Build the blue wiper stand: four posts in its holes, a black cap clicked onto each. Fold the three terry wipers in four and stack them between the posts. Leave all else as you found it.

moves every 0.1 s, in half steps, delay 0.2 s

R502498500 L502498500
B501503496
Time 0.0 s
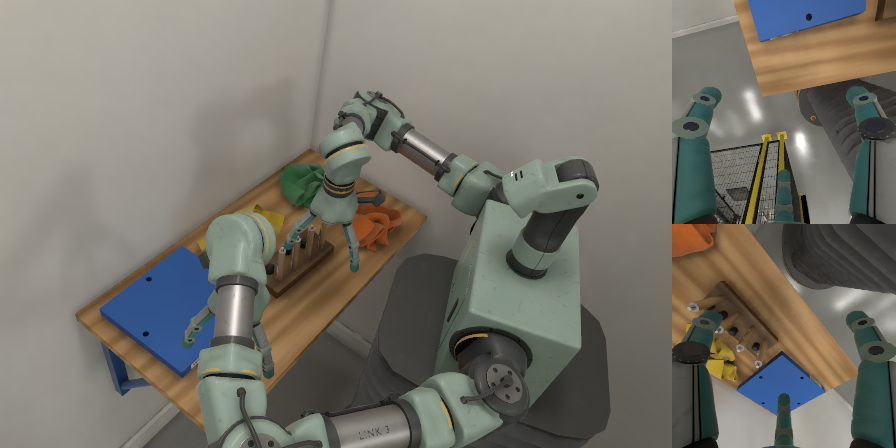C545 R524705445500600500469500405142t500418647i571541647m429541647e543668508 L486699379500600500530500595142t500582647i571459647m429459647e498659313

B504509485
R502498500 L502498500 B508518469
B512528453
B516536440
B520541430
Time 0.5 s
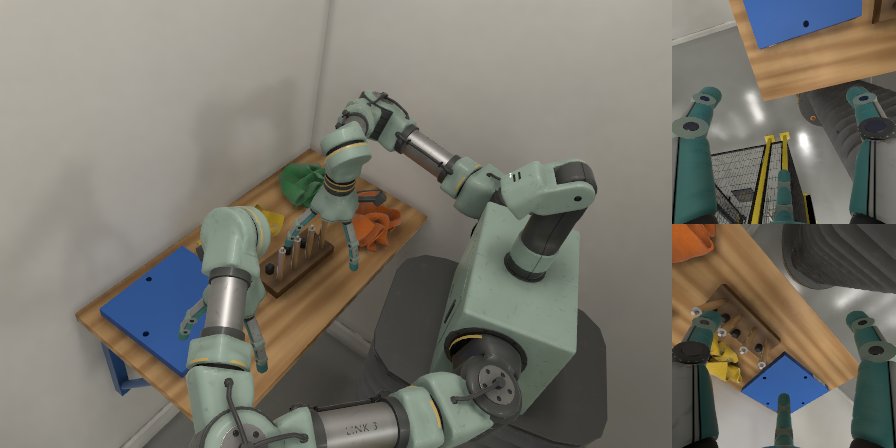C545 R524705446500600499464499407142t500418647i571541647m429541647e545668508 L483699383500600500536500593142t500582647i571459647m429459647e493659315

B522545424
B522546421
B522546422
B521543426
B518538435
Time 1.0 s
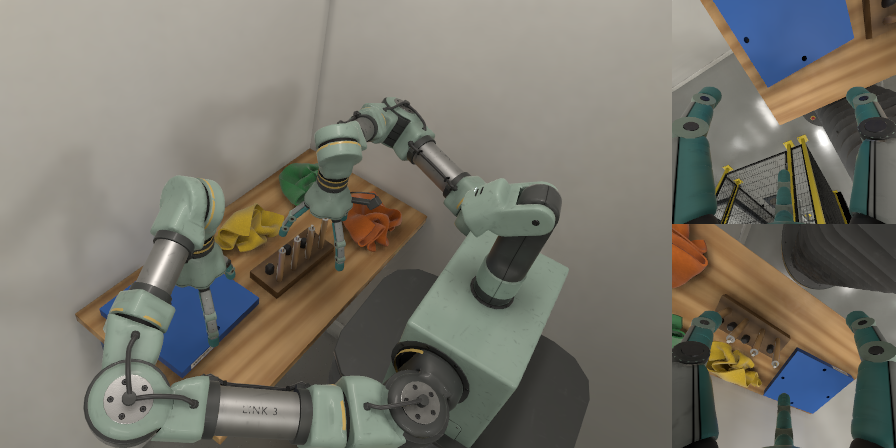C545 R521705448500600500442500418142t500418647i571541647m429541647e557668504 L465699397501600500558500582142t500582647i571459647m429459647e461659329

B514531446
B510523461
B506514477
hold
hold
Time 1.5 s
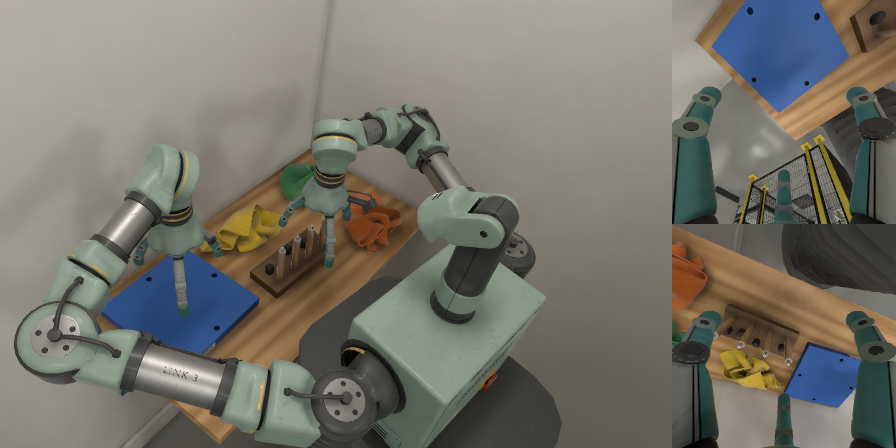C545 R520705451500600500428500431142t500418647i571541647m429541647e567668499 L456699412500600500572500569142t500582647i571459647m429459647e436659347

hold
hold
hold
R499498506500504500500t500503500i497498500m503499500 L505500503500502500500t500497500i497502500m503502500
R502498514500508500500t500512500i490494500m510494500 L512502508500506500500t500488500i490506500m510506500
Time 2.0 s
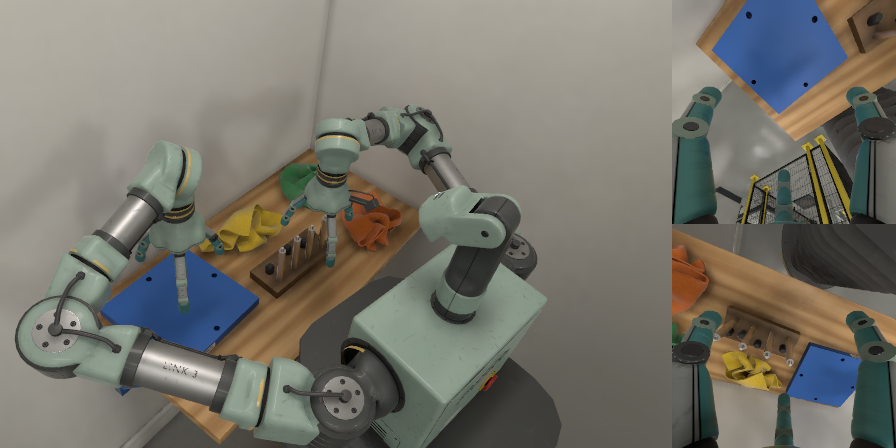C545 R521705451500600499427500431142t500418647i571541647m429541647e568668498 L456699412500600500572500569142t500582647i571459647m429459647e434659348

R506500525500512500500i490494500m510494500 L523502516500510500500t500488500i490506500m510506500
R508500535500516500500t500510499i491495499m509495499 L530504521500514500500t500490500i490505500m510505500
R505500544500520500500t500507499i491495499m509495499 L535506526500516500500t500493500i490505500m510505500
R504500548500524500500t500506500i490495500m510494500 L535510528500518500500t500494500i490506500m510506500
R503500550500524500500t500505500i489494500m510494500 L538510530500518500500t500495500i491506500m509506500
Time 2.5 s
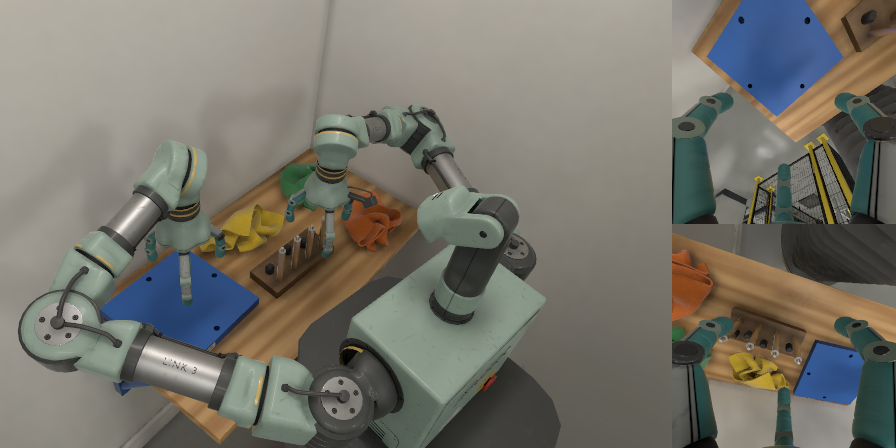C545 R521705455500600499423500436120t500431646i559534647m441534647e570668499 L459700415500600500576500565121t500569647i559466647m441466647e435659351

R505502552500524500500t500506500i489494500m511494500 L538510530500518500500t500494500i491506500m509506500
R505502552502524500500t500507500i490494500m510494500 L538510530500518500500t500493500i490506500m510506500
R505500552502526502500t500508500i490494500m510494500 L538510530502520500500t500492500i490506500m510506500
R505500550502526502500t500509500i490494500m510494500 L538510530502520500500t500492500i490506500m510506500
R503500550500524500500t500509500i490494500m510494500 L538510530502520500500t500492500i490506500m510506500
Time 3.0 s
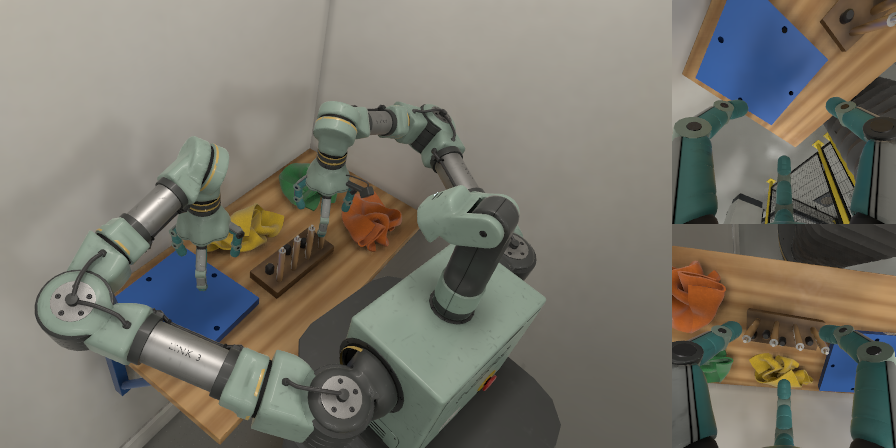C545 R521706467500600499413500451090t500441646i544525647m456525647e577668501 L466702421500600499584500554091t500559647i545475647m455475647e436660360

R505500550500524500500t500509500i490494500m510494500 L538510530500518500500t500492500i489506500m511506500
R505500550500524500500t500511500i490494500m510494500 L537510528500518500500t500491500i489506500m511506500
R505500550502526500500t500512500i490494500m510494500 L537510528500518500500t500489500i489506500m511506500
R503500550502526500500t500512500i496497500m504498500 L537510528500520500500t500488500i495503500m505503500
R503500550502524500500t500512500i496497500m504498500 L536510530500520500500t500487500i495503500m505503500
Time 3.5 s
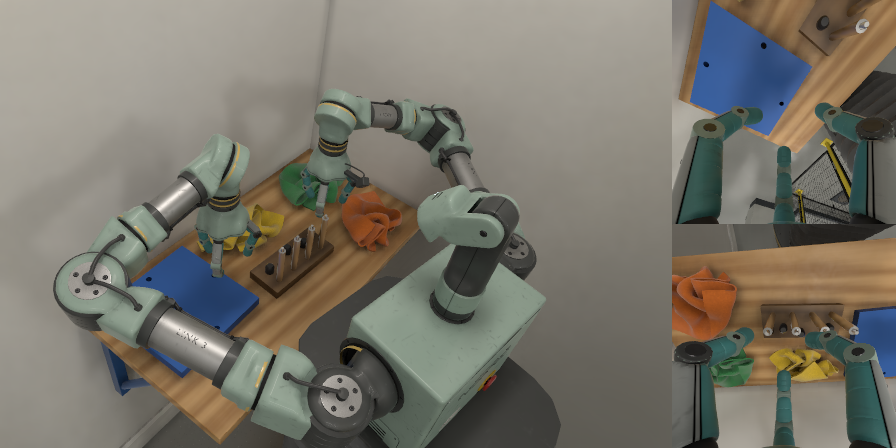C545 R522707478500600499405500468058t500456646i529517647m471517647e583668503 L474705428500600500591500542060t500546647i530483647m470483647e439661369

R503500550500524500500i499500500m501500500 L536510530500520500500t500487500e518512546
R503500550500524500500t500505499i490494497m510494497 L536510530502518500500t500494498i490505497m510505497
R503500550500526502500t500502500i499499500m502499500 L538510530502518500500t500497500i499500500m501500500
R503500550502526502500t500505499i494497498m506497498 L537510528502518500500t500498500
R505500550502524500500t500513496i487493494m512493494 L537510528500520500500i504498501m496498501
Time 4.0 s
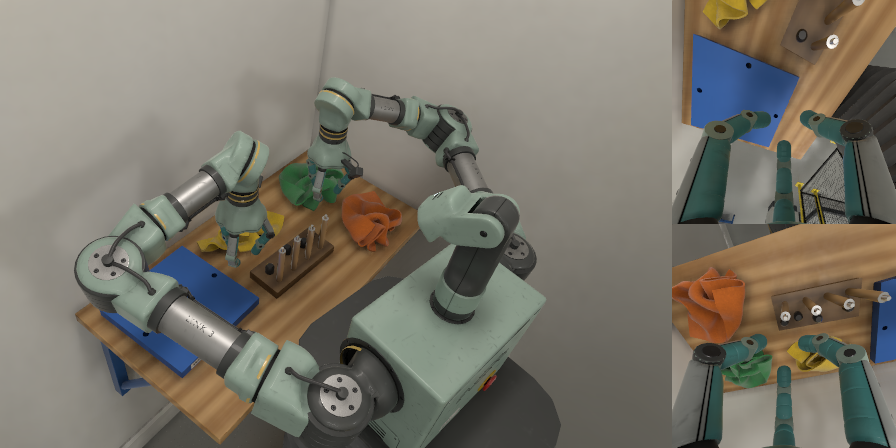C545 R522707489500600499401500486037t500470646i521512646m478513646e587668504 L481708435500600500596500528035t500529646i520488646m480488646e442662378

R505500550502524500500t500501500i500501500m500499500 L537510528500520500500
R503500550500524500500t500498501i506503502m494503502 L535510528500520500500
R503500550500526500500 L535510528500518500500
R502500548500526500500t500498501 L535510528502518500500
R502500548502524500500 L537510528502518500500
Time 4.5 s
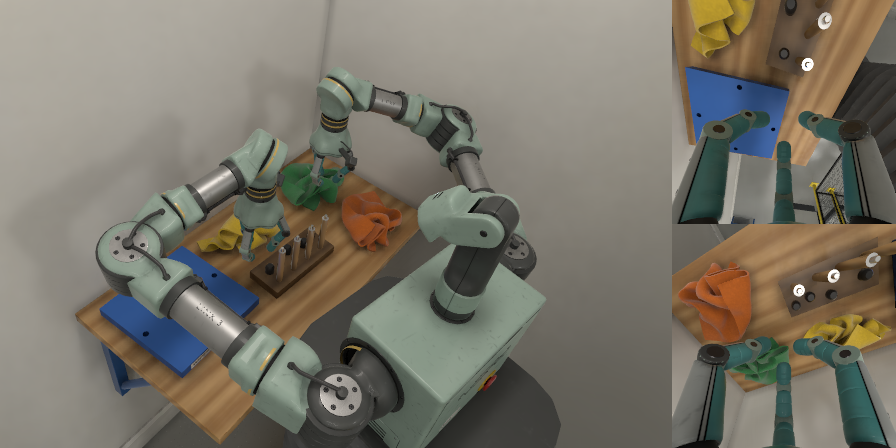C545 R523708500500600500400500504032t500474646i520511645m480511645e590668504 L489710441500600500599500514038t500527647i523486647m477486647e447663386

R502500548502524500500 L537510528502520500500
R503500550502524500500 L537510528500520500500
R502500548500524500500 L535510528500520500500
R502500546500524500500 L533510527500518500500
R501498540502522500500 L528508524502516500500e523512530
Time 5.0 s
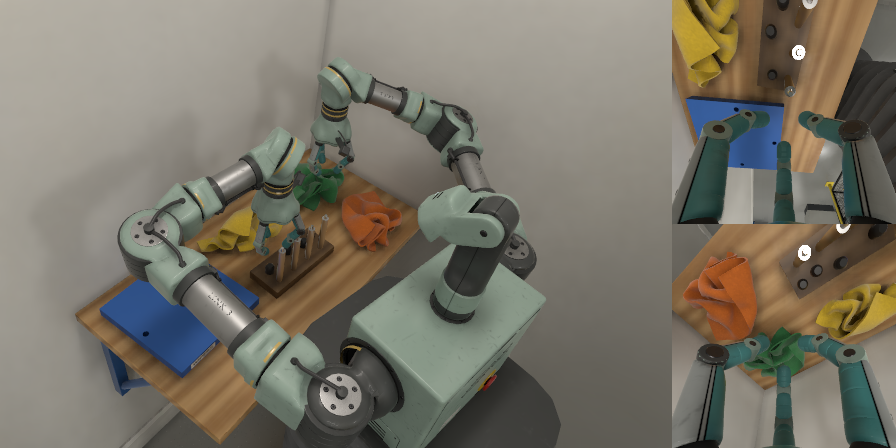C545 R523708511500600500402500522038t500473646i523513646m477513646e590668504 L497713448500600500600500500038t500527647i523486647m477486647e452663394

R501498532502518500500 L523506518502512500500
R502498522502512500500 L518504511502508500500
R502498512 L511502506500506500500
hold
L502498498
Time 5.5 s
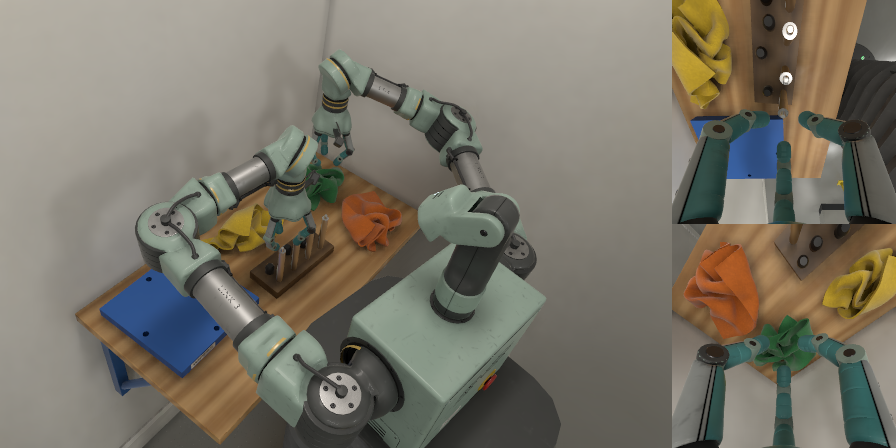C545 R523709519501600500406501535038t500473646i523513646m477513646e590668504 L502715453500600500600500491038t500527647i523486647m477486647e457664400

hold
R499496496
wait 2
R499496496 L499496496
R499494494 L499494494
hold
R501494494
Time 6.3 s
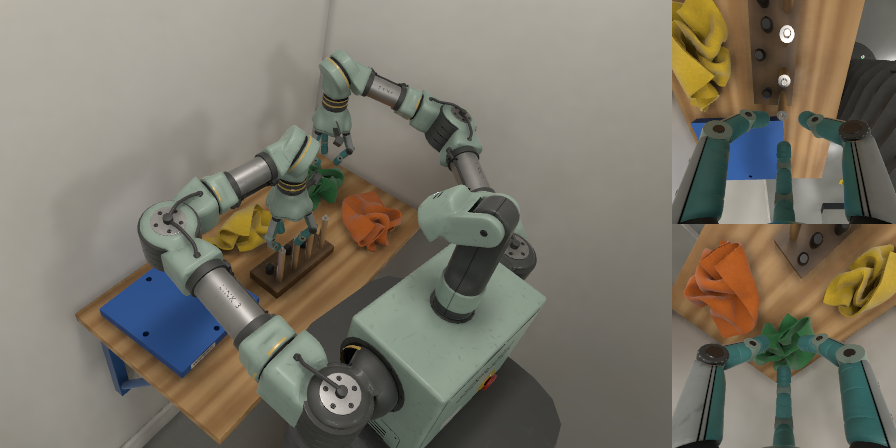C545 R523709520501600500406501535038t500473646i523513646m477513646e589668504 L502715453500600500599500490038t500527647i523486647m477486647e457664400

hold
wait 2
L500506498t500499500i499501500m501501500
L500518498t500495499i494504498m506504498
L498536498t500498500i498501500m502501500
L498550498t500496498i495503498m505503498
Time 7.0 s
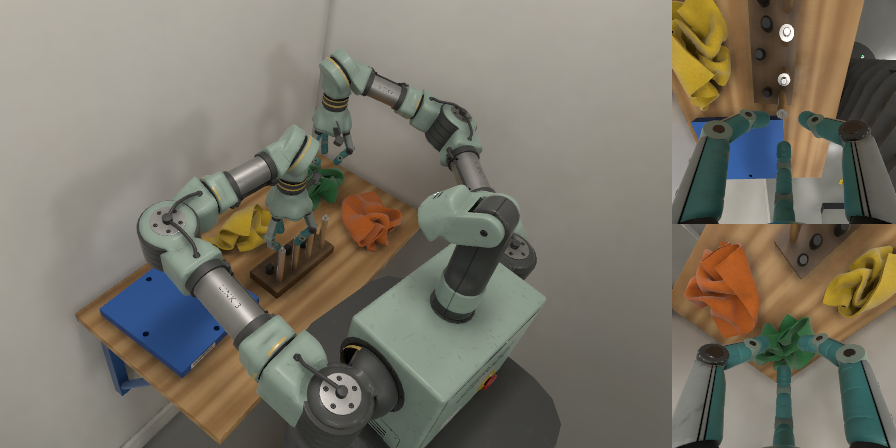C545 R524708519501600500406501535038t500473646i523513646m477513646e589668504 L502715453500600500599500490038t500527647i523486647m477486647e457664400

L498558498t500501501i502499501m498499501
L500560498502500502500
L500550498t500502501
L500536498
L499518496
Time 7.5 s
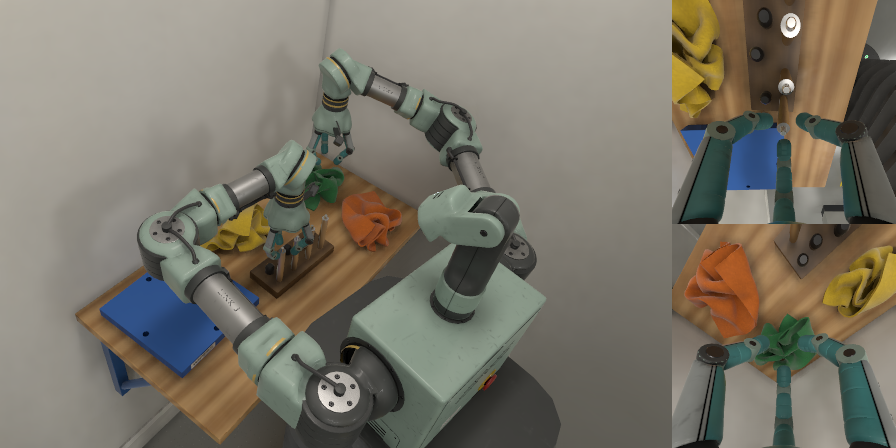C545 R524708519501600500406501535038t500473646i523513646m477513646e589668504 L502725453500600500599500490032t500525647i521488646m479488646e456671400

hold
hold
L502498498
hold
Lt500496500i496502500m504502500
Lt500495500i495502500m505502500
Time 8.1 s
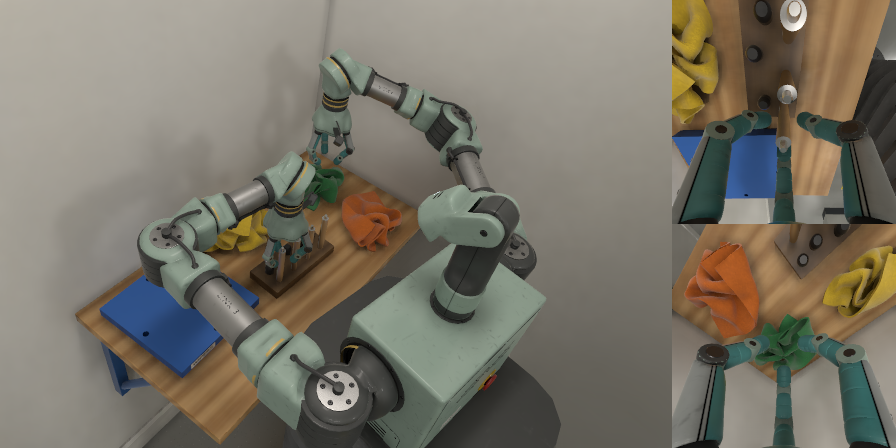C545 R524708519501600500406501535038t500473646i523513646m477513646e589668504 L502730453499600500599501490034t500525647i522488647m478488647e456674400

Lt500495500i495503500m505503500
Lt500495500i495503500m505503500
Lt500495500i495503500m505503500
Lt500495500i495503500m505503500
Lt500495500i495503500m505503500
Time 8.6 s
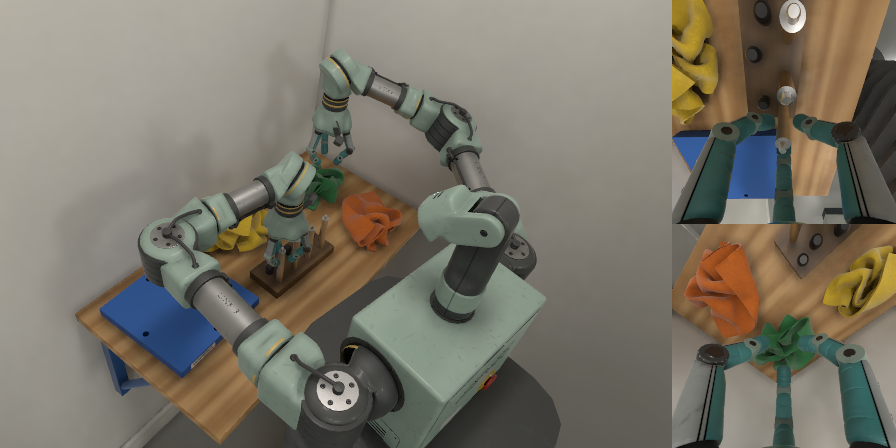C545 R524708519501600500406501535038t500473646i523513646m477513646e589668504 L502730453499600500599501490023t500520647i517490647m483490647e456674400

Lt500495500i495503500m505503500
Lt500499499i498501499m502501499
Lt500490495i487508492m513508492
Lt500481489i476514482m524514482
Lt500475485i469517475m530518475
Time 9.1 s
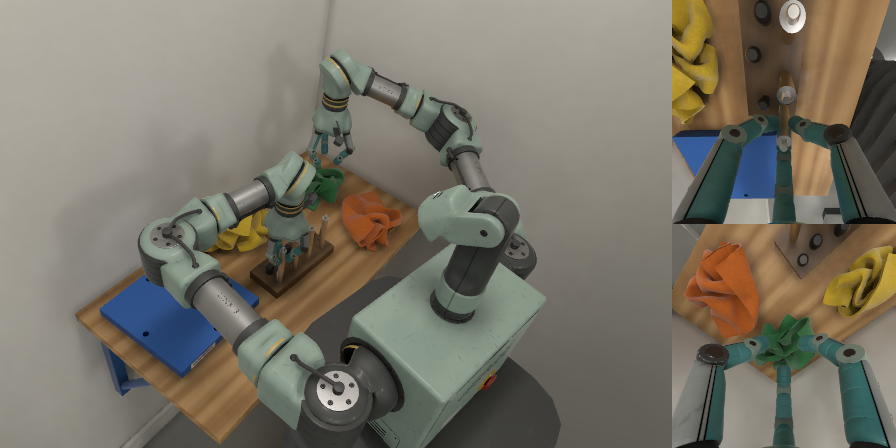C545 R524708519501600500406501535038t500473646i523513646m477513646e589668504 L502730453499600500599501490013t500514647i513493648m487493648e456674400

Lt500476485m529517476
hold
hold
hold
hold
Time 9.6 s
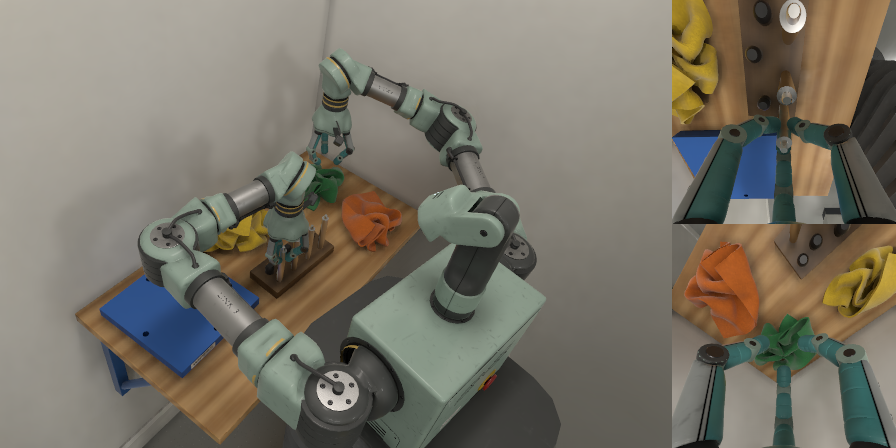C545 R524708519501600500406501535038t500473646i523513646m477513646e589668504 L502730453499600500599501490009t500512646i511494646m489493646e456674400

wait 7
L499494496
L499490496
L499486496
L500482498
L500482498
L500482498
L501482496
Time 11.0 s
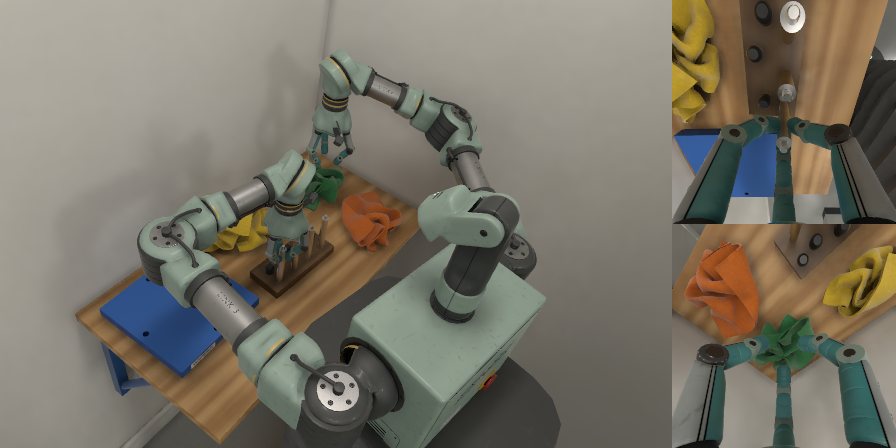C545 R524708519501600500406501535038t500473646i523513646m477513646e589668504 L502729453499600500599501490009t500512646i511494646m489493646e456673400

L501482496e500500500
L501482496
L500482498
L500482498
L500482498
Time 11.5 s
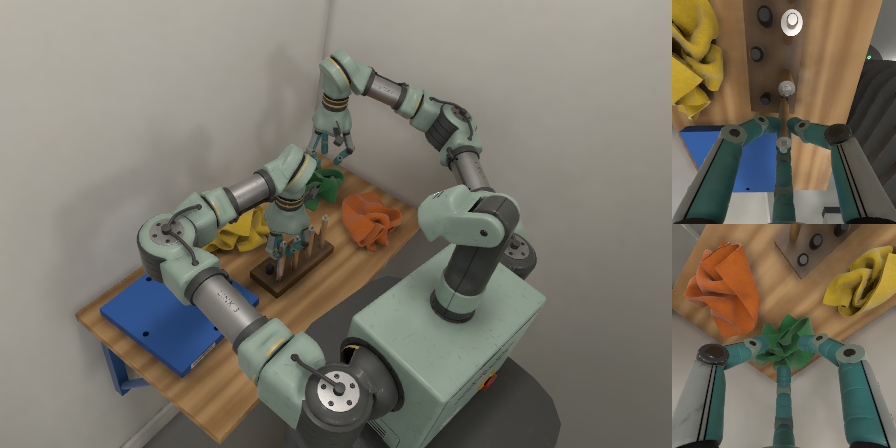C545 R524708519501600500406501535038t500473646i523513646m477513646e589668504 L502725453499600500599501490009t500512646i511494646m489493646e456672400

L501482496
L501482496
L499482496i470515476m528518477
L500484498
L500484498
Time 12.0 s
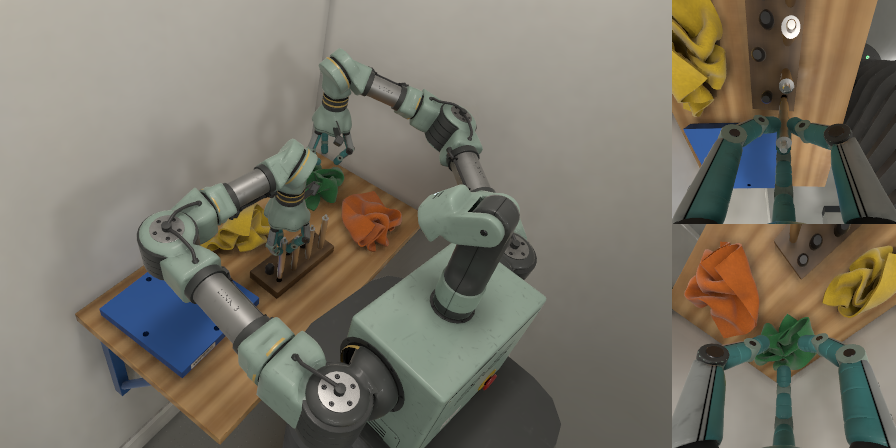C545 R524708519501600500406501535038t500473646i523513646m477513646e589668504 L502722453499600500599501490009t500512646i511494646m489493646e456670400

L500482498
L501482496
L501482496
L501484496
hold
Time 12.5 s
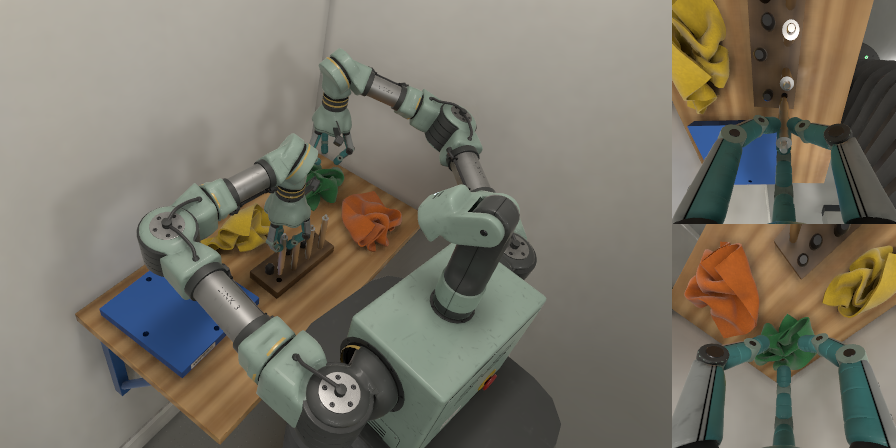C545 R524708519501600500406501535038t500473646i523513646m477513646e589668504 L502719454499600500599501490009t500512646i511494646m489493646e457667400

hold
hold
hold
L489496496500502500500
L475496494500504498500
L456494491500508498500
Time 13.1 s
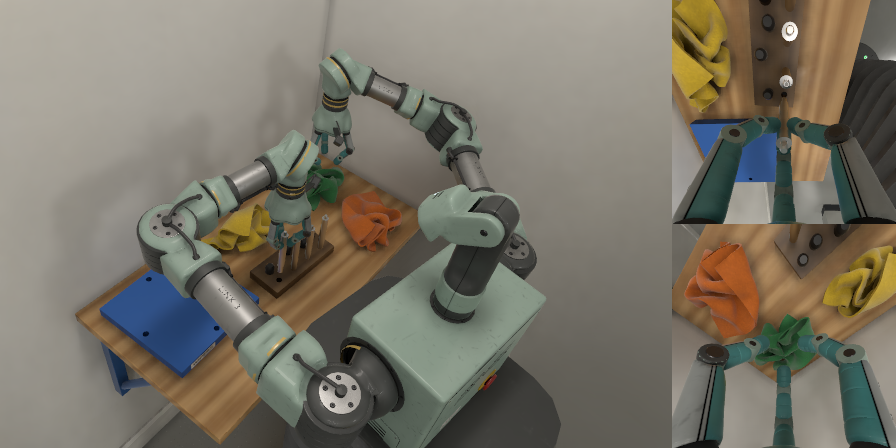C545 R524708519501600500406501535038t500473646i523513646m477513646e589668504 L502718453499600500599501490009t500512646i511494646m489494646e457666400

L441492490500510498500
L429490490500514500500
L421490489500516500500
L415492488500516500500
L414494486500516500500
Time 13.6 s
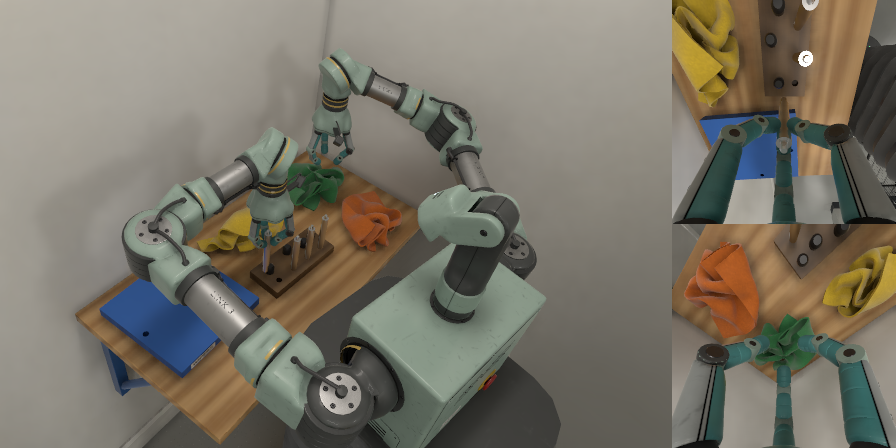C545 R523708519501600500406501535038t500473646i523513646m477513646e589668504 L491717452500600500599500483009t500512646i511494646m489494646e453665395

L414496486500516500500
L414496486500516502500e478500465
L413498489500514502500e480502469
L415500488500514502500
L415500488500514500500
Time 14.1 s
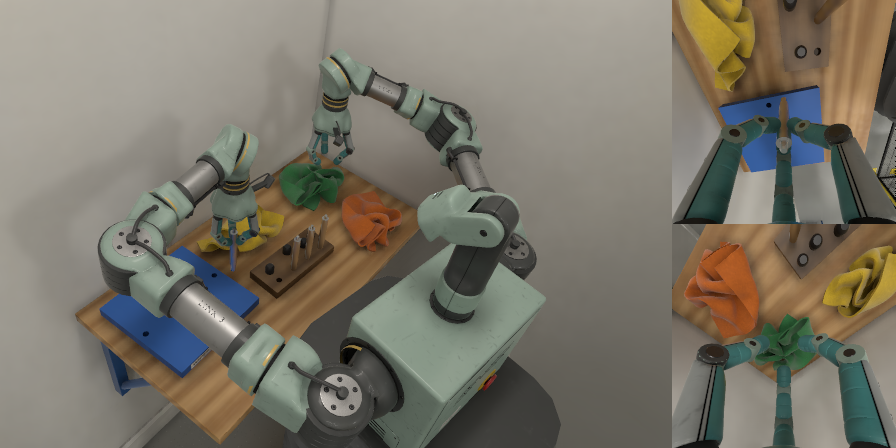C545 R523708519501600500406501535038t500473646i523513646m477513646e590668504 L473716450500600500596500471009t500512646i511494646m489493646e447662386

L414498486500516500500
L414500486500516500500
L414500486500516500500
L415500488500516502500
L415498488500514502500
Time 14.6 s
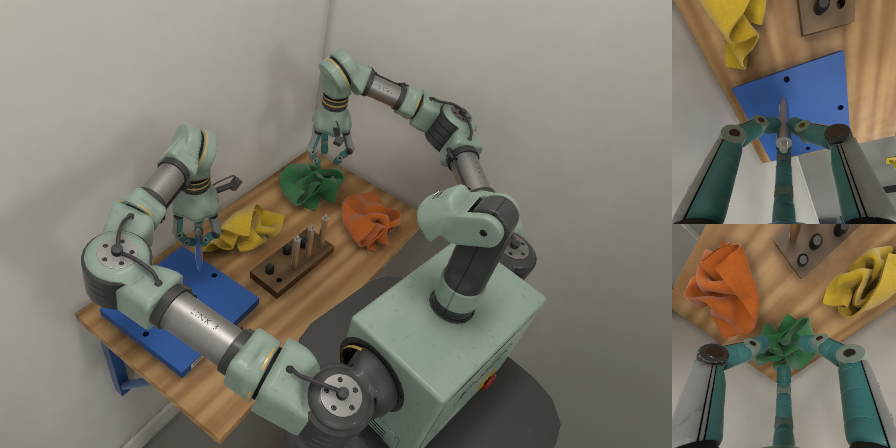C545 R523708519501600500406501535038t500473646i523513646m477513646e590668504 L455717448501600500592499461009t500512646i511494646m489493646e443661379

L417500488500514502500
L419504488500514500500
L427512488500512500500
L439520490
L456526493502504502500
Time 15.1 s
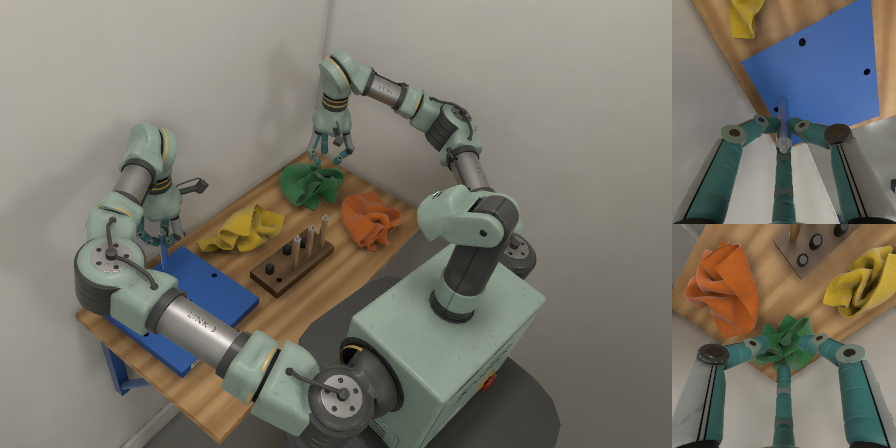C545 R523708519501600500406501535038t500473646i523513646m477513646e590668504 L437718446500600499587499451009t500512646i511494646m489493646e442660376

L471524495
L483514495
L493504497500500500500
R501498496500502502500
hold
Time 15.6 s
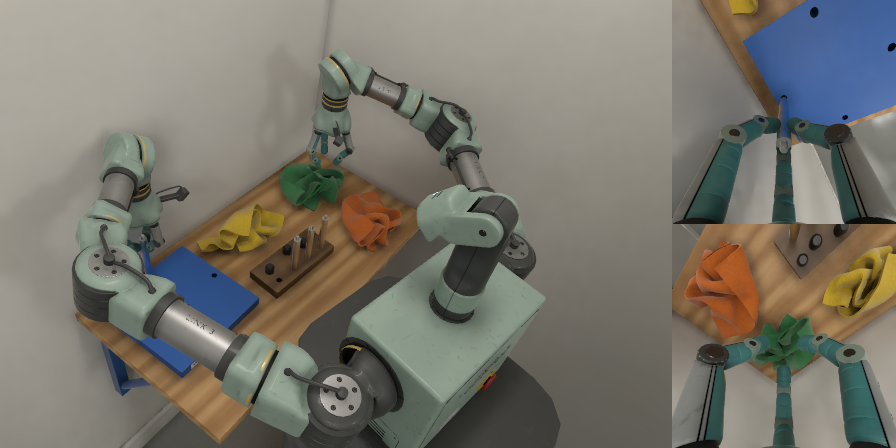C545 R523708519501600500406501535038t500473646i523513646m477513646e590668504 L429722445500600500586500449009t500512646i511494646m489493646e441663375

R502498498 L504498497
R502496498500500500500
hold
hold
hold
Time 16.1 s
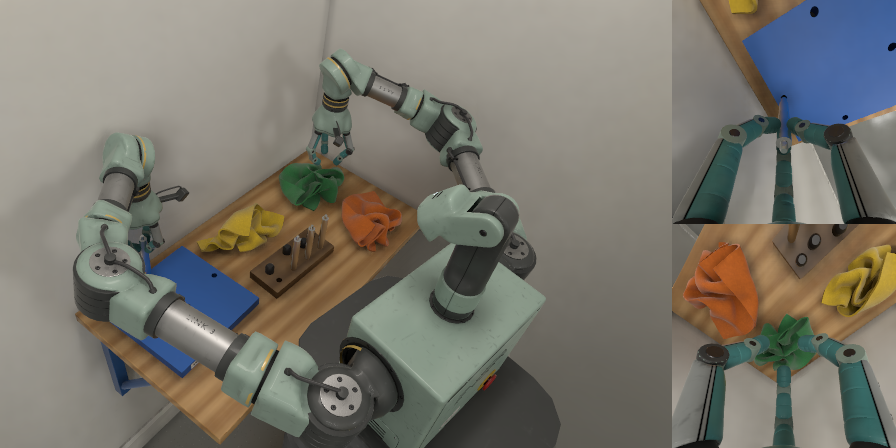C545 R523708519500600500407500536038t500473646i523513646m477513646e590668504 L429723445500600500586500449009t500512646i511494646m489493646e441663375

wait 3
L504498499
L504500499
L504504499
L502506498
L502506498
L502506498
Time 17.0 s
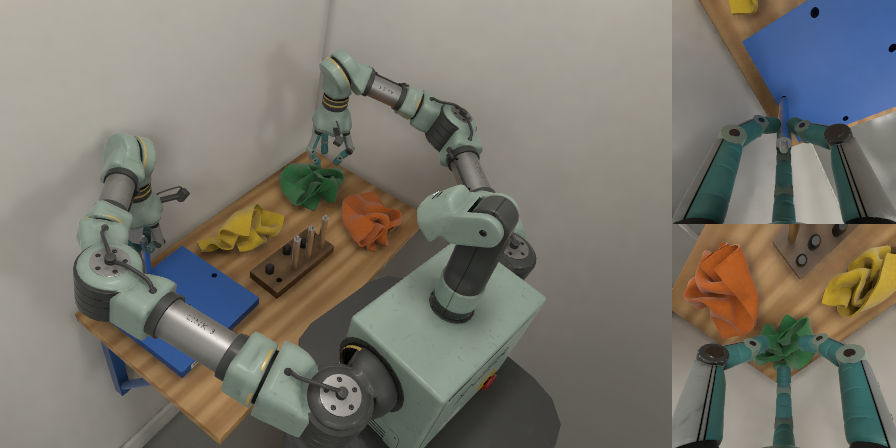C545 R523708519500600500407500536038t500473646i523513646m477513646e590668504 L429723445500600500586500449009t500512646i511494646m489493646e441664375

L502506498
R502498498 L501506496
L501506496
L501506496
L502506498
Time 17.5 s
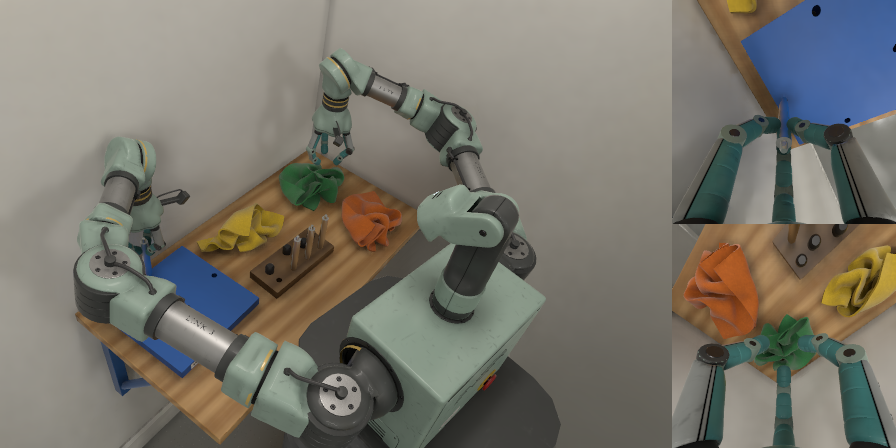C545 R523708519500600500407500536038t500473646i523513646m477513646e590668504 L429725445500600500586500449009t500512646i511494646m489493646e441665375

L502506498
L502506498
L502506498
L502506498
L502506498
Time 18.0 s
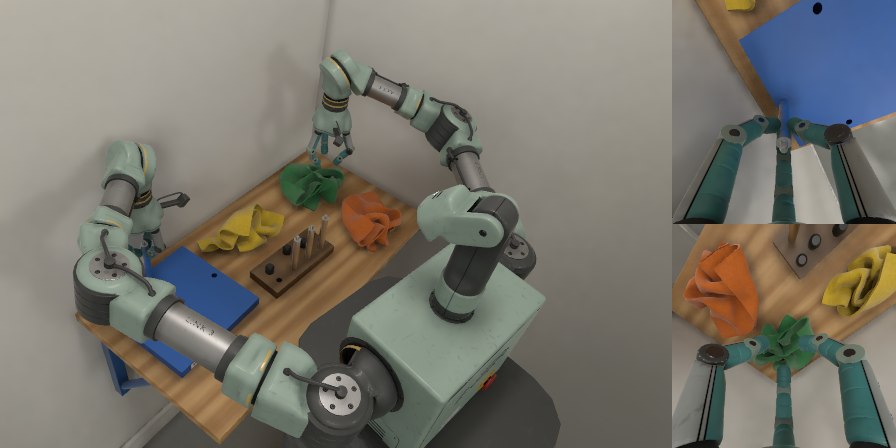C545 R523708519500600500407500536038t500473646i523513646m477513646e590668504 L429727445500600500586500449009t500512646i511494646m489493646e441666375

L502506498
L502506498
L502506498
L502506498
L502506498
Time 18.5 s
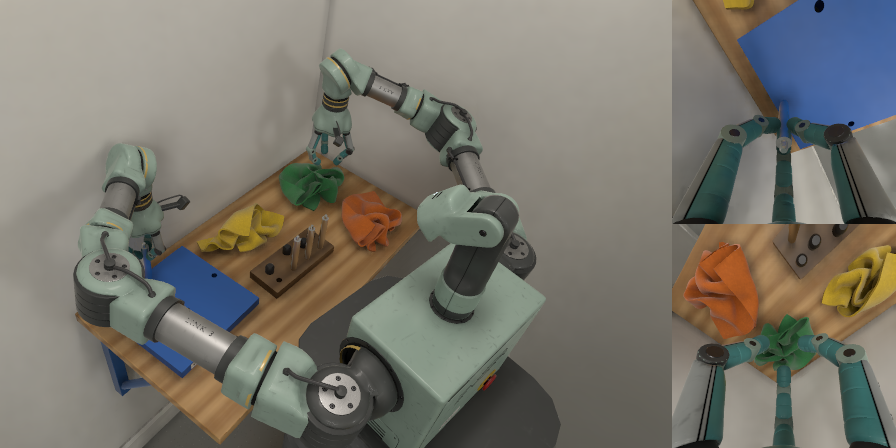C545 R523708519500600500407500536038t500473646i523513646m477513646e590668504 L429729445500600500586500449009t500512646i511494646m489493646e440667375

L502506498
L502506498
L502506498
hold
hold
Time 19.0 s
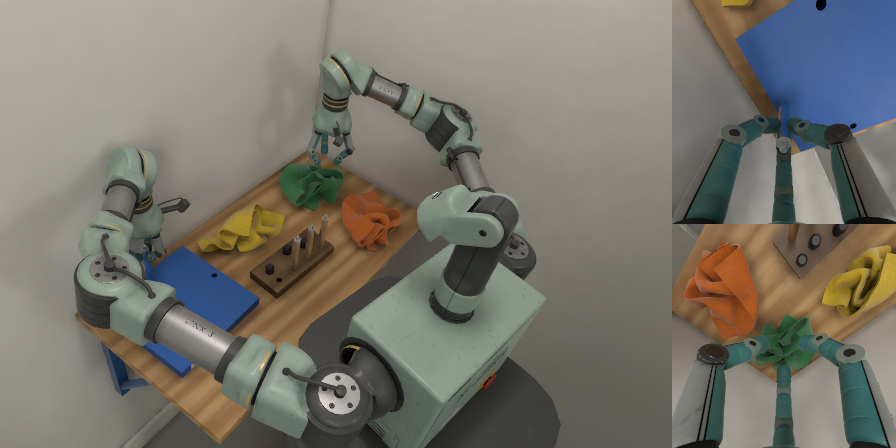C545 R523708519500600500407500536038t500473646i523513646m477513646e590668504 L429731445500600500586500449009t500512646i511494646m489493646e440668375

L502502498
R500498498 L502508498
L502512498
L501514496
L501516496
L501518496
hold
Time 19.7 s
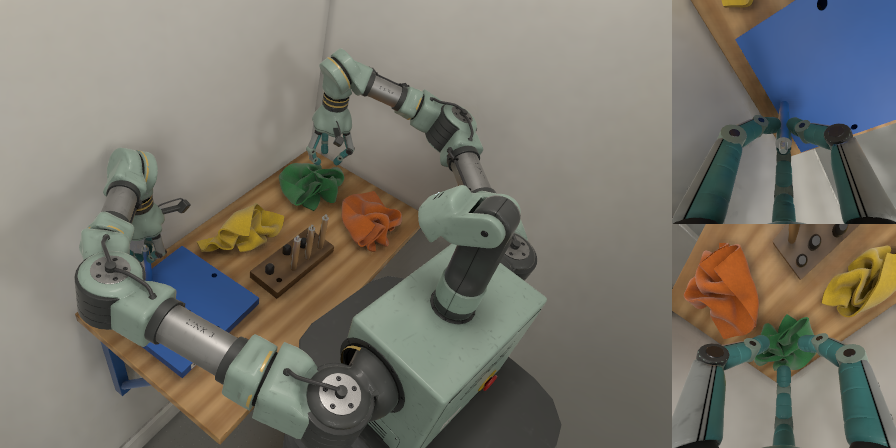C545 R524708519500600500407500536038t500473646i523513646m477513646e590668504 L429731446500600500586500449009t500512645i511494646m489493646e440669376

hold
L501518496
L501520496
hold
Lt500478486i471517477m529517477
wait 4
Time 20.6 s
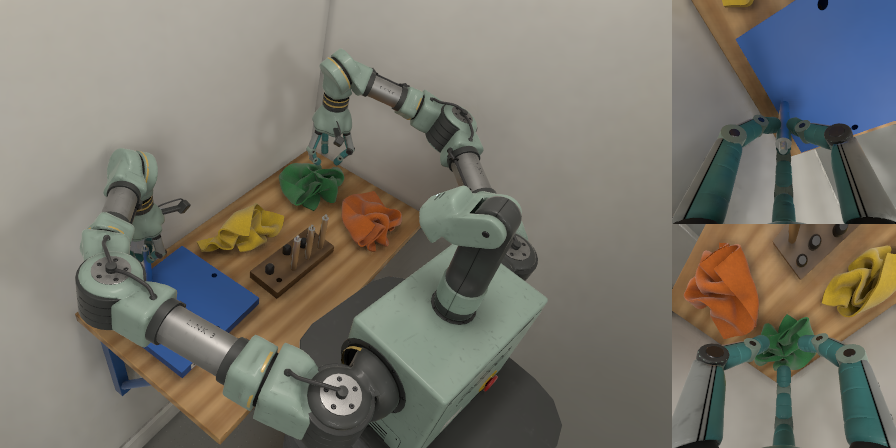C545 R524708519500600500407500536038t500473646i523513646m477513646e590668504 L429731446500600501586501449008t500512645i511494646m490493646e440669376

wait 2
L501516496
L501514496
L501510496
L501508496
L503506495
L503504495
L503502495
L501500496
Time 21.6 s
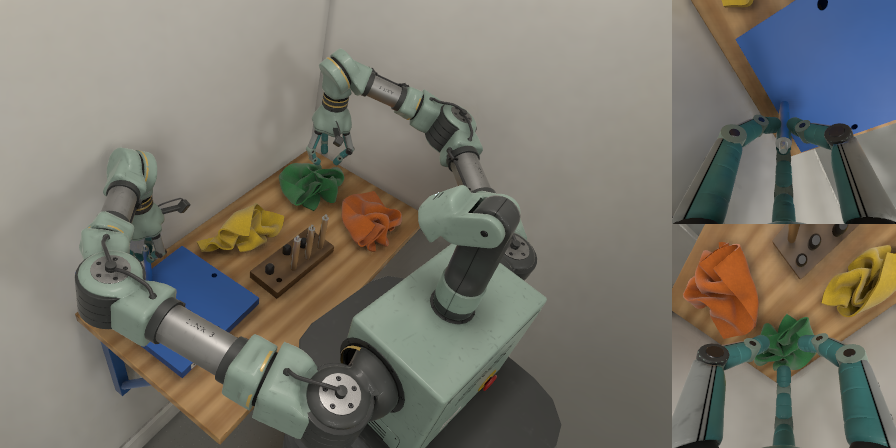C545 R523708519500600500407500536038t500473646i523513646m477513646e590668504 L429731446500600500586500449008t500512645i511494646m490493646e440669376

hold
L501498496
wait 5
L502496498
hold
L502492498
hold
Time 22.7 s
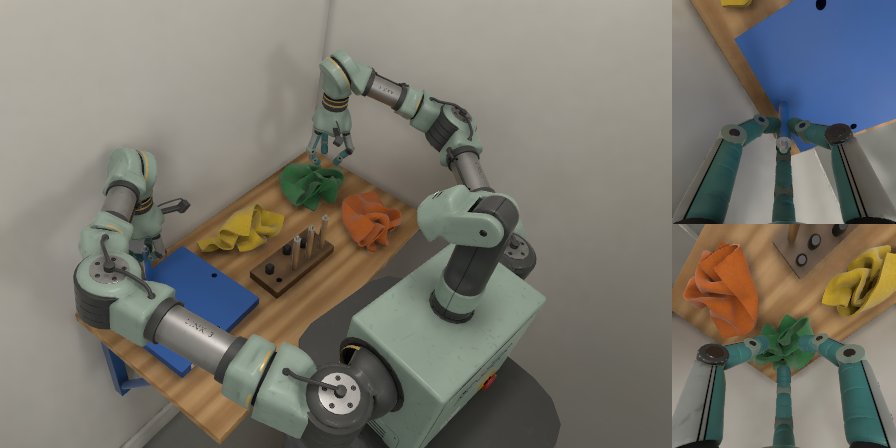C545 R523708519500600500407500536038t500473646i523513646m477513646e590668504 L429731445500600500586500449009t500512645i511494646m490493646e440668375

L502490498
L502490498
hold
hold
hold
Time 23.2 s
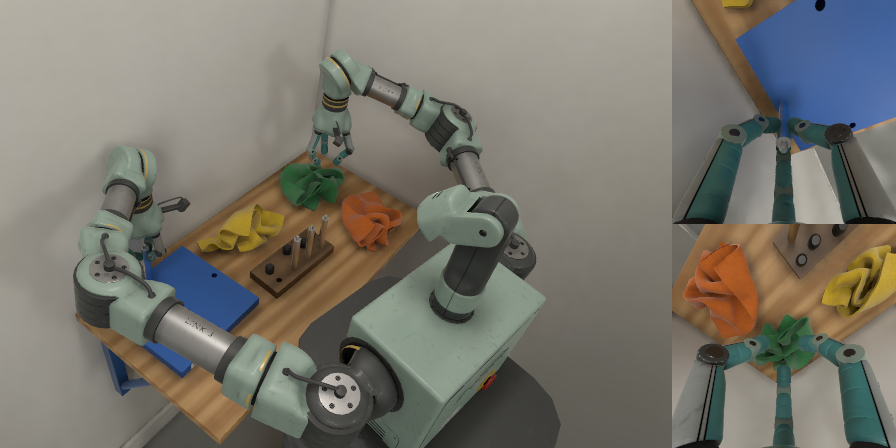C545 R523708519500600500407500536038t500473646i523513646m477513646e590668504 L429730445500600500586500449009t500512645i511494646m490493646e440668375

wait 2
L502498498
L502500498
L502502498
L502504498
L502504498
L502504498
hold
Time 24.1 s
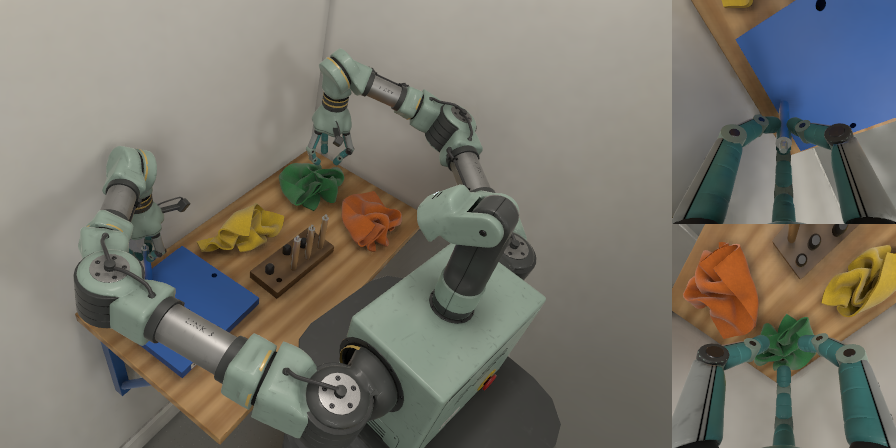C545 R523708519500600500407500536038t500473646i523513646m477513646e590668504 L429730445500600500586500449009t500512645i511494646m490493646e440668375

L502502498
L501504496
L501506496
L501508496
L502498498
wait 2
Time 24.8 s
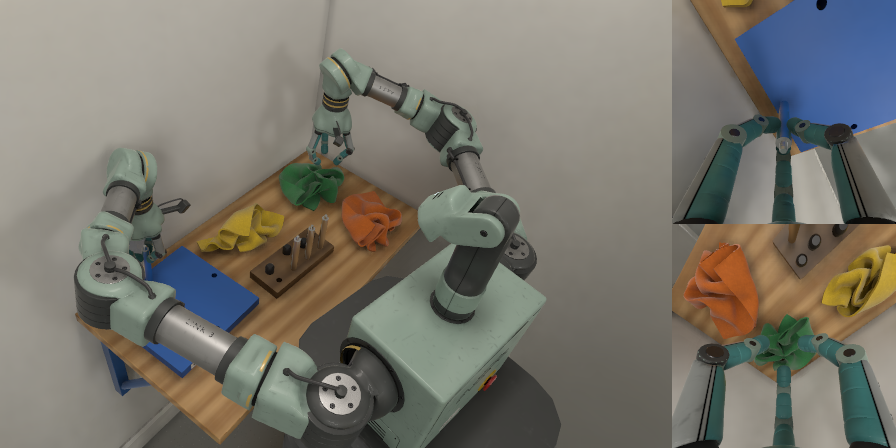C545 R523708519500600500407500536038t500473646i523513646m477513646e590668504 L429731445500600500586500449008t500512645i511494646m490493646e440668375

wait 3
Lt500481489i474514481m525515482
L502498498t500492496i488506494m511507494
Lt500501500i501500500m499500500
Lt500502500i501499500m499499500
Lt500502500i502499500m498499500
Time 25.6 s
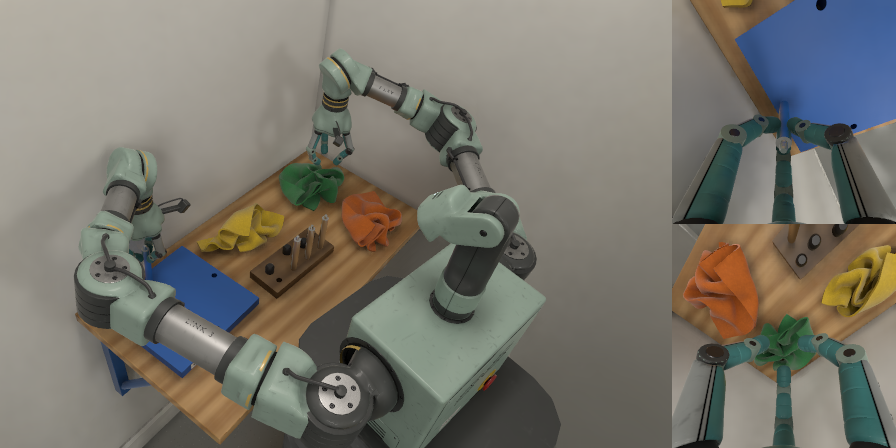C545 R523708519500600500407500536038t500473646i523513646m477513646e590668504 L429731446500600500586500449009t500513646i511494646m489493646e440668375

Lt500503500i503498500m497498500
Lt500510500i509495500m491495500
Li508495500m491495500
Lm493497500
hold
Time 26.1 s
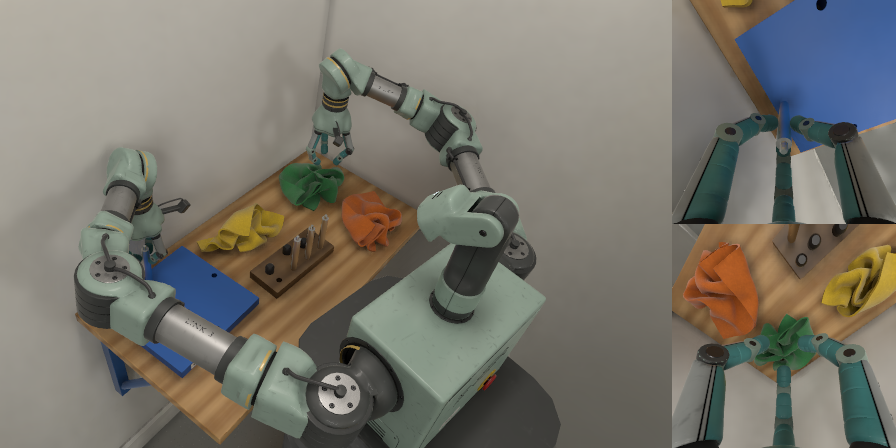C545 R523708519500600500407500536038t500473646i523513646m477513646e590668504 L429731446500600500586500449020t500518646i516491646m485491646e440668376

Lt500500501
L502496498
hold
hold
L502496498
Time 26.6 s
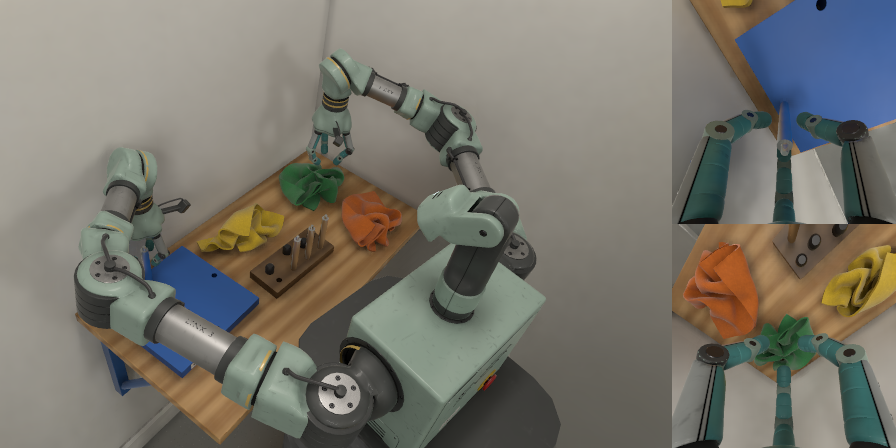C545 R523708519500600500407500536038t500473646i523513646m477513646e590668504 L429731446500600500586500449034t500525647i522488647m478488646e440668376

hold
hold
L502496498
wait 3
L501482496
L501466496
L501442496
L506428497
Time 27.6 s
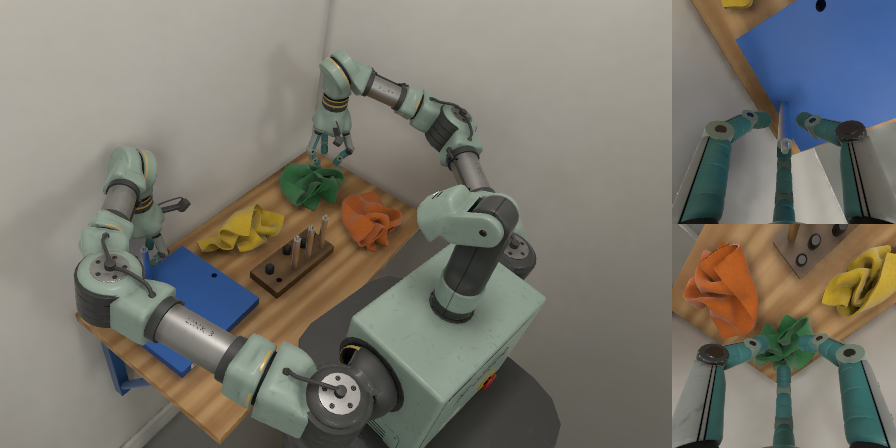C545 R523708519500600500407500536038t500473646i523513646m477513646e590668504 L429730446500600500586500449034t500525647i522488647m478488646e440668376

L518424501500498500500
L539428505500496500500
L565446511500492500500
L586462516500488500500
L601478519500484500500
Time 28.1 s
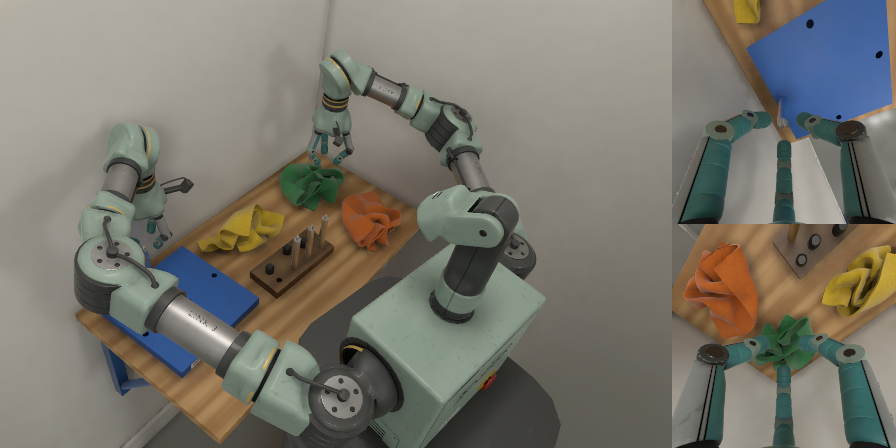C545 R523708519500600500407500536038t500473646i523513646m477513646e590668504 L433716446500600500587500450034t500525647i522488647m478488646e442659376

L605484521500484500500
L607492520500484500500
L605496519500484500500
L607498518500484498500e522512545
L607498518500484498500e525516549
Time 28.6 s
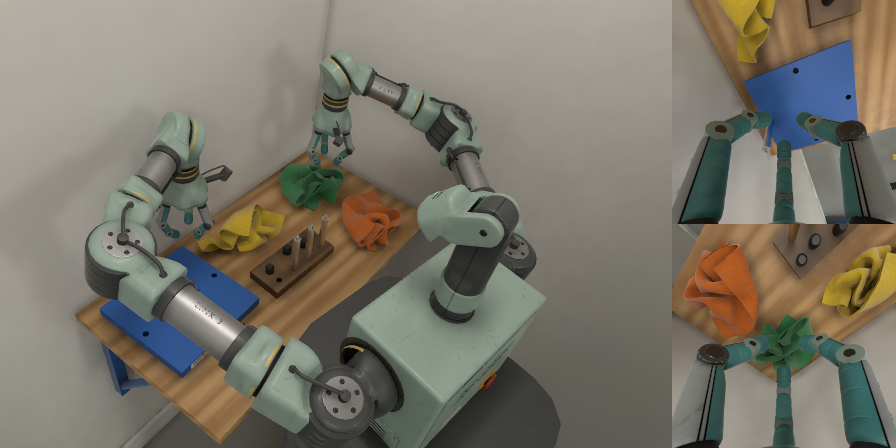C545 R523708519500600500407500536038t500473646i523513646m477513646e590668504 L453712451500600500592500460034t500525647i522488647m478488646e445656380

L607498520500484498500
L607500520500484500500
L605500521500484500500
L607500518500484500500
L605500519502482500500
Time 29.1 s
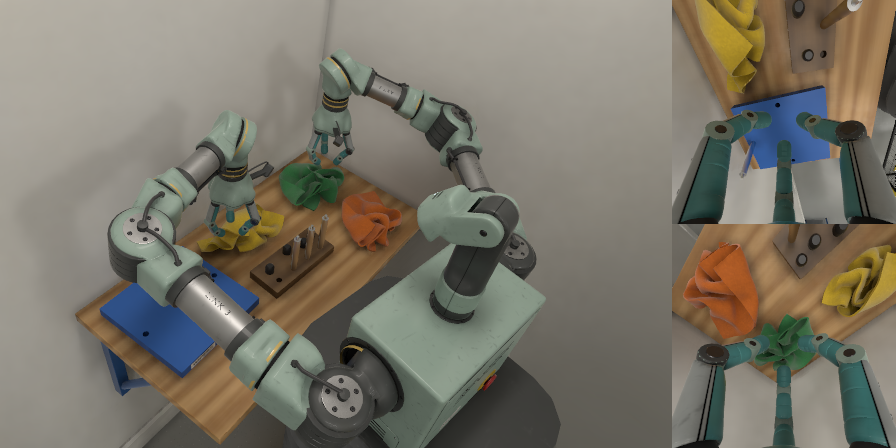C545 R523708519500600500407500536038t500473646i523513646m477513646e590668504 L475712456500600500596500471034t500525647i522488647m478488646e450658389

L607498518502484500500
L605498519502484500500
L603500519500484498500
L590508515500486498500e547520551
L571518512500488498500e537526540
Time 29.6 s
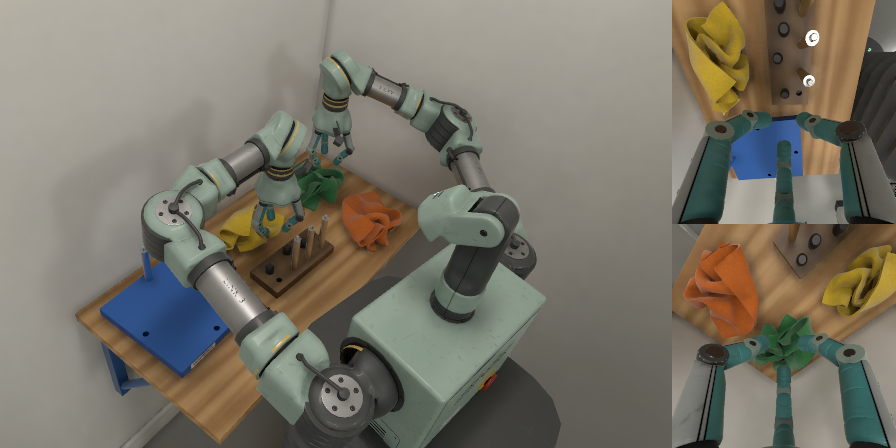C545 R523708519500600500407500536038t500473646i523513646m477513646e590668504 L498712460499600500598501483034t500525647i522488647m478488646e459659400

L544528507e523530527
L523530502e513530518
L508522499
hold
hold
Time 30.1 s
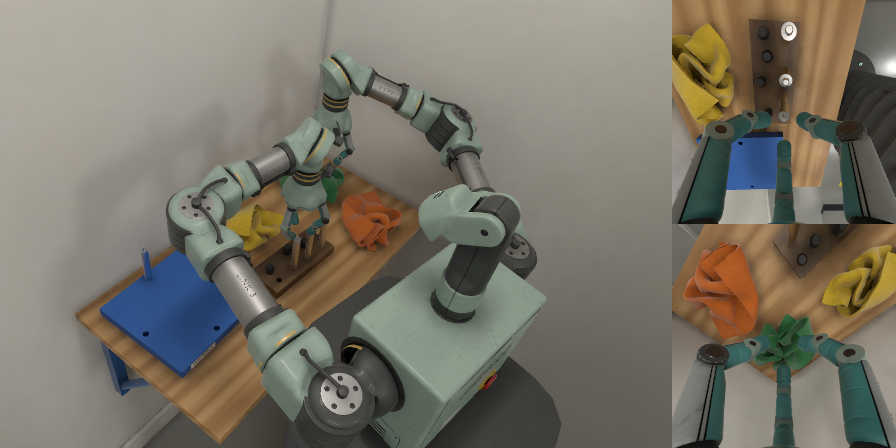C545 R523708519500600500407500536038t500473646i523513646m477513646e590668504 L510717463500600500599500489034t500525647i522488647m478488646e466663408

hold
hold
hold
L497498496
L497498494
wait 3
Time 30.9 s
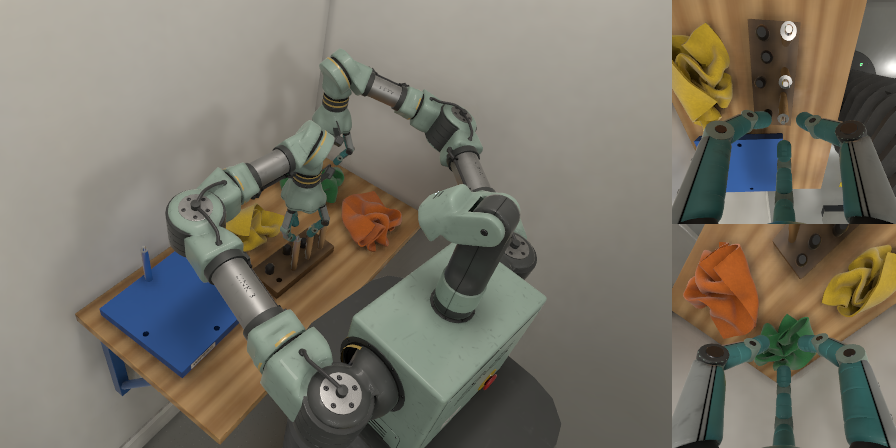C545 R523708519500600500407500536038t500473646i523513646m477513646e590668504 L510718463500600500599500489034t500525647i522488647m478488646e466664408

L500504498
L500512498500498502500
L500526498
L502538498
L502546498
L502546498
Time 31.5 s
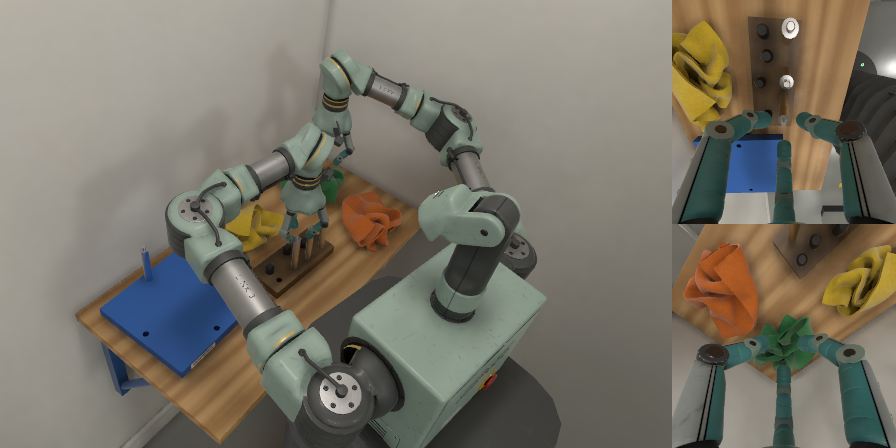C545 R523708519500600500407500536038t500473646i523513646m477513646e590668504 L510720463500600500599500490034t500525647i522488647m478488646e466666409

L500538498
L499526496
L499514496
hold
hold
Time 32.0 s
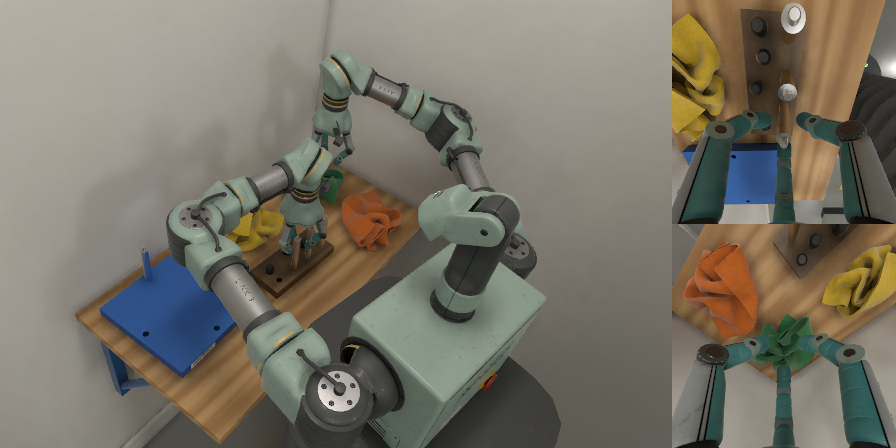C545 R523708519500600500407500536038t500473646i523513646m477513646e590668504 L510729463500600500599500490034t500525647i522488647m478488646e465671409

hold
Lt500495500i496502500m503502500
Lt500494500m504502500
Li496502500
Lt500494500i495502500m504502500
Lt500495500i496502500m504502500
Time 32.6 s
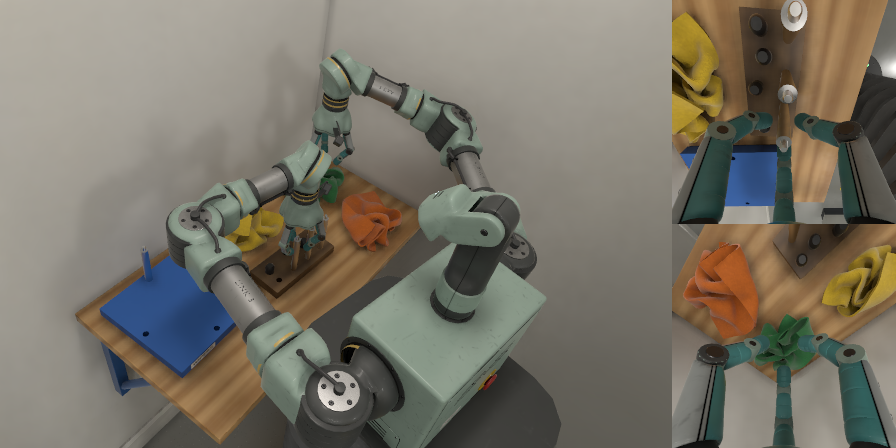C545 R523708519500600500407500536038t500473646i523513646m477513646e590668504 L510730463500600500599500490028t500521647i520489647m480489646e465672409

Lt500494500i496503500m504502500
Lt500494500i496503500m504502500
Lt500494500i496503500m504502500
Lt500494500i495503500m504502500
Lt500495497i493504496m506504497
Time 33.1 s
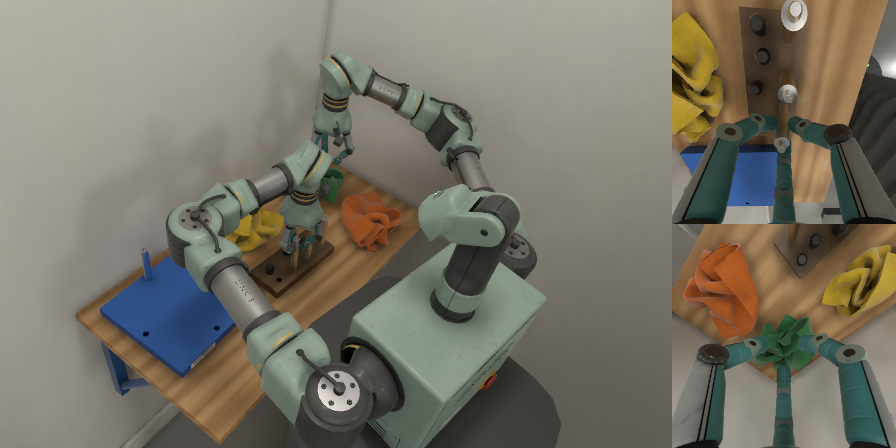C545 R523708519500600500407500536038t500473646i523513646m477513646e590668504 L510730463500600500599500490014t500513647i514492647m485491646e465672409

Lt500486491i481510487m518511488
Lt500478485i472516477m528517478
Lt500477484i470516476m530517476
Li471515477
hold
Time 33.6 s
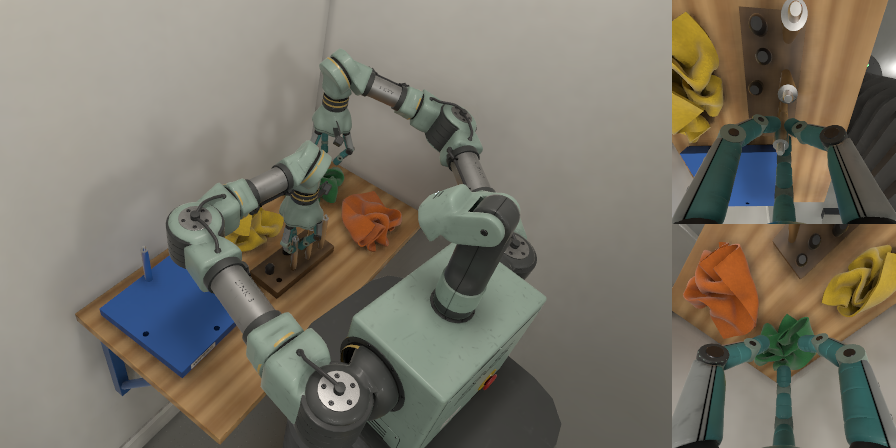C545 R523708519500600500407500536038t500473646i523513646m477513646e590668504 L510730463500600500599500490008t500509646i512494646m487493646e465672409

Lt500479486
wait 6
L500494498
L500490498
L500482498
L501476496i471514477
L501472496
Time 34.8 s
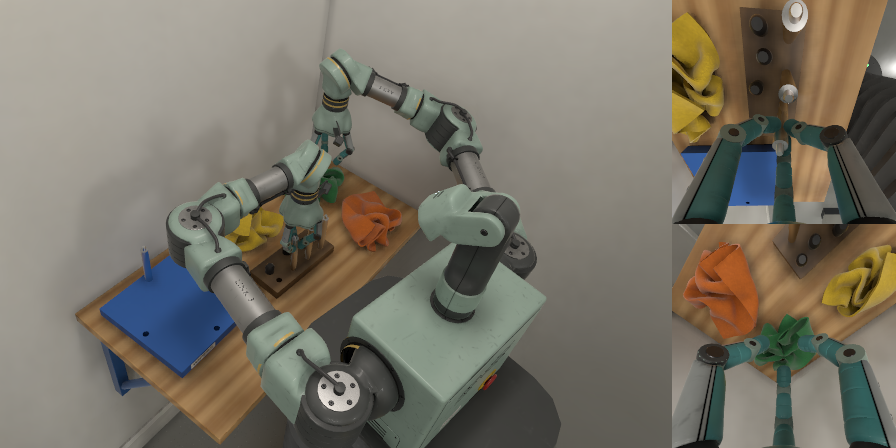C545 R523708519500600500407500536038t500473646i523513646m477513646e590668504 L510729463500600500599500490008t500508645i511494646m487492646e465672409

L501468496
L500466498
L500466498
L500474498
Li470513478m530517476
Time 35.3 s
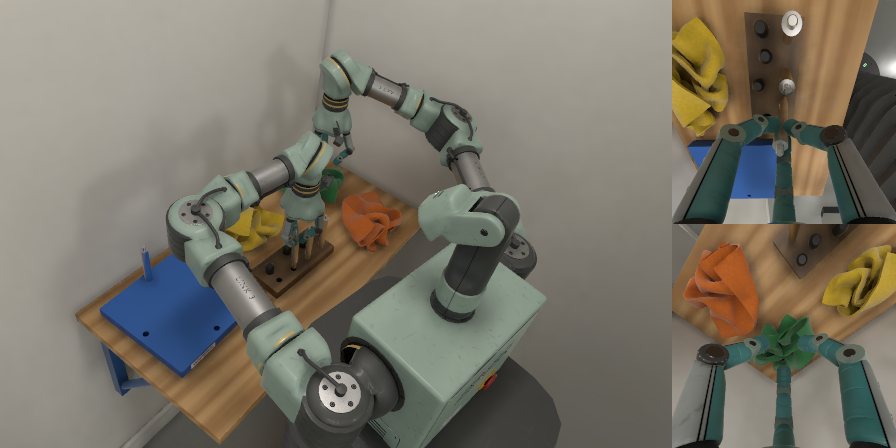C545 R523708519500600500407500536038t500473646i523513646m477513646e590668504 L510724463499600500599500490008t500508645i511494646m487492646e465668409

hold
hold
L499484496
L499472494
L492458489e495486493
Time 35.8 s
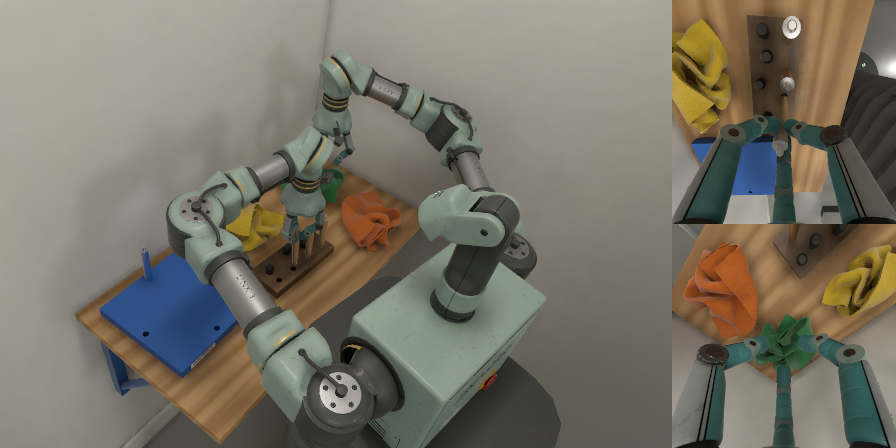C545 R523708519500600500407500536038t500473646i523513646m477513646e590668504 L510722463500600500599500490008t500508645i511494646m487493646e466666409

L481456481e485480482
L460464466e466484465
L440474456e451490452
L428484445e441496439
L423490442
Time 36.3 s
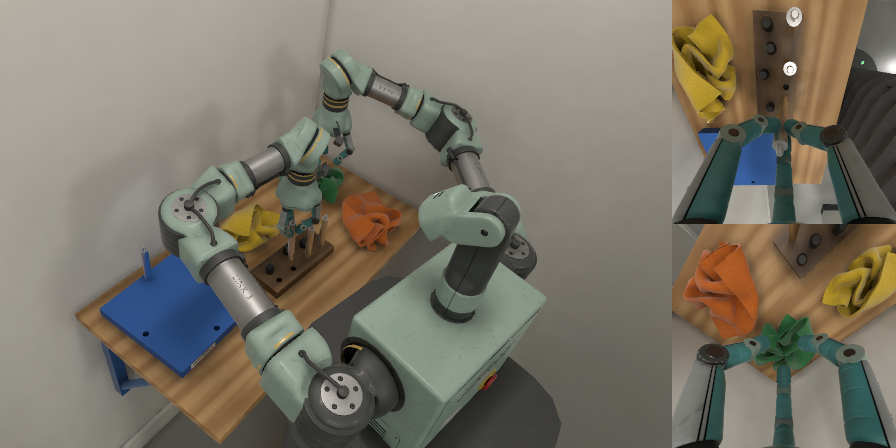C545 R524708519500600500407500536038t500473646i523513646m477513646e590668504 L506715460500600500599500490008t500508645i511494646m487493646e463662406

L423492440t499480487i470513478m530516476
L423492440500500500500
L423496440
L423500442
L423502442
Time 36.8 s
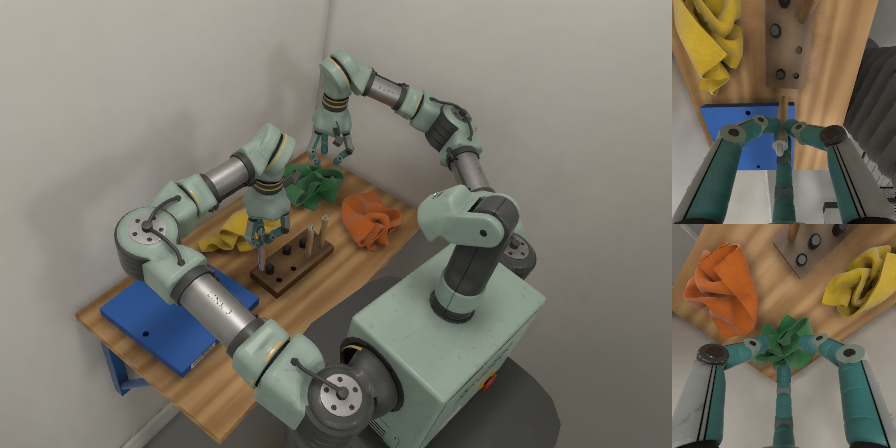C545 R523708519500600500407500536038t500473646i523513646m477513646e590668504 L489713449500600500599500490008t500508645i511494646m487492646e451661392

L423504442
L423504442
L423506442
L423506442e469512426
L423506440
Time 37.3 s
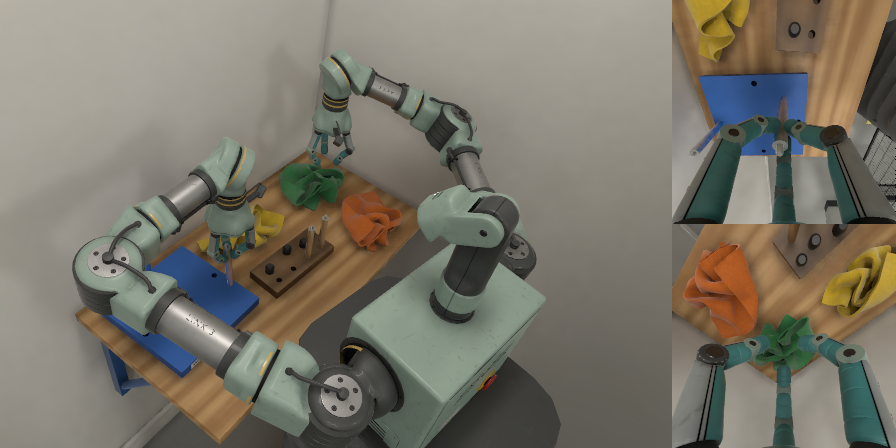C545 R523708519500600500407500536038t500473646i523513646m477513646e590668504 L471714436500600500599500490008t500508645i511494646m487492646e440661373

L423506440
L423506442
L423506442
L425506444t499480488i470512478m531516475
L425508442
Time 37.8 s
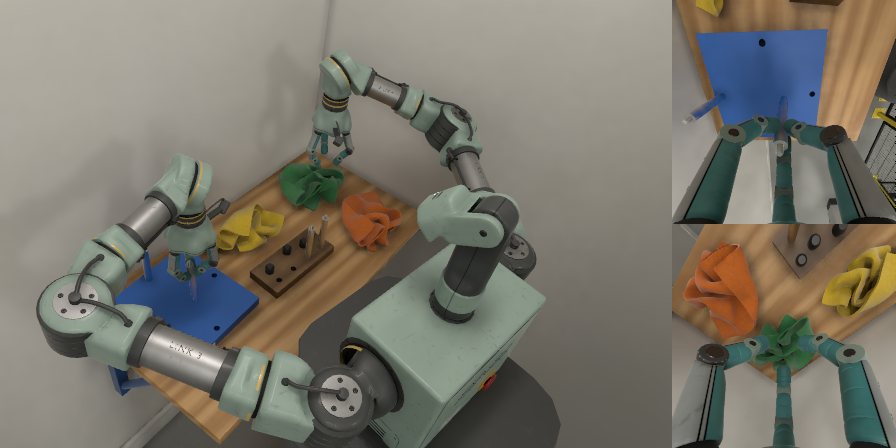C545 R523708519500600500407500536038t500473646i523513646m477513646e590668504 L457716425500600500599500490008t500508645i511494646m487492646e436662359

L427510443
L432518449
L442524457
L456528467
L470526477
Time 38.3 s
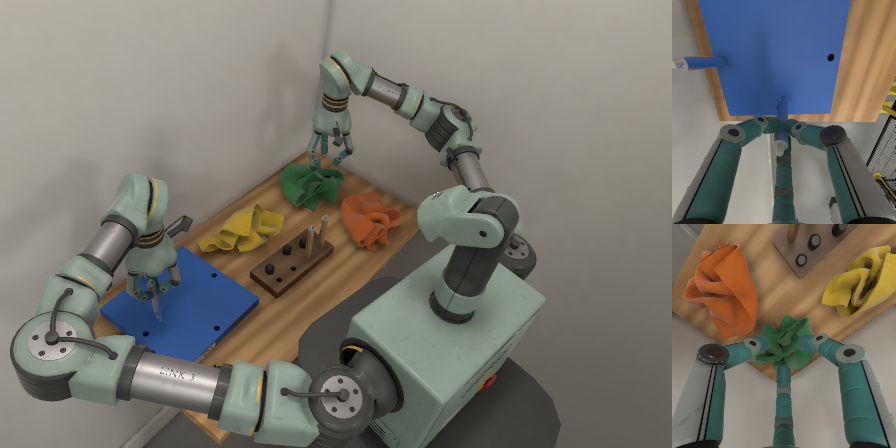C545 R523708519500600500407500536038t500473646i523513646m477513646e590668504 L441719414500600500599500490008t500508646i511494646m487492646e433663344

L483516487
hold
hold
hold
Lt499481488
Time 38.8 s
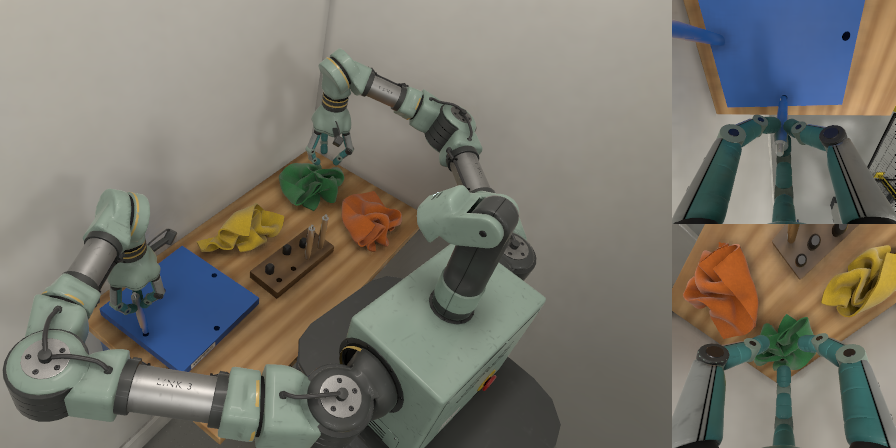C545 R523708519500600500407500536038t500473646i523513646m477513646e590668504 L435723410500600500599500490008t500508646i511494646m487492646e433666339

hold
L504496499
L504496501
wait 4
L504498497500500502500
L503498495
L506498497499500504500
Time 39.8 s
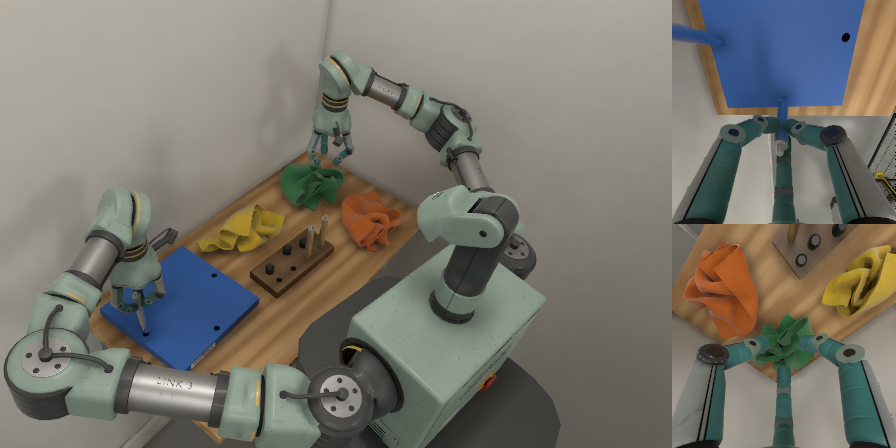C545 R523708519500600500407500536038t500473646i523513646m477513646e590668504 L436723410500600500599500490008t500508646i511494646m487492646e433666339

L506500497499500504500
L508500499497500507500t499482489i469511478m532516474
L506502497
hold
hold
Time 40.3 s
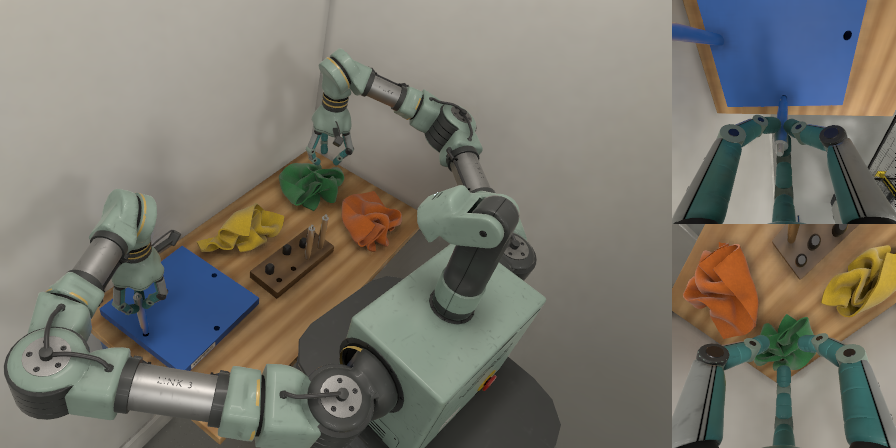C545 R523708519500600500407500536038t500473646i523513646m477513646e590668504 L436724410497600499599503490008t500508646i511493646m487492646e433666340

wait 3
L502498498
L502500498
L502504498
L502506500
L502506500
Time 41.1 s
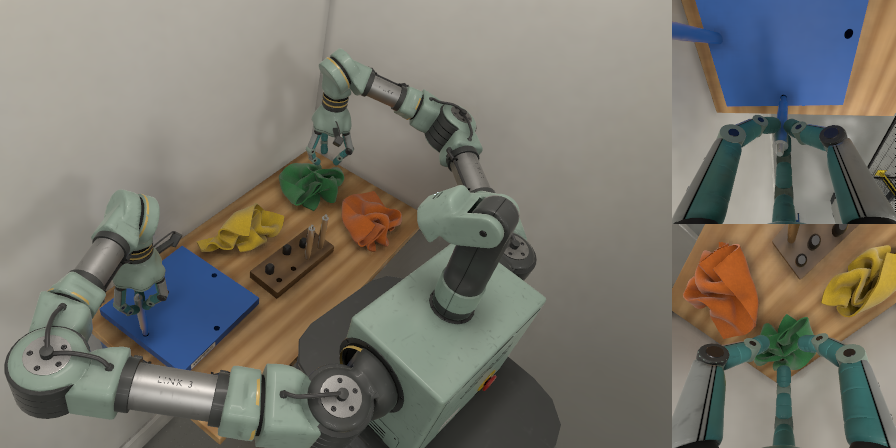C545 R523708519500600500407500536038t500473646i523513646m477513646e590668504 L436724410496600499599504490008t500508646i511493646m487492646e433666340

L504506499
L504506497
L504506497
L502506498
L502506500
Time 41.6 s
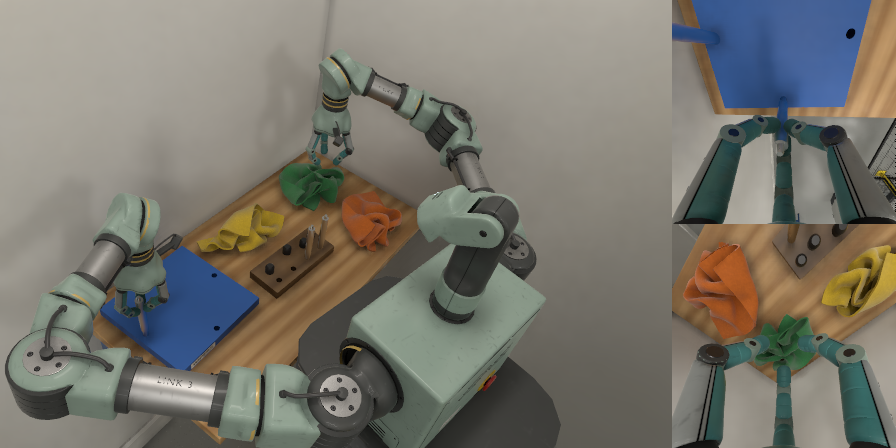C545 R523708519500600500407500536038t500473646i523513646m477513646e590668504 L437726410496600499599504490008t500508646i511493646m487492646e433667340

L502506500t499482489m532516473
L502506500t499483489
L502506498t499483489
L502506498t499483489
L502506498t499483489
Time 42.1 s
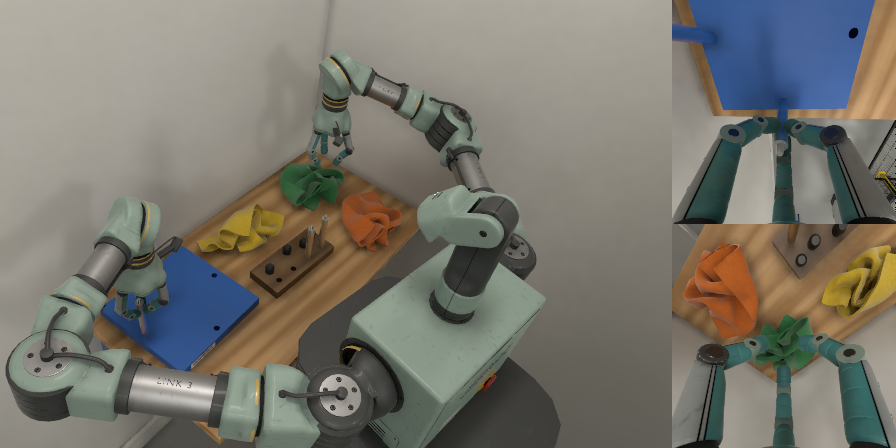C545 R523708519500600500407500536038t500473646i523513646m477513646e590668504 L437728410496600499599504490008t500508645i511493646m487492646e433668340

L502506498t499483489
L502506498t499483489
L502506498t499483490
L502506500
L502506500t499483490
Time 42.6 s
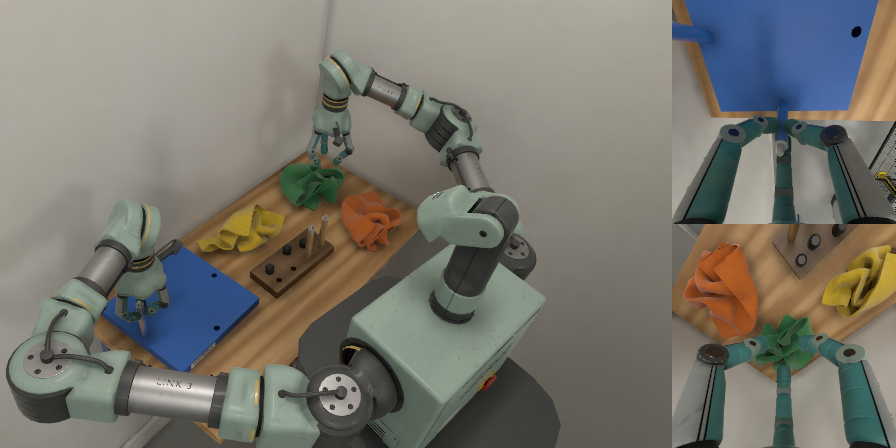C545 R523708519500600500407500536038t500473646i523513646m477513646e590668504 L437730410496600499599504490008t500508645i511493646m487492646e433669340

L502506500t499483490
L502506498t499483490i470510479
L502508498t499483490
L502512498t499483490
L500498500t499483490
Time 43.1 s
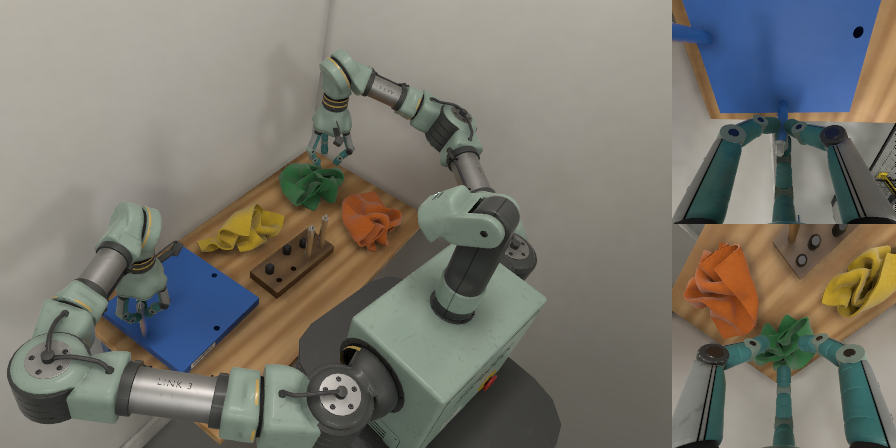C545 R523708519500600500407500536038t500473646i523513646m477513646e590668504 L437731410496600499599504490008t500508645i511493646m487492645e433670340

L500498498t499483490
Lt499483490
Lt499483490
Lt499483490
Lt499483490
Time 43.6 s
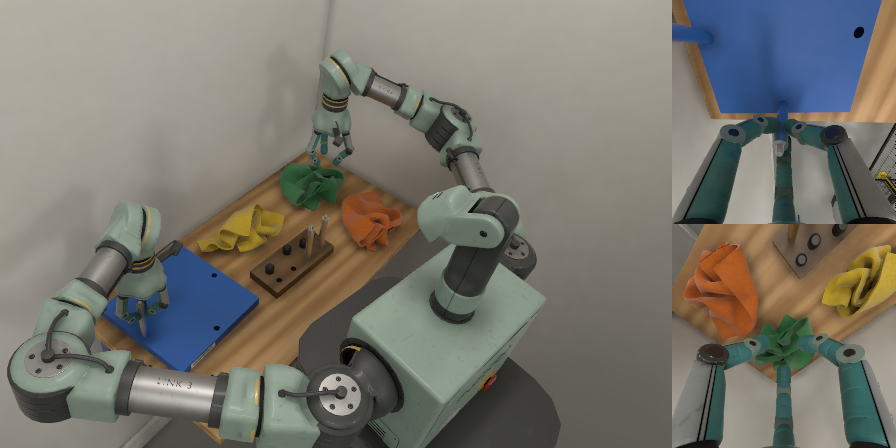C545 R523708519500600500407500536038t500473646i523513646m477513646e590668504 L436731410496600499599504490008t500508645i511493646m487493645e433669340

Lt499486492i476511484m527513480
L502498498t500495497i489503495m512506494
Lt500501500i500499500m499500500
Lt500502500i501499500m499499500
Lt500503500i502498500m498498500
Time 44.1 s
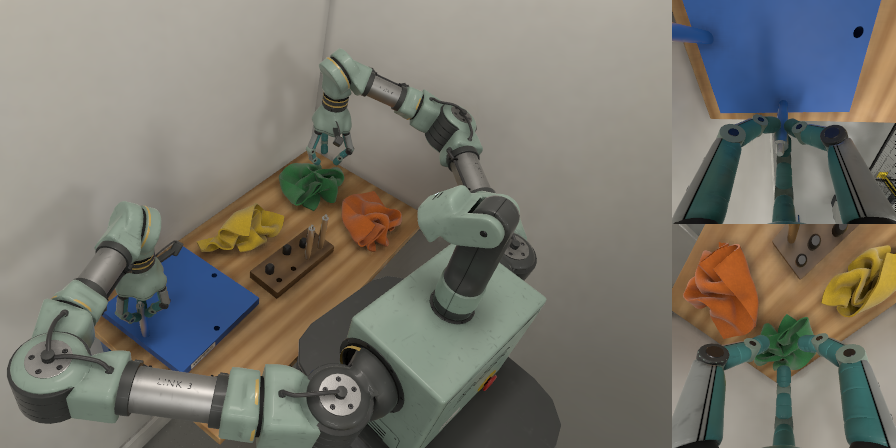C545 R523708519500600500407500536038t500473646i523513646m477513646e590668504 L437731410496600499599504490009t500509646i512493646m487492646e433669340

Lt500504500i503498500m498498500
L502498498t500514500i510494500m490494500
hold
Lt500510501i506496501m494497501
Lm499500501
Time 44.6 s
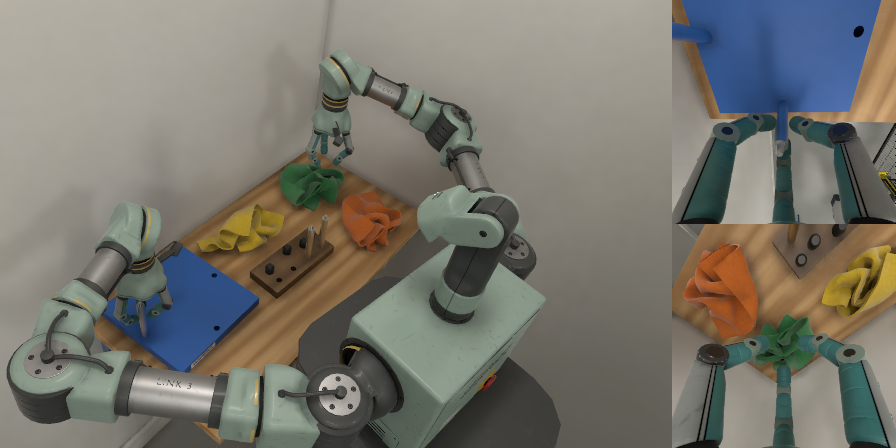C545 R523708519500600500407500536038t500473646i523513646m477513646e590668504 L437731410496600499599504490026t500519646i518489646m480488646e433669340

hold
hold
hold
hold
hold
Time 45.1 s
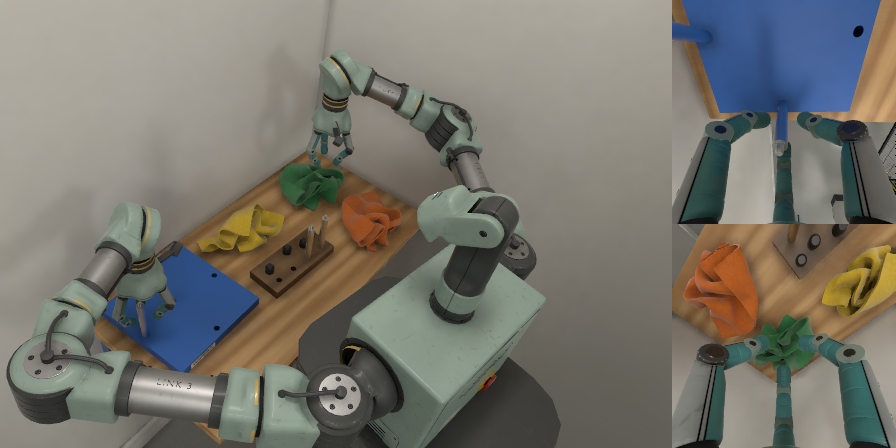C545 R523708519500600500407500536038t500473646i523513646m477513646e590668504 L437731410496600499599504490036t500526647i522487647m477487647e433669340

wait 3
R502498487500496500500t500501500i499500500m501500500 L502484498
R500500476500492500500t500506498i492496497m508496497 L504472497
R497502458500486500500t500502499i497499499m503499499 L502452498
R495502446500482500500t500508497i490494496m510494496 L504440497
R492504432500476500500t500500501i500500501m500500501 L501428496
R493504426500474500500t500505499i494497498m506497498 L499424492500498500500
R492506420500472500500t500496502i506503503m494503503 L492434475500496500500
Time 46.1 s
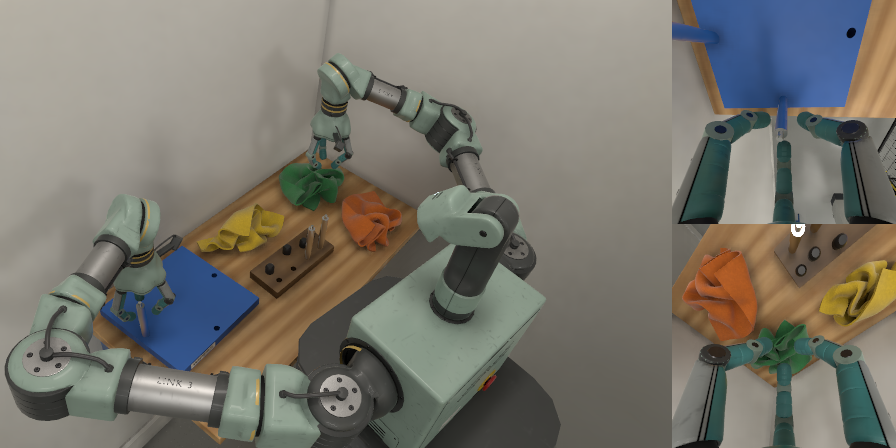C545 R523709514500600500405500530027t500477645i518511644m482511644e590669504 L437725409496600499599504490036t500526647i522487647m477487647e433666340

R492506420500472500500 L485450458500494500500
R492506418500472500500 L475468437500492498500
R492506418500472500500t500498501i503502501 L471478426502490498500
R490504419498472500500 L468484420502488498500
R490506420498472500500 L468486418502488498500
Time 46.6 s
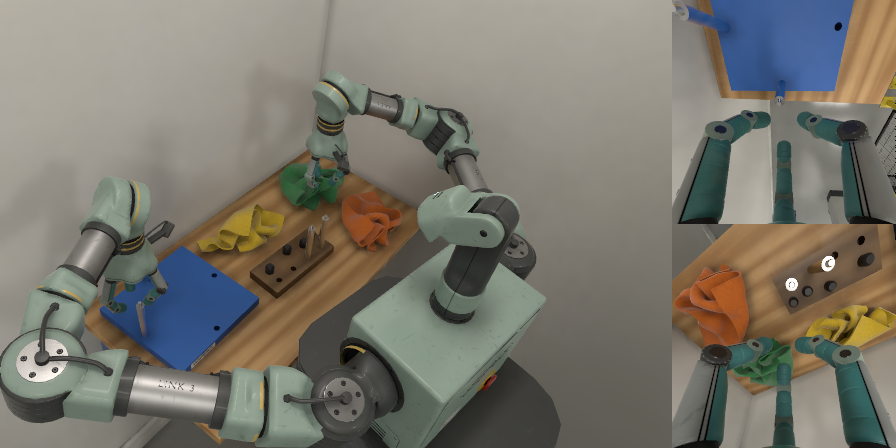C545 R521711498500600501401500510032t500476646i520512646m479512646e588671504 L434713404496600499600504493036t500526647i522487647m477487647e434659334

R493508422498472500500 L468488420500488498500
R495512426500474500500 L468486420500488498500
R497518434500480500500 L471486426500488498500
R496524444500486500500 L474488431500490498500
R499528458 L480490445500492498500
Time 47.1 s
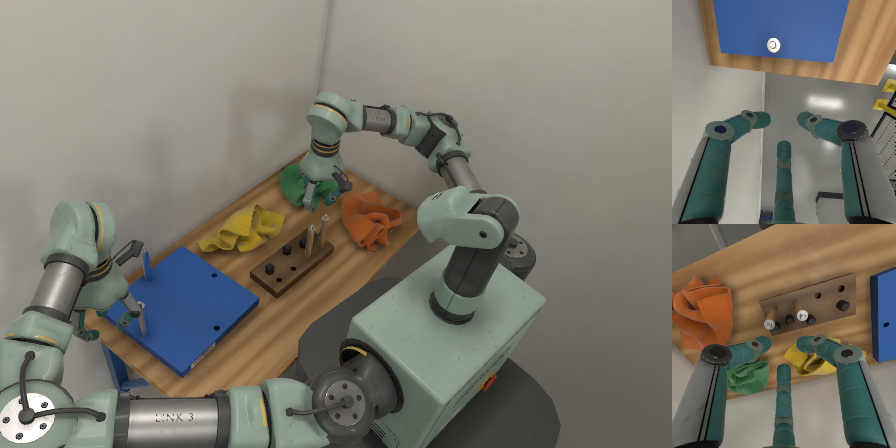C545 R518712481500600500400500490034t500475647i521513647m478512646e582673503 L427710387498600500600502501036t500526647i522487647m477487647e436660318

R501526471 L487492458
R502516486 L494492477500496500500
R503506493
L502496498
hold
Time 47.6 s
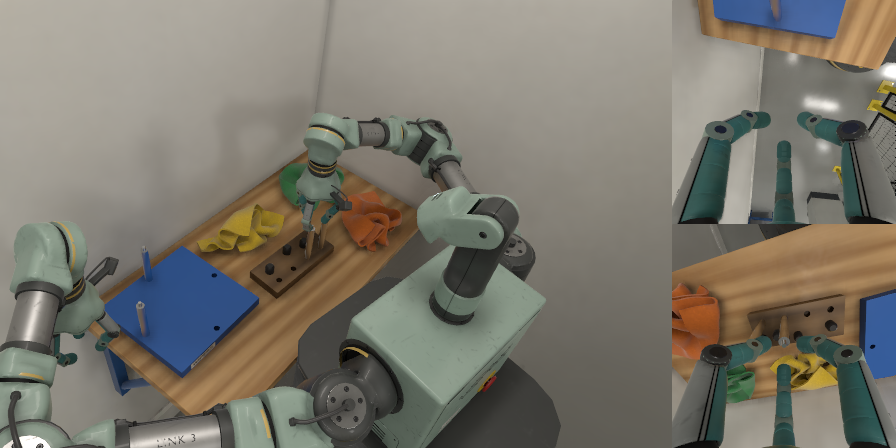C545 R518718473500600500401500484034t500475647i521513647m478512646e578677502 L423709376500600500600500507036t500526647i522487647m477487647e439661308

hold
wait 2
R505500503
R507500503
hold
hold
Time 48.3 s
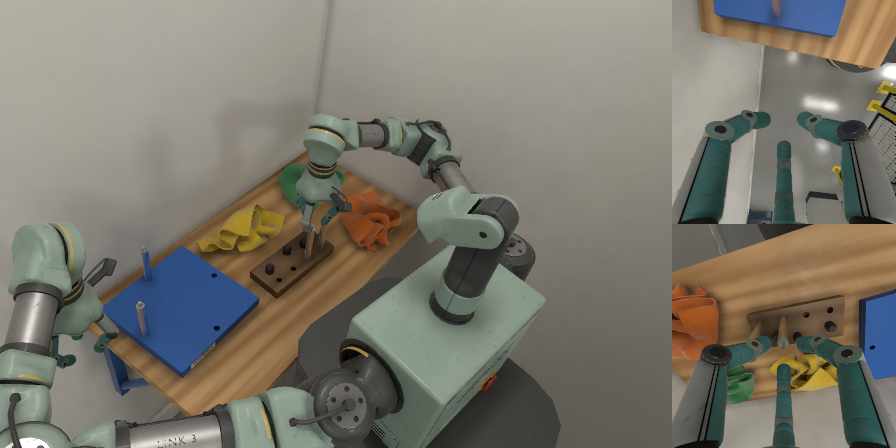C545 R518718473500600500401500484034t500475647i521513647m478512646e578677502 L422709375500600500600500508036t500526647i522487647m477487647e439661308

hold
R502504500
R502512500
R500526500
R502538500
R502546500498500500500
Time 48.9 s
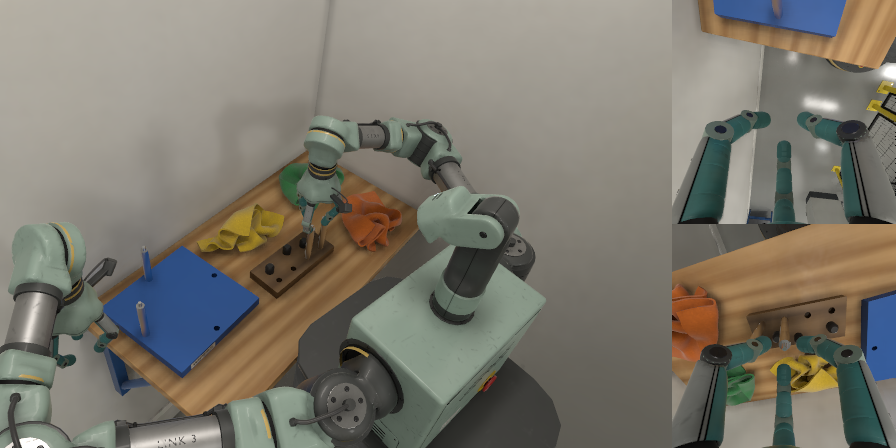C545 R518720473500600500401500484034t500475647i521513647m478512646e579678502 L422709375500600500600500508036t500526647i522487647m477487647e439661308

R502546500
R502538500
R502526500
R504514499
hold
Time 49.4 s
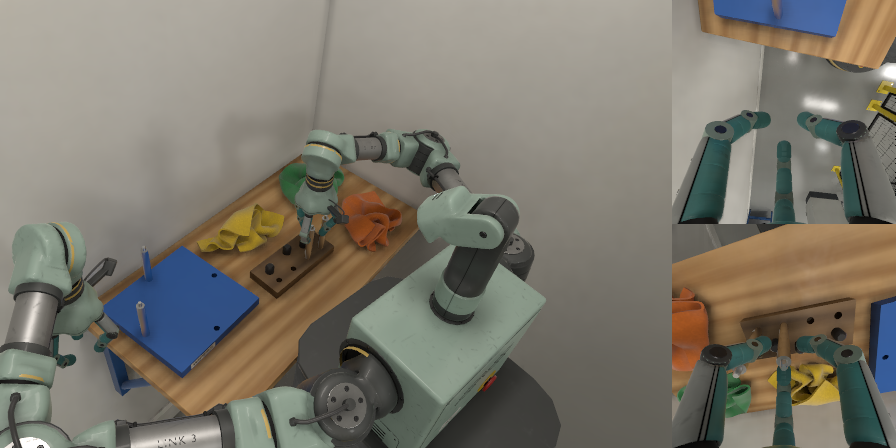C545 R518729473500600499401500484034t500475647i521513647m478512646e580685502 L422709376500600500600500508036t500526647i522487647m477487647e439661308

R504500499
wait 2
Rt500505500i496497500m504498500
hold
Rt500505500i496497500m504498500
Rt500505500i495498500m504498500
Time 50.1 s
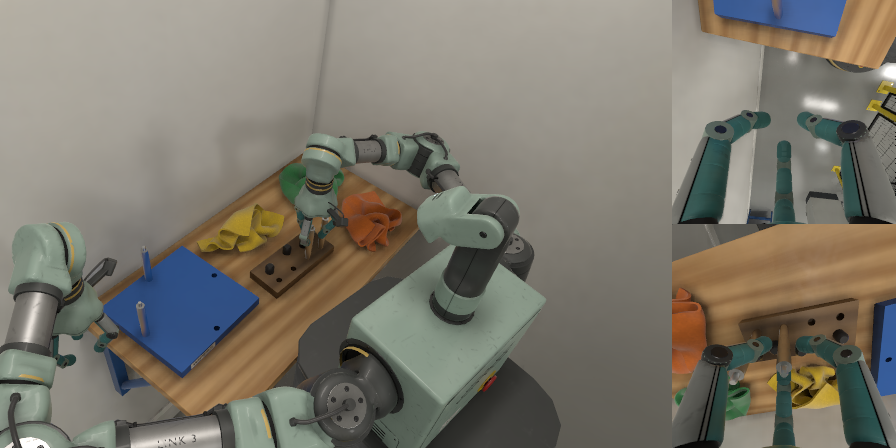C545 R518730473500600500401500484030t500477647i520512647m480512647e580686502 L422709375500600500600500508036t500526647i522487647m477487647e439661308

Rt500505500i495498500m504498500
Rt500505500i495498500m504498500
Rt500505500i495497500m504497500
Rt500505500i496497500m504497500
Rt500505500i495497500m505497500
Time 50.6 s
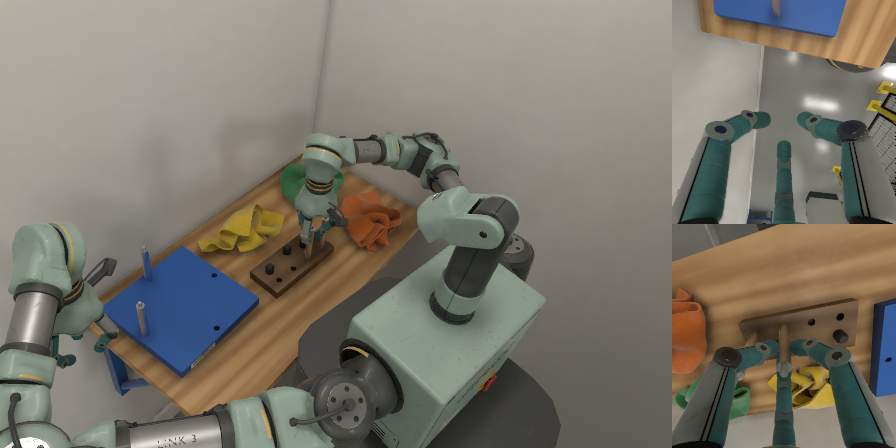C545 R518730473500600500401500484016t500485647i513508647m485509647e580686502 L422709375500600500600500508036t500526647i522487647m477487647e439661308

Rt500505497i493496496m507496496
Rt500514491i481489487m519489487
Rt500523484i472483476m528484477
Rt500524484i471483475m529483476
Rt500523485i471484476
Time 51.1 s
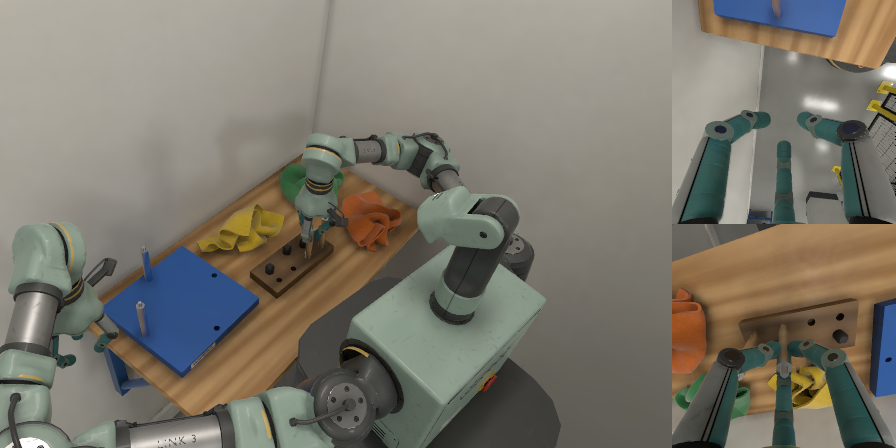C545 R518730473500600499401500484010t500488646i511506646m488507646e580686502 L422709375500600500600500508036t500526647i522487647m477487647e439661308

Rm528484478
hold
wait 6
R502494500
R502490500
R502482500
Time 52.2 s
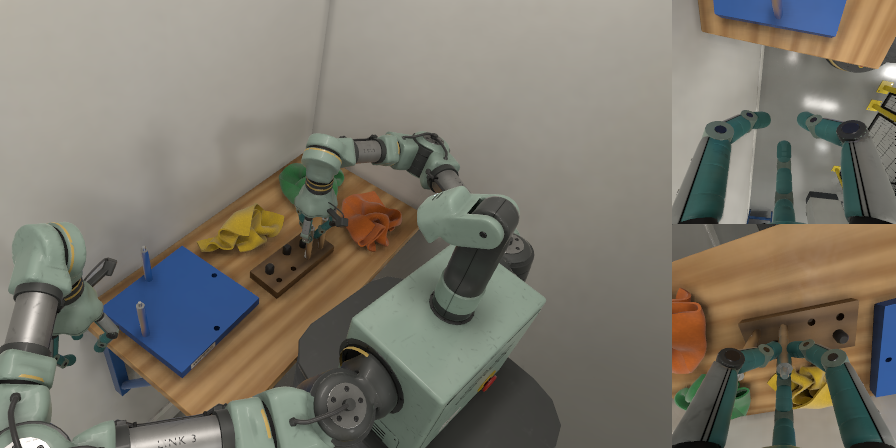C545 R518730473500600499401500484009t500488646i510506646m488507646e580686502 L422709375500600500600500508036t500526647i522487647m477487647e439661308

R504476499
R504472499
R504470499
R502466500
R502466500
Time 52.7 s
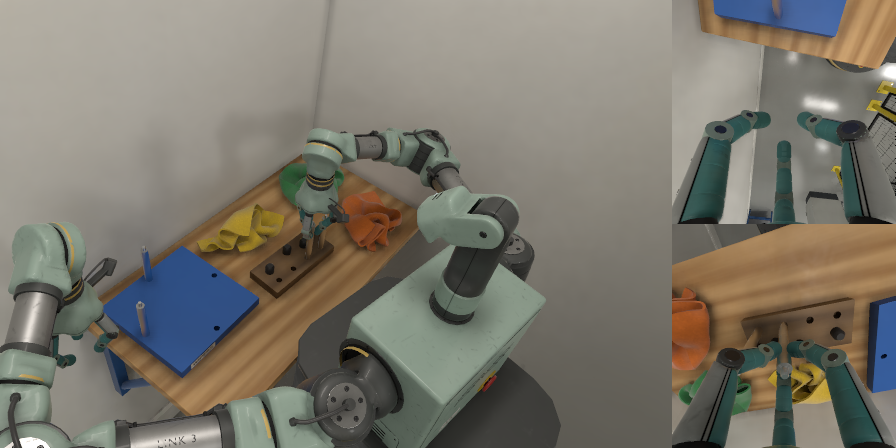C545 R518726473500600500401500484009t500488646i510506646m488507646e580684502 L422709375500600500600500508036t500526647i522487647m477487647e439661308

R502472500
hold
hold
hold
hold
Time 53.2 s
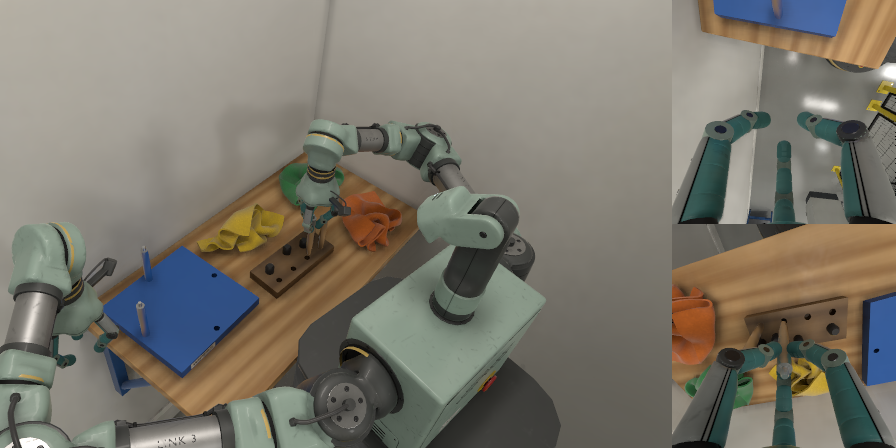C545 R518722473500600499401500484009t500488646i510506646m488507646e579680502 L422709375500600500600500508036t500526647i522487647m477487647e439661308

R502486500
R500474500
R491460497
R480458491500496500500
R458466481500492500500
R436478472502488500500
R422488469502488502500
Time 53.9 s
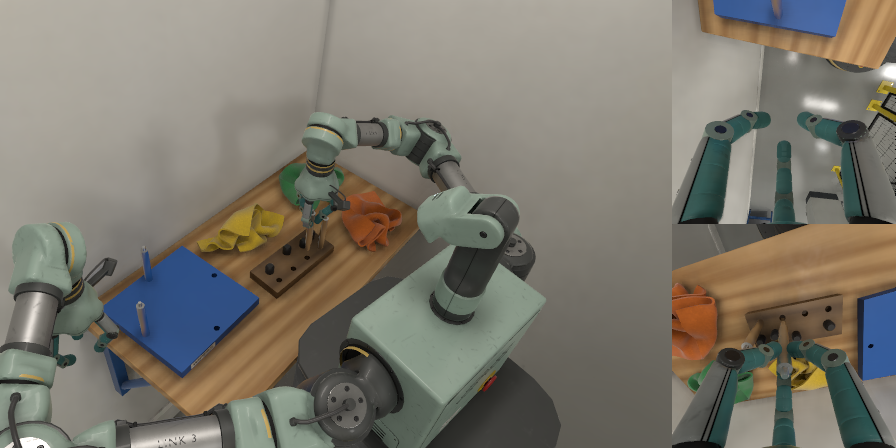C545 R516717472500600499401500484009t500488646i510506646m488507646e577676502 L422709375500600500600500508036t500526647i522487647m477487647e439661308

R415492466502486502500
R415496466500486502500
R417498466500486502500
R417504466500488502500
R417508466500488502500
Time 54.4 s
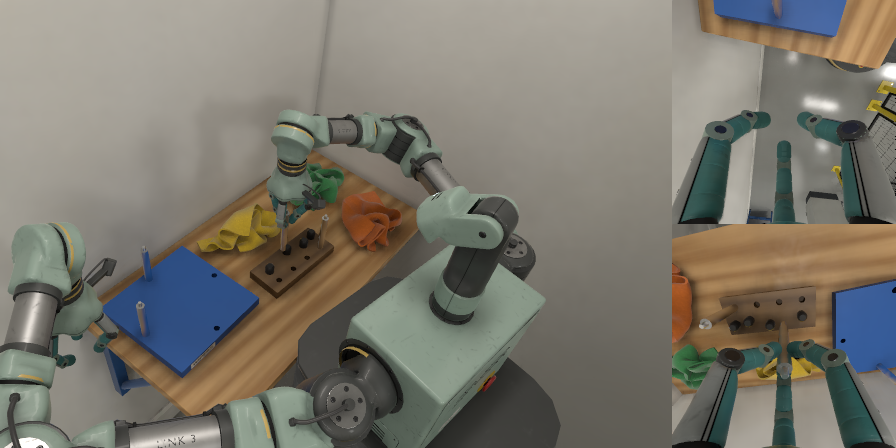C545 R500714466500600500403500475009t500488645i510506646m488507646e561672496 L422709375500600500600500508036t500526647i522487647m477487647e439661308

R417510466500488500500
R415510466500488500500
R417510466500488502500
R419512465500488502500
R428518470500490502500
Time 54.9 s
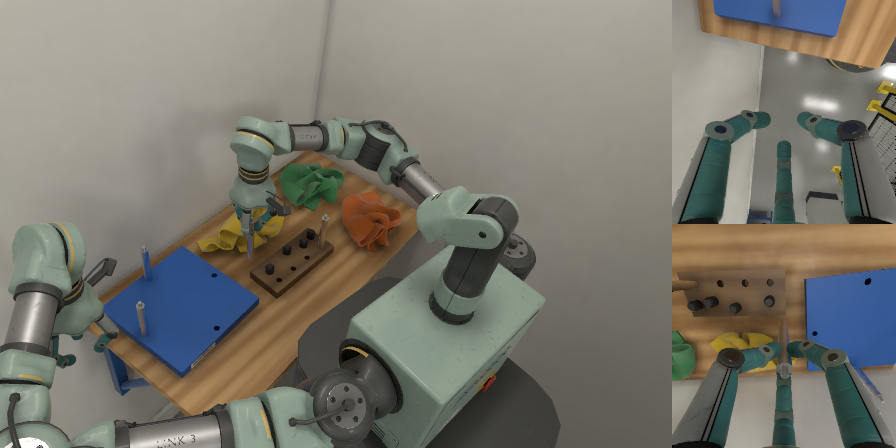C545 R482716459501600500406501466009t500488645i510506646m488507646e545671485 L422709375500600500600500508036t500526647i522487647m477487647e439661308

R441526476500492502500
R457530483
R472528489
R486518492
hold
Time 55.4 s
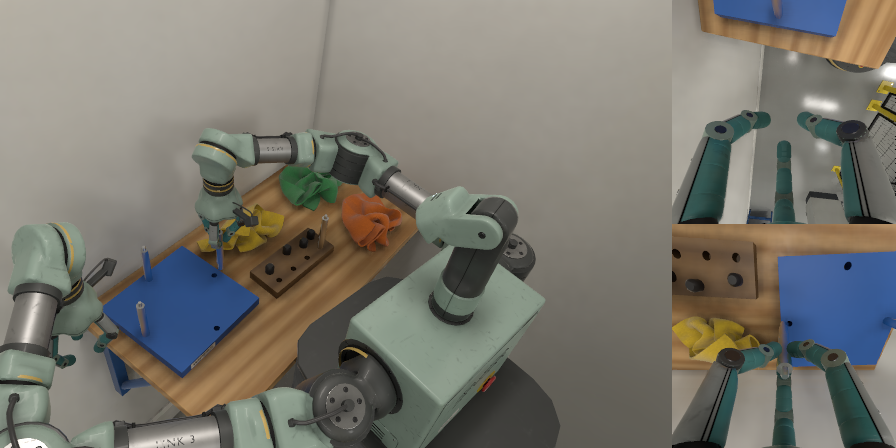C545 R466721453500600500409500460009t500488645i510506646m488507646e533672474 L422709375500600500600500508036t500526647i522487647m477487647e439661308

hold
Rt500522486i472483476m529484477
hold
hold
hold
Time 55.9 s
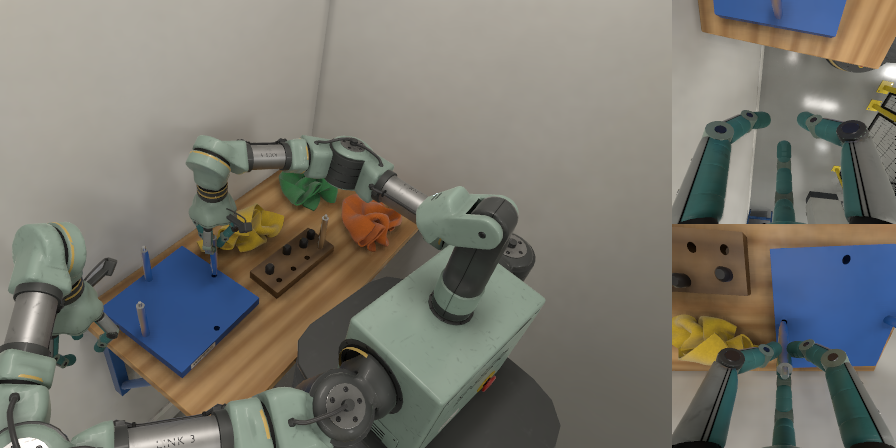C545 R464723452500600500409500459009t500488645i510506646m488507646e532674472 L422709375500600500600500508036t500526647i522487647m477487647e439661308

hold
R506498499498500502500
hold
R504500499
R504502499
R502504500
R504506499
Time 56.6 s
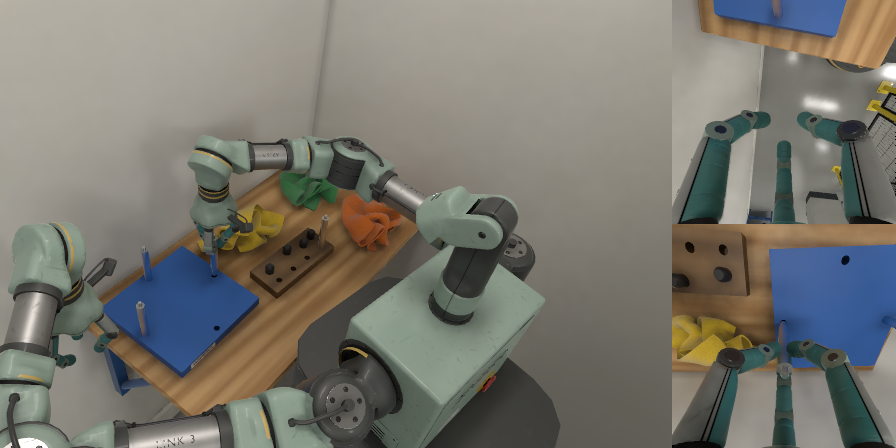C545 R465723452499600499409499459009t500488646i510506646m488507646e532675473 L422709375500600500600500508036t500526647i522487647m477487647e439661308

R504506501
R504506499
R504504501
R502504500
R502506500
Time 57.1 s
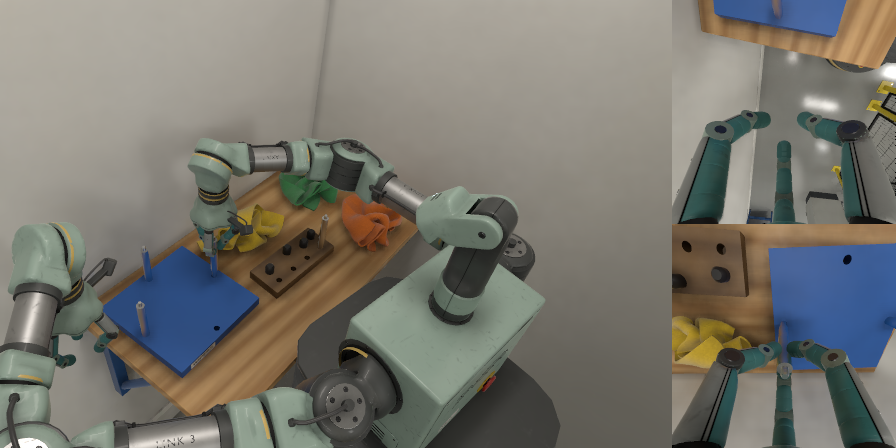C545 R465725452499600499409499460009t500488646i510506646m488507646e532676473 L422709375500600500600500508036t500526647i522487647m477487647e439661308

R504506499
R504506499
R504506499
R504506499
R504506499
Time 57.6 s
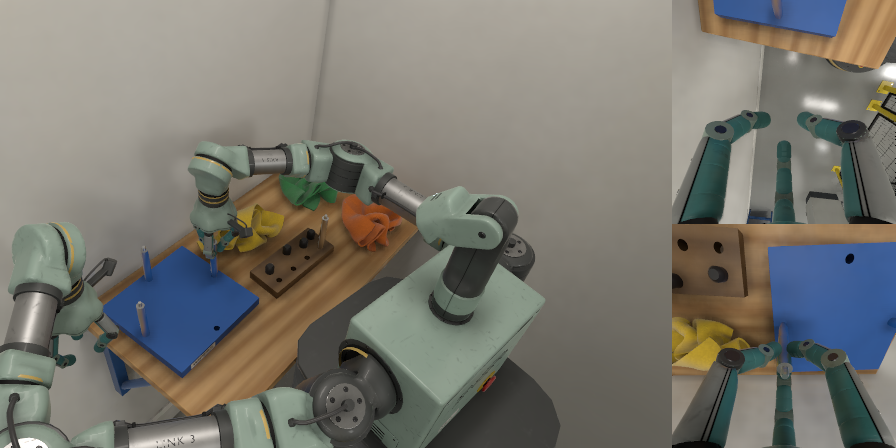C545 R464727452499600499409499460009t500488646i510506646m488507646e532677473 L422709375500600500600500508036t500526647i522487647m477487647e439661308

R504506499
R504506499
R504506499
R504504499
R504504499
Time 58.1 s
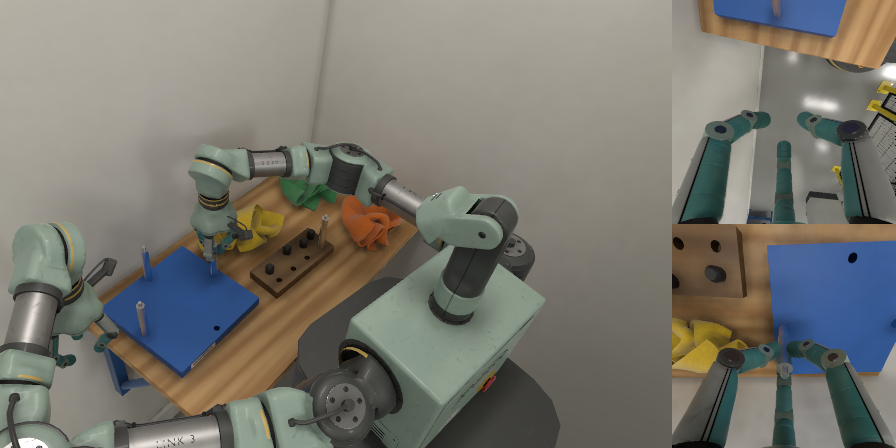C545 R464729452499600499409499459009t500488646i510506646m488507646e532678473 L422709375500600500600500508036t500526647i522487647m477487647e439661308

R504504499
R502506500
R502506500
R502506500
R504508499
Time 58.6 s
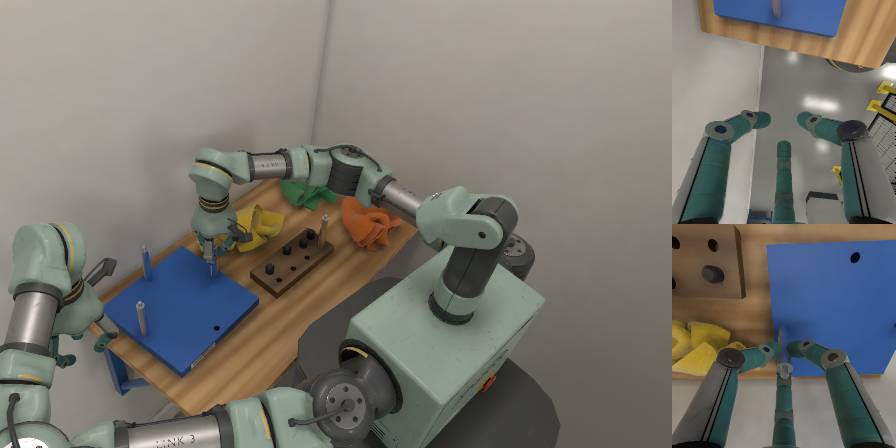C545 R465731452499600499409499460009t500488646i510506646m488507646e533680473 L422709375500600500600500508036t500526647i522487647m477487647e439661308

R504512501
R502498500
hold
R502498500
hold
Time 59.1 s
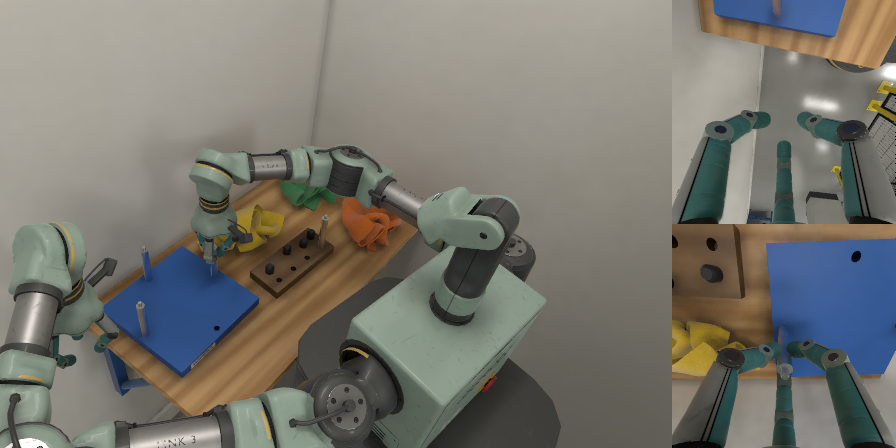C545 R464731452498600500409498460009t500489645i510506646m489507646e532680473 L422708375500600500600500508036t500526647i522487647m477487647e439661308

hold
hold
Rt500519489i473485479m526484480
R504498499t500509495i487493492m513492492
Rt500499500i500500501m500500501
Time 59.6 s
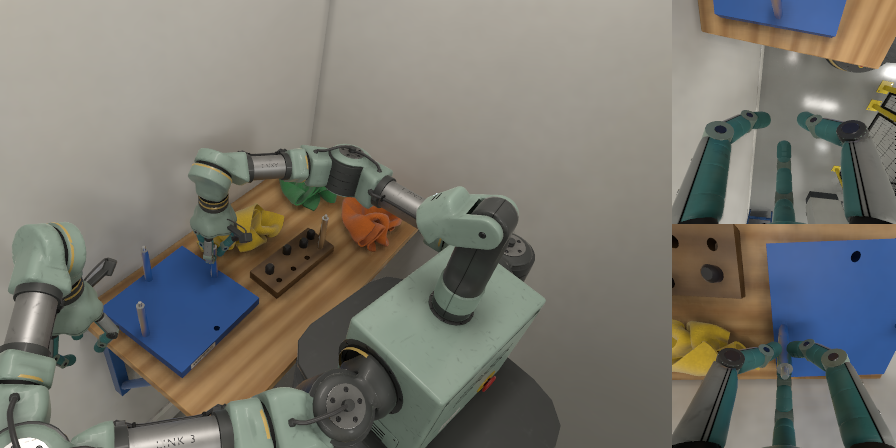C545 R464731452499600499409499460009t500489645i511506646m489507646e532680473 L422709375500600500600500508036t500526647i522487647m477487647e439661308

Rt500499500i501501500m499501500
Rt500498500i502501500m498502500
Rt500497499i503502499m497502499
Rt500490500i509505500m492505500
Rt500490500i509505500m492505500
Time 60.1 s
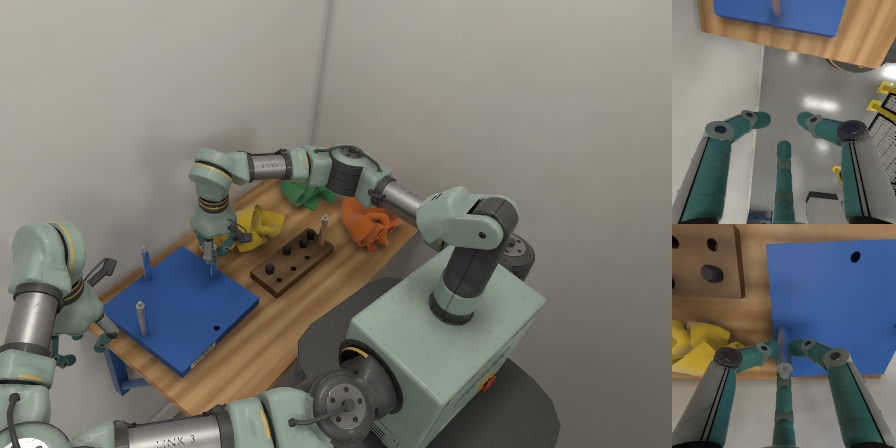C545 R464731452499600499409499460014t500486646i513507646m486508646e532680473 L422709375500600500600500508036t500526647i522487647m477487647e439661308

Rt500493501m494503501
Rt500497501
hold
hold
hold
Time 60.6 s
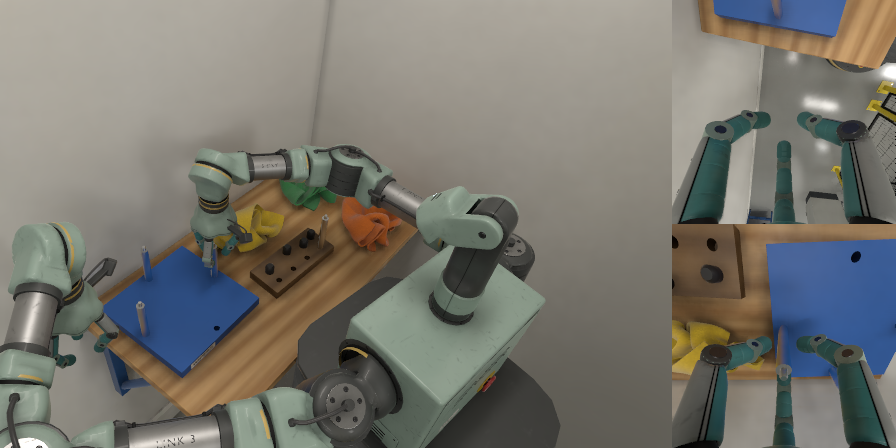C545 R464731452499600499409499460034t500475646i522513646m478513647e532680473 L422709375500600500600500508036t500526647i522487647m477487647e439661308

R504496499
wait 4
R504482501
R504466501
R504440501
R506426501
R519422507500502500500
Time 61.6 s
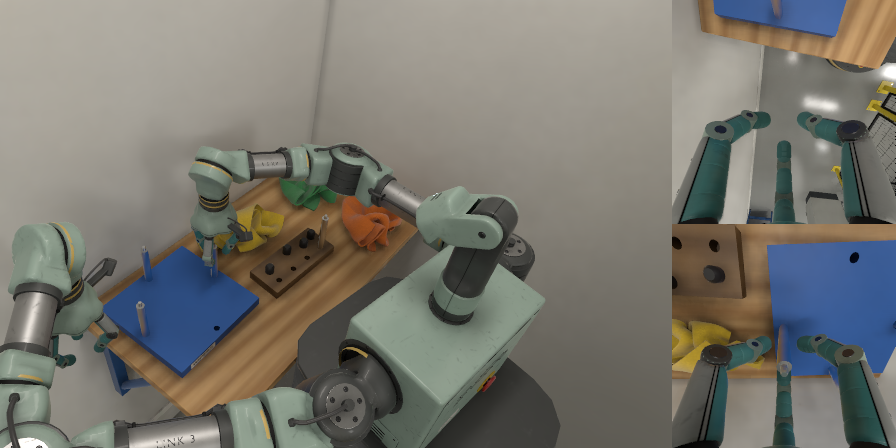C545 R465729452499600499409499459034t500475647i522513646m478513647e533678473 L422709375500600500600500508036t500526647i522487647m477487647e439661308

R540430518
R566450531500506498500
R586468542502506498500
R600484548500510498500
R604492549500512498500
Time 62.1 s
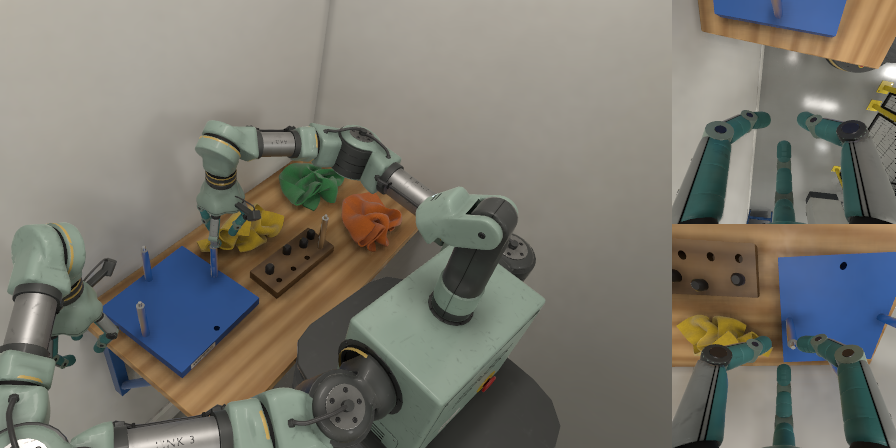C545 R469715454499600500408499461034t500475647i522513646m478513647e536669477 L422709375500600500600500508036t500526647i522487647m477487647e439661308

R604496549500512498500
R603498547500512498500
R601498548500512498500
R602500550500514500500
R602500550500514500500
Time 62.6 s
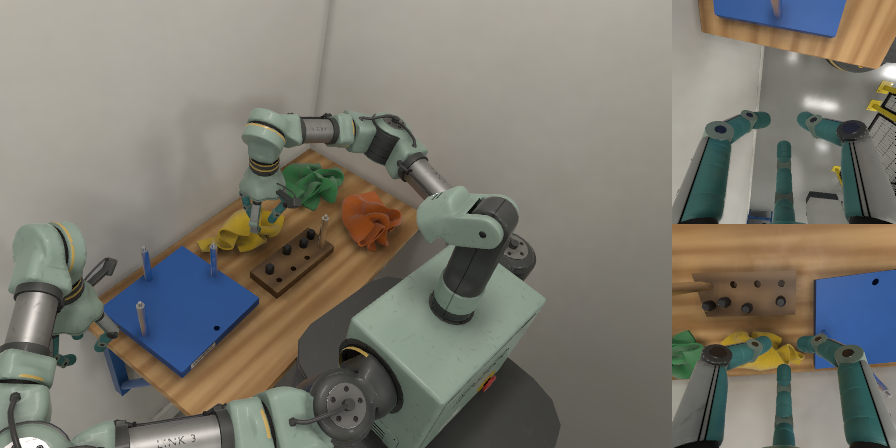C545 R490713465499600500405499468034t500475647i522513646m478513647e554669491 L422709376500600500600500508036t500526647i522487647m477487647e439661308

R604500549500514500500
R604498549500514498500
R601498548500514498500
R591504543500512498500
R575512534500510500500
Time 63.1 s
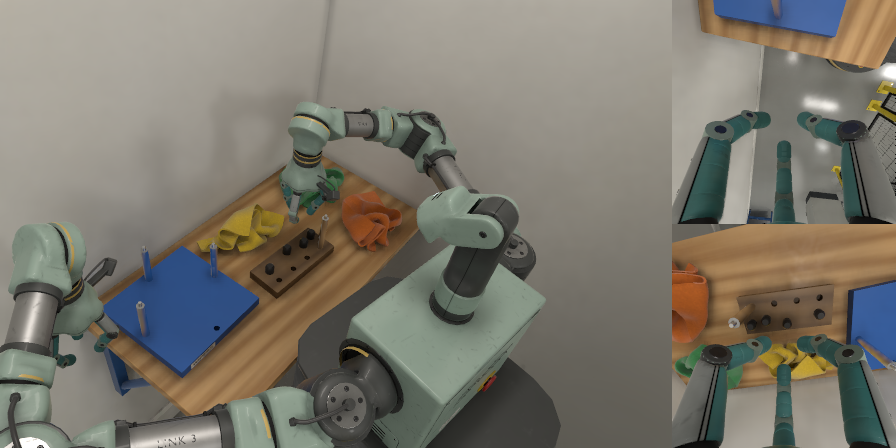C545 R511713475499600500403499478034t500475647i522513646m478513647e575671501 L422709376500600500600500508036t500526647i522487647m477487647e439661308

R551522524
R529526513
R513518506
R506510501
hold
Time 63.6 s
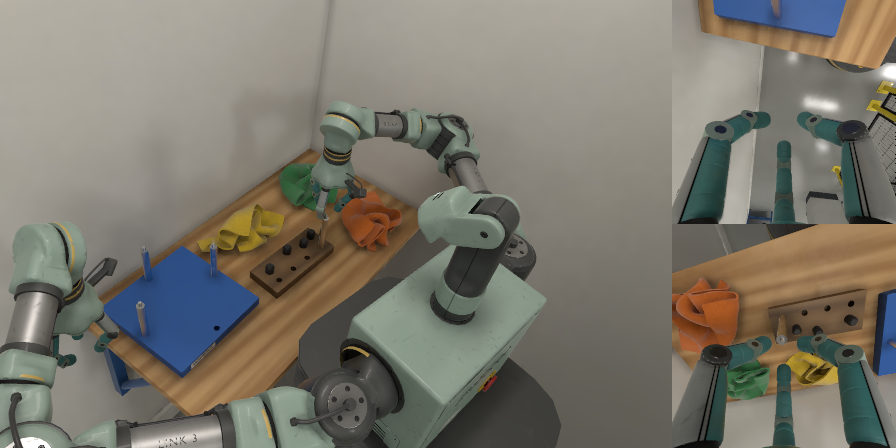C545 R525717482499600500401499484034t500475647i522513646m478513647e590674504 L422709375500600500600500508036t500526647i522487647m477487647e439661308

hold
hold
R502504500
R502512500
R502526500500500498500e494528499 Le499500504
R502538500e496532499
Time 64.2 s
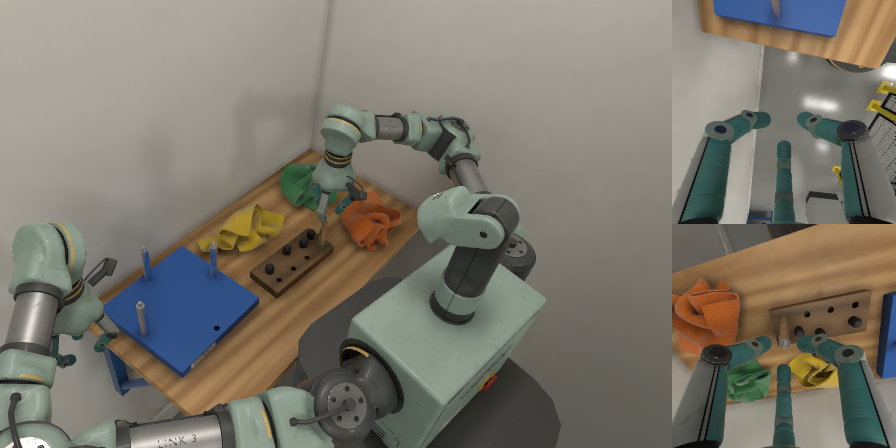C545 R526718482500600500401500484034t500475647i522513646m478513647e591675505 L422709375500600500600500508036t500526647i522487647m477487647e439661308

R502546498e496538499
R502546500
R502540500
R502528500
hold
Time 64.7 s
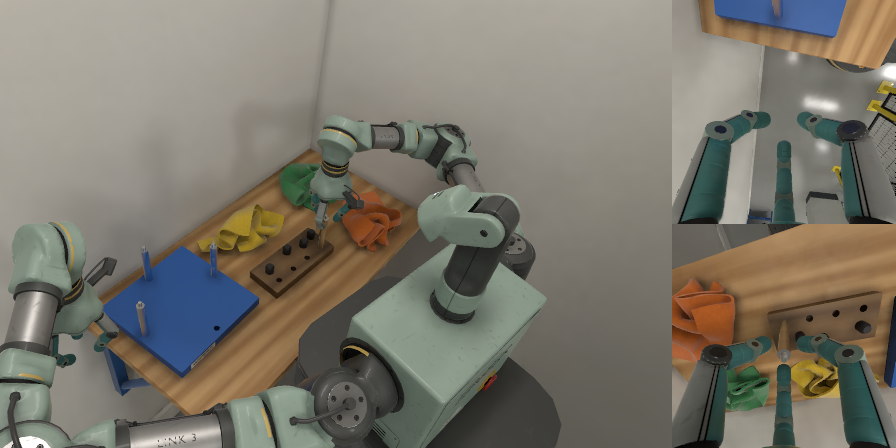C545 R526726482501600500401501484034t500475647i522513646m478513647e591681504 L422709376500600500600500508036t500526647i522487647m477487647e439661308

hold
R502500500
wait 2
Rt500505500i497498501m505497500
hold
Rt500505500i496498500m505497500
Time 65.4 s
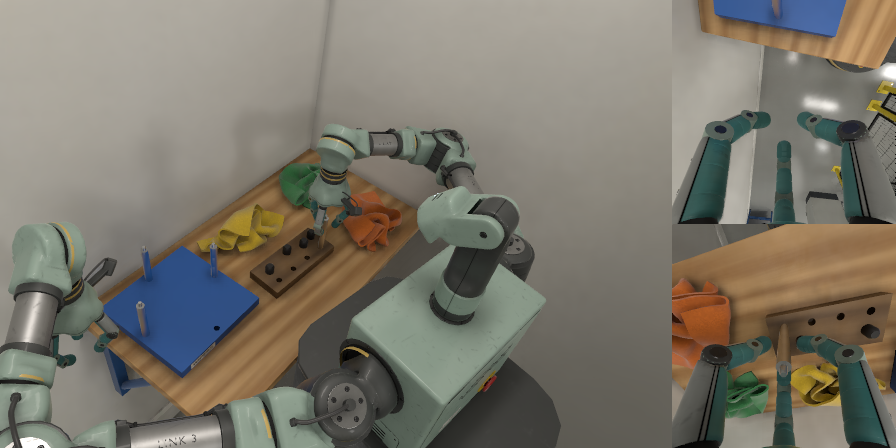C545 R526730483501600500401501484034t500475647i522513646m478513647e591684504 L422709375500600500600500508036t500526647i522487647m477487647e439661308

Rt500505500i495497500m505497500
Rt500505500i495497500m505497500
Rt500505500i495497500m505497500
Rt500505500i495497500m505497500
Rt500505500i495497500m505497500
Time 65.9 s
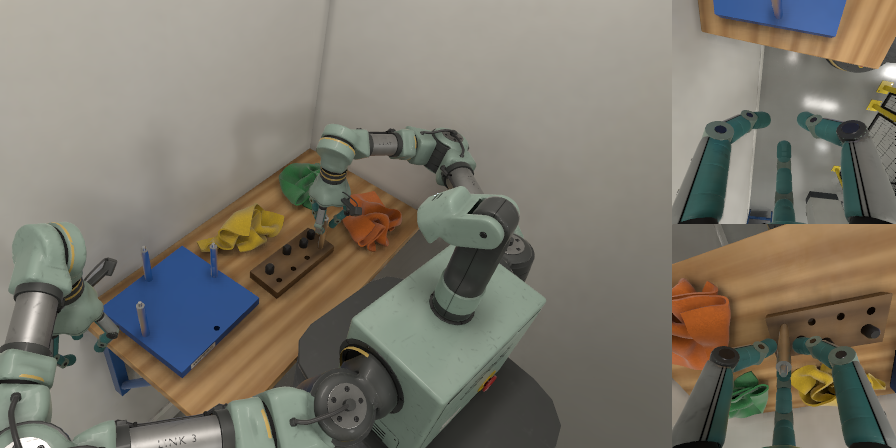C545 R526730483501600500401501484020t500483647i517510647m485509647e591684504 L422709375500600500600500508036t500526647i522487647m477487647e439661308

Rt500501500i497498500m501499500
Rt500509495i488493492m513493492
Rt500518489i477487483m524486482
Rt500525484i469483475m531482474
Ri470483476m530483475
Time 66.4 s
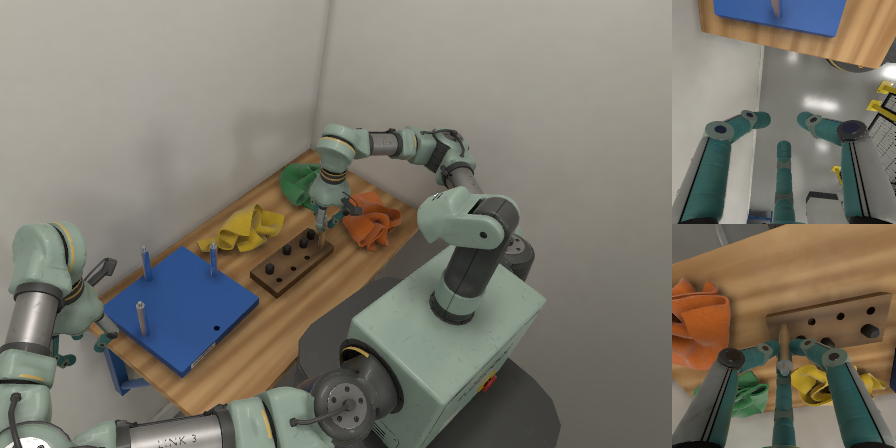C545 R526730482501600500401501484012t500486647i513507647m488506647e591684504 L422709375500600500600500508036t500526647i522487647m477487647e439661308

hold
Ri471483477
Rm529483476
hold
hold
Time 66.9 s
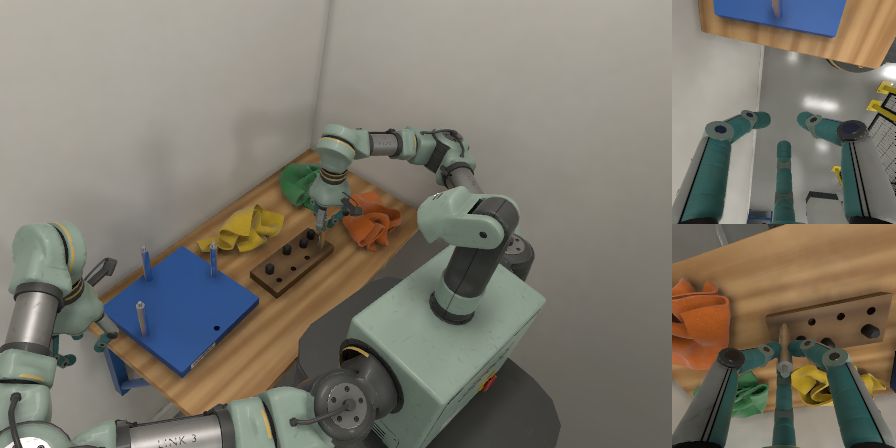C545 R526730483501600500401501484009t500488646i512507646m490506646e591684504 L422709375500600500600500508036t500526647i522487647m477487647e439661308

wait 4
R504494499
R504490499
R504482499
R502476500
R502472500
R502468498
R504466497
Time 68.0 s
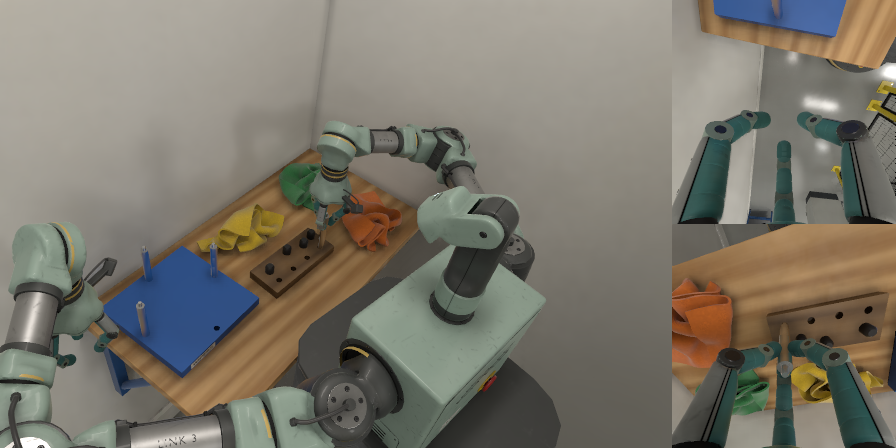C545 R526728483500600500401500484009t500488646i512507646m490506646e591682504 L422709376500600500600500508036t500526647i522487647m477487647e439661308

R502466498
R502474500
hold
hold
hold
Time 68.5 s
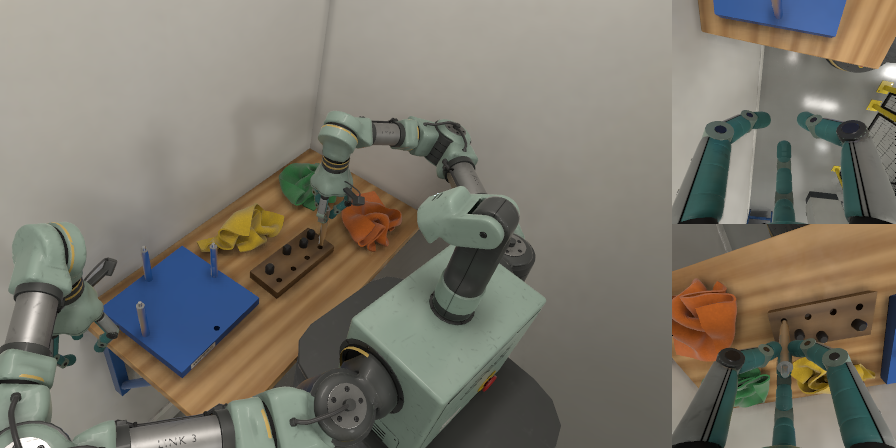C545 R526722482500600500401500484009t500488646i512507646m490506646e590678504 L422709375500600500600500508036t500526647i522487647m477487647e439661308

R502484502
R502472500
R494460491
R486460478498496500500
R469468459498492500500
R454478443500488500500
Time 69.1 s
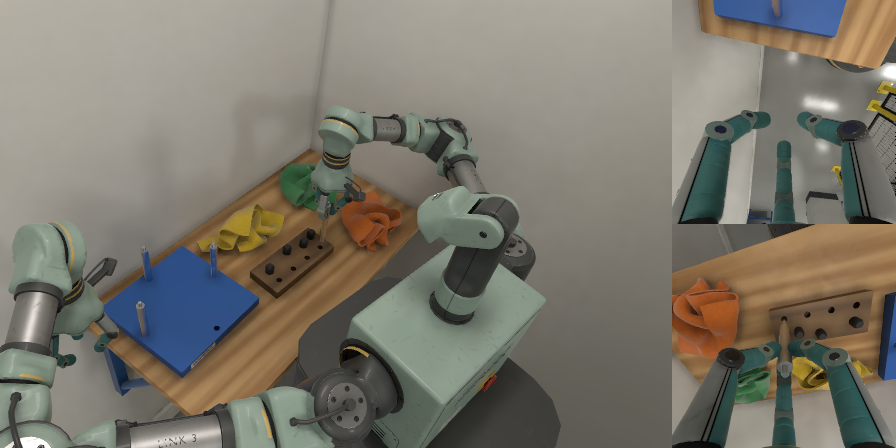C545 R525718482500600500401500484009t500488646i512507646m490506646e590676504 L422709376500600500600500508036t500526647i522487647m477487647e439661308

R443490429500486500500
R440494425500486500500
R442494423500486502500
R442494423500486502500
R442494423500486502500
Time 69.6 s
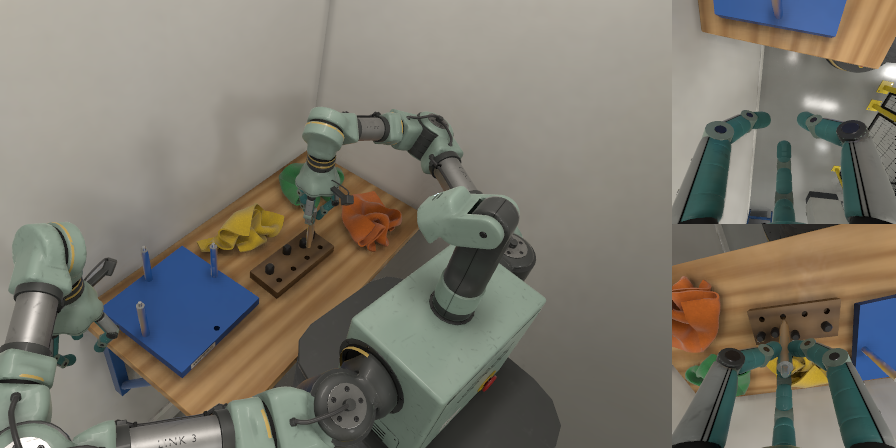C545 R516714471501600500403501476009t500488646i512507646m490506646e576673501 L422709375500600500600500508036t500526647i522487647m477487647e439661308

R440498425500486500500
R440500425498484500500
R440504425498484502500
R440504425498484502500
R442506425500484502500
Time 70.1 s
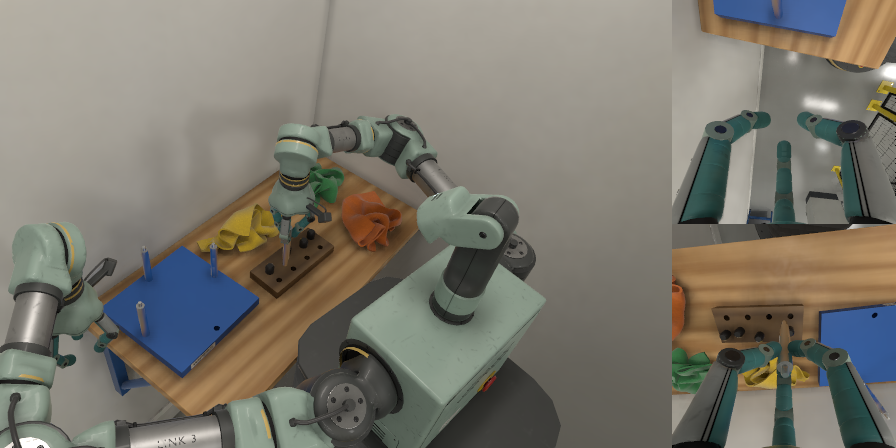C545 R503714455501600500406501466009t500488646i512507646m490506646e558672494 L422709375500600500600500508036t500526647i522487647m477487647e439661308

R442506425500484500500
R442506425500484500500
R440506425500484502500
R440506425500484502500
R440506425500484502500
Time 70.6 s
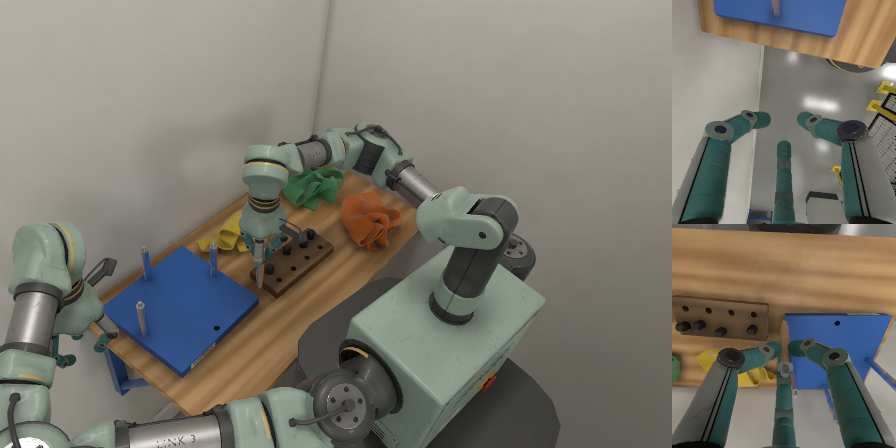C545 R489716439501600500410500456009t500488646i512507646m490506646e542672483 L422709375500600500600500508036t500526647i522487647m477487647e439661308

R443510427500484500500
R450518433500488500500
R458526442500492502500
R468528457498496502500
R478524469
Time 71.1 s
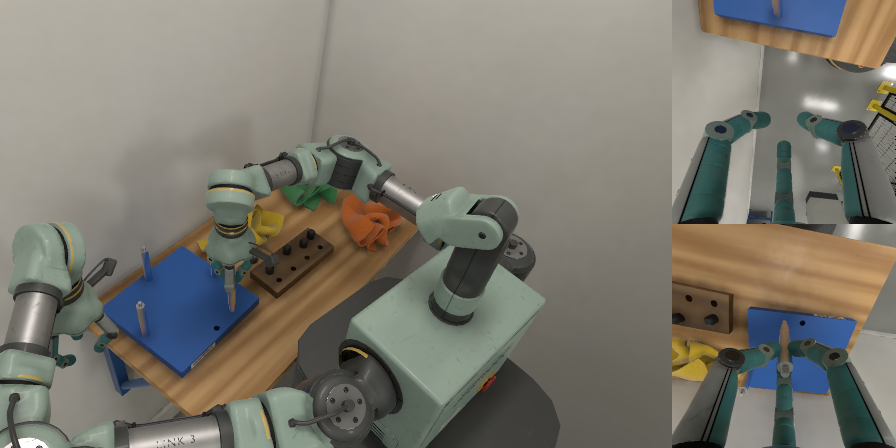C545 R476718423501600500416501446009t500488646i512507646m490506646e529672468 L422709375500600500600500508036t500526647i522487647m477487647e439661308

R489514484
R496506490
R502500498
hold
Ri470484477m529482476
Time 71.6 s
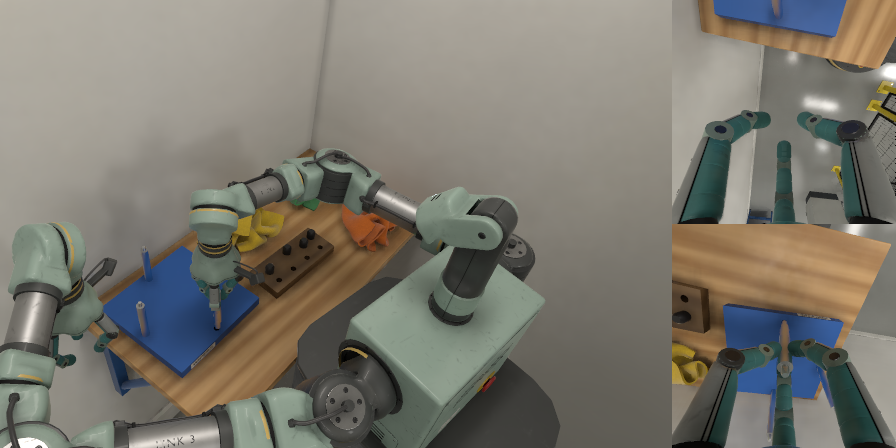C545 R471723417500600499417500444009t500488646i512507646m490506646e524675462 L422709376500600500600500508036t500526647i522487647m477487647e439661308

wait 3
R502498502
R502498502500500502500
R503500504
hold
R502500502
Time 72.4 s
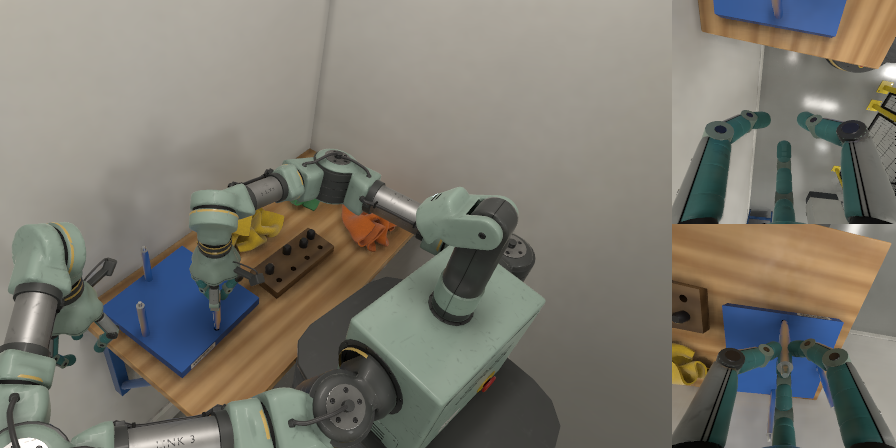C545 R471723417500600499417500444009t500488646i512507646m490506646e524675462 L422709375500600500600500508036t500526647i522487647m477487647e439661308

R502502500
R502504500
R504506499
R504506499
R504506499
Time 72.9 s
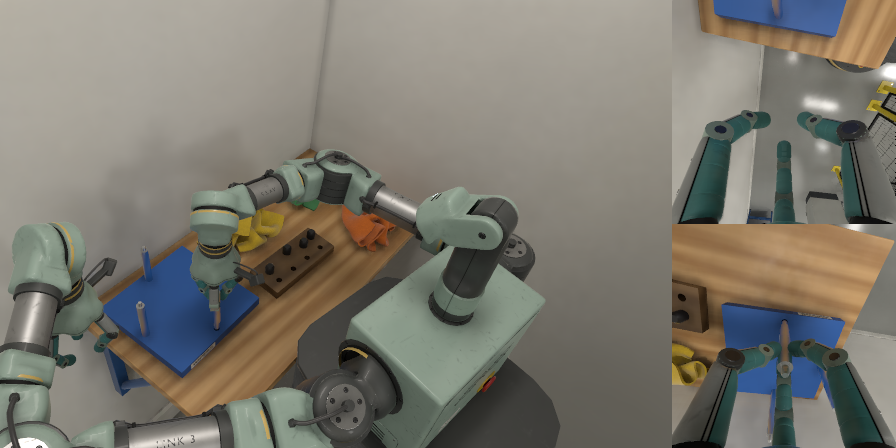C545 R471724417499600499417499444009t500488646i512507646m490506646e524676462 L422709375500600500600500508036t500526647i522487647m477487647e439661308

R504504499
R504504499
R504506499
R502506500
R502506500
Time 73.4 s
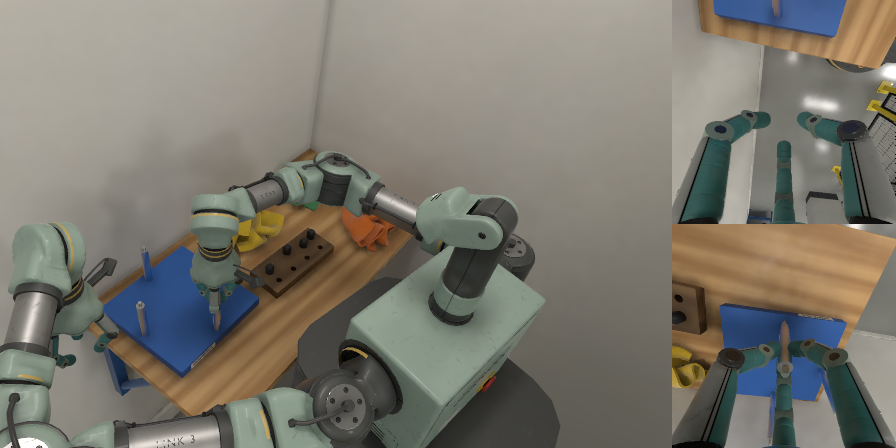C545 R471726417499600499417499444009t500488646i512507646m490506646e525677462 L422709375500600500600500508036t500526647i522487647m477487647e439661308

R502506500
R504506499
R504506501
R504506501
R504506501
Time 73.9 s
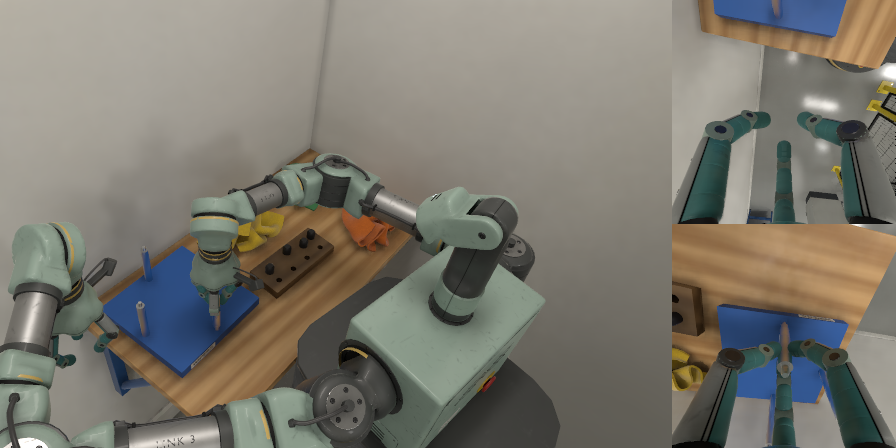C545 R471728417499600499417499444009t500488646i512507646m490506646e525679462 L422709375500600500600500508036t500526647i522487647m477487647e439661308

R504506499
R504506499
R502506500
R502506500
R502506500
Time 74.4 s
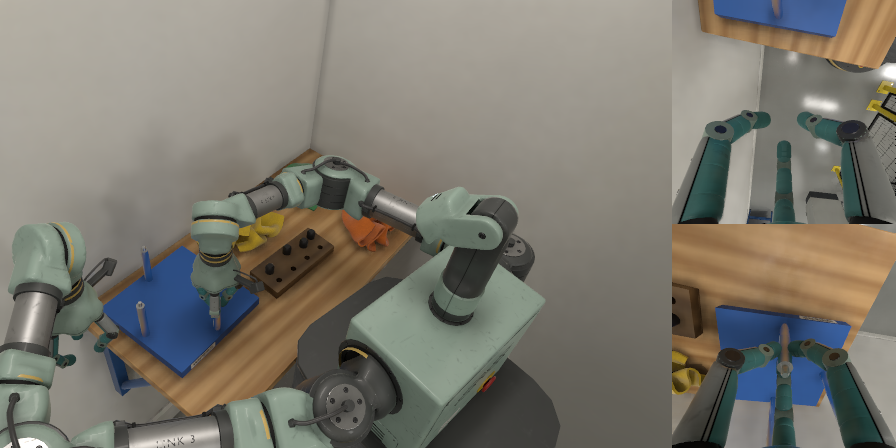C545 R471730417499600499417499444009t500488646i512507646m490506646e525680463 L422709375500600500600500508036t500526647i522487647m477487647e439661308

R504506499
R504508499
R504510499
R502498500
hold
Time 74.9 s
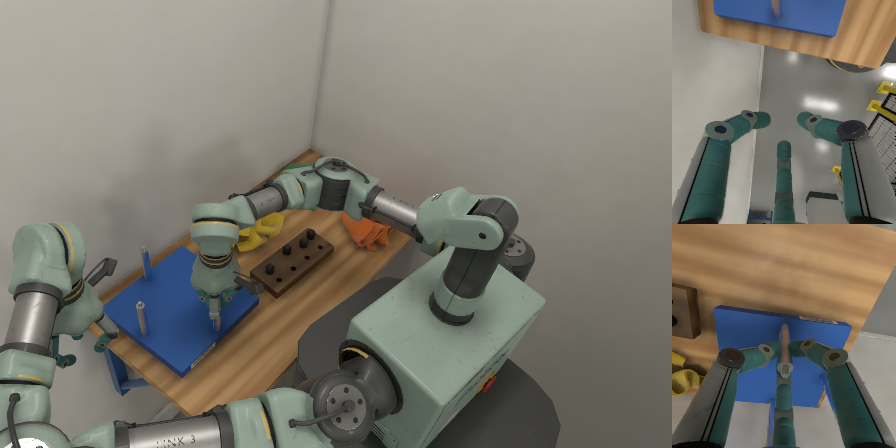C545 R471731417499600499417499444009t500488646i512507646m490506646e525681463 L422708375500600500600500508036t500526647i522487647m477487647e439661308

hold
hold
hold
hold
R504498499t500518490i476486483m524485482
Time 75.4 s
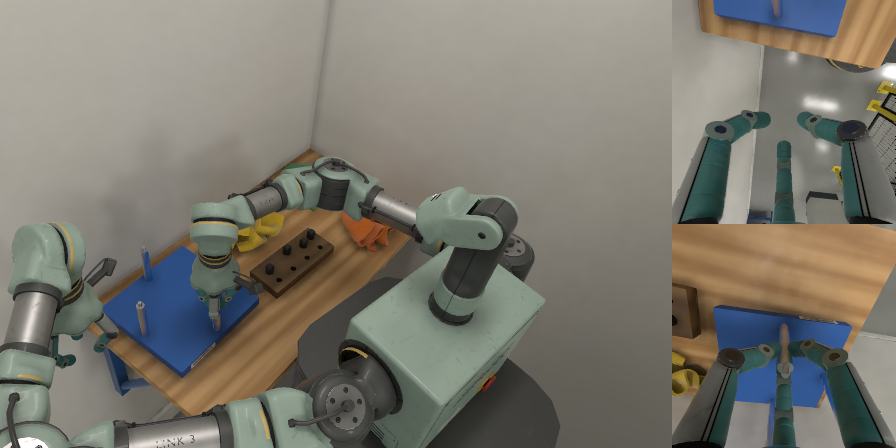C545 R471731417499600499417499444009t500488646i512507646m490506646e525681462 L422709375500600500600500508036t500526647i522487647m477487647e439661308

R504498499t500507497i490494495m510494495
Rt500499500i501500500m499500500
Rt500498500i501501500m498501500
Rt500497500i502502500m498501500
Rt500497499i503502499m497502499
Rt500489500i510506500m490506500
Ri508505500
Ri506503501
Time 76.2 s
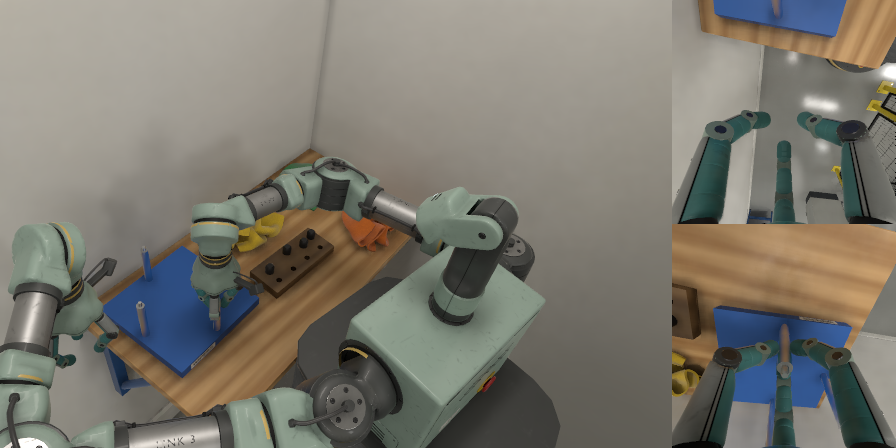C545 R471731417500600499417499444016t500484646i514509646m487507647e525681462 L422709375500600500600500508036t500526647i522487647m477487647e439661308

Rm497502500
Ri501500500
hold
hold
R504496499
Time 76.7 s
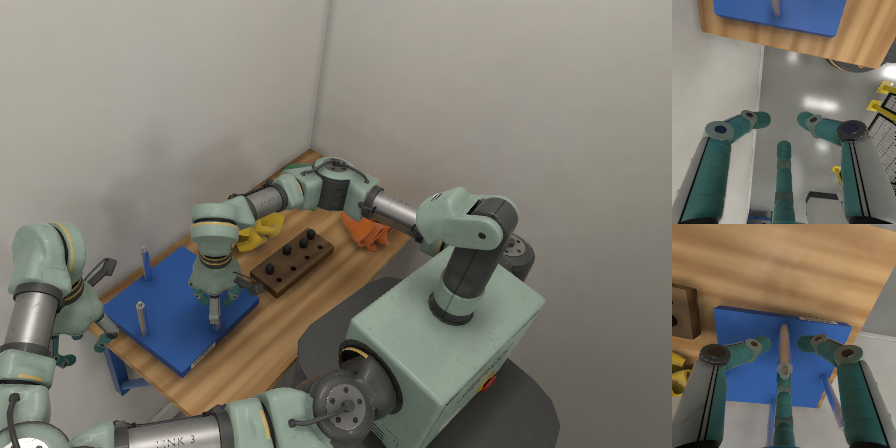C545 R471731417499600499417499444035t500474646i522513647m478513647e525681462 L422709375500600500600500508036t500526647i522487647m477487647e439661308

hold
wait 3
R502482502
R502466502
R502442500
R507428503
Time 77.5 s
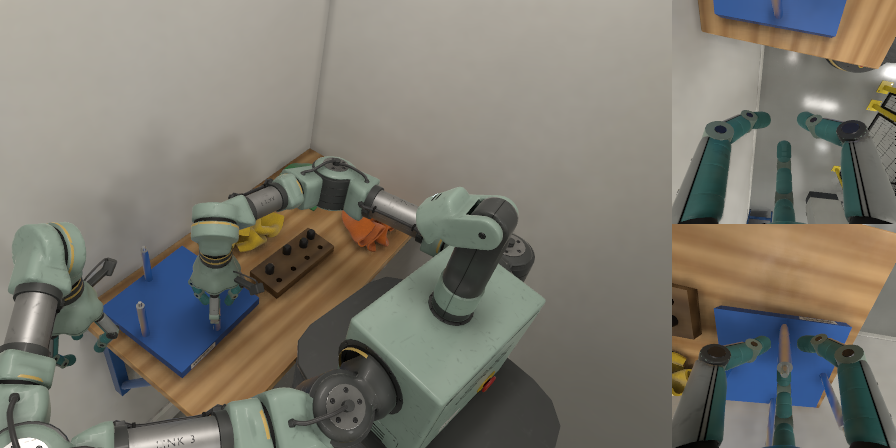C545 R471729417499600499417499444035t500474646i522513646m478513647e525679463 L422709375500600500600500508036t500526647i522487647m477487647e439661308

R515428516502498500500
R526440536502494500500
R543464560502490500500
R554484578500486500500
R562498587500486500500
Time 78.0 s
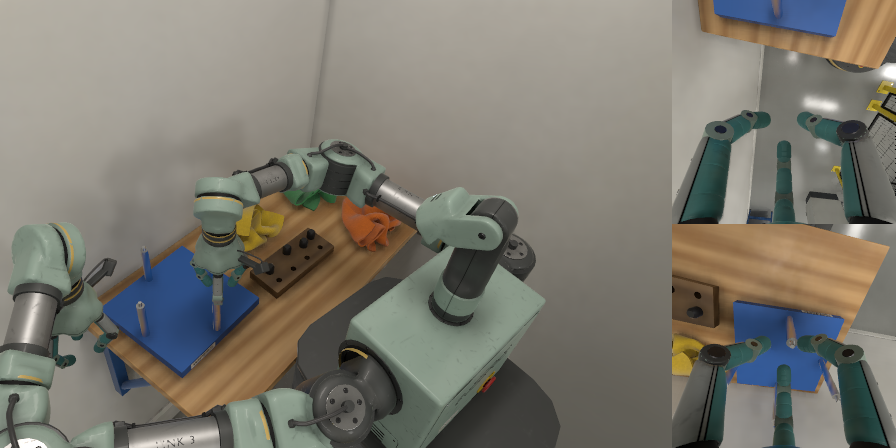C545 R473717420500600500418500442036t500474646i522513646m478513647e526671464 L422709375500600500600500508036t500526647i522487647m477487647e439661308

R564504590500484498500
R562510589500484498500
R562514589500484498500
R562518587500486500500
R562520589502486500500
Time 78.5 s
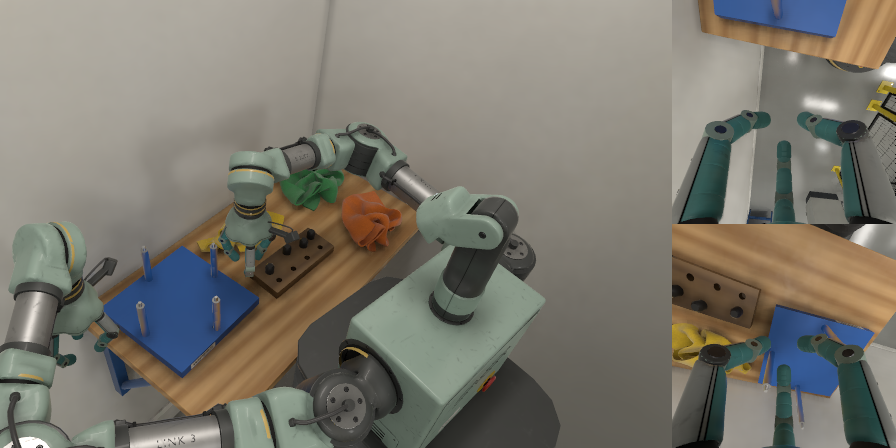C545 R485717439500600500425500434036t500474646i522513646m478513647e539670480 L422709376500600500600500508036t500526647i522487647m477487647e439661308

R562520589502486500500
R562520589500484500500
R562520587500484500500
R560520587500484500500
R562522587500486498500
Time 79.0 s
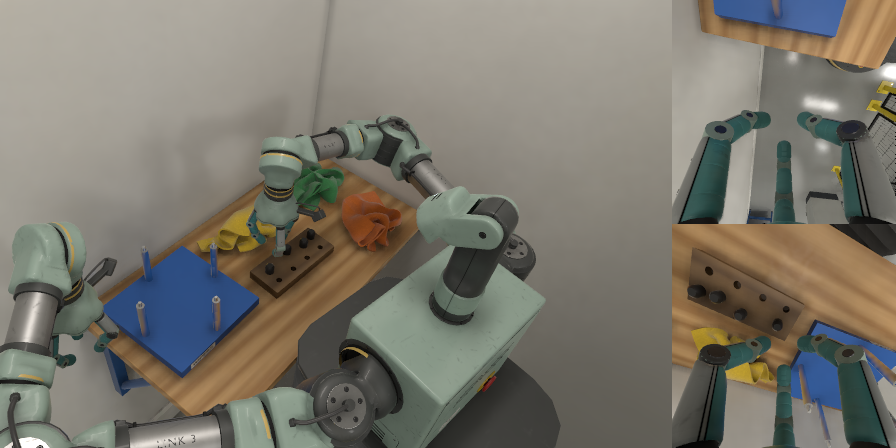C545 R498722458499600500433500426036t500474646i522513646m478513647e556672492 L422709376500600500600500508036t500526647i522487647m477487647e439661308

R562522589500484498500
R562522589500484500500
R560520589500484500500
R560522587500486500500
R557526582500486500500
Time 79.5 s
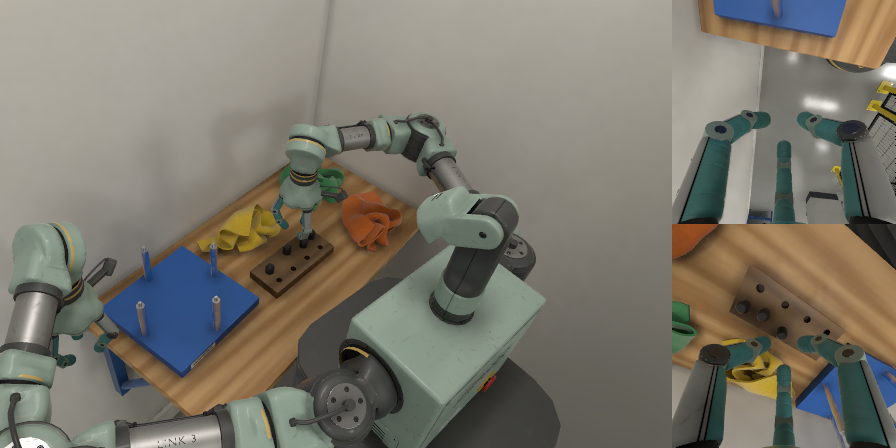C545 R510727476500600500442500419036t500474646i522513646m478513647e574673501 L422709375500600500600500508036t500526647i522487647m477487647e439661308

R545538561
R529550540502494500500
R516554520502496500500
R507548507
R504530501
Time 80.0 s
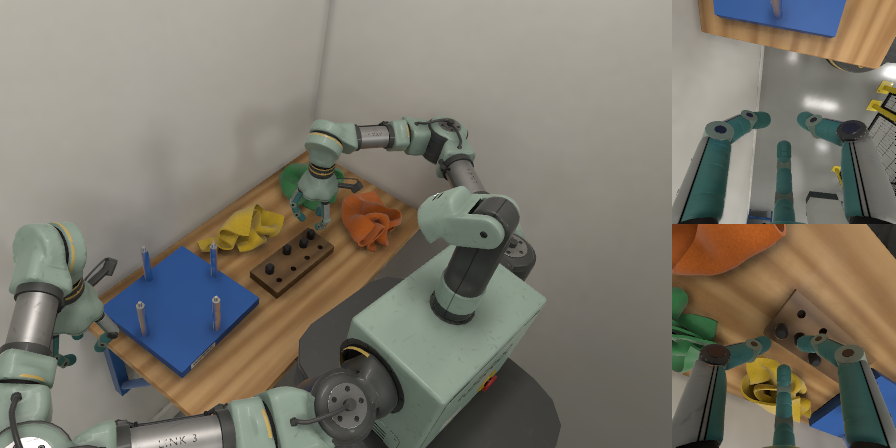C545 R519735490500600500448500414036t500474646i522513646m478513647e588676504 L422709376500600500600500508036t500526647i522487647m477487647e439661308

hold
hold
hold
R502502500
R502508500
R502516498498502500500
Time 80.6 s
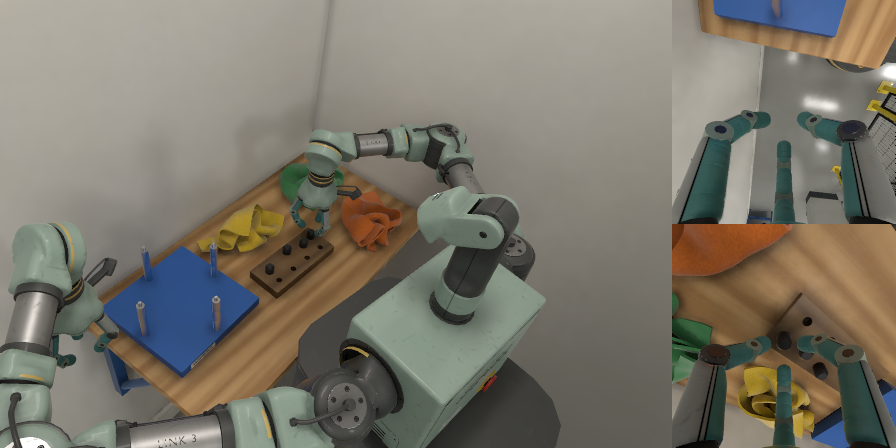C545 R520740491500600501449500414036t500474646i522513646m478513647e589680504 L422709375500600500600500508036t500526647i522487647m477487647e439661308

R502524498
R502530498
R502530500
R502526500
R502518500
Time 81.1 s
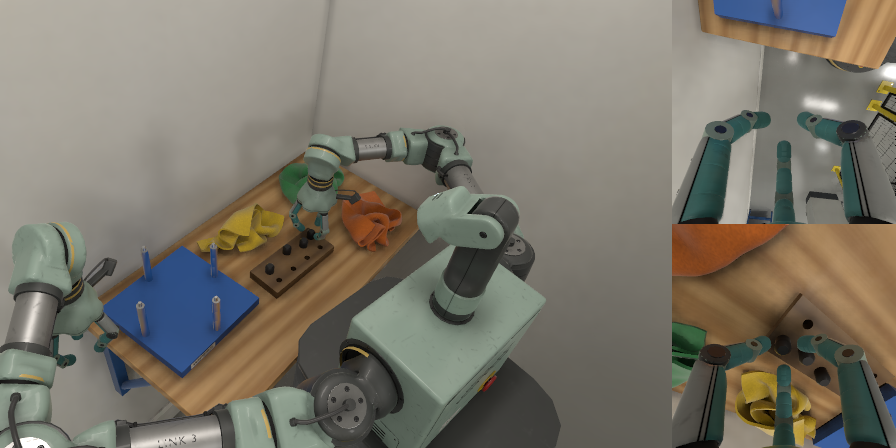C545 R519744491500600500448500414036t500474646i522513646m478513647e589683504 L422709375500600500600500508036t500526647i522487647m477487647e439661308

hold
R502502500
hold
hold
Rt500504500i496498500m504498500
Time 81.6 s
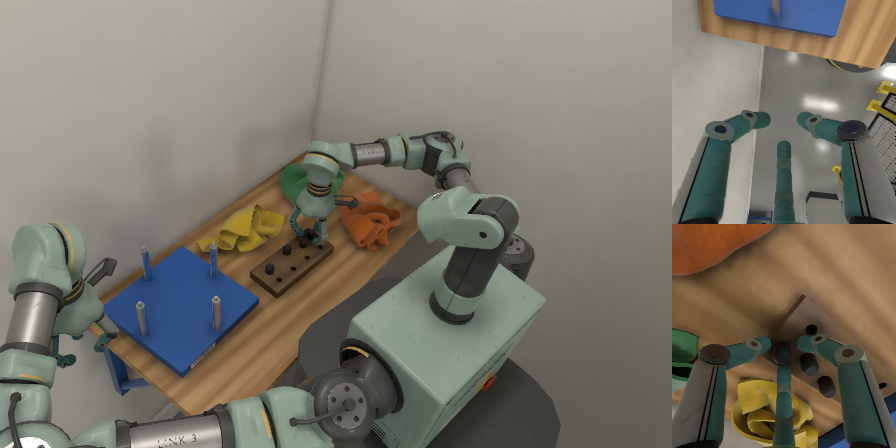C545 R519748491500600500448500414036t500474646i522513646m478513647e589685504 L422709375500600500600500508036t500526647i522487647m477487647e439661308

hold
Rt500504500i496498500m504498500
Rt500504500i496498500m504498500
Rt500504500i496498500m504498500
Rt500504500i496498500m504497500
Rt500504500i496497500m504497500
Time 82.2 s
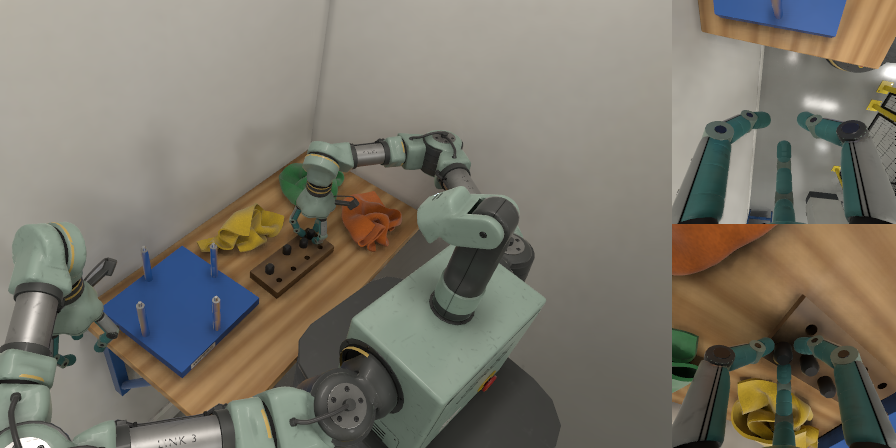C545 R519748491500600500448500414026t500479646i518511647m482511647e589685504 L422709375500600500600500508036t500526647i522487647m477487647e439661308

Rt500504500i496497500m504497500
Rt500504498i495497497m506497497
Rt500513493i483490489m517490489
Rt500521487i473485480m527484479
Rt500524486i471483478m530483477
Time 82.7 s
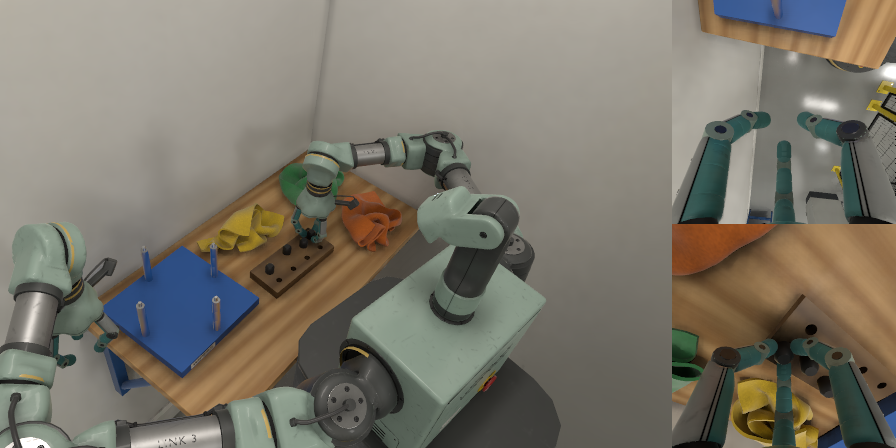C545 R519748491500600500448500414018t500483647i515508647m485509647e589685504 L422709375500600500600500508036t500526647i522487647m477487647e439661308

Rt500518490i477487485m523487485
Rt500516492i479488487m520488487
hold
hold
hold
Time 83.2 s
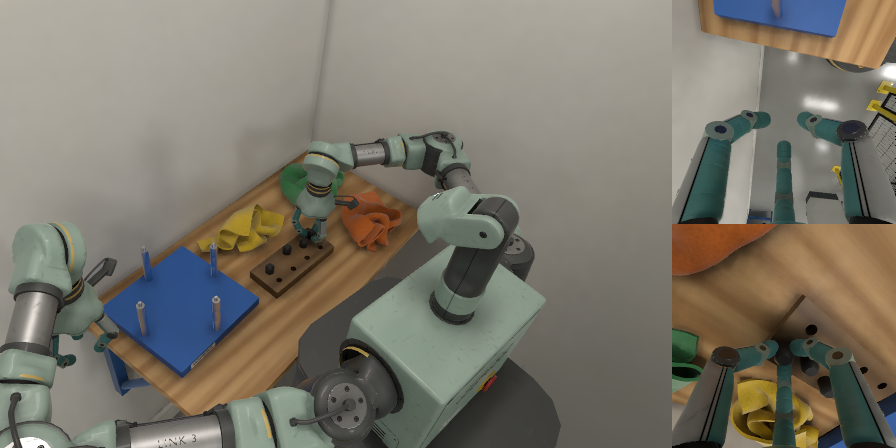C545 R519748491500600500448500414016t500484646i514508646m487508646e589685504 L422709375500600500600500508036t500526647i522487647m477487647e439661308

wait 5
R502484500
R502470500
R500450498
R495440493500502500500
R479434483500506500500
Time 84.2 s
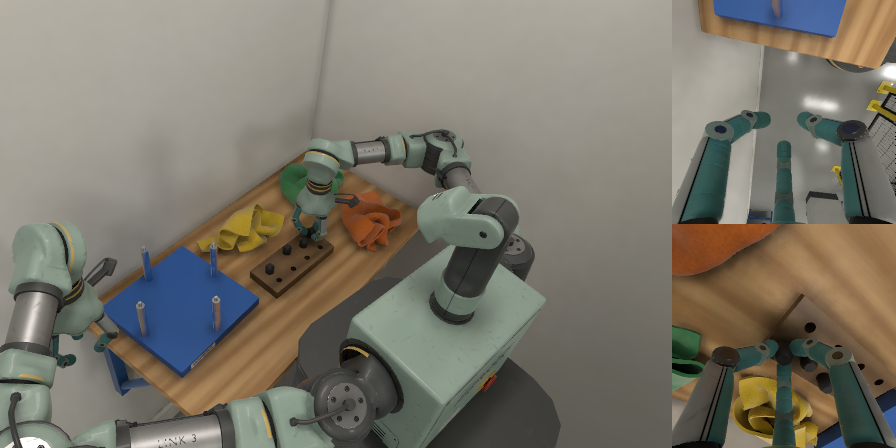C545 R519746491500600500448500414016t500484646i514508646m487508646e589684504 L422709376500600500600500508036t500526647i522487647m477487647e439661308

R462436470500512500500
R447442460500516500500
R440446456500520500500
R435446454500520500500
R435446452500520500500
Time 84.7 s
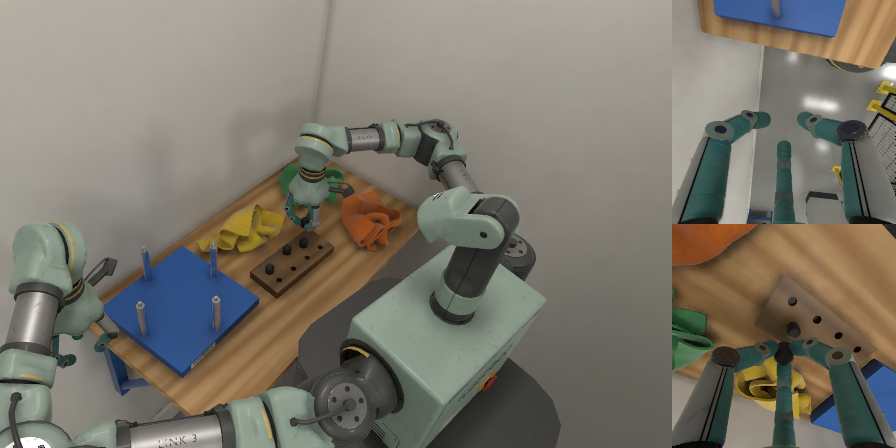C545 R512733486500600500443500418016t500484646i514508646m487508646e582677503 L422709375500600500600500508036t500526647i522487647m477487647e439661308

R437448452502520500500
R435450452502520500500
R435454452500522500500
R431460451500524502500
R430470447500526502500
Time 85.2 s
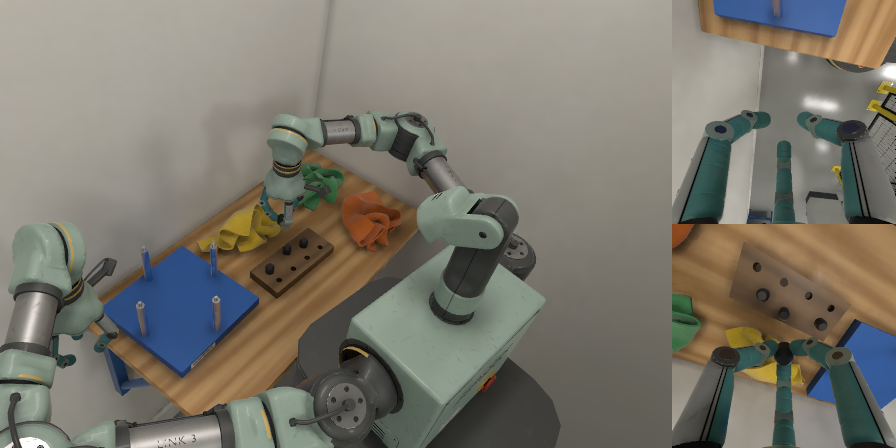C545 R498723476501600500431501428016t500484646i514508646m486508646e566671498 L422709375500600500600500508036t500526647i522487647m477487647e439661308

R428476445500528502500
R426480446500528502500
R426480446500530502500
R426482446500528502500
R428484445500528500500
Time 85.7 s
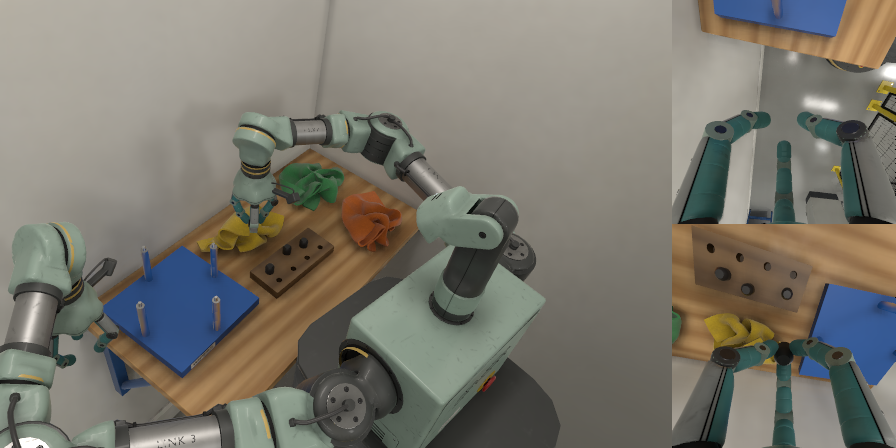C545 R482717465500600500418500442016t500484646i514508646m486508646e550668489 L422709375500600500600500508036t500526647i522487647m477487647e439661308

R435494450500524500500
R444504457500518500500t500517491i479489487m519488488e439512439
R458514469500510502500
R470518477
R483512487
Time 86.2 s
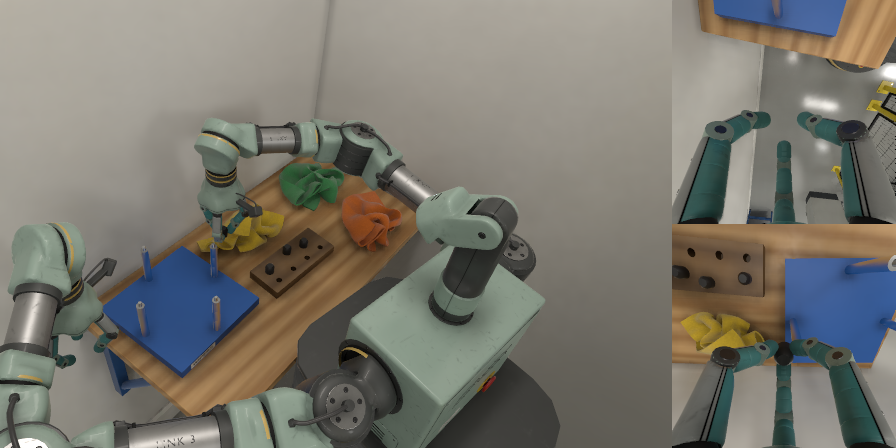C545 R468716454501600500409501458016t500484646i514508646m486508646e535666475 L422709375500600500600500508036t500526647i522487647m477487647e439661308

hold
R502500498
R504498499
hold
hold
R504498499
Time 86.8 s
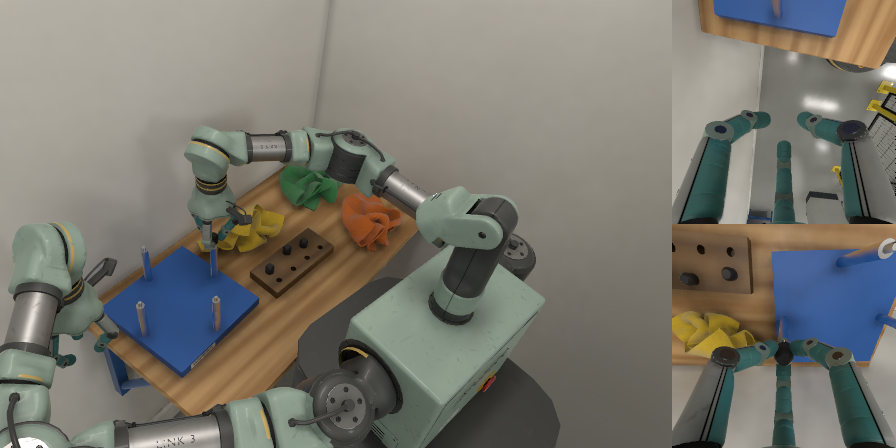C545 R464718452500600500409500459016t500484646i514508646m486507646e531669472 L422709375500600500600500508036t500526647i522487647m477487647e439661308

R504500501
R504502501
R504504501
R504504499
R504504499
R504504499
R504504499
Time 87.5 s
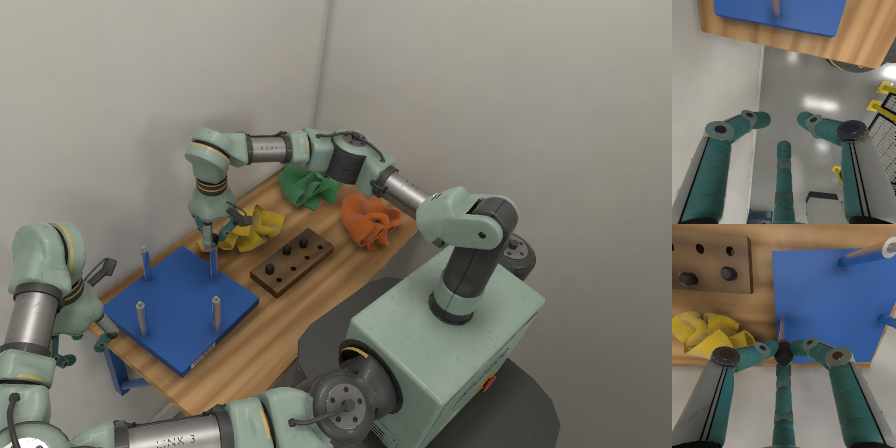C545 R464719452500600500409500459016t500484646i514508646m486507646e532670472 L422709375500600500600500508036t500526647i522487647m477487647e439661308

R502504500
R502502500
R502502500
R504502499
R504504499i479488487m520489488
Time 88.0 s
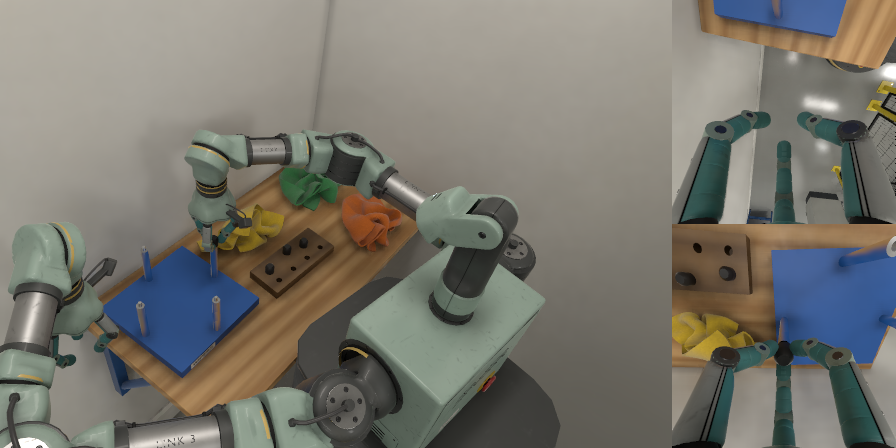C545 R464721452500600500409500459016t500484646i514508646m486507646e532671472 L422709375500600500600500508036t500526647i522487647m477487647e439661308

R504504499
R504504499
R504502499
R504502499
R504502499
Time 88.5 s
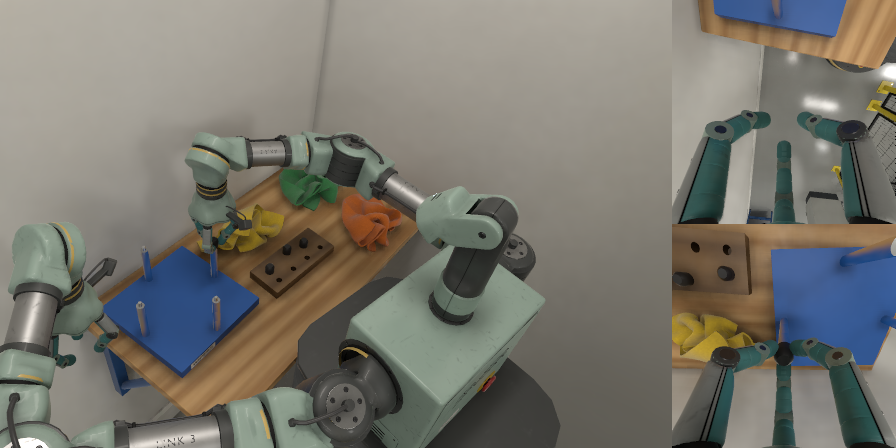C545 R464722452500600500409500459016t500484646i514508646m486508646e532671472 L422709375500600500600500508036t500526647i522487647m477487647e439661308

R504504499
R504504499
R504506499t500518490i478487485m522488486
R502508500t500520489i475485483m524487484
Rt500522487i473484480m527485481
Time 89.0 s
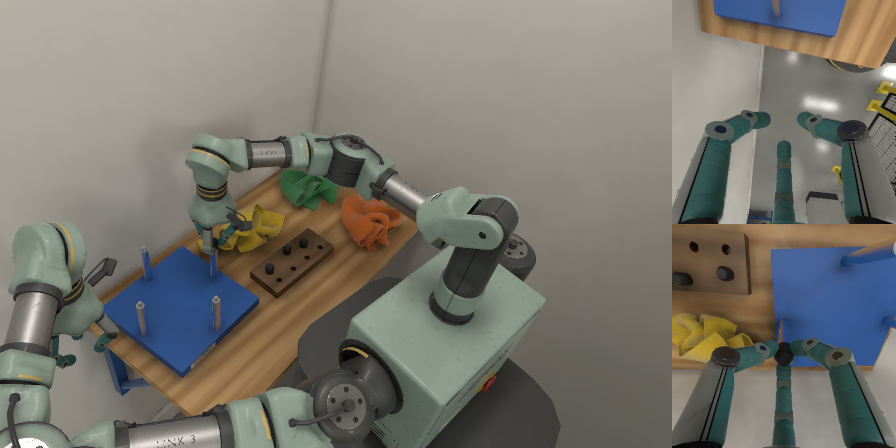C545 R464722452500600500409500459015t500484645i514508646m486508646e532672472 L422709375500600500600500508036t500526647i522487647m477487647e439661308

R504498499t500523486i472483478m528484480
R504496499
hold
hold
hold
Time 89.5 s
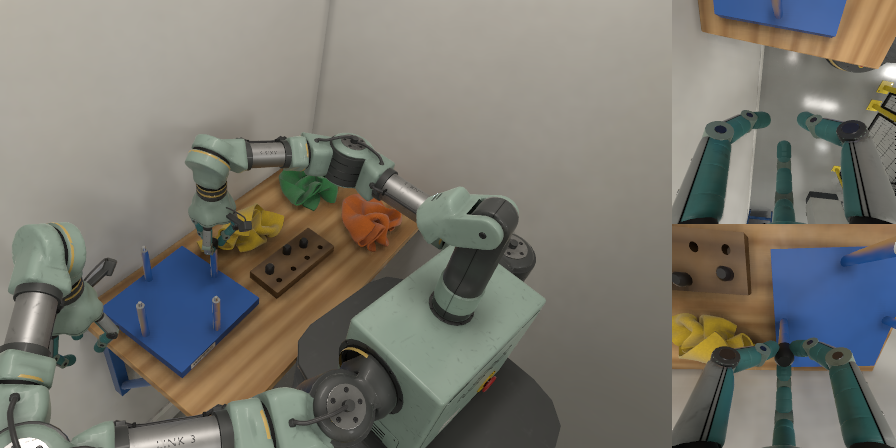C545 R464723452500600500409500459015t500485645i513508645m487508645e532672472 L422709375500600500600500508036t500526647i522487647m477487647e439661308

hold
R504500501
R504504501
R504510501
R504514499
R504516499
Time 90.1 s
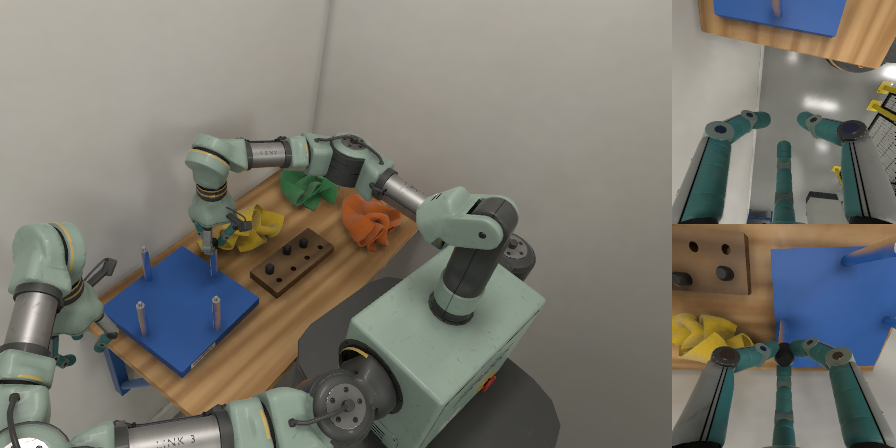C545 R464723452500600500409500459014t500485645i513508645m487508645e532672472 L422709375500600500600500508036t500526647i522487647m477487647e439661308

hold
R502516500
R502516502
hold
R504518499
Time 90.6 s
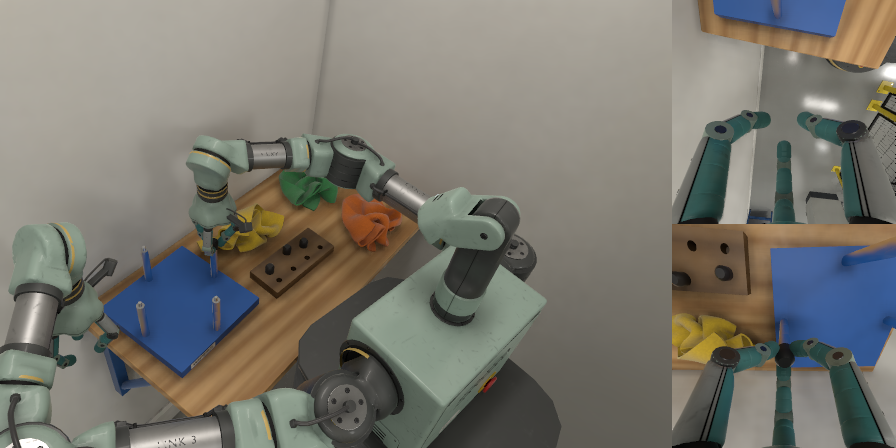C545 R464723452499600500409500459014t500486644i513508645m487507645e532673472 L422708375500600500600500508036t500526647i522487647m477487647e439661308

Rt500521488i472483480m528486480
R504518499i472483479m529484478
hold
R504518501
hold
hold
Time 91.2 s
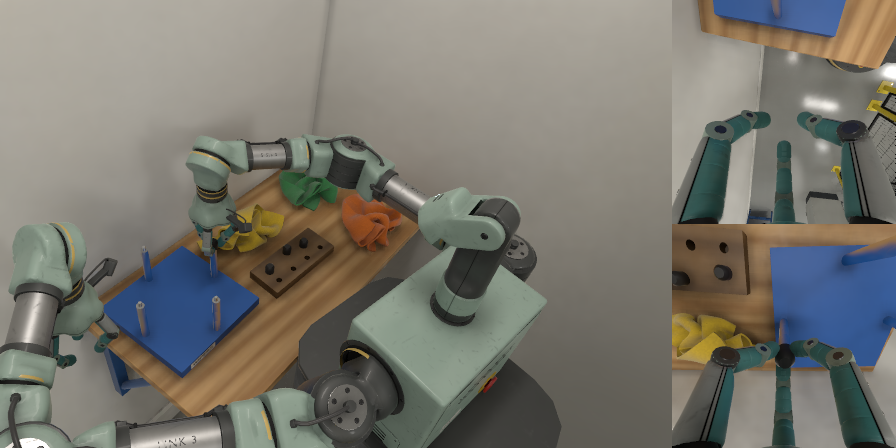C545 R464724452499600500409499459014t500486644i513508645m487506645e532673472 L422708375500600500600500508036t500526647i522487647m477487647e439661308

R504520501
hold
R504518501
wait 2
R504514499
R504510499
R504506499
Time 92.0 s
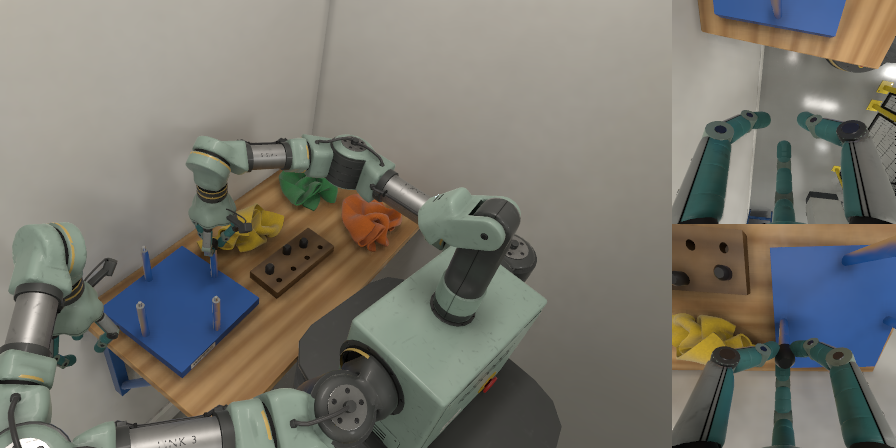C545 R464724452499600500409499459013t500486644i513509645m487506645e532673472 L422709375500600500600500508036t500526647i522487647m477487647e439661308

R504502501
R504500501
R504496499
R504494499
R504490499
R504488499
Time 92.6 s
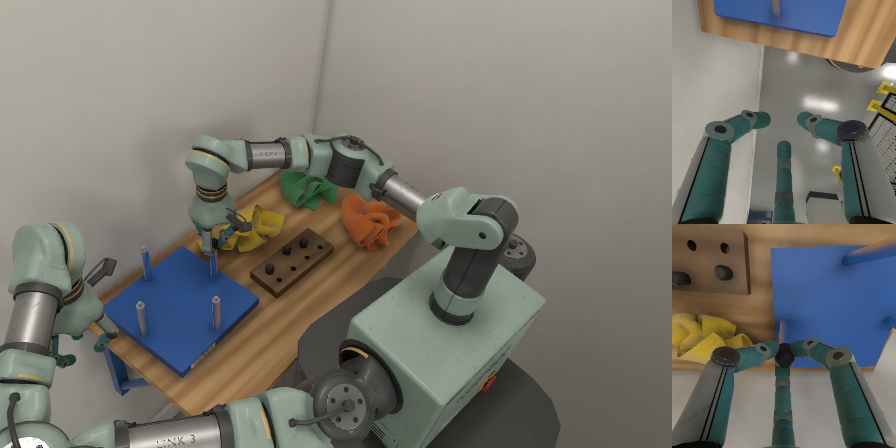C545 R464723452500600500409500459014t500485645i513508645m487506645e532673472 L422709376500600500600500508036t500526647i522487647m477487647e439661308

hold
R504492499m528486479
hold
hold
hold
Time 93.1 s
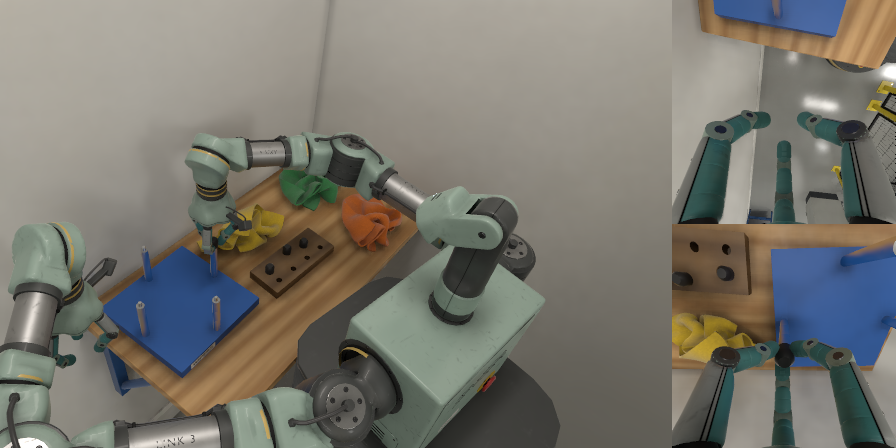C545 R464722452500600500409500459014t500485645i513508645m487506645e532672472 L422709375500600500600500508036t500526647i522487647m477487647e439661308

hold
R504498499
R504500499
R504502499
R504504499
R504504499
R504504499
hold
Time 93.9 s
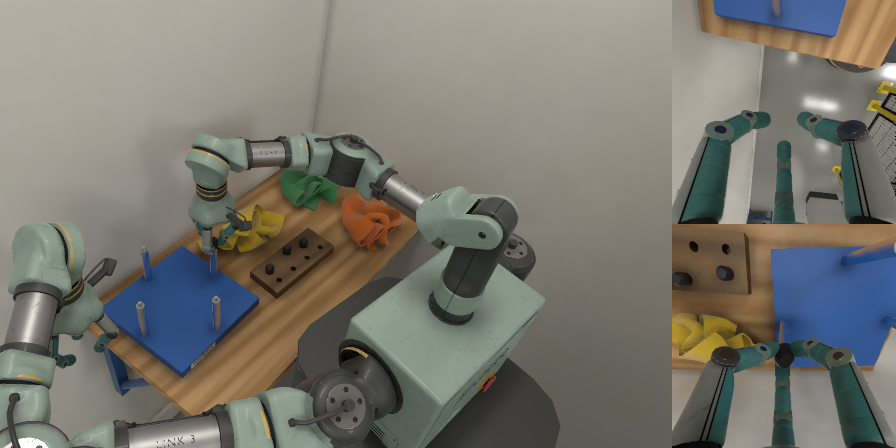C545 R464723452500600500409500459014t500485645i513508645m487506645e532672472 L422709375500600500600500508036t500526647i522487647m477487647e439661308

R504502499
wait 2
Rt500517491i478486486m522489486
Rt500506497i492495496m508496496
Rt500499500i501500500m499500500
R504500499t500498500i502501500m499501500
Rt500497500i502501500m498501500
Rt500496500i503502500m497502500
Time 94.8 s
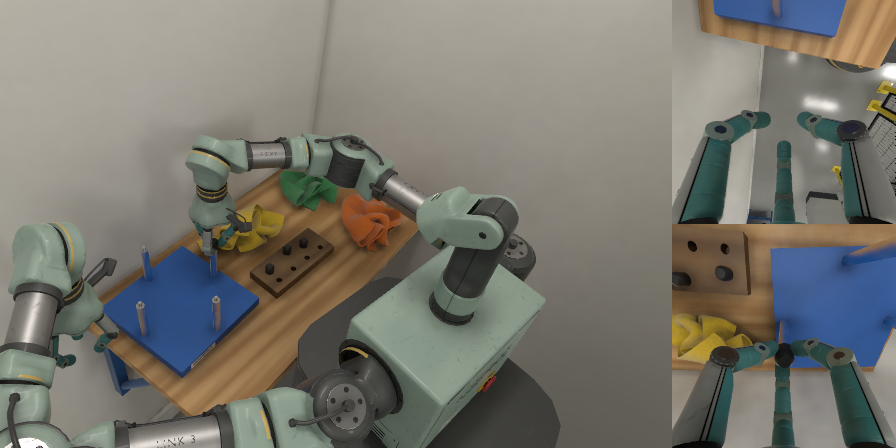C545 R464723452500600500409500459017t500484645i514509646m485506645e532673472 L422709375500600500600500508036t500526647i522487647m477487647e439661308

Rt500491501i507504501m492506501
hold
hold
Ri503501500
hold
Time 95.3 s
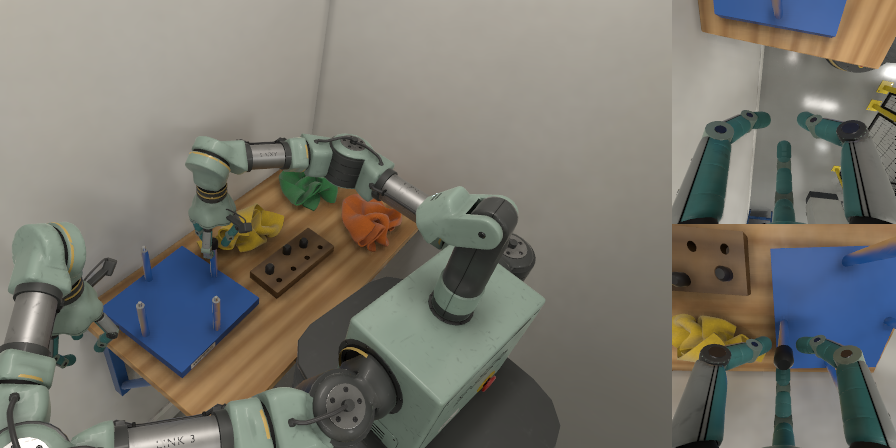C545 R464724452500600500409500459034t500475646i521513646m478512646e532673472 L422709375500600500600500508036t500526647i522487647m477487647e439661308

Ri501500500m500501500
R502496502
hold
R504494499
hold
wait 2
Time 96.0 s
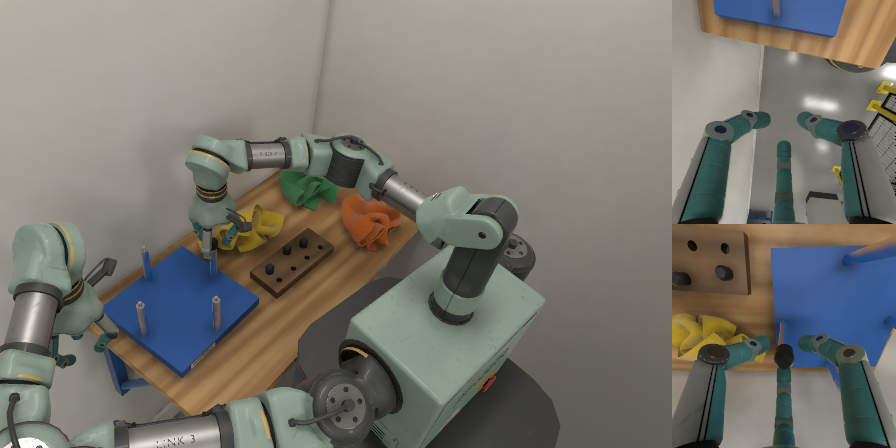C545 R464723452500600500409500459037t500474646i523514646m477513646e532673472 L422709375500600500600500508036t500526647i522487647m477487647e439661308

R502484500
R504468501
R507450503
R515442506
R536450518500496500500
R558468533500494500500
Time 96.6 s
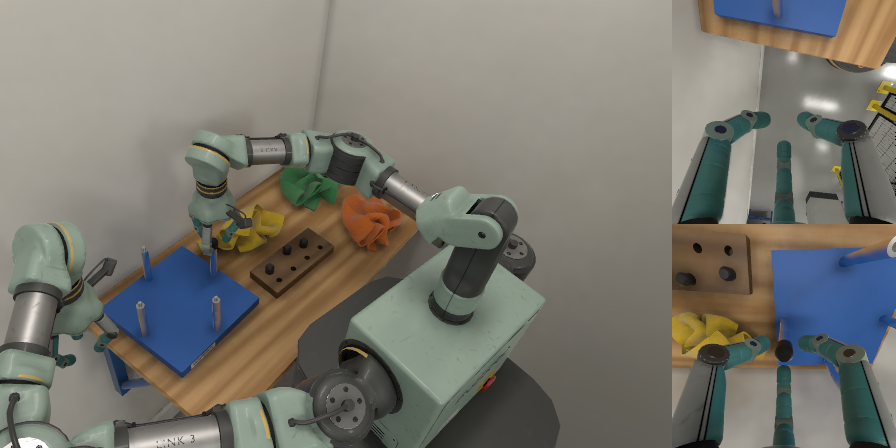C545 R464718452500600500409500459037t500474646i523514646m477513646e532668472 L422709375500600500600500508036t500526647i522487647m477487647e439661308

R579488547500492500500
R588502552500490500500
R590516552500490498500
R587528548500492498500
R585536546500492498500
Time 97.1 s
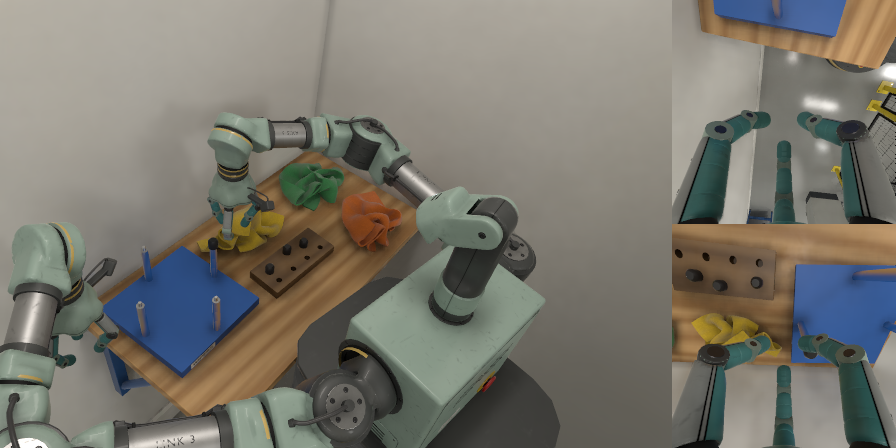C545 R475714459499600501411500455037t500474646i523514646m477513646e542666482 L422709376500600500600500508036t500526647i522487647m477487647e439661308

R583540547
R583540549500492500500
R583542549498494500500
R583542549498492500500
R583542549500494498500
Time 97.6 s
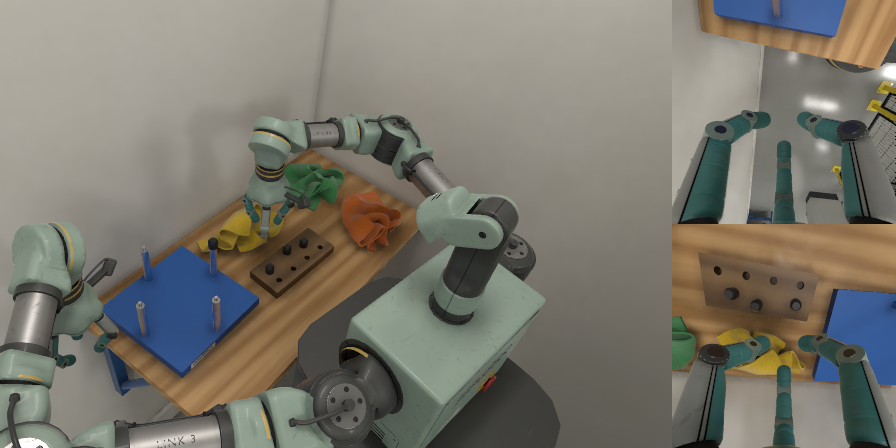C545 R493721469500600501413500450037t500474646i523514646m477513646e558672494 L422709375500600500600500508036t500526647i522487647m477487647e439661308

R583542547500492498500
R579544545
R563552534500494500500
R543556523
R522554512
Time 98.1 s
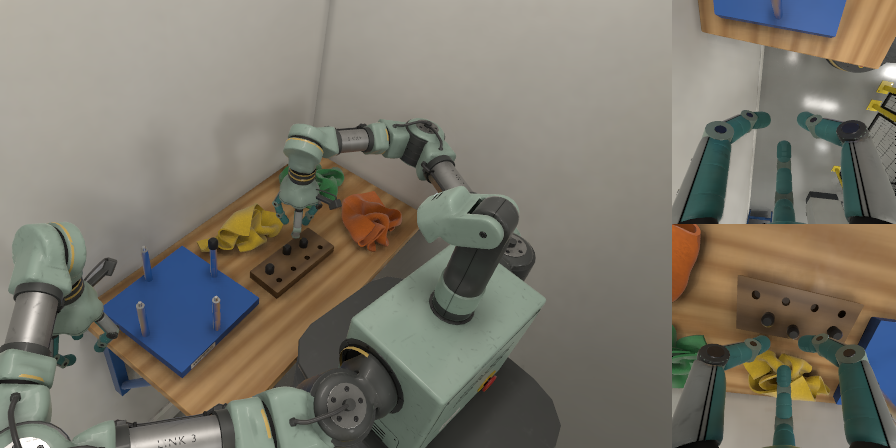C545 R510730480500600500416500445037t500474646i523514646m477513646e576678502 L422709375500600500600500508036t500526647i522487647m477487647e439661308

R511546504
R504528501
hold
hold
hold
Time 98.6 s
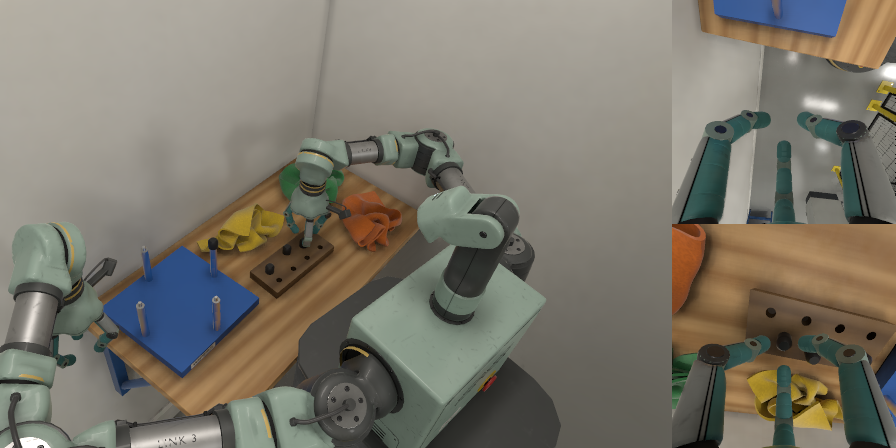C545 R515741483500600500417500444037t500474646i523514646m477513646e582685503 L422709375500600500600500508036t500526647i522487647m477487647e439661308

R502502500
R502506500
R502514498
R502520498
R504524497
R504524499
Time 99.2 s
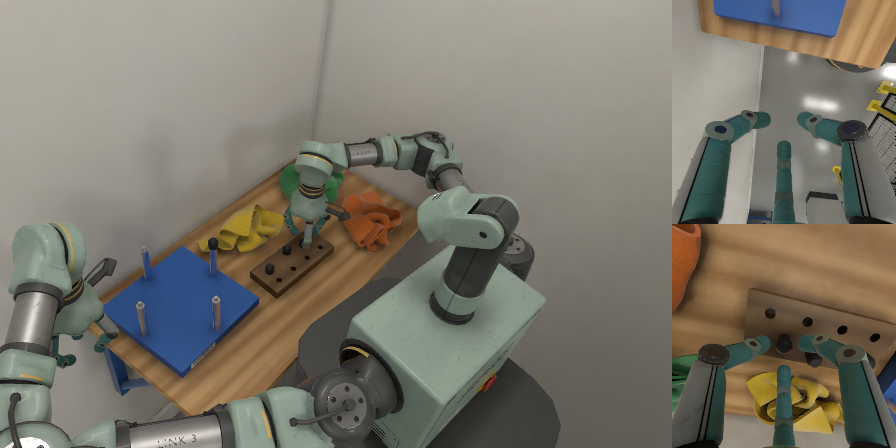C545 R515743483500600500417500444037t500474646i523514646m477513646e582686503 L422709375500600500600500508036t500526647i522487647m477487647e439661308

R504520499
R502514500
hold
hold
hold
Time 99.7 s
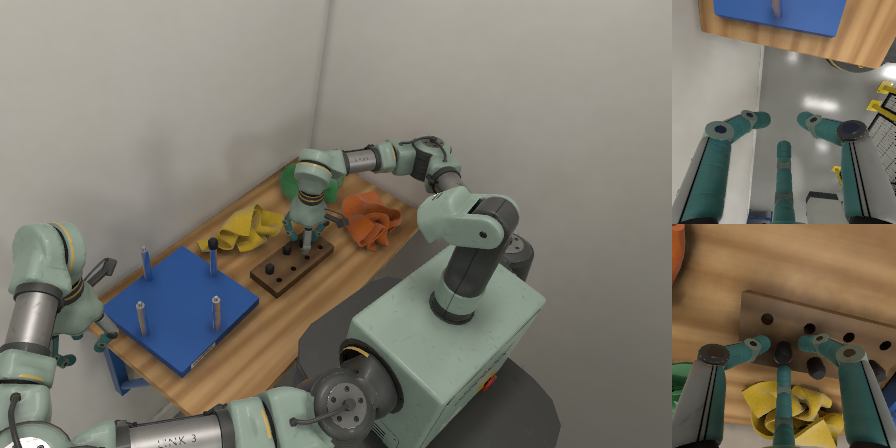C545 R515748482500600500417500444037t500474646i523514646m477513646e582689502 L422709375500600500600500508036t500526647i522487647m477487647e439661308

Rt500503500i497498500m503498500
Rt500504500i496498500m504498500
Ri496498500
Rt500504500i496497500m504498500
Rt500504500i496497500m504498500
Ri496497500m504498500
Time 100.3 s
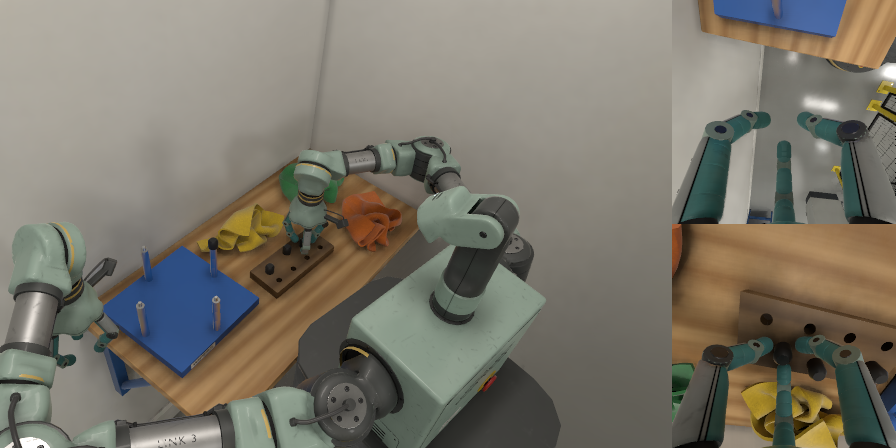C545 R515748482500600500417500444030t500477646i520512646m480512646e582689502 L422709375500600500600500508036t500526647i522487647m477487647e439661308

Rt500504500i496498500m504498500
Rt500504500i496498500m504498500
Ri496498500m504497500
Rt500501500i499499500m501499500
Rt500509496i488493493m512492493
Rt500518490i477487484m523486484
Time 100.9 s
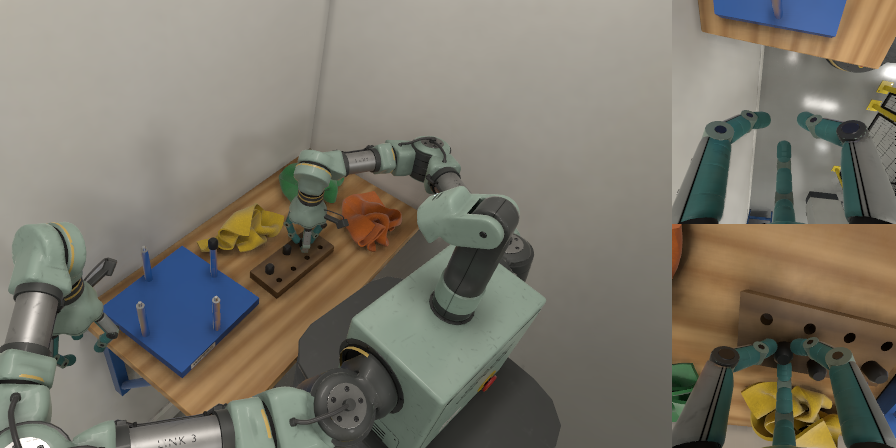C545 R515748482500600500417500444019t500482647i515508647m485509647e582689502 L422709375500600500600500508036t500526647i522487647m477487647e439661308

Rt500525485i470483476m530482476
Ri471484478m529483478
Rt500523486
hold
hold
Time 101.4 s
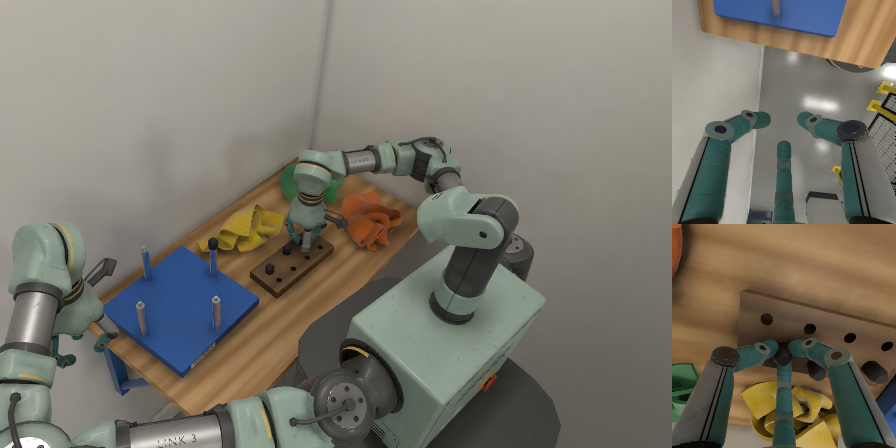C545 R515748483500600500417500444015t500484646i513507645m486508646e582689502 L422709375500600500600500508036t500526647i522487647m477487647e439661308

hold
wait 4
R504486499
R502470500
R502450498
R496438490
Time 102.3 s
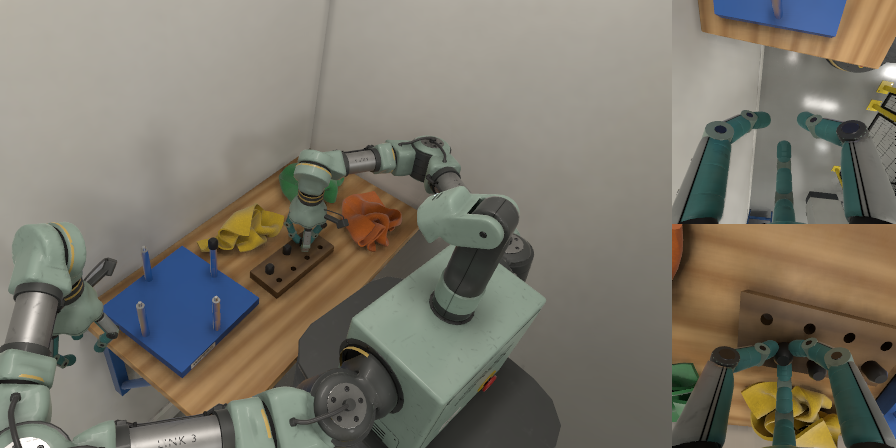C545 R515747482500600500417500444015t500484645i513507645m486509646e582689502 L422709375500600500600500508036t500526647i522487647m477487647e439661308

R485432472498498500500
R474432456
R464436441
R458440434
R456442430
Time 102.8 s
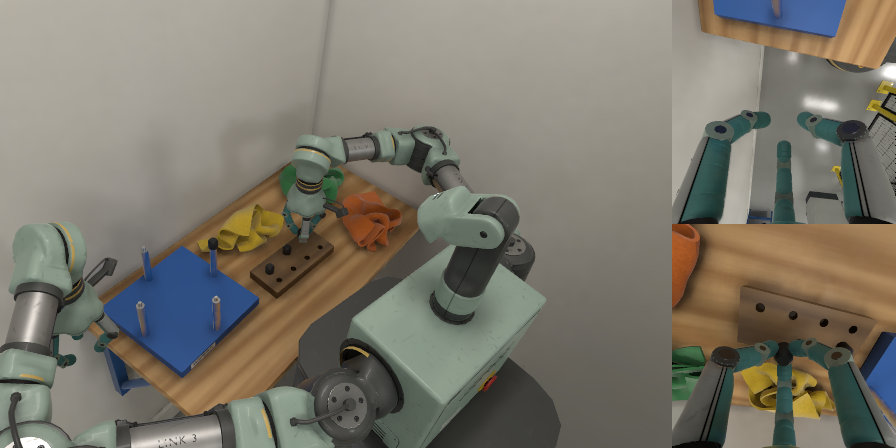C545 R511733477500600500417500444015t500484645i513507645m486509646e577680502 L422709375500600500600500508036t500526647i522487647m477487647e439661308

R456444430
R455444429500500502500
R457444428
R455452427
R455460425
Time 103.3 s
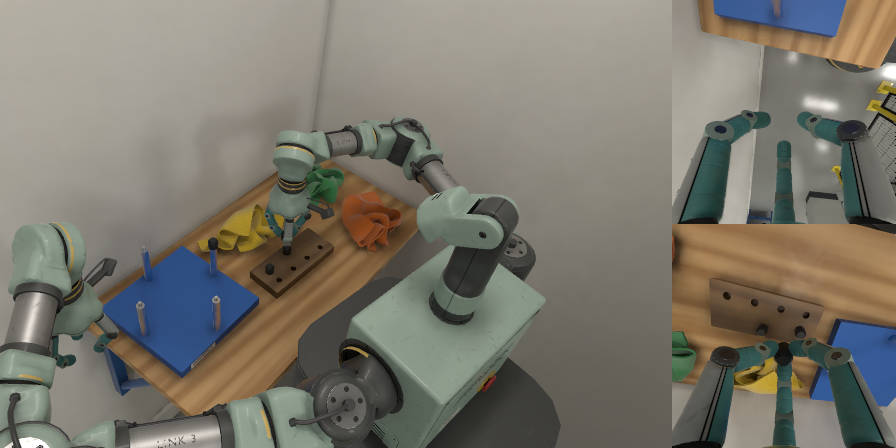C545 R502723463500600500417500444015t500484645i513507645m486509646e565675497 L422709375500600500600500508036t500526647i522487647m477487647e439661308

R450474421
R448482420
R447488418e423504444
R447490418t500522487i472485479m529482477
R449490417
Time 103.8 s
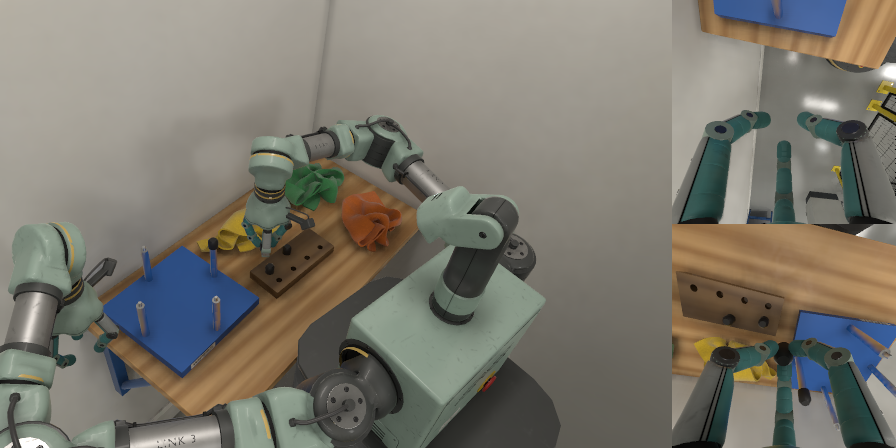C545 R491717447500600500417500444015t500484645i513507645m486509646e549670488 L422709375500600500600500508036t500526647i522487647m477487647e439661308

R449490417
R449490417
R449492417
R453500425
R458508434
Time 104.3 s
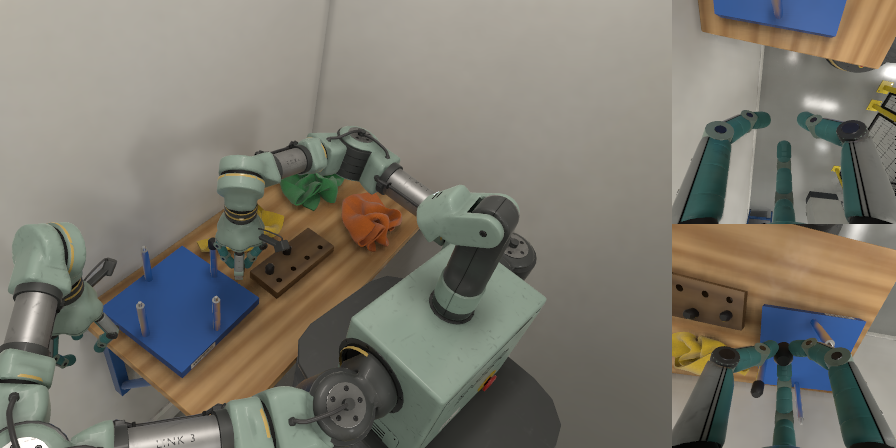C545 R479715430500600500417500444015t500484645i513507645m486509646e534669475 L422709375500600500600500508036t500526647i522487647m477487647e439661308

R469516449
R479518463
R490514479
hold
R502500498
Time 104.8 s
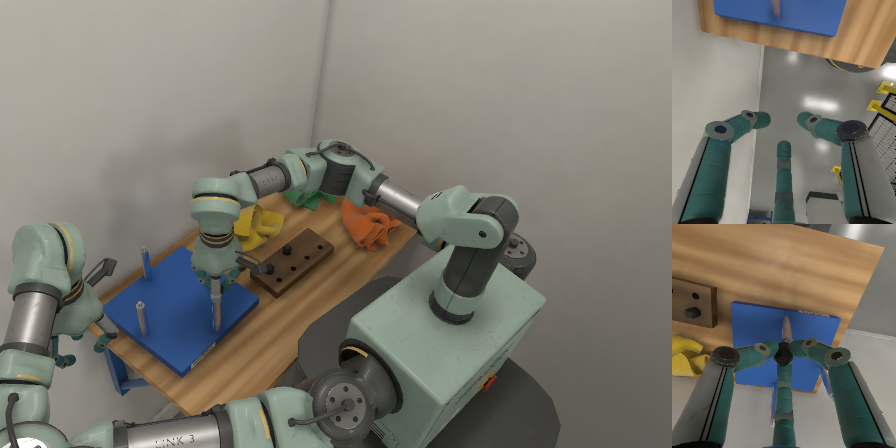C545 R471718417500600500417500444015t500484645i513507645m486509646e525670463 L422709375500600500600500508036t500526647i522487647m477487647e439661308

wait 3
R504500499
R504502499
R504504499
R502504500
R502504500
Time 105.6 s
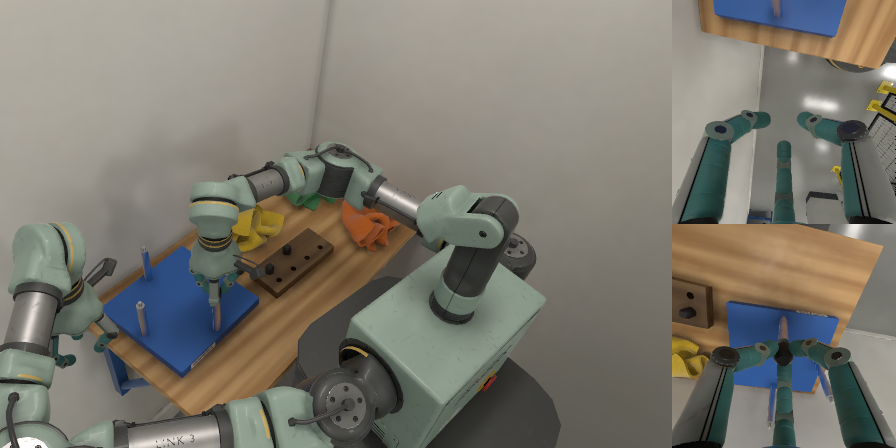C545 R471719417500600500417499443015t500484645i513507645m486509646e524671462 L422709375500600500600500508036t500526647i522487647m477487647e439661308

R502504500
hold
R504502499
R504502499
R504504501
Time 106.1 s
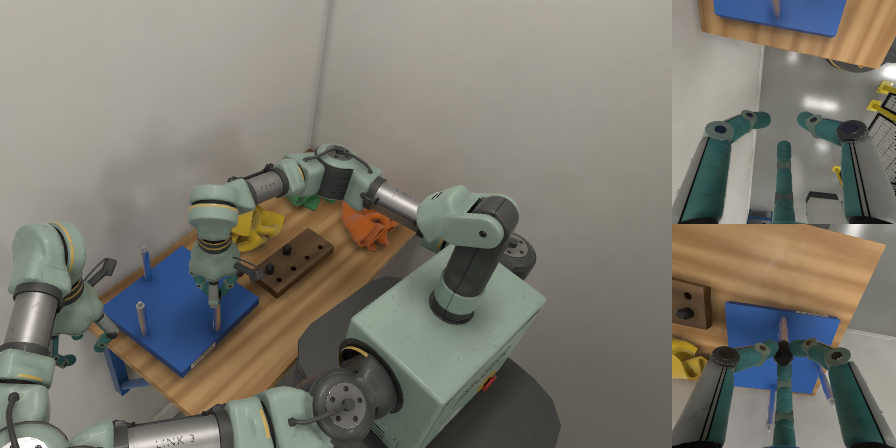C545 R471720417500600500417500444015t500484645i513507645m486509646e524672462 L422709375500600500600500508036t500526647i522487647m477487647e439661308

R504504501
hold
R504502499i472486480m529481477
R502502500
R502504500
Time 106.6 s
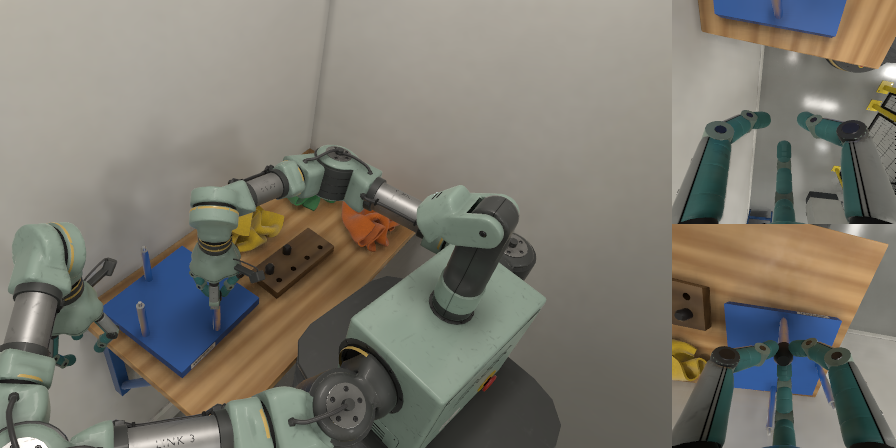C545 R471721417500600500417499444015t500484645i513507645m486509646e524673462 L422709375500600500600500508036t500526647i522487647m477487647e439661308

R502504500
R504504499
R504504499
R504506499
R502498500
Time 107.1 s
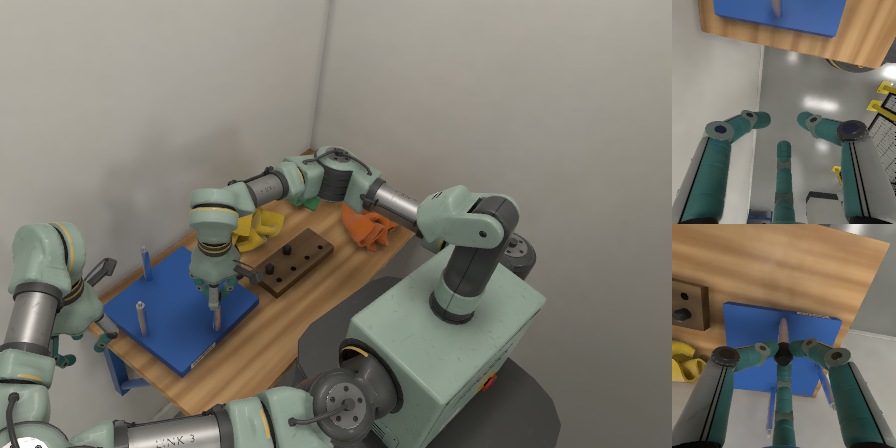C545 R471722417500600500417499444015t500484645i513508645m486508646e524674462 L422709375500600500600500508036t500526647i522487647m477487647e439661308

hold
hold
R504498499
hold
hold
hold
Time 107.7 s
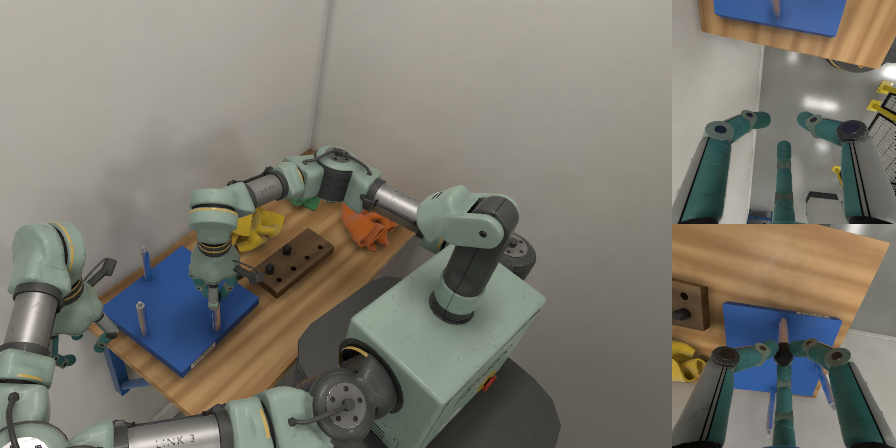C545 R471722417500600500417499444015t500485645i513508645m486508646e524674462 L422709375500600500600500508036t500526647i522487647m477487647e439661308

R504502501
R504508501
R504512499
R502514500
R502514500
R502514500
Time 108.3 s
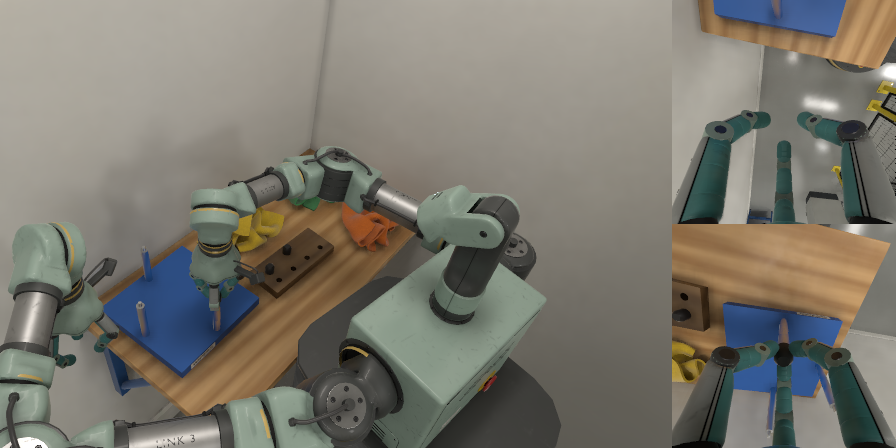C545 R471722417499600500417499444015t500485645i513508645m486508646e524674462 L422708375500600500600500508036t500526647i522487647m477487647e439661308

R504514501
R504516501
hold
hold
R502516500i473484480m529483479
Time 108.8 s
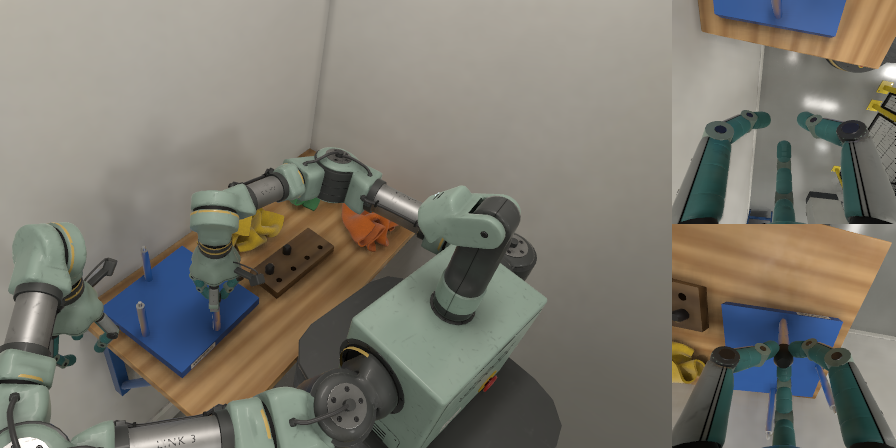C545 R471723417499600500417499444014t500485645i512507645m486508645e524675462 L422709375500600500600500508036t500526647i522487647m477487647e439661308

hold
R504516499
R504516501
hold
R504516501
R504518501
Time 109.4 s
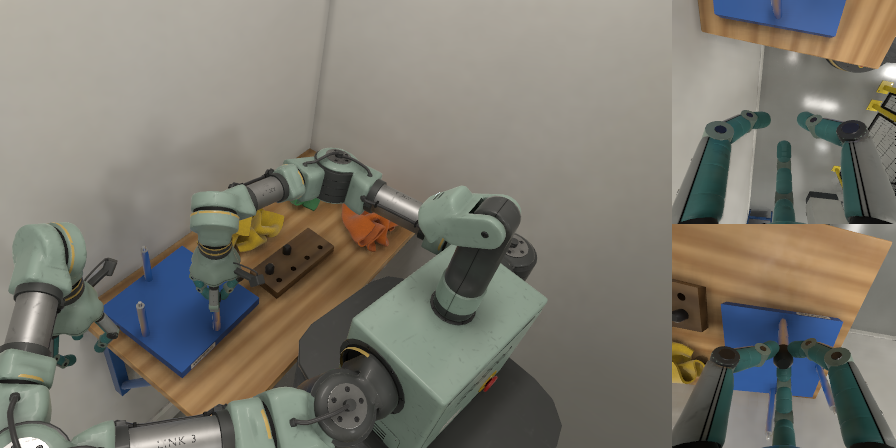C545 R471723417499600500417499444014t500485645i512507644m486508645e524675462 L422709375500600500600500508036t500526647i522487647m477487647e439661308

hold
hold
R504512499
R504508499
R504504499
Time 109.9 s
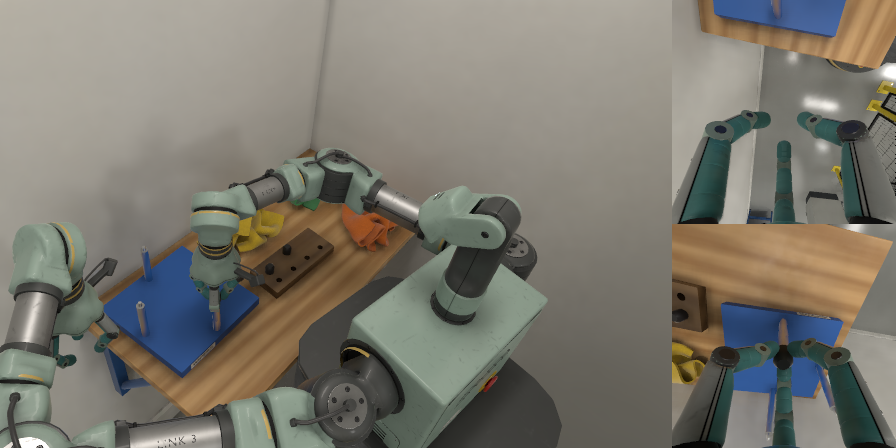C545 R471724417499600500417499444014t500485645i512506644m486508645e524675462 L422708375500600500600500508036t500526647i522487647m477487647e439661308

R504502501
R504498501
R504496501
R504496499
hold
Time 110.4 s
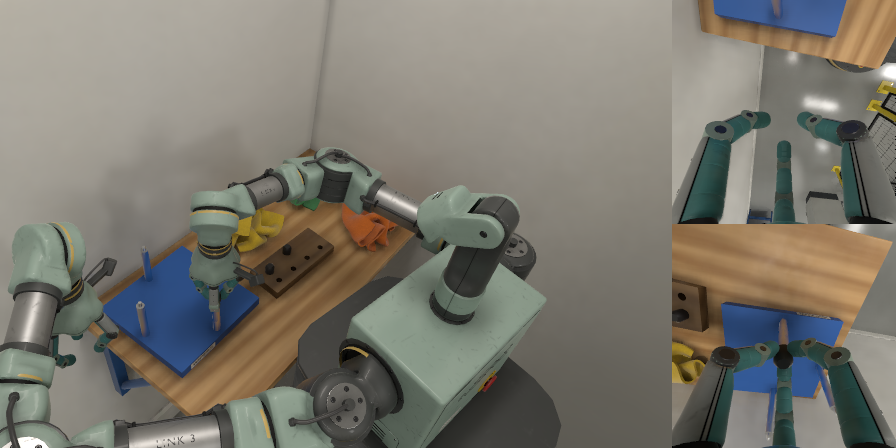C545 R471723417499600500417499444014t500485645i512506644m486509646e524674462 L422709375500600500600500508036t500526647i522487647m477487647e439661308

hold
hold
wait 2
R506496499
hold
hold
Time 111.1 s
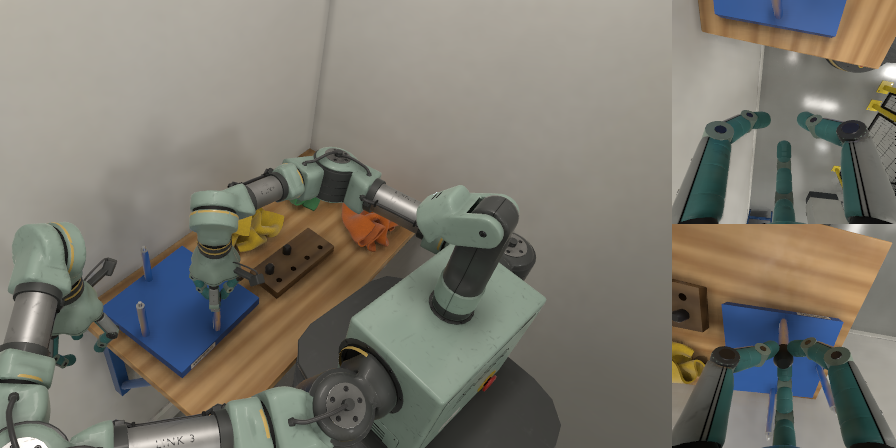C545 R471723417500600500417499444014t500485645i513506644m487509646e524674462 L422709375500600500600500508036t500526647i522487647m477487647e439661308

hold
Rt500517491i478489485m522486485
Rt500506497i492496496m508495496
Rt500499500i501500500m499500500
Rt500498500i502501500m499501500
Rt500497500i502501500m498502500
Rt500497500i503502500m497502500
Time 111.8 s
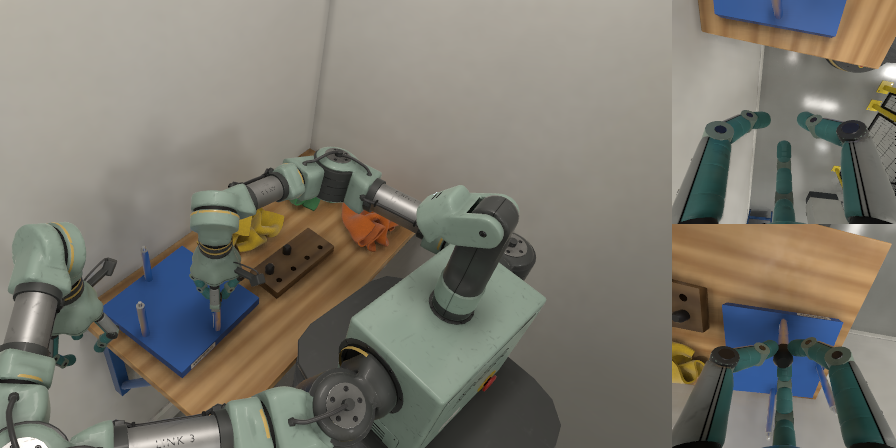C545 R471723417500600500417499444016t500483645i514506645m486509646e524674462 L422709375500600500600500508036t500526647i522487647m477487647e439661308

Rt500491500i508505501m492504500
Rt500493501i507505501m493503500
Ri506505501
Rt500498501
hold
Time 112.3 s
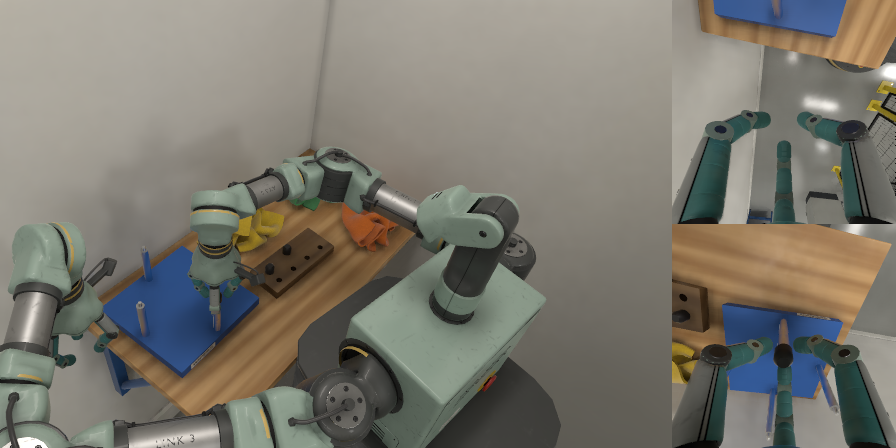C545 R471723417500600500417499444032t500475646i521511646m479513646e524674462 L422709375500600500600500508036t500526647i522487647m477487647e439661308

hold
R502496500
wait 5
R504484499 L510496510t500502500i502500500m499499500
R504470501 L518494523
R505448503 L533492541500502500500
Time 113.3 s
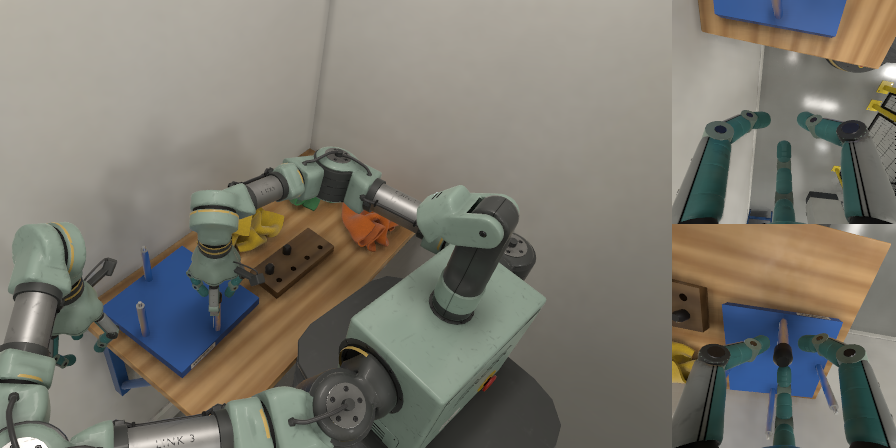C545 R471723417500600500417499444038t500473647i523513646m477514646e524674462 L422709375500600500600500508036t500526647i522487647m477487647e439661308

R505438507 L546492555500504500500
R512438522500502500500 L560494565500506500500
R523448541 L567494572500506500500
R533464563500504500500 L572494575500506500500
R540478578500506500500 L574494579500506500500
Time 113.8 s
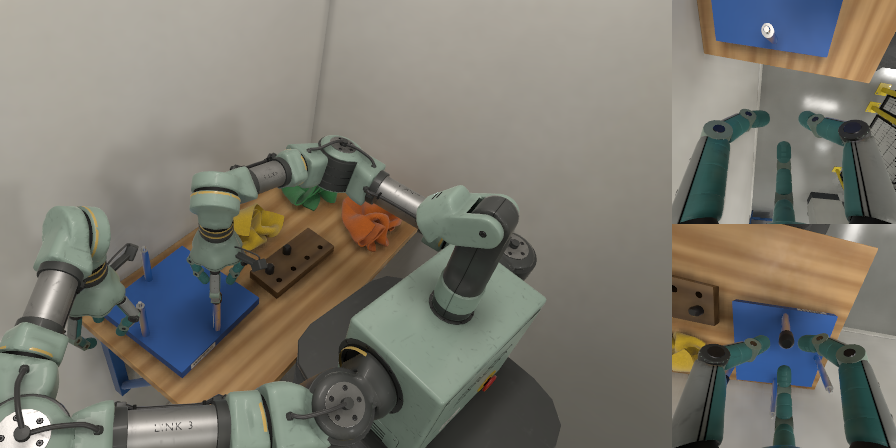C545 R472713418500600500417500444038t500473647i523513646m477514646e525667462 L430708385500600500600500505039t500528647i524487647m476486647e437659315

R543486588500508500500 L574494579500506500500
R544490590500508500500 L574494577502506500500
R542490590502506500500 L574494575502506500500
R543490588502506500500 L574494575502506500500
R543490588502506500500 L574494575500506500500
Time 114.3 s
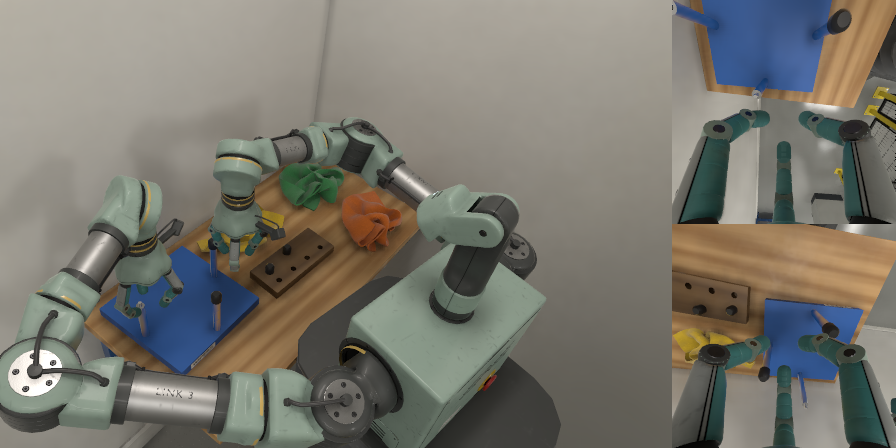C545 R480709435499600499415499448038t500473647i523513646m477514646e535664474 L445707402500600500600500501039t500528647i524487647m476486647e435657331

R545492588500508500500 L572494577
R546494590500508498500 L574494577500506500500
R546496590500508498500 L574496577
R546498590500510500500 L574496577502506500500
R545498588500510500500 L572498575502506500500
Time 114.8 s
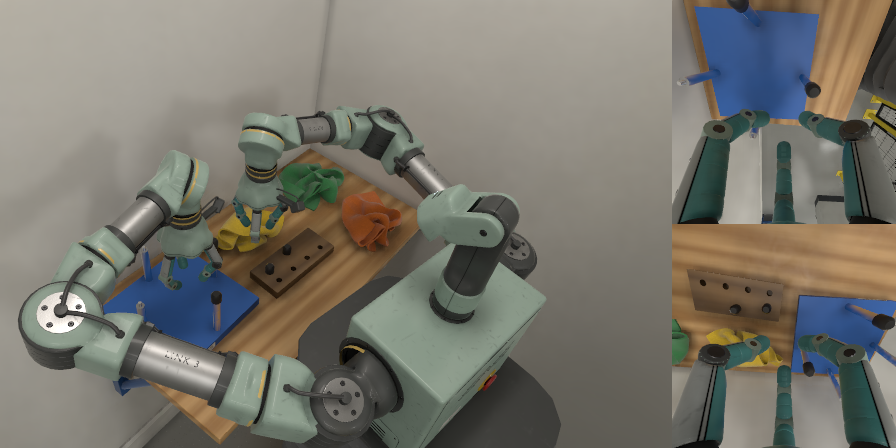C545 R488707454500600500412500452038t500473647i523513646m477514646e548663486 L460706418499600499600501497039t500528647i524487647m476486647e435655351

R547498587500510500500 L572502575
R547498587500510500500 L570510575500504500500
R547500587500510500500 L567520574500504500500
R547500587502510500500 L565530574
R547500587502510500500 L565536572500504500500e537534587
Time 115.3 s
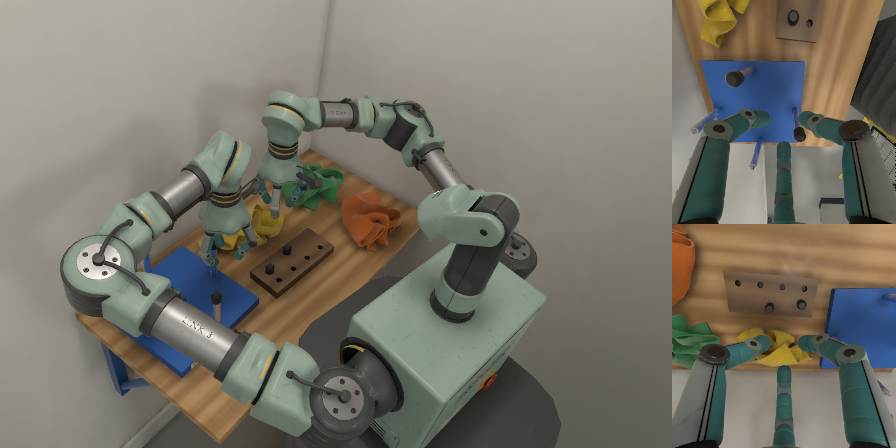C545 R498708473500600500409500458038t500473647i523513646m477514646e562662495 L474707434499600500600501494039t500528647i524487647m476486647e441654371

R545498586502510500500 L565536570
R545498586500510500500e550506518 L565536570502504500500
R545498586500510500500 L562538568
R545500586500510500500 L558544563
R545500586502510500500 L550552554502502500500
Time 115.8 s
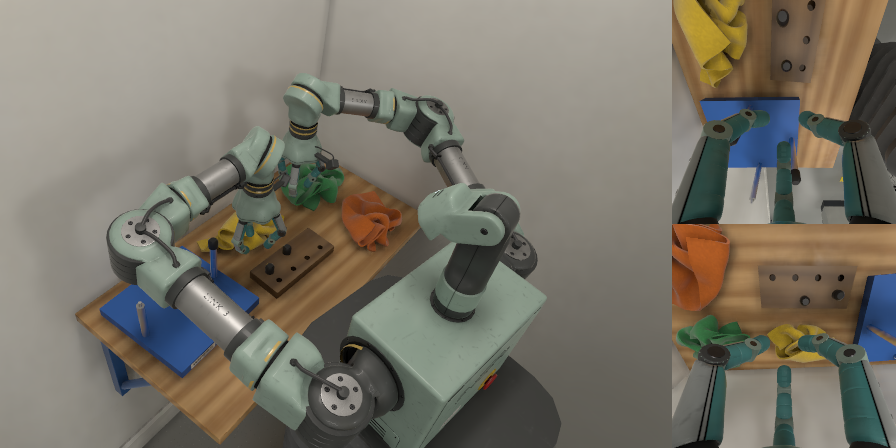C545 R507708492500600500406500465038t500473647i523513646m477514646e575662500 L488715450500600499600500491039t500528647i524487647m476486647e449659389

R545498586502508500500 L535566537
R545498584502508500500 L520578521
R542498578500508500500 L507586507
R536498571500508500500 L502584498
R530498558500508500500 L501568496
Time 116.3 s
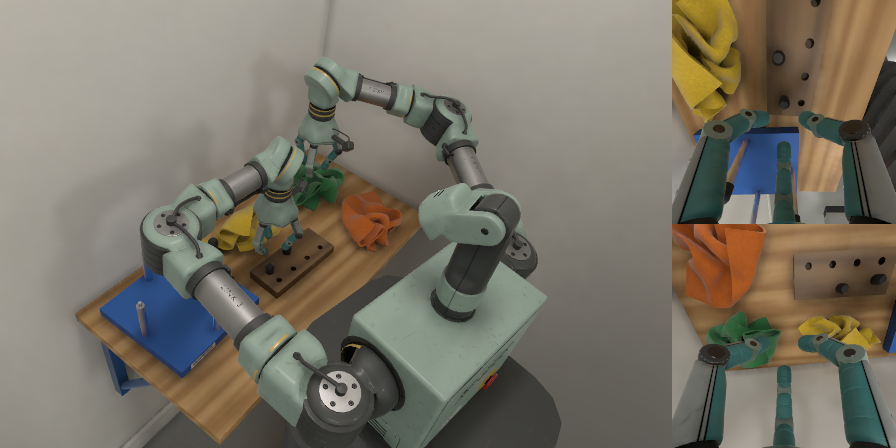C545 R517709511500600500404500471038t500473647i523513646m477514646e585662503 L496729460500600500599500490039t500528647i524487647m476486647e457668401

R524498543 L501552496
R514496524502504500500 L500528498500500500500
hold
hold
hold
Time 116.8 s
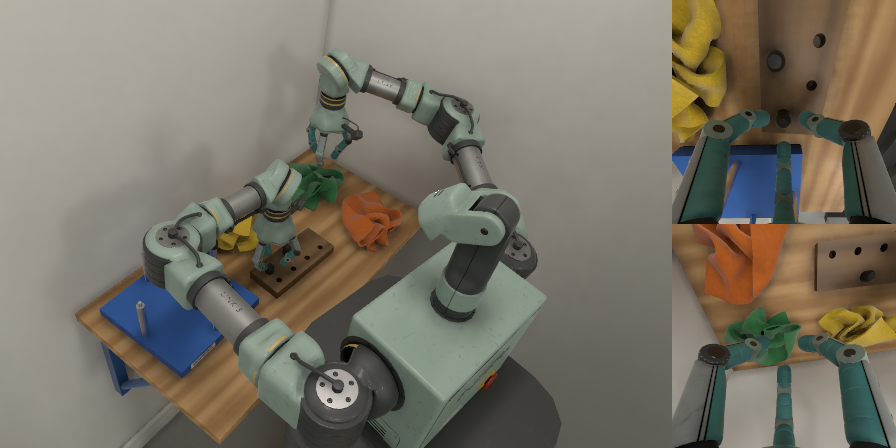C545 R522709522500600500403500476038t500473647i523513646m477514646e589662503 L496741460500600500599500490039t500528647i524487647m476486647e457677401

hold
hold
hold
R497498494 L499498494
hold
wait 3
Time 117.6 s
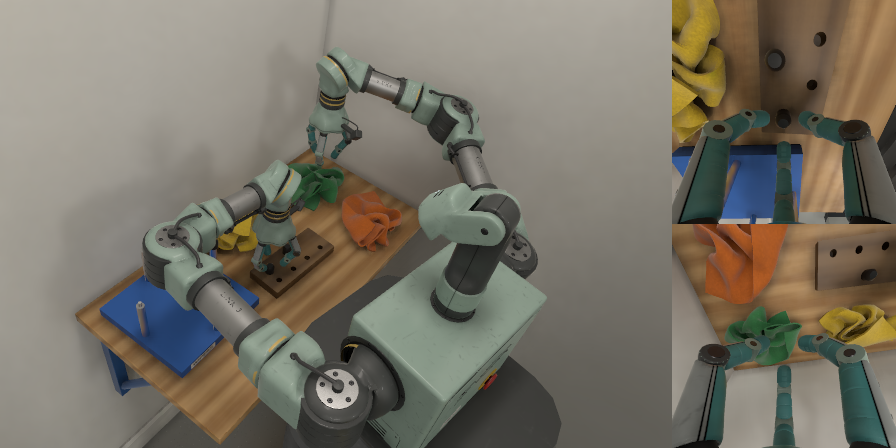C545 R522709522500600500403500476038t500473647i523513646m477514646e589662503 L496742459500600500599500490039t500528647i524487647m476486647e457677401

L500500498
L500504498
L500514498
L499520496
L499524496
L499524496
L500520498e502526500
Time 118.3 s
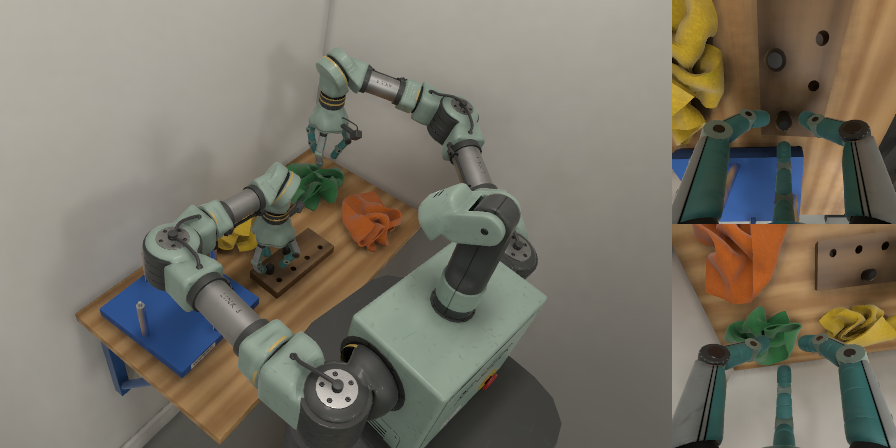C545 R522709522500600500403500476038t500473647i523513646m477514646e589662503 L496744460500600500599500490039t500528647i524487647m476486647e457678401

L500514498
hold
hold
hold
hold
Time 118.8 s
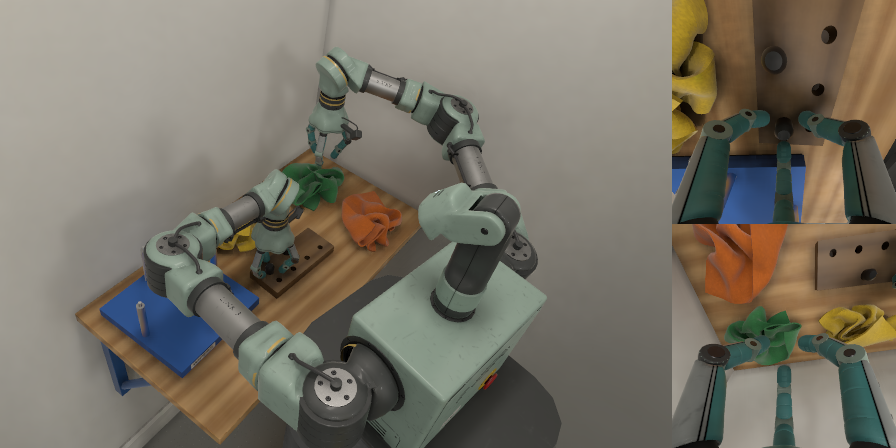C545 R522709522500600500403500476038t500473647i523513646m477514646e589662503 L496748459500600500599500490039t500528647i524487647m476486647e457682401

Lt500495500i495503500m505503500
hold
Lt500495500i494503500
Lt500495500i494503500m505503500
Lt500495500i494503500m505503500
Lt500495500i494503500m505503500
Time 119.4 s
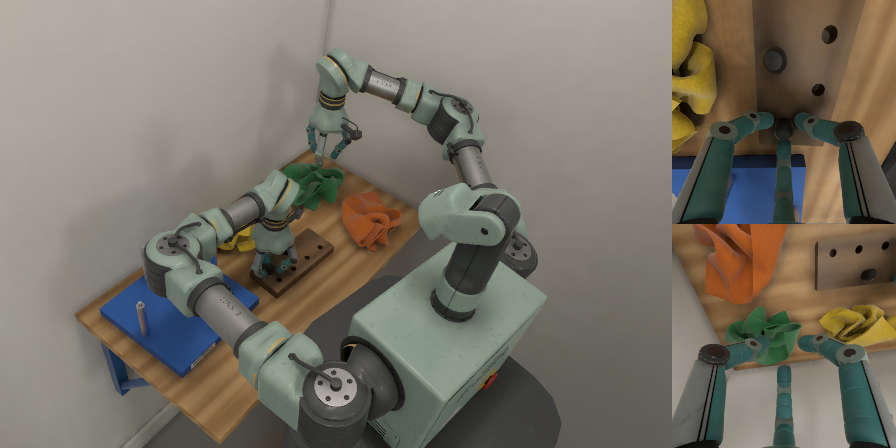C545 R522709522500600500403500476038t500473647i523513646m477514646e589662503 L496748459500600500599500490028t500522647i519490647m481489647e457682401

Lt500495500i494503500m505503500
Lt500499500i498501499m502501499
Lt500490495i487508492m513508493
Lt500481489i476514482m524514483
Lt500475485i469518475m531518476
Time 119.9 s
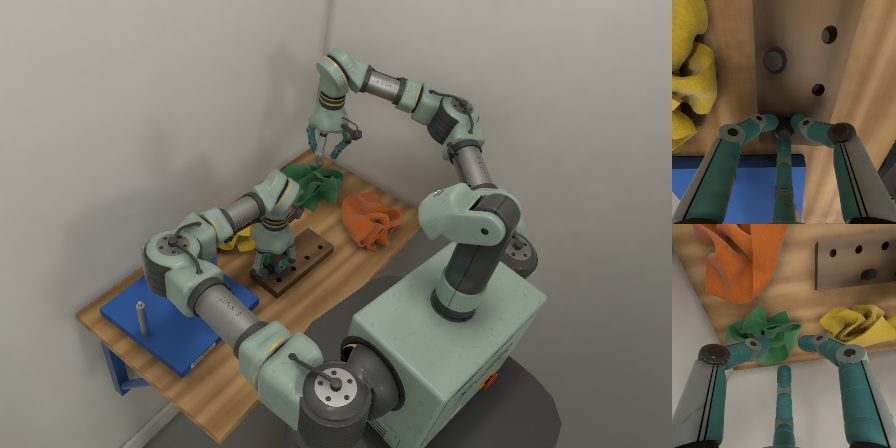C545 R522709522500600500403500476038t500473647i523513646m477514646e589662503 L496748460500600500599500490019t500518647i514492648m484491648e457682401

Li470517476
Li470516477
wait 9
L500484498
L500470498
L500448498
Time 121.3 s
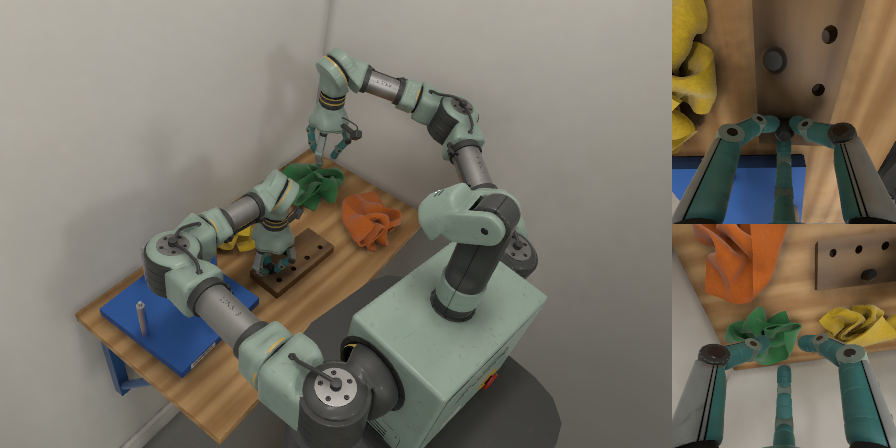C545 R522709522500600500403500476038t500473647i523513646m477514646e589662503 L496748459500600500599500490015t500516646i513493646m486492646e457682401

L501432496
L501416496
L499406496
L491404495500502498500
L483406493500504498500
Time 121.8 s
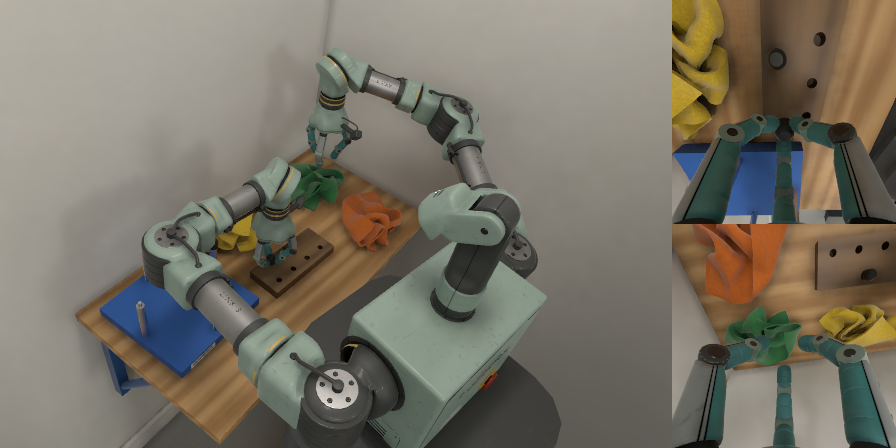C545 R522709522500600500403500476038t500473647i523513646m477514646e589662503 L496738460500600500599500490015t500516646i513493646m486492646e457675401

L468410491500508498500
L457414487502510500500
L447424485500512500500
L436436483500512500500e482464469
L426458480500514500500
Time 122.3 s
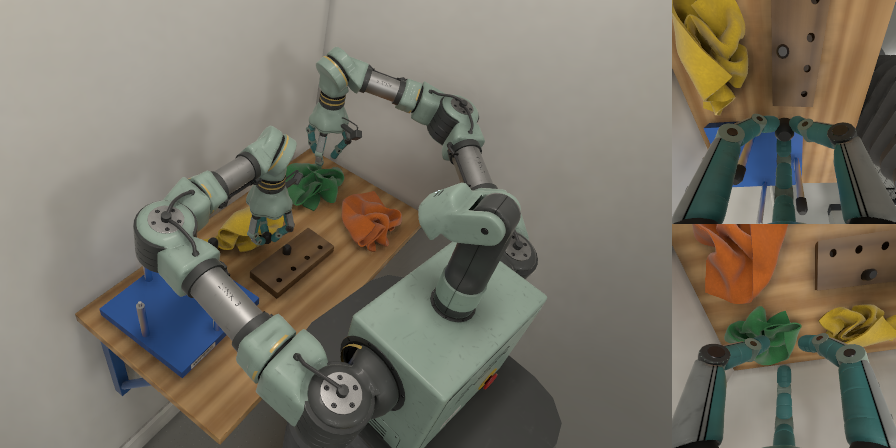C545 R522709522500600500403500476038t500473647i523513646m477514646e589662503 L491719459501600500599499486015t500516646i513493646m486492646e455661398

R499498496 L415476478500516500500
L407490477500518500500
L405496476500520500500
L405498476500518500500
L405496476500518502500i470515478
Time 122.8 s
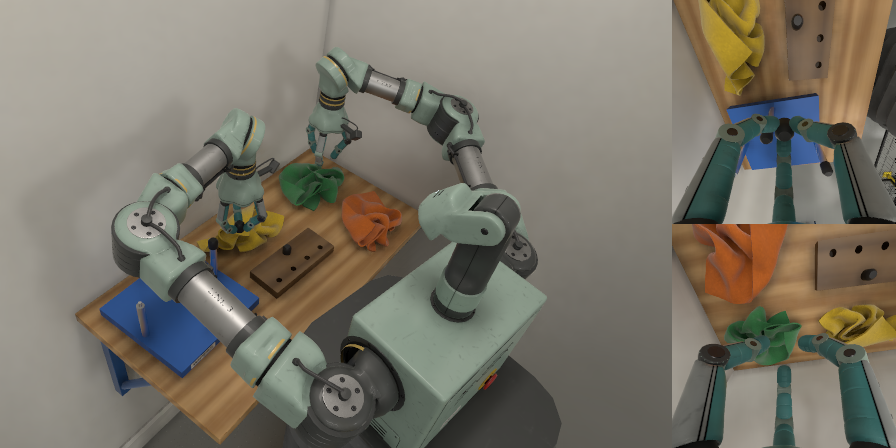C545 R521709522500600500403500476038t500473647i523513646m477514646e589662503 L475710455501600500597499476015t500516646i513493646m486492646e450656389

L405496478500518502500
L407496475500520502500
L407498475500520500500
L407498475500518500500
L405504478500516500500
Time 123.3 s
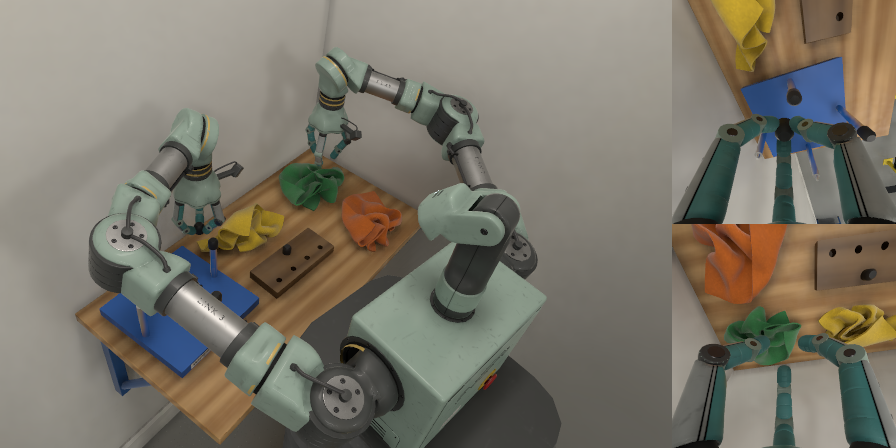C545 R521709521500600500403500476038t500473647i523513646m477514646e589662503 L455710451500600500593500462015t500516646i513493646m486492646e445654381

L409512479500516502500
L420524481500514502500
L434534485500510502500
L454536490500506500500
L470532493
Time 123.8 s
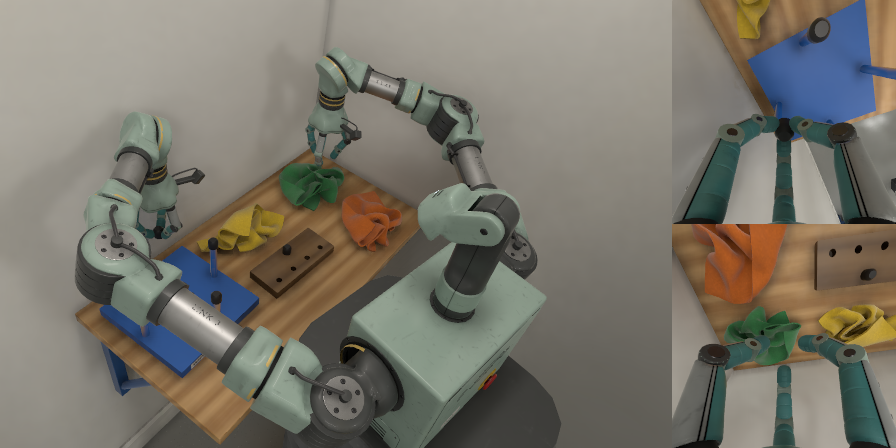C545 R521709521500600500403500476038t500473647i523513646m477514646e589662503 L436712447501600500587500451015t500516646i513493646m486492646e443655376

L485518494
hold
hold
hold
L502498498
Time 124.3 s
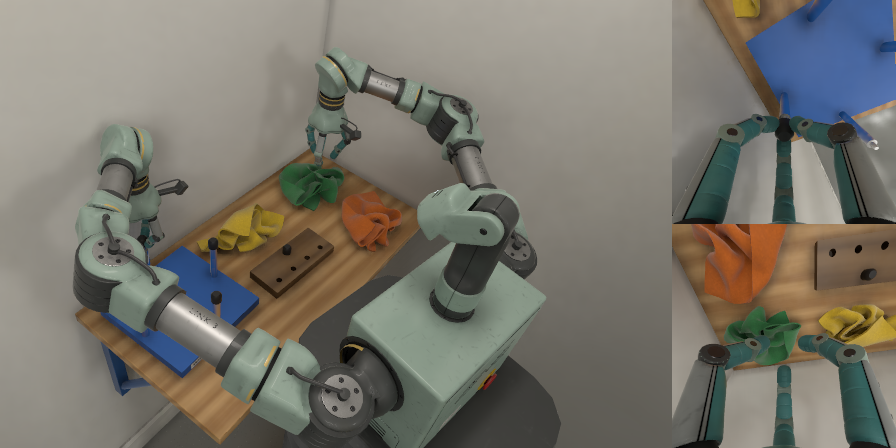C545 R521709521500600500403500476038t500473647i523513646m477514646e589662503 L429718445501600500586499449015t500516646i513493646m486492646e442658376

hold
L502500500
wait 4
L504498497
L503500495
L503502495
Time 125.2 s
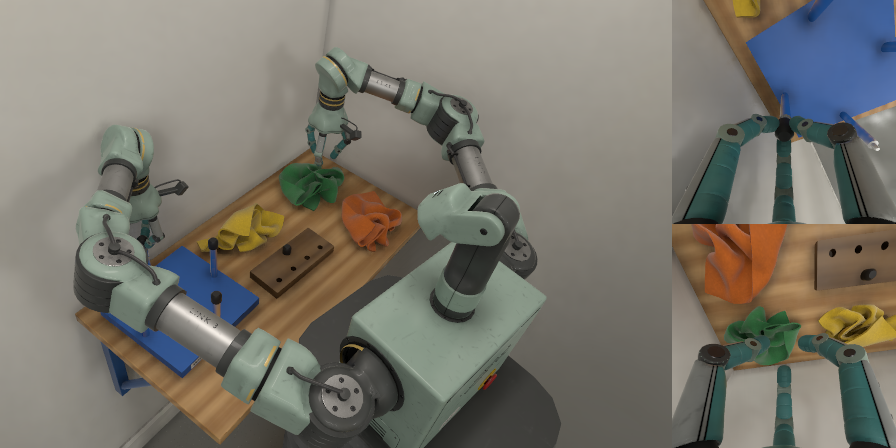C545 R521709521500600500403500476038t500473647i523513646m477514646e589662503 L429719446501600500586499449015t500516646i513493646m486492646e442659376

L503504495
L503504495
L502504498i470515478m531518475
L502504498
L502504498
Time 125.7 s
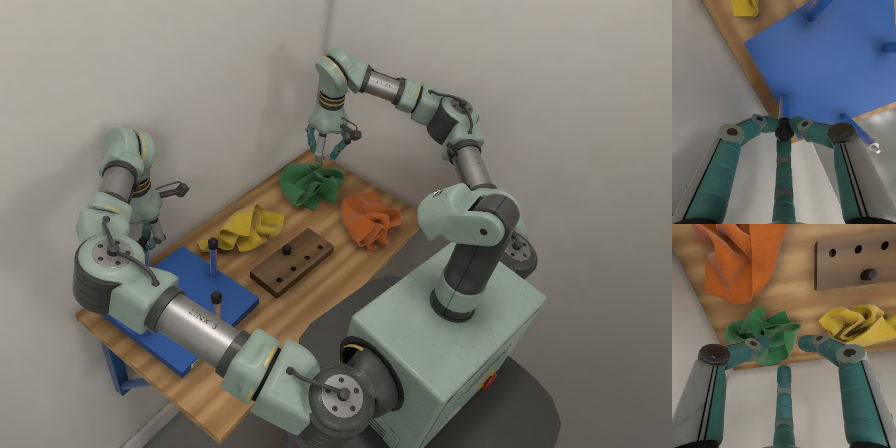C545 R521709521500600500403500476038t500473647i523513646m477514646e589662503 L429720445501600500586499449015t500516646i513493646m486492646e442659375

hold
L501502496
L502502498
L502504498
L502504498
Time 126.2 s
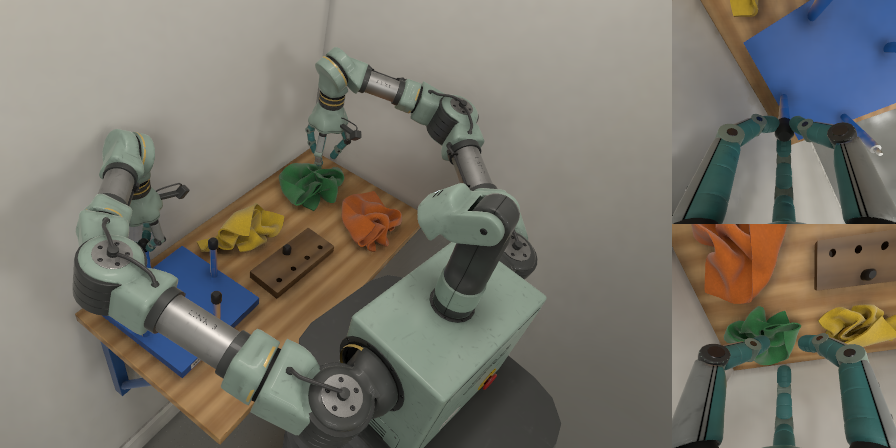C545 R521709521500600500403500476038t500473647i523513646m477514646e589662503 L429721445501600500586499449015t500516646i513493646m486492646e441660375

L502504498
L502504498
L502504498
L501504496
L501504496m530517476
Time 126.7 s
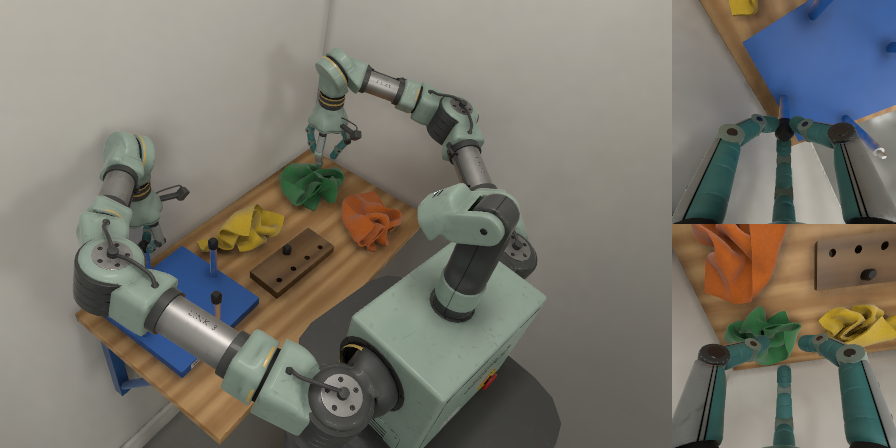C545 R521709521500600500403500476038t500473647i523513646m477514646e589662503 L429722445501600500586499449015t500516646i513493646m486492646e441661376

L501506496
L502508498
L502498498
hold
hold
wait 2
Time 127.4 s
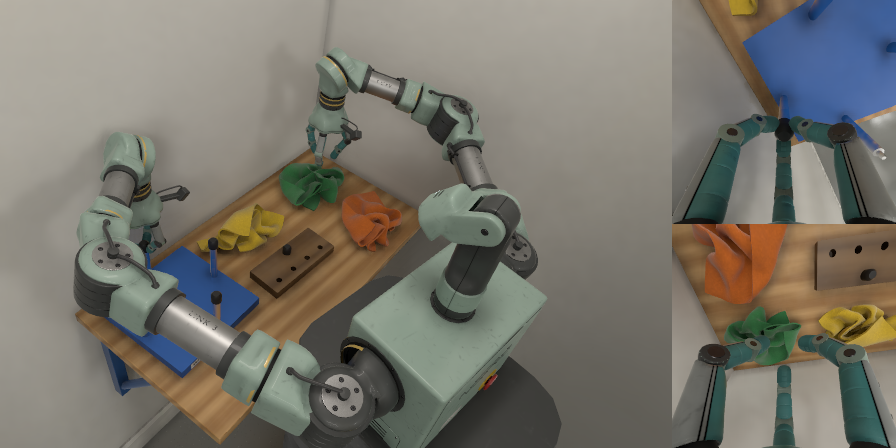C545 R521709521500600500403500476038t500473647i523513646m477514646e589662503 L429722445500600500586500449015t500515646i513493646m486491646e441661376

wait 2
L502502498
L502508498
L502514498
L502516498
L499518496
L499518496
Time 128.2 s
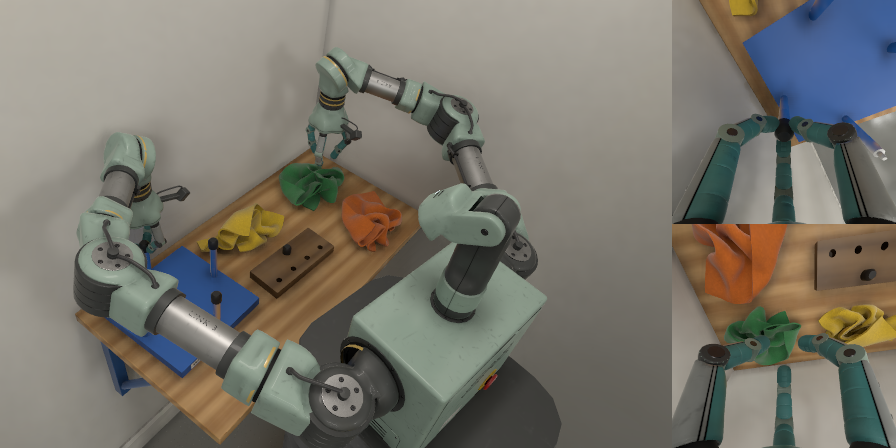C545 R522709521500600500403500476038t500473647i523513646m477514646e589662503 L429722446500600500586500449015t500515645i513493646m486491646e441661375

L499520496
hold
L499518496
L499520496t499478487i470514478m530518478
hold
Li471517477m529518479
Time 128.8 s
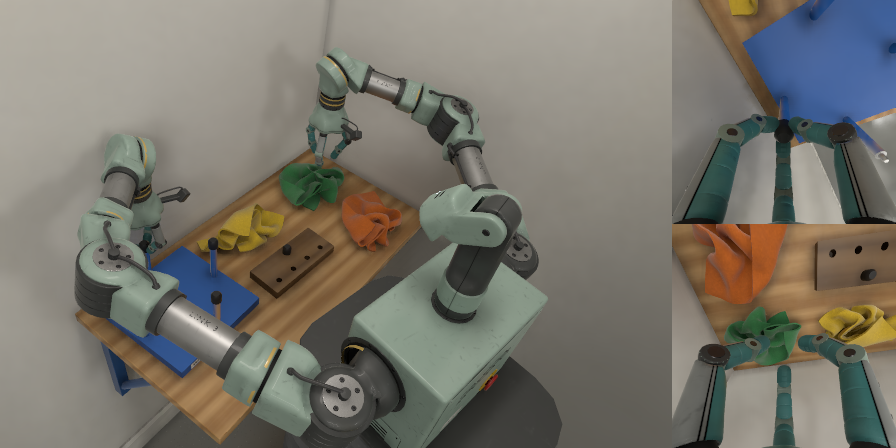C545 R522709521500600500403500476038t500473647i523513646m477514646e589662503 L429723446500600500586500449014t500515645i513492646m486491645e441661376

L499520496
hold
hold
L501520494
L501520494
L501520494
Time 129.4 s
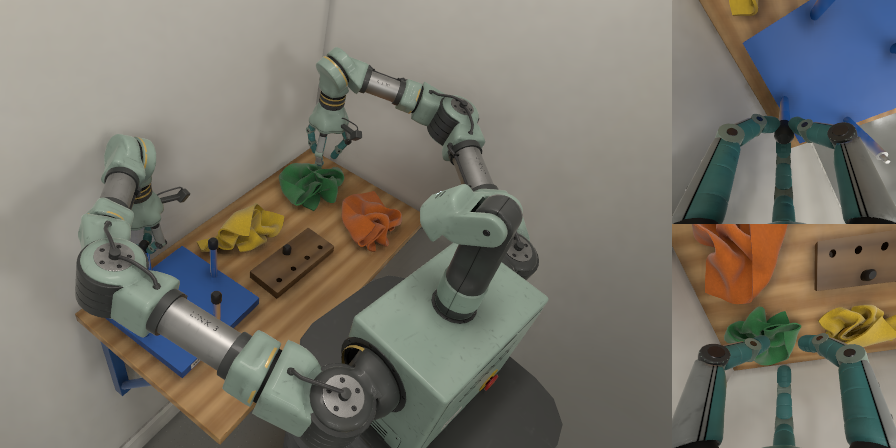C545 R522709521500600500403500476038t500473647i523513646m477514646e589662503 L429723446500600500586500449014t500515645i512493645m486491645e441662376

L499520496
hold
hold
hold
L501516494
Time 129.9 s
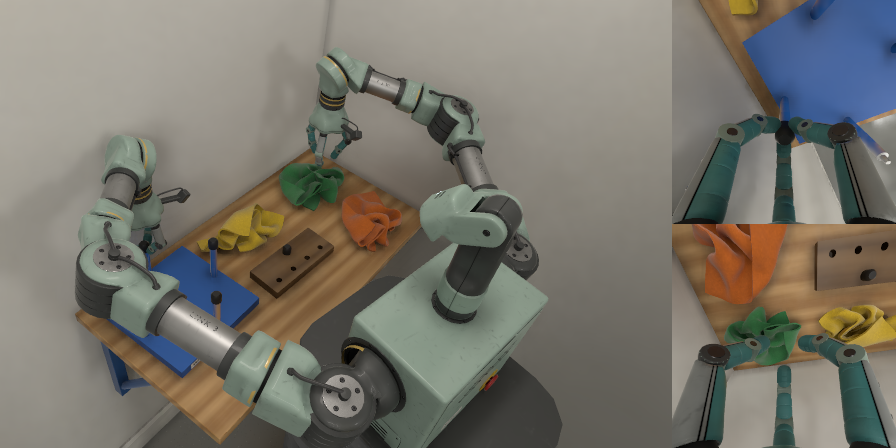C545 R522709521500600500403500476038t500473647i523513646m477514646e589662503 L429724446500600500586500449013t500515645i512494644m486492645e441662376

L501512494
L501508494
L499504496
L501500496
L501498496
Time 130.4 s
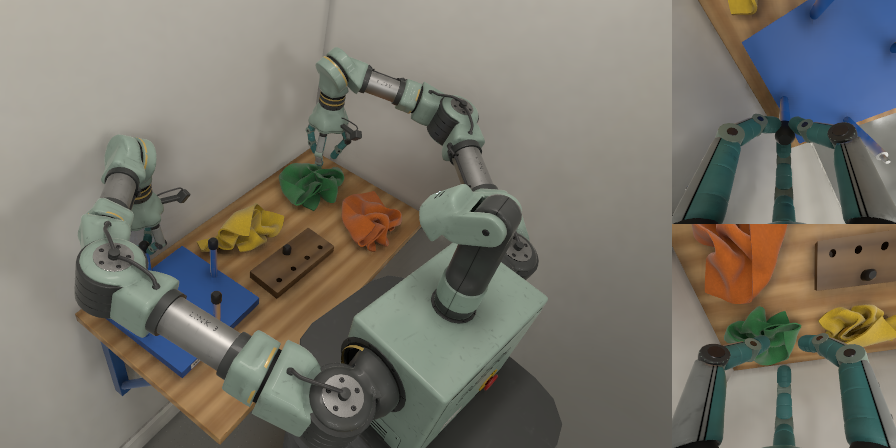C545 R521709521500600500403500476038t500473647i523513646m477514646e589662503 L429724446500600500586500449013t500515645i512494644m486492645e441662376

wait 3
Lt500483491i478512486m523514485
Lt500494497i492504496m509505496
Lt500501500i501500500m499500500
Lt500502500i501499500m498499500
L502500498t500503500i502499500m497499500
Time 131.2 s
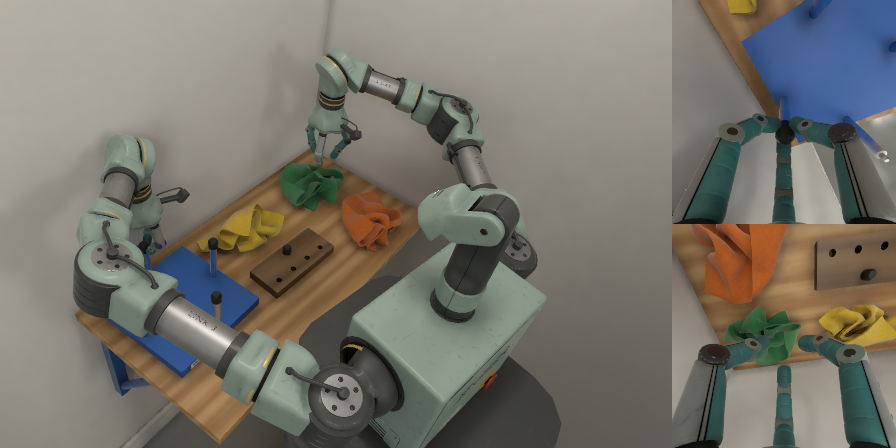C545 R521709521500600500403500476038t500473647i523513646m477514646e589662503 L429723445500600500586500449015t500516646i512494645m486492646e441661375

Lt500504500i502498500m497498500
Lt500507500i508494500m494497500
Li507495501
Li506496501
Lt500502501i503498501
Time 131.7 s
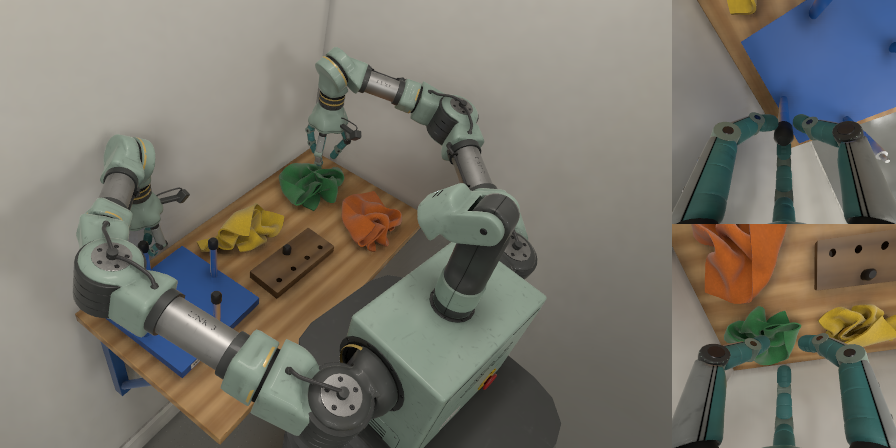C545 R521709521500600500403500476038t500473647i523513646m477514646e589662503 L429724445501600500586499449025t500521646i516492645m481489646e441661375

hold
Lm500500501
hold
hold
L502496498
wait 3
L501484496t500502500i502498500m499499500
L503466495
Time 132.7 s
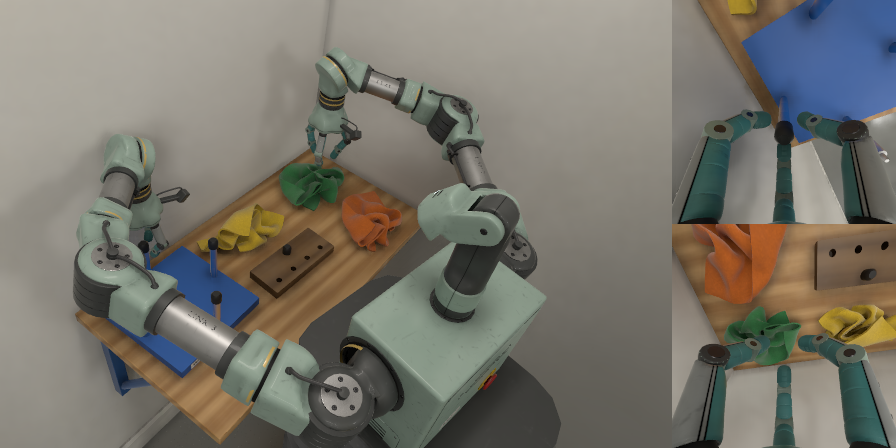C545 R521709521500600500403500476038t500473647i523513646m477514646e589662503 L429723445501600500586499449035t500526647i522488646m478487647e441661375

L505442495i501499500
L514430498
L535434504500496500500
L561448512500490500500
L585466520500486500500
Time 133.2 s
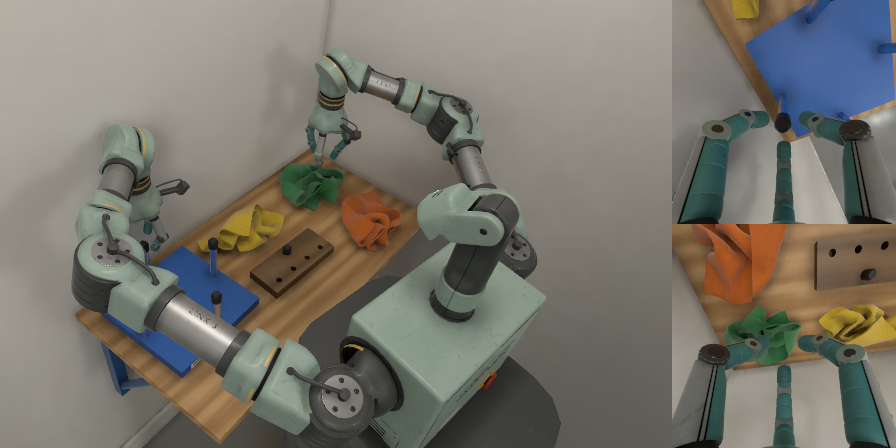C545 R521709521500600500403500476038t500473647i523513646m477514646e589662503 L430716445501600500586500449039t500528647i524486646m477486647e442657375

L598478526500484500500
L604490529500482500500
L607496530500480500500
L607500534500480500500
L605502535500480500500
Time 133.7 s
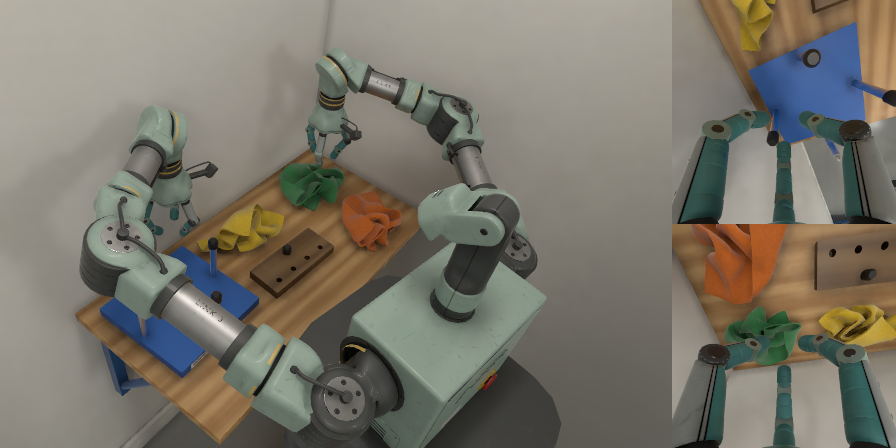C545 R521709521500600500403500476038t500473647i523513646m477514646e589662503 L446709450500600500590500457039t500528647i524486646m477486647e445652379

L605504535500482500500e532514557
L605502535502482500500e534514559
L605502535502480500500e536518557
L605502535502480500500
L603504533500480500500
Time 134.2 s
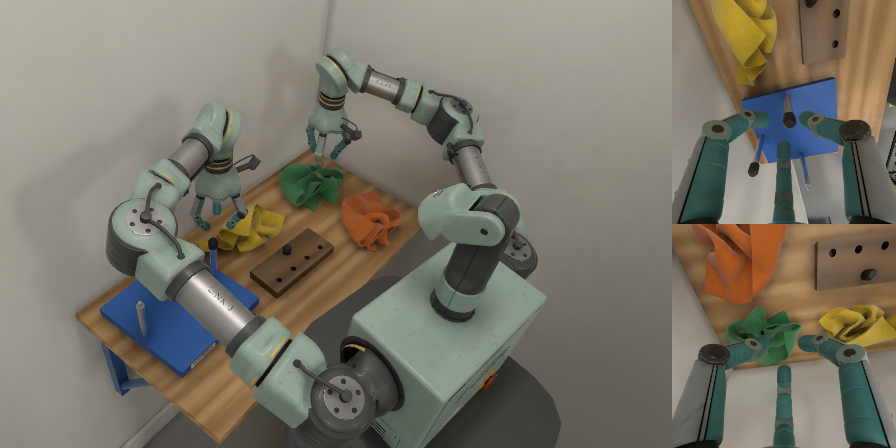C545 R521709522500600500403500476038t500473647i523513646m477514646e589662503 L468710458500600500595500470039t500528647i524486646m477486647e451653389

L601506533500482500500
L593520535500484498500
L583538536502488498500
L572560538500490498500
L562572540502494500500
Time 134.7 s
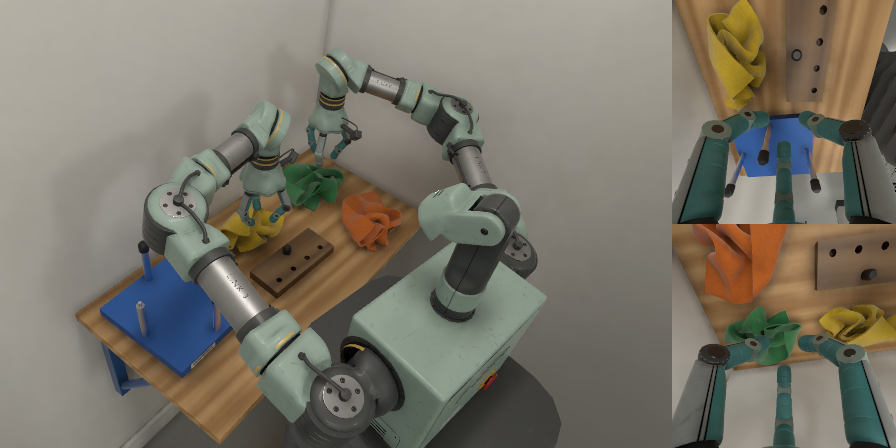C545 R522709522500600500403500476038t500473647i523513646m477514646e589662503 L490711466499600500599501484039t500528647i524486646m477486647e461655401

L553582536
L546586531502496500500
L532588519
L516584509e515570518
L504572499
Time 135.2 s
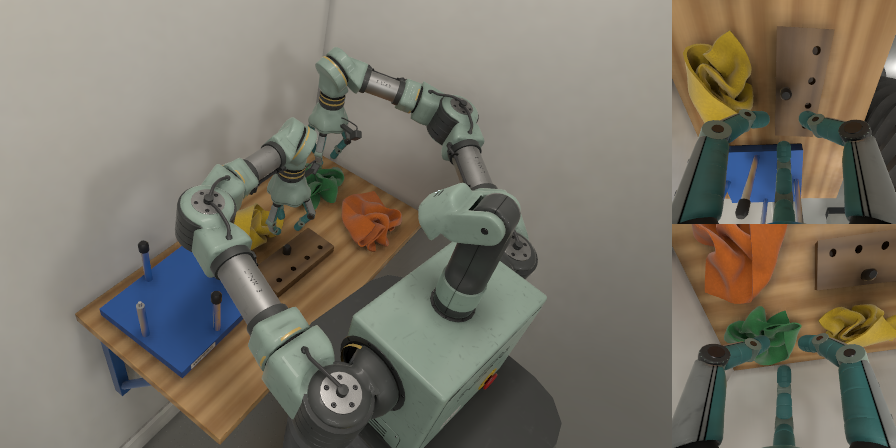C545 R521709522500600500403500476038t500473647i523513646m477514646e589662503 L503727474500600500599500489039t500528647i524486646m477486647e470665412

L499554496
L499532496
hold
hold
hold
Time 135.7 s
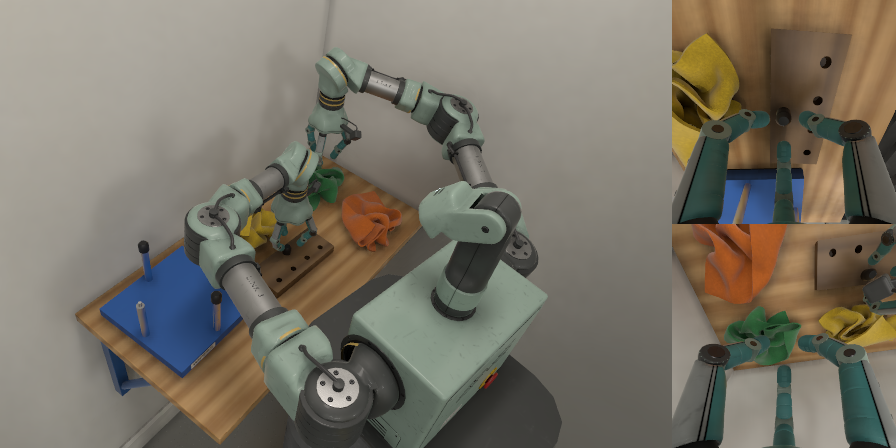C545 R521709521500600500403500476038t500473647i523513646m477514646e589662503 L505741476500600500599500490039t500528647i524486646m477486647e471676414

hold
hold
L499496496
L499494494
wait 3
L500502498
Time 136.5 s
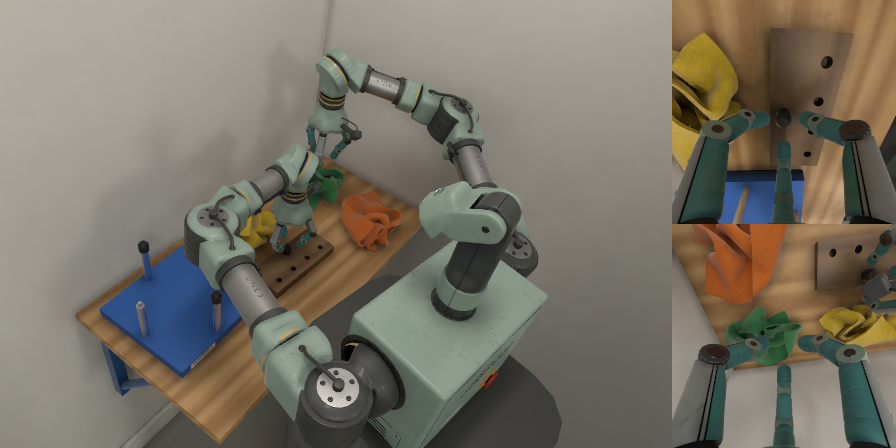C545 R521709522500600500403500476038t500473647i523513646m477514646e589662503 L505741476500600500599500490039t500528647i524486646m477486647e471676413

L500506498
L500514498
L500520498
L500524498
L500526498
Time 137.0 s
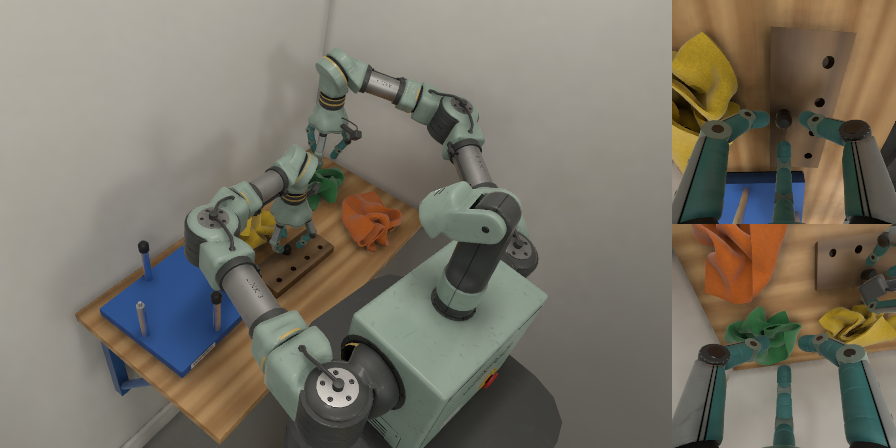C545 R521709522500600500403500476038t500473647i523513646m477514646e589662503 L505743476500600500599500490039t500528647i524486646m477486647e471677413

L502520498
L500514498
L500506498500500502500
L499502496
hold
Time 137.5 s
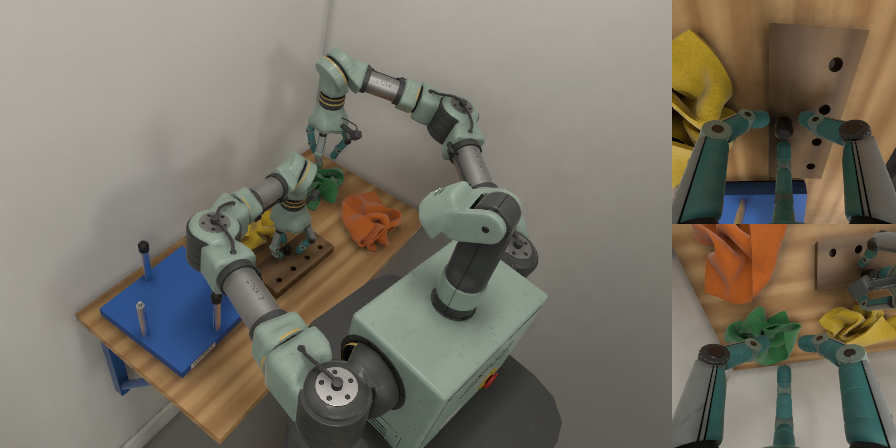C545 R521709522500600500403500476038t500473647i523513646m477514646e589662503 L505748476500600500599500490039t500528647i524486646m477486647e472680414

L501496496500500500500
hold
Lt500495500i497502501m504503500
Lm505503500
Lt500495500i496502500m505503500
Lt500495500i495503500m505503500
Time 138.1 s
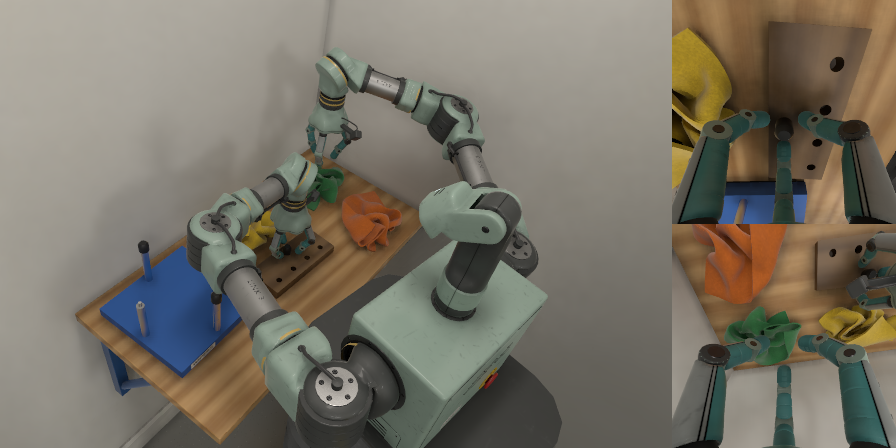C545 R521709522500600500403500476038t500473647i523513646m477514646e589662503 L505748476500600500599500490035t500526647i523487647m478487647e472680414

Lt500495500i495503500m505503500
Lt500495500i495503500m505503500
Lt500495500i495503500m505503500
Lt500495500i495503500m506503500
Lt500495498i493504497m507504497
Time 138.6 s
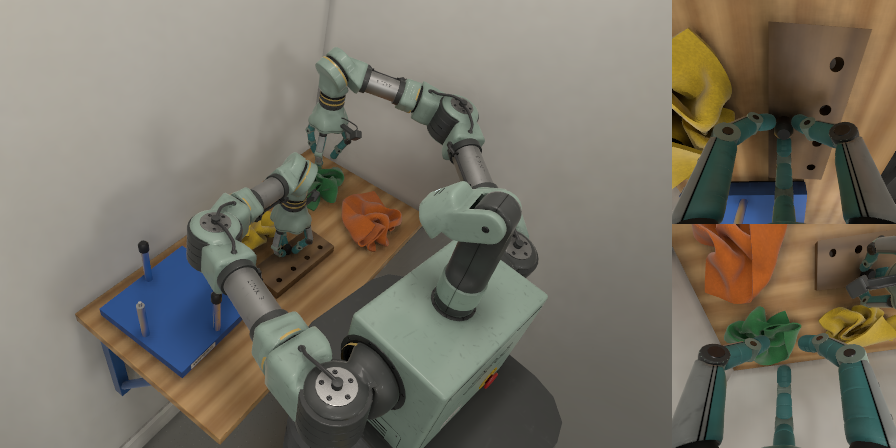C545 R521709522500600500403500476038t500473647i523513646m477514646e589662503 L505748476500600500599500490020t500518647i516491647m485491647e472680414

Lt500486493i482511489m519511488
Lt500478486i472516478m529517477
Lt500475484i469517475m531518474
Li470517477m530518476
Lt500478487i473515480m527516479
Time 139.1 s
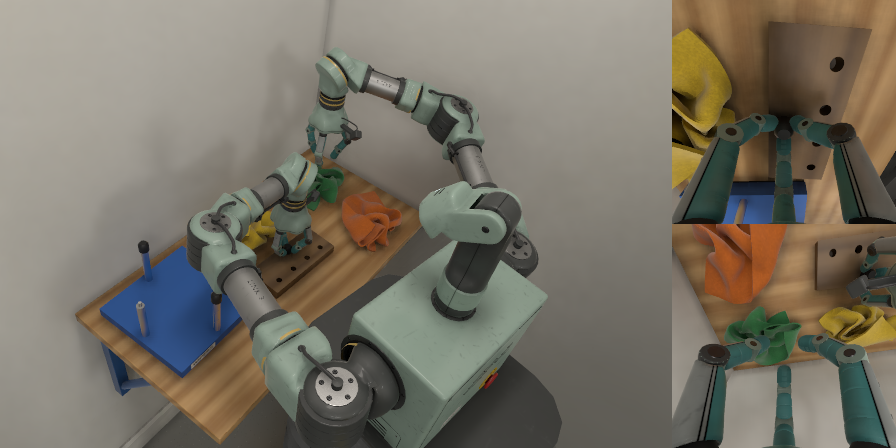C545 R521709522500600500403500476038t500473647i523513646m477514646e589662503 L505748476500600500599500490015t500516646i514492646m487493647e472680414

Lt500483491i479512486m521513485
hold
Li479513486
hold
hold
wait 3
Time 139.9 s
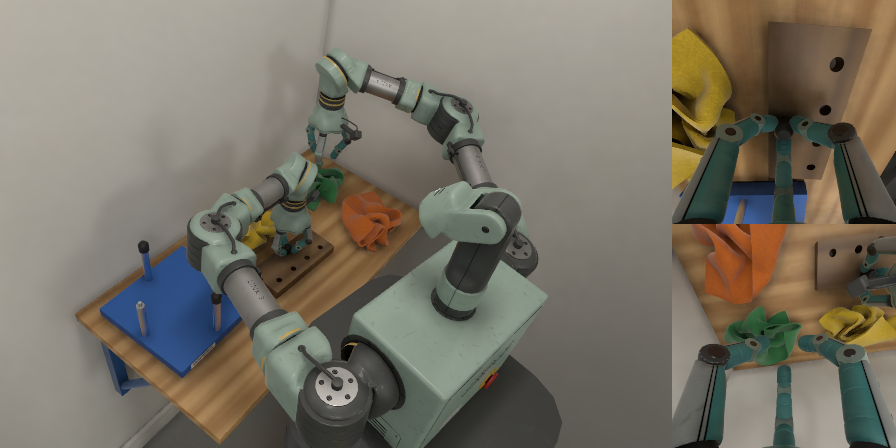C545 R521709522500600500403500476038t500473647i523513646m477514646e589662503 L505748476500600500599500490015t500516646i514492646m487492647e472680414

L499482496
L499466496
L500440498
L499424496
L497408494
L492400487500498500500
L479402473500496500500
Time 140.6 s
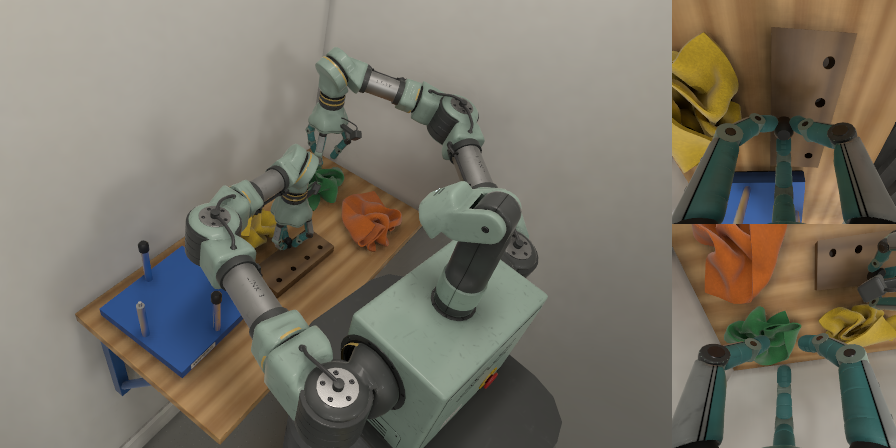C545 R521709522500600500403500476038t500473647i523513646m477514646e589662503 L505741476500600500599500490015t500516646i514492646m487492647e471675414

L464410455500494500500e464448466
L450418444500492500500e451454452
L445422438500492498500e448458446
L440430435498490498500m521514485e449460442
L438440434498490498500e449468440
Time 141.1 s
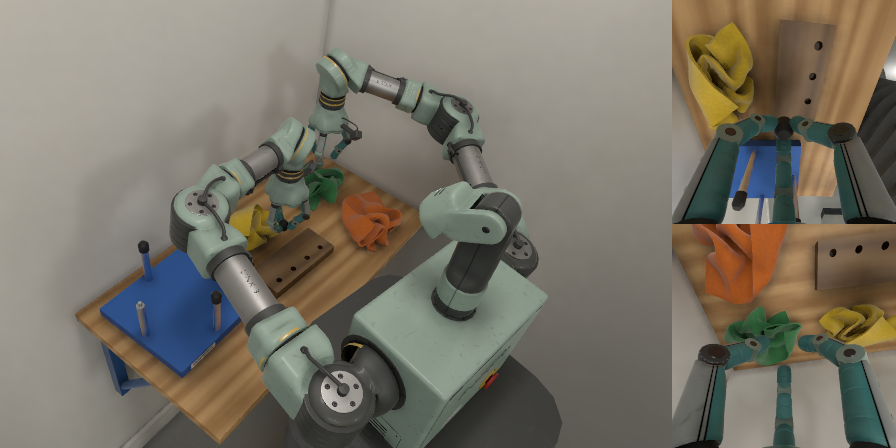C545 R522709522500600500403500476038t500473647i523513646m477514646e589662503 L500722470499600501600501492015t500516646i514492646m487492647e465662408

L431460429498486500500t500483491
L426478425500484500500
L422490422500482500500
L419496420500480500500
L417498421498480500500
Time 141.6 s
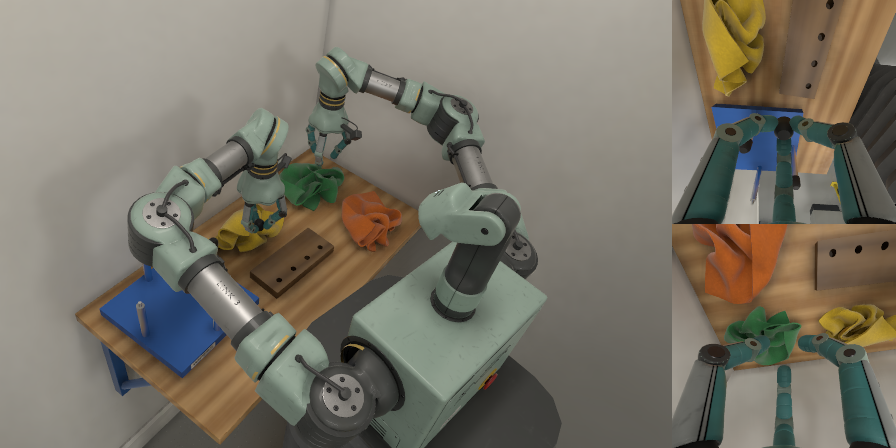C545 R522709522500600500403500476038t500473647i523513646m477514646e589662503 L486711457500600500600500501015t500516646i514492646m487493647e454656394

L417498421498480500500
L419498420498480500500
L419496420500480500500
L419496420500480500500
L419496420500482500500
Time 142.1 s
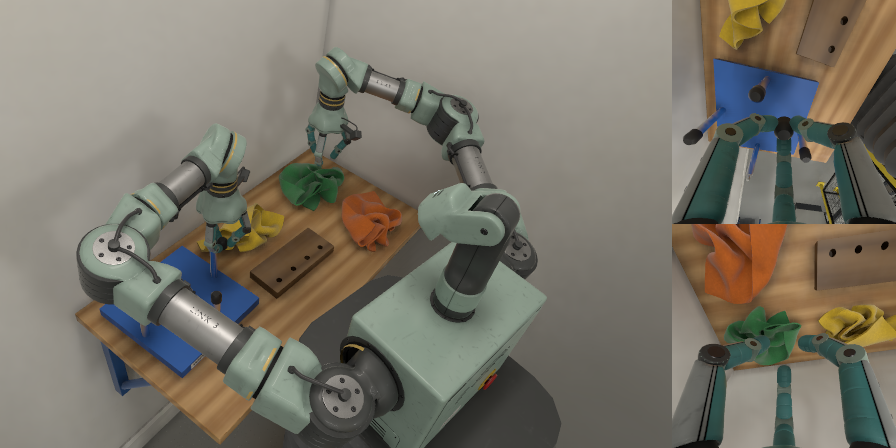C545 R521709521500600500403500476038t500473647i523513646m477514646e589662503 L469710440500600500599500515015t500516646i514492646m487493647e442656375

L419496420500482500500e475510415
L420498422500482500500
L420502424500480500500
L422508426498480500500
L432520435498482502500
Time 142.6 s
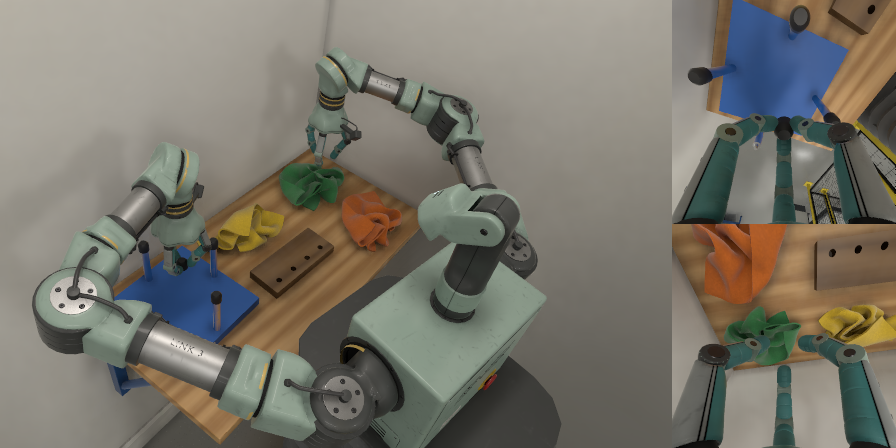C545 R521709521500600500403500476038t500473647i523513646m477514646e589662503 L451710424500600500596499529015t500516646i514492646m487493647e436657355

L442532445498486502500
L459538460
L475536474500496500500
L488524488
hold
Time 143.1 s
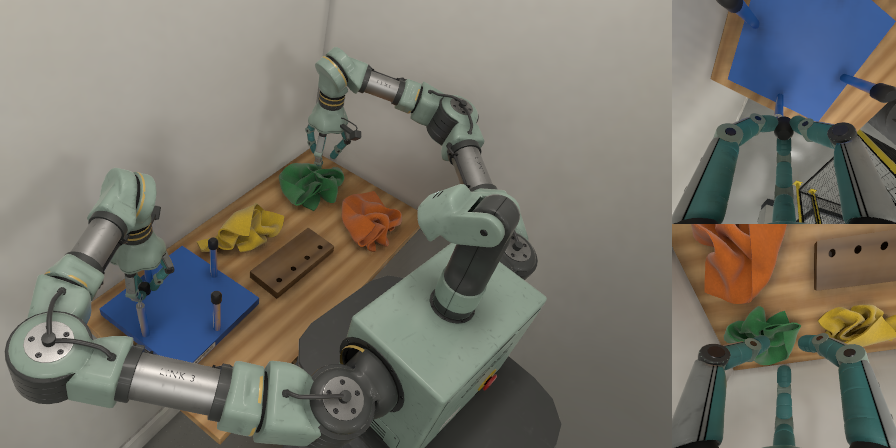C545 R521709521500600500403500476038t500473647i523513646m477514646e589662503 L436716411500600500592500540015t500516646i514492646m487493647e433661340

Lm521515484
hold
hold
hold
hold
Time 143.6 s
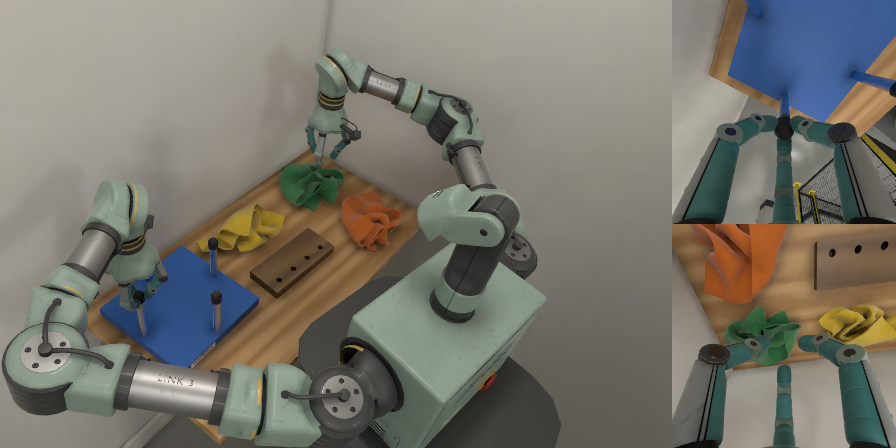C545 R521709521500600500403500476038t500473647i523513646m477514646e589662503 L435718410500600500591500541015t500516646i514492646m487493646e433662339

L504498499
L506498501
hold
hold
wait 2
L502498498
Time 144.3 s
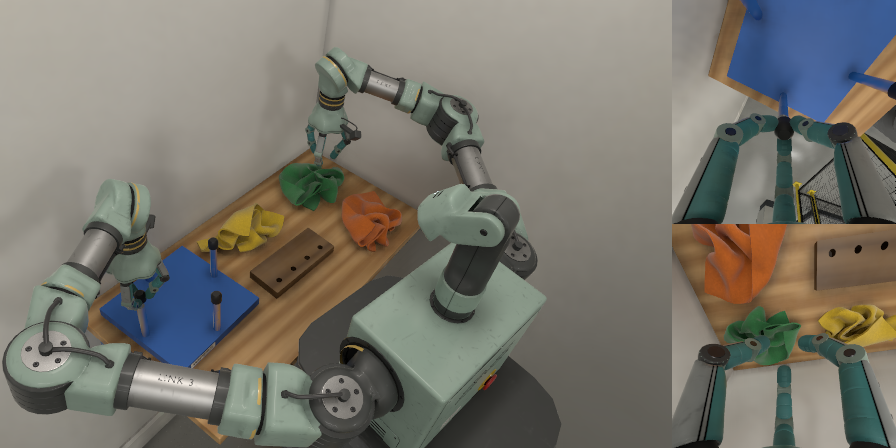C545 R521709521500600500403500476038t500473647i523513646m477514646e589662503 L436719410500600500591500541015t500516646i514492646m487493646e433662340

L499500496
L499502494
L499504494
L501504496
L502504498
L502502498
L502502498
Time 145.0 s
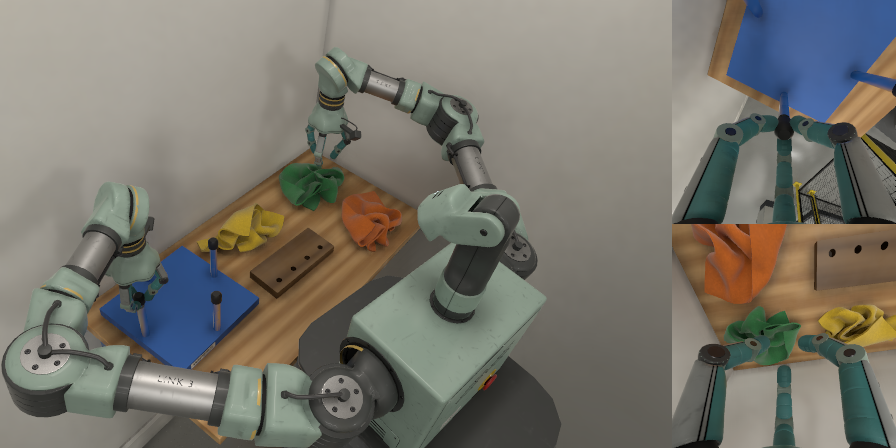C545 R521709521500600500403500476038t500473647i523513646m477514646e589662503 L435720409500600500591500541015t500516646i514492646m487493646e433663339

L502502498
L502504498
L502504500
L502504500
L502502500
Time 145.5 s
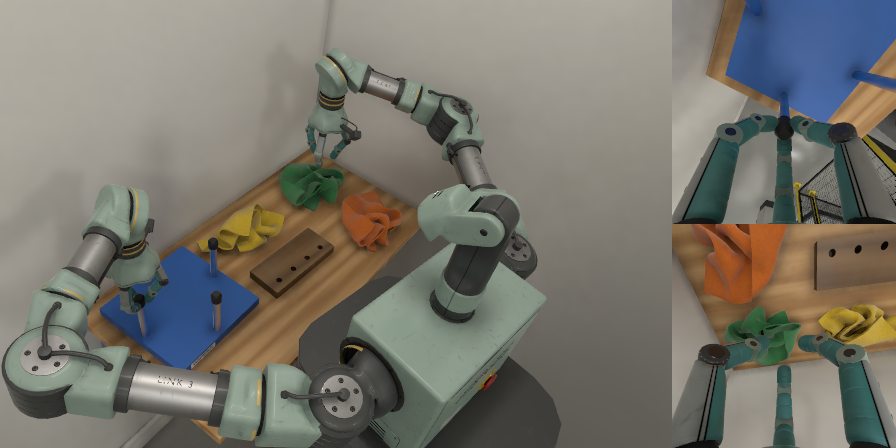C545 R521709521500600500403500476038t500473647i523513646m477514646e589662503 L435721409500600500591500541015t500516646i514492646m487493646e433663339

L502502500
L502502498i480514486m521514485
L504504497
L504504497
L502504500
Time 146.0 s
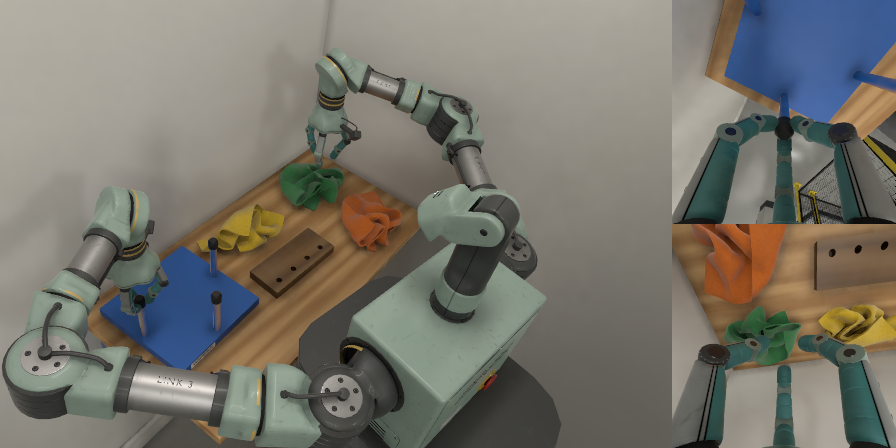C545 R521709521500600500403500476038t500473647i523513646m477514646e589662503 L435722409500600500591500541015t500517646i514492646m487493646e433664339

L502504500t500481490i478514485m522515484
L502506498t500479488i475515482m525517481
L502498498t500476486i473517479m527518478
Li472517479m528519477
hold
hold
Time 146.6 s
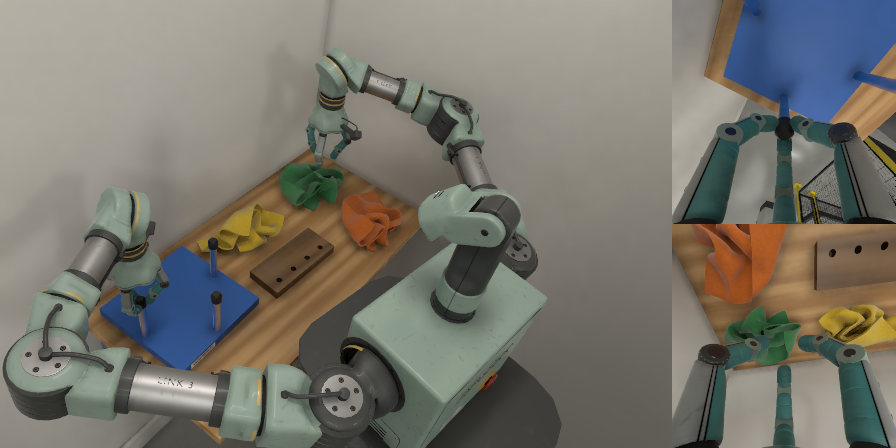C545 R521709521500600500403500476038t500473647i523513646m477514646e589662503 L436722409500600500591500541015t500516646i514493646m487493646e433665339

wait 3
L502502498
L502508498
L502512498
L502514498
L500514498
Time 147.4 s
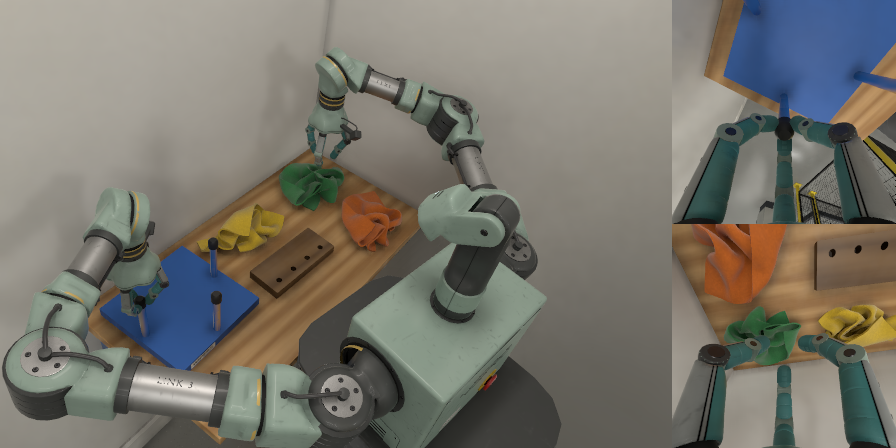C545 R521709521500600500403500476038t500473647i523513646m477514646e589662503 L436722409500600500591500541015t500516646i514492646m487493646e433664339

L500516498
hold
L501516496
L501516496
L501516496
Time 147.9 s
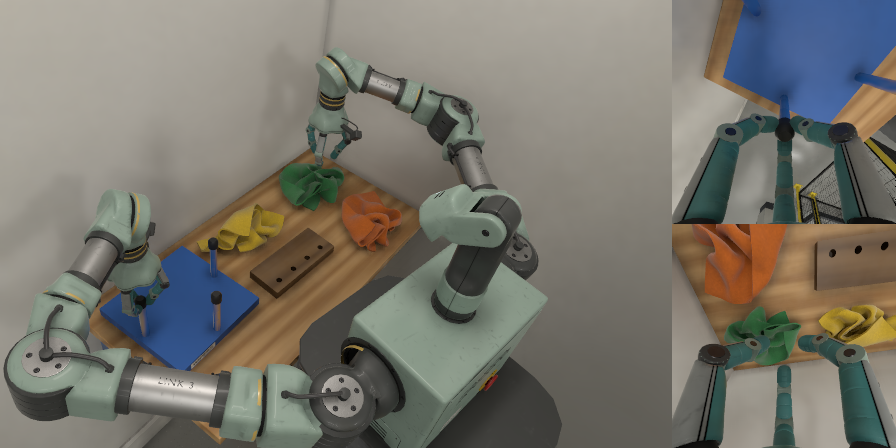C545 R521709521500600500403500476038t500473647i523513646m477514646e589662503 L436723410500600501591500540014t500516646i513492645m488494645e433665339

Lt500476485i474518480m527517479
L499518496
hold
Lt500476486i472516479m529516478
L501518496
hold
L501518496
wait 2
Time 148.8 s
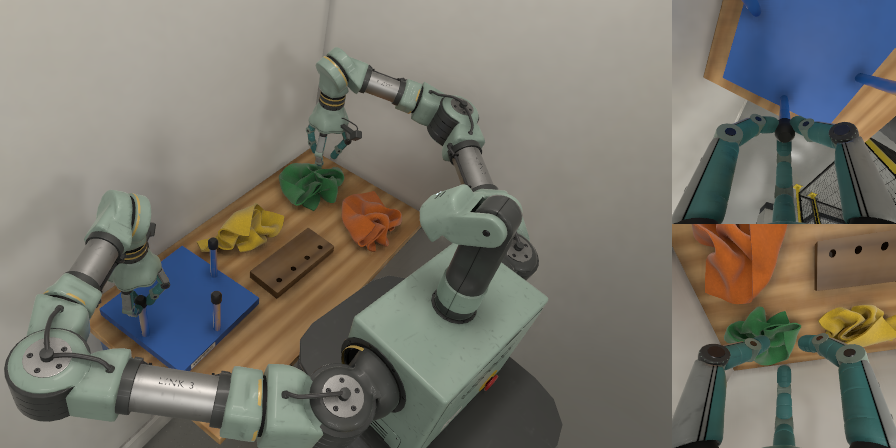C545 R522709521500600500403500476038t500473647i523513646m477514646e588662503 L436724410500600501591500541013t500516645i513492645m489493645e433665339

L501514496
L501510496
L501506496
L499502496
L499500496
L501498496
hold
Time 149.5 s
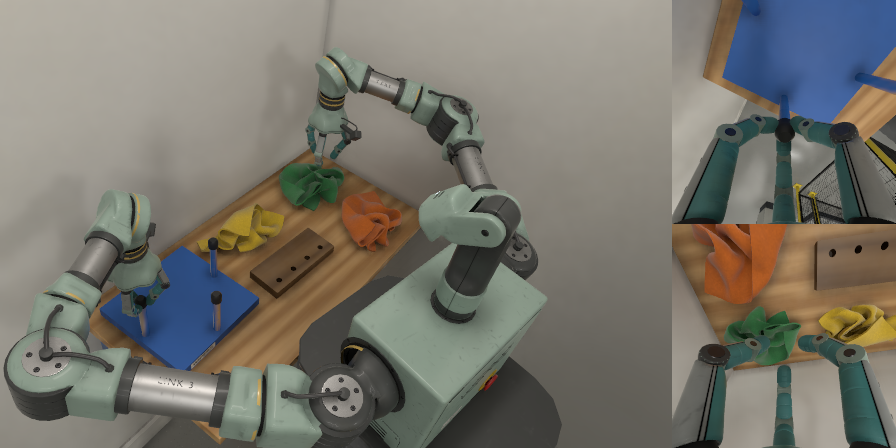C545 R521709521500600500403500476038t500473647i523513646m477514646e588662503 L436724410500600500591500541013t500516645i513492645m489493645e433665339

hold
L502498498
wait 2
Lt500487494i485509491m515509491
Lt500501500i499500500m501500500
Lt500502500i501499500m499499500
Lt500503500i502499500m498499500
Lt500503500i502499500m498499500
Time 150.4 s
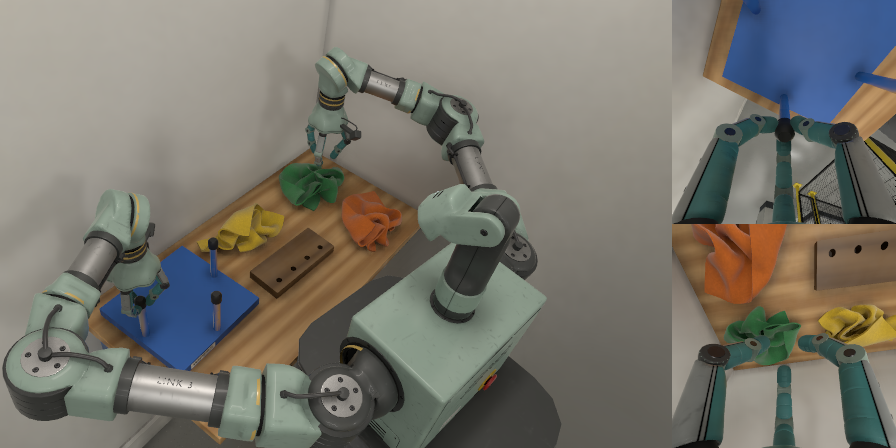C545 R521709521500600500403500476038t500473647i523513646m477514646e589662503 L435723409500600500591500541015t500517646i513491645m488493646e433665339

Lt500508500i507496500m491495500
Lt500510500i510495500m488493500
Lt500507501i509495501m490494501
Lt500504501i506497501
hold
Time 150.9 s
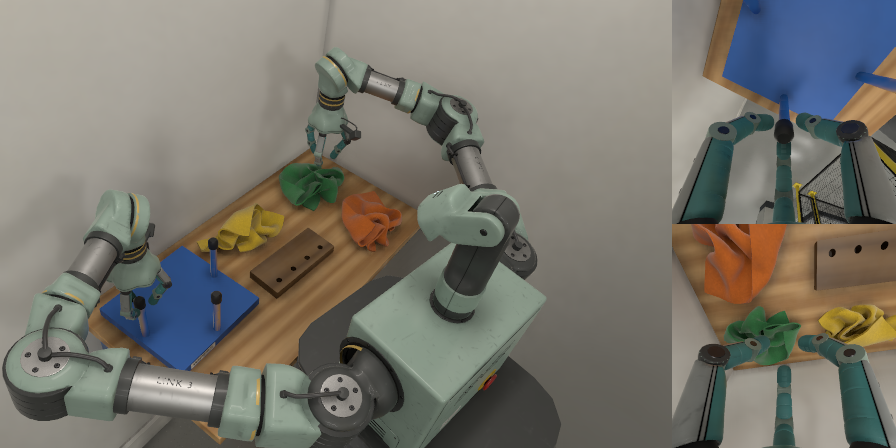C545 R521709521500600500403500476038t500473647i523513646m477514646e589662503 L435724409500600500591500541032t500526646i520488646m480488646e433665339

L502496498
Lm499500500
hold
hold
L502496500
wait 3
L502484498
L502468498
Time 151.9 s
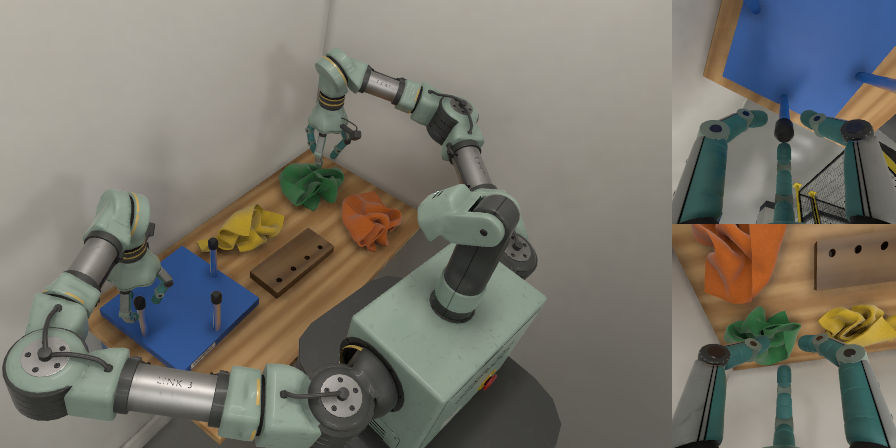C545 R521709521500600500403500476038t500473647i523513646m477514646e589662503 L435723409500600500591500541043t500530647i525485647m474485647e433665339

L502444500
L504430501
L514428510500506502500
L524436520503512504500
L539456536503522506500
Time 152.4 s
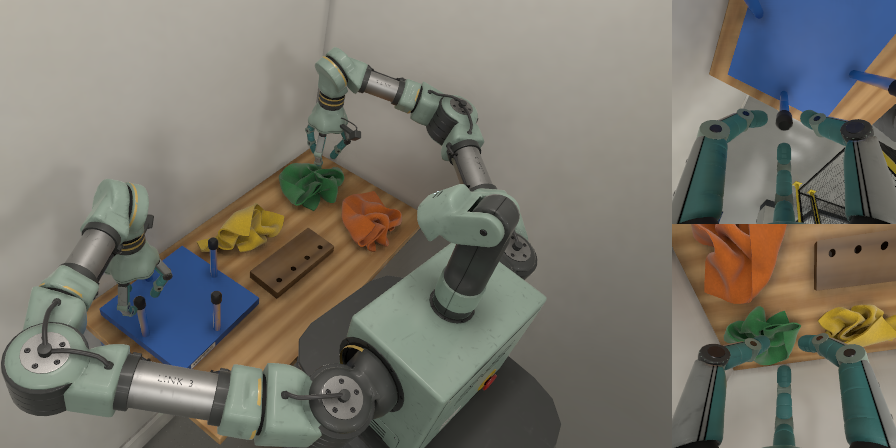C545 R521709521500600500403500476038t500473647i523513646m477514646e589662503 L435716410500600500591500541043t500530647i525485647m474485647e434661339

L549472550503530508500
L556484557504536510500
L559490561506538509500
L559490561506538509500
L559490561506536509500
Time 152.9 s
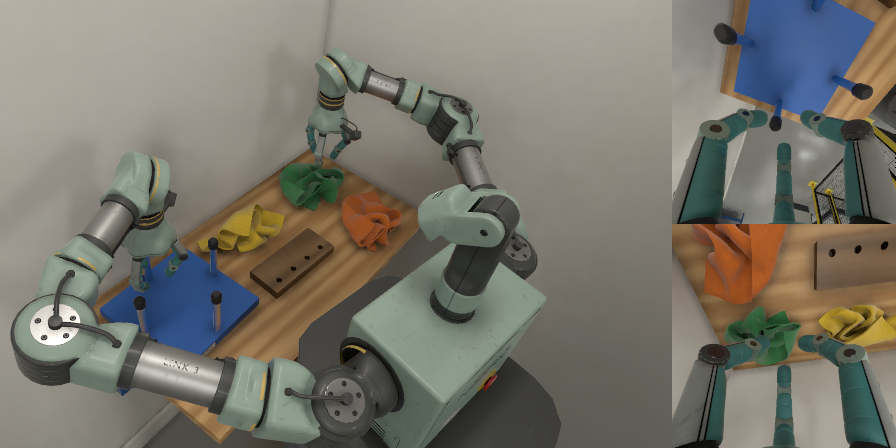C545 R521709521500600500403500476038t500473647i523513646m477514646e589662503 L443707417496600502597503526043t500530647i525485647m474485647e435655347

L559490561506536509500
L561490561506536511500
L559492561506538511500
L559494561506536511500
L559498561506534513500
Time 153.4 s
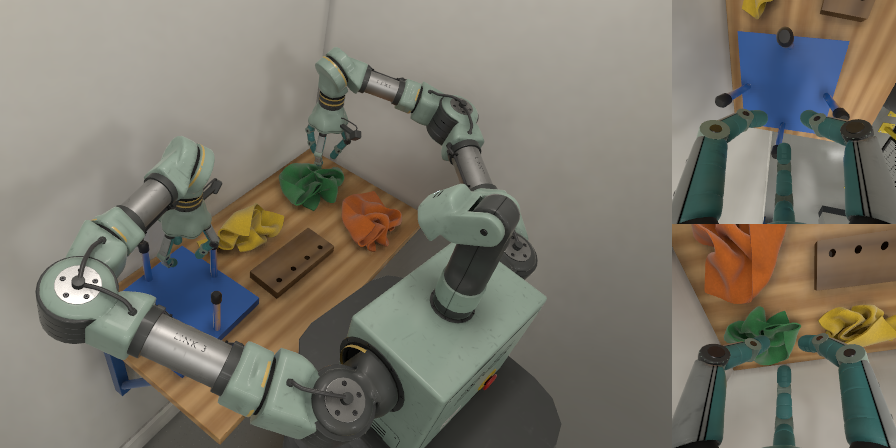C545 R521709521500600500403500476038t500473647i523513646m477514646e589662503 L455706431490599508600510499043t500530647i525485647m474485647e438652360

L559504561507532515500
L559508563507532519500
L559512563508532521500e533504573
L560512565510532523500
L560514565510530523500
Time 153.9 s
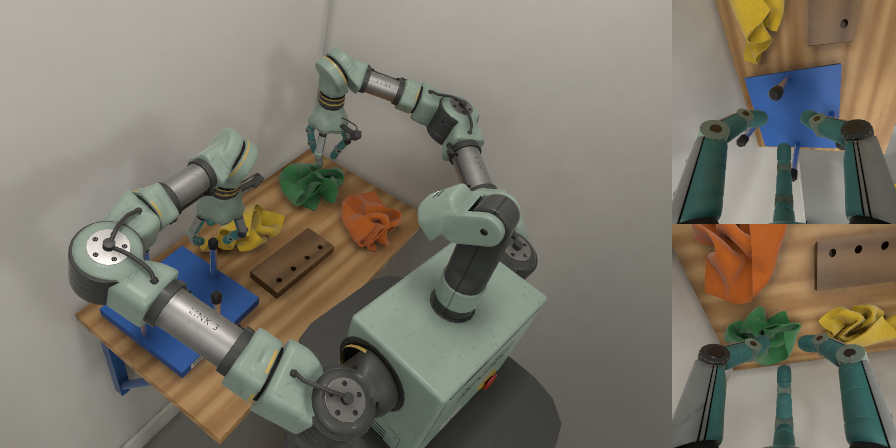C545 R521709521500600500403500476038t500473647i523513646m477514646e589662503 L467706445483597515595520475043t500530647i525485647m474485647e444649374

L560512565508530523500
L559514563508530521500
L555516562508530521500
L551524560508530521500
L540540554508526521500
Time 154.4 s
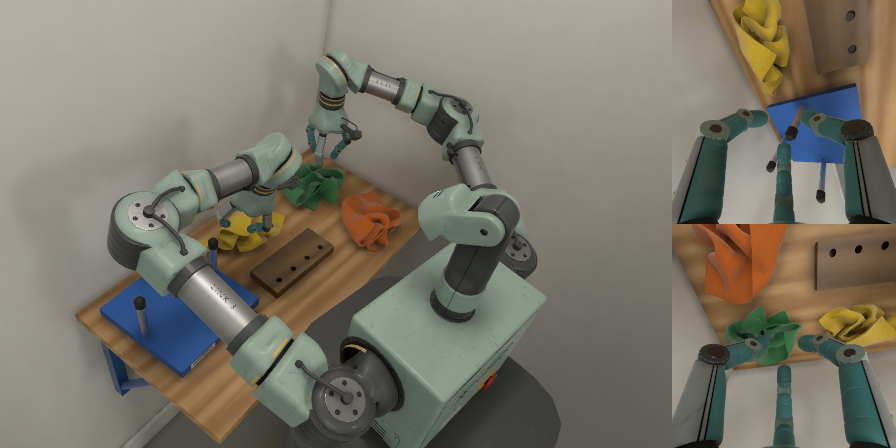C545 R521709522500600500403500476038t500473647i523513646m477514646e589662503 L479709459472593525582537457043t500530647i525485647m474485647e453648389

L528558548508524521500
L513576542508518521500e524554547
L505586540507516519500
L494586536507512515500
L487576533506510509500
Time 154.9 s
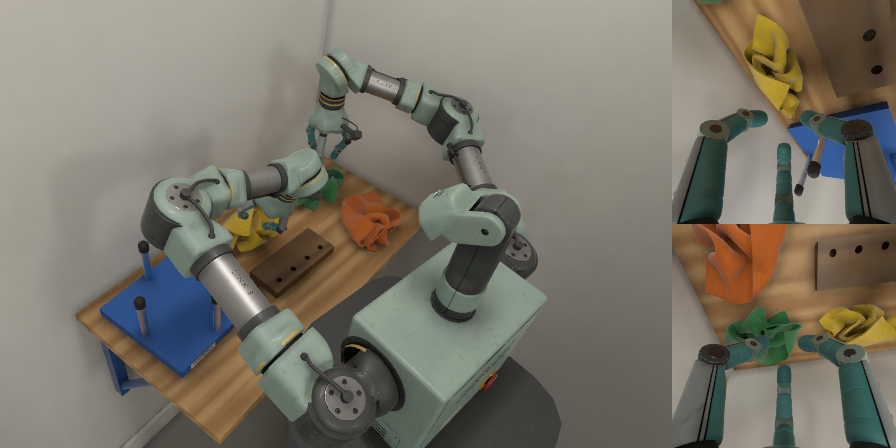C545 R522709522500600500403500476038t500473647i523513646m477514646e589662503 L487719472463586536566551445043t500530647i525485647m474485647e461652401

L482560525503506506500
L483542519
L490524510
hold
hold
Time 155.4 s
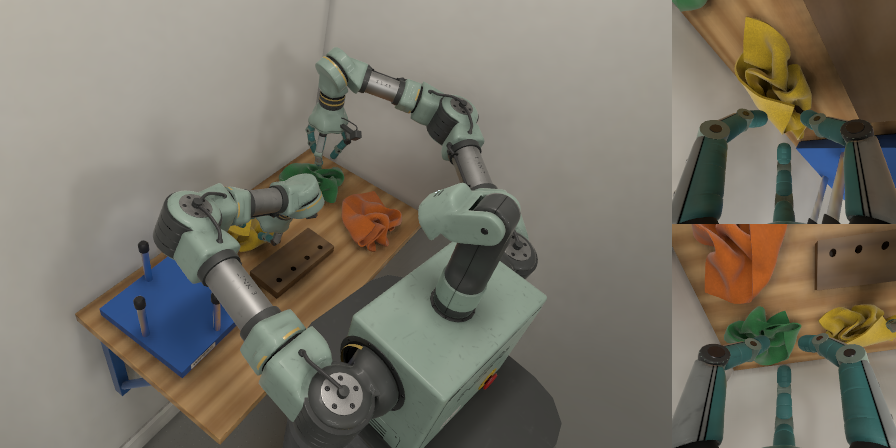C545 R521709522500600500403500476038t500473647i523513646m477514646e589662503 L484734479460582540558557442043t500530647i525485647m474485647e463664406

L499496496
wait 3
L497496496
L497496494
hold
hold
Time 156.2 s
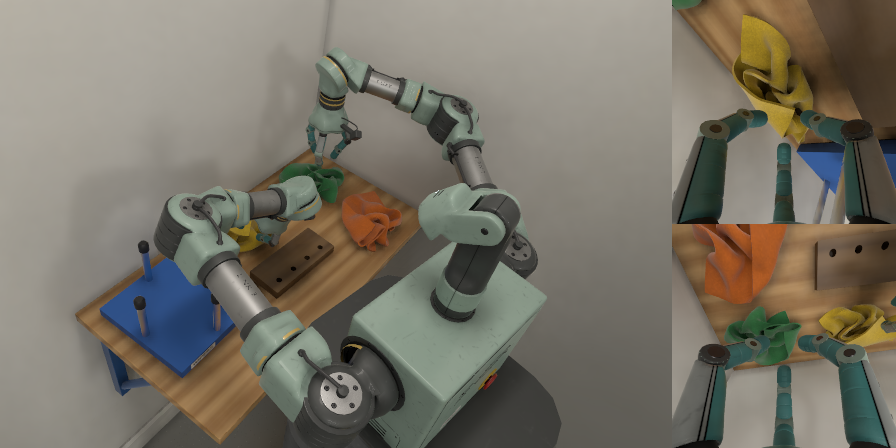C545 R521709522500600500403500476038t500473647i523513646m477514646e589662503 L483736480460582540558557442043t500530647i525485647m474485647e463665406

hold
hold
L498502500
L496506503
L491516508
L488522510
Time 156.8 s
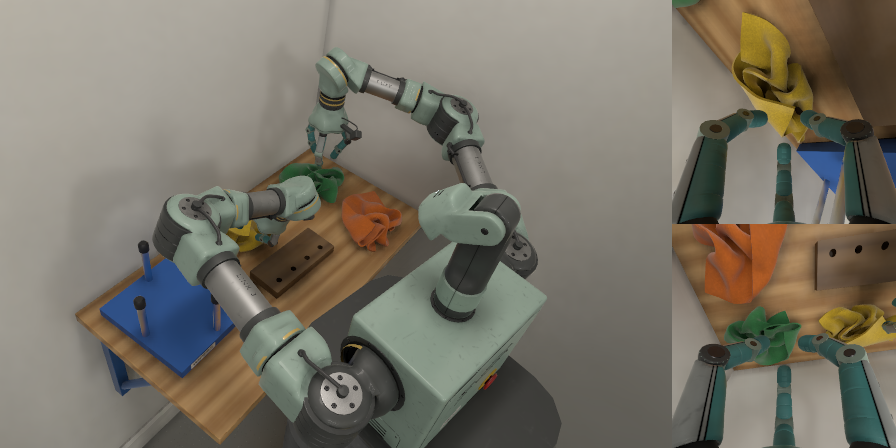C545 R521709522500600500403500476038t500473647i523513646m477514646e589662503 L483736480460582540558557442043t500530647i525485647m474485647e462665406

L486528513
L486530513
L486530513
L486528513
L488522510
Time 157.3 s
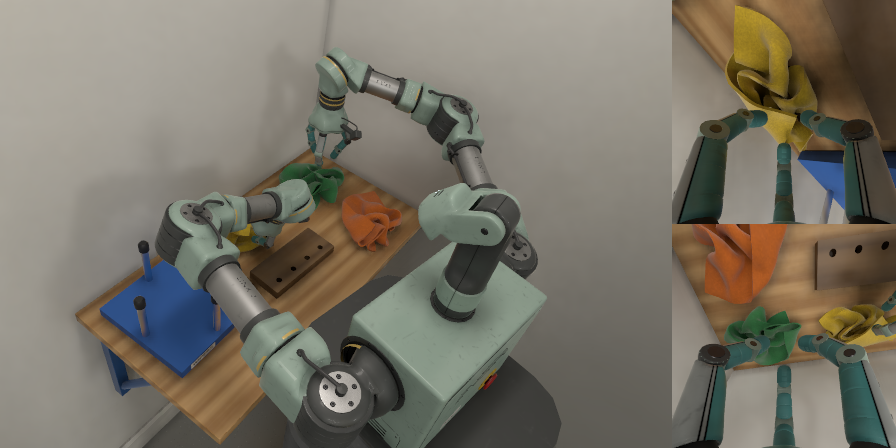C545 R521709522500600500403500476038t500473647i523513646m477514646e589662503 L480741482460582540558557442043t500530647i525485647m474485647e463669407

L491516506
hold
L498502498
hold
hold
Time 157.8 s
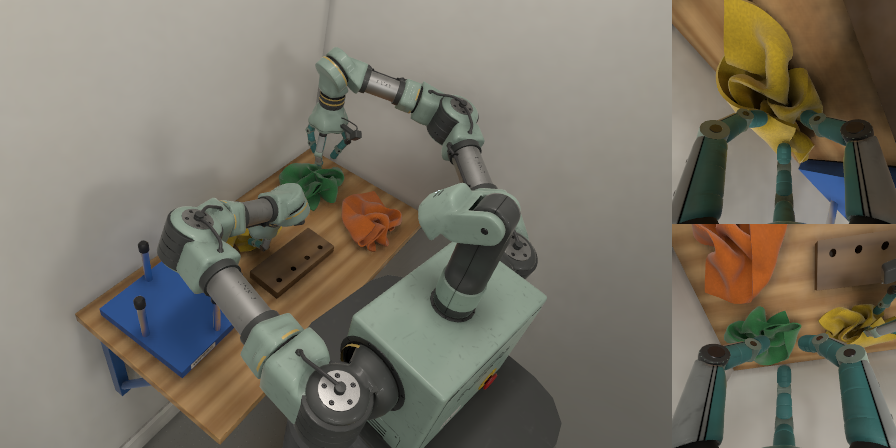C545 R521709522500600500403500476038t500473647i523513646m477514646e589662503 L478746484460582540558557442043t500530647i525485647m474485647e463673407

hold
L500498498t500495500i497502500m504502500
Li496503500
L498498500t500494500m504502500
L498498500t500494500i496503500m504502500
L498498500t500495500i496502500m504502500
L498498500t500494500i496502500m504503500
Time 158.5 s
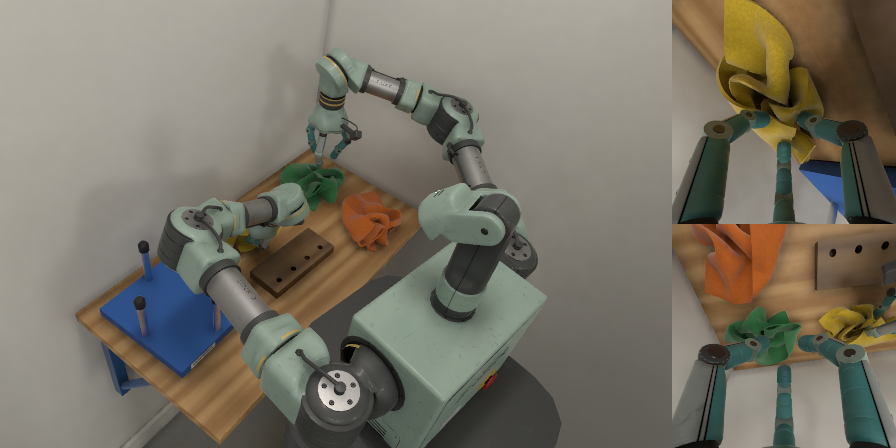C545 R521709522500600500403500476038t500473647i523513646m477514646e589662503 L478746485460582540558557442035t500525647i522487647m477487647e463673407

Lt500494500i495502500m504503500
Lt500494500i495503500m504503500
Lt500494500i495503500m505502500
Lt500494500i495503500m505502500
Lt500494500i495503500m505502500
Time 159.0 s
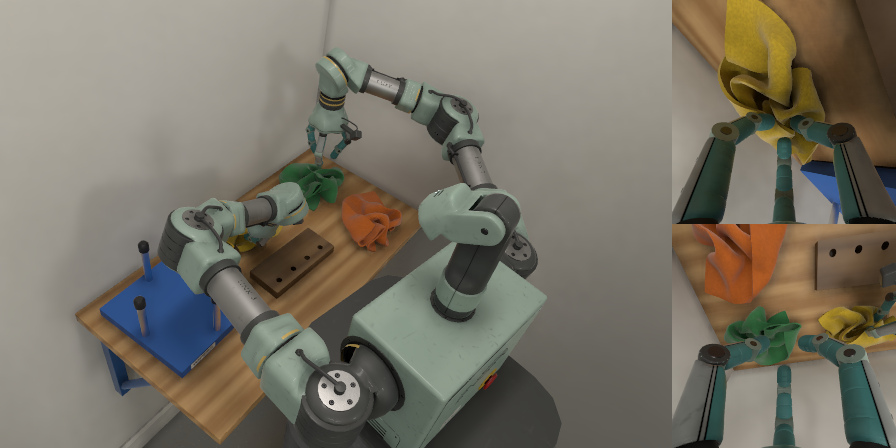C545 R521709522500600500403500476038t500473647i523513646m477514646e589662503 L477746485460582540558557442021t500516647i517490647m483490647e463673407

Lt500494500i495503500m505503500
Lt500494499i494504499m505503499
Lt500493499i493504499m506504499
Lt500493499i493504499m507504499
Lt500498499i492505498
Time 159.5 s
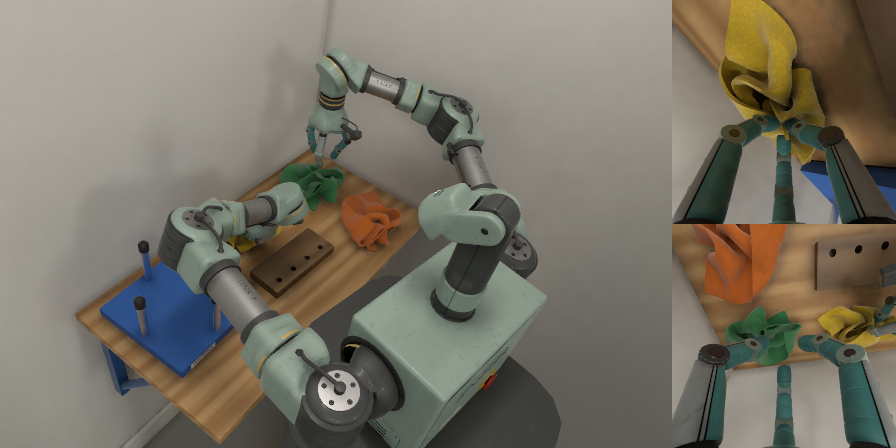C545 R521709522500600500403500476038t500473647i523513646m477514646e589662503 L477746485460582540558557442009t500509648i512493648m487493648e463673407

Lt500491496i489507494m510506495
Lt500481489i477514484m522514485
Lt500472482i467519473m532519474
Lt500470480i465521469m534520470
Lm534520471
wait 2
L499492496
L501484494
L501472492
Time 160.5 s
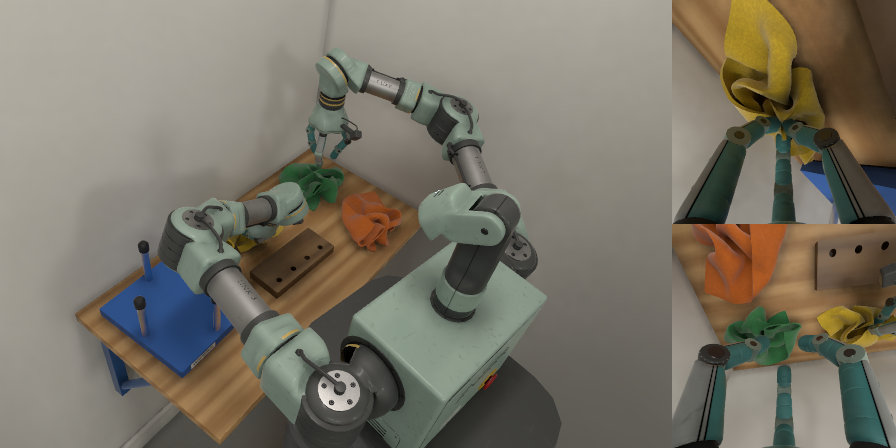C545 R521709522500600500403500476038t500473647i523513646m477514646e589662503 L477746485460582540558557442004t500506648i510494649m490493648e463673407

L500464490
L498460486e490484490
L495458481500500498500
L492460475497500494500
L488462468496500490500
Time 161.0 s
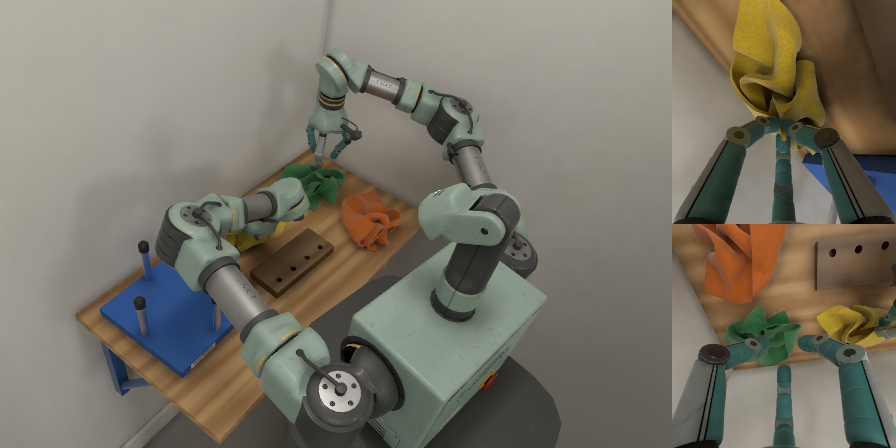C545 R521709522500600500403500476038t500473647i523513646m477514646e589662503 L477741484460582541558557442004t500506648i510494649m490493648e462670406

L484466464494500489500
L483466462496500489500
L484470464494502491500
L486472468496502490500
L489476473497502492500
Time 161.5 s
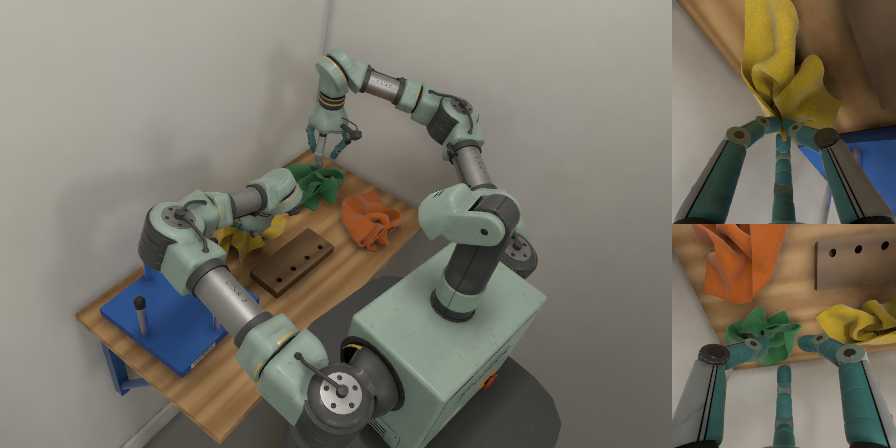C545 R521709521500600500403500476038t500473647i523513646m477514646e589662503 L475734478465585538561552441004t500506648i510494649m490493648e457665400

L492482479497500492500
L496488487
hold
hold
hold
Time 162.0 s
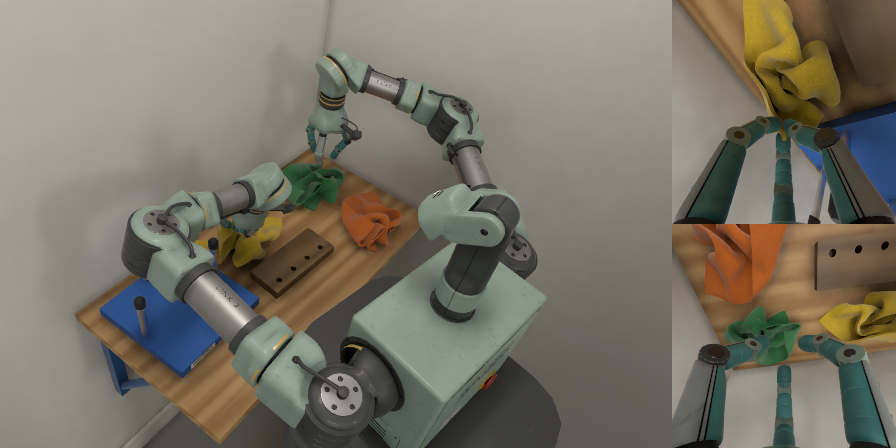C545 R521709521500600500403500476038t500473647i523513646m477514646e589662503 L473730473470588536563547439004t500506648i510494649m490493648e453662395

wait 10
R499498496t500499500i501501500m499500500
R495504493500496500500t500490500i508505500m492505500
R488512488500492500500t500489500i509506500m490505500
R479524481500486500500
R470532477500480500500i504502500
R463542472500476500500
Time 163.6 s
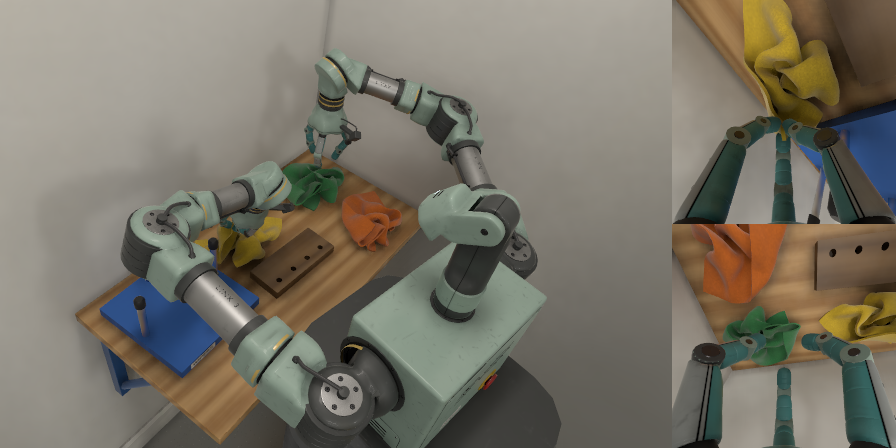C545 R521710521500600500403500474051t500466647i529517646m471517646e588662503 L473730473470588536564547439004t500506648i510494649m490493648e453662395

R458546469500474500500
R456550467500472500500
R456550467500472500500
R456550467500470500500
R456552467500472500500
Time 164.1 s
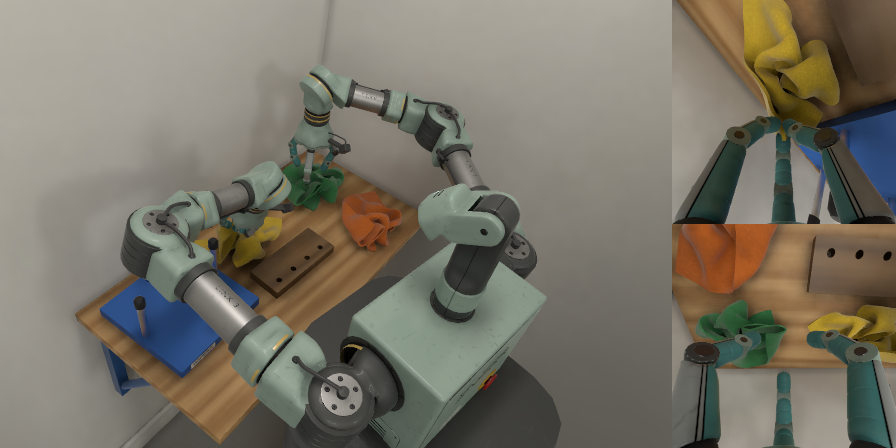C545 R513719516500600500409500459059t500462647i532519646m467519646e582667503 L473730473470588536564547439004t500506648i510494649m490493648e453662395

R456552467500472502500
R456552469500472502500
R456550469502472502500
R458552469502472500500
R467556473502478500500
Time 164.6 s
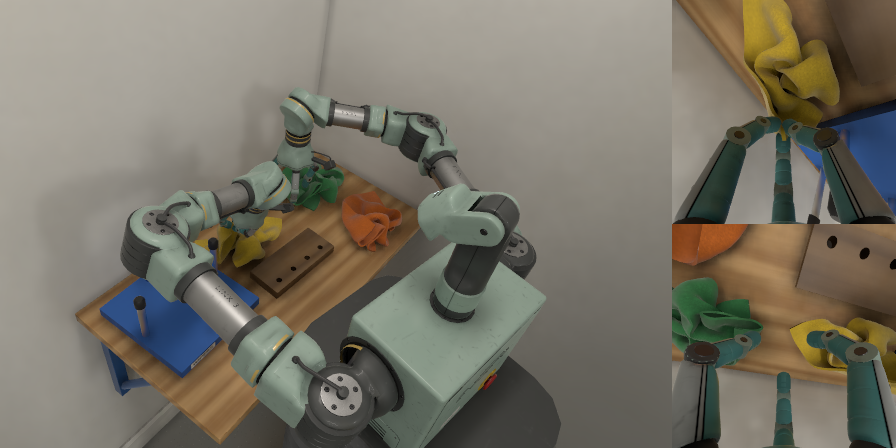C545 R504730510500600500420500441059t500462647i532519646m467519646e574674501 L473730473470588536564547439004t500506648i510494649m490493648e453662395

R476562480500484500500
R488562490
R497560494
R502550498
R502538498
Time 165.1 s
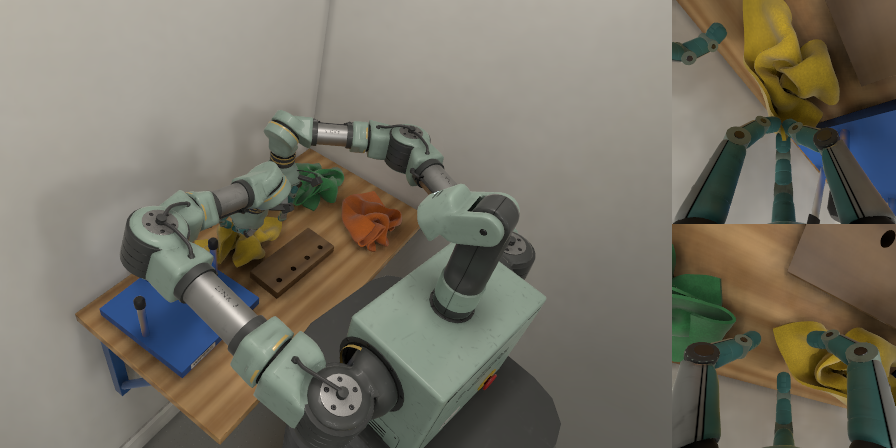C545 R497743505500600500430500429059t500462647i532519646m467519646e567681498 L473730473470588536564547439004t500506648i510494649m490493648e453662395

R501522496
hold
hold
hold
hold
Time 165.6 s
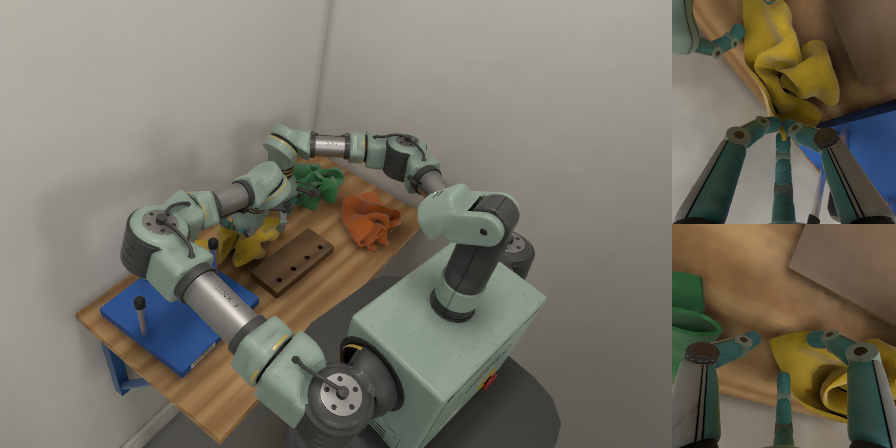C545 R497751505500600500430500429059t500462647i532519646m467519646e567686498 L473730473470588536564547439004t500506648i510494649m490493648e453662395

hold
hold
R502496500
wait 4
R502500498
R502502498
R502504498
R502504498
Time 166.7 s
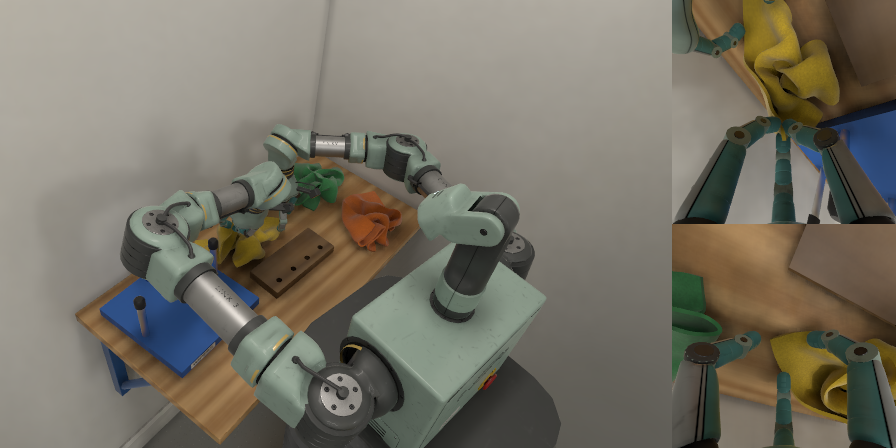C545 R497751505500600500430500429059t500462647i532519646m467519646e567686498 L473730473470588536564547439004t500506648i510494649m490493648e453662395

R500504498
R500504498
R500504498
R501504496
R501504496
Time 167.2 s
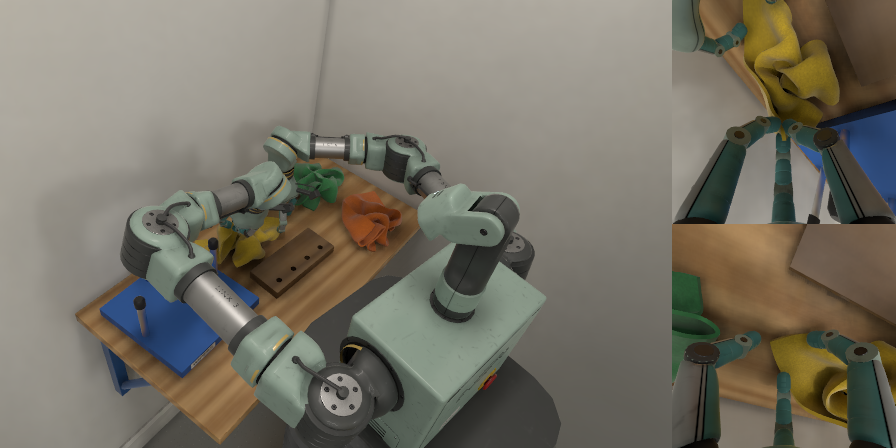C545 R497753506500600500430500429059t500462647i532519646m467519646e567687497 L473730473470588536564547439004t500506648i510494649m490493648e453662395

R501504496
R502504498
R502506498
R502506498
R502508498m501500501
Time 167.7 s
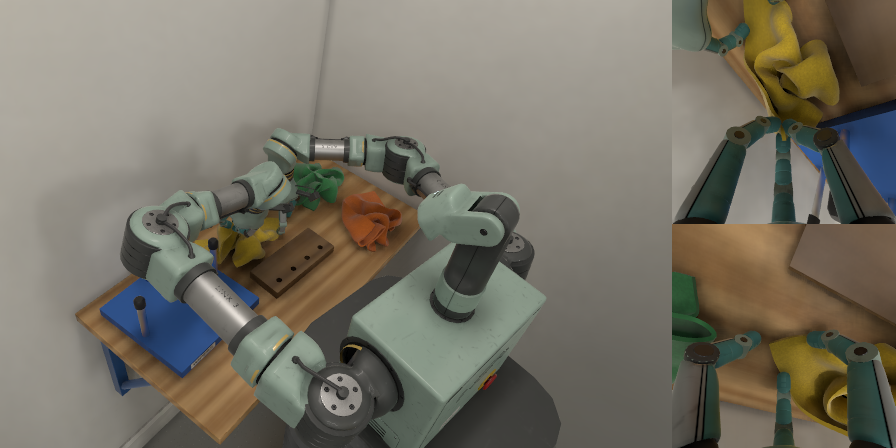C545 R497754505500600500430500429060t500462647i532519646m467519646e567688497 L473730473470588536564547439004t500506648i510494649m490493648e453662395

R502496498
R502496498i501501501
hold
Rm500501500
hold
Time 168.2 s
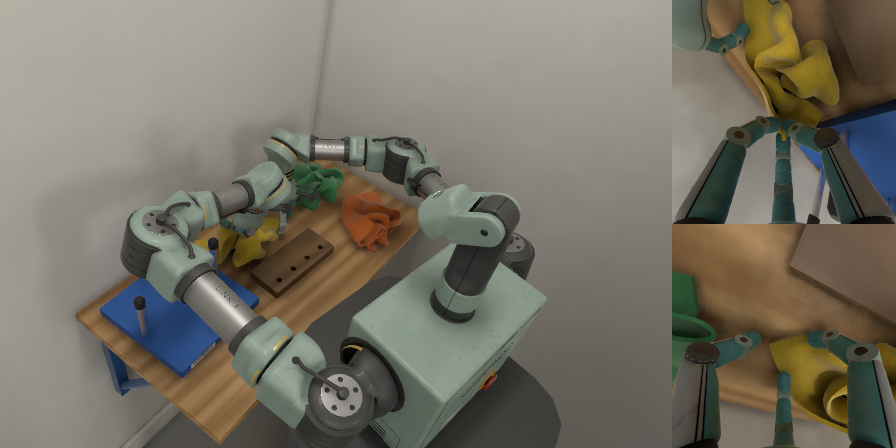C545 R497754505500600500430500429060t500462647i533519646m467519647e567688497 L473730473470588536564547439004t500506648i510494649m490493648e453662395

hold
hold
Lt500472481
R502502498
hold
hold
Li465521470
R502502498
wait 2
Rt500505500i496497500m504498500
hold
Rt500505500i496497500m504497500
Rt500505500i496497500m504497500
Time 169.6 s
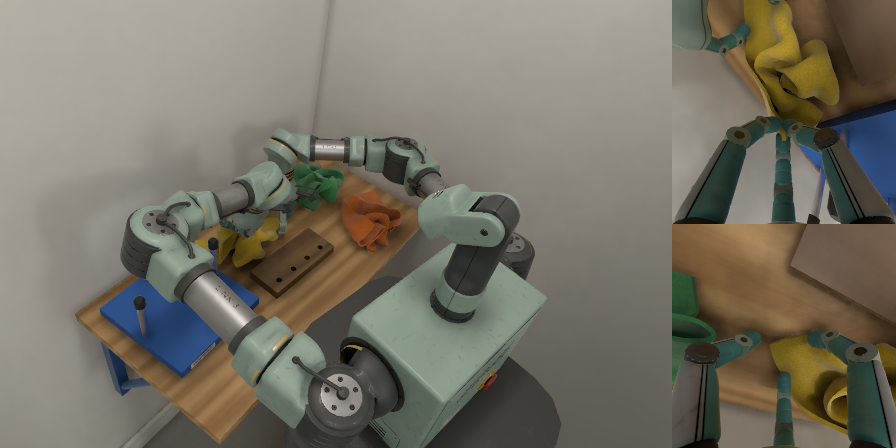C545 R497754505500600500430500429059t500463647i532519647m467519647e567688497 L473730473470588536564547439004t500506648i510494649m490493648e453662395

R502502498t500505500i496498500m504498500
Rt500505500i496498500m504498500
Rt500505500i496498500m504498500
Rt500505500i496498500m504498500
Rt500505500i496498500m504498500
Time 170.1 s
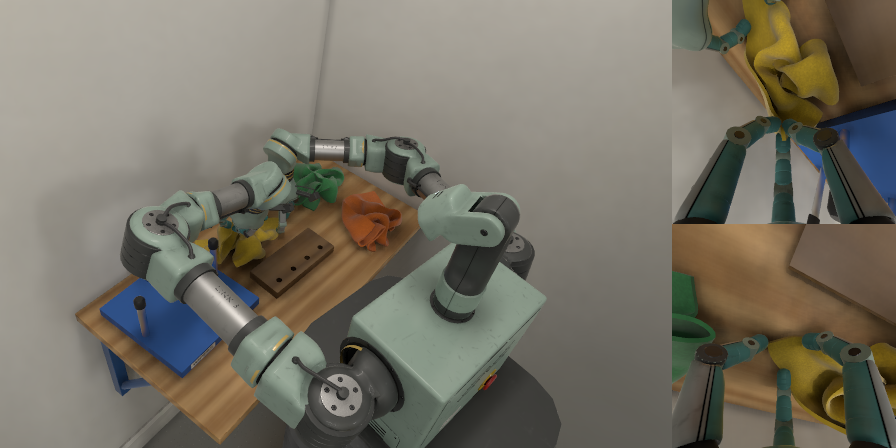C545 R497754505500600500430500429045t500472647i527515646m472516646e567688497 L473730473470588536564547439004t500506648i510494649m490493648e453662395

R502504498t500505500i496498500m504498500
Rt500505500i496498500m504498500
Rt500505500i496498500m504498500
Rt500505500i496498500m504498500
Rt500505500i496498500
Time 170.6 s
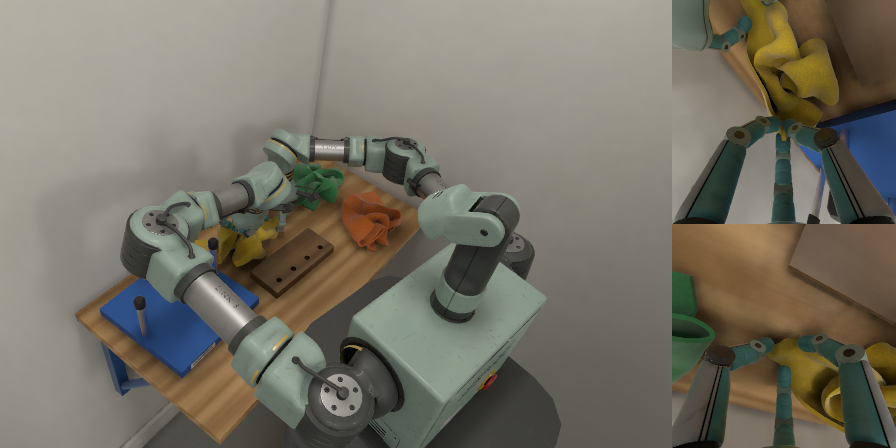C545 R497754505500600500430500429033t500479647i523513646m477513646e567688497 L473730473470588536564547439004t500506648i510494649m490493648e453662395

Rt500505500m503498500
Rt500505500i497498501m503498501
Rt500505500i497498501m503498501
Rt500506499i496498500m504498500
Rt500506500i495497500m505497500
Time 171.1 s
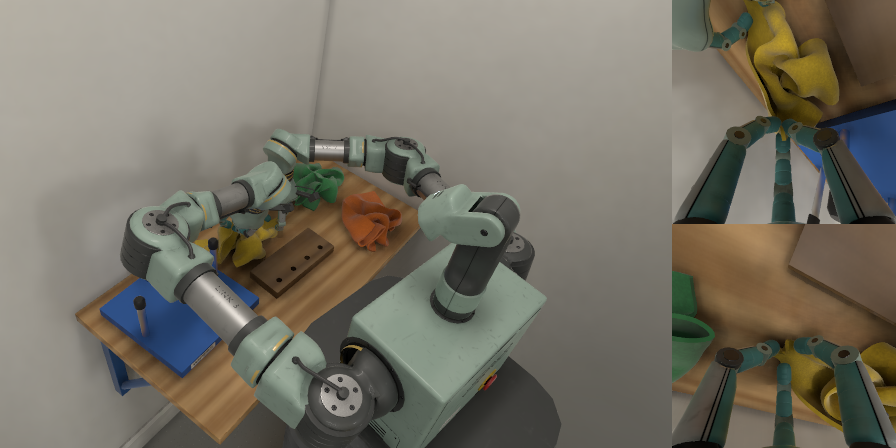C545 R497754505500600500430500429023t500486647i518511646m480511646e567688497 L473730473470588536564547439004t500506647i510494649m490493648e453662395

Rt500506500i495497500m505497500
Rt500506500i496497500m504497500
Rt500507499i495497500m505497500
R504504497t500503498i495496499m506496499
Ri494496499m502498499
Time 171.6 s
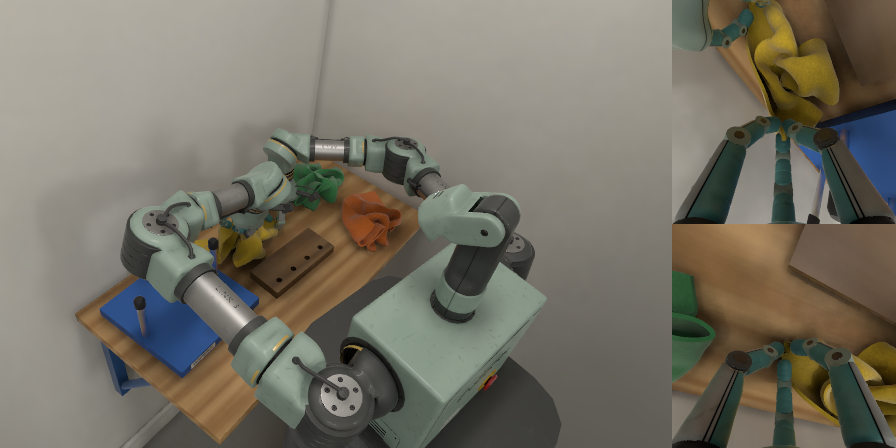C545 R497754505499600500430500429013t500492648i514509647m484510647e567688497 L473730473470588536564547439004t500506647i510494649m490493648e453662395

R504504499i494496499
Rt500504498i496497497m505497497
R502502500t500514493i485490490m518490490
Rt500522486i475484480m528484481
R502502498t500524483i473483476m529482476
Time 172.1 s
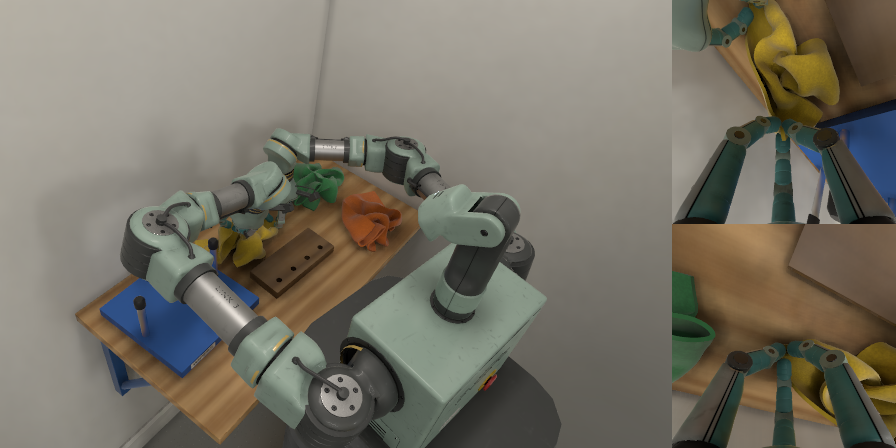C545 R497754505500600500430500429007t500494647i510507647m486508647e567688497 L473730473470588536564547439004t500506647i510494649m490493648e453662395

Ri475484478m524485480
hold
R502502498
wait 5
R501504496
hold
R502502498
R502502498
hold
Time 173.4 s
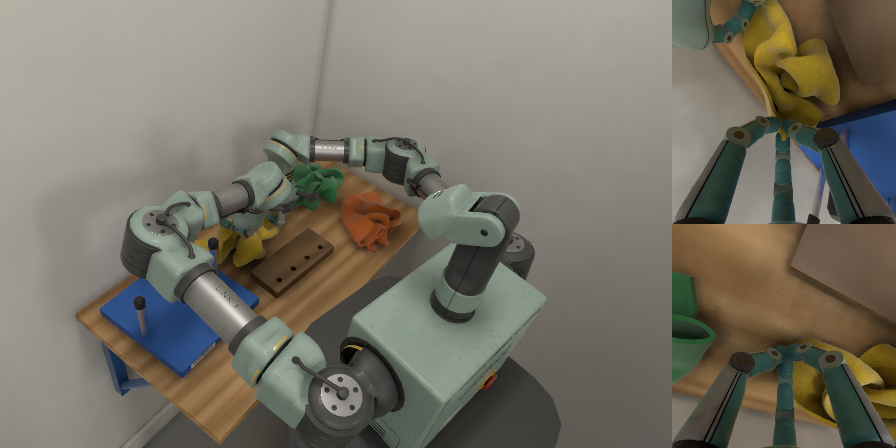C545 R497755505500600500430500429000t500498645i506505644m494505643e567688497 L473730473470588536564547439004t500506647i510494649m490493648e453662395

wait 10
R502498498
R502494498
R502488498
R500482498
R499476496
R499472496
R501472496
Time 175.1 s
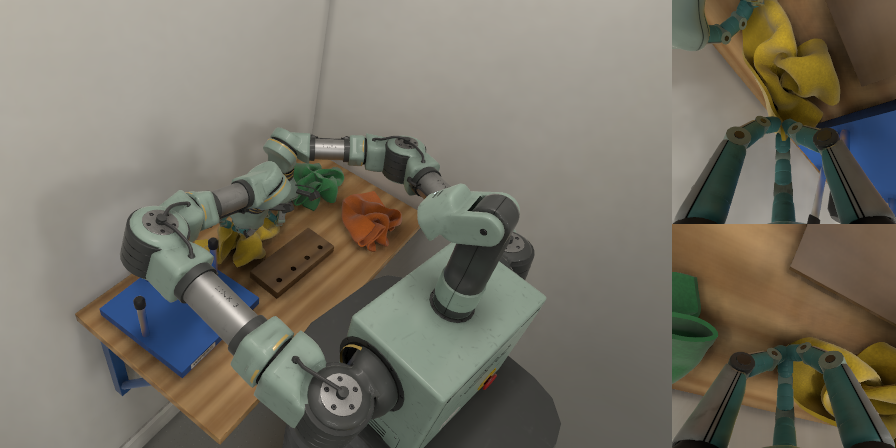C545 R497753506500600500430500429000t500498645i506505644m494505643e567688497 L473730473470588536564547439004t500506647i510494649m490493648e453662395

R502472498
R502476498
R502480498
R502486498
hold
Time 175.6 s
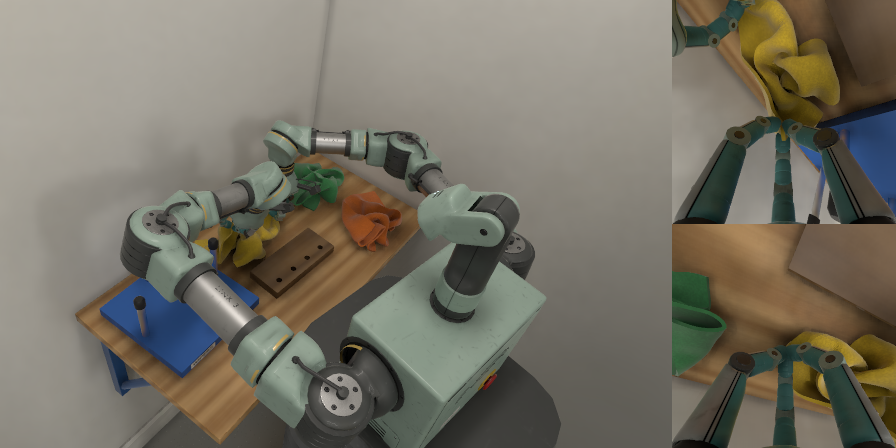C545 R497748505500600500430500429000t500498645i506505644m494505643e567685498 L473730473470588536564547439004t500506647i510494649m490493648e453662395

hold
hold
R502490500500496500500 L501492496
R504480501502492502500 L501484496
R509466503503486504500 L501474494
R511456504505482505500 L501466492
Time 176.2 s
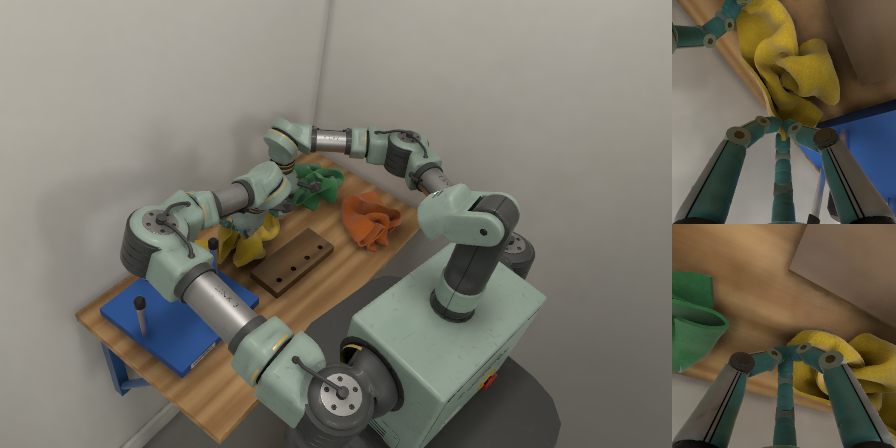C545 R497747506500600500430500428000t500498645i506505644m494506643e567684498 L473730473470588536564547439004t500506647i510494649m490493648e453662395

R511448506505478505500 L501460492
R512442508507476505500 L499456492
R514440508507474505500 L499452492
R514440508507474505500t500500501i502499502m497500503 L498452490
R509456505i500498502m498499503 L501466492
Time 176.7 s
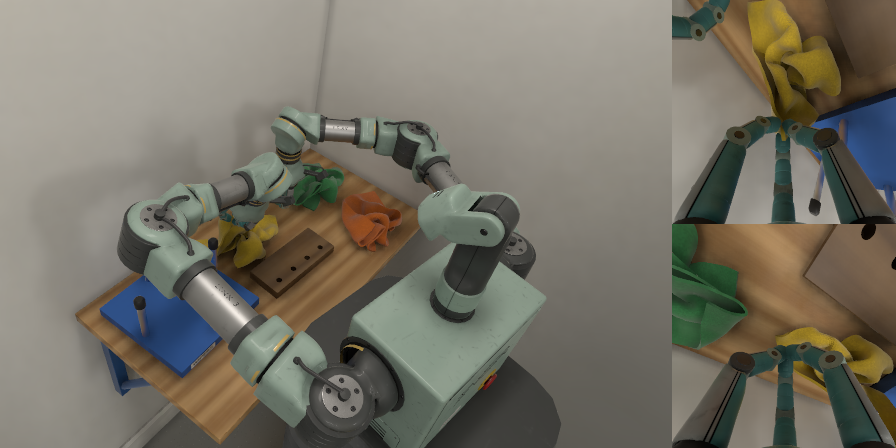C545 R499737507496600504441501419000t500497645i506505644m495505643e571678500 L473722472470588536564547439004t500506647i510494649m490493648e453658393

Rt500499501
Ri497497500m502498501
Ri495497499m504497500
Ri496497499
Rt500506497i494497497m505497497
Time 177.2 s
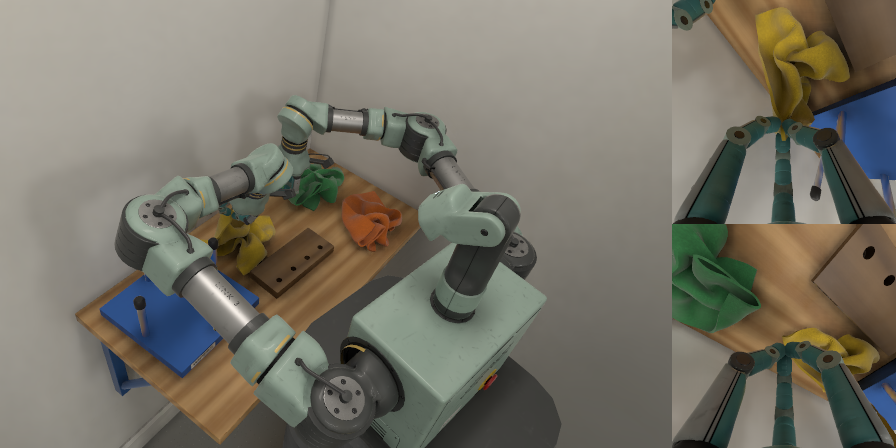C545 R500731509494600505449502414000t500494648i508505647m492505647e574673501 L473718471470588536564547439004t500506647i510494649m490493648e453654392

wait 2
R499498496t500502498i498499498m501499498
R495502495500498500500t500491499i506504499m493504500
R486508492500496498500t500485499i514508499m486508500
R482514491497494496500t500481500i516509500m485509501
R476518488497494496500
R474522488497494496500
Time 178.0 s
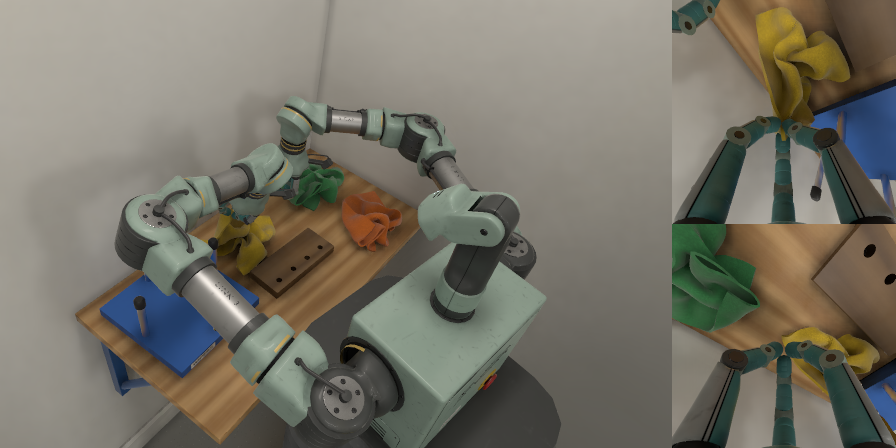C545 R499732508494600505450502413011t500487647i511507646m488507646e573674501 L473718472470588536564547439004t500506647i510494649m490493648e453654392

R469524487497494496500
R469524487497494494500
R471524487497494494500
R473524486497494496500
R478526488497494496500
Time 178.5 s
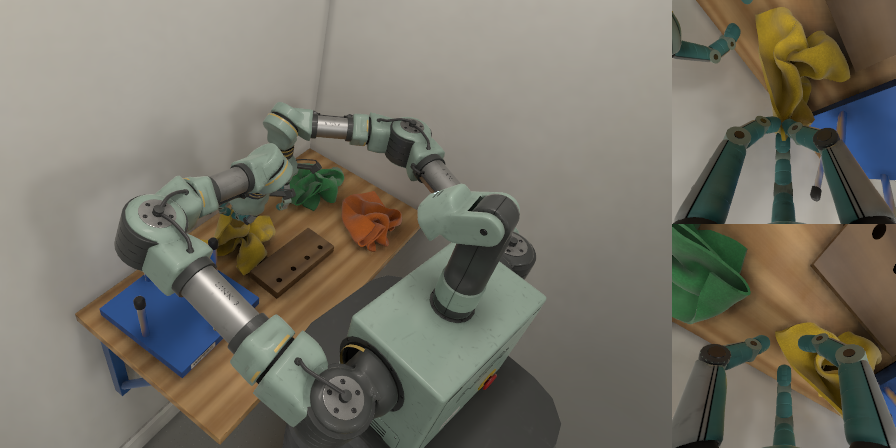C545 R493737506497600502454501411038t500473647i523513647m477514647e565676498 L473718472470588536564547439004t500506647i510494649m490493648e453654392

R480530487
R486532488498496498500
R492536489
R496536490
R498532490
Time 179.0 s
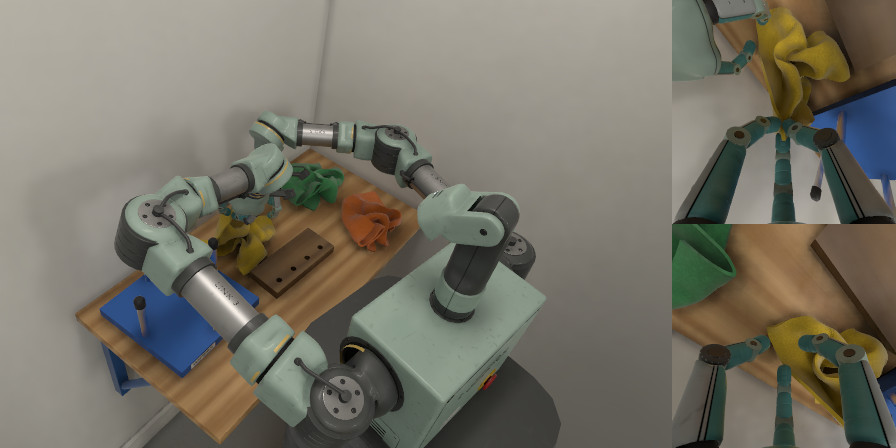C545 R488743504500600500457500410038t500473647i524514647m477514647e558679494 L473718471470588536564547439004t500506647i510494649m490493648e453654392

R499528492
R499520492
R499512494
R501504496
hold
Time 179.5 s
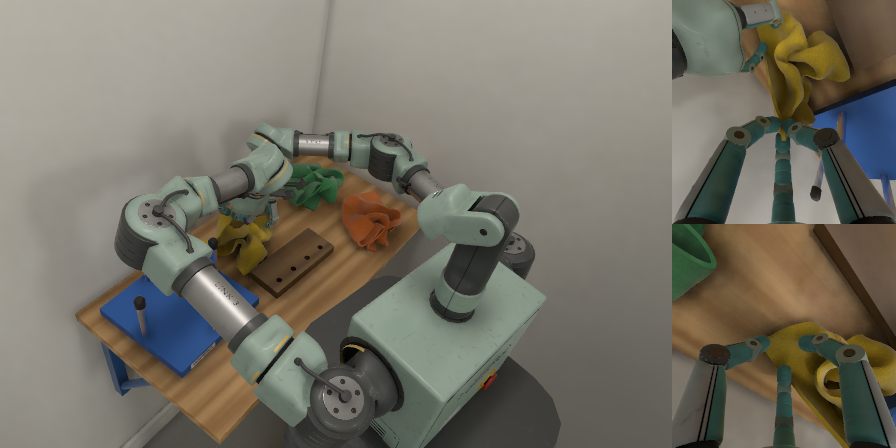C545 R487750503500600500458500409038t500473647i524514647m477514647e557684493 L473718471470588536564547439004t500506647i510494649m490493648e453654392

hold
hold
R502500498
R502502498
R502504498
R502504498
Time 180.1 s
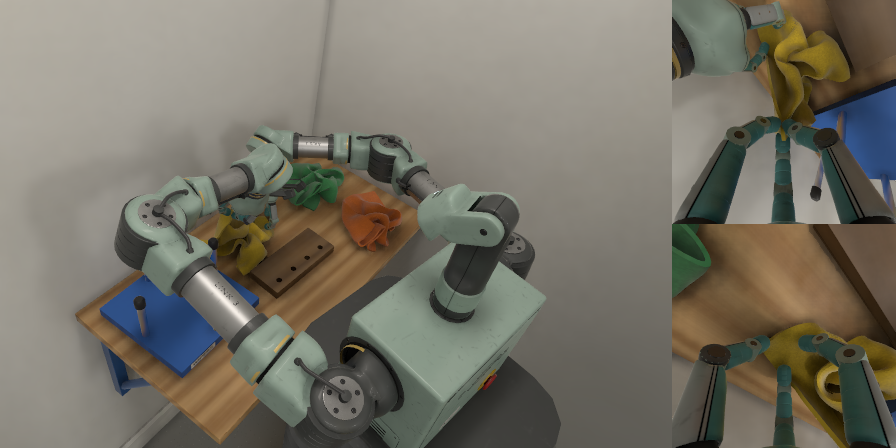C545 R487751502500600500458500409038t500473647i524514647m477514647e557684493 L473718471470588536564547439004t500506647i510494649m490493648e453654392

R502504498
R502504498
R502504498
R502504498
R502504498
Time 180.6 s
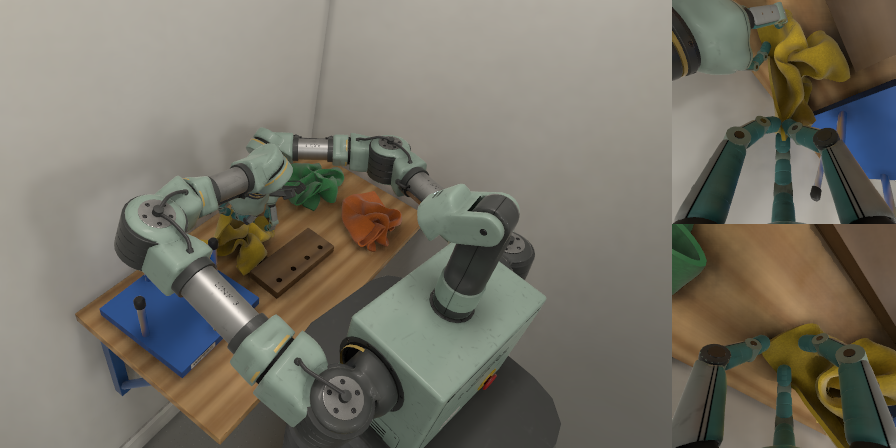C545 R487753502500600500458500409038t500473647i524514647m477514647e557685493 L473718471470588536564547439004t500506647i510494649m490493648e453654392

R502504498
R502504498
R502506498
R502506498m499500500
R502508498
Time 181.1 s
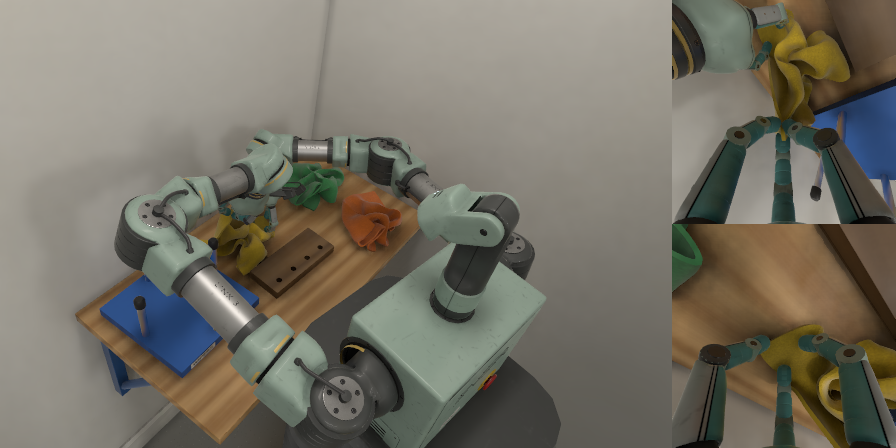C545 R487754502500600500458500409038t500473647i524514647m477513647e557686493 L473718471470588536564547439004t500506647i510494649m490493648e453654392

R502498498m499500500
hold
Ri499500500
Rm498500500
hold
hold
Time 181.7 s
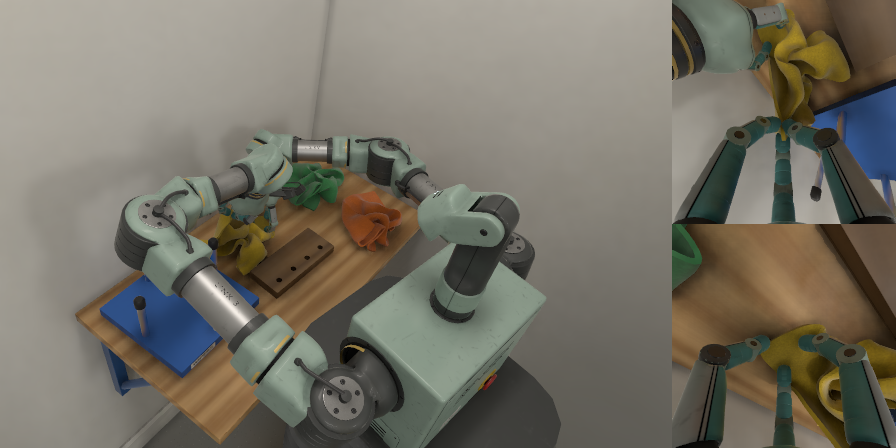C545 R487754502500600500458500409038t500473647i524513646m477513646e557686493 L473718471470588536564547439004t500506647i510494649m490493648e453654392

hold
Ri499500501
R502500498m499501501
R502502498
R502504498
R502506498i500501500
hold
hold
hold
R502506498
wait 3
Rt500506500i496498500m505497501
Rm509495500
Rt500506500m504498500
Rt500506500i496498500m505497500
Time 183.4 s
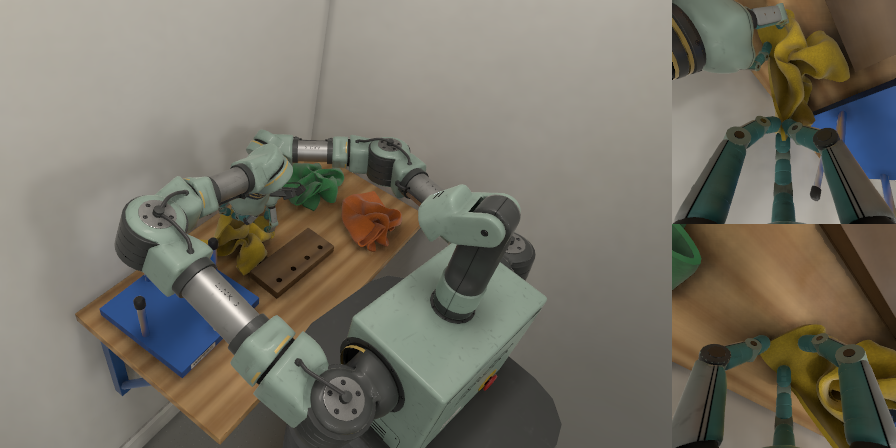C545 R487754502500600500458500409037t500474647i523513647m477513647e557686493 L473718471470588536564547439004t500506647i510494649m490493648e453654392

Ri496498500m504498500
Ri496498500
R504508499i496498500
Rt500507497i493496497m507496497
R504506499t500514493i485491492m516491491
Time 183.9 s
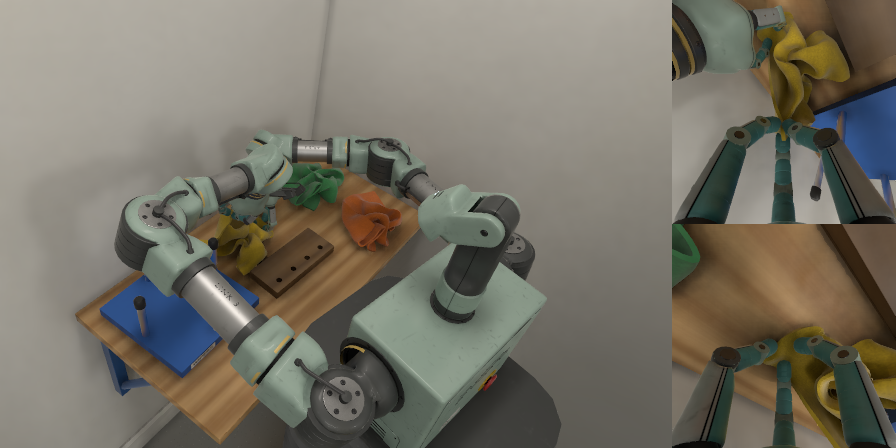C545 R487754502499600500458500409022t500483647i518511646m484509647e557687493 L473718471470588536564547439004t500506647i510494649m490493648e453654392

Rt500514493i485491492m515491491
Rt500507497i493495496m507495496
R504504497t500503499i498498500m503497499
Rt500501500i502500501m500498500
R504506497i504502502m499499500
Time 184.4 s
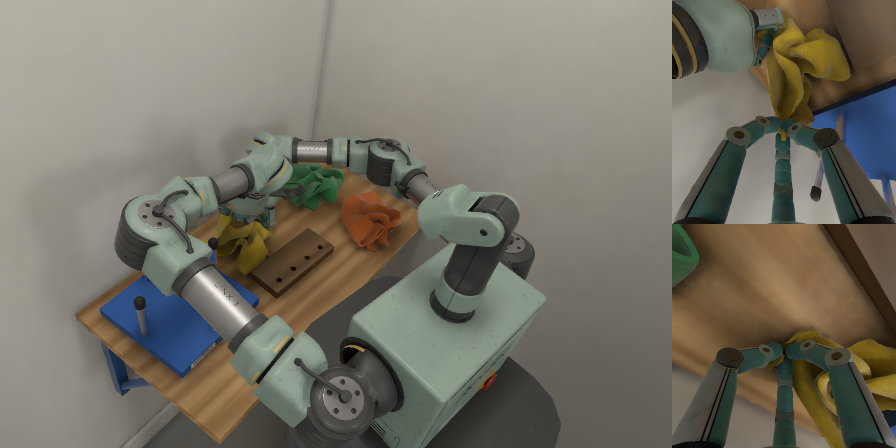C545 R487755503500600500458500409006t500489644i509506642m491507643e557687493 L473718472470588536564547439004t500506647i510494649m490493648e453654392

Rt500500501i505502502m498499501
Ri505502503m498500502
Rt500499501i506502503m497500502
hold
hold
Ri505502503
Rm496500502
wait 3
Rt500505498i498499500m503496499
R503506495t500513493i488493493m513491492
R503504495t500521487i479488485m522485483
R504504497t500523486i478487483m524484481
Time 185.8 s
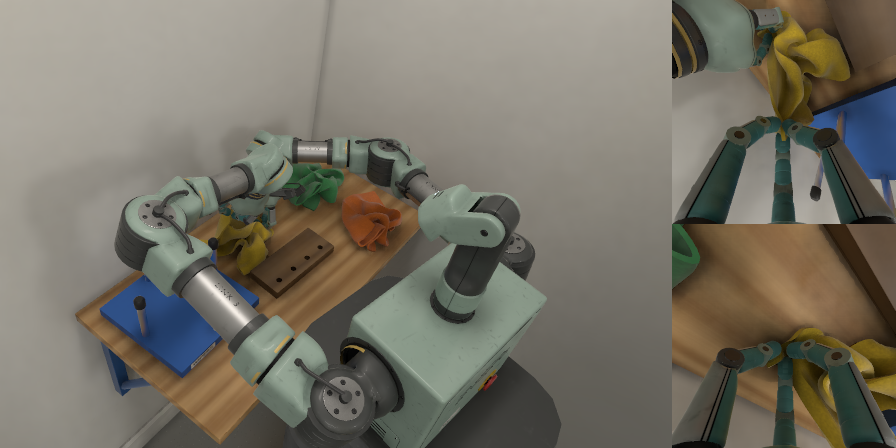C545 R487755503500600500458500409008t500488646i510506644m491507644e557687493 L473718471470588536564547439004t500505647i510494649m490492648e453654392

Rt500522486
R504504497
hold
hold
hold
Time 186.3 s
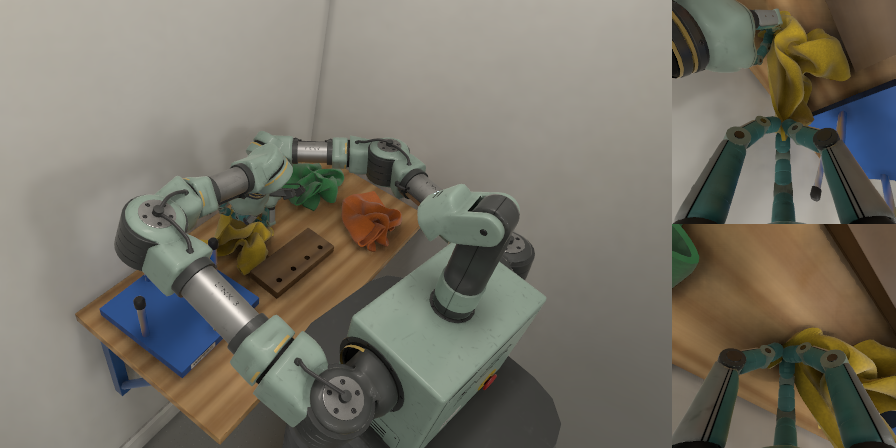C545 R487755503500600500458500409000t500491645i505504641m495507642e557687493 L473718471470588536564547439004t500505647i510494649m490492648e453654392

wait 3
R503500495
R506496497
R506488497
R508480499
R508472501
R509468503
R506466501
R506466501
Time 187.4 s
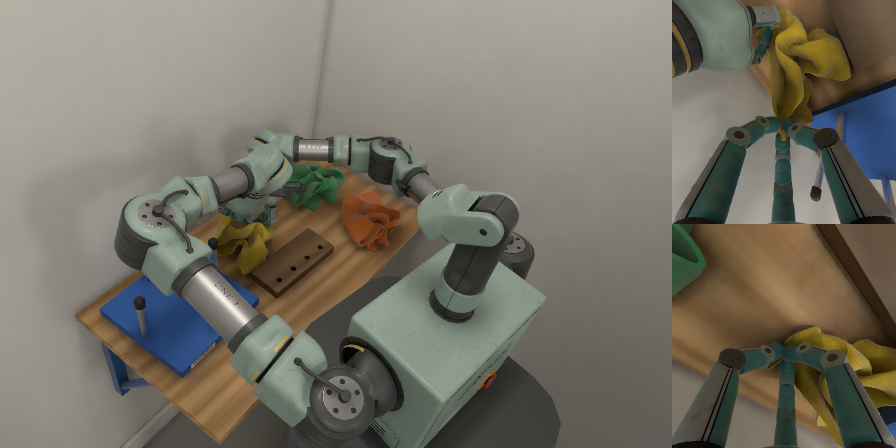C545 R488753503500600500458500409000t500491645i505504641m495507642e558686493 L473718472470588536564547439004t500505647i510493649m490492648e453654392

R506468501
R508468501
R508470501
R508472501
R506476501
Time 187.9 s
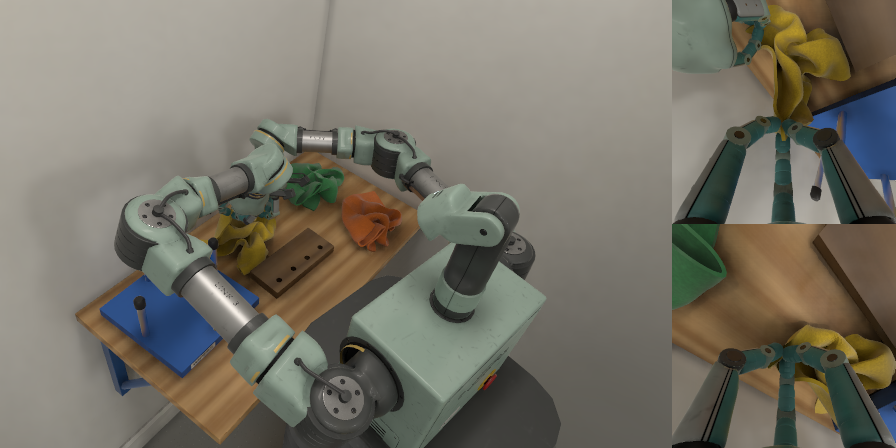C545 R489747504500600500458500409000t500491645i505504641m495507642e559681494 L473718471470588536564547439004t500505647i510493649m490492648e453654392

R504480499
hold
hold
hold
hold
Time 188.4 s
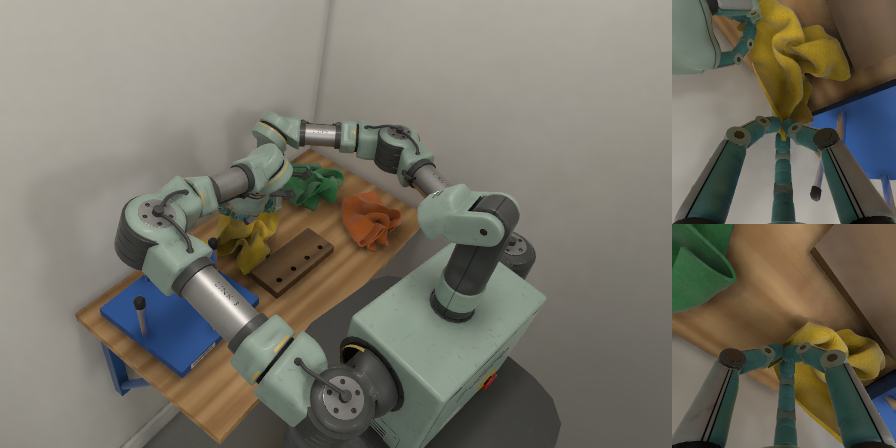C545 R490742504500600500458500409000t500491645i505504641m495507642e560679495 L473718471470588536564547439004t500505647i510493649m490492648e453654392

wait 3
R504490499502498500500 L502494498
R504484499502494502500 L501490496
R507474503502490502500 L501484496
R509468503503486504500 L501480496
R511458504503482504500 L501476496
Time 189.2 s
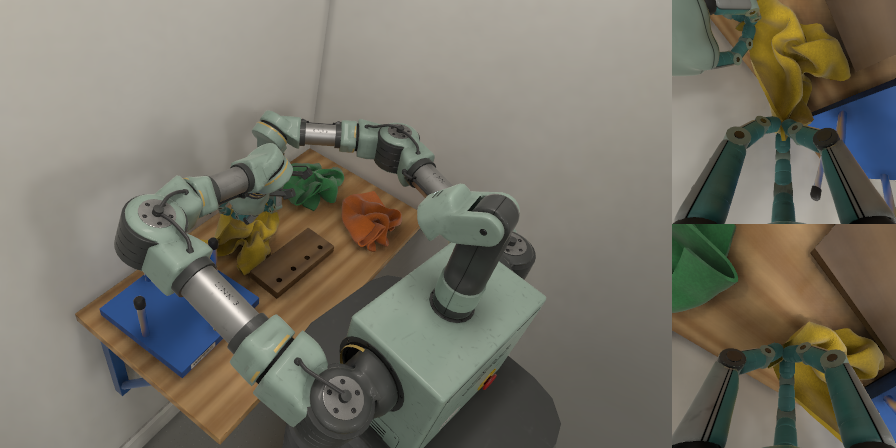C545 R490742504500600500459500409000t500491645i505504641m495507642e561678495 L473717471470588536564547439004t500505647i510493649m490492648e453653392

R513454504505480503500 L501474496
R515452506505478503500 L501472496
R513452506505478503500 L501472496
R513452506505478503500 L499472494
R513452506505480503500 L499472494500498498500
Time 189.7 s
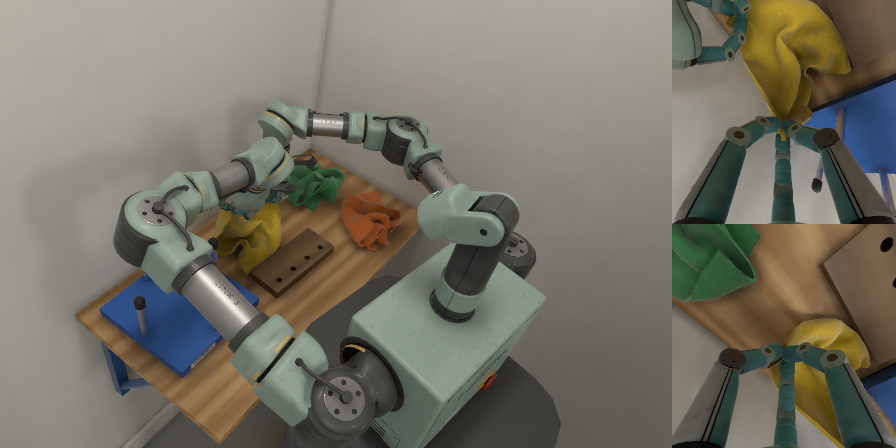C545 R492734506497600503471502404000t500491645i505504641m495507642e564673497 L473713471470588536564547439004t500505647i510493649m490492648e453651391

R513452504505480503500 L499472494498498498500
R513452504503478504500 L501472494
R513452506503478504500 L501470496498498498500
R513454506505478503500 L503472493
R513454504507478503500 L501472494497496496500
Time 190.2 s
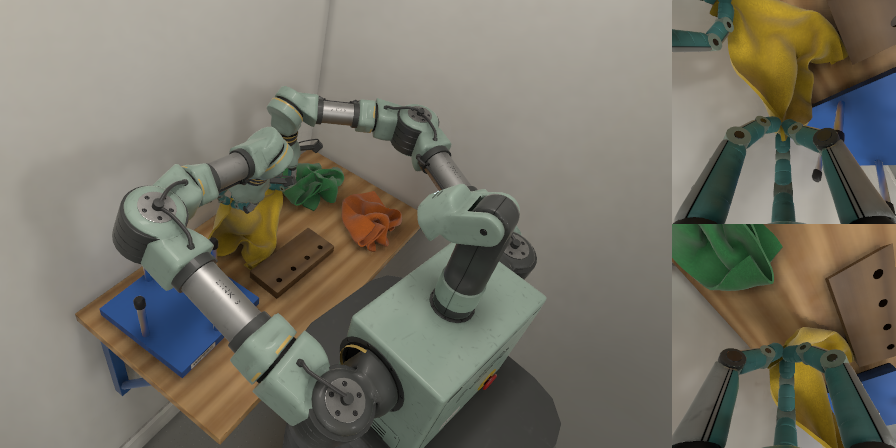C545 R495724507494600505486504401000t500491645i505504641m495507642e569667498 L472708470470589535565546439004t500505647i510493649m490492648e454647390

R515454504507478503500 L501472494
R515454504507478503500 L501470494497496496500
R515454504507480503500 L501472494
R513454504507480503500 L501472494498498498500
R513456504507480503500 L501472494498496498500
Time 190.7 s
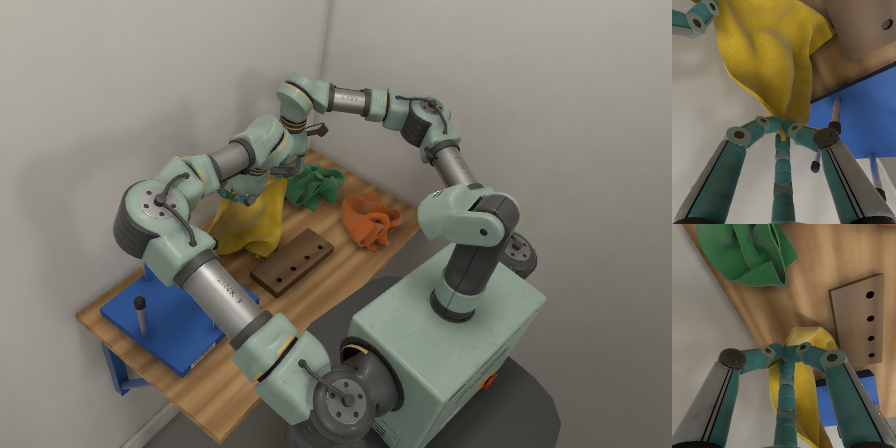C545 R497715509491599508502508400000t500491645i505504641m495507642e573661499 L473702470471590533567544440004t500505647i510493649m490492648e455643389

R513456502509478503500 L499472494497496496500
R514456502509478503500 L501472492497496496500
R514454502509480503500 L501472492497498496500
R514454502507480503500 L501472492497496496500
R513454502507480503500 L501472494
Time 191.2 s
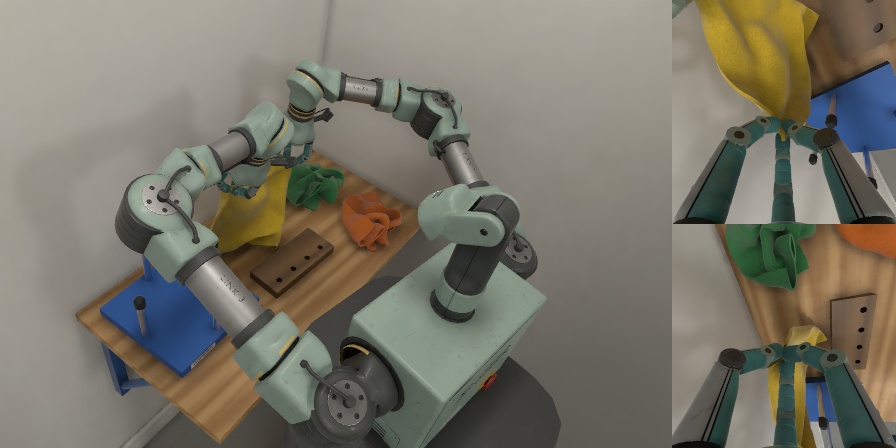C545 R500706510487598511517514402000t500491645i505504641m495507642e578656499 L473697469473591531569541440004t500505647i510494649m490492648e456640388

R514456502507478503500 L501472494498496498500
R515456504509480503500 L501472494498496498500
R515456504509480503500 L499472494497496496500
R513454504509480503500 L499472494
R513454502509478503500 L499472492497498496500
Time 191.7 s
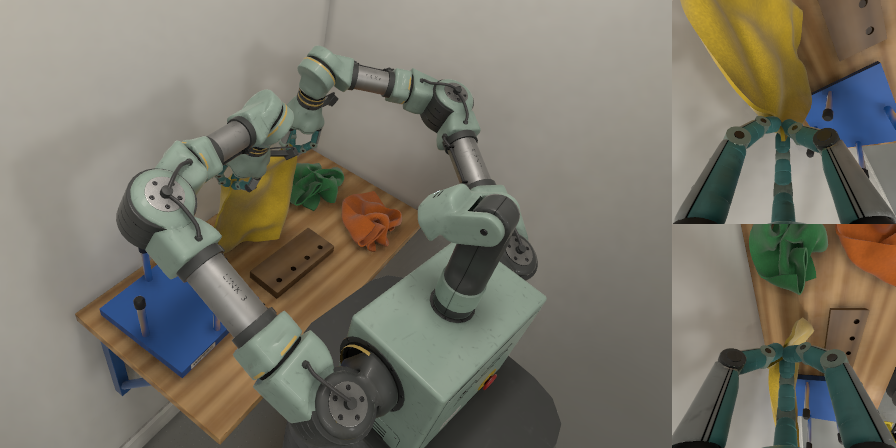C545 R502697512483597514531519407000t500491645i505504641m495507642e582651499 L473691468474592529571539441004t500505647i510494649m490492648e457637388

R513456502509478503500 L499472492498496498500
R514456502507480505500 L501472492497496496500
R513458502507482503500 L501474494
R513460502507482503500 L501476494498498498500
R510468500506486501500 L499480494498498498500
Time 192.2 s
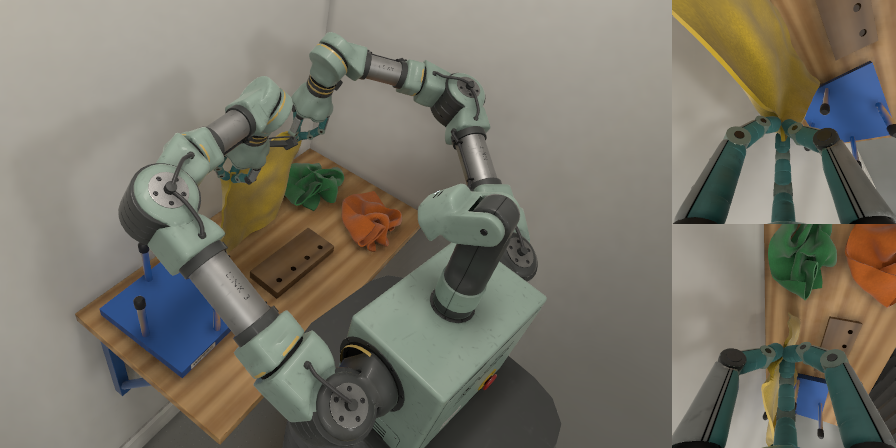C545 R505689513478596517544525414000t500491645i505504641m495507642e587646499 L473686467475593526573536442004t500505647i510494649m490492648e459634387

R508476501504488501500 L499484494
R504484499502494502500 L499490494
hold
hold
hold
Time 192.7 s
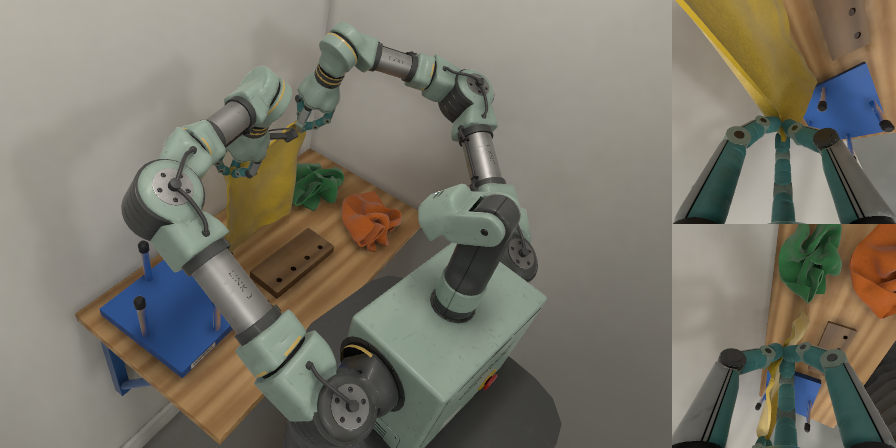C545 R507683514475595518552529420000t500491645i505504641m495507642e590643498 L473682467476594525575534443004t500505647i510494649m490492648e460632387

hold
hold
hold
hold
hold
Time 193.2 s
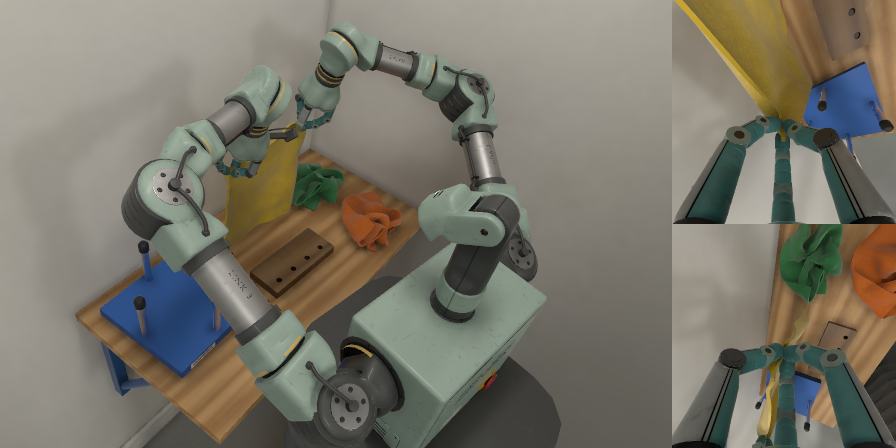C545 R507682514475595518552529420000t500491645i505504641m495507642e590643498 L473682467476594525575534443004t500505647i510494649m490492648e460632387

hold
hold
hold
hold
hold
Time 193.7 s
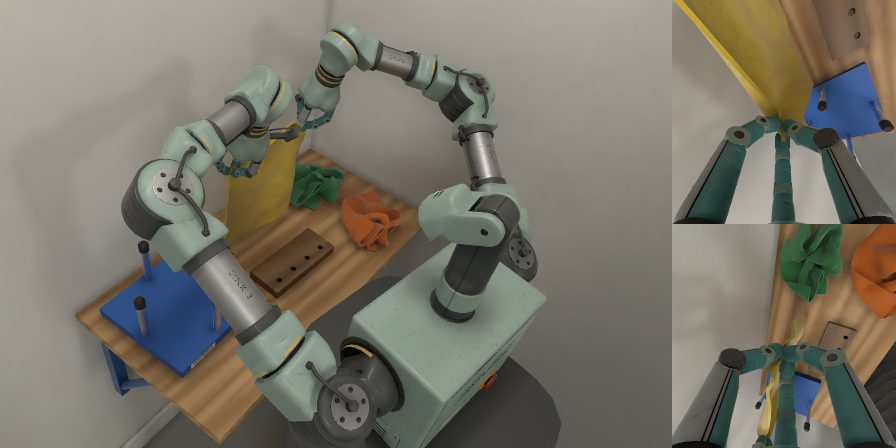C545 R507682514475595518552529420000t500491645i505504641m495507642e590643498 L473682467476594525575534443004t500505647i510494649m490492648e460632387

hold
hold
hold
hold
hold
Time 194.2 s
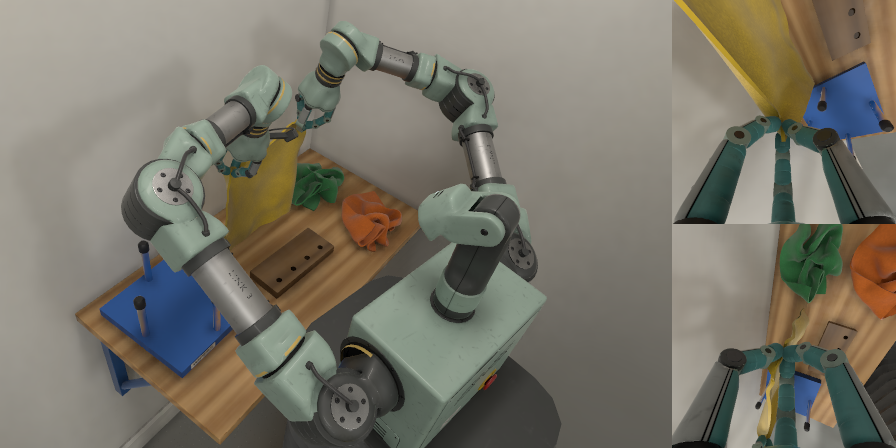C545 R507682514475595518552529420000t500491645i505504641m495507642e590643498 L473682467476594525575534443004t500505647i510494649m490492648e460632387

hold
hold
hold
hold
hold
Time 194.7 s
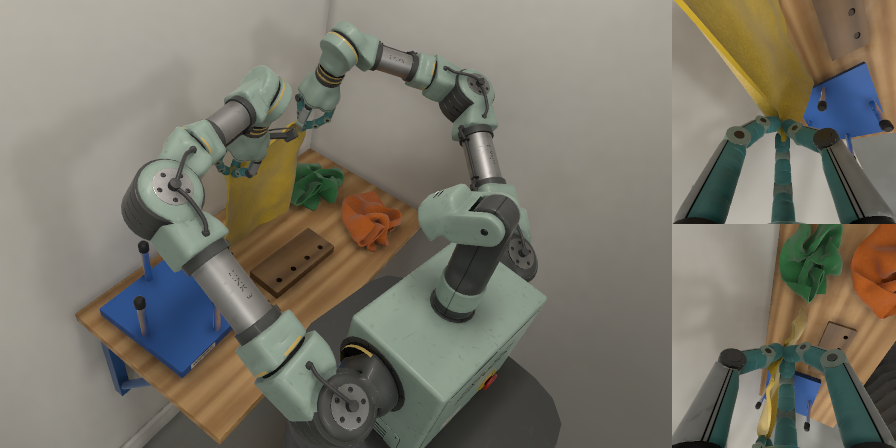C545 R507682514475595518552529420000t500491645i505504641m495507642e590643498 L473682467476594525575534443004t500505647i510494649m490492648e460632387

hold
hold
hold
hold
hold
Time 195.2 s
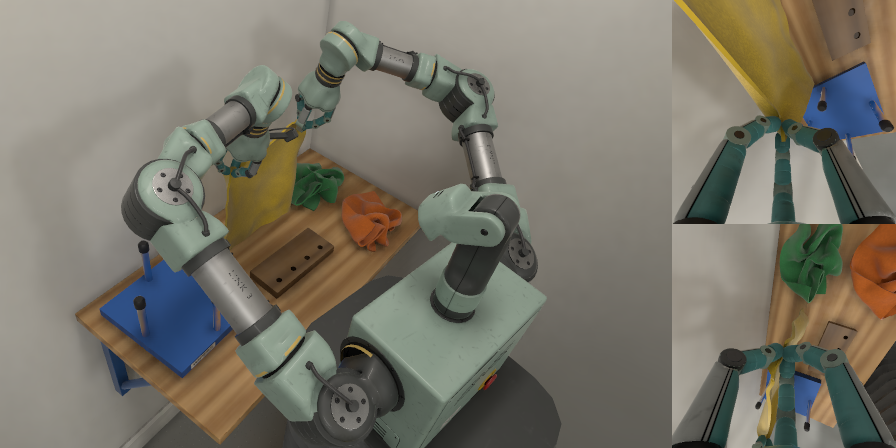C545 R507682514475595518552529420000t500491645i505504641m495507642e590643498 L473682467476594525575534443004t500505647i510494649m490492648e460632387

hold
hold
hold
hold
hold
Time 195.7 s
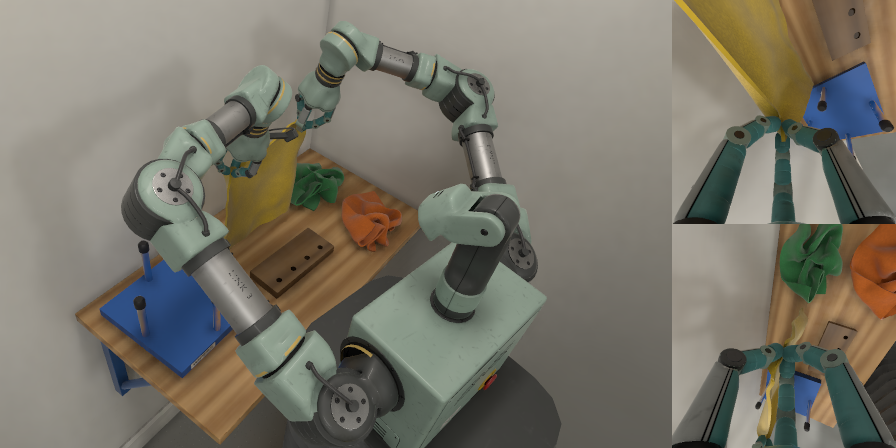C545 R507682514475595518552529420000t500491645i505504641m495507642e590643498 L473682467476594525575534443004t500505647i510494649m490492648e460632387

hold
hold
hold
hold
hold
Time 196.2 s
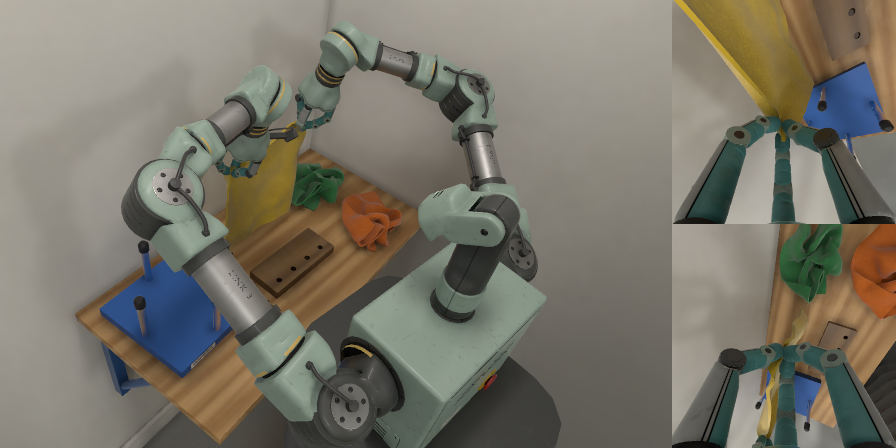C545 R507682514475595518552529420000t500491645i505504641m495507642e590643498 L473682467476594525575534443004t500505647i510494649m490492648e460632387

R506500497 L503500495
R511502494 L509502492
R519504491 L516504489
R524506488 L522506488
R528508487 L528506487
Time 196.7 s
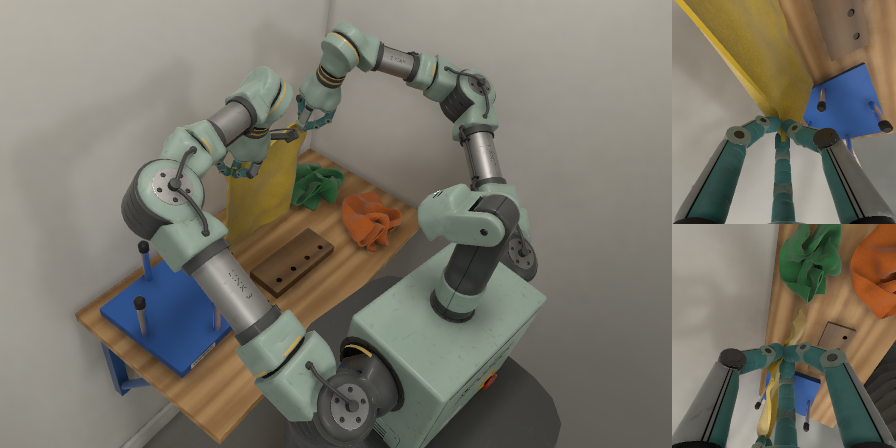C545 R508683513475595518552529420000t500491645i505504641m495507642e591643498 L474683466476594525575534443004t500505647i510494649m490492648e460632387

R532508486 L532508486
R534510486 L534510484e500510510
R534510486 L534512484
R530512487 L530512485
R526516487 L526516487
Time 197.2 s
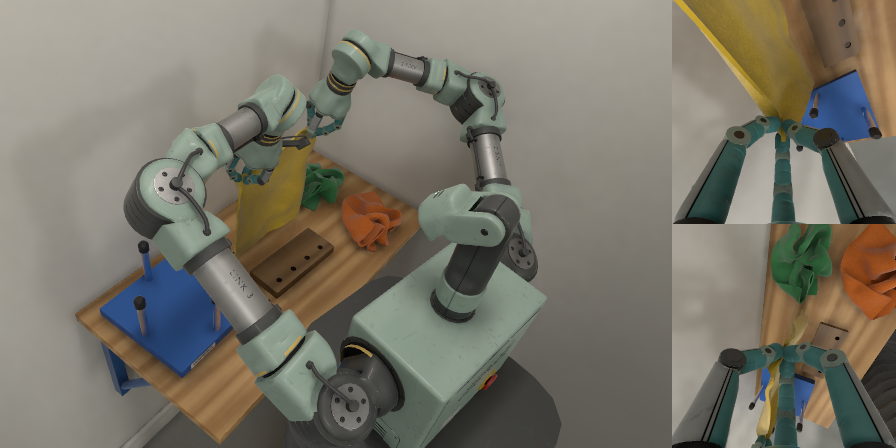C545 R514685511474595518552529420000t500491645i505504641m495507642e596645500 L480685464476594525574534443004t500505647i510494649m490492648e460632387

R519520491 L518518489
R511524494 L509524494
R498526500 L498526498
R490526504 L489526504
R483526509 L483526509
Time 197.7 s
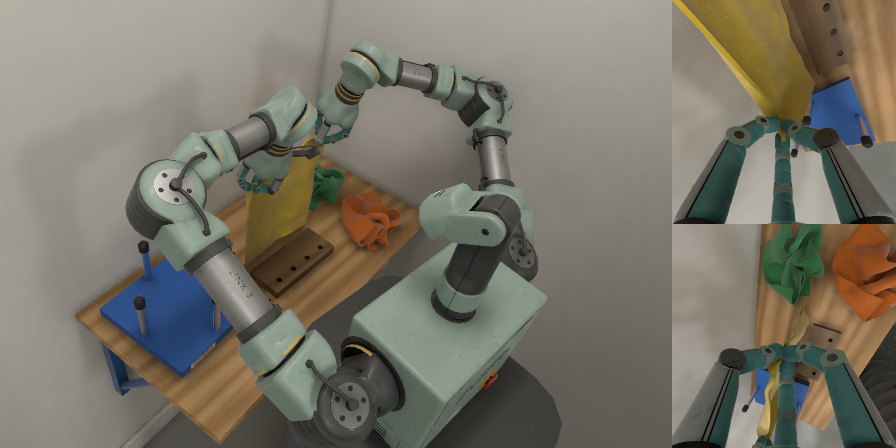C545 R518689510475595518552529420000t500491645i505504641m495507642e601647501 L484689463476594525575534443004t500505647i510494649m490492648e460633389

R480524512 L480524512
R478522514 L478524512
R480522514 L478522512
R480522514 L478522512
R480522514 L478522512
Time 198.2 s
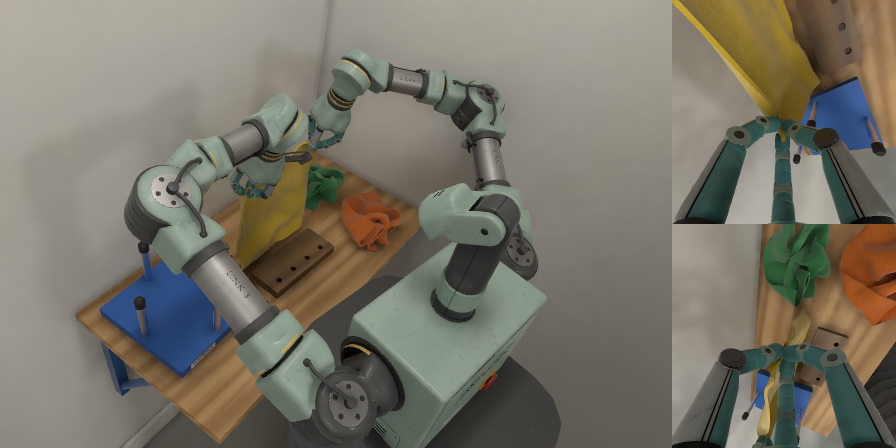C545 R514695512475595518552529420000t500491645i505504641m495507642e599651502 L480695466476594525575534443004t500505647i510494649m490492648e459637390

R480520512 L478520512
R481518509 L481520509
R485512509 L483514507
R489510506 L489510504
hold
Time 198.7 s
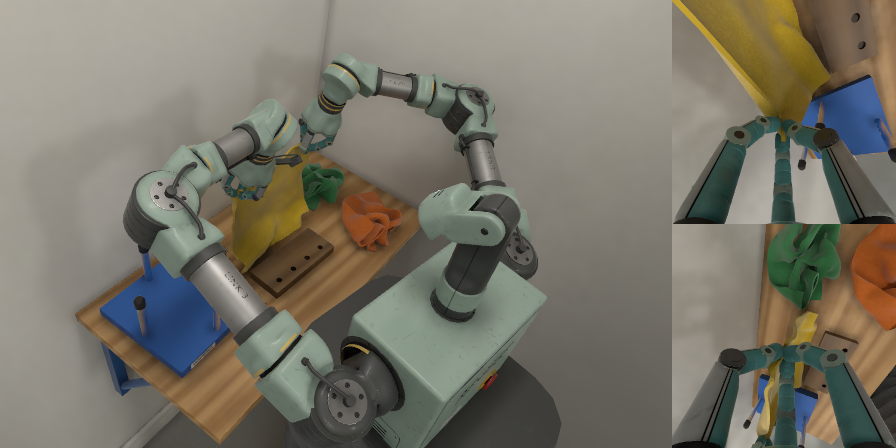C545 R510700516475595518552529420000t500491645i505504641m495507642e595653502 L476700469476594525575534443004t500505647i510494649m490492648e457641392

hold
hold
L499498496
hold
hold
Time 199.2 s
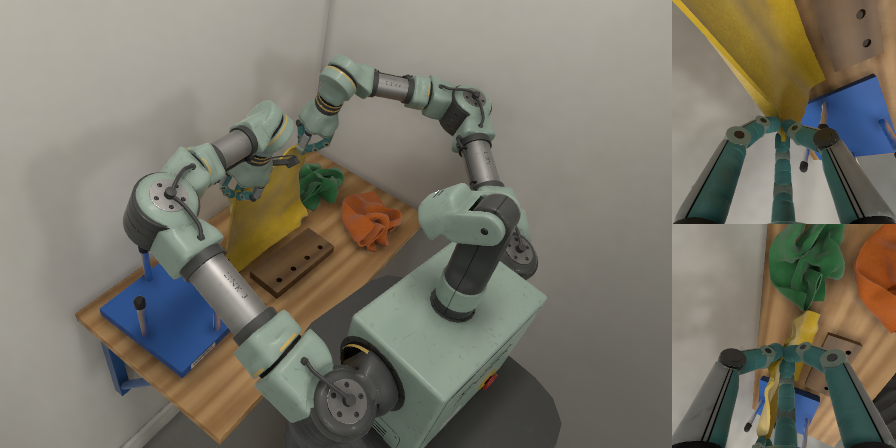C545 R509701516475595518552529420000t500491645i505504641m495507642e593654502 L475701470476594525575534443004t500505647i510494649m490492648e457642392

hold
hold
hold
hold
hold
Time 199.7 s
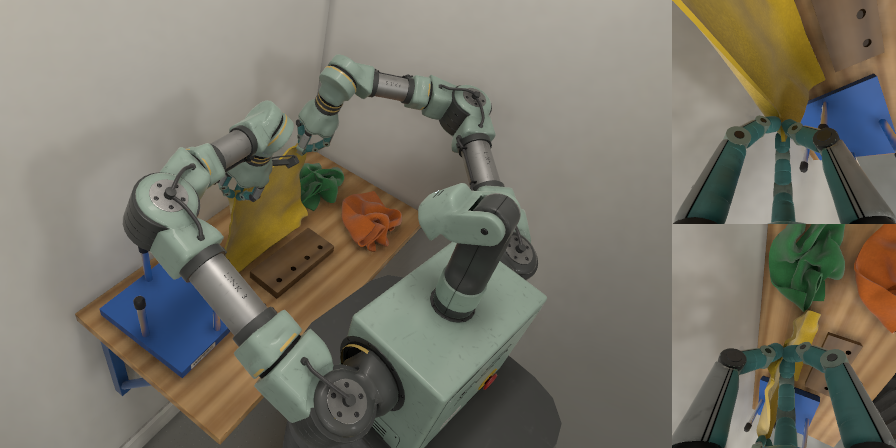C545 R509701516475595518552529420000t500491645i505504641m495507642e593654502 L475701470476594525575534443004t500505647i510494649m490492648e457643392

hold
hold
hold
R498500498 L496502499
R492504503 L492506501
R487512506 L487512506
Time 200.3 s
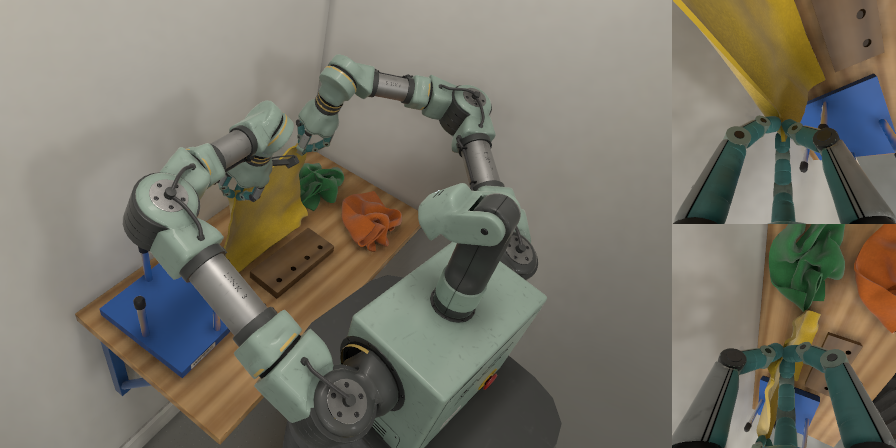C545 R509701516475595518552529420000t500491645i505504641m495507642e593654502 L475701470476594525575534443004t500505647i510494649m490492648e457643392

R482516511 L481516509
R478520512 L478520512
R476522514 L476524514
R474524515 L474524515
R474524517 L474526515
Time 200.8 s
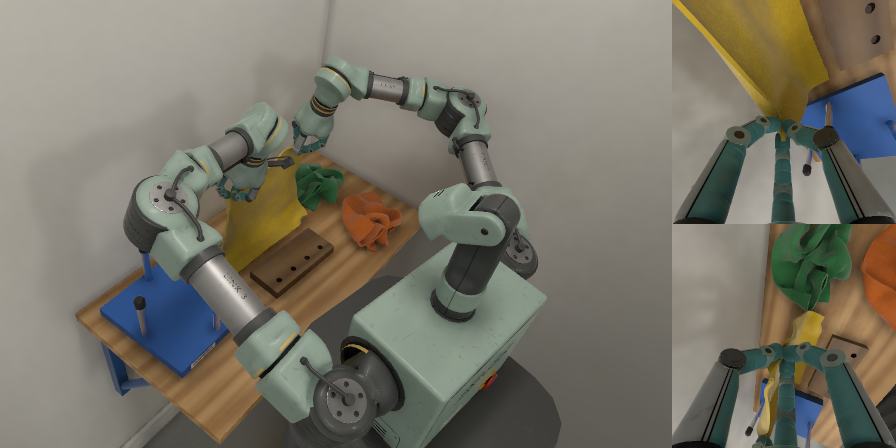C545 R506704518475595518552529420000t500491645i505504641m495507642e591656502 L472704472476594525575534443004t500505647i510494649m490492648e457645393

R474524517 L472524515
R474524517 L474524515
R474524515 L474526517
R476526514 L474526515
R476526514 L474528515
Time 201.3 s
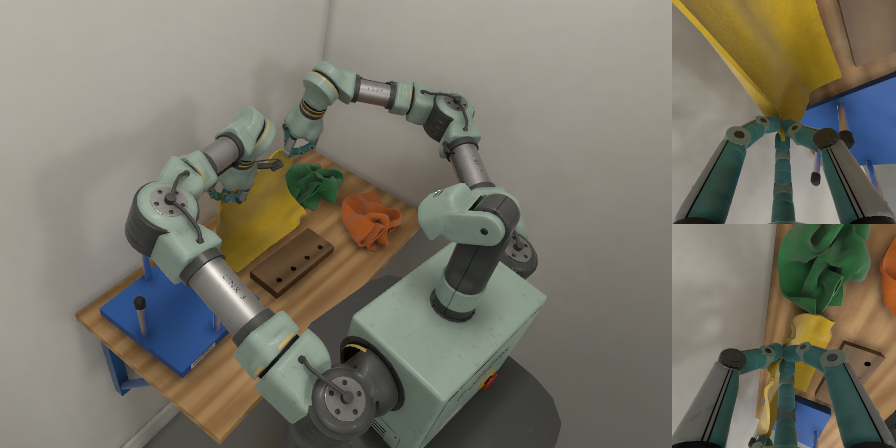C545 R500710522475595518552529420000t500491645i505504641m495507642e585659502 L466710476476594525575534443004t500505647i510494649m490492648e456649395

R476526514 L474528515
R476526514 L476528514
R476526514 L476526514
R478524514 L478526512
R480522512 L479522510
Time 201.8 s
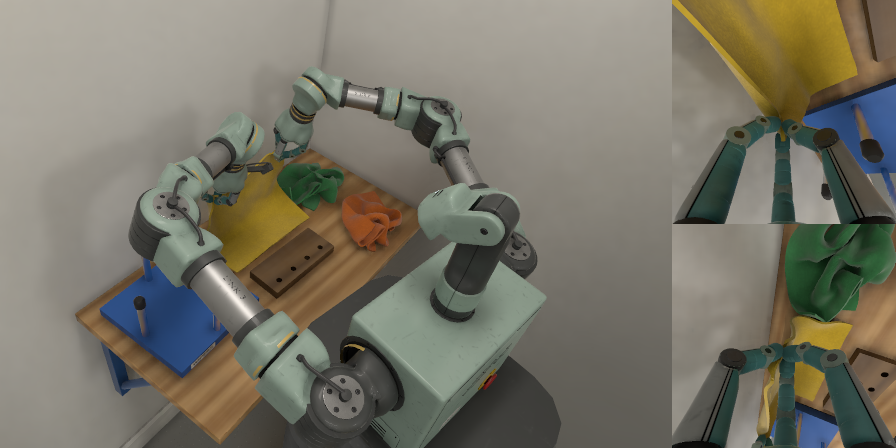C545 R495716526475595518552529420000t500491645i505504641m495507642e579663501 L461716480476594525575534443004t500505647i510494649m490492648e456654397

R483516509 L483518507
R489512506 L487512506
R494506503
hold
hold
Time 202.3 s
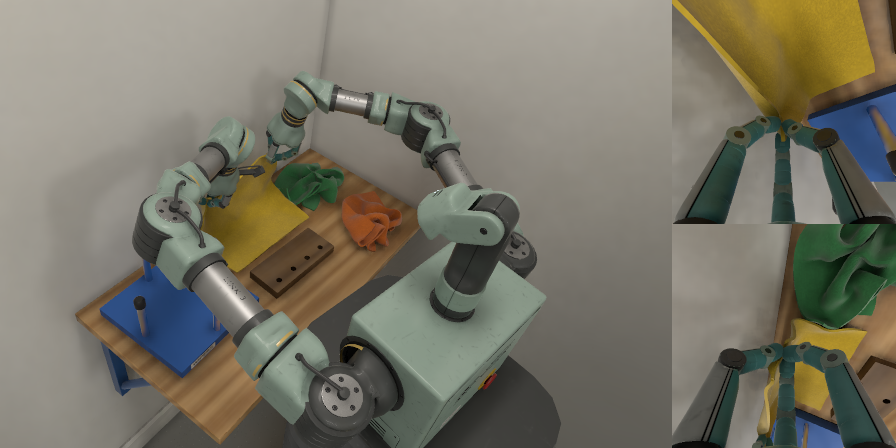C545 R491721529475595518552529420000t500491645i505504641m495507642e574666500 L457721482476594525575534443004t500505647i510494649m490492648e457658399

L501498496
hold
R501498496
R505500493 L503502493
R509504490 L507506491500500502500
R514508487502500502500 L512514486e496518501
R516514485 L517518483501502504500
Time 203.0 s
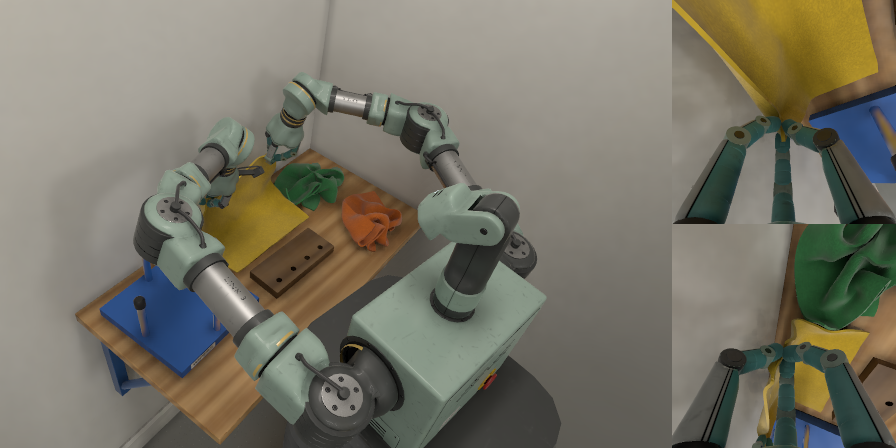C545 R490722529475595518552529420000t500491645i505504641m495507642e574667500 L457722483476594525574534443004t500505647i510494649m490492648e457659399

R521518482503500504500 L523524480499502504500
R523520480503500504500 L525524478499504506500
R525522479503500504500 L524526476499504506500
R525522478503500504500 L526526475501504506500
R525522478 L524526476501502506500
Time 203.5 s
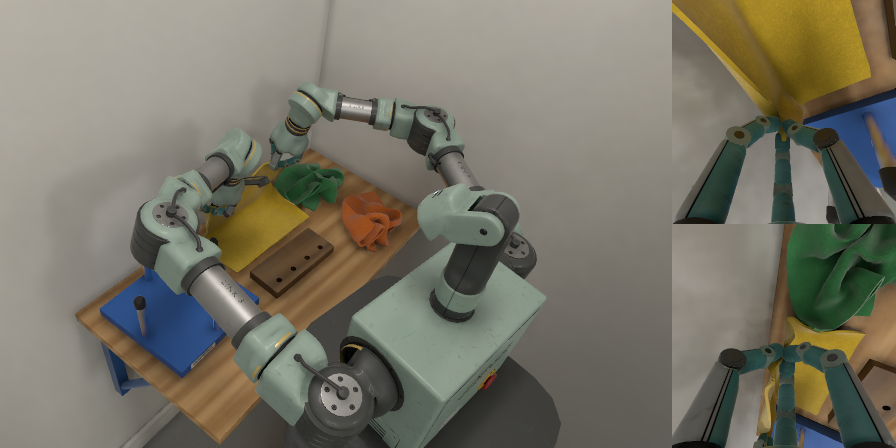C545 R494725527473594520551531420000t500491645i505504641m495507642e579669502 L460726480474593525573536442004t500505647i510494649m490492648e456661398

R525520478503500504500 L524526476501502504500
R525522478 L524528474499504504500
R525522478503498504500 L526528473499504504500
R523522478503498504500 L524530476499504506500
R523522478503500504500 L525530478
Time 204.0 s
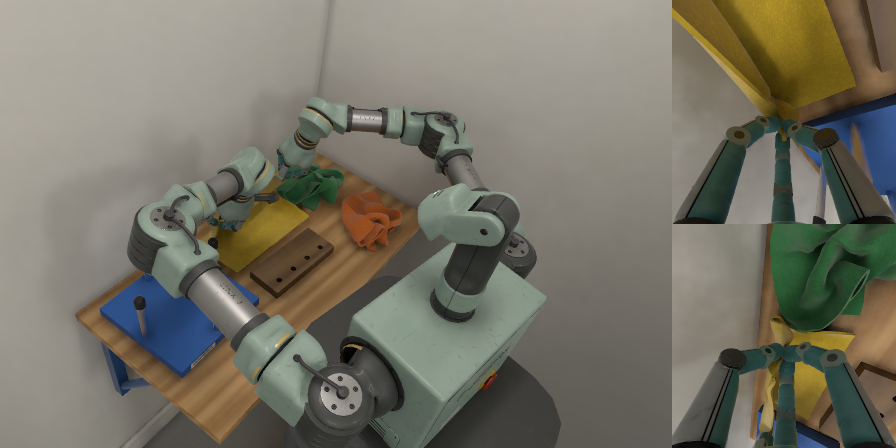C545 R499730523471593521551534421000t500491645i505504641m495507642e586672504 L465732476471592526570539440004t500505647i510494649m490492648e454663397

R523522478503500504500 L523532478499504506500
R523524480 L521532478
R521524480503500504500 L519530479501504506500
R521526480 L519530479501502506500
R519528481503500504500 L517528481501504506500
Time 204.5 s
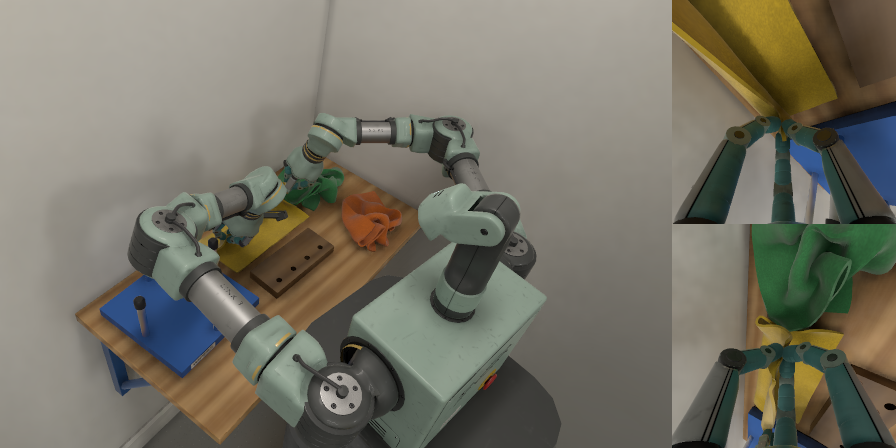C545 R503736519468592523550537422000t500491645i505504641m495507642e592676505 L470739471468591526566541438004t500505647i510494649m490492648e455665398

R519526481 L515524483499502506500
R519526482503500504500 L510518488499504506500
R517524483503500504500 L509514490499502506500
R516522485503500504500 L507510493499504506500
R514520485503500504500 L507510491
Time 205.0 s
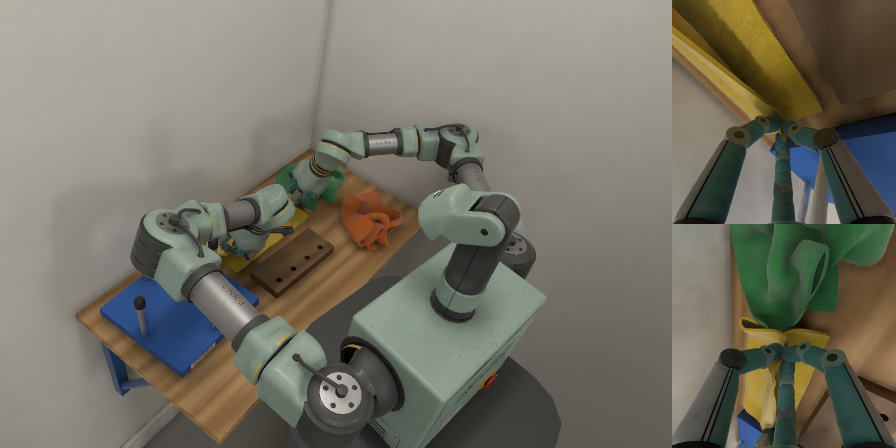C545 R507742515467591524549539422000t500491645i505504641m495507642e597680505 L474745468465590527563544436004t500505647i510493649m490492648e455668399

R512516490503500504500 L507510493501504506500
R510516488503500504500 L505510493501504506500
R510514490 L507510493501504506500
R509514490503498504500 L505508493499504504500
R509512492 L507508493499502504500
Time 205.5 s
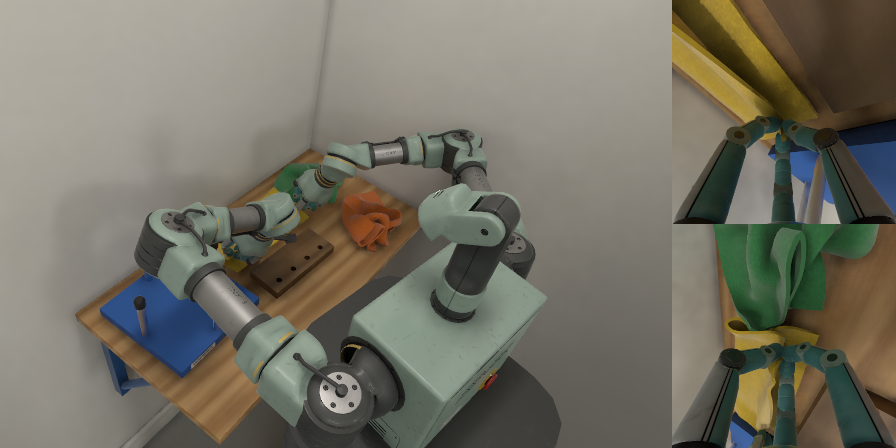C545 R510747513464590526548542423000t500491645i505504641m495507642e601684505 L475748467462588529559547434004t500505647i510493649m490492648e457669400

R509512492503500504500 L505508493499502504500e505514507
R507508493 L505506493501502504500
R505506493502500502500 L503504493501502504500
hold
hold
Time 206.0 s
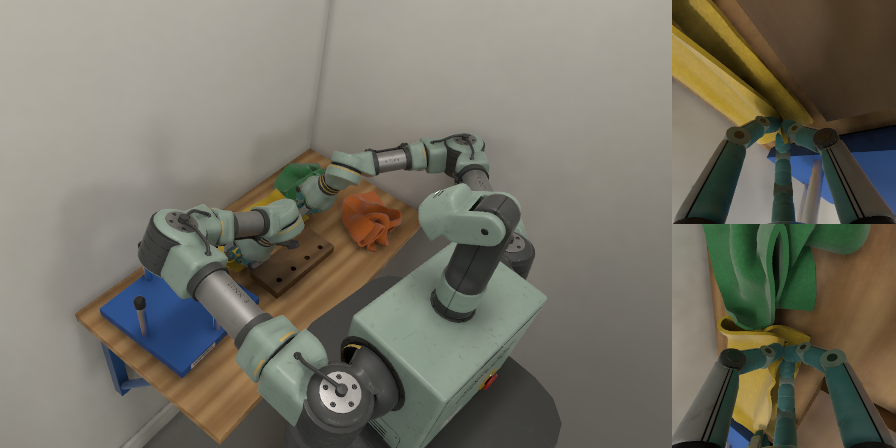C545 R512750512462589527547544423000t500491645i505504641m495507642e603686505 L476750467460587529556548433004t500505647i510493649m490492648e457670401

L500498498
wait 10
R502498498500500498500
L501500496
R500500498497500494500 L502502498
R500502498495500493500 L502504498
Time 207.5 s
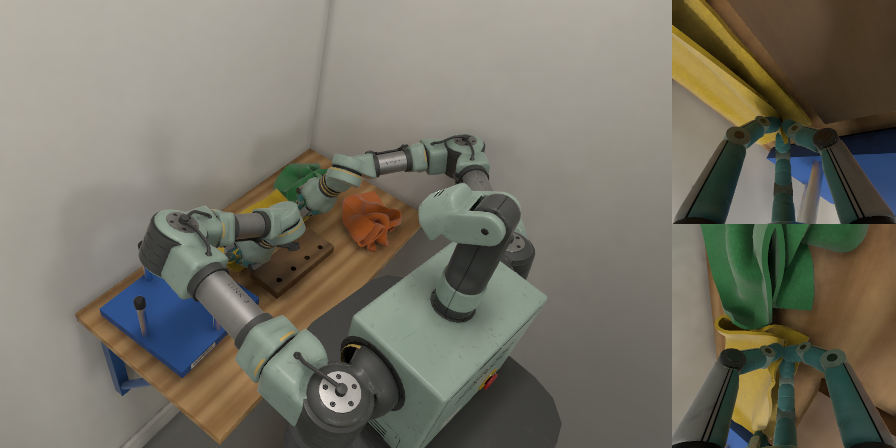C545 R512751512462588527548544424000t500491645i505504641m495507642e603686505 L476751466459587529556549433004t500505647i510493649m490492648e457670402

R500502498492502489500 L500504498
R502502500492502489500 L500504498
R500502500494500491500 L499504496
R500502498497500494500
hold
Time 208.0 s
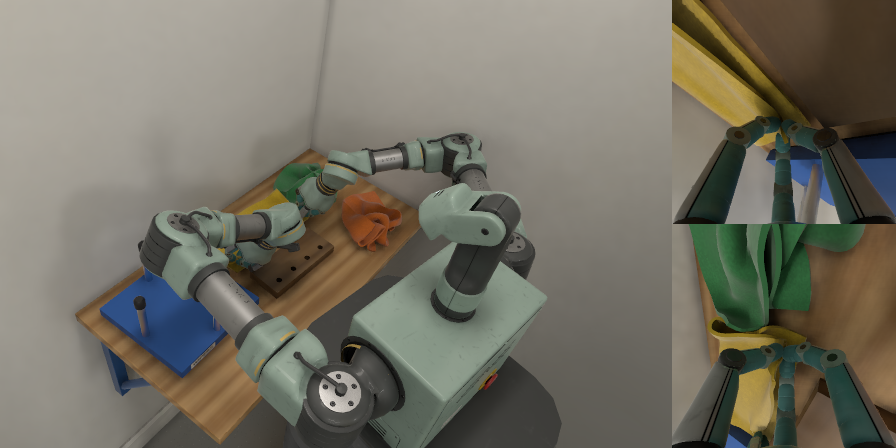C545 R512752512467591524549538422000t500491645i505504641m495507642e600685505 L476752467459587529556549433004t500505647i510493649m490492648e458671402

R502498498
hold
L500498498
hold
Ri482489485m520484483 Lt500474482i466521471m533521472
Rt500513492i488493492m513489490 Lt500483487i474516479m525516480
Rt500498499i503501501m498498500 Lt500501496i492505492m507506493
Rt500488502i513507505m486504504 Lt500514500i506497498m494498498
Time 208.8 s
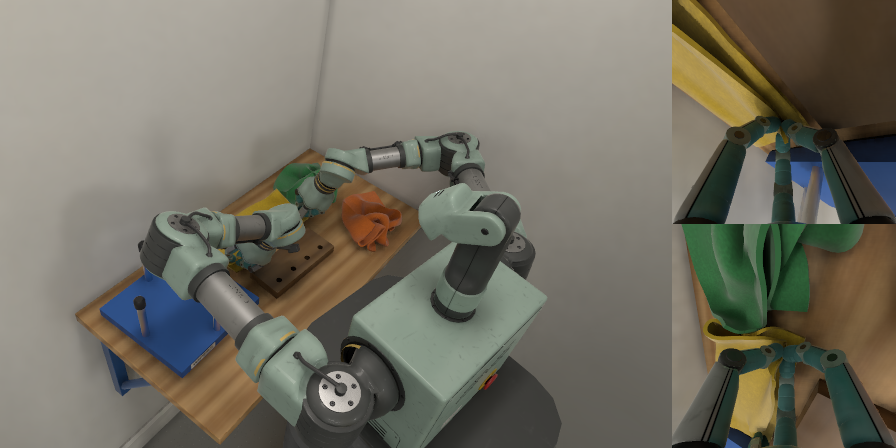C545 R512752512469592523550536421000t500491645i505504641m495507642e599685505 L476752467459587529556549433004t500505647i510493649m490493648e458671402

Rt500487502i515508505m484505504 Lt500515501i508495499m492496499
Rt500488502i514508505m483506504 L501498496t500516502i508494500m491495500
Rt500495501i506503502m493503502 Lt500515501m494497500
Rt500499500 Lt500514501i502499500m498499500
Rm501500500 Lt500513502
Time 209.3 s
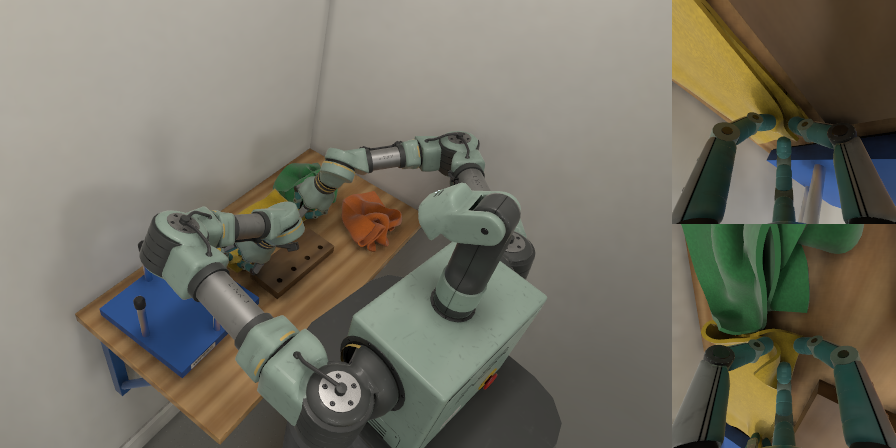C545 R512752512469592523550536421030t500476647i519511647m480512647e599685505 L476752467459587529556549433022t500516645i518490647m482490646e458671402

L505504493
R499494496t500501500 Lt500510503
Ri500501500 L505502493t500509503i499500500m501500500
Lt500509503
R501494496 Lt500508503
L505500493
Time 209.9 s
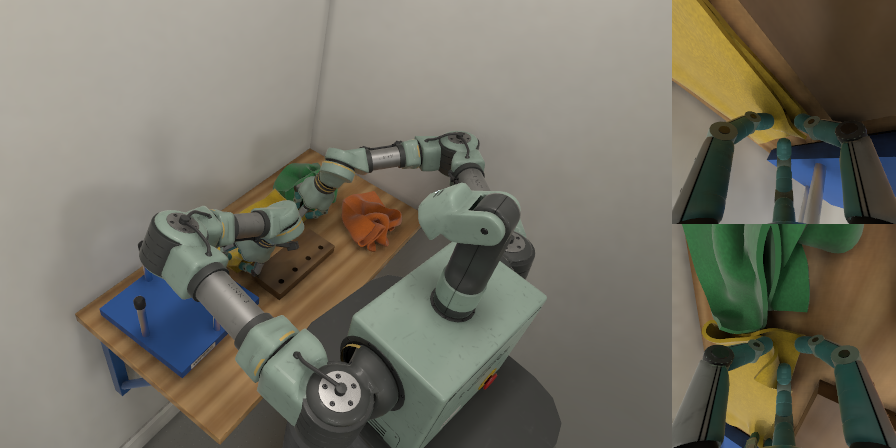C545 R512752512469592523550536421030t500477647i520511647m479512647e599685505 L476751467460587529556548433028t500523646i519489646m481489646e458671402

R502494498 Lt500505502
Lt500504502
Lt500502501
hold
Lt500501500
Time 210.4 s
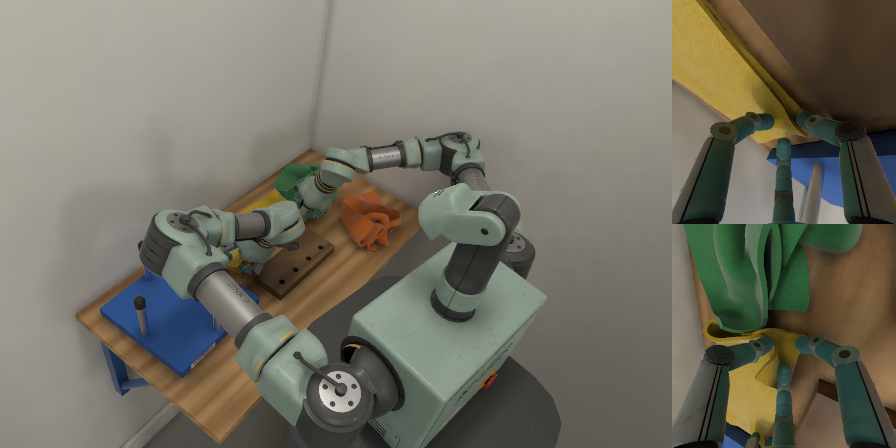C545 R512752512469592523550536421031t500477647i520512647m479512647e599685505 L476751467459587529556548433029t500525648i518489646m482489646e458670402

Lt500501500
Lt500500501
Lt500500501
Lt500499500
hold
R497498496
hold
Lt500500499
hold
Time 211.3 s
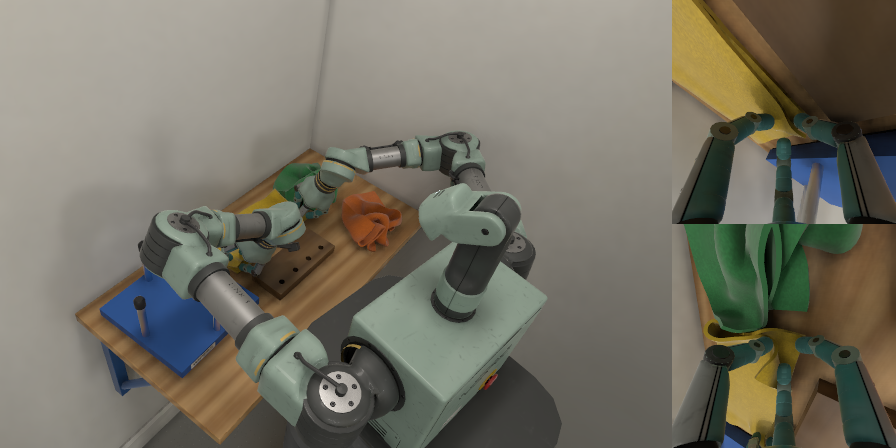C545 R512752512469592523550536421031t500477647i520512647m479512647e599685505 L476751466459587529556548433026t500522647i518489646m482489646e458671402

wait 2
R504496497498500498500 L502498498
R506494497497500496500 L501494496
R510492496495500495500 L503488495
R513490494495500493500 L505484495t500501501
R515490493495500493500 L507478493
R517488495494500491500 L509478492
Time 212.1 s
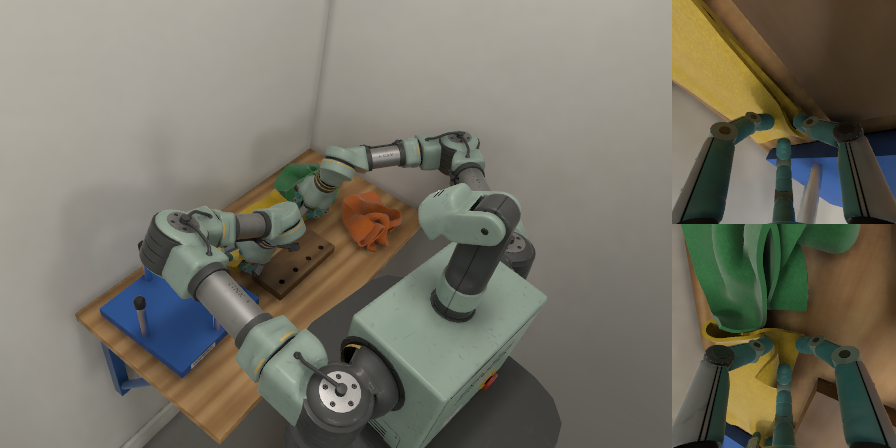C545 R513751512471593521551534421031t500477647i520512647m479512647e599684505 L477751466459587529556548433026t500521646i518489646m482489646e458670402

R517488495494500491500 L509476492t500499500
R515486493492502489500 L509478492
R513484494492502489500 L509478490
R509480494492504491500 L509478490
R509478494492504491500 L507476491500500498500
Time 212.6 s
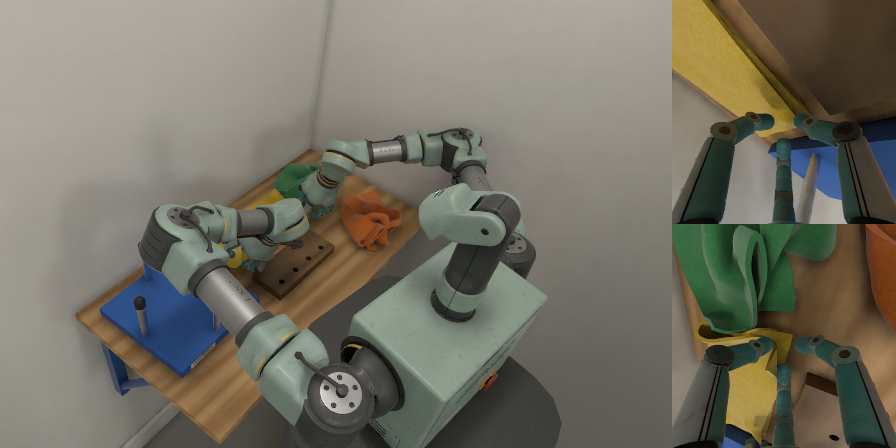C545 R516750511477596517553527419031t500477647i520512647m479512647e599682505 L478747465459586529556549433026t500521647i518489646m482489646e458667402

R507478495492504491500 L507476493
R505476495492504491500 L505476493499498496500
R501472496494504491500 L507476493499498494500
R499470496494504491500 L505476493499496494500
R495466497494504491500 L505474495499496494500
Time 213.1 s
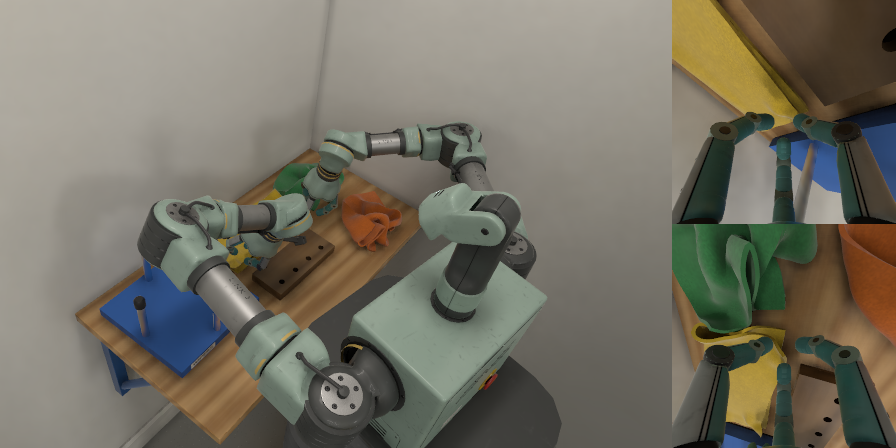C545 R518746510483598512552519417031t500477647i520512647m479512647e598679505 L480743464460587529556548433026t500521647i518489646m482489646e458664401

R495466497493504493500 L503476495499496494500
R493468497495504493500 L501478496499496494500
R495474497495502495500 L501482496
R495480497497502494500 L501486496499498496500
hold
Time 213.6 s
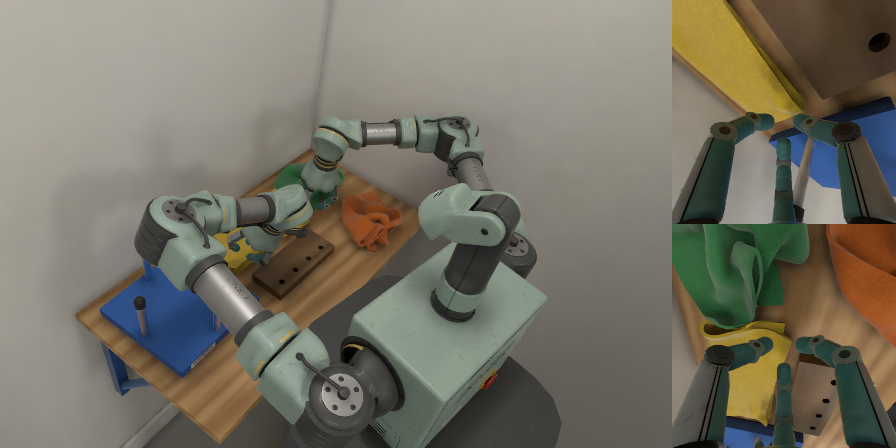C545 R518740510489599507550512414031t500477647i520512647m479512647e594674505 L481738464463589527560545434026t500521647i518489646m482489646e457661400

R500492498
hold
hold
hold
R497494496t500496500i503501500m498501500 L501482496
R493492495t500488500i511506500m490505500 L503466495
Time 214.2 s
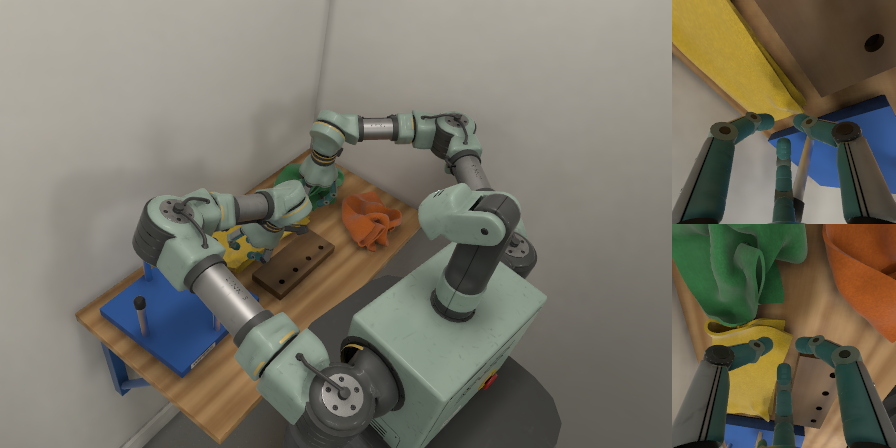C545 R517738510492600506550509414031t500477647i520512647m479512647e592673505 L481737463465590526561544434026t500521647i518489646m482489646e457660399

R487488494500502498500t500483500i515508500m485508500 L503440495
R483486493 L503424493e502458487
R478484492497502496500 L502410487499498496500e499452480
R476482490497502496500 L498406478497494492500e493452471
R474482490 L488412464496488487500
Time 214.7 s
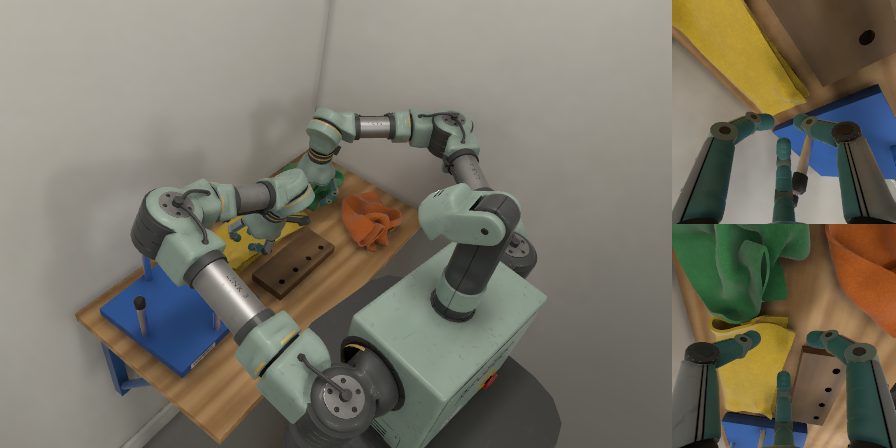C545 R515736509493600506549508413062t500461647i533519647m466519647e590672504 L481727463465590526561544434026t500521647i518489646m482489646e457655398

R474482488498504498500 L479424451492482479500
R474484488498504498500 L471436440492478475500
R471486487 L464446433489476473500
R473488486500502498500 L455462425492476479500
R473492486500502498500 L445476418493476483500
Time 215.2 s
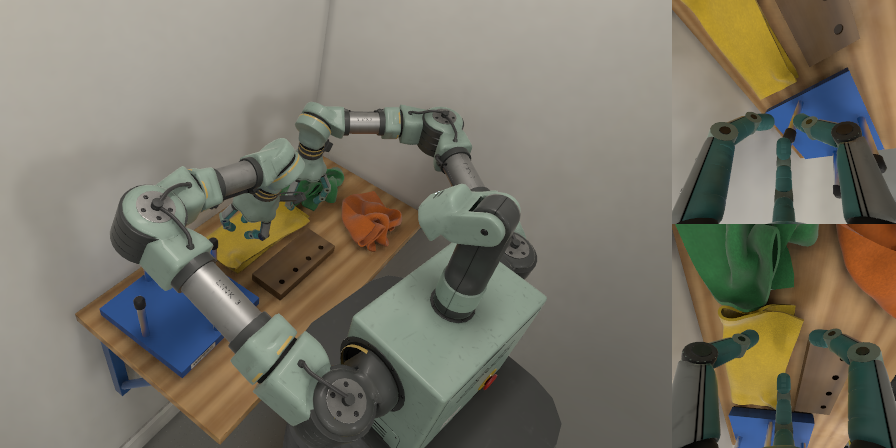C545 R510733508495600503547506412065t500460647i535520647m464520647e584670503 L478711455474595519573533440026t500521647i518489646m482489646e453646388

R473492486500502498500 L438488411496476487500
R473494484498502498500 L433494408496476489500
R473496482498502498500 L433498408496478490500
R473496482500502498500 L433498408496478490500
R473498482500504498500 L434498410496478490500
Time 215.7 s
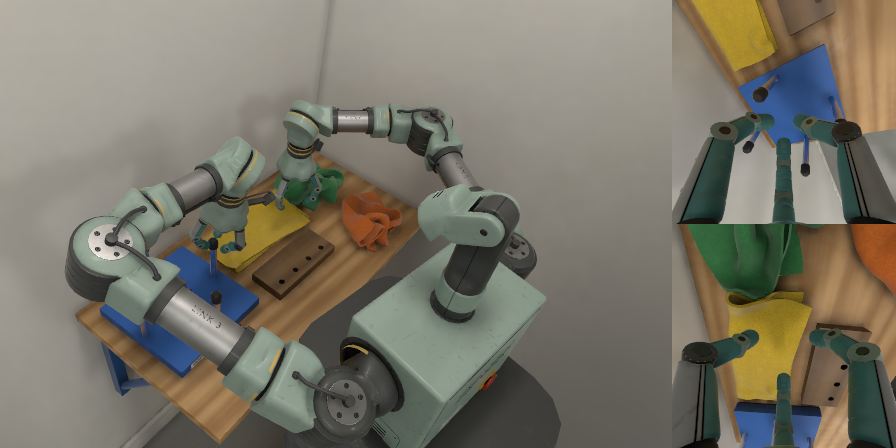C545 R504732505496600503546504411065t500460647i535520647m464520647e577669502 L466707437483598512586521453026t500521647i518489646m482489646e444645371

R473498484 L433496408496478490500
R475498484 L433496408497478492500
R475498484500502498500 L435498408495478493500
R475496484 L436498410494476491500
R473498484498504498500 L436498410496476490500
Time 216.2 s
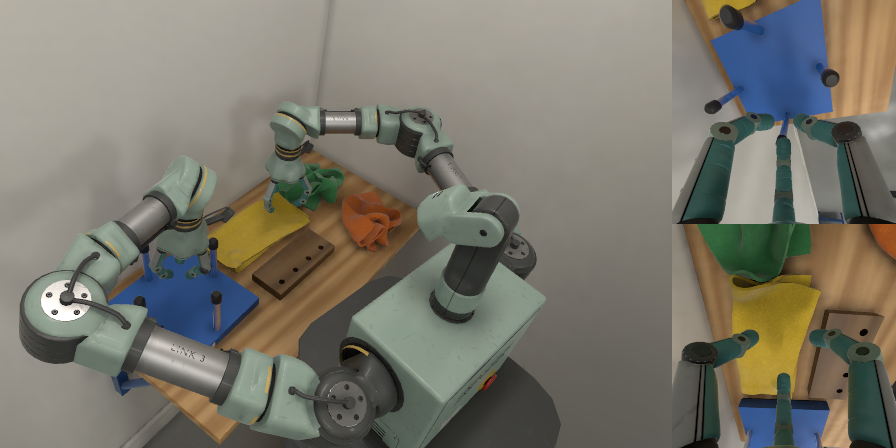C545 R498732502498600502544503410065t500460647i535520647m464520647e571669499 L452707418488599507593514467026t500521647i518489646m482489646e437647349

R473498484 L434498410496476490500
R475498484 L434498410497478492500
R475496484500502498500 L436496410497478492500
R475496486 L436496412497478492500
R477498486500502498500 L441496417497478492500
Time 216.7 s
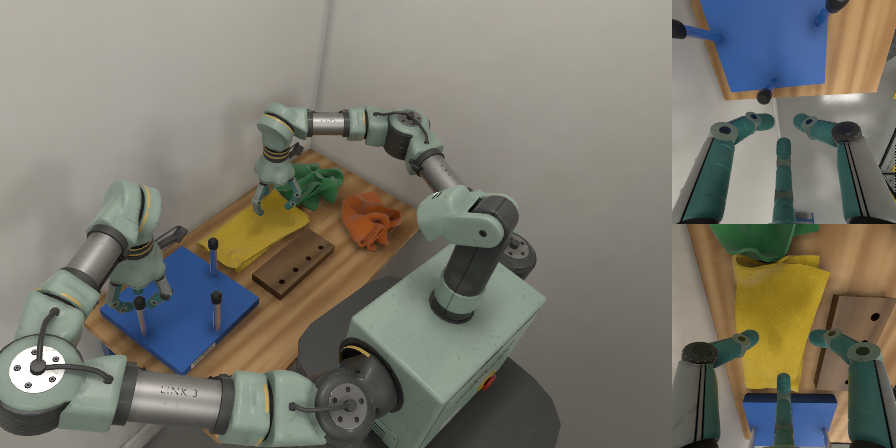C545 R492732499499600501543501410065t500460647i535520647m464520647e564669497 L438708399494600503598507483026t500521647i518489646m482489646e436651328

R480498487 L444498424497482492500
R484498491498502500500 L457498438497484494500
R489498494 L468496453497488494500
L483496472
R500498498
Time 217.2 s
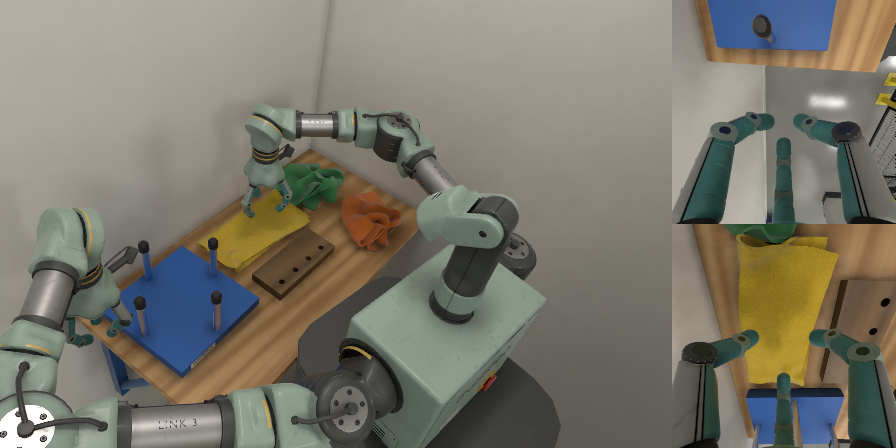C545 R487732496500600500541500409065t500460647i535520647m464520647e558669494 L426708382499600501600501496026t500521647i518489646m482489646e439655313

hold
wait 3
R504496499 L504496501
R506498501 L507496503
hold
R506498501
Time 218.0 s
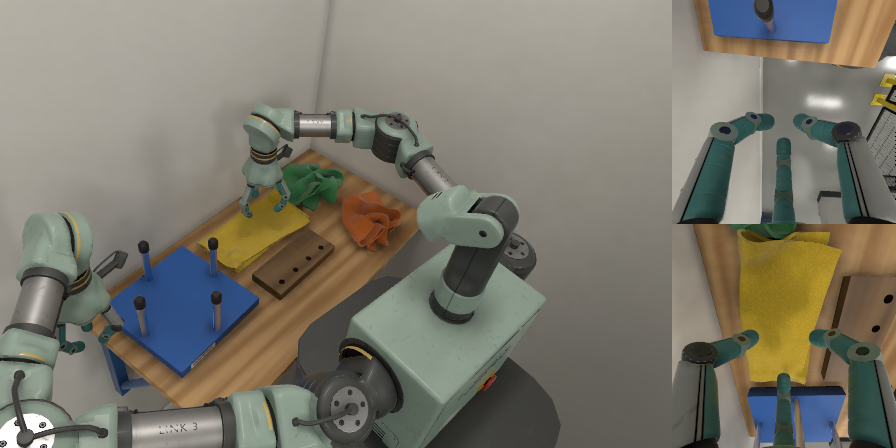C545 R486732496500600500541500409065t500460647i535520647m464520647e557669493 L424707380501600500600499498026t500521647i518489646m482489646e439655311

hold
hold
R496500490502502500500t500504500i497498500m504498500
R489506482504502497500t500504499i495497499m505497499
R476512468506500497500t500512497i485491496m515492496
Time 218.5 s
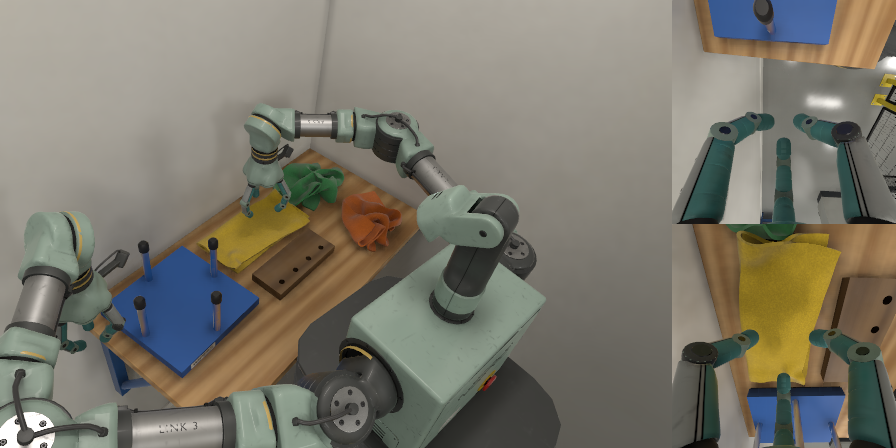C545 R486732496500600500541500409065t500460647i535520647m464520647e557669493 L425707380501600500600499498026t500521647i518489646m482489646e439655311

R466518457505500495500t500504499i496498499m504498499
R457522449507500495500t500499501i502501501m499501501
R452524443507500495500
R449526440509500494500t500497501
R449526438507500495500
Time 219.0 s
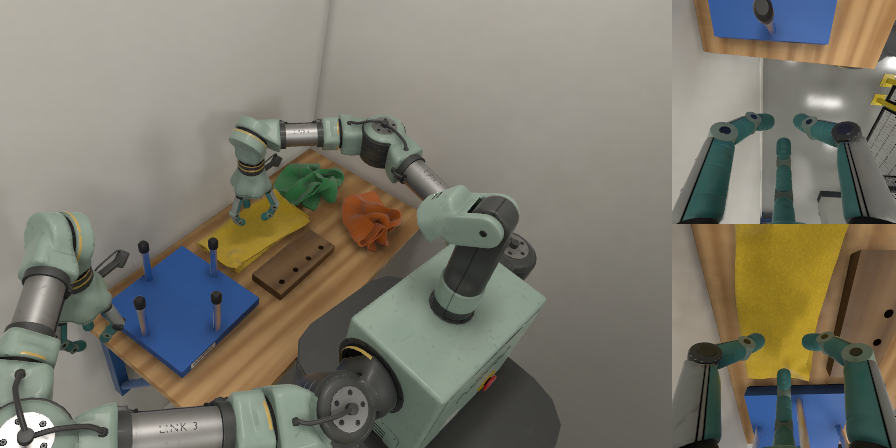C545 R480736489503600504541502409051t500466646i529517646m471517646e550670489 L425707380501600500600499498026t500521647i518489646m482489646e439655311

R453530441507500495500
R456534447508500497500
R469544461
R481550475
R494550487
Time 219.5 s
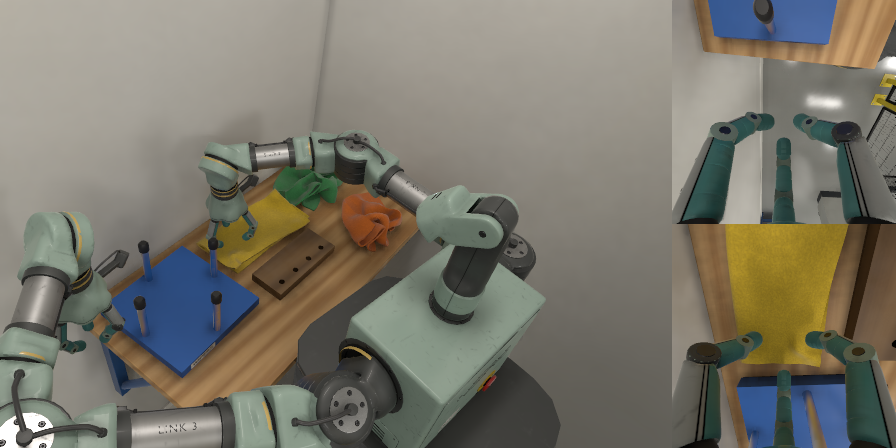C545 R469743477507599509541506409055t500464647i531518647m469518647e536674477 L425707380501600500600499498026t500521647i518489646m482489646e439655311

R497540494
R500524498
hold
R504500497
hold
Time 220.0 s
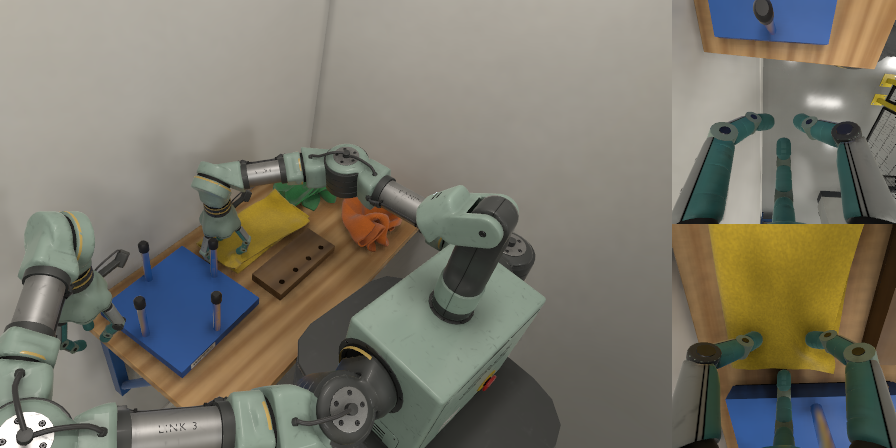C545 R467752474507599510541506409055t500464647i531518647m469518647e532680473 L425707380501600500600499498026t500521647i518489646m482489646e439655311

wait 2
R504498499
R504502499
R504506499
R504508499
R504508499
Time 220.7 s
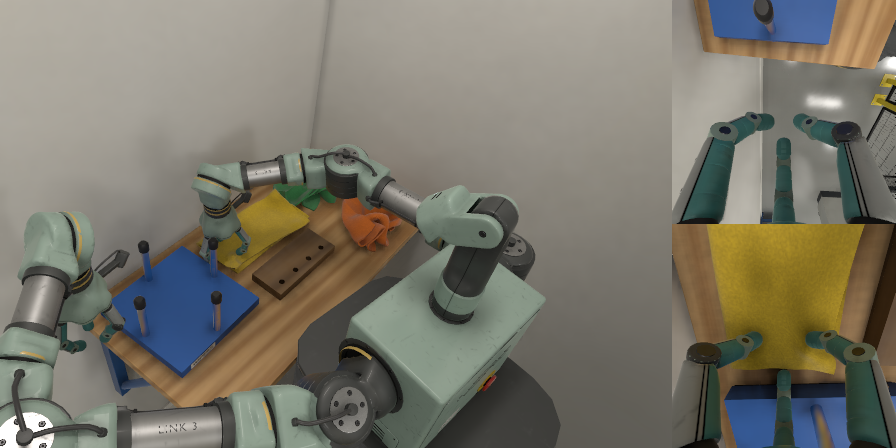C545 R467752474507599510541506409055t500464647i531518647m469518647e532681473 L425707380501600500600499498026t500521647i518489646m482489646e439655311

R504506499
R504504499m498501500
Rm497502500
R504496499
hold
Rm496502500
Rm496502500
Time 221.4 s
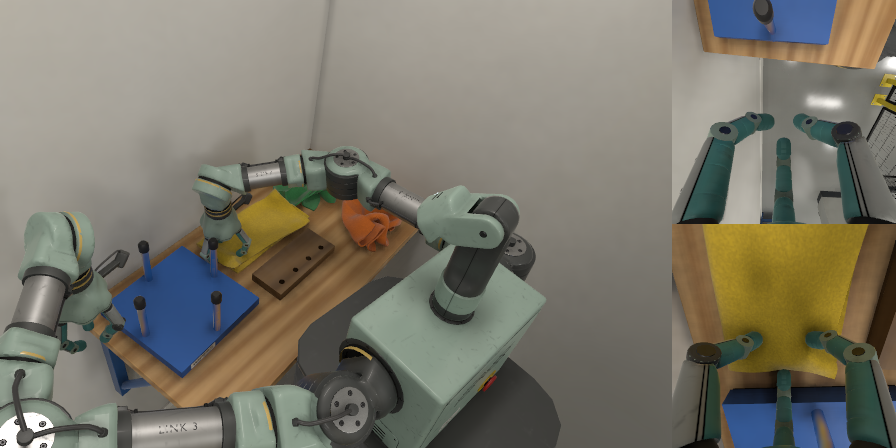C545 R467753474507599510541506409055t500464647i531518647m470517646e533682473 L425707380501600500600499498026t500521647i518489646m482489646e439655311

hold
R502498498
Rm496503501
R502502498
R502504498m495503501
R502506498
R504506497
Ri500500499m494502501
R504504497
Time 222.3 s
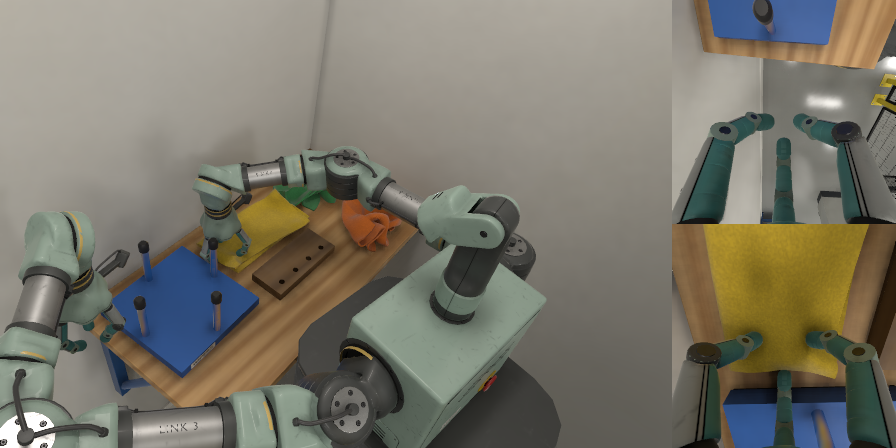C545 R467753474506599510541506409055t500464647i531518647m470518646e532682473 L425707380500600500600500498026t500521647i518489646m482489646e439655311

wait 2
Rt500508500i494497501m504497501
R504504499t500512500i491495501m509494500
Rt500512500i491495501m510494500
R507502503t500506500i490494500m507496500
R507504503t500505500i495497500m505497500
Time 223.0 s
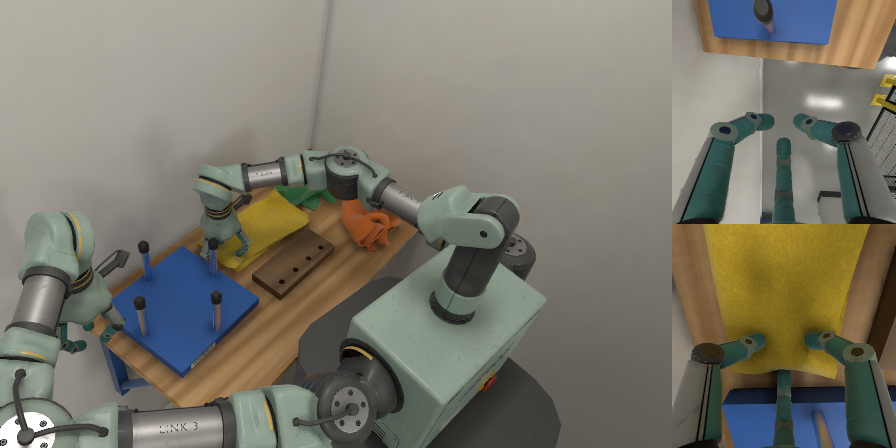C545 R467754474506599509541506409047t500470647i528516647m473516647e532682473 L425707380501600500600499498026t500521647i518489646m482489646e439655311

R507504505i494497500m504498500
R507504505t500509497i490494496m511494496
R507504505t500517492i479488489m521488489
R507504505t500518492i479487488m521488488
R507502505t500510496i488493494m512493493
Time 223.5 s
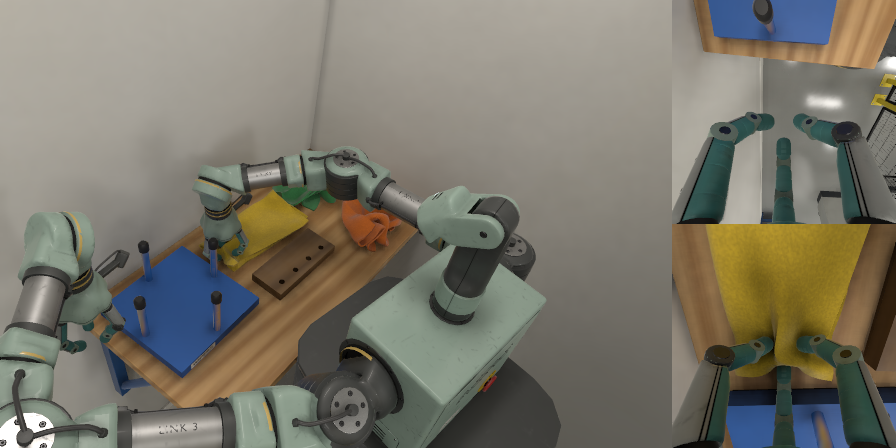C545 R467754475507599510541506409028t500478647i520512647m482511647e532682473 L425707380500600500600500498026t500521647i518489646m482489646e439655311

Rt500505499i496497499m507496497
R509502503t500503499i500499500m504497498
R507504503t500502500i501500501m502498499
Rt500501500i502500501m501499499
Rt500500501i503501502m501499500
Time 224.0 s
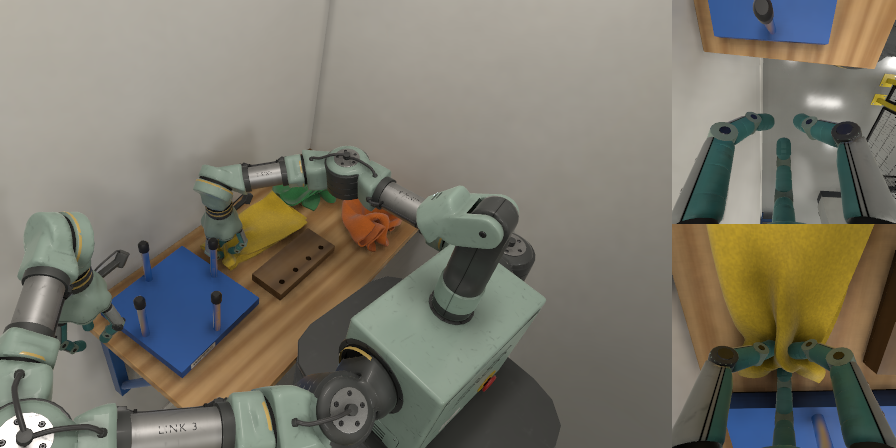C545 R467754475507599510541506409014t500484645i511507643m487508645e533682474 L425707380501600500600499498026t500521647i518489646m482489646e439655311

R506504501i504501502m500499500
Rt500499501m500499501
hold
Ri503501502m500499500
Rt500504498i497498499m506496497
Rt500512494i487492493m516490490
R506504501t500520489i477486485m526485482
Rt500522487i476485482m528484479
Rt500521488i478487483
Ri479487484
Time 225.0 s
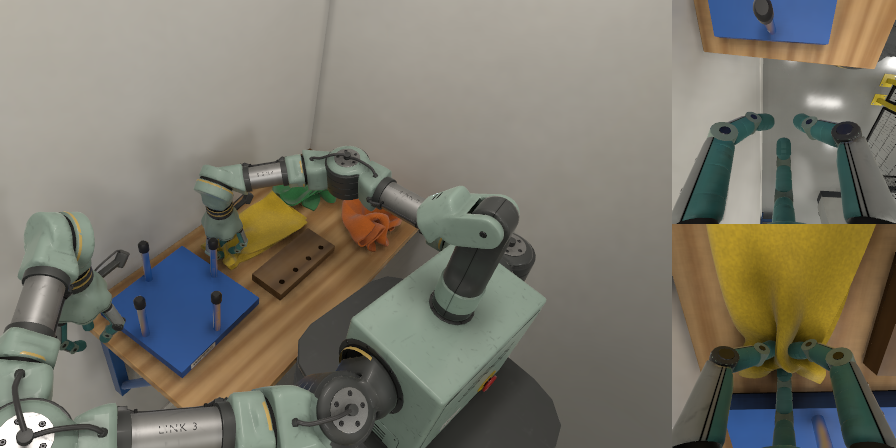C545 R468754475507599510541507409012t500485644i510507643m487508645e533682474 L425707380501600500600499498026t500521647i518489646m482489646e439655311

hold
hold
hold
R504504499
hold
hold
R506504499
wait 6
R506498501
R506490501
R509478503
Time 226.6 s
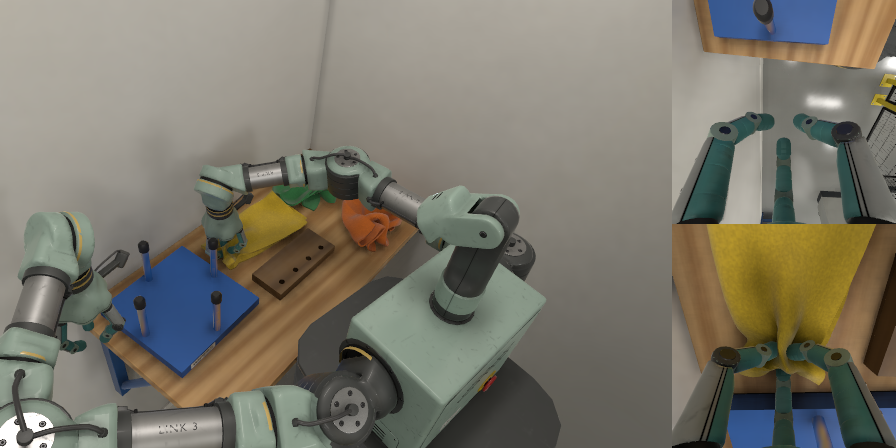C545 R468754476507599510541507409010t500487644i509506642m487507644e533682474 L425707380501600500600499498026t500521647i518489646m482489646e439655311

R509466503498500498500
R511456506
R512452510494500501500m527486481
R515452516493500505500
R518454519489500508500
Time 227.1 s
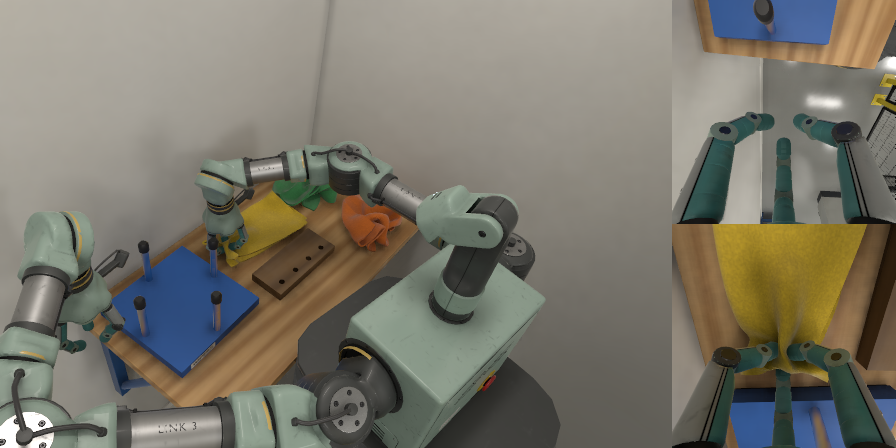C545 R468750476507599509541506409009t500487644i508506642m487506644e534679475 L425707380501600500600499498026t500521647i518489646m482489646e439655311

R520458521489500508500
R519460519489500508500
R515466516491500506500
R512474510493500505500m527486480
hold
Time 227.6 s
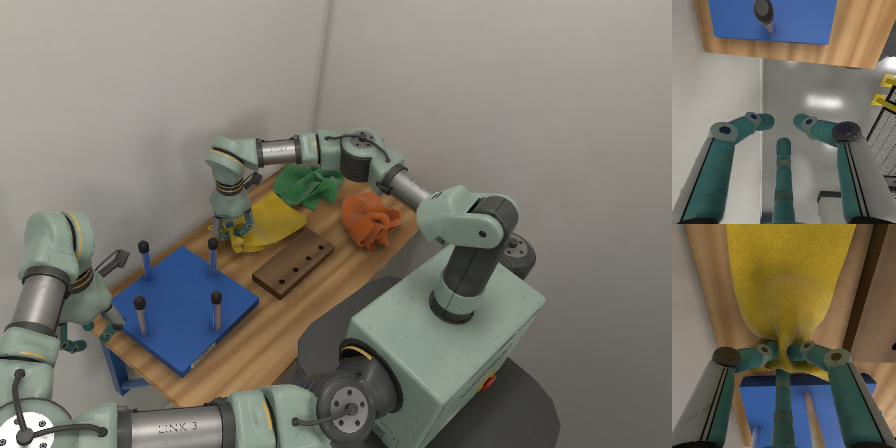C545 R471741480503600503541502409009t500487644i508506642m487506644e540674481 L425707380501600500600499498026t500521647i518489646m482489646e439655311

R507492503
hold
hold
hold
R507486503496500503500
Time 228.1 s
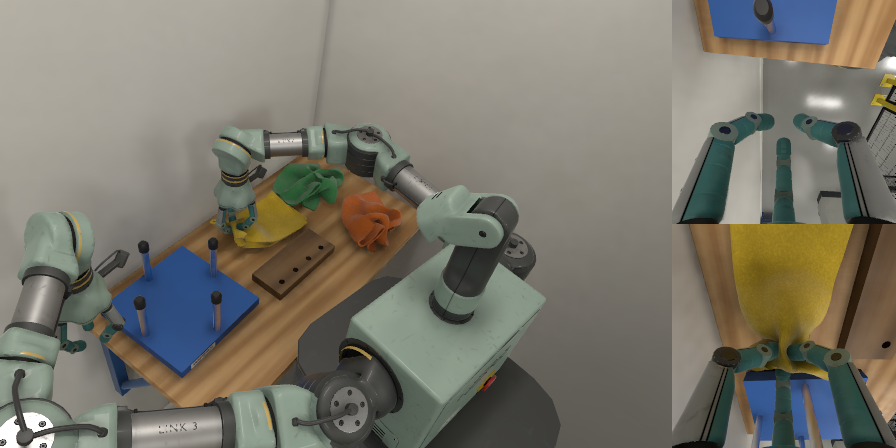C545 R472738481501600500541500409009t500487644i508506642m487506644e543673483 L425707380501600500600499498026t500521647i518489646m482489646e439655311

R511474506495500505500
R517454513489500508500
R521442519488498510500
R524428524484500511500t500519489
R529422526482500513500
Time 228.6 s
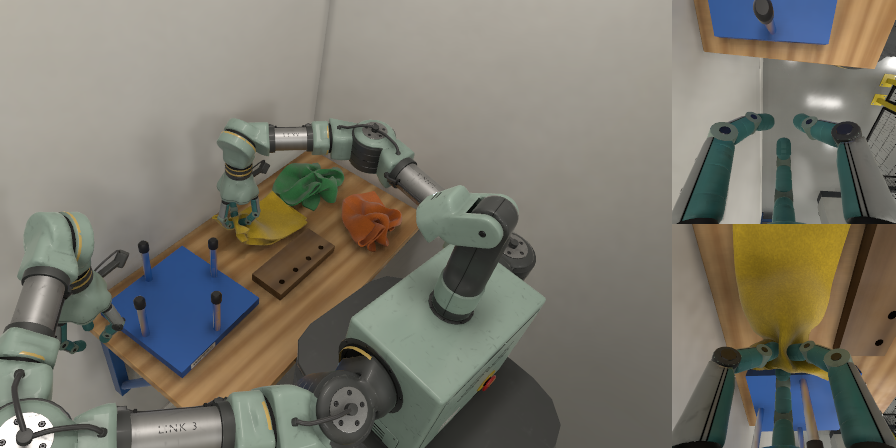C545 R473734482498600496541497409009t500487644i508506642m487506644e545672485 L425707380501600500600499498026t500521647i518489646m482489646e439655311

R529416526480500514500
R526414522480502516500
R521412515480504514500
R515408507482506515500t500519489
R515408504482508513500
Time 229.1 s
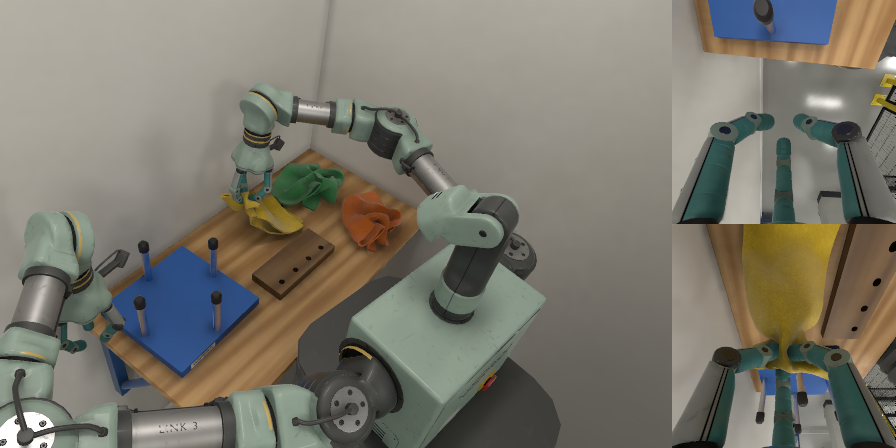C545 R478717487488598483541490409009t500488644i508507642m487506645e555666491 L425707380501600500600499498026t500521647i518489646m482489646e439655311

R513406502482508513500
R512410500482510513500
R512412498482510513500
R509420494486516513500
R504428489488520512500
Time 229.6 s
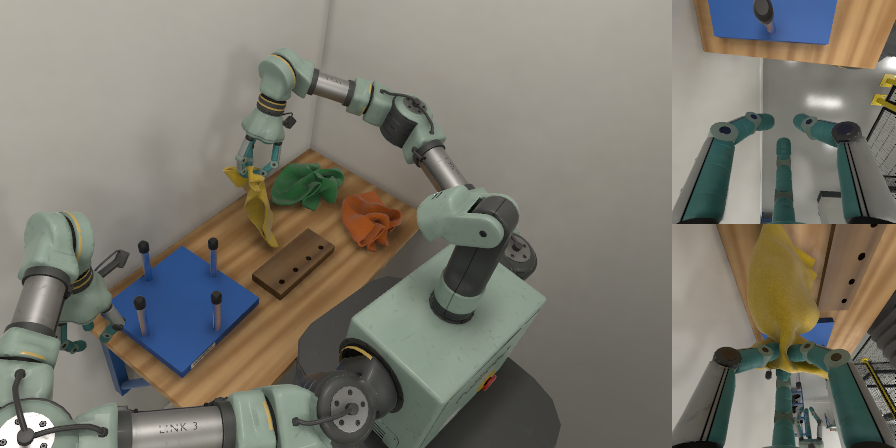C545 R480698488477593472537482409008t500488644i508507642m487507645e561659494 L425707380501600500600499498026t500521647i518489646m482489646e439655311

R501436484492526512500
R499442480492528512500
R498446478493530509500
R497446480493532509500
R496446478493532509500
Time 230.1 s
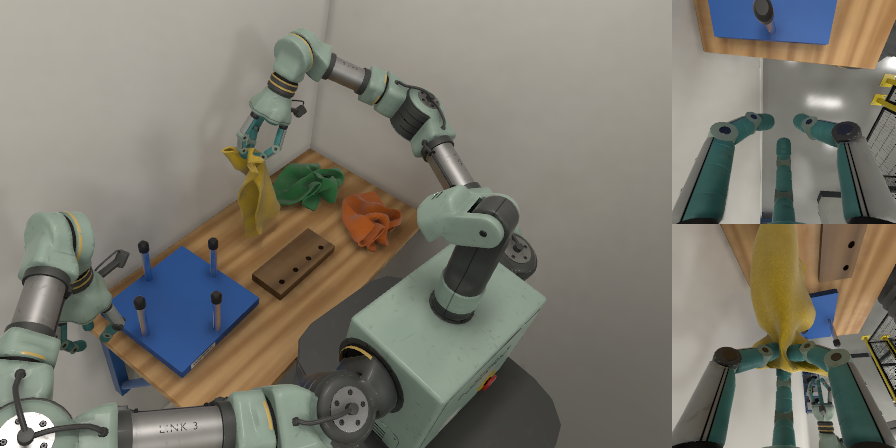C545 R479684485465589470524478406008t500488644i508506642m488507645e566655495 L425707380501600500600499498026t500521647i518489646m482489646e439655311

R496446478493532509500
R498444478493532509500i479487485
R498446478493532509500e502494500
R496448478494532511500
R494452477496532511500
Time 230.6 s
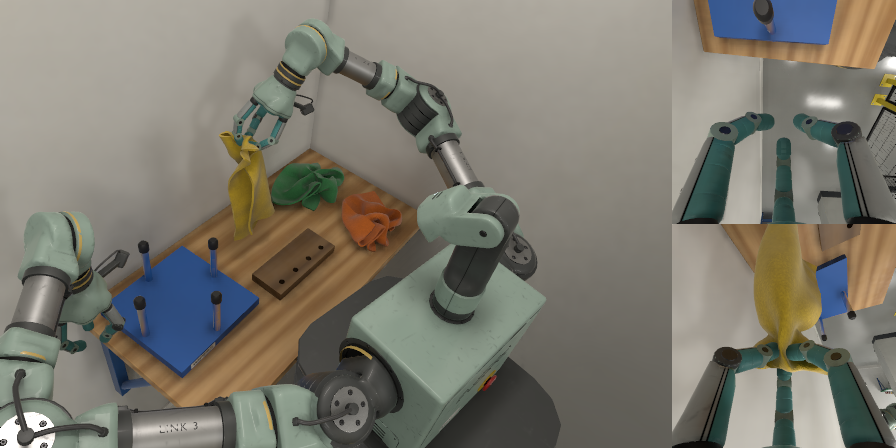C545 R478673481453585476503474403008t500488644i508506642m488507645e569653496 L425707380501600500600499498026t500521647i518489646m482489646e439655311

R490460475495532509500
R487468470497532509500
R484474468499532508500
R484476466499532508500
R482476467499532508500m526484480
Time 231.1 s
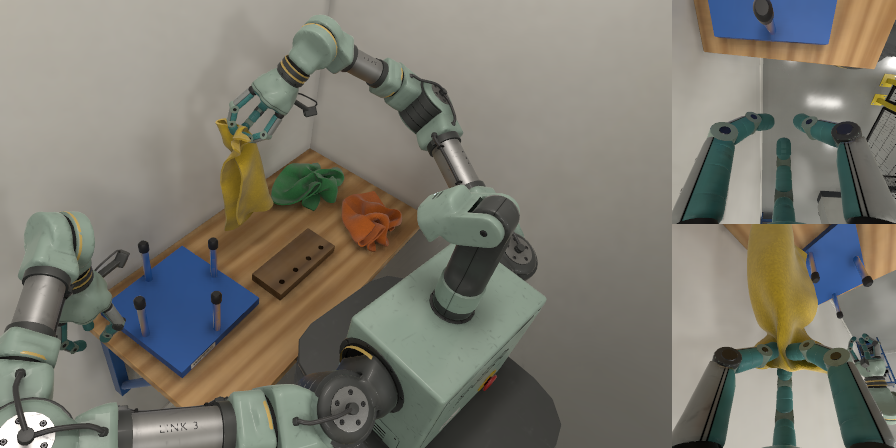C545 R475665476443581486482471406008t500488644i509505642m489508645e570651495 L425707380501600500600499498026t500521647i518489646m482489646e439655311

R482478467499532508500t500520488
R482478469499532508500
R482478467499532508500m526484479
R482478467499532508500
R480478465499532508500
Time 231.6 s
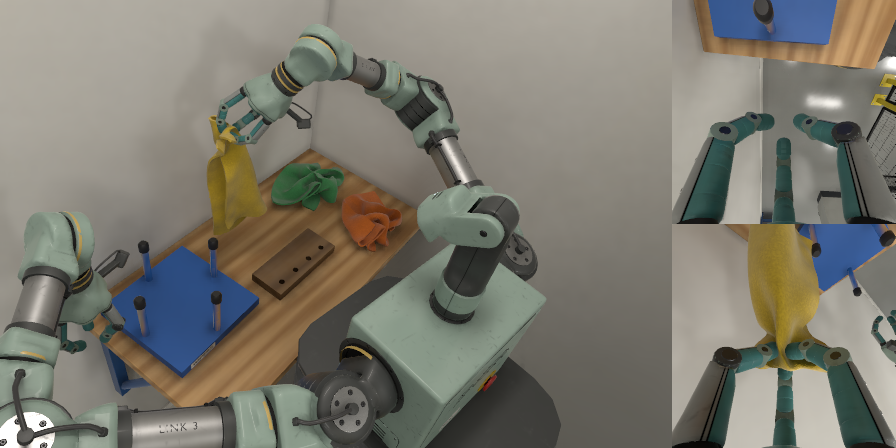C545 R470660470437577500463469413008t500487644i509504642m490508645e566647493 L425707380501600500600499498026t500521647i518489646m482489646e439655311

R473482460501532508500
R462486456501532508500
R450492448501532506500
R440494443501532504500
R435496438503532504500
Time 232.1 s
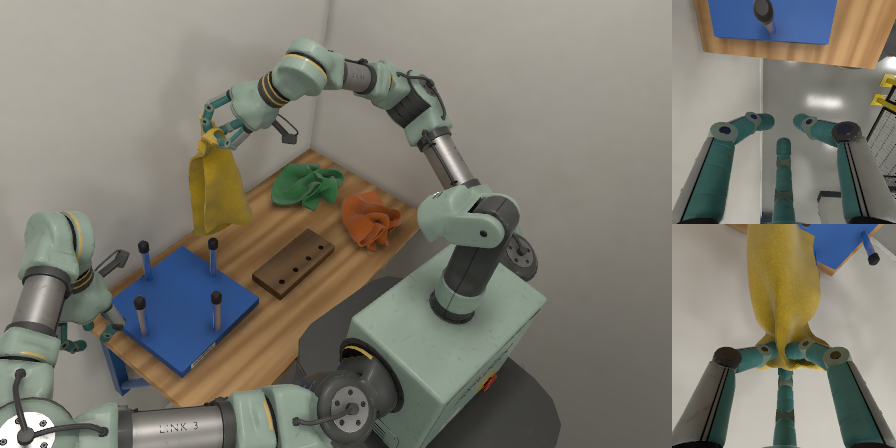C545 R464657462434574515445467423008t500487645i510503642m490508645e559642487 L425707380501600500600499498026t500521647i518489646m482489646e439655311

R435496438503532504500
R437498438503530506500
R437498440501530506500t500521487
R440498443501528506500
R445496449501526504500
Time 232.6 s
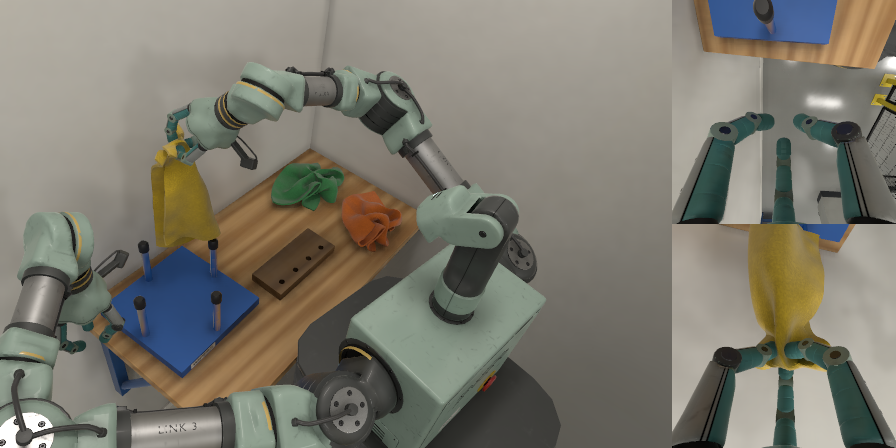C545 R449657450438572530430466437008t500487645i510503641m491508645e543635471 L425707380501600500600499498026t500521647i518489646m482489646e439655311

R456496459503522504500
R468496467502516502500
R485498482500510502500
R495496493
R502496500500502502500m524483480
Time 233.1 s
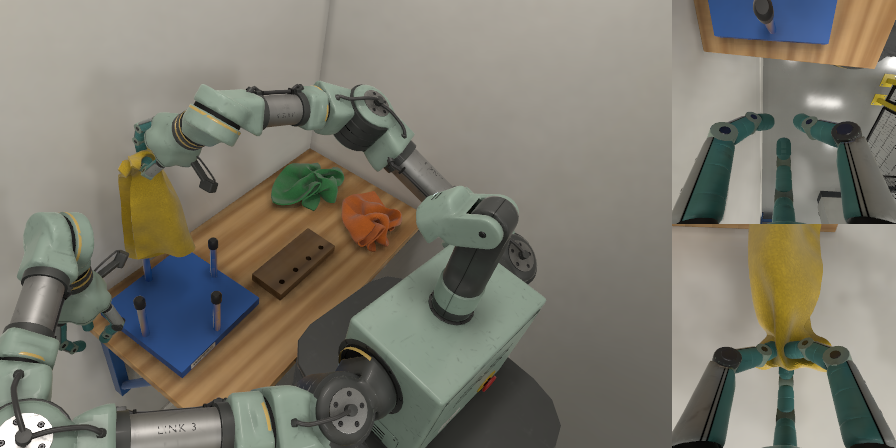C545 R438657440443571541421465449008t500487645i510502641m491508644e531633453 L425707380501600500600499498026t500521647i518489646m482489646e439655311

hold
hold
hold
hold
hold
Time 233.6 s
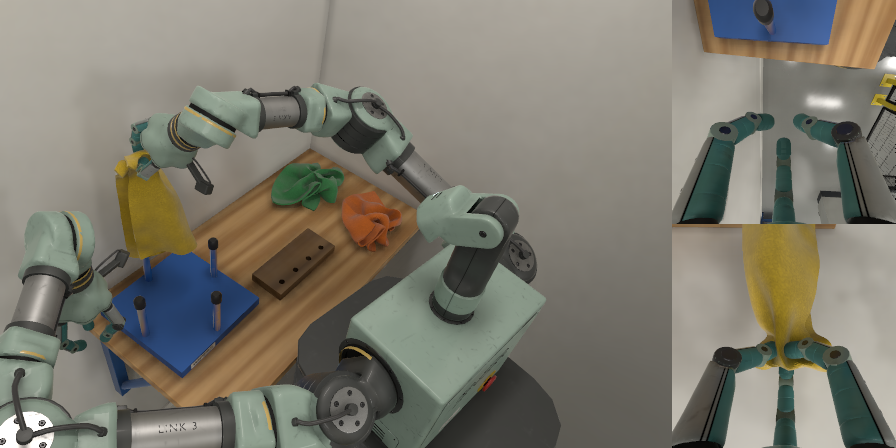C545 R438657440443571541421465450008t500487645i510502641m491508644e530633451 L425707380501600500600499498026t500521647i518489646m482489646e439655312

hold
hold
hold
hold
hold
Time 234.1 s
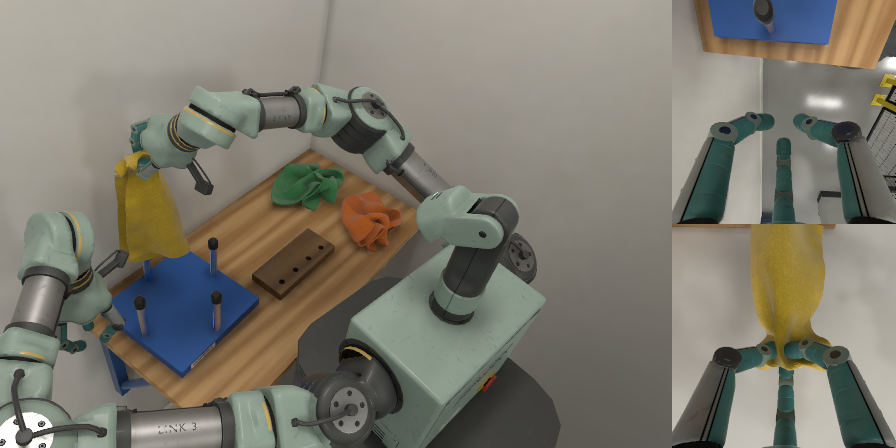C545 R438657440442571541421465450008t500487645i510502641m491508644e530633451 L425707380501600500600499498026t500521647i518489646m482489646e439655311

hold
hold
hold
hold
hold
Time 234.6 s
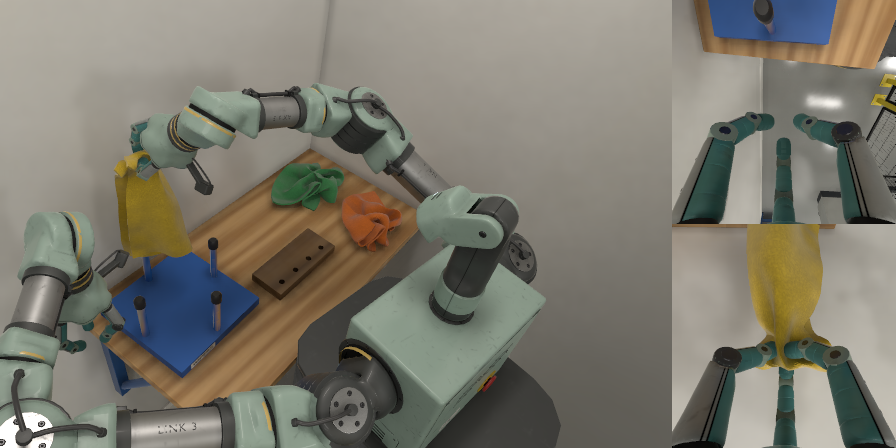C545 R438657440443571541421465450008t500487645i510502641m491508644e530633451 L425707380501600500600499498026t500521647i518489646m482489646e439655311

hold
hold
hold
hold
hold
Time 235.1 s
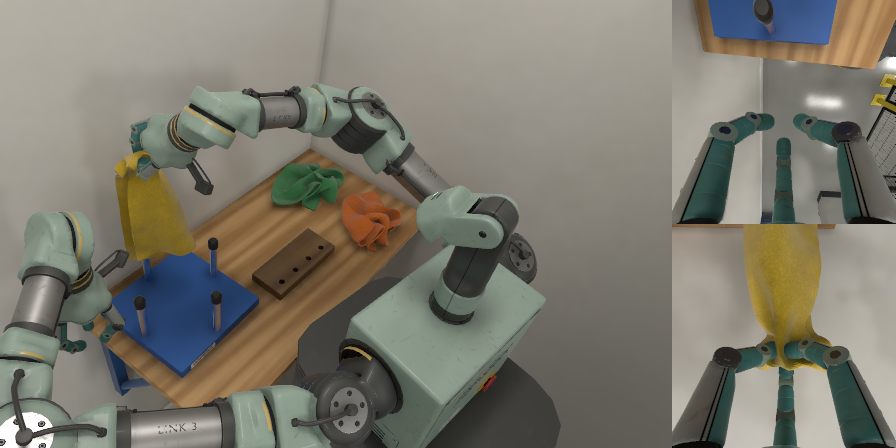C545 R438657440443571541421465450008t500487645i510502641m491508644e530633451 L425707380501600500600499498026t500521647i518489646m482489646e439655311

hold
hold
hold
hold
hold
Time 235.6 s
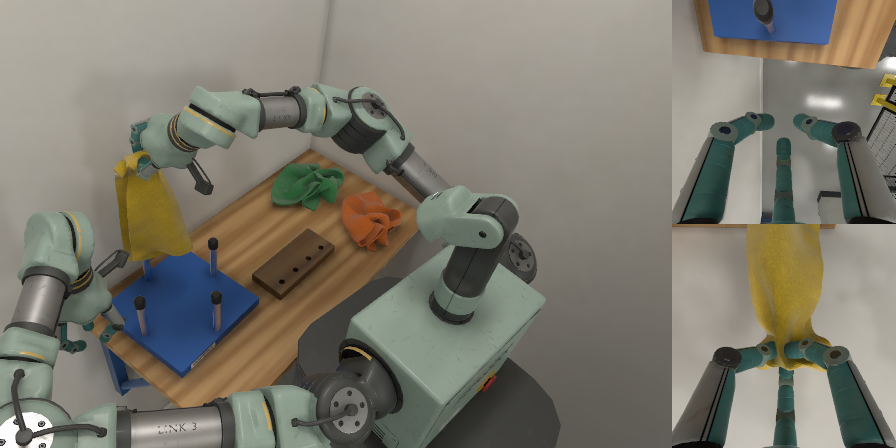C545 R438657440443571541421465450008t500487645i510502641m491508644e530633451 L425707380501600500600499498026t500521647i518489646m482489646e439655311

hold
hold
hold
hold
hold
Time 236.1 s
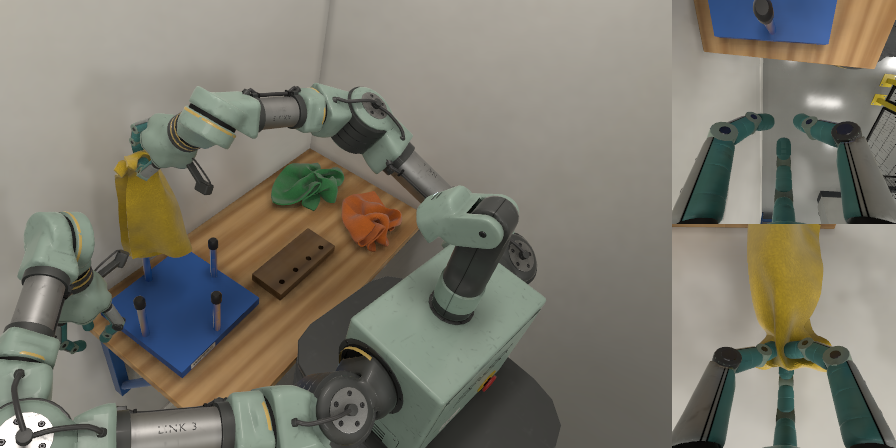C545 R438657440443571541421465450008t500487645i510502641m491508644e530633451 L425707380501600500600499498026t500521647i518489646m482489646e439655311

hold
hold
hold
hold
hold
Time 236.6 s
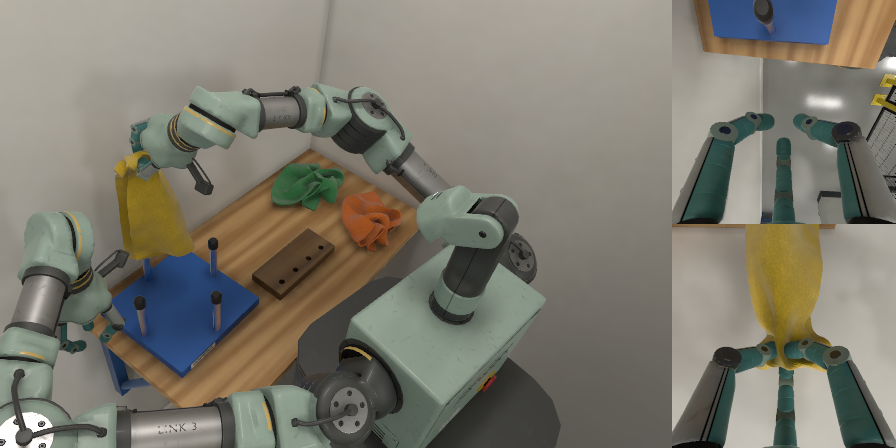C545 R438657440443571541421465450008t500487645i510502641m491508644e530633451 L425707380501600500600499498026t500521647i518489646m482489646e439655311

hold
hold
hold
hold
hold
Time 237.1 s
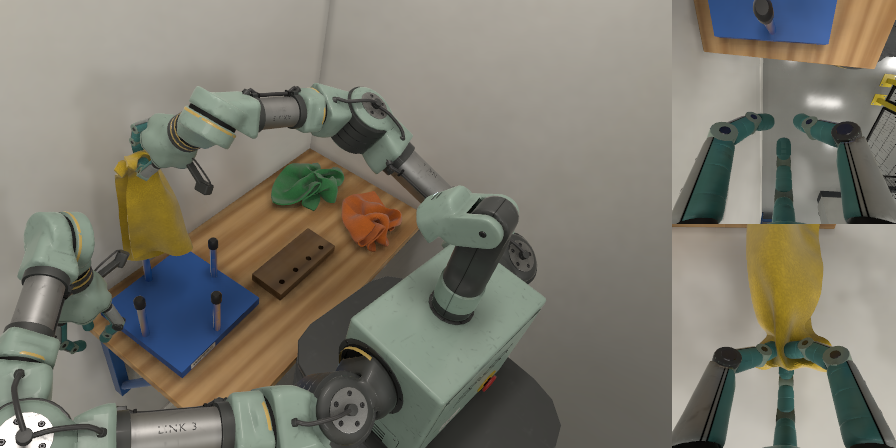C545 R438657440443571541421465450008t500487645i510502641m491508644e530633451 L425707380501600500600499498026t500521647i518489646m482489646e439655311

hold
hold
hold
hold
hold
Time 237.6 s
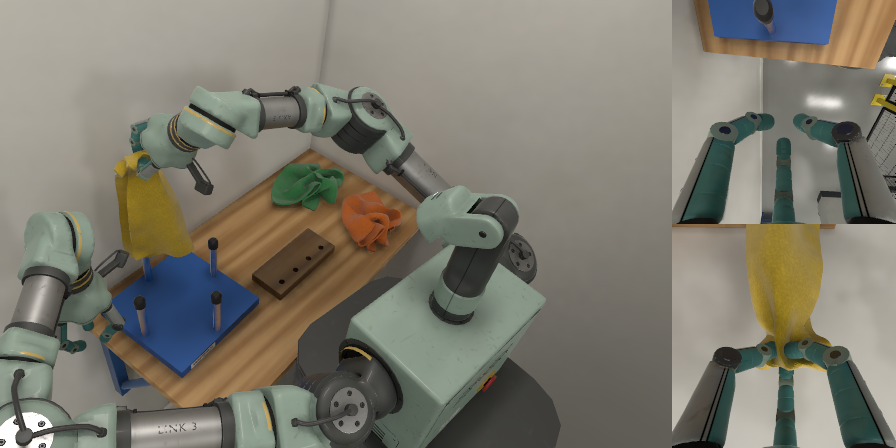C545 R438657440443571541421465450008t500487645i510502641m491508644e530633451 L425707380501600500600499498026t500521647i518489646m482489646e439655311

hold
hold
R504498499
R504502499500498500500
R502510500500494500500
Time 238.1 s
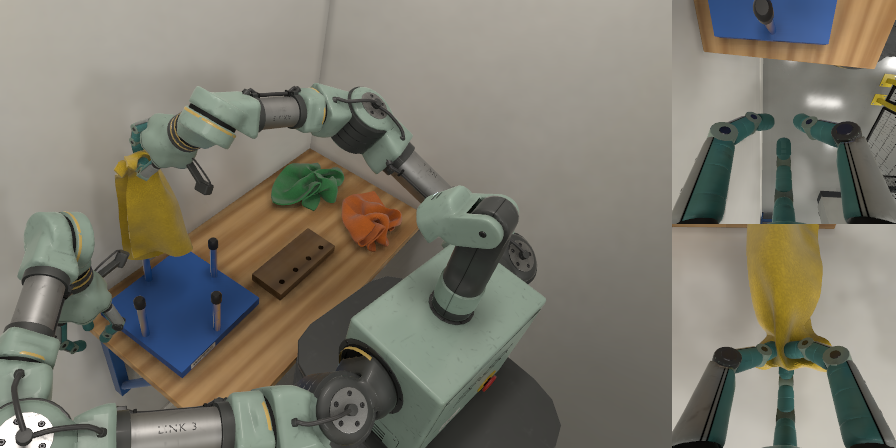C545 R438657440443571541421465450008t500487645i510502641m491508644e530633451 L425707380501600500600499498026t500521647i518489646m482489646e439655311

R500518500500488500500
R500524500500484500500
R498530500500480500500
R498536498500478500500
R496538499500476500500
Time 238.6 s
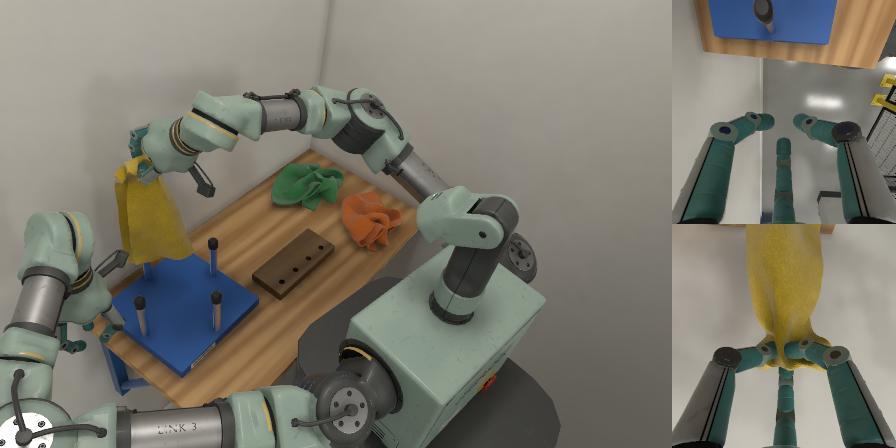C545 R437660440440571537424465445008t500487645i510502641m491508645e530635453 L425707380501600500600499498026t500521647i518489646m482489646e439655311

R496538499500476500500
R496538499498476500500
R496538501498476502500
R496540501498476502500
R494542503500476502500
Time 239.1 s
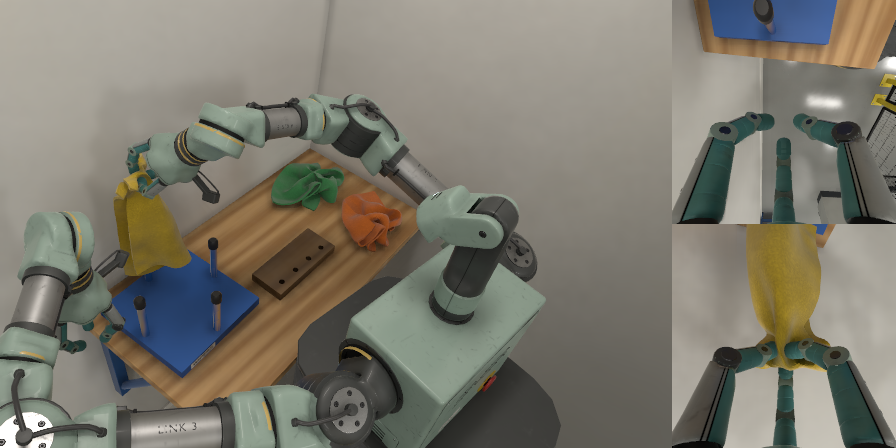C545 R435669439435571526435465433008t500487645i510503641m491508645e531643461 L425707380501600500600499498026t500521647i518489646m482489646e439655311

R490544504500476500500
R489546506500476500500
R487546508500478500500
R489544508500480500500
R491534506500482500500
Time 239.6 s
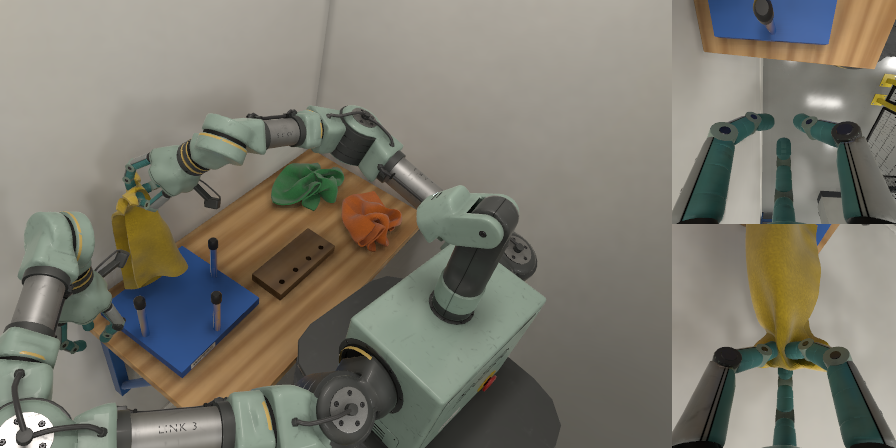C545 R433678440431571515448465423008t500487645i510503642m490508645e531653467 L425707380501600500600499498026t500521647i518489646m482489646e439655311

R494524503500486500500
R498512502
hold
hold
hold
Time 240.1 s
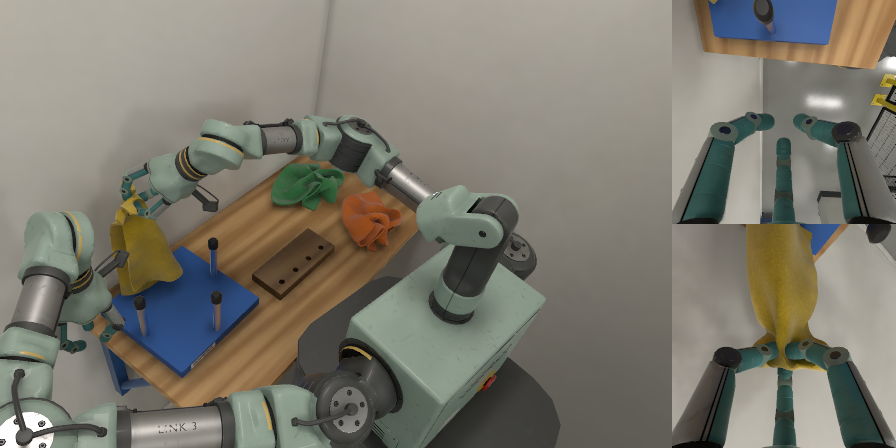C545 R430685441430571507456465417008t500487645i510503642m490507645e531660470 L425707380501600500600499498026t500521647i518489646m482489646e439655311

hold
hold
hold
R504498501500498502500
R504500501500496502500
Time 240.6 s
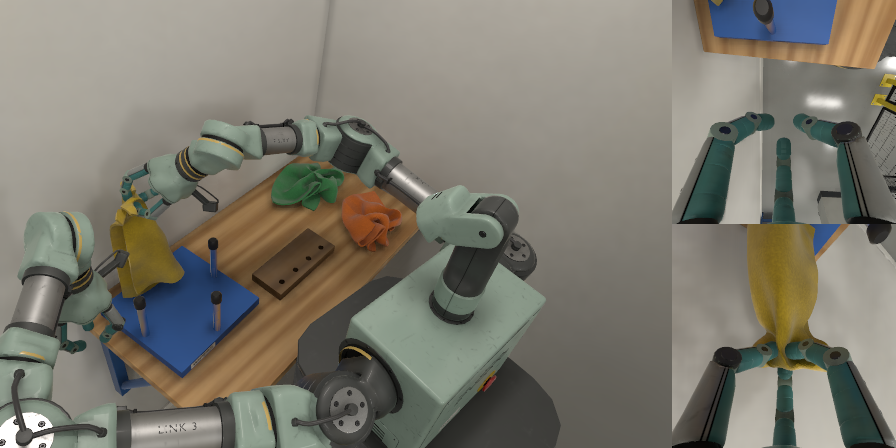C545 R430685441430571507456465417008t500487645i510503642m490507645e531660470 L425707380501600500600499498026t500521647i518489646m482489646e439655311

R504504501500492502500
R504506501500488500500i477489484
R505508503502486500500
R505508503502484500500m526484479
R505508503502482500500
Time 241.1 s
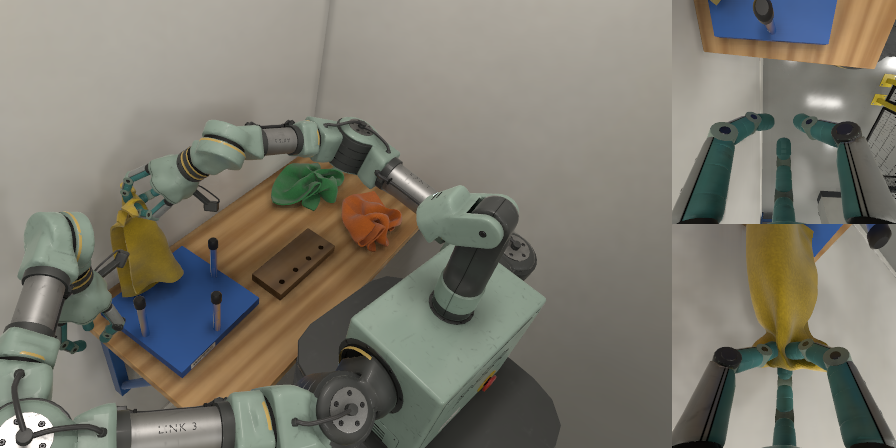C545 R430686441429570504460465415008t500487645i509504642m490507645e532662471 L425707380501600500600499498026t500521647i518489646m482489646e439655311

R506510501502482500500
R509512503502486500500
R510516500502490500500
R516520499
R519526495500498498500
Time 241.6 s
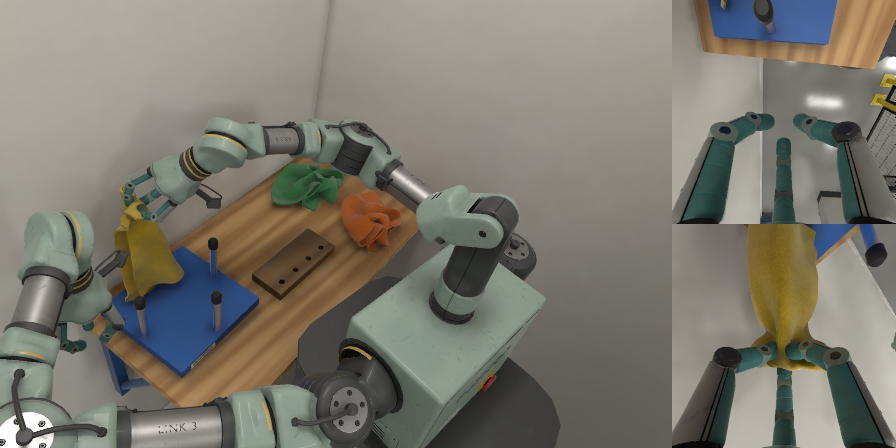C545 R431689441429571497470466411008t500487645i509504642m489507645e533665473 L425707380501600500600499498026t500521647i518489646m482489646e439655311

R523528492499504496500
R525528492497508496500
R525526490497512494500
R525524490495512495500
R524522488495514493500
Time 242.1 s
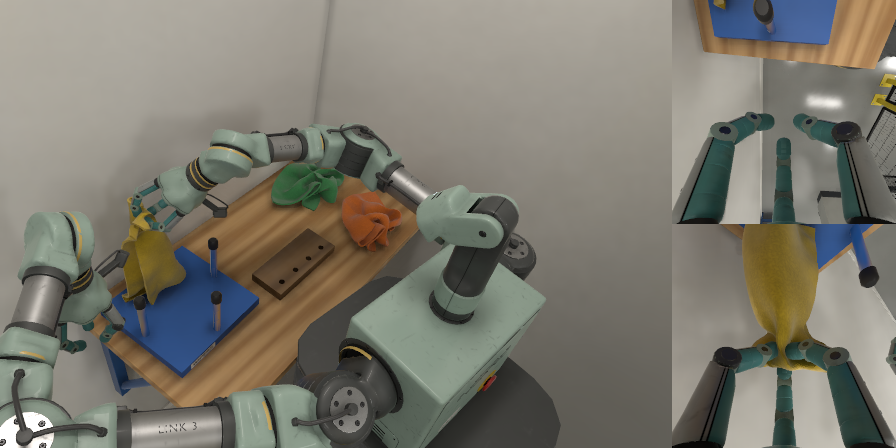C545 R434695440431572498468467411008t500487645i509504642m489507645e535668475 L425707380501600500600499498026t500521647i518489646m482489646e439655311

R524522486495514493500
R524522486495514493500
R524522486495514495500
R524520488495514495500
R524520488495516495500
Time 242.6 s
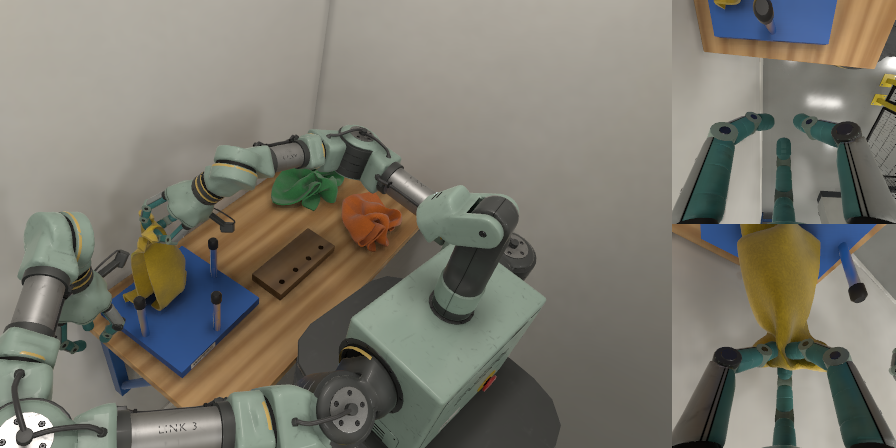C545 R439700438434575502458465416008t500487645i510503642m490507645e535669475 L425707380501600500600499498026t500521647i518489646m482489646e439655311

R524520488495516493500
R524520486493514493500
R522518486493514493500
R522516486493514495500
R522516488493514495500
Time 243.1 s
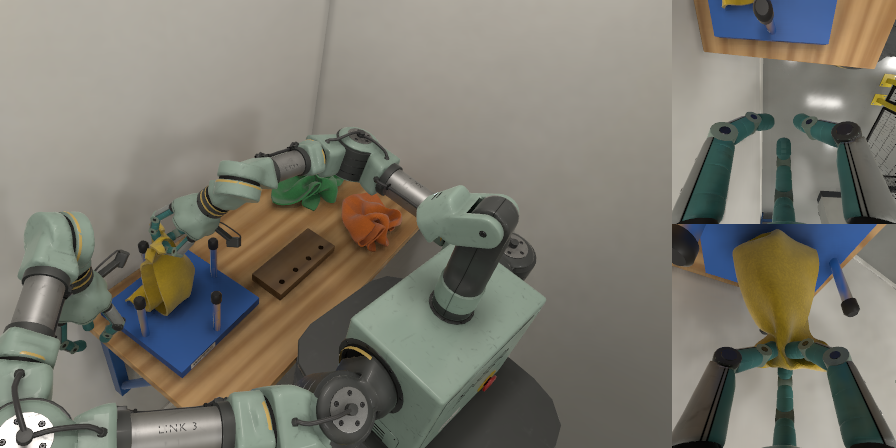C545 R443706435438578506447464423008t500487645i510503642m490507645e534670475 L425707380501600500600499498026t500521647i518489646m482489646e439655311

R522516488493514495500
R522516488493514493500
R520516486493514493500
R520516486493514493500
R520516486491514495500
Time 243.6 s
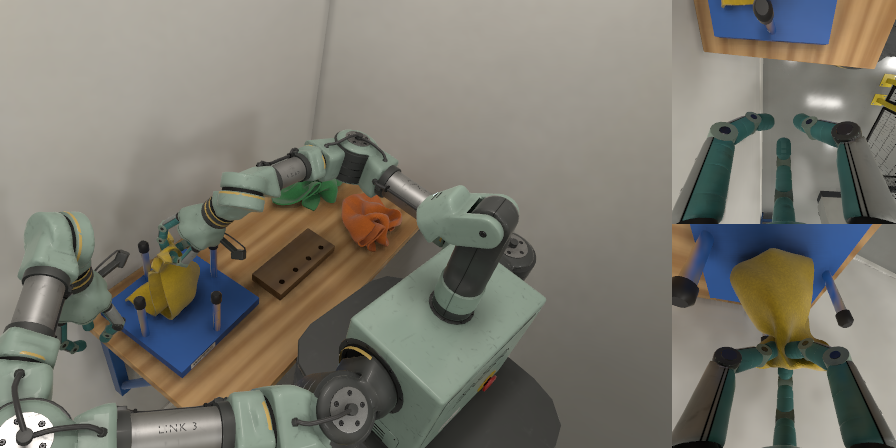C545 R447710433442581508438463431008t500487645i510503642m491508645e534672474 L425707380501600500600499498026t500521647i518489646m482489646e439655311

R522514488491514495500
R522514488491514495500
R523514490493516495500
R520516488493516495500
R520514488493514495500
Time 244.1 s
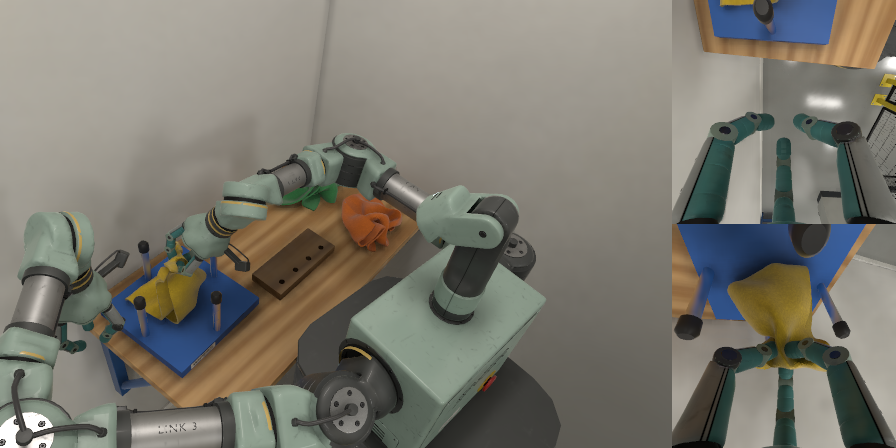C545 R451713430446584508430461440008t500487645i510502642m491508645e533673474 L425707380501600500600499498026t500521647i518489646m482489646e439655311

R518512489493512495500
R515508491495510495500
R513506494495508497500
hold
Rm524483480
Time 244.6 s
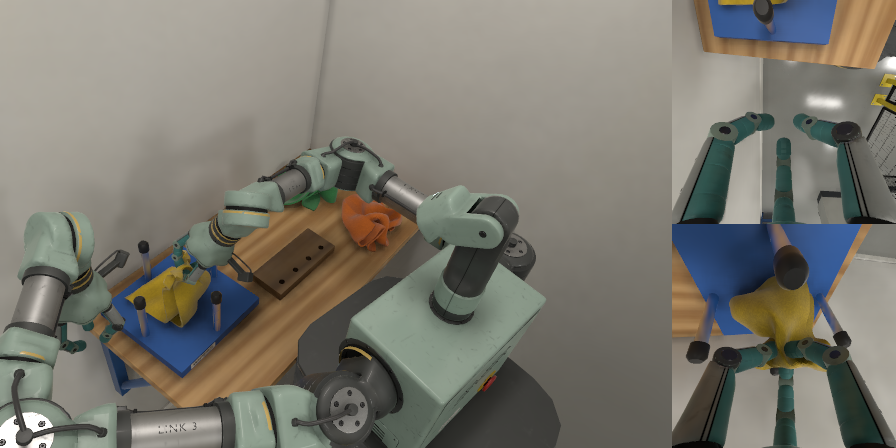C545 R455717428450586510424462448008t500487645i511502642m492508644e532675473 L425707380501600500600499498026t500521647i518489646m482489646e439655311

R504498499
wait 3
R504492499
R506488497
R509482494502498502500
R511478494
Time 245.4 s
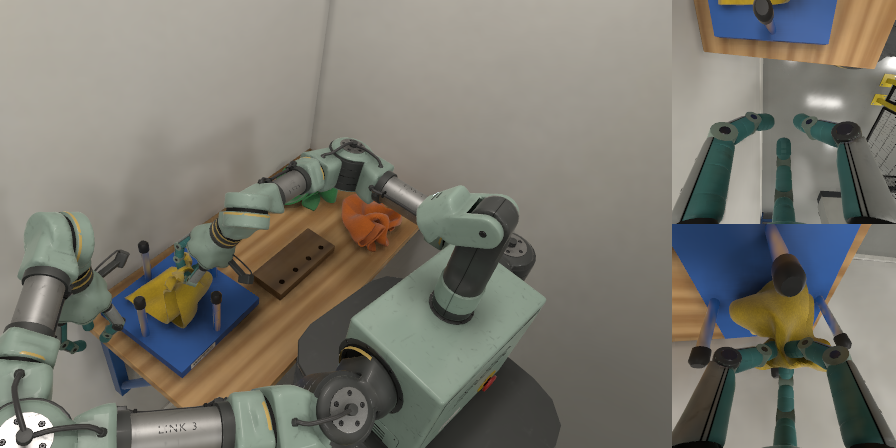C545 R455717428451586509423461450008t500487645i511502642m492508644e532675473 L425707380501600500600499498026t500521647i518489646m482489646e439655311

R513472492502496502500
R515468491502498502500
R515466491502496502500
R517468491502498502500
R515470491502498502500
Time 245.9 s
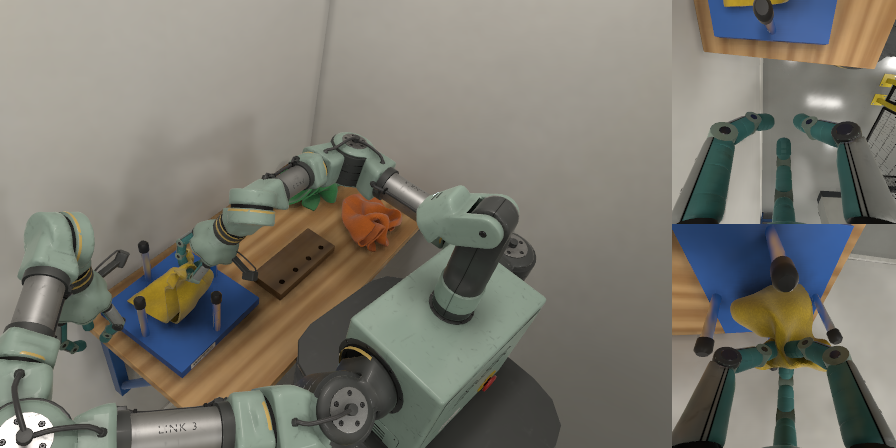C545 R457712426450586510424461447008t500487645i511502642m492508644e532672473 L425707380501600500600499498026t500521647i518489646m482489646e439655311

R513472494502498502500
R511476494
R509482494500498502500
R508488497
hold
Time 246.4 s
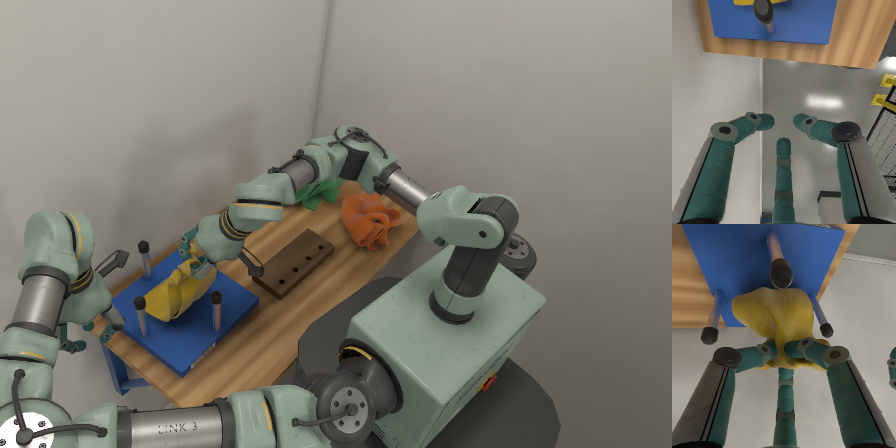C545 R459707424449585510426462445008t500487645i511502642m491508644e533668473 L425707380501600500600499498026t500521647i518489646m482489646e439655311

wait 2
R502502500500500498500
R504510499497500496500
R504520499495500495500
R506528499493502493500
R506534499490502490500
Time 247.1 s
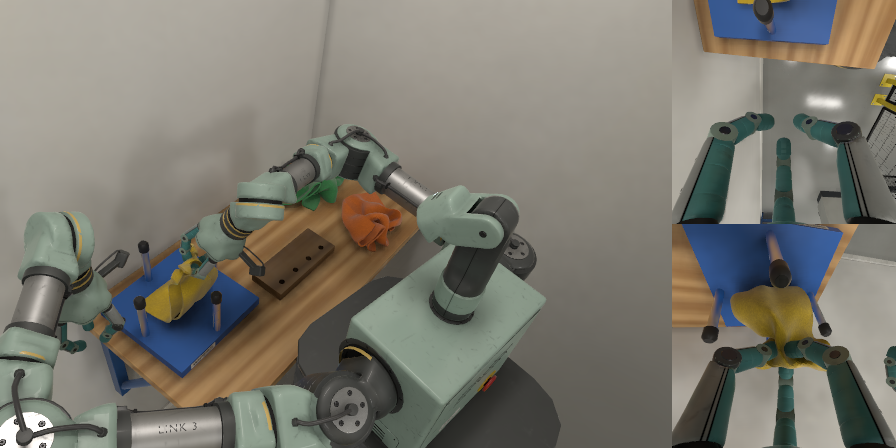C545 R460707424449585510426462445008t500487645i511502642m491508644e533667473 L425707380501600500600499498026t500521647i518489646m482489646e439655311

R508538497490502488500
R506538497488502488500
R506538499488502490500
R502534502488502490500
R501532504490502488500
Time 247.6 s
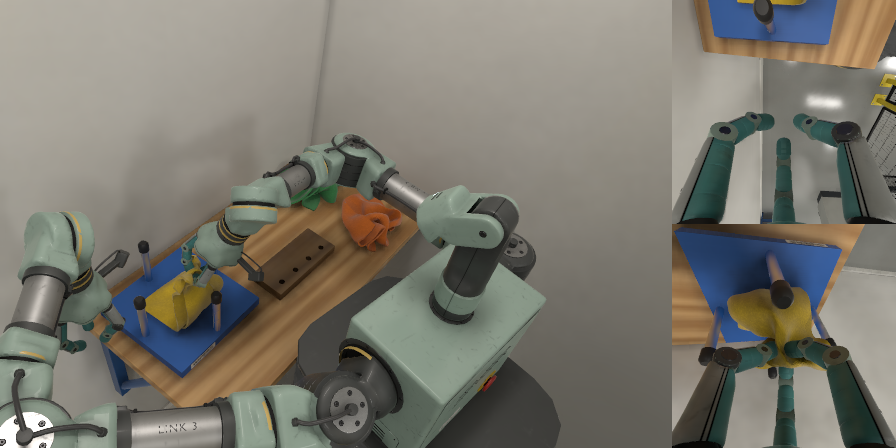C545 R460715424455589505422464448008t500487645i511502642m492508644e532673473 L425707380501600500600499498026t500521647i518489646m482489646e439655311

R495526507490502488500
R493524507488502488500
R489520508488500488500
R488518510488500488500
R488518510490500488500
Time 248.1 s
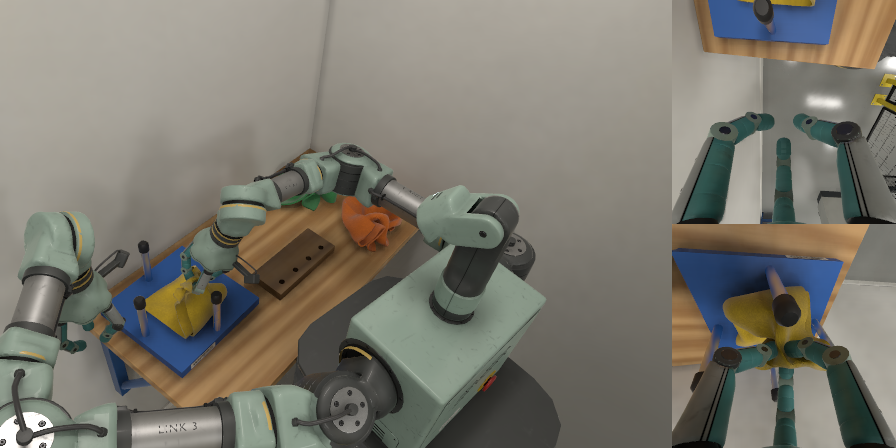C545 R460722424463593498419466452008t500487645i511502642m492508644e532679473 L425707380501600500600499498026t500521647i518489646m482489646e439655311

R488518512490502490500
R486520513490502490500
R484520515490502491500
R480524516492500491500
R479526518495500493500
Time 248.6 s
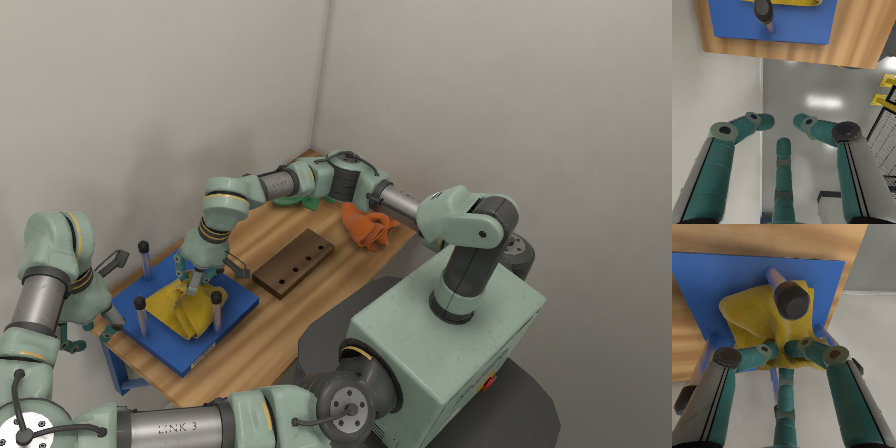C545 R457726427471595490416470455008t500487645i511502642m492508644e531683471 L425707380501600500600499498026t500521647i518489646m482489646e439655311

R477528518497500492500
R477528518497502494500
R477528518
R479528518t500522487
R481530518
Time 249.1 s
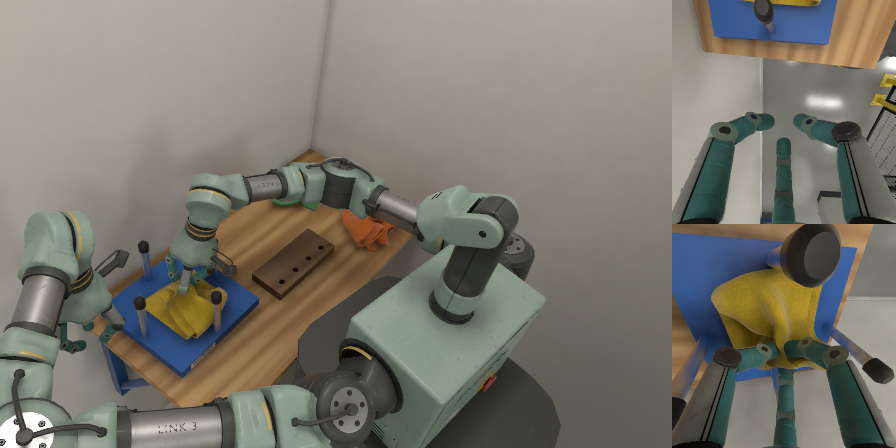C545 R452733430477596486414473457008t500487645i511502642m492508644e529685468 L425707380501600500600499498026t500521647i518489646m482489646e439655311

R481532518502502502500
R482530515503502504500
R484528513
R490522510503500506500
R493516507
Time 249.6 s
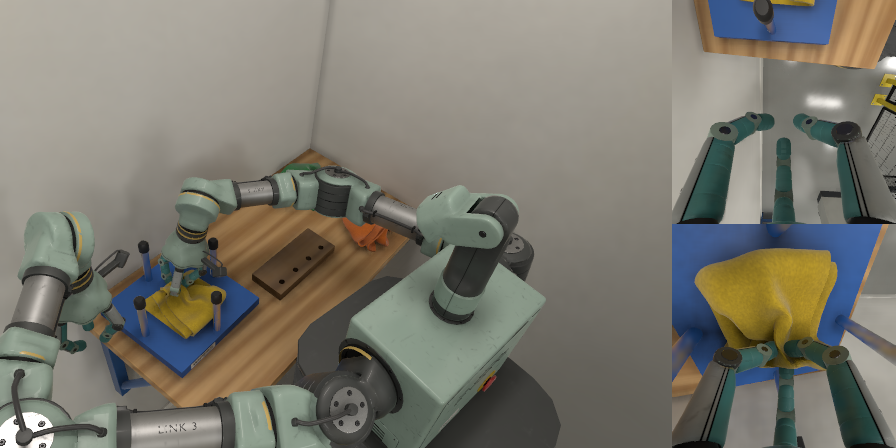C545 R447740434477596487413474458008t500487645i511502642m492508644e527688464 L425707380501600500600499498026t500521647i518489646m482489646e439655311

R497508505
hold
hold
hold
hold
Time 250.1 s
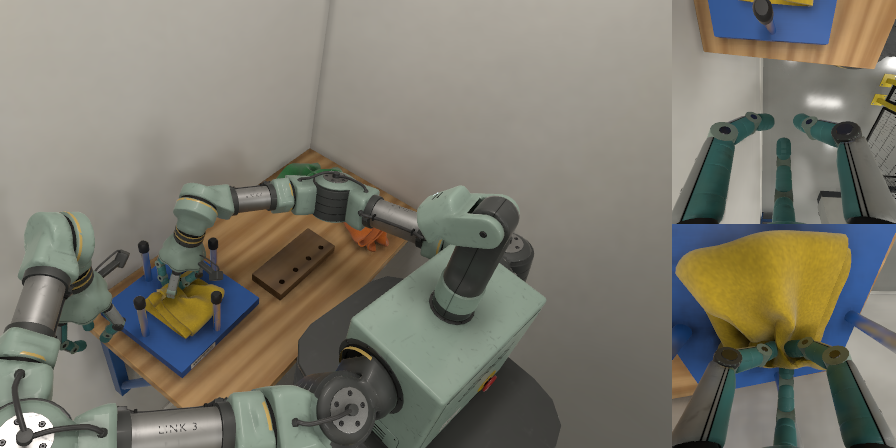C545 R445743435475596488414472457008t500487645i511502642m492508644e527691463 L425707380500600500600500498026t500521647i518489646m482489646e439655311

Rt500519489i478492487m520485484
Rt500504496i492500496m505493494
Rt500488501i510510503m487504501
Rt500482501i516514504m481508502
Rt500481502i518515504m480508502
Rt500484502i514511503m487506502
Rt500487502i505504501m496502501
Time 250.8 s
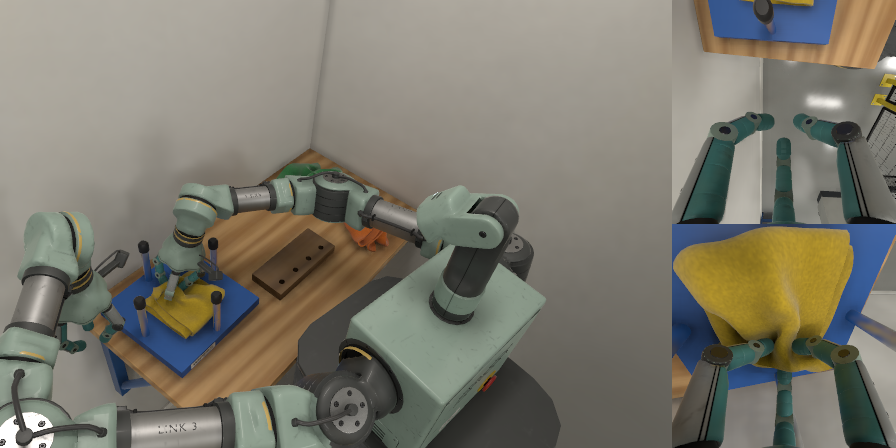C545 R444743435475596488414472457032t500476645i521511645m479513645e527691463 L425707380501600500600499498026t500521647i518489646m482489646e439655311

Ri500499500
Rt500490502i498498500
Rt500499501i496497499m504498499
Rt500505499i492495497m508496497
Rt500509498i489493496m512493496
Ri492496497m508495497
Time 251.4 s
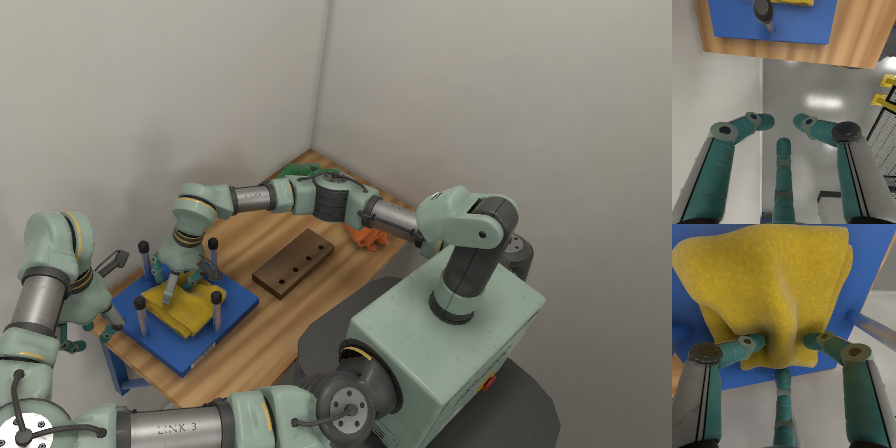C545 R444743435475596488414472457048t500468646i528516647m472516647e526690463 L425707380501600500600499498026t500521647i518489646m482489646e439655311

Rt500503500i498499500m502498500
Rm499501501
Rt500499502i502501502m498502502
Ri503501501m498502501
Ri502501501m498501501
hold
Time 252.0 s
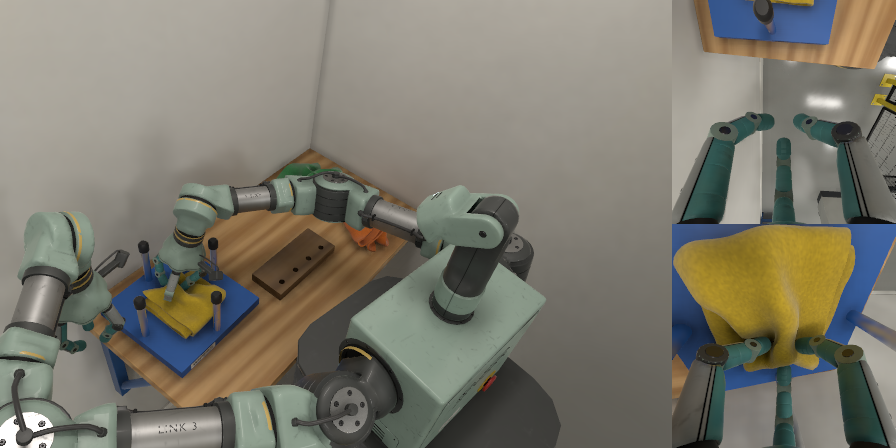C545 R444743435475596488414472457032t500475646i521512645m480512645e527691463 L425707380501600500600499498026t500521647i518489646m482489646e439655311

Ri501501501
Rm499500501
hold
Rt500481501i511507501
Rt500481502i512507501
Rt500480502i512507501
Rt500481501i512507500
Ri510505500
hold
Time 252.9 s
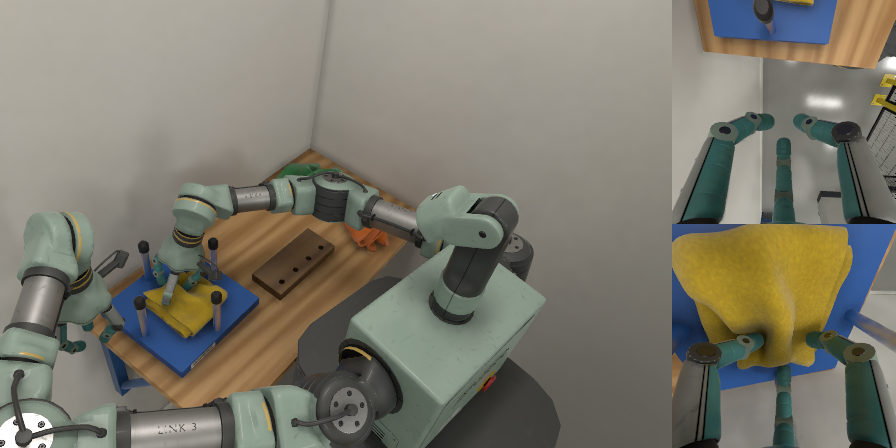C545 R444743435475596488414472457050t500465646i532519647m478513646e526690463 L425707380501600500600499498026t500521647i518489646m482489646e439655311

hold
hold
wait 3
R507492503
R507478505
R507458505
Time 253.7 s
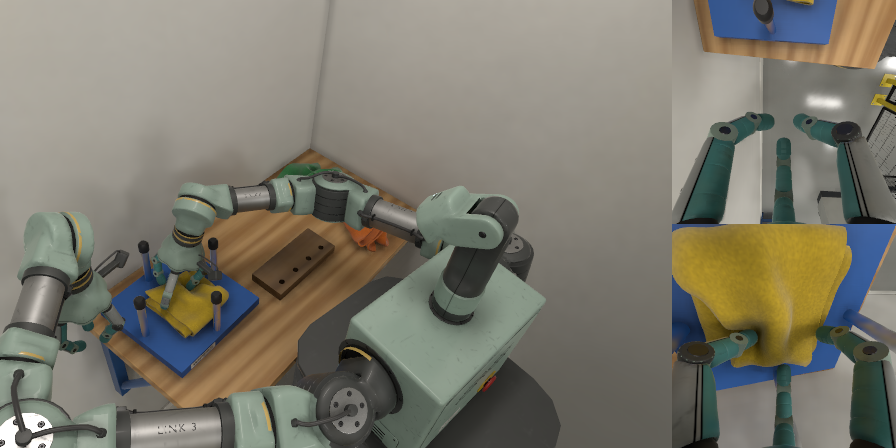C545 R444742435475596488414472457061t500458646i542524647m478513646e526690463 L425707380501600500600499498026t500521647i518489646m482489646e439655311

R507440505500500500500t500493500
R509426503502498500500
R508440501502496498500
hold
hold
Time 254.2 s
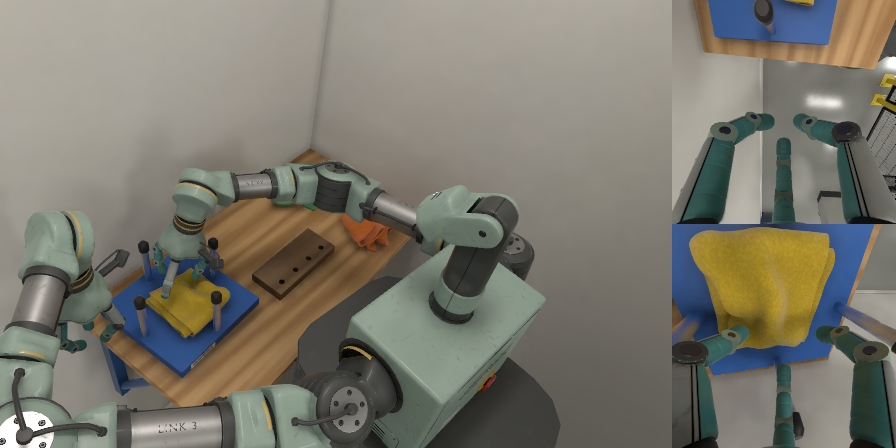C545 R445733436475596488414473457068t500448647i542524647m478513646e526685464 L425707380501600500600499498026t500521647i518489646m482489646e439655311

hold
R504486501500498500500t500502500i498500500m496502500
R506472501502496500500t500510500i491495500
R508450501504492499500t500512500i490494500
R510436500504490501500t500512500i490494499
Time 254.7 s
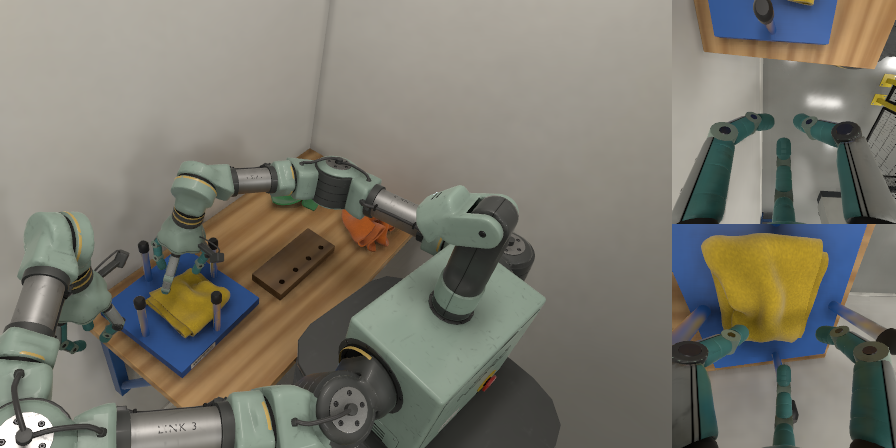C545 R445730436477596488415474455068t500449647i541524647m476513646e526681464 L425707380501600500600499498026t500521647i518489646m482489646e439655311

R513422502506488501500t500512500i490494499
R515418504506484501500t500511500i495497500
R520426511506480499500t500505500i496498500
R528444520508476497500i499500500m501500500
R535466528508474497500t500503499i494497499m506497499
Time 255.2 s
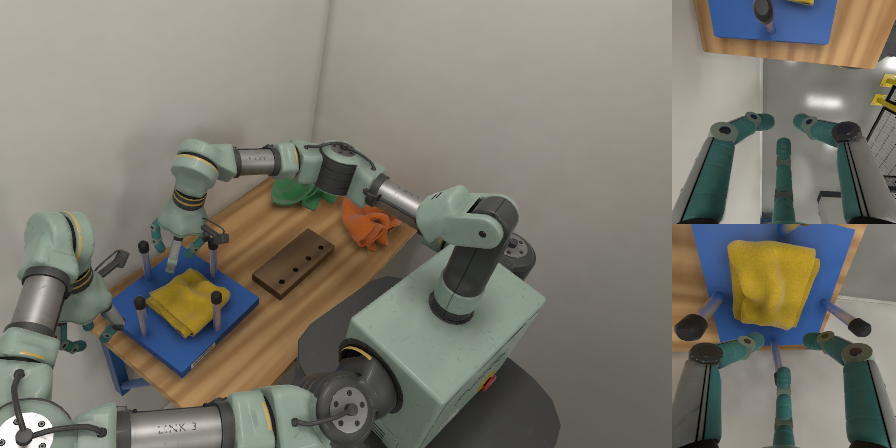C545 R447716436477597490419475447047t500468647i528516646m474515646e526672465 L425707380501600500600499498026t500521647i518489646m482489646e439655311

R542480533510470496500t500502500i498499500m500501500
R545488537508468497500t500504499i495497499m504498499
R545490539510468496500t500500501i501501501m497502501
R545488539510468496500
R545488537510468496500
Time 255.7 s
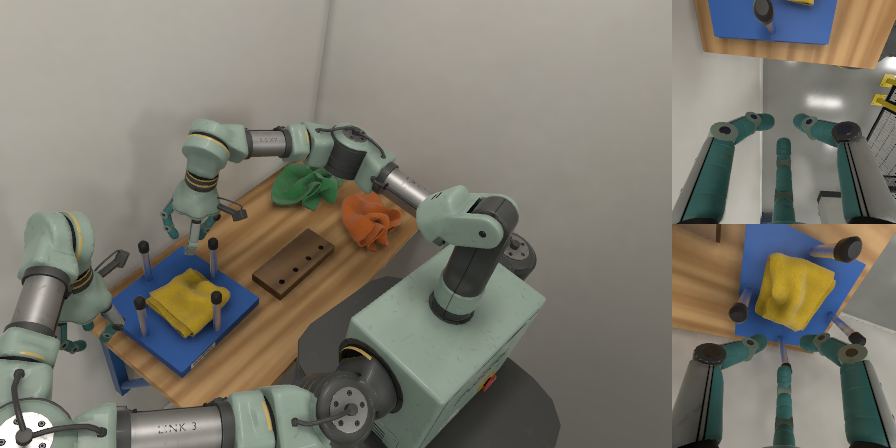C545 R454710443481598491431481430040t500471646i524514646m477514646e530665470 L425707380501600500600499498026t500521647i518489646m482489646e439655311

R545490537510468496500
R545490537507468495500
R545490539510468496500
R545488537510468496500
R545490537510468496500
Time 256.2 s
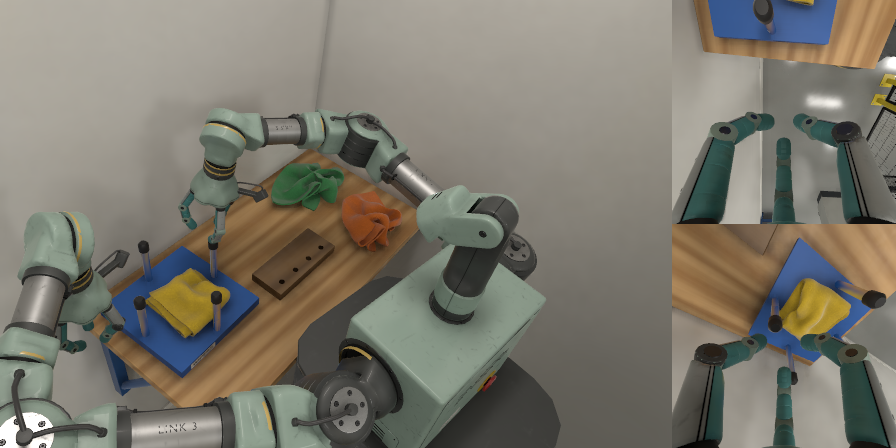C545 R463708451486599494449487415044t500470647i526515647m474515647e537661476 L425707380501600500600499498026t500521647i518489646m482489646e439655311

R545488537509468494500
R545490537507468495500
R545488537508468497500
R545490537508468497500
R543488537510468496500
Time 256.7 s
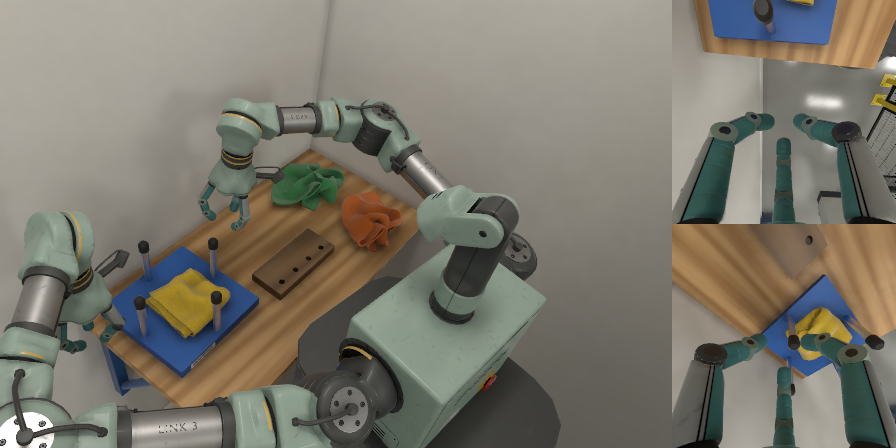C545 R472706459490599498470495405044t500470647i526515647m474515647e544657482 L425707380501600500600499498026t500521647i518489646m482489646e439655311

R545490537510468496500
R545490537510468496500
R543490535510470496500
R538490532508474497500
R531492525506478497500
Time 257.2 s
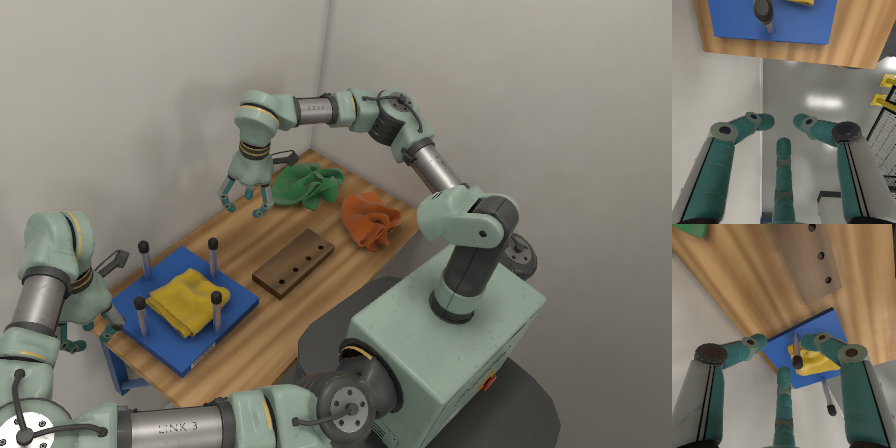C545 R481705467492600502493501400044t500470647i526515647m474515647e552653487 L425707380501600500600499498026t500521647i518489646m482489646e439655311

R524492520504484497500
R516496511
R509496505502496500500
hold
R504498499
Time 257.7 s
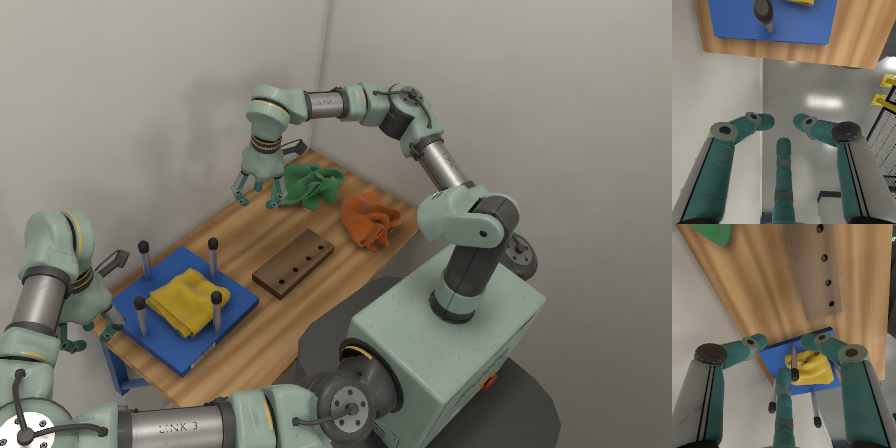C545 R486704472493600504507505400044t500470647i526515647m474515647e557650489 L425707380501600500600499498026t500521647i518489646m482489646e439655311

hold
hold
R504498501500496500500
R505498503502490500500
R505500507502484498500
R506500509502478498500
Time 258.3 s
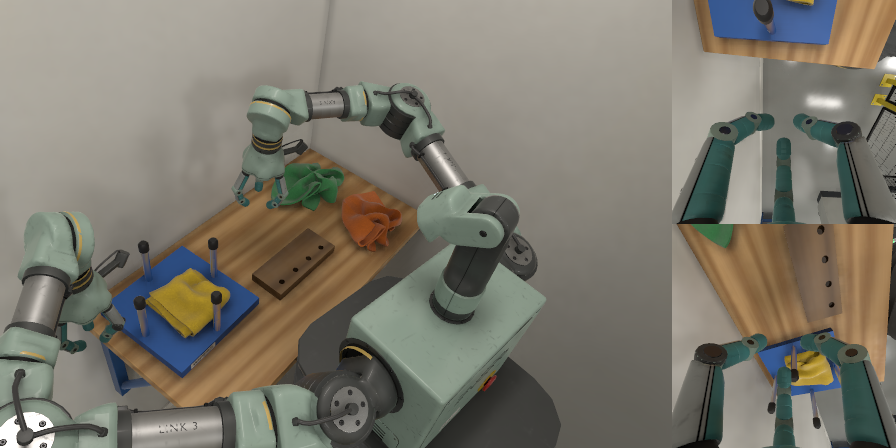C545 R486704472493600505508505400044t500470647i526515647m474515647e557650489 L425707380501600500600499498026t500521647i518489646m482489646e439655311

R508502511501474496500
R508502511503470495500
R510502510503468495500
R508502511504466497500
R510502512504466497500
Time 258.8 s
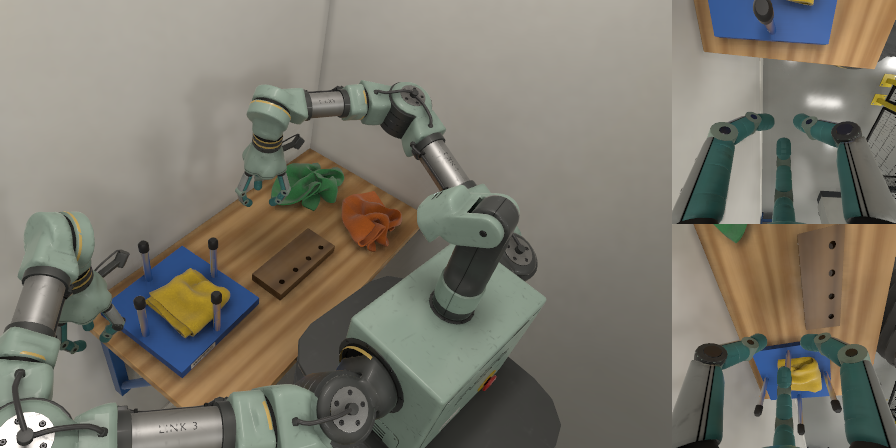C545 R487704474495600506525507403044t500470647i526515647m474515647e558650489 L425707380501600500600499498026t500521647i518489646m482489646e439655311

R510502512503466495500
R510504512503466495500
R508502513501468496500
R508502511501468496500
R508502513503468495500
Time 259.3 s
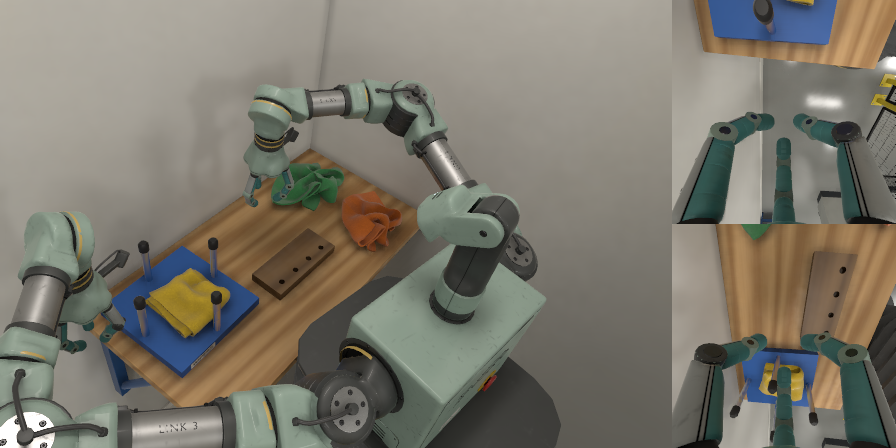C545 R488705477496600507549508413044t500470647i526515647m474515647e559649490 L425707380501600500600499498026t500521647i518489646m482489646e439655311

R508504513503466495500
R508502513504466497500
R508502513504466497500
R510502512504468497500
R510502512503468495500
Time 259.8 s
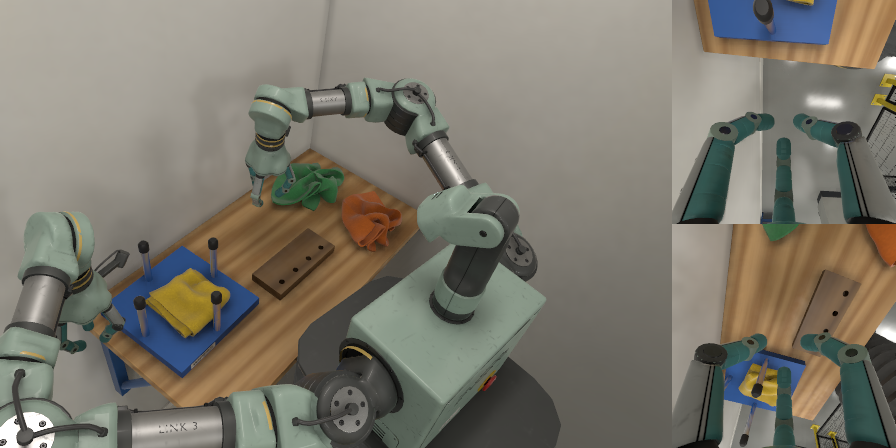C545 R489707479497600508568507427044t500470647i526515647m474515647e559648490 L425707380501600500600499498026t500521647i518489646m482489646e439655311

R510502512503468495500
R508502513503466495500
R508504513503466495500
R508504511501468496500
R510502510501468496500
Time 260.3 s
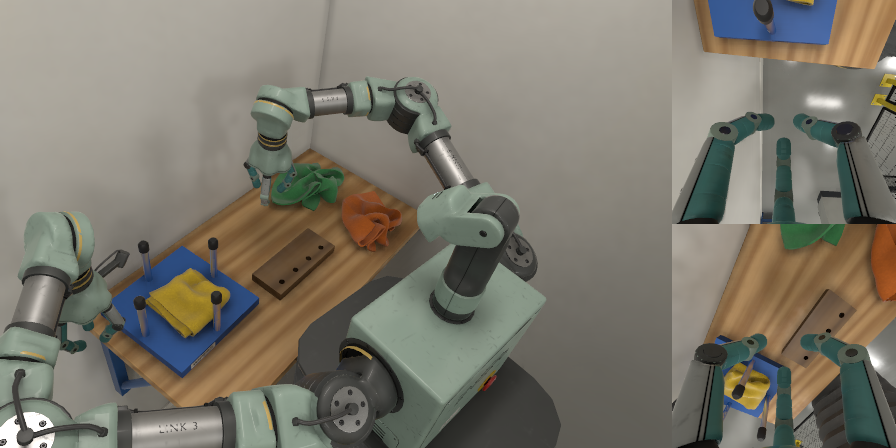C545 R490708482499599510584507446044t500470647i526515647m474515647e561647490 L425707380501600500600499498026t500521647i518489646m482489646e439655311

R510502510501468496500
R510502512504466497500
R508502513504466497500
R508502513504466497500
R508502513503468495500
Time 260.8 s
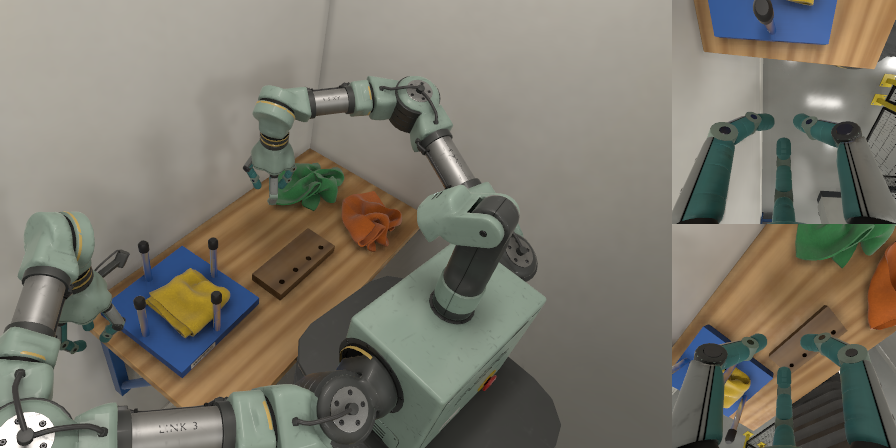C545 R492709485499599511595504468044t500470647i526515647m474515647e562646490 L425707380501600500600499498026t500521647i518489646m482489646e439655311

R510504512503468495500
R508504513503468495500
R508504513503466495500
R508502513503468493500
R510504512503468493500
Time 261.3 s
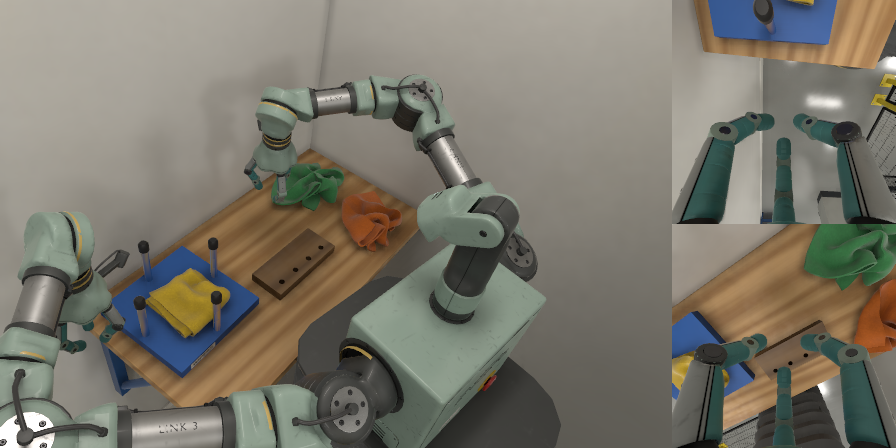C545 R493710488499599513600502492044t500470647i526515647m474515647e563646491 L425707380501600500600499498026t500521647i518489646m482489646e439655311

R510504512503468491500
R510506512505468491500
R510506512505468491500
R510506512505468491500
R508504513505468491500
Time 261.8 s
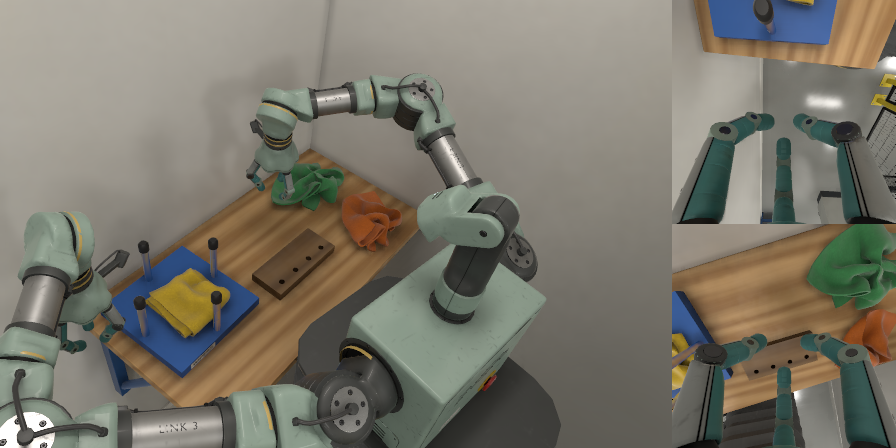C545 R494711490502599516599496516044t500470647i526515647m474515647e563645491 L425707380501600500600499498026t500521647i518489646m482489646e439655311

R509504515505468491500
R509504515505468491500
R511506514503468491500
R510506512503468491500
R510506512505468491500
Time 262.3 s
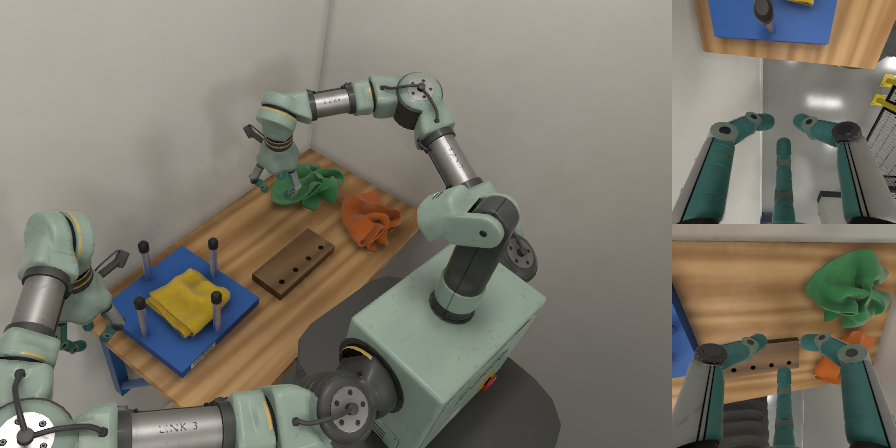C545 R495713493504598520592489538044t500470647i526515647m474515647e563644490 L425707380501600500600499498026t500521647i518489646m482489646e439655311

R510506512505468491500
R508504513505468491500
R510506512504470489500
R510506512504470489500
R510506512505468491500
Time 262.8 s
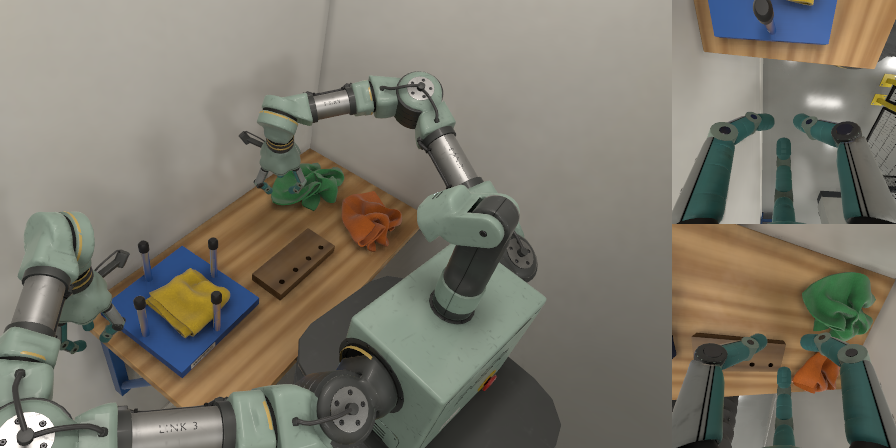C545 R497714496506597523579482558044t500470647i526515647m474515647e563644490 L425707380501600500600499498026t500521647i518489646m482489646e439655311

R511506514503468491500
R511504514503468491500
R511506514503468491500
R508506513505468491500
R510506512505468491500
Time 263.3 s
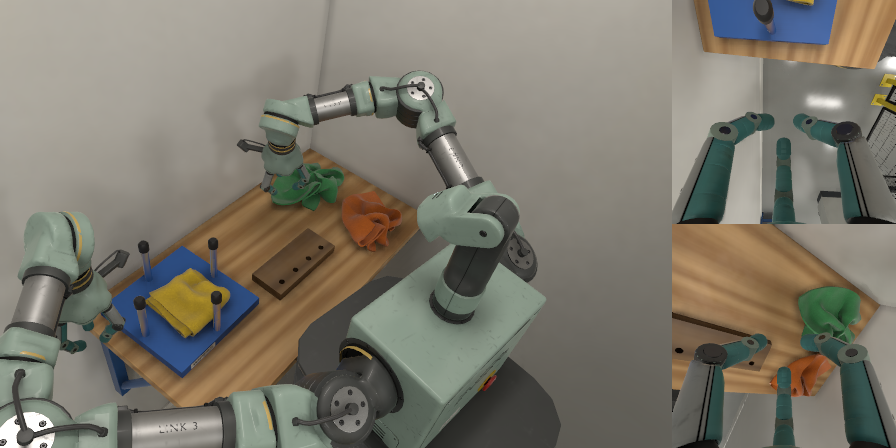C545 R498716499507596527563475574044t500470647i526515647m474515647e563643490 L425707380501600500600499498026t500521647i518489646m482489646e439655311

R510504512505468491500
R510504512505468491500
R511506514505468491500
R511506514505468491500
R511506514503468491500
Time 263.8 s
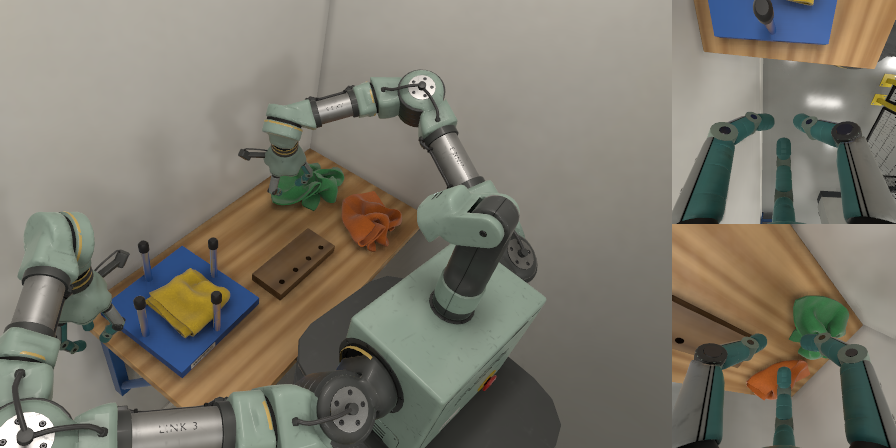C545 R500718502506595532542469585044t500470647i526515647m474515647e564642490 L425707380501600500600499498026t500521647i518489646m482489646e439655311

R510506512503470491500
R510506512503472491500e503510506
R510504510503474491500
R508502509503478493500
R505500507503482495500
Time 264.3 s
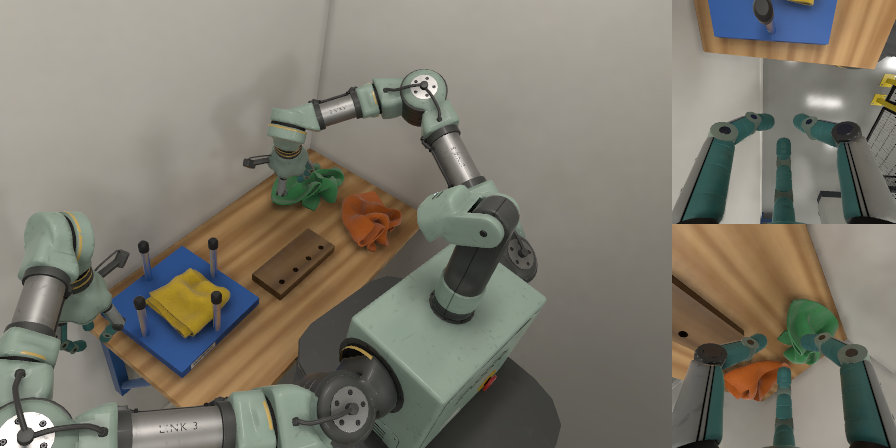C545 R501719505505593536520464591044t500470647i526515647m474515647e566642491 L425707380501600500600499498026t500521647i518489646m482489646e439655311

R505500503
hold
R504498499
hold
hold
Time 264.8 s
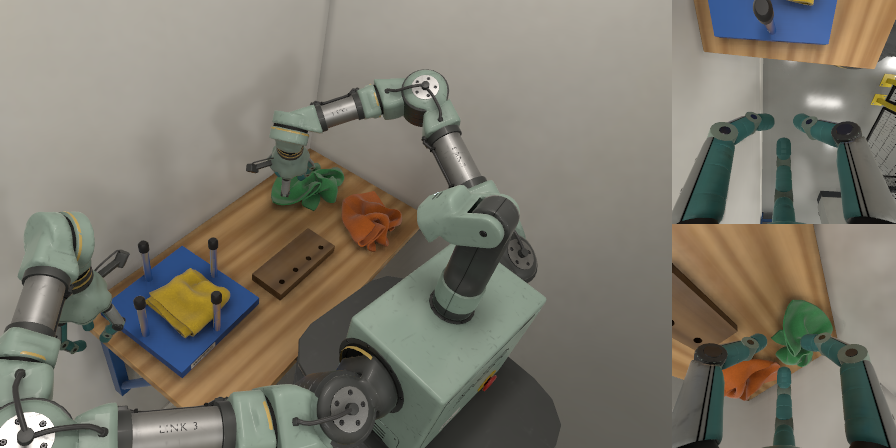C545 R502720507504593537510462592044t500470647i526515647m474515647e567643491 L425707380501600500600499498026t500521647i518489646m482489646e439655311

R501506506502502500500t500497500i503501500m497501500
R498514511504502499500
R495528519508504499500
R493538528510504498500
R490548534512506498500
R488552539514508498500
R486554539516508499500
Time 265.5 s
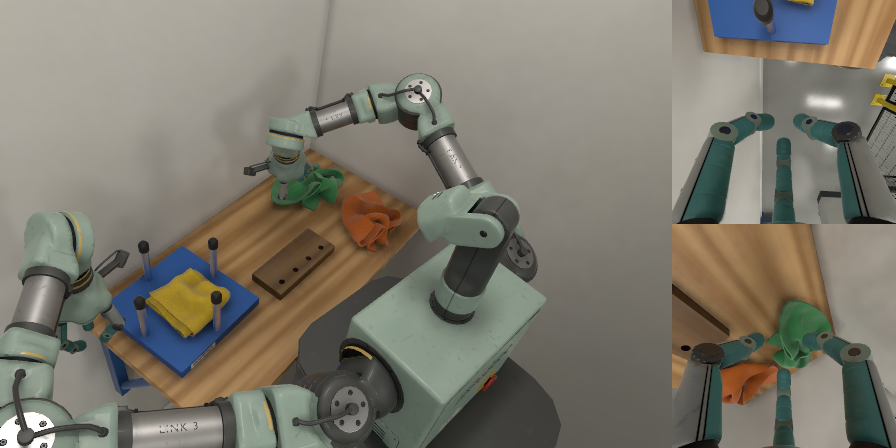C545 R500725510506591541511458590050t500467647i528516647m471516647e564645491 L425707380501600500600499498026t500521647i518489646m482489646e439655311

R487556541516508499500
R488558537514506500500
R493560532510504498500
R498560523506502499500
R503558516504502499500
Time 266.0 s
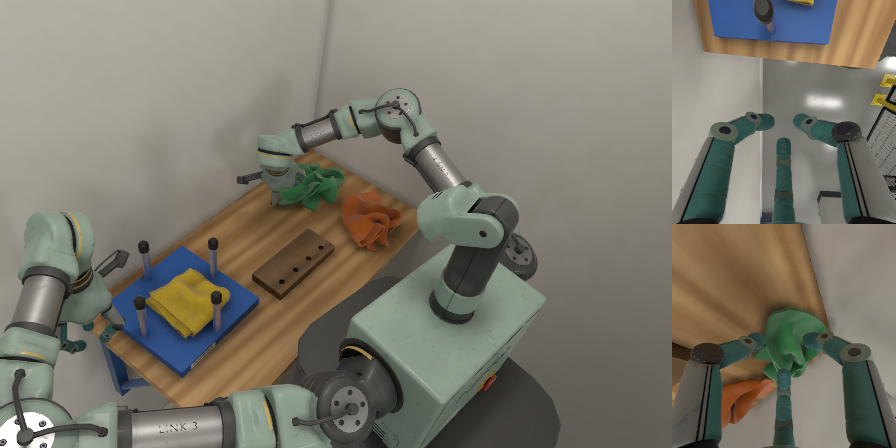C545 R497737519510586550516449585050t500467647i528516647m471516647e556654490 L425707380501600500600499498026t500521647i518489646m482489646e439655311

R504548510
R503534504
R502518502
hold
hold
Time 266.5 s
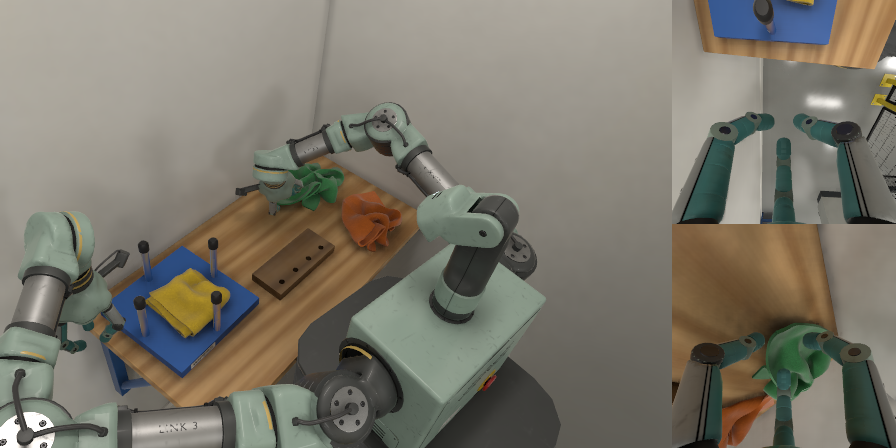C545 R497748522511585552516447583050t500467647i528516647m471516647e553663490 L425707380501600500600499498026t500521647i518489646m482489646e439655311

R504498499
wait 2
R502500500
R500502500
R498506500500498502500
R496508501
R497506505
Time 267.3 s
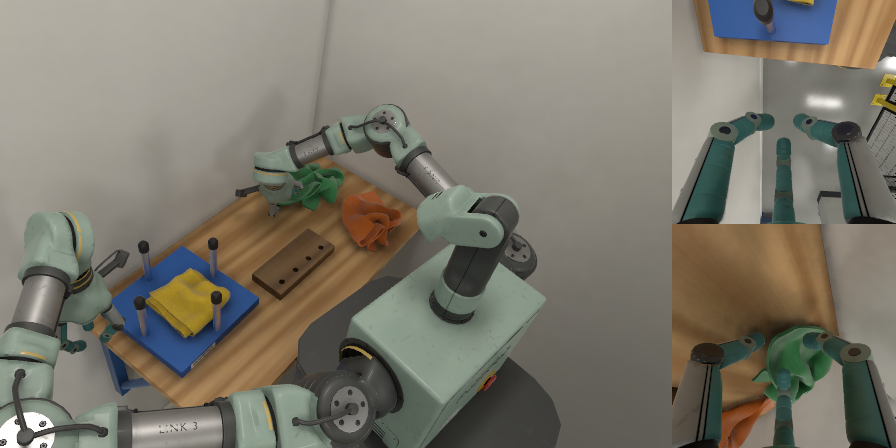C545 R497749522511585552516447583050t500467647i528516647m471516647e553664490 L425707380501600500600499498026t500521647i518489646m482489646e439655311

R500504510
R502500512
R504500510
R505498505
hold
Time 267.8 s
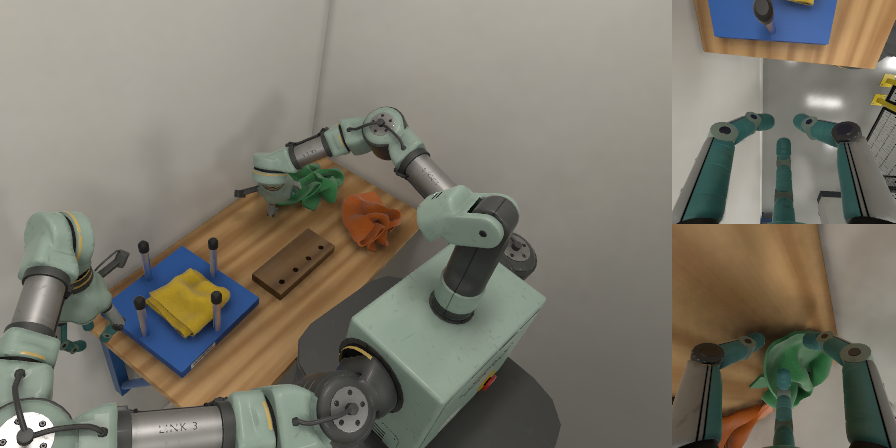C545 R496751523510585552516447583050t500467647i528516647m471516647e552666490 L425707380501600500600499498026t500521647i518489646m482489646e439655311

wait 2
Rt500506500i495497500m505497500
R504500499
R504502501t500506500i495497500m505497500
Rt500506500i494497500m505497500
R502502502t500506500i495497500m505497500
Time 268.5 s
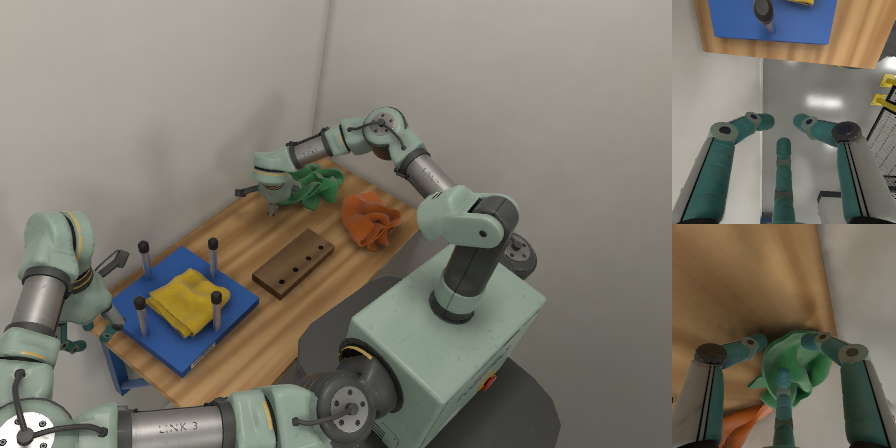C545 R496751524510585552516447583042t500471647i525514647m474515647e553666490 L425707380501600500600499498026t500521647i518489646m482489646e439655311

Rt500506500i494497500m505497500
R502502500t500506499i494497499m506497499
Rt500506500i494497500m505497500
Rt500506500i495497500m505497500
R504500501t500505500i495497500m505498500
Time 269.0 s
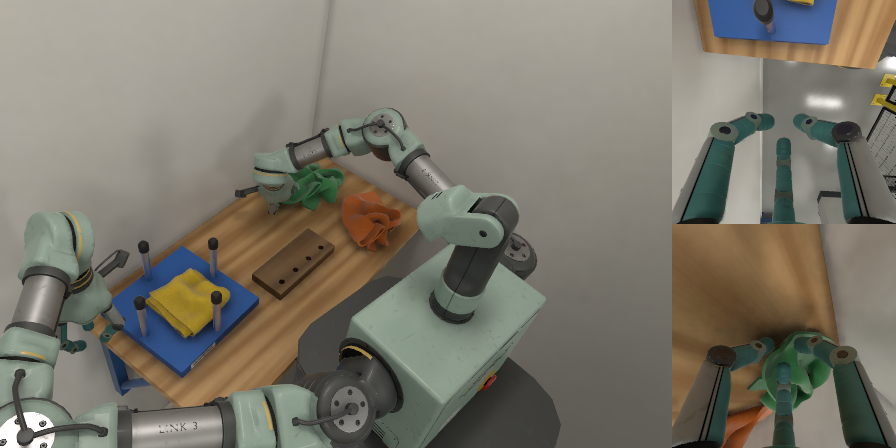C545 R496751524510585552516447583026t500480647i518510647m481511647e552667490 L425707380501600500600499498026t500521647i518489646m482489646e439655311

Rt500506500i495497500m505497500
R504502501t500505500i495497500m505497500
Rt500505500i495497500m505497500
R502502500t500505500i495497500m505497500
Rt500506499i494496499m506497499
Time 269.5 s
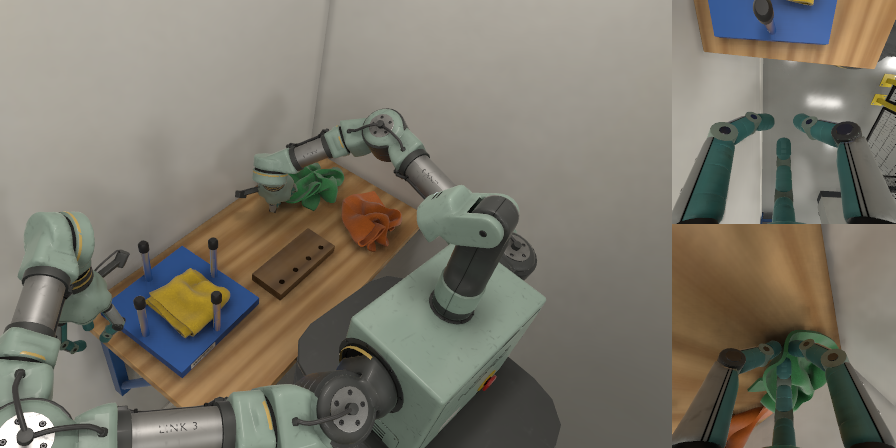C545 R496752524510585552516447583009t500488647i511506647m488507647e552667490 L425707380501600500600499498026t500521647i518489646m482489646e439655311

R502502500t500507499i493496499m506496499
R502500502t500503499i493495499m507496499
R504500501t500508496i490494494m509494495
Rt500519489i478486483m522487484
Rt500529482i468481472m532481473
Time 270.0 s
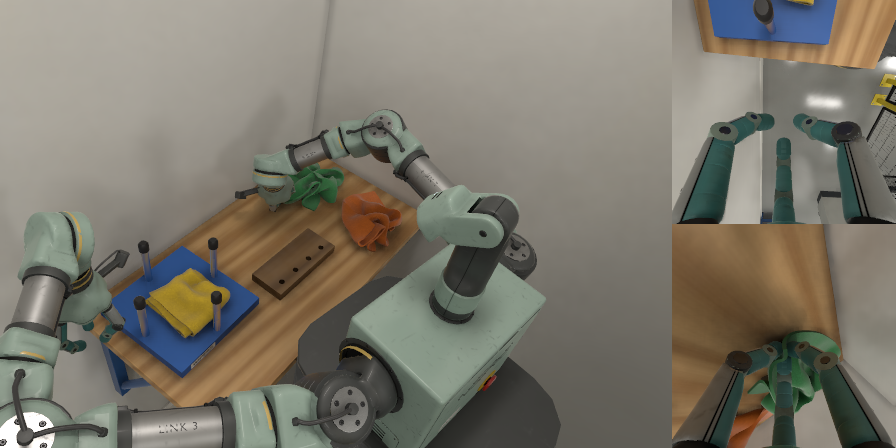C545 R496753525510585552516447583003t500490649i508505649m491505649e552668490 L425707380501600500600499498026t500521647i518489646m482489646e439655311

Rt500530480i466480469m534480470
R502498500
hold
hold
hold
hold
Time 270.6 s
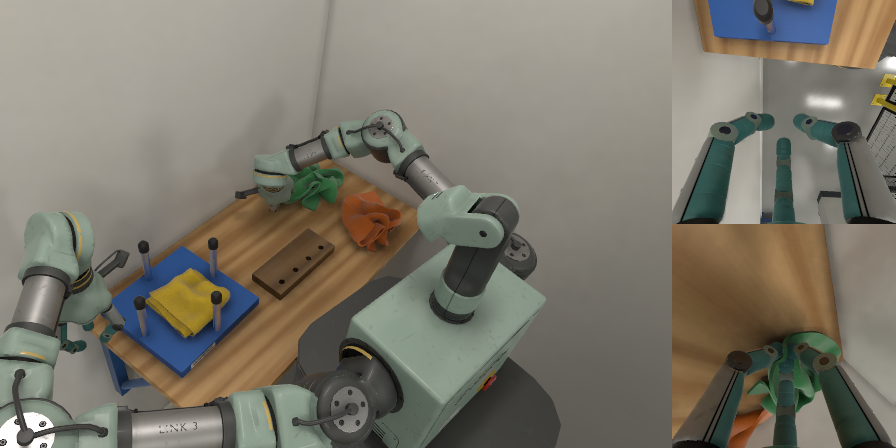C545 R496753525510585552516447583000t500492648i506505648m496506647e552668490 L425707380501600500600499498026t500521647i518489646m482489646e439655311

R506486499500504502500m530479472
R506472499499506506500
R508452499498508511500
R510438498496510515500
R514424500497512517500
R514416500495514519500
R512414498495516519500
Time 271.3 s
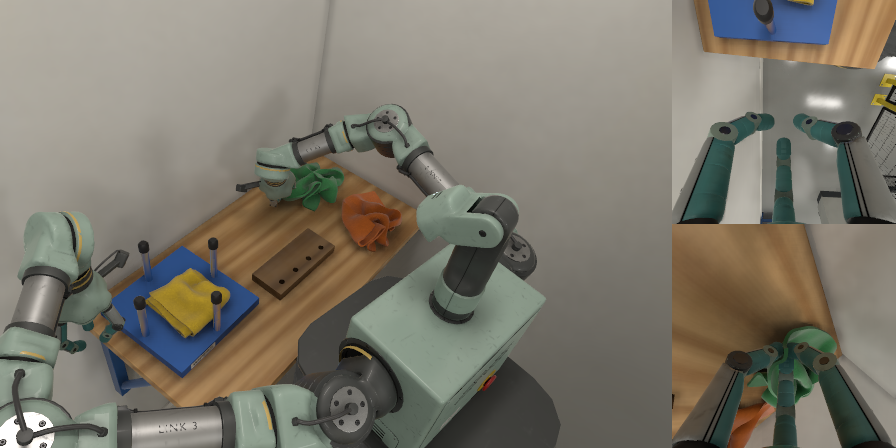C545 R497747524508586551522449583000t500492648i506505648m496506647e555664491 L425707380501600500600499498026t500521647i518489646m482489646e439655311

R511420496493518519500
R509432494493522517500
R507442495493524517500
R505450493493526517500
R505452491493526519500
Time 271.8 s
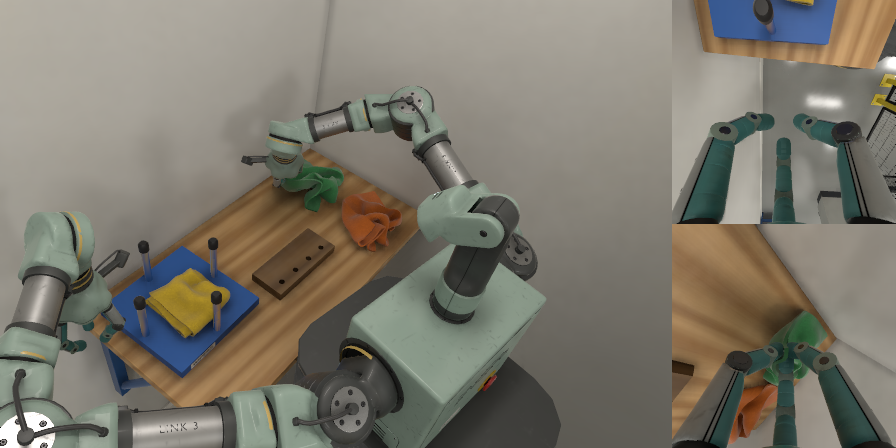C545 R498731524501588547538456581000t500492648i506504648m496506647e564653494 L425707380501600500600499498026t500521647i518489646m482489646e439655311

R507454491493526519500
R507454491493526517500
R507456491493526517500
R505454491493526517500
R505454491493526519500
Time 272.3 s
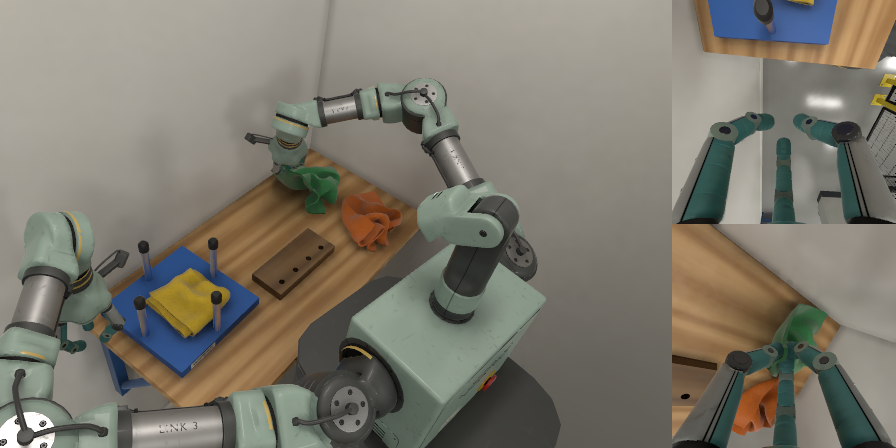C545 R499721522498591542558466574000t500492648i507504648m497506647e569649494 L425707380501600500600499498026t500521647i518489646m482489646e439655311

R505454491493526517500
R505454491493526519500
R507454491493526517500
R507456491493526517500
R505454491493526517500
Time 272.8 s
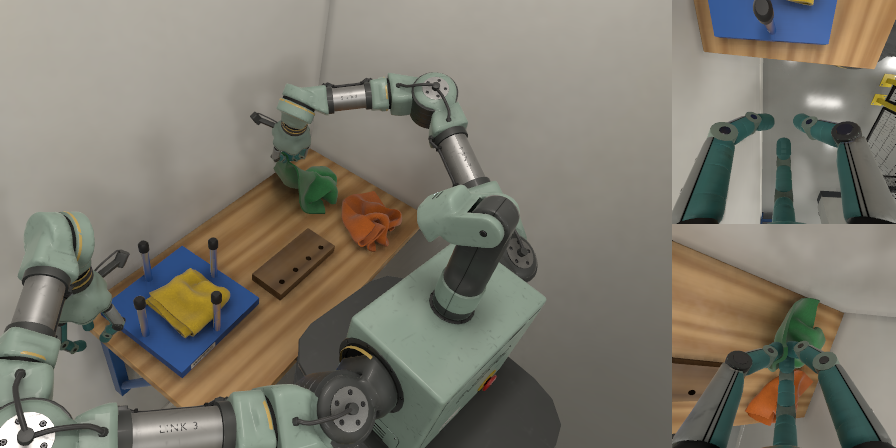C545 R499712520494592539575479563000t500492648i507504648m497506647e573645495 L425707380501600500600499498026t500521647i518489646m482489646e439655311

R505454491493526519500i465481469
R504454489493526519500
R506456489491526518500
R502458487491526516500
R500460488490528514500
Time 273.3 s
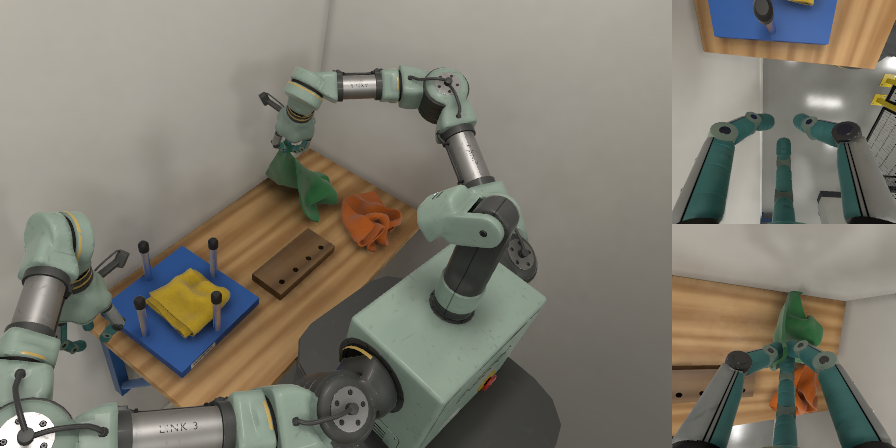C545 R499703518488593536587493548000t500492648i508503648m498506646e577642495 L425707380501600500600499498026t500521647i518489646m482489646e439655311

R495464485490528514500
R495464483490528512500
R495466481490528512500
R495464481490528512500
R493464481490528512500
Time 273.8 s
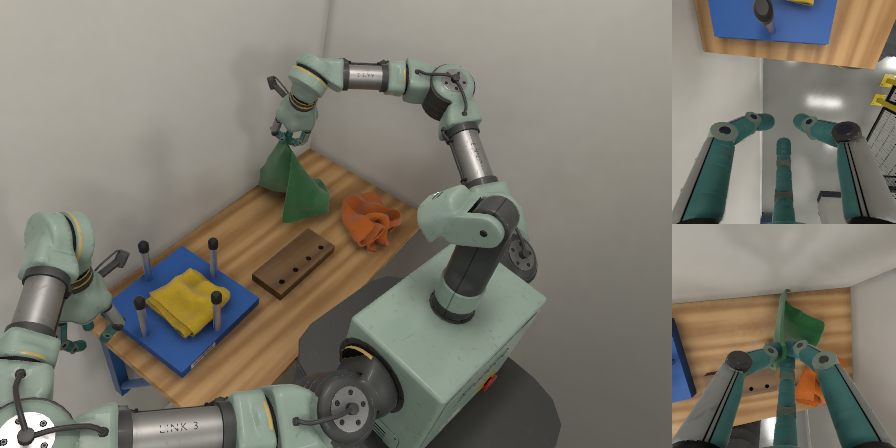C545 R498695515485594532595505530000t500492648i508502648m498506646e578640494 L425707380501600500600499498026t500521647i518489646m482489646e439655311

R493464483490528512500e489500496
R493466481490528512500
R495466483490528512500
R495466483490528512500
R495464483490528512500
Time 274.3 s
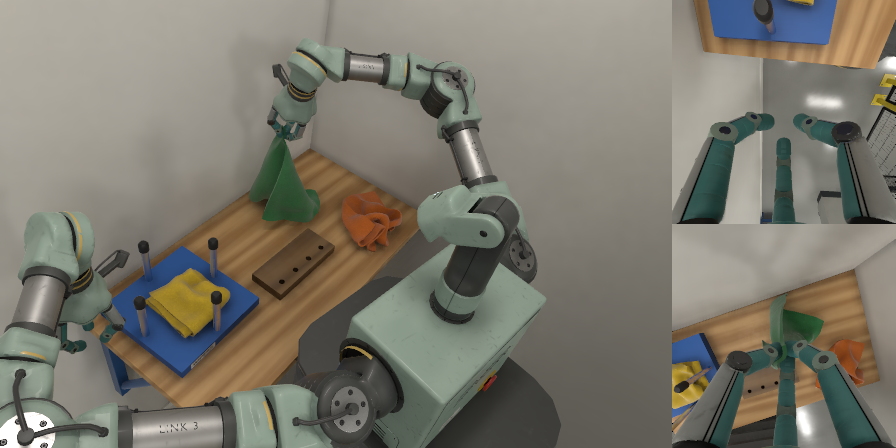C545 R496688511483595528598515509000t500492648i508502648m499506646e577638493 L425707380501600500600499498026t500521647i518489646m482489646e439655311

R495466481490528512500
R495466481490528512500
R495466481490528512500
R495466481490528512500
R493466481490528512500
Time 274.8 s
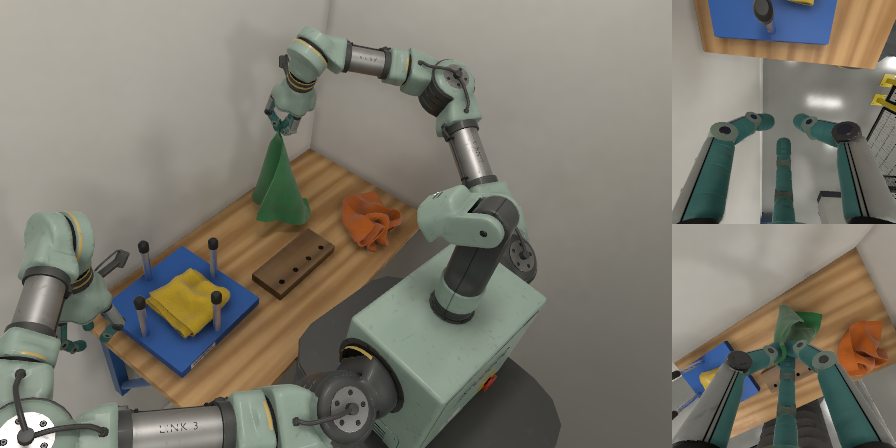C545 R495681508481595524597523488000t500492648i508502648m499506646e576636492 L425707380501600500600499498026t500521647i518489646m482489646e439655311

R495466481490530512500
R495464483490530514500
R495464483490528514500
R495466483490528512500
R495468483490526512500
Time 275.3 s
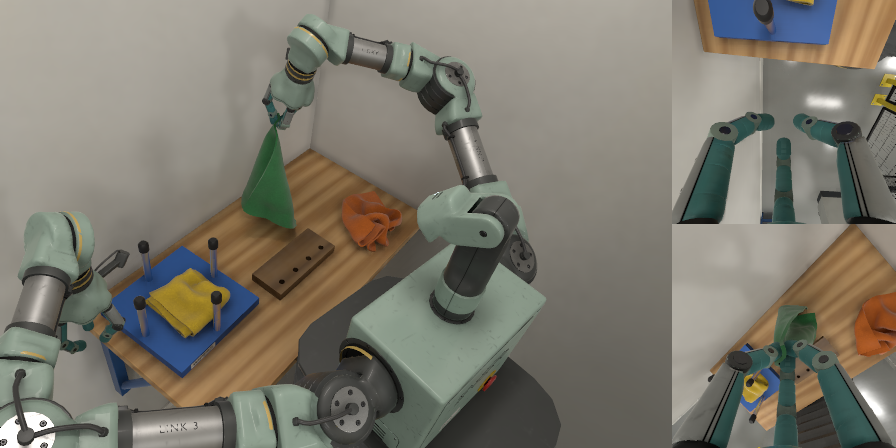C545 R492675503477595522589529466000t500492648i508502648m499506646e575634490 L425707380501600500600499498026t500521647i518489646m482489646e439655311

R495472485490524510500
R498476486491520510500
R498480490495514507500
hold
hold
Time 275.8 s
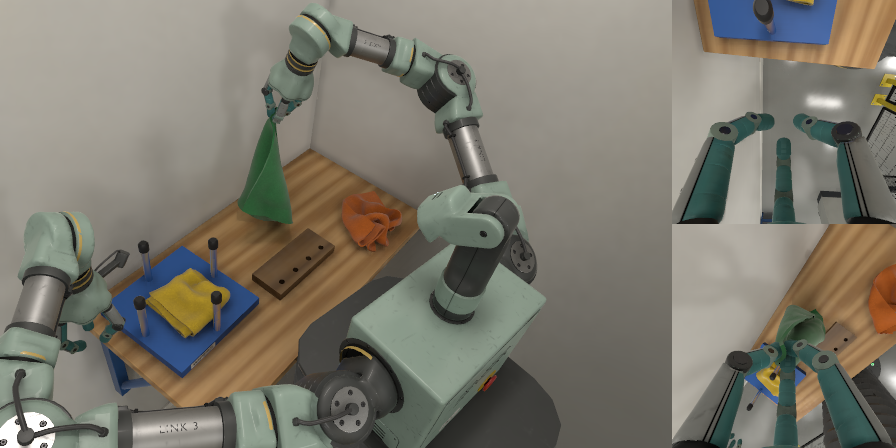C545 R491669500473594520579533448000t500492648i508502648m499506646e575632489 L425707380501600500600499498026t500521647i518489646m482489646e439655311

R504496499500502500500
hold
hold
R504498499
hold
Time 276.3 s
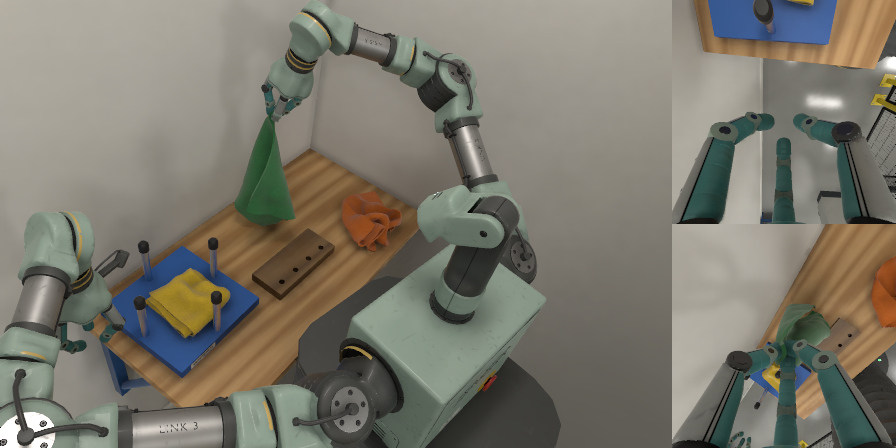C545 R490667499473594520576534445000t500492648i508502648m500506646e574631489 L425707380501600500600499498026t500521647i518489646m482489646e439655311

hold
hold
hold
hold
hold
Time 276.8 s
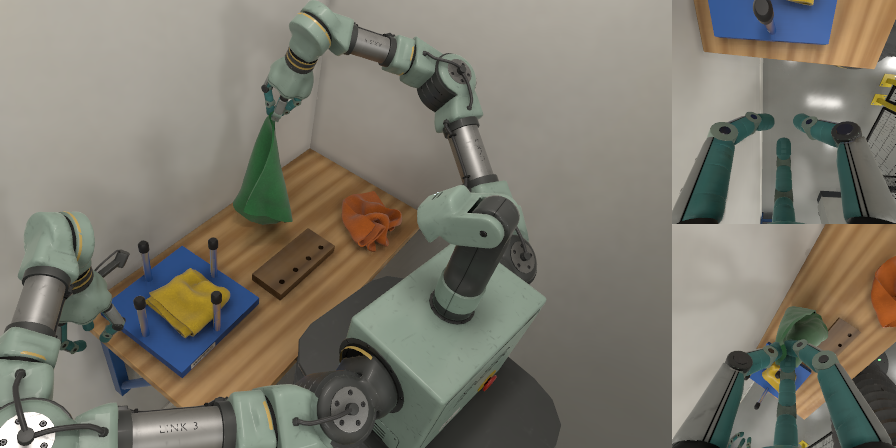C545 R490667499473594520576534445000t500492648i508502648m500506646e574631489 L425707380501600500600499498026t500521647i518489646m482489646e439655311

hold
hold
hold
hold
hold
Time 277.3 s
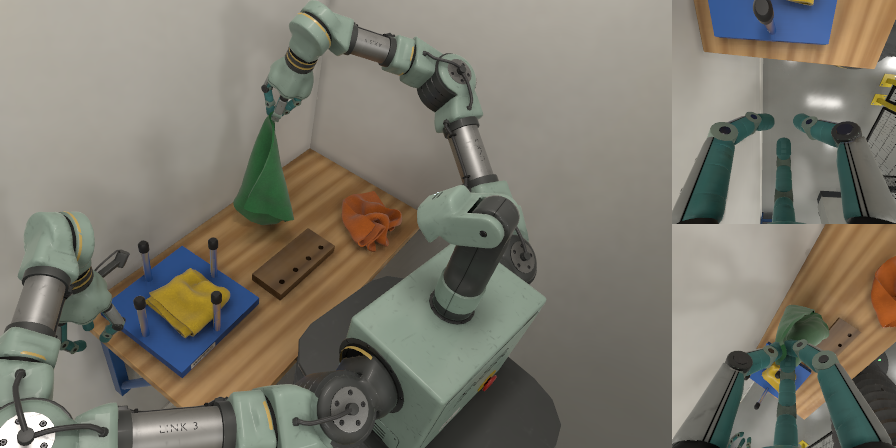C545 R490667499473594520576534445000t500492648i508502648m500506646e574631489 L425707380501600500600499498026t500521647i518489646m482489646e439655311

hold
hold
hold
hold
hold
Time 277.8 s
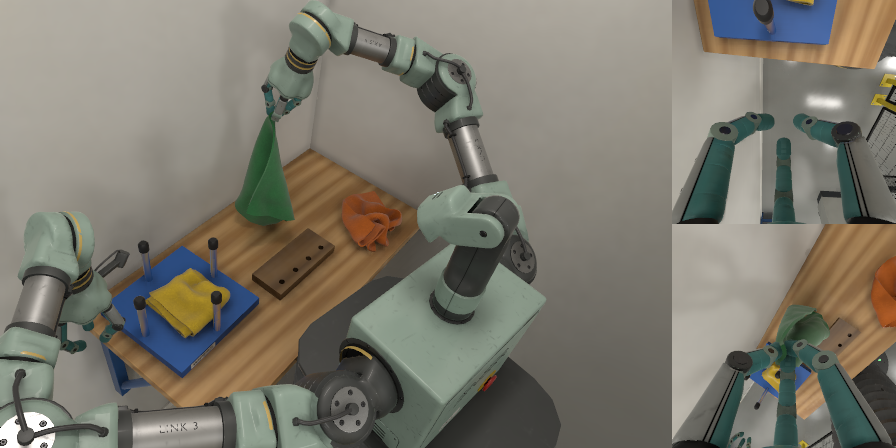C545 R490667499473594520576534445000t500492648i508502648m500506646e574631489 L425707380501600500600499498026t500521647i518489646m482489646e439655311

hold
hold
hold
hold
hold
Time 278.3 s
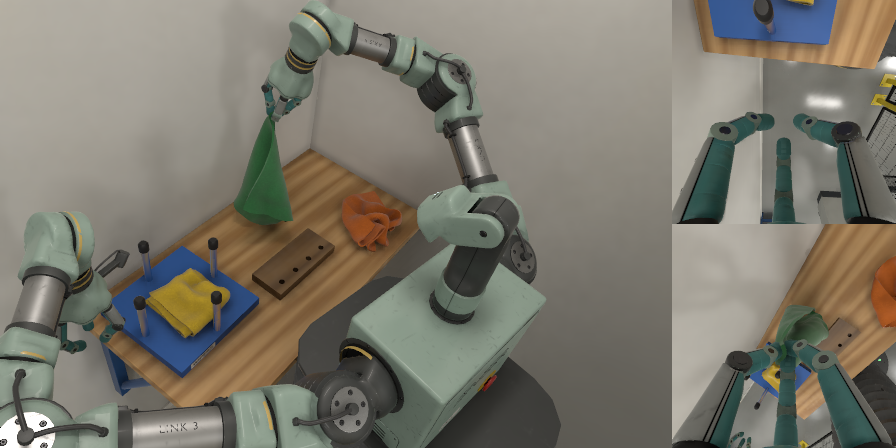C545 R490667499473594520576534445000t500492648i508502648m500506646e574631489 L425707380501600500600499498026t500521647i518489646m482489646e439655311

hold
hold
hold
hold
hold
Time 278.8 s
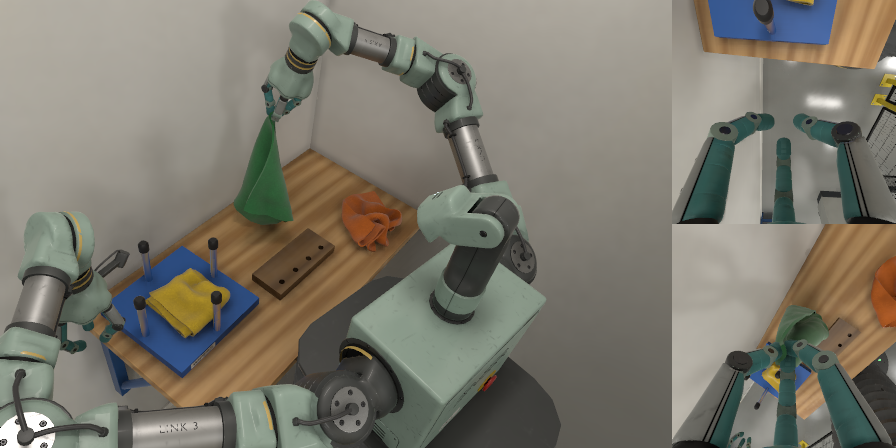C545 R490667499473594520576534445000t500492648i508502648m500506646e574631489 L425707380501600500600499498026t500521647i518489646m482489646e439655311

hold
hold
hold
hold
hold
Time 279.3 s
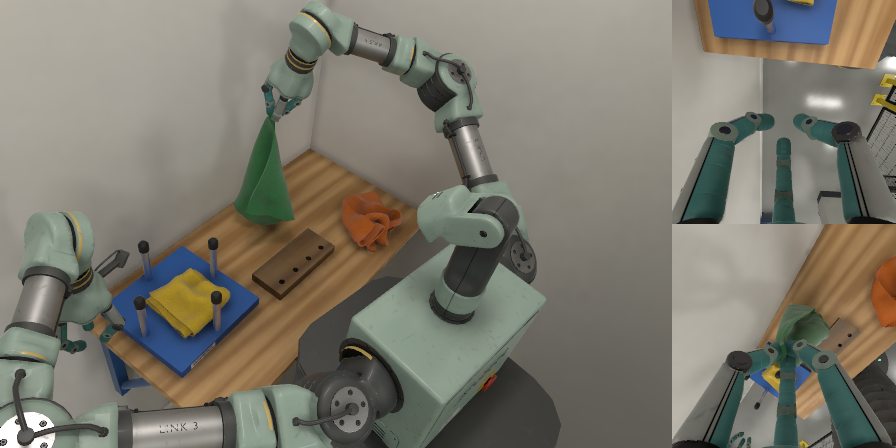C545 R490667499473594520576534445000t500492648i508502648m500506646e574631489 L425707380501600500600499498026t500521647i518489646m482489646e439655311

hold
hold
hold
hold
hold
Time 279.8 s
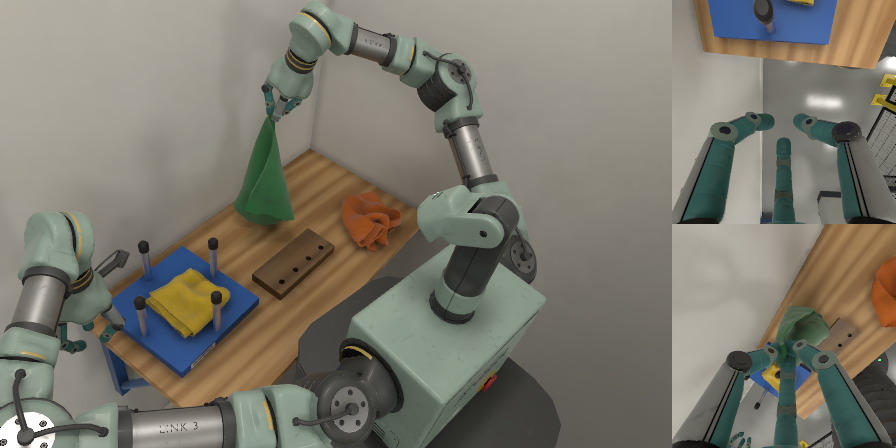C545 R490667499473594520576534445000t500492648i508502648m500506646e574631489 L425707380501600500600499498026t500521647i518489646m482489646e439655311

hold
hold
hold
hold
hold
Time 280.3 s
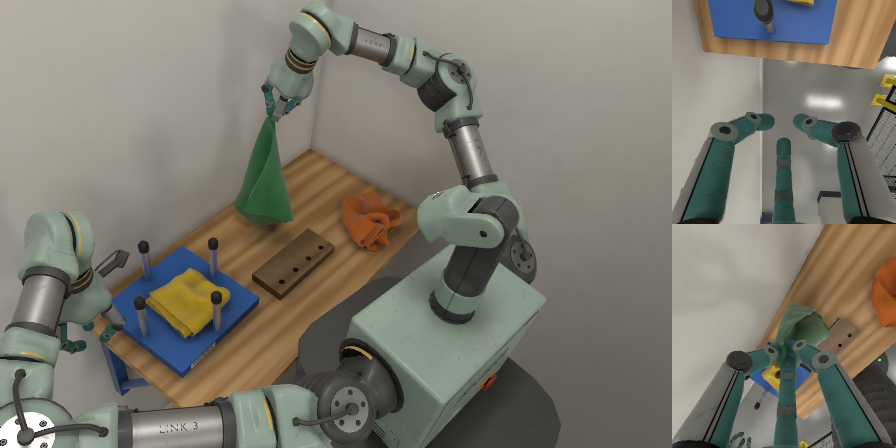C545 R490667499473594520576534445000t500492648i508502648m500506646e574631489 L425707380501600500600499498026t500521647i518489646m482489646e439655311

L510494509504502499500t500508500i507497500m493497500
R506498499498498500500 L517490517508504497500t500516500i514492500m486492500
R508496499498496500500 L528484532511506494500t500517500i515492500m485492500
R508496499500494500500 L538478542514508489500
R510496498500494500500 L544474553518510489500
R510496498500492502500 L549472559522512486500
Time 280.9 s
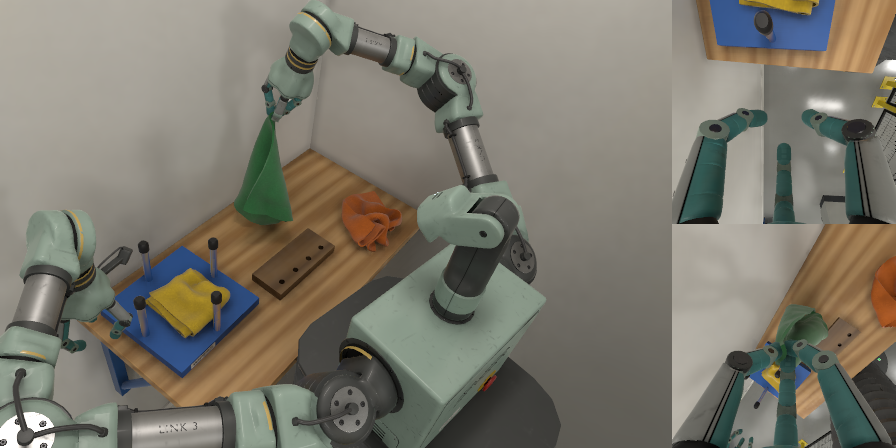C545 R490667499473594519577533445000t500492648i508502648m500506646e575631489 L427706383502600504600498497051t500534647i529484647m471484646e439655312

R510496498500492502500 L549472563524514486500
R510496498500492502500 L551472562524514486500
R510496498500492500500 L552472564524514486500
R510496500500492500500 L552472564524514486500
R510496498500492500500 L552472564524514486500
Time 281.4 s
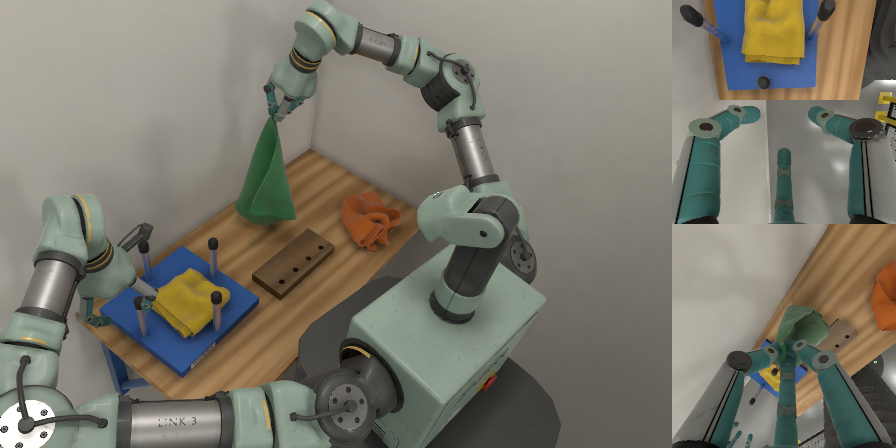C545 R492667499471594518579534449000t500492648i508502648m500506646e576632490 L436701395512598518599490487062t500539647i534481647m466481646e438656316

R510496498500492500500 L552474564524512486500
R510496498500492500500 L554478564524512488500
R510496498500494500500 L554484564522512488500
R510496498500494500500 L554492564523512490500
R510496498500492500500 L552496566523512492500e492512536
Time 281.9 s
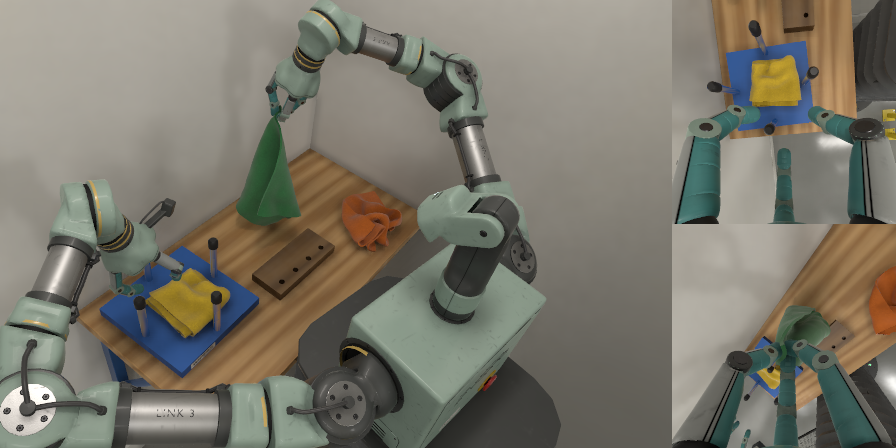C545 R493667499470594516582534454000t500492648i508502648m500506646e578632490 L447696409524592532596483475062t500539647i534481647m466481646e436657322

R510496498500492500500 L552502568525512494500
R512496498500492500500 L552502568525512494500
R512498498500492500500 L554504568525512492500
R510496498500492500500 L554504566523512492500
R508496499500492502500 L554504566523510492500
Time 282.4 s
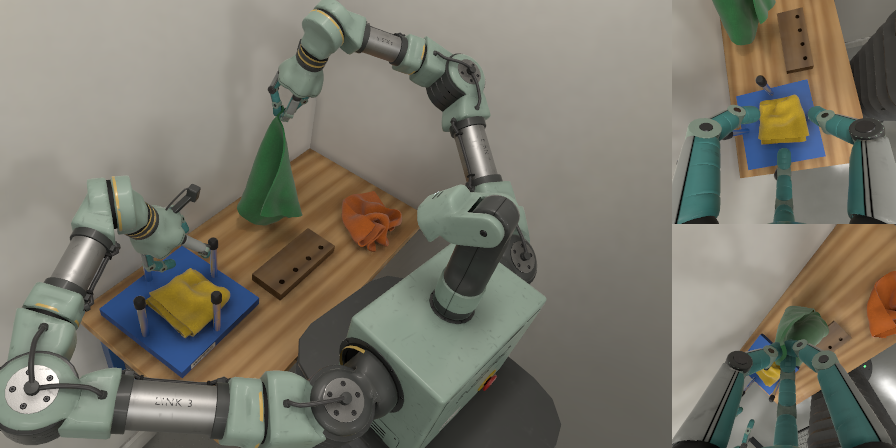C545 R494666499470594515585534459000t500492648i508502648m500506646e580632491 L457696424533584544592483464062t500539647i534481647m466481646e434660329

R508496499500492500500 L554504566523510494500
R510496498500492500500 L554504568525510494500
R510498498500492500500m526479474 L554506568523512494500
R510496498500492500500 L552512566521510494500
R510496498500492500500 L549520563515508495500
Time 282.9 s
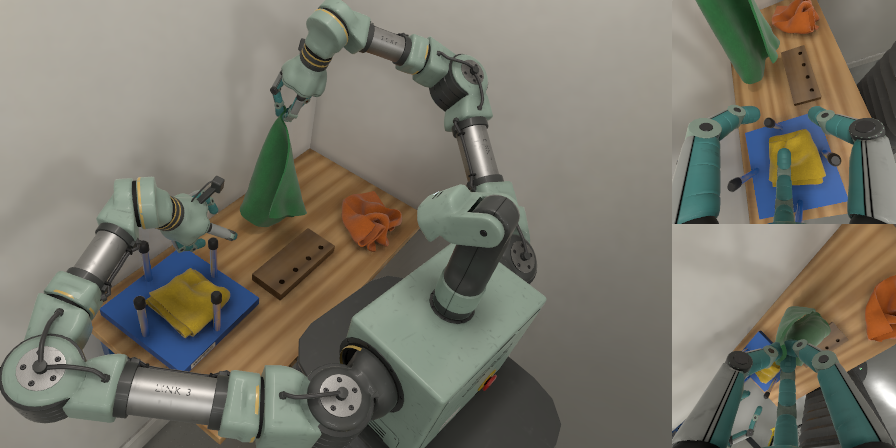C545 R496666499469594513587534464000t500492648i508501648m500506646e581632491 L468697439541573554588485454062t500539647i534481647m466481646e433666338

R510496496500492500500 L549530561511504496500
R510496496500494500500 L549534561510504498500e507522564
R510496496500492502500 L549538561508502499500e509522565
R510496498500492500500 L547538559508502501500
R510496498500492500500 L544534555508502499500
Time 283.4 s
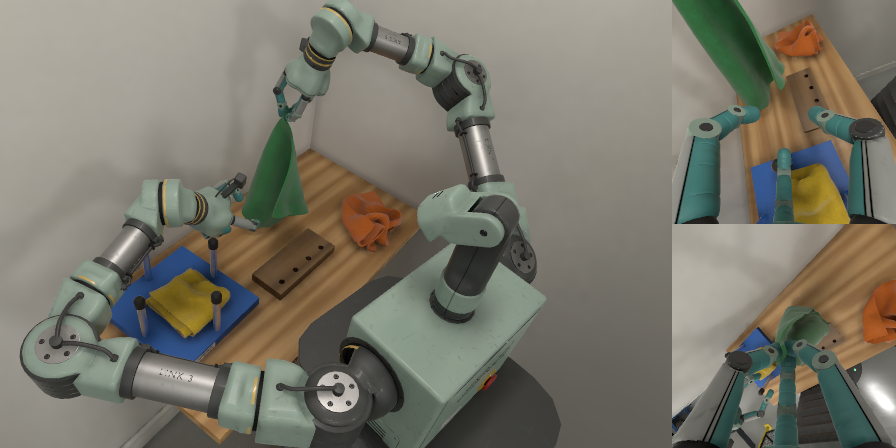C545 R497666498468594511589534469000t500492648i508501648m500506646e583632492 L479701453547566560584488448062t500539647i534481647m466481646e433672350

R508496497500494500500 L541532550
L533526541506502499500
R506496497500496500500 L525520530
L515510518
hold
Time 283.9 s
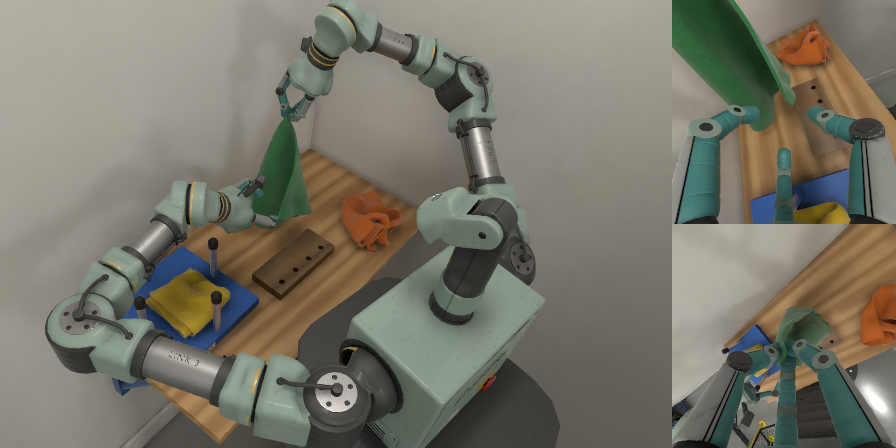C545 R498666498467594510590534473000t500493648i508501648m500506646e584633492 L488709465548562562583489446062t500539647i534481647m466481646e435677362

hold
hold
hold
hold
R500498498 L501498496
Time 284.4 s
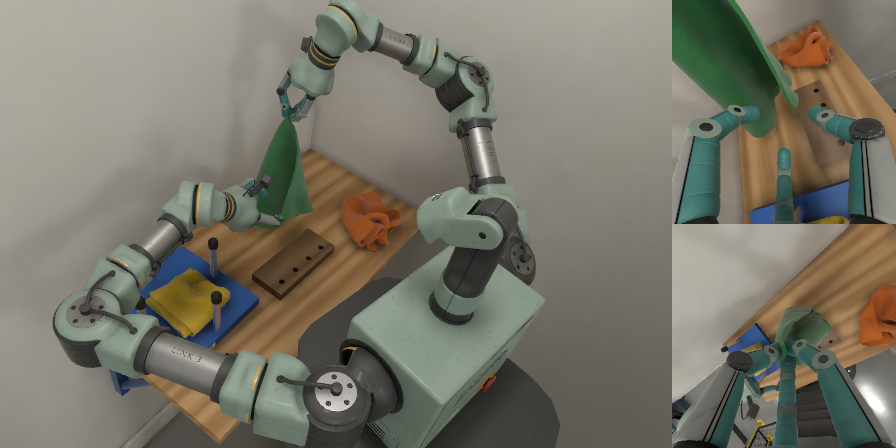C545 R499666498468594509591534474000t500493648i508501648m500506646e585633492 L489711467548562562583490445062t500539647i534481647m466481646e436678365

R499498496
hold
R501498496
hold
hold
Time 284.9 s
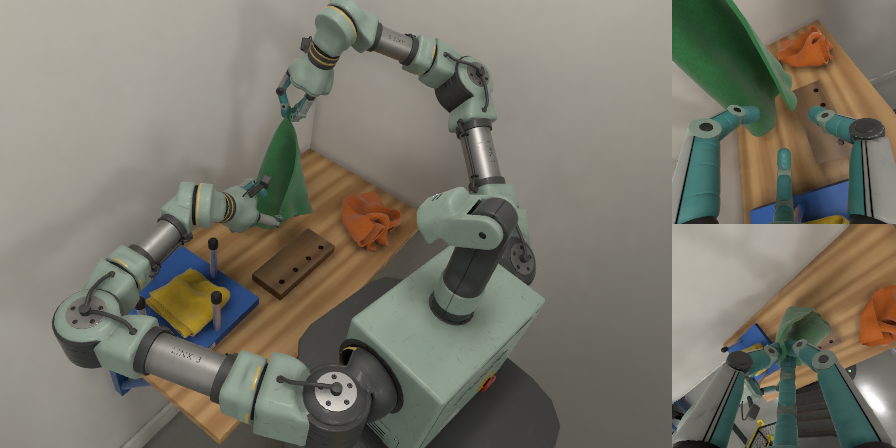C545 R499666498468594509590534474000t500493648i508501648m500506646e584633492 L489711467548562562583490445062t500539647i534481647m466481646e436678364

hold
hold
hold
hold
hold
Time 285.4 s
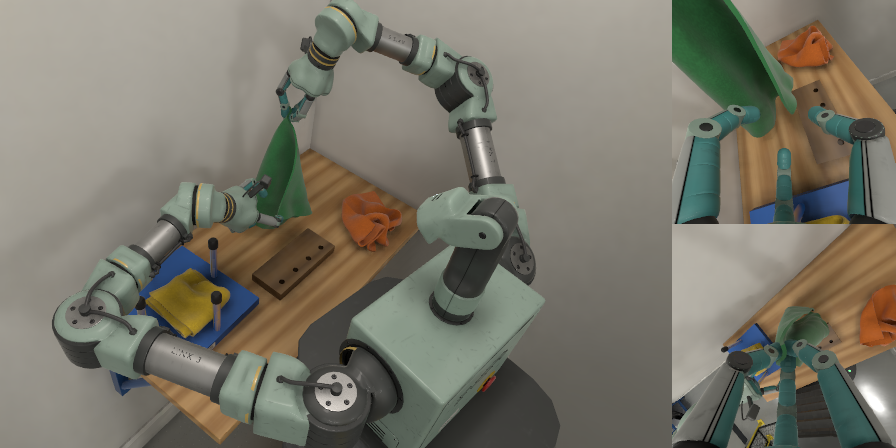C545 R499666498468594509590534474000t500493648i508501648m500506646e584633492 L489711467548562562583490445062t500539647i534481647m466481646e436678364

hold
hold
hold
hold
hold
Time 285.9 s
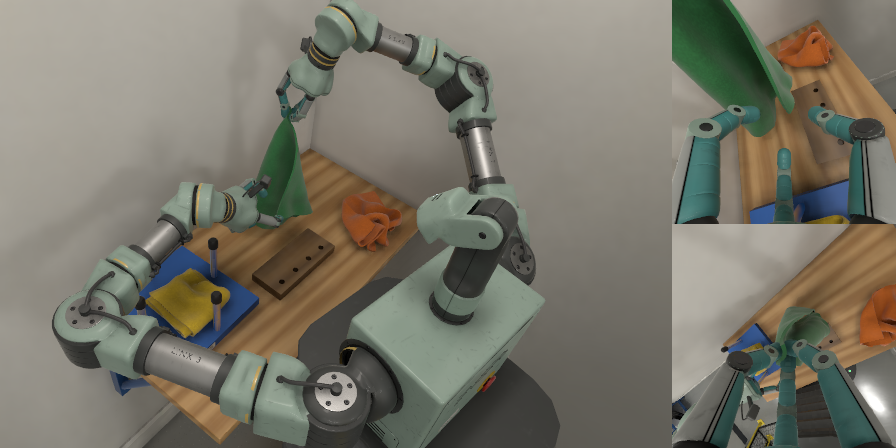C545 R499666498468594509590534474000t500493648i508501648m500506646e584633492 L489711467548562562583490445062t500539647i534481647m466481646e436678364

hold
hold
hold
hold
hold
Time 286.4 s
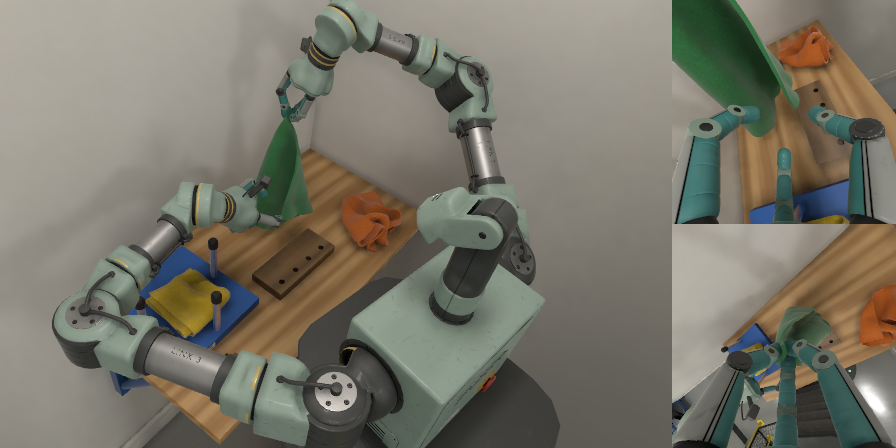C545 R499666498468594509590534474000t500493648i508501648m500506646e584633492 L489711467548562562583490445062t500539647i534481647m466481646e436678364

L504500501
L507502503
L514508508
L518512513
L523514516502502500500
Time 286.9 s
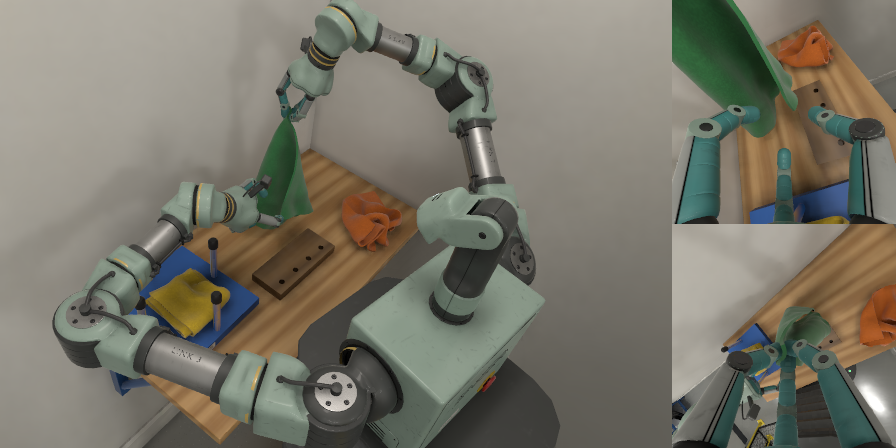C545 R499666498468594509590534474000t500493648i508501648m500506646e584633492 L490711467548562562583490445062t500539647i534481647m466481646e436678365

L521516517
L521516517
L521514517
L518510513
L514508510
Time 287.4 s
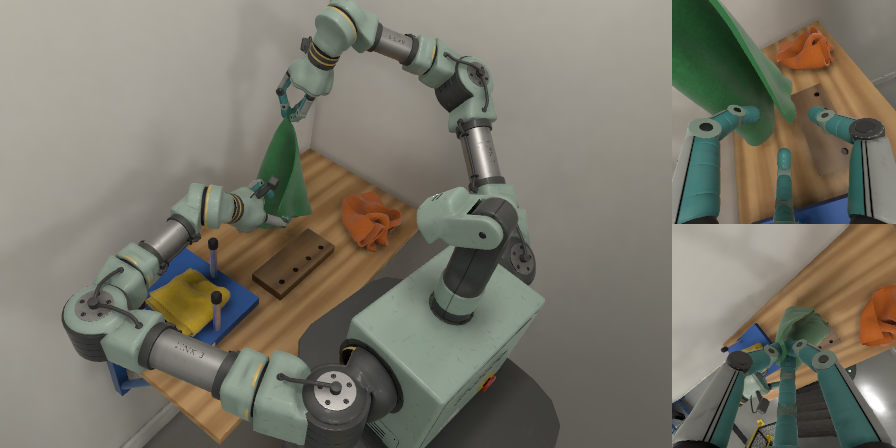C545 R499666498468594509590534474000t500493648i508501648m500506646e584633492 L493714471549561562583490445062t500539647i534481647m466481646e437680369

hold
hold
L502498498
hold
hold
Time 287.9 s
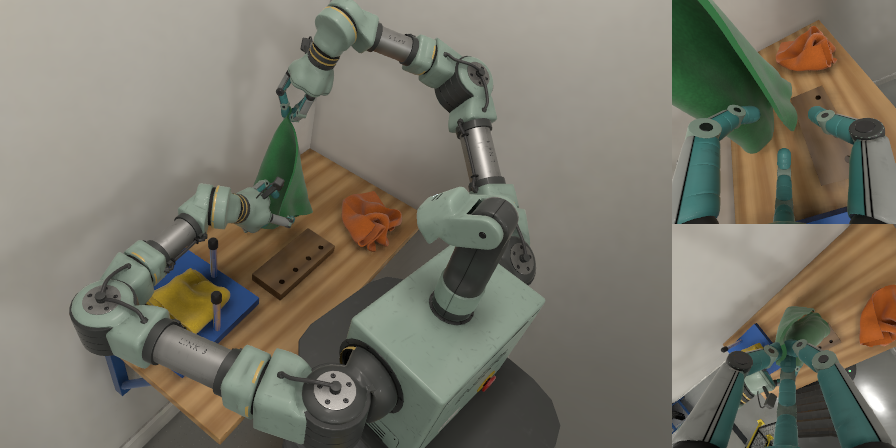C545 R499666498468594509590534474000t500493648i508501648m500506646e584633492 L496716473549561562583490445062t500539647i534481647m466481646e439681372

hold
L504500499t500496500i497501500m503501500
L506502501t500494500i496502500m504502500
L509506505i496502500
L512508508t500494500i496502500m504502500
L514510512i496502500m504502500
L515512514i496502500m504502500
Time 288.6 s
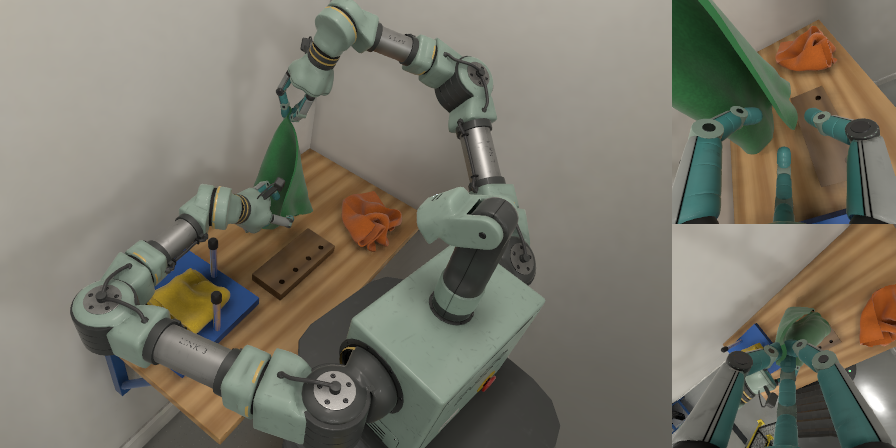C545 R499666498468594509590534474000t500493648i508501648m500506646e584633492 L496717473549561562583490445054t500534647i531482647m469482646e439682372

L515512514t500497499i497502499m503502499
L515512514t500493498i492505498m507505498
L514512512t500501500i499501500m501501500
L514510510t500502501
L509508507t500504501i503498501
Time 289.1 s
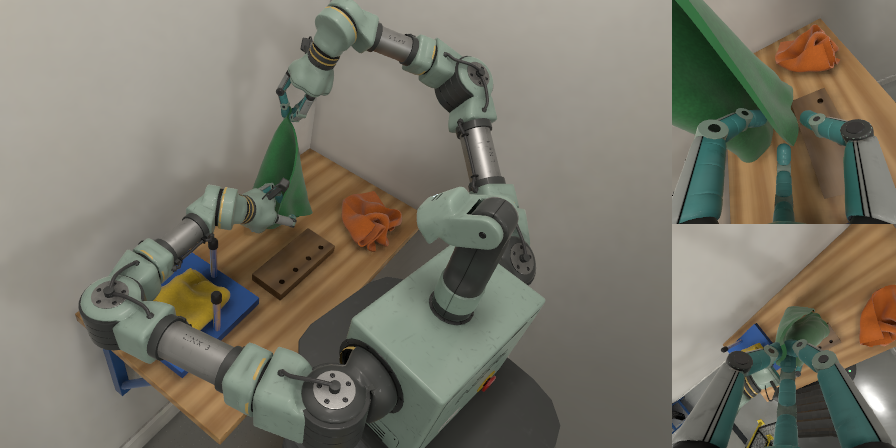C545 R499666498468594509590534474000t500493648i508501648m500506646e584633492 L499720477549561562583490445041t500528646i525485646m475485646e440683376

L509506505
hold
hold
hold
L502496498500500502500
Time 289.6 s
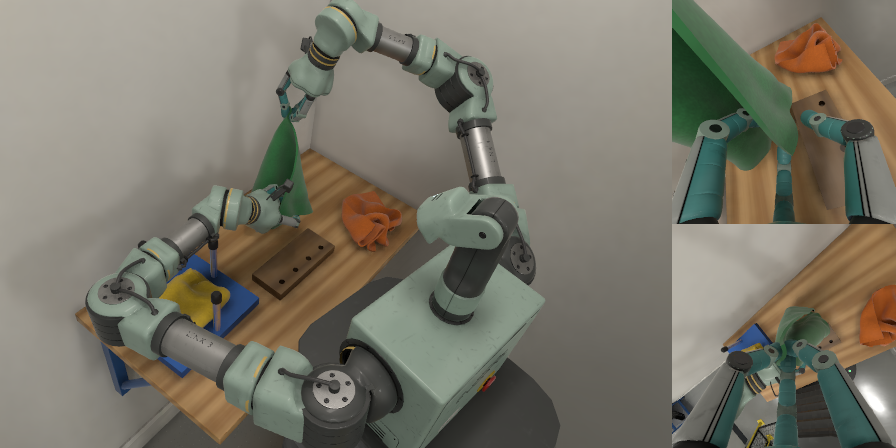C545 R499666498468594509590534474000t500493647i508501648m500506646e584633492 L501722479549561562583490445043t500530647i526485646m475486646e442685378

hold
hold
L502498498t500496500i497502500m503501500
Lt500495500i496502500m503502500
Lt500495500m504502500
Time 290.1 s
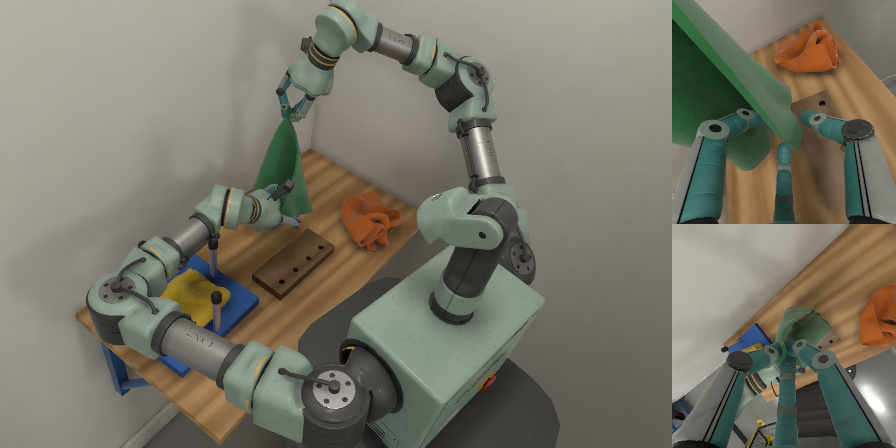C545 R499666498468594509590534474000t500493647i508501648m500506646e584633492 L501722479548562562583491445043t500530647i526485646m475486646e442684379

Lt500495500i496502500m503502500
Lt500495500i496502500m503502500
Lt500495500i496502500m503502500
Lt500495500i496502500m503502500
Lt500495500i496502500m504502500
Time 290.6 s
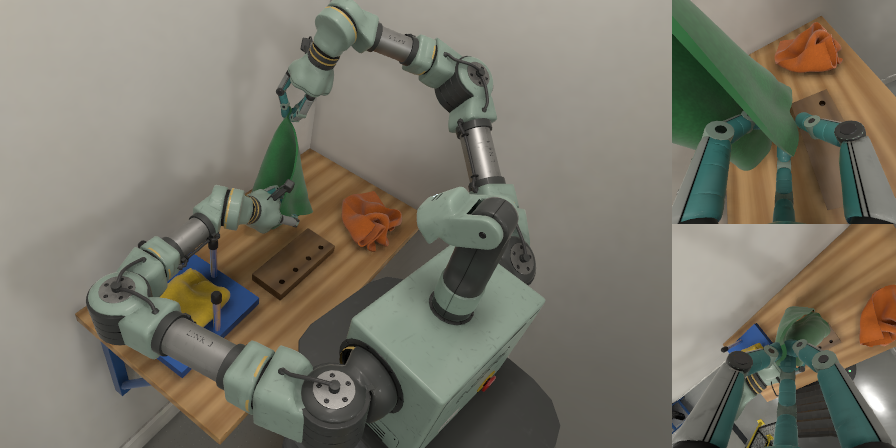C545 R499666498468594509590534474000t500493647i508501648m500506646e584633492 L501722479548562562583491445031t500523647i521488646m479488646e442684379

Lt500495500i496503500
Lt500495500i496503500m504502500
Lt500495500i496503500m504502500
Lt500495500i496502500
Lt500495500i496502500m504502500
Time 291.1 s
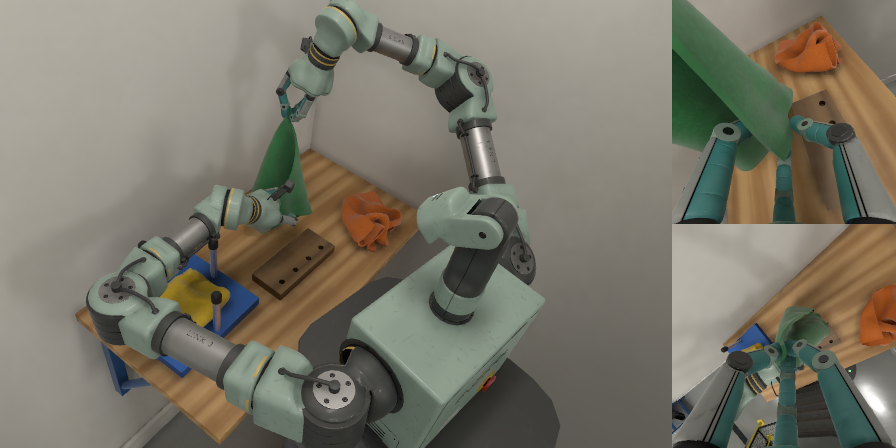C545 R499666498468594509590534474000t500493648i508501648m500506646e584633492 L501722479548562562583491445018t500515647i515491646m483491646e442684379

Lt500495500i496502500m504502500
Lt500495500i496503500m504502500
Lt500494499i496503500m504503500
Lt500493499i495504500m504504500
Lt500498498i494504499m505504499
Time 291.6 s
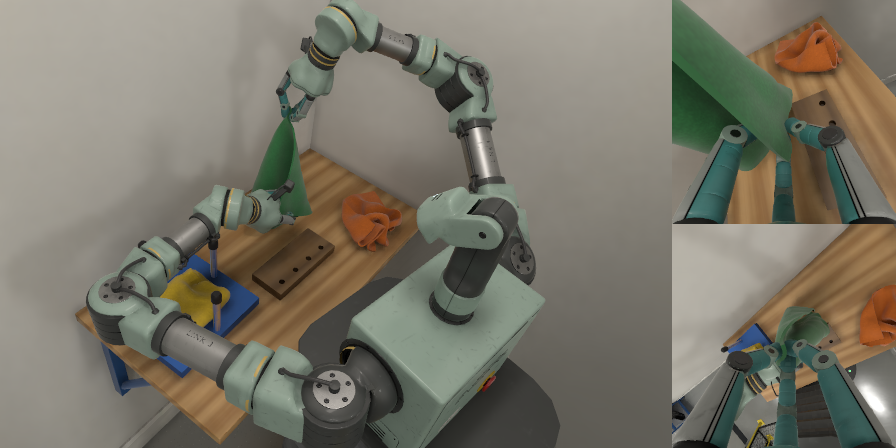C545 R499666498468594509590534474000t500493647i508501648m500506646e584633492 L501722479548562562583491445007t500509648i510493647m488492647e442684379

Lt500498498i493505498m506505498
Li497503498m507506498
hold
Lt500491496i490506494m509506494
Lt500482490i478513485m521512485
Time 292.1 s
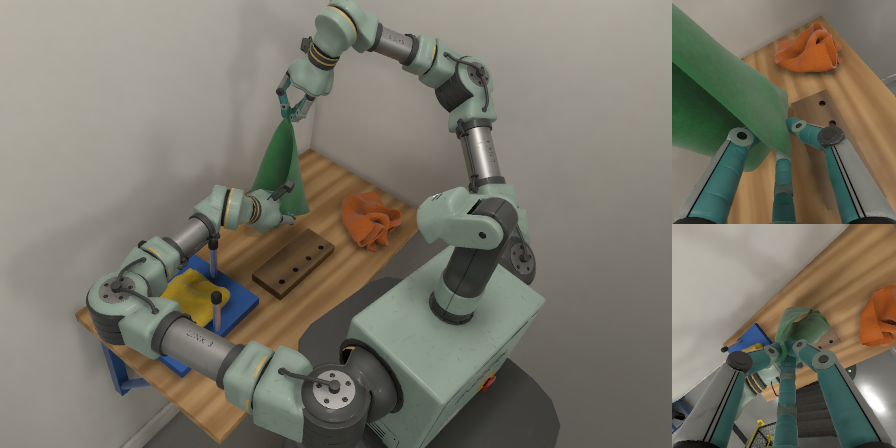C545 R499666498468594509590534474000t500493647i508501648m500506646e584633492 L501722479548562562583491445005t500510648i507495648m490493648e442684379

Lt500473483i469519474m530518474
Lt500472481i468520471m532520471
hold
Lt500473482m531519472
hold
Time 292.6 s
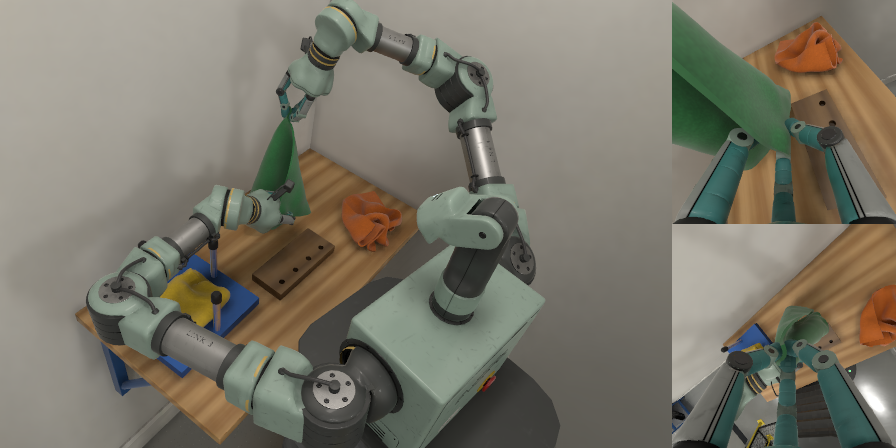C545 R499666498468594509590534474000t500493647i508501648m500506646e584633492 L501722479548562562583491445001t500508647i506495647m492494648e442684379

hold
hold
hold
hold
hold
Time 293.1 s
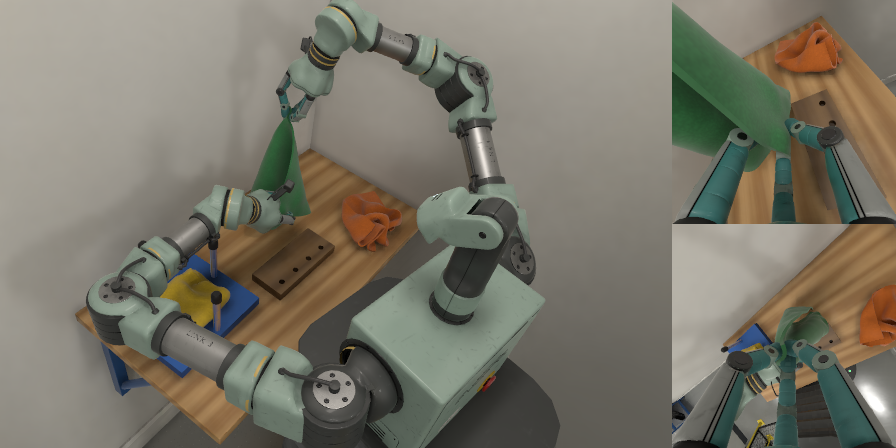C545 R499666498468594509590534474000t500493647i508501648m500506646e584633492 L501722479548562562583491445001t500508647i506495647m492494648e442684379

hold
hold
hold
hold
hold
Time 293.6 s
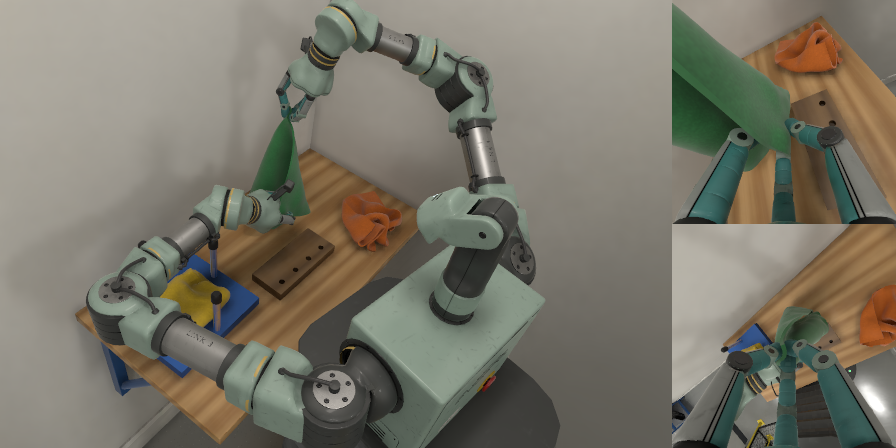C545 R499666498468594509590534474000t500493647i508501648m500506646e584633492 L501722479548562562583491445001t500508647i506495647m492494648e442684379

hold
hold
hold
hold
hold
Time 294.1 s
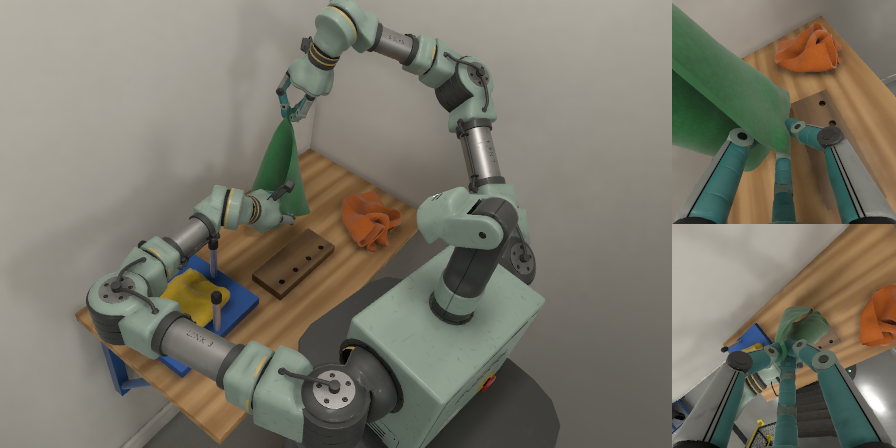C545 R499666498468594509590534474000t500493647i508501648m500506646e584633492 L501722479548562562583491445001t500508647i506495647m492494648e442684379

hold
hold
hold
hold
hold
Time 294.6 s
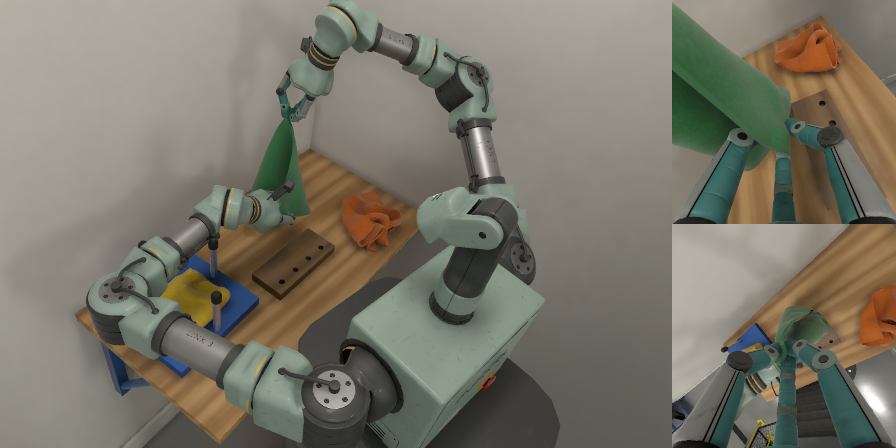C545 R499666498468594509590534474000t500493647i508501648m500506646e584633492 L501722479548562562583491445001t500508647i506495647m492494648e442684379

hold
R502496500500502502500 L499494496498498502500
R505496503 L497488492497498505500
R507494507498504502500 L494482489495498507500
R512492508498506500500 L490476488493500509500
R512492510498508500500 L487472486492500514500
R512490512500510500500 L487468484491500516500
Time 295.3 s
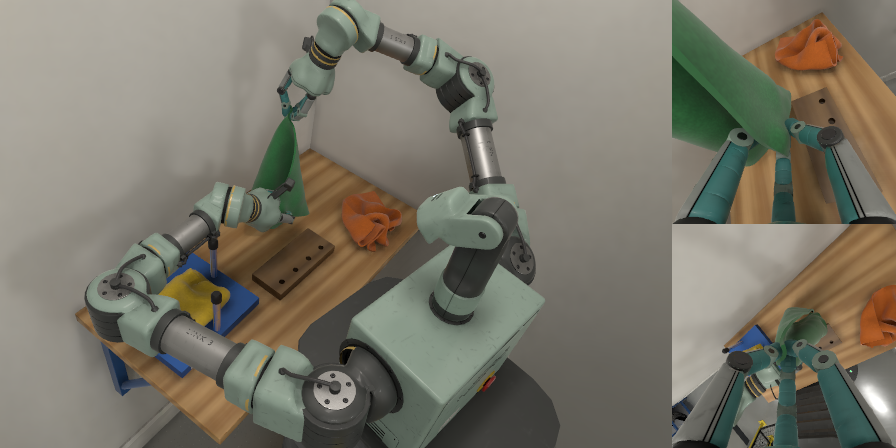C545 R499665499467594509590534473000t500493647i508501648m500506646e585633492 L500721478546564562584492446001t500508647i506495647m492494648e442682379

R513492514500510500500 L487468482491498516500
R515492514500510500500 L487468482491498516500
R515494514500510500500 L485466482491498516500
R514494512500510500500 L485466484491498516500
R512494512500510500500 L485466484491498516500
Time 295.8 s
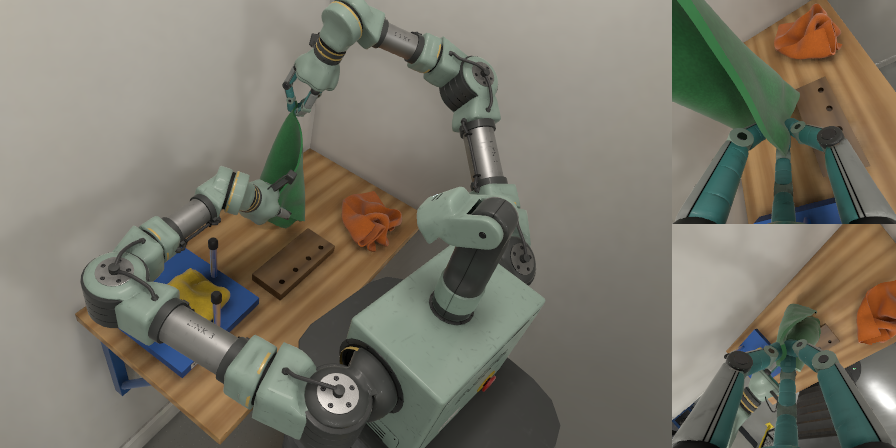C545 R502664502468594511588534466000t500493647i508501648m500506646e587633492 L496715475538572557585498447001t500508647i505495647m492494648e441672379

R512496512500508502500 L485466484491498516500
R512498512498508502500 L485466486491498516500
R512498510498510500500 L485466486491498516500
R512500510498510500500 L488468488491498516500
R512500510500510500500 L487468486491500516500
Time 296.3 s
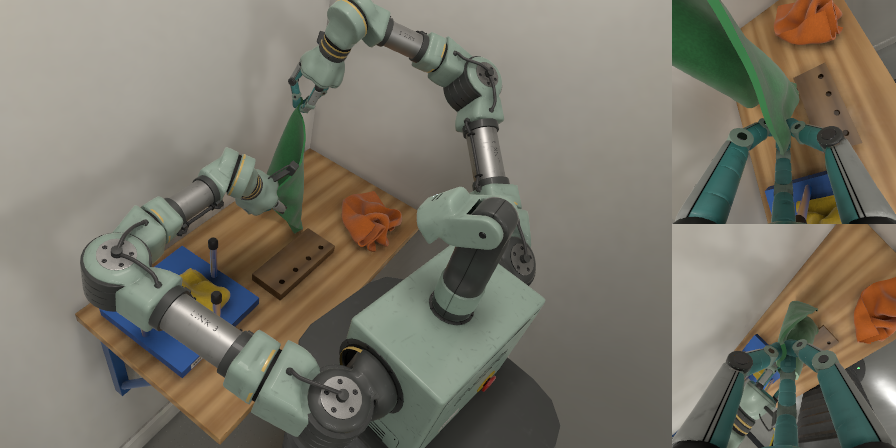C545 R504664506468594512585535460000t500493647i508501648m500506646e589633493 L493709472529580553585504448001t500508647i505495647m492494648e443662379

R512502508500510500500 L487468486491500516500
R512504508500510500500 L488466488491498516500
R511504506500510500500 L486466490491498516500
R512506508500510500500 L486468490491498516500
R509508507498510500500 L488470490491498516500
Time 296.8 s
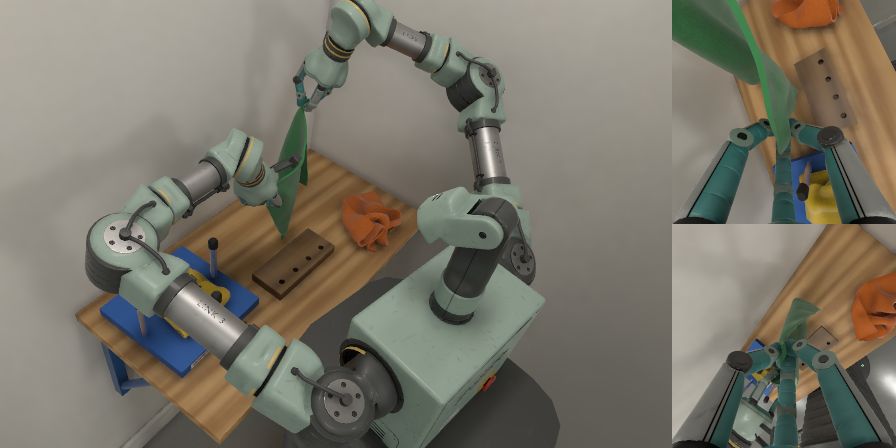C545 R506665508469594514582534454000t500493647i508501648m500506646e591634493 L490703470519586547585510448001t500508647i505495647m492494648e446652379

R509510507498508500500 L490470490491498516500
R509510505498508502500 L488470490491498516500
R509510505500508502500 L488472490491498516500
R509510505500510502500 L488472492491498518500
R509512503500510500500 L490472491491498518500
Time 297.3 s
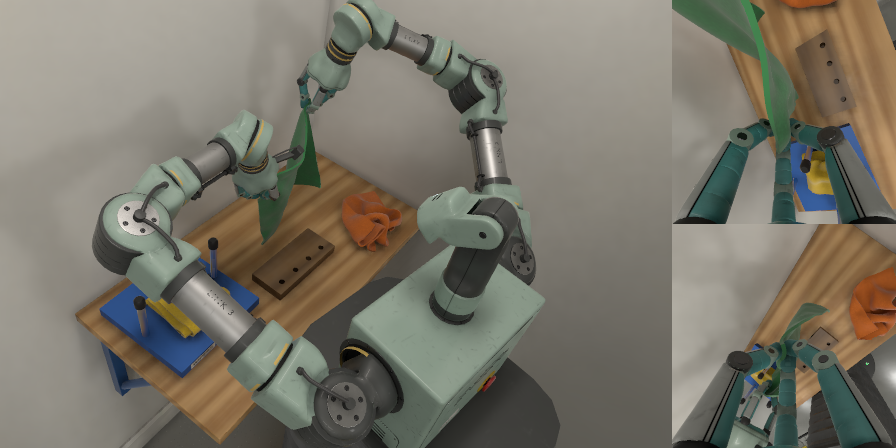C545 R508667510469594515579534448000t500493647i509501648m500506646e592635494 L486697468508591541584516448001t500508647i505495647m492494648e450643380

R509514503500510500500 L489472494491498516500
R509516503500510500500 L491472493491500516500
R507516503500510500500 L489472494491500516500
R507516503498510500500 L491474493491498516500
R506518501498510500500 L491474495491498516500
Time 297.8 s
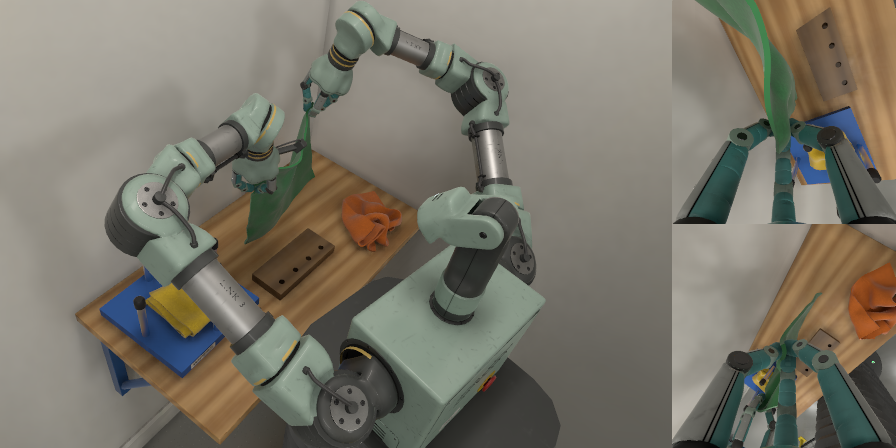C545 R510671512470594517574535443000t500493647i509501648m500506646e594637496 L484691467497594535582522448001t500508647i505495647m492494648e455635382

R506518501498510500500 L491474495491498516500
R506518499500510500500 L491474495491498516500
R506518499500510500500 L491474495491498516500
R506520497500508502500 L491474497491498516500
R506522497500508502500 L492476499491498516500
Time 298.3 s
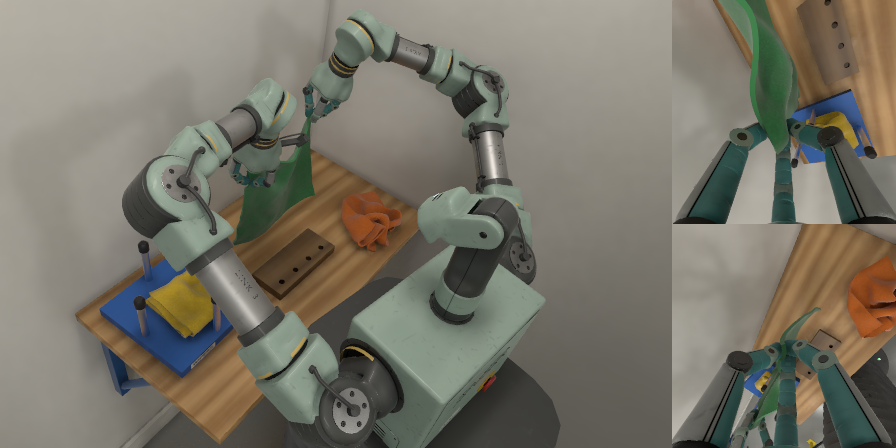C545 R511675513471594518570534437000t500493647i509501648m500506646e596639497 L481687466486595528580528447001t500508647i505495646m492494648e462628384

R504520497498508502500 L494478499491498516500i470519473
R504518497498508500500 L494480499492500514500
R501514496500508500500 L495482497494500511500
R501510496 L495486497495500509500
hold
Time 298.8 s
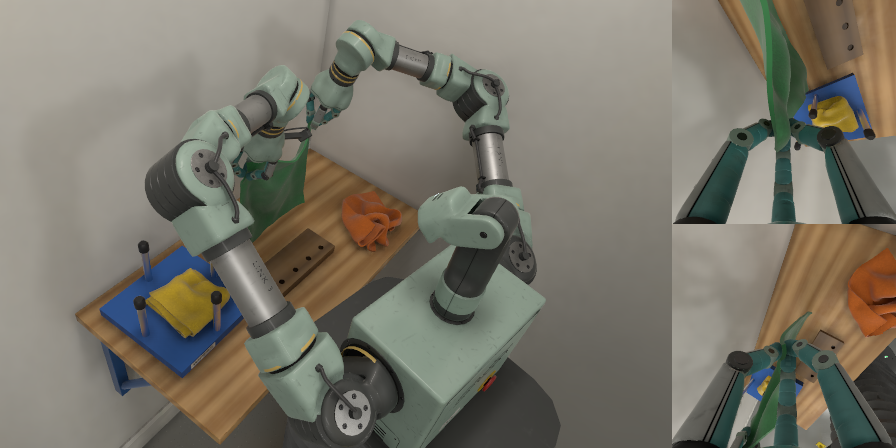C545 R512680513471594519566534433000t500493647i509501648m500506646e597642498 L480682467475595521577533446001t500508647i505495646m492494648e469622388

hold
hold
hold
hold
L499498494
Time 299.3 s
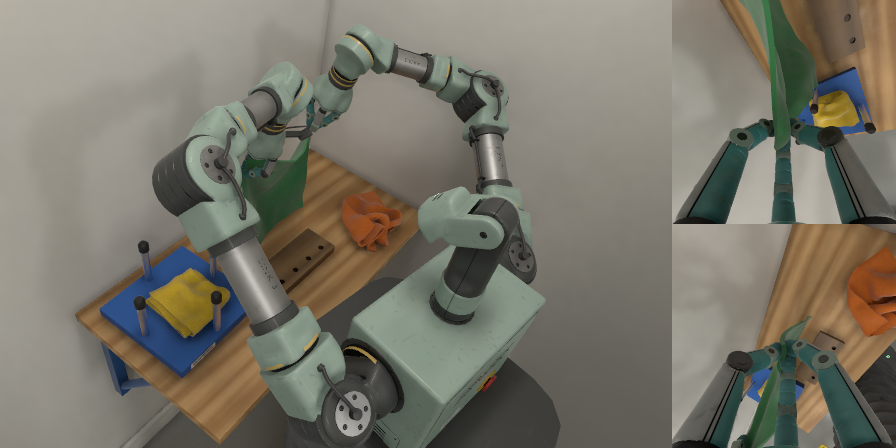C545 R512681513472594520565534432000t500493647i509501648m500506646e597643498 L479681467472594520576534445001t500508647i505495646m492494648e471621388

R499496494
hold
hold
Li470519473
hold
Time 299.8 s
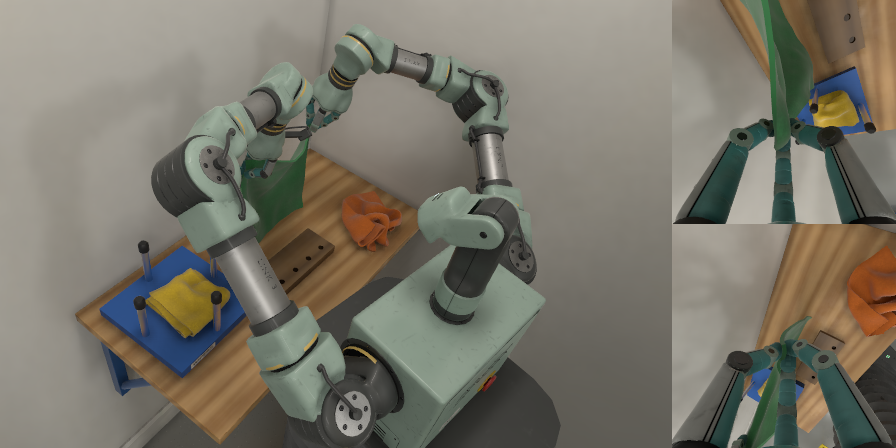C545 R512681513472594520565534432000t500493647i509501648m500506646e597643498 L479681466472594520576534445001t500508647i505495646m492494648e471621388

hold
hold
hold
hold
hold
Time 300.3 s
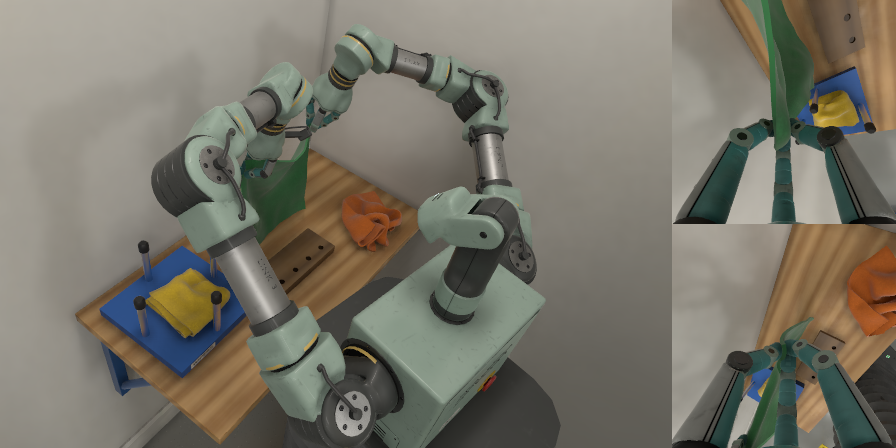C545 R512681513472594520565534432000t500493647i509501648m500506646e597643498 L479681466472594520576534445001t500508647i505496646m492494648e471621388

hold
hold
hold
hold
hold
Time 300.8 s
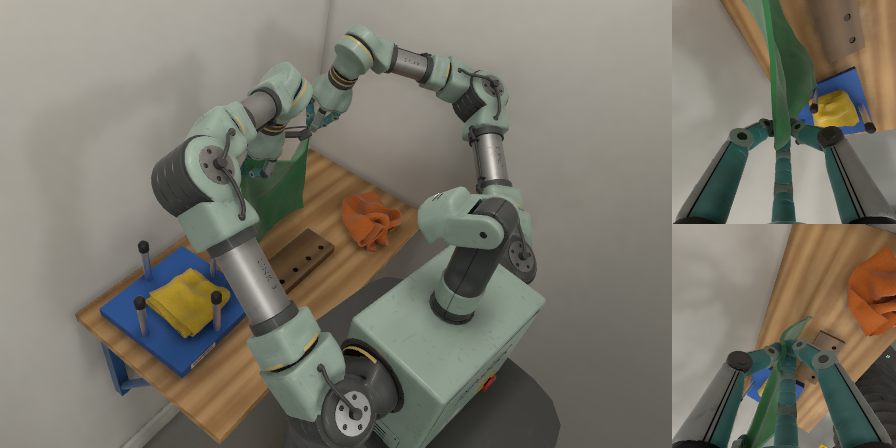C545 R512681513472594520565534432000t500493647i509501648m500506646e597643498 L479681466472594520576534445001t500508647i505496646m492494648e471621388

hold
hold
hold
hold
R505502495500498500500 L501500494502498500500
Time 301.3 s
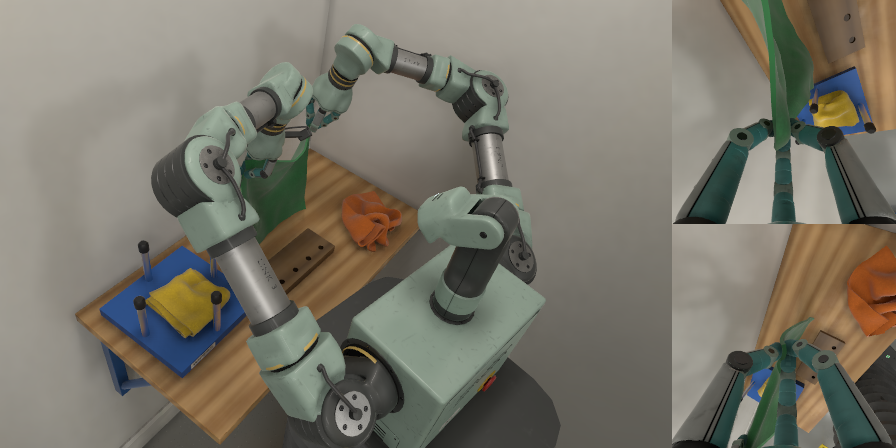C545 R512681513472594520565534432000t500493647i509501648m500506646e597643498 L479681466472594520576534445001t500508647i505496646m492494648e471621388

R509506490500496498500 L505502491502494500500
R516514487502494498500 L508506486504490497500
R519518482502492498500 L509510484504488497500
R522526484504492497500 L511512482506486497500
R520530484502490498500 L513516480506484497500
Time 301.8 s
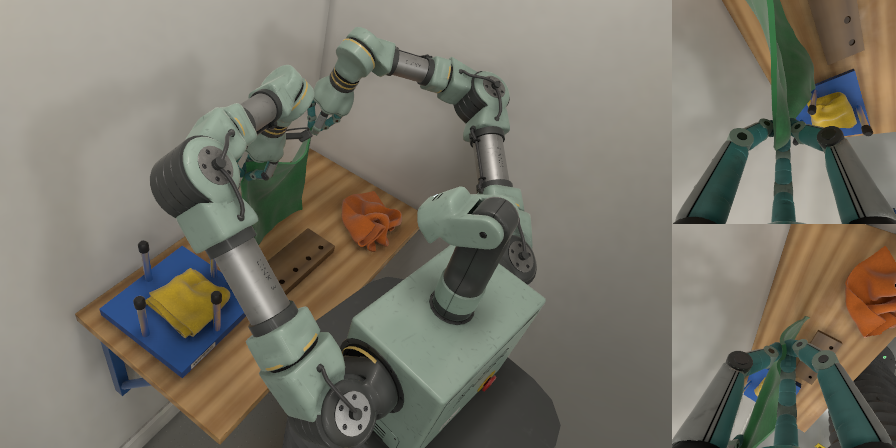C545 R514683512472594520567534434000t500493647i509501648m500506646e598643499 L480682465472594520579534448001t500508647i505496646m492494648e471621388

R512536488 L513520482506484497500
R505538493 L511524484504486497500
R492538501 L506532489504490497500
R485534509 L501536494502494498500
R478532514 L490540500
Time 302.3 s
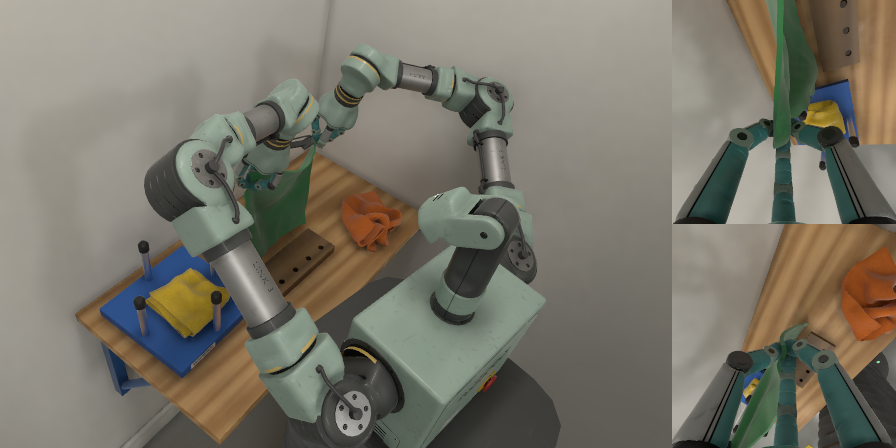C545 R517690510472594520570534437000t500493647i509501648m500506646e602647500 L482687462472594520584534458001t500508647i505496646m492494648e469622387

R474530515 L483538507
R472530515502498500500 L476536514
R472528517 L472534517
R470528517 L469532520
R471528519 L469532520
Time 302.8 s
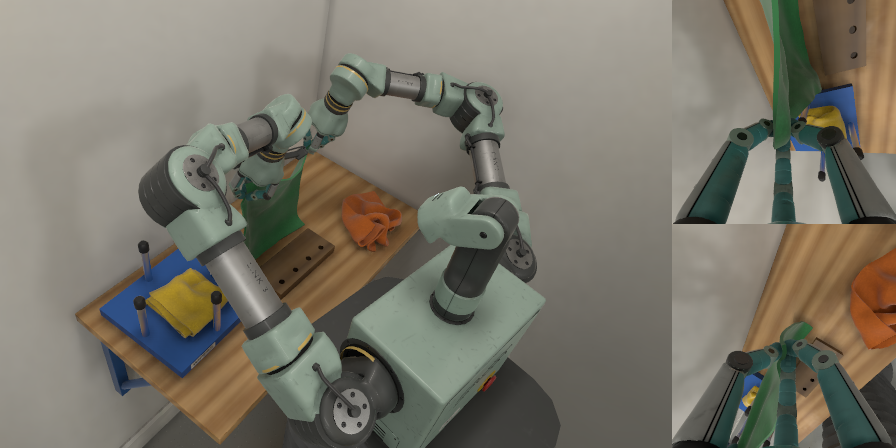C545 R512698513472594520571534438000t500493647i509501648m500506646e598652501 L479695464472594520585534460001t500508647i505496646m492494648e466626389

R470528517 L467532520
R472528517 L469532520
R470528517 L469532520
R470528517 L469532520
R471528519 L467532520
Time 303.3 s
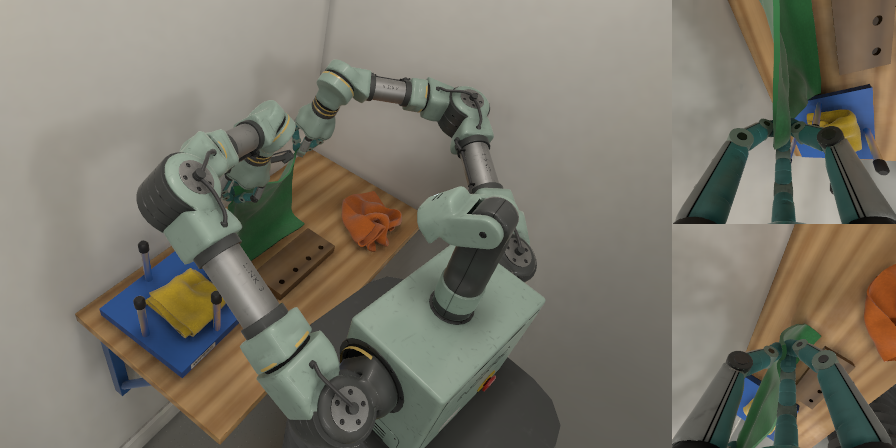C545 R506704518472594520571534438000t500493647i509501648m500506646e593655502 L473702469472594520585534460001t500508647i505496646m492494648e464632392

R470528517 L467532520
R472528517 L469532520
R472528517 L469532520
R472528517 L469532520
R472530517 L469532520
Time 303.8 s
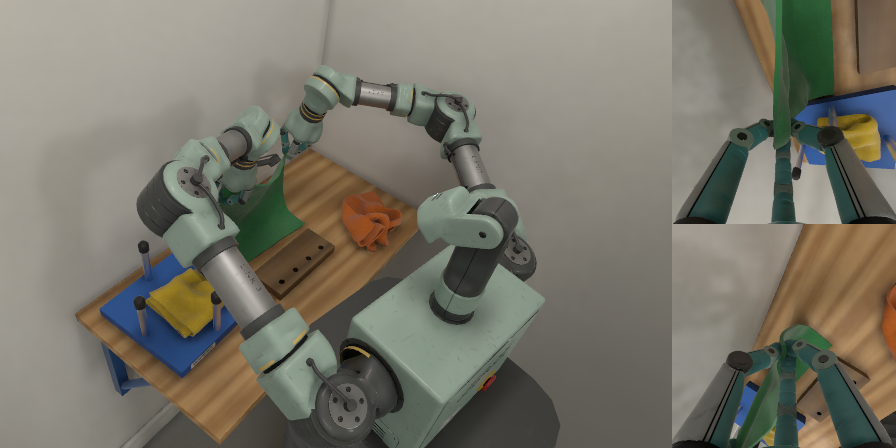C545 R499711522472594520571534438000t500493647i509501648m500506646e586659502 L466710474472594520585534460001t500508647i505496646m492494648e463639395

R472530517 L471534519
R472530517 L471534519
R474528515 L472532517
R476526512 L474528515
R481518509 L480522512
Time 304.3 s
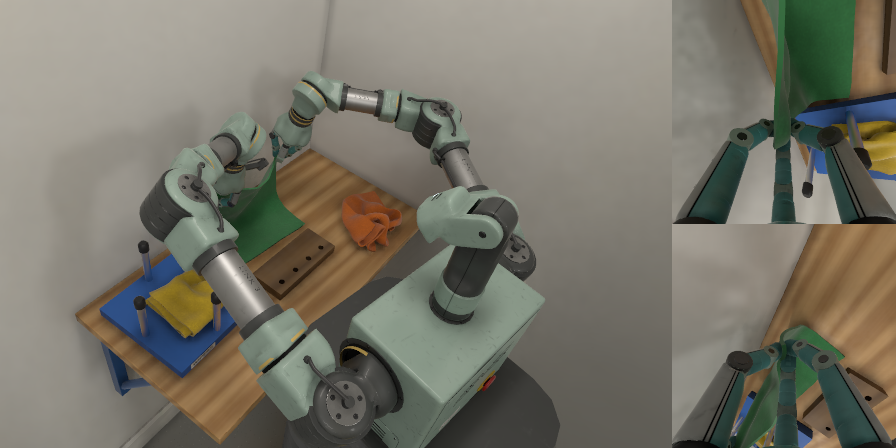C545 R494718527472594520571534438000t500493647i509501648m500506646e580664501 L459717479472594520585534460001t500508647i505496646m492494648e462645399

R487514506 L485516507
L492510503
L496502499
hold
hold
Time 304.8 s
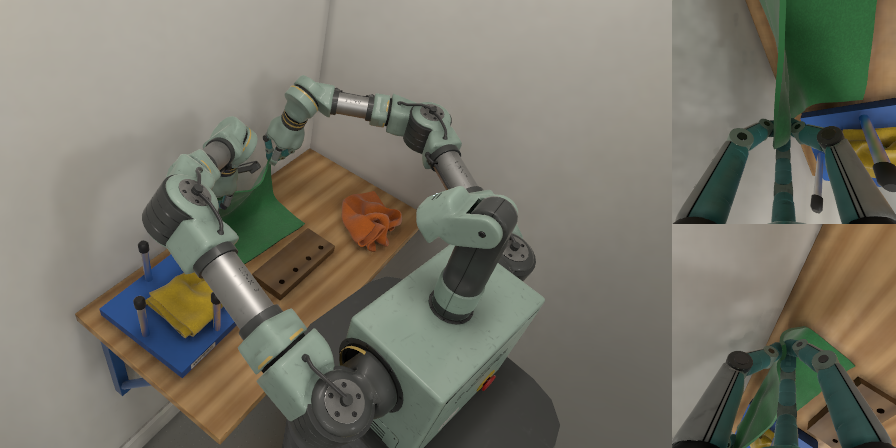C545 R490722529472594520571534438000t500493647i509501648m500506646e575667501 L456722481472594520585534460001t500508647i505496646m492494648e462650401

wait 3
R503502493500502500500 L499502496
R504506489 L499508496498500502500
R507512483500504500500 L497518496497500505500
R510516476498504500500 L495524497495502507500
R514522473498504500500 L493530497493502507500
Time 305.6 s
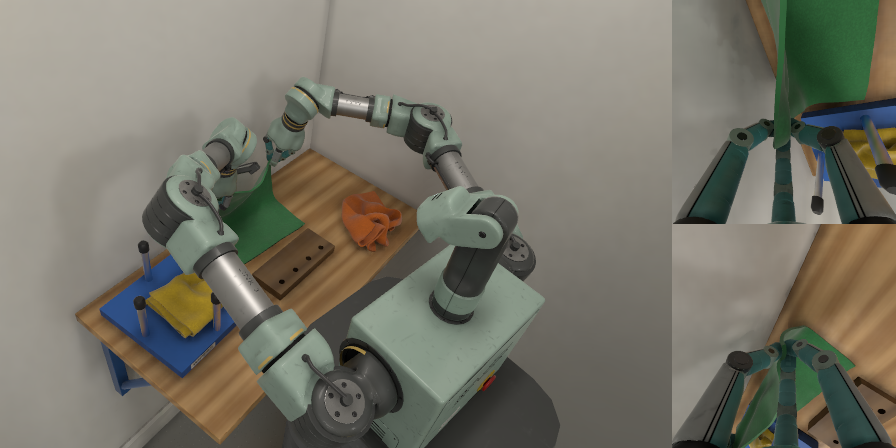C545 R490723528472594520570534438000t500493647i509501648m500506646e576667501 L455723481472594520585534460001t500508647i505496646m492494648e462651401

R517526471498504500500 L493532495491502508500
R519528470500504502500 L495534495491500508500
R520528472 L499532492491500510500
R522528472 L502530487491500510500
R522528472502502500500 L507530485490502510500
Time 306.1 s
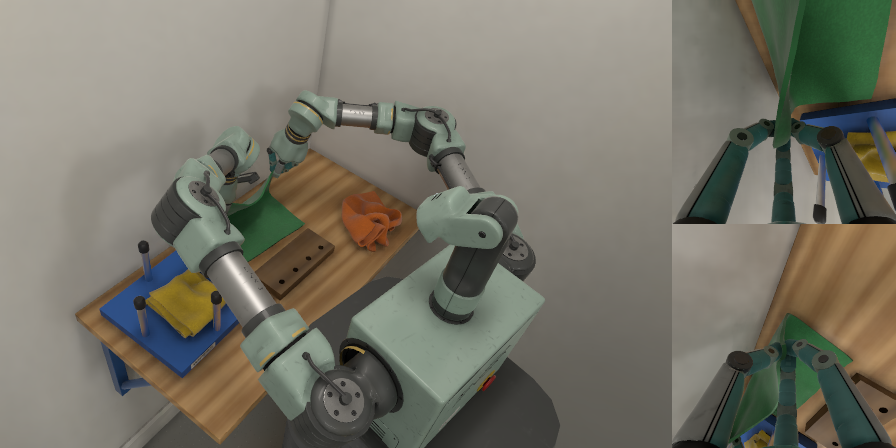C545 R494729523472594520568534435000t500493647i509501648m500506646e581670502 L454731481466593514582536457001t500508647i505496646m492494648e465655405

R522528472 L511530482489502508500
R520528472 L513528482489500508500
R522530474 L515528481489500508500
R522530474500502500500 L517526481489500508500
R524530474 L517528479489500508500
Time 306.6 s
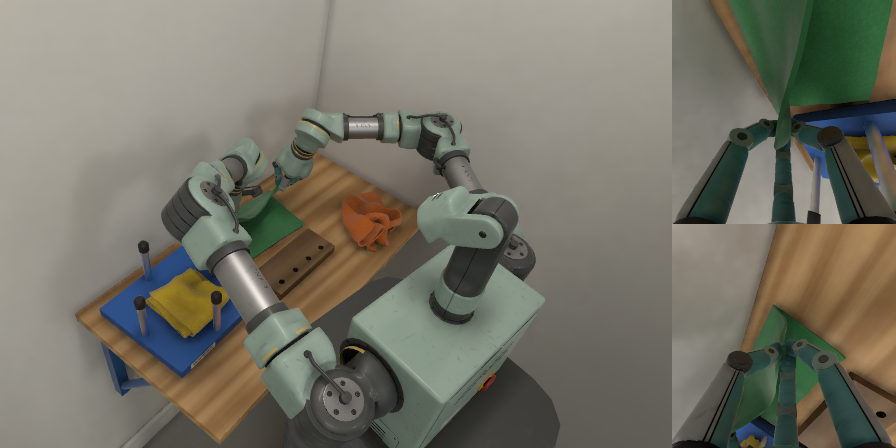C545 R498735518472594522567535435000t500493647i509501648m500506646e584673503 L455737478461592508580538454001t500508647i505496646m492494648e467656408

R522528474502502502500 L519526479489500506500
R524528474 L519526479491500506500
R522528474502502502500 L519526479492500503500
R522526474 L519526479492500503500
R522528474500504500500 L521526478494500503500
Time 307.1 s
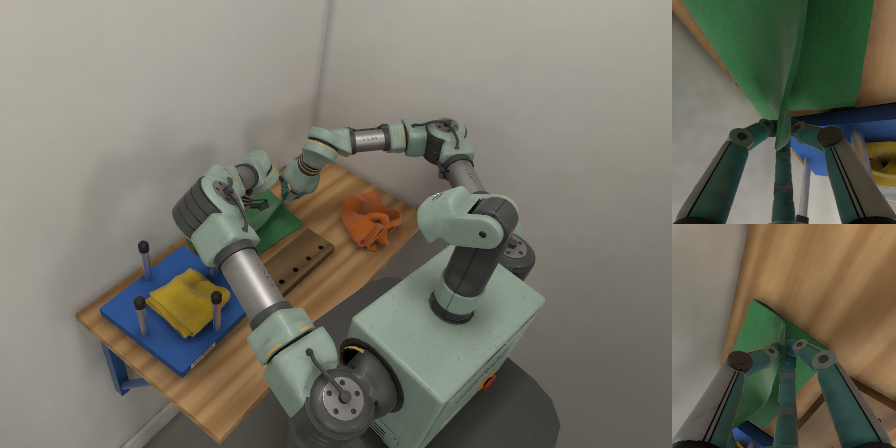C545 R503742513472593523566536434000t500493647i509501648m500506646e588677504 L459743474456590501578538451000t500508647i505496646m492494648e471659411

R524528474 L521524478494500503500
R524528474 L521524478494500503500
R522524474500502502500 L519522479
R520522476 L519520481496500503500
R515518481 L515516483496500503500
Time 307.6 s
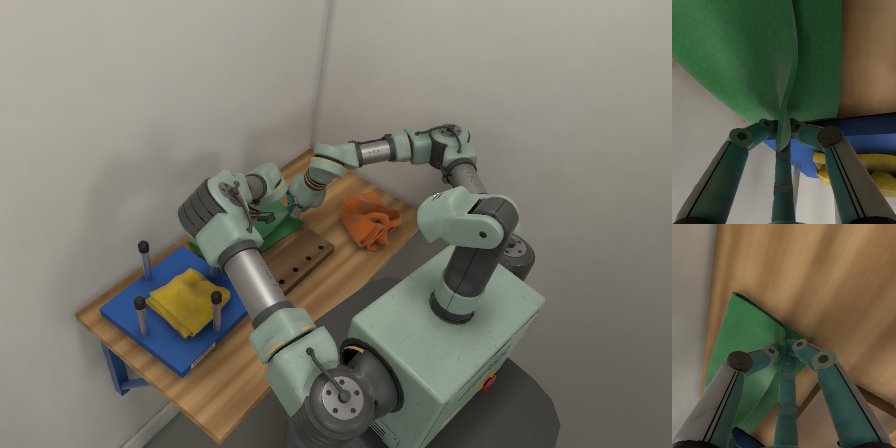C545 R507748509472593523565536433000t500493647i509501648m500506646e592680505 L463749470454589497577538449000t500508647i504496646m492494648e472661413

R512514486502502500500 L512512488
L507506491
hold
R501498496500500500500
hold
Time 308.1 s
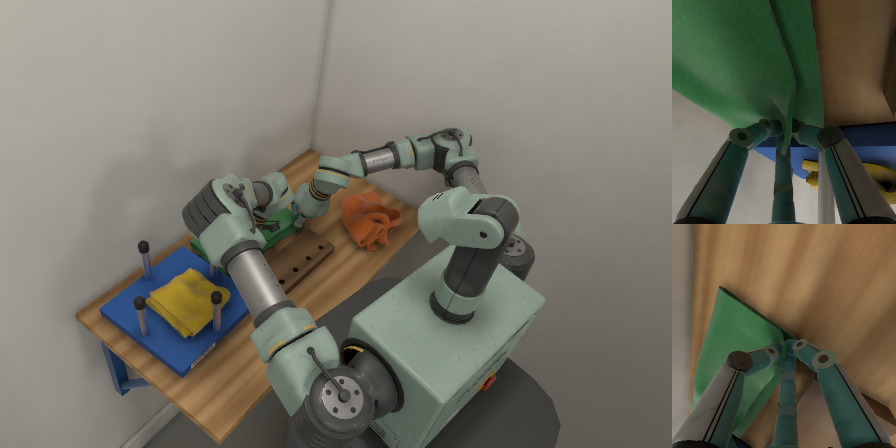C545 R510752506472593524564537433000t500493647i509501648m500506646e594683505 L465752468453588495577538448000t500508647i504496646m492494648e474662414

hold
L501496496
R501496496 L503496493
R505496493500500498500 L507496491
R508494488498500498500 L510496488
R510494488497500496500 L512496486
R508494488 L511496484
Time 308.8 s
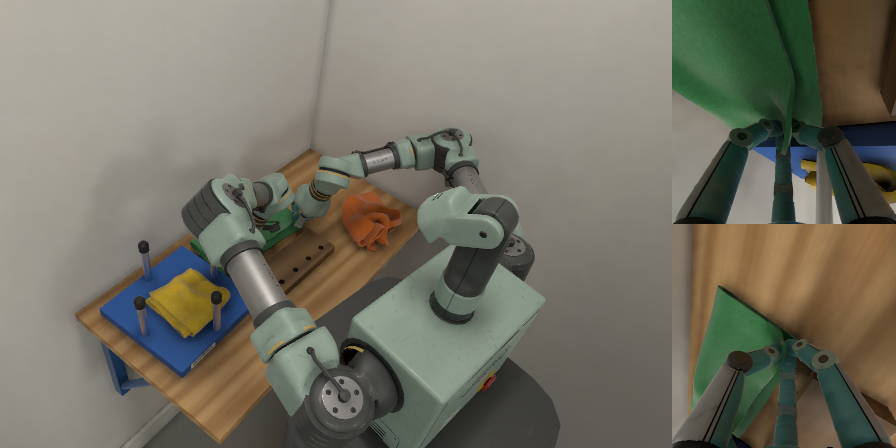C545 R510752505472593524564537433000t500493647i509501648m500506646e594683505 L466752467453588495577538448000t500508647i504496646m492494648e473662414

R507496491 L510496486
R505496491498500498500
L505498493
hold
hold
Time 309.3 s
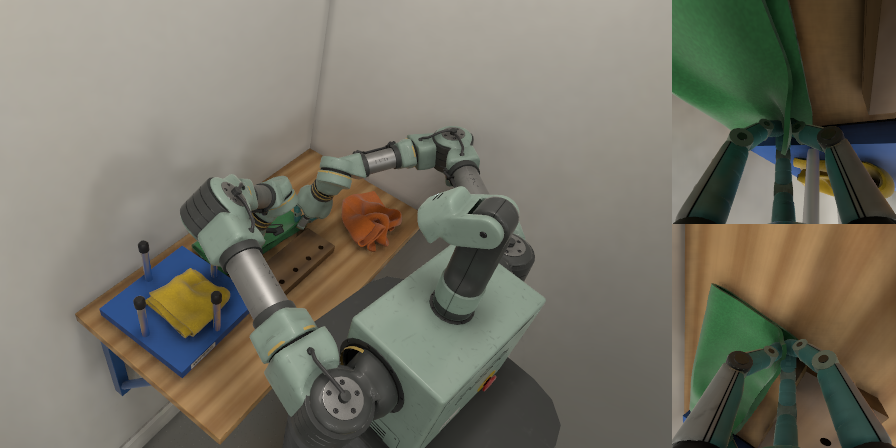C545 R512752504474594523565535432000t500493647i509501648m500506646e595682505 L468752465453588495577538448000t500508647i504496646m492494648e473661413

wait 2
Rt500528482i464483470m525481475 Lt500474482i471519474
Rt500519487i473489479m517486483 Lt500482488i479514483m522514481
Rt500501496i493500493m498497496 L500496498t500499496i498503495m505504493
Rt500488499i508508498m484505501 Lt500511499i512495500m492496498
Rt500486499i510509498m480504502 Lt500512500i514493501m489495500
Rt500486500i510510499m479504503 L501496496t500512501i515493502m488494502
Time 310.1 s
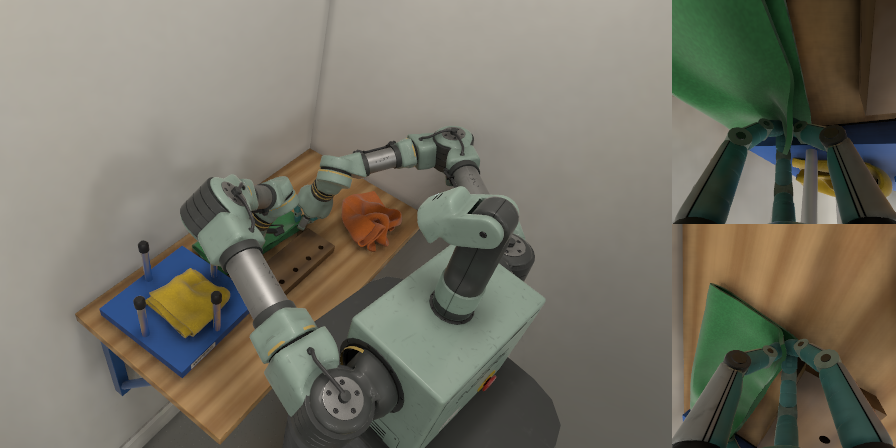C545 R512752503474594522565534432002t500491646i510502647m500508644e595682505 L468752465453588495577538448003t500511646i506495645m492494646e473661413

Rt500494501i506505501m490502502 Lt500505501i507496502m494497502
Rt500499501i502501501m498500501 Lt500501500
Lt500499500i499500500
Ri499499500 Lt500499500i499501500
Rt500501500
hold
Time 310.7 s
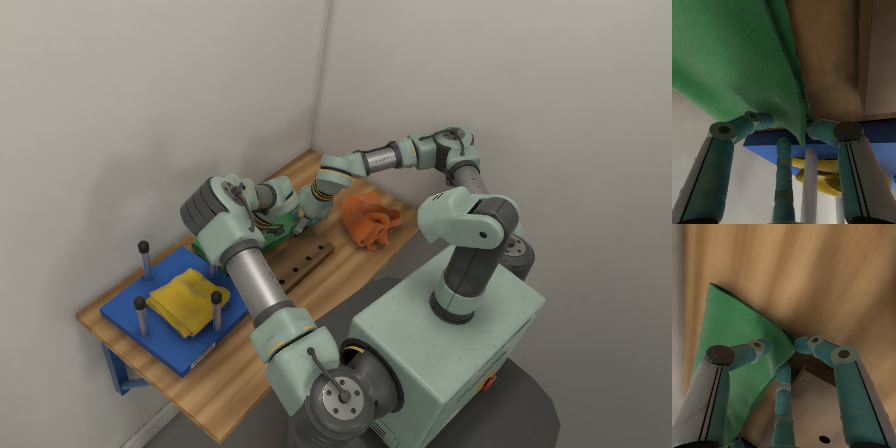C545 R512752503474594522565534432026t500479647i519511647m482510647e595682505 L468751465453588495577538448027t500521647i519489647m481489647e473660413

R502496498502500500500 L502496498
L504496497500502500500
R503494495 L506494497
L506494497
hold
R502494498 L504494497
L504496497498500498500
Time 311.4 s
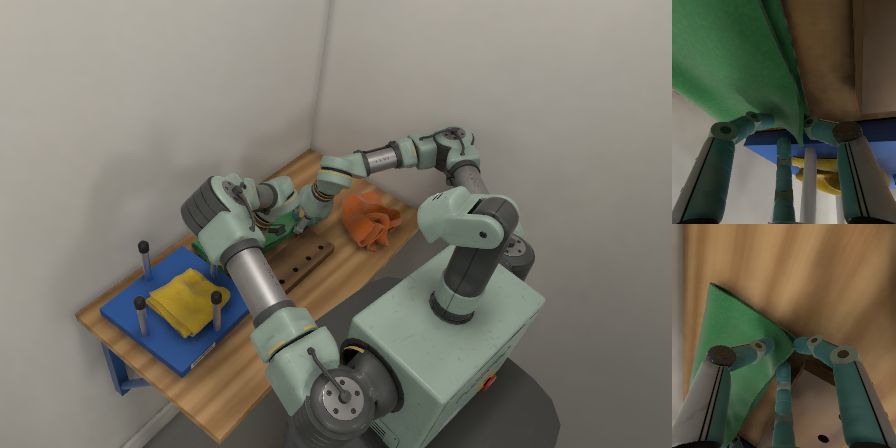C545 R513751503474594523565534432026t500479647i519511647m482510647e595682505 L469751465453588495576538447027t500521647i519490647m481489647e473660413

L504496497
hold
L501496496
R499496496
hold
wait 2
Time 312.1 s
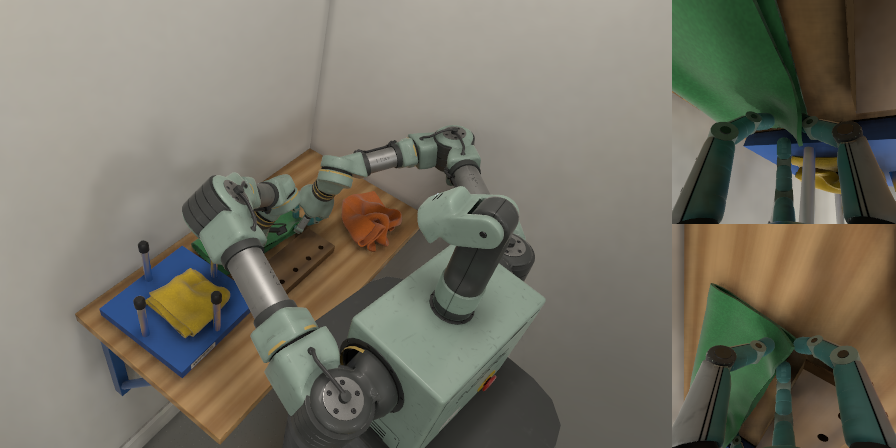C545 R513751503474594523565534432026t500479647i519511647m482510647e595682505 L470751465454589494576536447027t500521647i519490647m481489647e474660413

R501492496500500498500t500496500i503502500m497502500 L510490496
R503488495500498498500t500488500i510506500m490507500 L522482496502500502500
R503480495497498496500t500486500i512507500m488508500 L537470494
R505474493497496494500 L543458493504498499500
R503470493497496492500 L543440493506496497500
R503470493497494492500 L535424494509494492500
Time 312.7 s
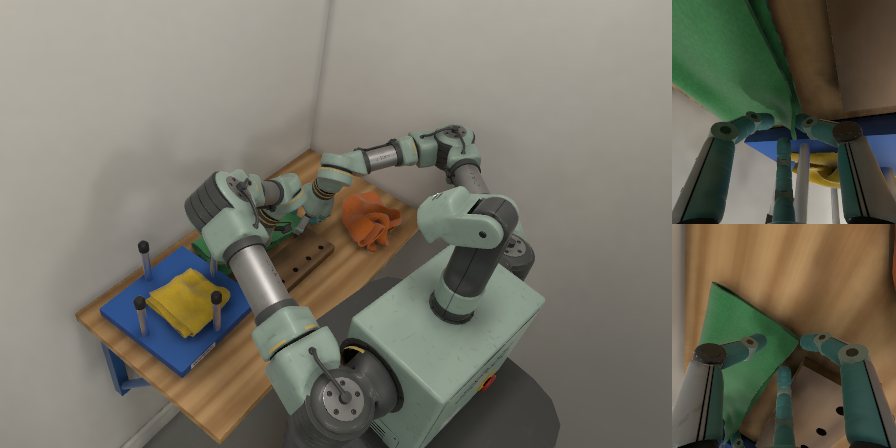C545 R513749503475594522566533432048t500467647i528516647m473516647e595681505 L473748465453588495576538447027t500521647i519490647m481489647e475658414

R501472496495494493500 L527414493510494490500
R499474496495494495500 L523410494510494488500
R496476499495492495500 L521408494510494488500
R494478501495490495500 L521408494510494486500
R494482503495490495500 L516410489510494486500
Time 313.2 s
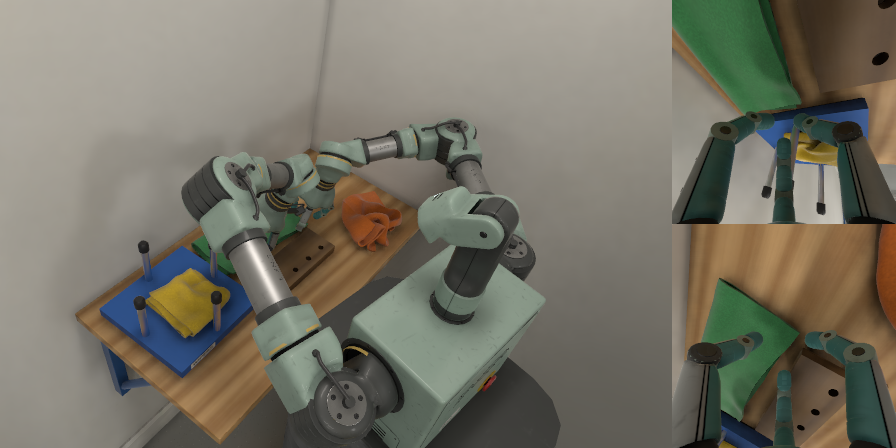C545 R513744502479596518570527434055t500464647i531518647m469518647e594677505 L480732464458591499580536452027t500521647i519490647m481489647e475647410

R492484501495490497500 L509416480510494486500
R490486502495490497500 L493432461508492486500
R490484504495490497500 L476444443508490486500
R490486504495490497500 L464456429506488487500
R492484503495490497500 L459460424506488485500e433490418
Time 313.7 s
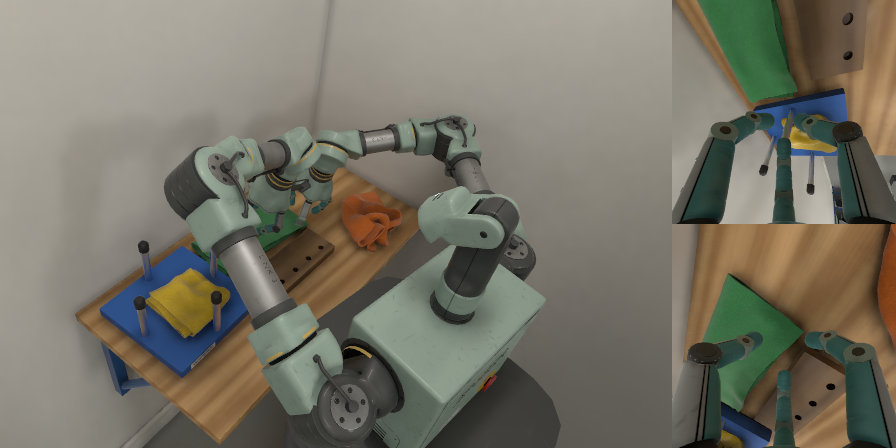C545 R512741503481597512576523439055t500464647i531518647m469518647e593675505 L483715461467594504586531459027t500521647i519490647m481489647e471636401

R492486501495488497500 L458460422504488485500
R492486503495488497500 L458462422506488485500
R490486504495488497500 L457460424506490485500
R490486504495490497500 L456460422506488485500
R490484504495490497500 L456460422504488485500
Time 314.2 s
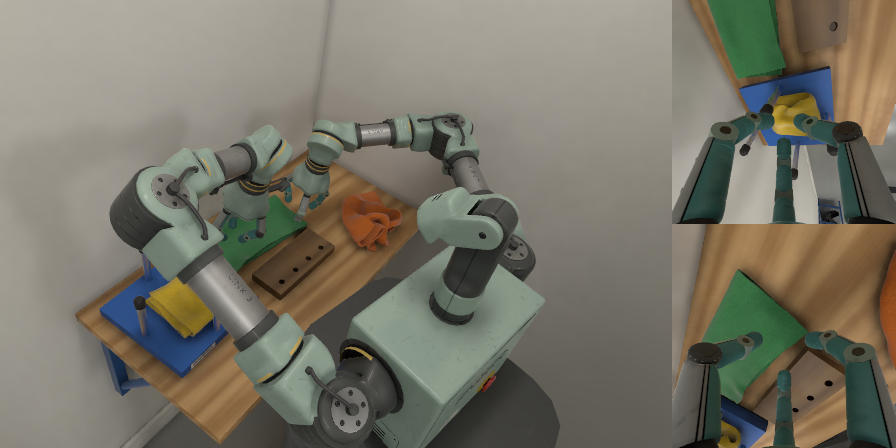C545 R510739504482598507581519444055t500464647i531518647m469518647e591673504 L474707445477597506592524468027t500521647i519490647m481489647e458632383

R492486503493490497500 L458462422504488485500
R493486505495490497500 L457470424504490487500
R492488503495490497500 L453480425502490489500
R490488504495490497500 L449492426501492492500
R491492506495488497500 L445502426497492492500
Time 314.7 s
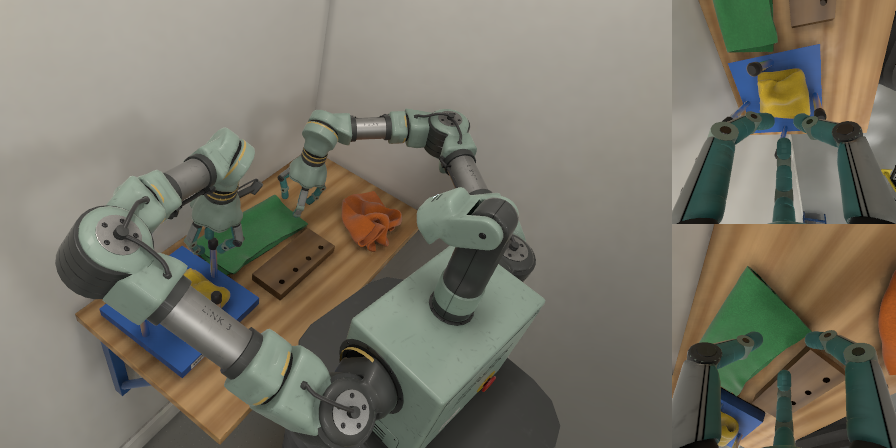C545 R508736505484599502585514450055t500464647i531518647m469518647e588671504 L465700430487599508596515476027t500521647i519490647m481489647e448631362

R489494508495488497500 L443508427497492494500
R489496508497488496500 L441510427495492495500
R487496508497488496500 L441508429497492496500
R487498508498488498500 L443508427495492495500
R488498510498488498500 L443508429495492495500
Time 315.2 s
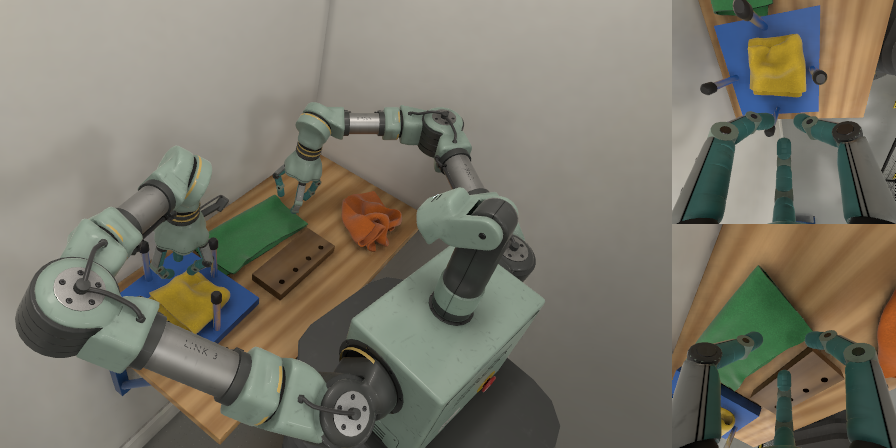C545 R506735507487599498590511457055t500464647i531518647m469518647e584670503 L453701415492599506598509481027t500521647i519490647m481489647e443635344

R488500510498488498500 L443510427495492495500
R488500510498488498500 L443508429497492496500
R487500508498490498500 L443510429497492496500
R487500508498488498500 L443508429497492496500
R487500508498488498500 L443508429495492495500
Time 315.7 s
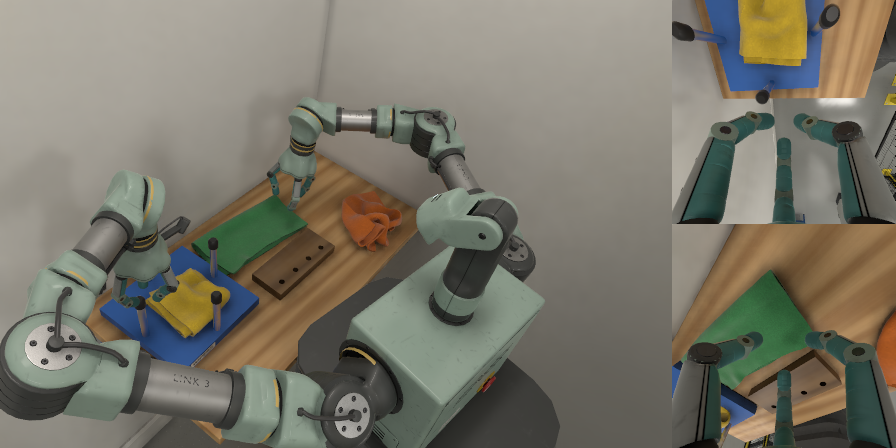C545 R503735509489599495593508465055t500464647i531518647m469518647e580670502 L441703399495600504599505487027t500521647i519490647m481489647e441640328

R490500510498488498500 L446508434495492495500
R489500508498490498500 L453508439
R493500507500492498500 L463504452498494498500e499524470
R495498505 L473502462498496498500
R498498502 L484500478
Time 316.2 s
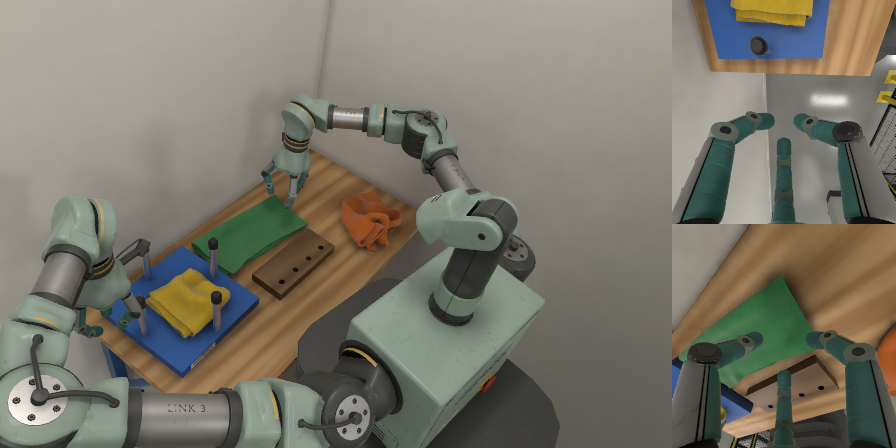C545 R500736511491599492596506472055t500464647i531518647m469518647e575670501 L429706385499600501600501492027t500521647i519490647m481489647e441645316

hold
hold
hold
hold
hold
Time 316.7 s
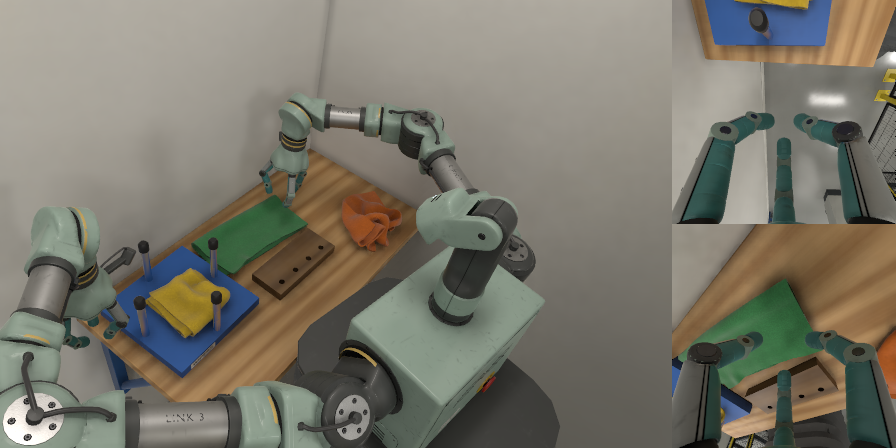C545 R499736512492599492596506474055t500464647i531518647m469518647e573670500 L426706382500600500600500493027t500521647i519490647m481489647e441648312

hold
R504498499 L504496501
R506498501 L507496503
hold
hold
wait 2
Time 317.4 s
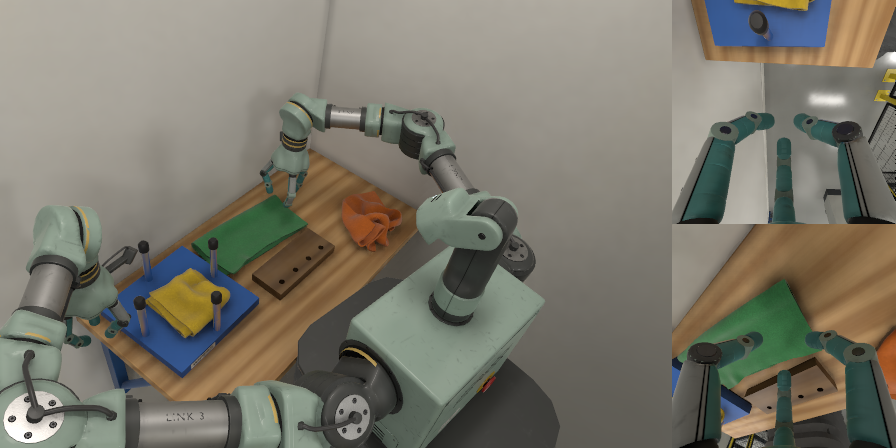C545 R499736512492599492596506474055t500464647i531518647m469518647e573670500 L427706382500600500600500493027t500521647i519490647m481489647e441648313

R504506499
R504518501
R506536501498500500500
R509550503
R509560503
R509562505
R507552503
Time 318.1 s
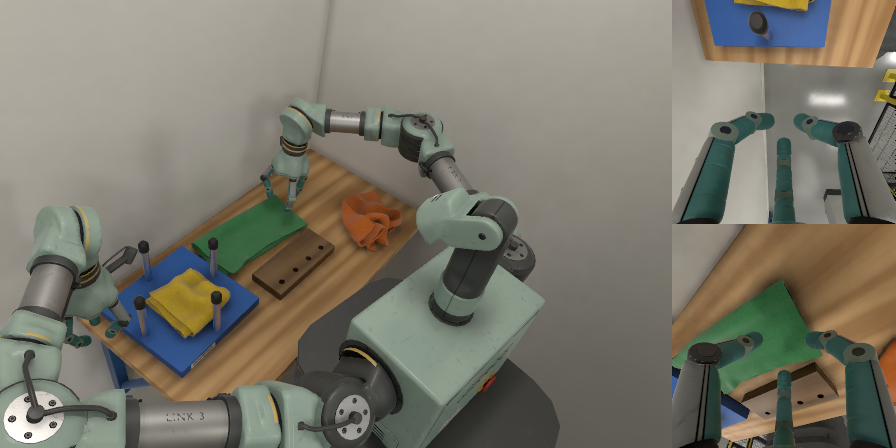C545 R500741512492599491596506474055t500464647i531518647m469518647e573674500 L427706382500600500600500493027t500521647i519490647m481489647e441648313

R506538501
R504520499
hold
hold
hold
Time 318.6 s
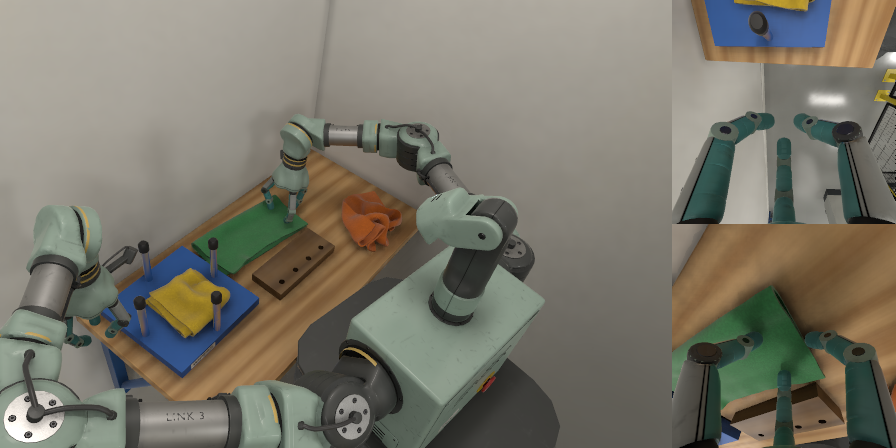C545 R501752513492599491596506474055t500464647i531518647m469518647e573680501 L427706382500600500600500493027t500521647i519490647m481489647e441648313

hold
R504498499
R504500499
R504504499
R504508499500502502500
R502508500
R502506500
hold
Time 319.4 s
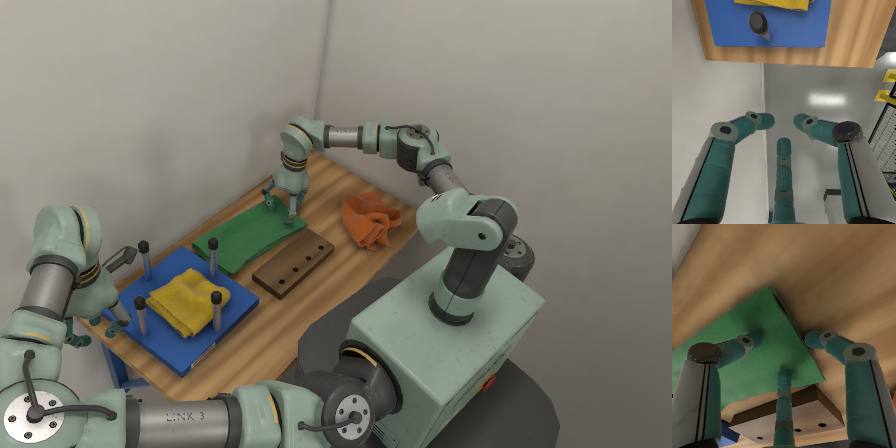C545 R501753513492599491596506474055t500464647i531518647m469518647e573681501 L427706382500600500600500493027t500521647i519490647m481489647e441648313

hold
Rt500499500m499499500
Rm499499499
hold
Ri501500500
R504502497
R504504497
Rm500499501
hold
Ri501501501
R502504500
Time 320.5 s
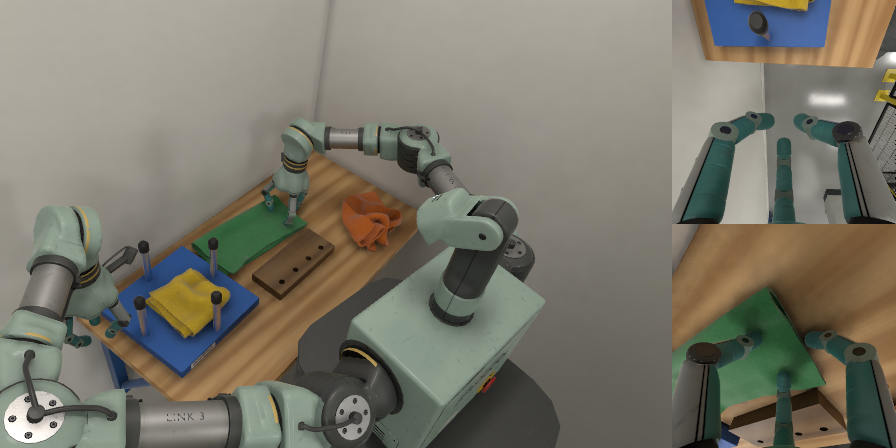C545 R501754513491599492596507473055t500464647i531517646m469518646e574681501 L427706382500600500600500493027t500521647i519490647m481489647e441648313

hold
hold
Ri502501501m499500500
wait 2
Rt500505500i497498501m504498500
R501506496
Rt500505500i496497500
R501504494t500505500i495497500m504498500
R501504494t500505500i495497500m504497500
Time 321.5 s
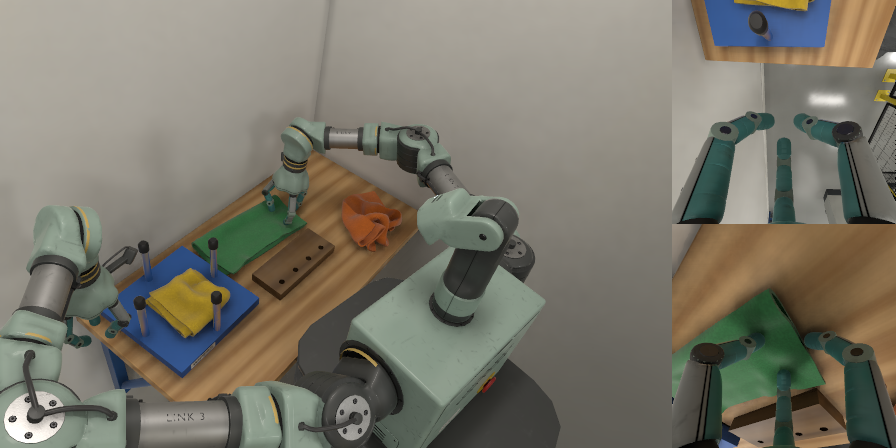C545 R501754513491599492596507473051t500468647i529517647m471517647e573681501 L427706382500600500600500493027t500521647i519490647m481489647e441648313

R499504494t500505500i496497500m504497500
R499504494t500505500i496497500m504497500
Rt500505500i496497500m504497500
R501506496t500505500i496497500m504497500
R501506496t500506500i495497500m504497500
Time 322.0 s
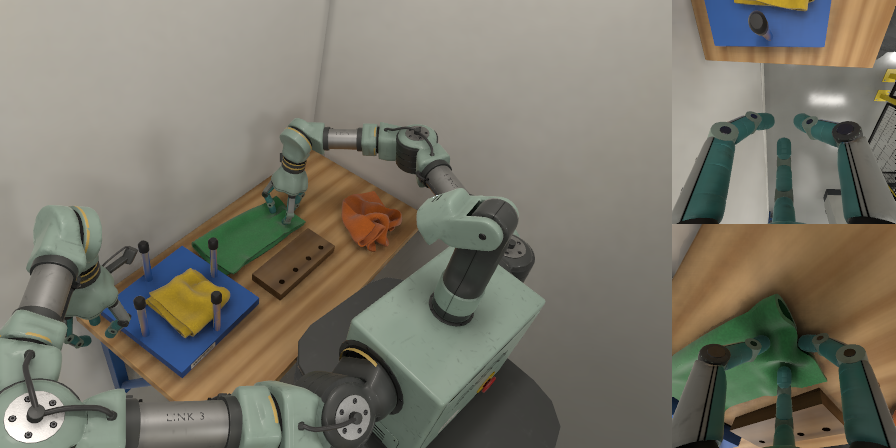C545 R500754512491599492596507473038t500474647i523513647m475515646e573681500 L427706382500600500600500493027t500521647i519490647m481489647e441648313

R501504496t500506500i495498500m504497500
R501504496t500506500i495497500m504497500
Rt500506499i495497499m504497500
R504506497t500506499i494497499m504497500
R504506497t500506499i494497499m504497500
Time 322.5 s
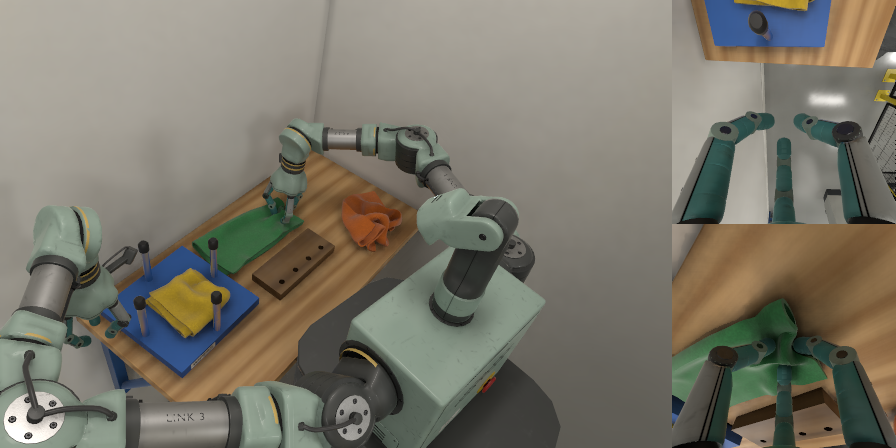C545 R499754512490599492596507473026t500481647i518510647m480512647e573681500 L427706382500600500600500493027t500521647i519490647m481489647e441648313

Rt500505500m504497500
Rt500505500i495497500m505497500
R504504499t500499500i494497500m505497500
Rt500499499i494496499m501499499
Ri492495498
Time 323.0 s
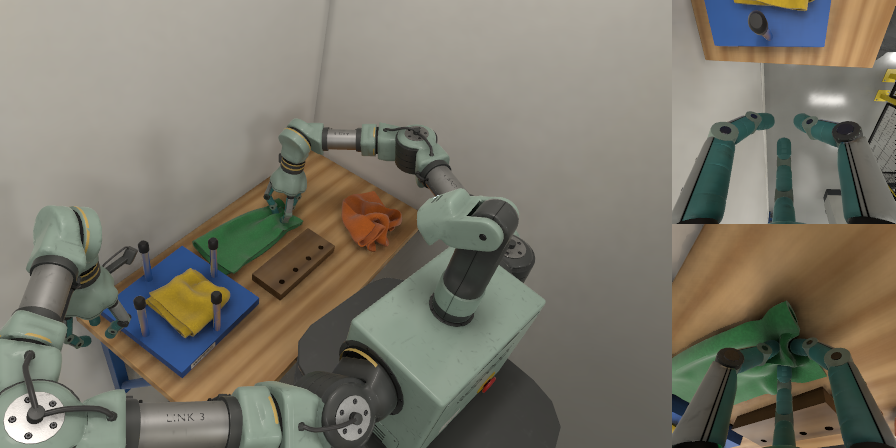C545 R499754511490599492596507473018t500486647i514509648m483511647e573681500 L427706382500600500600500493027t500521647i519490647m481489647e441648313

Ri492495498
Ri492495498
Rt500505498i491494494m507496497
Rt500514493i480488485m519489490
Rt500523487i471483475m529484481
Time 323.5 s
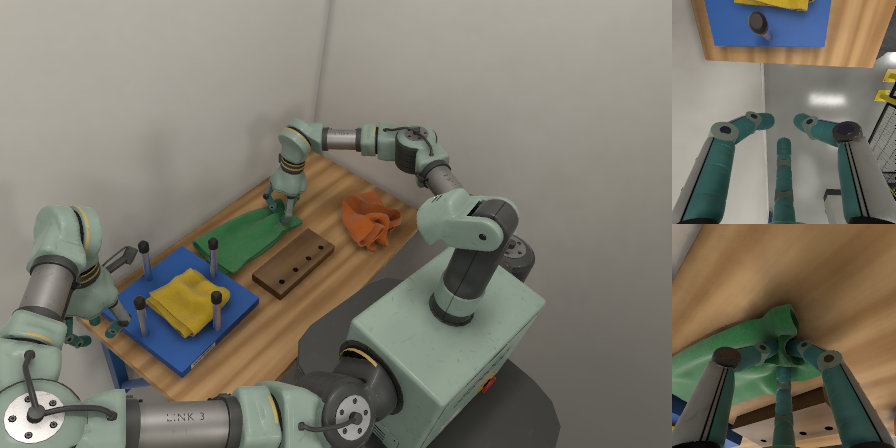C545 R499754512491599491596507473016t500484646i510506649m482510646e572681500 L427706382500600500600500493027t500521647i519490647m481489647e441648313

Rt500524486i470483474m529484479
Rm526486481
Rt500522487i472483476
R506502499
R506498499
R504492497
R504482497500500498500
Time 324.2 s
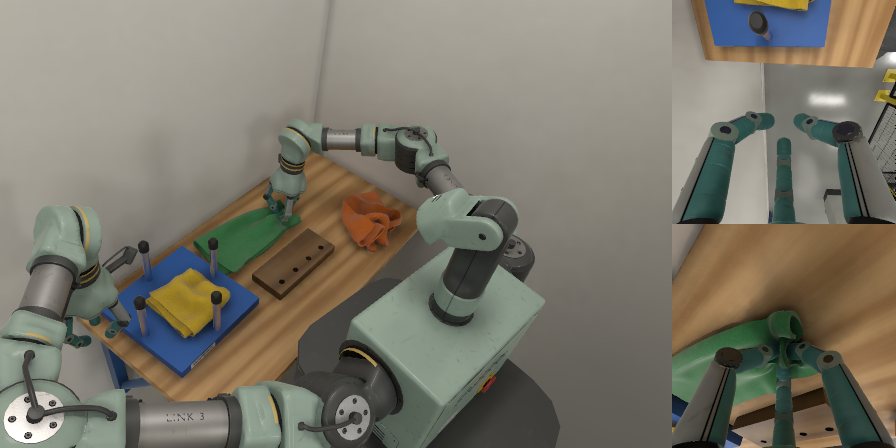C545 R499754512490599492596507473006t500488645i506504645m488507644e572681500 L427706382500600500600500493027t500521647i519490647m481489647e441648313

R501472496
R499462494499500496500
R495456493503500495500
R492454489505500493500
R490458488509500492500
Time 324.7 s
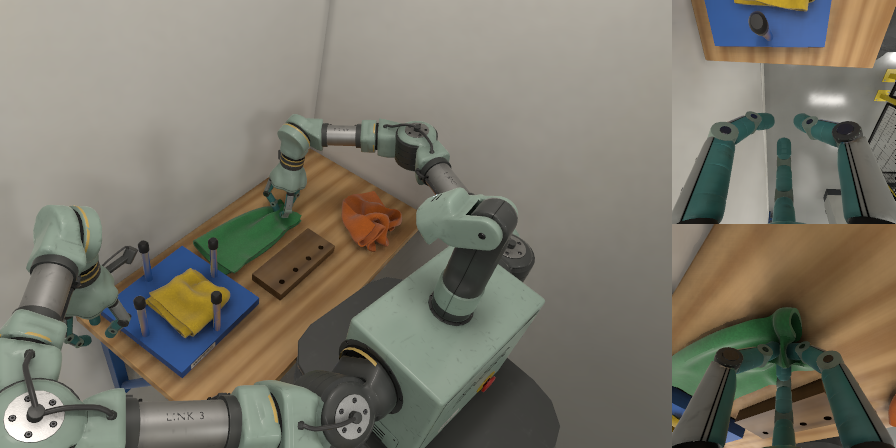C545 R499750511492599491596505473006t500488645i506504645m488507644e572679500 L427706382500600500600500493027t500521647i519490647m481489647e441648313

R489458486510500490500
R489460486512498488500
R489462486510498488500
R490466488510498490500
R492472489509500492500
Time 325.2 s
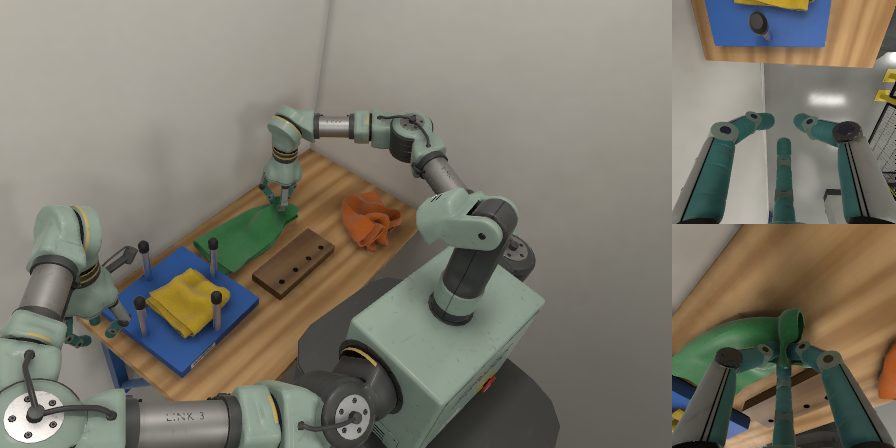C545 R497741509499600498596501474006t500488645i506504645m488507644e567672498 L427706382500600500600500493027t500521647i519490647m481489647e441648313

R495476493507500493500
R499484494 L504496499
R502490498502500498500
hold
hold
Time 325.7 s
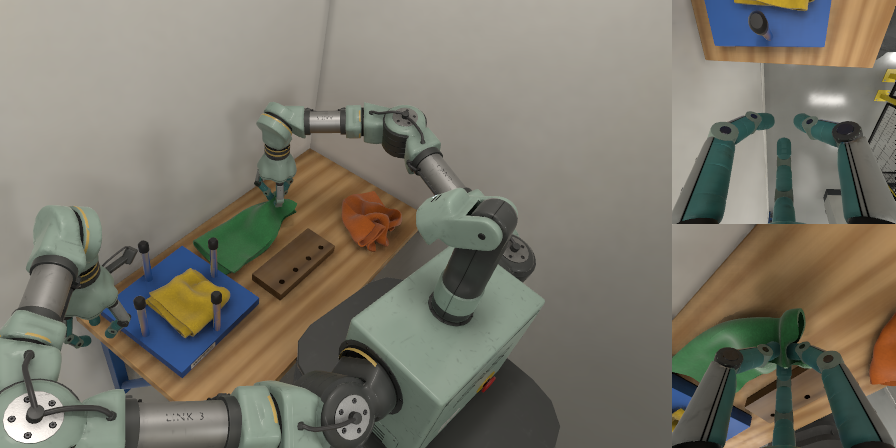C545 R495736507504600503596497474006t500488645i506504646m488507644e562667495 L427706382500600500600500493027t500521647i519490647m481489647e441648313

hold
R499488494502500500500
R496476489504500497500
R490460479505498495500
R489448473507498493500
R484436468509498492500
R484428464511498492500
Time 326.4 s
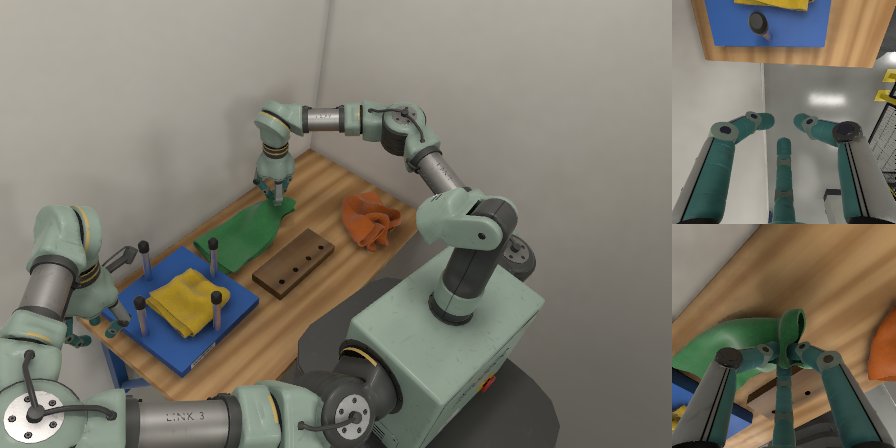C545 R494733506506600505596496474006t500488645i506504646m488507644e560664494 L427706382500600500600500493027t500521647i519490647m481489647e441648312

R481424463512498490500
R481422463512498490500
R483422462512494488500i472483475
R485420462512492488500
R489420461514488487500
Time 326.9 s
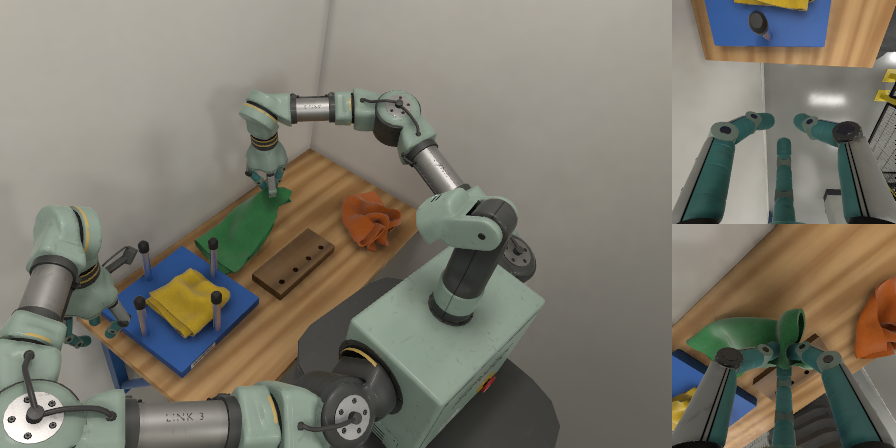C545 R490719499512599513596492475006t500488645i506504646m488507644e553654488 L427706382500600500600500493027t500521647i519490647m481489647e441648313

R490420463516486487500
R492420463516482487500
R492420463516482487500
R492422465516482489500
R492426467516480489500
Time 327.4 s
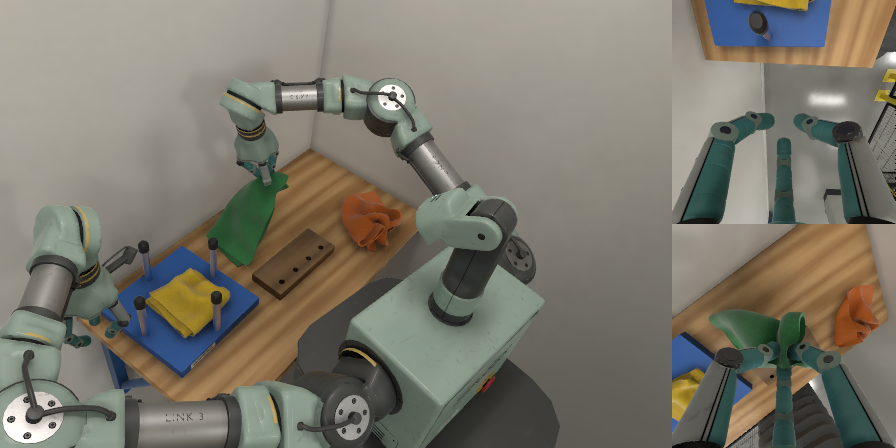C545 R487703491519595524597485482006t500488645i506505646m488507644e546641477 L427706382500600500600500493027t500521647i519490647m481489647e441648313

R495432472515476491500
R496436478513474494500
R499442482511472494500
R499444484511472496500
R497444484511470496500
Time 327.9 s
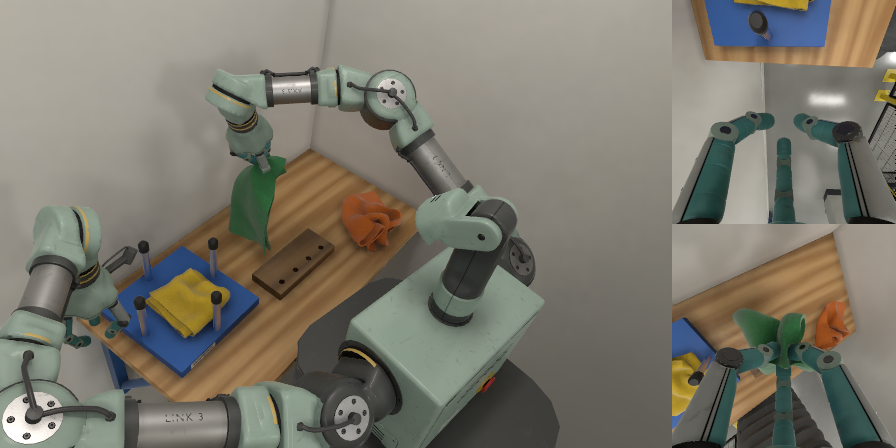C545 R485688485521590537598479496006t500488645i506505646m488506644e543630466 L427706382500600500600500493027t500521647i519490647m481489647e441648313

R497442484511470496500
R497444484510470496500
R497444484510470496500
R497444484510470496500
R497444484511470496500
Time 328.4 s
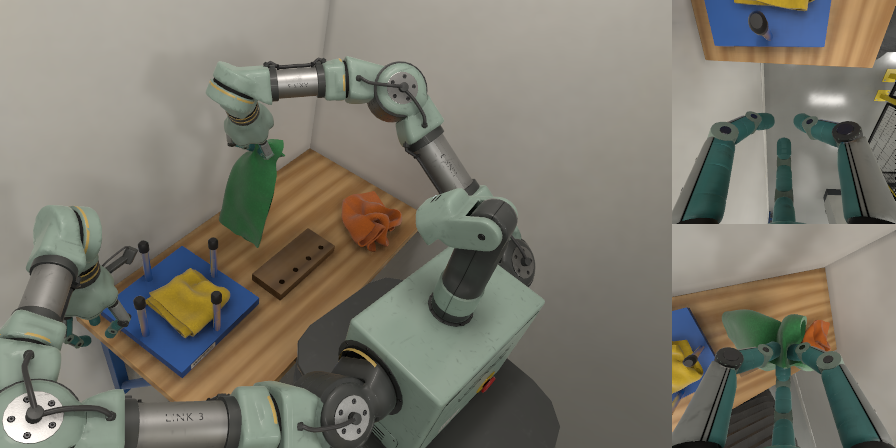C545 R483676482515586549596476514006t500488645i506505646m488506644e545622460 L427706382500600500600500493027t500521647i519490647m481489647e441648313

R495448481512470498500
R490454477510470498500
R485464472508470499500
R478468469508470501500
R476472468506470501500
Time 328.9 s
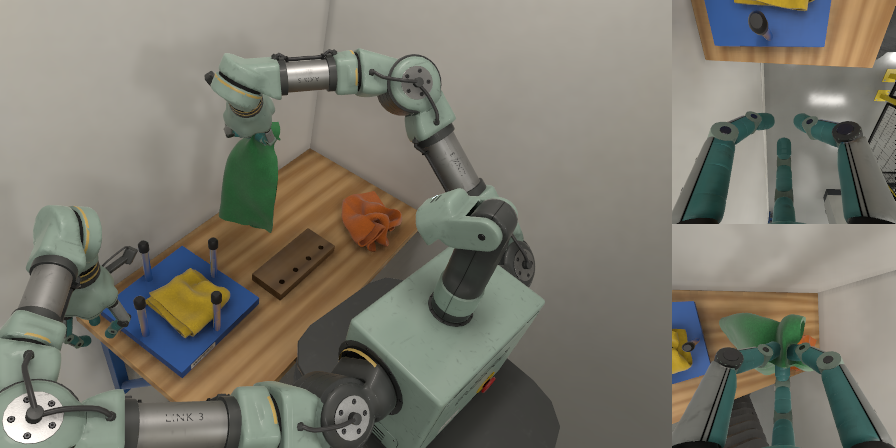C545 R481665479505582557590472533006t500488645i505505646m488505643e549616455 L427706382500600500600500493027t500521647i519490647m481489647e441648313

R476472468507470503500
R478472467506468501500
R478472467509468503500e497498496
R476472468508468501500
R476474468507470503500
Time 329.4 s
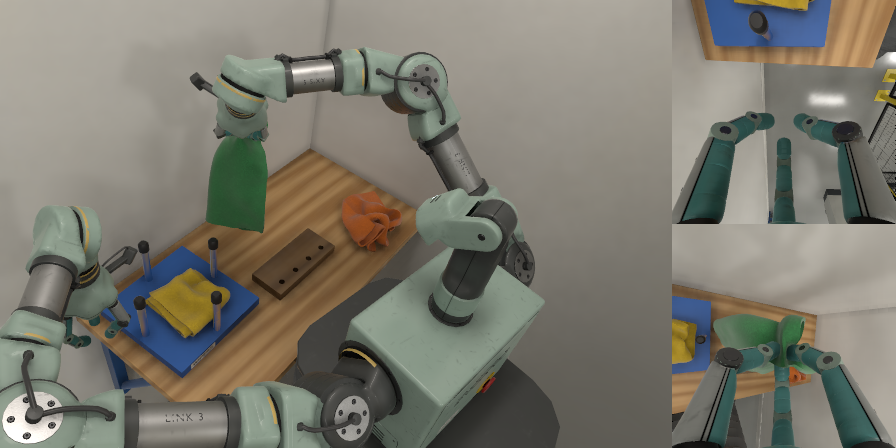C545 R475659472491579561581470550005t500488645i505505645m488504643e550613452 L427706382500600500600500493027t500521647i519490647m481489647e441648313

R474474468506470501500
R474476468506470501500
R465478463506470501500
R456484459505472503500
R447490450505474503500
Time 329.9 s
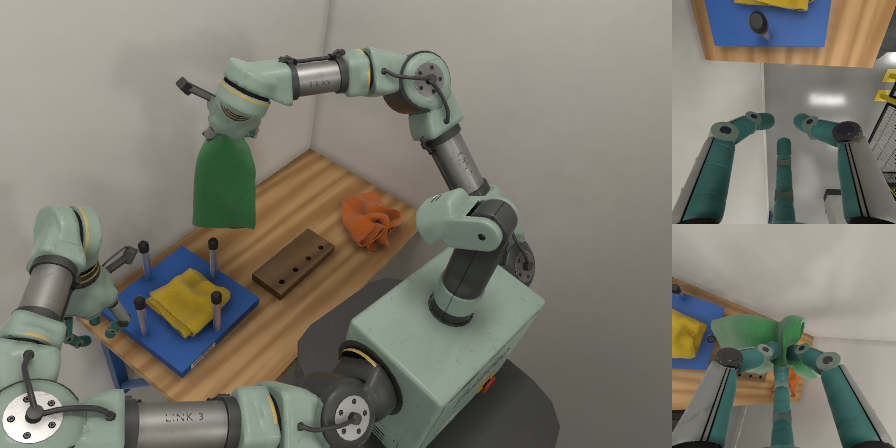C545 R469654465477575561568467565005t500488645i504505645m487503643e550612451 L427706382500600500600500493027t500521647i519490647m481489647e441647313

R442496447503474504500
R438498448503474504500
R438500448502476502500m526490484
R438498448505476503500
R438498448505476503500t500522486
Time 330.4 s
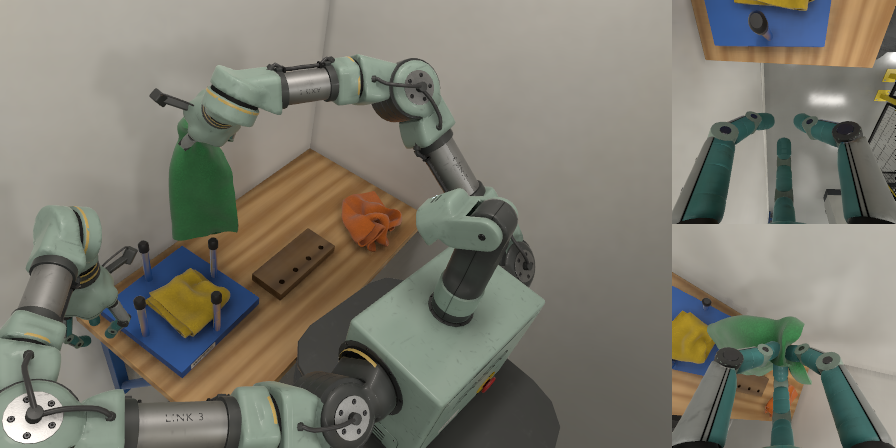C545 R457652455464573558555466576005t500487645i504505645m487503642e544614446 L427706382500600500600500493027t500521647i519490647m481489647e441647313

R443496451503476504500
R448498456502478502500
R459498464502482502500
R469498473502486502500e470528481
R483496485e478522492
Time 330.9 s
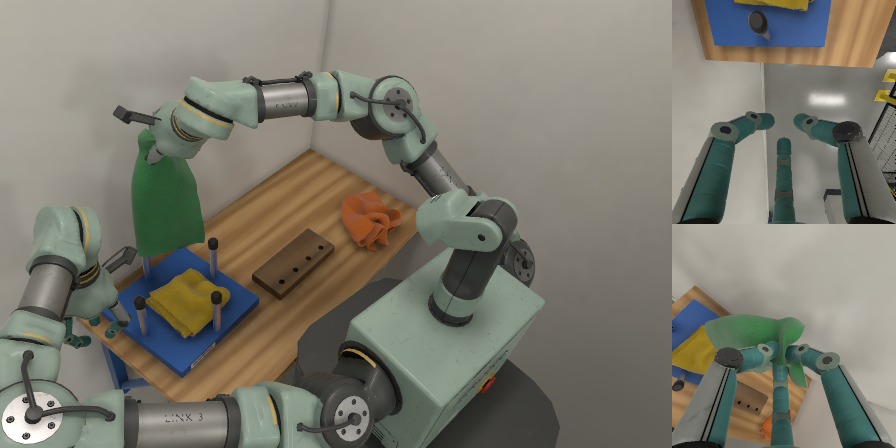C545 R443652445454572553542465584005t500487645i504505645m487502642e536618438 L427706382500600500600500493027t500521647i519490647m481489647e441647313

hold
hold
R506498499
hold
hold
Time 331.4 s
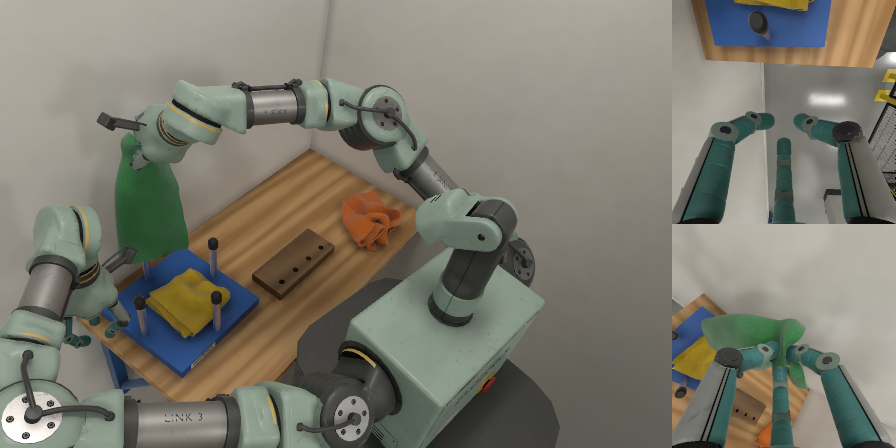C545 R438652441451571550537465586005t500487645i504505645m487502642e533621436 L427706382500600500600500493027t500521647i519490647m481489647e441647313

hold
hold
hold
hold
hold
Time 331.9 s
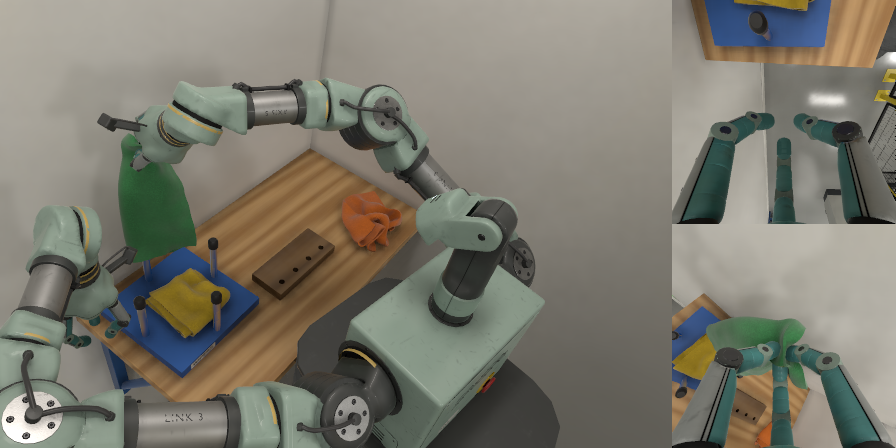C545 R438653441451571550537465586005t500487645i504505645m487502642e533621436 L427706382500600500600500493027t500521647i519490647m481489647e441647313

hold
hold
hold
hold
hold
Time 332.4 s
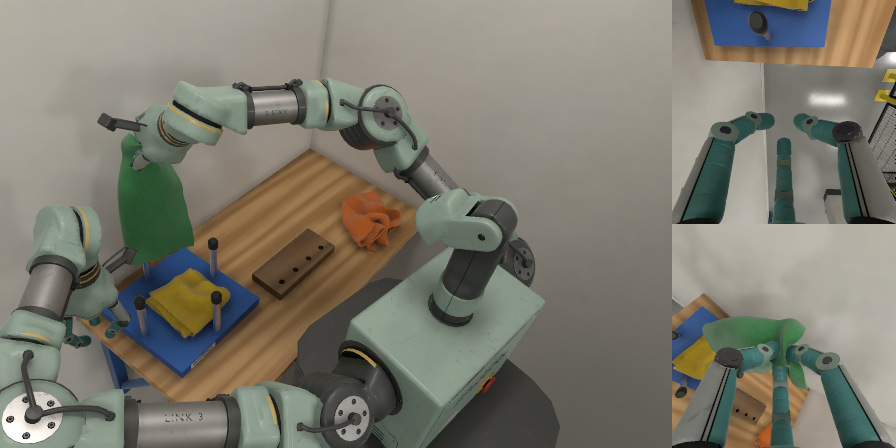C545 R438653441451571550537465586005t500487645i504505645m487502642e533621436 L427706382500600500600500493027t500521647i519490647m481489647e441647313

hold
hold
hold
hold
hold
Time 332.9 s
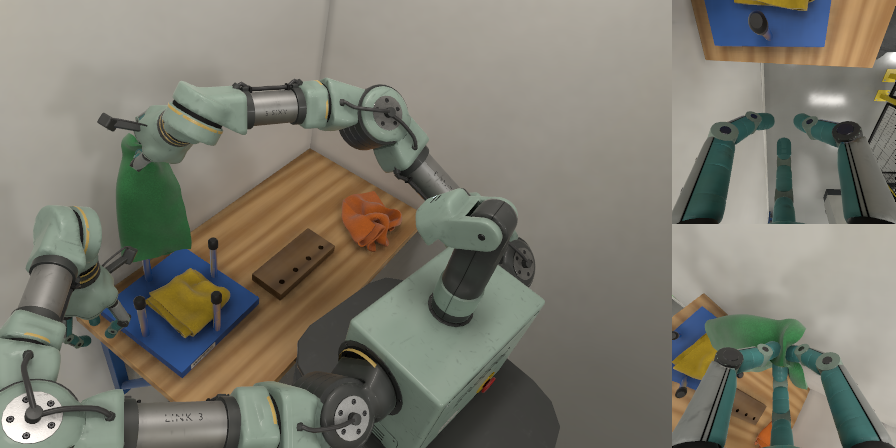C545 R438653441451571550537465586005t500487645i504505645m487502642e533621436 L427706382500600500600500493027t500521647i519490647m481489647e441647313

hold
hold
hold
hold
hold
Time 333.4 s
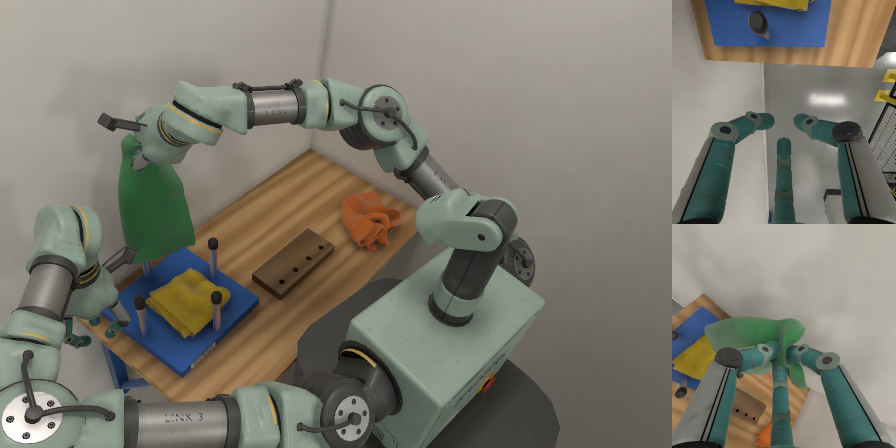C545 R438653441451571550537465586005t500487645i504505645m487502642e533621436 L427706382500600500600500493027t500521647i519490647m481489647e441647313

hold
hold
hold
hold
hold
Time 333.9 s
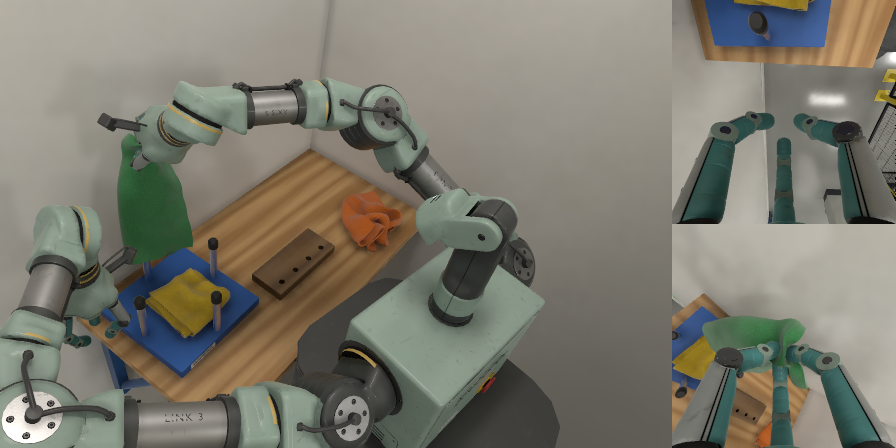C545 R438653441451571550537465586005t500487645i504505645m487502642e533621436 L427706382500600500600500493027t500521647i519490647m481489647e441647313

hold
hold
hold
hold
hold
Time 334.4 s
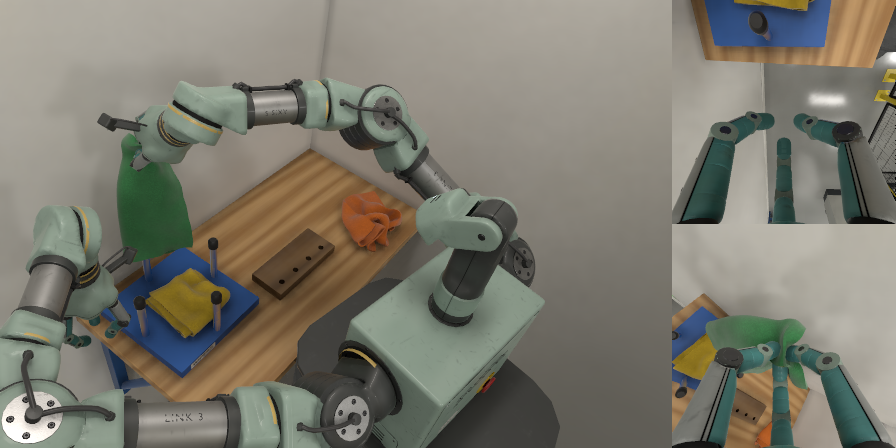C545 R438653441451571550537465586005t500487645i504505645m487502642e533621436 L427706382500600500600500493027t500521647i519490647m481489647e441647313

hold
hold
hold
hold
hold
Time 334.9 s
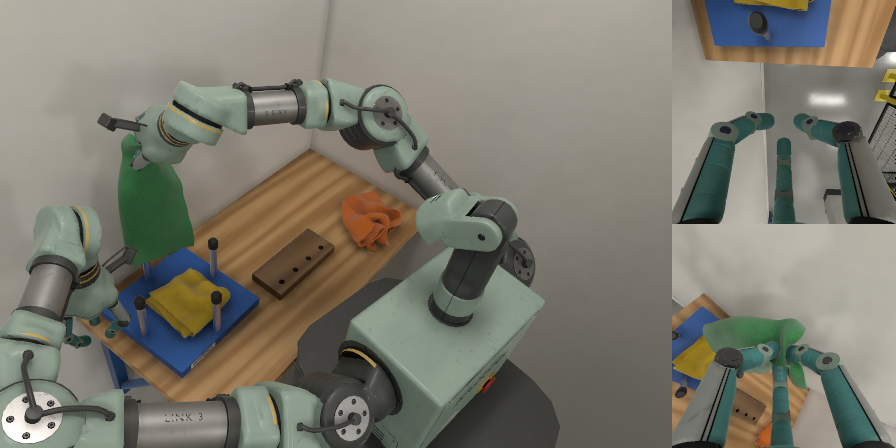C545 R438653441451571550537465586005t500487645i504505645m487502642e533621436 L427706382500600500600500493027t500521647i519490647m481489647e441647313

hold
hold
hold
hold
hold
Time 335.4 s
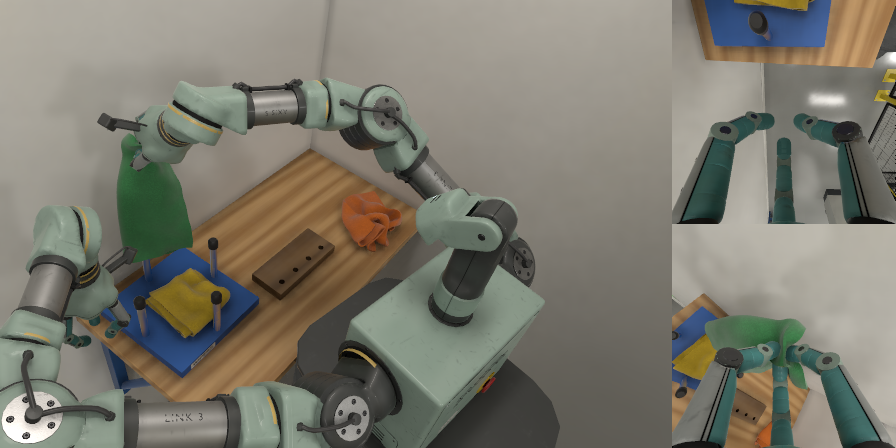C545 R438653441451571550537465586005t500487645i504505645m487502642e533621436 L427706382500600500600500493027t500521647i519490647m481489647e441647313

hold
hold
hold
hold
hold
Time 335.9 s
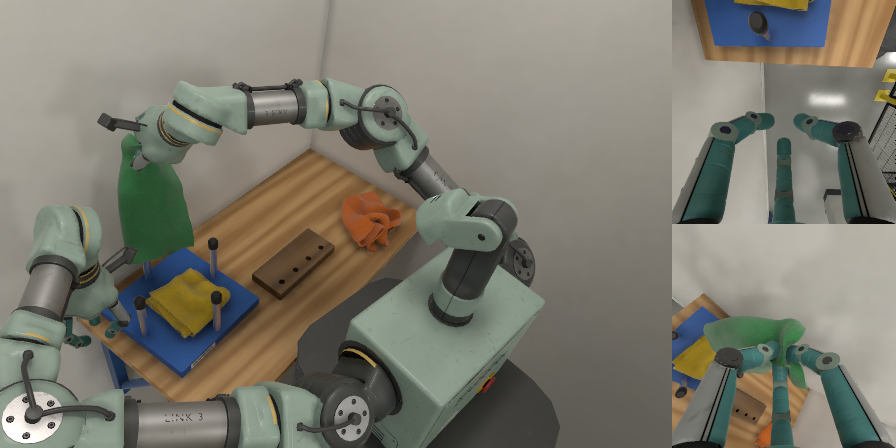C545 R438653441451571550537465586005t500487645i504505645m487502642e533621436 L427706382500600500600500493027t500521647i519490647m481489647e441647313

hold
hold
hold
hold
hold
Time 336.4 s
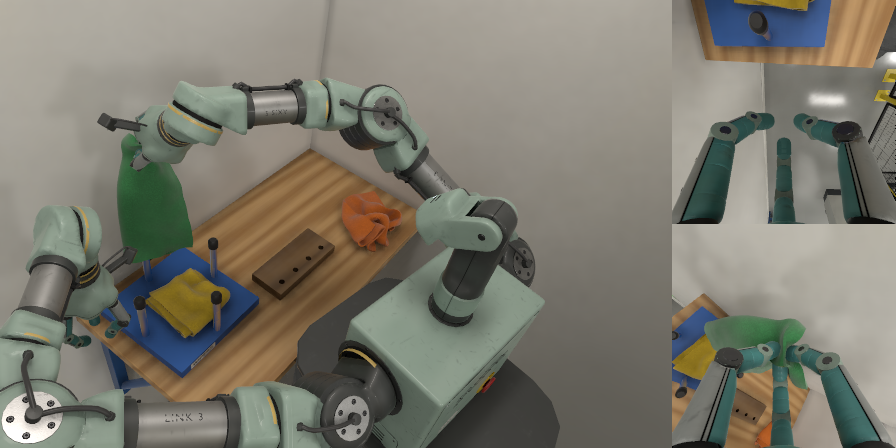C545 R438653441451571550537465586005t500487645i504505645m487502642e533621436 L427706382500600500600500493027t500521647i519490647m481489647e441647313

R502502502500496500500
R500508502500494500500
R499518504498488500500
R497526507498484500500
R497534507498480500500
R495536507498478502500
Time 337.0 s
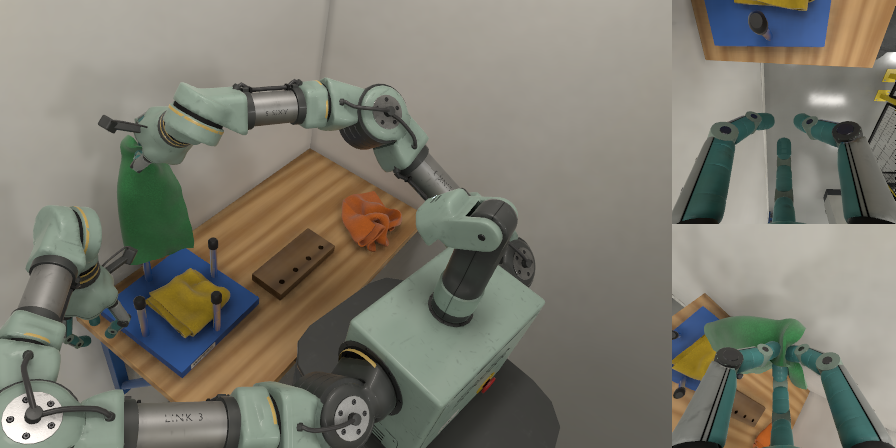C545 R438654441449571549535465587005t500487645i504505645m487502642e533622438 L427706382500600500600500493027t500521647i519490647m481489647e441647313

R495540507496478503500i475482476
R493540509496478501500m526491484
R493542509498478500500
R491544510498476498500
R490548510498476500500
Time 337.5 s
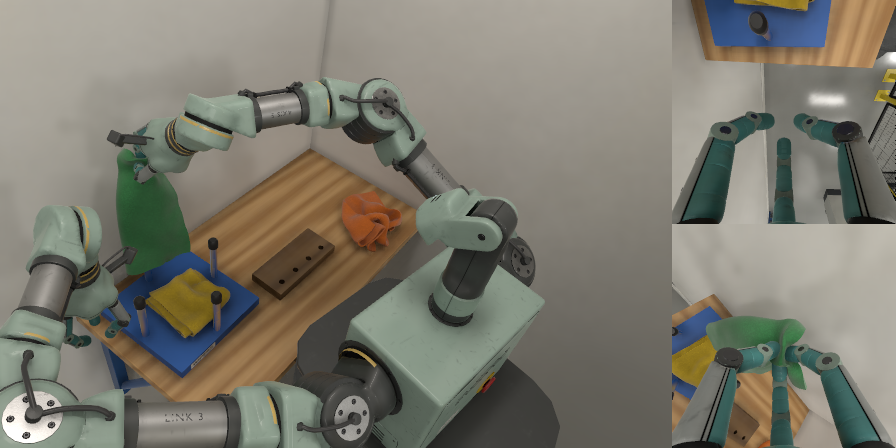C545 R436662442442572539522467592005t500487645i503505645m487501642e534626448 L427706382500600500600500493027t500521647i519490647m481489647e441647313

R490550512498476498500
R490548512500478498500
R490544510500480498500
R493536507500484500500
R495526505498488500500
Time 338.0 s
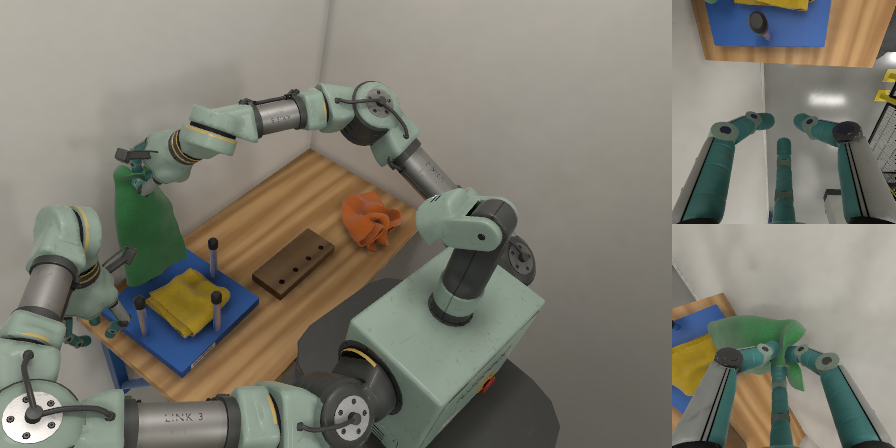C545 R433673445437573529506468594006t500487646i503505645m486501642e534633457 L427706382500600500600500493027t500521647i519490647m481489647e441647313

hold
R502504502
hold
hold
hold
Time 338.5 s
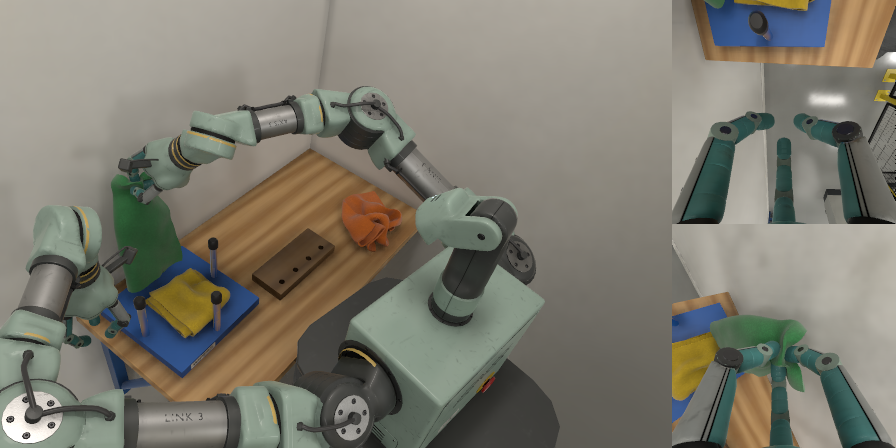C545 R431678446436573523498468595006t500487646i503505645m486500641e534638460 L427706382500600500600500493027t500521647i519490647m481489647e441647313

hold
hold
hold
hold
hold
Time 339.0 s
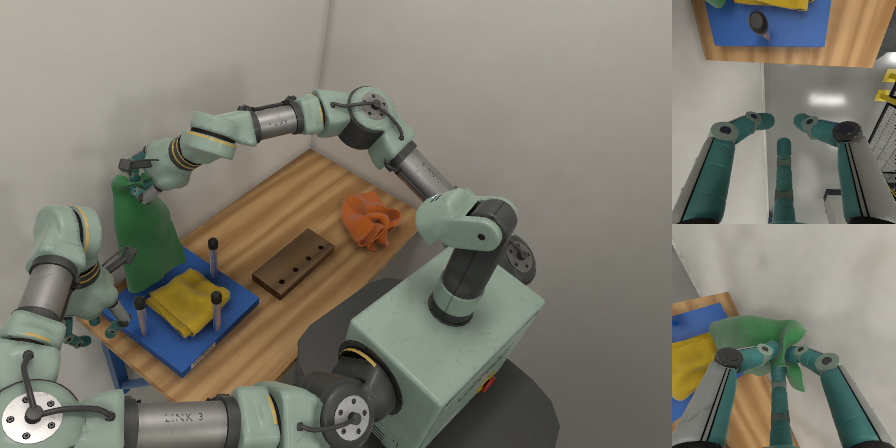C545 R431679446436573523498468595006t500487646i503505645m486500641e534638460 L427706382500600500600500493027t500521647i519490647m481489647e441647313

hold
hold
hold
hold
hold
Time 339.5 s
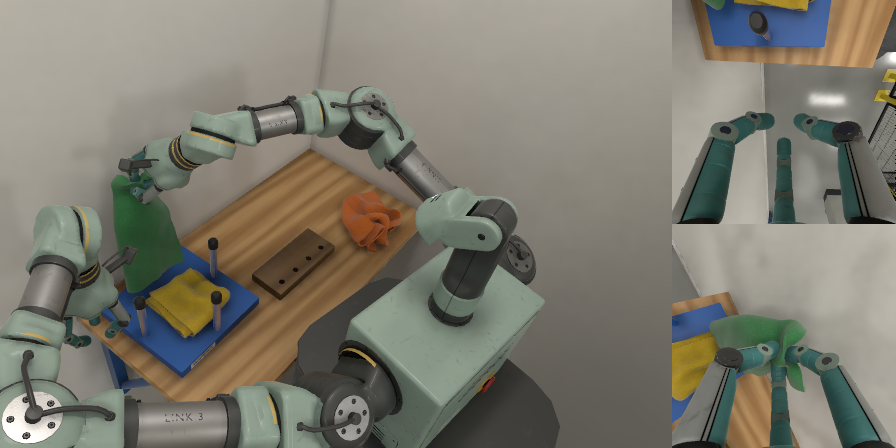C545 R431679446436573523498468595006t500487646i503505645m486500641e534638460 L427706382500600500600500493027t500521647i519490647m481489647e441647313

hold
hold
hold
hold
hold
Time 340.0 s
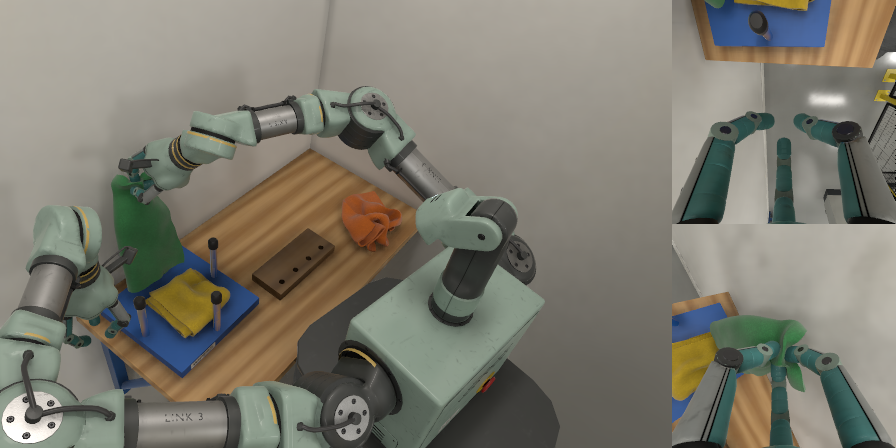C545 R431679446436573523498468595006t500487646i503505645m486500641e534638460 L427706382500600500600500493027t500521647i519490647m481489647e441647313

R504502501500498500500
R504508501
R505516503502496500500
R505520503502496500500
R509524503
R512526500500498500500
R519524495498500498500
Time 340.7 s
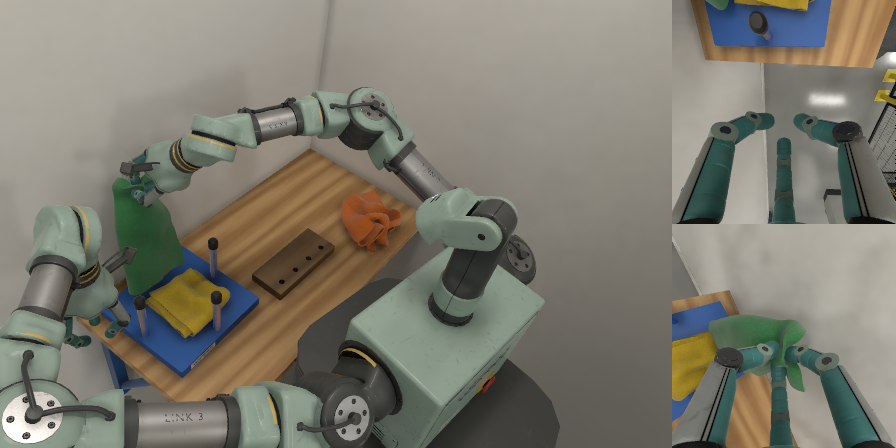C545 R431681446436573523497468595006t500487646i503505645m486500641e534639461 L427706382500600500600500493027t500521647i519490647m481489647e441647313

R522520488
R528516483497504496500
R529514481497506496500
R531512478495508495500
R530510477495508495500
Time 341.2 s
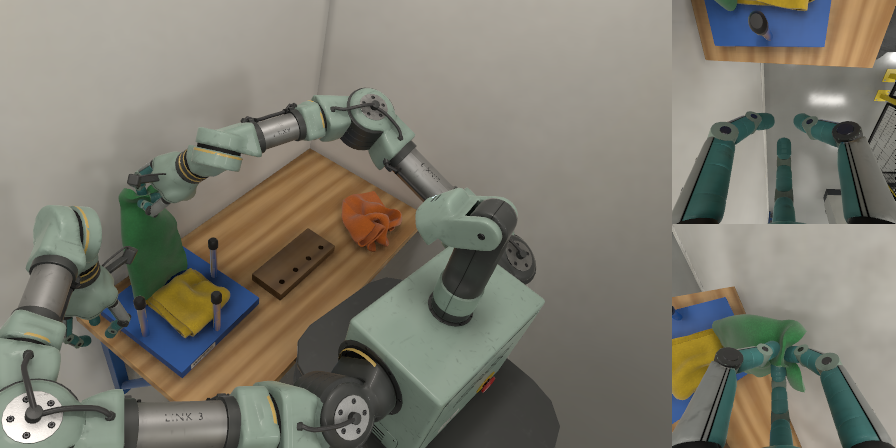C545 R434686445437574522496469595006t500487646i503505645m486500641e535641464 L427706382500600500600500493027t500521647i519490647m481489647e441647313

R530510477495508495500
R532510476495508497500
R531510478495508497500
R531512478493508497500
R531512478493508495500
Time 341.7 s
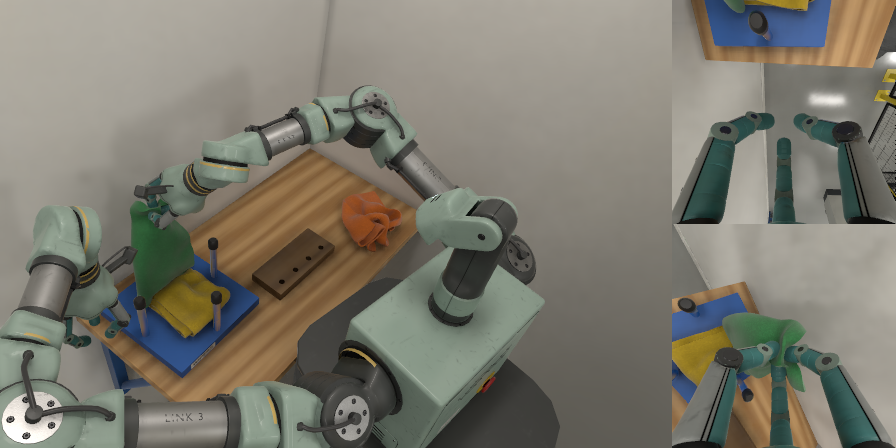C545 R440689440441577523501472596005t500487646i503505645m486500641e535639463 L427706382500600500600500493027t500521647i519490647m481489647e441647313

R530514477493508495500
R530514477495508495500e496508499
R528514477495508497500
R529516479495508497500
R527516481493508497500
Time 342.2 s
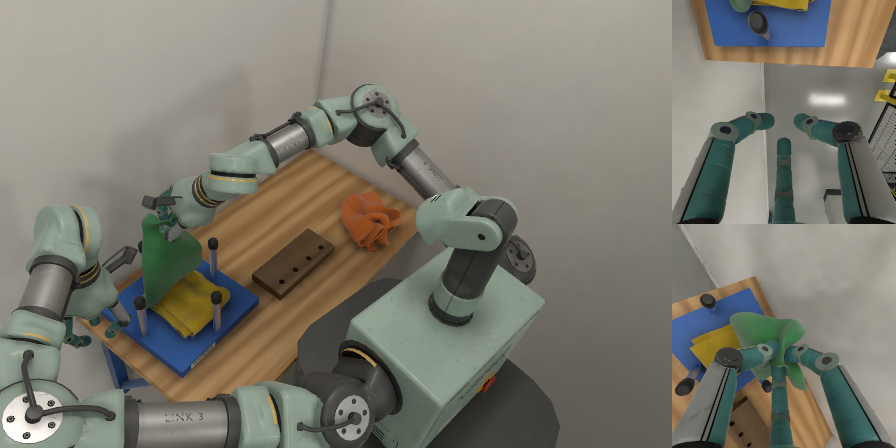C545 R446693435444580523506476597005t500487646i503505645m487501641e535638463 L427706382500600500600500493027t500521647i519490647m481489647e441647313

R529518481493508495500
R527518481493510495500
R529520481495510495500
R527520479495508497500
R525520481495508497500
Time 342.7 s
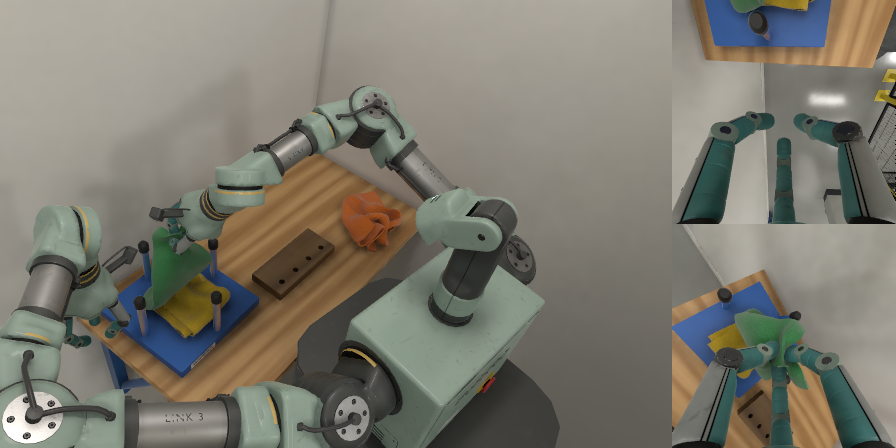C545 R451697431448582523511480597005t500487646i503505645m487501641e535639463 L427706382500600500600500493027t500521647i519490647m481489647e441648313

R524518484495508497500
R520514488
R516508489498504498500
R511504494
hold
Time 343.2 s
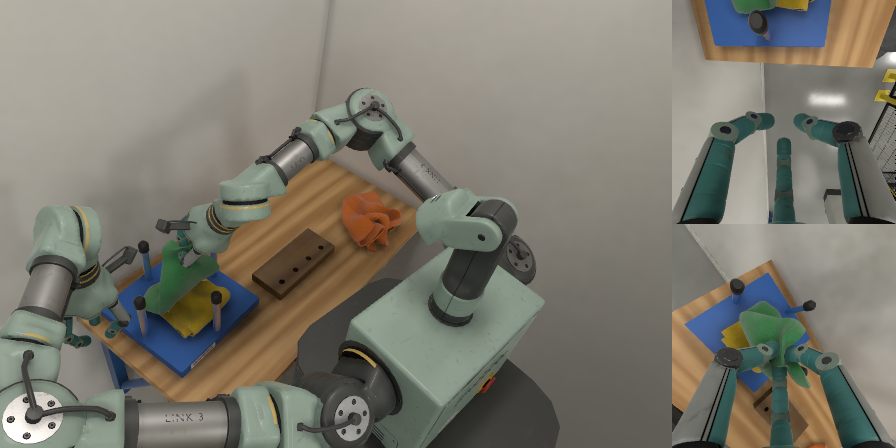C545 R456702427452584524517483597005t500487646i503505645m487501642e534640462 L427706382500600500600500493027t500521647i519490647m481489647e441648313

R504498499
hold
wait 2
R506494497500502500500
R507494495498504500500
R511490492498508500500
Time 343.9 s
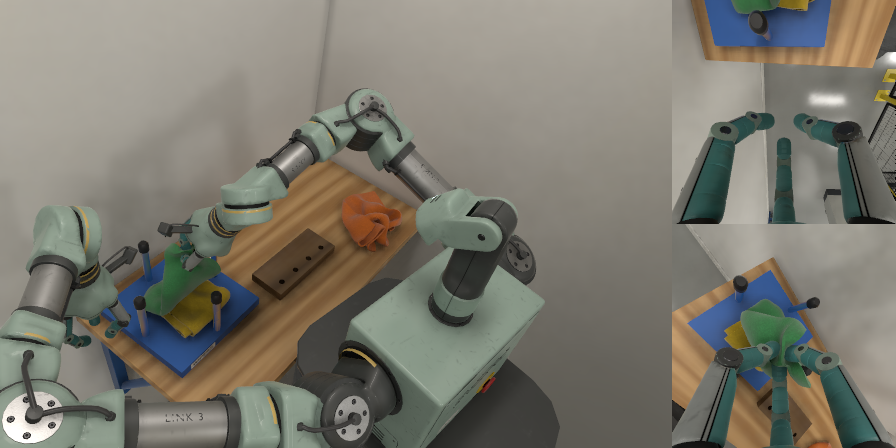C545 R457702427452585523518483597005t500487646i503505645m487501642e534640462 L427706382500600500600500493027t500521647i519490647m481489647e441648313

R512490490498510500500
R514488487498512500500
R516488487498512502500
R516490487496512501500
R514496489494510501500
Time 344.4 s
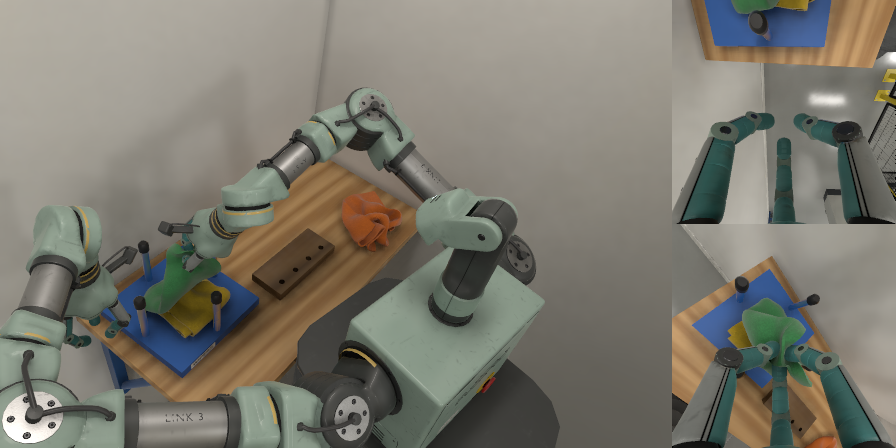C545 R458701425454585525523484596005t500487646i504504645m487501642e534639461 L427706382500600500600500493027t500521647i519490647m481489647e441648313

R513510492491504497500
R511522494489498498500
R510530496489494496500
R510532496487492496500
R508532499487492496500
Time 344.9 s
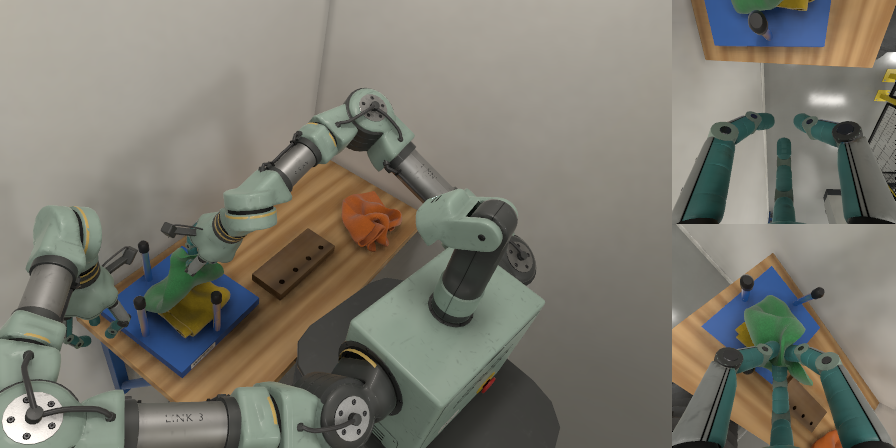C545 R460702423455586524528488595005t500487646i504504645m487501642e533639461 L427706382500600500600500493027t500521647i519490647m481489647e441648313

R504530499487494494500
R500528502489494494500
R499528504489494494500
R499528504489492494500
R497528507489494494500
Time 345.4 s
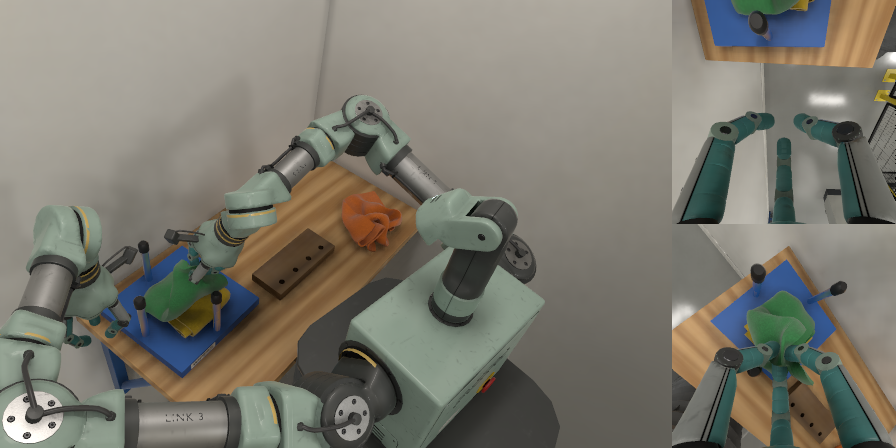C545 R461709422458590514523496597005t500487646i504504645m487501642e533646465 L427706382500600500600500493027t500521647i519490647m481489647e441648313

R493522507488494492500
R491518510488496492500
R490516510488496492500
R490516510490496491500
R490516510490496491500
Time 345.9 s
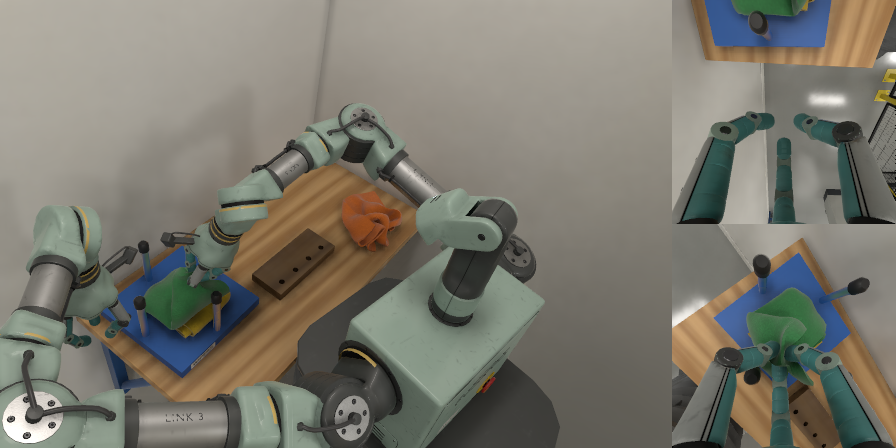C545 R460715424462592505518503598005t500487646i504504645m487501642e533653469 L427706382500600500600500493027t500521647i519490647m481489647e441648313

R490514510490496491500
R490514510488498492500
R488514510488498492500
R486518513490498491500
R484520515493498493500
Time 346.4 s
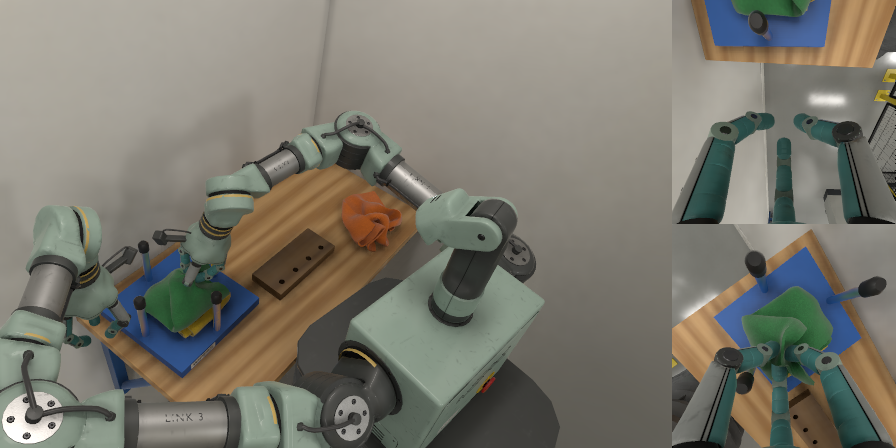C545 R457719426468595497516509598005t500487646i504504645m487501642e532658469 L427706382500600500600500493027t500521647i519490647m481489647e441648313

R481522518497498494500
R478522516497498494500
R477522518497498494500
R479522518
R481524518
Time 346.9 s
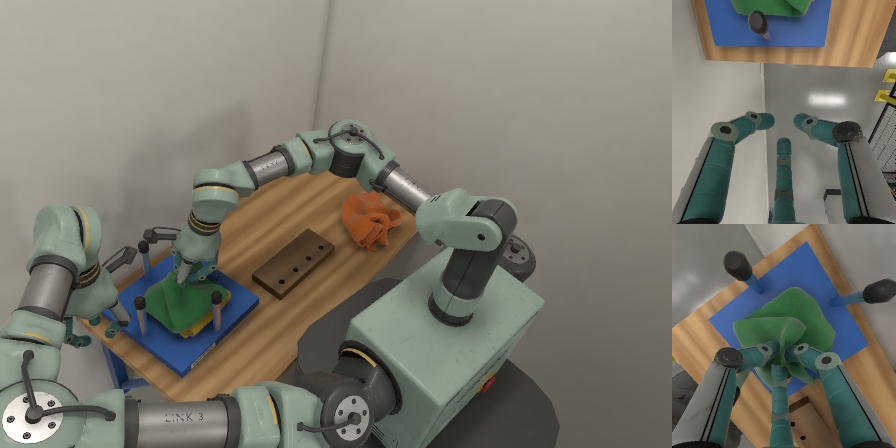C545 R453724429474596492516513598005t500487646i504504645m487501642e530663468 L427706382500600500600500493027t500521647i519490647m481489647e441648313

R480524516502502502500
R480522516505502503500
R484520515
R488516512503500504500
R491512508503500504500
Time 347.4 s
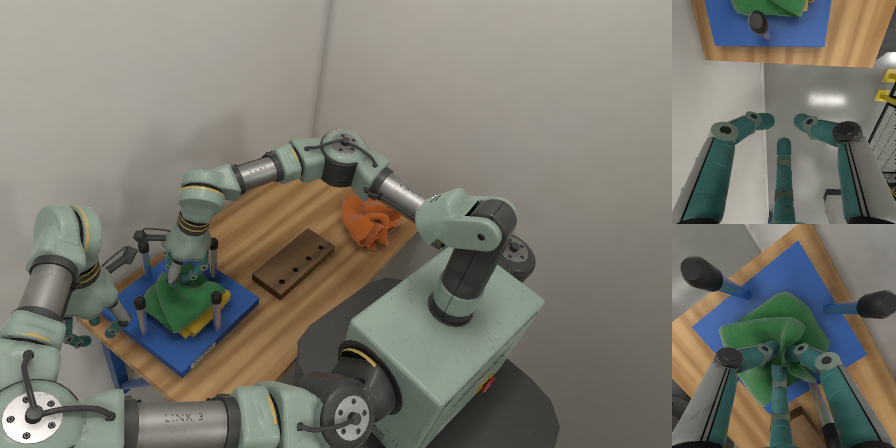C545 R448729432475596491516513598005t500487646i504504645m487501642e527667465 L427706382500600500600500493027t500521647i519490647m481489647e441648313

hold
hold
hold
hold
R502498502500500502500
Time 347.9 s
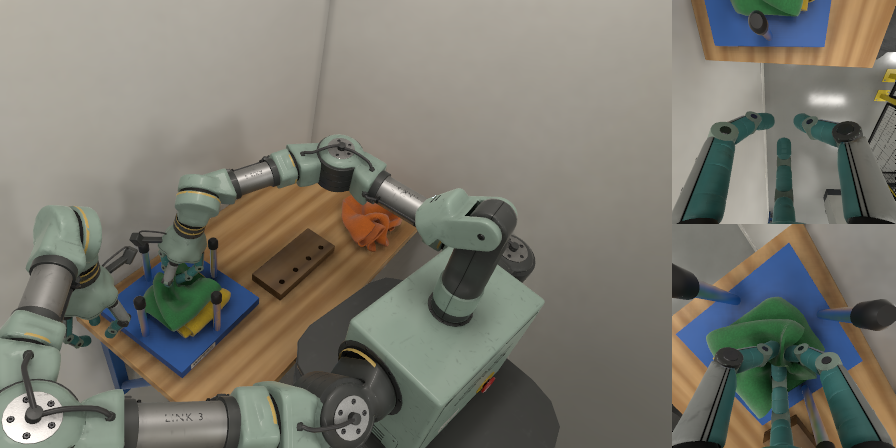C545 R445732434473596493516511598005t500487646i504504645m487501642e526669464 L427706382500600500600500493027t500521647i519490647m481489647e441648313

R500498502503500506500
R496500503506498509500
R494500503508498513500
R492500503509498515500
R492500503509498515500
R494500501506498513500
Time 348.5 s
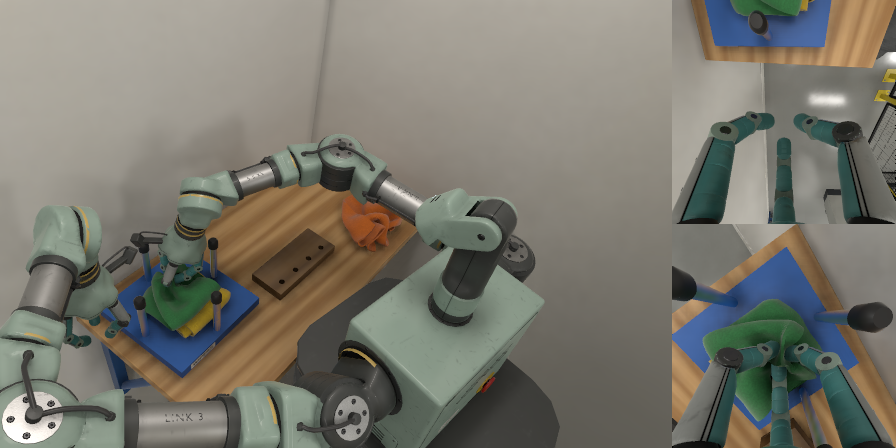C545 R444733434469595496515509598005t500487646i503504645m487501642e527669465 L427706382500600500600500493027t500521647i519490647m481489647e441648313

R496500501506498511500
hold
hold
hold
hold
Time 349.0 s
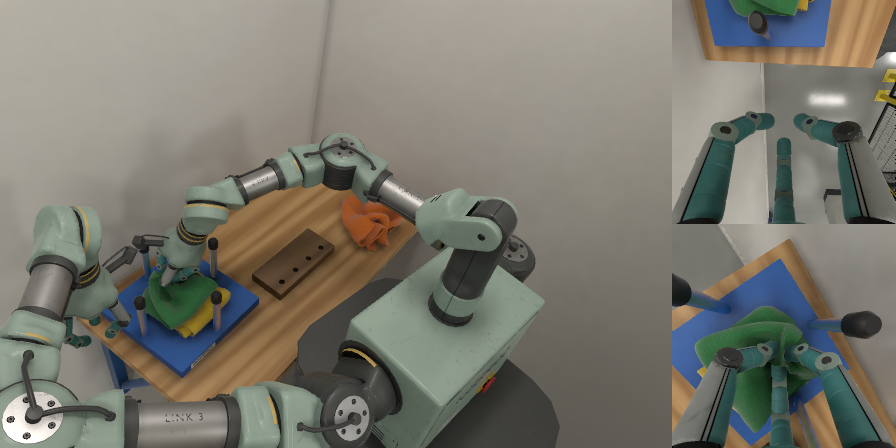C545 R442733435461592500513506599005t500487646i503504645m487501642e528669466 L427706382500600500600500493027t500521647i519490647m481489647e441648313

Rt500519488i479485480m523494487
Rt500503496i497496494m507503498
Rt500484500i520509501m488513504
Rt500477501i528514502m482517505
Rt500476501i529515502m479518504
Rt500487501i517509501m487509502
Rt500497500i506503500m495503500
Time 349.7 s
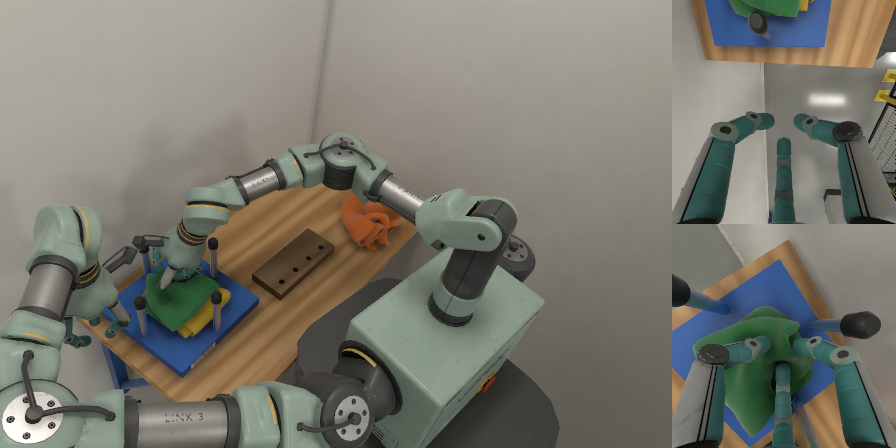C545 R442733435461592500513505599040t500469646i522513646m476513646e528669466 L427706382500600500600500493027t500521647i519490647m481489647e441648313

hold
Ri499500500
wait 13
R506484499t500505500i496498500m504498500
R508470499
R512448498i496498500
R516432497i497498500m502498500
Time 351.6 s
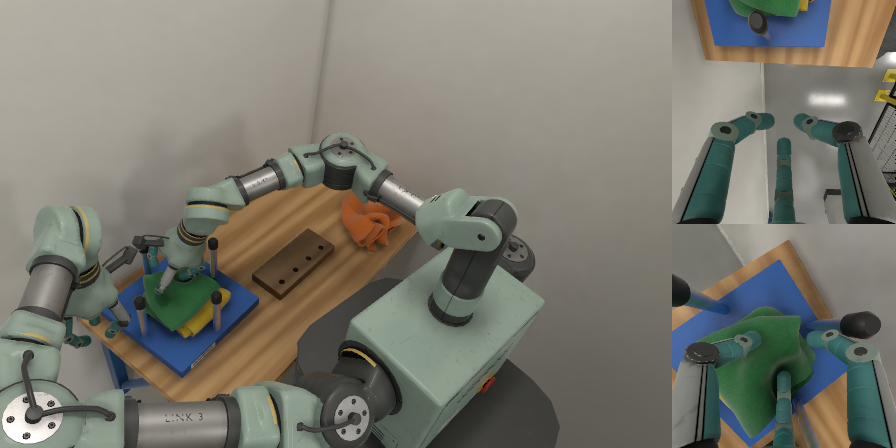C545 R442733435461592500513505599057t500463646i532519646m469518646e528669466 L427706382500600500600500493027t500521647i519490647m481489647e441648313

R520418499497502496500t500509498i489493497m511494497
R525408502497506494500t500502499i497498499m503498499
R529406505497510492500t500508498i490494497m510494497
R534410510497510492500t500497502i504503502m496502502e514450502
R546428519496510490500
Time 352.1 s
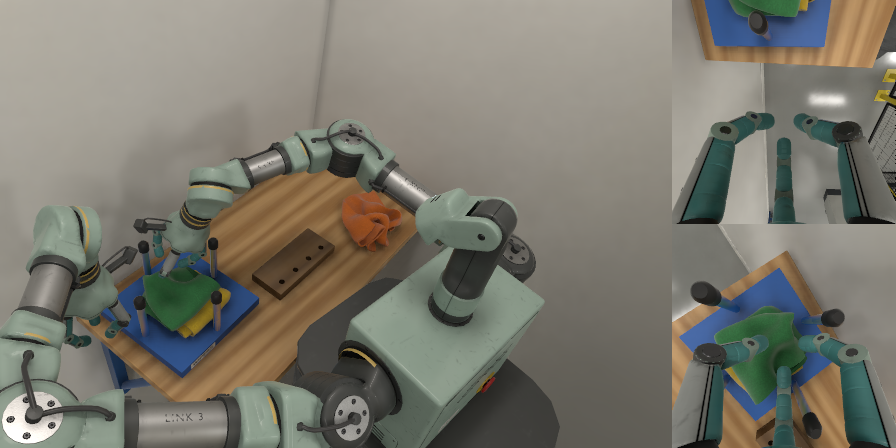C545 R445719435462593500514506599037t500472645i523513645m477513645e530660467 L427706382500600500600500493027t500521647i519490647m481489647e441648313

R560448532498510488500t500495501
R573468544498510488500t500498500
R580480551500510488500
R582486555500510488500i501500500
R584488553500510486500
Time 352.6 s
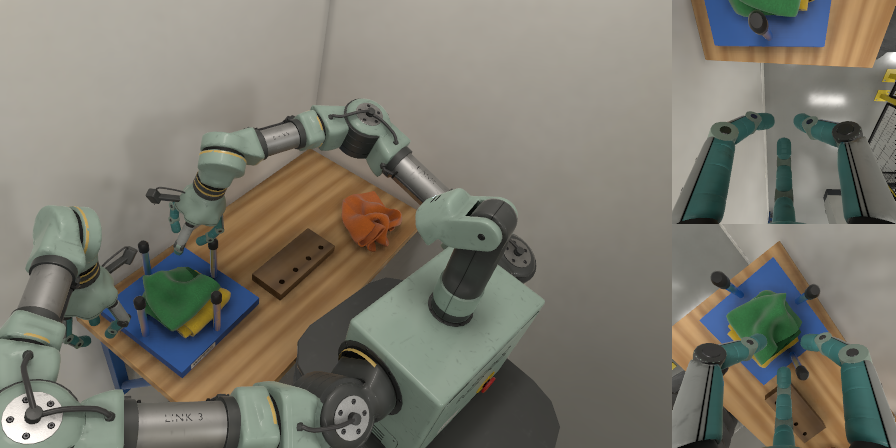C545 R455705439469595501522507597045t500469647i526516647m474515647e536650471 L427706382500600500600500493027t500521647i519490647m481489647e441647313

R584486553500510486500
R582486553500510486500
R582486555500510486500
R582488555500510486500
R584490555500510488500
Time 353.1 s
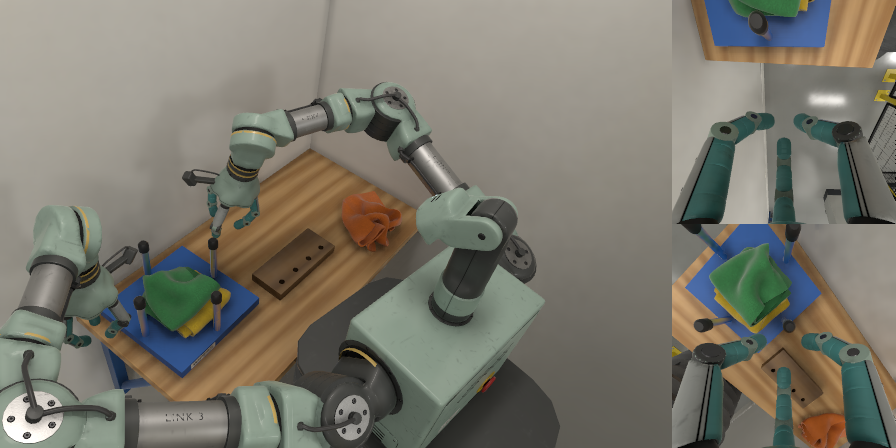C545 R472703451477597502529505596045t500469647i527516647m474515647e548645481 L427706382500600500600500493027t500521647i519490647m481489647e441648313

R584494551500510488500
R586502550500510488500
R585510548500510488500
R585518548500512490500
R583520547501512492500
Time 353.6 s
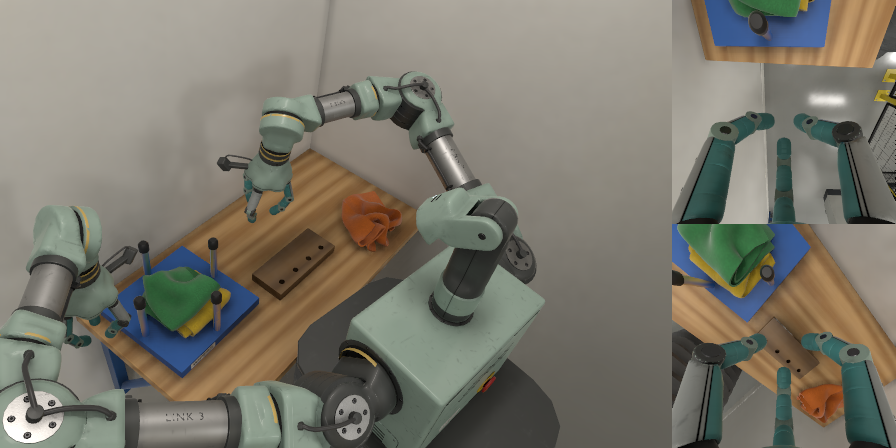C545 R489702462486599503536502593045t500469647i527516647m474515647e562642488 L427706382500600500600500493027t500521647i519490647m481489647e441648313

R585522548503512491500
R585520548501512492500
R585520548500512490500
R585520546500514490500
R585520546500512490500
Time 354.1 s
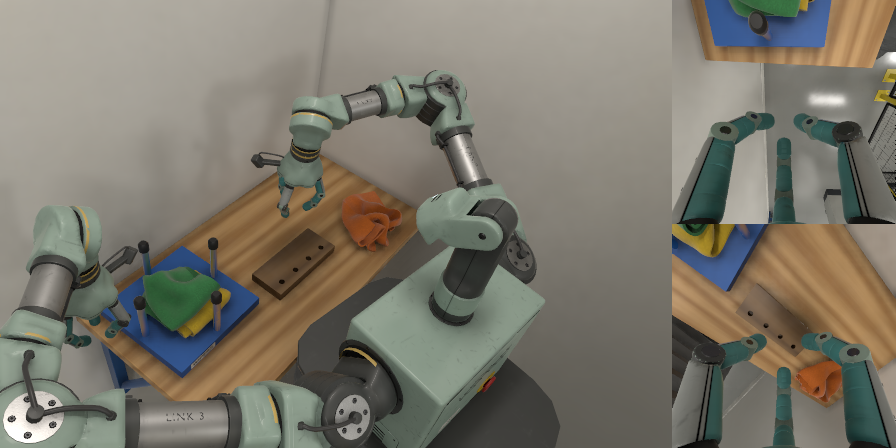C545 R507707472493600505544499590045t500469647i527516647m474515647e576644495 L427706382500600500600500493027t500521647i519490647m481489647e441648313

R585520546501512492500
R578520543501510492500
R572518540501510492500
R558514531501508494500
R545510525501508496500
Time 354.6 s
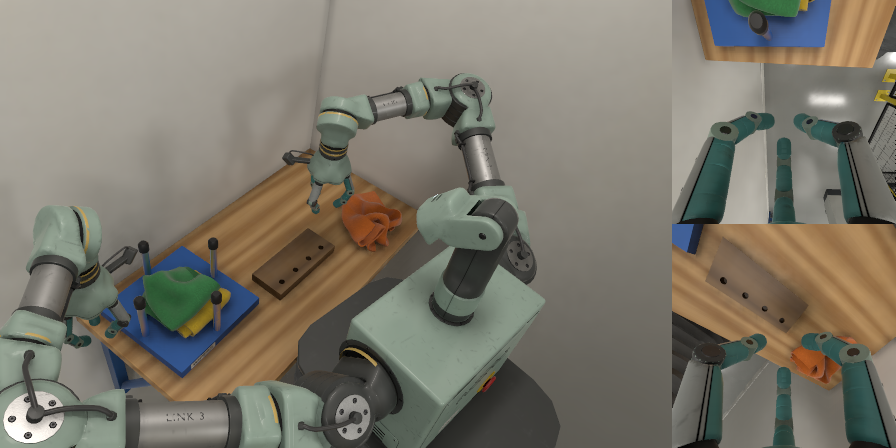C545 R524711483500600505552496585045t500469647i527516647m474515647e591646499 L427706382500600500600500493027t500521647i519490647m481489647e441648313

R527504514
R513500506500502498500
hold
R502498500
hold
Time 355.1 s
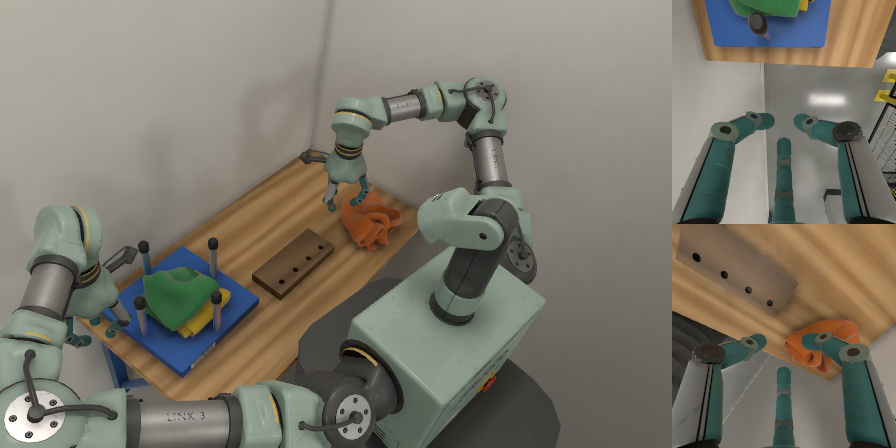C545 R533714487503600506556494583045t500469647i527516647m474515647e599648500 L427706382500600500600500493027t500521647i519490647m481489647e441648313

Ri499499500m501500500
R506500499502502500500t500504499i494497498m505497498
R510504500506506501500t500502500i498499500m502499500
R514508502510510500500t500505499i494497498m506496498
R517512503513512502500t500499501i501500501m499501501
R521514506514516502500t500500501
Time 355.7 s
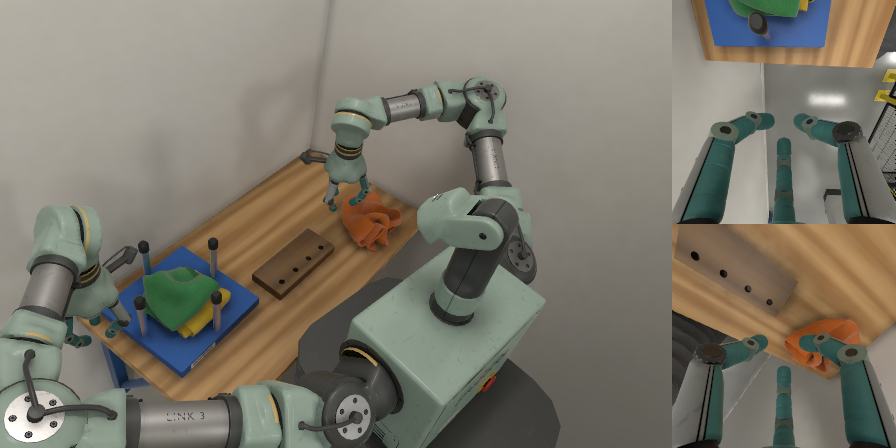C545 R533714488504600506556493582039t500471646i524514646m477514646e599648500 L427706382500600500600500493027t500521647i519490647m481489647e441648313

R523518506514518502500
R526520508516518501500i501501500
R525520506516518501500
R525518506518518501500
R525518506517518503500
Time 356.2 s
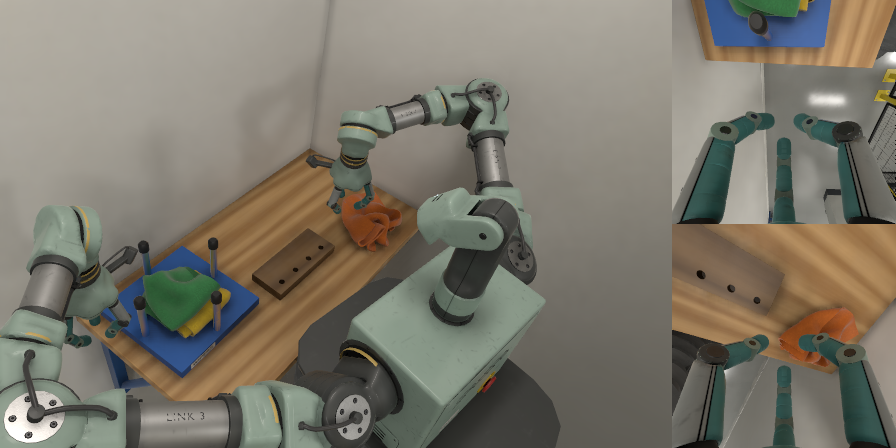C545 R537718489504599516565485574040t500472647i524514647m476514647e601648501 L427706382500600500600500493027t500521647i519490647m481489647e441648313

R526520508516518501500
R526520508517518503500
R525520506518520501500
R525520506518520501500
R525520506518520501500
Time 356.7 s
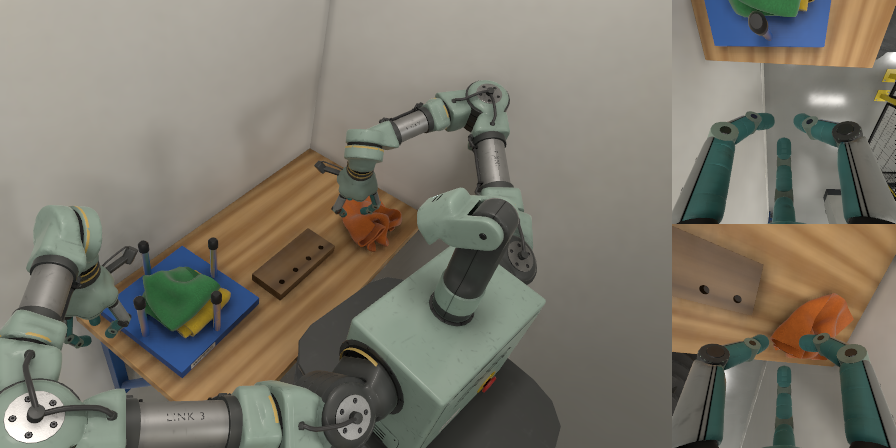C545 R542722491506596527575478563040t500472647i524514646m476514647e602650501 L427706382500600500600500493027t500521647i519490647m481489647e441648313

R525520506516518501500
R525518506516518501500
R526518508516518501500
R526518508518518501500
R526520508519518503500
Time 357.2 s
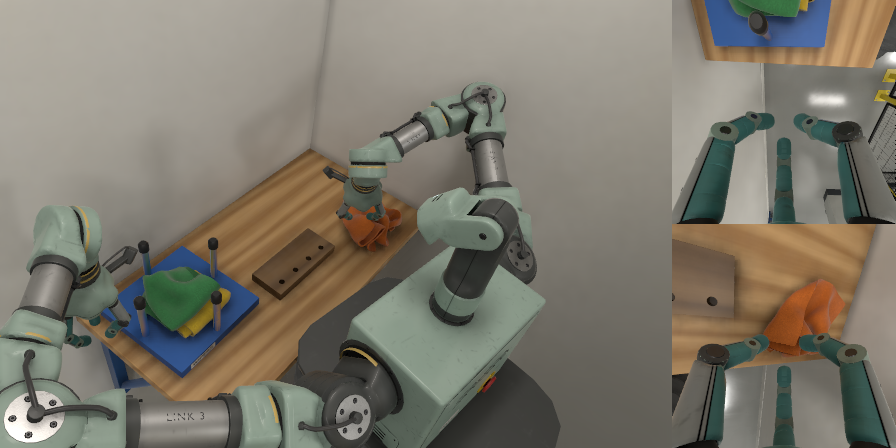C545 R547727493510592538583471548040t500472647i524514646m476514647e601651501 L427706382500600500600500493027t500521647i519490647m481489647e441648313

R523520506519518503500
R523520506517518503500
R525520506516518501500
R525520506516518501500
R523518506516518501500
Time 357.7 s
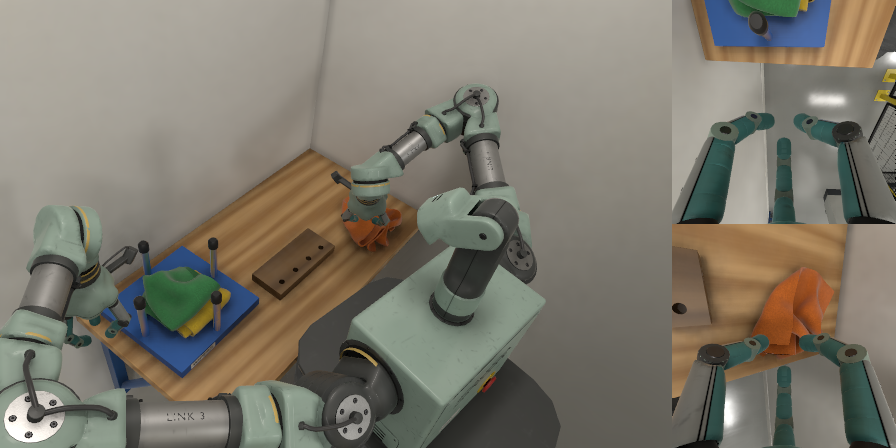C545 R552731495514587548589467533040t500472647i524514646m476514647e598653502 L427706382500600500600500493027t500521647i519490647m481489647e441648313

R519516507514516502500
R517514505512514500500
R515510504508510501500
hold
hold
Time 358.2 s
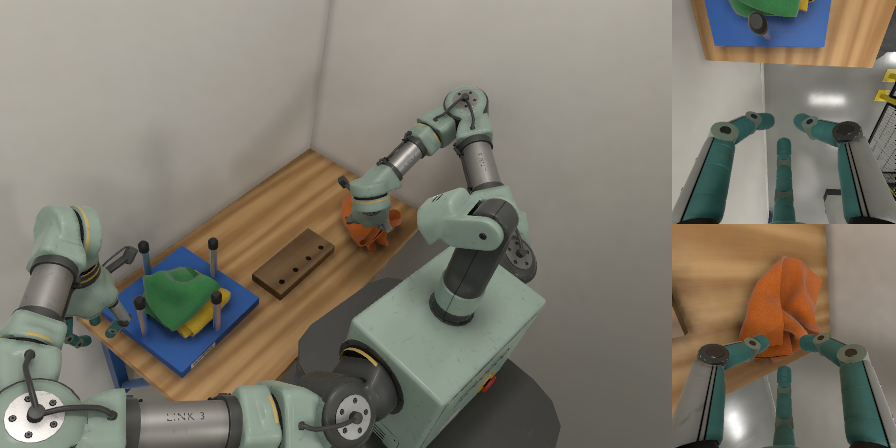C545 R556735497520581555592465518040t500472647i524514646m476514647e594655502 L427706382500600500600500493027t500521647i519490647m481489647e441648313

hold
R502498500502500500500
R502498500
hold
hold
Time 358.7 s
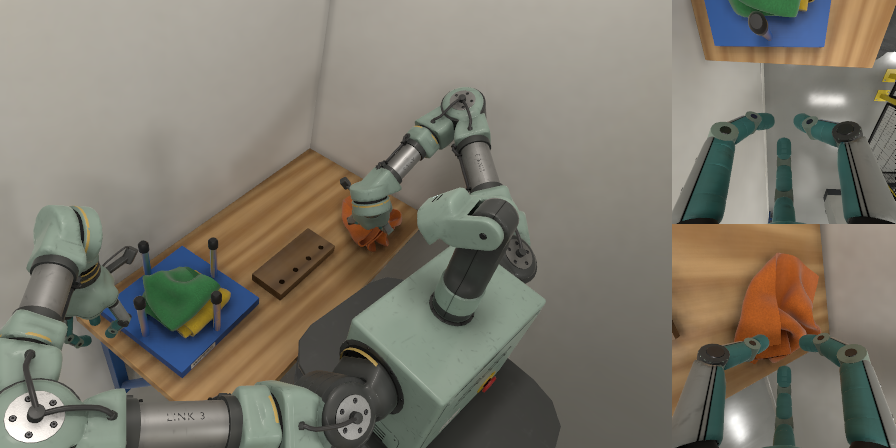C545 R557736497521580556592465515040t500472647i524514646m476514647e593656502 L427706382500600500600500493027t500521647i519490647m481489647e441648313

R504500501
R505504503
R505508505
R505512507
R506514509
R506516511
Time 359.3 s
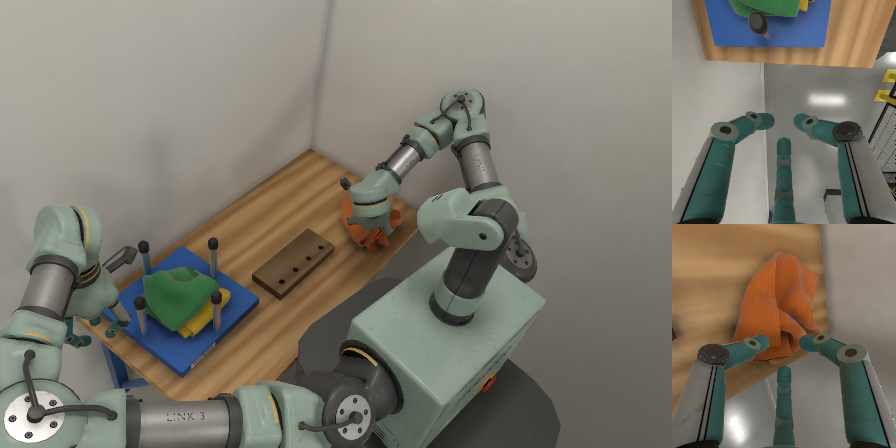C545 R557737498521579557592465514040t500472647i524514646m476514647e593656502 L427706382500600500600500493027t500521647i519490647m481489647e441648313

R506518511
R506518511
R506518511
R506516511498500500500
R504516510
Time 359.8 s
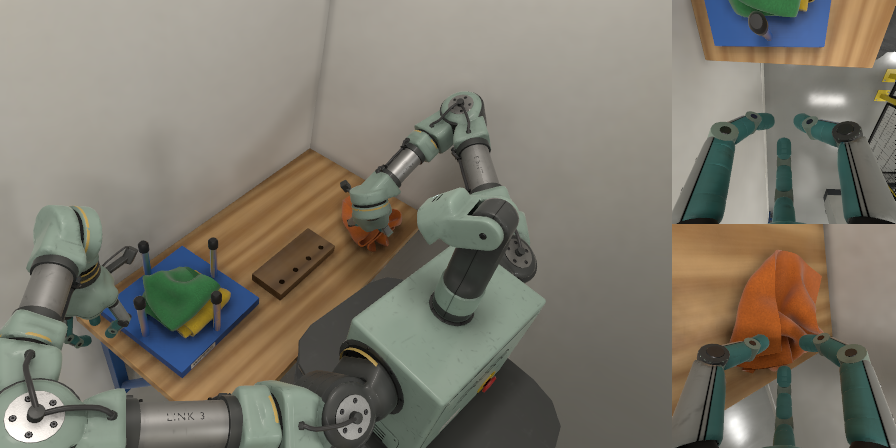C545 R558741500522579557592465514040t500472647i524514646m476514647e594659503 L427706382500600500600500493027t500521647i519490647m481489647e441648313

R501516508
R495516507
R493516505
R489516506
R487516504
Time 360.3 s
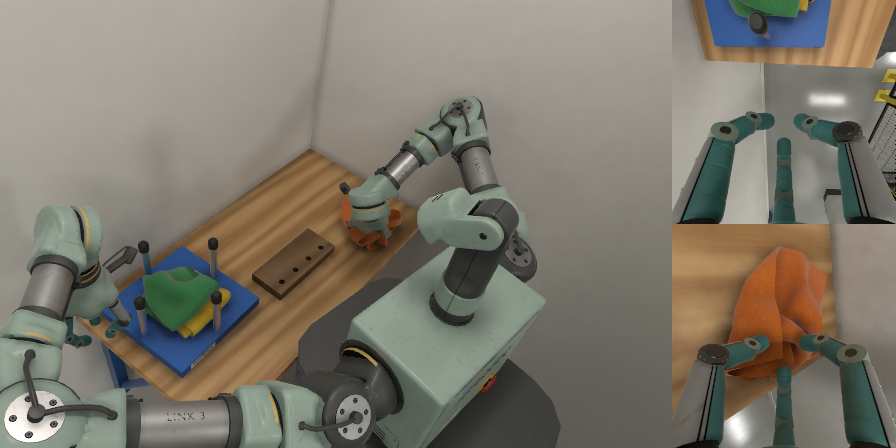C545 R558745502522580556592465515040t500472647i524514646m476514647e595662504 L427706382500600500600500493027t500521647i519490647m481489647e441648313

R487514504
R487512504
R490508504
R492504503m499499500
hold
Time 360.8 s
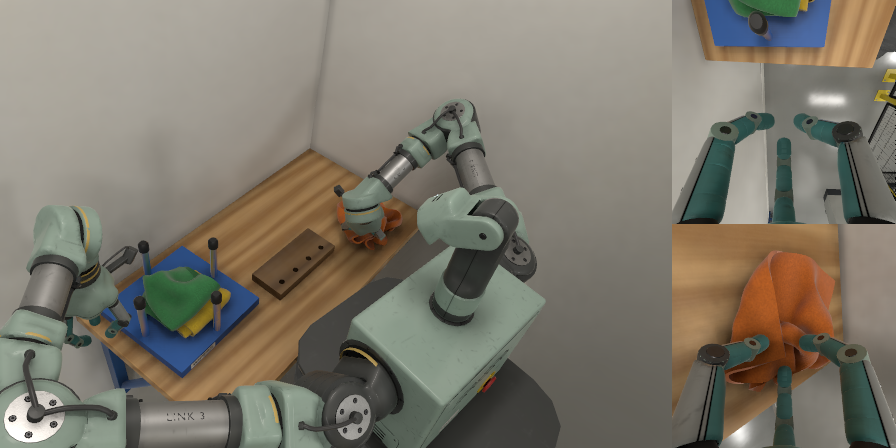C545 R555748503522580556592465515040t500472647i524514646m476515647e592664504 L427706382500600500600500493027t500521647i519490647m481489647e441648313

R500500500
Rm499499500
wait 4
R500496498m499498500
R499492496
R497488494500498502500
R497488492
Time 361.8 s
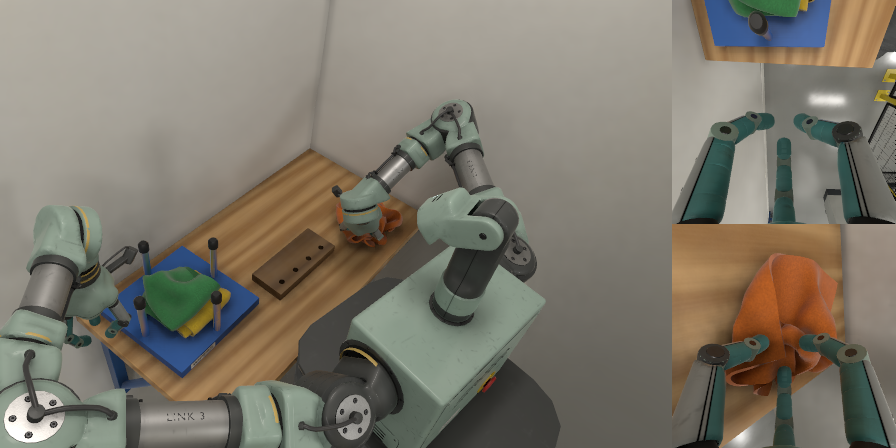C545 R554749503522580556592465515040t500472647i524514646m476515647e591665504 L427706382500600500600500493027t500521647i519490647m481489647e441648313

R497488492
R499490494
R499492494m500501500
R501494496
R502496498m501501500
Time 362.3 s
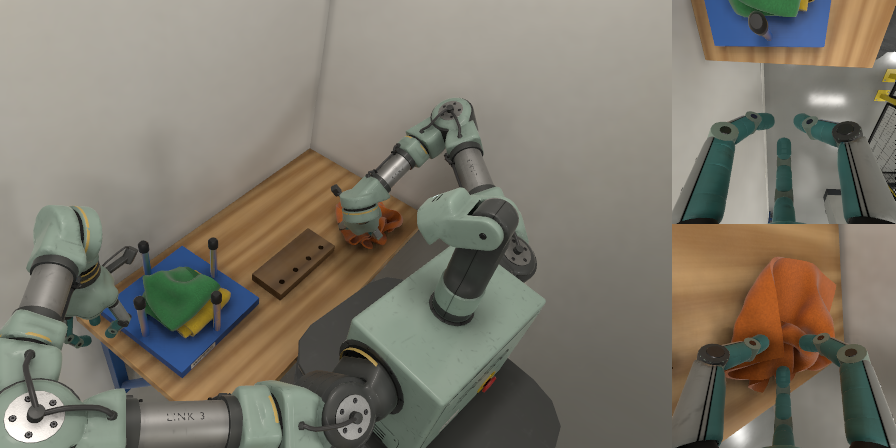C545 R553747502521580556593465515041t500472647i524514646m475513647e591664503 L427706382500600500600500493027t500521647i519490647m481489647e441648313

hold
hold
R504496499
R506494497
R507488495
R509484494
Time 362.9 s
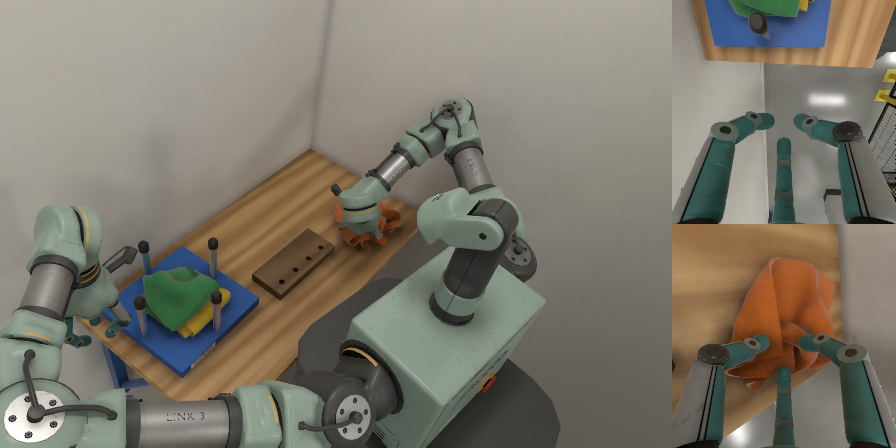C545 R553746502521580556593465515040t500472647i524514646m475514647e590663503 L427706382500600500600500493027t500521647i519490647m481489647e441648313

R509480494502502500500
R509478494
R509478494
R511480494
R509484494
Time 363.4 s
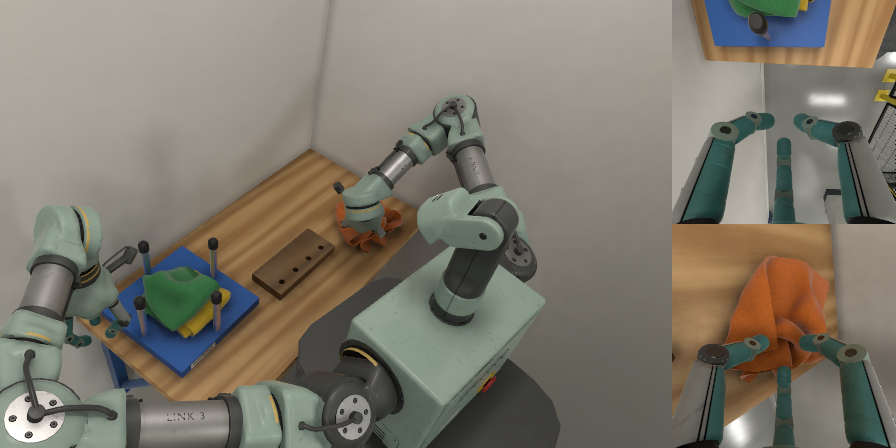C545 R554743501521580557593465515040t500472647i524514646m476514647e591661503 L427706382500600500600500493027t500521647i519490647m481489647e441648313

R508488497
R506492497
hold
hold
R502498500
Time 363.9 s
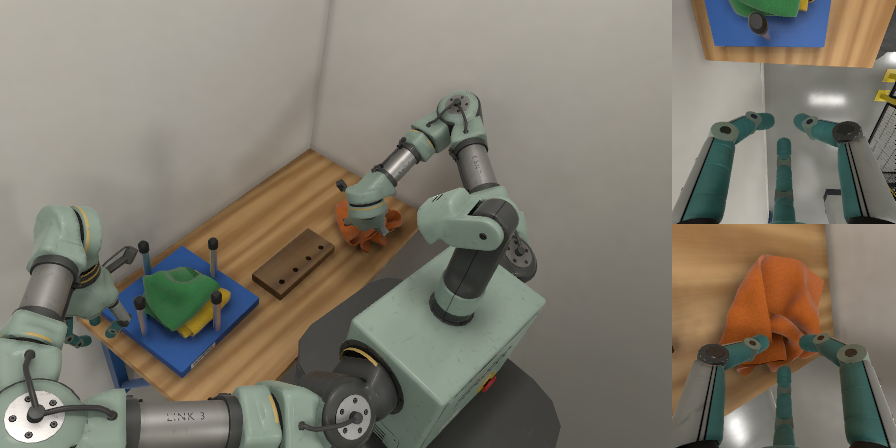C545 R556740500521580557593465514040t500472647i524514646m476514647e592659503 L427706382500600500600500493027t500521647i519490647m481489647e441648313

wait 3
R500498500
R496500501
R492500501
R488502502
R486502502
R484502503
R482502503
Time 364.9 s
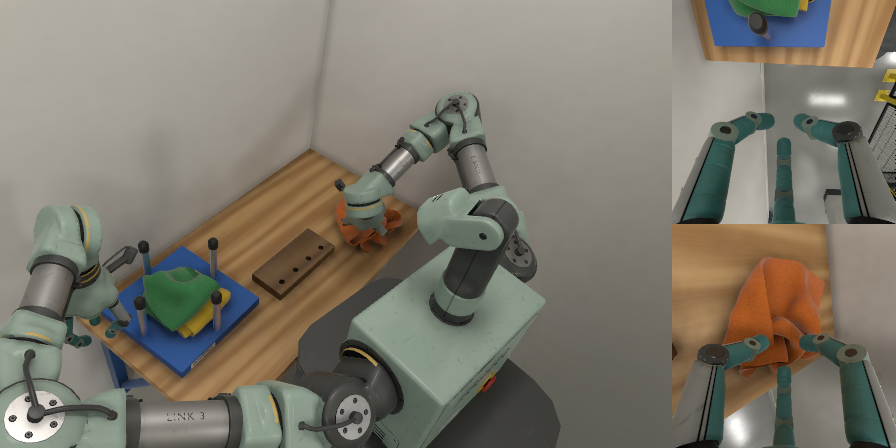C545 R554741500521580557593465514040t500472647i524514646m476514647e591659503 L427706382500600500600500493027t500521647i519490647m481489647e441648313

R483502505
R485504505
R490508504
R496512501
R500516500
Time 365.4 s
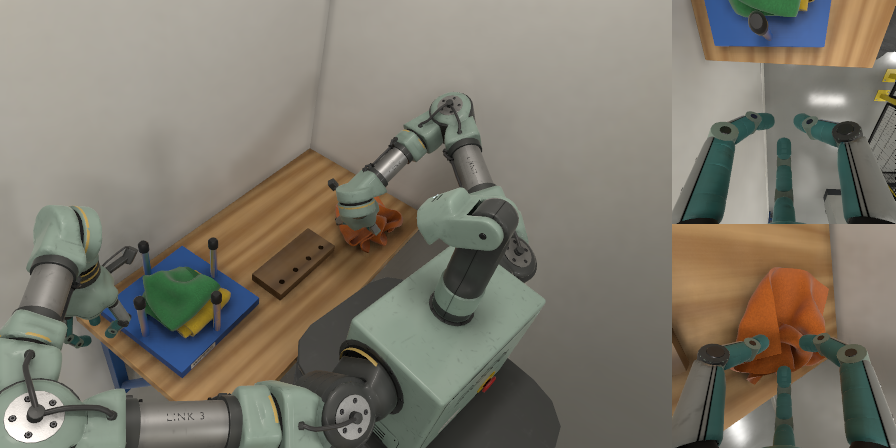C545 R550742501521580557593465514040t500472647i524514646m476514647e588660502 L427706382500600500600500493027t500521647i519490647m481489647e441648313

R504518499
R504520499
R506520499
R506518501
R506516501
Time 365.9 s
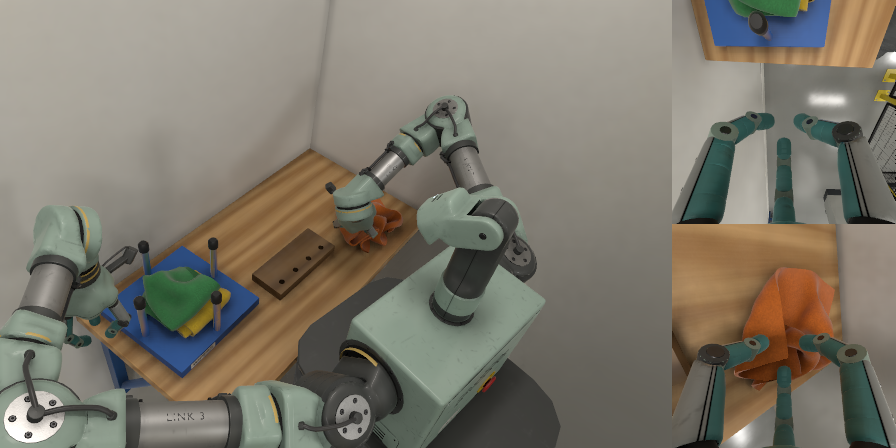C545 R550745502521580557593465514040t500472647i524514646m476514647e587662503 L427706382500600500600500493027t500521647i519490647m481489647e441648313

R506514501
R506512501
R504510501
hold
Rm499500500
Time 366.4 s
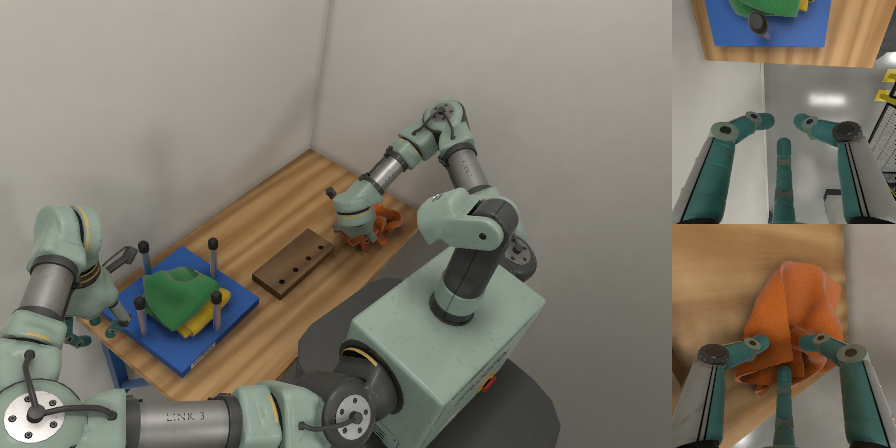C545 R550749502521580557593465514040t500472647i524514646m476514647e586665503 L427706382500600500600500493027t500521647i519490647m481489647e441648313

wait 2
R504500499501500504500
R504500499503500508500
R506500497506500509500
R506500497506500509500
R504500497505500507500m498499501
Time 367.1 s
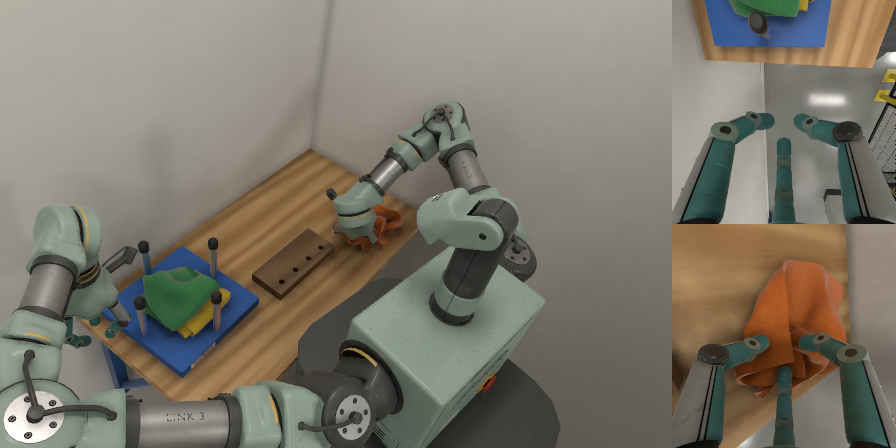C545 R551750502520580557593466514040t500472647i524514646m476515646e587666503 L427706382500600500600500493027t500521647i519490647m481489647e441648313

hold
R502500500
hold
Rm497498501
Rt500505499i497498500m502497500
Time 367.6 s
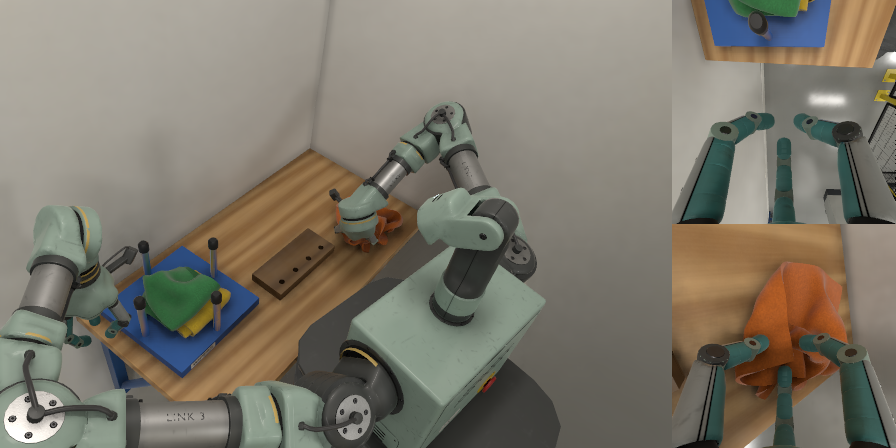C545 R551750502517579560594470513040t500472647i524514646m476515647e588666503 L427706382500600500600500493027t500521647i519490647m481489647e441648313

R502500502t500506499i496498500m503497500
R500502502t500506500i496498500m504497500
Rt500505500i496498500m503497500
R498502502t500504500i496498500m503497500
Rt500505500i496497500m503497500
R498500502t500505500i496497500
R500500502t500505500i496497500m503497501
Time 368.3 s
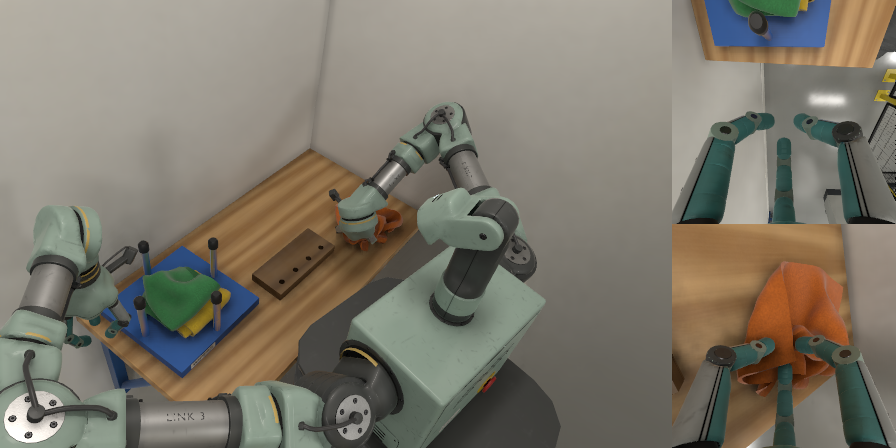C545 R551750502517579560594470513027t500480647i519512647m482512646e587667503 L427706382500600500600500493027t500521647i519490647m481489647e441648313

R500500502t500505500i495497500
R500500502t500505500i495497500m503497500
R498502502t500505500i495497500m504496500
Rt500505500i494497500m504496500
R500502502t500505500i494497499m504496500
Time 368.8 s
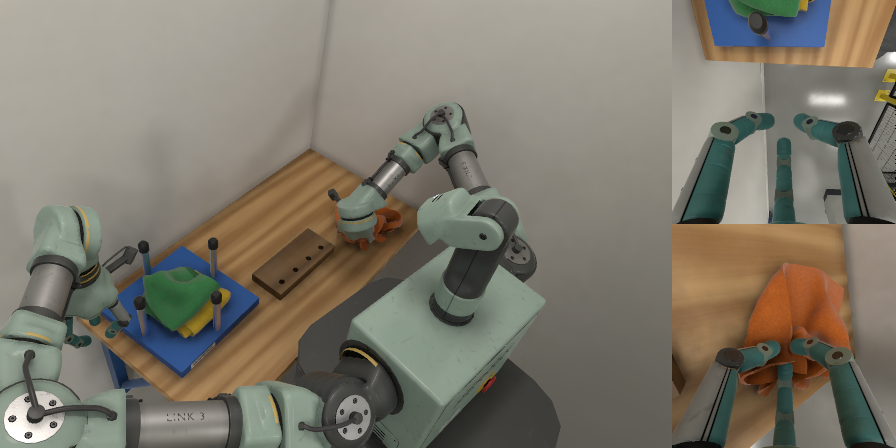C545 R550751502517579560594470513015t500487647i515508647m486510647e587667503 L427706382500600500600500493027t500521647i519490647m481489647e441648313

Rt500506500i493497499m504496500
R502500502t500506499i493496498m505496499
Ri493496499m506496499
Rt500502498i497498498m507495498
Rt500509496i490494495m509493495
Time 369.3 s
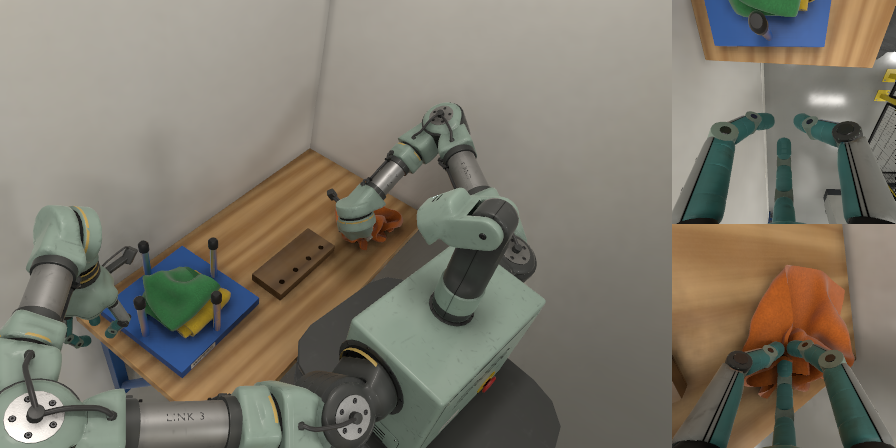C545 R549751503517579560594470513006t500492648i510507648m490507648e587667503 L427706382500600500600500493027t500521647i519490647m481489647e441648313

Rt500520489i479487485m521487485
Rt500528482i469482474m530482474
Rt500529480i468480471m532480471
Ri469480472m531480472
Rt500528481i470481473
R504498499500498500500
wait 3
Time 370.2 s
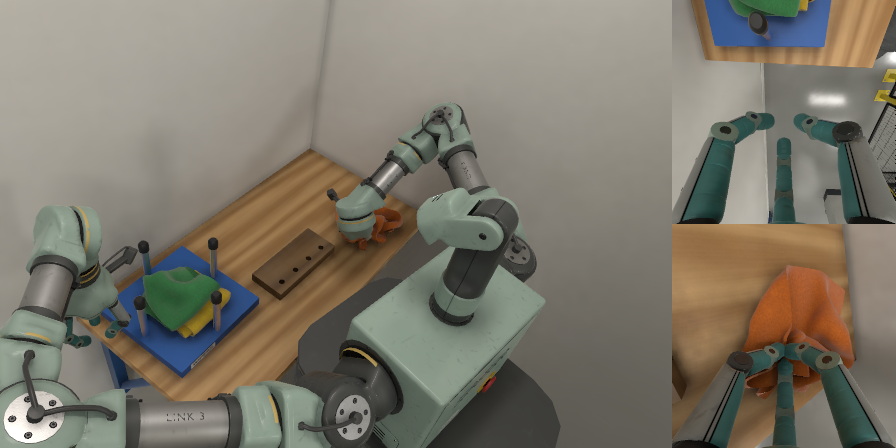C545 R549751503517578560594470513000t500493647i506505646m493506647e587667503 L427706382500600500600500493027t500521647i519490647m481489647e441648313

R500494500
R498488500
R492480499
R490472500
R486464500
R484460501e493482495
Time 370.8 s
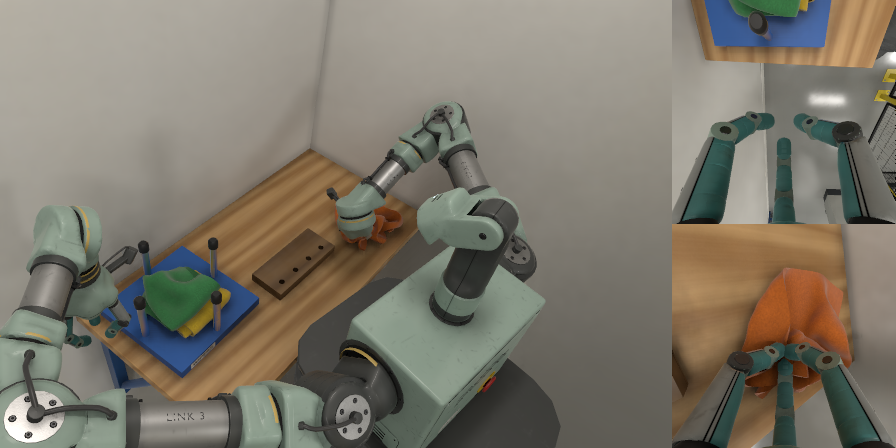C545 R549750503516579560594470514000t500493647i505505646m493506647e587666503 L427706382500600500600500493027t500521647i519490647m481489647e441648313

R484460501500502498500e491480495
R482460503e489480494
R482460503497500496500e491476493
R483458505497500496500e493476493
R483458505497498494500
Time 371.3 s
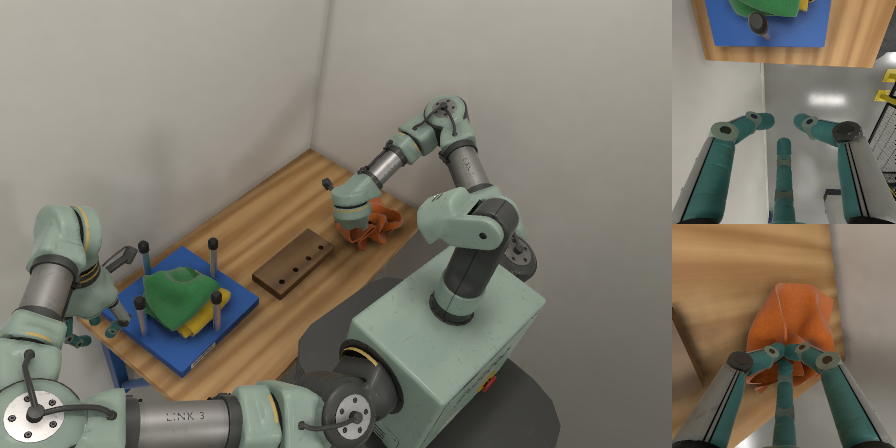C545 R545742503517578560594469514000t500493647i505505646m492506647e586661502 L427706382500600500600500493027t500521647i519490647m481489647e441647313

R483458505497500494500
R483460505497500494500
R484464503495500497500i471481474
R488472502
R492478501498500498500
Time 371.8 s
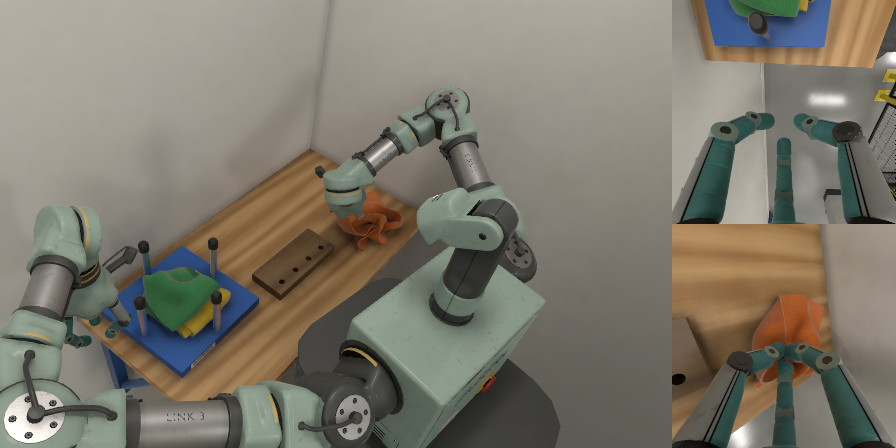C545 R541734504520579558593466515000t500493648i505505646m492506648e584656501 L427706382500600500600500493027t500521647i519490647m481489647e441648313

hold
hold
R502496500
hold
hold
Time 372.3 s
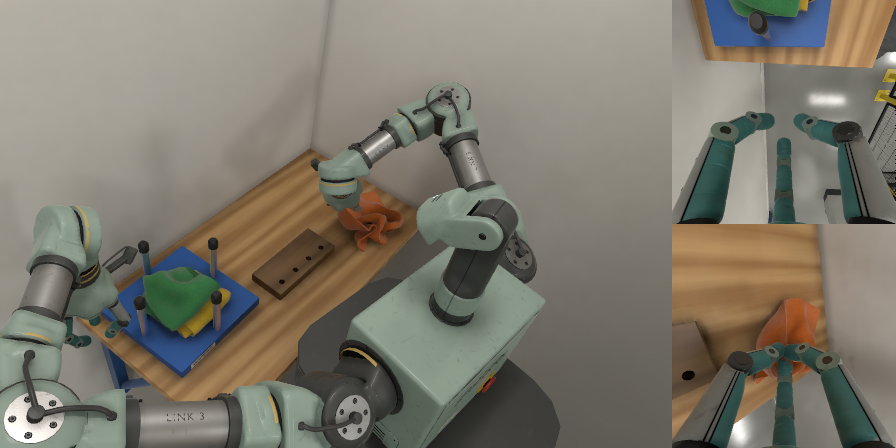C545 R539730504521580557592465515000t500493648i505505646m492506648e583653500 L427706382500600500600500493027t500521647i519490647m481489647e441648313

hold
hold
hold
hold
hold
hold
hold
hold
hold
hold
Ri472481475
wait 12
R499490504498498500500
R495480507496498503500
R488464512494496503500
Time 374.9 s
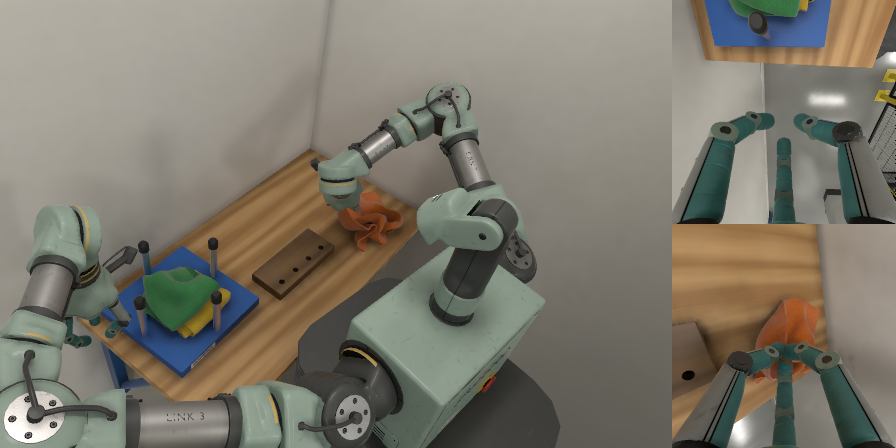C545 R539730504521580557592465515000t500493648i505504645m492506648e583653500 L427706382500600500600500493027t500521647i519490647m481489647e441648313

R484452513493494505500
R480442516491494506500
R479436518489494506500
R477434520489492506500
R475432522489492508500
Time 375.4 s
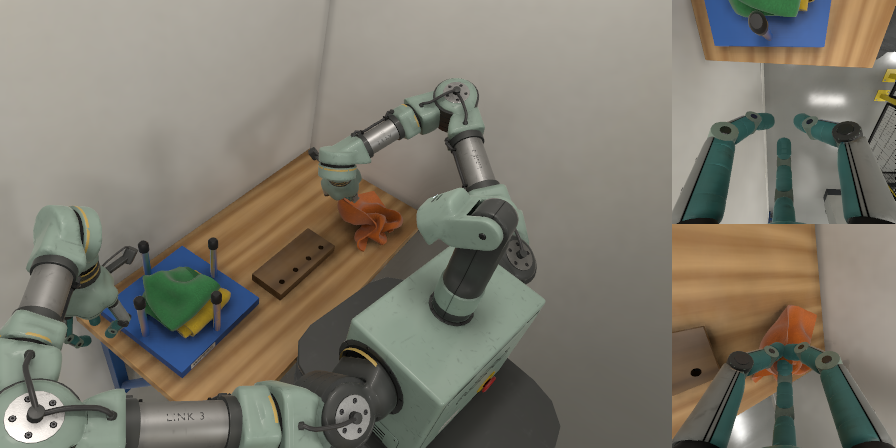C545 R536723507518582554593468519000t500493648i505504645m492506648e587649499 L427706382500600500600500493027t500521647i519490647m481489647e441648313

R475432521489492508500
R473430519489494508500
R472432515490494510500
R471432511490494512500
R469432509490496512500
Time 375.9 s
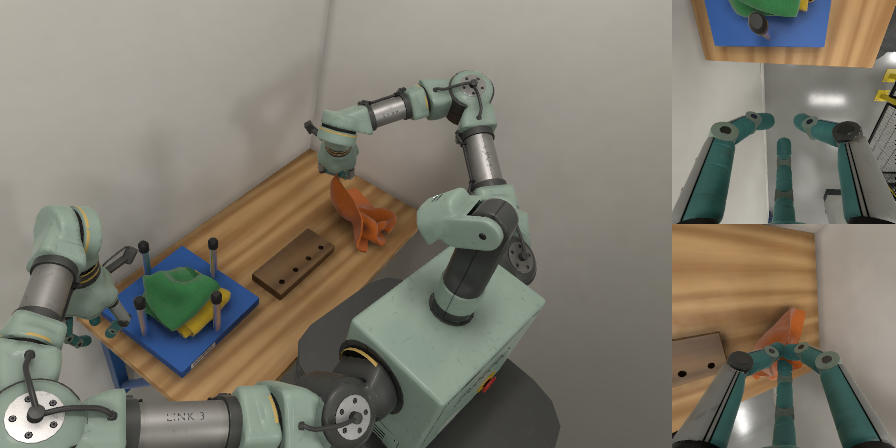C545 R530710511511587548593474527000t500493648i505504645m492506648e591643498 L427706382500600500600500493027t500521647i519490647m481489647e441648313

R469432507490496514500
R466432506490496514500
R468432503490496514500
R468432503490498514500
R468434503490498514500
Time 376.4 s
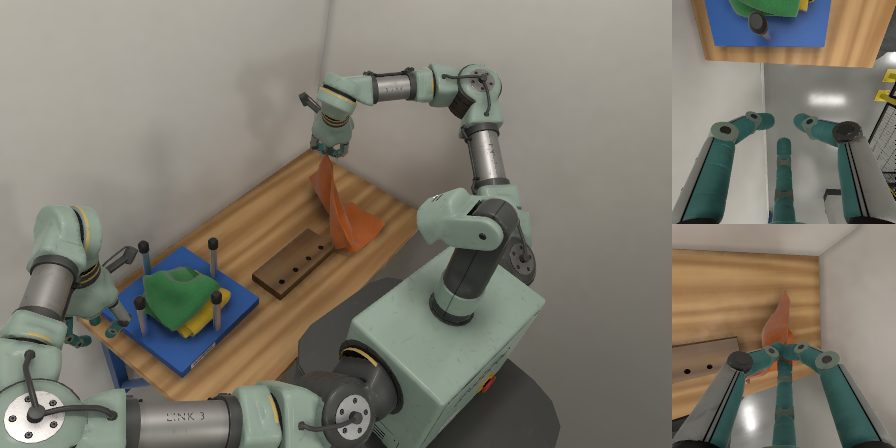C545 R523696513501591541594484531000t500493648i505503645m492506648e592639496 L427706382500600500600500493027t500521647i519490647m481489647e441648313

R466434504490498514500
R466434502490496514500
R464438492490496514500
R464444482488498514500
R461450472488498512500
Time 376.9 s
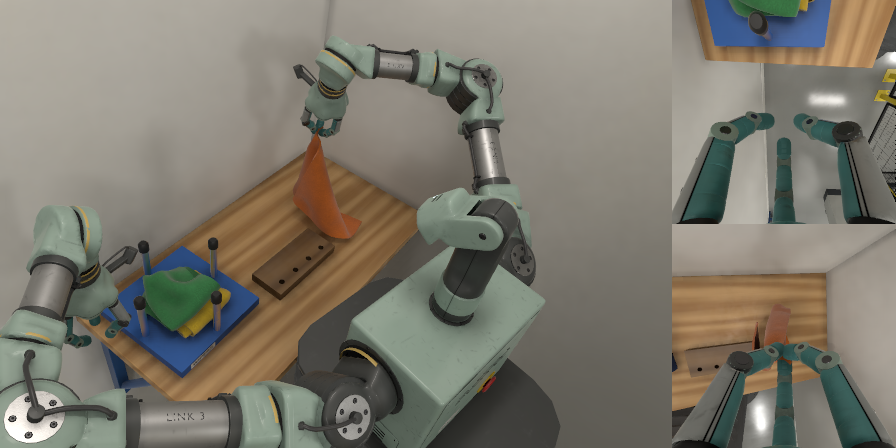C545 R515682513492594534594496534000t500493648i505503645m492506648e590634494 L427706382500600500600500493027t500521647i519490647m481489647e441648313

R459452464488498512500
R457454463488498512500
R459454462488498512500
R461456464490498512500
R466460467490498510500
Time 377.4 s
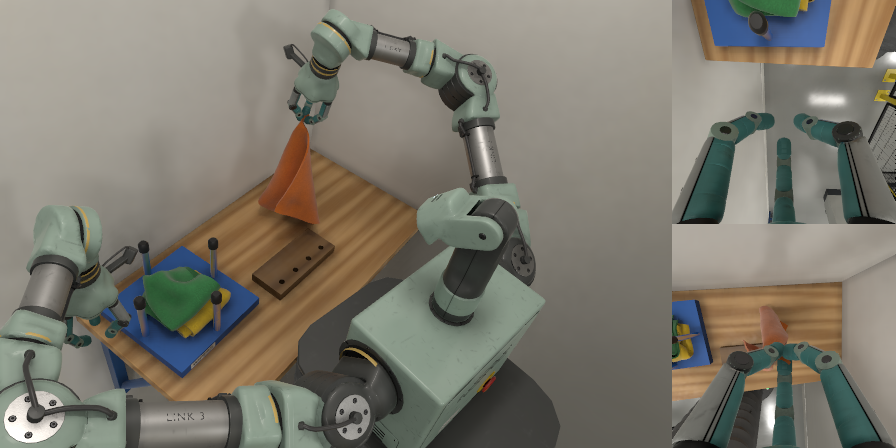C545 R506672508483595526593507535000t500493648i505502645m492506648e585631491 L427706382500600500600500493027t500521647i519490647m481489647e441648313

R473468472491498510500
R481476481493498507500
R490486490
R497492494
hold
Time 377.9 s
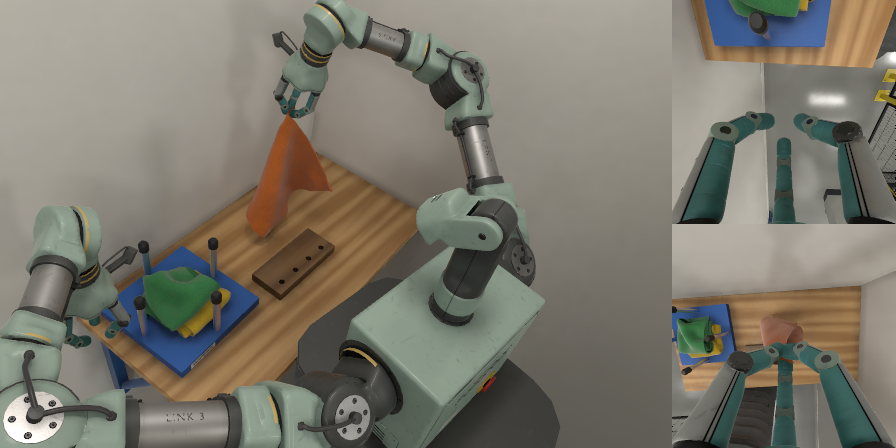C545 R498664501476595519592516536000t500493648i505502645m492506648e580629488 L427706382500600500600500493027t500521647i519490647m481489647e441648313

hold
hold
hold
hold
hold
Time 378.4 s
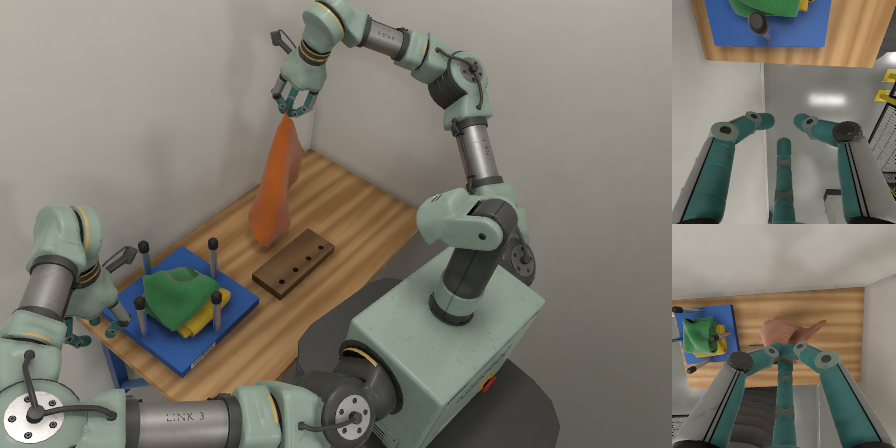C545 R497664500475595518592517536000t500493648i505502645m492506648e579629488 L427706382500600500600500493027t500521647i519490647m481489647e441648313

hold
hold
hold
hold
hold
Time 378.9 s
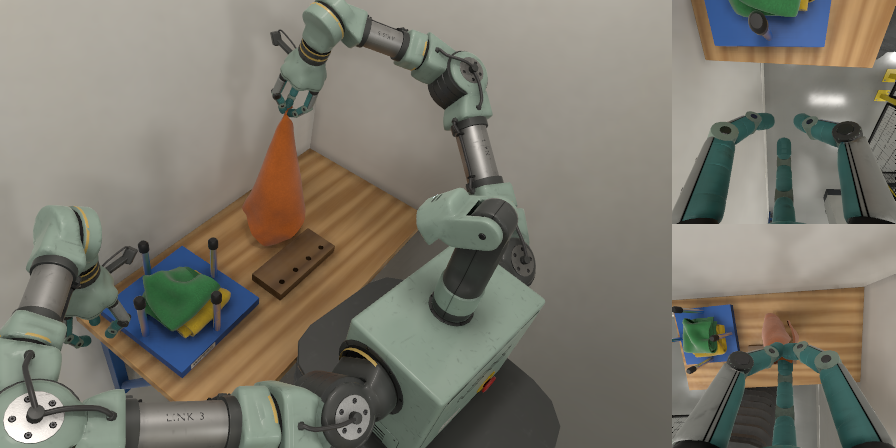C545 R497664500475595518592517536000t500493648i505502645m492506648e579629488 L427706382500600500600500493027t500521647i519490647m481489647e441648313

hold
hold
hold
hold
hold
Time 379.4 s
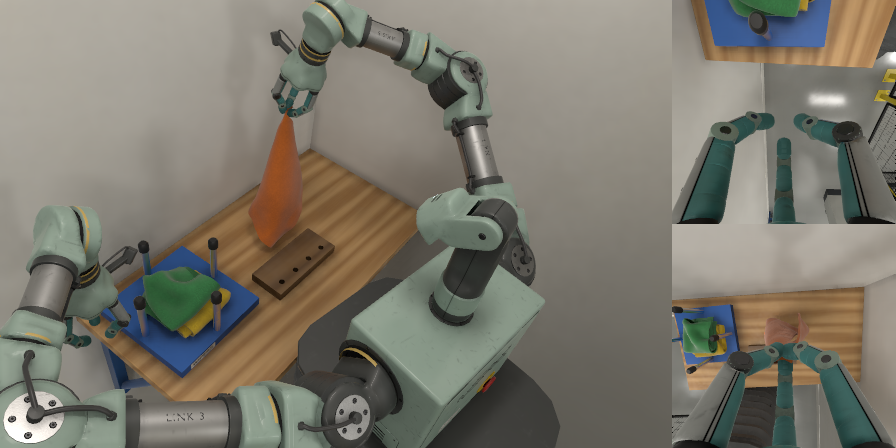C545 R497664501475595518592517536000t500493648i505502645m492506648e579629488 L427706382500600500600500493027t500521647i519490647m481489647e441648313

hold
hold
hold
hold
hold
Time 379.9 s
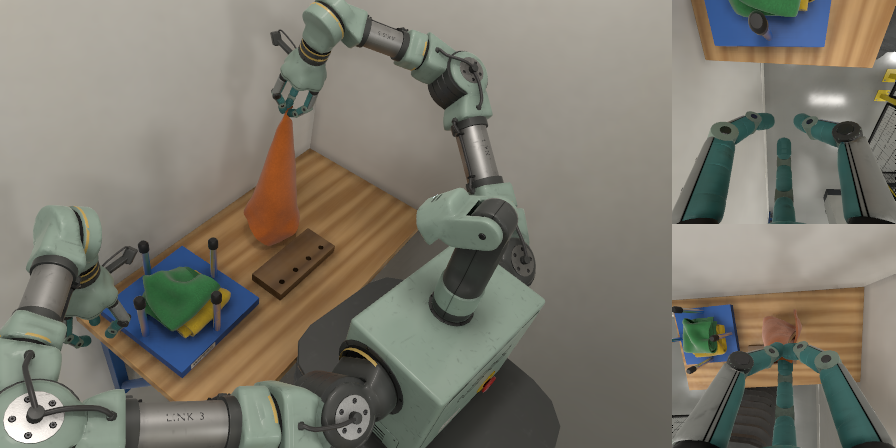C545 R497664501475595518592517536000t500493648i505502645m492506648e579629488 L427706382500600500600500493027t500521647i519490647m481489647e441648313

hold
hold
hold
hold
hold
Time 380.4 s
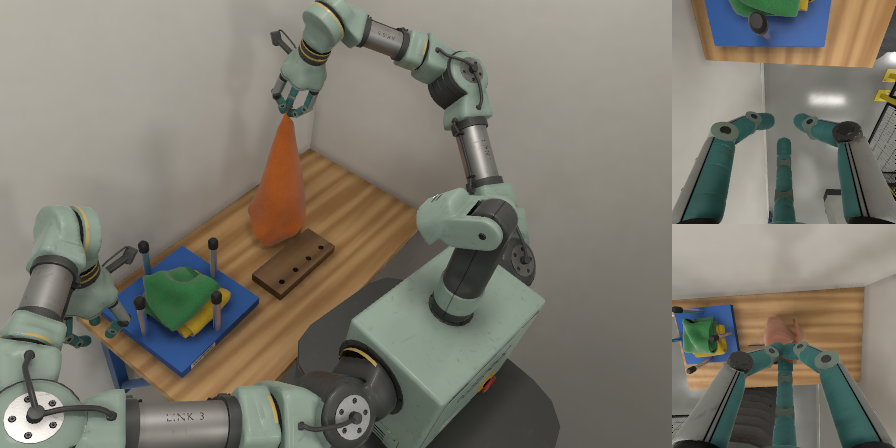C545 R497664501475595518592517536000t500493648i505502645m492506648e579629488 L427706382500600500600500493027t500521647i519490647m481489647e441648313

hold
hold
hold
hold
hold
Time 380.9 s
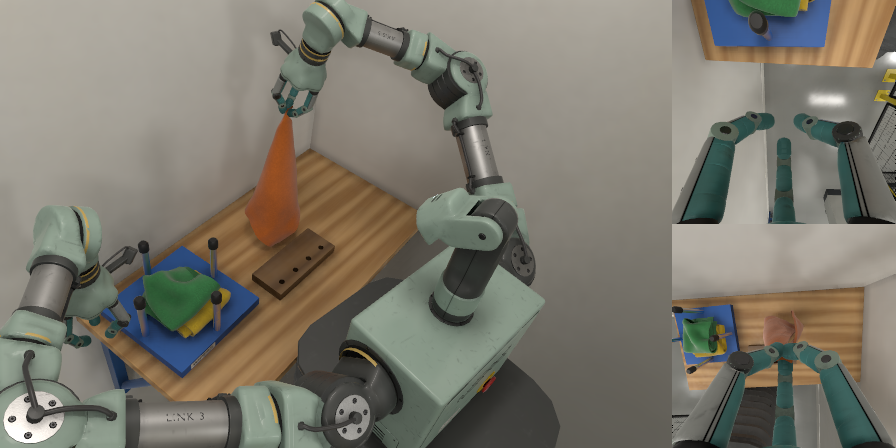C545 R497664501475595518592517536000t500493648i505502645m492506648e579629488 L427706382500600500600500493027t500521647i519490647m481489647e441648313

hold
hold
hold
hold
hold
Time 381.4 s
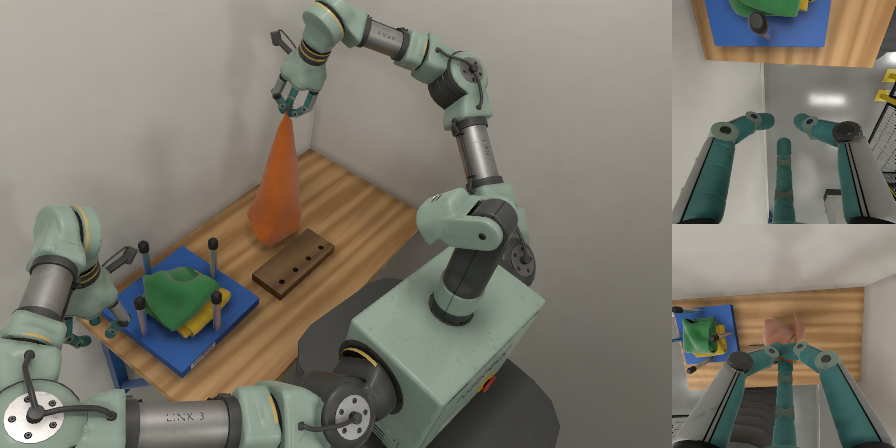C545 R497664501475595518592517536000t500493648i505502645m492506648e579629488 L427706382500600500600500493027t500521647i519490647m481489647e441648313

hold
hold
hold
hold
hold
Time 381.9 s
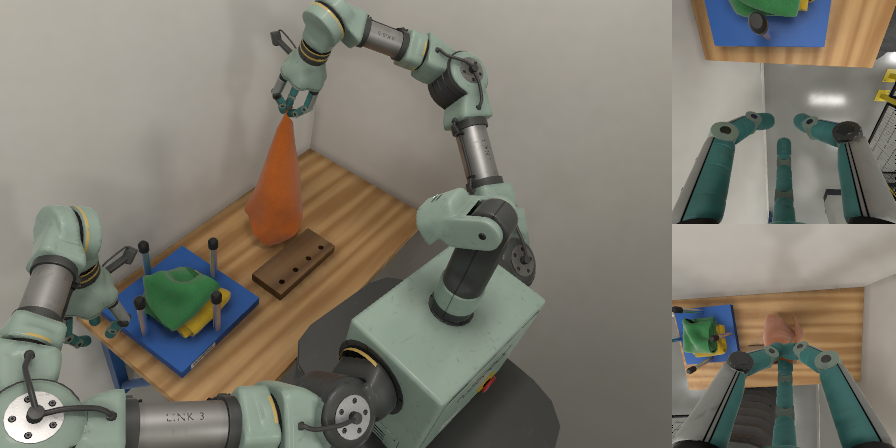C545 R497664501475595518592517536000t500493648i505502645m492506648e579629488 L427706382500600500600500493027t500521647i519490647m481489647e441648313

hold
hold
hold
hold
hold
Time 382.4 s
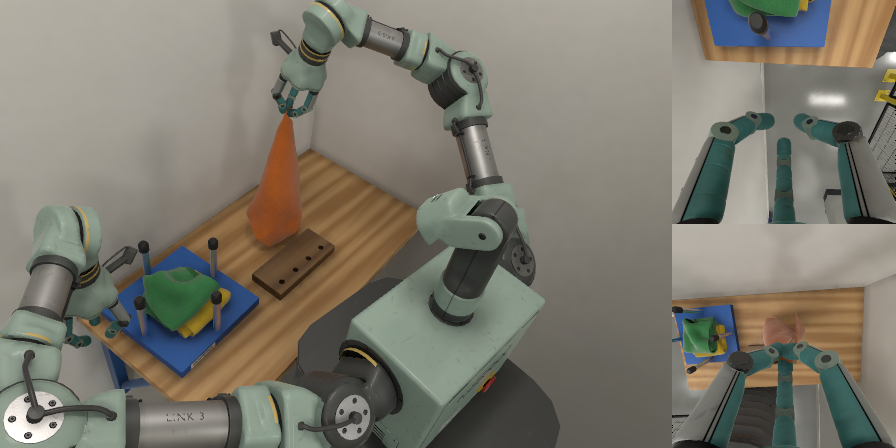C545 R497664501475595518592517536000t500493648i505502645m492506648e579629488 L427706382500600500600500493027t500521647i519490647m481489647e441648313

hold
hold
hold
hold
hold
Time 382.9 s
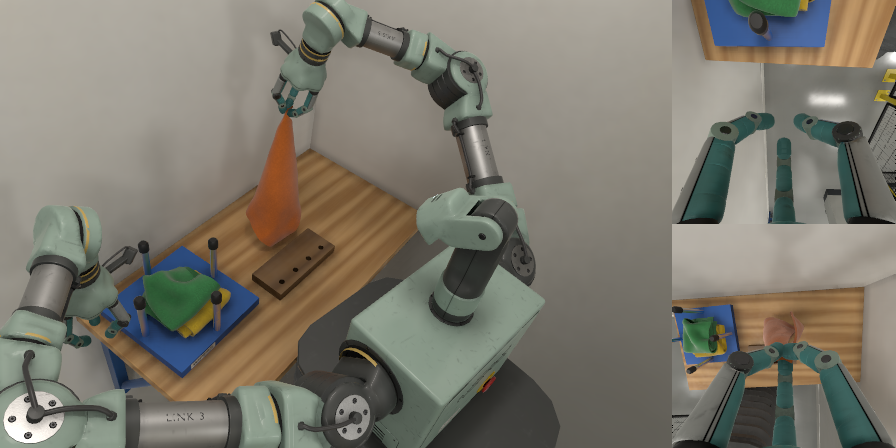C545 R497664501475595518592517536000t500493648i505502645m492506648e579629488 L427706382500600500600500493027t500521647i519490647m481489647e441648313

hold
hold
hold
hold
hold
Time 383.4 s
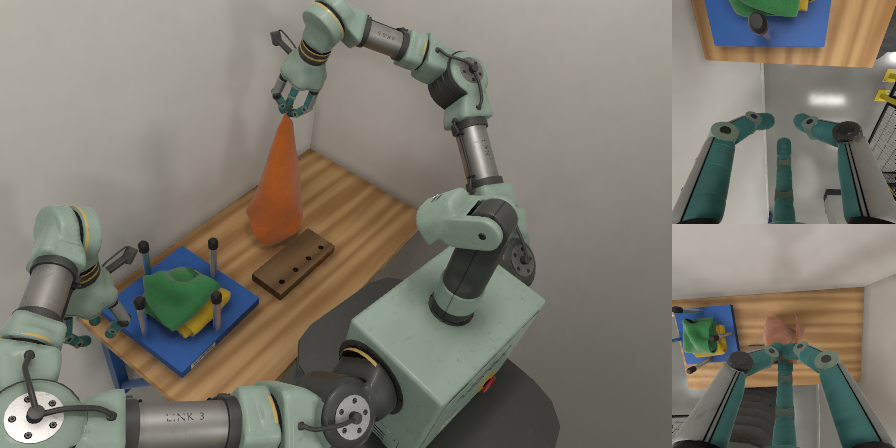C545 R497664501475595518592517536000t500493648i505502645m492506648e579629488 L427706382500600500600500493027t500521647i519490647m481489647e441648313

hold
hold
hold
hold
hold
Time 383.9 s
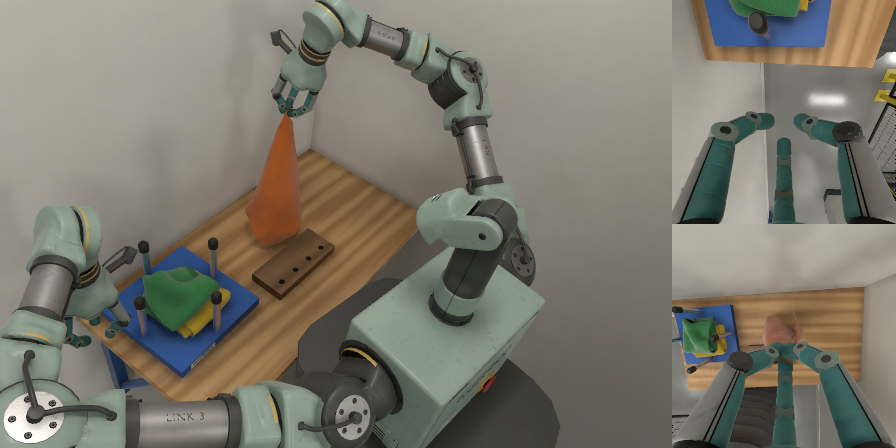C545 R497664501475595518592517536000t500493648i505502645m492506648e579629488 L427706382500600500600500493027t500521647i519490647m481489647e441648313

hold
hold
hold
hold
R504496499498508502500 L507494503502500500500t500501500i501499500m499500500
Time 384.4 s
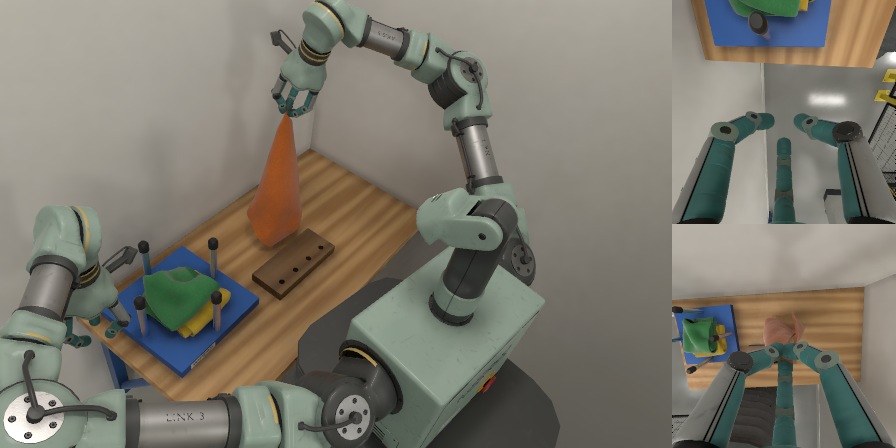C545 R497664501475595518592517536000t500493648i505502645m492506648e579629488 L427706382500600500600500493027t500521647i519490647m481489647e441648313

R504496499494520503500 L512492508504500499500t500510500i508495500m492495500
R504498499491534506500 L520490513508500499500t500518500i515491500m485491500
R504498499487546508500 L525488518510500498500
R504498499486558513500 L530484521512502498500
R504498499484564513500 L533484525511502496500
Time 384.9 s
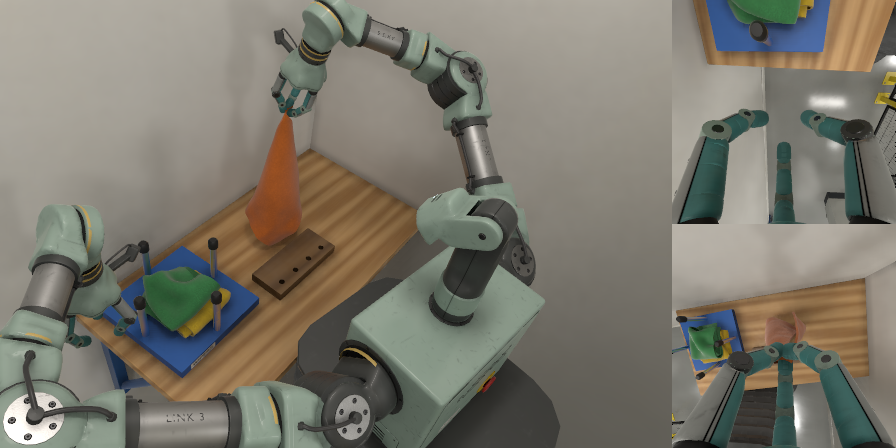C545 R497664501475595518596521520000t500493648i506501645m493506647e579629488 L429705384501600504600500493054t500536647i530483647m470482647e441648312

R504498501482568513500 L535482525513502496500
R504498501482568513500e489516506 L535484526513502496500
R504498499482570513500 L535482526515502495500
R504498499482570513500 L535484526513502496500
R504498499482570513500 L535482526514500498500
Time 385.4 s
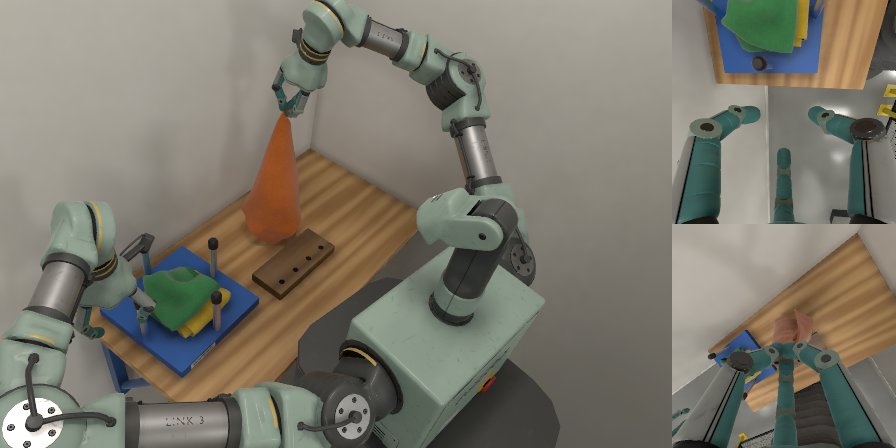C545 R497663501475595518593529476000t500493648i506501645m494507647e579630489 L435702389503599512600498492062t500539647i534481647m466480647e441649312

R502498500482570515500 L537482526514500498500
R504498497482570515500 L537482526514502498500
R504498499482570513500 L535482526515502495500
R504496499482570513500 L535484526513502496500
R502496500482570513500 L535484526515502495500
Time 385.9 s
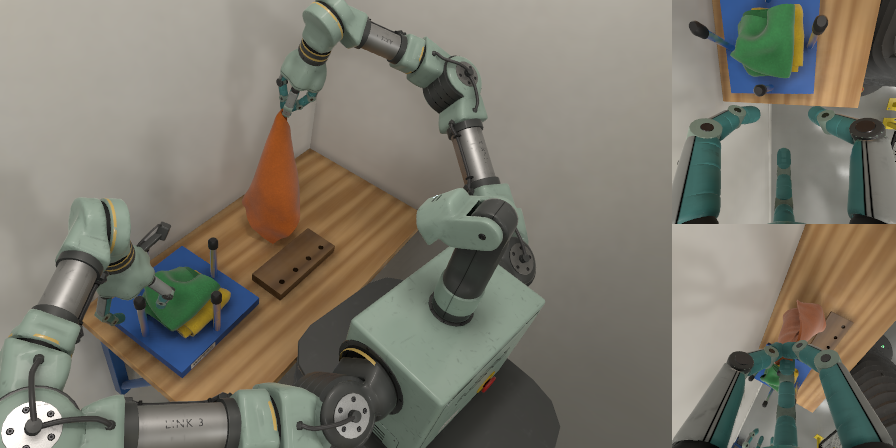C545 R497664501475595518565531430000t500493648i506500645m495508647e578633490 L442699395505598522600497491062t500539647i534481647m466480647e441649312

R504498499482570513500 L535484526513502496500
R504498499482568513500 L535482526515502495500
R504498499482568513500 L535484526513500496500
R504498499482570513500 L535486526514500498500
R504498499482570515500 L535488526514500498500
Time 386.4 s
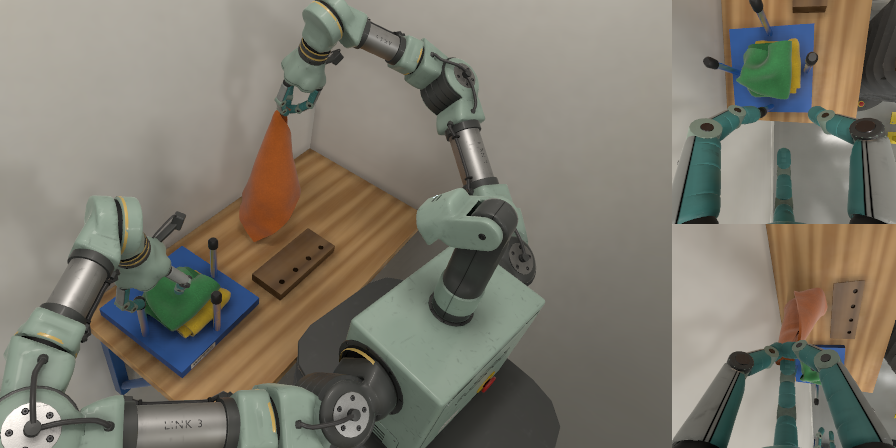C545 R497663501475595518519523405000t500493648i506500645m496508647e577634490 L448696401509595531599494489062t500539647i534481647m466480647e440650313

R502498500482570515500 L535490528514500498500
R504498499482570513500 L535492528514500498500
R502498500482570513500 L536494530514498500500e496496515
R504496499482570513500m527479474 L534494531514498500500
R504498499482570513500 L534494531514498500500
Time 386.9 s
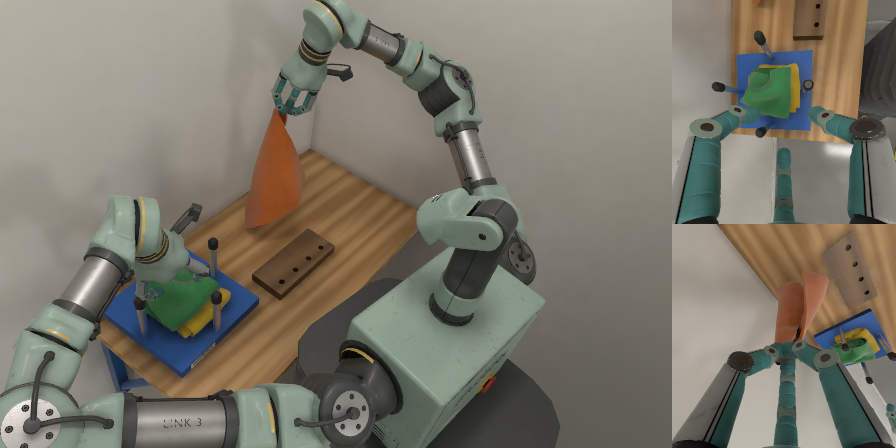C545 R497664501475595518468510406000t500493648i506499645m496508646e576636491 L455695407510591540599494489062t500539647i534481647m466480647e440651314

R504496499482568513500e487520504 L534494531514498500500
R504498499482568513500 L536494530514498500500
R502498498482570515500 L536496530512498500500
R502498500482570515500 L536496530512498498500
R504498497482570513500 L534494531512498500500
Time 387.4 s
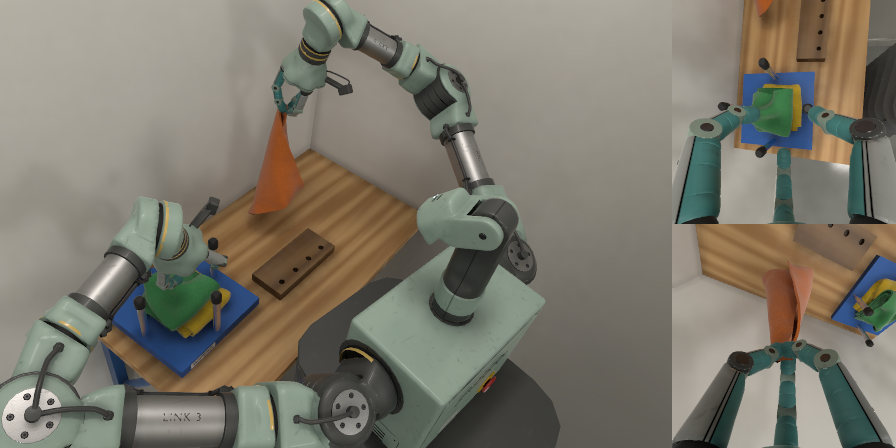C545 R497664501475595518426493433000t500493648i506499645m497508646e575639492 L462694414510586549599495490062t500539647i534481647m466480647e439650317

R504498499482570513500 L534494531514498500500
R504496497482570513500 L534494531514500500500
R502498500482570513500 L534496531514500500500
R502498500482570513500 L536494530514500500500
R502498500482568513500 L536496530514498498500e497496527
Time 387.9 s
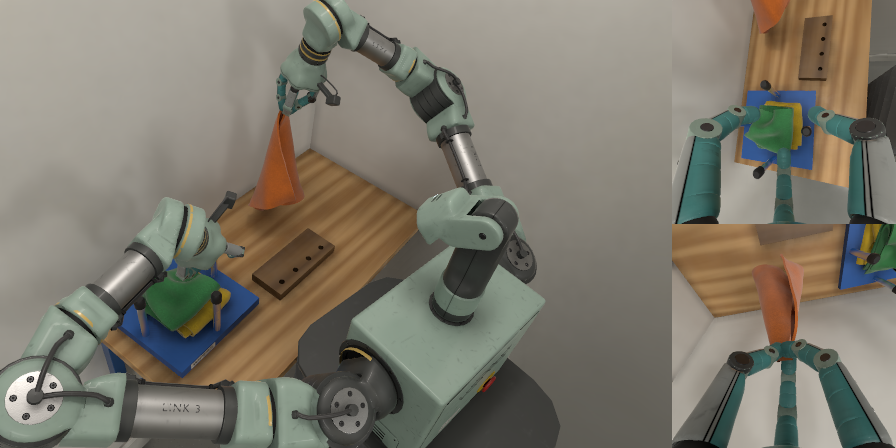C545 R497663501475595518404479480000t500493648i507499645m497508646e573641493 L468693421509581557599495491062t500539647i534481647m466480647e438650322

R504496499484564513500 L533496529512498498500
R504496499486558513500 L529496526512498500500
R504498497488548510500 L524496520
R504498499491536508500 L518496513508500501500
R504498497495522505500 L512496508
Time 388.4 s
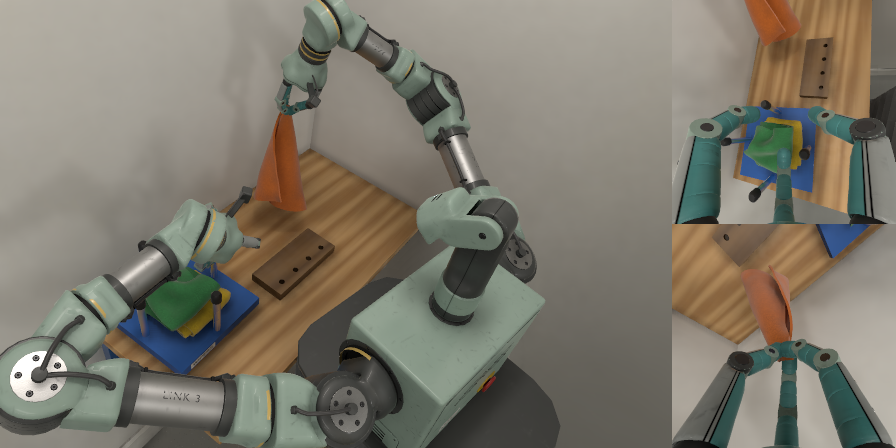C545 R497663501475595518409471528000t500493648i507498644m498509646e572643493 L475693428509576564600495492062t500539647i534481647m466480647e438649327

hold
hold
hold
hold
hold
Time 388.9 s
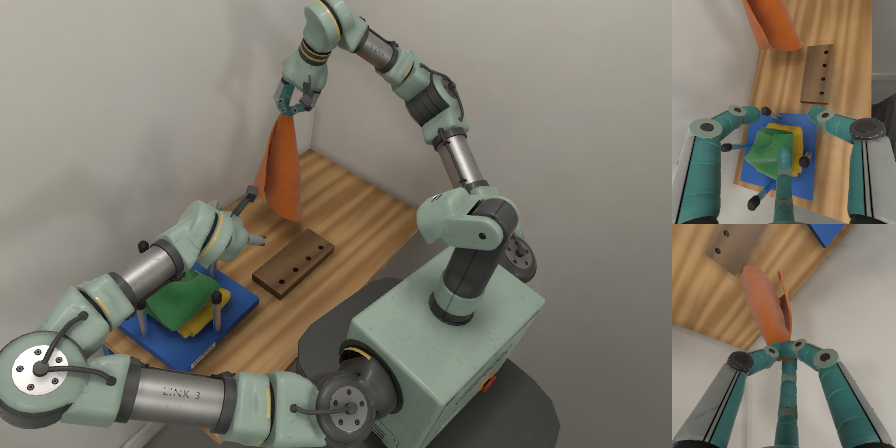C545 R497664501475595518414469541000t500493648i507498644m498509646e572645494 L476692429509574566600496491062t500539647i534481647m466480647e437649329

hold
hold
hold
hold
hold
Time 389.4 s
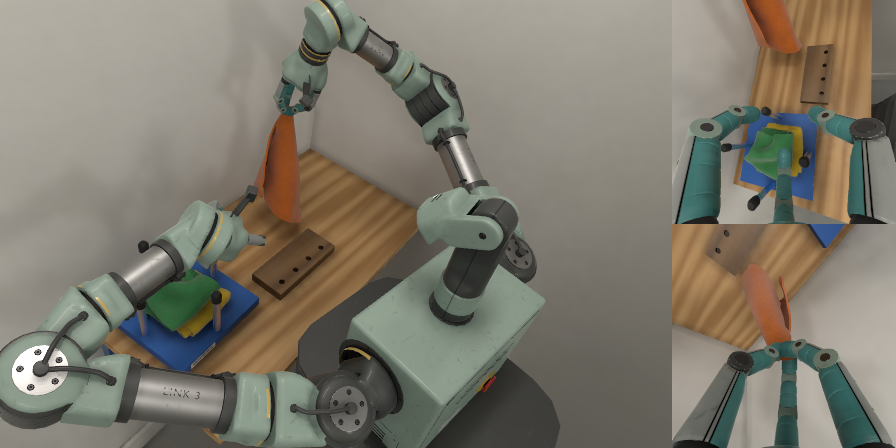C545 R497664501475595518414469540000t500493648i507498644m498509646e572645494 L476692429509574566600495491062t500539647i534481647m466480647e437649329

hold
hold
hold
hold
hold
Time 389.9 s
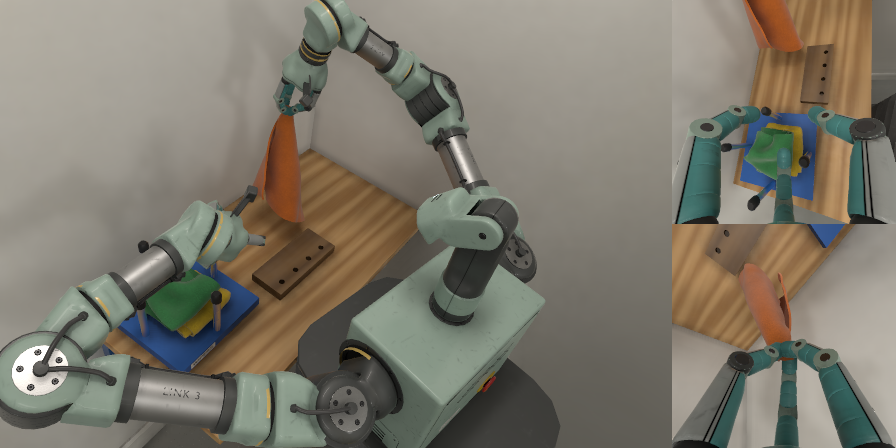C545 R497664501475595518414469540000t500493648i507498644m498509646e572645494 L476692429509574566600495491062t500539647i534481647m466480647e437649329

hold
hold
hold
hold
hold
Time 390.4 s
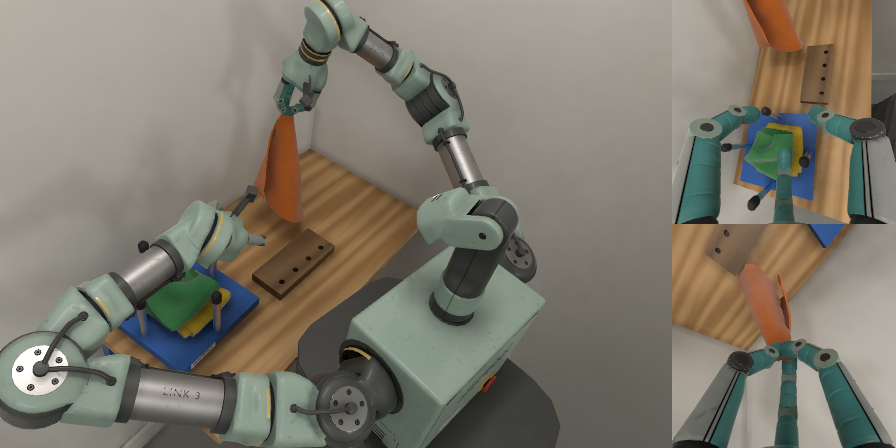C545 R497664501475595518414469540000t500493648i507498644m498509646e572645494 L476692429509574566600495491062t500539647i534481647m466480647e437649329

hold
hold
hold
hold
hold
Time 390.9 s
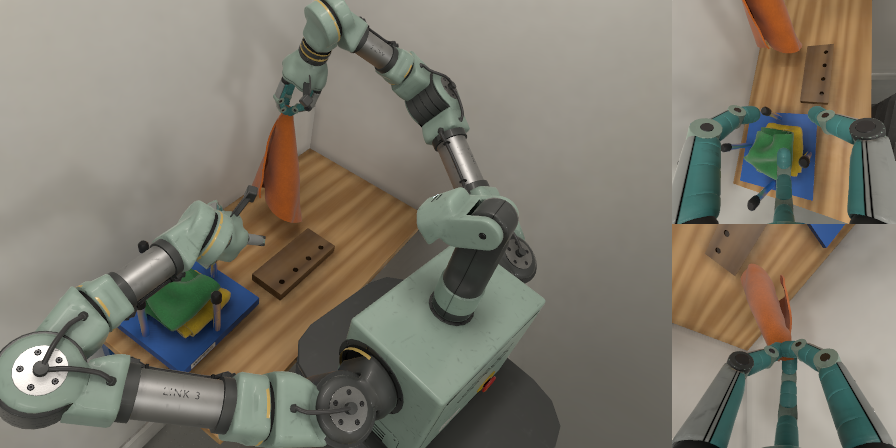C545 R497664501475595518414469540000t500493648i507498644m498509646e572645494 L476692429509574566600495491062t500539647i534481647m466480647e437649329

hold
hold
hold
hold
hold
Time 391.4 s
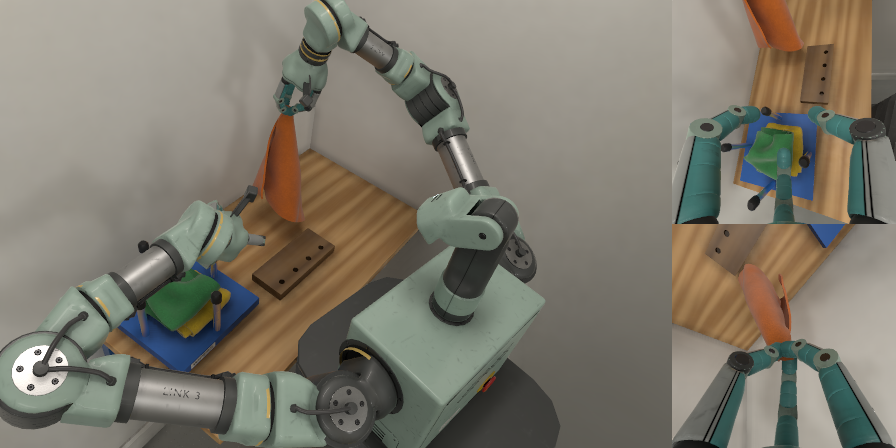C545 R497664501475595518414469540000t500493648i507498644m498509646e572645494 L476692429509574566600496491062t500539647i534481647m466480647e437649329

hold
hold
hold
hold
hold
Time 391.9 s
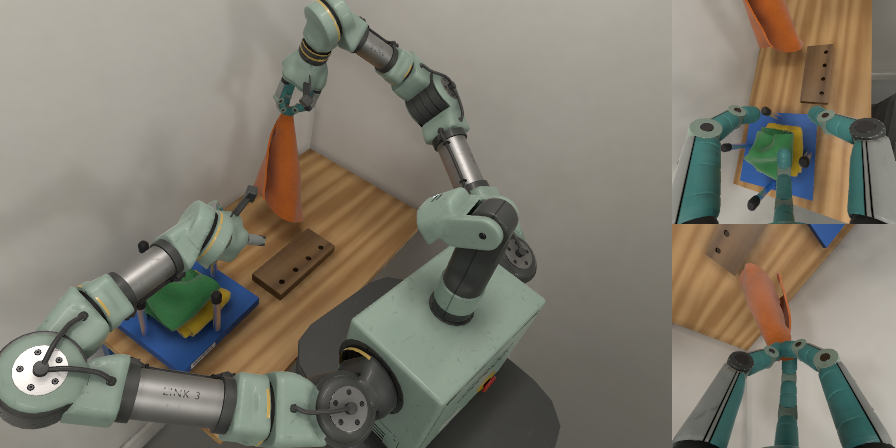C545 R497664501475595518414469540000t500493648i507498644m498509646e572645494 L476692429509574566600496491062t500539647i534481647m466480647e437649329

hold
hold
hold
hold
hold
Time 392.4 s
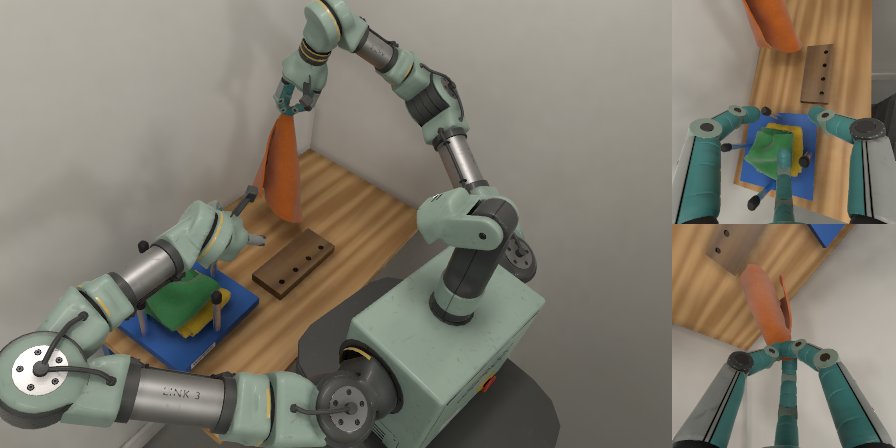C545 R497664501475595518414469540000t500493648i507498644m498509646e572645494 L476692429509574566600495491062t500539647i534481647m466480647e437649329

L504498501t500499500i499501500m502501500
L506502511500498500500t500495500i495503500m505503500
L508506525502496500500
L511512543504494501500t500495500i495503500m505503500
L514518560506492501500t500495500i496502500m504503500
L517522574507492503500t500496499i495503498m505503498
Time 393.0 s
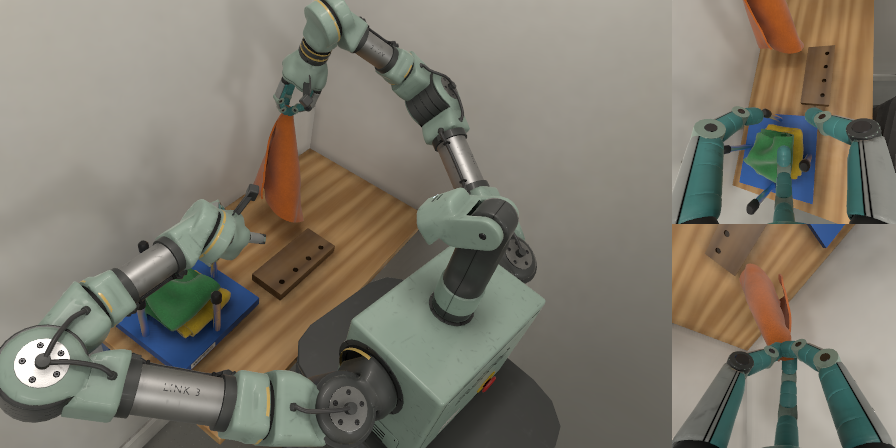C545 R497664500475595518414469540000t500493648i507498644m498509646e572645494 L477693432508574567600495493053t500535647i530483647m470483647e437649331

L520526584507490503500t500490497i487507495m513508495
L521528588509490503500t500497499i496502499m504502499
L521528590509488503500t500494499i493504498m507504498
L521528588509488503500t500504502i506497503m494496503e513516601
L521526588509490503500e519516600
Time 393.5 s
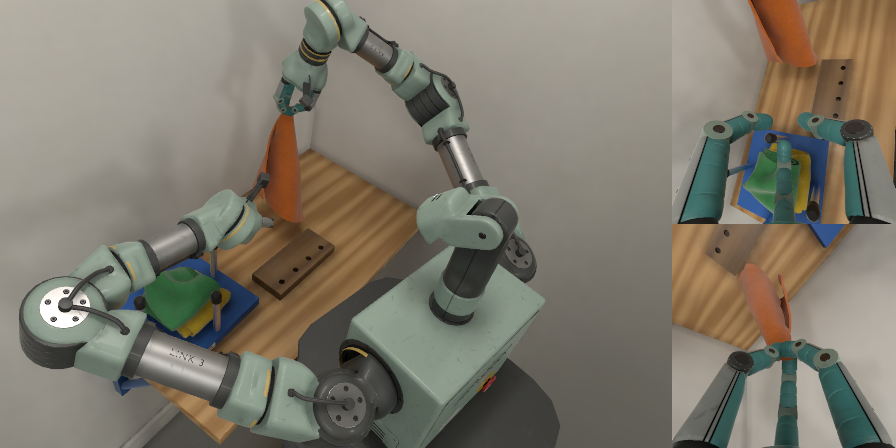C545 R497664501475595518414469540000t500493648i507498644m498509646e572645494 L480699448503571570600497499033t500527645i520488644m480488645e437650348

L519526588509490503500m494496502
L519528588509490503500
L519530588509488503500i501499500
L517532586509490503500
L512538583507492503500
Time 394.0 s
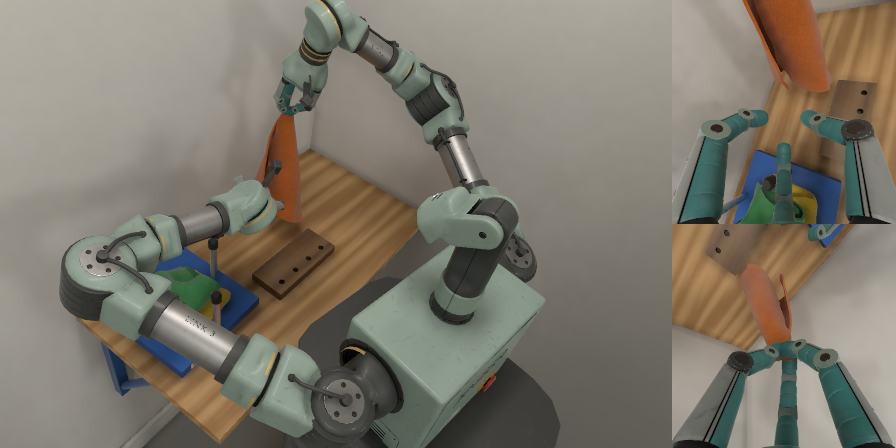C545 R497664501475595518414469540000t500493648i507498644m498509646e572644494 L483705467496567574600499507043t500530647i525486647m474485647e441653369

L503546577
L500550569
L496548562
L496538549
L496528535
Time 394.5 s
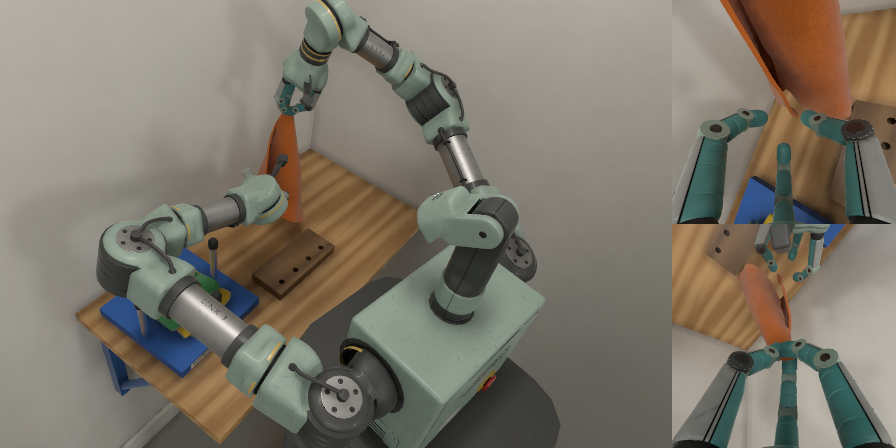C545 R497664501475595518414469540000t500493648i507498644m498509646e572644494 L485714485492565576599500511044t500530647i526485647m474485647e446661385

L499516518
hold
hold
hold
hold
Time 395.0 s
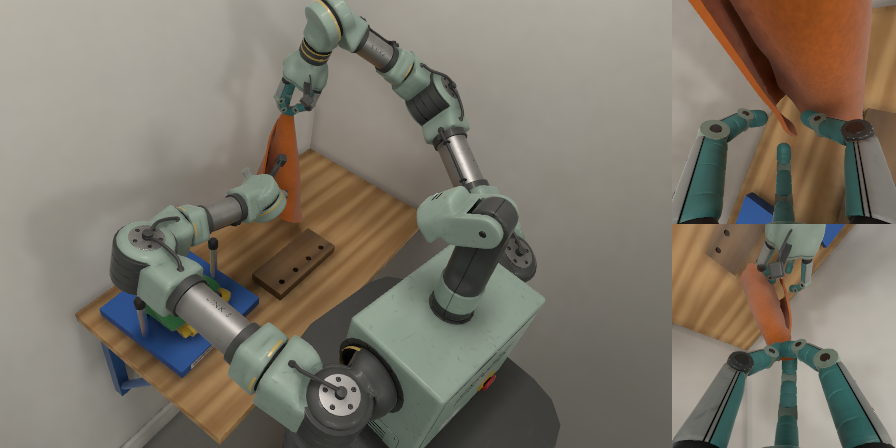C545 R497664501475595518414469540000t500493648i507498644m498509646e572644494 L484719491492565576599500511044t500530647i526485647m474485647e449667390

hold
L499498496
hold
hold
hold
hold
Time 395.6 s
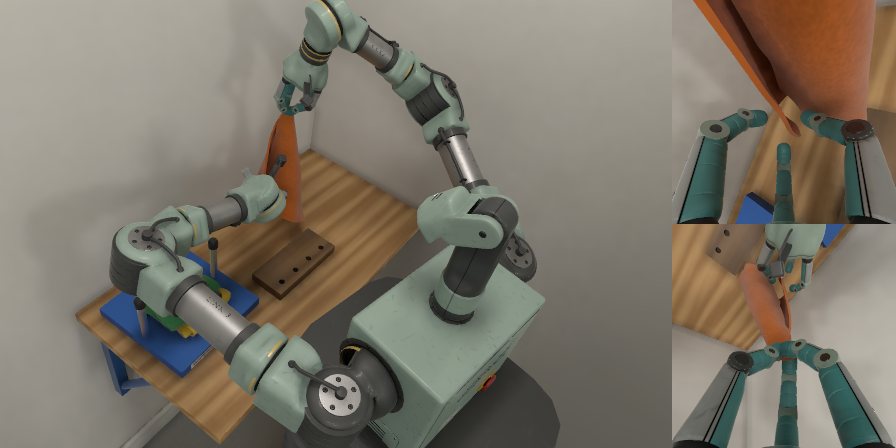C545 R497664501475595518414469540000t500493648i507498644m498509646e572644494 L484720491492564576599500511044t500530647i526485647m474485647e449667390

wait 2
Lt500495500i496503500m505503500
hold
L504498497t500495500i495503500
Lt500495500i495502500m505503500
L506498499t500495500i495502500m505503500
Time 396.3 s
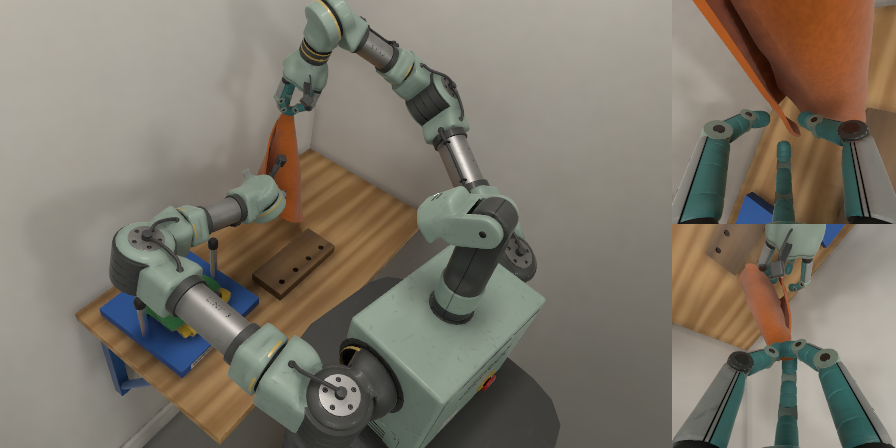C545 R497664501475595518414469540000t500493648i507498644m498509646e572645494 L484720491492564576599500511036t500526647i523487647m478487647e449667390

L506498499t500495500i495503500
Lt500495500i495503500m505503500
L504498499t500495500i495503500m505503500
L504496499t500495500i495503500m505503500
L504496499t500495500i495503500m505503500
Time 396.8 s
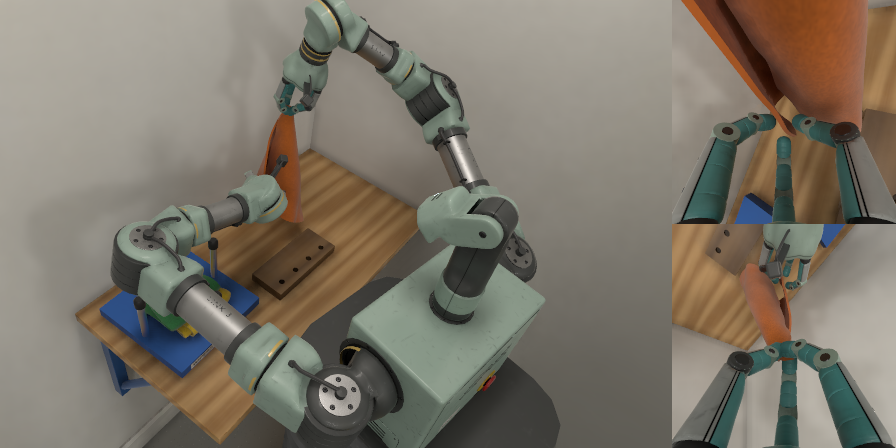C545 R497664501475595518414469540000t500493648i507498644m498509646e572645494 L485720491492564576599500511021t500519647i516491647m484490647e449667391

L504496499t500495500i495503500m505503500
L504498499t500495500i495503500m505503500
Lt500495500i495503500m505503500
Lt500494499i494503499m505503499
Lt500493499i494504499m506504499
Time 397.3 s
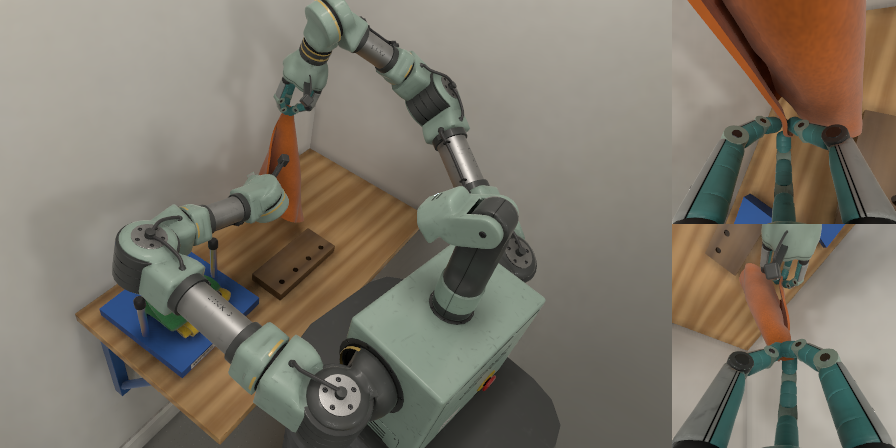C545 R497664501475595518414469540000t500493648i507498644m498509646e572644494 L485720492492564576599500511006t500512647i509494647m491494647e449667391

Lt500497499i494505499m506505499
Li493506499m506505499
Lt500494497i496504497m504504497
Lt500483492i484510489m515510489
Lt500473485i474516477m526516478
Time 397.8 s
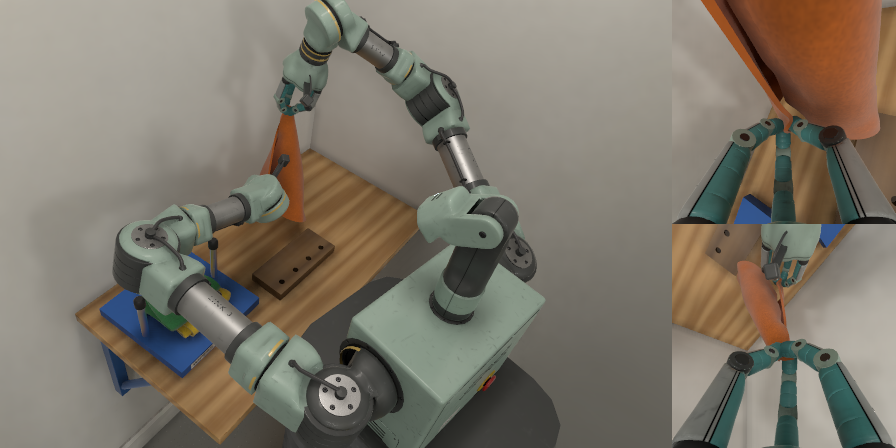C545 R497664501475595518414469540000t500493648i507498644m498509646e572645494 L486720492492564576599500511002t500513649i506496649m494496649e450667391

Lt500469480i467521469m532520470
hold
hold
hold
hold
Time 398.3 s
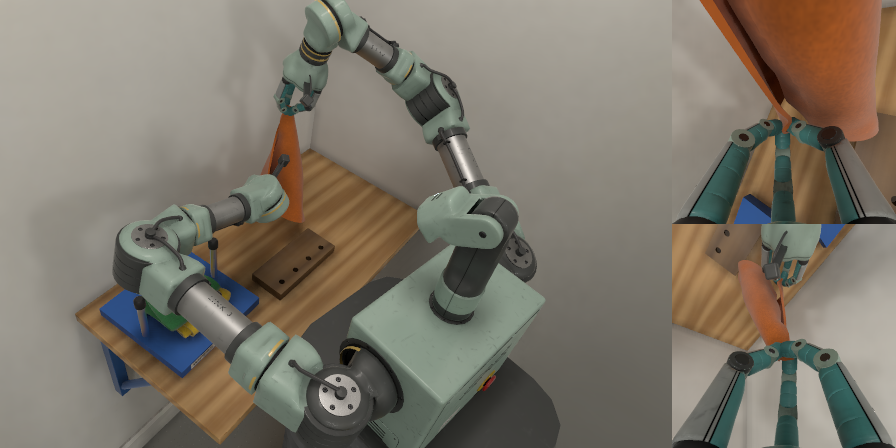C545 R497664501475595518414469540000t500493648i507498644m498509646e572645494 L486720492492564576599500511000t500510648i505494648m495495648e450667391

hold
hold
hold
hold
hold
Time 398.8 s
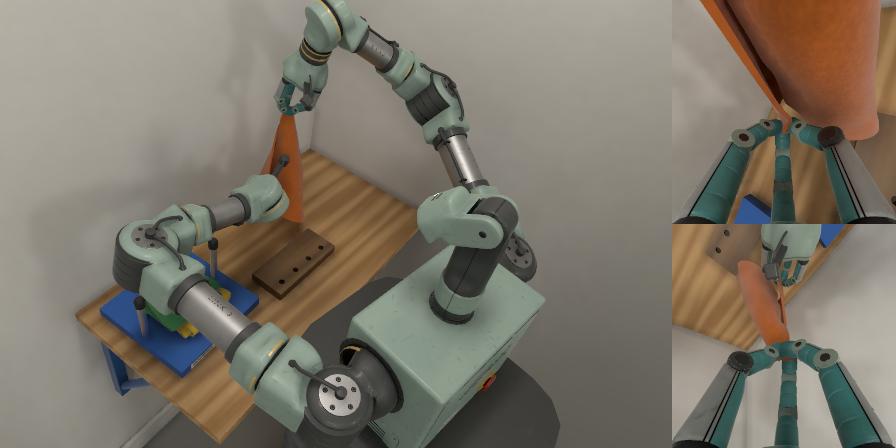C545 R497664501475595518414469540000t500493648i507498644m498509646e572645494 L486720492492564576599500511000t500510648i505494648m495495648e450667391

hold
hold
hold
hold
hold
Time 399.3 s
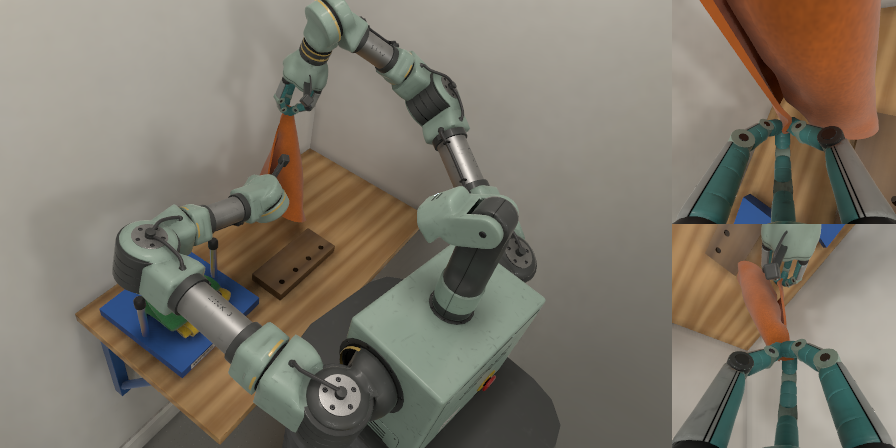C545 R497664501475595518414469540000t500493648i507498644m498509646e572645494 L486720492492564576599500511000t500510648i505494648m495495648e450667391

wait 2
R502496500502494498500 L501494494
R504496499504488497500 L499492492498502502500
R507494503505478495500 L496486489496502503500
R509494503507470495500 L496484487493504505500
R509492505509462492500 L495482485491506506500
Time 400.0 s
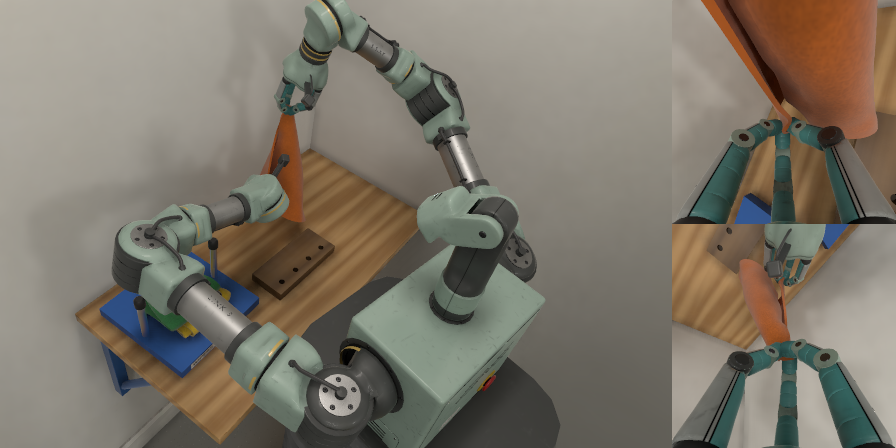C545 R498664501475595518412470537000t500493648i507498644m498509646e572644494 L485719491492565576599500510000t500510648i505494648m495495648e449667391

R509494505511458492500 L497480484491506506500
R509494507513456492500 L495478485491506506500
R511494506513454492500 L495478483491506506500
R511492506513454492500 L495478483491506508500
R511494506513454492500 L495478483491506508500
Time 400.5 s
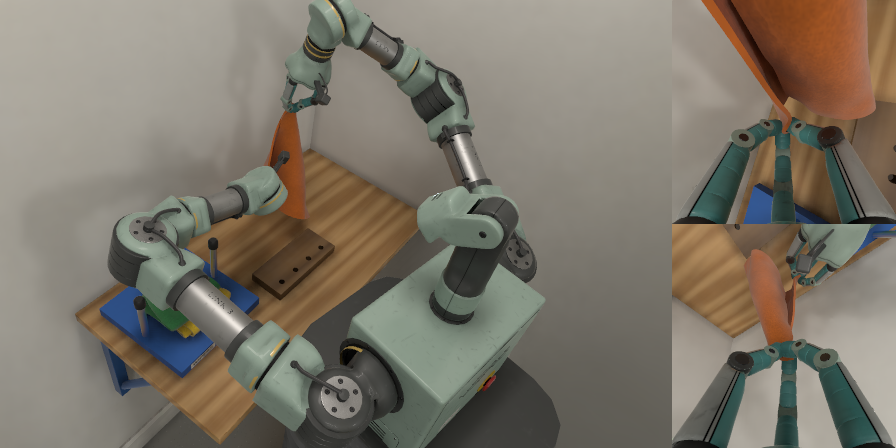C545 R499663503475595518404473509000t500493648i507498645m498509646e574642494 L484716488492569572600505506000t500510648i505494648m495495648e449661390

R511496504512454490500 L495476485491506508500
R511496504512454490500 L495476485491506506500
R509496505512454490500 L495478485491506506500
R509496505511454492500 L495478483491506506500e507468495
R509498505513454492500 L495478483491506508500
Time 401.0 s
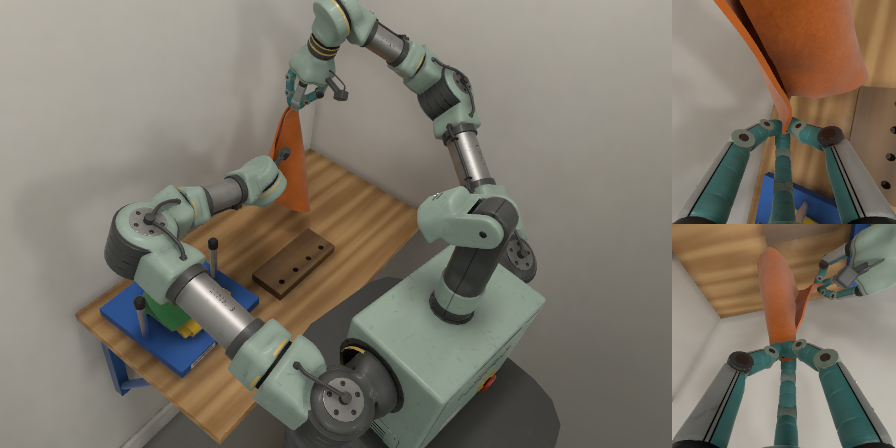C545 R501662505475595518406481474000t500493648i507499645m498508646e577640494 L483712485492573568599510501000t500510648i505494648m495495648e450655388

R511496504513454492500 L495476485491506508500
R511496504513456492500 L497476484489506506500
R509498505513456492500 L497476484489506506500
R509500505511456492500 L495478485489506506500
R509500503512454490500 L496478487491506508500
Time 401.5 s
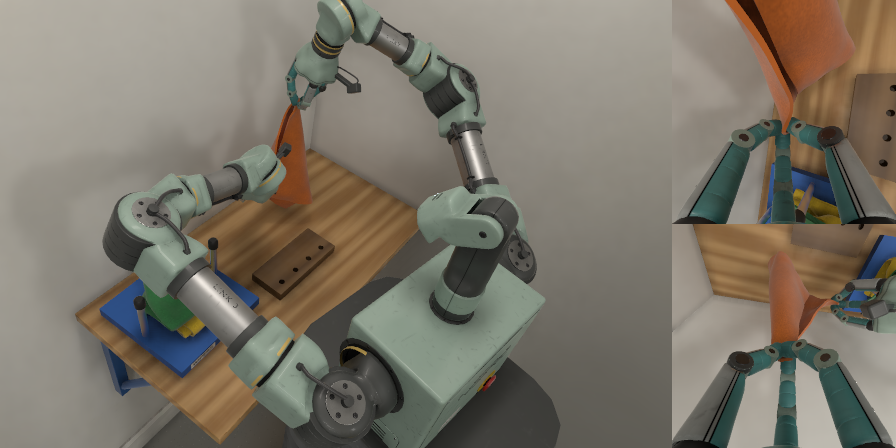C545 R503662506475595518419490443000t500493648i507499645m498507646e580639494 L482708482491577563599515496000t500510648i505494648m495495648e451648386

R509500503512454490500 L496480487491506508500
R509500503513454492500 L497478484491506506500
R509500503513454492500 L497478484491506506500
R509500505513454492500 L497478484491506506500
R507500503512454490500 L498478486491506508500
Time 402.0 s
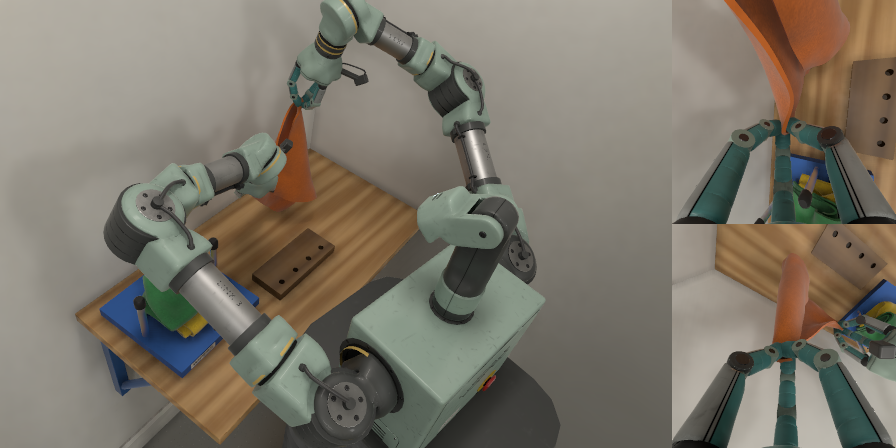C545 R505663508475595518442501419000t500493648i507499645m498507646e582638494 L481704480490581558598519491000t500510648i505494648m495495648e453642385

R507502503510454490500 L498480486491506508500
R507504503511454492500 L498480486491508506500
R509504503511454492500 L498480486491508506500
R509504503513454492500 L498480486491506506500
R508504501513456492500 L498480486491506508500
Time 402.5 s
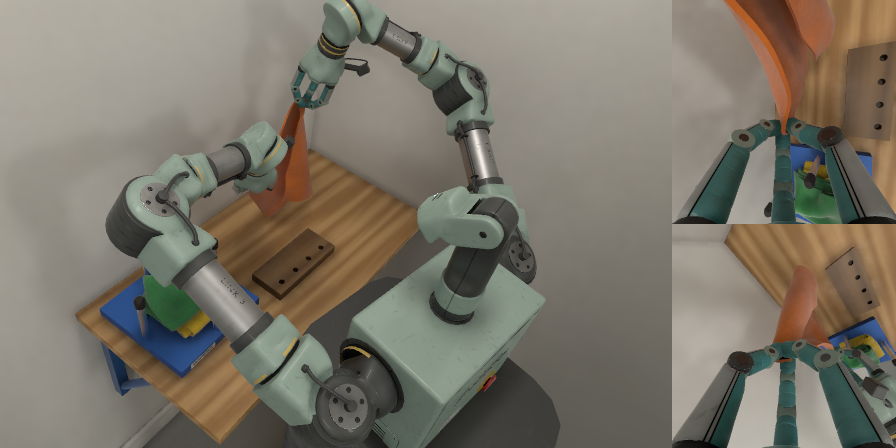C545 R506664509475595518473511404000t500493648i507499645m498507646e584637494 L480700477489584553596523484000t500509648i505494648m495496648e455638384

R506506501513456492500 L498480486491506508500
R506506501513456492500 L498480486491506508500
R506506501513454492500 L498480486491506506500
R506506501512454490500 L498480488491506506500
R506506501512454490500 L498480488489506506500
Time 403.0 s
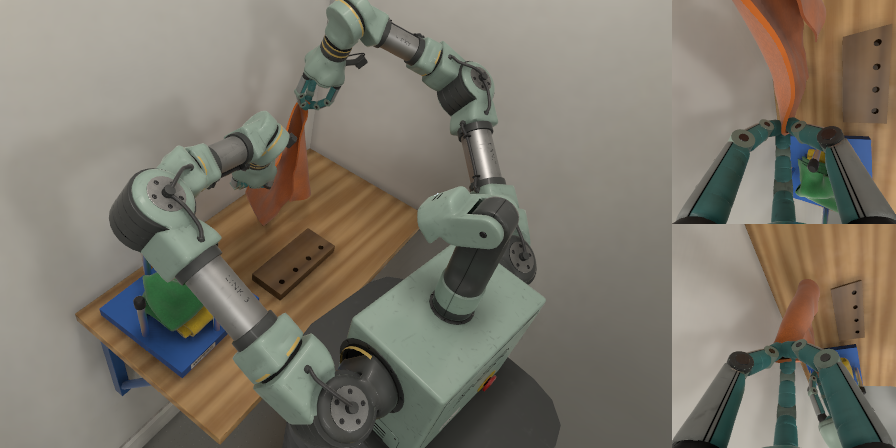C545 R508666510475595519506521402000t500493648i507499645m498506645e587637495 L480696475487587547594526478000t500509648i505494648m495496648e457634384

R506508501513454492500 L498482488489506508500
R506508501513454492500 L498482486491506508500
R508510501513454492500 L498482488491506508500
R506508501513454492500 L500482488491506506500
R506510499513454492500 L500482488491506506500
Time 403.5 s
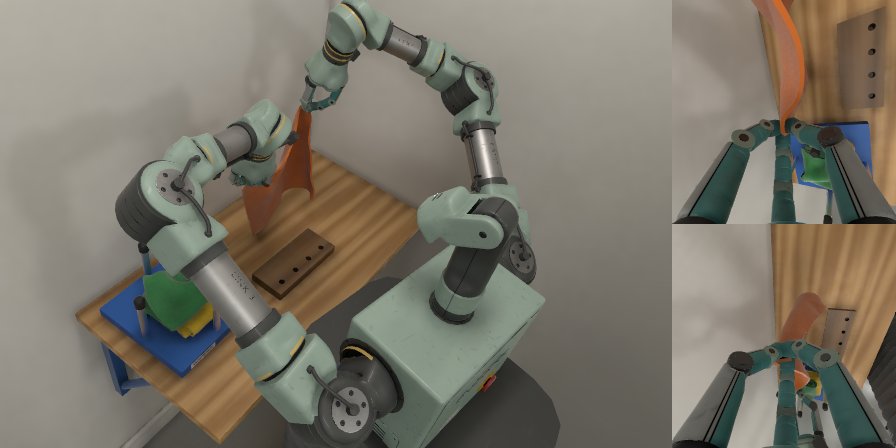C545 R509668511475595519539528412000t500493648i507499645m498506645e589637495 L479693473484589542591529472000t500509648i505494648m495496648e460630384

R504510499512454490500 L498482488491506506500
R504512499512454490500 L498482488491506508500
R506510499512456490500 L498484488491506508500
R506512499511456492500 L500484488491506508500
R506512501511454492500 L500484490491506506500
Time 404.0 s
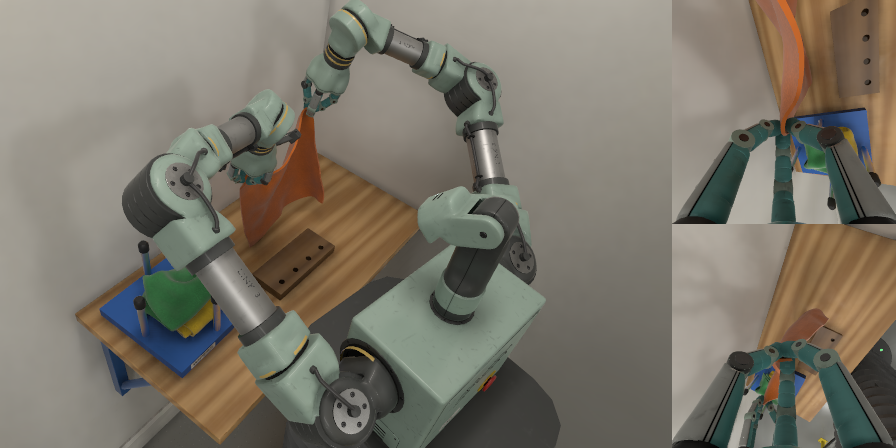C545 R510670512475595519568531433000t500493648i507499645m498506645e591638495 L478690471482591536589531466000t500509648i505494648m495496648e462627384

R506512499511454492500 L500482490491506506500
R504512499513454492500e499514506 L500482490491506506500
R504512497513454492500m524481476 L500484488491506508500
R504514497513454492500 L500484490491506508500
R504514497513454492500 L500484490491506508500
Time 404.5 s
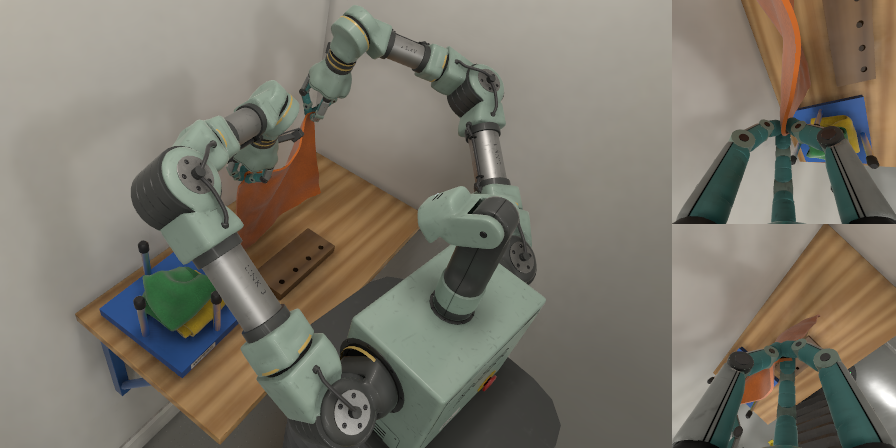C545 R511674513474595519587531462000t500493648i507498645m498506645e593639496 L478687469479593531586533460000t500509648i505494648m495496648e465624385

R504514497512454490500 L500482490491506506500
R504514497512454490500 L502482489489506506500
R504514497513454492500 L502484489491506506500
R504514497511456492500 L503484491491506508500
R504514497511458492500 L501486492491506508500
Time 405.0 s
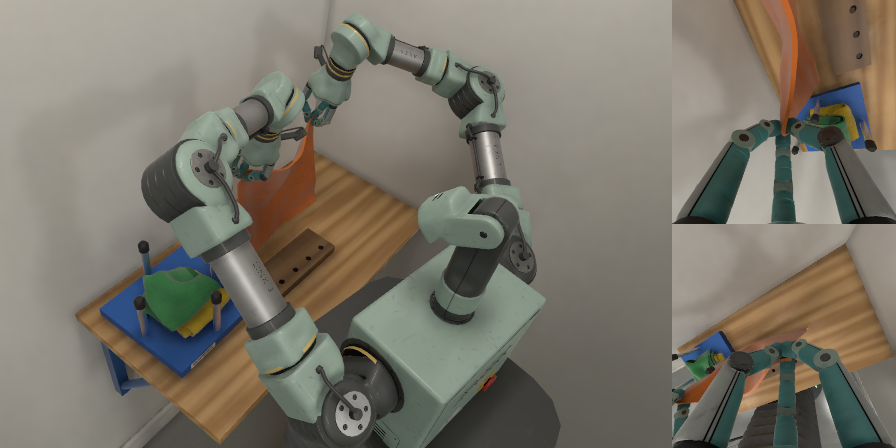C545 R512677513475595519596526496000t500493648i507499645m498506645e594640497 L478684467476594525582534454000t500509648i505494648m495496648e469621385

R501512496511462492500 L501486492491506506500
R501510496509468494500 L501488494493504505500
R501506496505476495500 L501490494
R499502496504486497500 L501492494498502502500
hold
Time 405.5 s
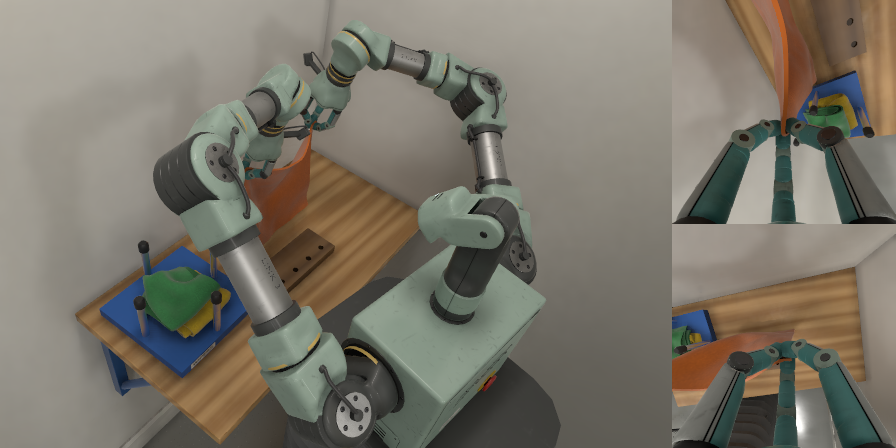C545 R512681513474595519595521525000t500493648i507498645m498506645e595641498 L478681466473594521579534449000t500509648i504494648m495496648e472619387

R499498496 L499496496
hold
hold
hold
hold
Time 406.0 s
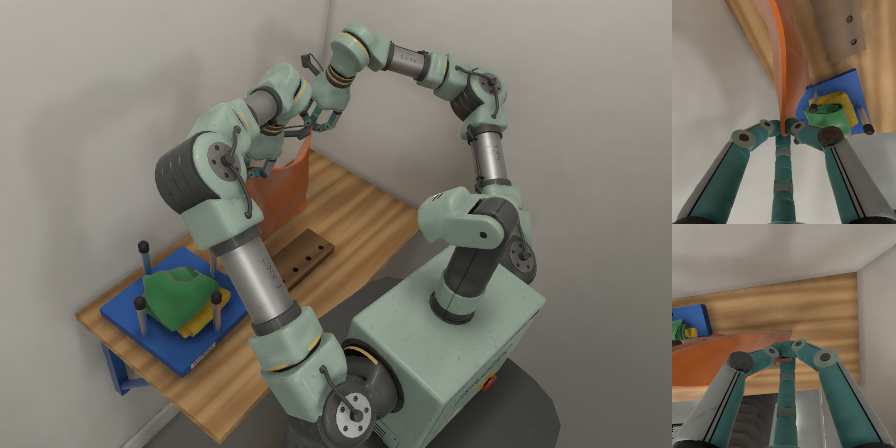C545 R512681513474595518594519530000t500493648i507498645m498506645e595641498 L478681466472594520578534448000t500509648i504494648m495496648e473618387

R499496496
R499496494
hold
hold
hold
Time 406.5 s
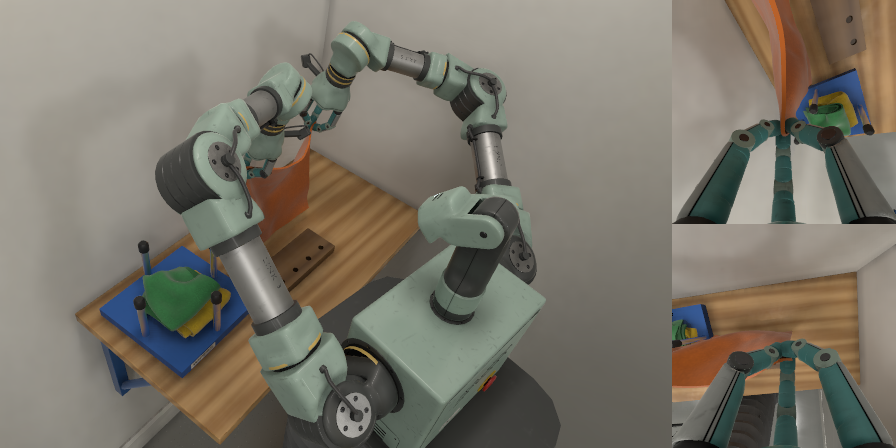C545 R512681513474595518594519529000t500493648i507498645m498506645e595642498 L478681466472594520578534448000t500509648i504494648m495496648e473618387

hold
hold
hold
hold
R503500495 L503502493
R509504494500500498500 L506506489
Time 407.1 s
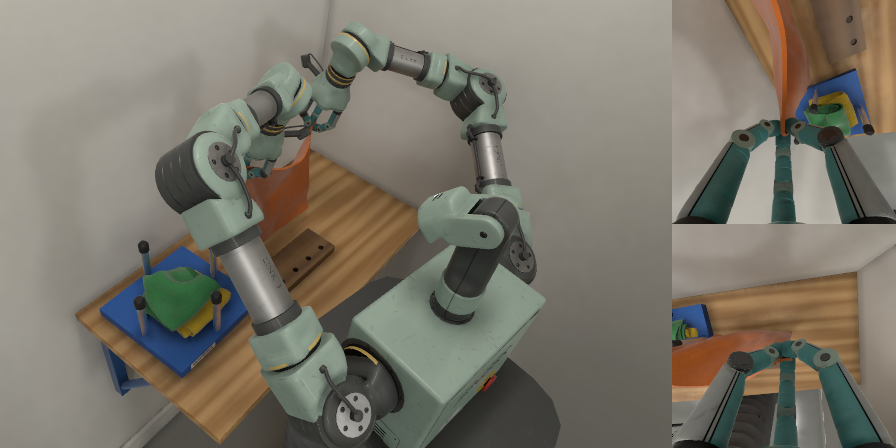C545 R512681512474595518594519529000t500493648i507498645m498506645e595641498 L478681466472594520578534448000t500509648i504494648m495496648e473618387

R517510493497500496500 L509512484
R523514492 L513518482
R525518492497498496500 L515522479
R525522492497498496500 L516528477
R519528493 L513530482
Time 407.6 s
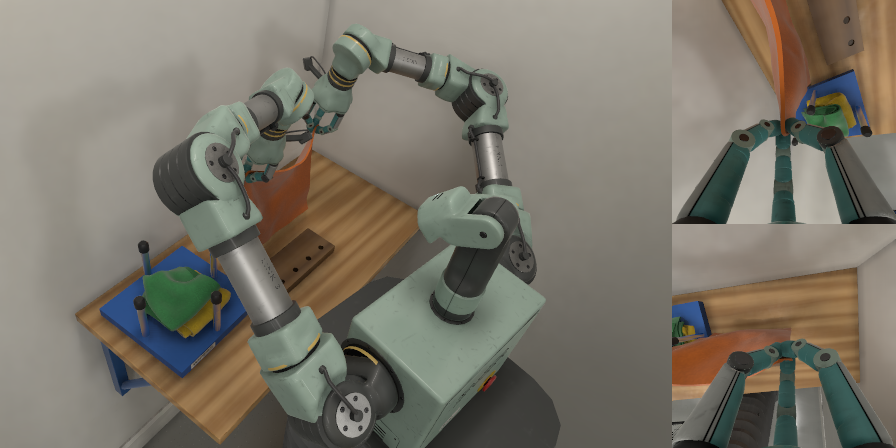C545 R514683512476595517594518529000t500493648i507498645m498506645e597642498 L480683464472594521578534448000t500509648i504494648m495496648e472618386

R513532494500500500500 L508534486
R501534496502500502500 L501536494
R494532501503500504500 L494536499
R485530507503500506500 L487532506
R480526512505500505500 L480528512
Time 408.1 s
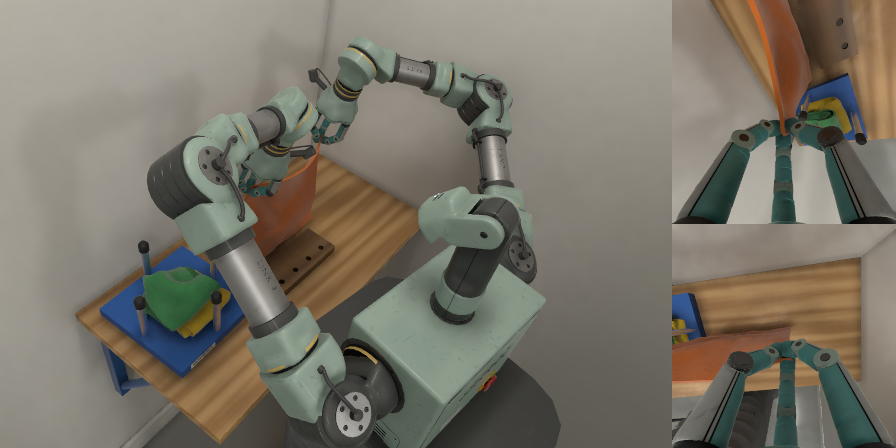C545 R518689511477596517594518530000t500493648i507498645m498506645e601646500 L482690462472594520578534448000t500509648i504494648m495496648e470620386

R476526514505500505500 L476526514
R476524514505500505500 L474526517
R476526514505500505500 L474526515
R476524514505500507500 L476524514
R476524514505500507500 L476524514
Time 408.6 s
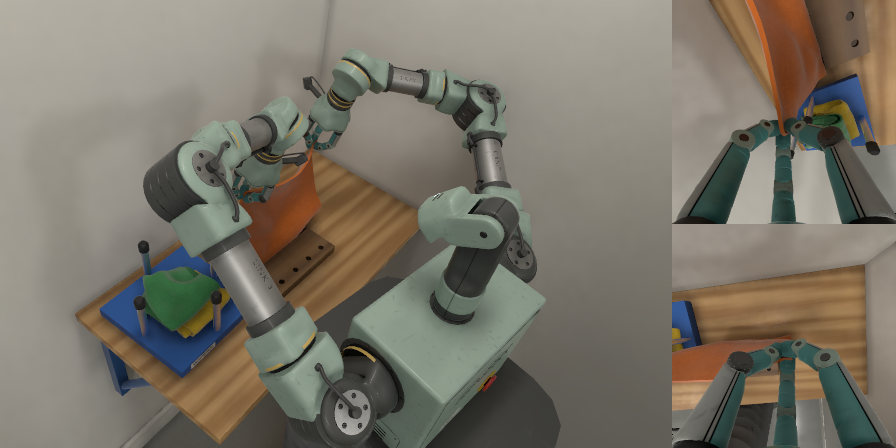C545 R514696514473595519593520530000t500493648i507498645m498506645e599650501 L478697465472594520578534448000t500509648i504494648m495496648e468625389

R476524514 L476524514
R474524515505500505500 L474526515
R474526515505500505500 L474526515
R474524515505500507500 L474526515
R476524514 L474524517
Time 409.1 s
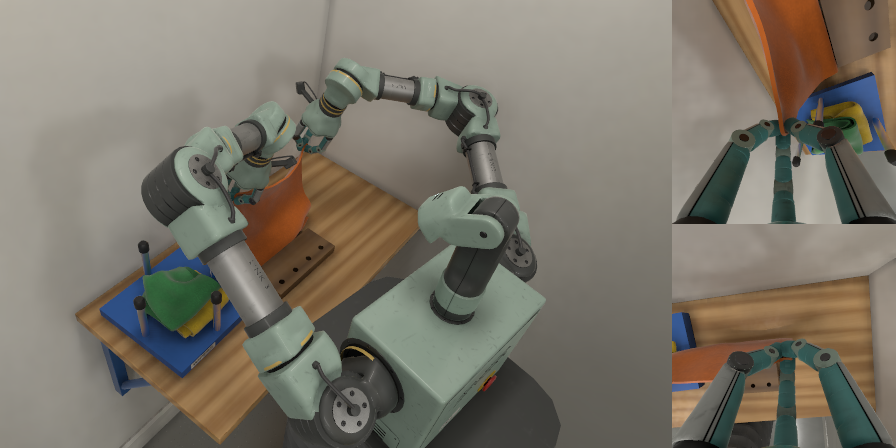C545 R509702518470593522592523531000t500493648i507498645m498506645e596655502 L473703468472594520578534448000t500509648i504494648m495496648e466629392

R476524514505500507500 L476524516
R476524514 L474524517
R476524514505500507500 L474526515
R474524515 L474524515
R476526514505500505500 L474526515
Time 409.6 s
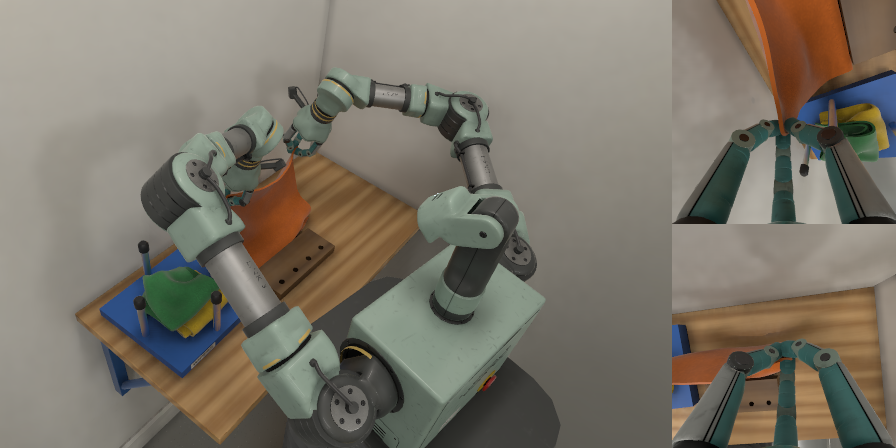C545 R503707522466591525591526531000t500493648i507498645m498506645e593659503 L468708472472594520578534448000t500509648i504494648m495496648e465635394

R476526514505500507500 L476524514
R478526512505500507500 L476526514
R478526514505500507500 L478526514
R478526512505500507500 L476528514
R478526514505500507500 L476528512
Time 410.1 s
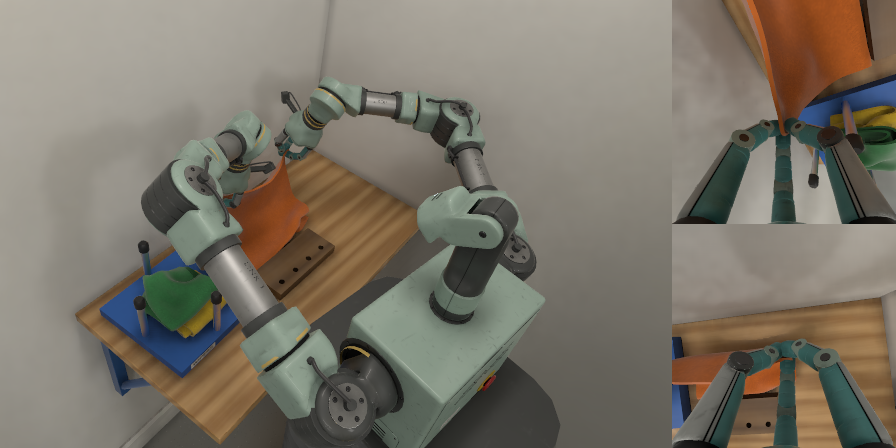C545 R498713526462588527590529532000t500493648i507498645m498506645e590664504 L462714476472594520578534448000t500509648i504494648m495496648e464640397

R478524512 L478526512
R479522510505500505500 L482522511
R483516507 L485518509
R489512504503500506500 L489512506
R494504503 L492506501
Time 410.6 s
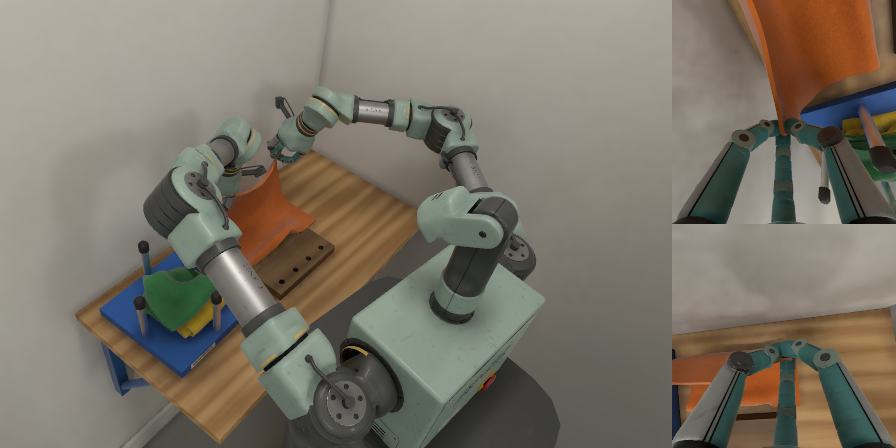C545 R493719529459586530589531533000t500493648i507498645m498506645e588669504 L457721480472594520578534448000t500509648i504494648m495496648e463646400

hold
L499498496
hold
hold
hold
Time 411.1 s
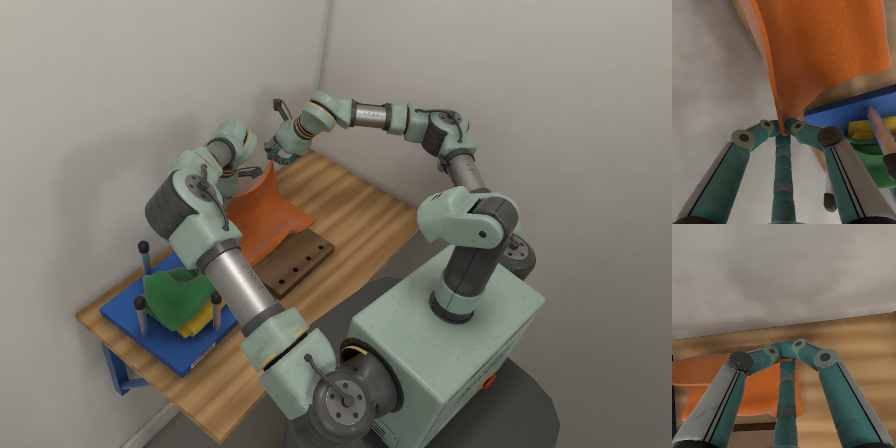C545 R491721530457585531588533533000t500493648i507498645m498506645e587671504 L455723481472594520578534448000t500509648i504494648m495496648e463648401

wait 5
R503490493500500498500 L503490495
R507484491499500496500 L507484493
R512472488499500494500 L514472487
R518466485497500494500 L517466483
R521456482497500492500 L521458480
R523454480495500493500 L523454480
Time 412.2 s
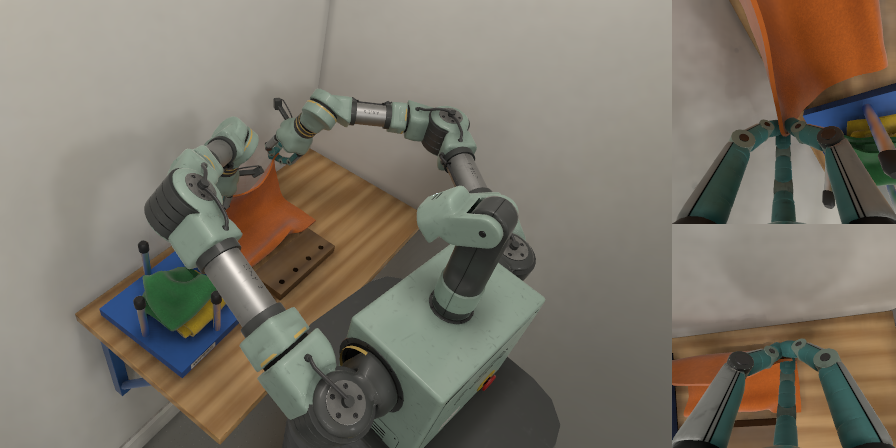C545 R492720530458586530589532533000t500493648i507498645m498506645e587669504 L456721480472594520578534448000t500509648i504494648m495496648e464646400

R523450480495500493500 L525450479
R525450479495500493500 L525450478
R525450479494500491500 L527452477
R527450479494500491500 L527452477
R527452477494500491500 L528452477
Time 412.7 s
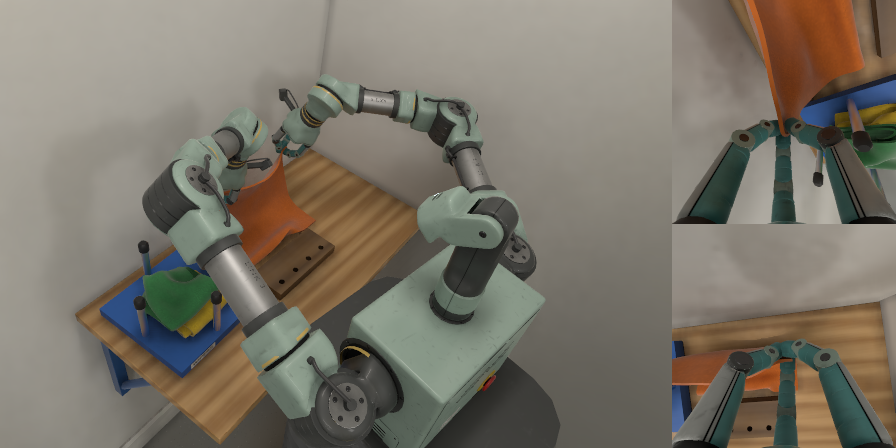C545 R497711526462589527590529532000t500493648i507498645m498506645e589662503 L461712477472594521578535448000t500509648i504494648m495496648e464639397

R527452477495500493500 L527452477
R525456479495500493500 L525456478
R523458482 L523460480
R518466485497500494500 L519466482
R514474487 L514474487
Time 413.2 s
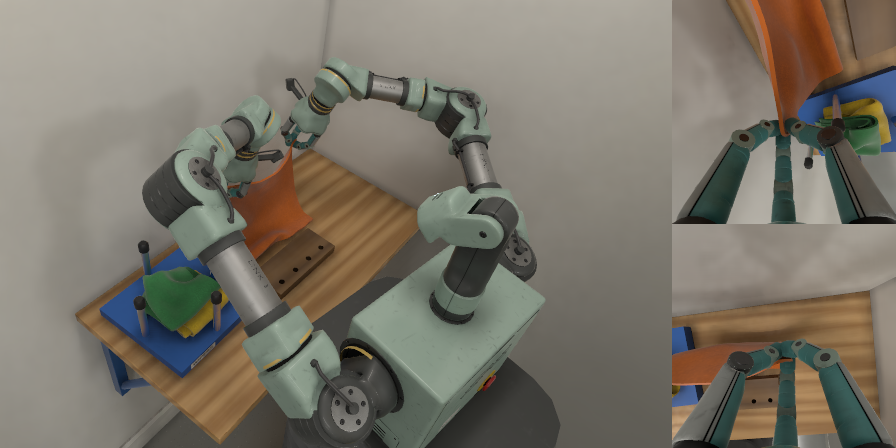C545 R503701522468592524592525531000t500493648i507498645m498506645e592655502 L467702473472594521578535448000t500509648i504494648m495496648e466632393

R507482491497500496500 L509484490
hold
hold
hold
hold
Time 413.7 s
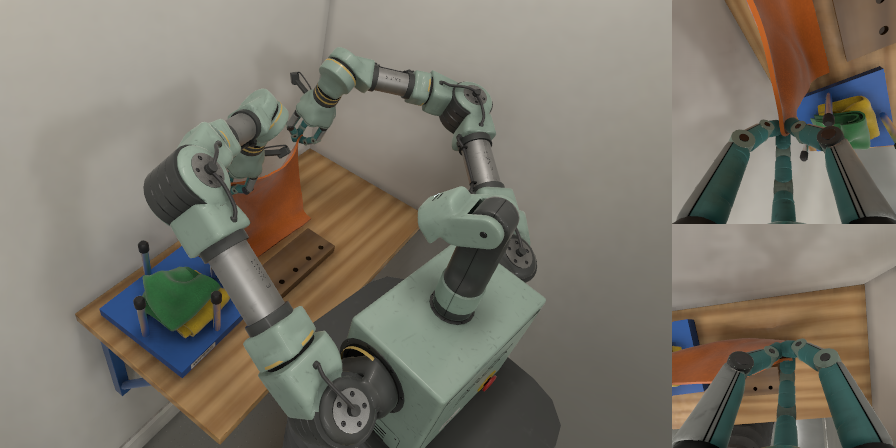C545 R505697520470593522593523530000t500493648i507498645m498506645e592652501 L470698471472594521578534448000t500509648i504494648m495496648e467628392

hold
hold
hold
R498502498502500502500 L496502499
R494508503 L492508501
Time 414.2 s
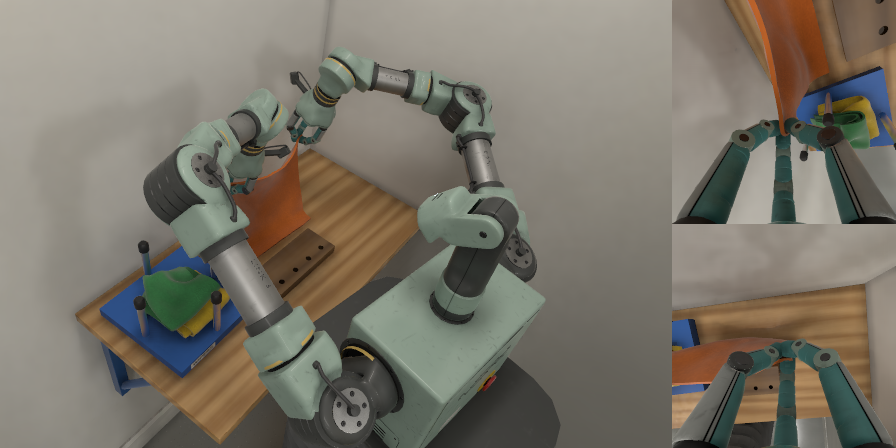C545 R505697520470593522593523530000t500493648i507498645m498506645e592652501 L470698471472594520578534448000t500509648i504494648m495496648e467628392

R489516506503500504500 L487516506
R485522509503500504500 L483522509
R482528511505500505500 L480528512
R480532514505500507500 L478532512
R478534514505500507500 L478534512
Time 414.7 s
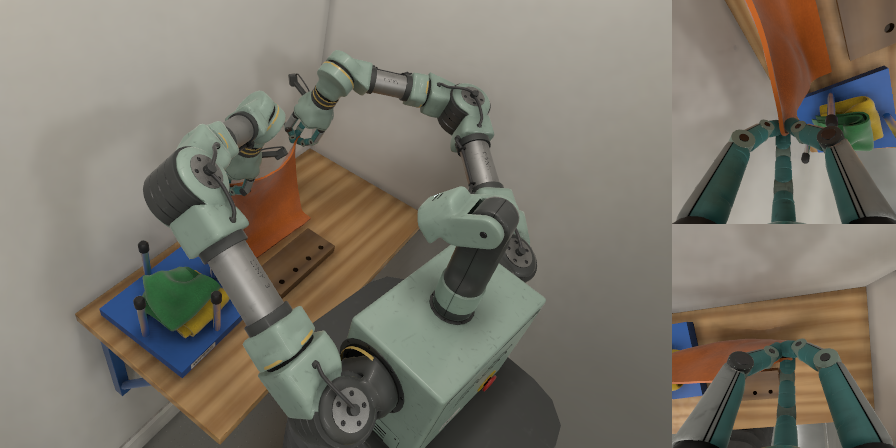C545 R504699521469592523592524531000t500493648i507498645m498506645e592654502 L468700472472594520578534448000t500509648i504494648m495496648e467630393

R478534514505500507500 L476534512
R478534514505500507500 L476534514
R478534514505500507500 L476534514500500500500
R478536512506500509500 L476536514
R478534512508500509500 L476536512
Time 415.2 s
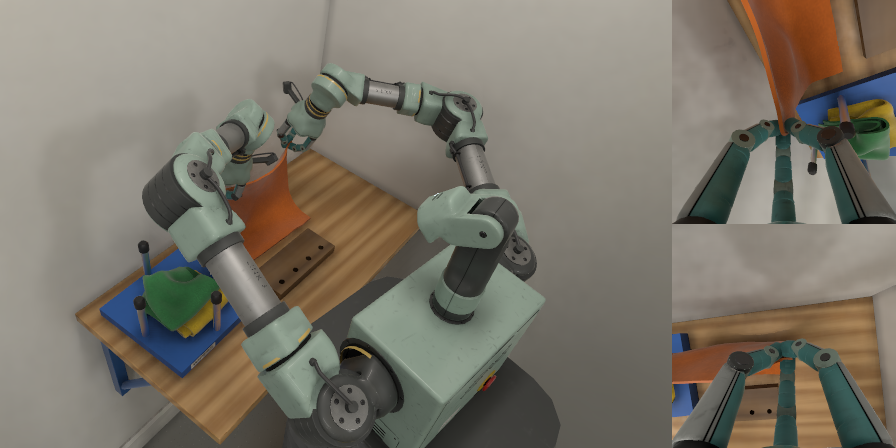C545 R499707525464590526591527532000t500493648i507498645m498506645e590659503 L463708475472594520578534448000t500509648i504494648m495496648e465636396

R478536512508500509500 L478536512
R478534512508500509500 L478534512
R478532512505500507500 L480532512
R481528509505500507500 L480530512
R485522509 L485524509
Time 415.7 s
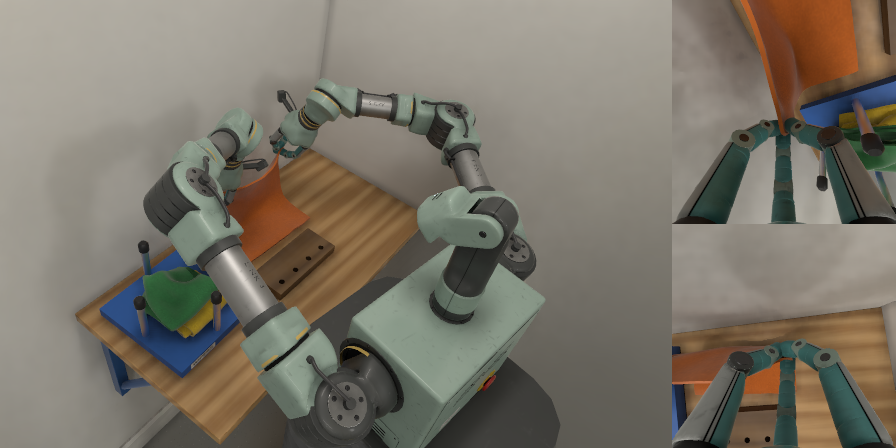C545 R494715529459586530589531533000t500493648i507498645m498506645e588666503 L458716479473594520578534448000t500509648i504494648m495496648e464643399

R489518506503500506500 L489516506
L494508501
R498502498
hold
hold
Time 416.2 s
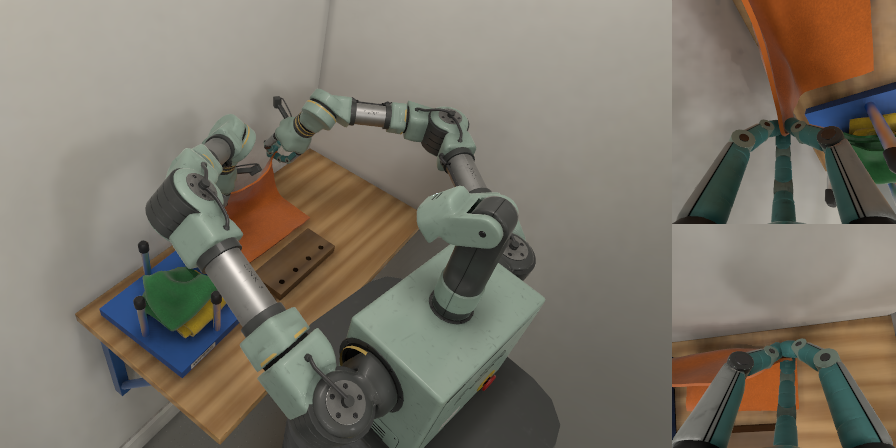C545 R491720531456584532588534534000t500493648i507498645m498506645e587670504 L455721481472594520578534448000t500509648i504494648m495496648e464647401

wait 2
R503502495500500498500 L501502496498500502500
R507508493499500496500 L505508493496500503500
R510516490497500494500 L509516490494498503500
R514522487497500492500 L512522490492498503500
R516526485495500493500 L514526487489498506500
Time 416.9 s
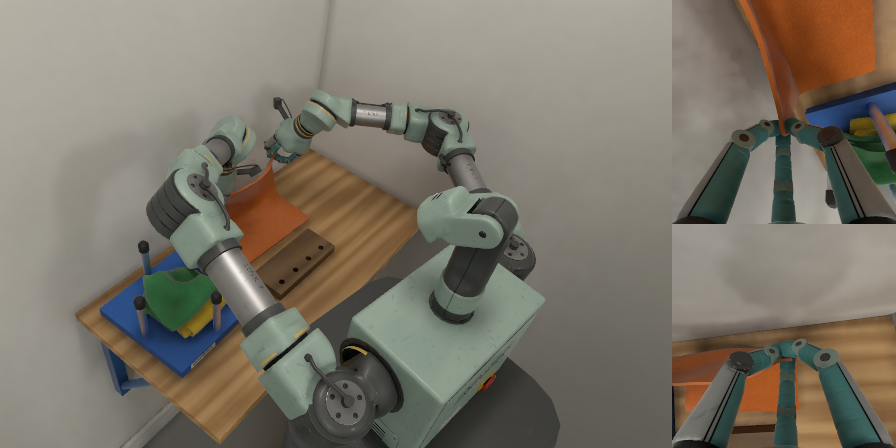C545 R491721531456584532588533533000t500493648i507498645m498506645e587670504 L455722481472594519578534448000t500509648i504494648m495496648e464648401

R519528482494500491500 L516528487489498506500
R521528480494500491500 L520528484489498504500
R525528478496500490500 L521528482488498500500
R524526476496500490500 L523528480487498498500
R526526475496500490500 L523526478487498498500
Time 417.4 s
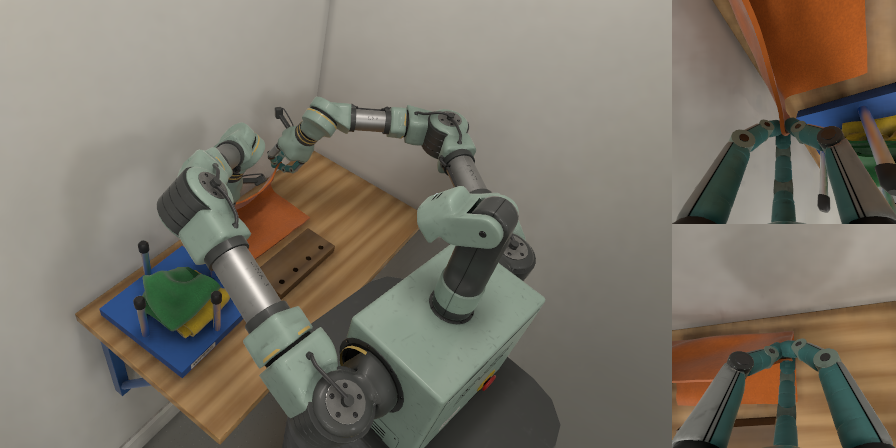C545 R495727528461588529590529532000t500493648i507498645m498506645e588672504 L457727479468594512578533446000t500509648i504494648m495496648e467649405

R526526473494500489500 L525524478487498498500
R526526475494500489500 L523524480487498498500
R526526475496500489500 L523524480487498498500
R526526475496500490500 L523526480489498498500
R526526475496502490500 L523526480489498496500
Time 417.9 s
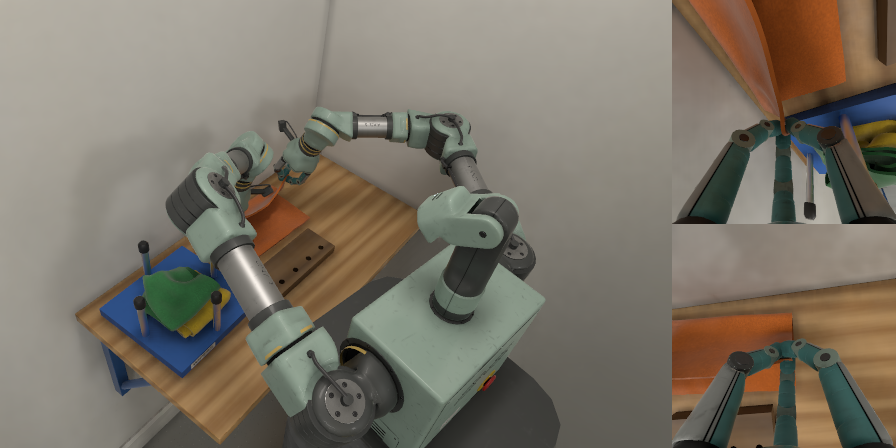C545 R500733524468591526592524531000t500493648i507498645m498506645e589673504 L462733475469595503579527445000t500509648i504494648m495496648e469652408

R526524475494502491500 L523526478489498496500
R527524477494502489500 L523524480491498493500
R527526477494500489500 L523526480493500493500
R526526475494500487500 L523526480492500491500
R526526475494500489500 L521526480492500491500
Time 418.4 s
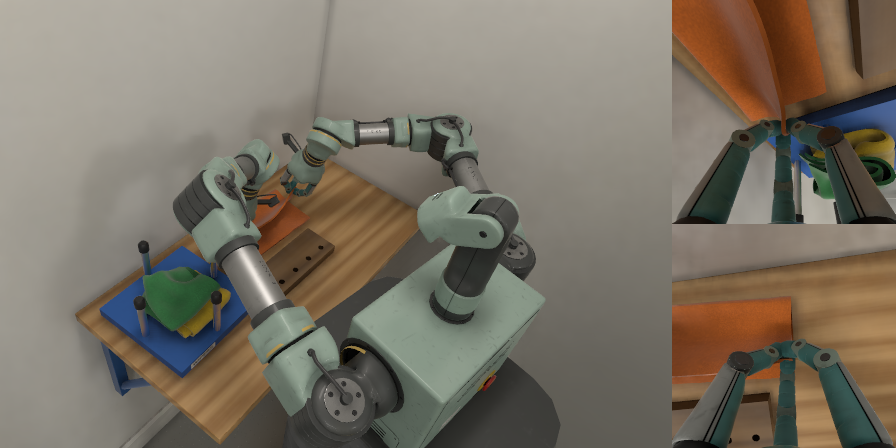C545 R506739519475594523594518530000t500493648i507498645m498506645e591674504 L467739472472596495580521444000t500509648i504494648m495496648e471655410

R524524476494500489500 L521526480492498491500
R527526477494500489500 L521526480494498491500
R527526477494500489500 L523526480494498491500
R527526477494500489500 L523526480495498493500
R525524478494500491500 L521524480495500495500
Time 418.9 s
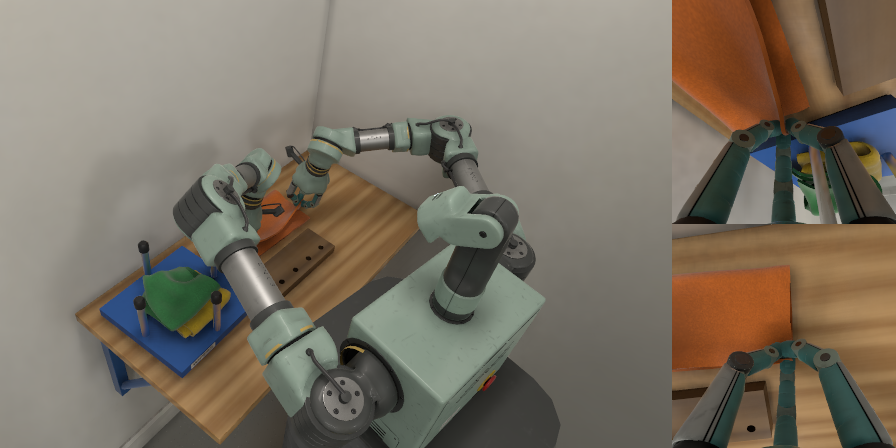C545 R511746515482597518595512529000t500493648i507498645m498506645e591676505 L472746468478597490582513444000t500509648i504494648m495496648e471659411

R525520479495500493500 L521522482
R521516482495500495500 L516516485
R516510487 L512512488
L509506490
R503500495
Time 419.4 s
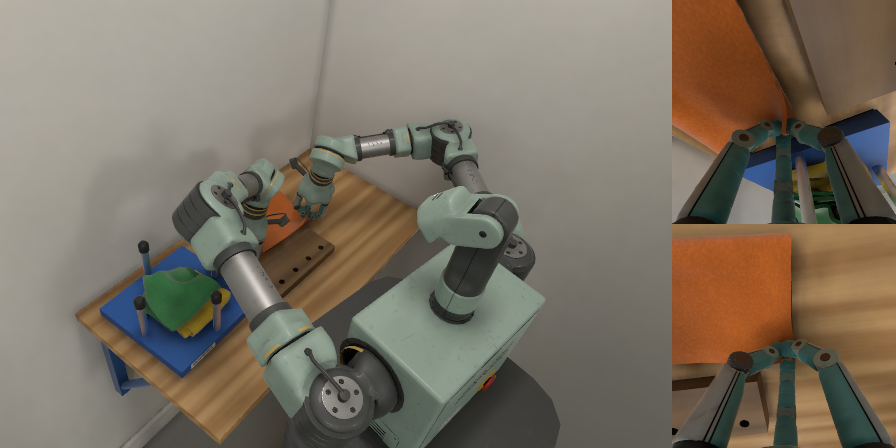C545 R517751511488598514595507529000t500493648i507498645m498506645e592678505 L476751465481597487582508443000t500509648i504494648m495496648e470662411

hold
hold
L499498496500500500500
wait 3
R501498496500502500500 Li469521471
Rt500521486i477491483m517485483 L499500496500500498500t500480486i478516479m524514478
Rt500500495i497502496m498496495 Lt500502496i501503494m501501494
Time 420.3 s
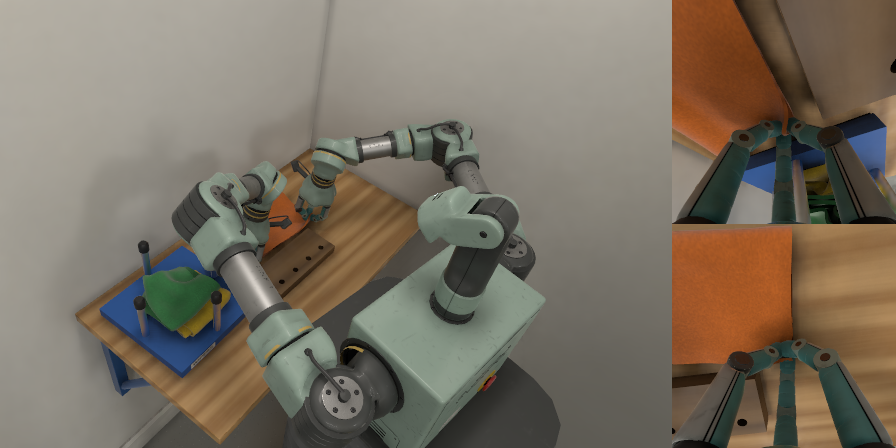C545 R518752510489598514596507529000t500493648i507498645m498506645e593678505 L477752464481597487582509443000t500509648i504495647m494496648e470662411

R502496498t500483499i514512502m481506501 Lt500517498i521491499m480489499
Rt500484499i519515503m478508502 Lt500523500i527488501m475486500
R502494498t500481500i521517504m478508502 L502496498t500525501i528486502m474486501
R503492495t500491500i510509501m489505501 L503494495t500513501i514492501m487493501
R507490493i502504500m497501500 L505490495t500504500
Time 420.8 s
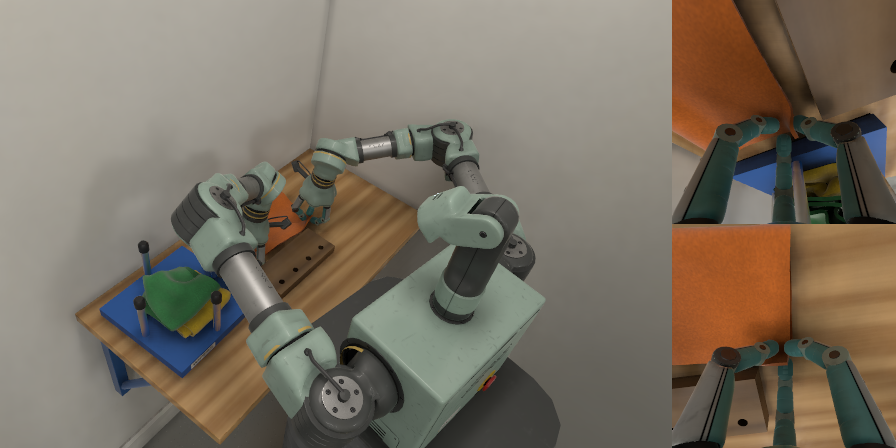C545 R518752510489598514596507528020t500481646i516506645m485510645e593678505 L477752464482597487582508443027t500523646i518489646m482489646e470662411

R510484488500500498500 L509486494m501500500
R514478485i498499500 L511478496500498498500m501500500
R515468483501500496500i499499500 L514470498501496496500t500501500i499501500
R517460483503500495500 L513462502505492493500
R515450483503500493500 L508456509509486492500
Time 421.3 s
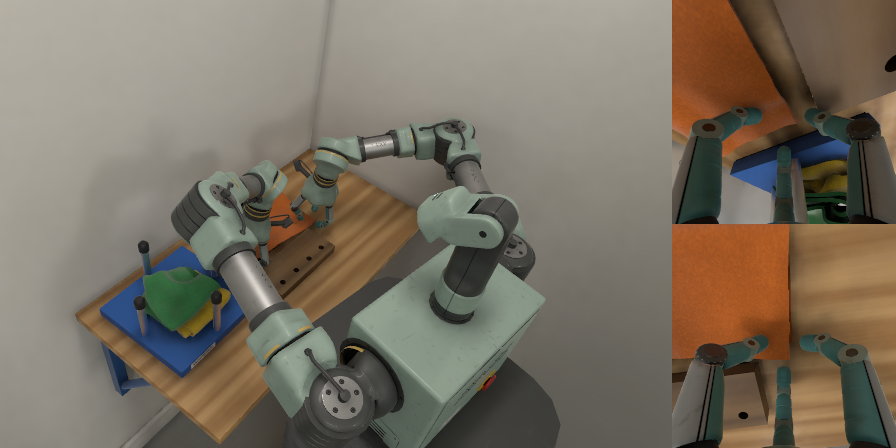C545 R519750509490599513596506528041t500471646i525515646m475514646e594677505 L478750464482597487582508444055t500535647i531482647m469482647e470661411

R513442483503502493500 L501454518512480490500t500499500
R509436484503502493500 L488460524514472487500t500499500
R507434485 L476470528516468485500
R506432487501500496500 L462486525517466483500
R504434487501500496500 L455498522517466481500
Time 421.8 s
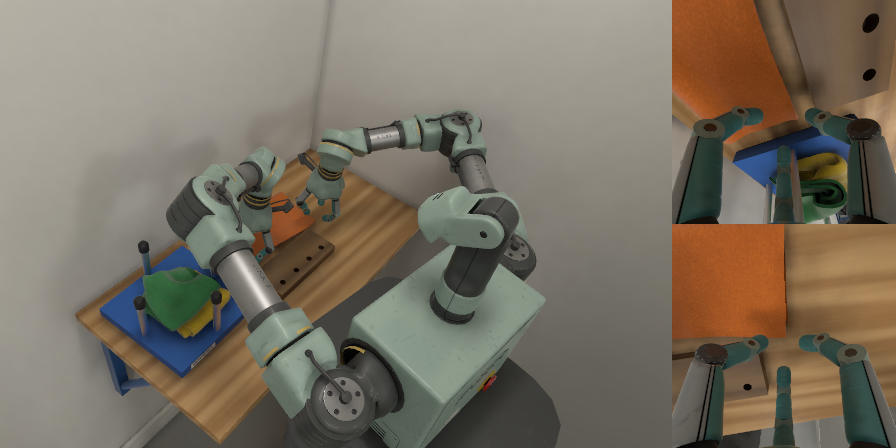C545 R523741506494599515596502527040t500471646i524514646m476514646e595670505 L480742467489599491588506453054t500535647i530482647m470482647e468657409

R502436487501500496500 L452512516517466483500
R502440487501500496500 L455520512517468483500
R500448490 L464530504516474485500
R503458491502500498500 L476532500516480487500
R501470494 L487530498511488492500
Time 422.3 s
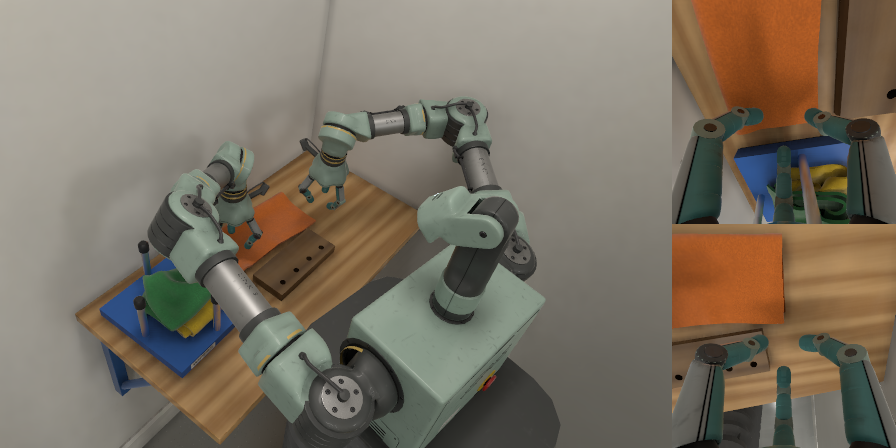C545 R524727504496599516596499527040t500471646i524514646m476514646e595662504 L471742472502600502597498477054t500535647i530482647m470482647e461662404

R501478496 L495526497
L500514498
hold
hold
hold
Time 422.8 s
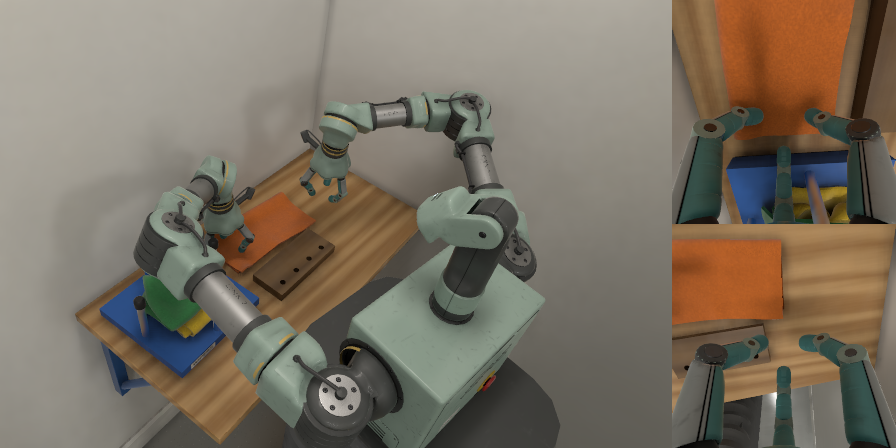C545 R524721503497598517596498527040t500471646i524514646m476514646e595658503 L468749473508599509599493486054t500535647i530482647m470482647e456668400

L502498498500498500500
L502502498502496500500
L502506500504496497500
L500510500504496497500
L500510500
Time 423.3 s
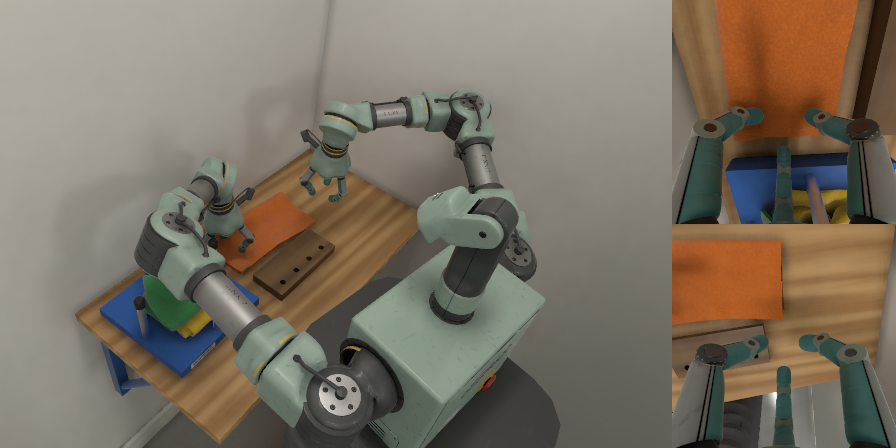C545 R524721503497598517596498527040t500471646i524514646m476514646e595658503 L468749473508599510599494487054t500535647i530482647m470482647e456669400

L500510500
L502508498
L501508496
L501506496
L499506496
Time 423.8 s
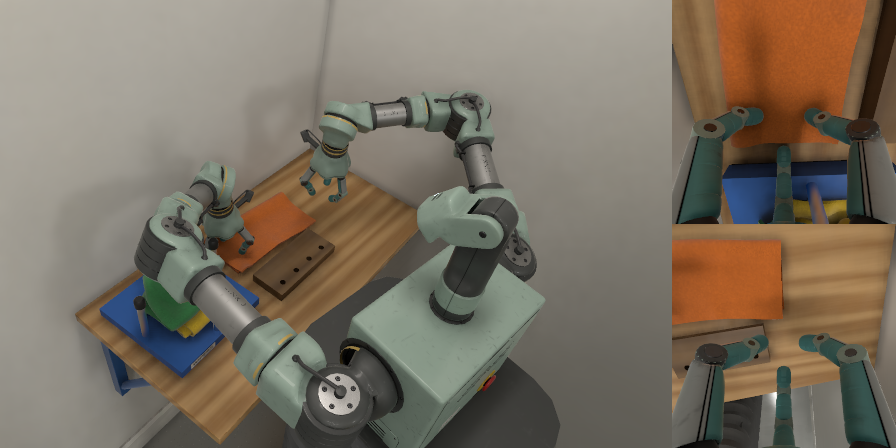C545 R524721503497599517596498527040t500471646i524514646m476514646e595658503 L468752474509599511599493488054t500535647i530482647m470482647e456671400

L499506496
L499506496
L501504496
L502502498
hold
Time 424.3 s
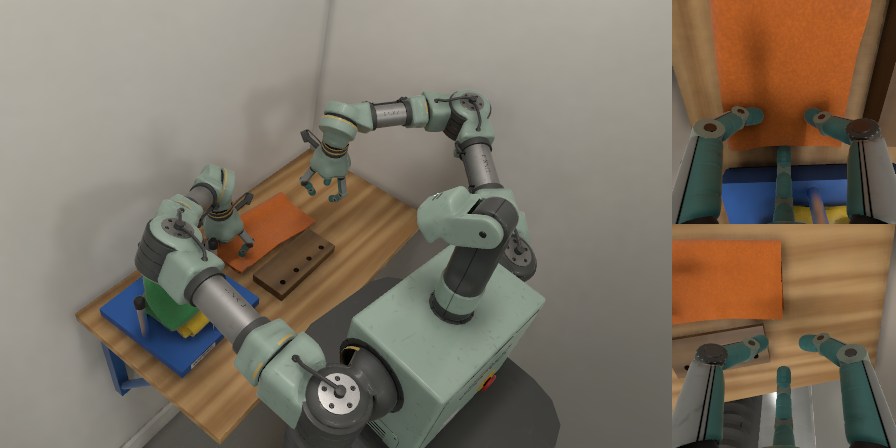C545 R524721503497598517596498527040t500471646i524514646m476514646e595658503 L468754474509599511599493488054t500535647i530483647m470482647e456672400

hold
Lt500498500i498501500m502501500
L502502498500500500500t500495500i496502500m504503500
L502502498498500502500
L502502498496500503500t500495500i496502500m504503500
L502502498496500503500t500495500i495503500m504502500
L502502500t500495500m504502500
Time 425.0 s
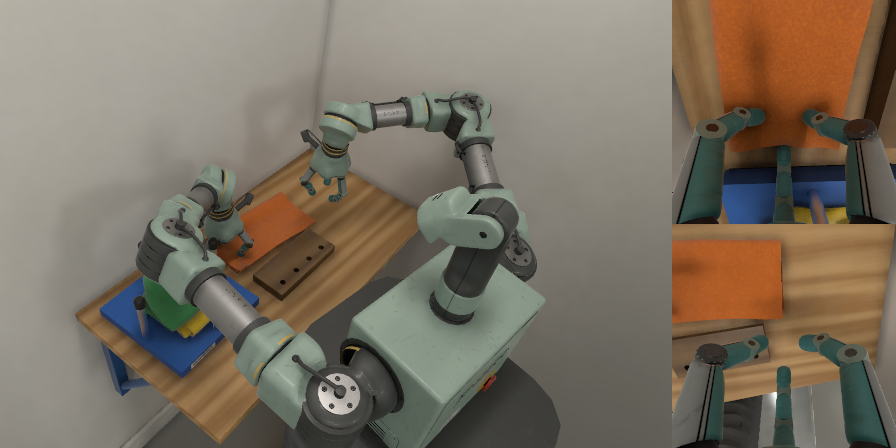C545 R524721503497598517596498527040t500471646i524514646m476514646e595658503 L468754474508599511599493488048t500531647i528484647m472484646e456672401

Lt500495500i495503500m504502500
L502504498t500495500i495503500m504502500
L504504497t500495500i495503500m504502500
Lt500494500i495503500m504502500
Lt500494500i495503500m504503500
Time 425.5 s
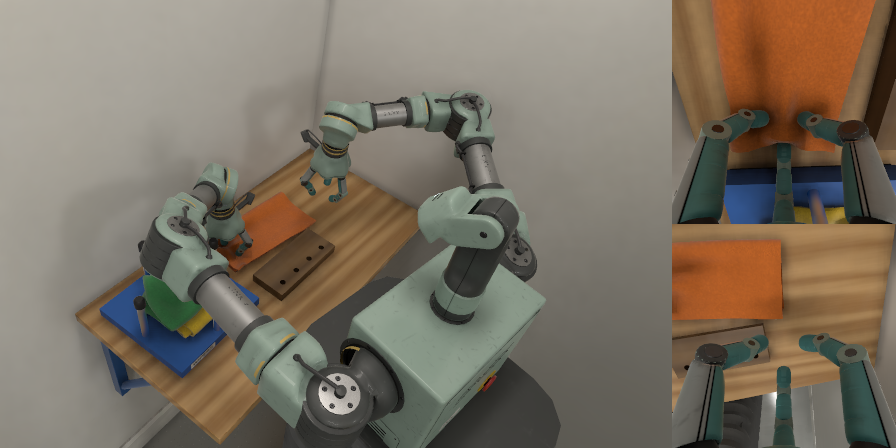C545 R524721503497598517596498527040t500471646i524514646m476514646e595658503 L469754474507599510599494488037t500526647i524486647m477487647e458672402

L502504498t500494499i495503499m504503500
Lt500493499i494504499m505503500
L502504498t500493499
Li495503500m505503500
L502504498t500499500i495503500m505503500
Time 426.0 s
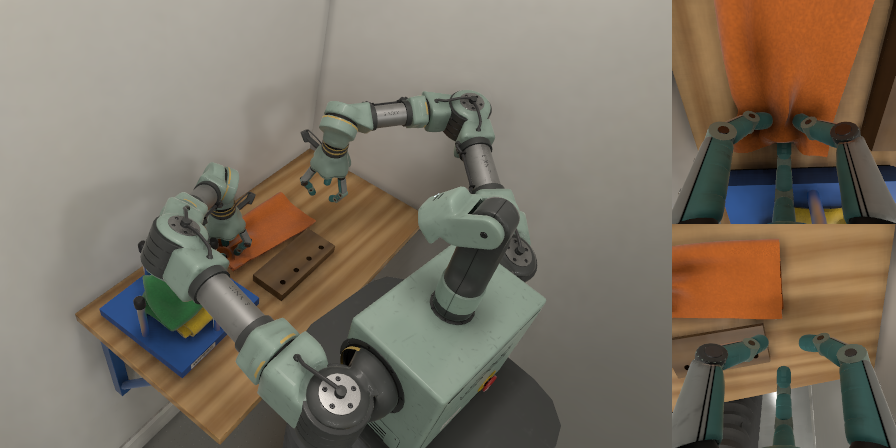C545 R524721503497598517596498527040t500471646i524514646m476514646e595658503 L469754475507599510599494488025t500519647i520488647m482490647e458672402

Lm506503500
L502506498i499501499m506504499
L504506497m507504499
L504504497m507504499
L504504497m507504499
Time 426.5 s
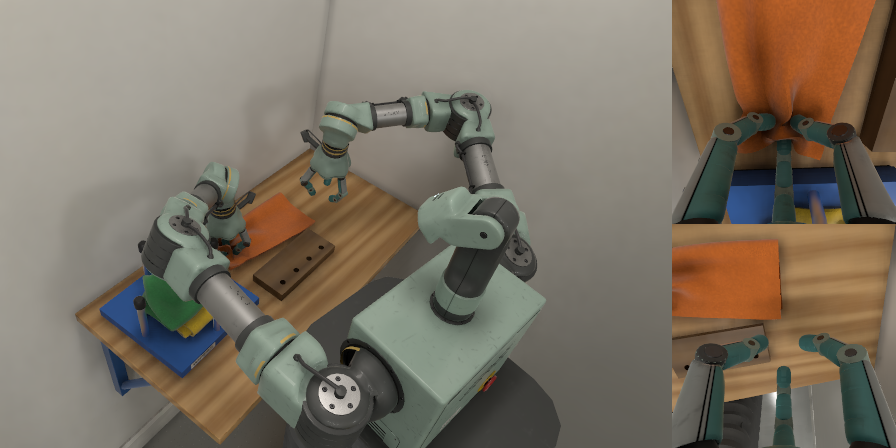C545 R524721503497598517596498527040t500471646i524514646m476514646e595658503 L469754475507599510599494488019t500517647i517490648m487492648e458672402

Lm508504498
Lt500497499i497502499m507504497
Lt500487494i484509492m518510488
Lt500478488i473515483m528516477
Lt500475485i469518477m532518471
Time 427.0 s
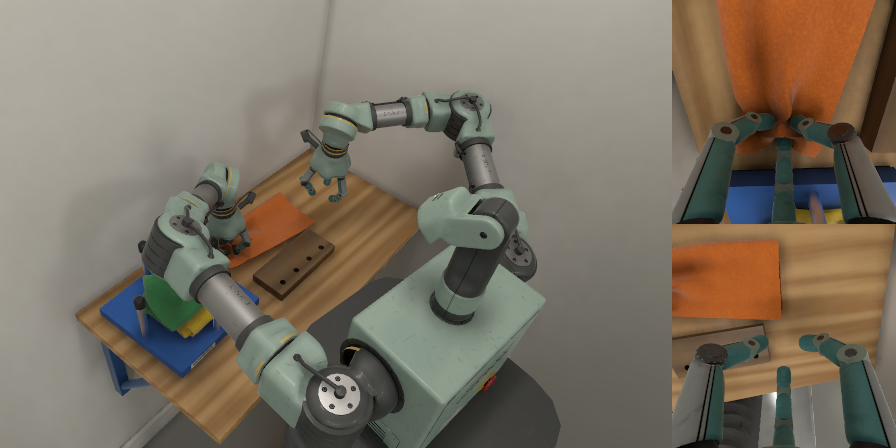C545 R524721503497598517596498527040t500471646i524514646m476514646e595658503 L469754475507599510599494488016t500517647i518490647m491495649e458672403

Li472516479m531517473
hold
Li473515480m530517474
L502498498
L502492498498500502500
L504484499496500503500
L504476499494502503500
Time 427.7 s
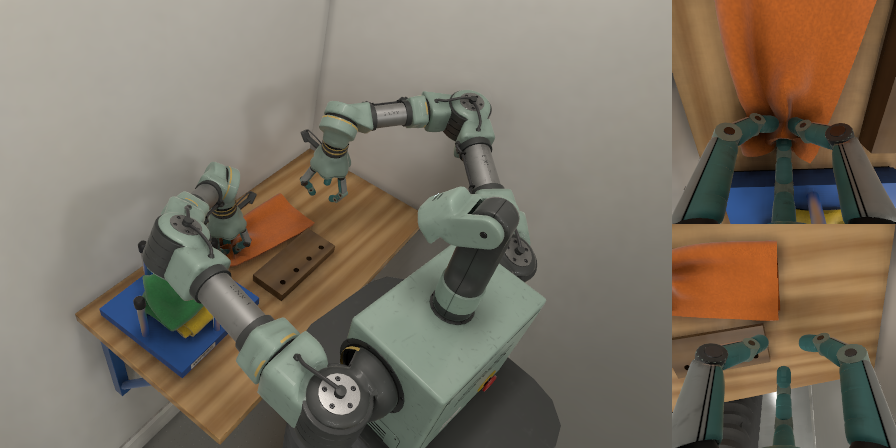C545 R524721503497598517596498527040t500471646i524514646m476514646e595658503 L469754475507599509599494488008t500513645i514493645m494496646e458672403

L506466501495502505500
L506460501493502505500
L506456501493500507500
L506456501491498508500
L506458501491498508500
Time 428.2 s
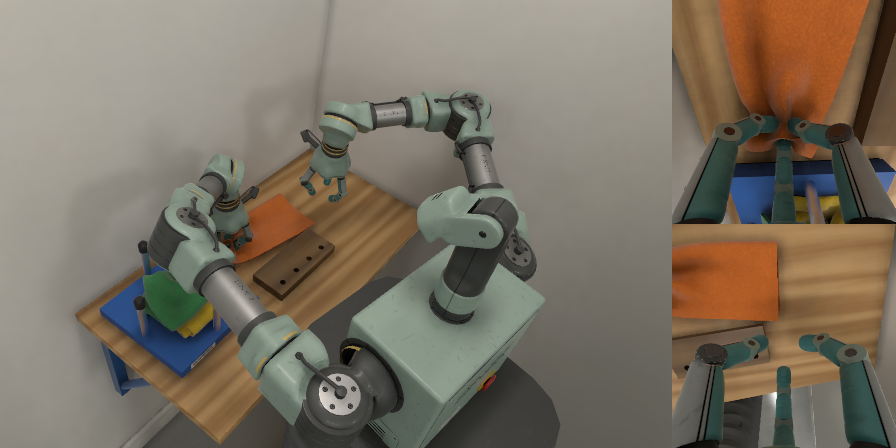C545 R524721503497599517596498527040t500471646i524514646m476514646e595658503 L470750476504600506599496488007t500513645i514493645m494496646e461669405

L506456501491498508500
L506458501491500508500
L506456501491500508500
L506460499491498508500
L506462499491498508500
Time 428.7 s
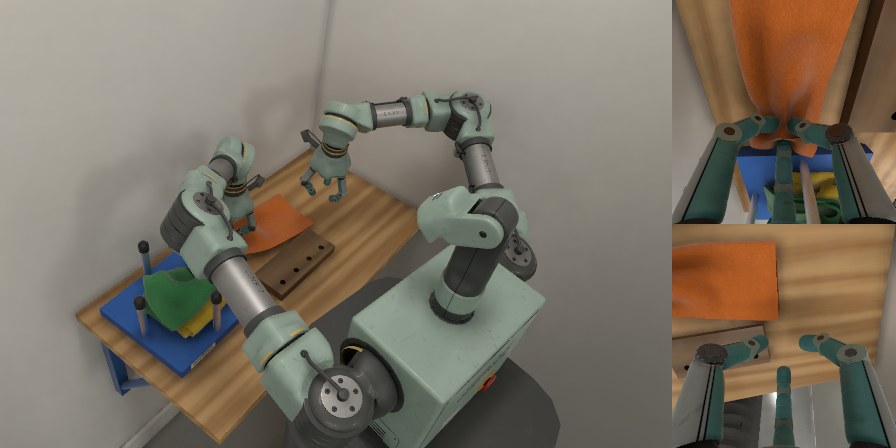C545 R524721503497599517596498527040t500471646i524514646m476514646e595658503 L471741477499600500599501489007t500513645i514493645m494496646e466663408

L506468499
L504474497495500505500
hold
hold
hold
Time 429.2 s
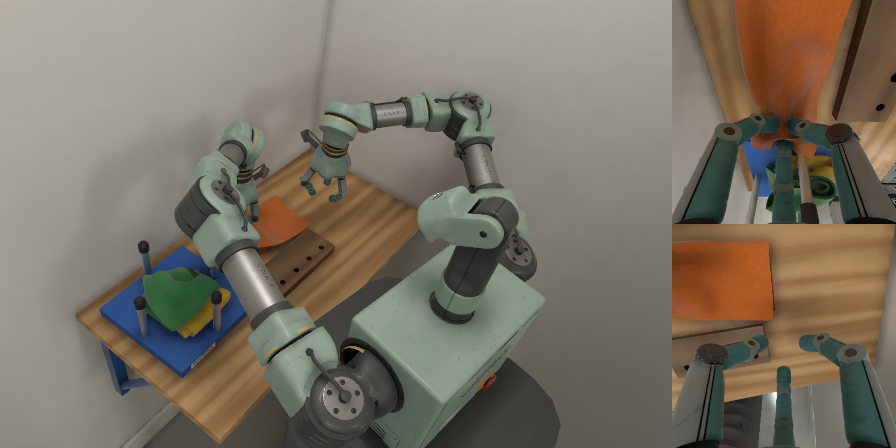C545 R524721503497599517596498527040t500471646i524514646m476514646e595658503 L472734477495600494599505489007t500512645i514493645m494496646e471658411

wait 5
L501488496498500502500
L502478498497500505500
L504460501495500507500
L507448505493498507500
L507436507491498510500
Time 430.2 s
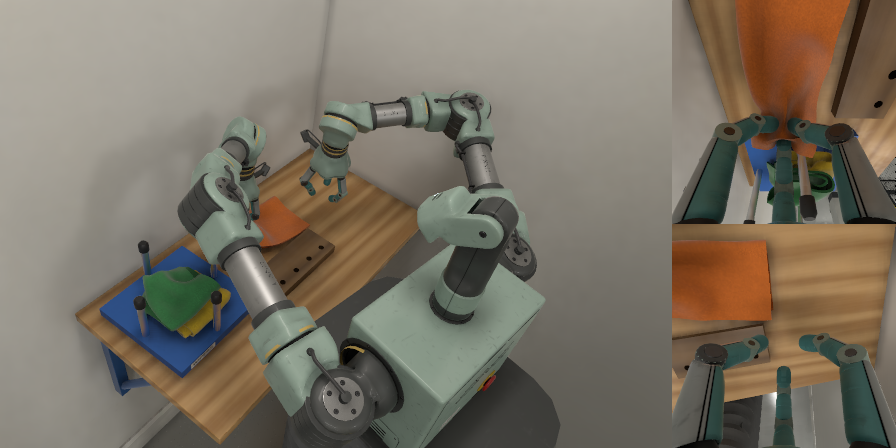C545 R524721503497599517596498527040t500471646i524514646m476514646e595658503 L472732477493599493599506489007t500512645i513493645m494496646e473657412

L507430507490498512500
L507426505488500514500
L509426503490500514500e560492528
L506424499493500515500e549494524
L505426495494500515500e542490517
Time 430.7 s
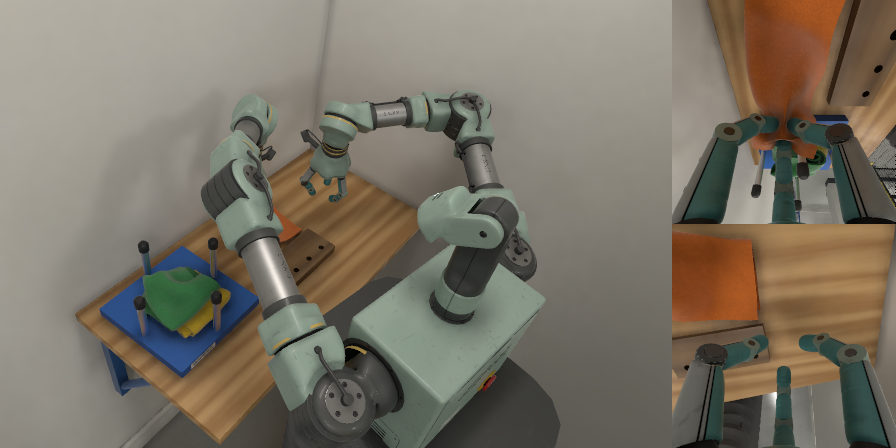C545 R524721503497598517596498527040t500471646i524514646m476514646e595658503 L473720479486598486599513489007t500512645i513493644m494496646e483652416

L503426493495502517500t500479487e542484511
L503426491495502519500e542482509
L502426489495502519500e540484507
L502424489497500521500
L502426489497502519500
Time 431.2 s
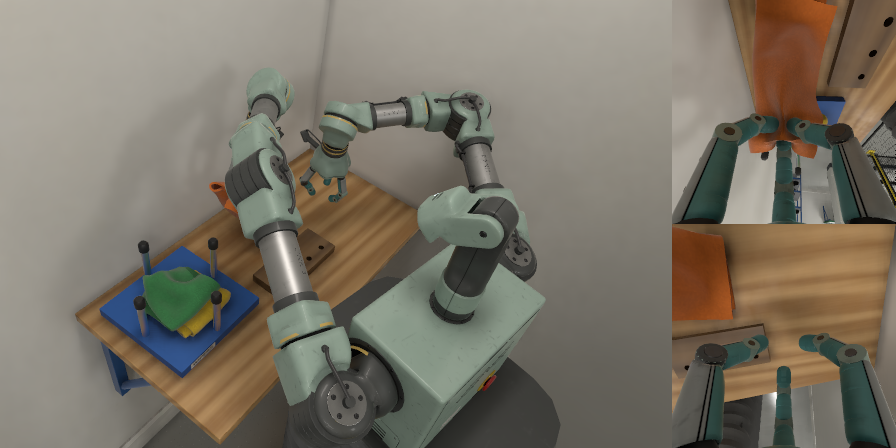C545 R524721503497598517596498527040t500471646i524514646m476514646e595658503 L473704479475595482596524488007t500512645i513493644m494496646e491647419

L502426487497502521500
L501428484497502519500e531482501
L498428478499502518500
L497430472501502518500
L496430466503502518500
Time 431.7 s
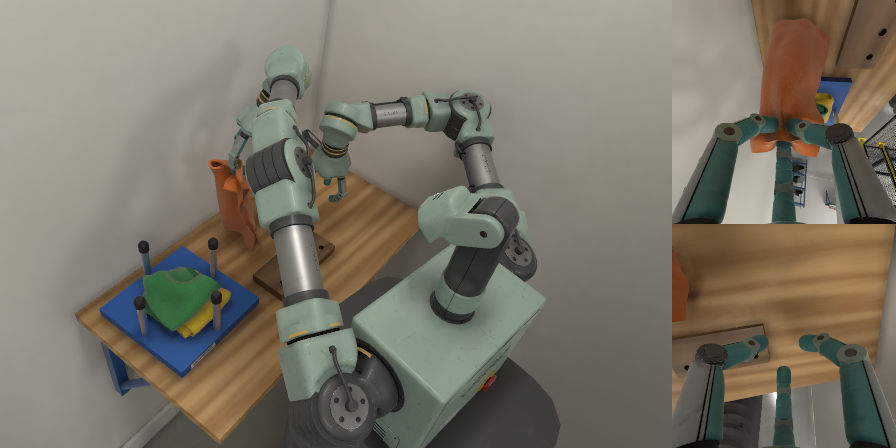C545 R524721503497599517596498527040t500471646i524514646m476514646e595658503 L473689478461590480592537486007t500512645i513493645m494496646e498641419

L496432464503502518500
L496430464503502518500
L496432466503502518500
L496432466503502518500
L494434465503502516500
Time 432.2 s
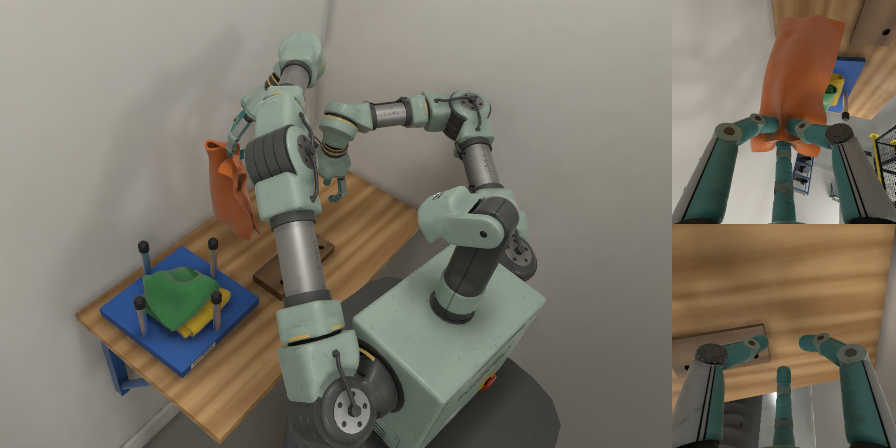C545 R524721503497598517596498527040t500471646i524514646m476514646e595658503 L472674473449584482586549485007t500512644i513492645m494496646e498629412

L491436461501502516500
L486438456500500512500
L486440454500500510500
L483442450499500508500
L481446450497500509500
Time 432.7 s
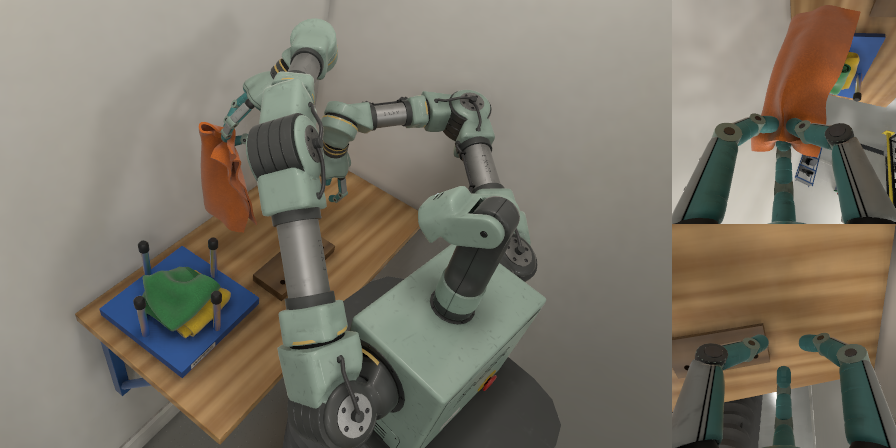C545 R524721503497599517596498527040t500471646i524514646m476514646e595658503 L471660466439578484580559485007t500512644i513492645m494496646e499619405

L477456447493498505500
L472466446490496502500
L466480443487494496500
L459490440485492494500
L457496438482492491500
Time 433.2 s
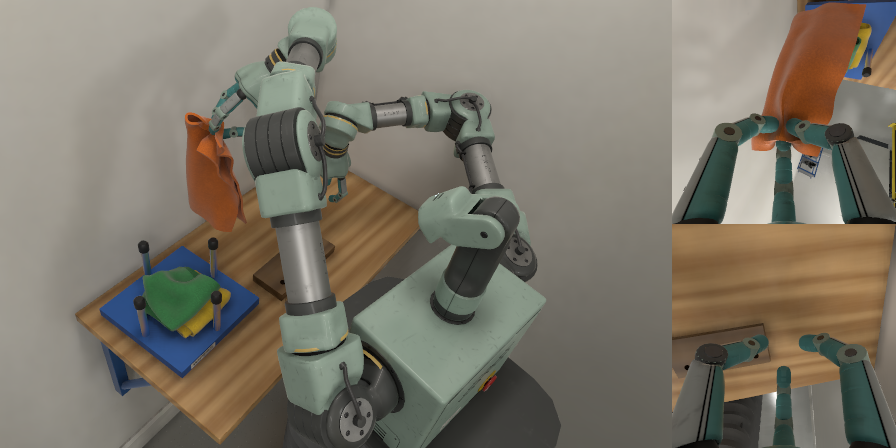C545 R524721503497598517596498527040t500471646i524514646m476514646e595658503 L466650456436575482577562483007t500512644i513492645m494496646e498611396

L457498436480492491500
L459498436480492491500
L459502438480492491500
L459508440482492491500
L460518442484492489500
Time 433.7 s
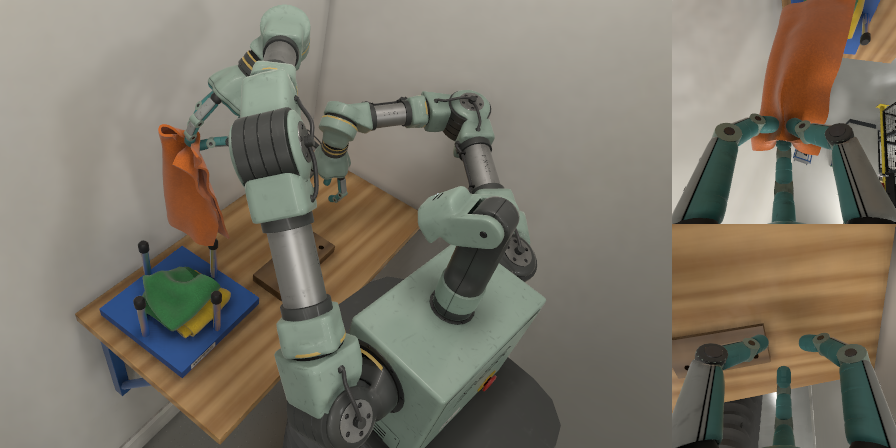C545 R524721503497599517596498527040t500471646i524514646m476514646e595658503 L458649444441575469581555480007t500512644i513492645m494496647e494608391

L460528444484492489500e457512487
L460534446485492486500e454516490
L463536448485492486500
L463536448485492486500
L465534449486492488500i474515481
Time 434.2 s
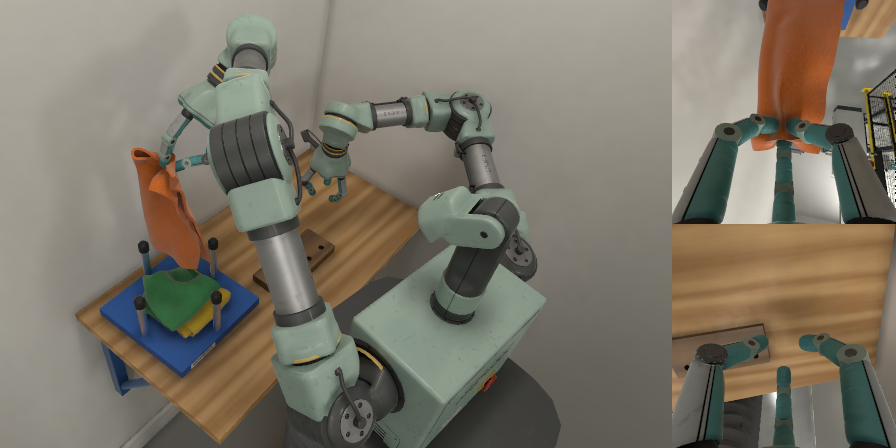C545 R524721503497598517596498527040t500471646i524514646m476514646e595658503 L449653432449575457586546479007t500512644i513492644m493496647e487608387

L470532454488494488500
L475526462490494490500
L481518471493496493500
L488510480
hold
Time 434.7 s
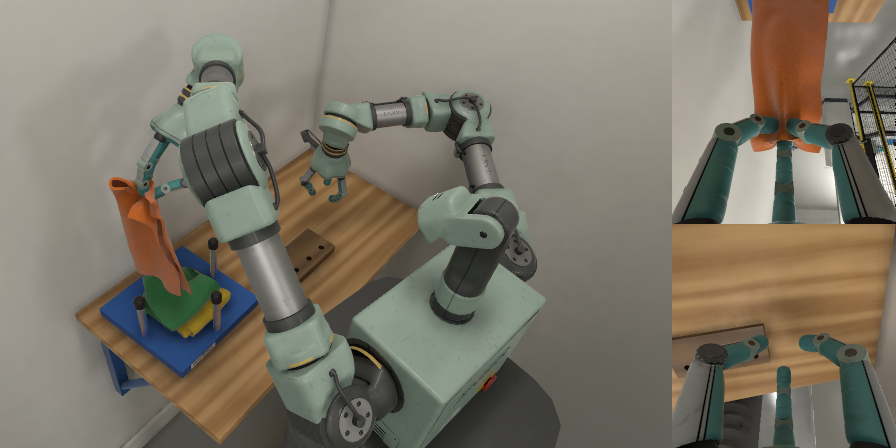C545 R524721503497599517596498527040t500471646i524514646m476514646e595658503 L442661423459574447591536479007t500512645i513492644m493497647e480610384

hold
hold
hold
hold
hold
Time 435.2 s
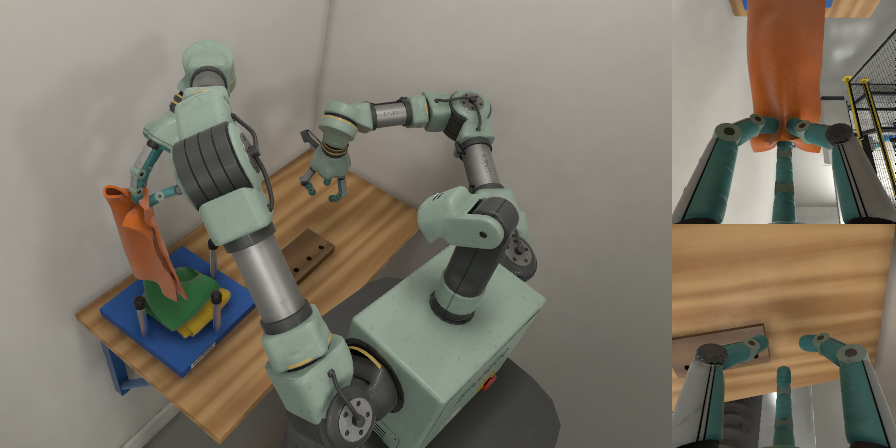C545 R524721503497598517596498527040t500471646i524514646m476514646e595658503 L441662420460574446592534479007t500512645i513493644m493497647e479611383

hold
hold
hold
hold
hold
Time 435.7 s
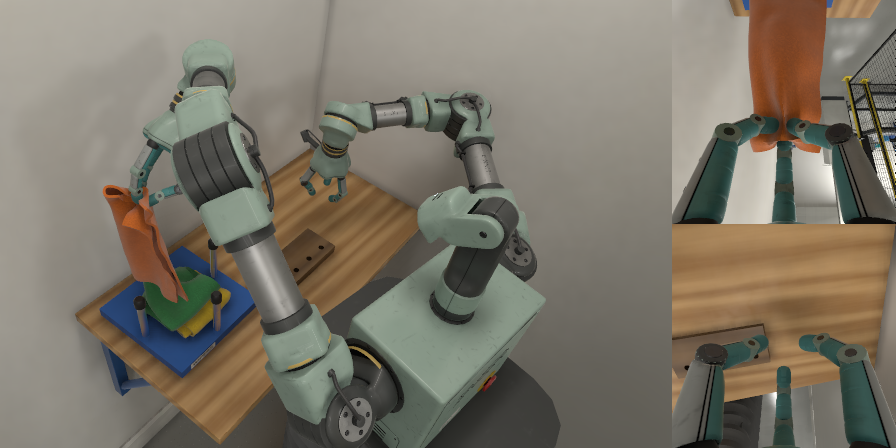C545 R524721503497598517596498527040t500471646i524514646m476514646e595658503 L441662420460574446592534479007t500512645i513493644m493497647e479611383

hold
hold
hold
hold
hold
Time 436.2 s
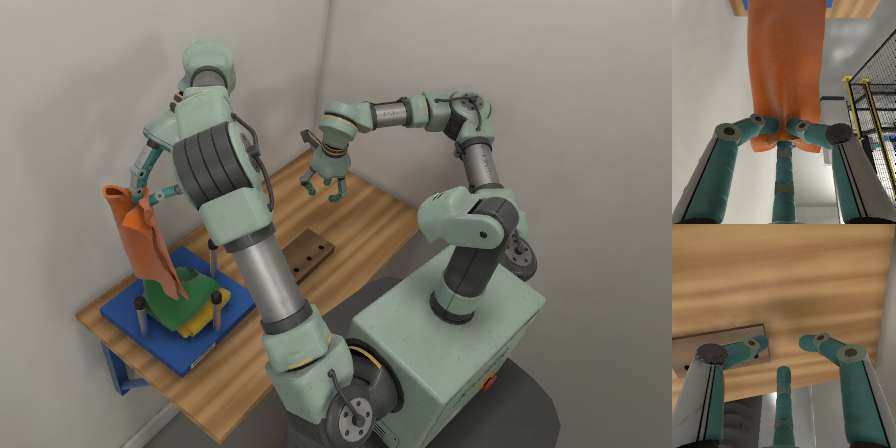C545 R524721503497598517596498527040t500471646i524514646m476514646e595658503 L441662420460574446592534479007t500512645i513493644m493497647e479611383

hold
hold
hold
hold
hold
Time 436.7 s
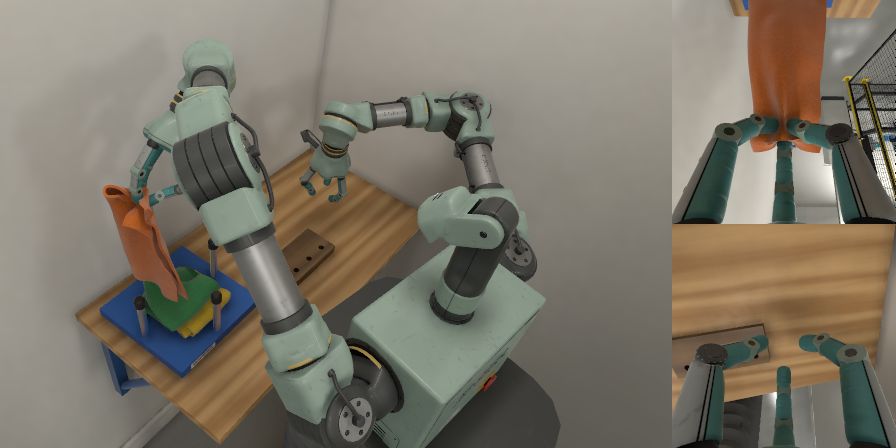C545 R524721503497598517596498527040t500471646i524514646m476514646e595658503 L441662420460574446592534479007t500512645i513493644m493497647e479611383

hold
hold
hold
hold
hold
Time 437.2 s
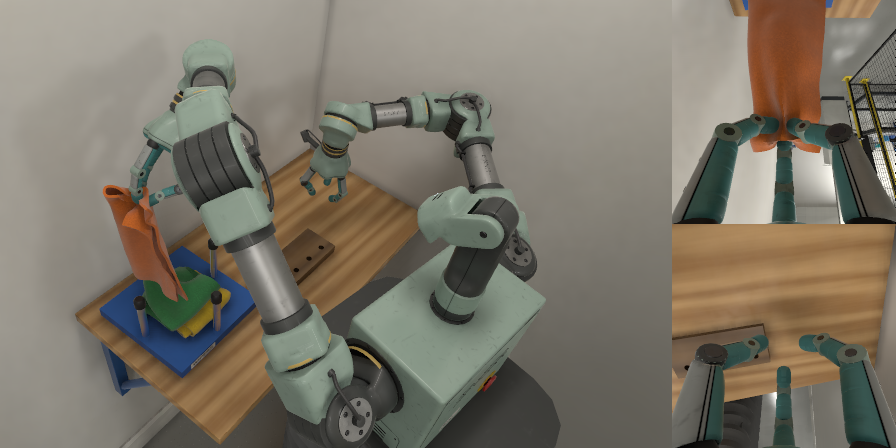C545 R524721503497598517596498527040t500471646i524514646m476514646e595658503 L441662420460574446592534479007t500512645i513493644m493497647e479611383

hold
L497500494
L494502491500500498500
L489508486
L486510480
L486514478
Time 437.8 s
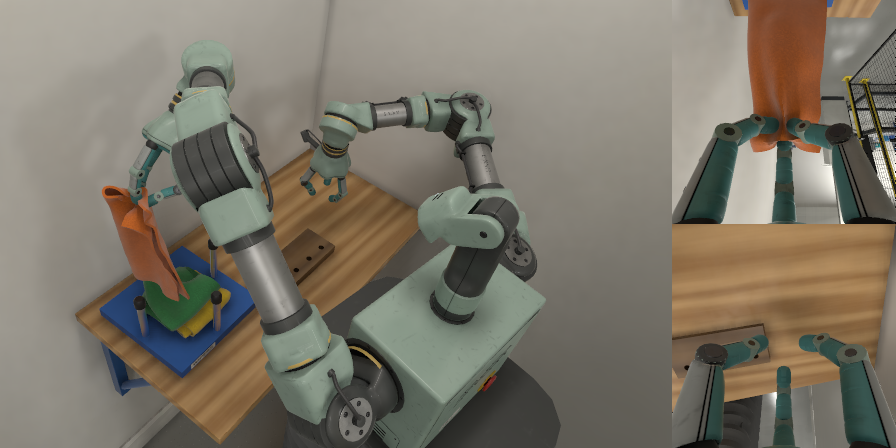C545 R524721503497599517596498527040t500471646i524514646m476514646e595658503 L440663420461574446592534479007t500512645i513492644m493497647e478611383

L486516476502500500500
L486520476
L486522476
L488526480
L491528483
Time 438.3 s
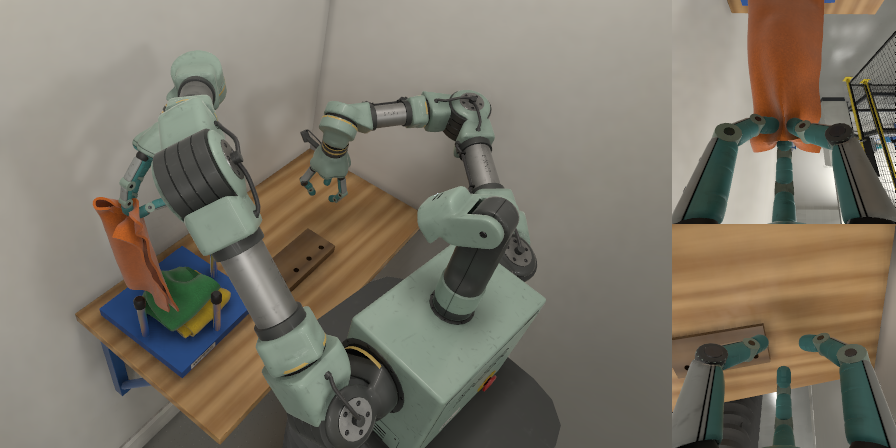C545 R524721503497598517596498527040t500471646i524514646m476514646e595658503 L437666416461575446592533479007t500512645i513492644m493497647e474611379

L494530489
L497530492
L502528498
L507528503
L510526509
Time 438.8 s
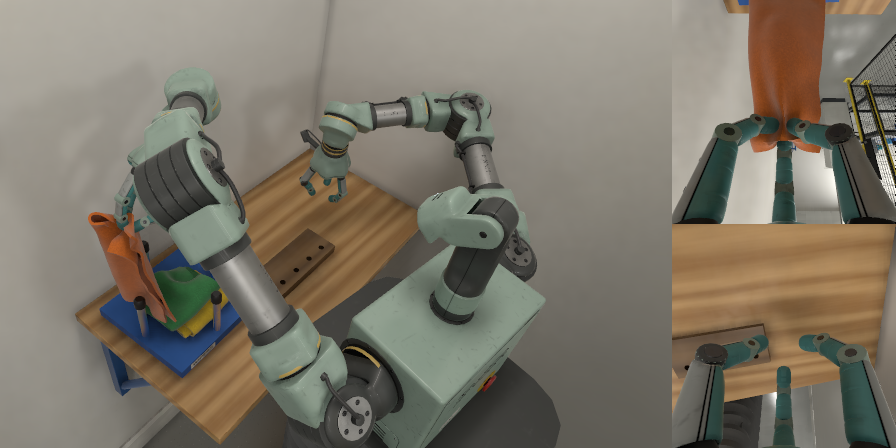C545 R524721503497598517596498527040t500471646i524514646m476514646e595658503 L436673414461575446592533479007t500512645i513492644m493497647e470614377

L514526512
L515522516
L518520519e497524529
L518516521
L520514521
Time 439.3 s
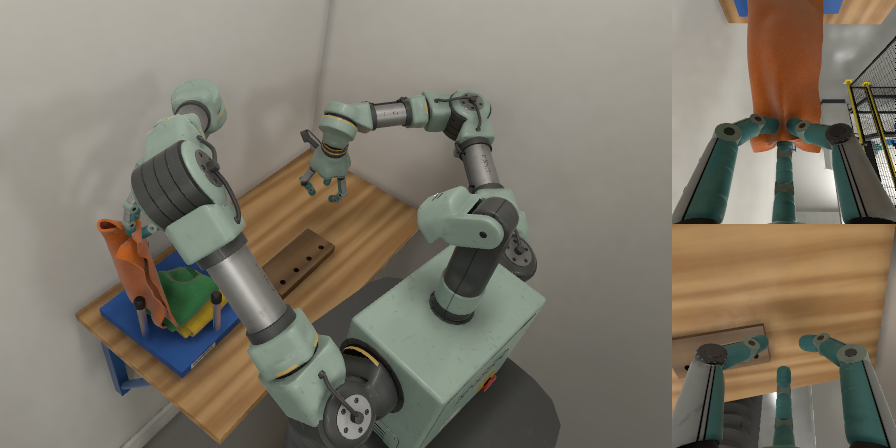C545 R524721503497598517596498527040t500471646i524514646m476514646e595658503 L438679417461575446592533479007t500512645i513493644m493497647e468617379

L520512521
L520510521
L520510523
L520510523
L520510523
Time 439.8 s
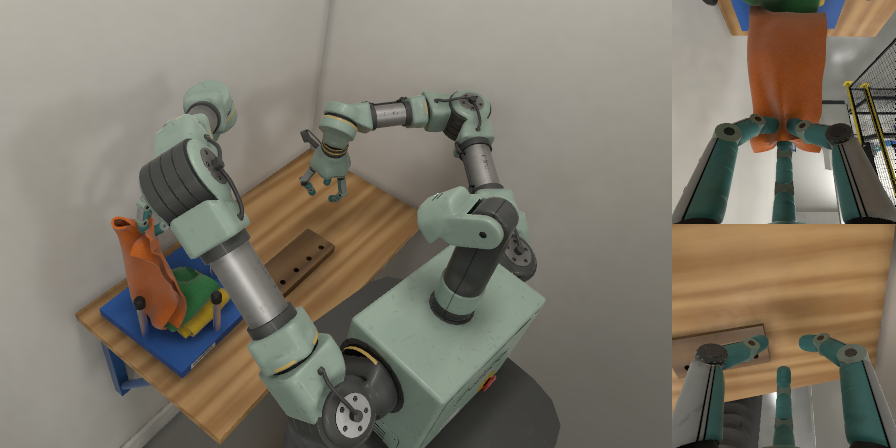C545 R524721503497598517596498527040t500471646i524514646m476514646e595658503 L442682422461575446592533480007t500512645i513493644m493497647e469620384

L518510523
L518512521
L518512521
L520514521
L520514521
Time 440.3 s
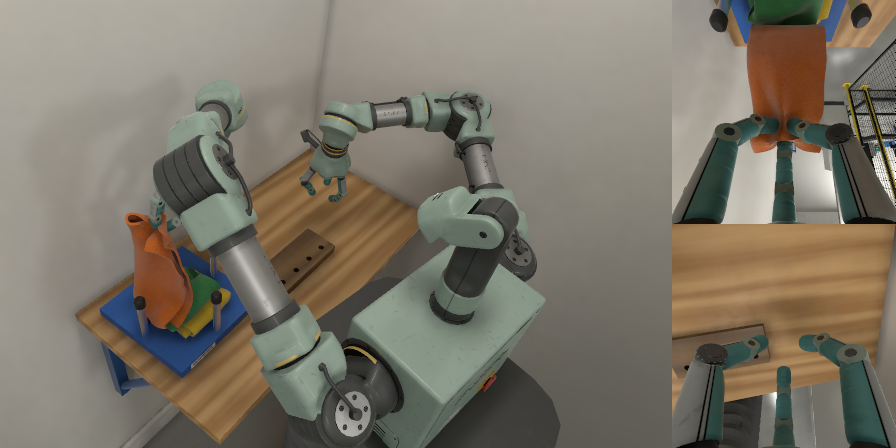C545 R524721503497598517596498527040t500471646i524514646m476514646e595658503 L445685428461575446592533479007t500512645i513493644m493497647e471622390

L520514521
L518514519
L518516519m531517473
L518518519
L515518518
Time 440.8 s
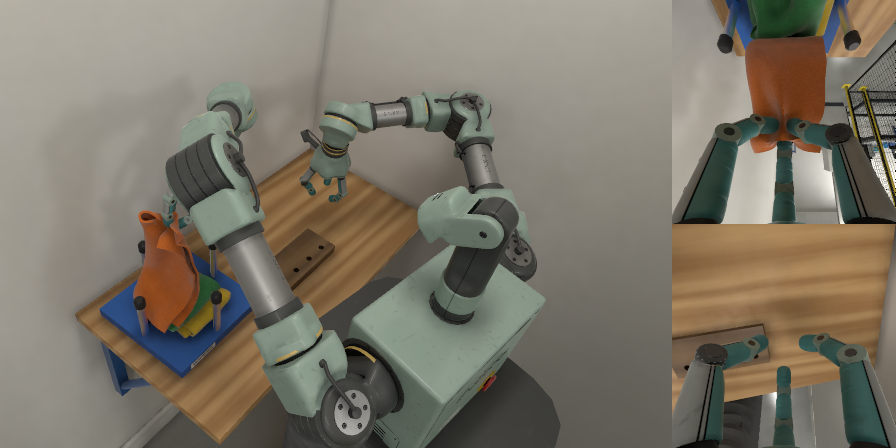C545 R524721503497598517596498527040t500471646i524514646m476514646e595658503 L449688433461575446592533480007t500512645i513493644m493497647e474625395

L515518518
L515518518
L517520517
L515522516
L515524514
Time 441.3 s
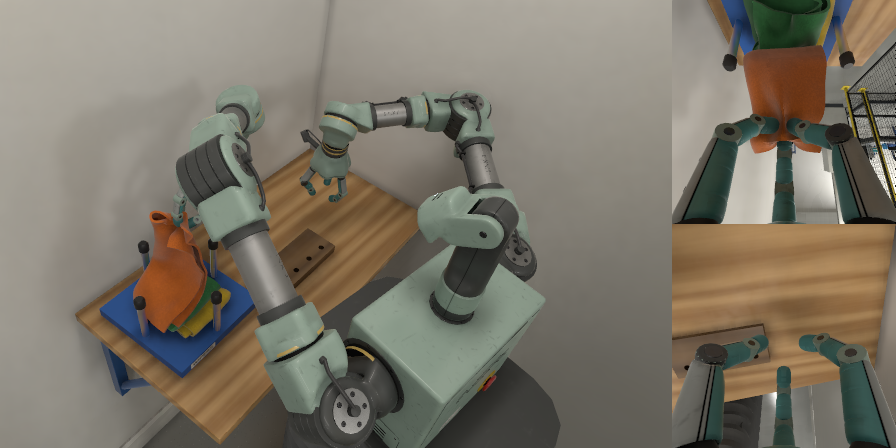C545 R524721503497598517596498527040t500471646i524514646m476514646e595658503 L453692437461575446592533480007t500512645i513493644m493497647e476629400

L510526512
L510526510
L510526509
L509522507
L507518505
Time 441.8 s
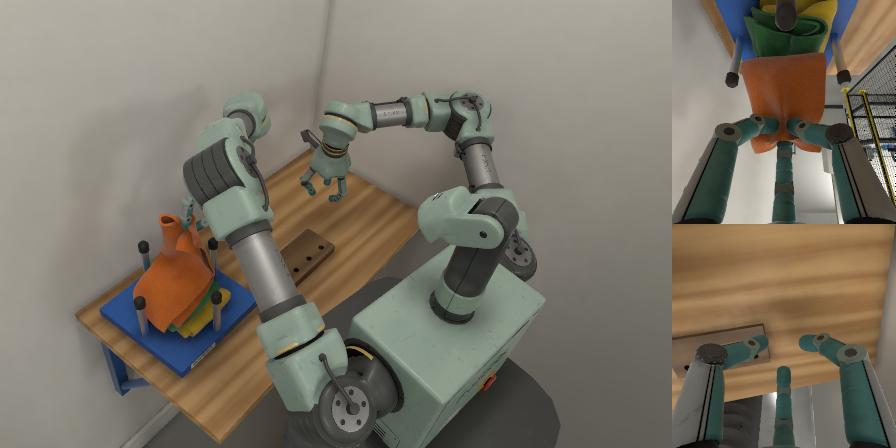C545 R524721503497598517596498527040t500471646i524514646m476514646e595658503 L455698441461575446592533480007t500512645i513493644m493497647e477633404

L505514503
hold
L502502498
hold
hold
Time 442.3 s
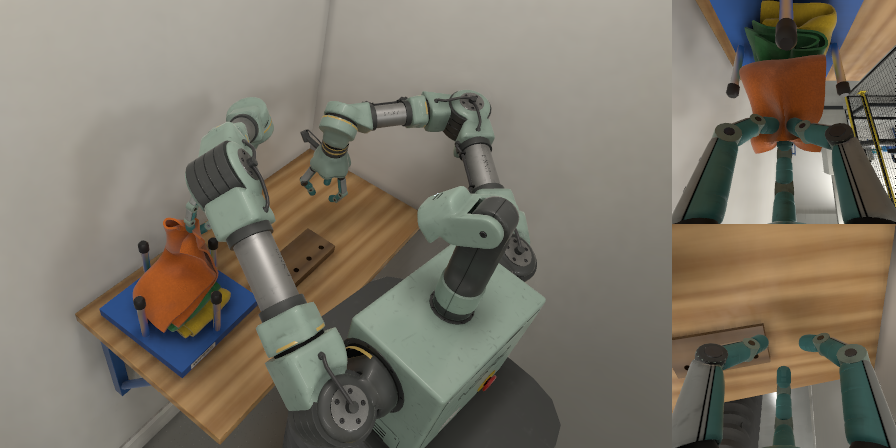C545 R524721503497599517596498527040t500471646i524514646m476514646e595658503 L456701443461575446592533479007t500512645i513493644m493497647e478636406

hold
L499502494
L497506492
L494510489502500498500e481516495
L491512485504500497500
L488512480505500495500
L486514476506500497500
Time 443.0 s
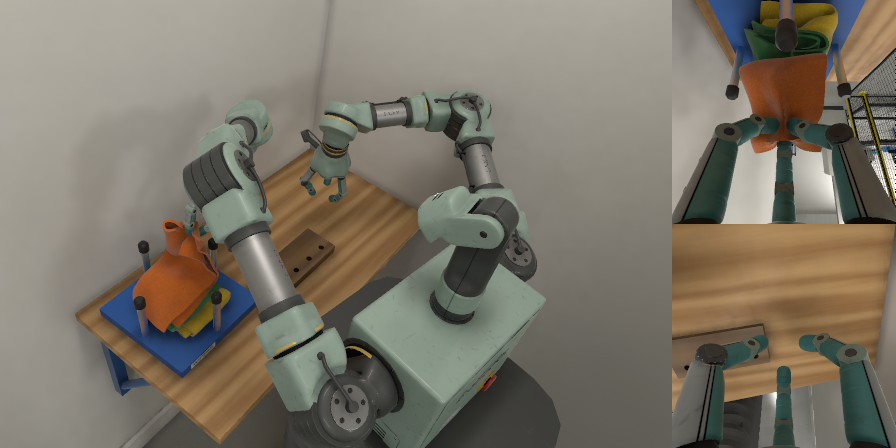C545 R524721503497599517596498527040t500471646i524514646m476514646e595658503 L456703442461575446592533479007t500512645i513493644m493497647e477637406

L485512472505500495500
L485512472505500495500
L483510472507500495500
L483510472507500495500
L481512473509500494500
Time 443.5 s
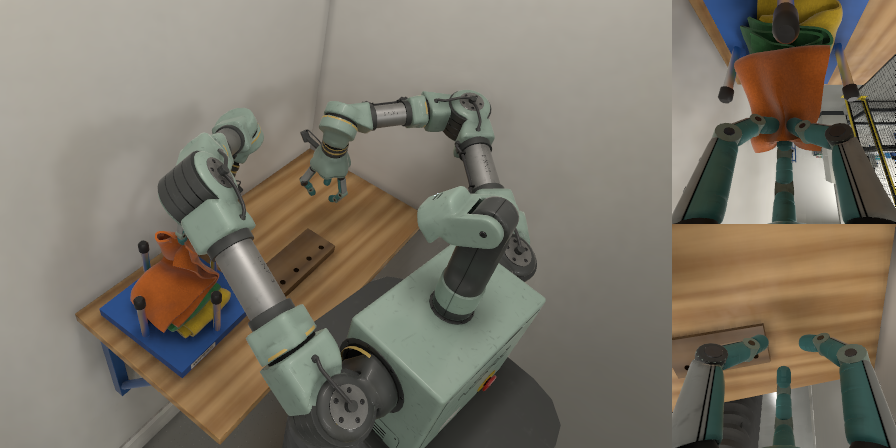C545 R524721503497599517596498527040t500471646i524514646m476514646e595658503 L453706438464578449593531481007t500512645i513493644m493497647e469638401

L483512472509500492500
L483512472509500492500
L483512472509500492500
L483514472509500494500
L483516474509500494500
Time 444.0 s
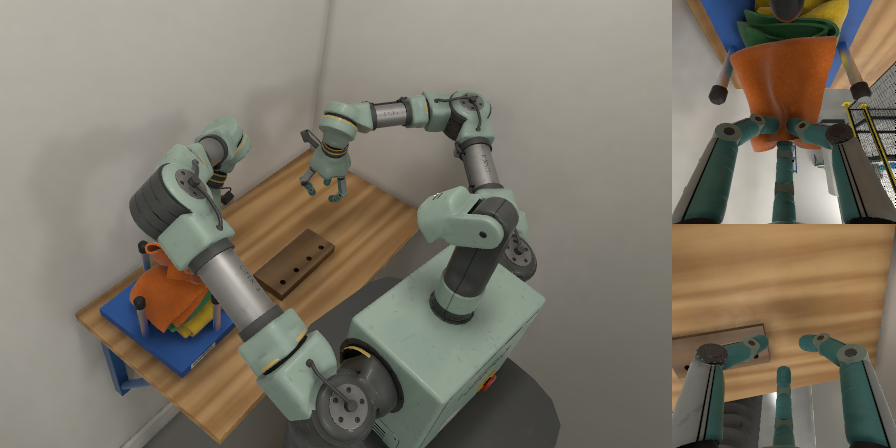C545 R524721503497599517596498527040t500471646i524514646m476514646e595658503 L449709433467583455594528482007t500512645i513493644m493497647e461639393

L486518476509500494500
L486518476509500492500
L486518478509500492500
L486518478509498492500
L488522480509500494500
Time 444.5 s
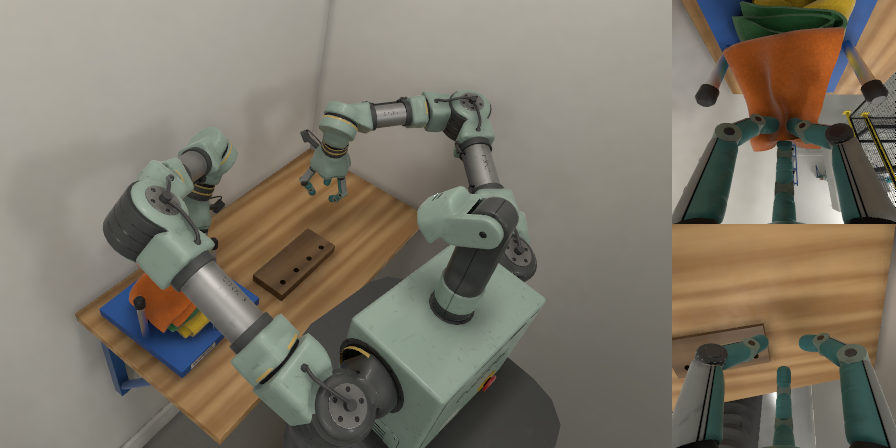C545 R524721503497599517596498527040t500471646i524514646m476514646e595658503 L446713428471587460596525484007t500512645i513493644m493497647e454641385

L491524483507500495500
L494528487505500495500
L496528490506500497500
L499530492504500497500
L499528496
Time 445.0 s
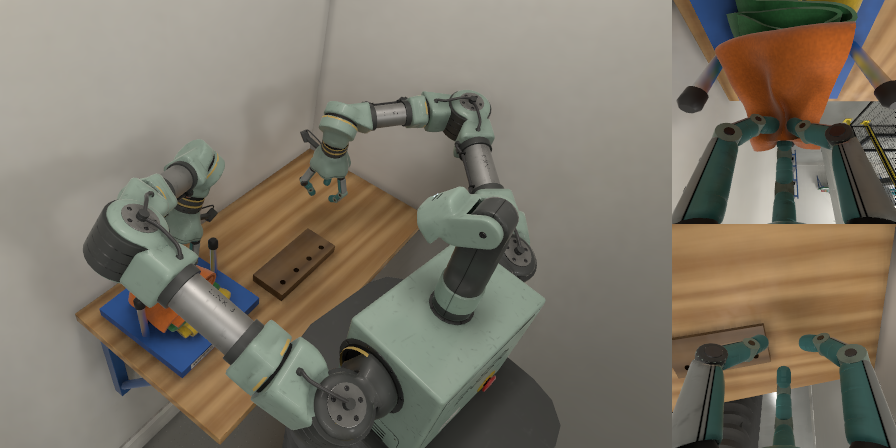C545 R524721503497598517596498527040t500471646i524514646m476514646e595658503 L444719425475590465597521486007t500512645i513493644m493497647e448645379

L502526498502500498500
L502524500
L502520500
L502514498502500500500
L500508498
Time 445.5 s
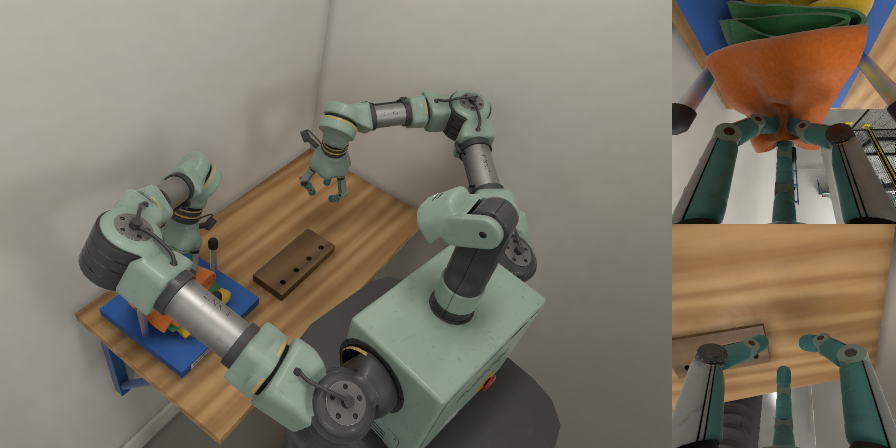C545 R524721503497598517596498527040t500471646i524514646m476514646e595658503 L444725425476591466597520486007t500512645i513493644m493497647e446649378

hold
hold
L502498498
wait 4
L502496500
hold
hold
L502498498
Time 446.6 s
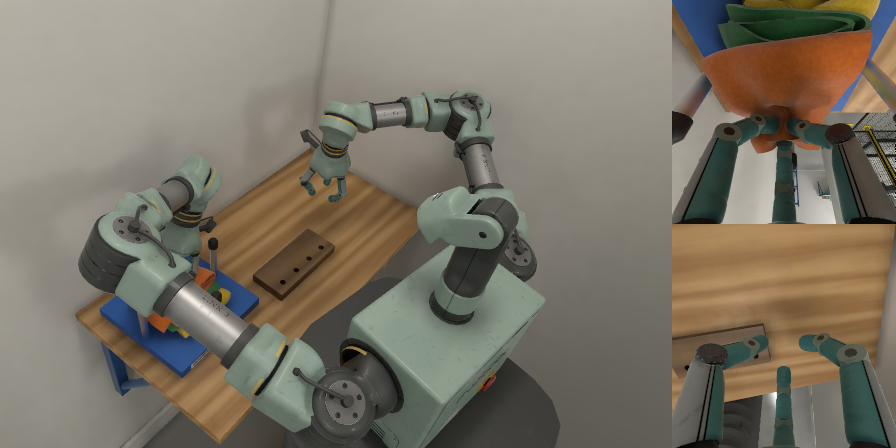C545 R524721503497598517596498527040t500471646i524514646m476514646e595658503 L444727425476591467597520486007t500512645i513493644m493497647e446651379

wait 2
L499504496t500483490i478513485m527515478
L497508496t500499497i493504495m508504491
L497512494500498500500t500518501i512493502m484490499
L497510496t500524502i519489503m476485500
L497506494t500525503i521487503m474483501
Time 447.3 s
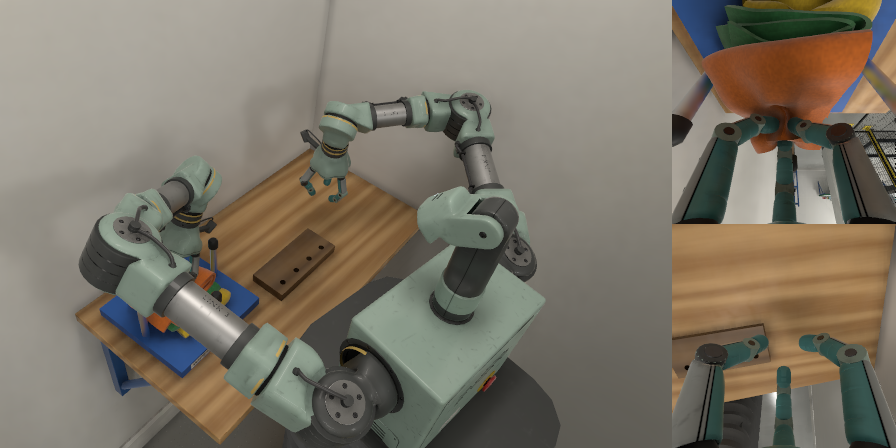C545 R524721503497598517596498527040t500471646i524514646m476514646e595658503 L444728425476591467597520486010t500514644i514493644m491497646e446651379

L497504496t500512501i513492501m483489501
L499500494t500503500i506496500m494496500
hold
hold
L499496496t500496499i495503499m505503499
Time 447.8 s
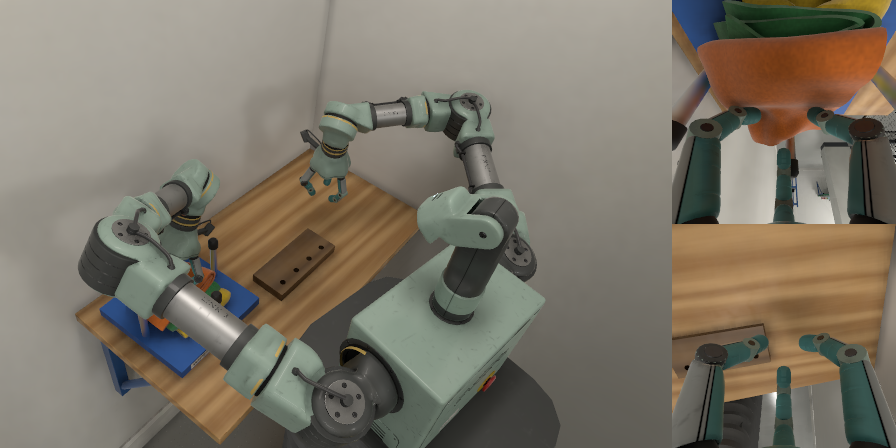C545 R524721503497598517596498527040t500471646i524514646m476514646e595658503 L443729425476591467597520487060t500538647i533481646m467481646e445652379

Lt500492498i490506498m509506498
Li490506498m509505498
Li494504499m505503499
L502496498t500498500m502501500
L502494498t500499501i500500501m500500501
Lt500500501i501499501m499499501
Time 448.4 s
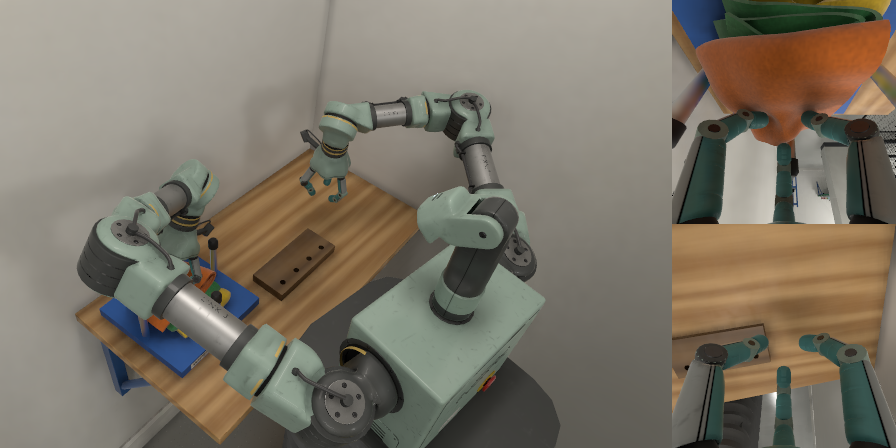C545 R524721503497598517596498527040t500471646i524514646m476514646e595658503 L443729425476591467597520487041t500530645i524486645m476486644e445652378

Lm498499501
Li501500501
hold
Lt500501501i501500501
hold
Lt500507501i507496500m494496501
Li507496500
hold
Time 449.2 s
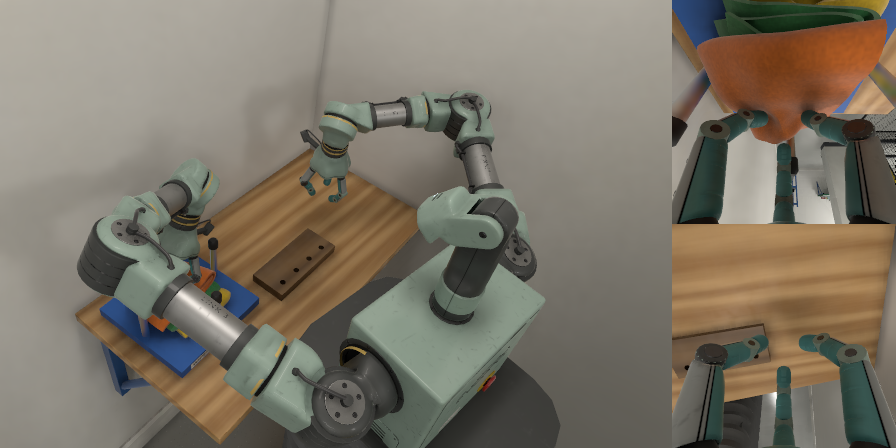C545 R524721503497598517596498527040t500471646i524514646m476514646e595658503 L443729425476591467597520487043t500531646i525485646m474485646e445652378

hold
L500488498502500500500
L502476498
L502460500504502499500e501486492
L504448501504502497500
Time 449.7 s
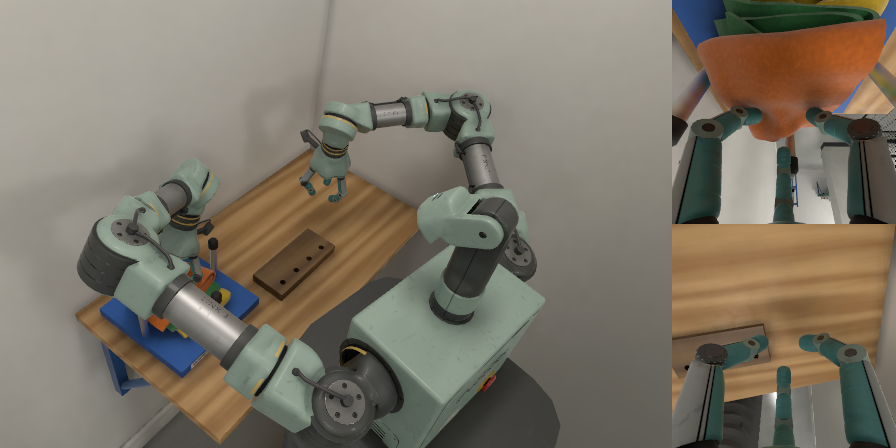C545 R524721503497598517596498527040t500471646i524514646m476514646e595658503 L443728425476591467597520487057t500536647i531482646m468481647e445652378

L504436501507502495500
L504428497509500494500
L501426494511500492500
L500426488513500492500
L497430482514500489500
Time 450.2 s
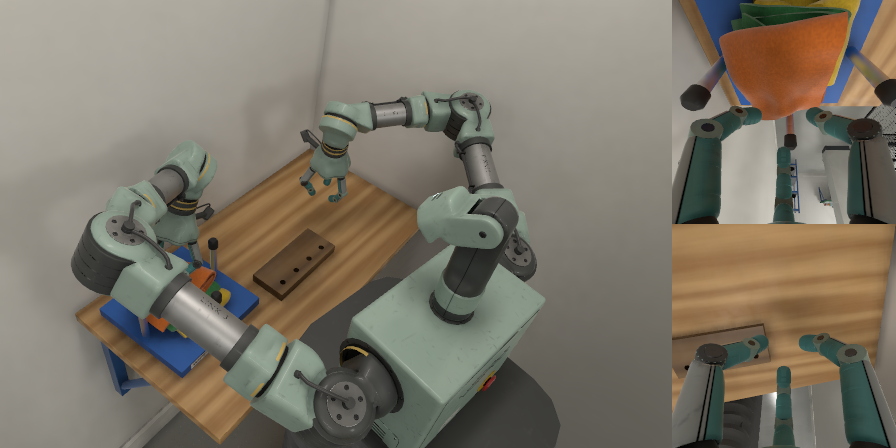C545 R524721503497598517596498527040t500471646i524514646m476514646e595658503 L443716425479593471597518487057t500537647i532482646m468481647e445646375

L494436475514498489500
L487450460514498489500
L480468445512498490500
L475480435513498492500
L474484431513498492500
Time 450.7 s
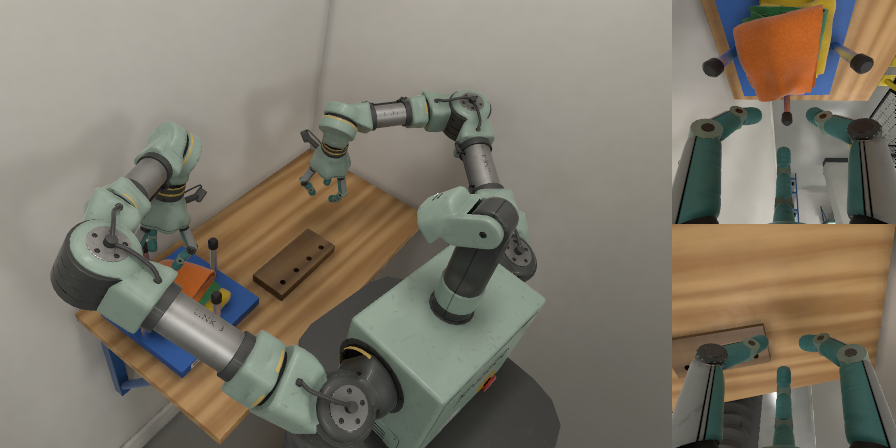C545 R524721503497599517596498527040t500471646i524514646m476514646e595658503 L442704421486597481599512489057t500537647i532481646m468481647e444640364

L474486429513496492500
L473486427511496492500
L474488429511496492500
L474490429511498492500
L476496429509498492500
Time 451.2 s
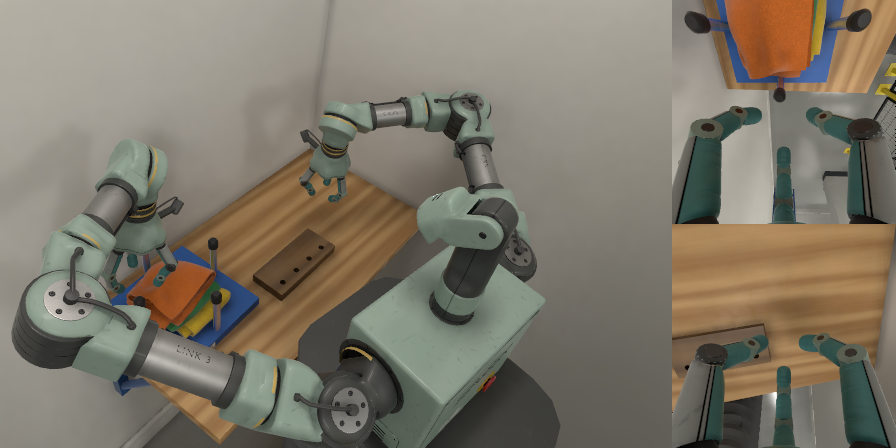C545 R524721503497598517596498527040t500471646i524514646m476514646e595658503 L437701407492599490599507492057t500537647i532481646m468481647e440641344

L476500429507500495500
L478504429507500495500
L478506431507500495500
L480506432507500495500
L484506440505500495500
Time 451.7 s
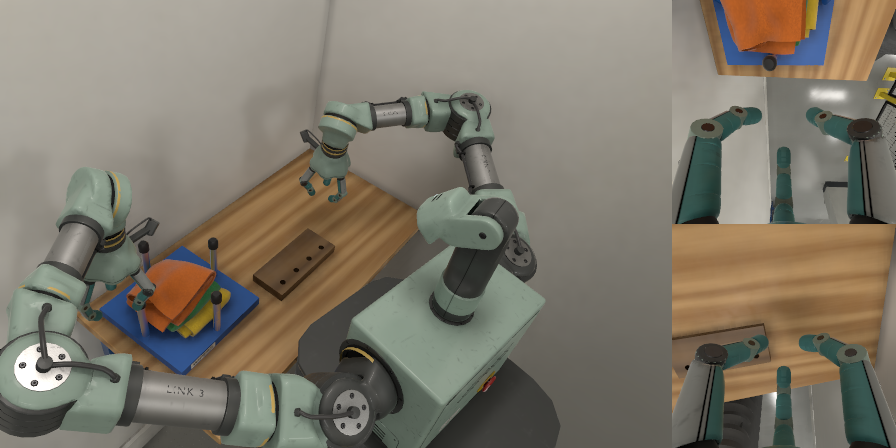C545 R524721503497598517596498527040t500471646i524514646m476514646e595658503 L431701392497600497600503493057t500537647i532481646m468481647e439645326

L487504449
L490500463502500498500
L494498479
hold
L502498498
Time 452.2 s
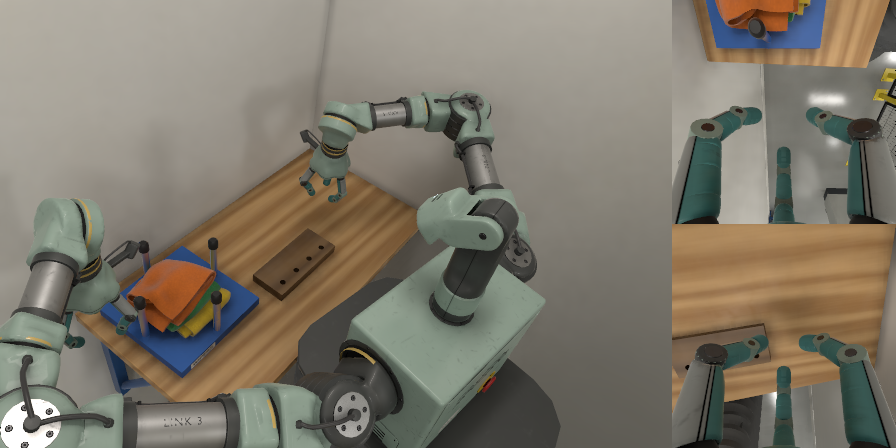C545 R524721503497598517596498527040t500471646i524514646m476514646e595658503 L428702381500600500600500493057t500537647i532481646m468481647e440650313

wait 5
L504496501
hold
hold
hold
hold
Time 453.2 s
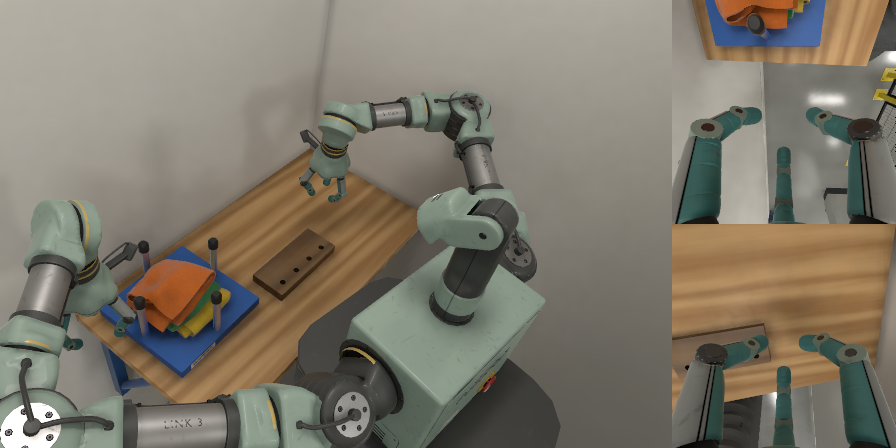C545 R524721503497598517596498527040t500471646i524514646m476514646e595658503 L427702381500600500600500493057t500537647i532481646m468481647e440651312

R502494498t500491500i508505500m492505500 L504496497t500508500i507496500m493496500
R502490498t500483500i515509500m485509500 L503494495t500517500i514492500m485492500
R504484497t500476500i522513500m479513500 L505492491t500524500i521488500m479488500
R505480495t500474500i524514500m476514500 L506490489t500524500i524486500m476487500
R505478495t500474500i525514500m475514500 L510488486t500526500i524486500m476486500
R505476493t500473500i524514500m475514500 L512488486t500520500i520489499m480489499
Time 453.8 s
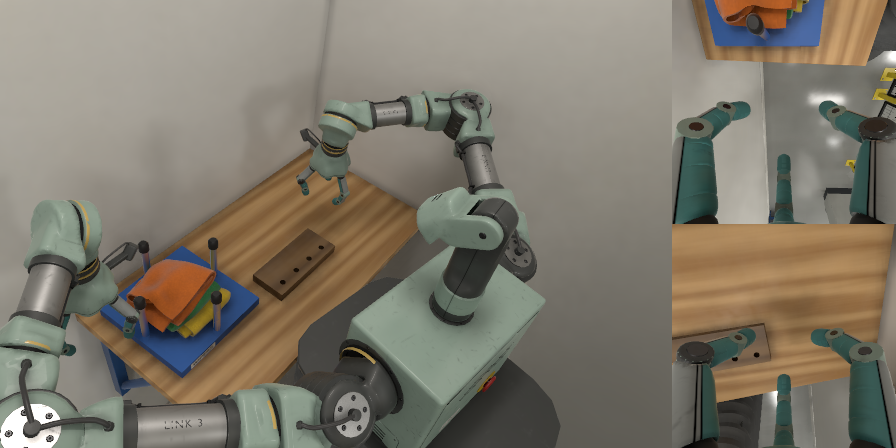C545 R524720502497598517596498527078t500452647i540523647m460523647e595657503 L428702380500600500600500493094t500556647i547473647m453473647e441651311

R505474493t500479500i518510500 L512486486t500511500i512493499m488493499
R505472493t500488500i511507499m489507499 L510488486t500506499
R505472493 L510486486t500505499
R505474495t500498500 L509486484t500503499
R505474495i501500500 L509486484
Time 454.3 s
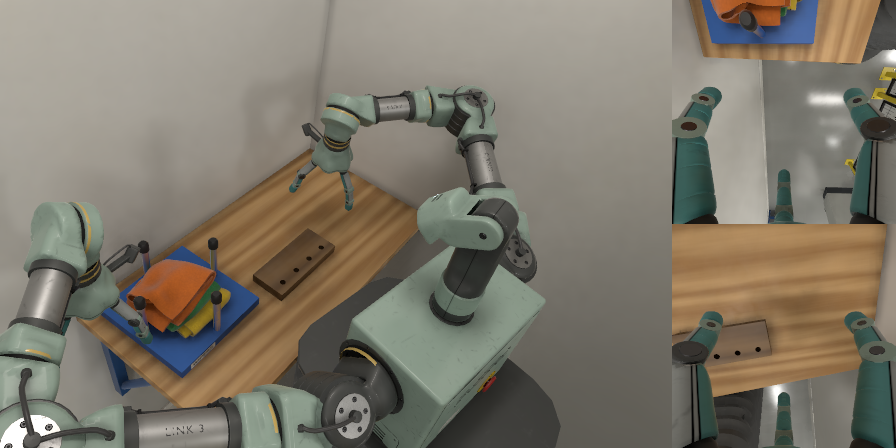C545 R524715501497598517596498527142t500419647i570540647m430540646e595654502 L429700378500600500600500493142t500580647i571459646m429459646e441650309

R503474495t500500499 L510486486
R505472493t500501500 L510486486
R505472493 L510486486
R505472493 L510488486
R505474495 L512488486
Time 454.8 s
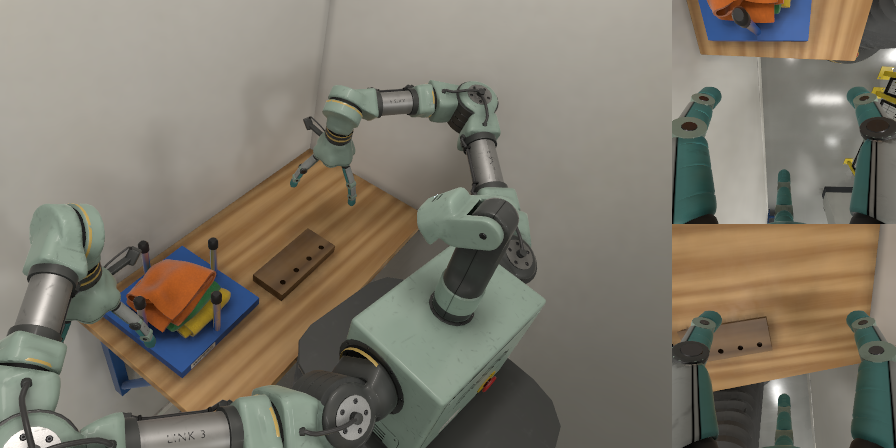C545 R525710500497598517596498527142t500418647i571541647m429541646e596651501 L431697375500600500600500493142t500582646i571459646m429459646e443650306

R505476495 L510488486
R505478495 L510488486
R503480495 L506490489
R503484495 L507492493
L505494495
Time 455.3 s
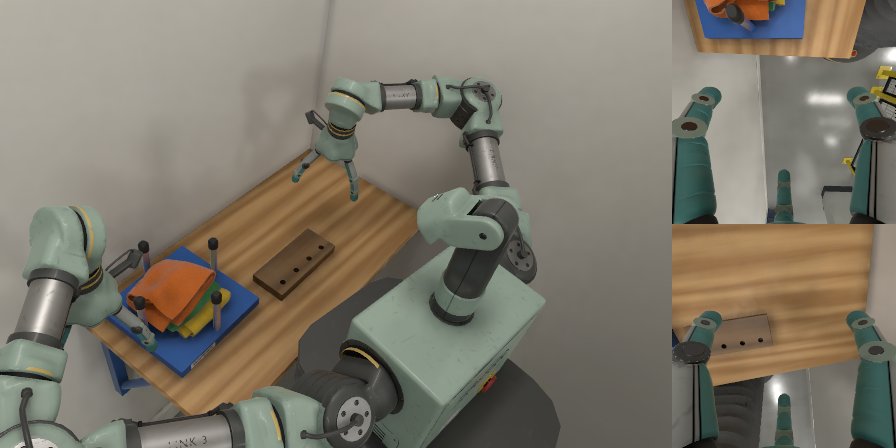C545 R525705499497598517596498527142t500418647i571541647m429541646e596648500 L432696372500600500600500493142t500582646i571459646m429459646e444651304

hold
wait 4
R504498501
hold
hold
hold
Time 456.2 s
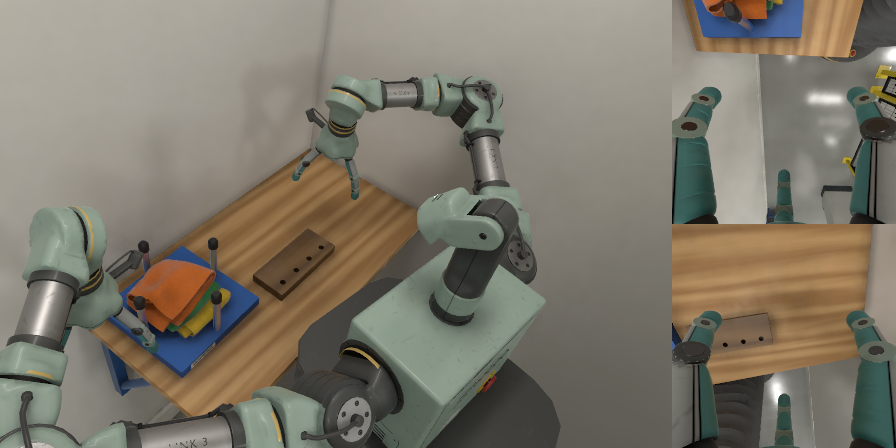C545 R525704499497598517596498528142t500418647i571541647m429541646e596647500 L433695371500600500600500493142t500582646i571459646m429459646e444651303

hold
hold
hold
hold
hold
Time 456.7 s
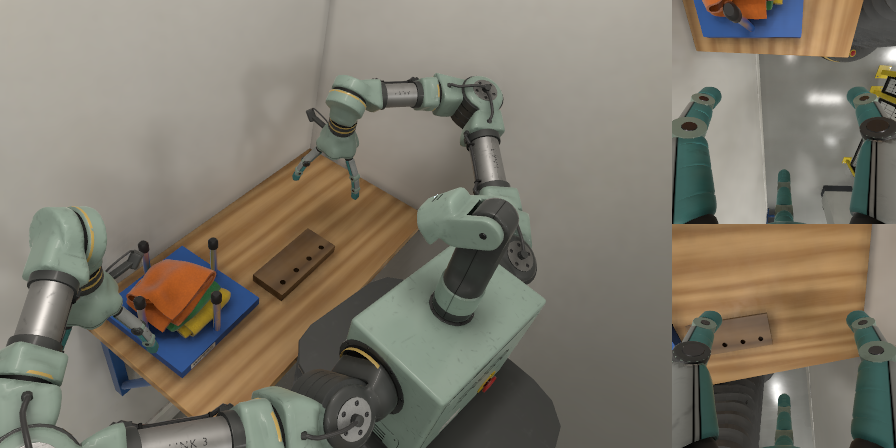C545 R525704499497598517596498527142t500418647i571541647m429541646e597647500 L433695371500600500600500493142t500582646i571459646m429459646e444651303

hold
L502496500
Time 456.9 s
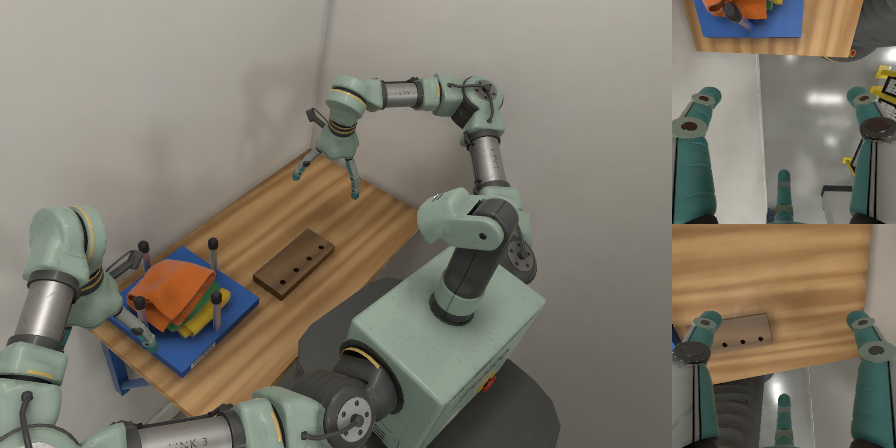C545 R525704499497598517596498527142t500418647i571541647m429541646e597647500 L433695371500600500600500493142t500582646i571459646m429459646e444651303

hold
hold
hold
hold
hold
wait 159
done
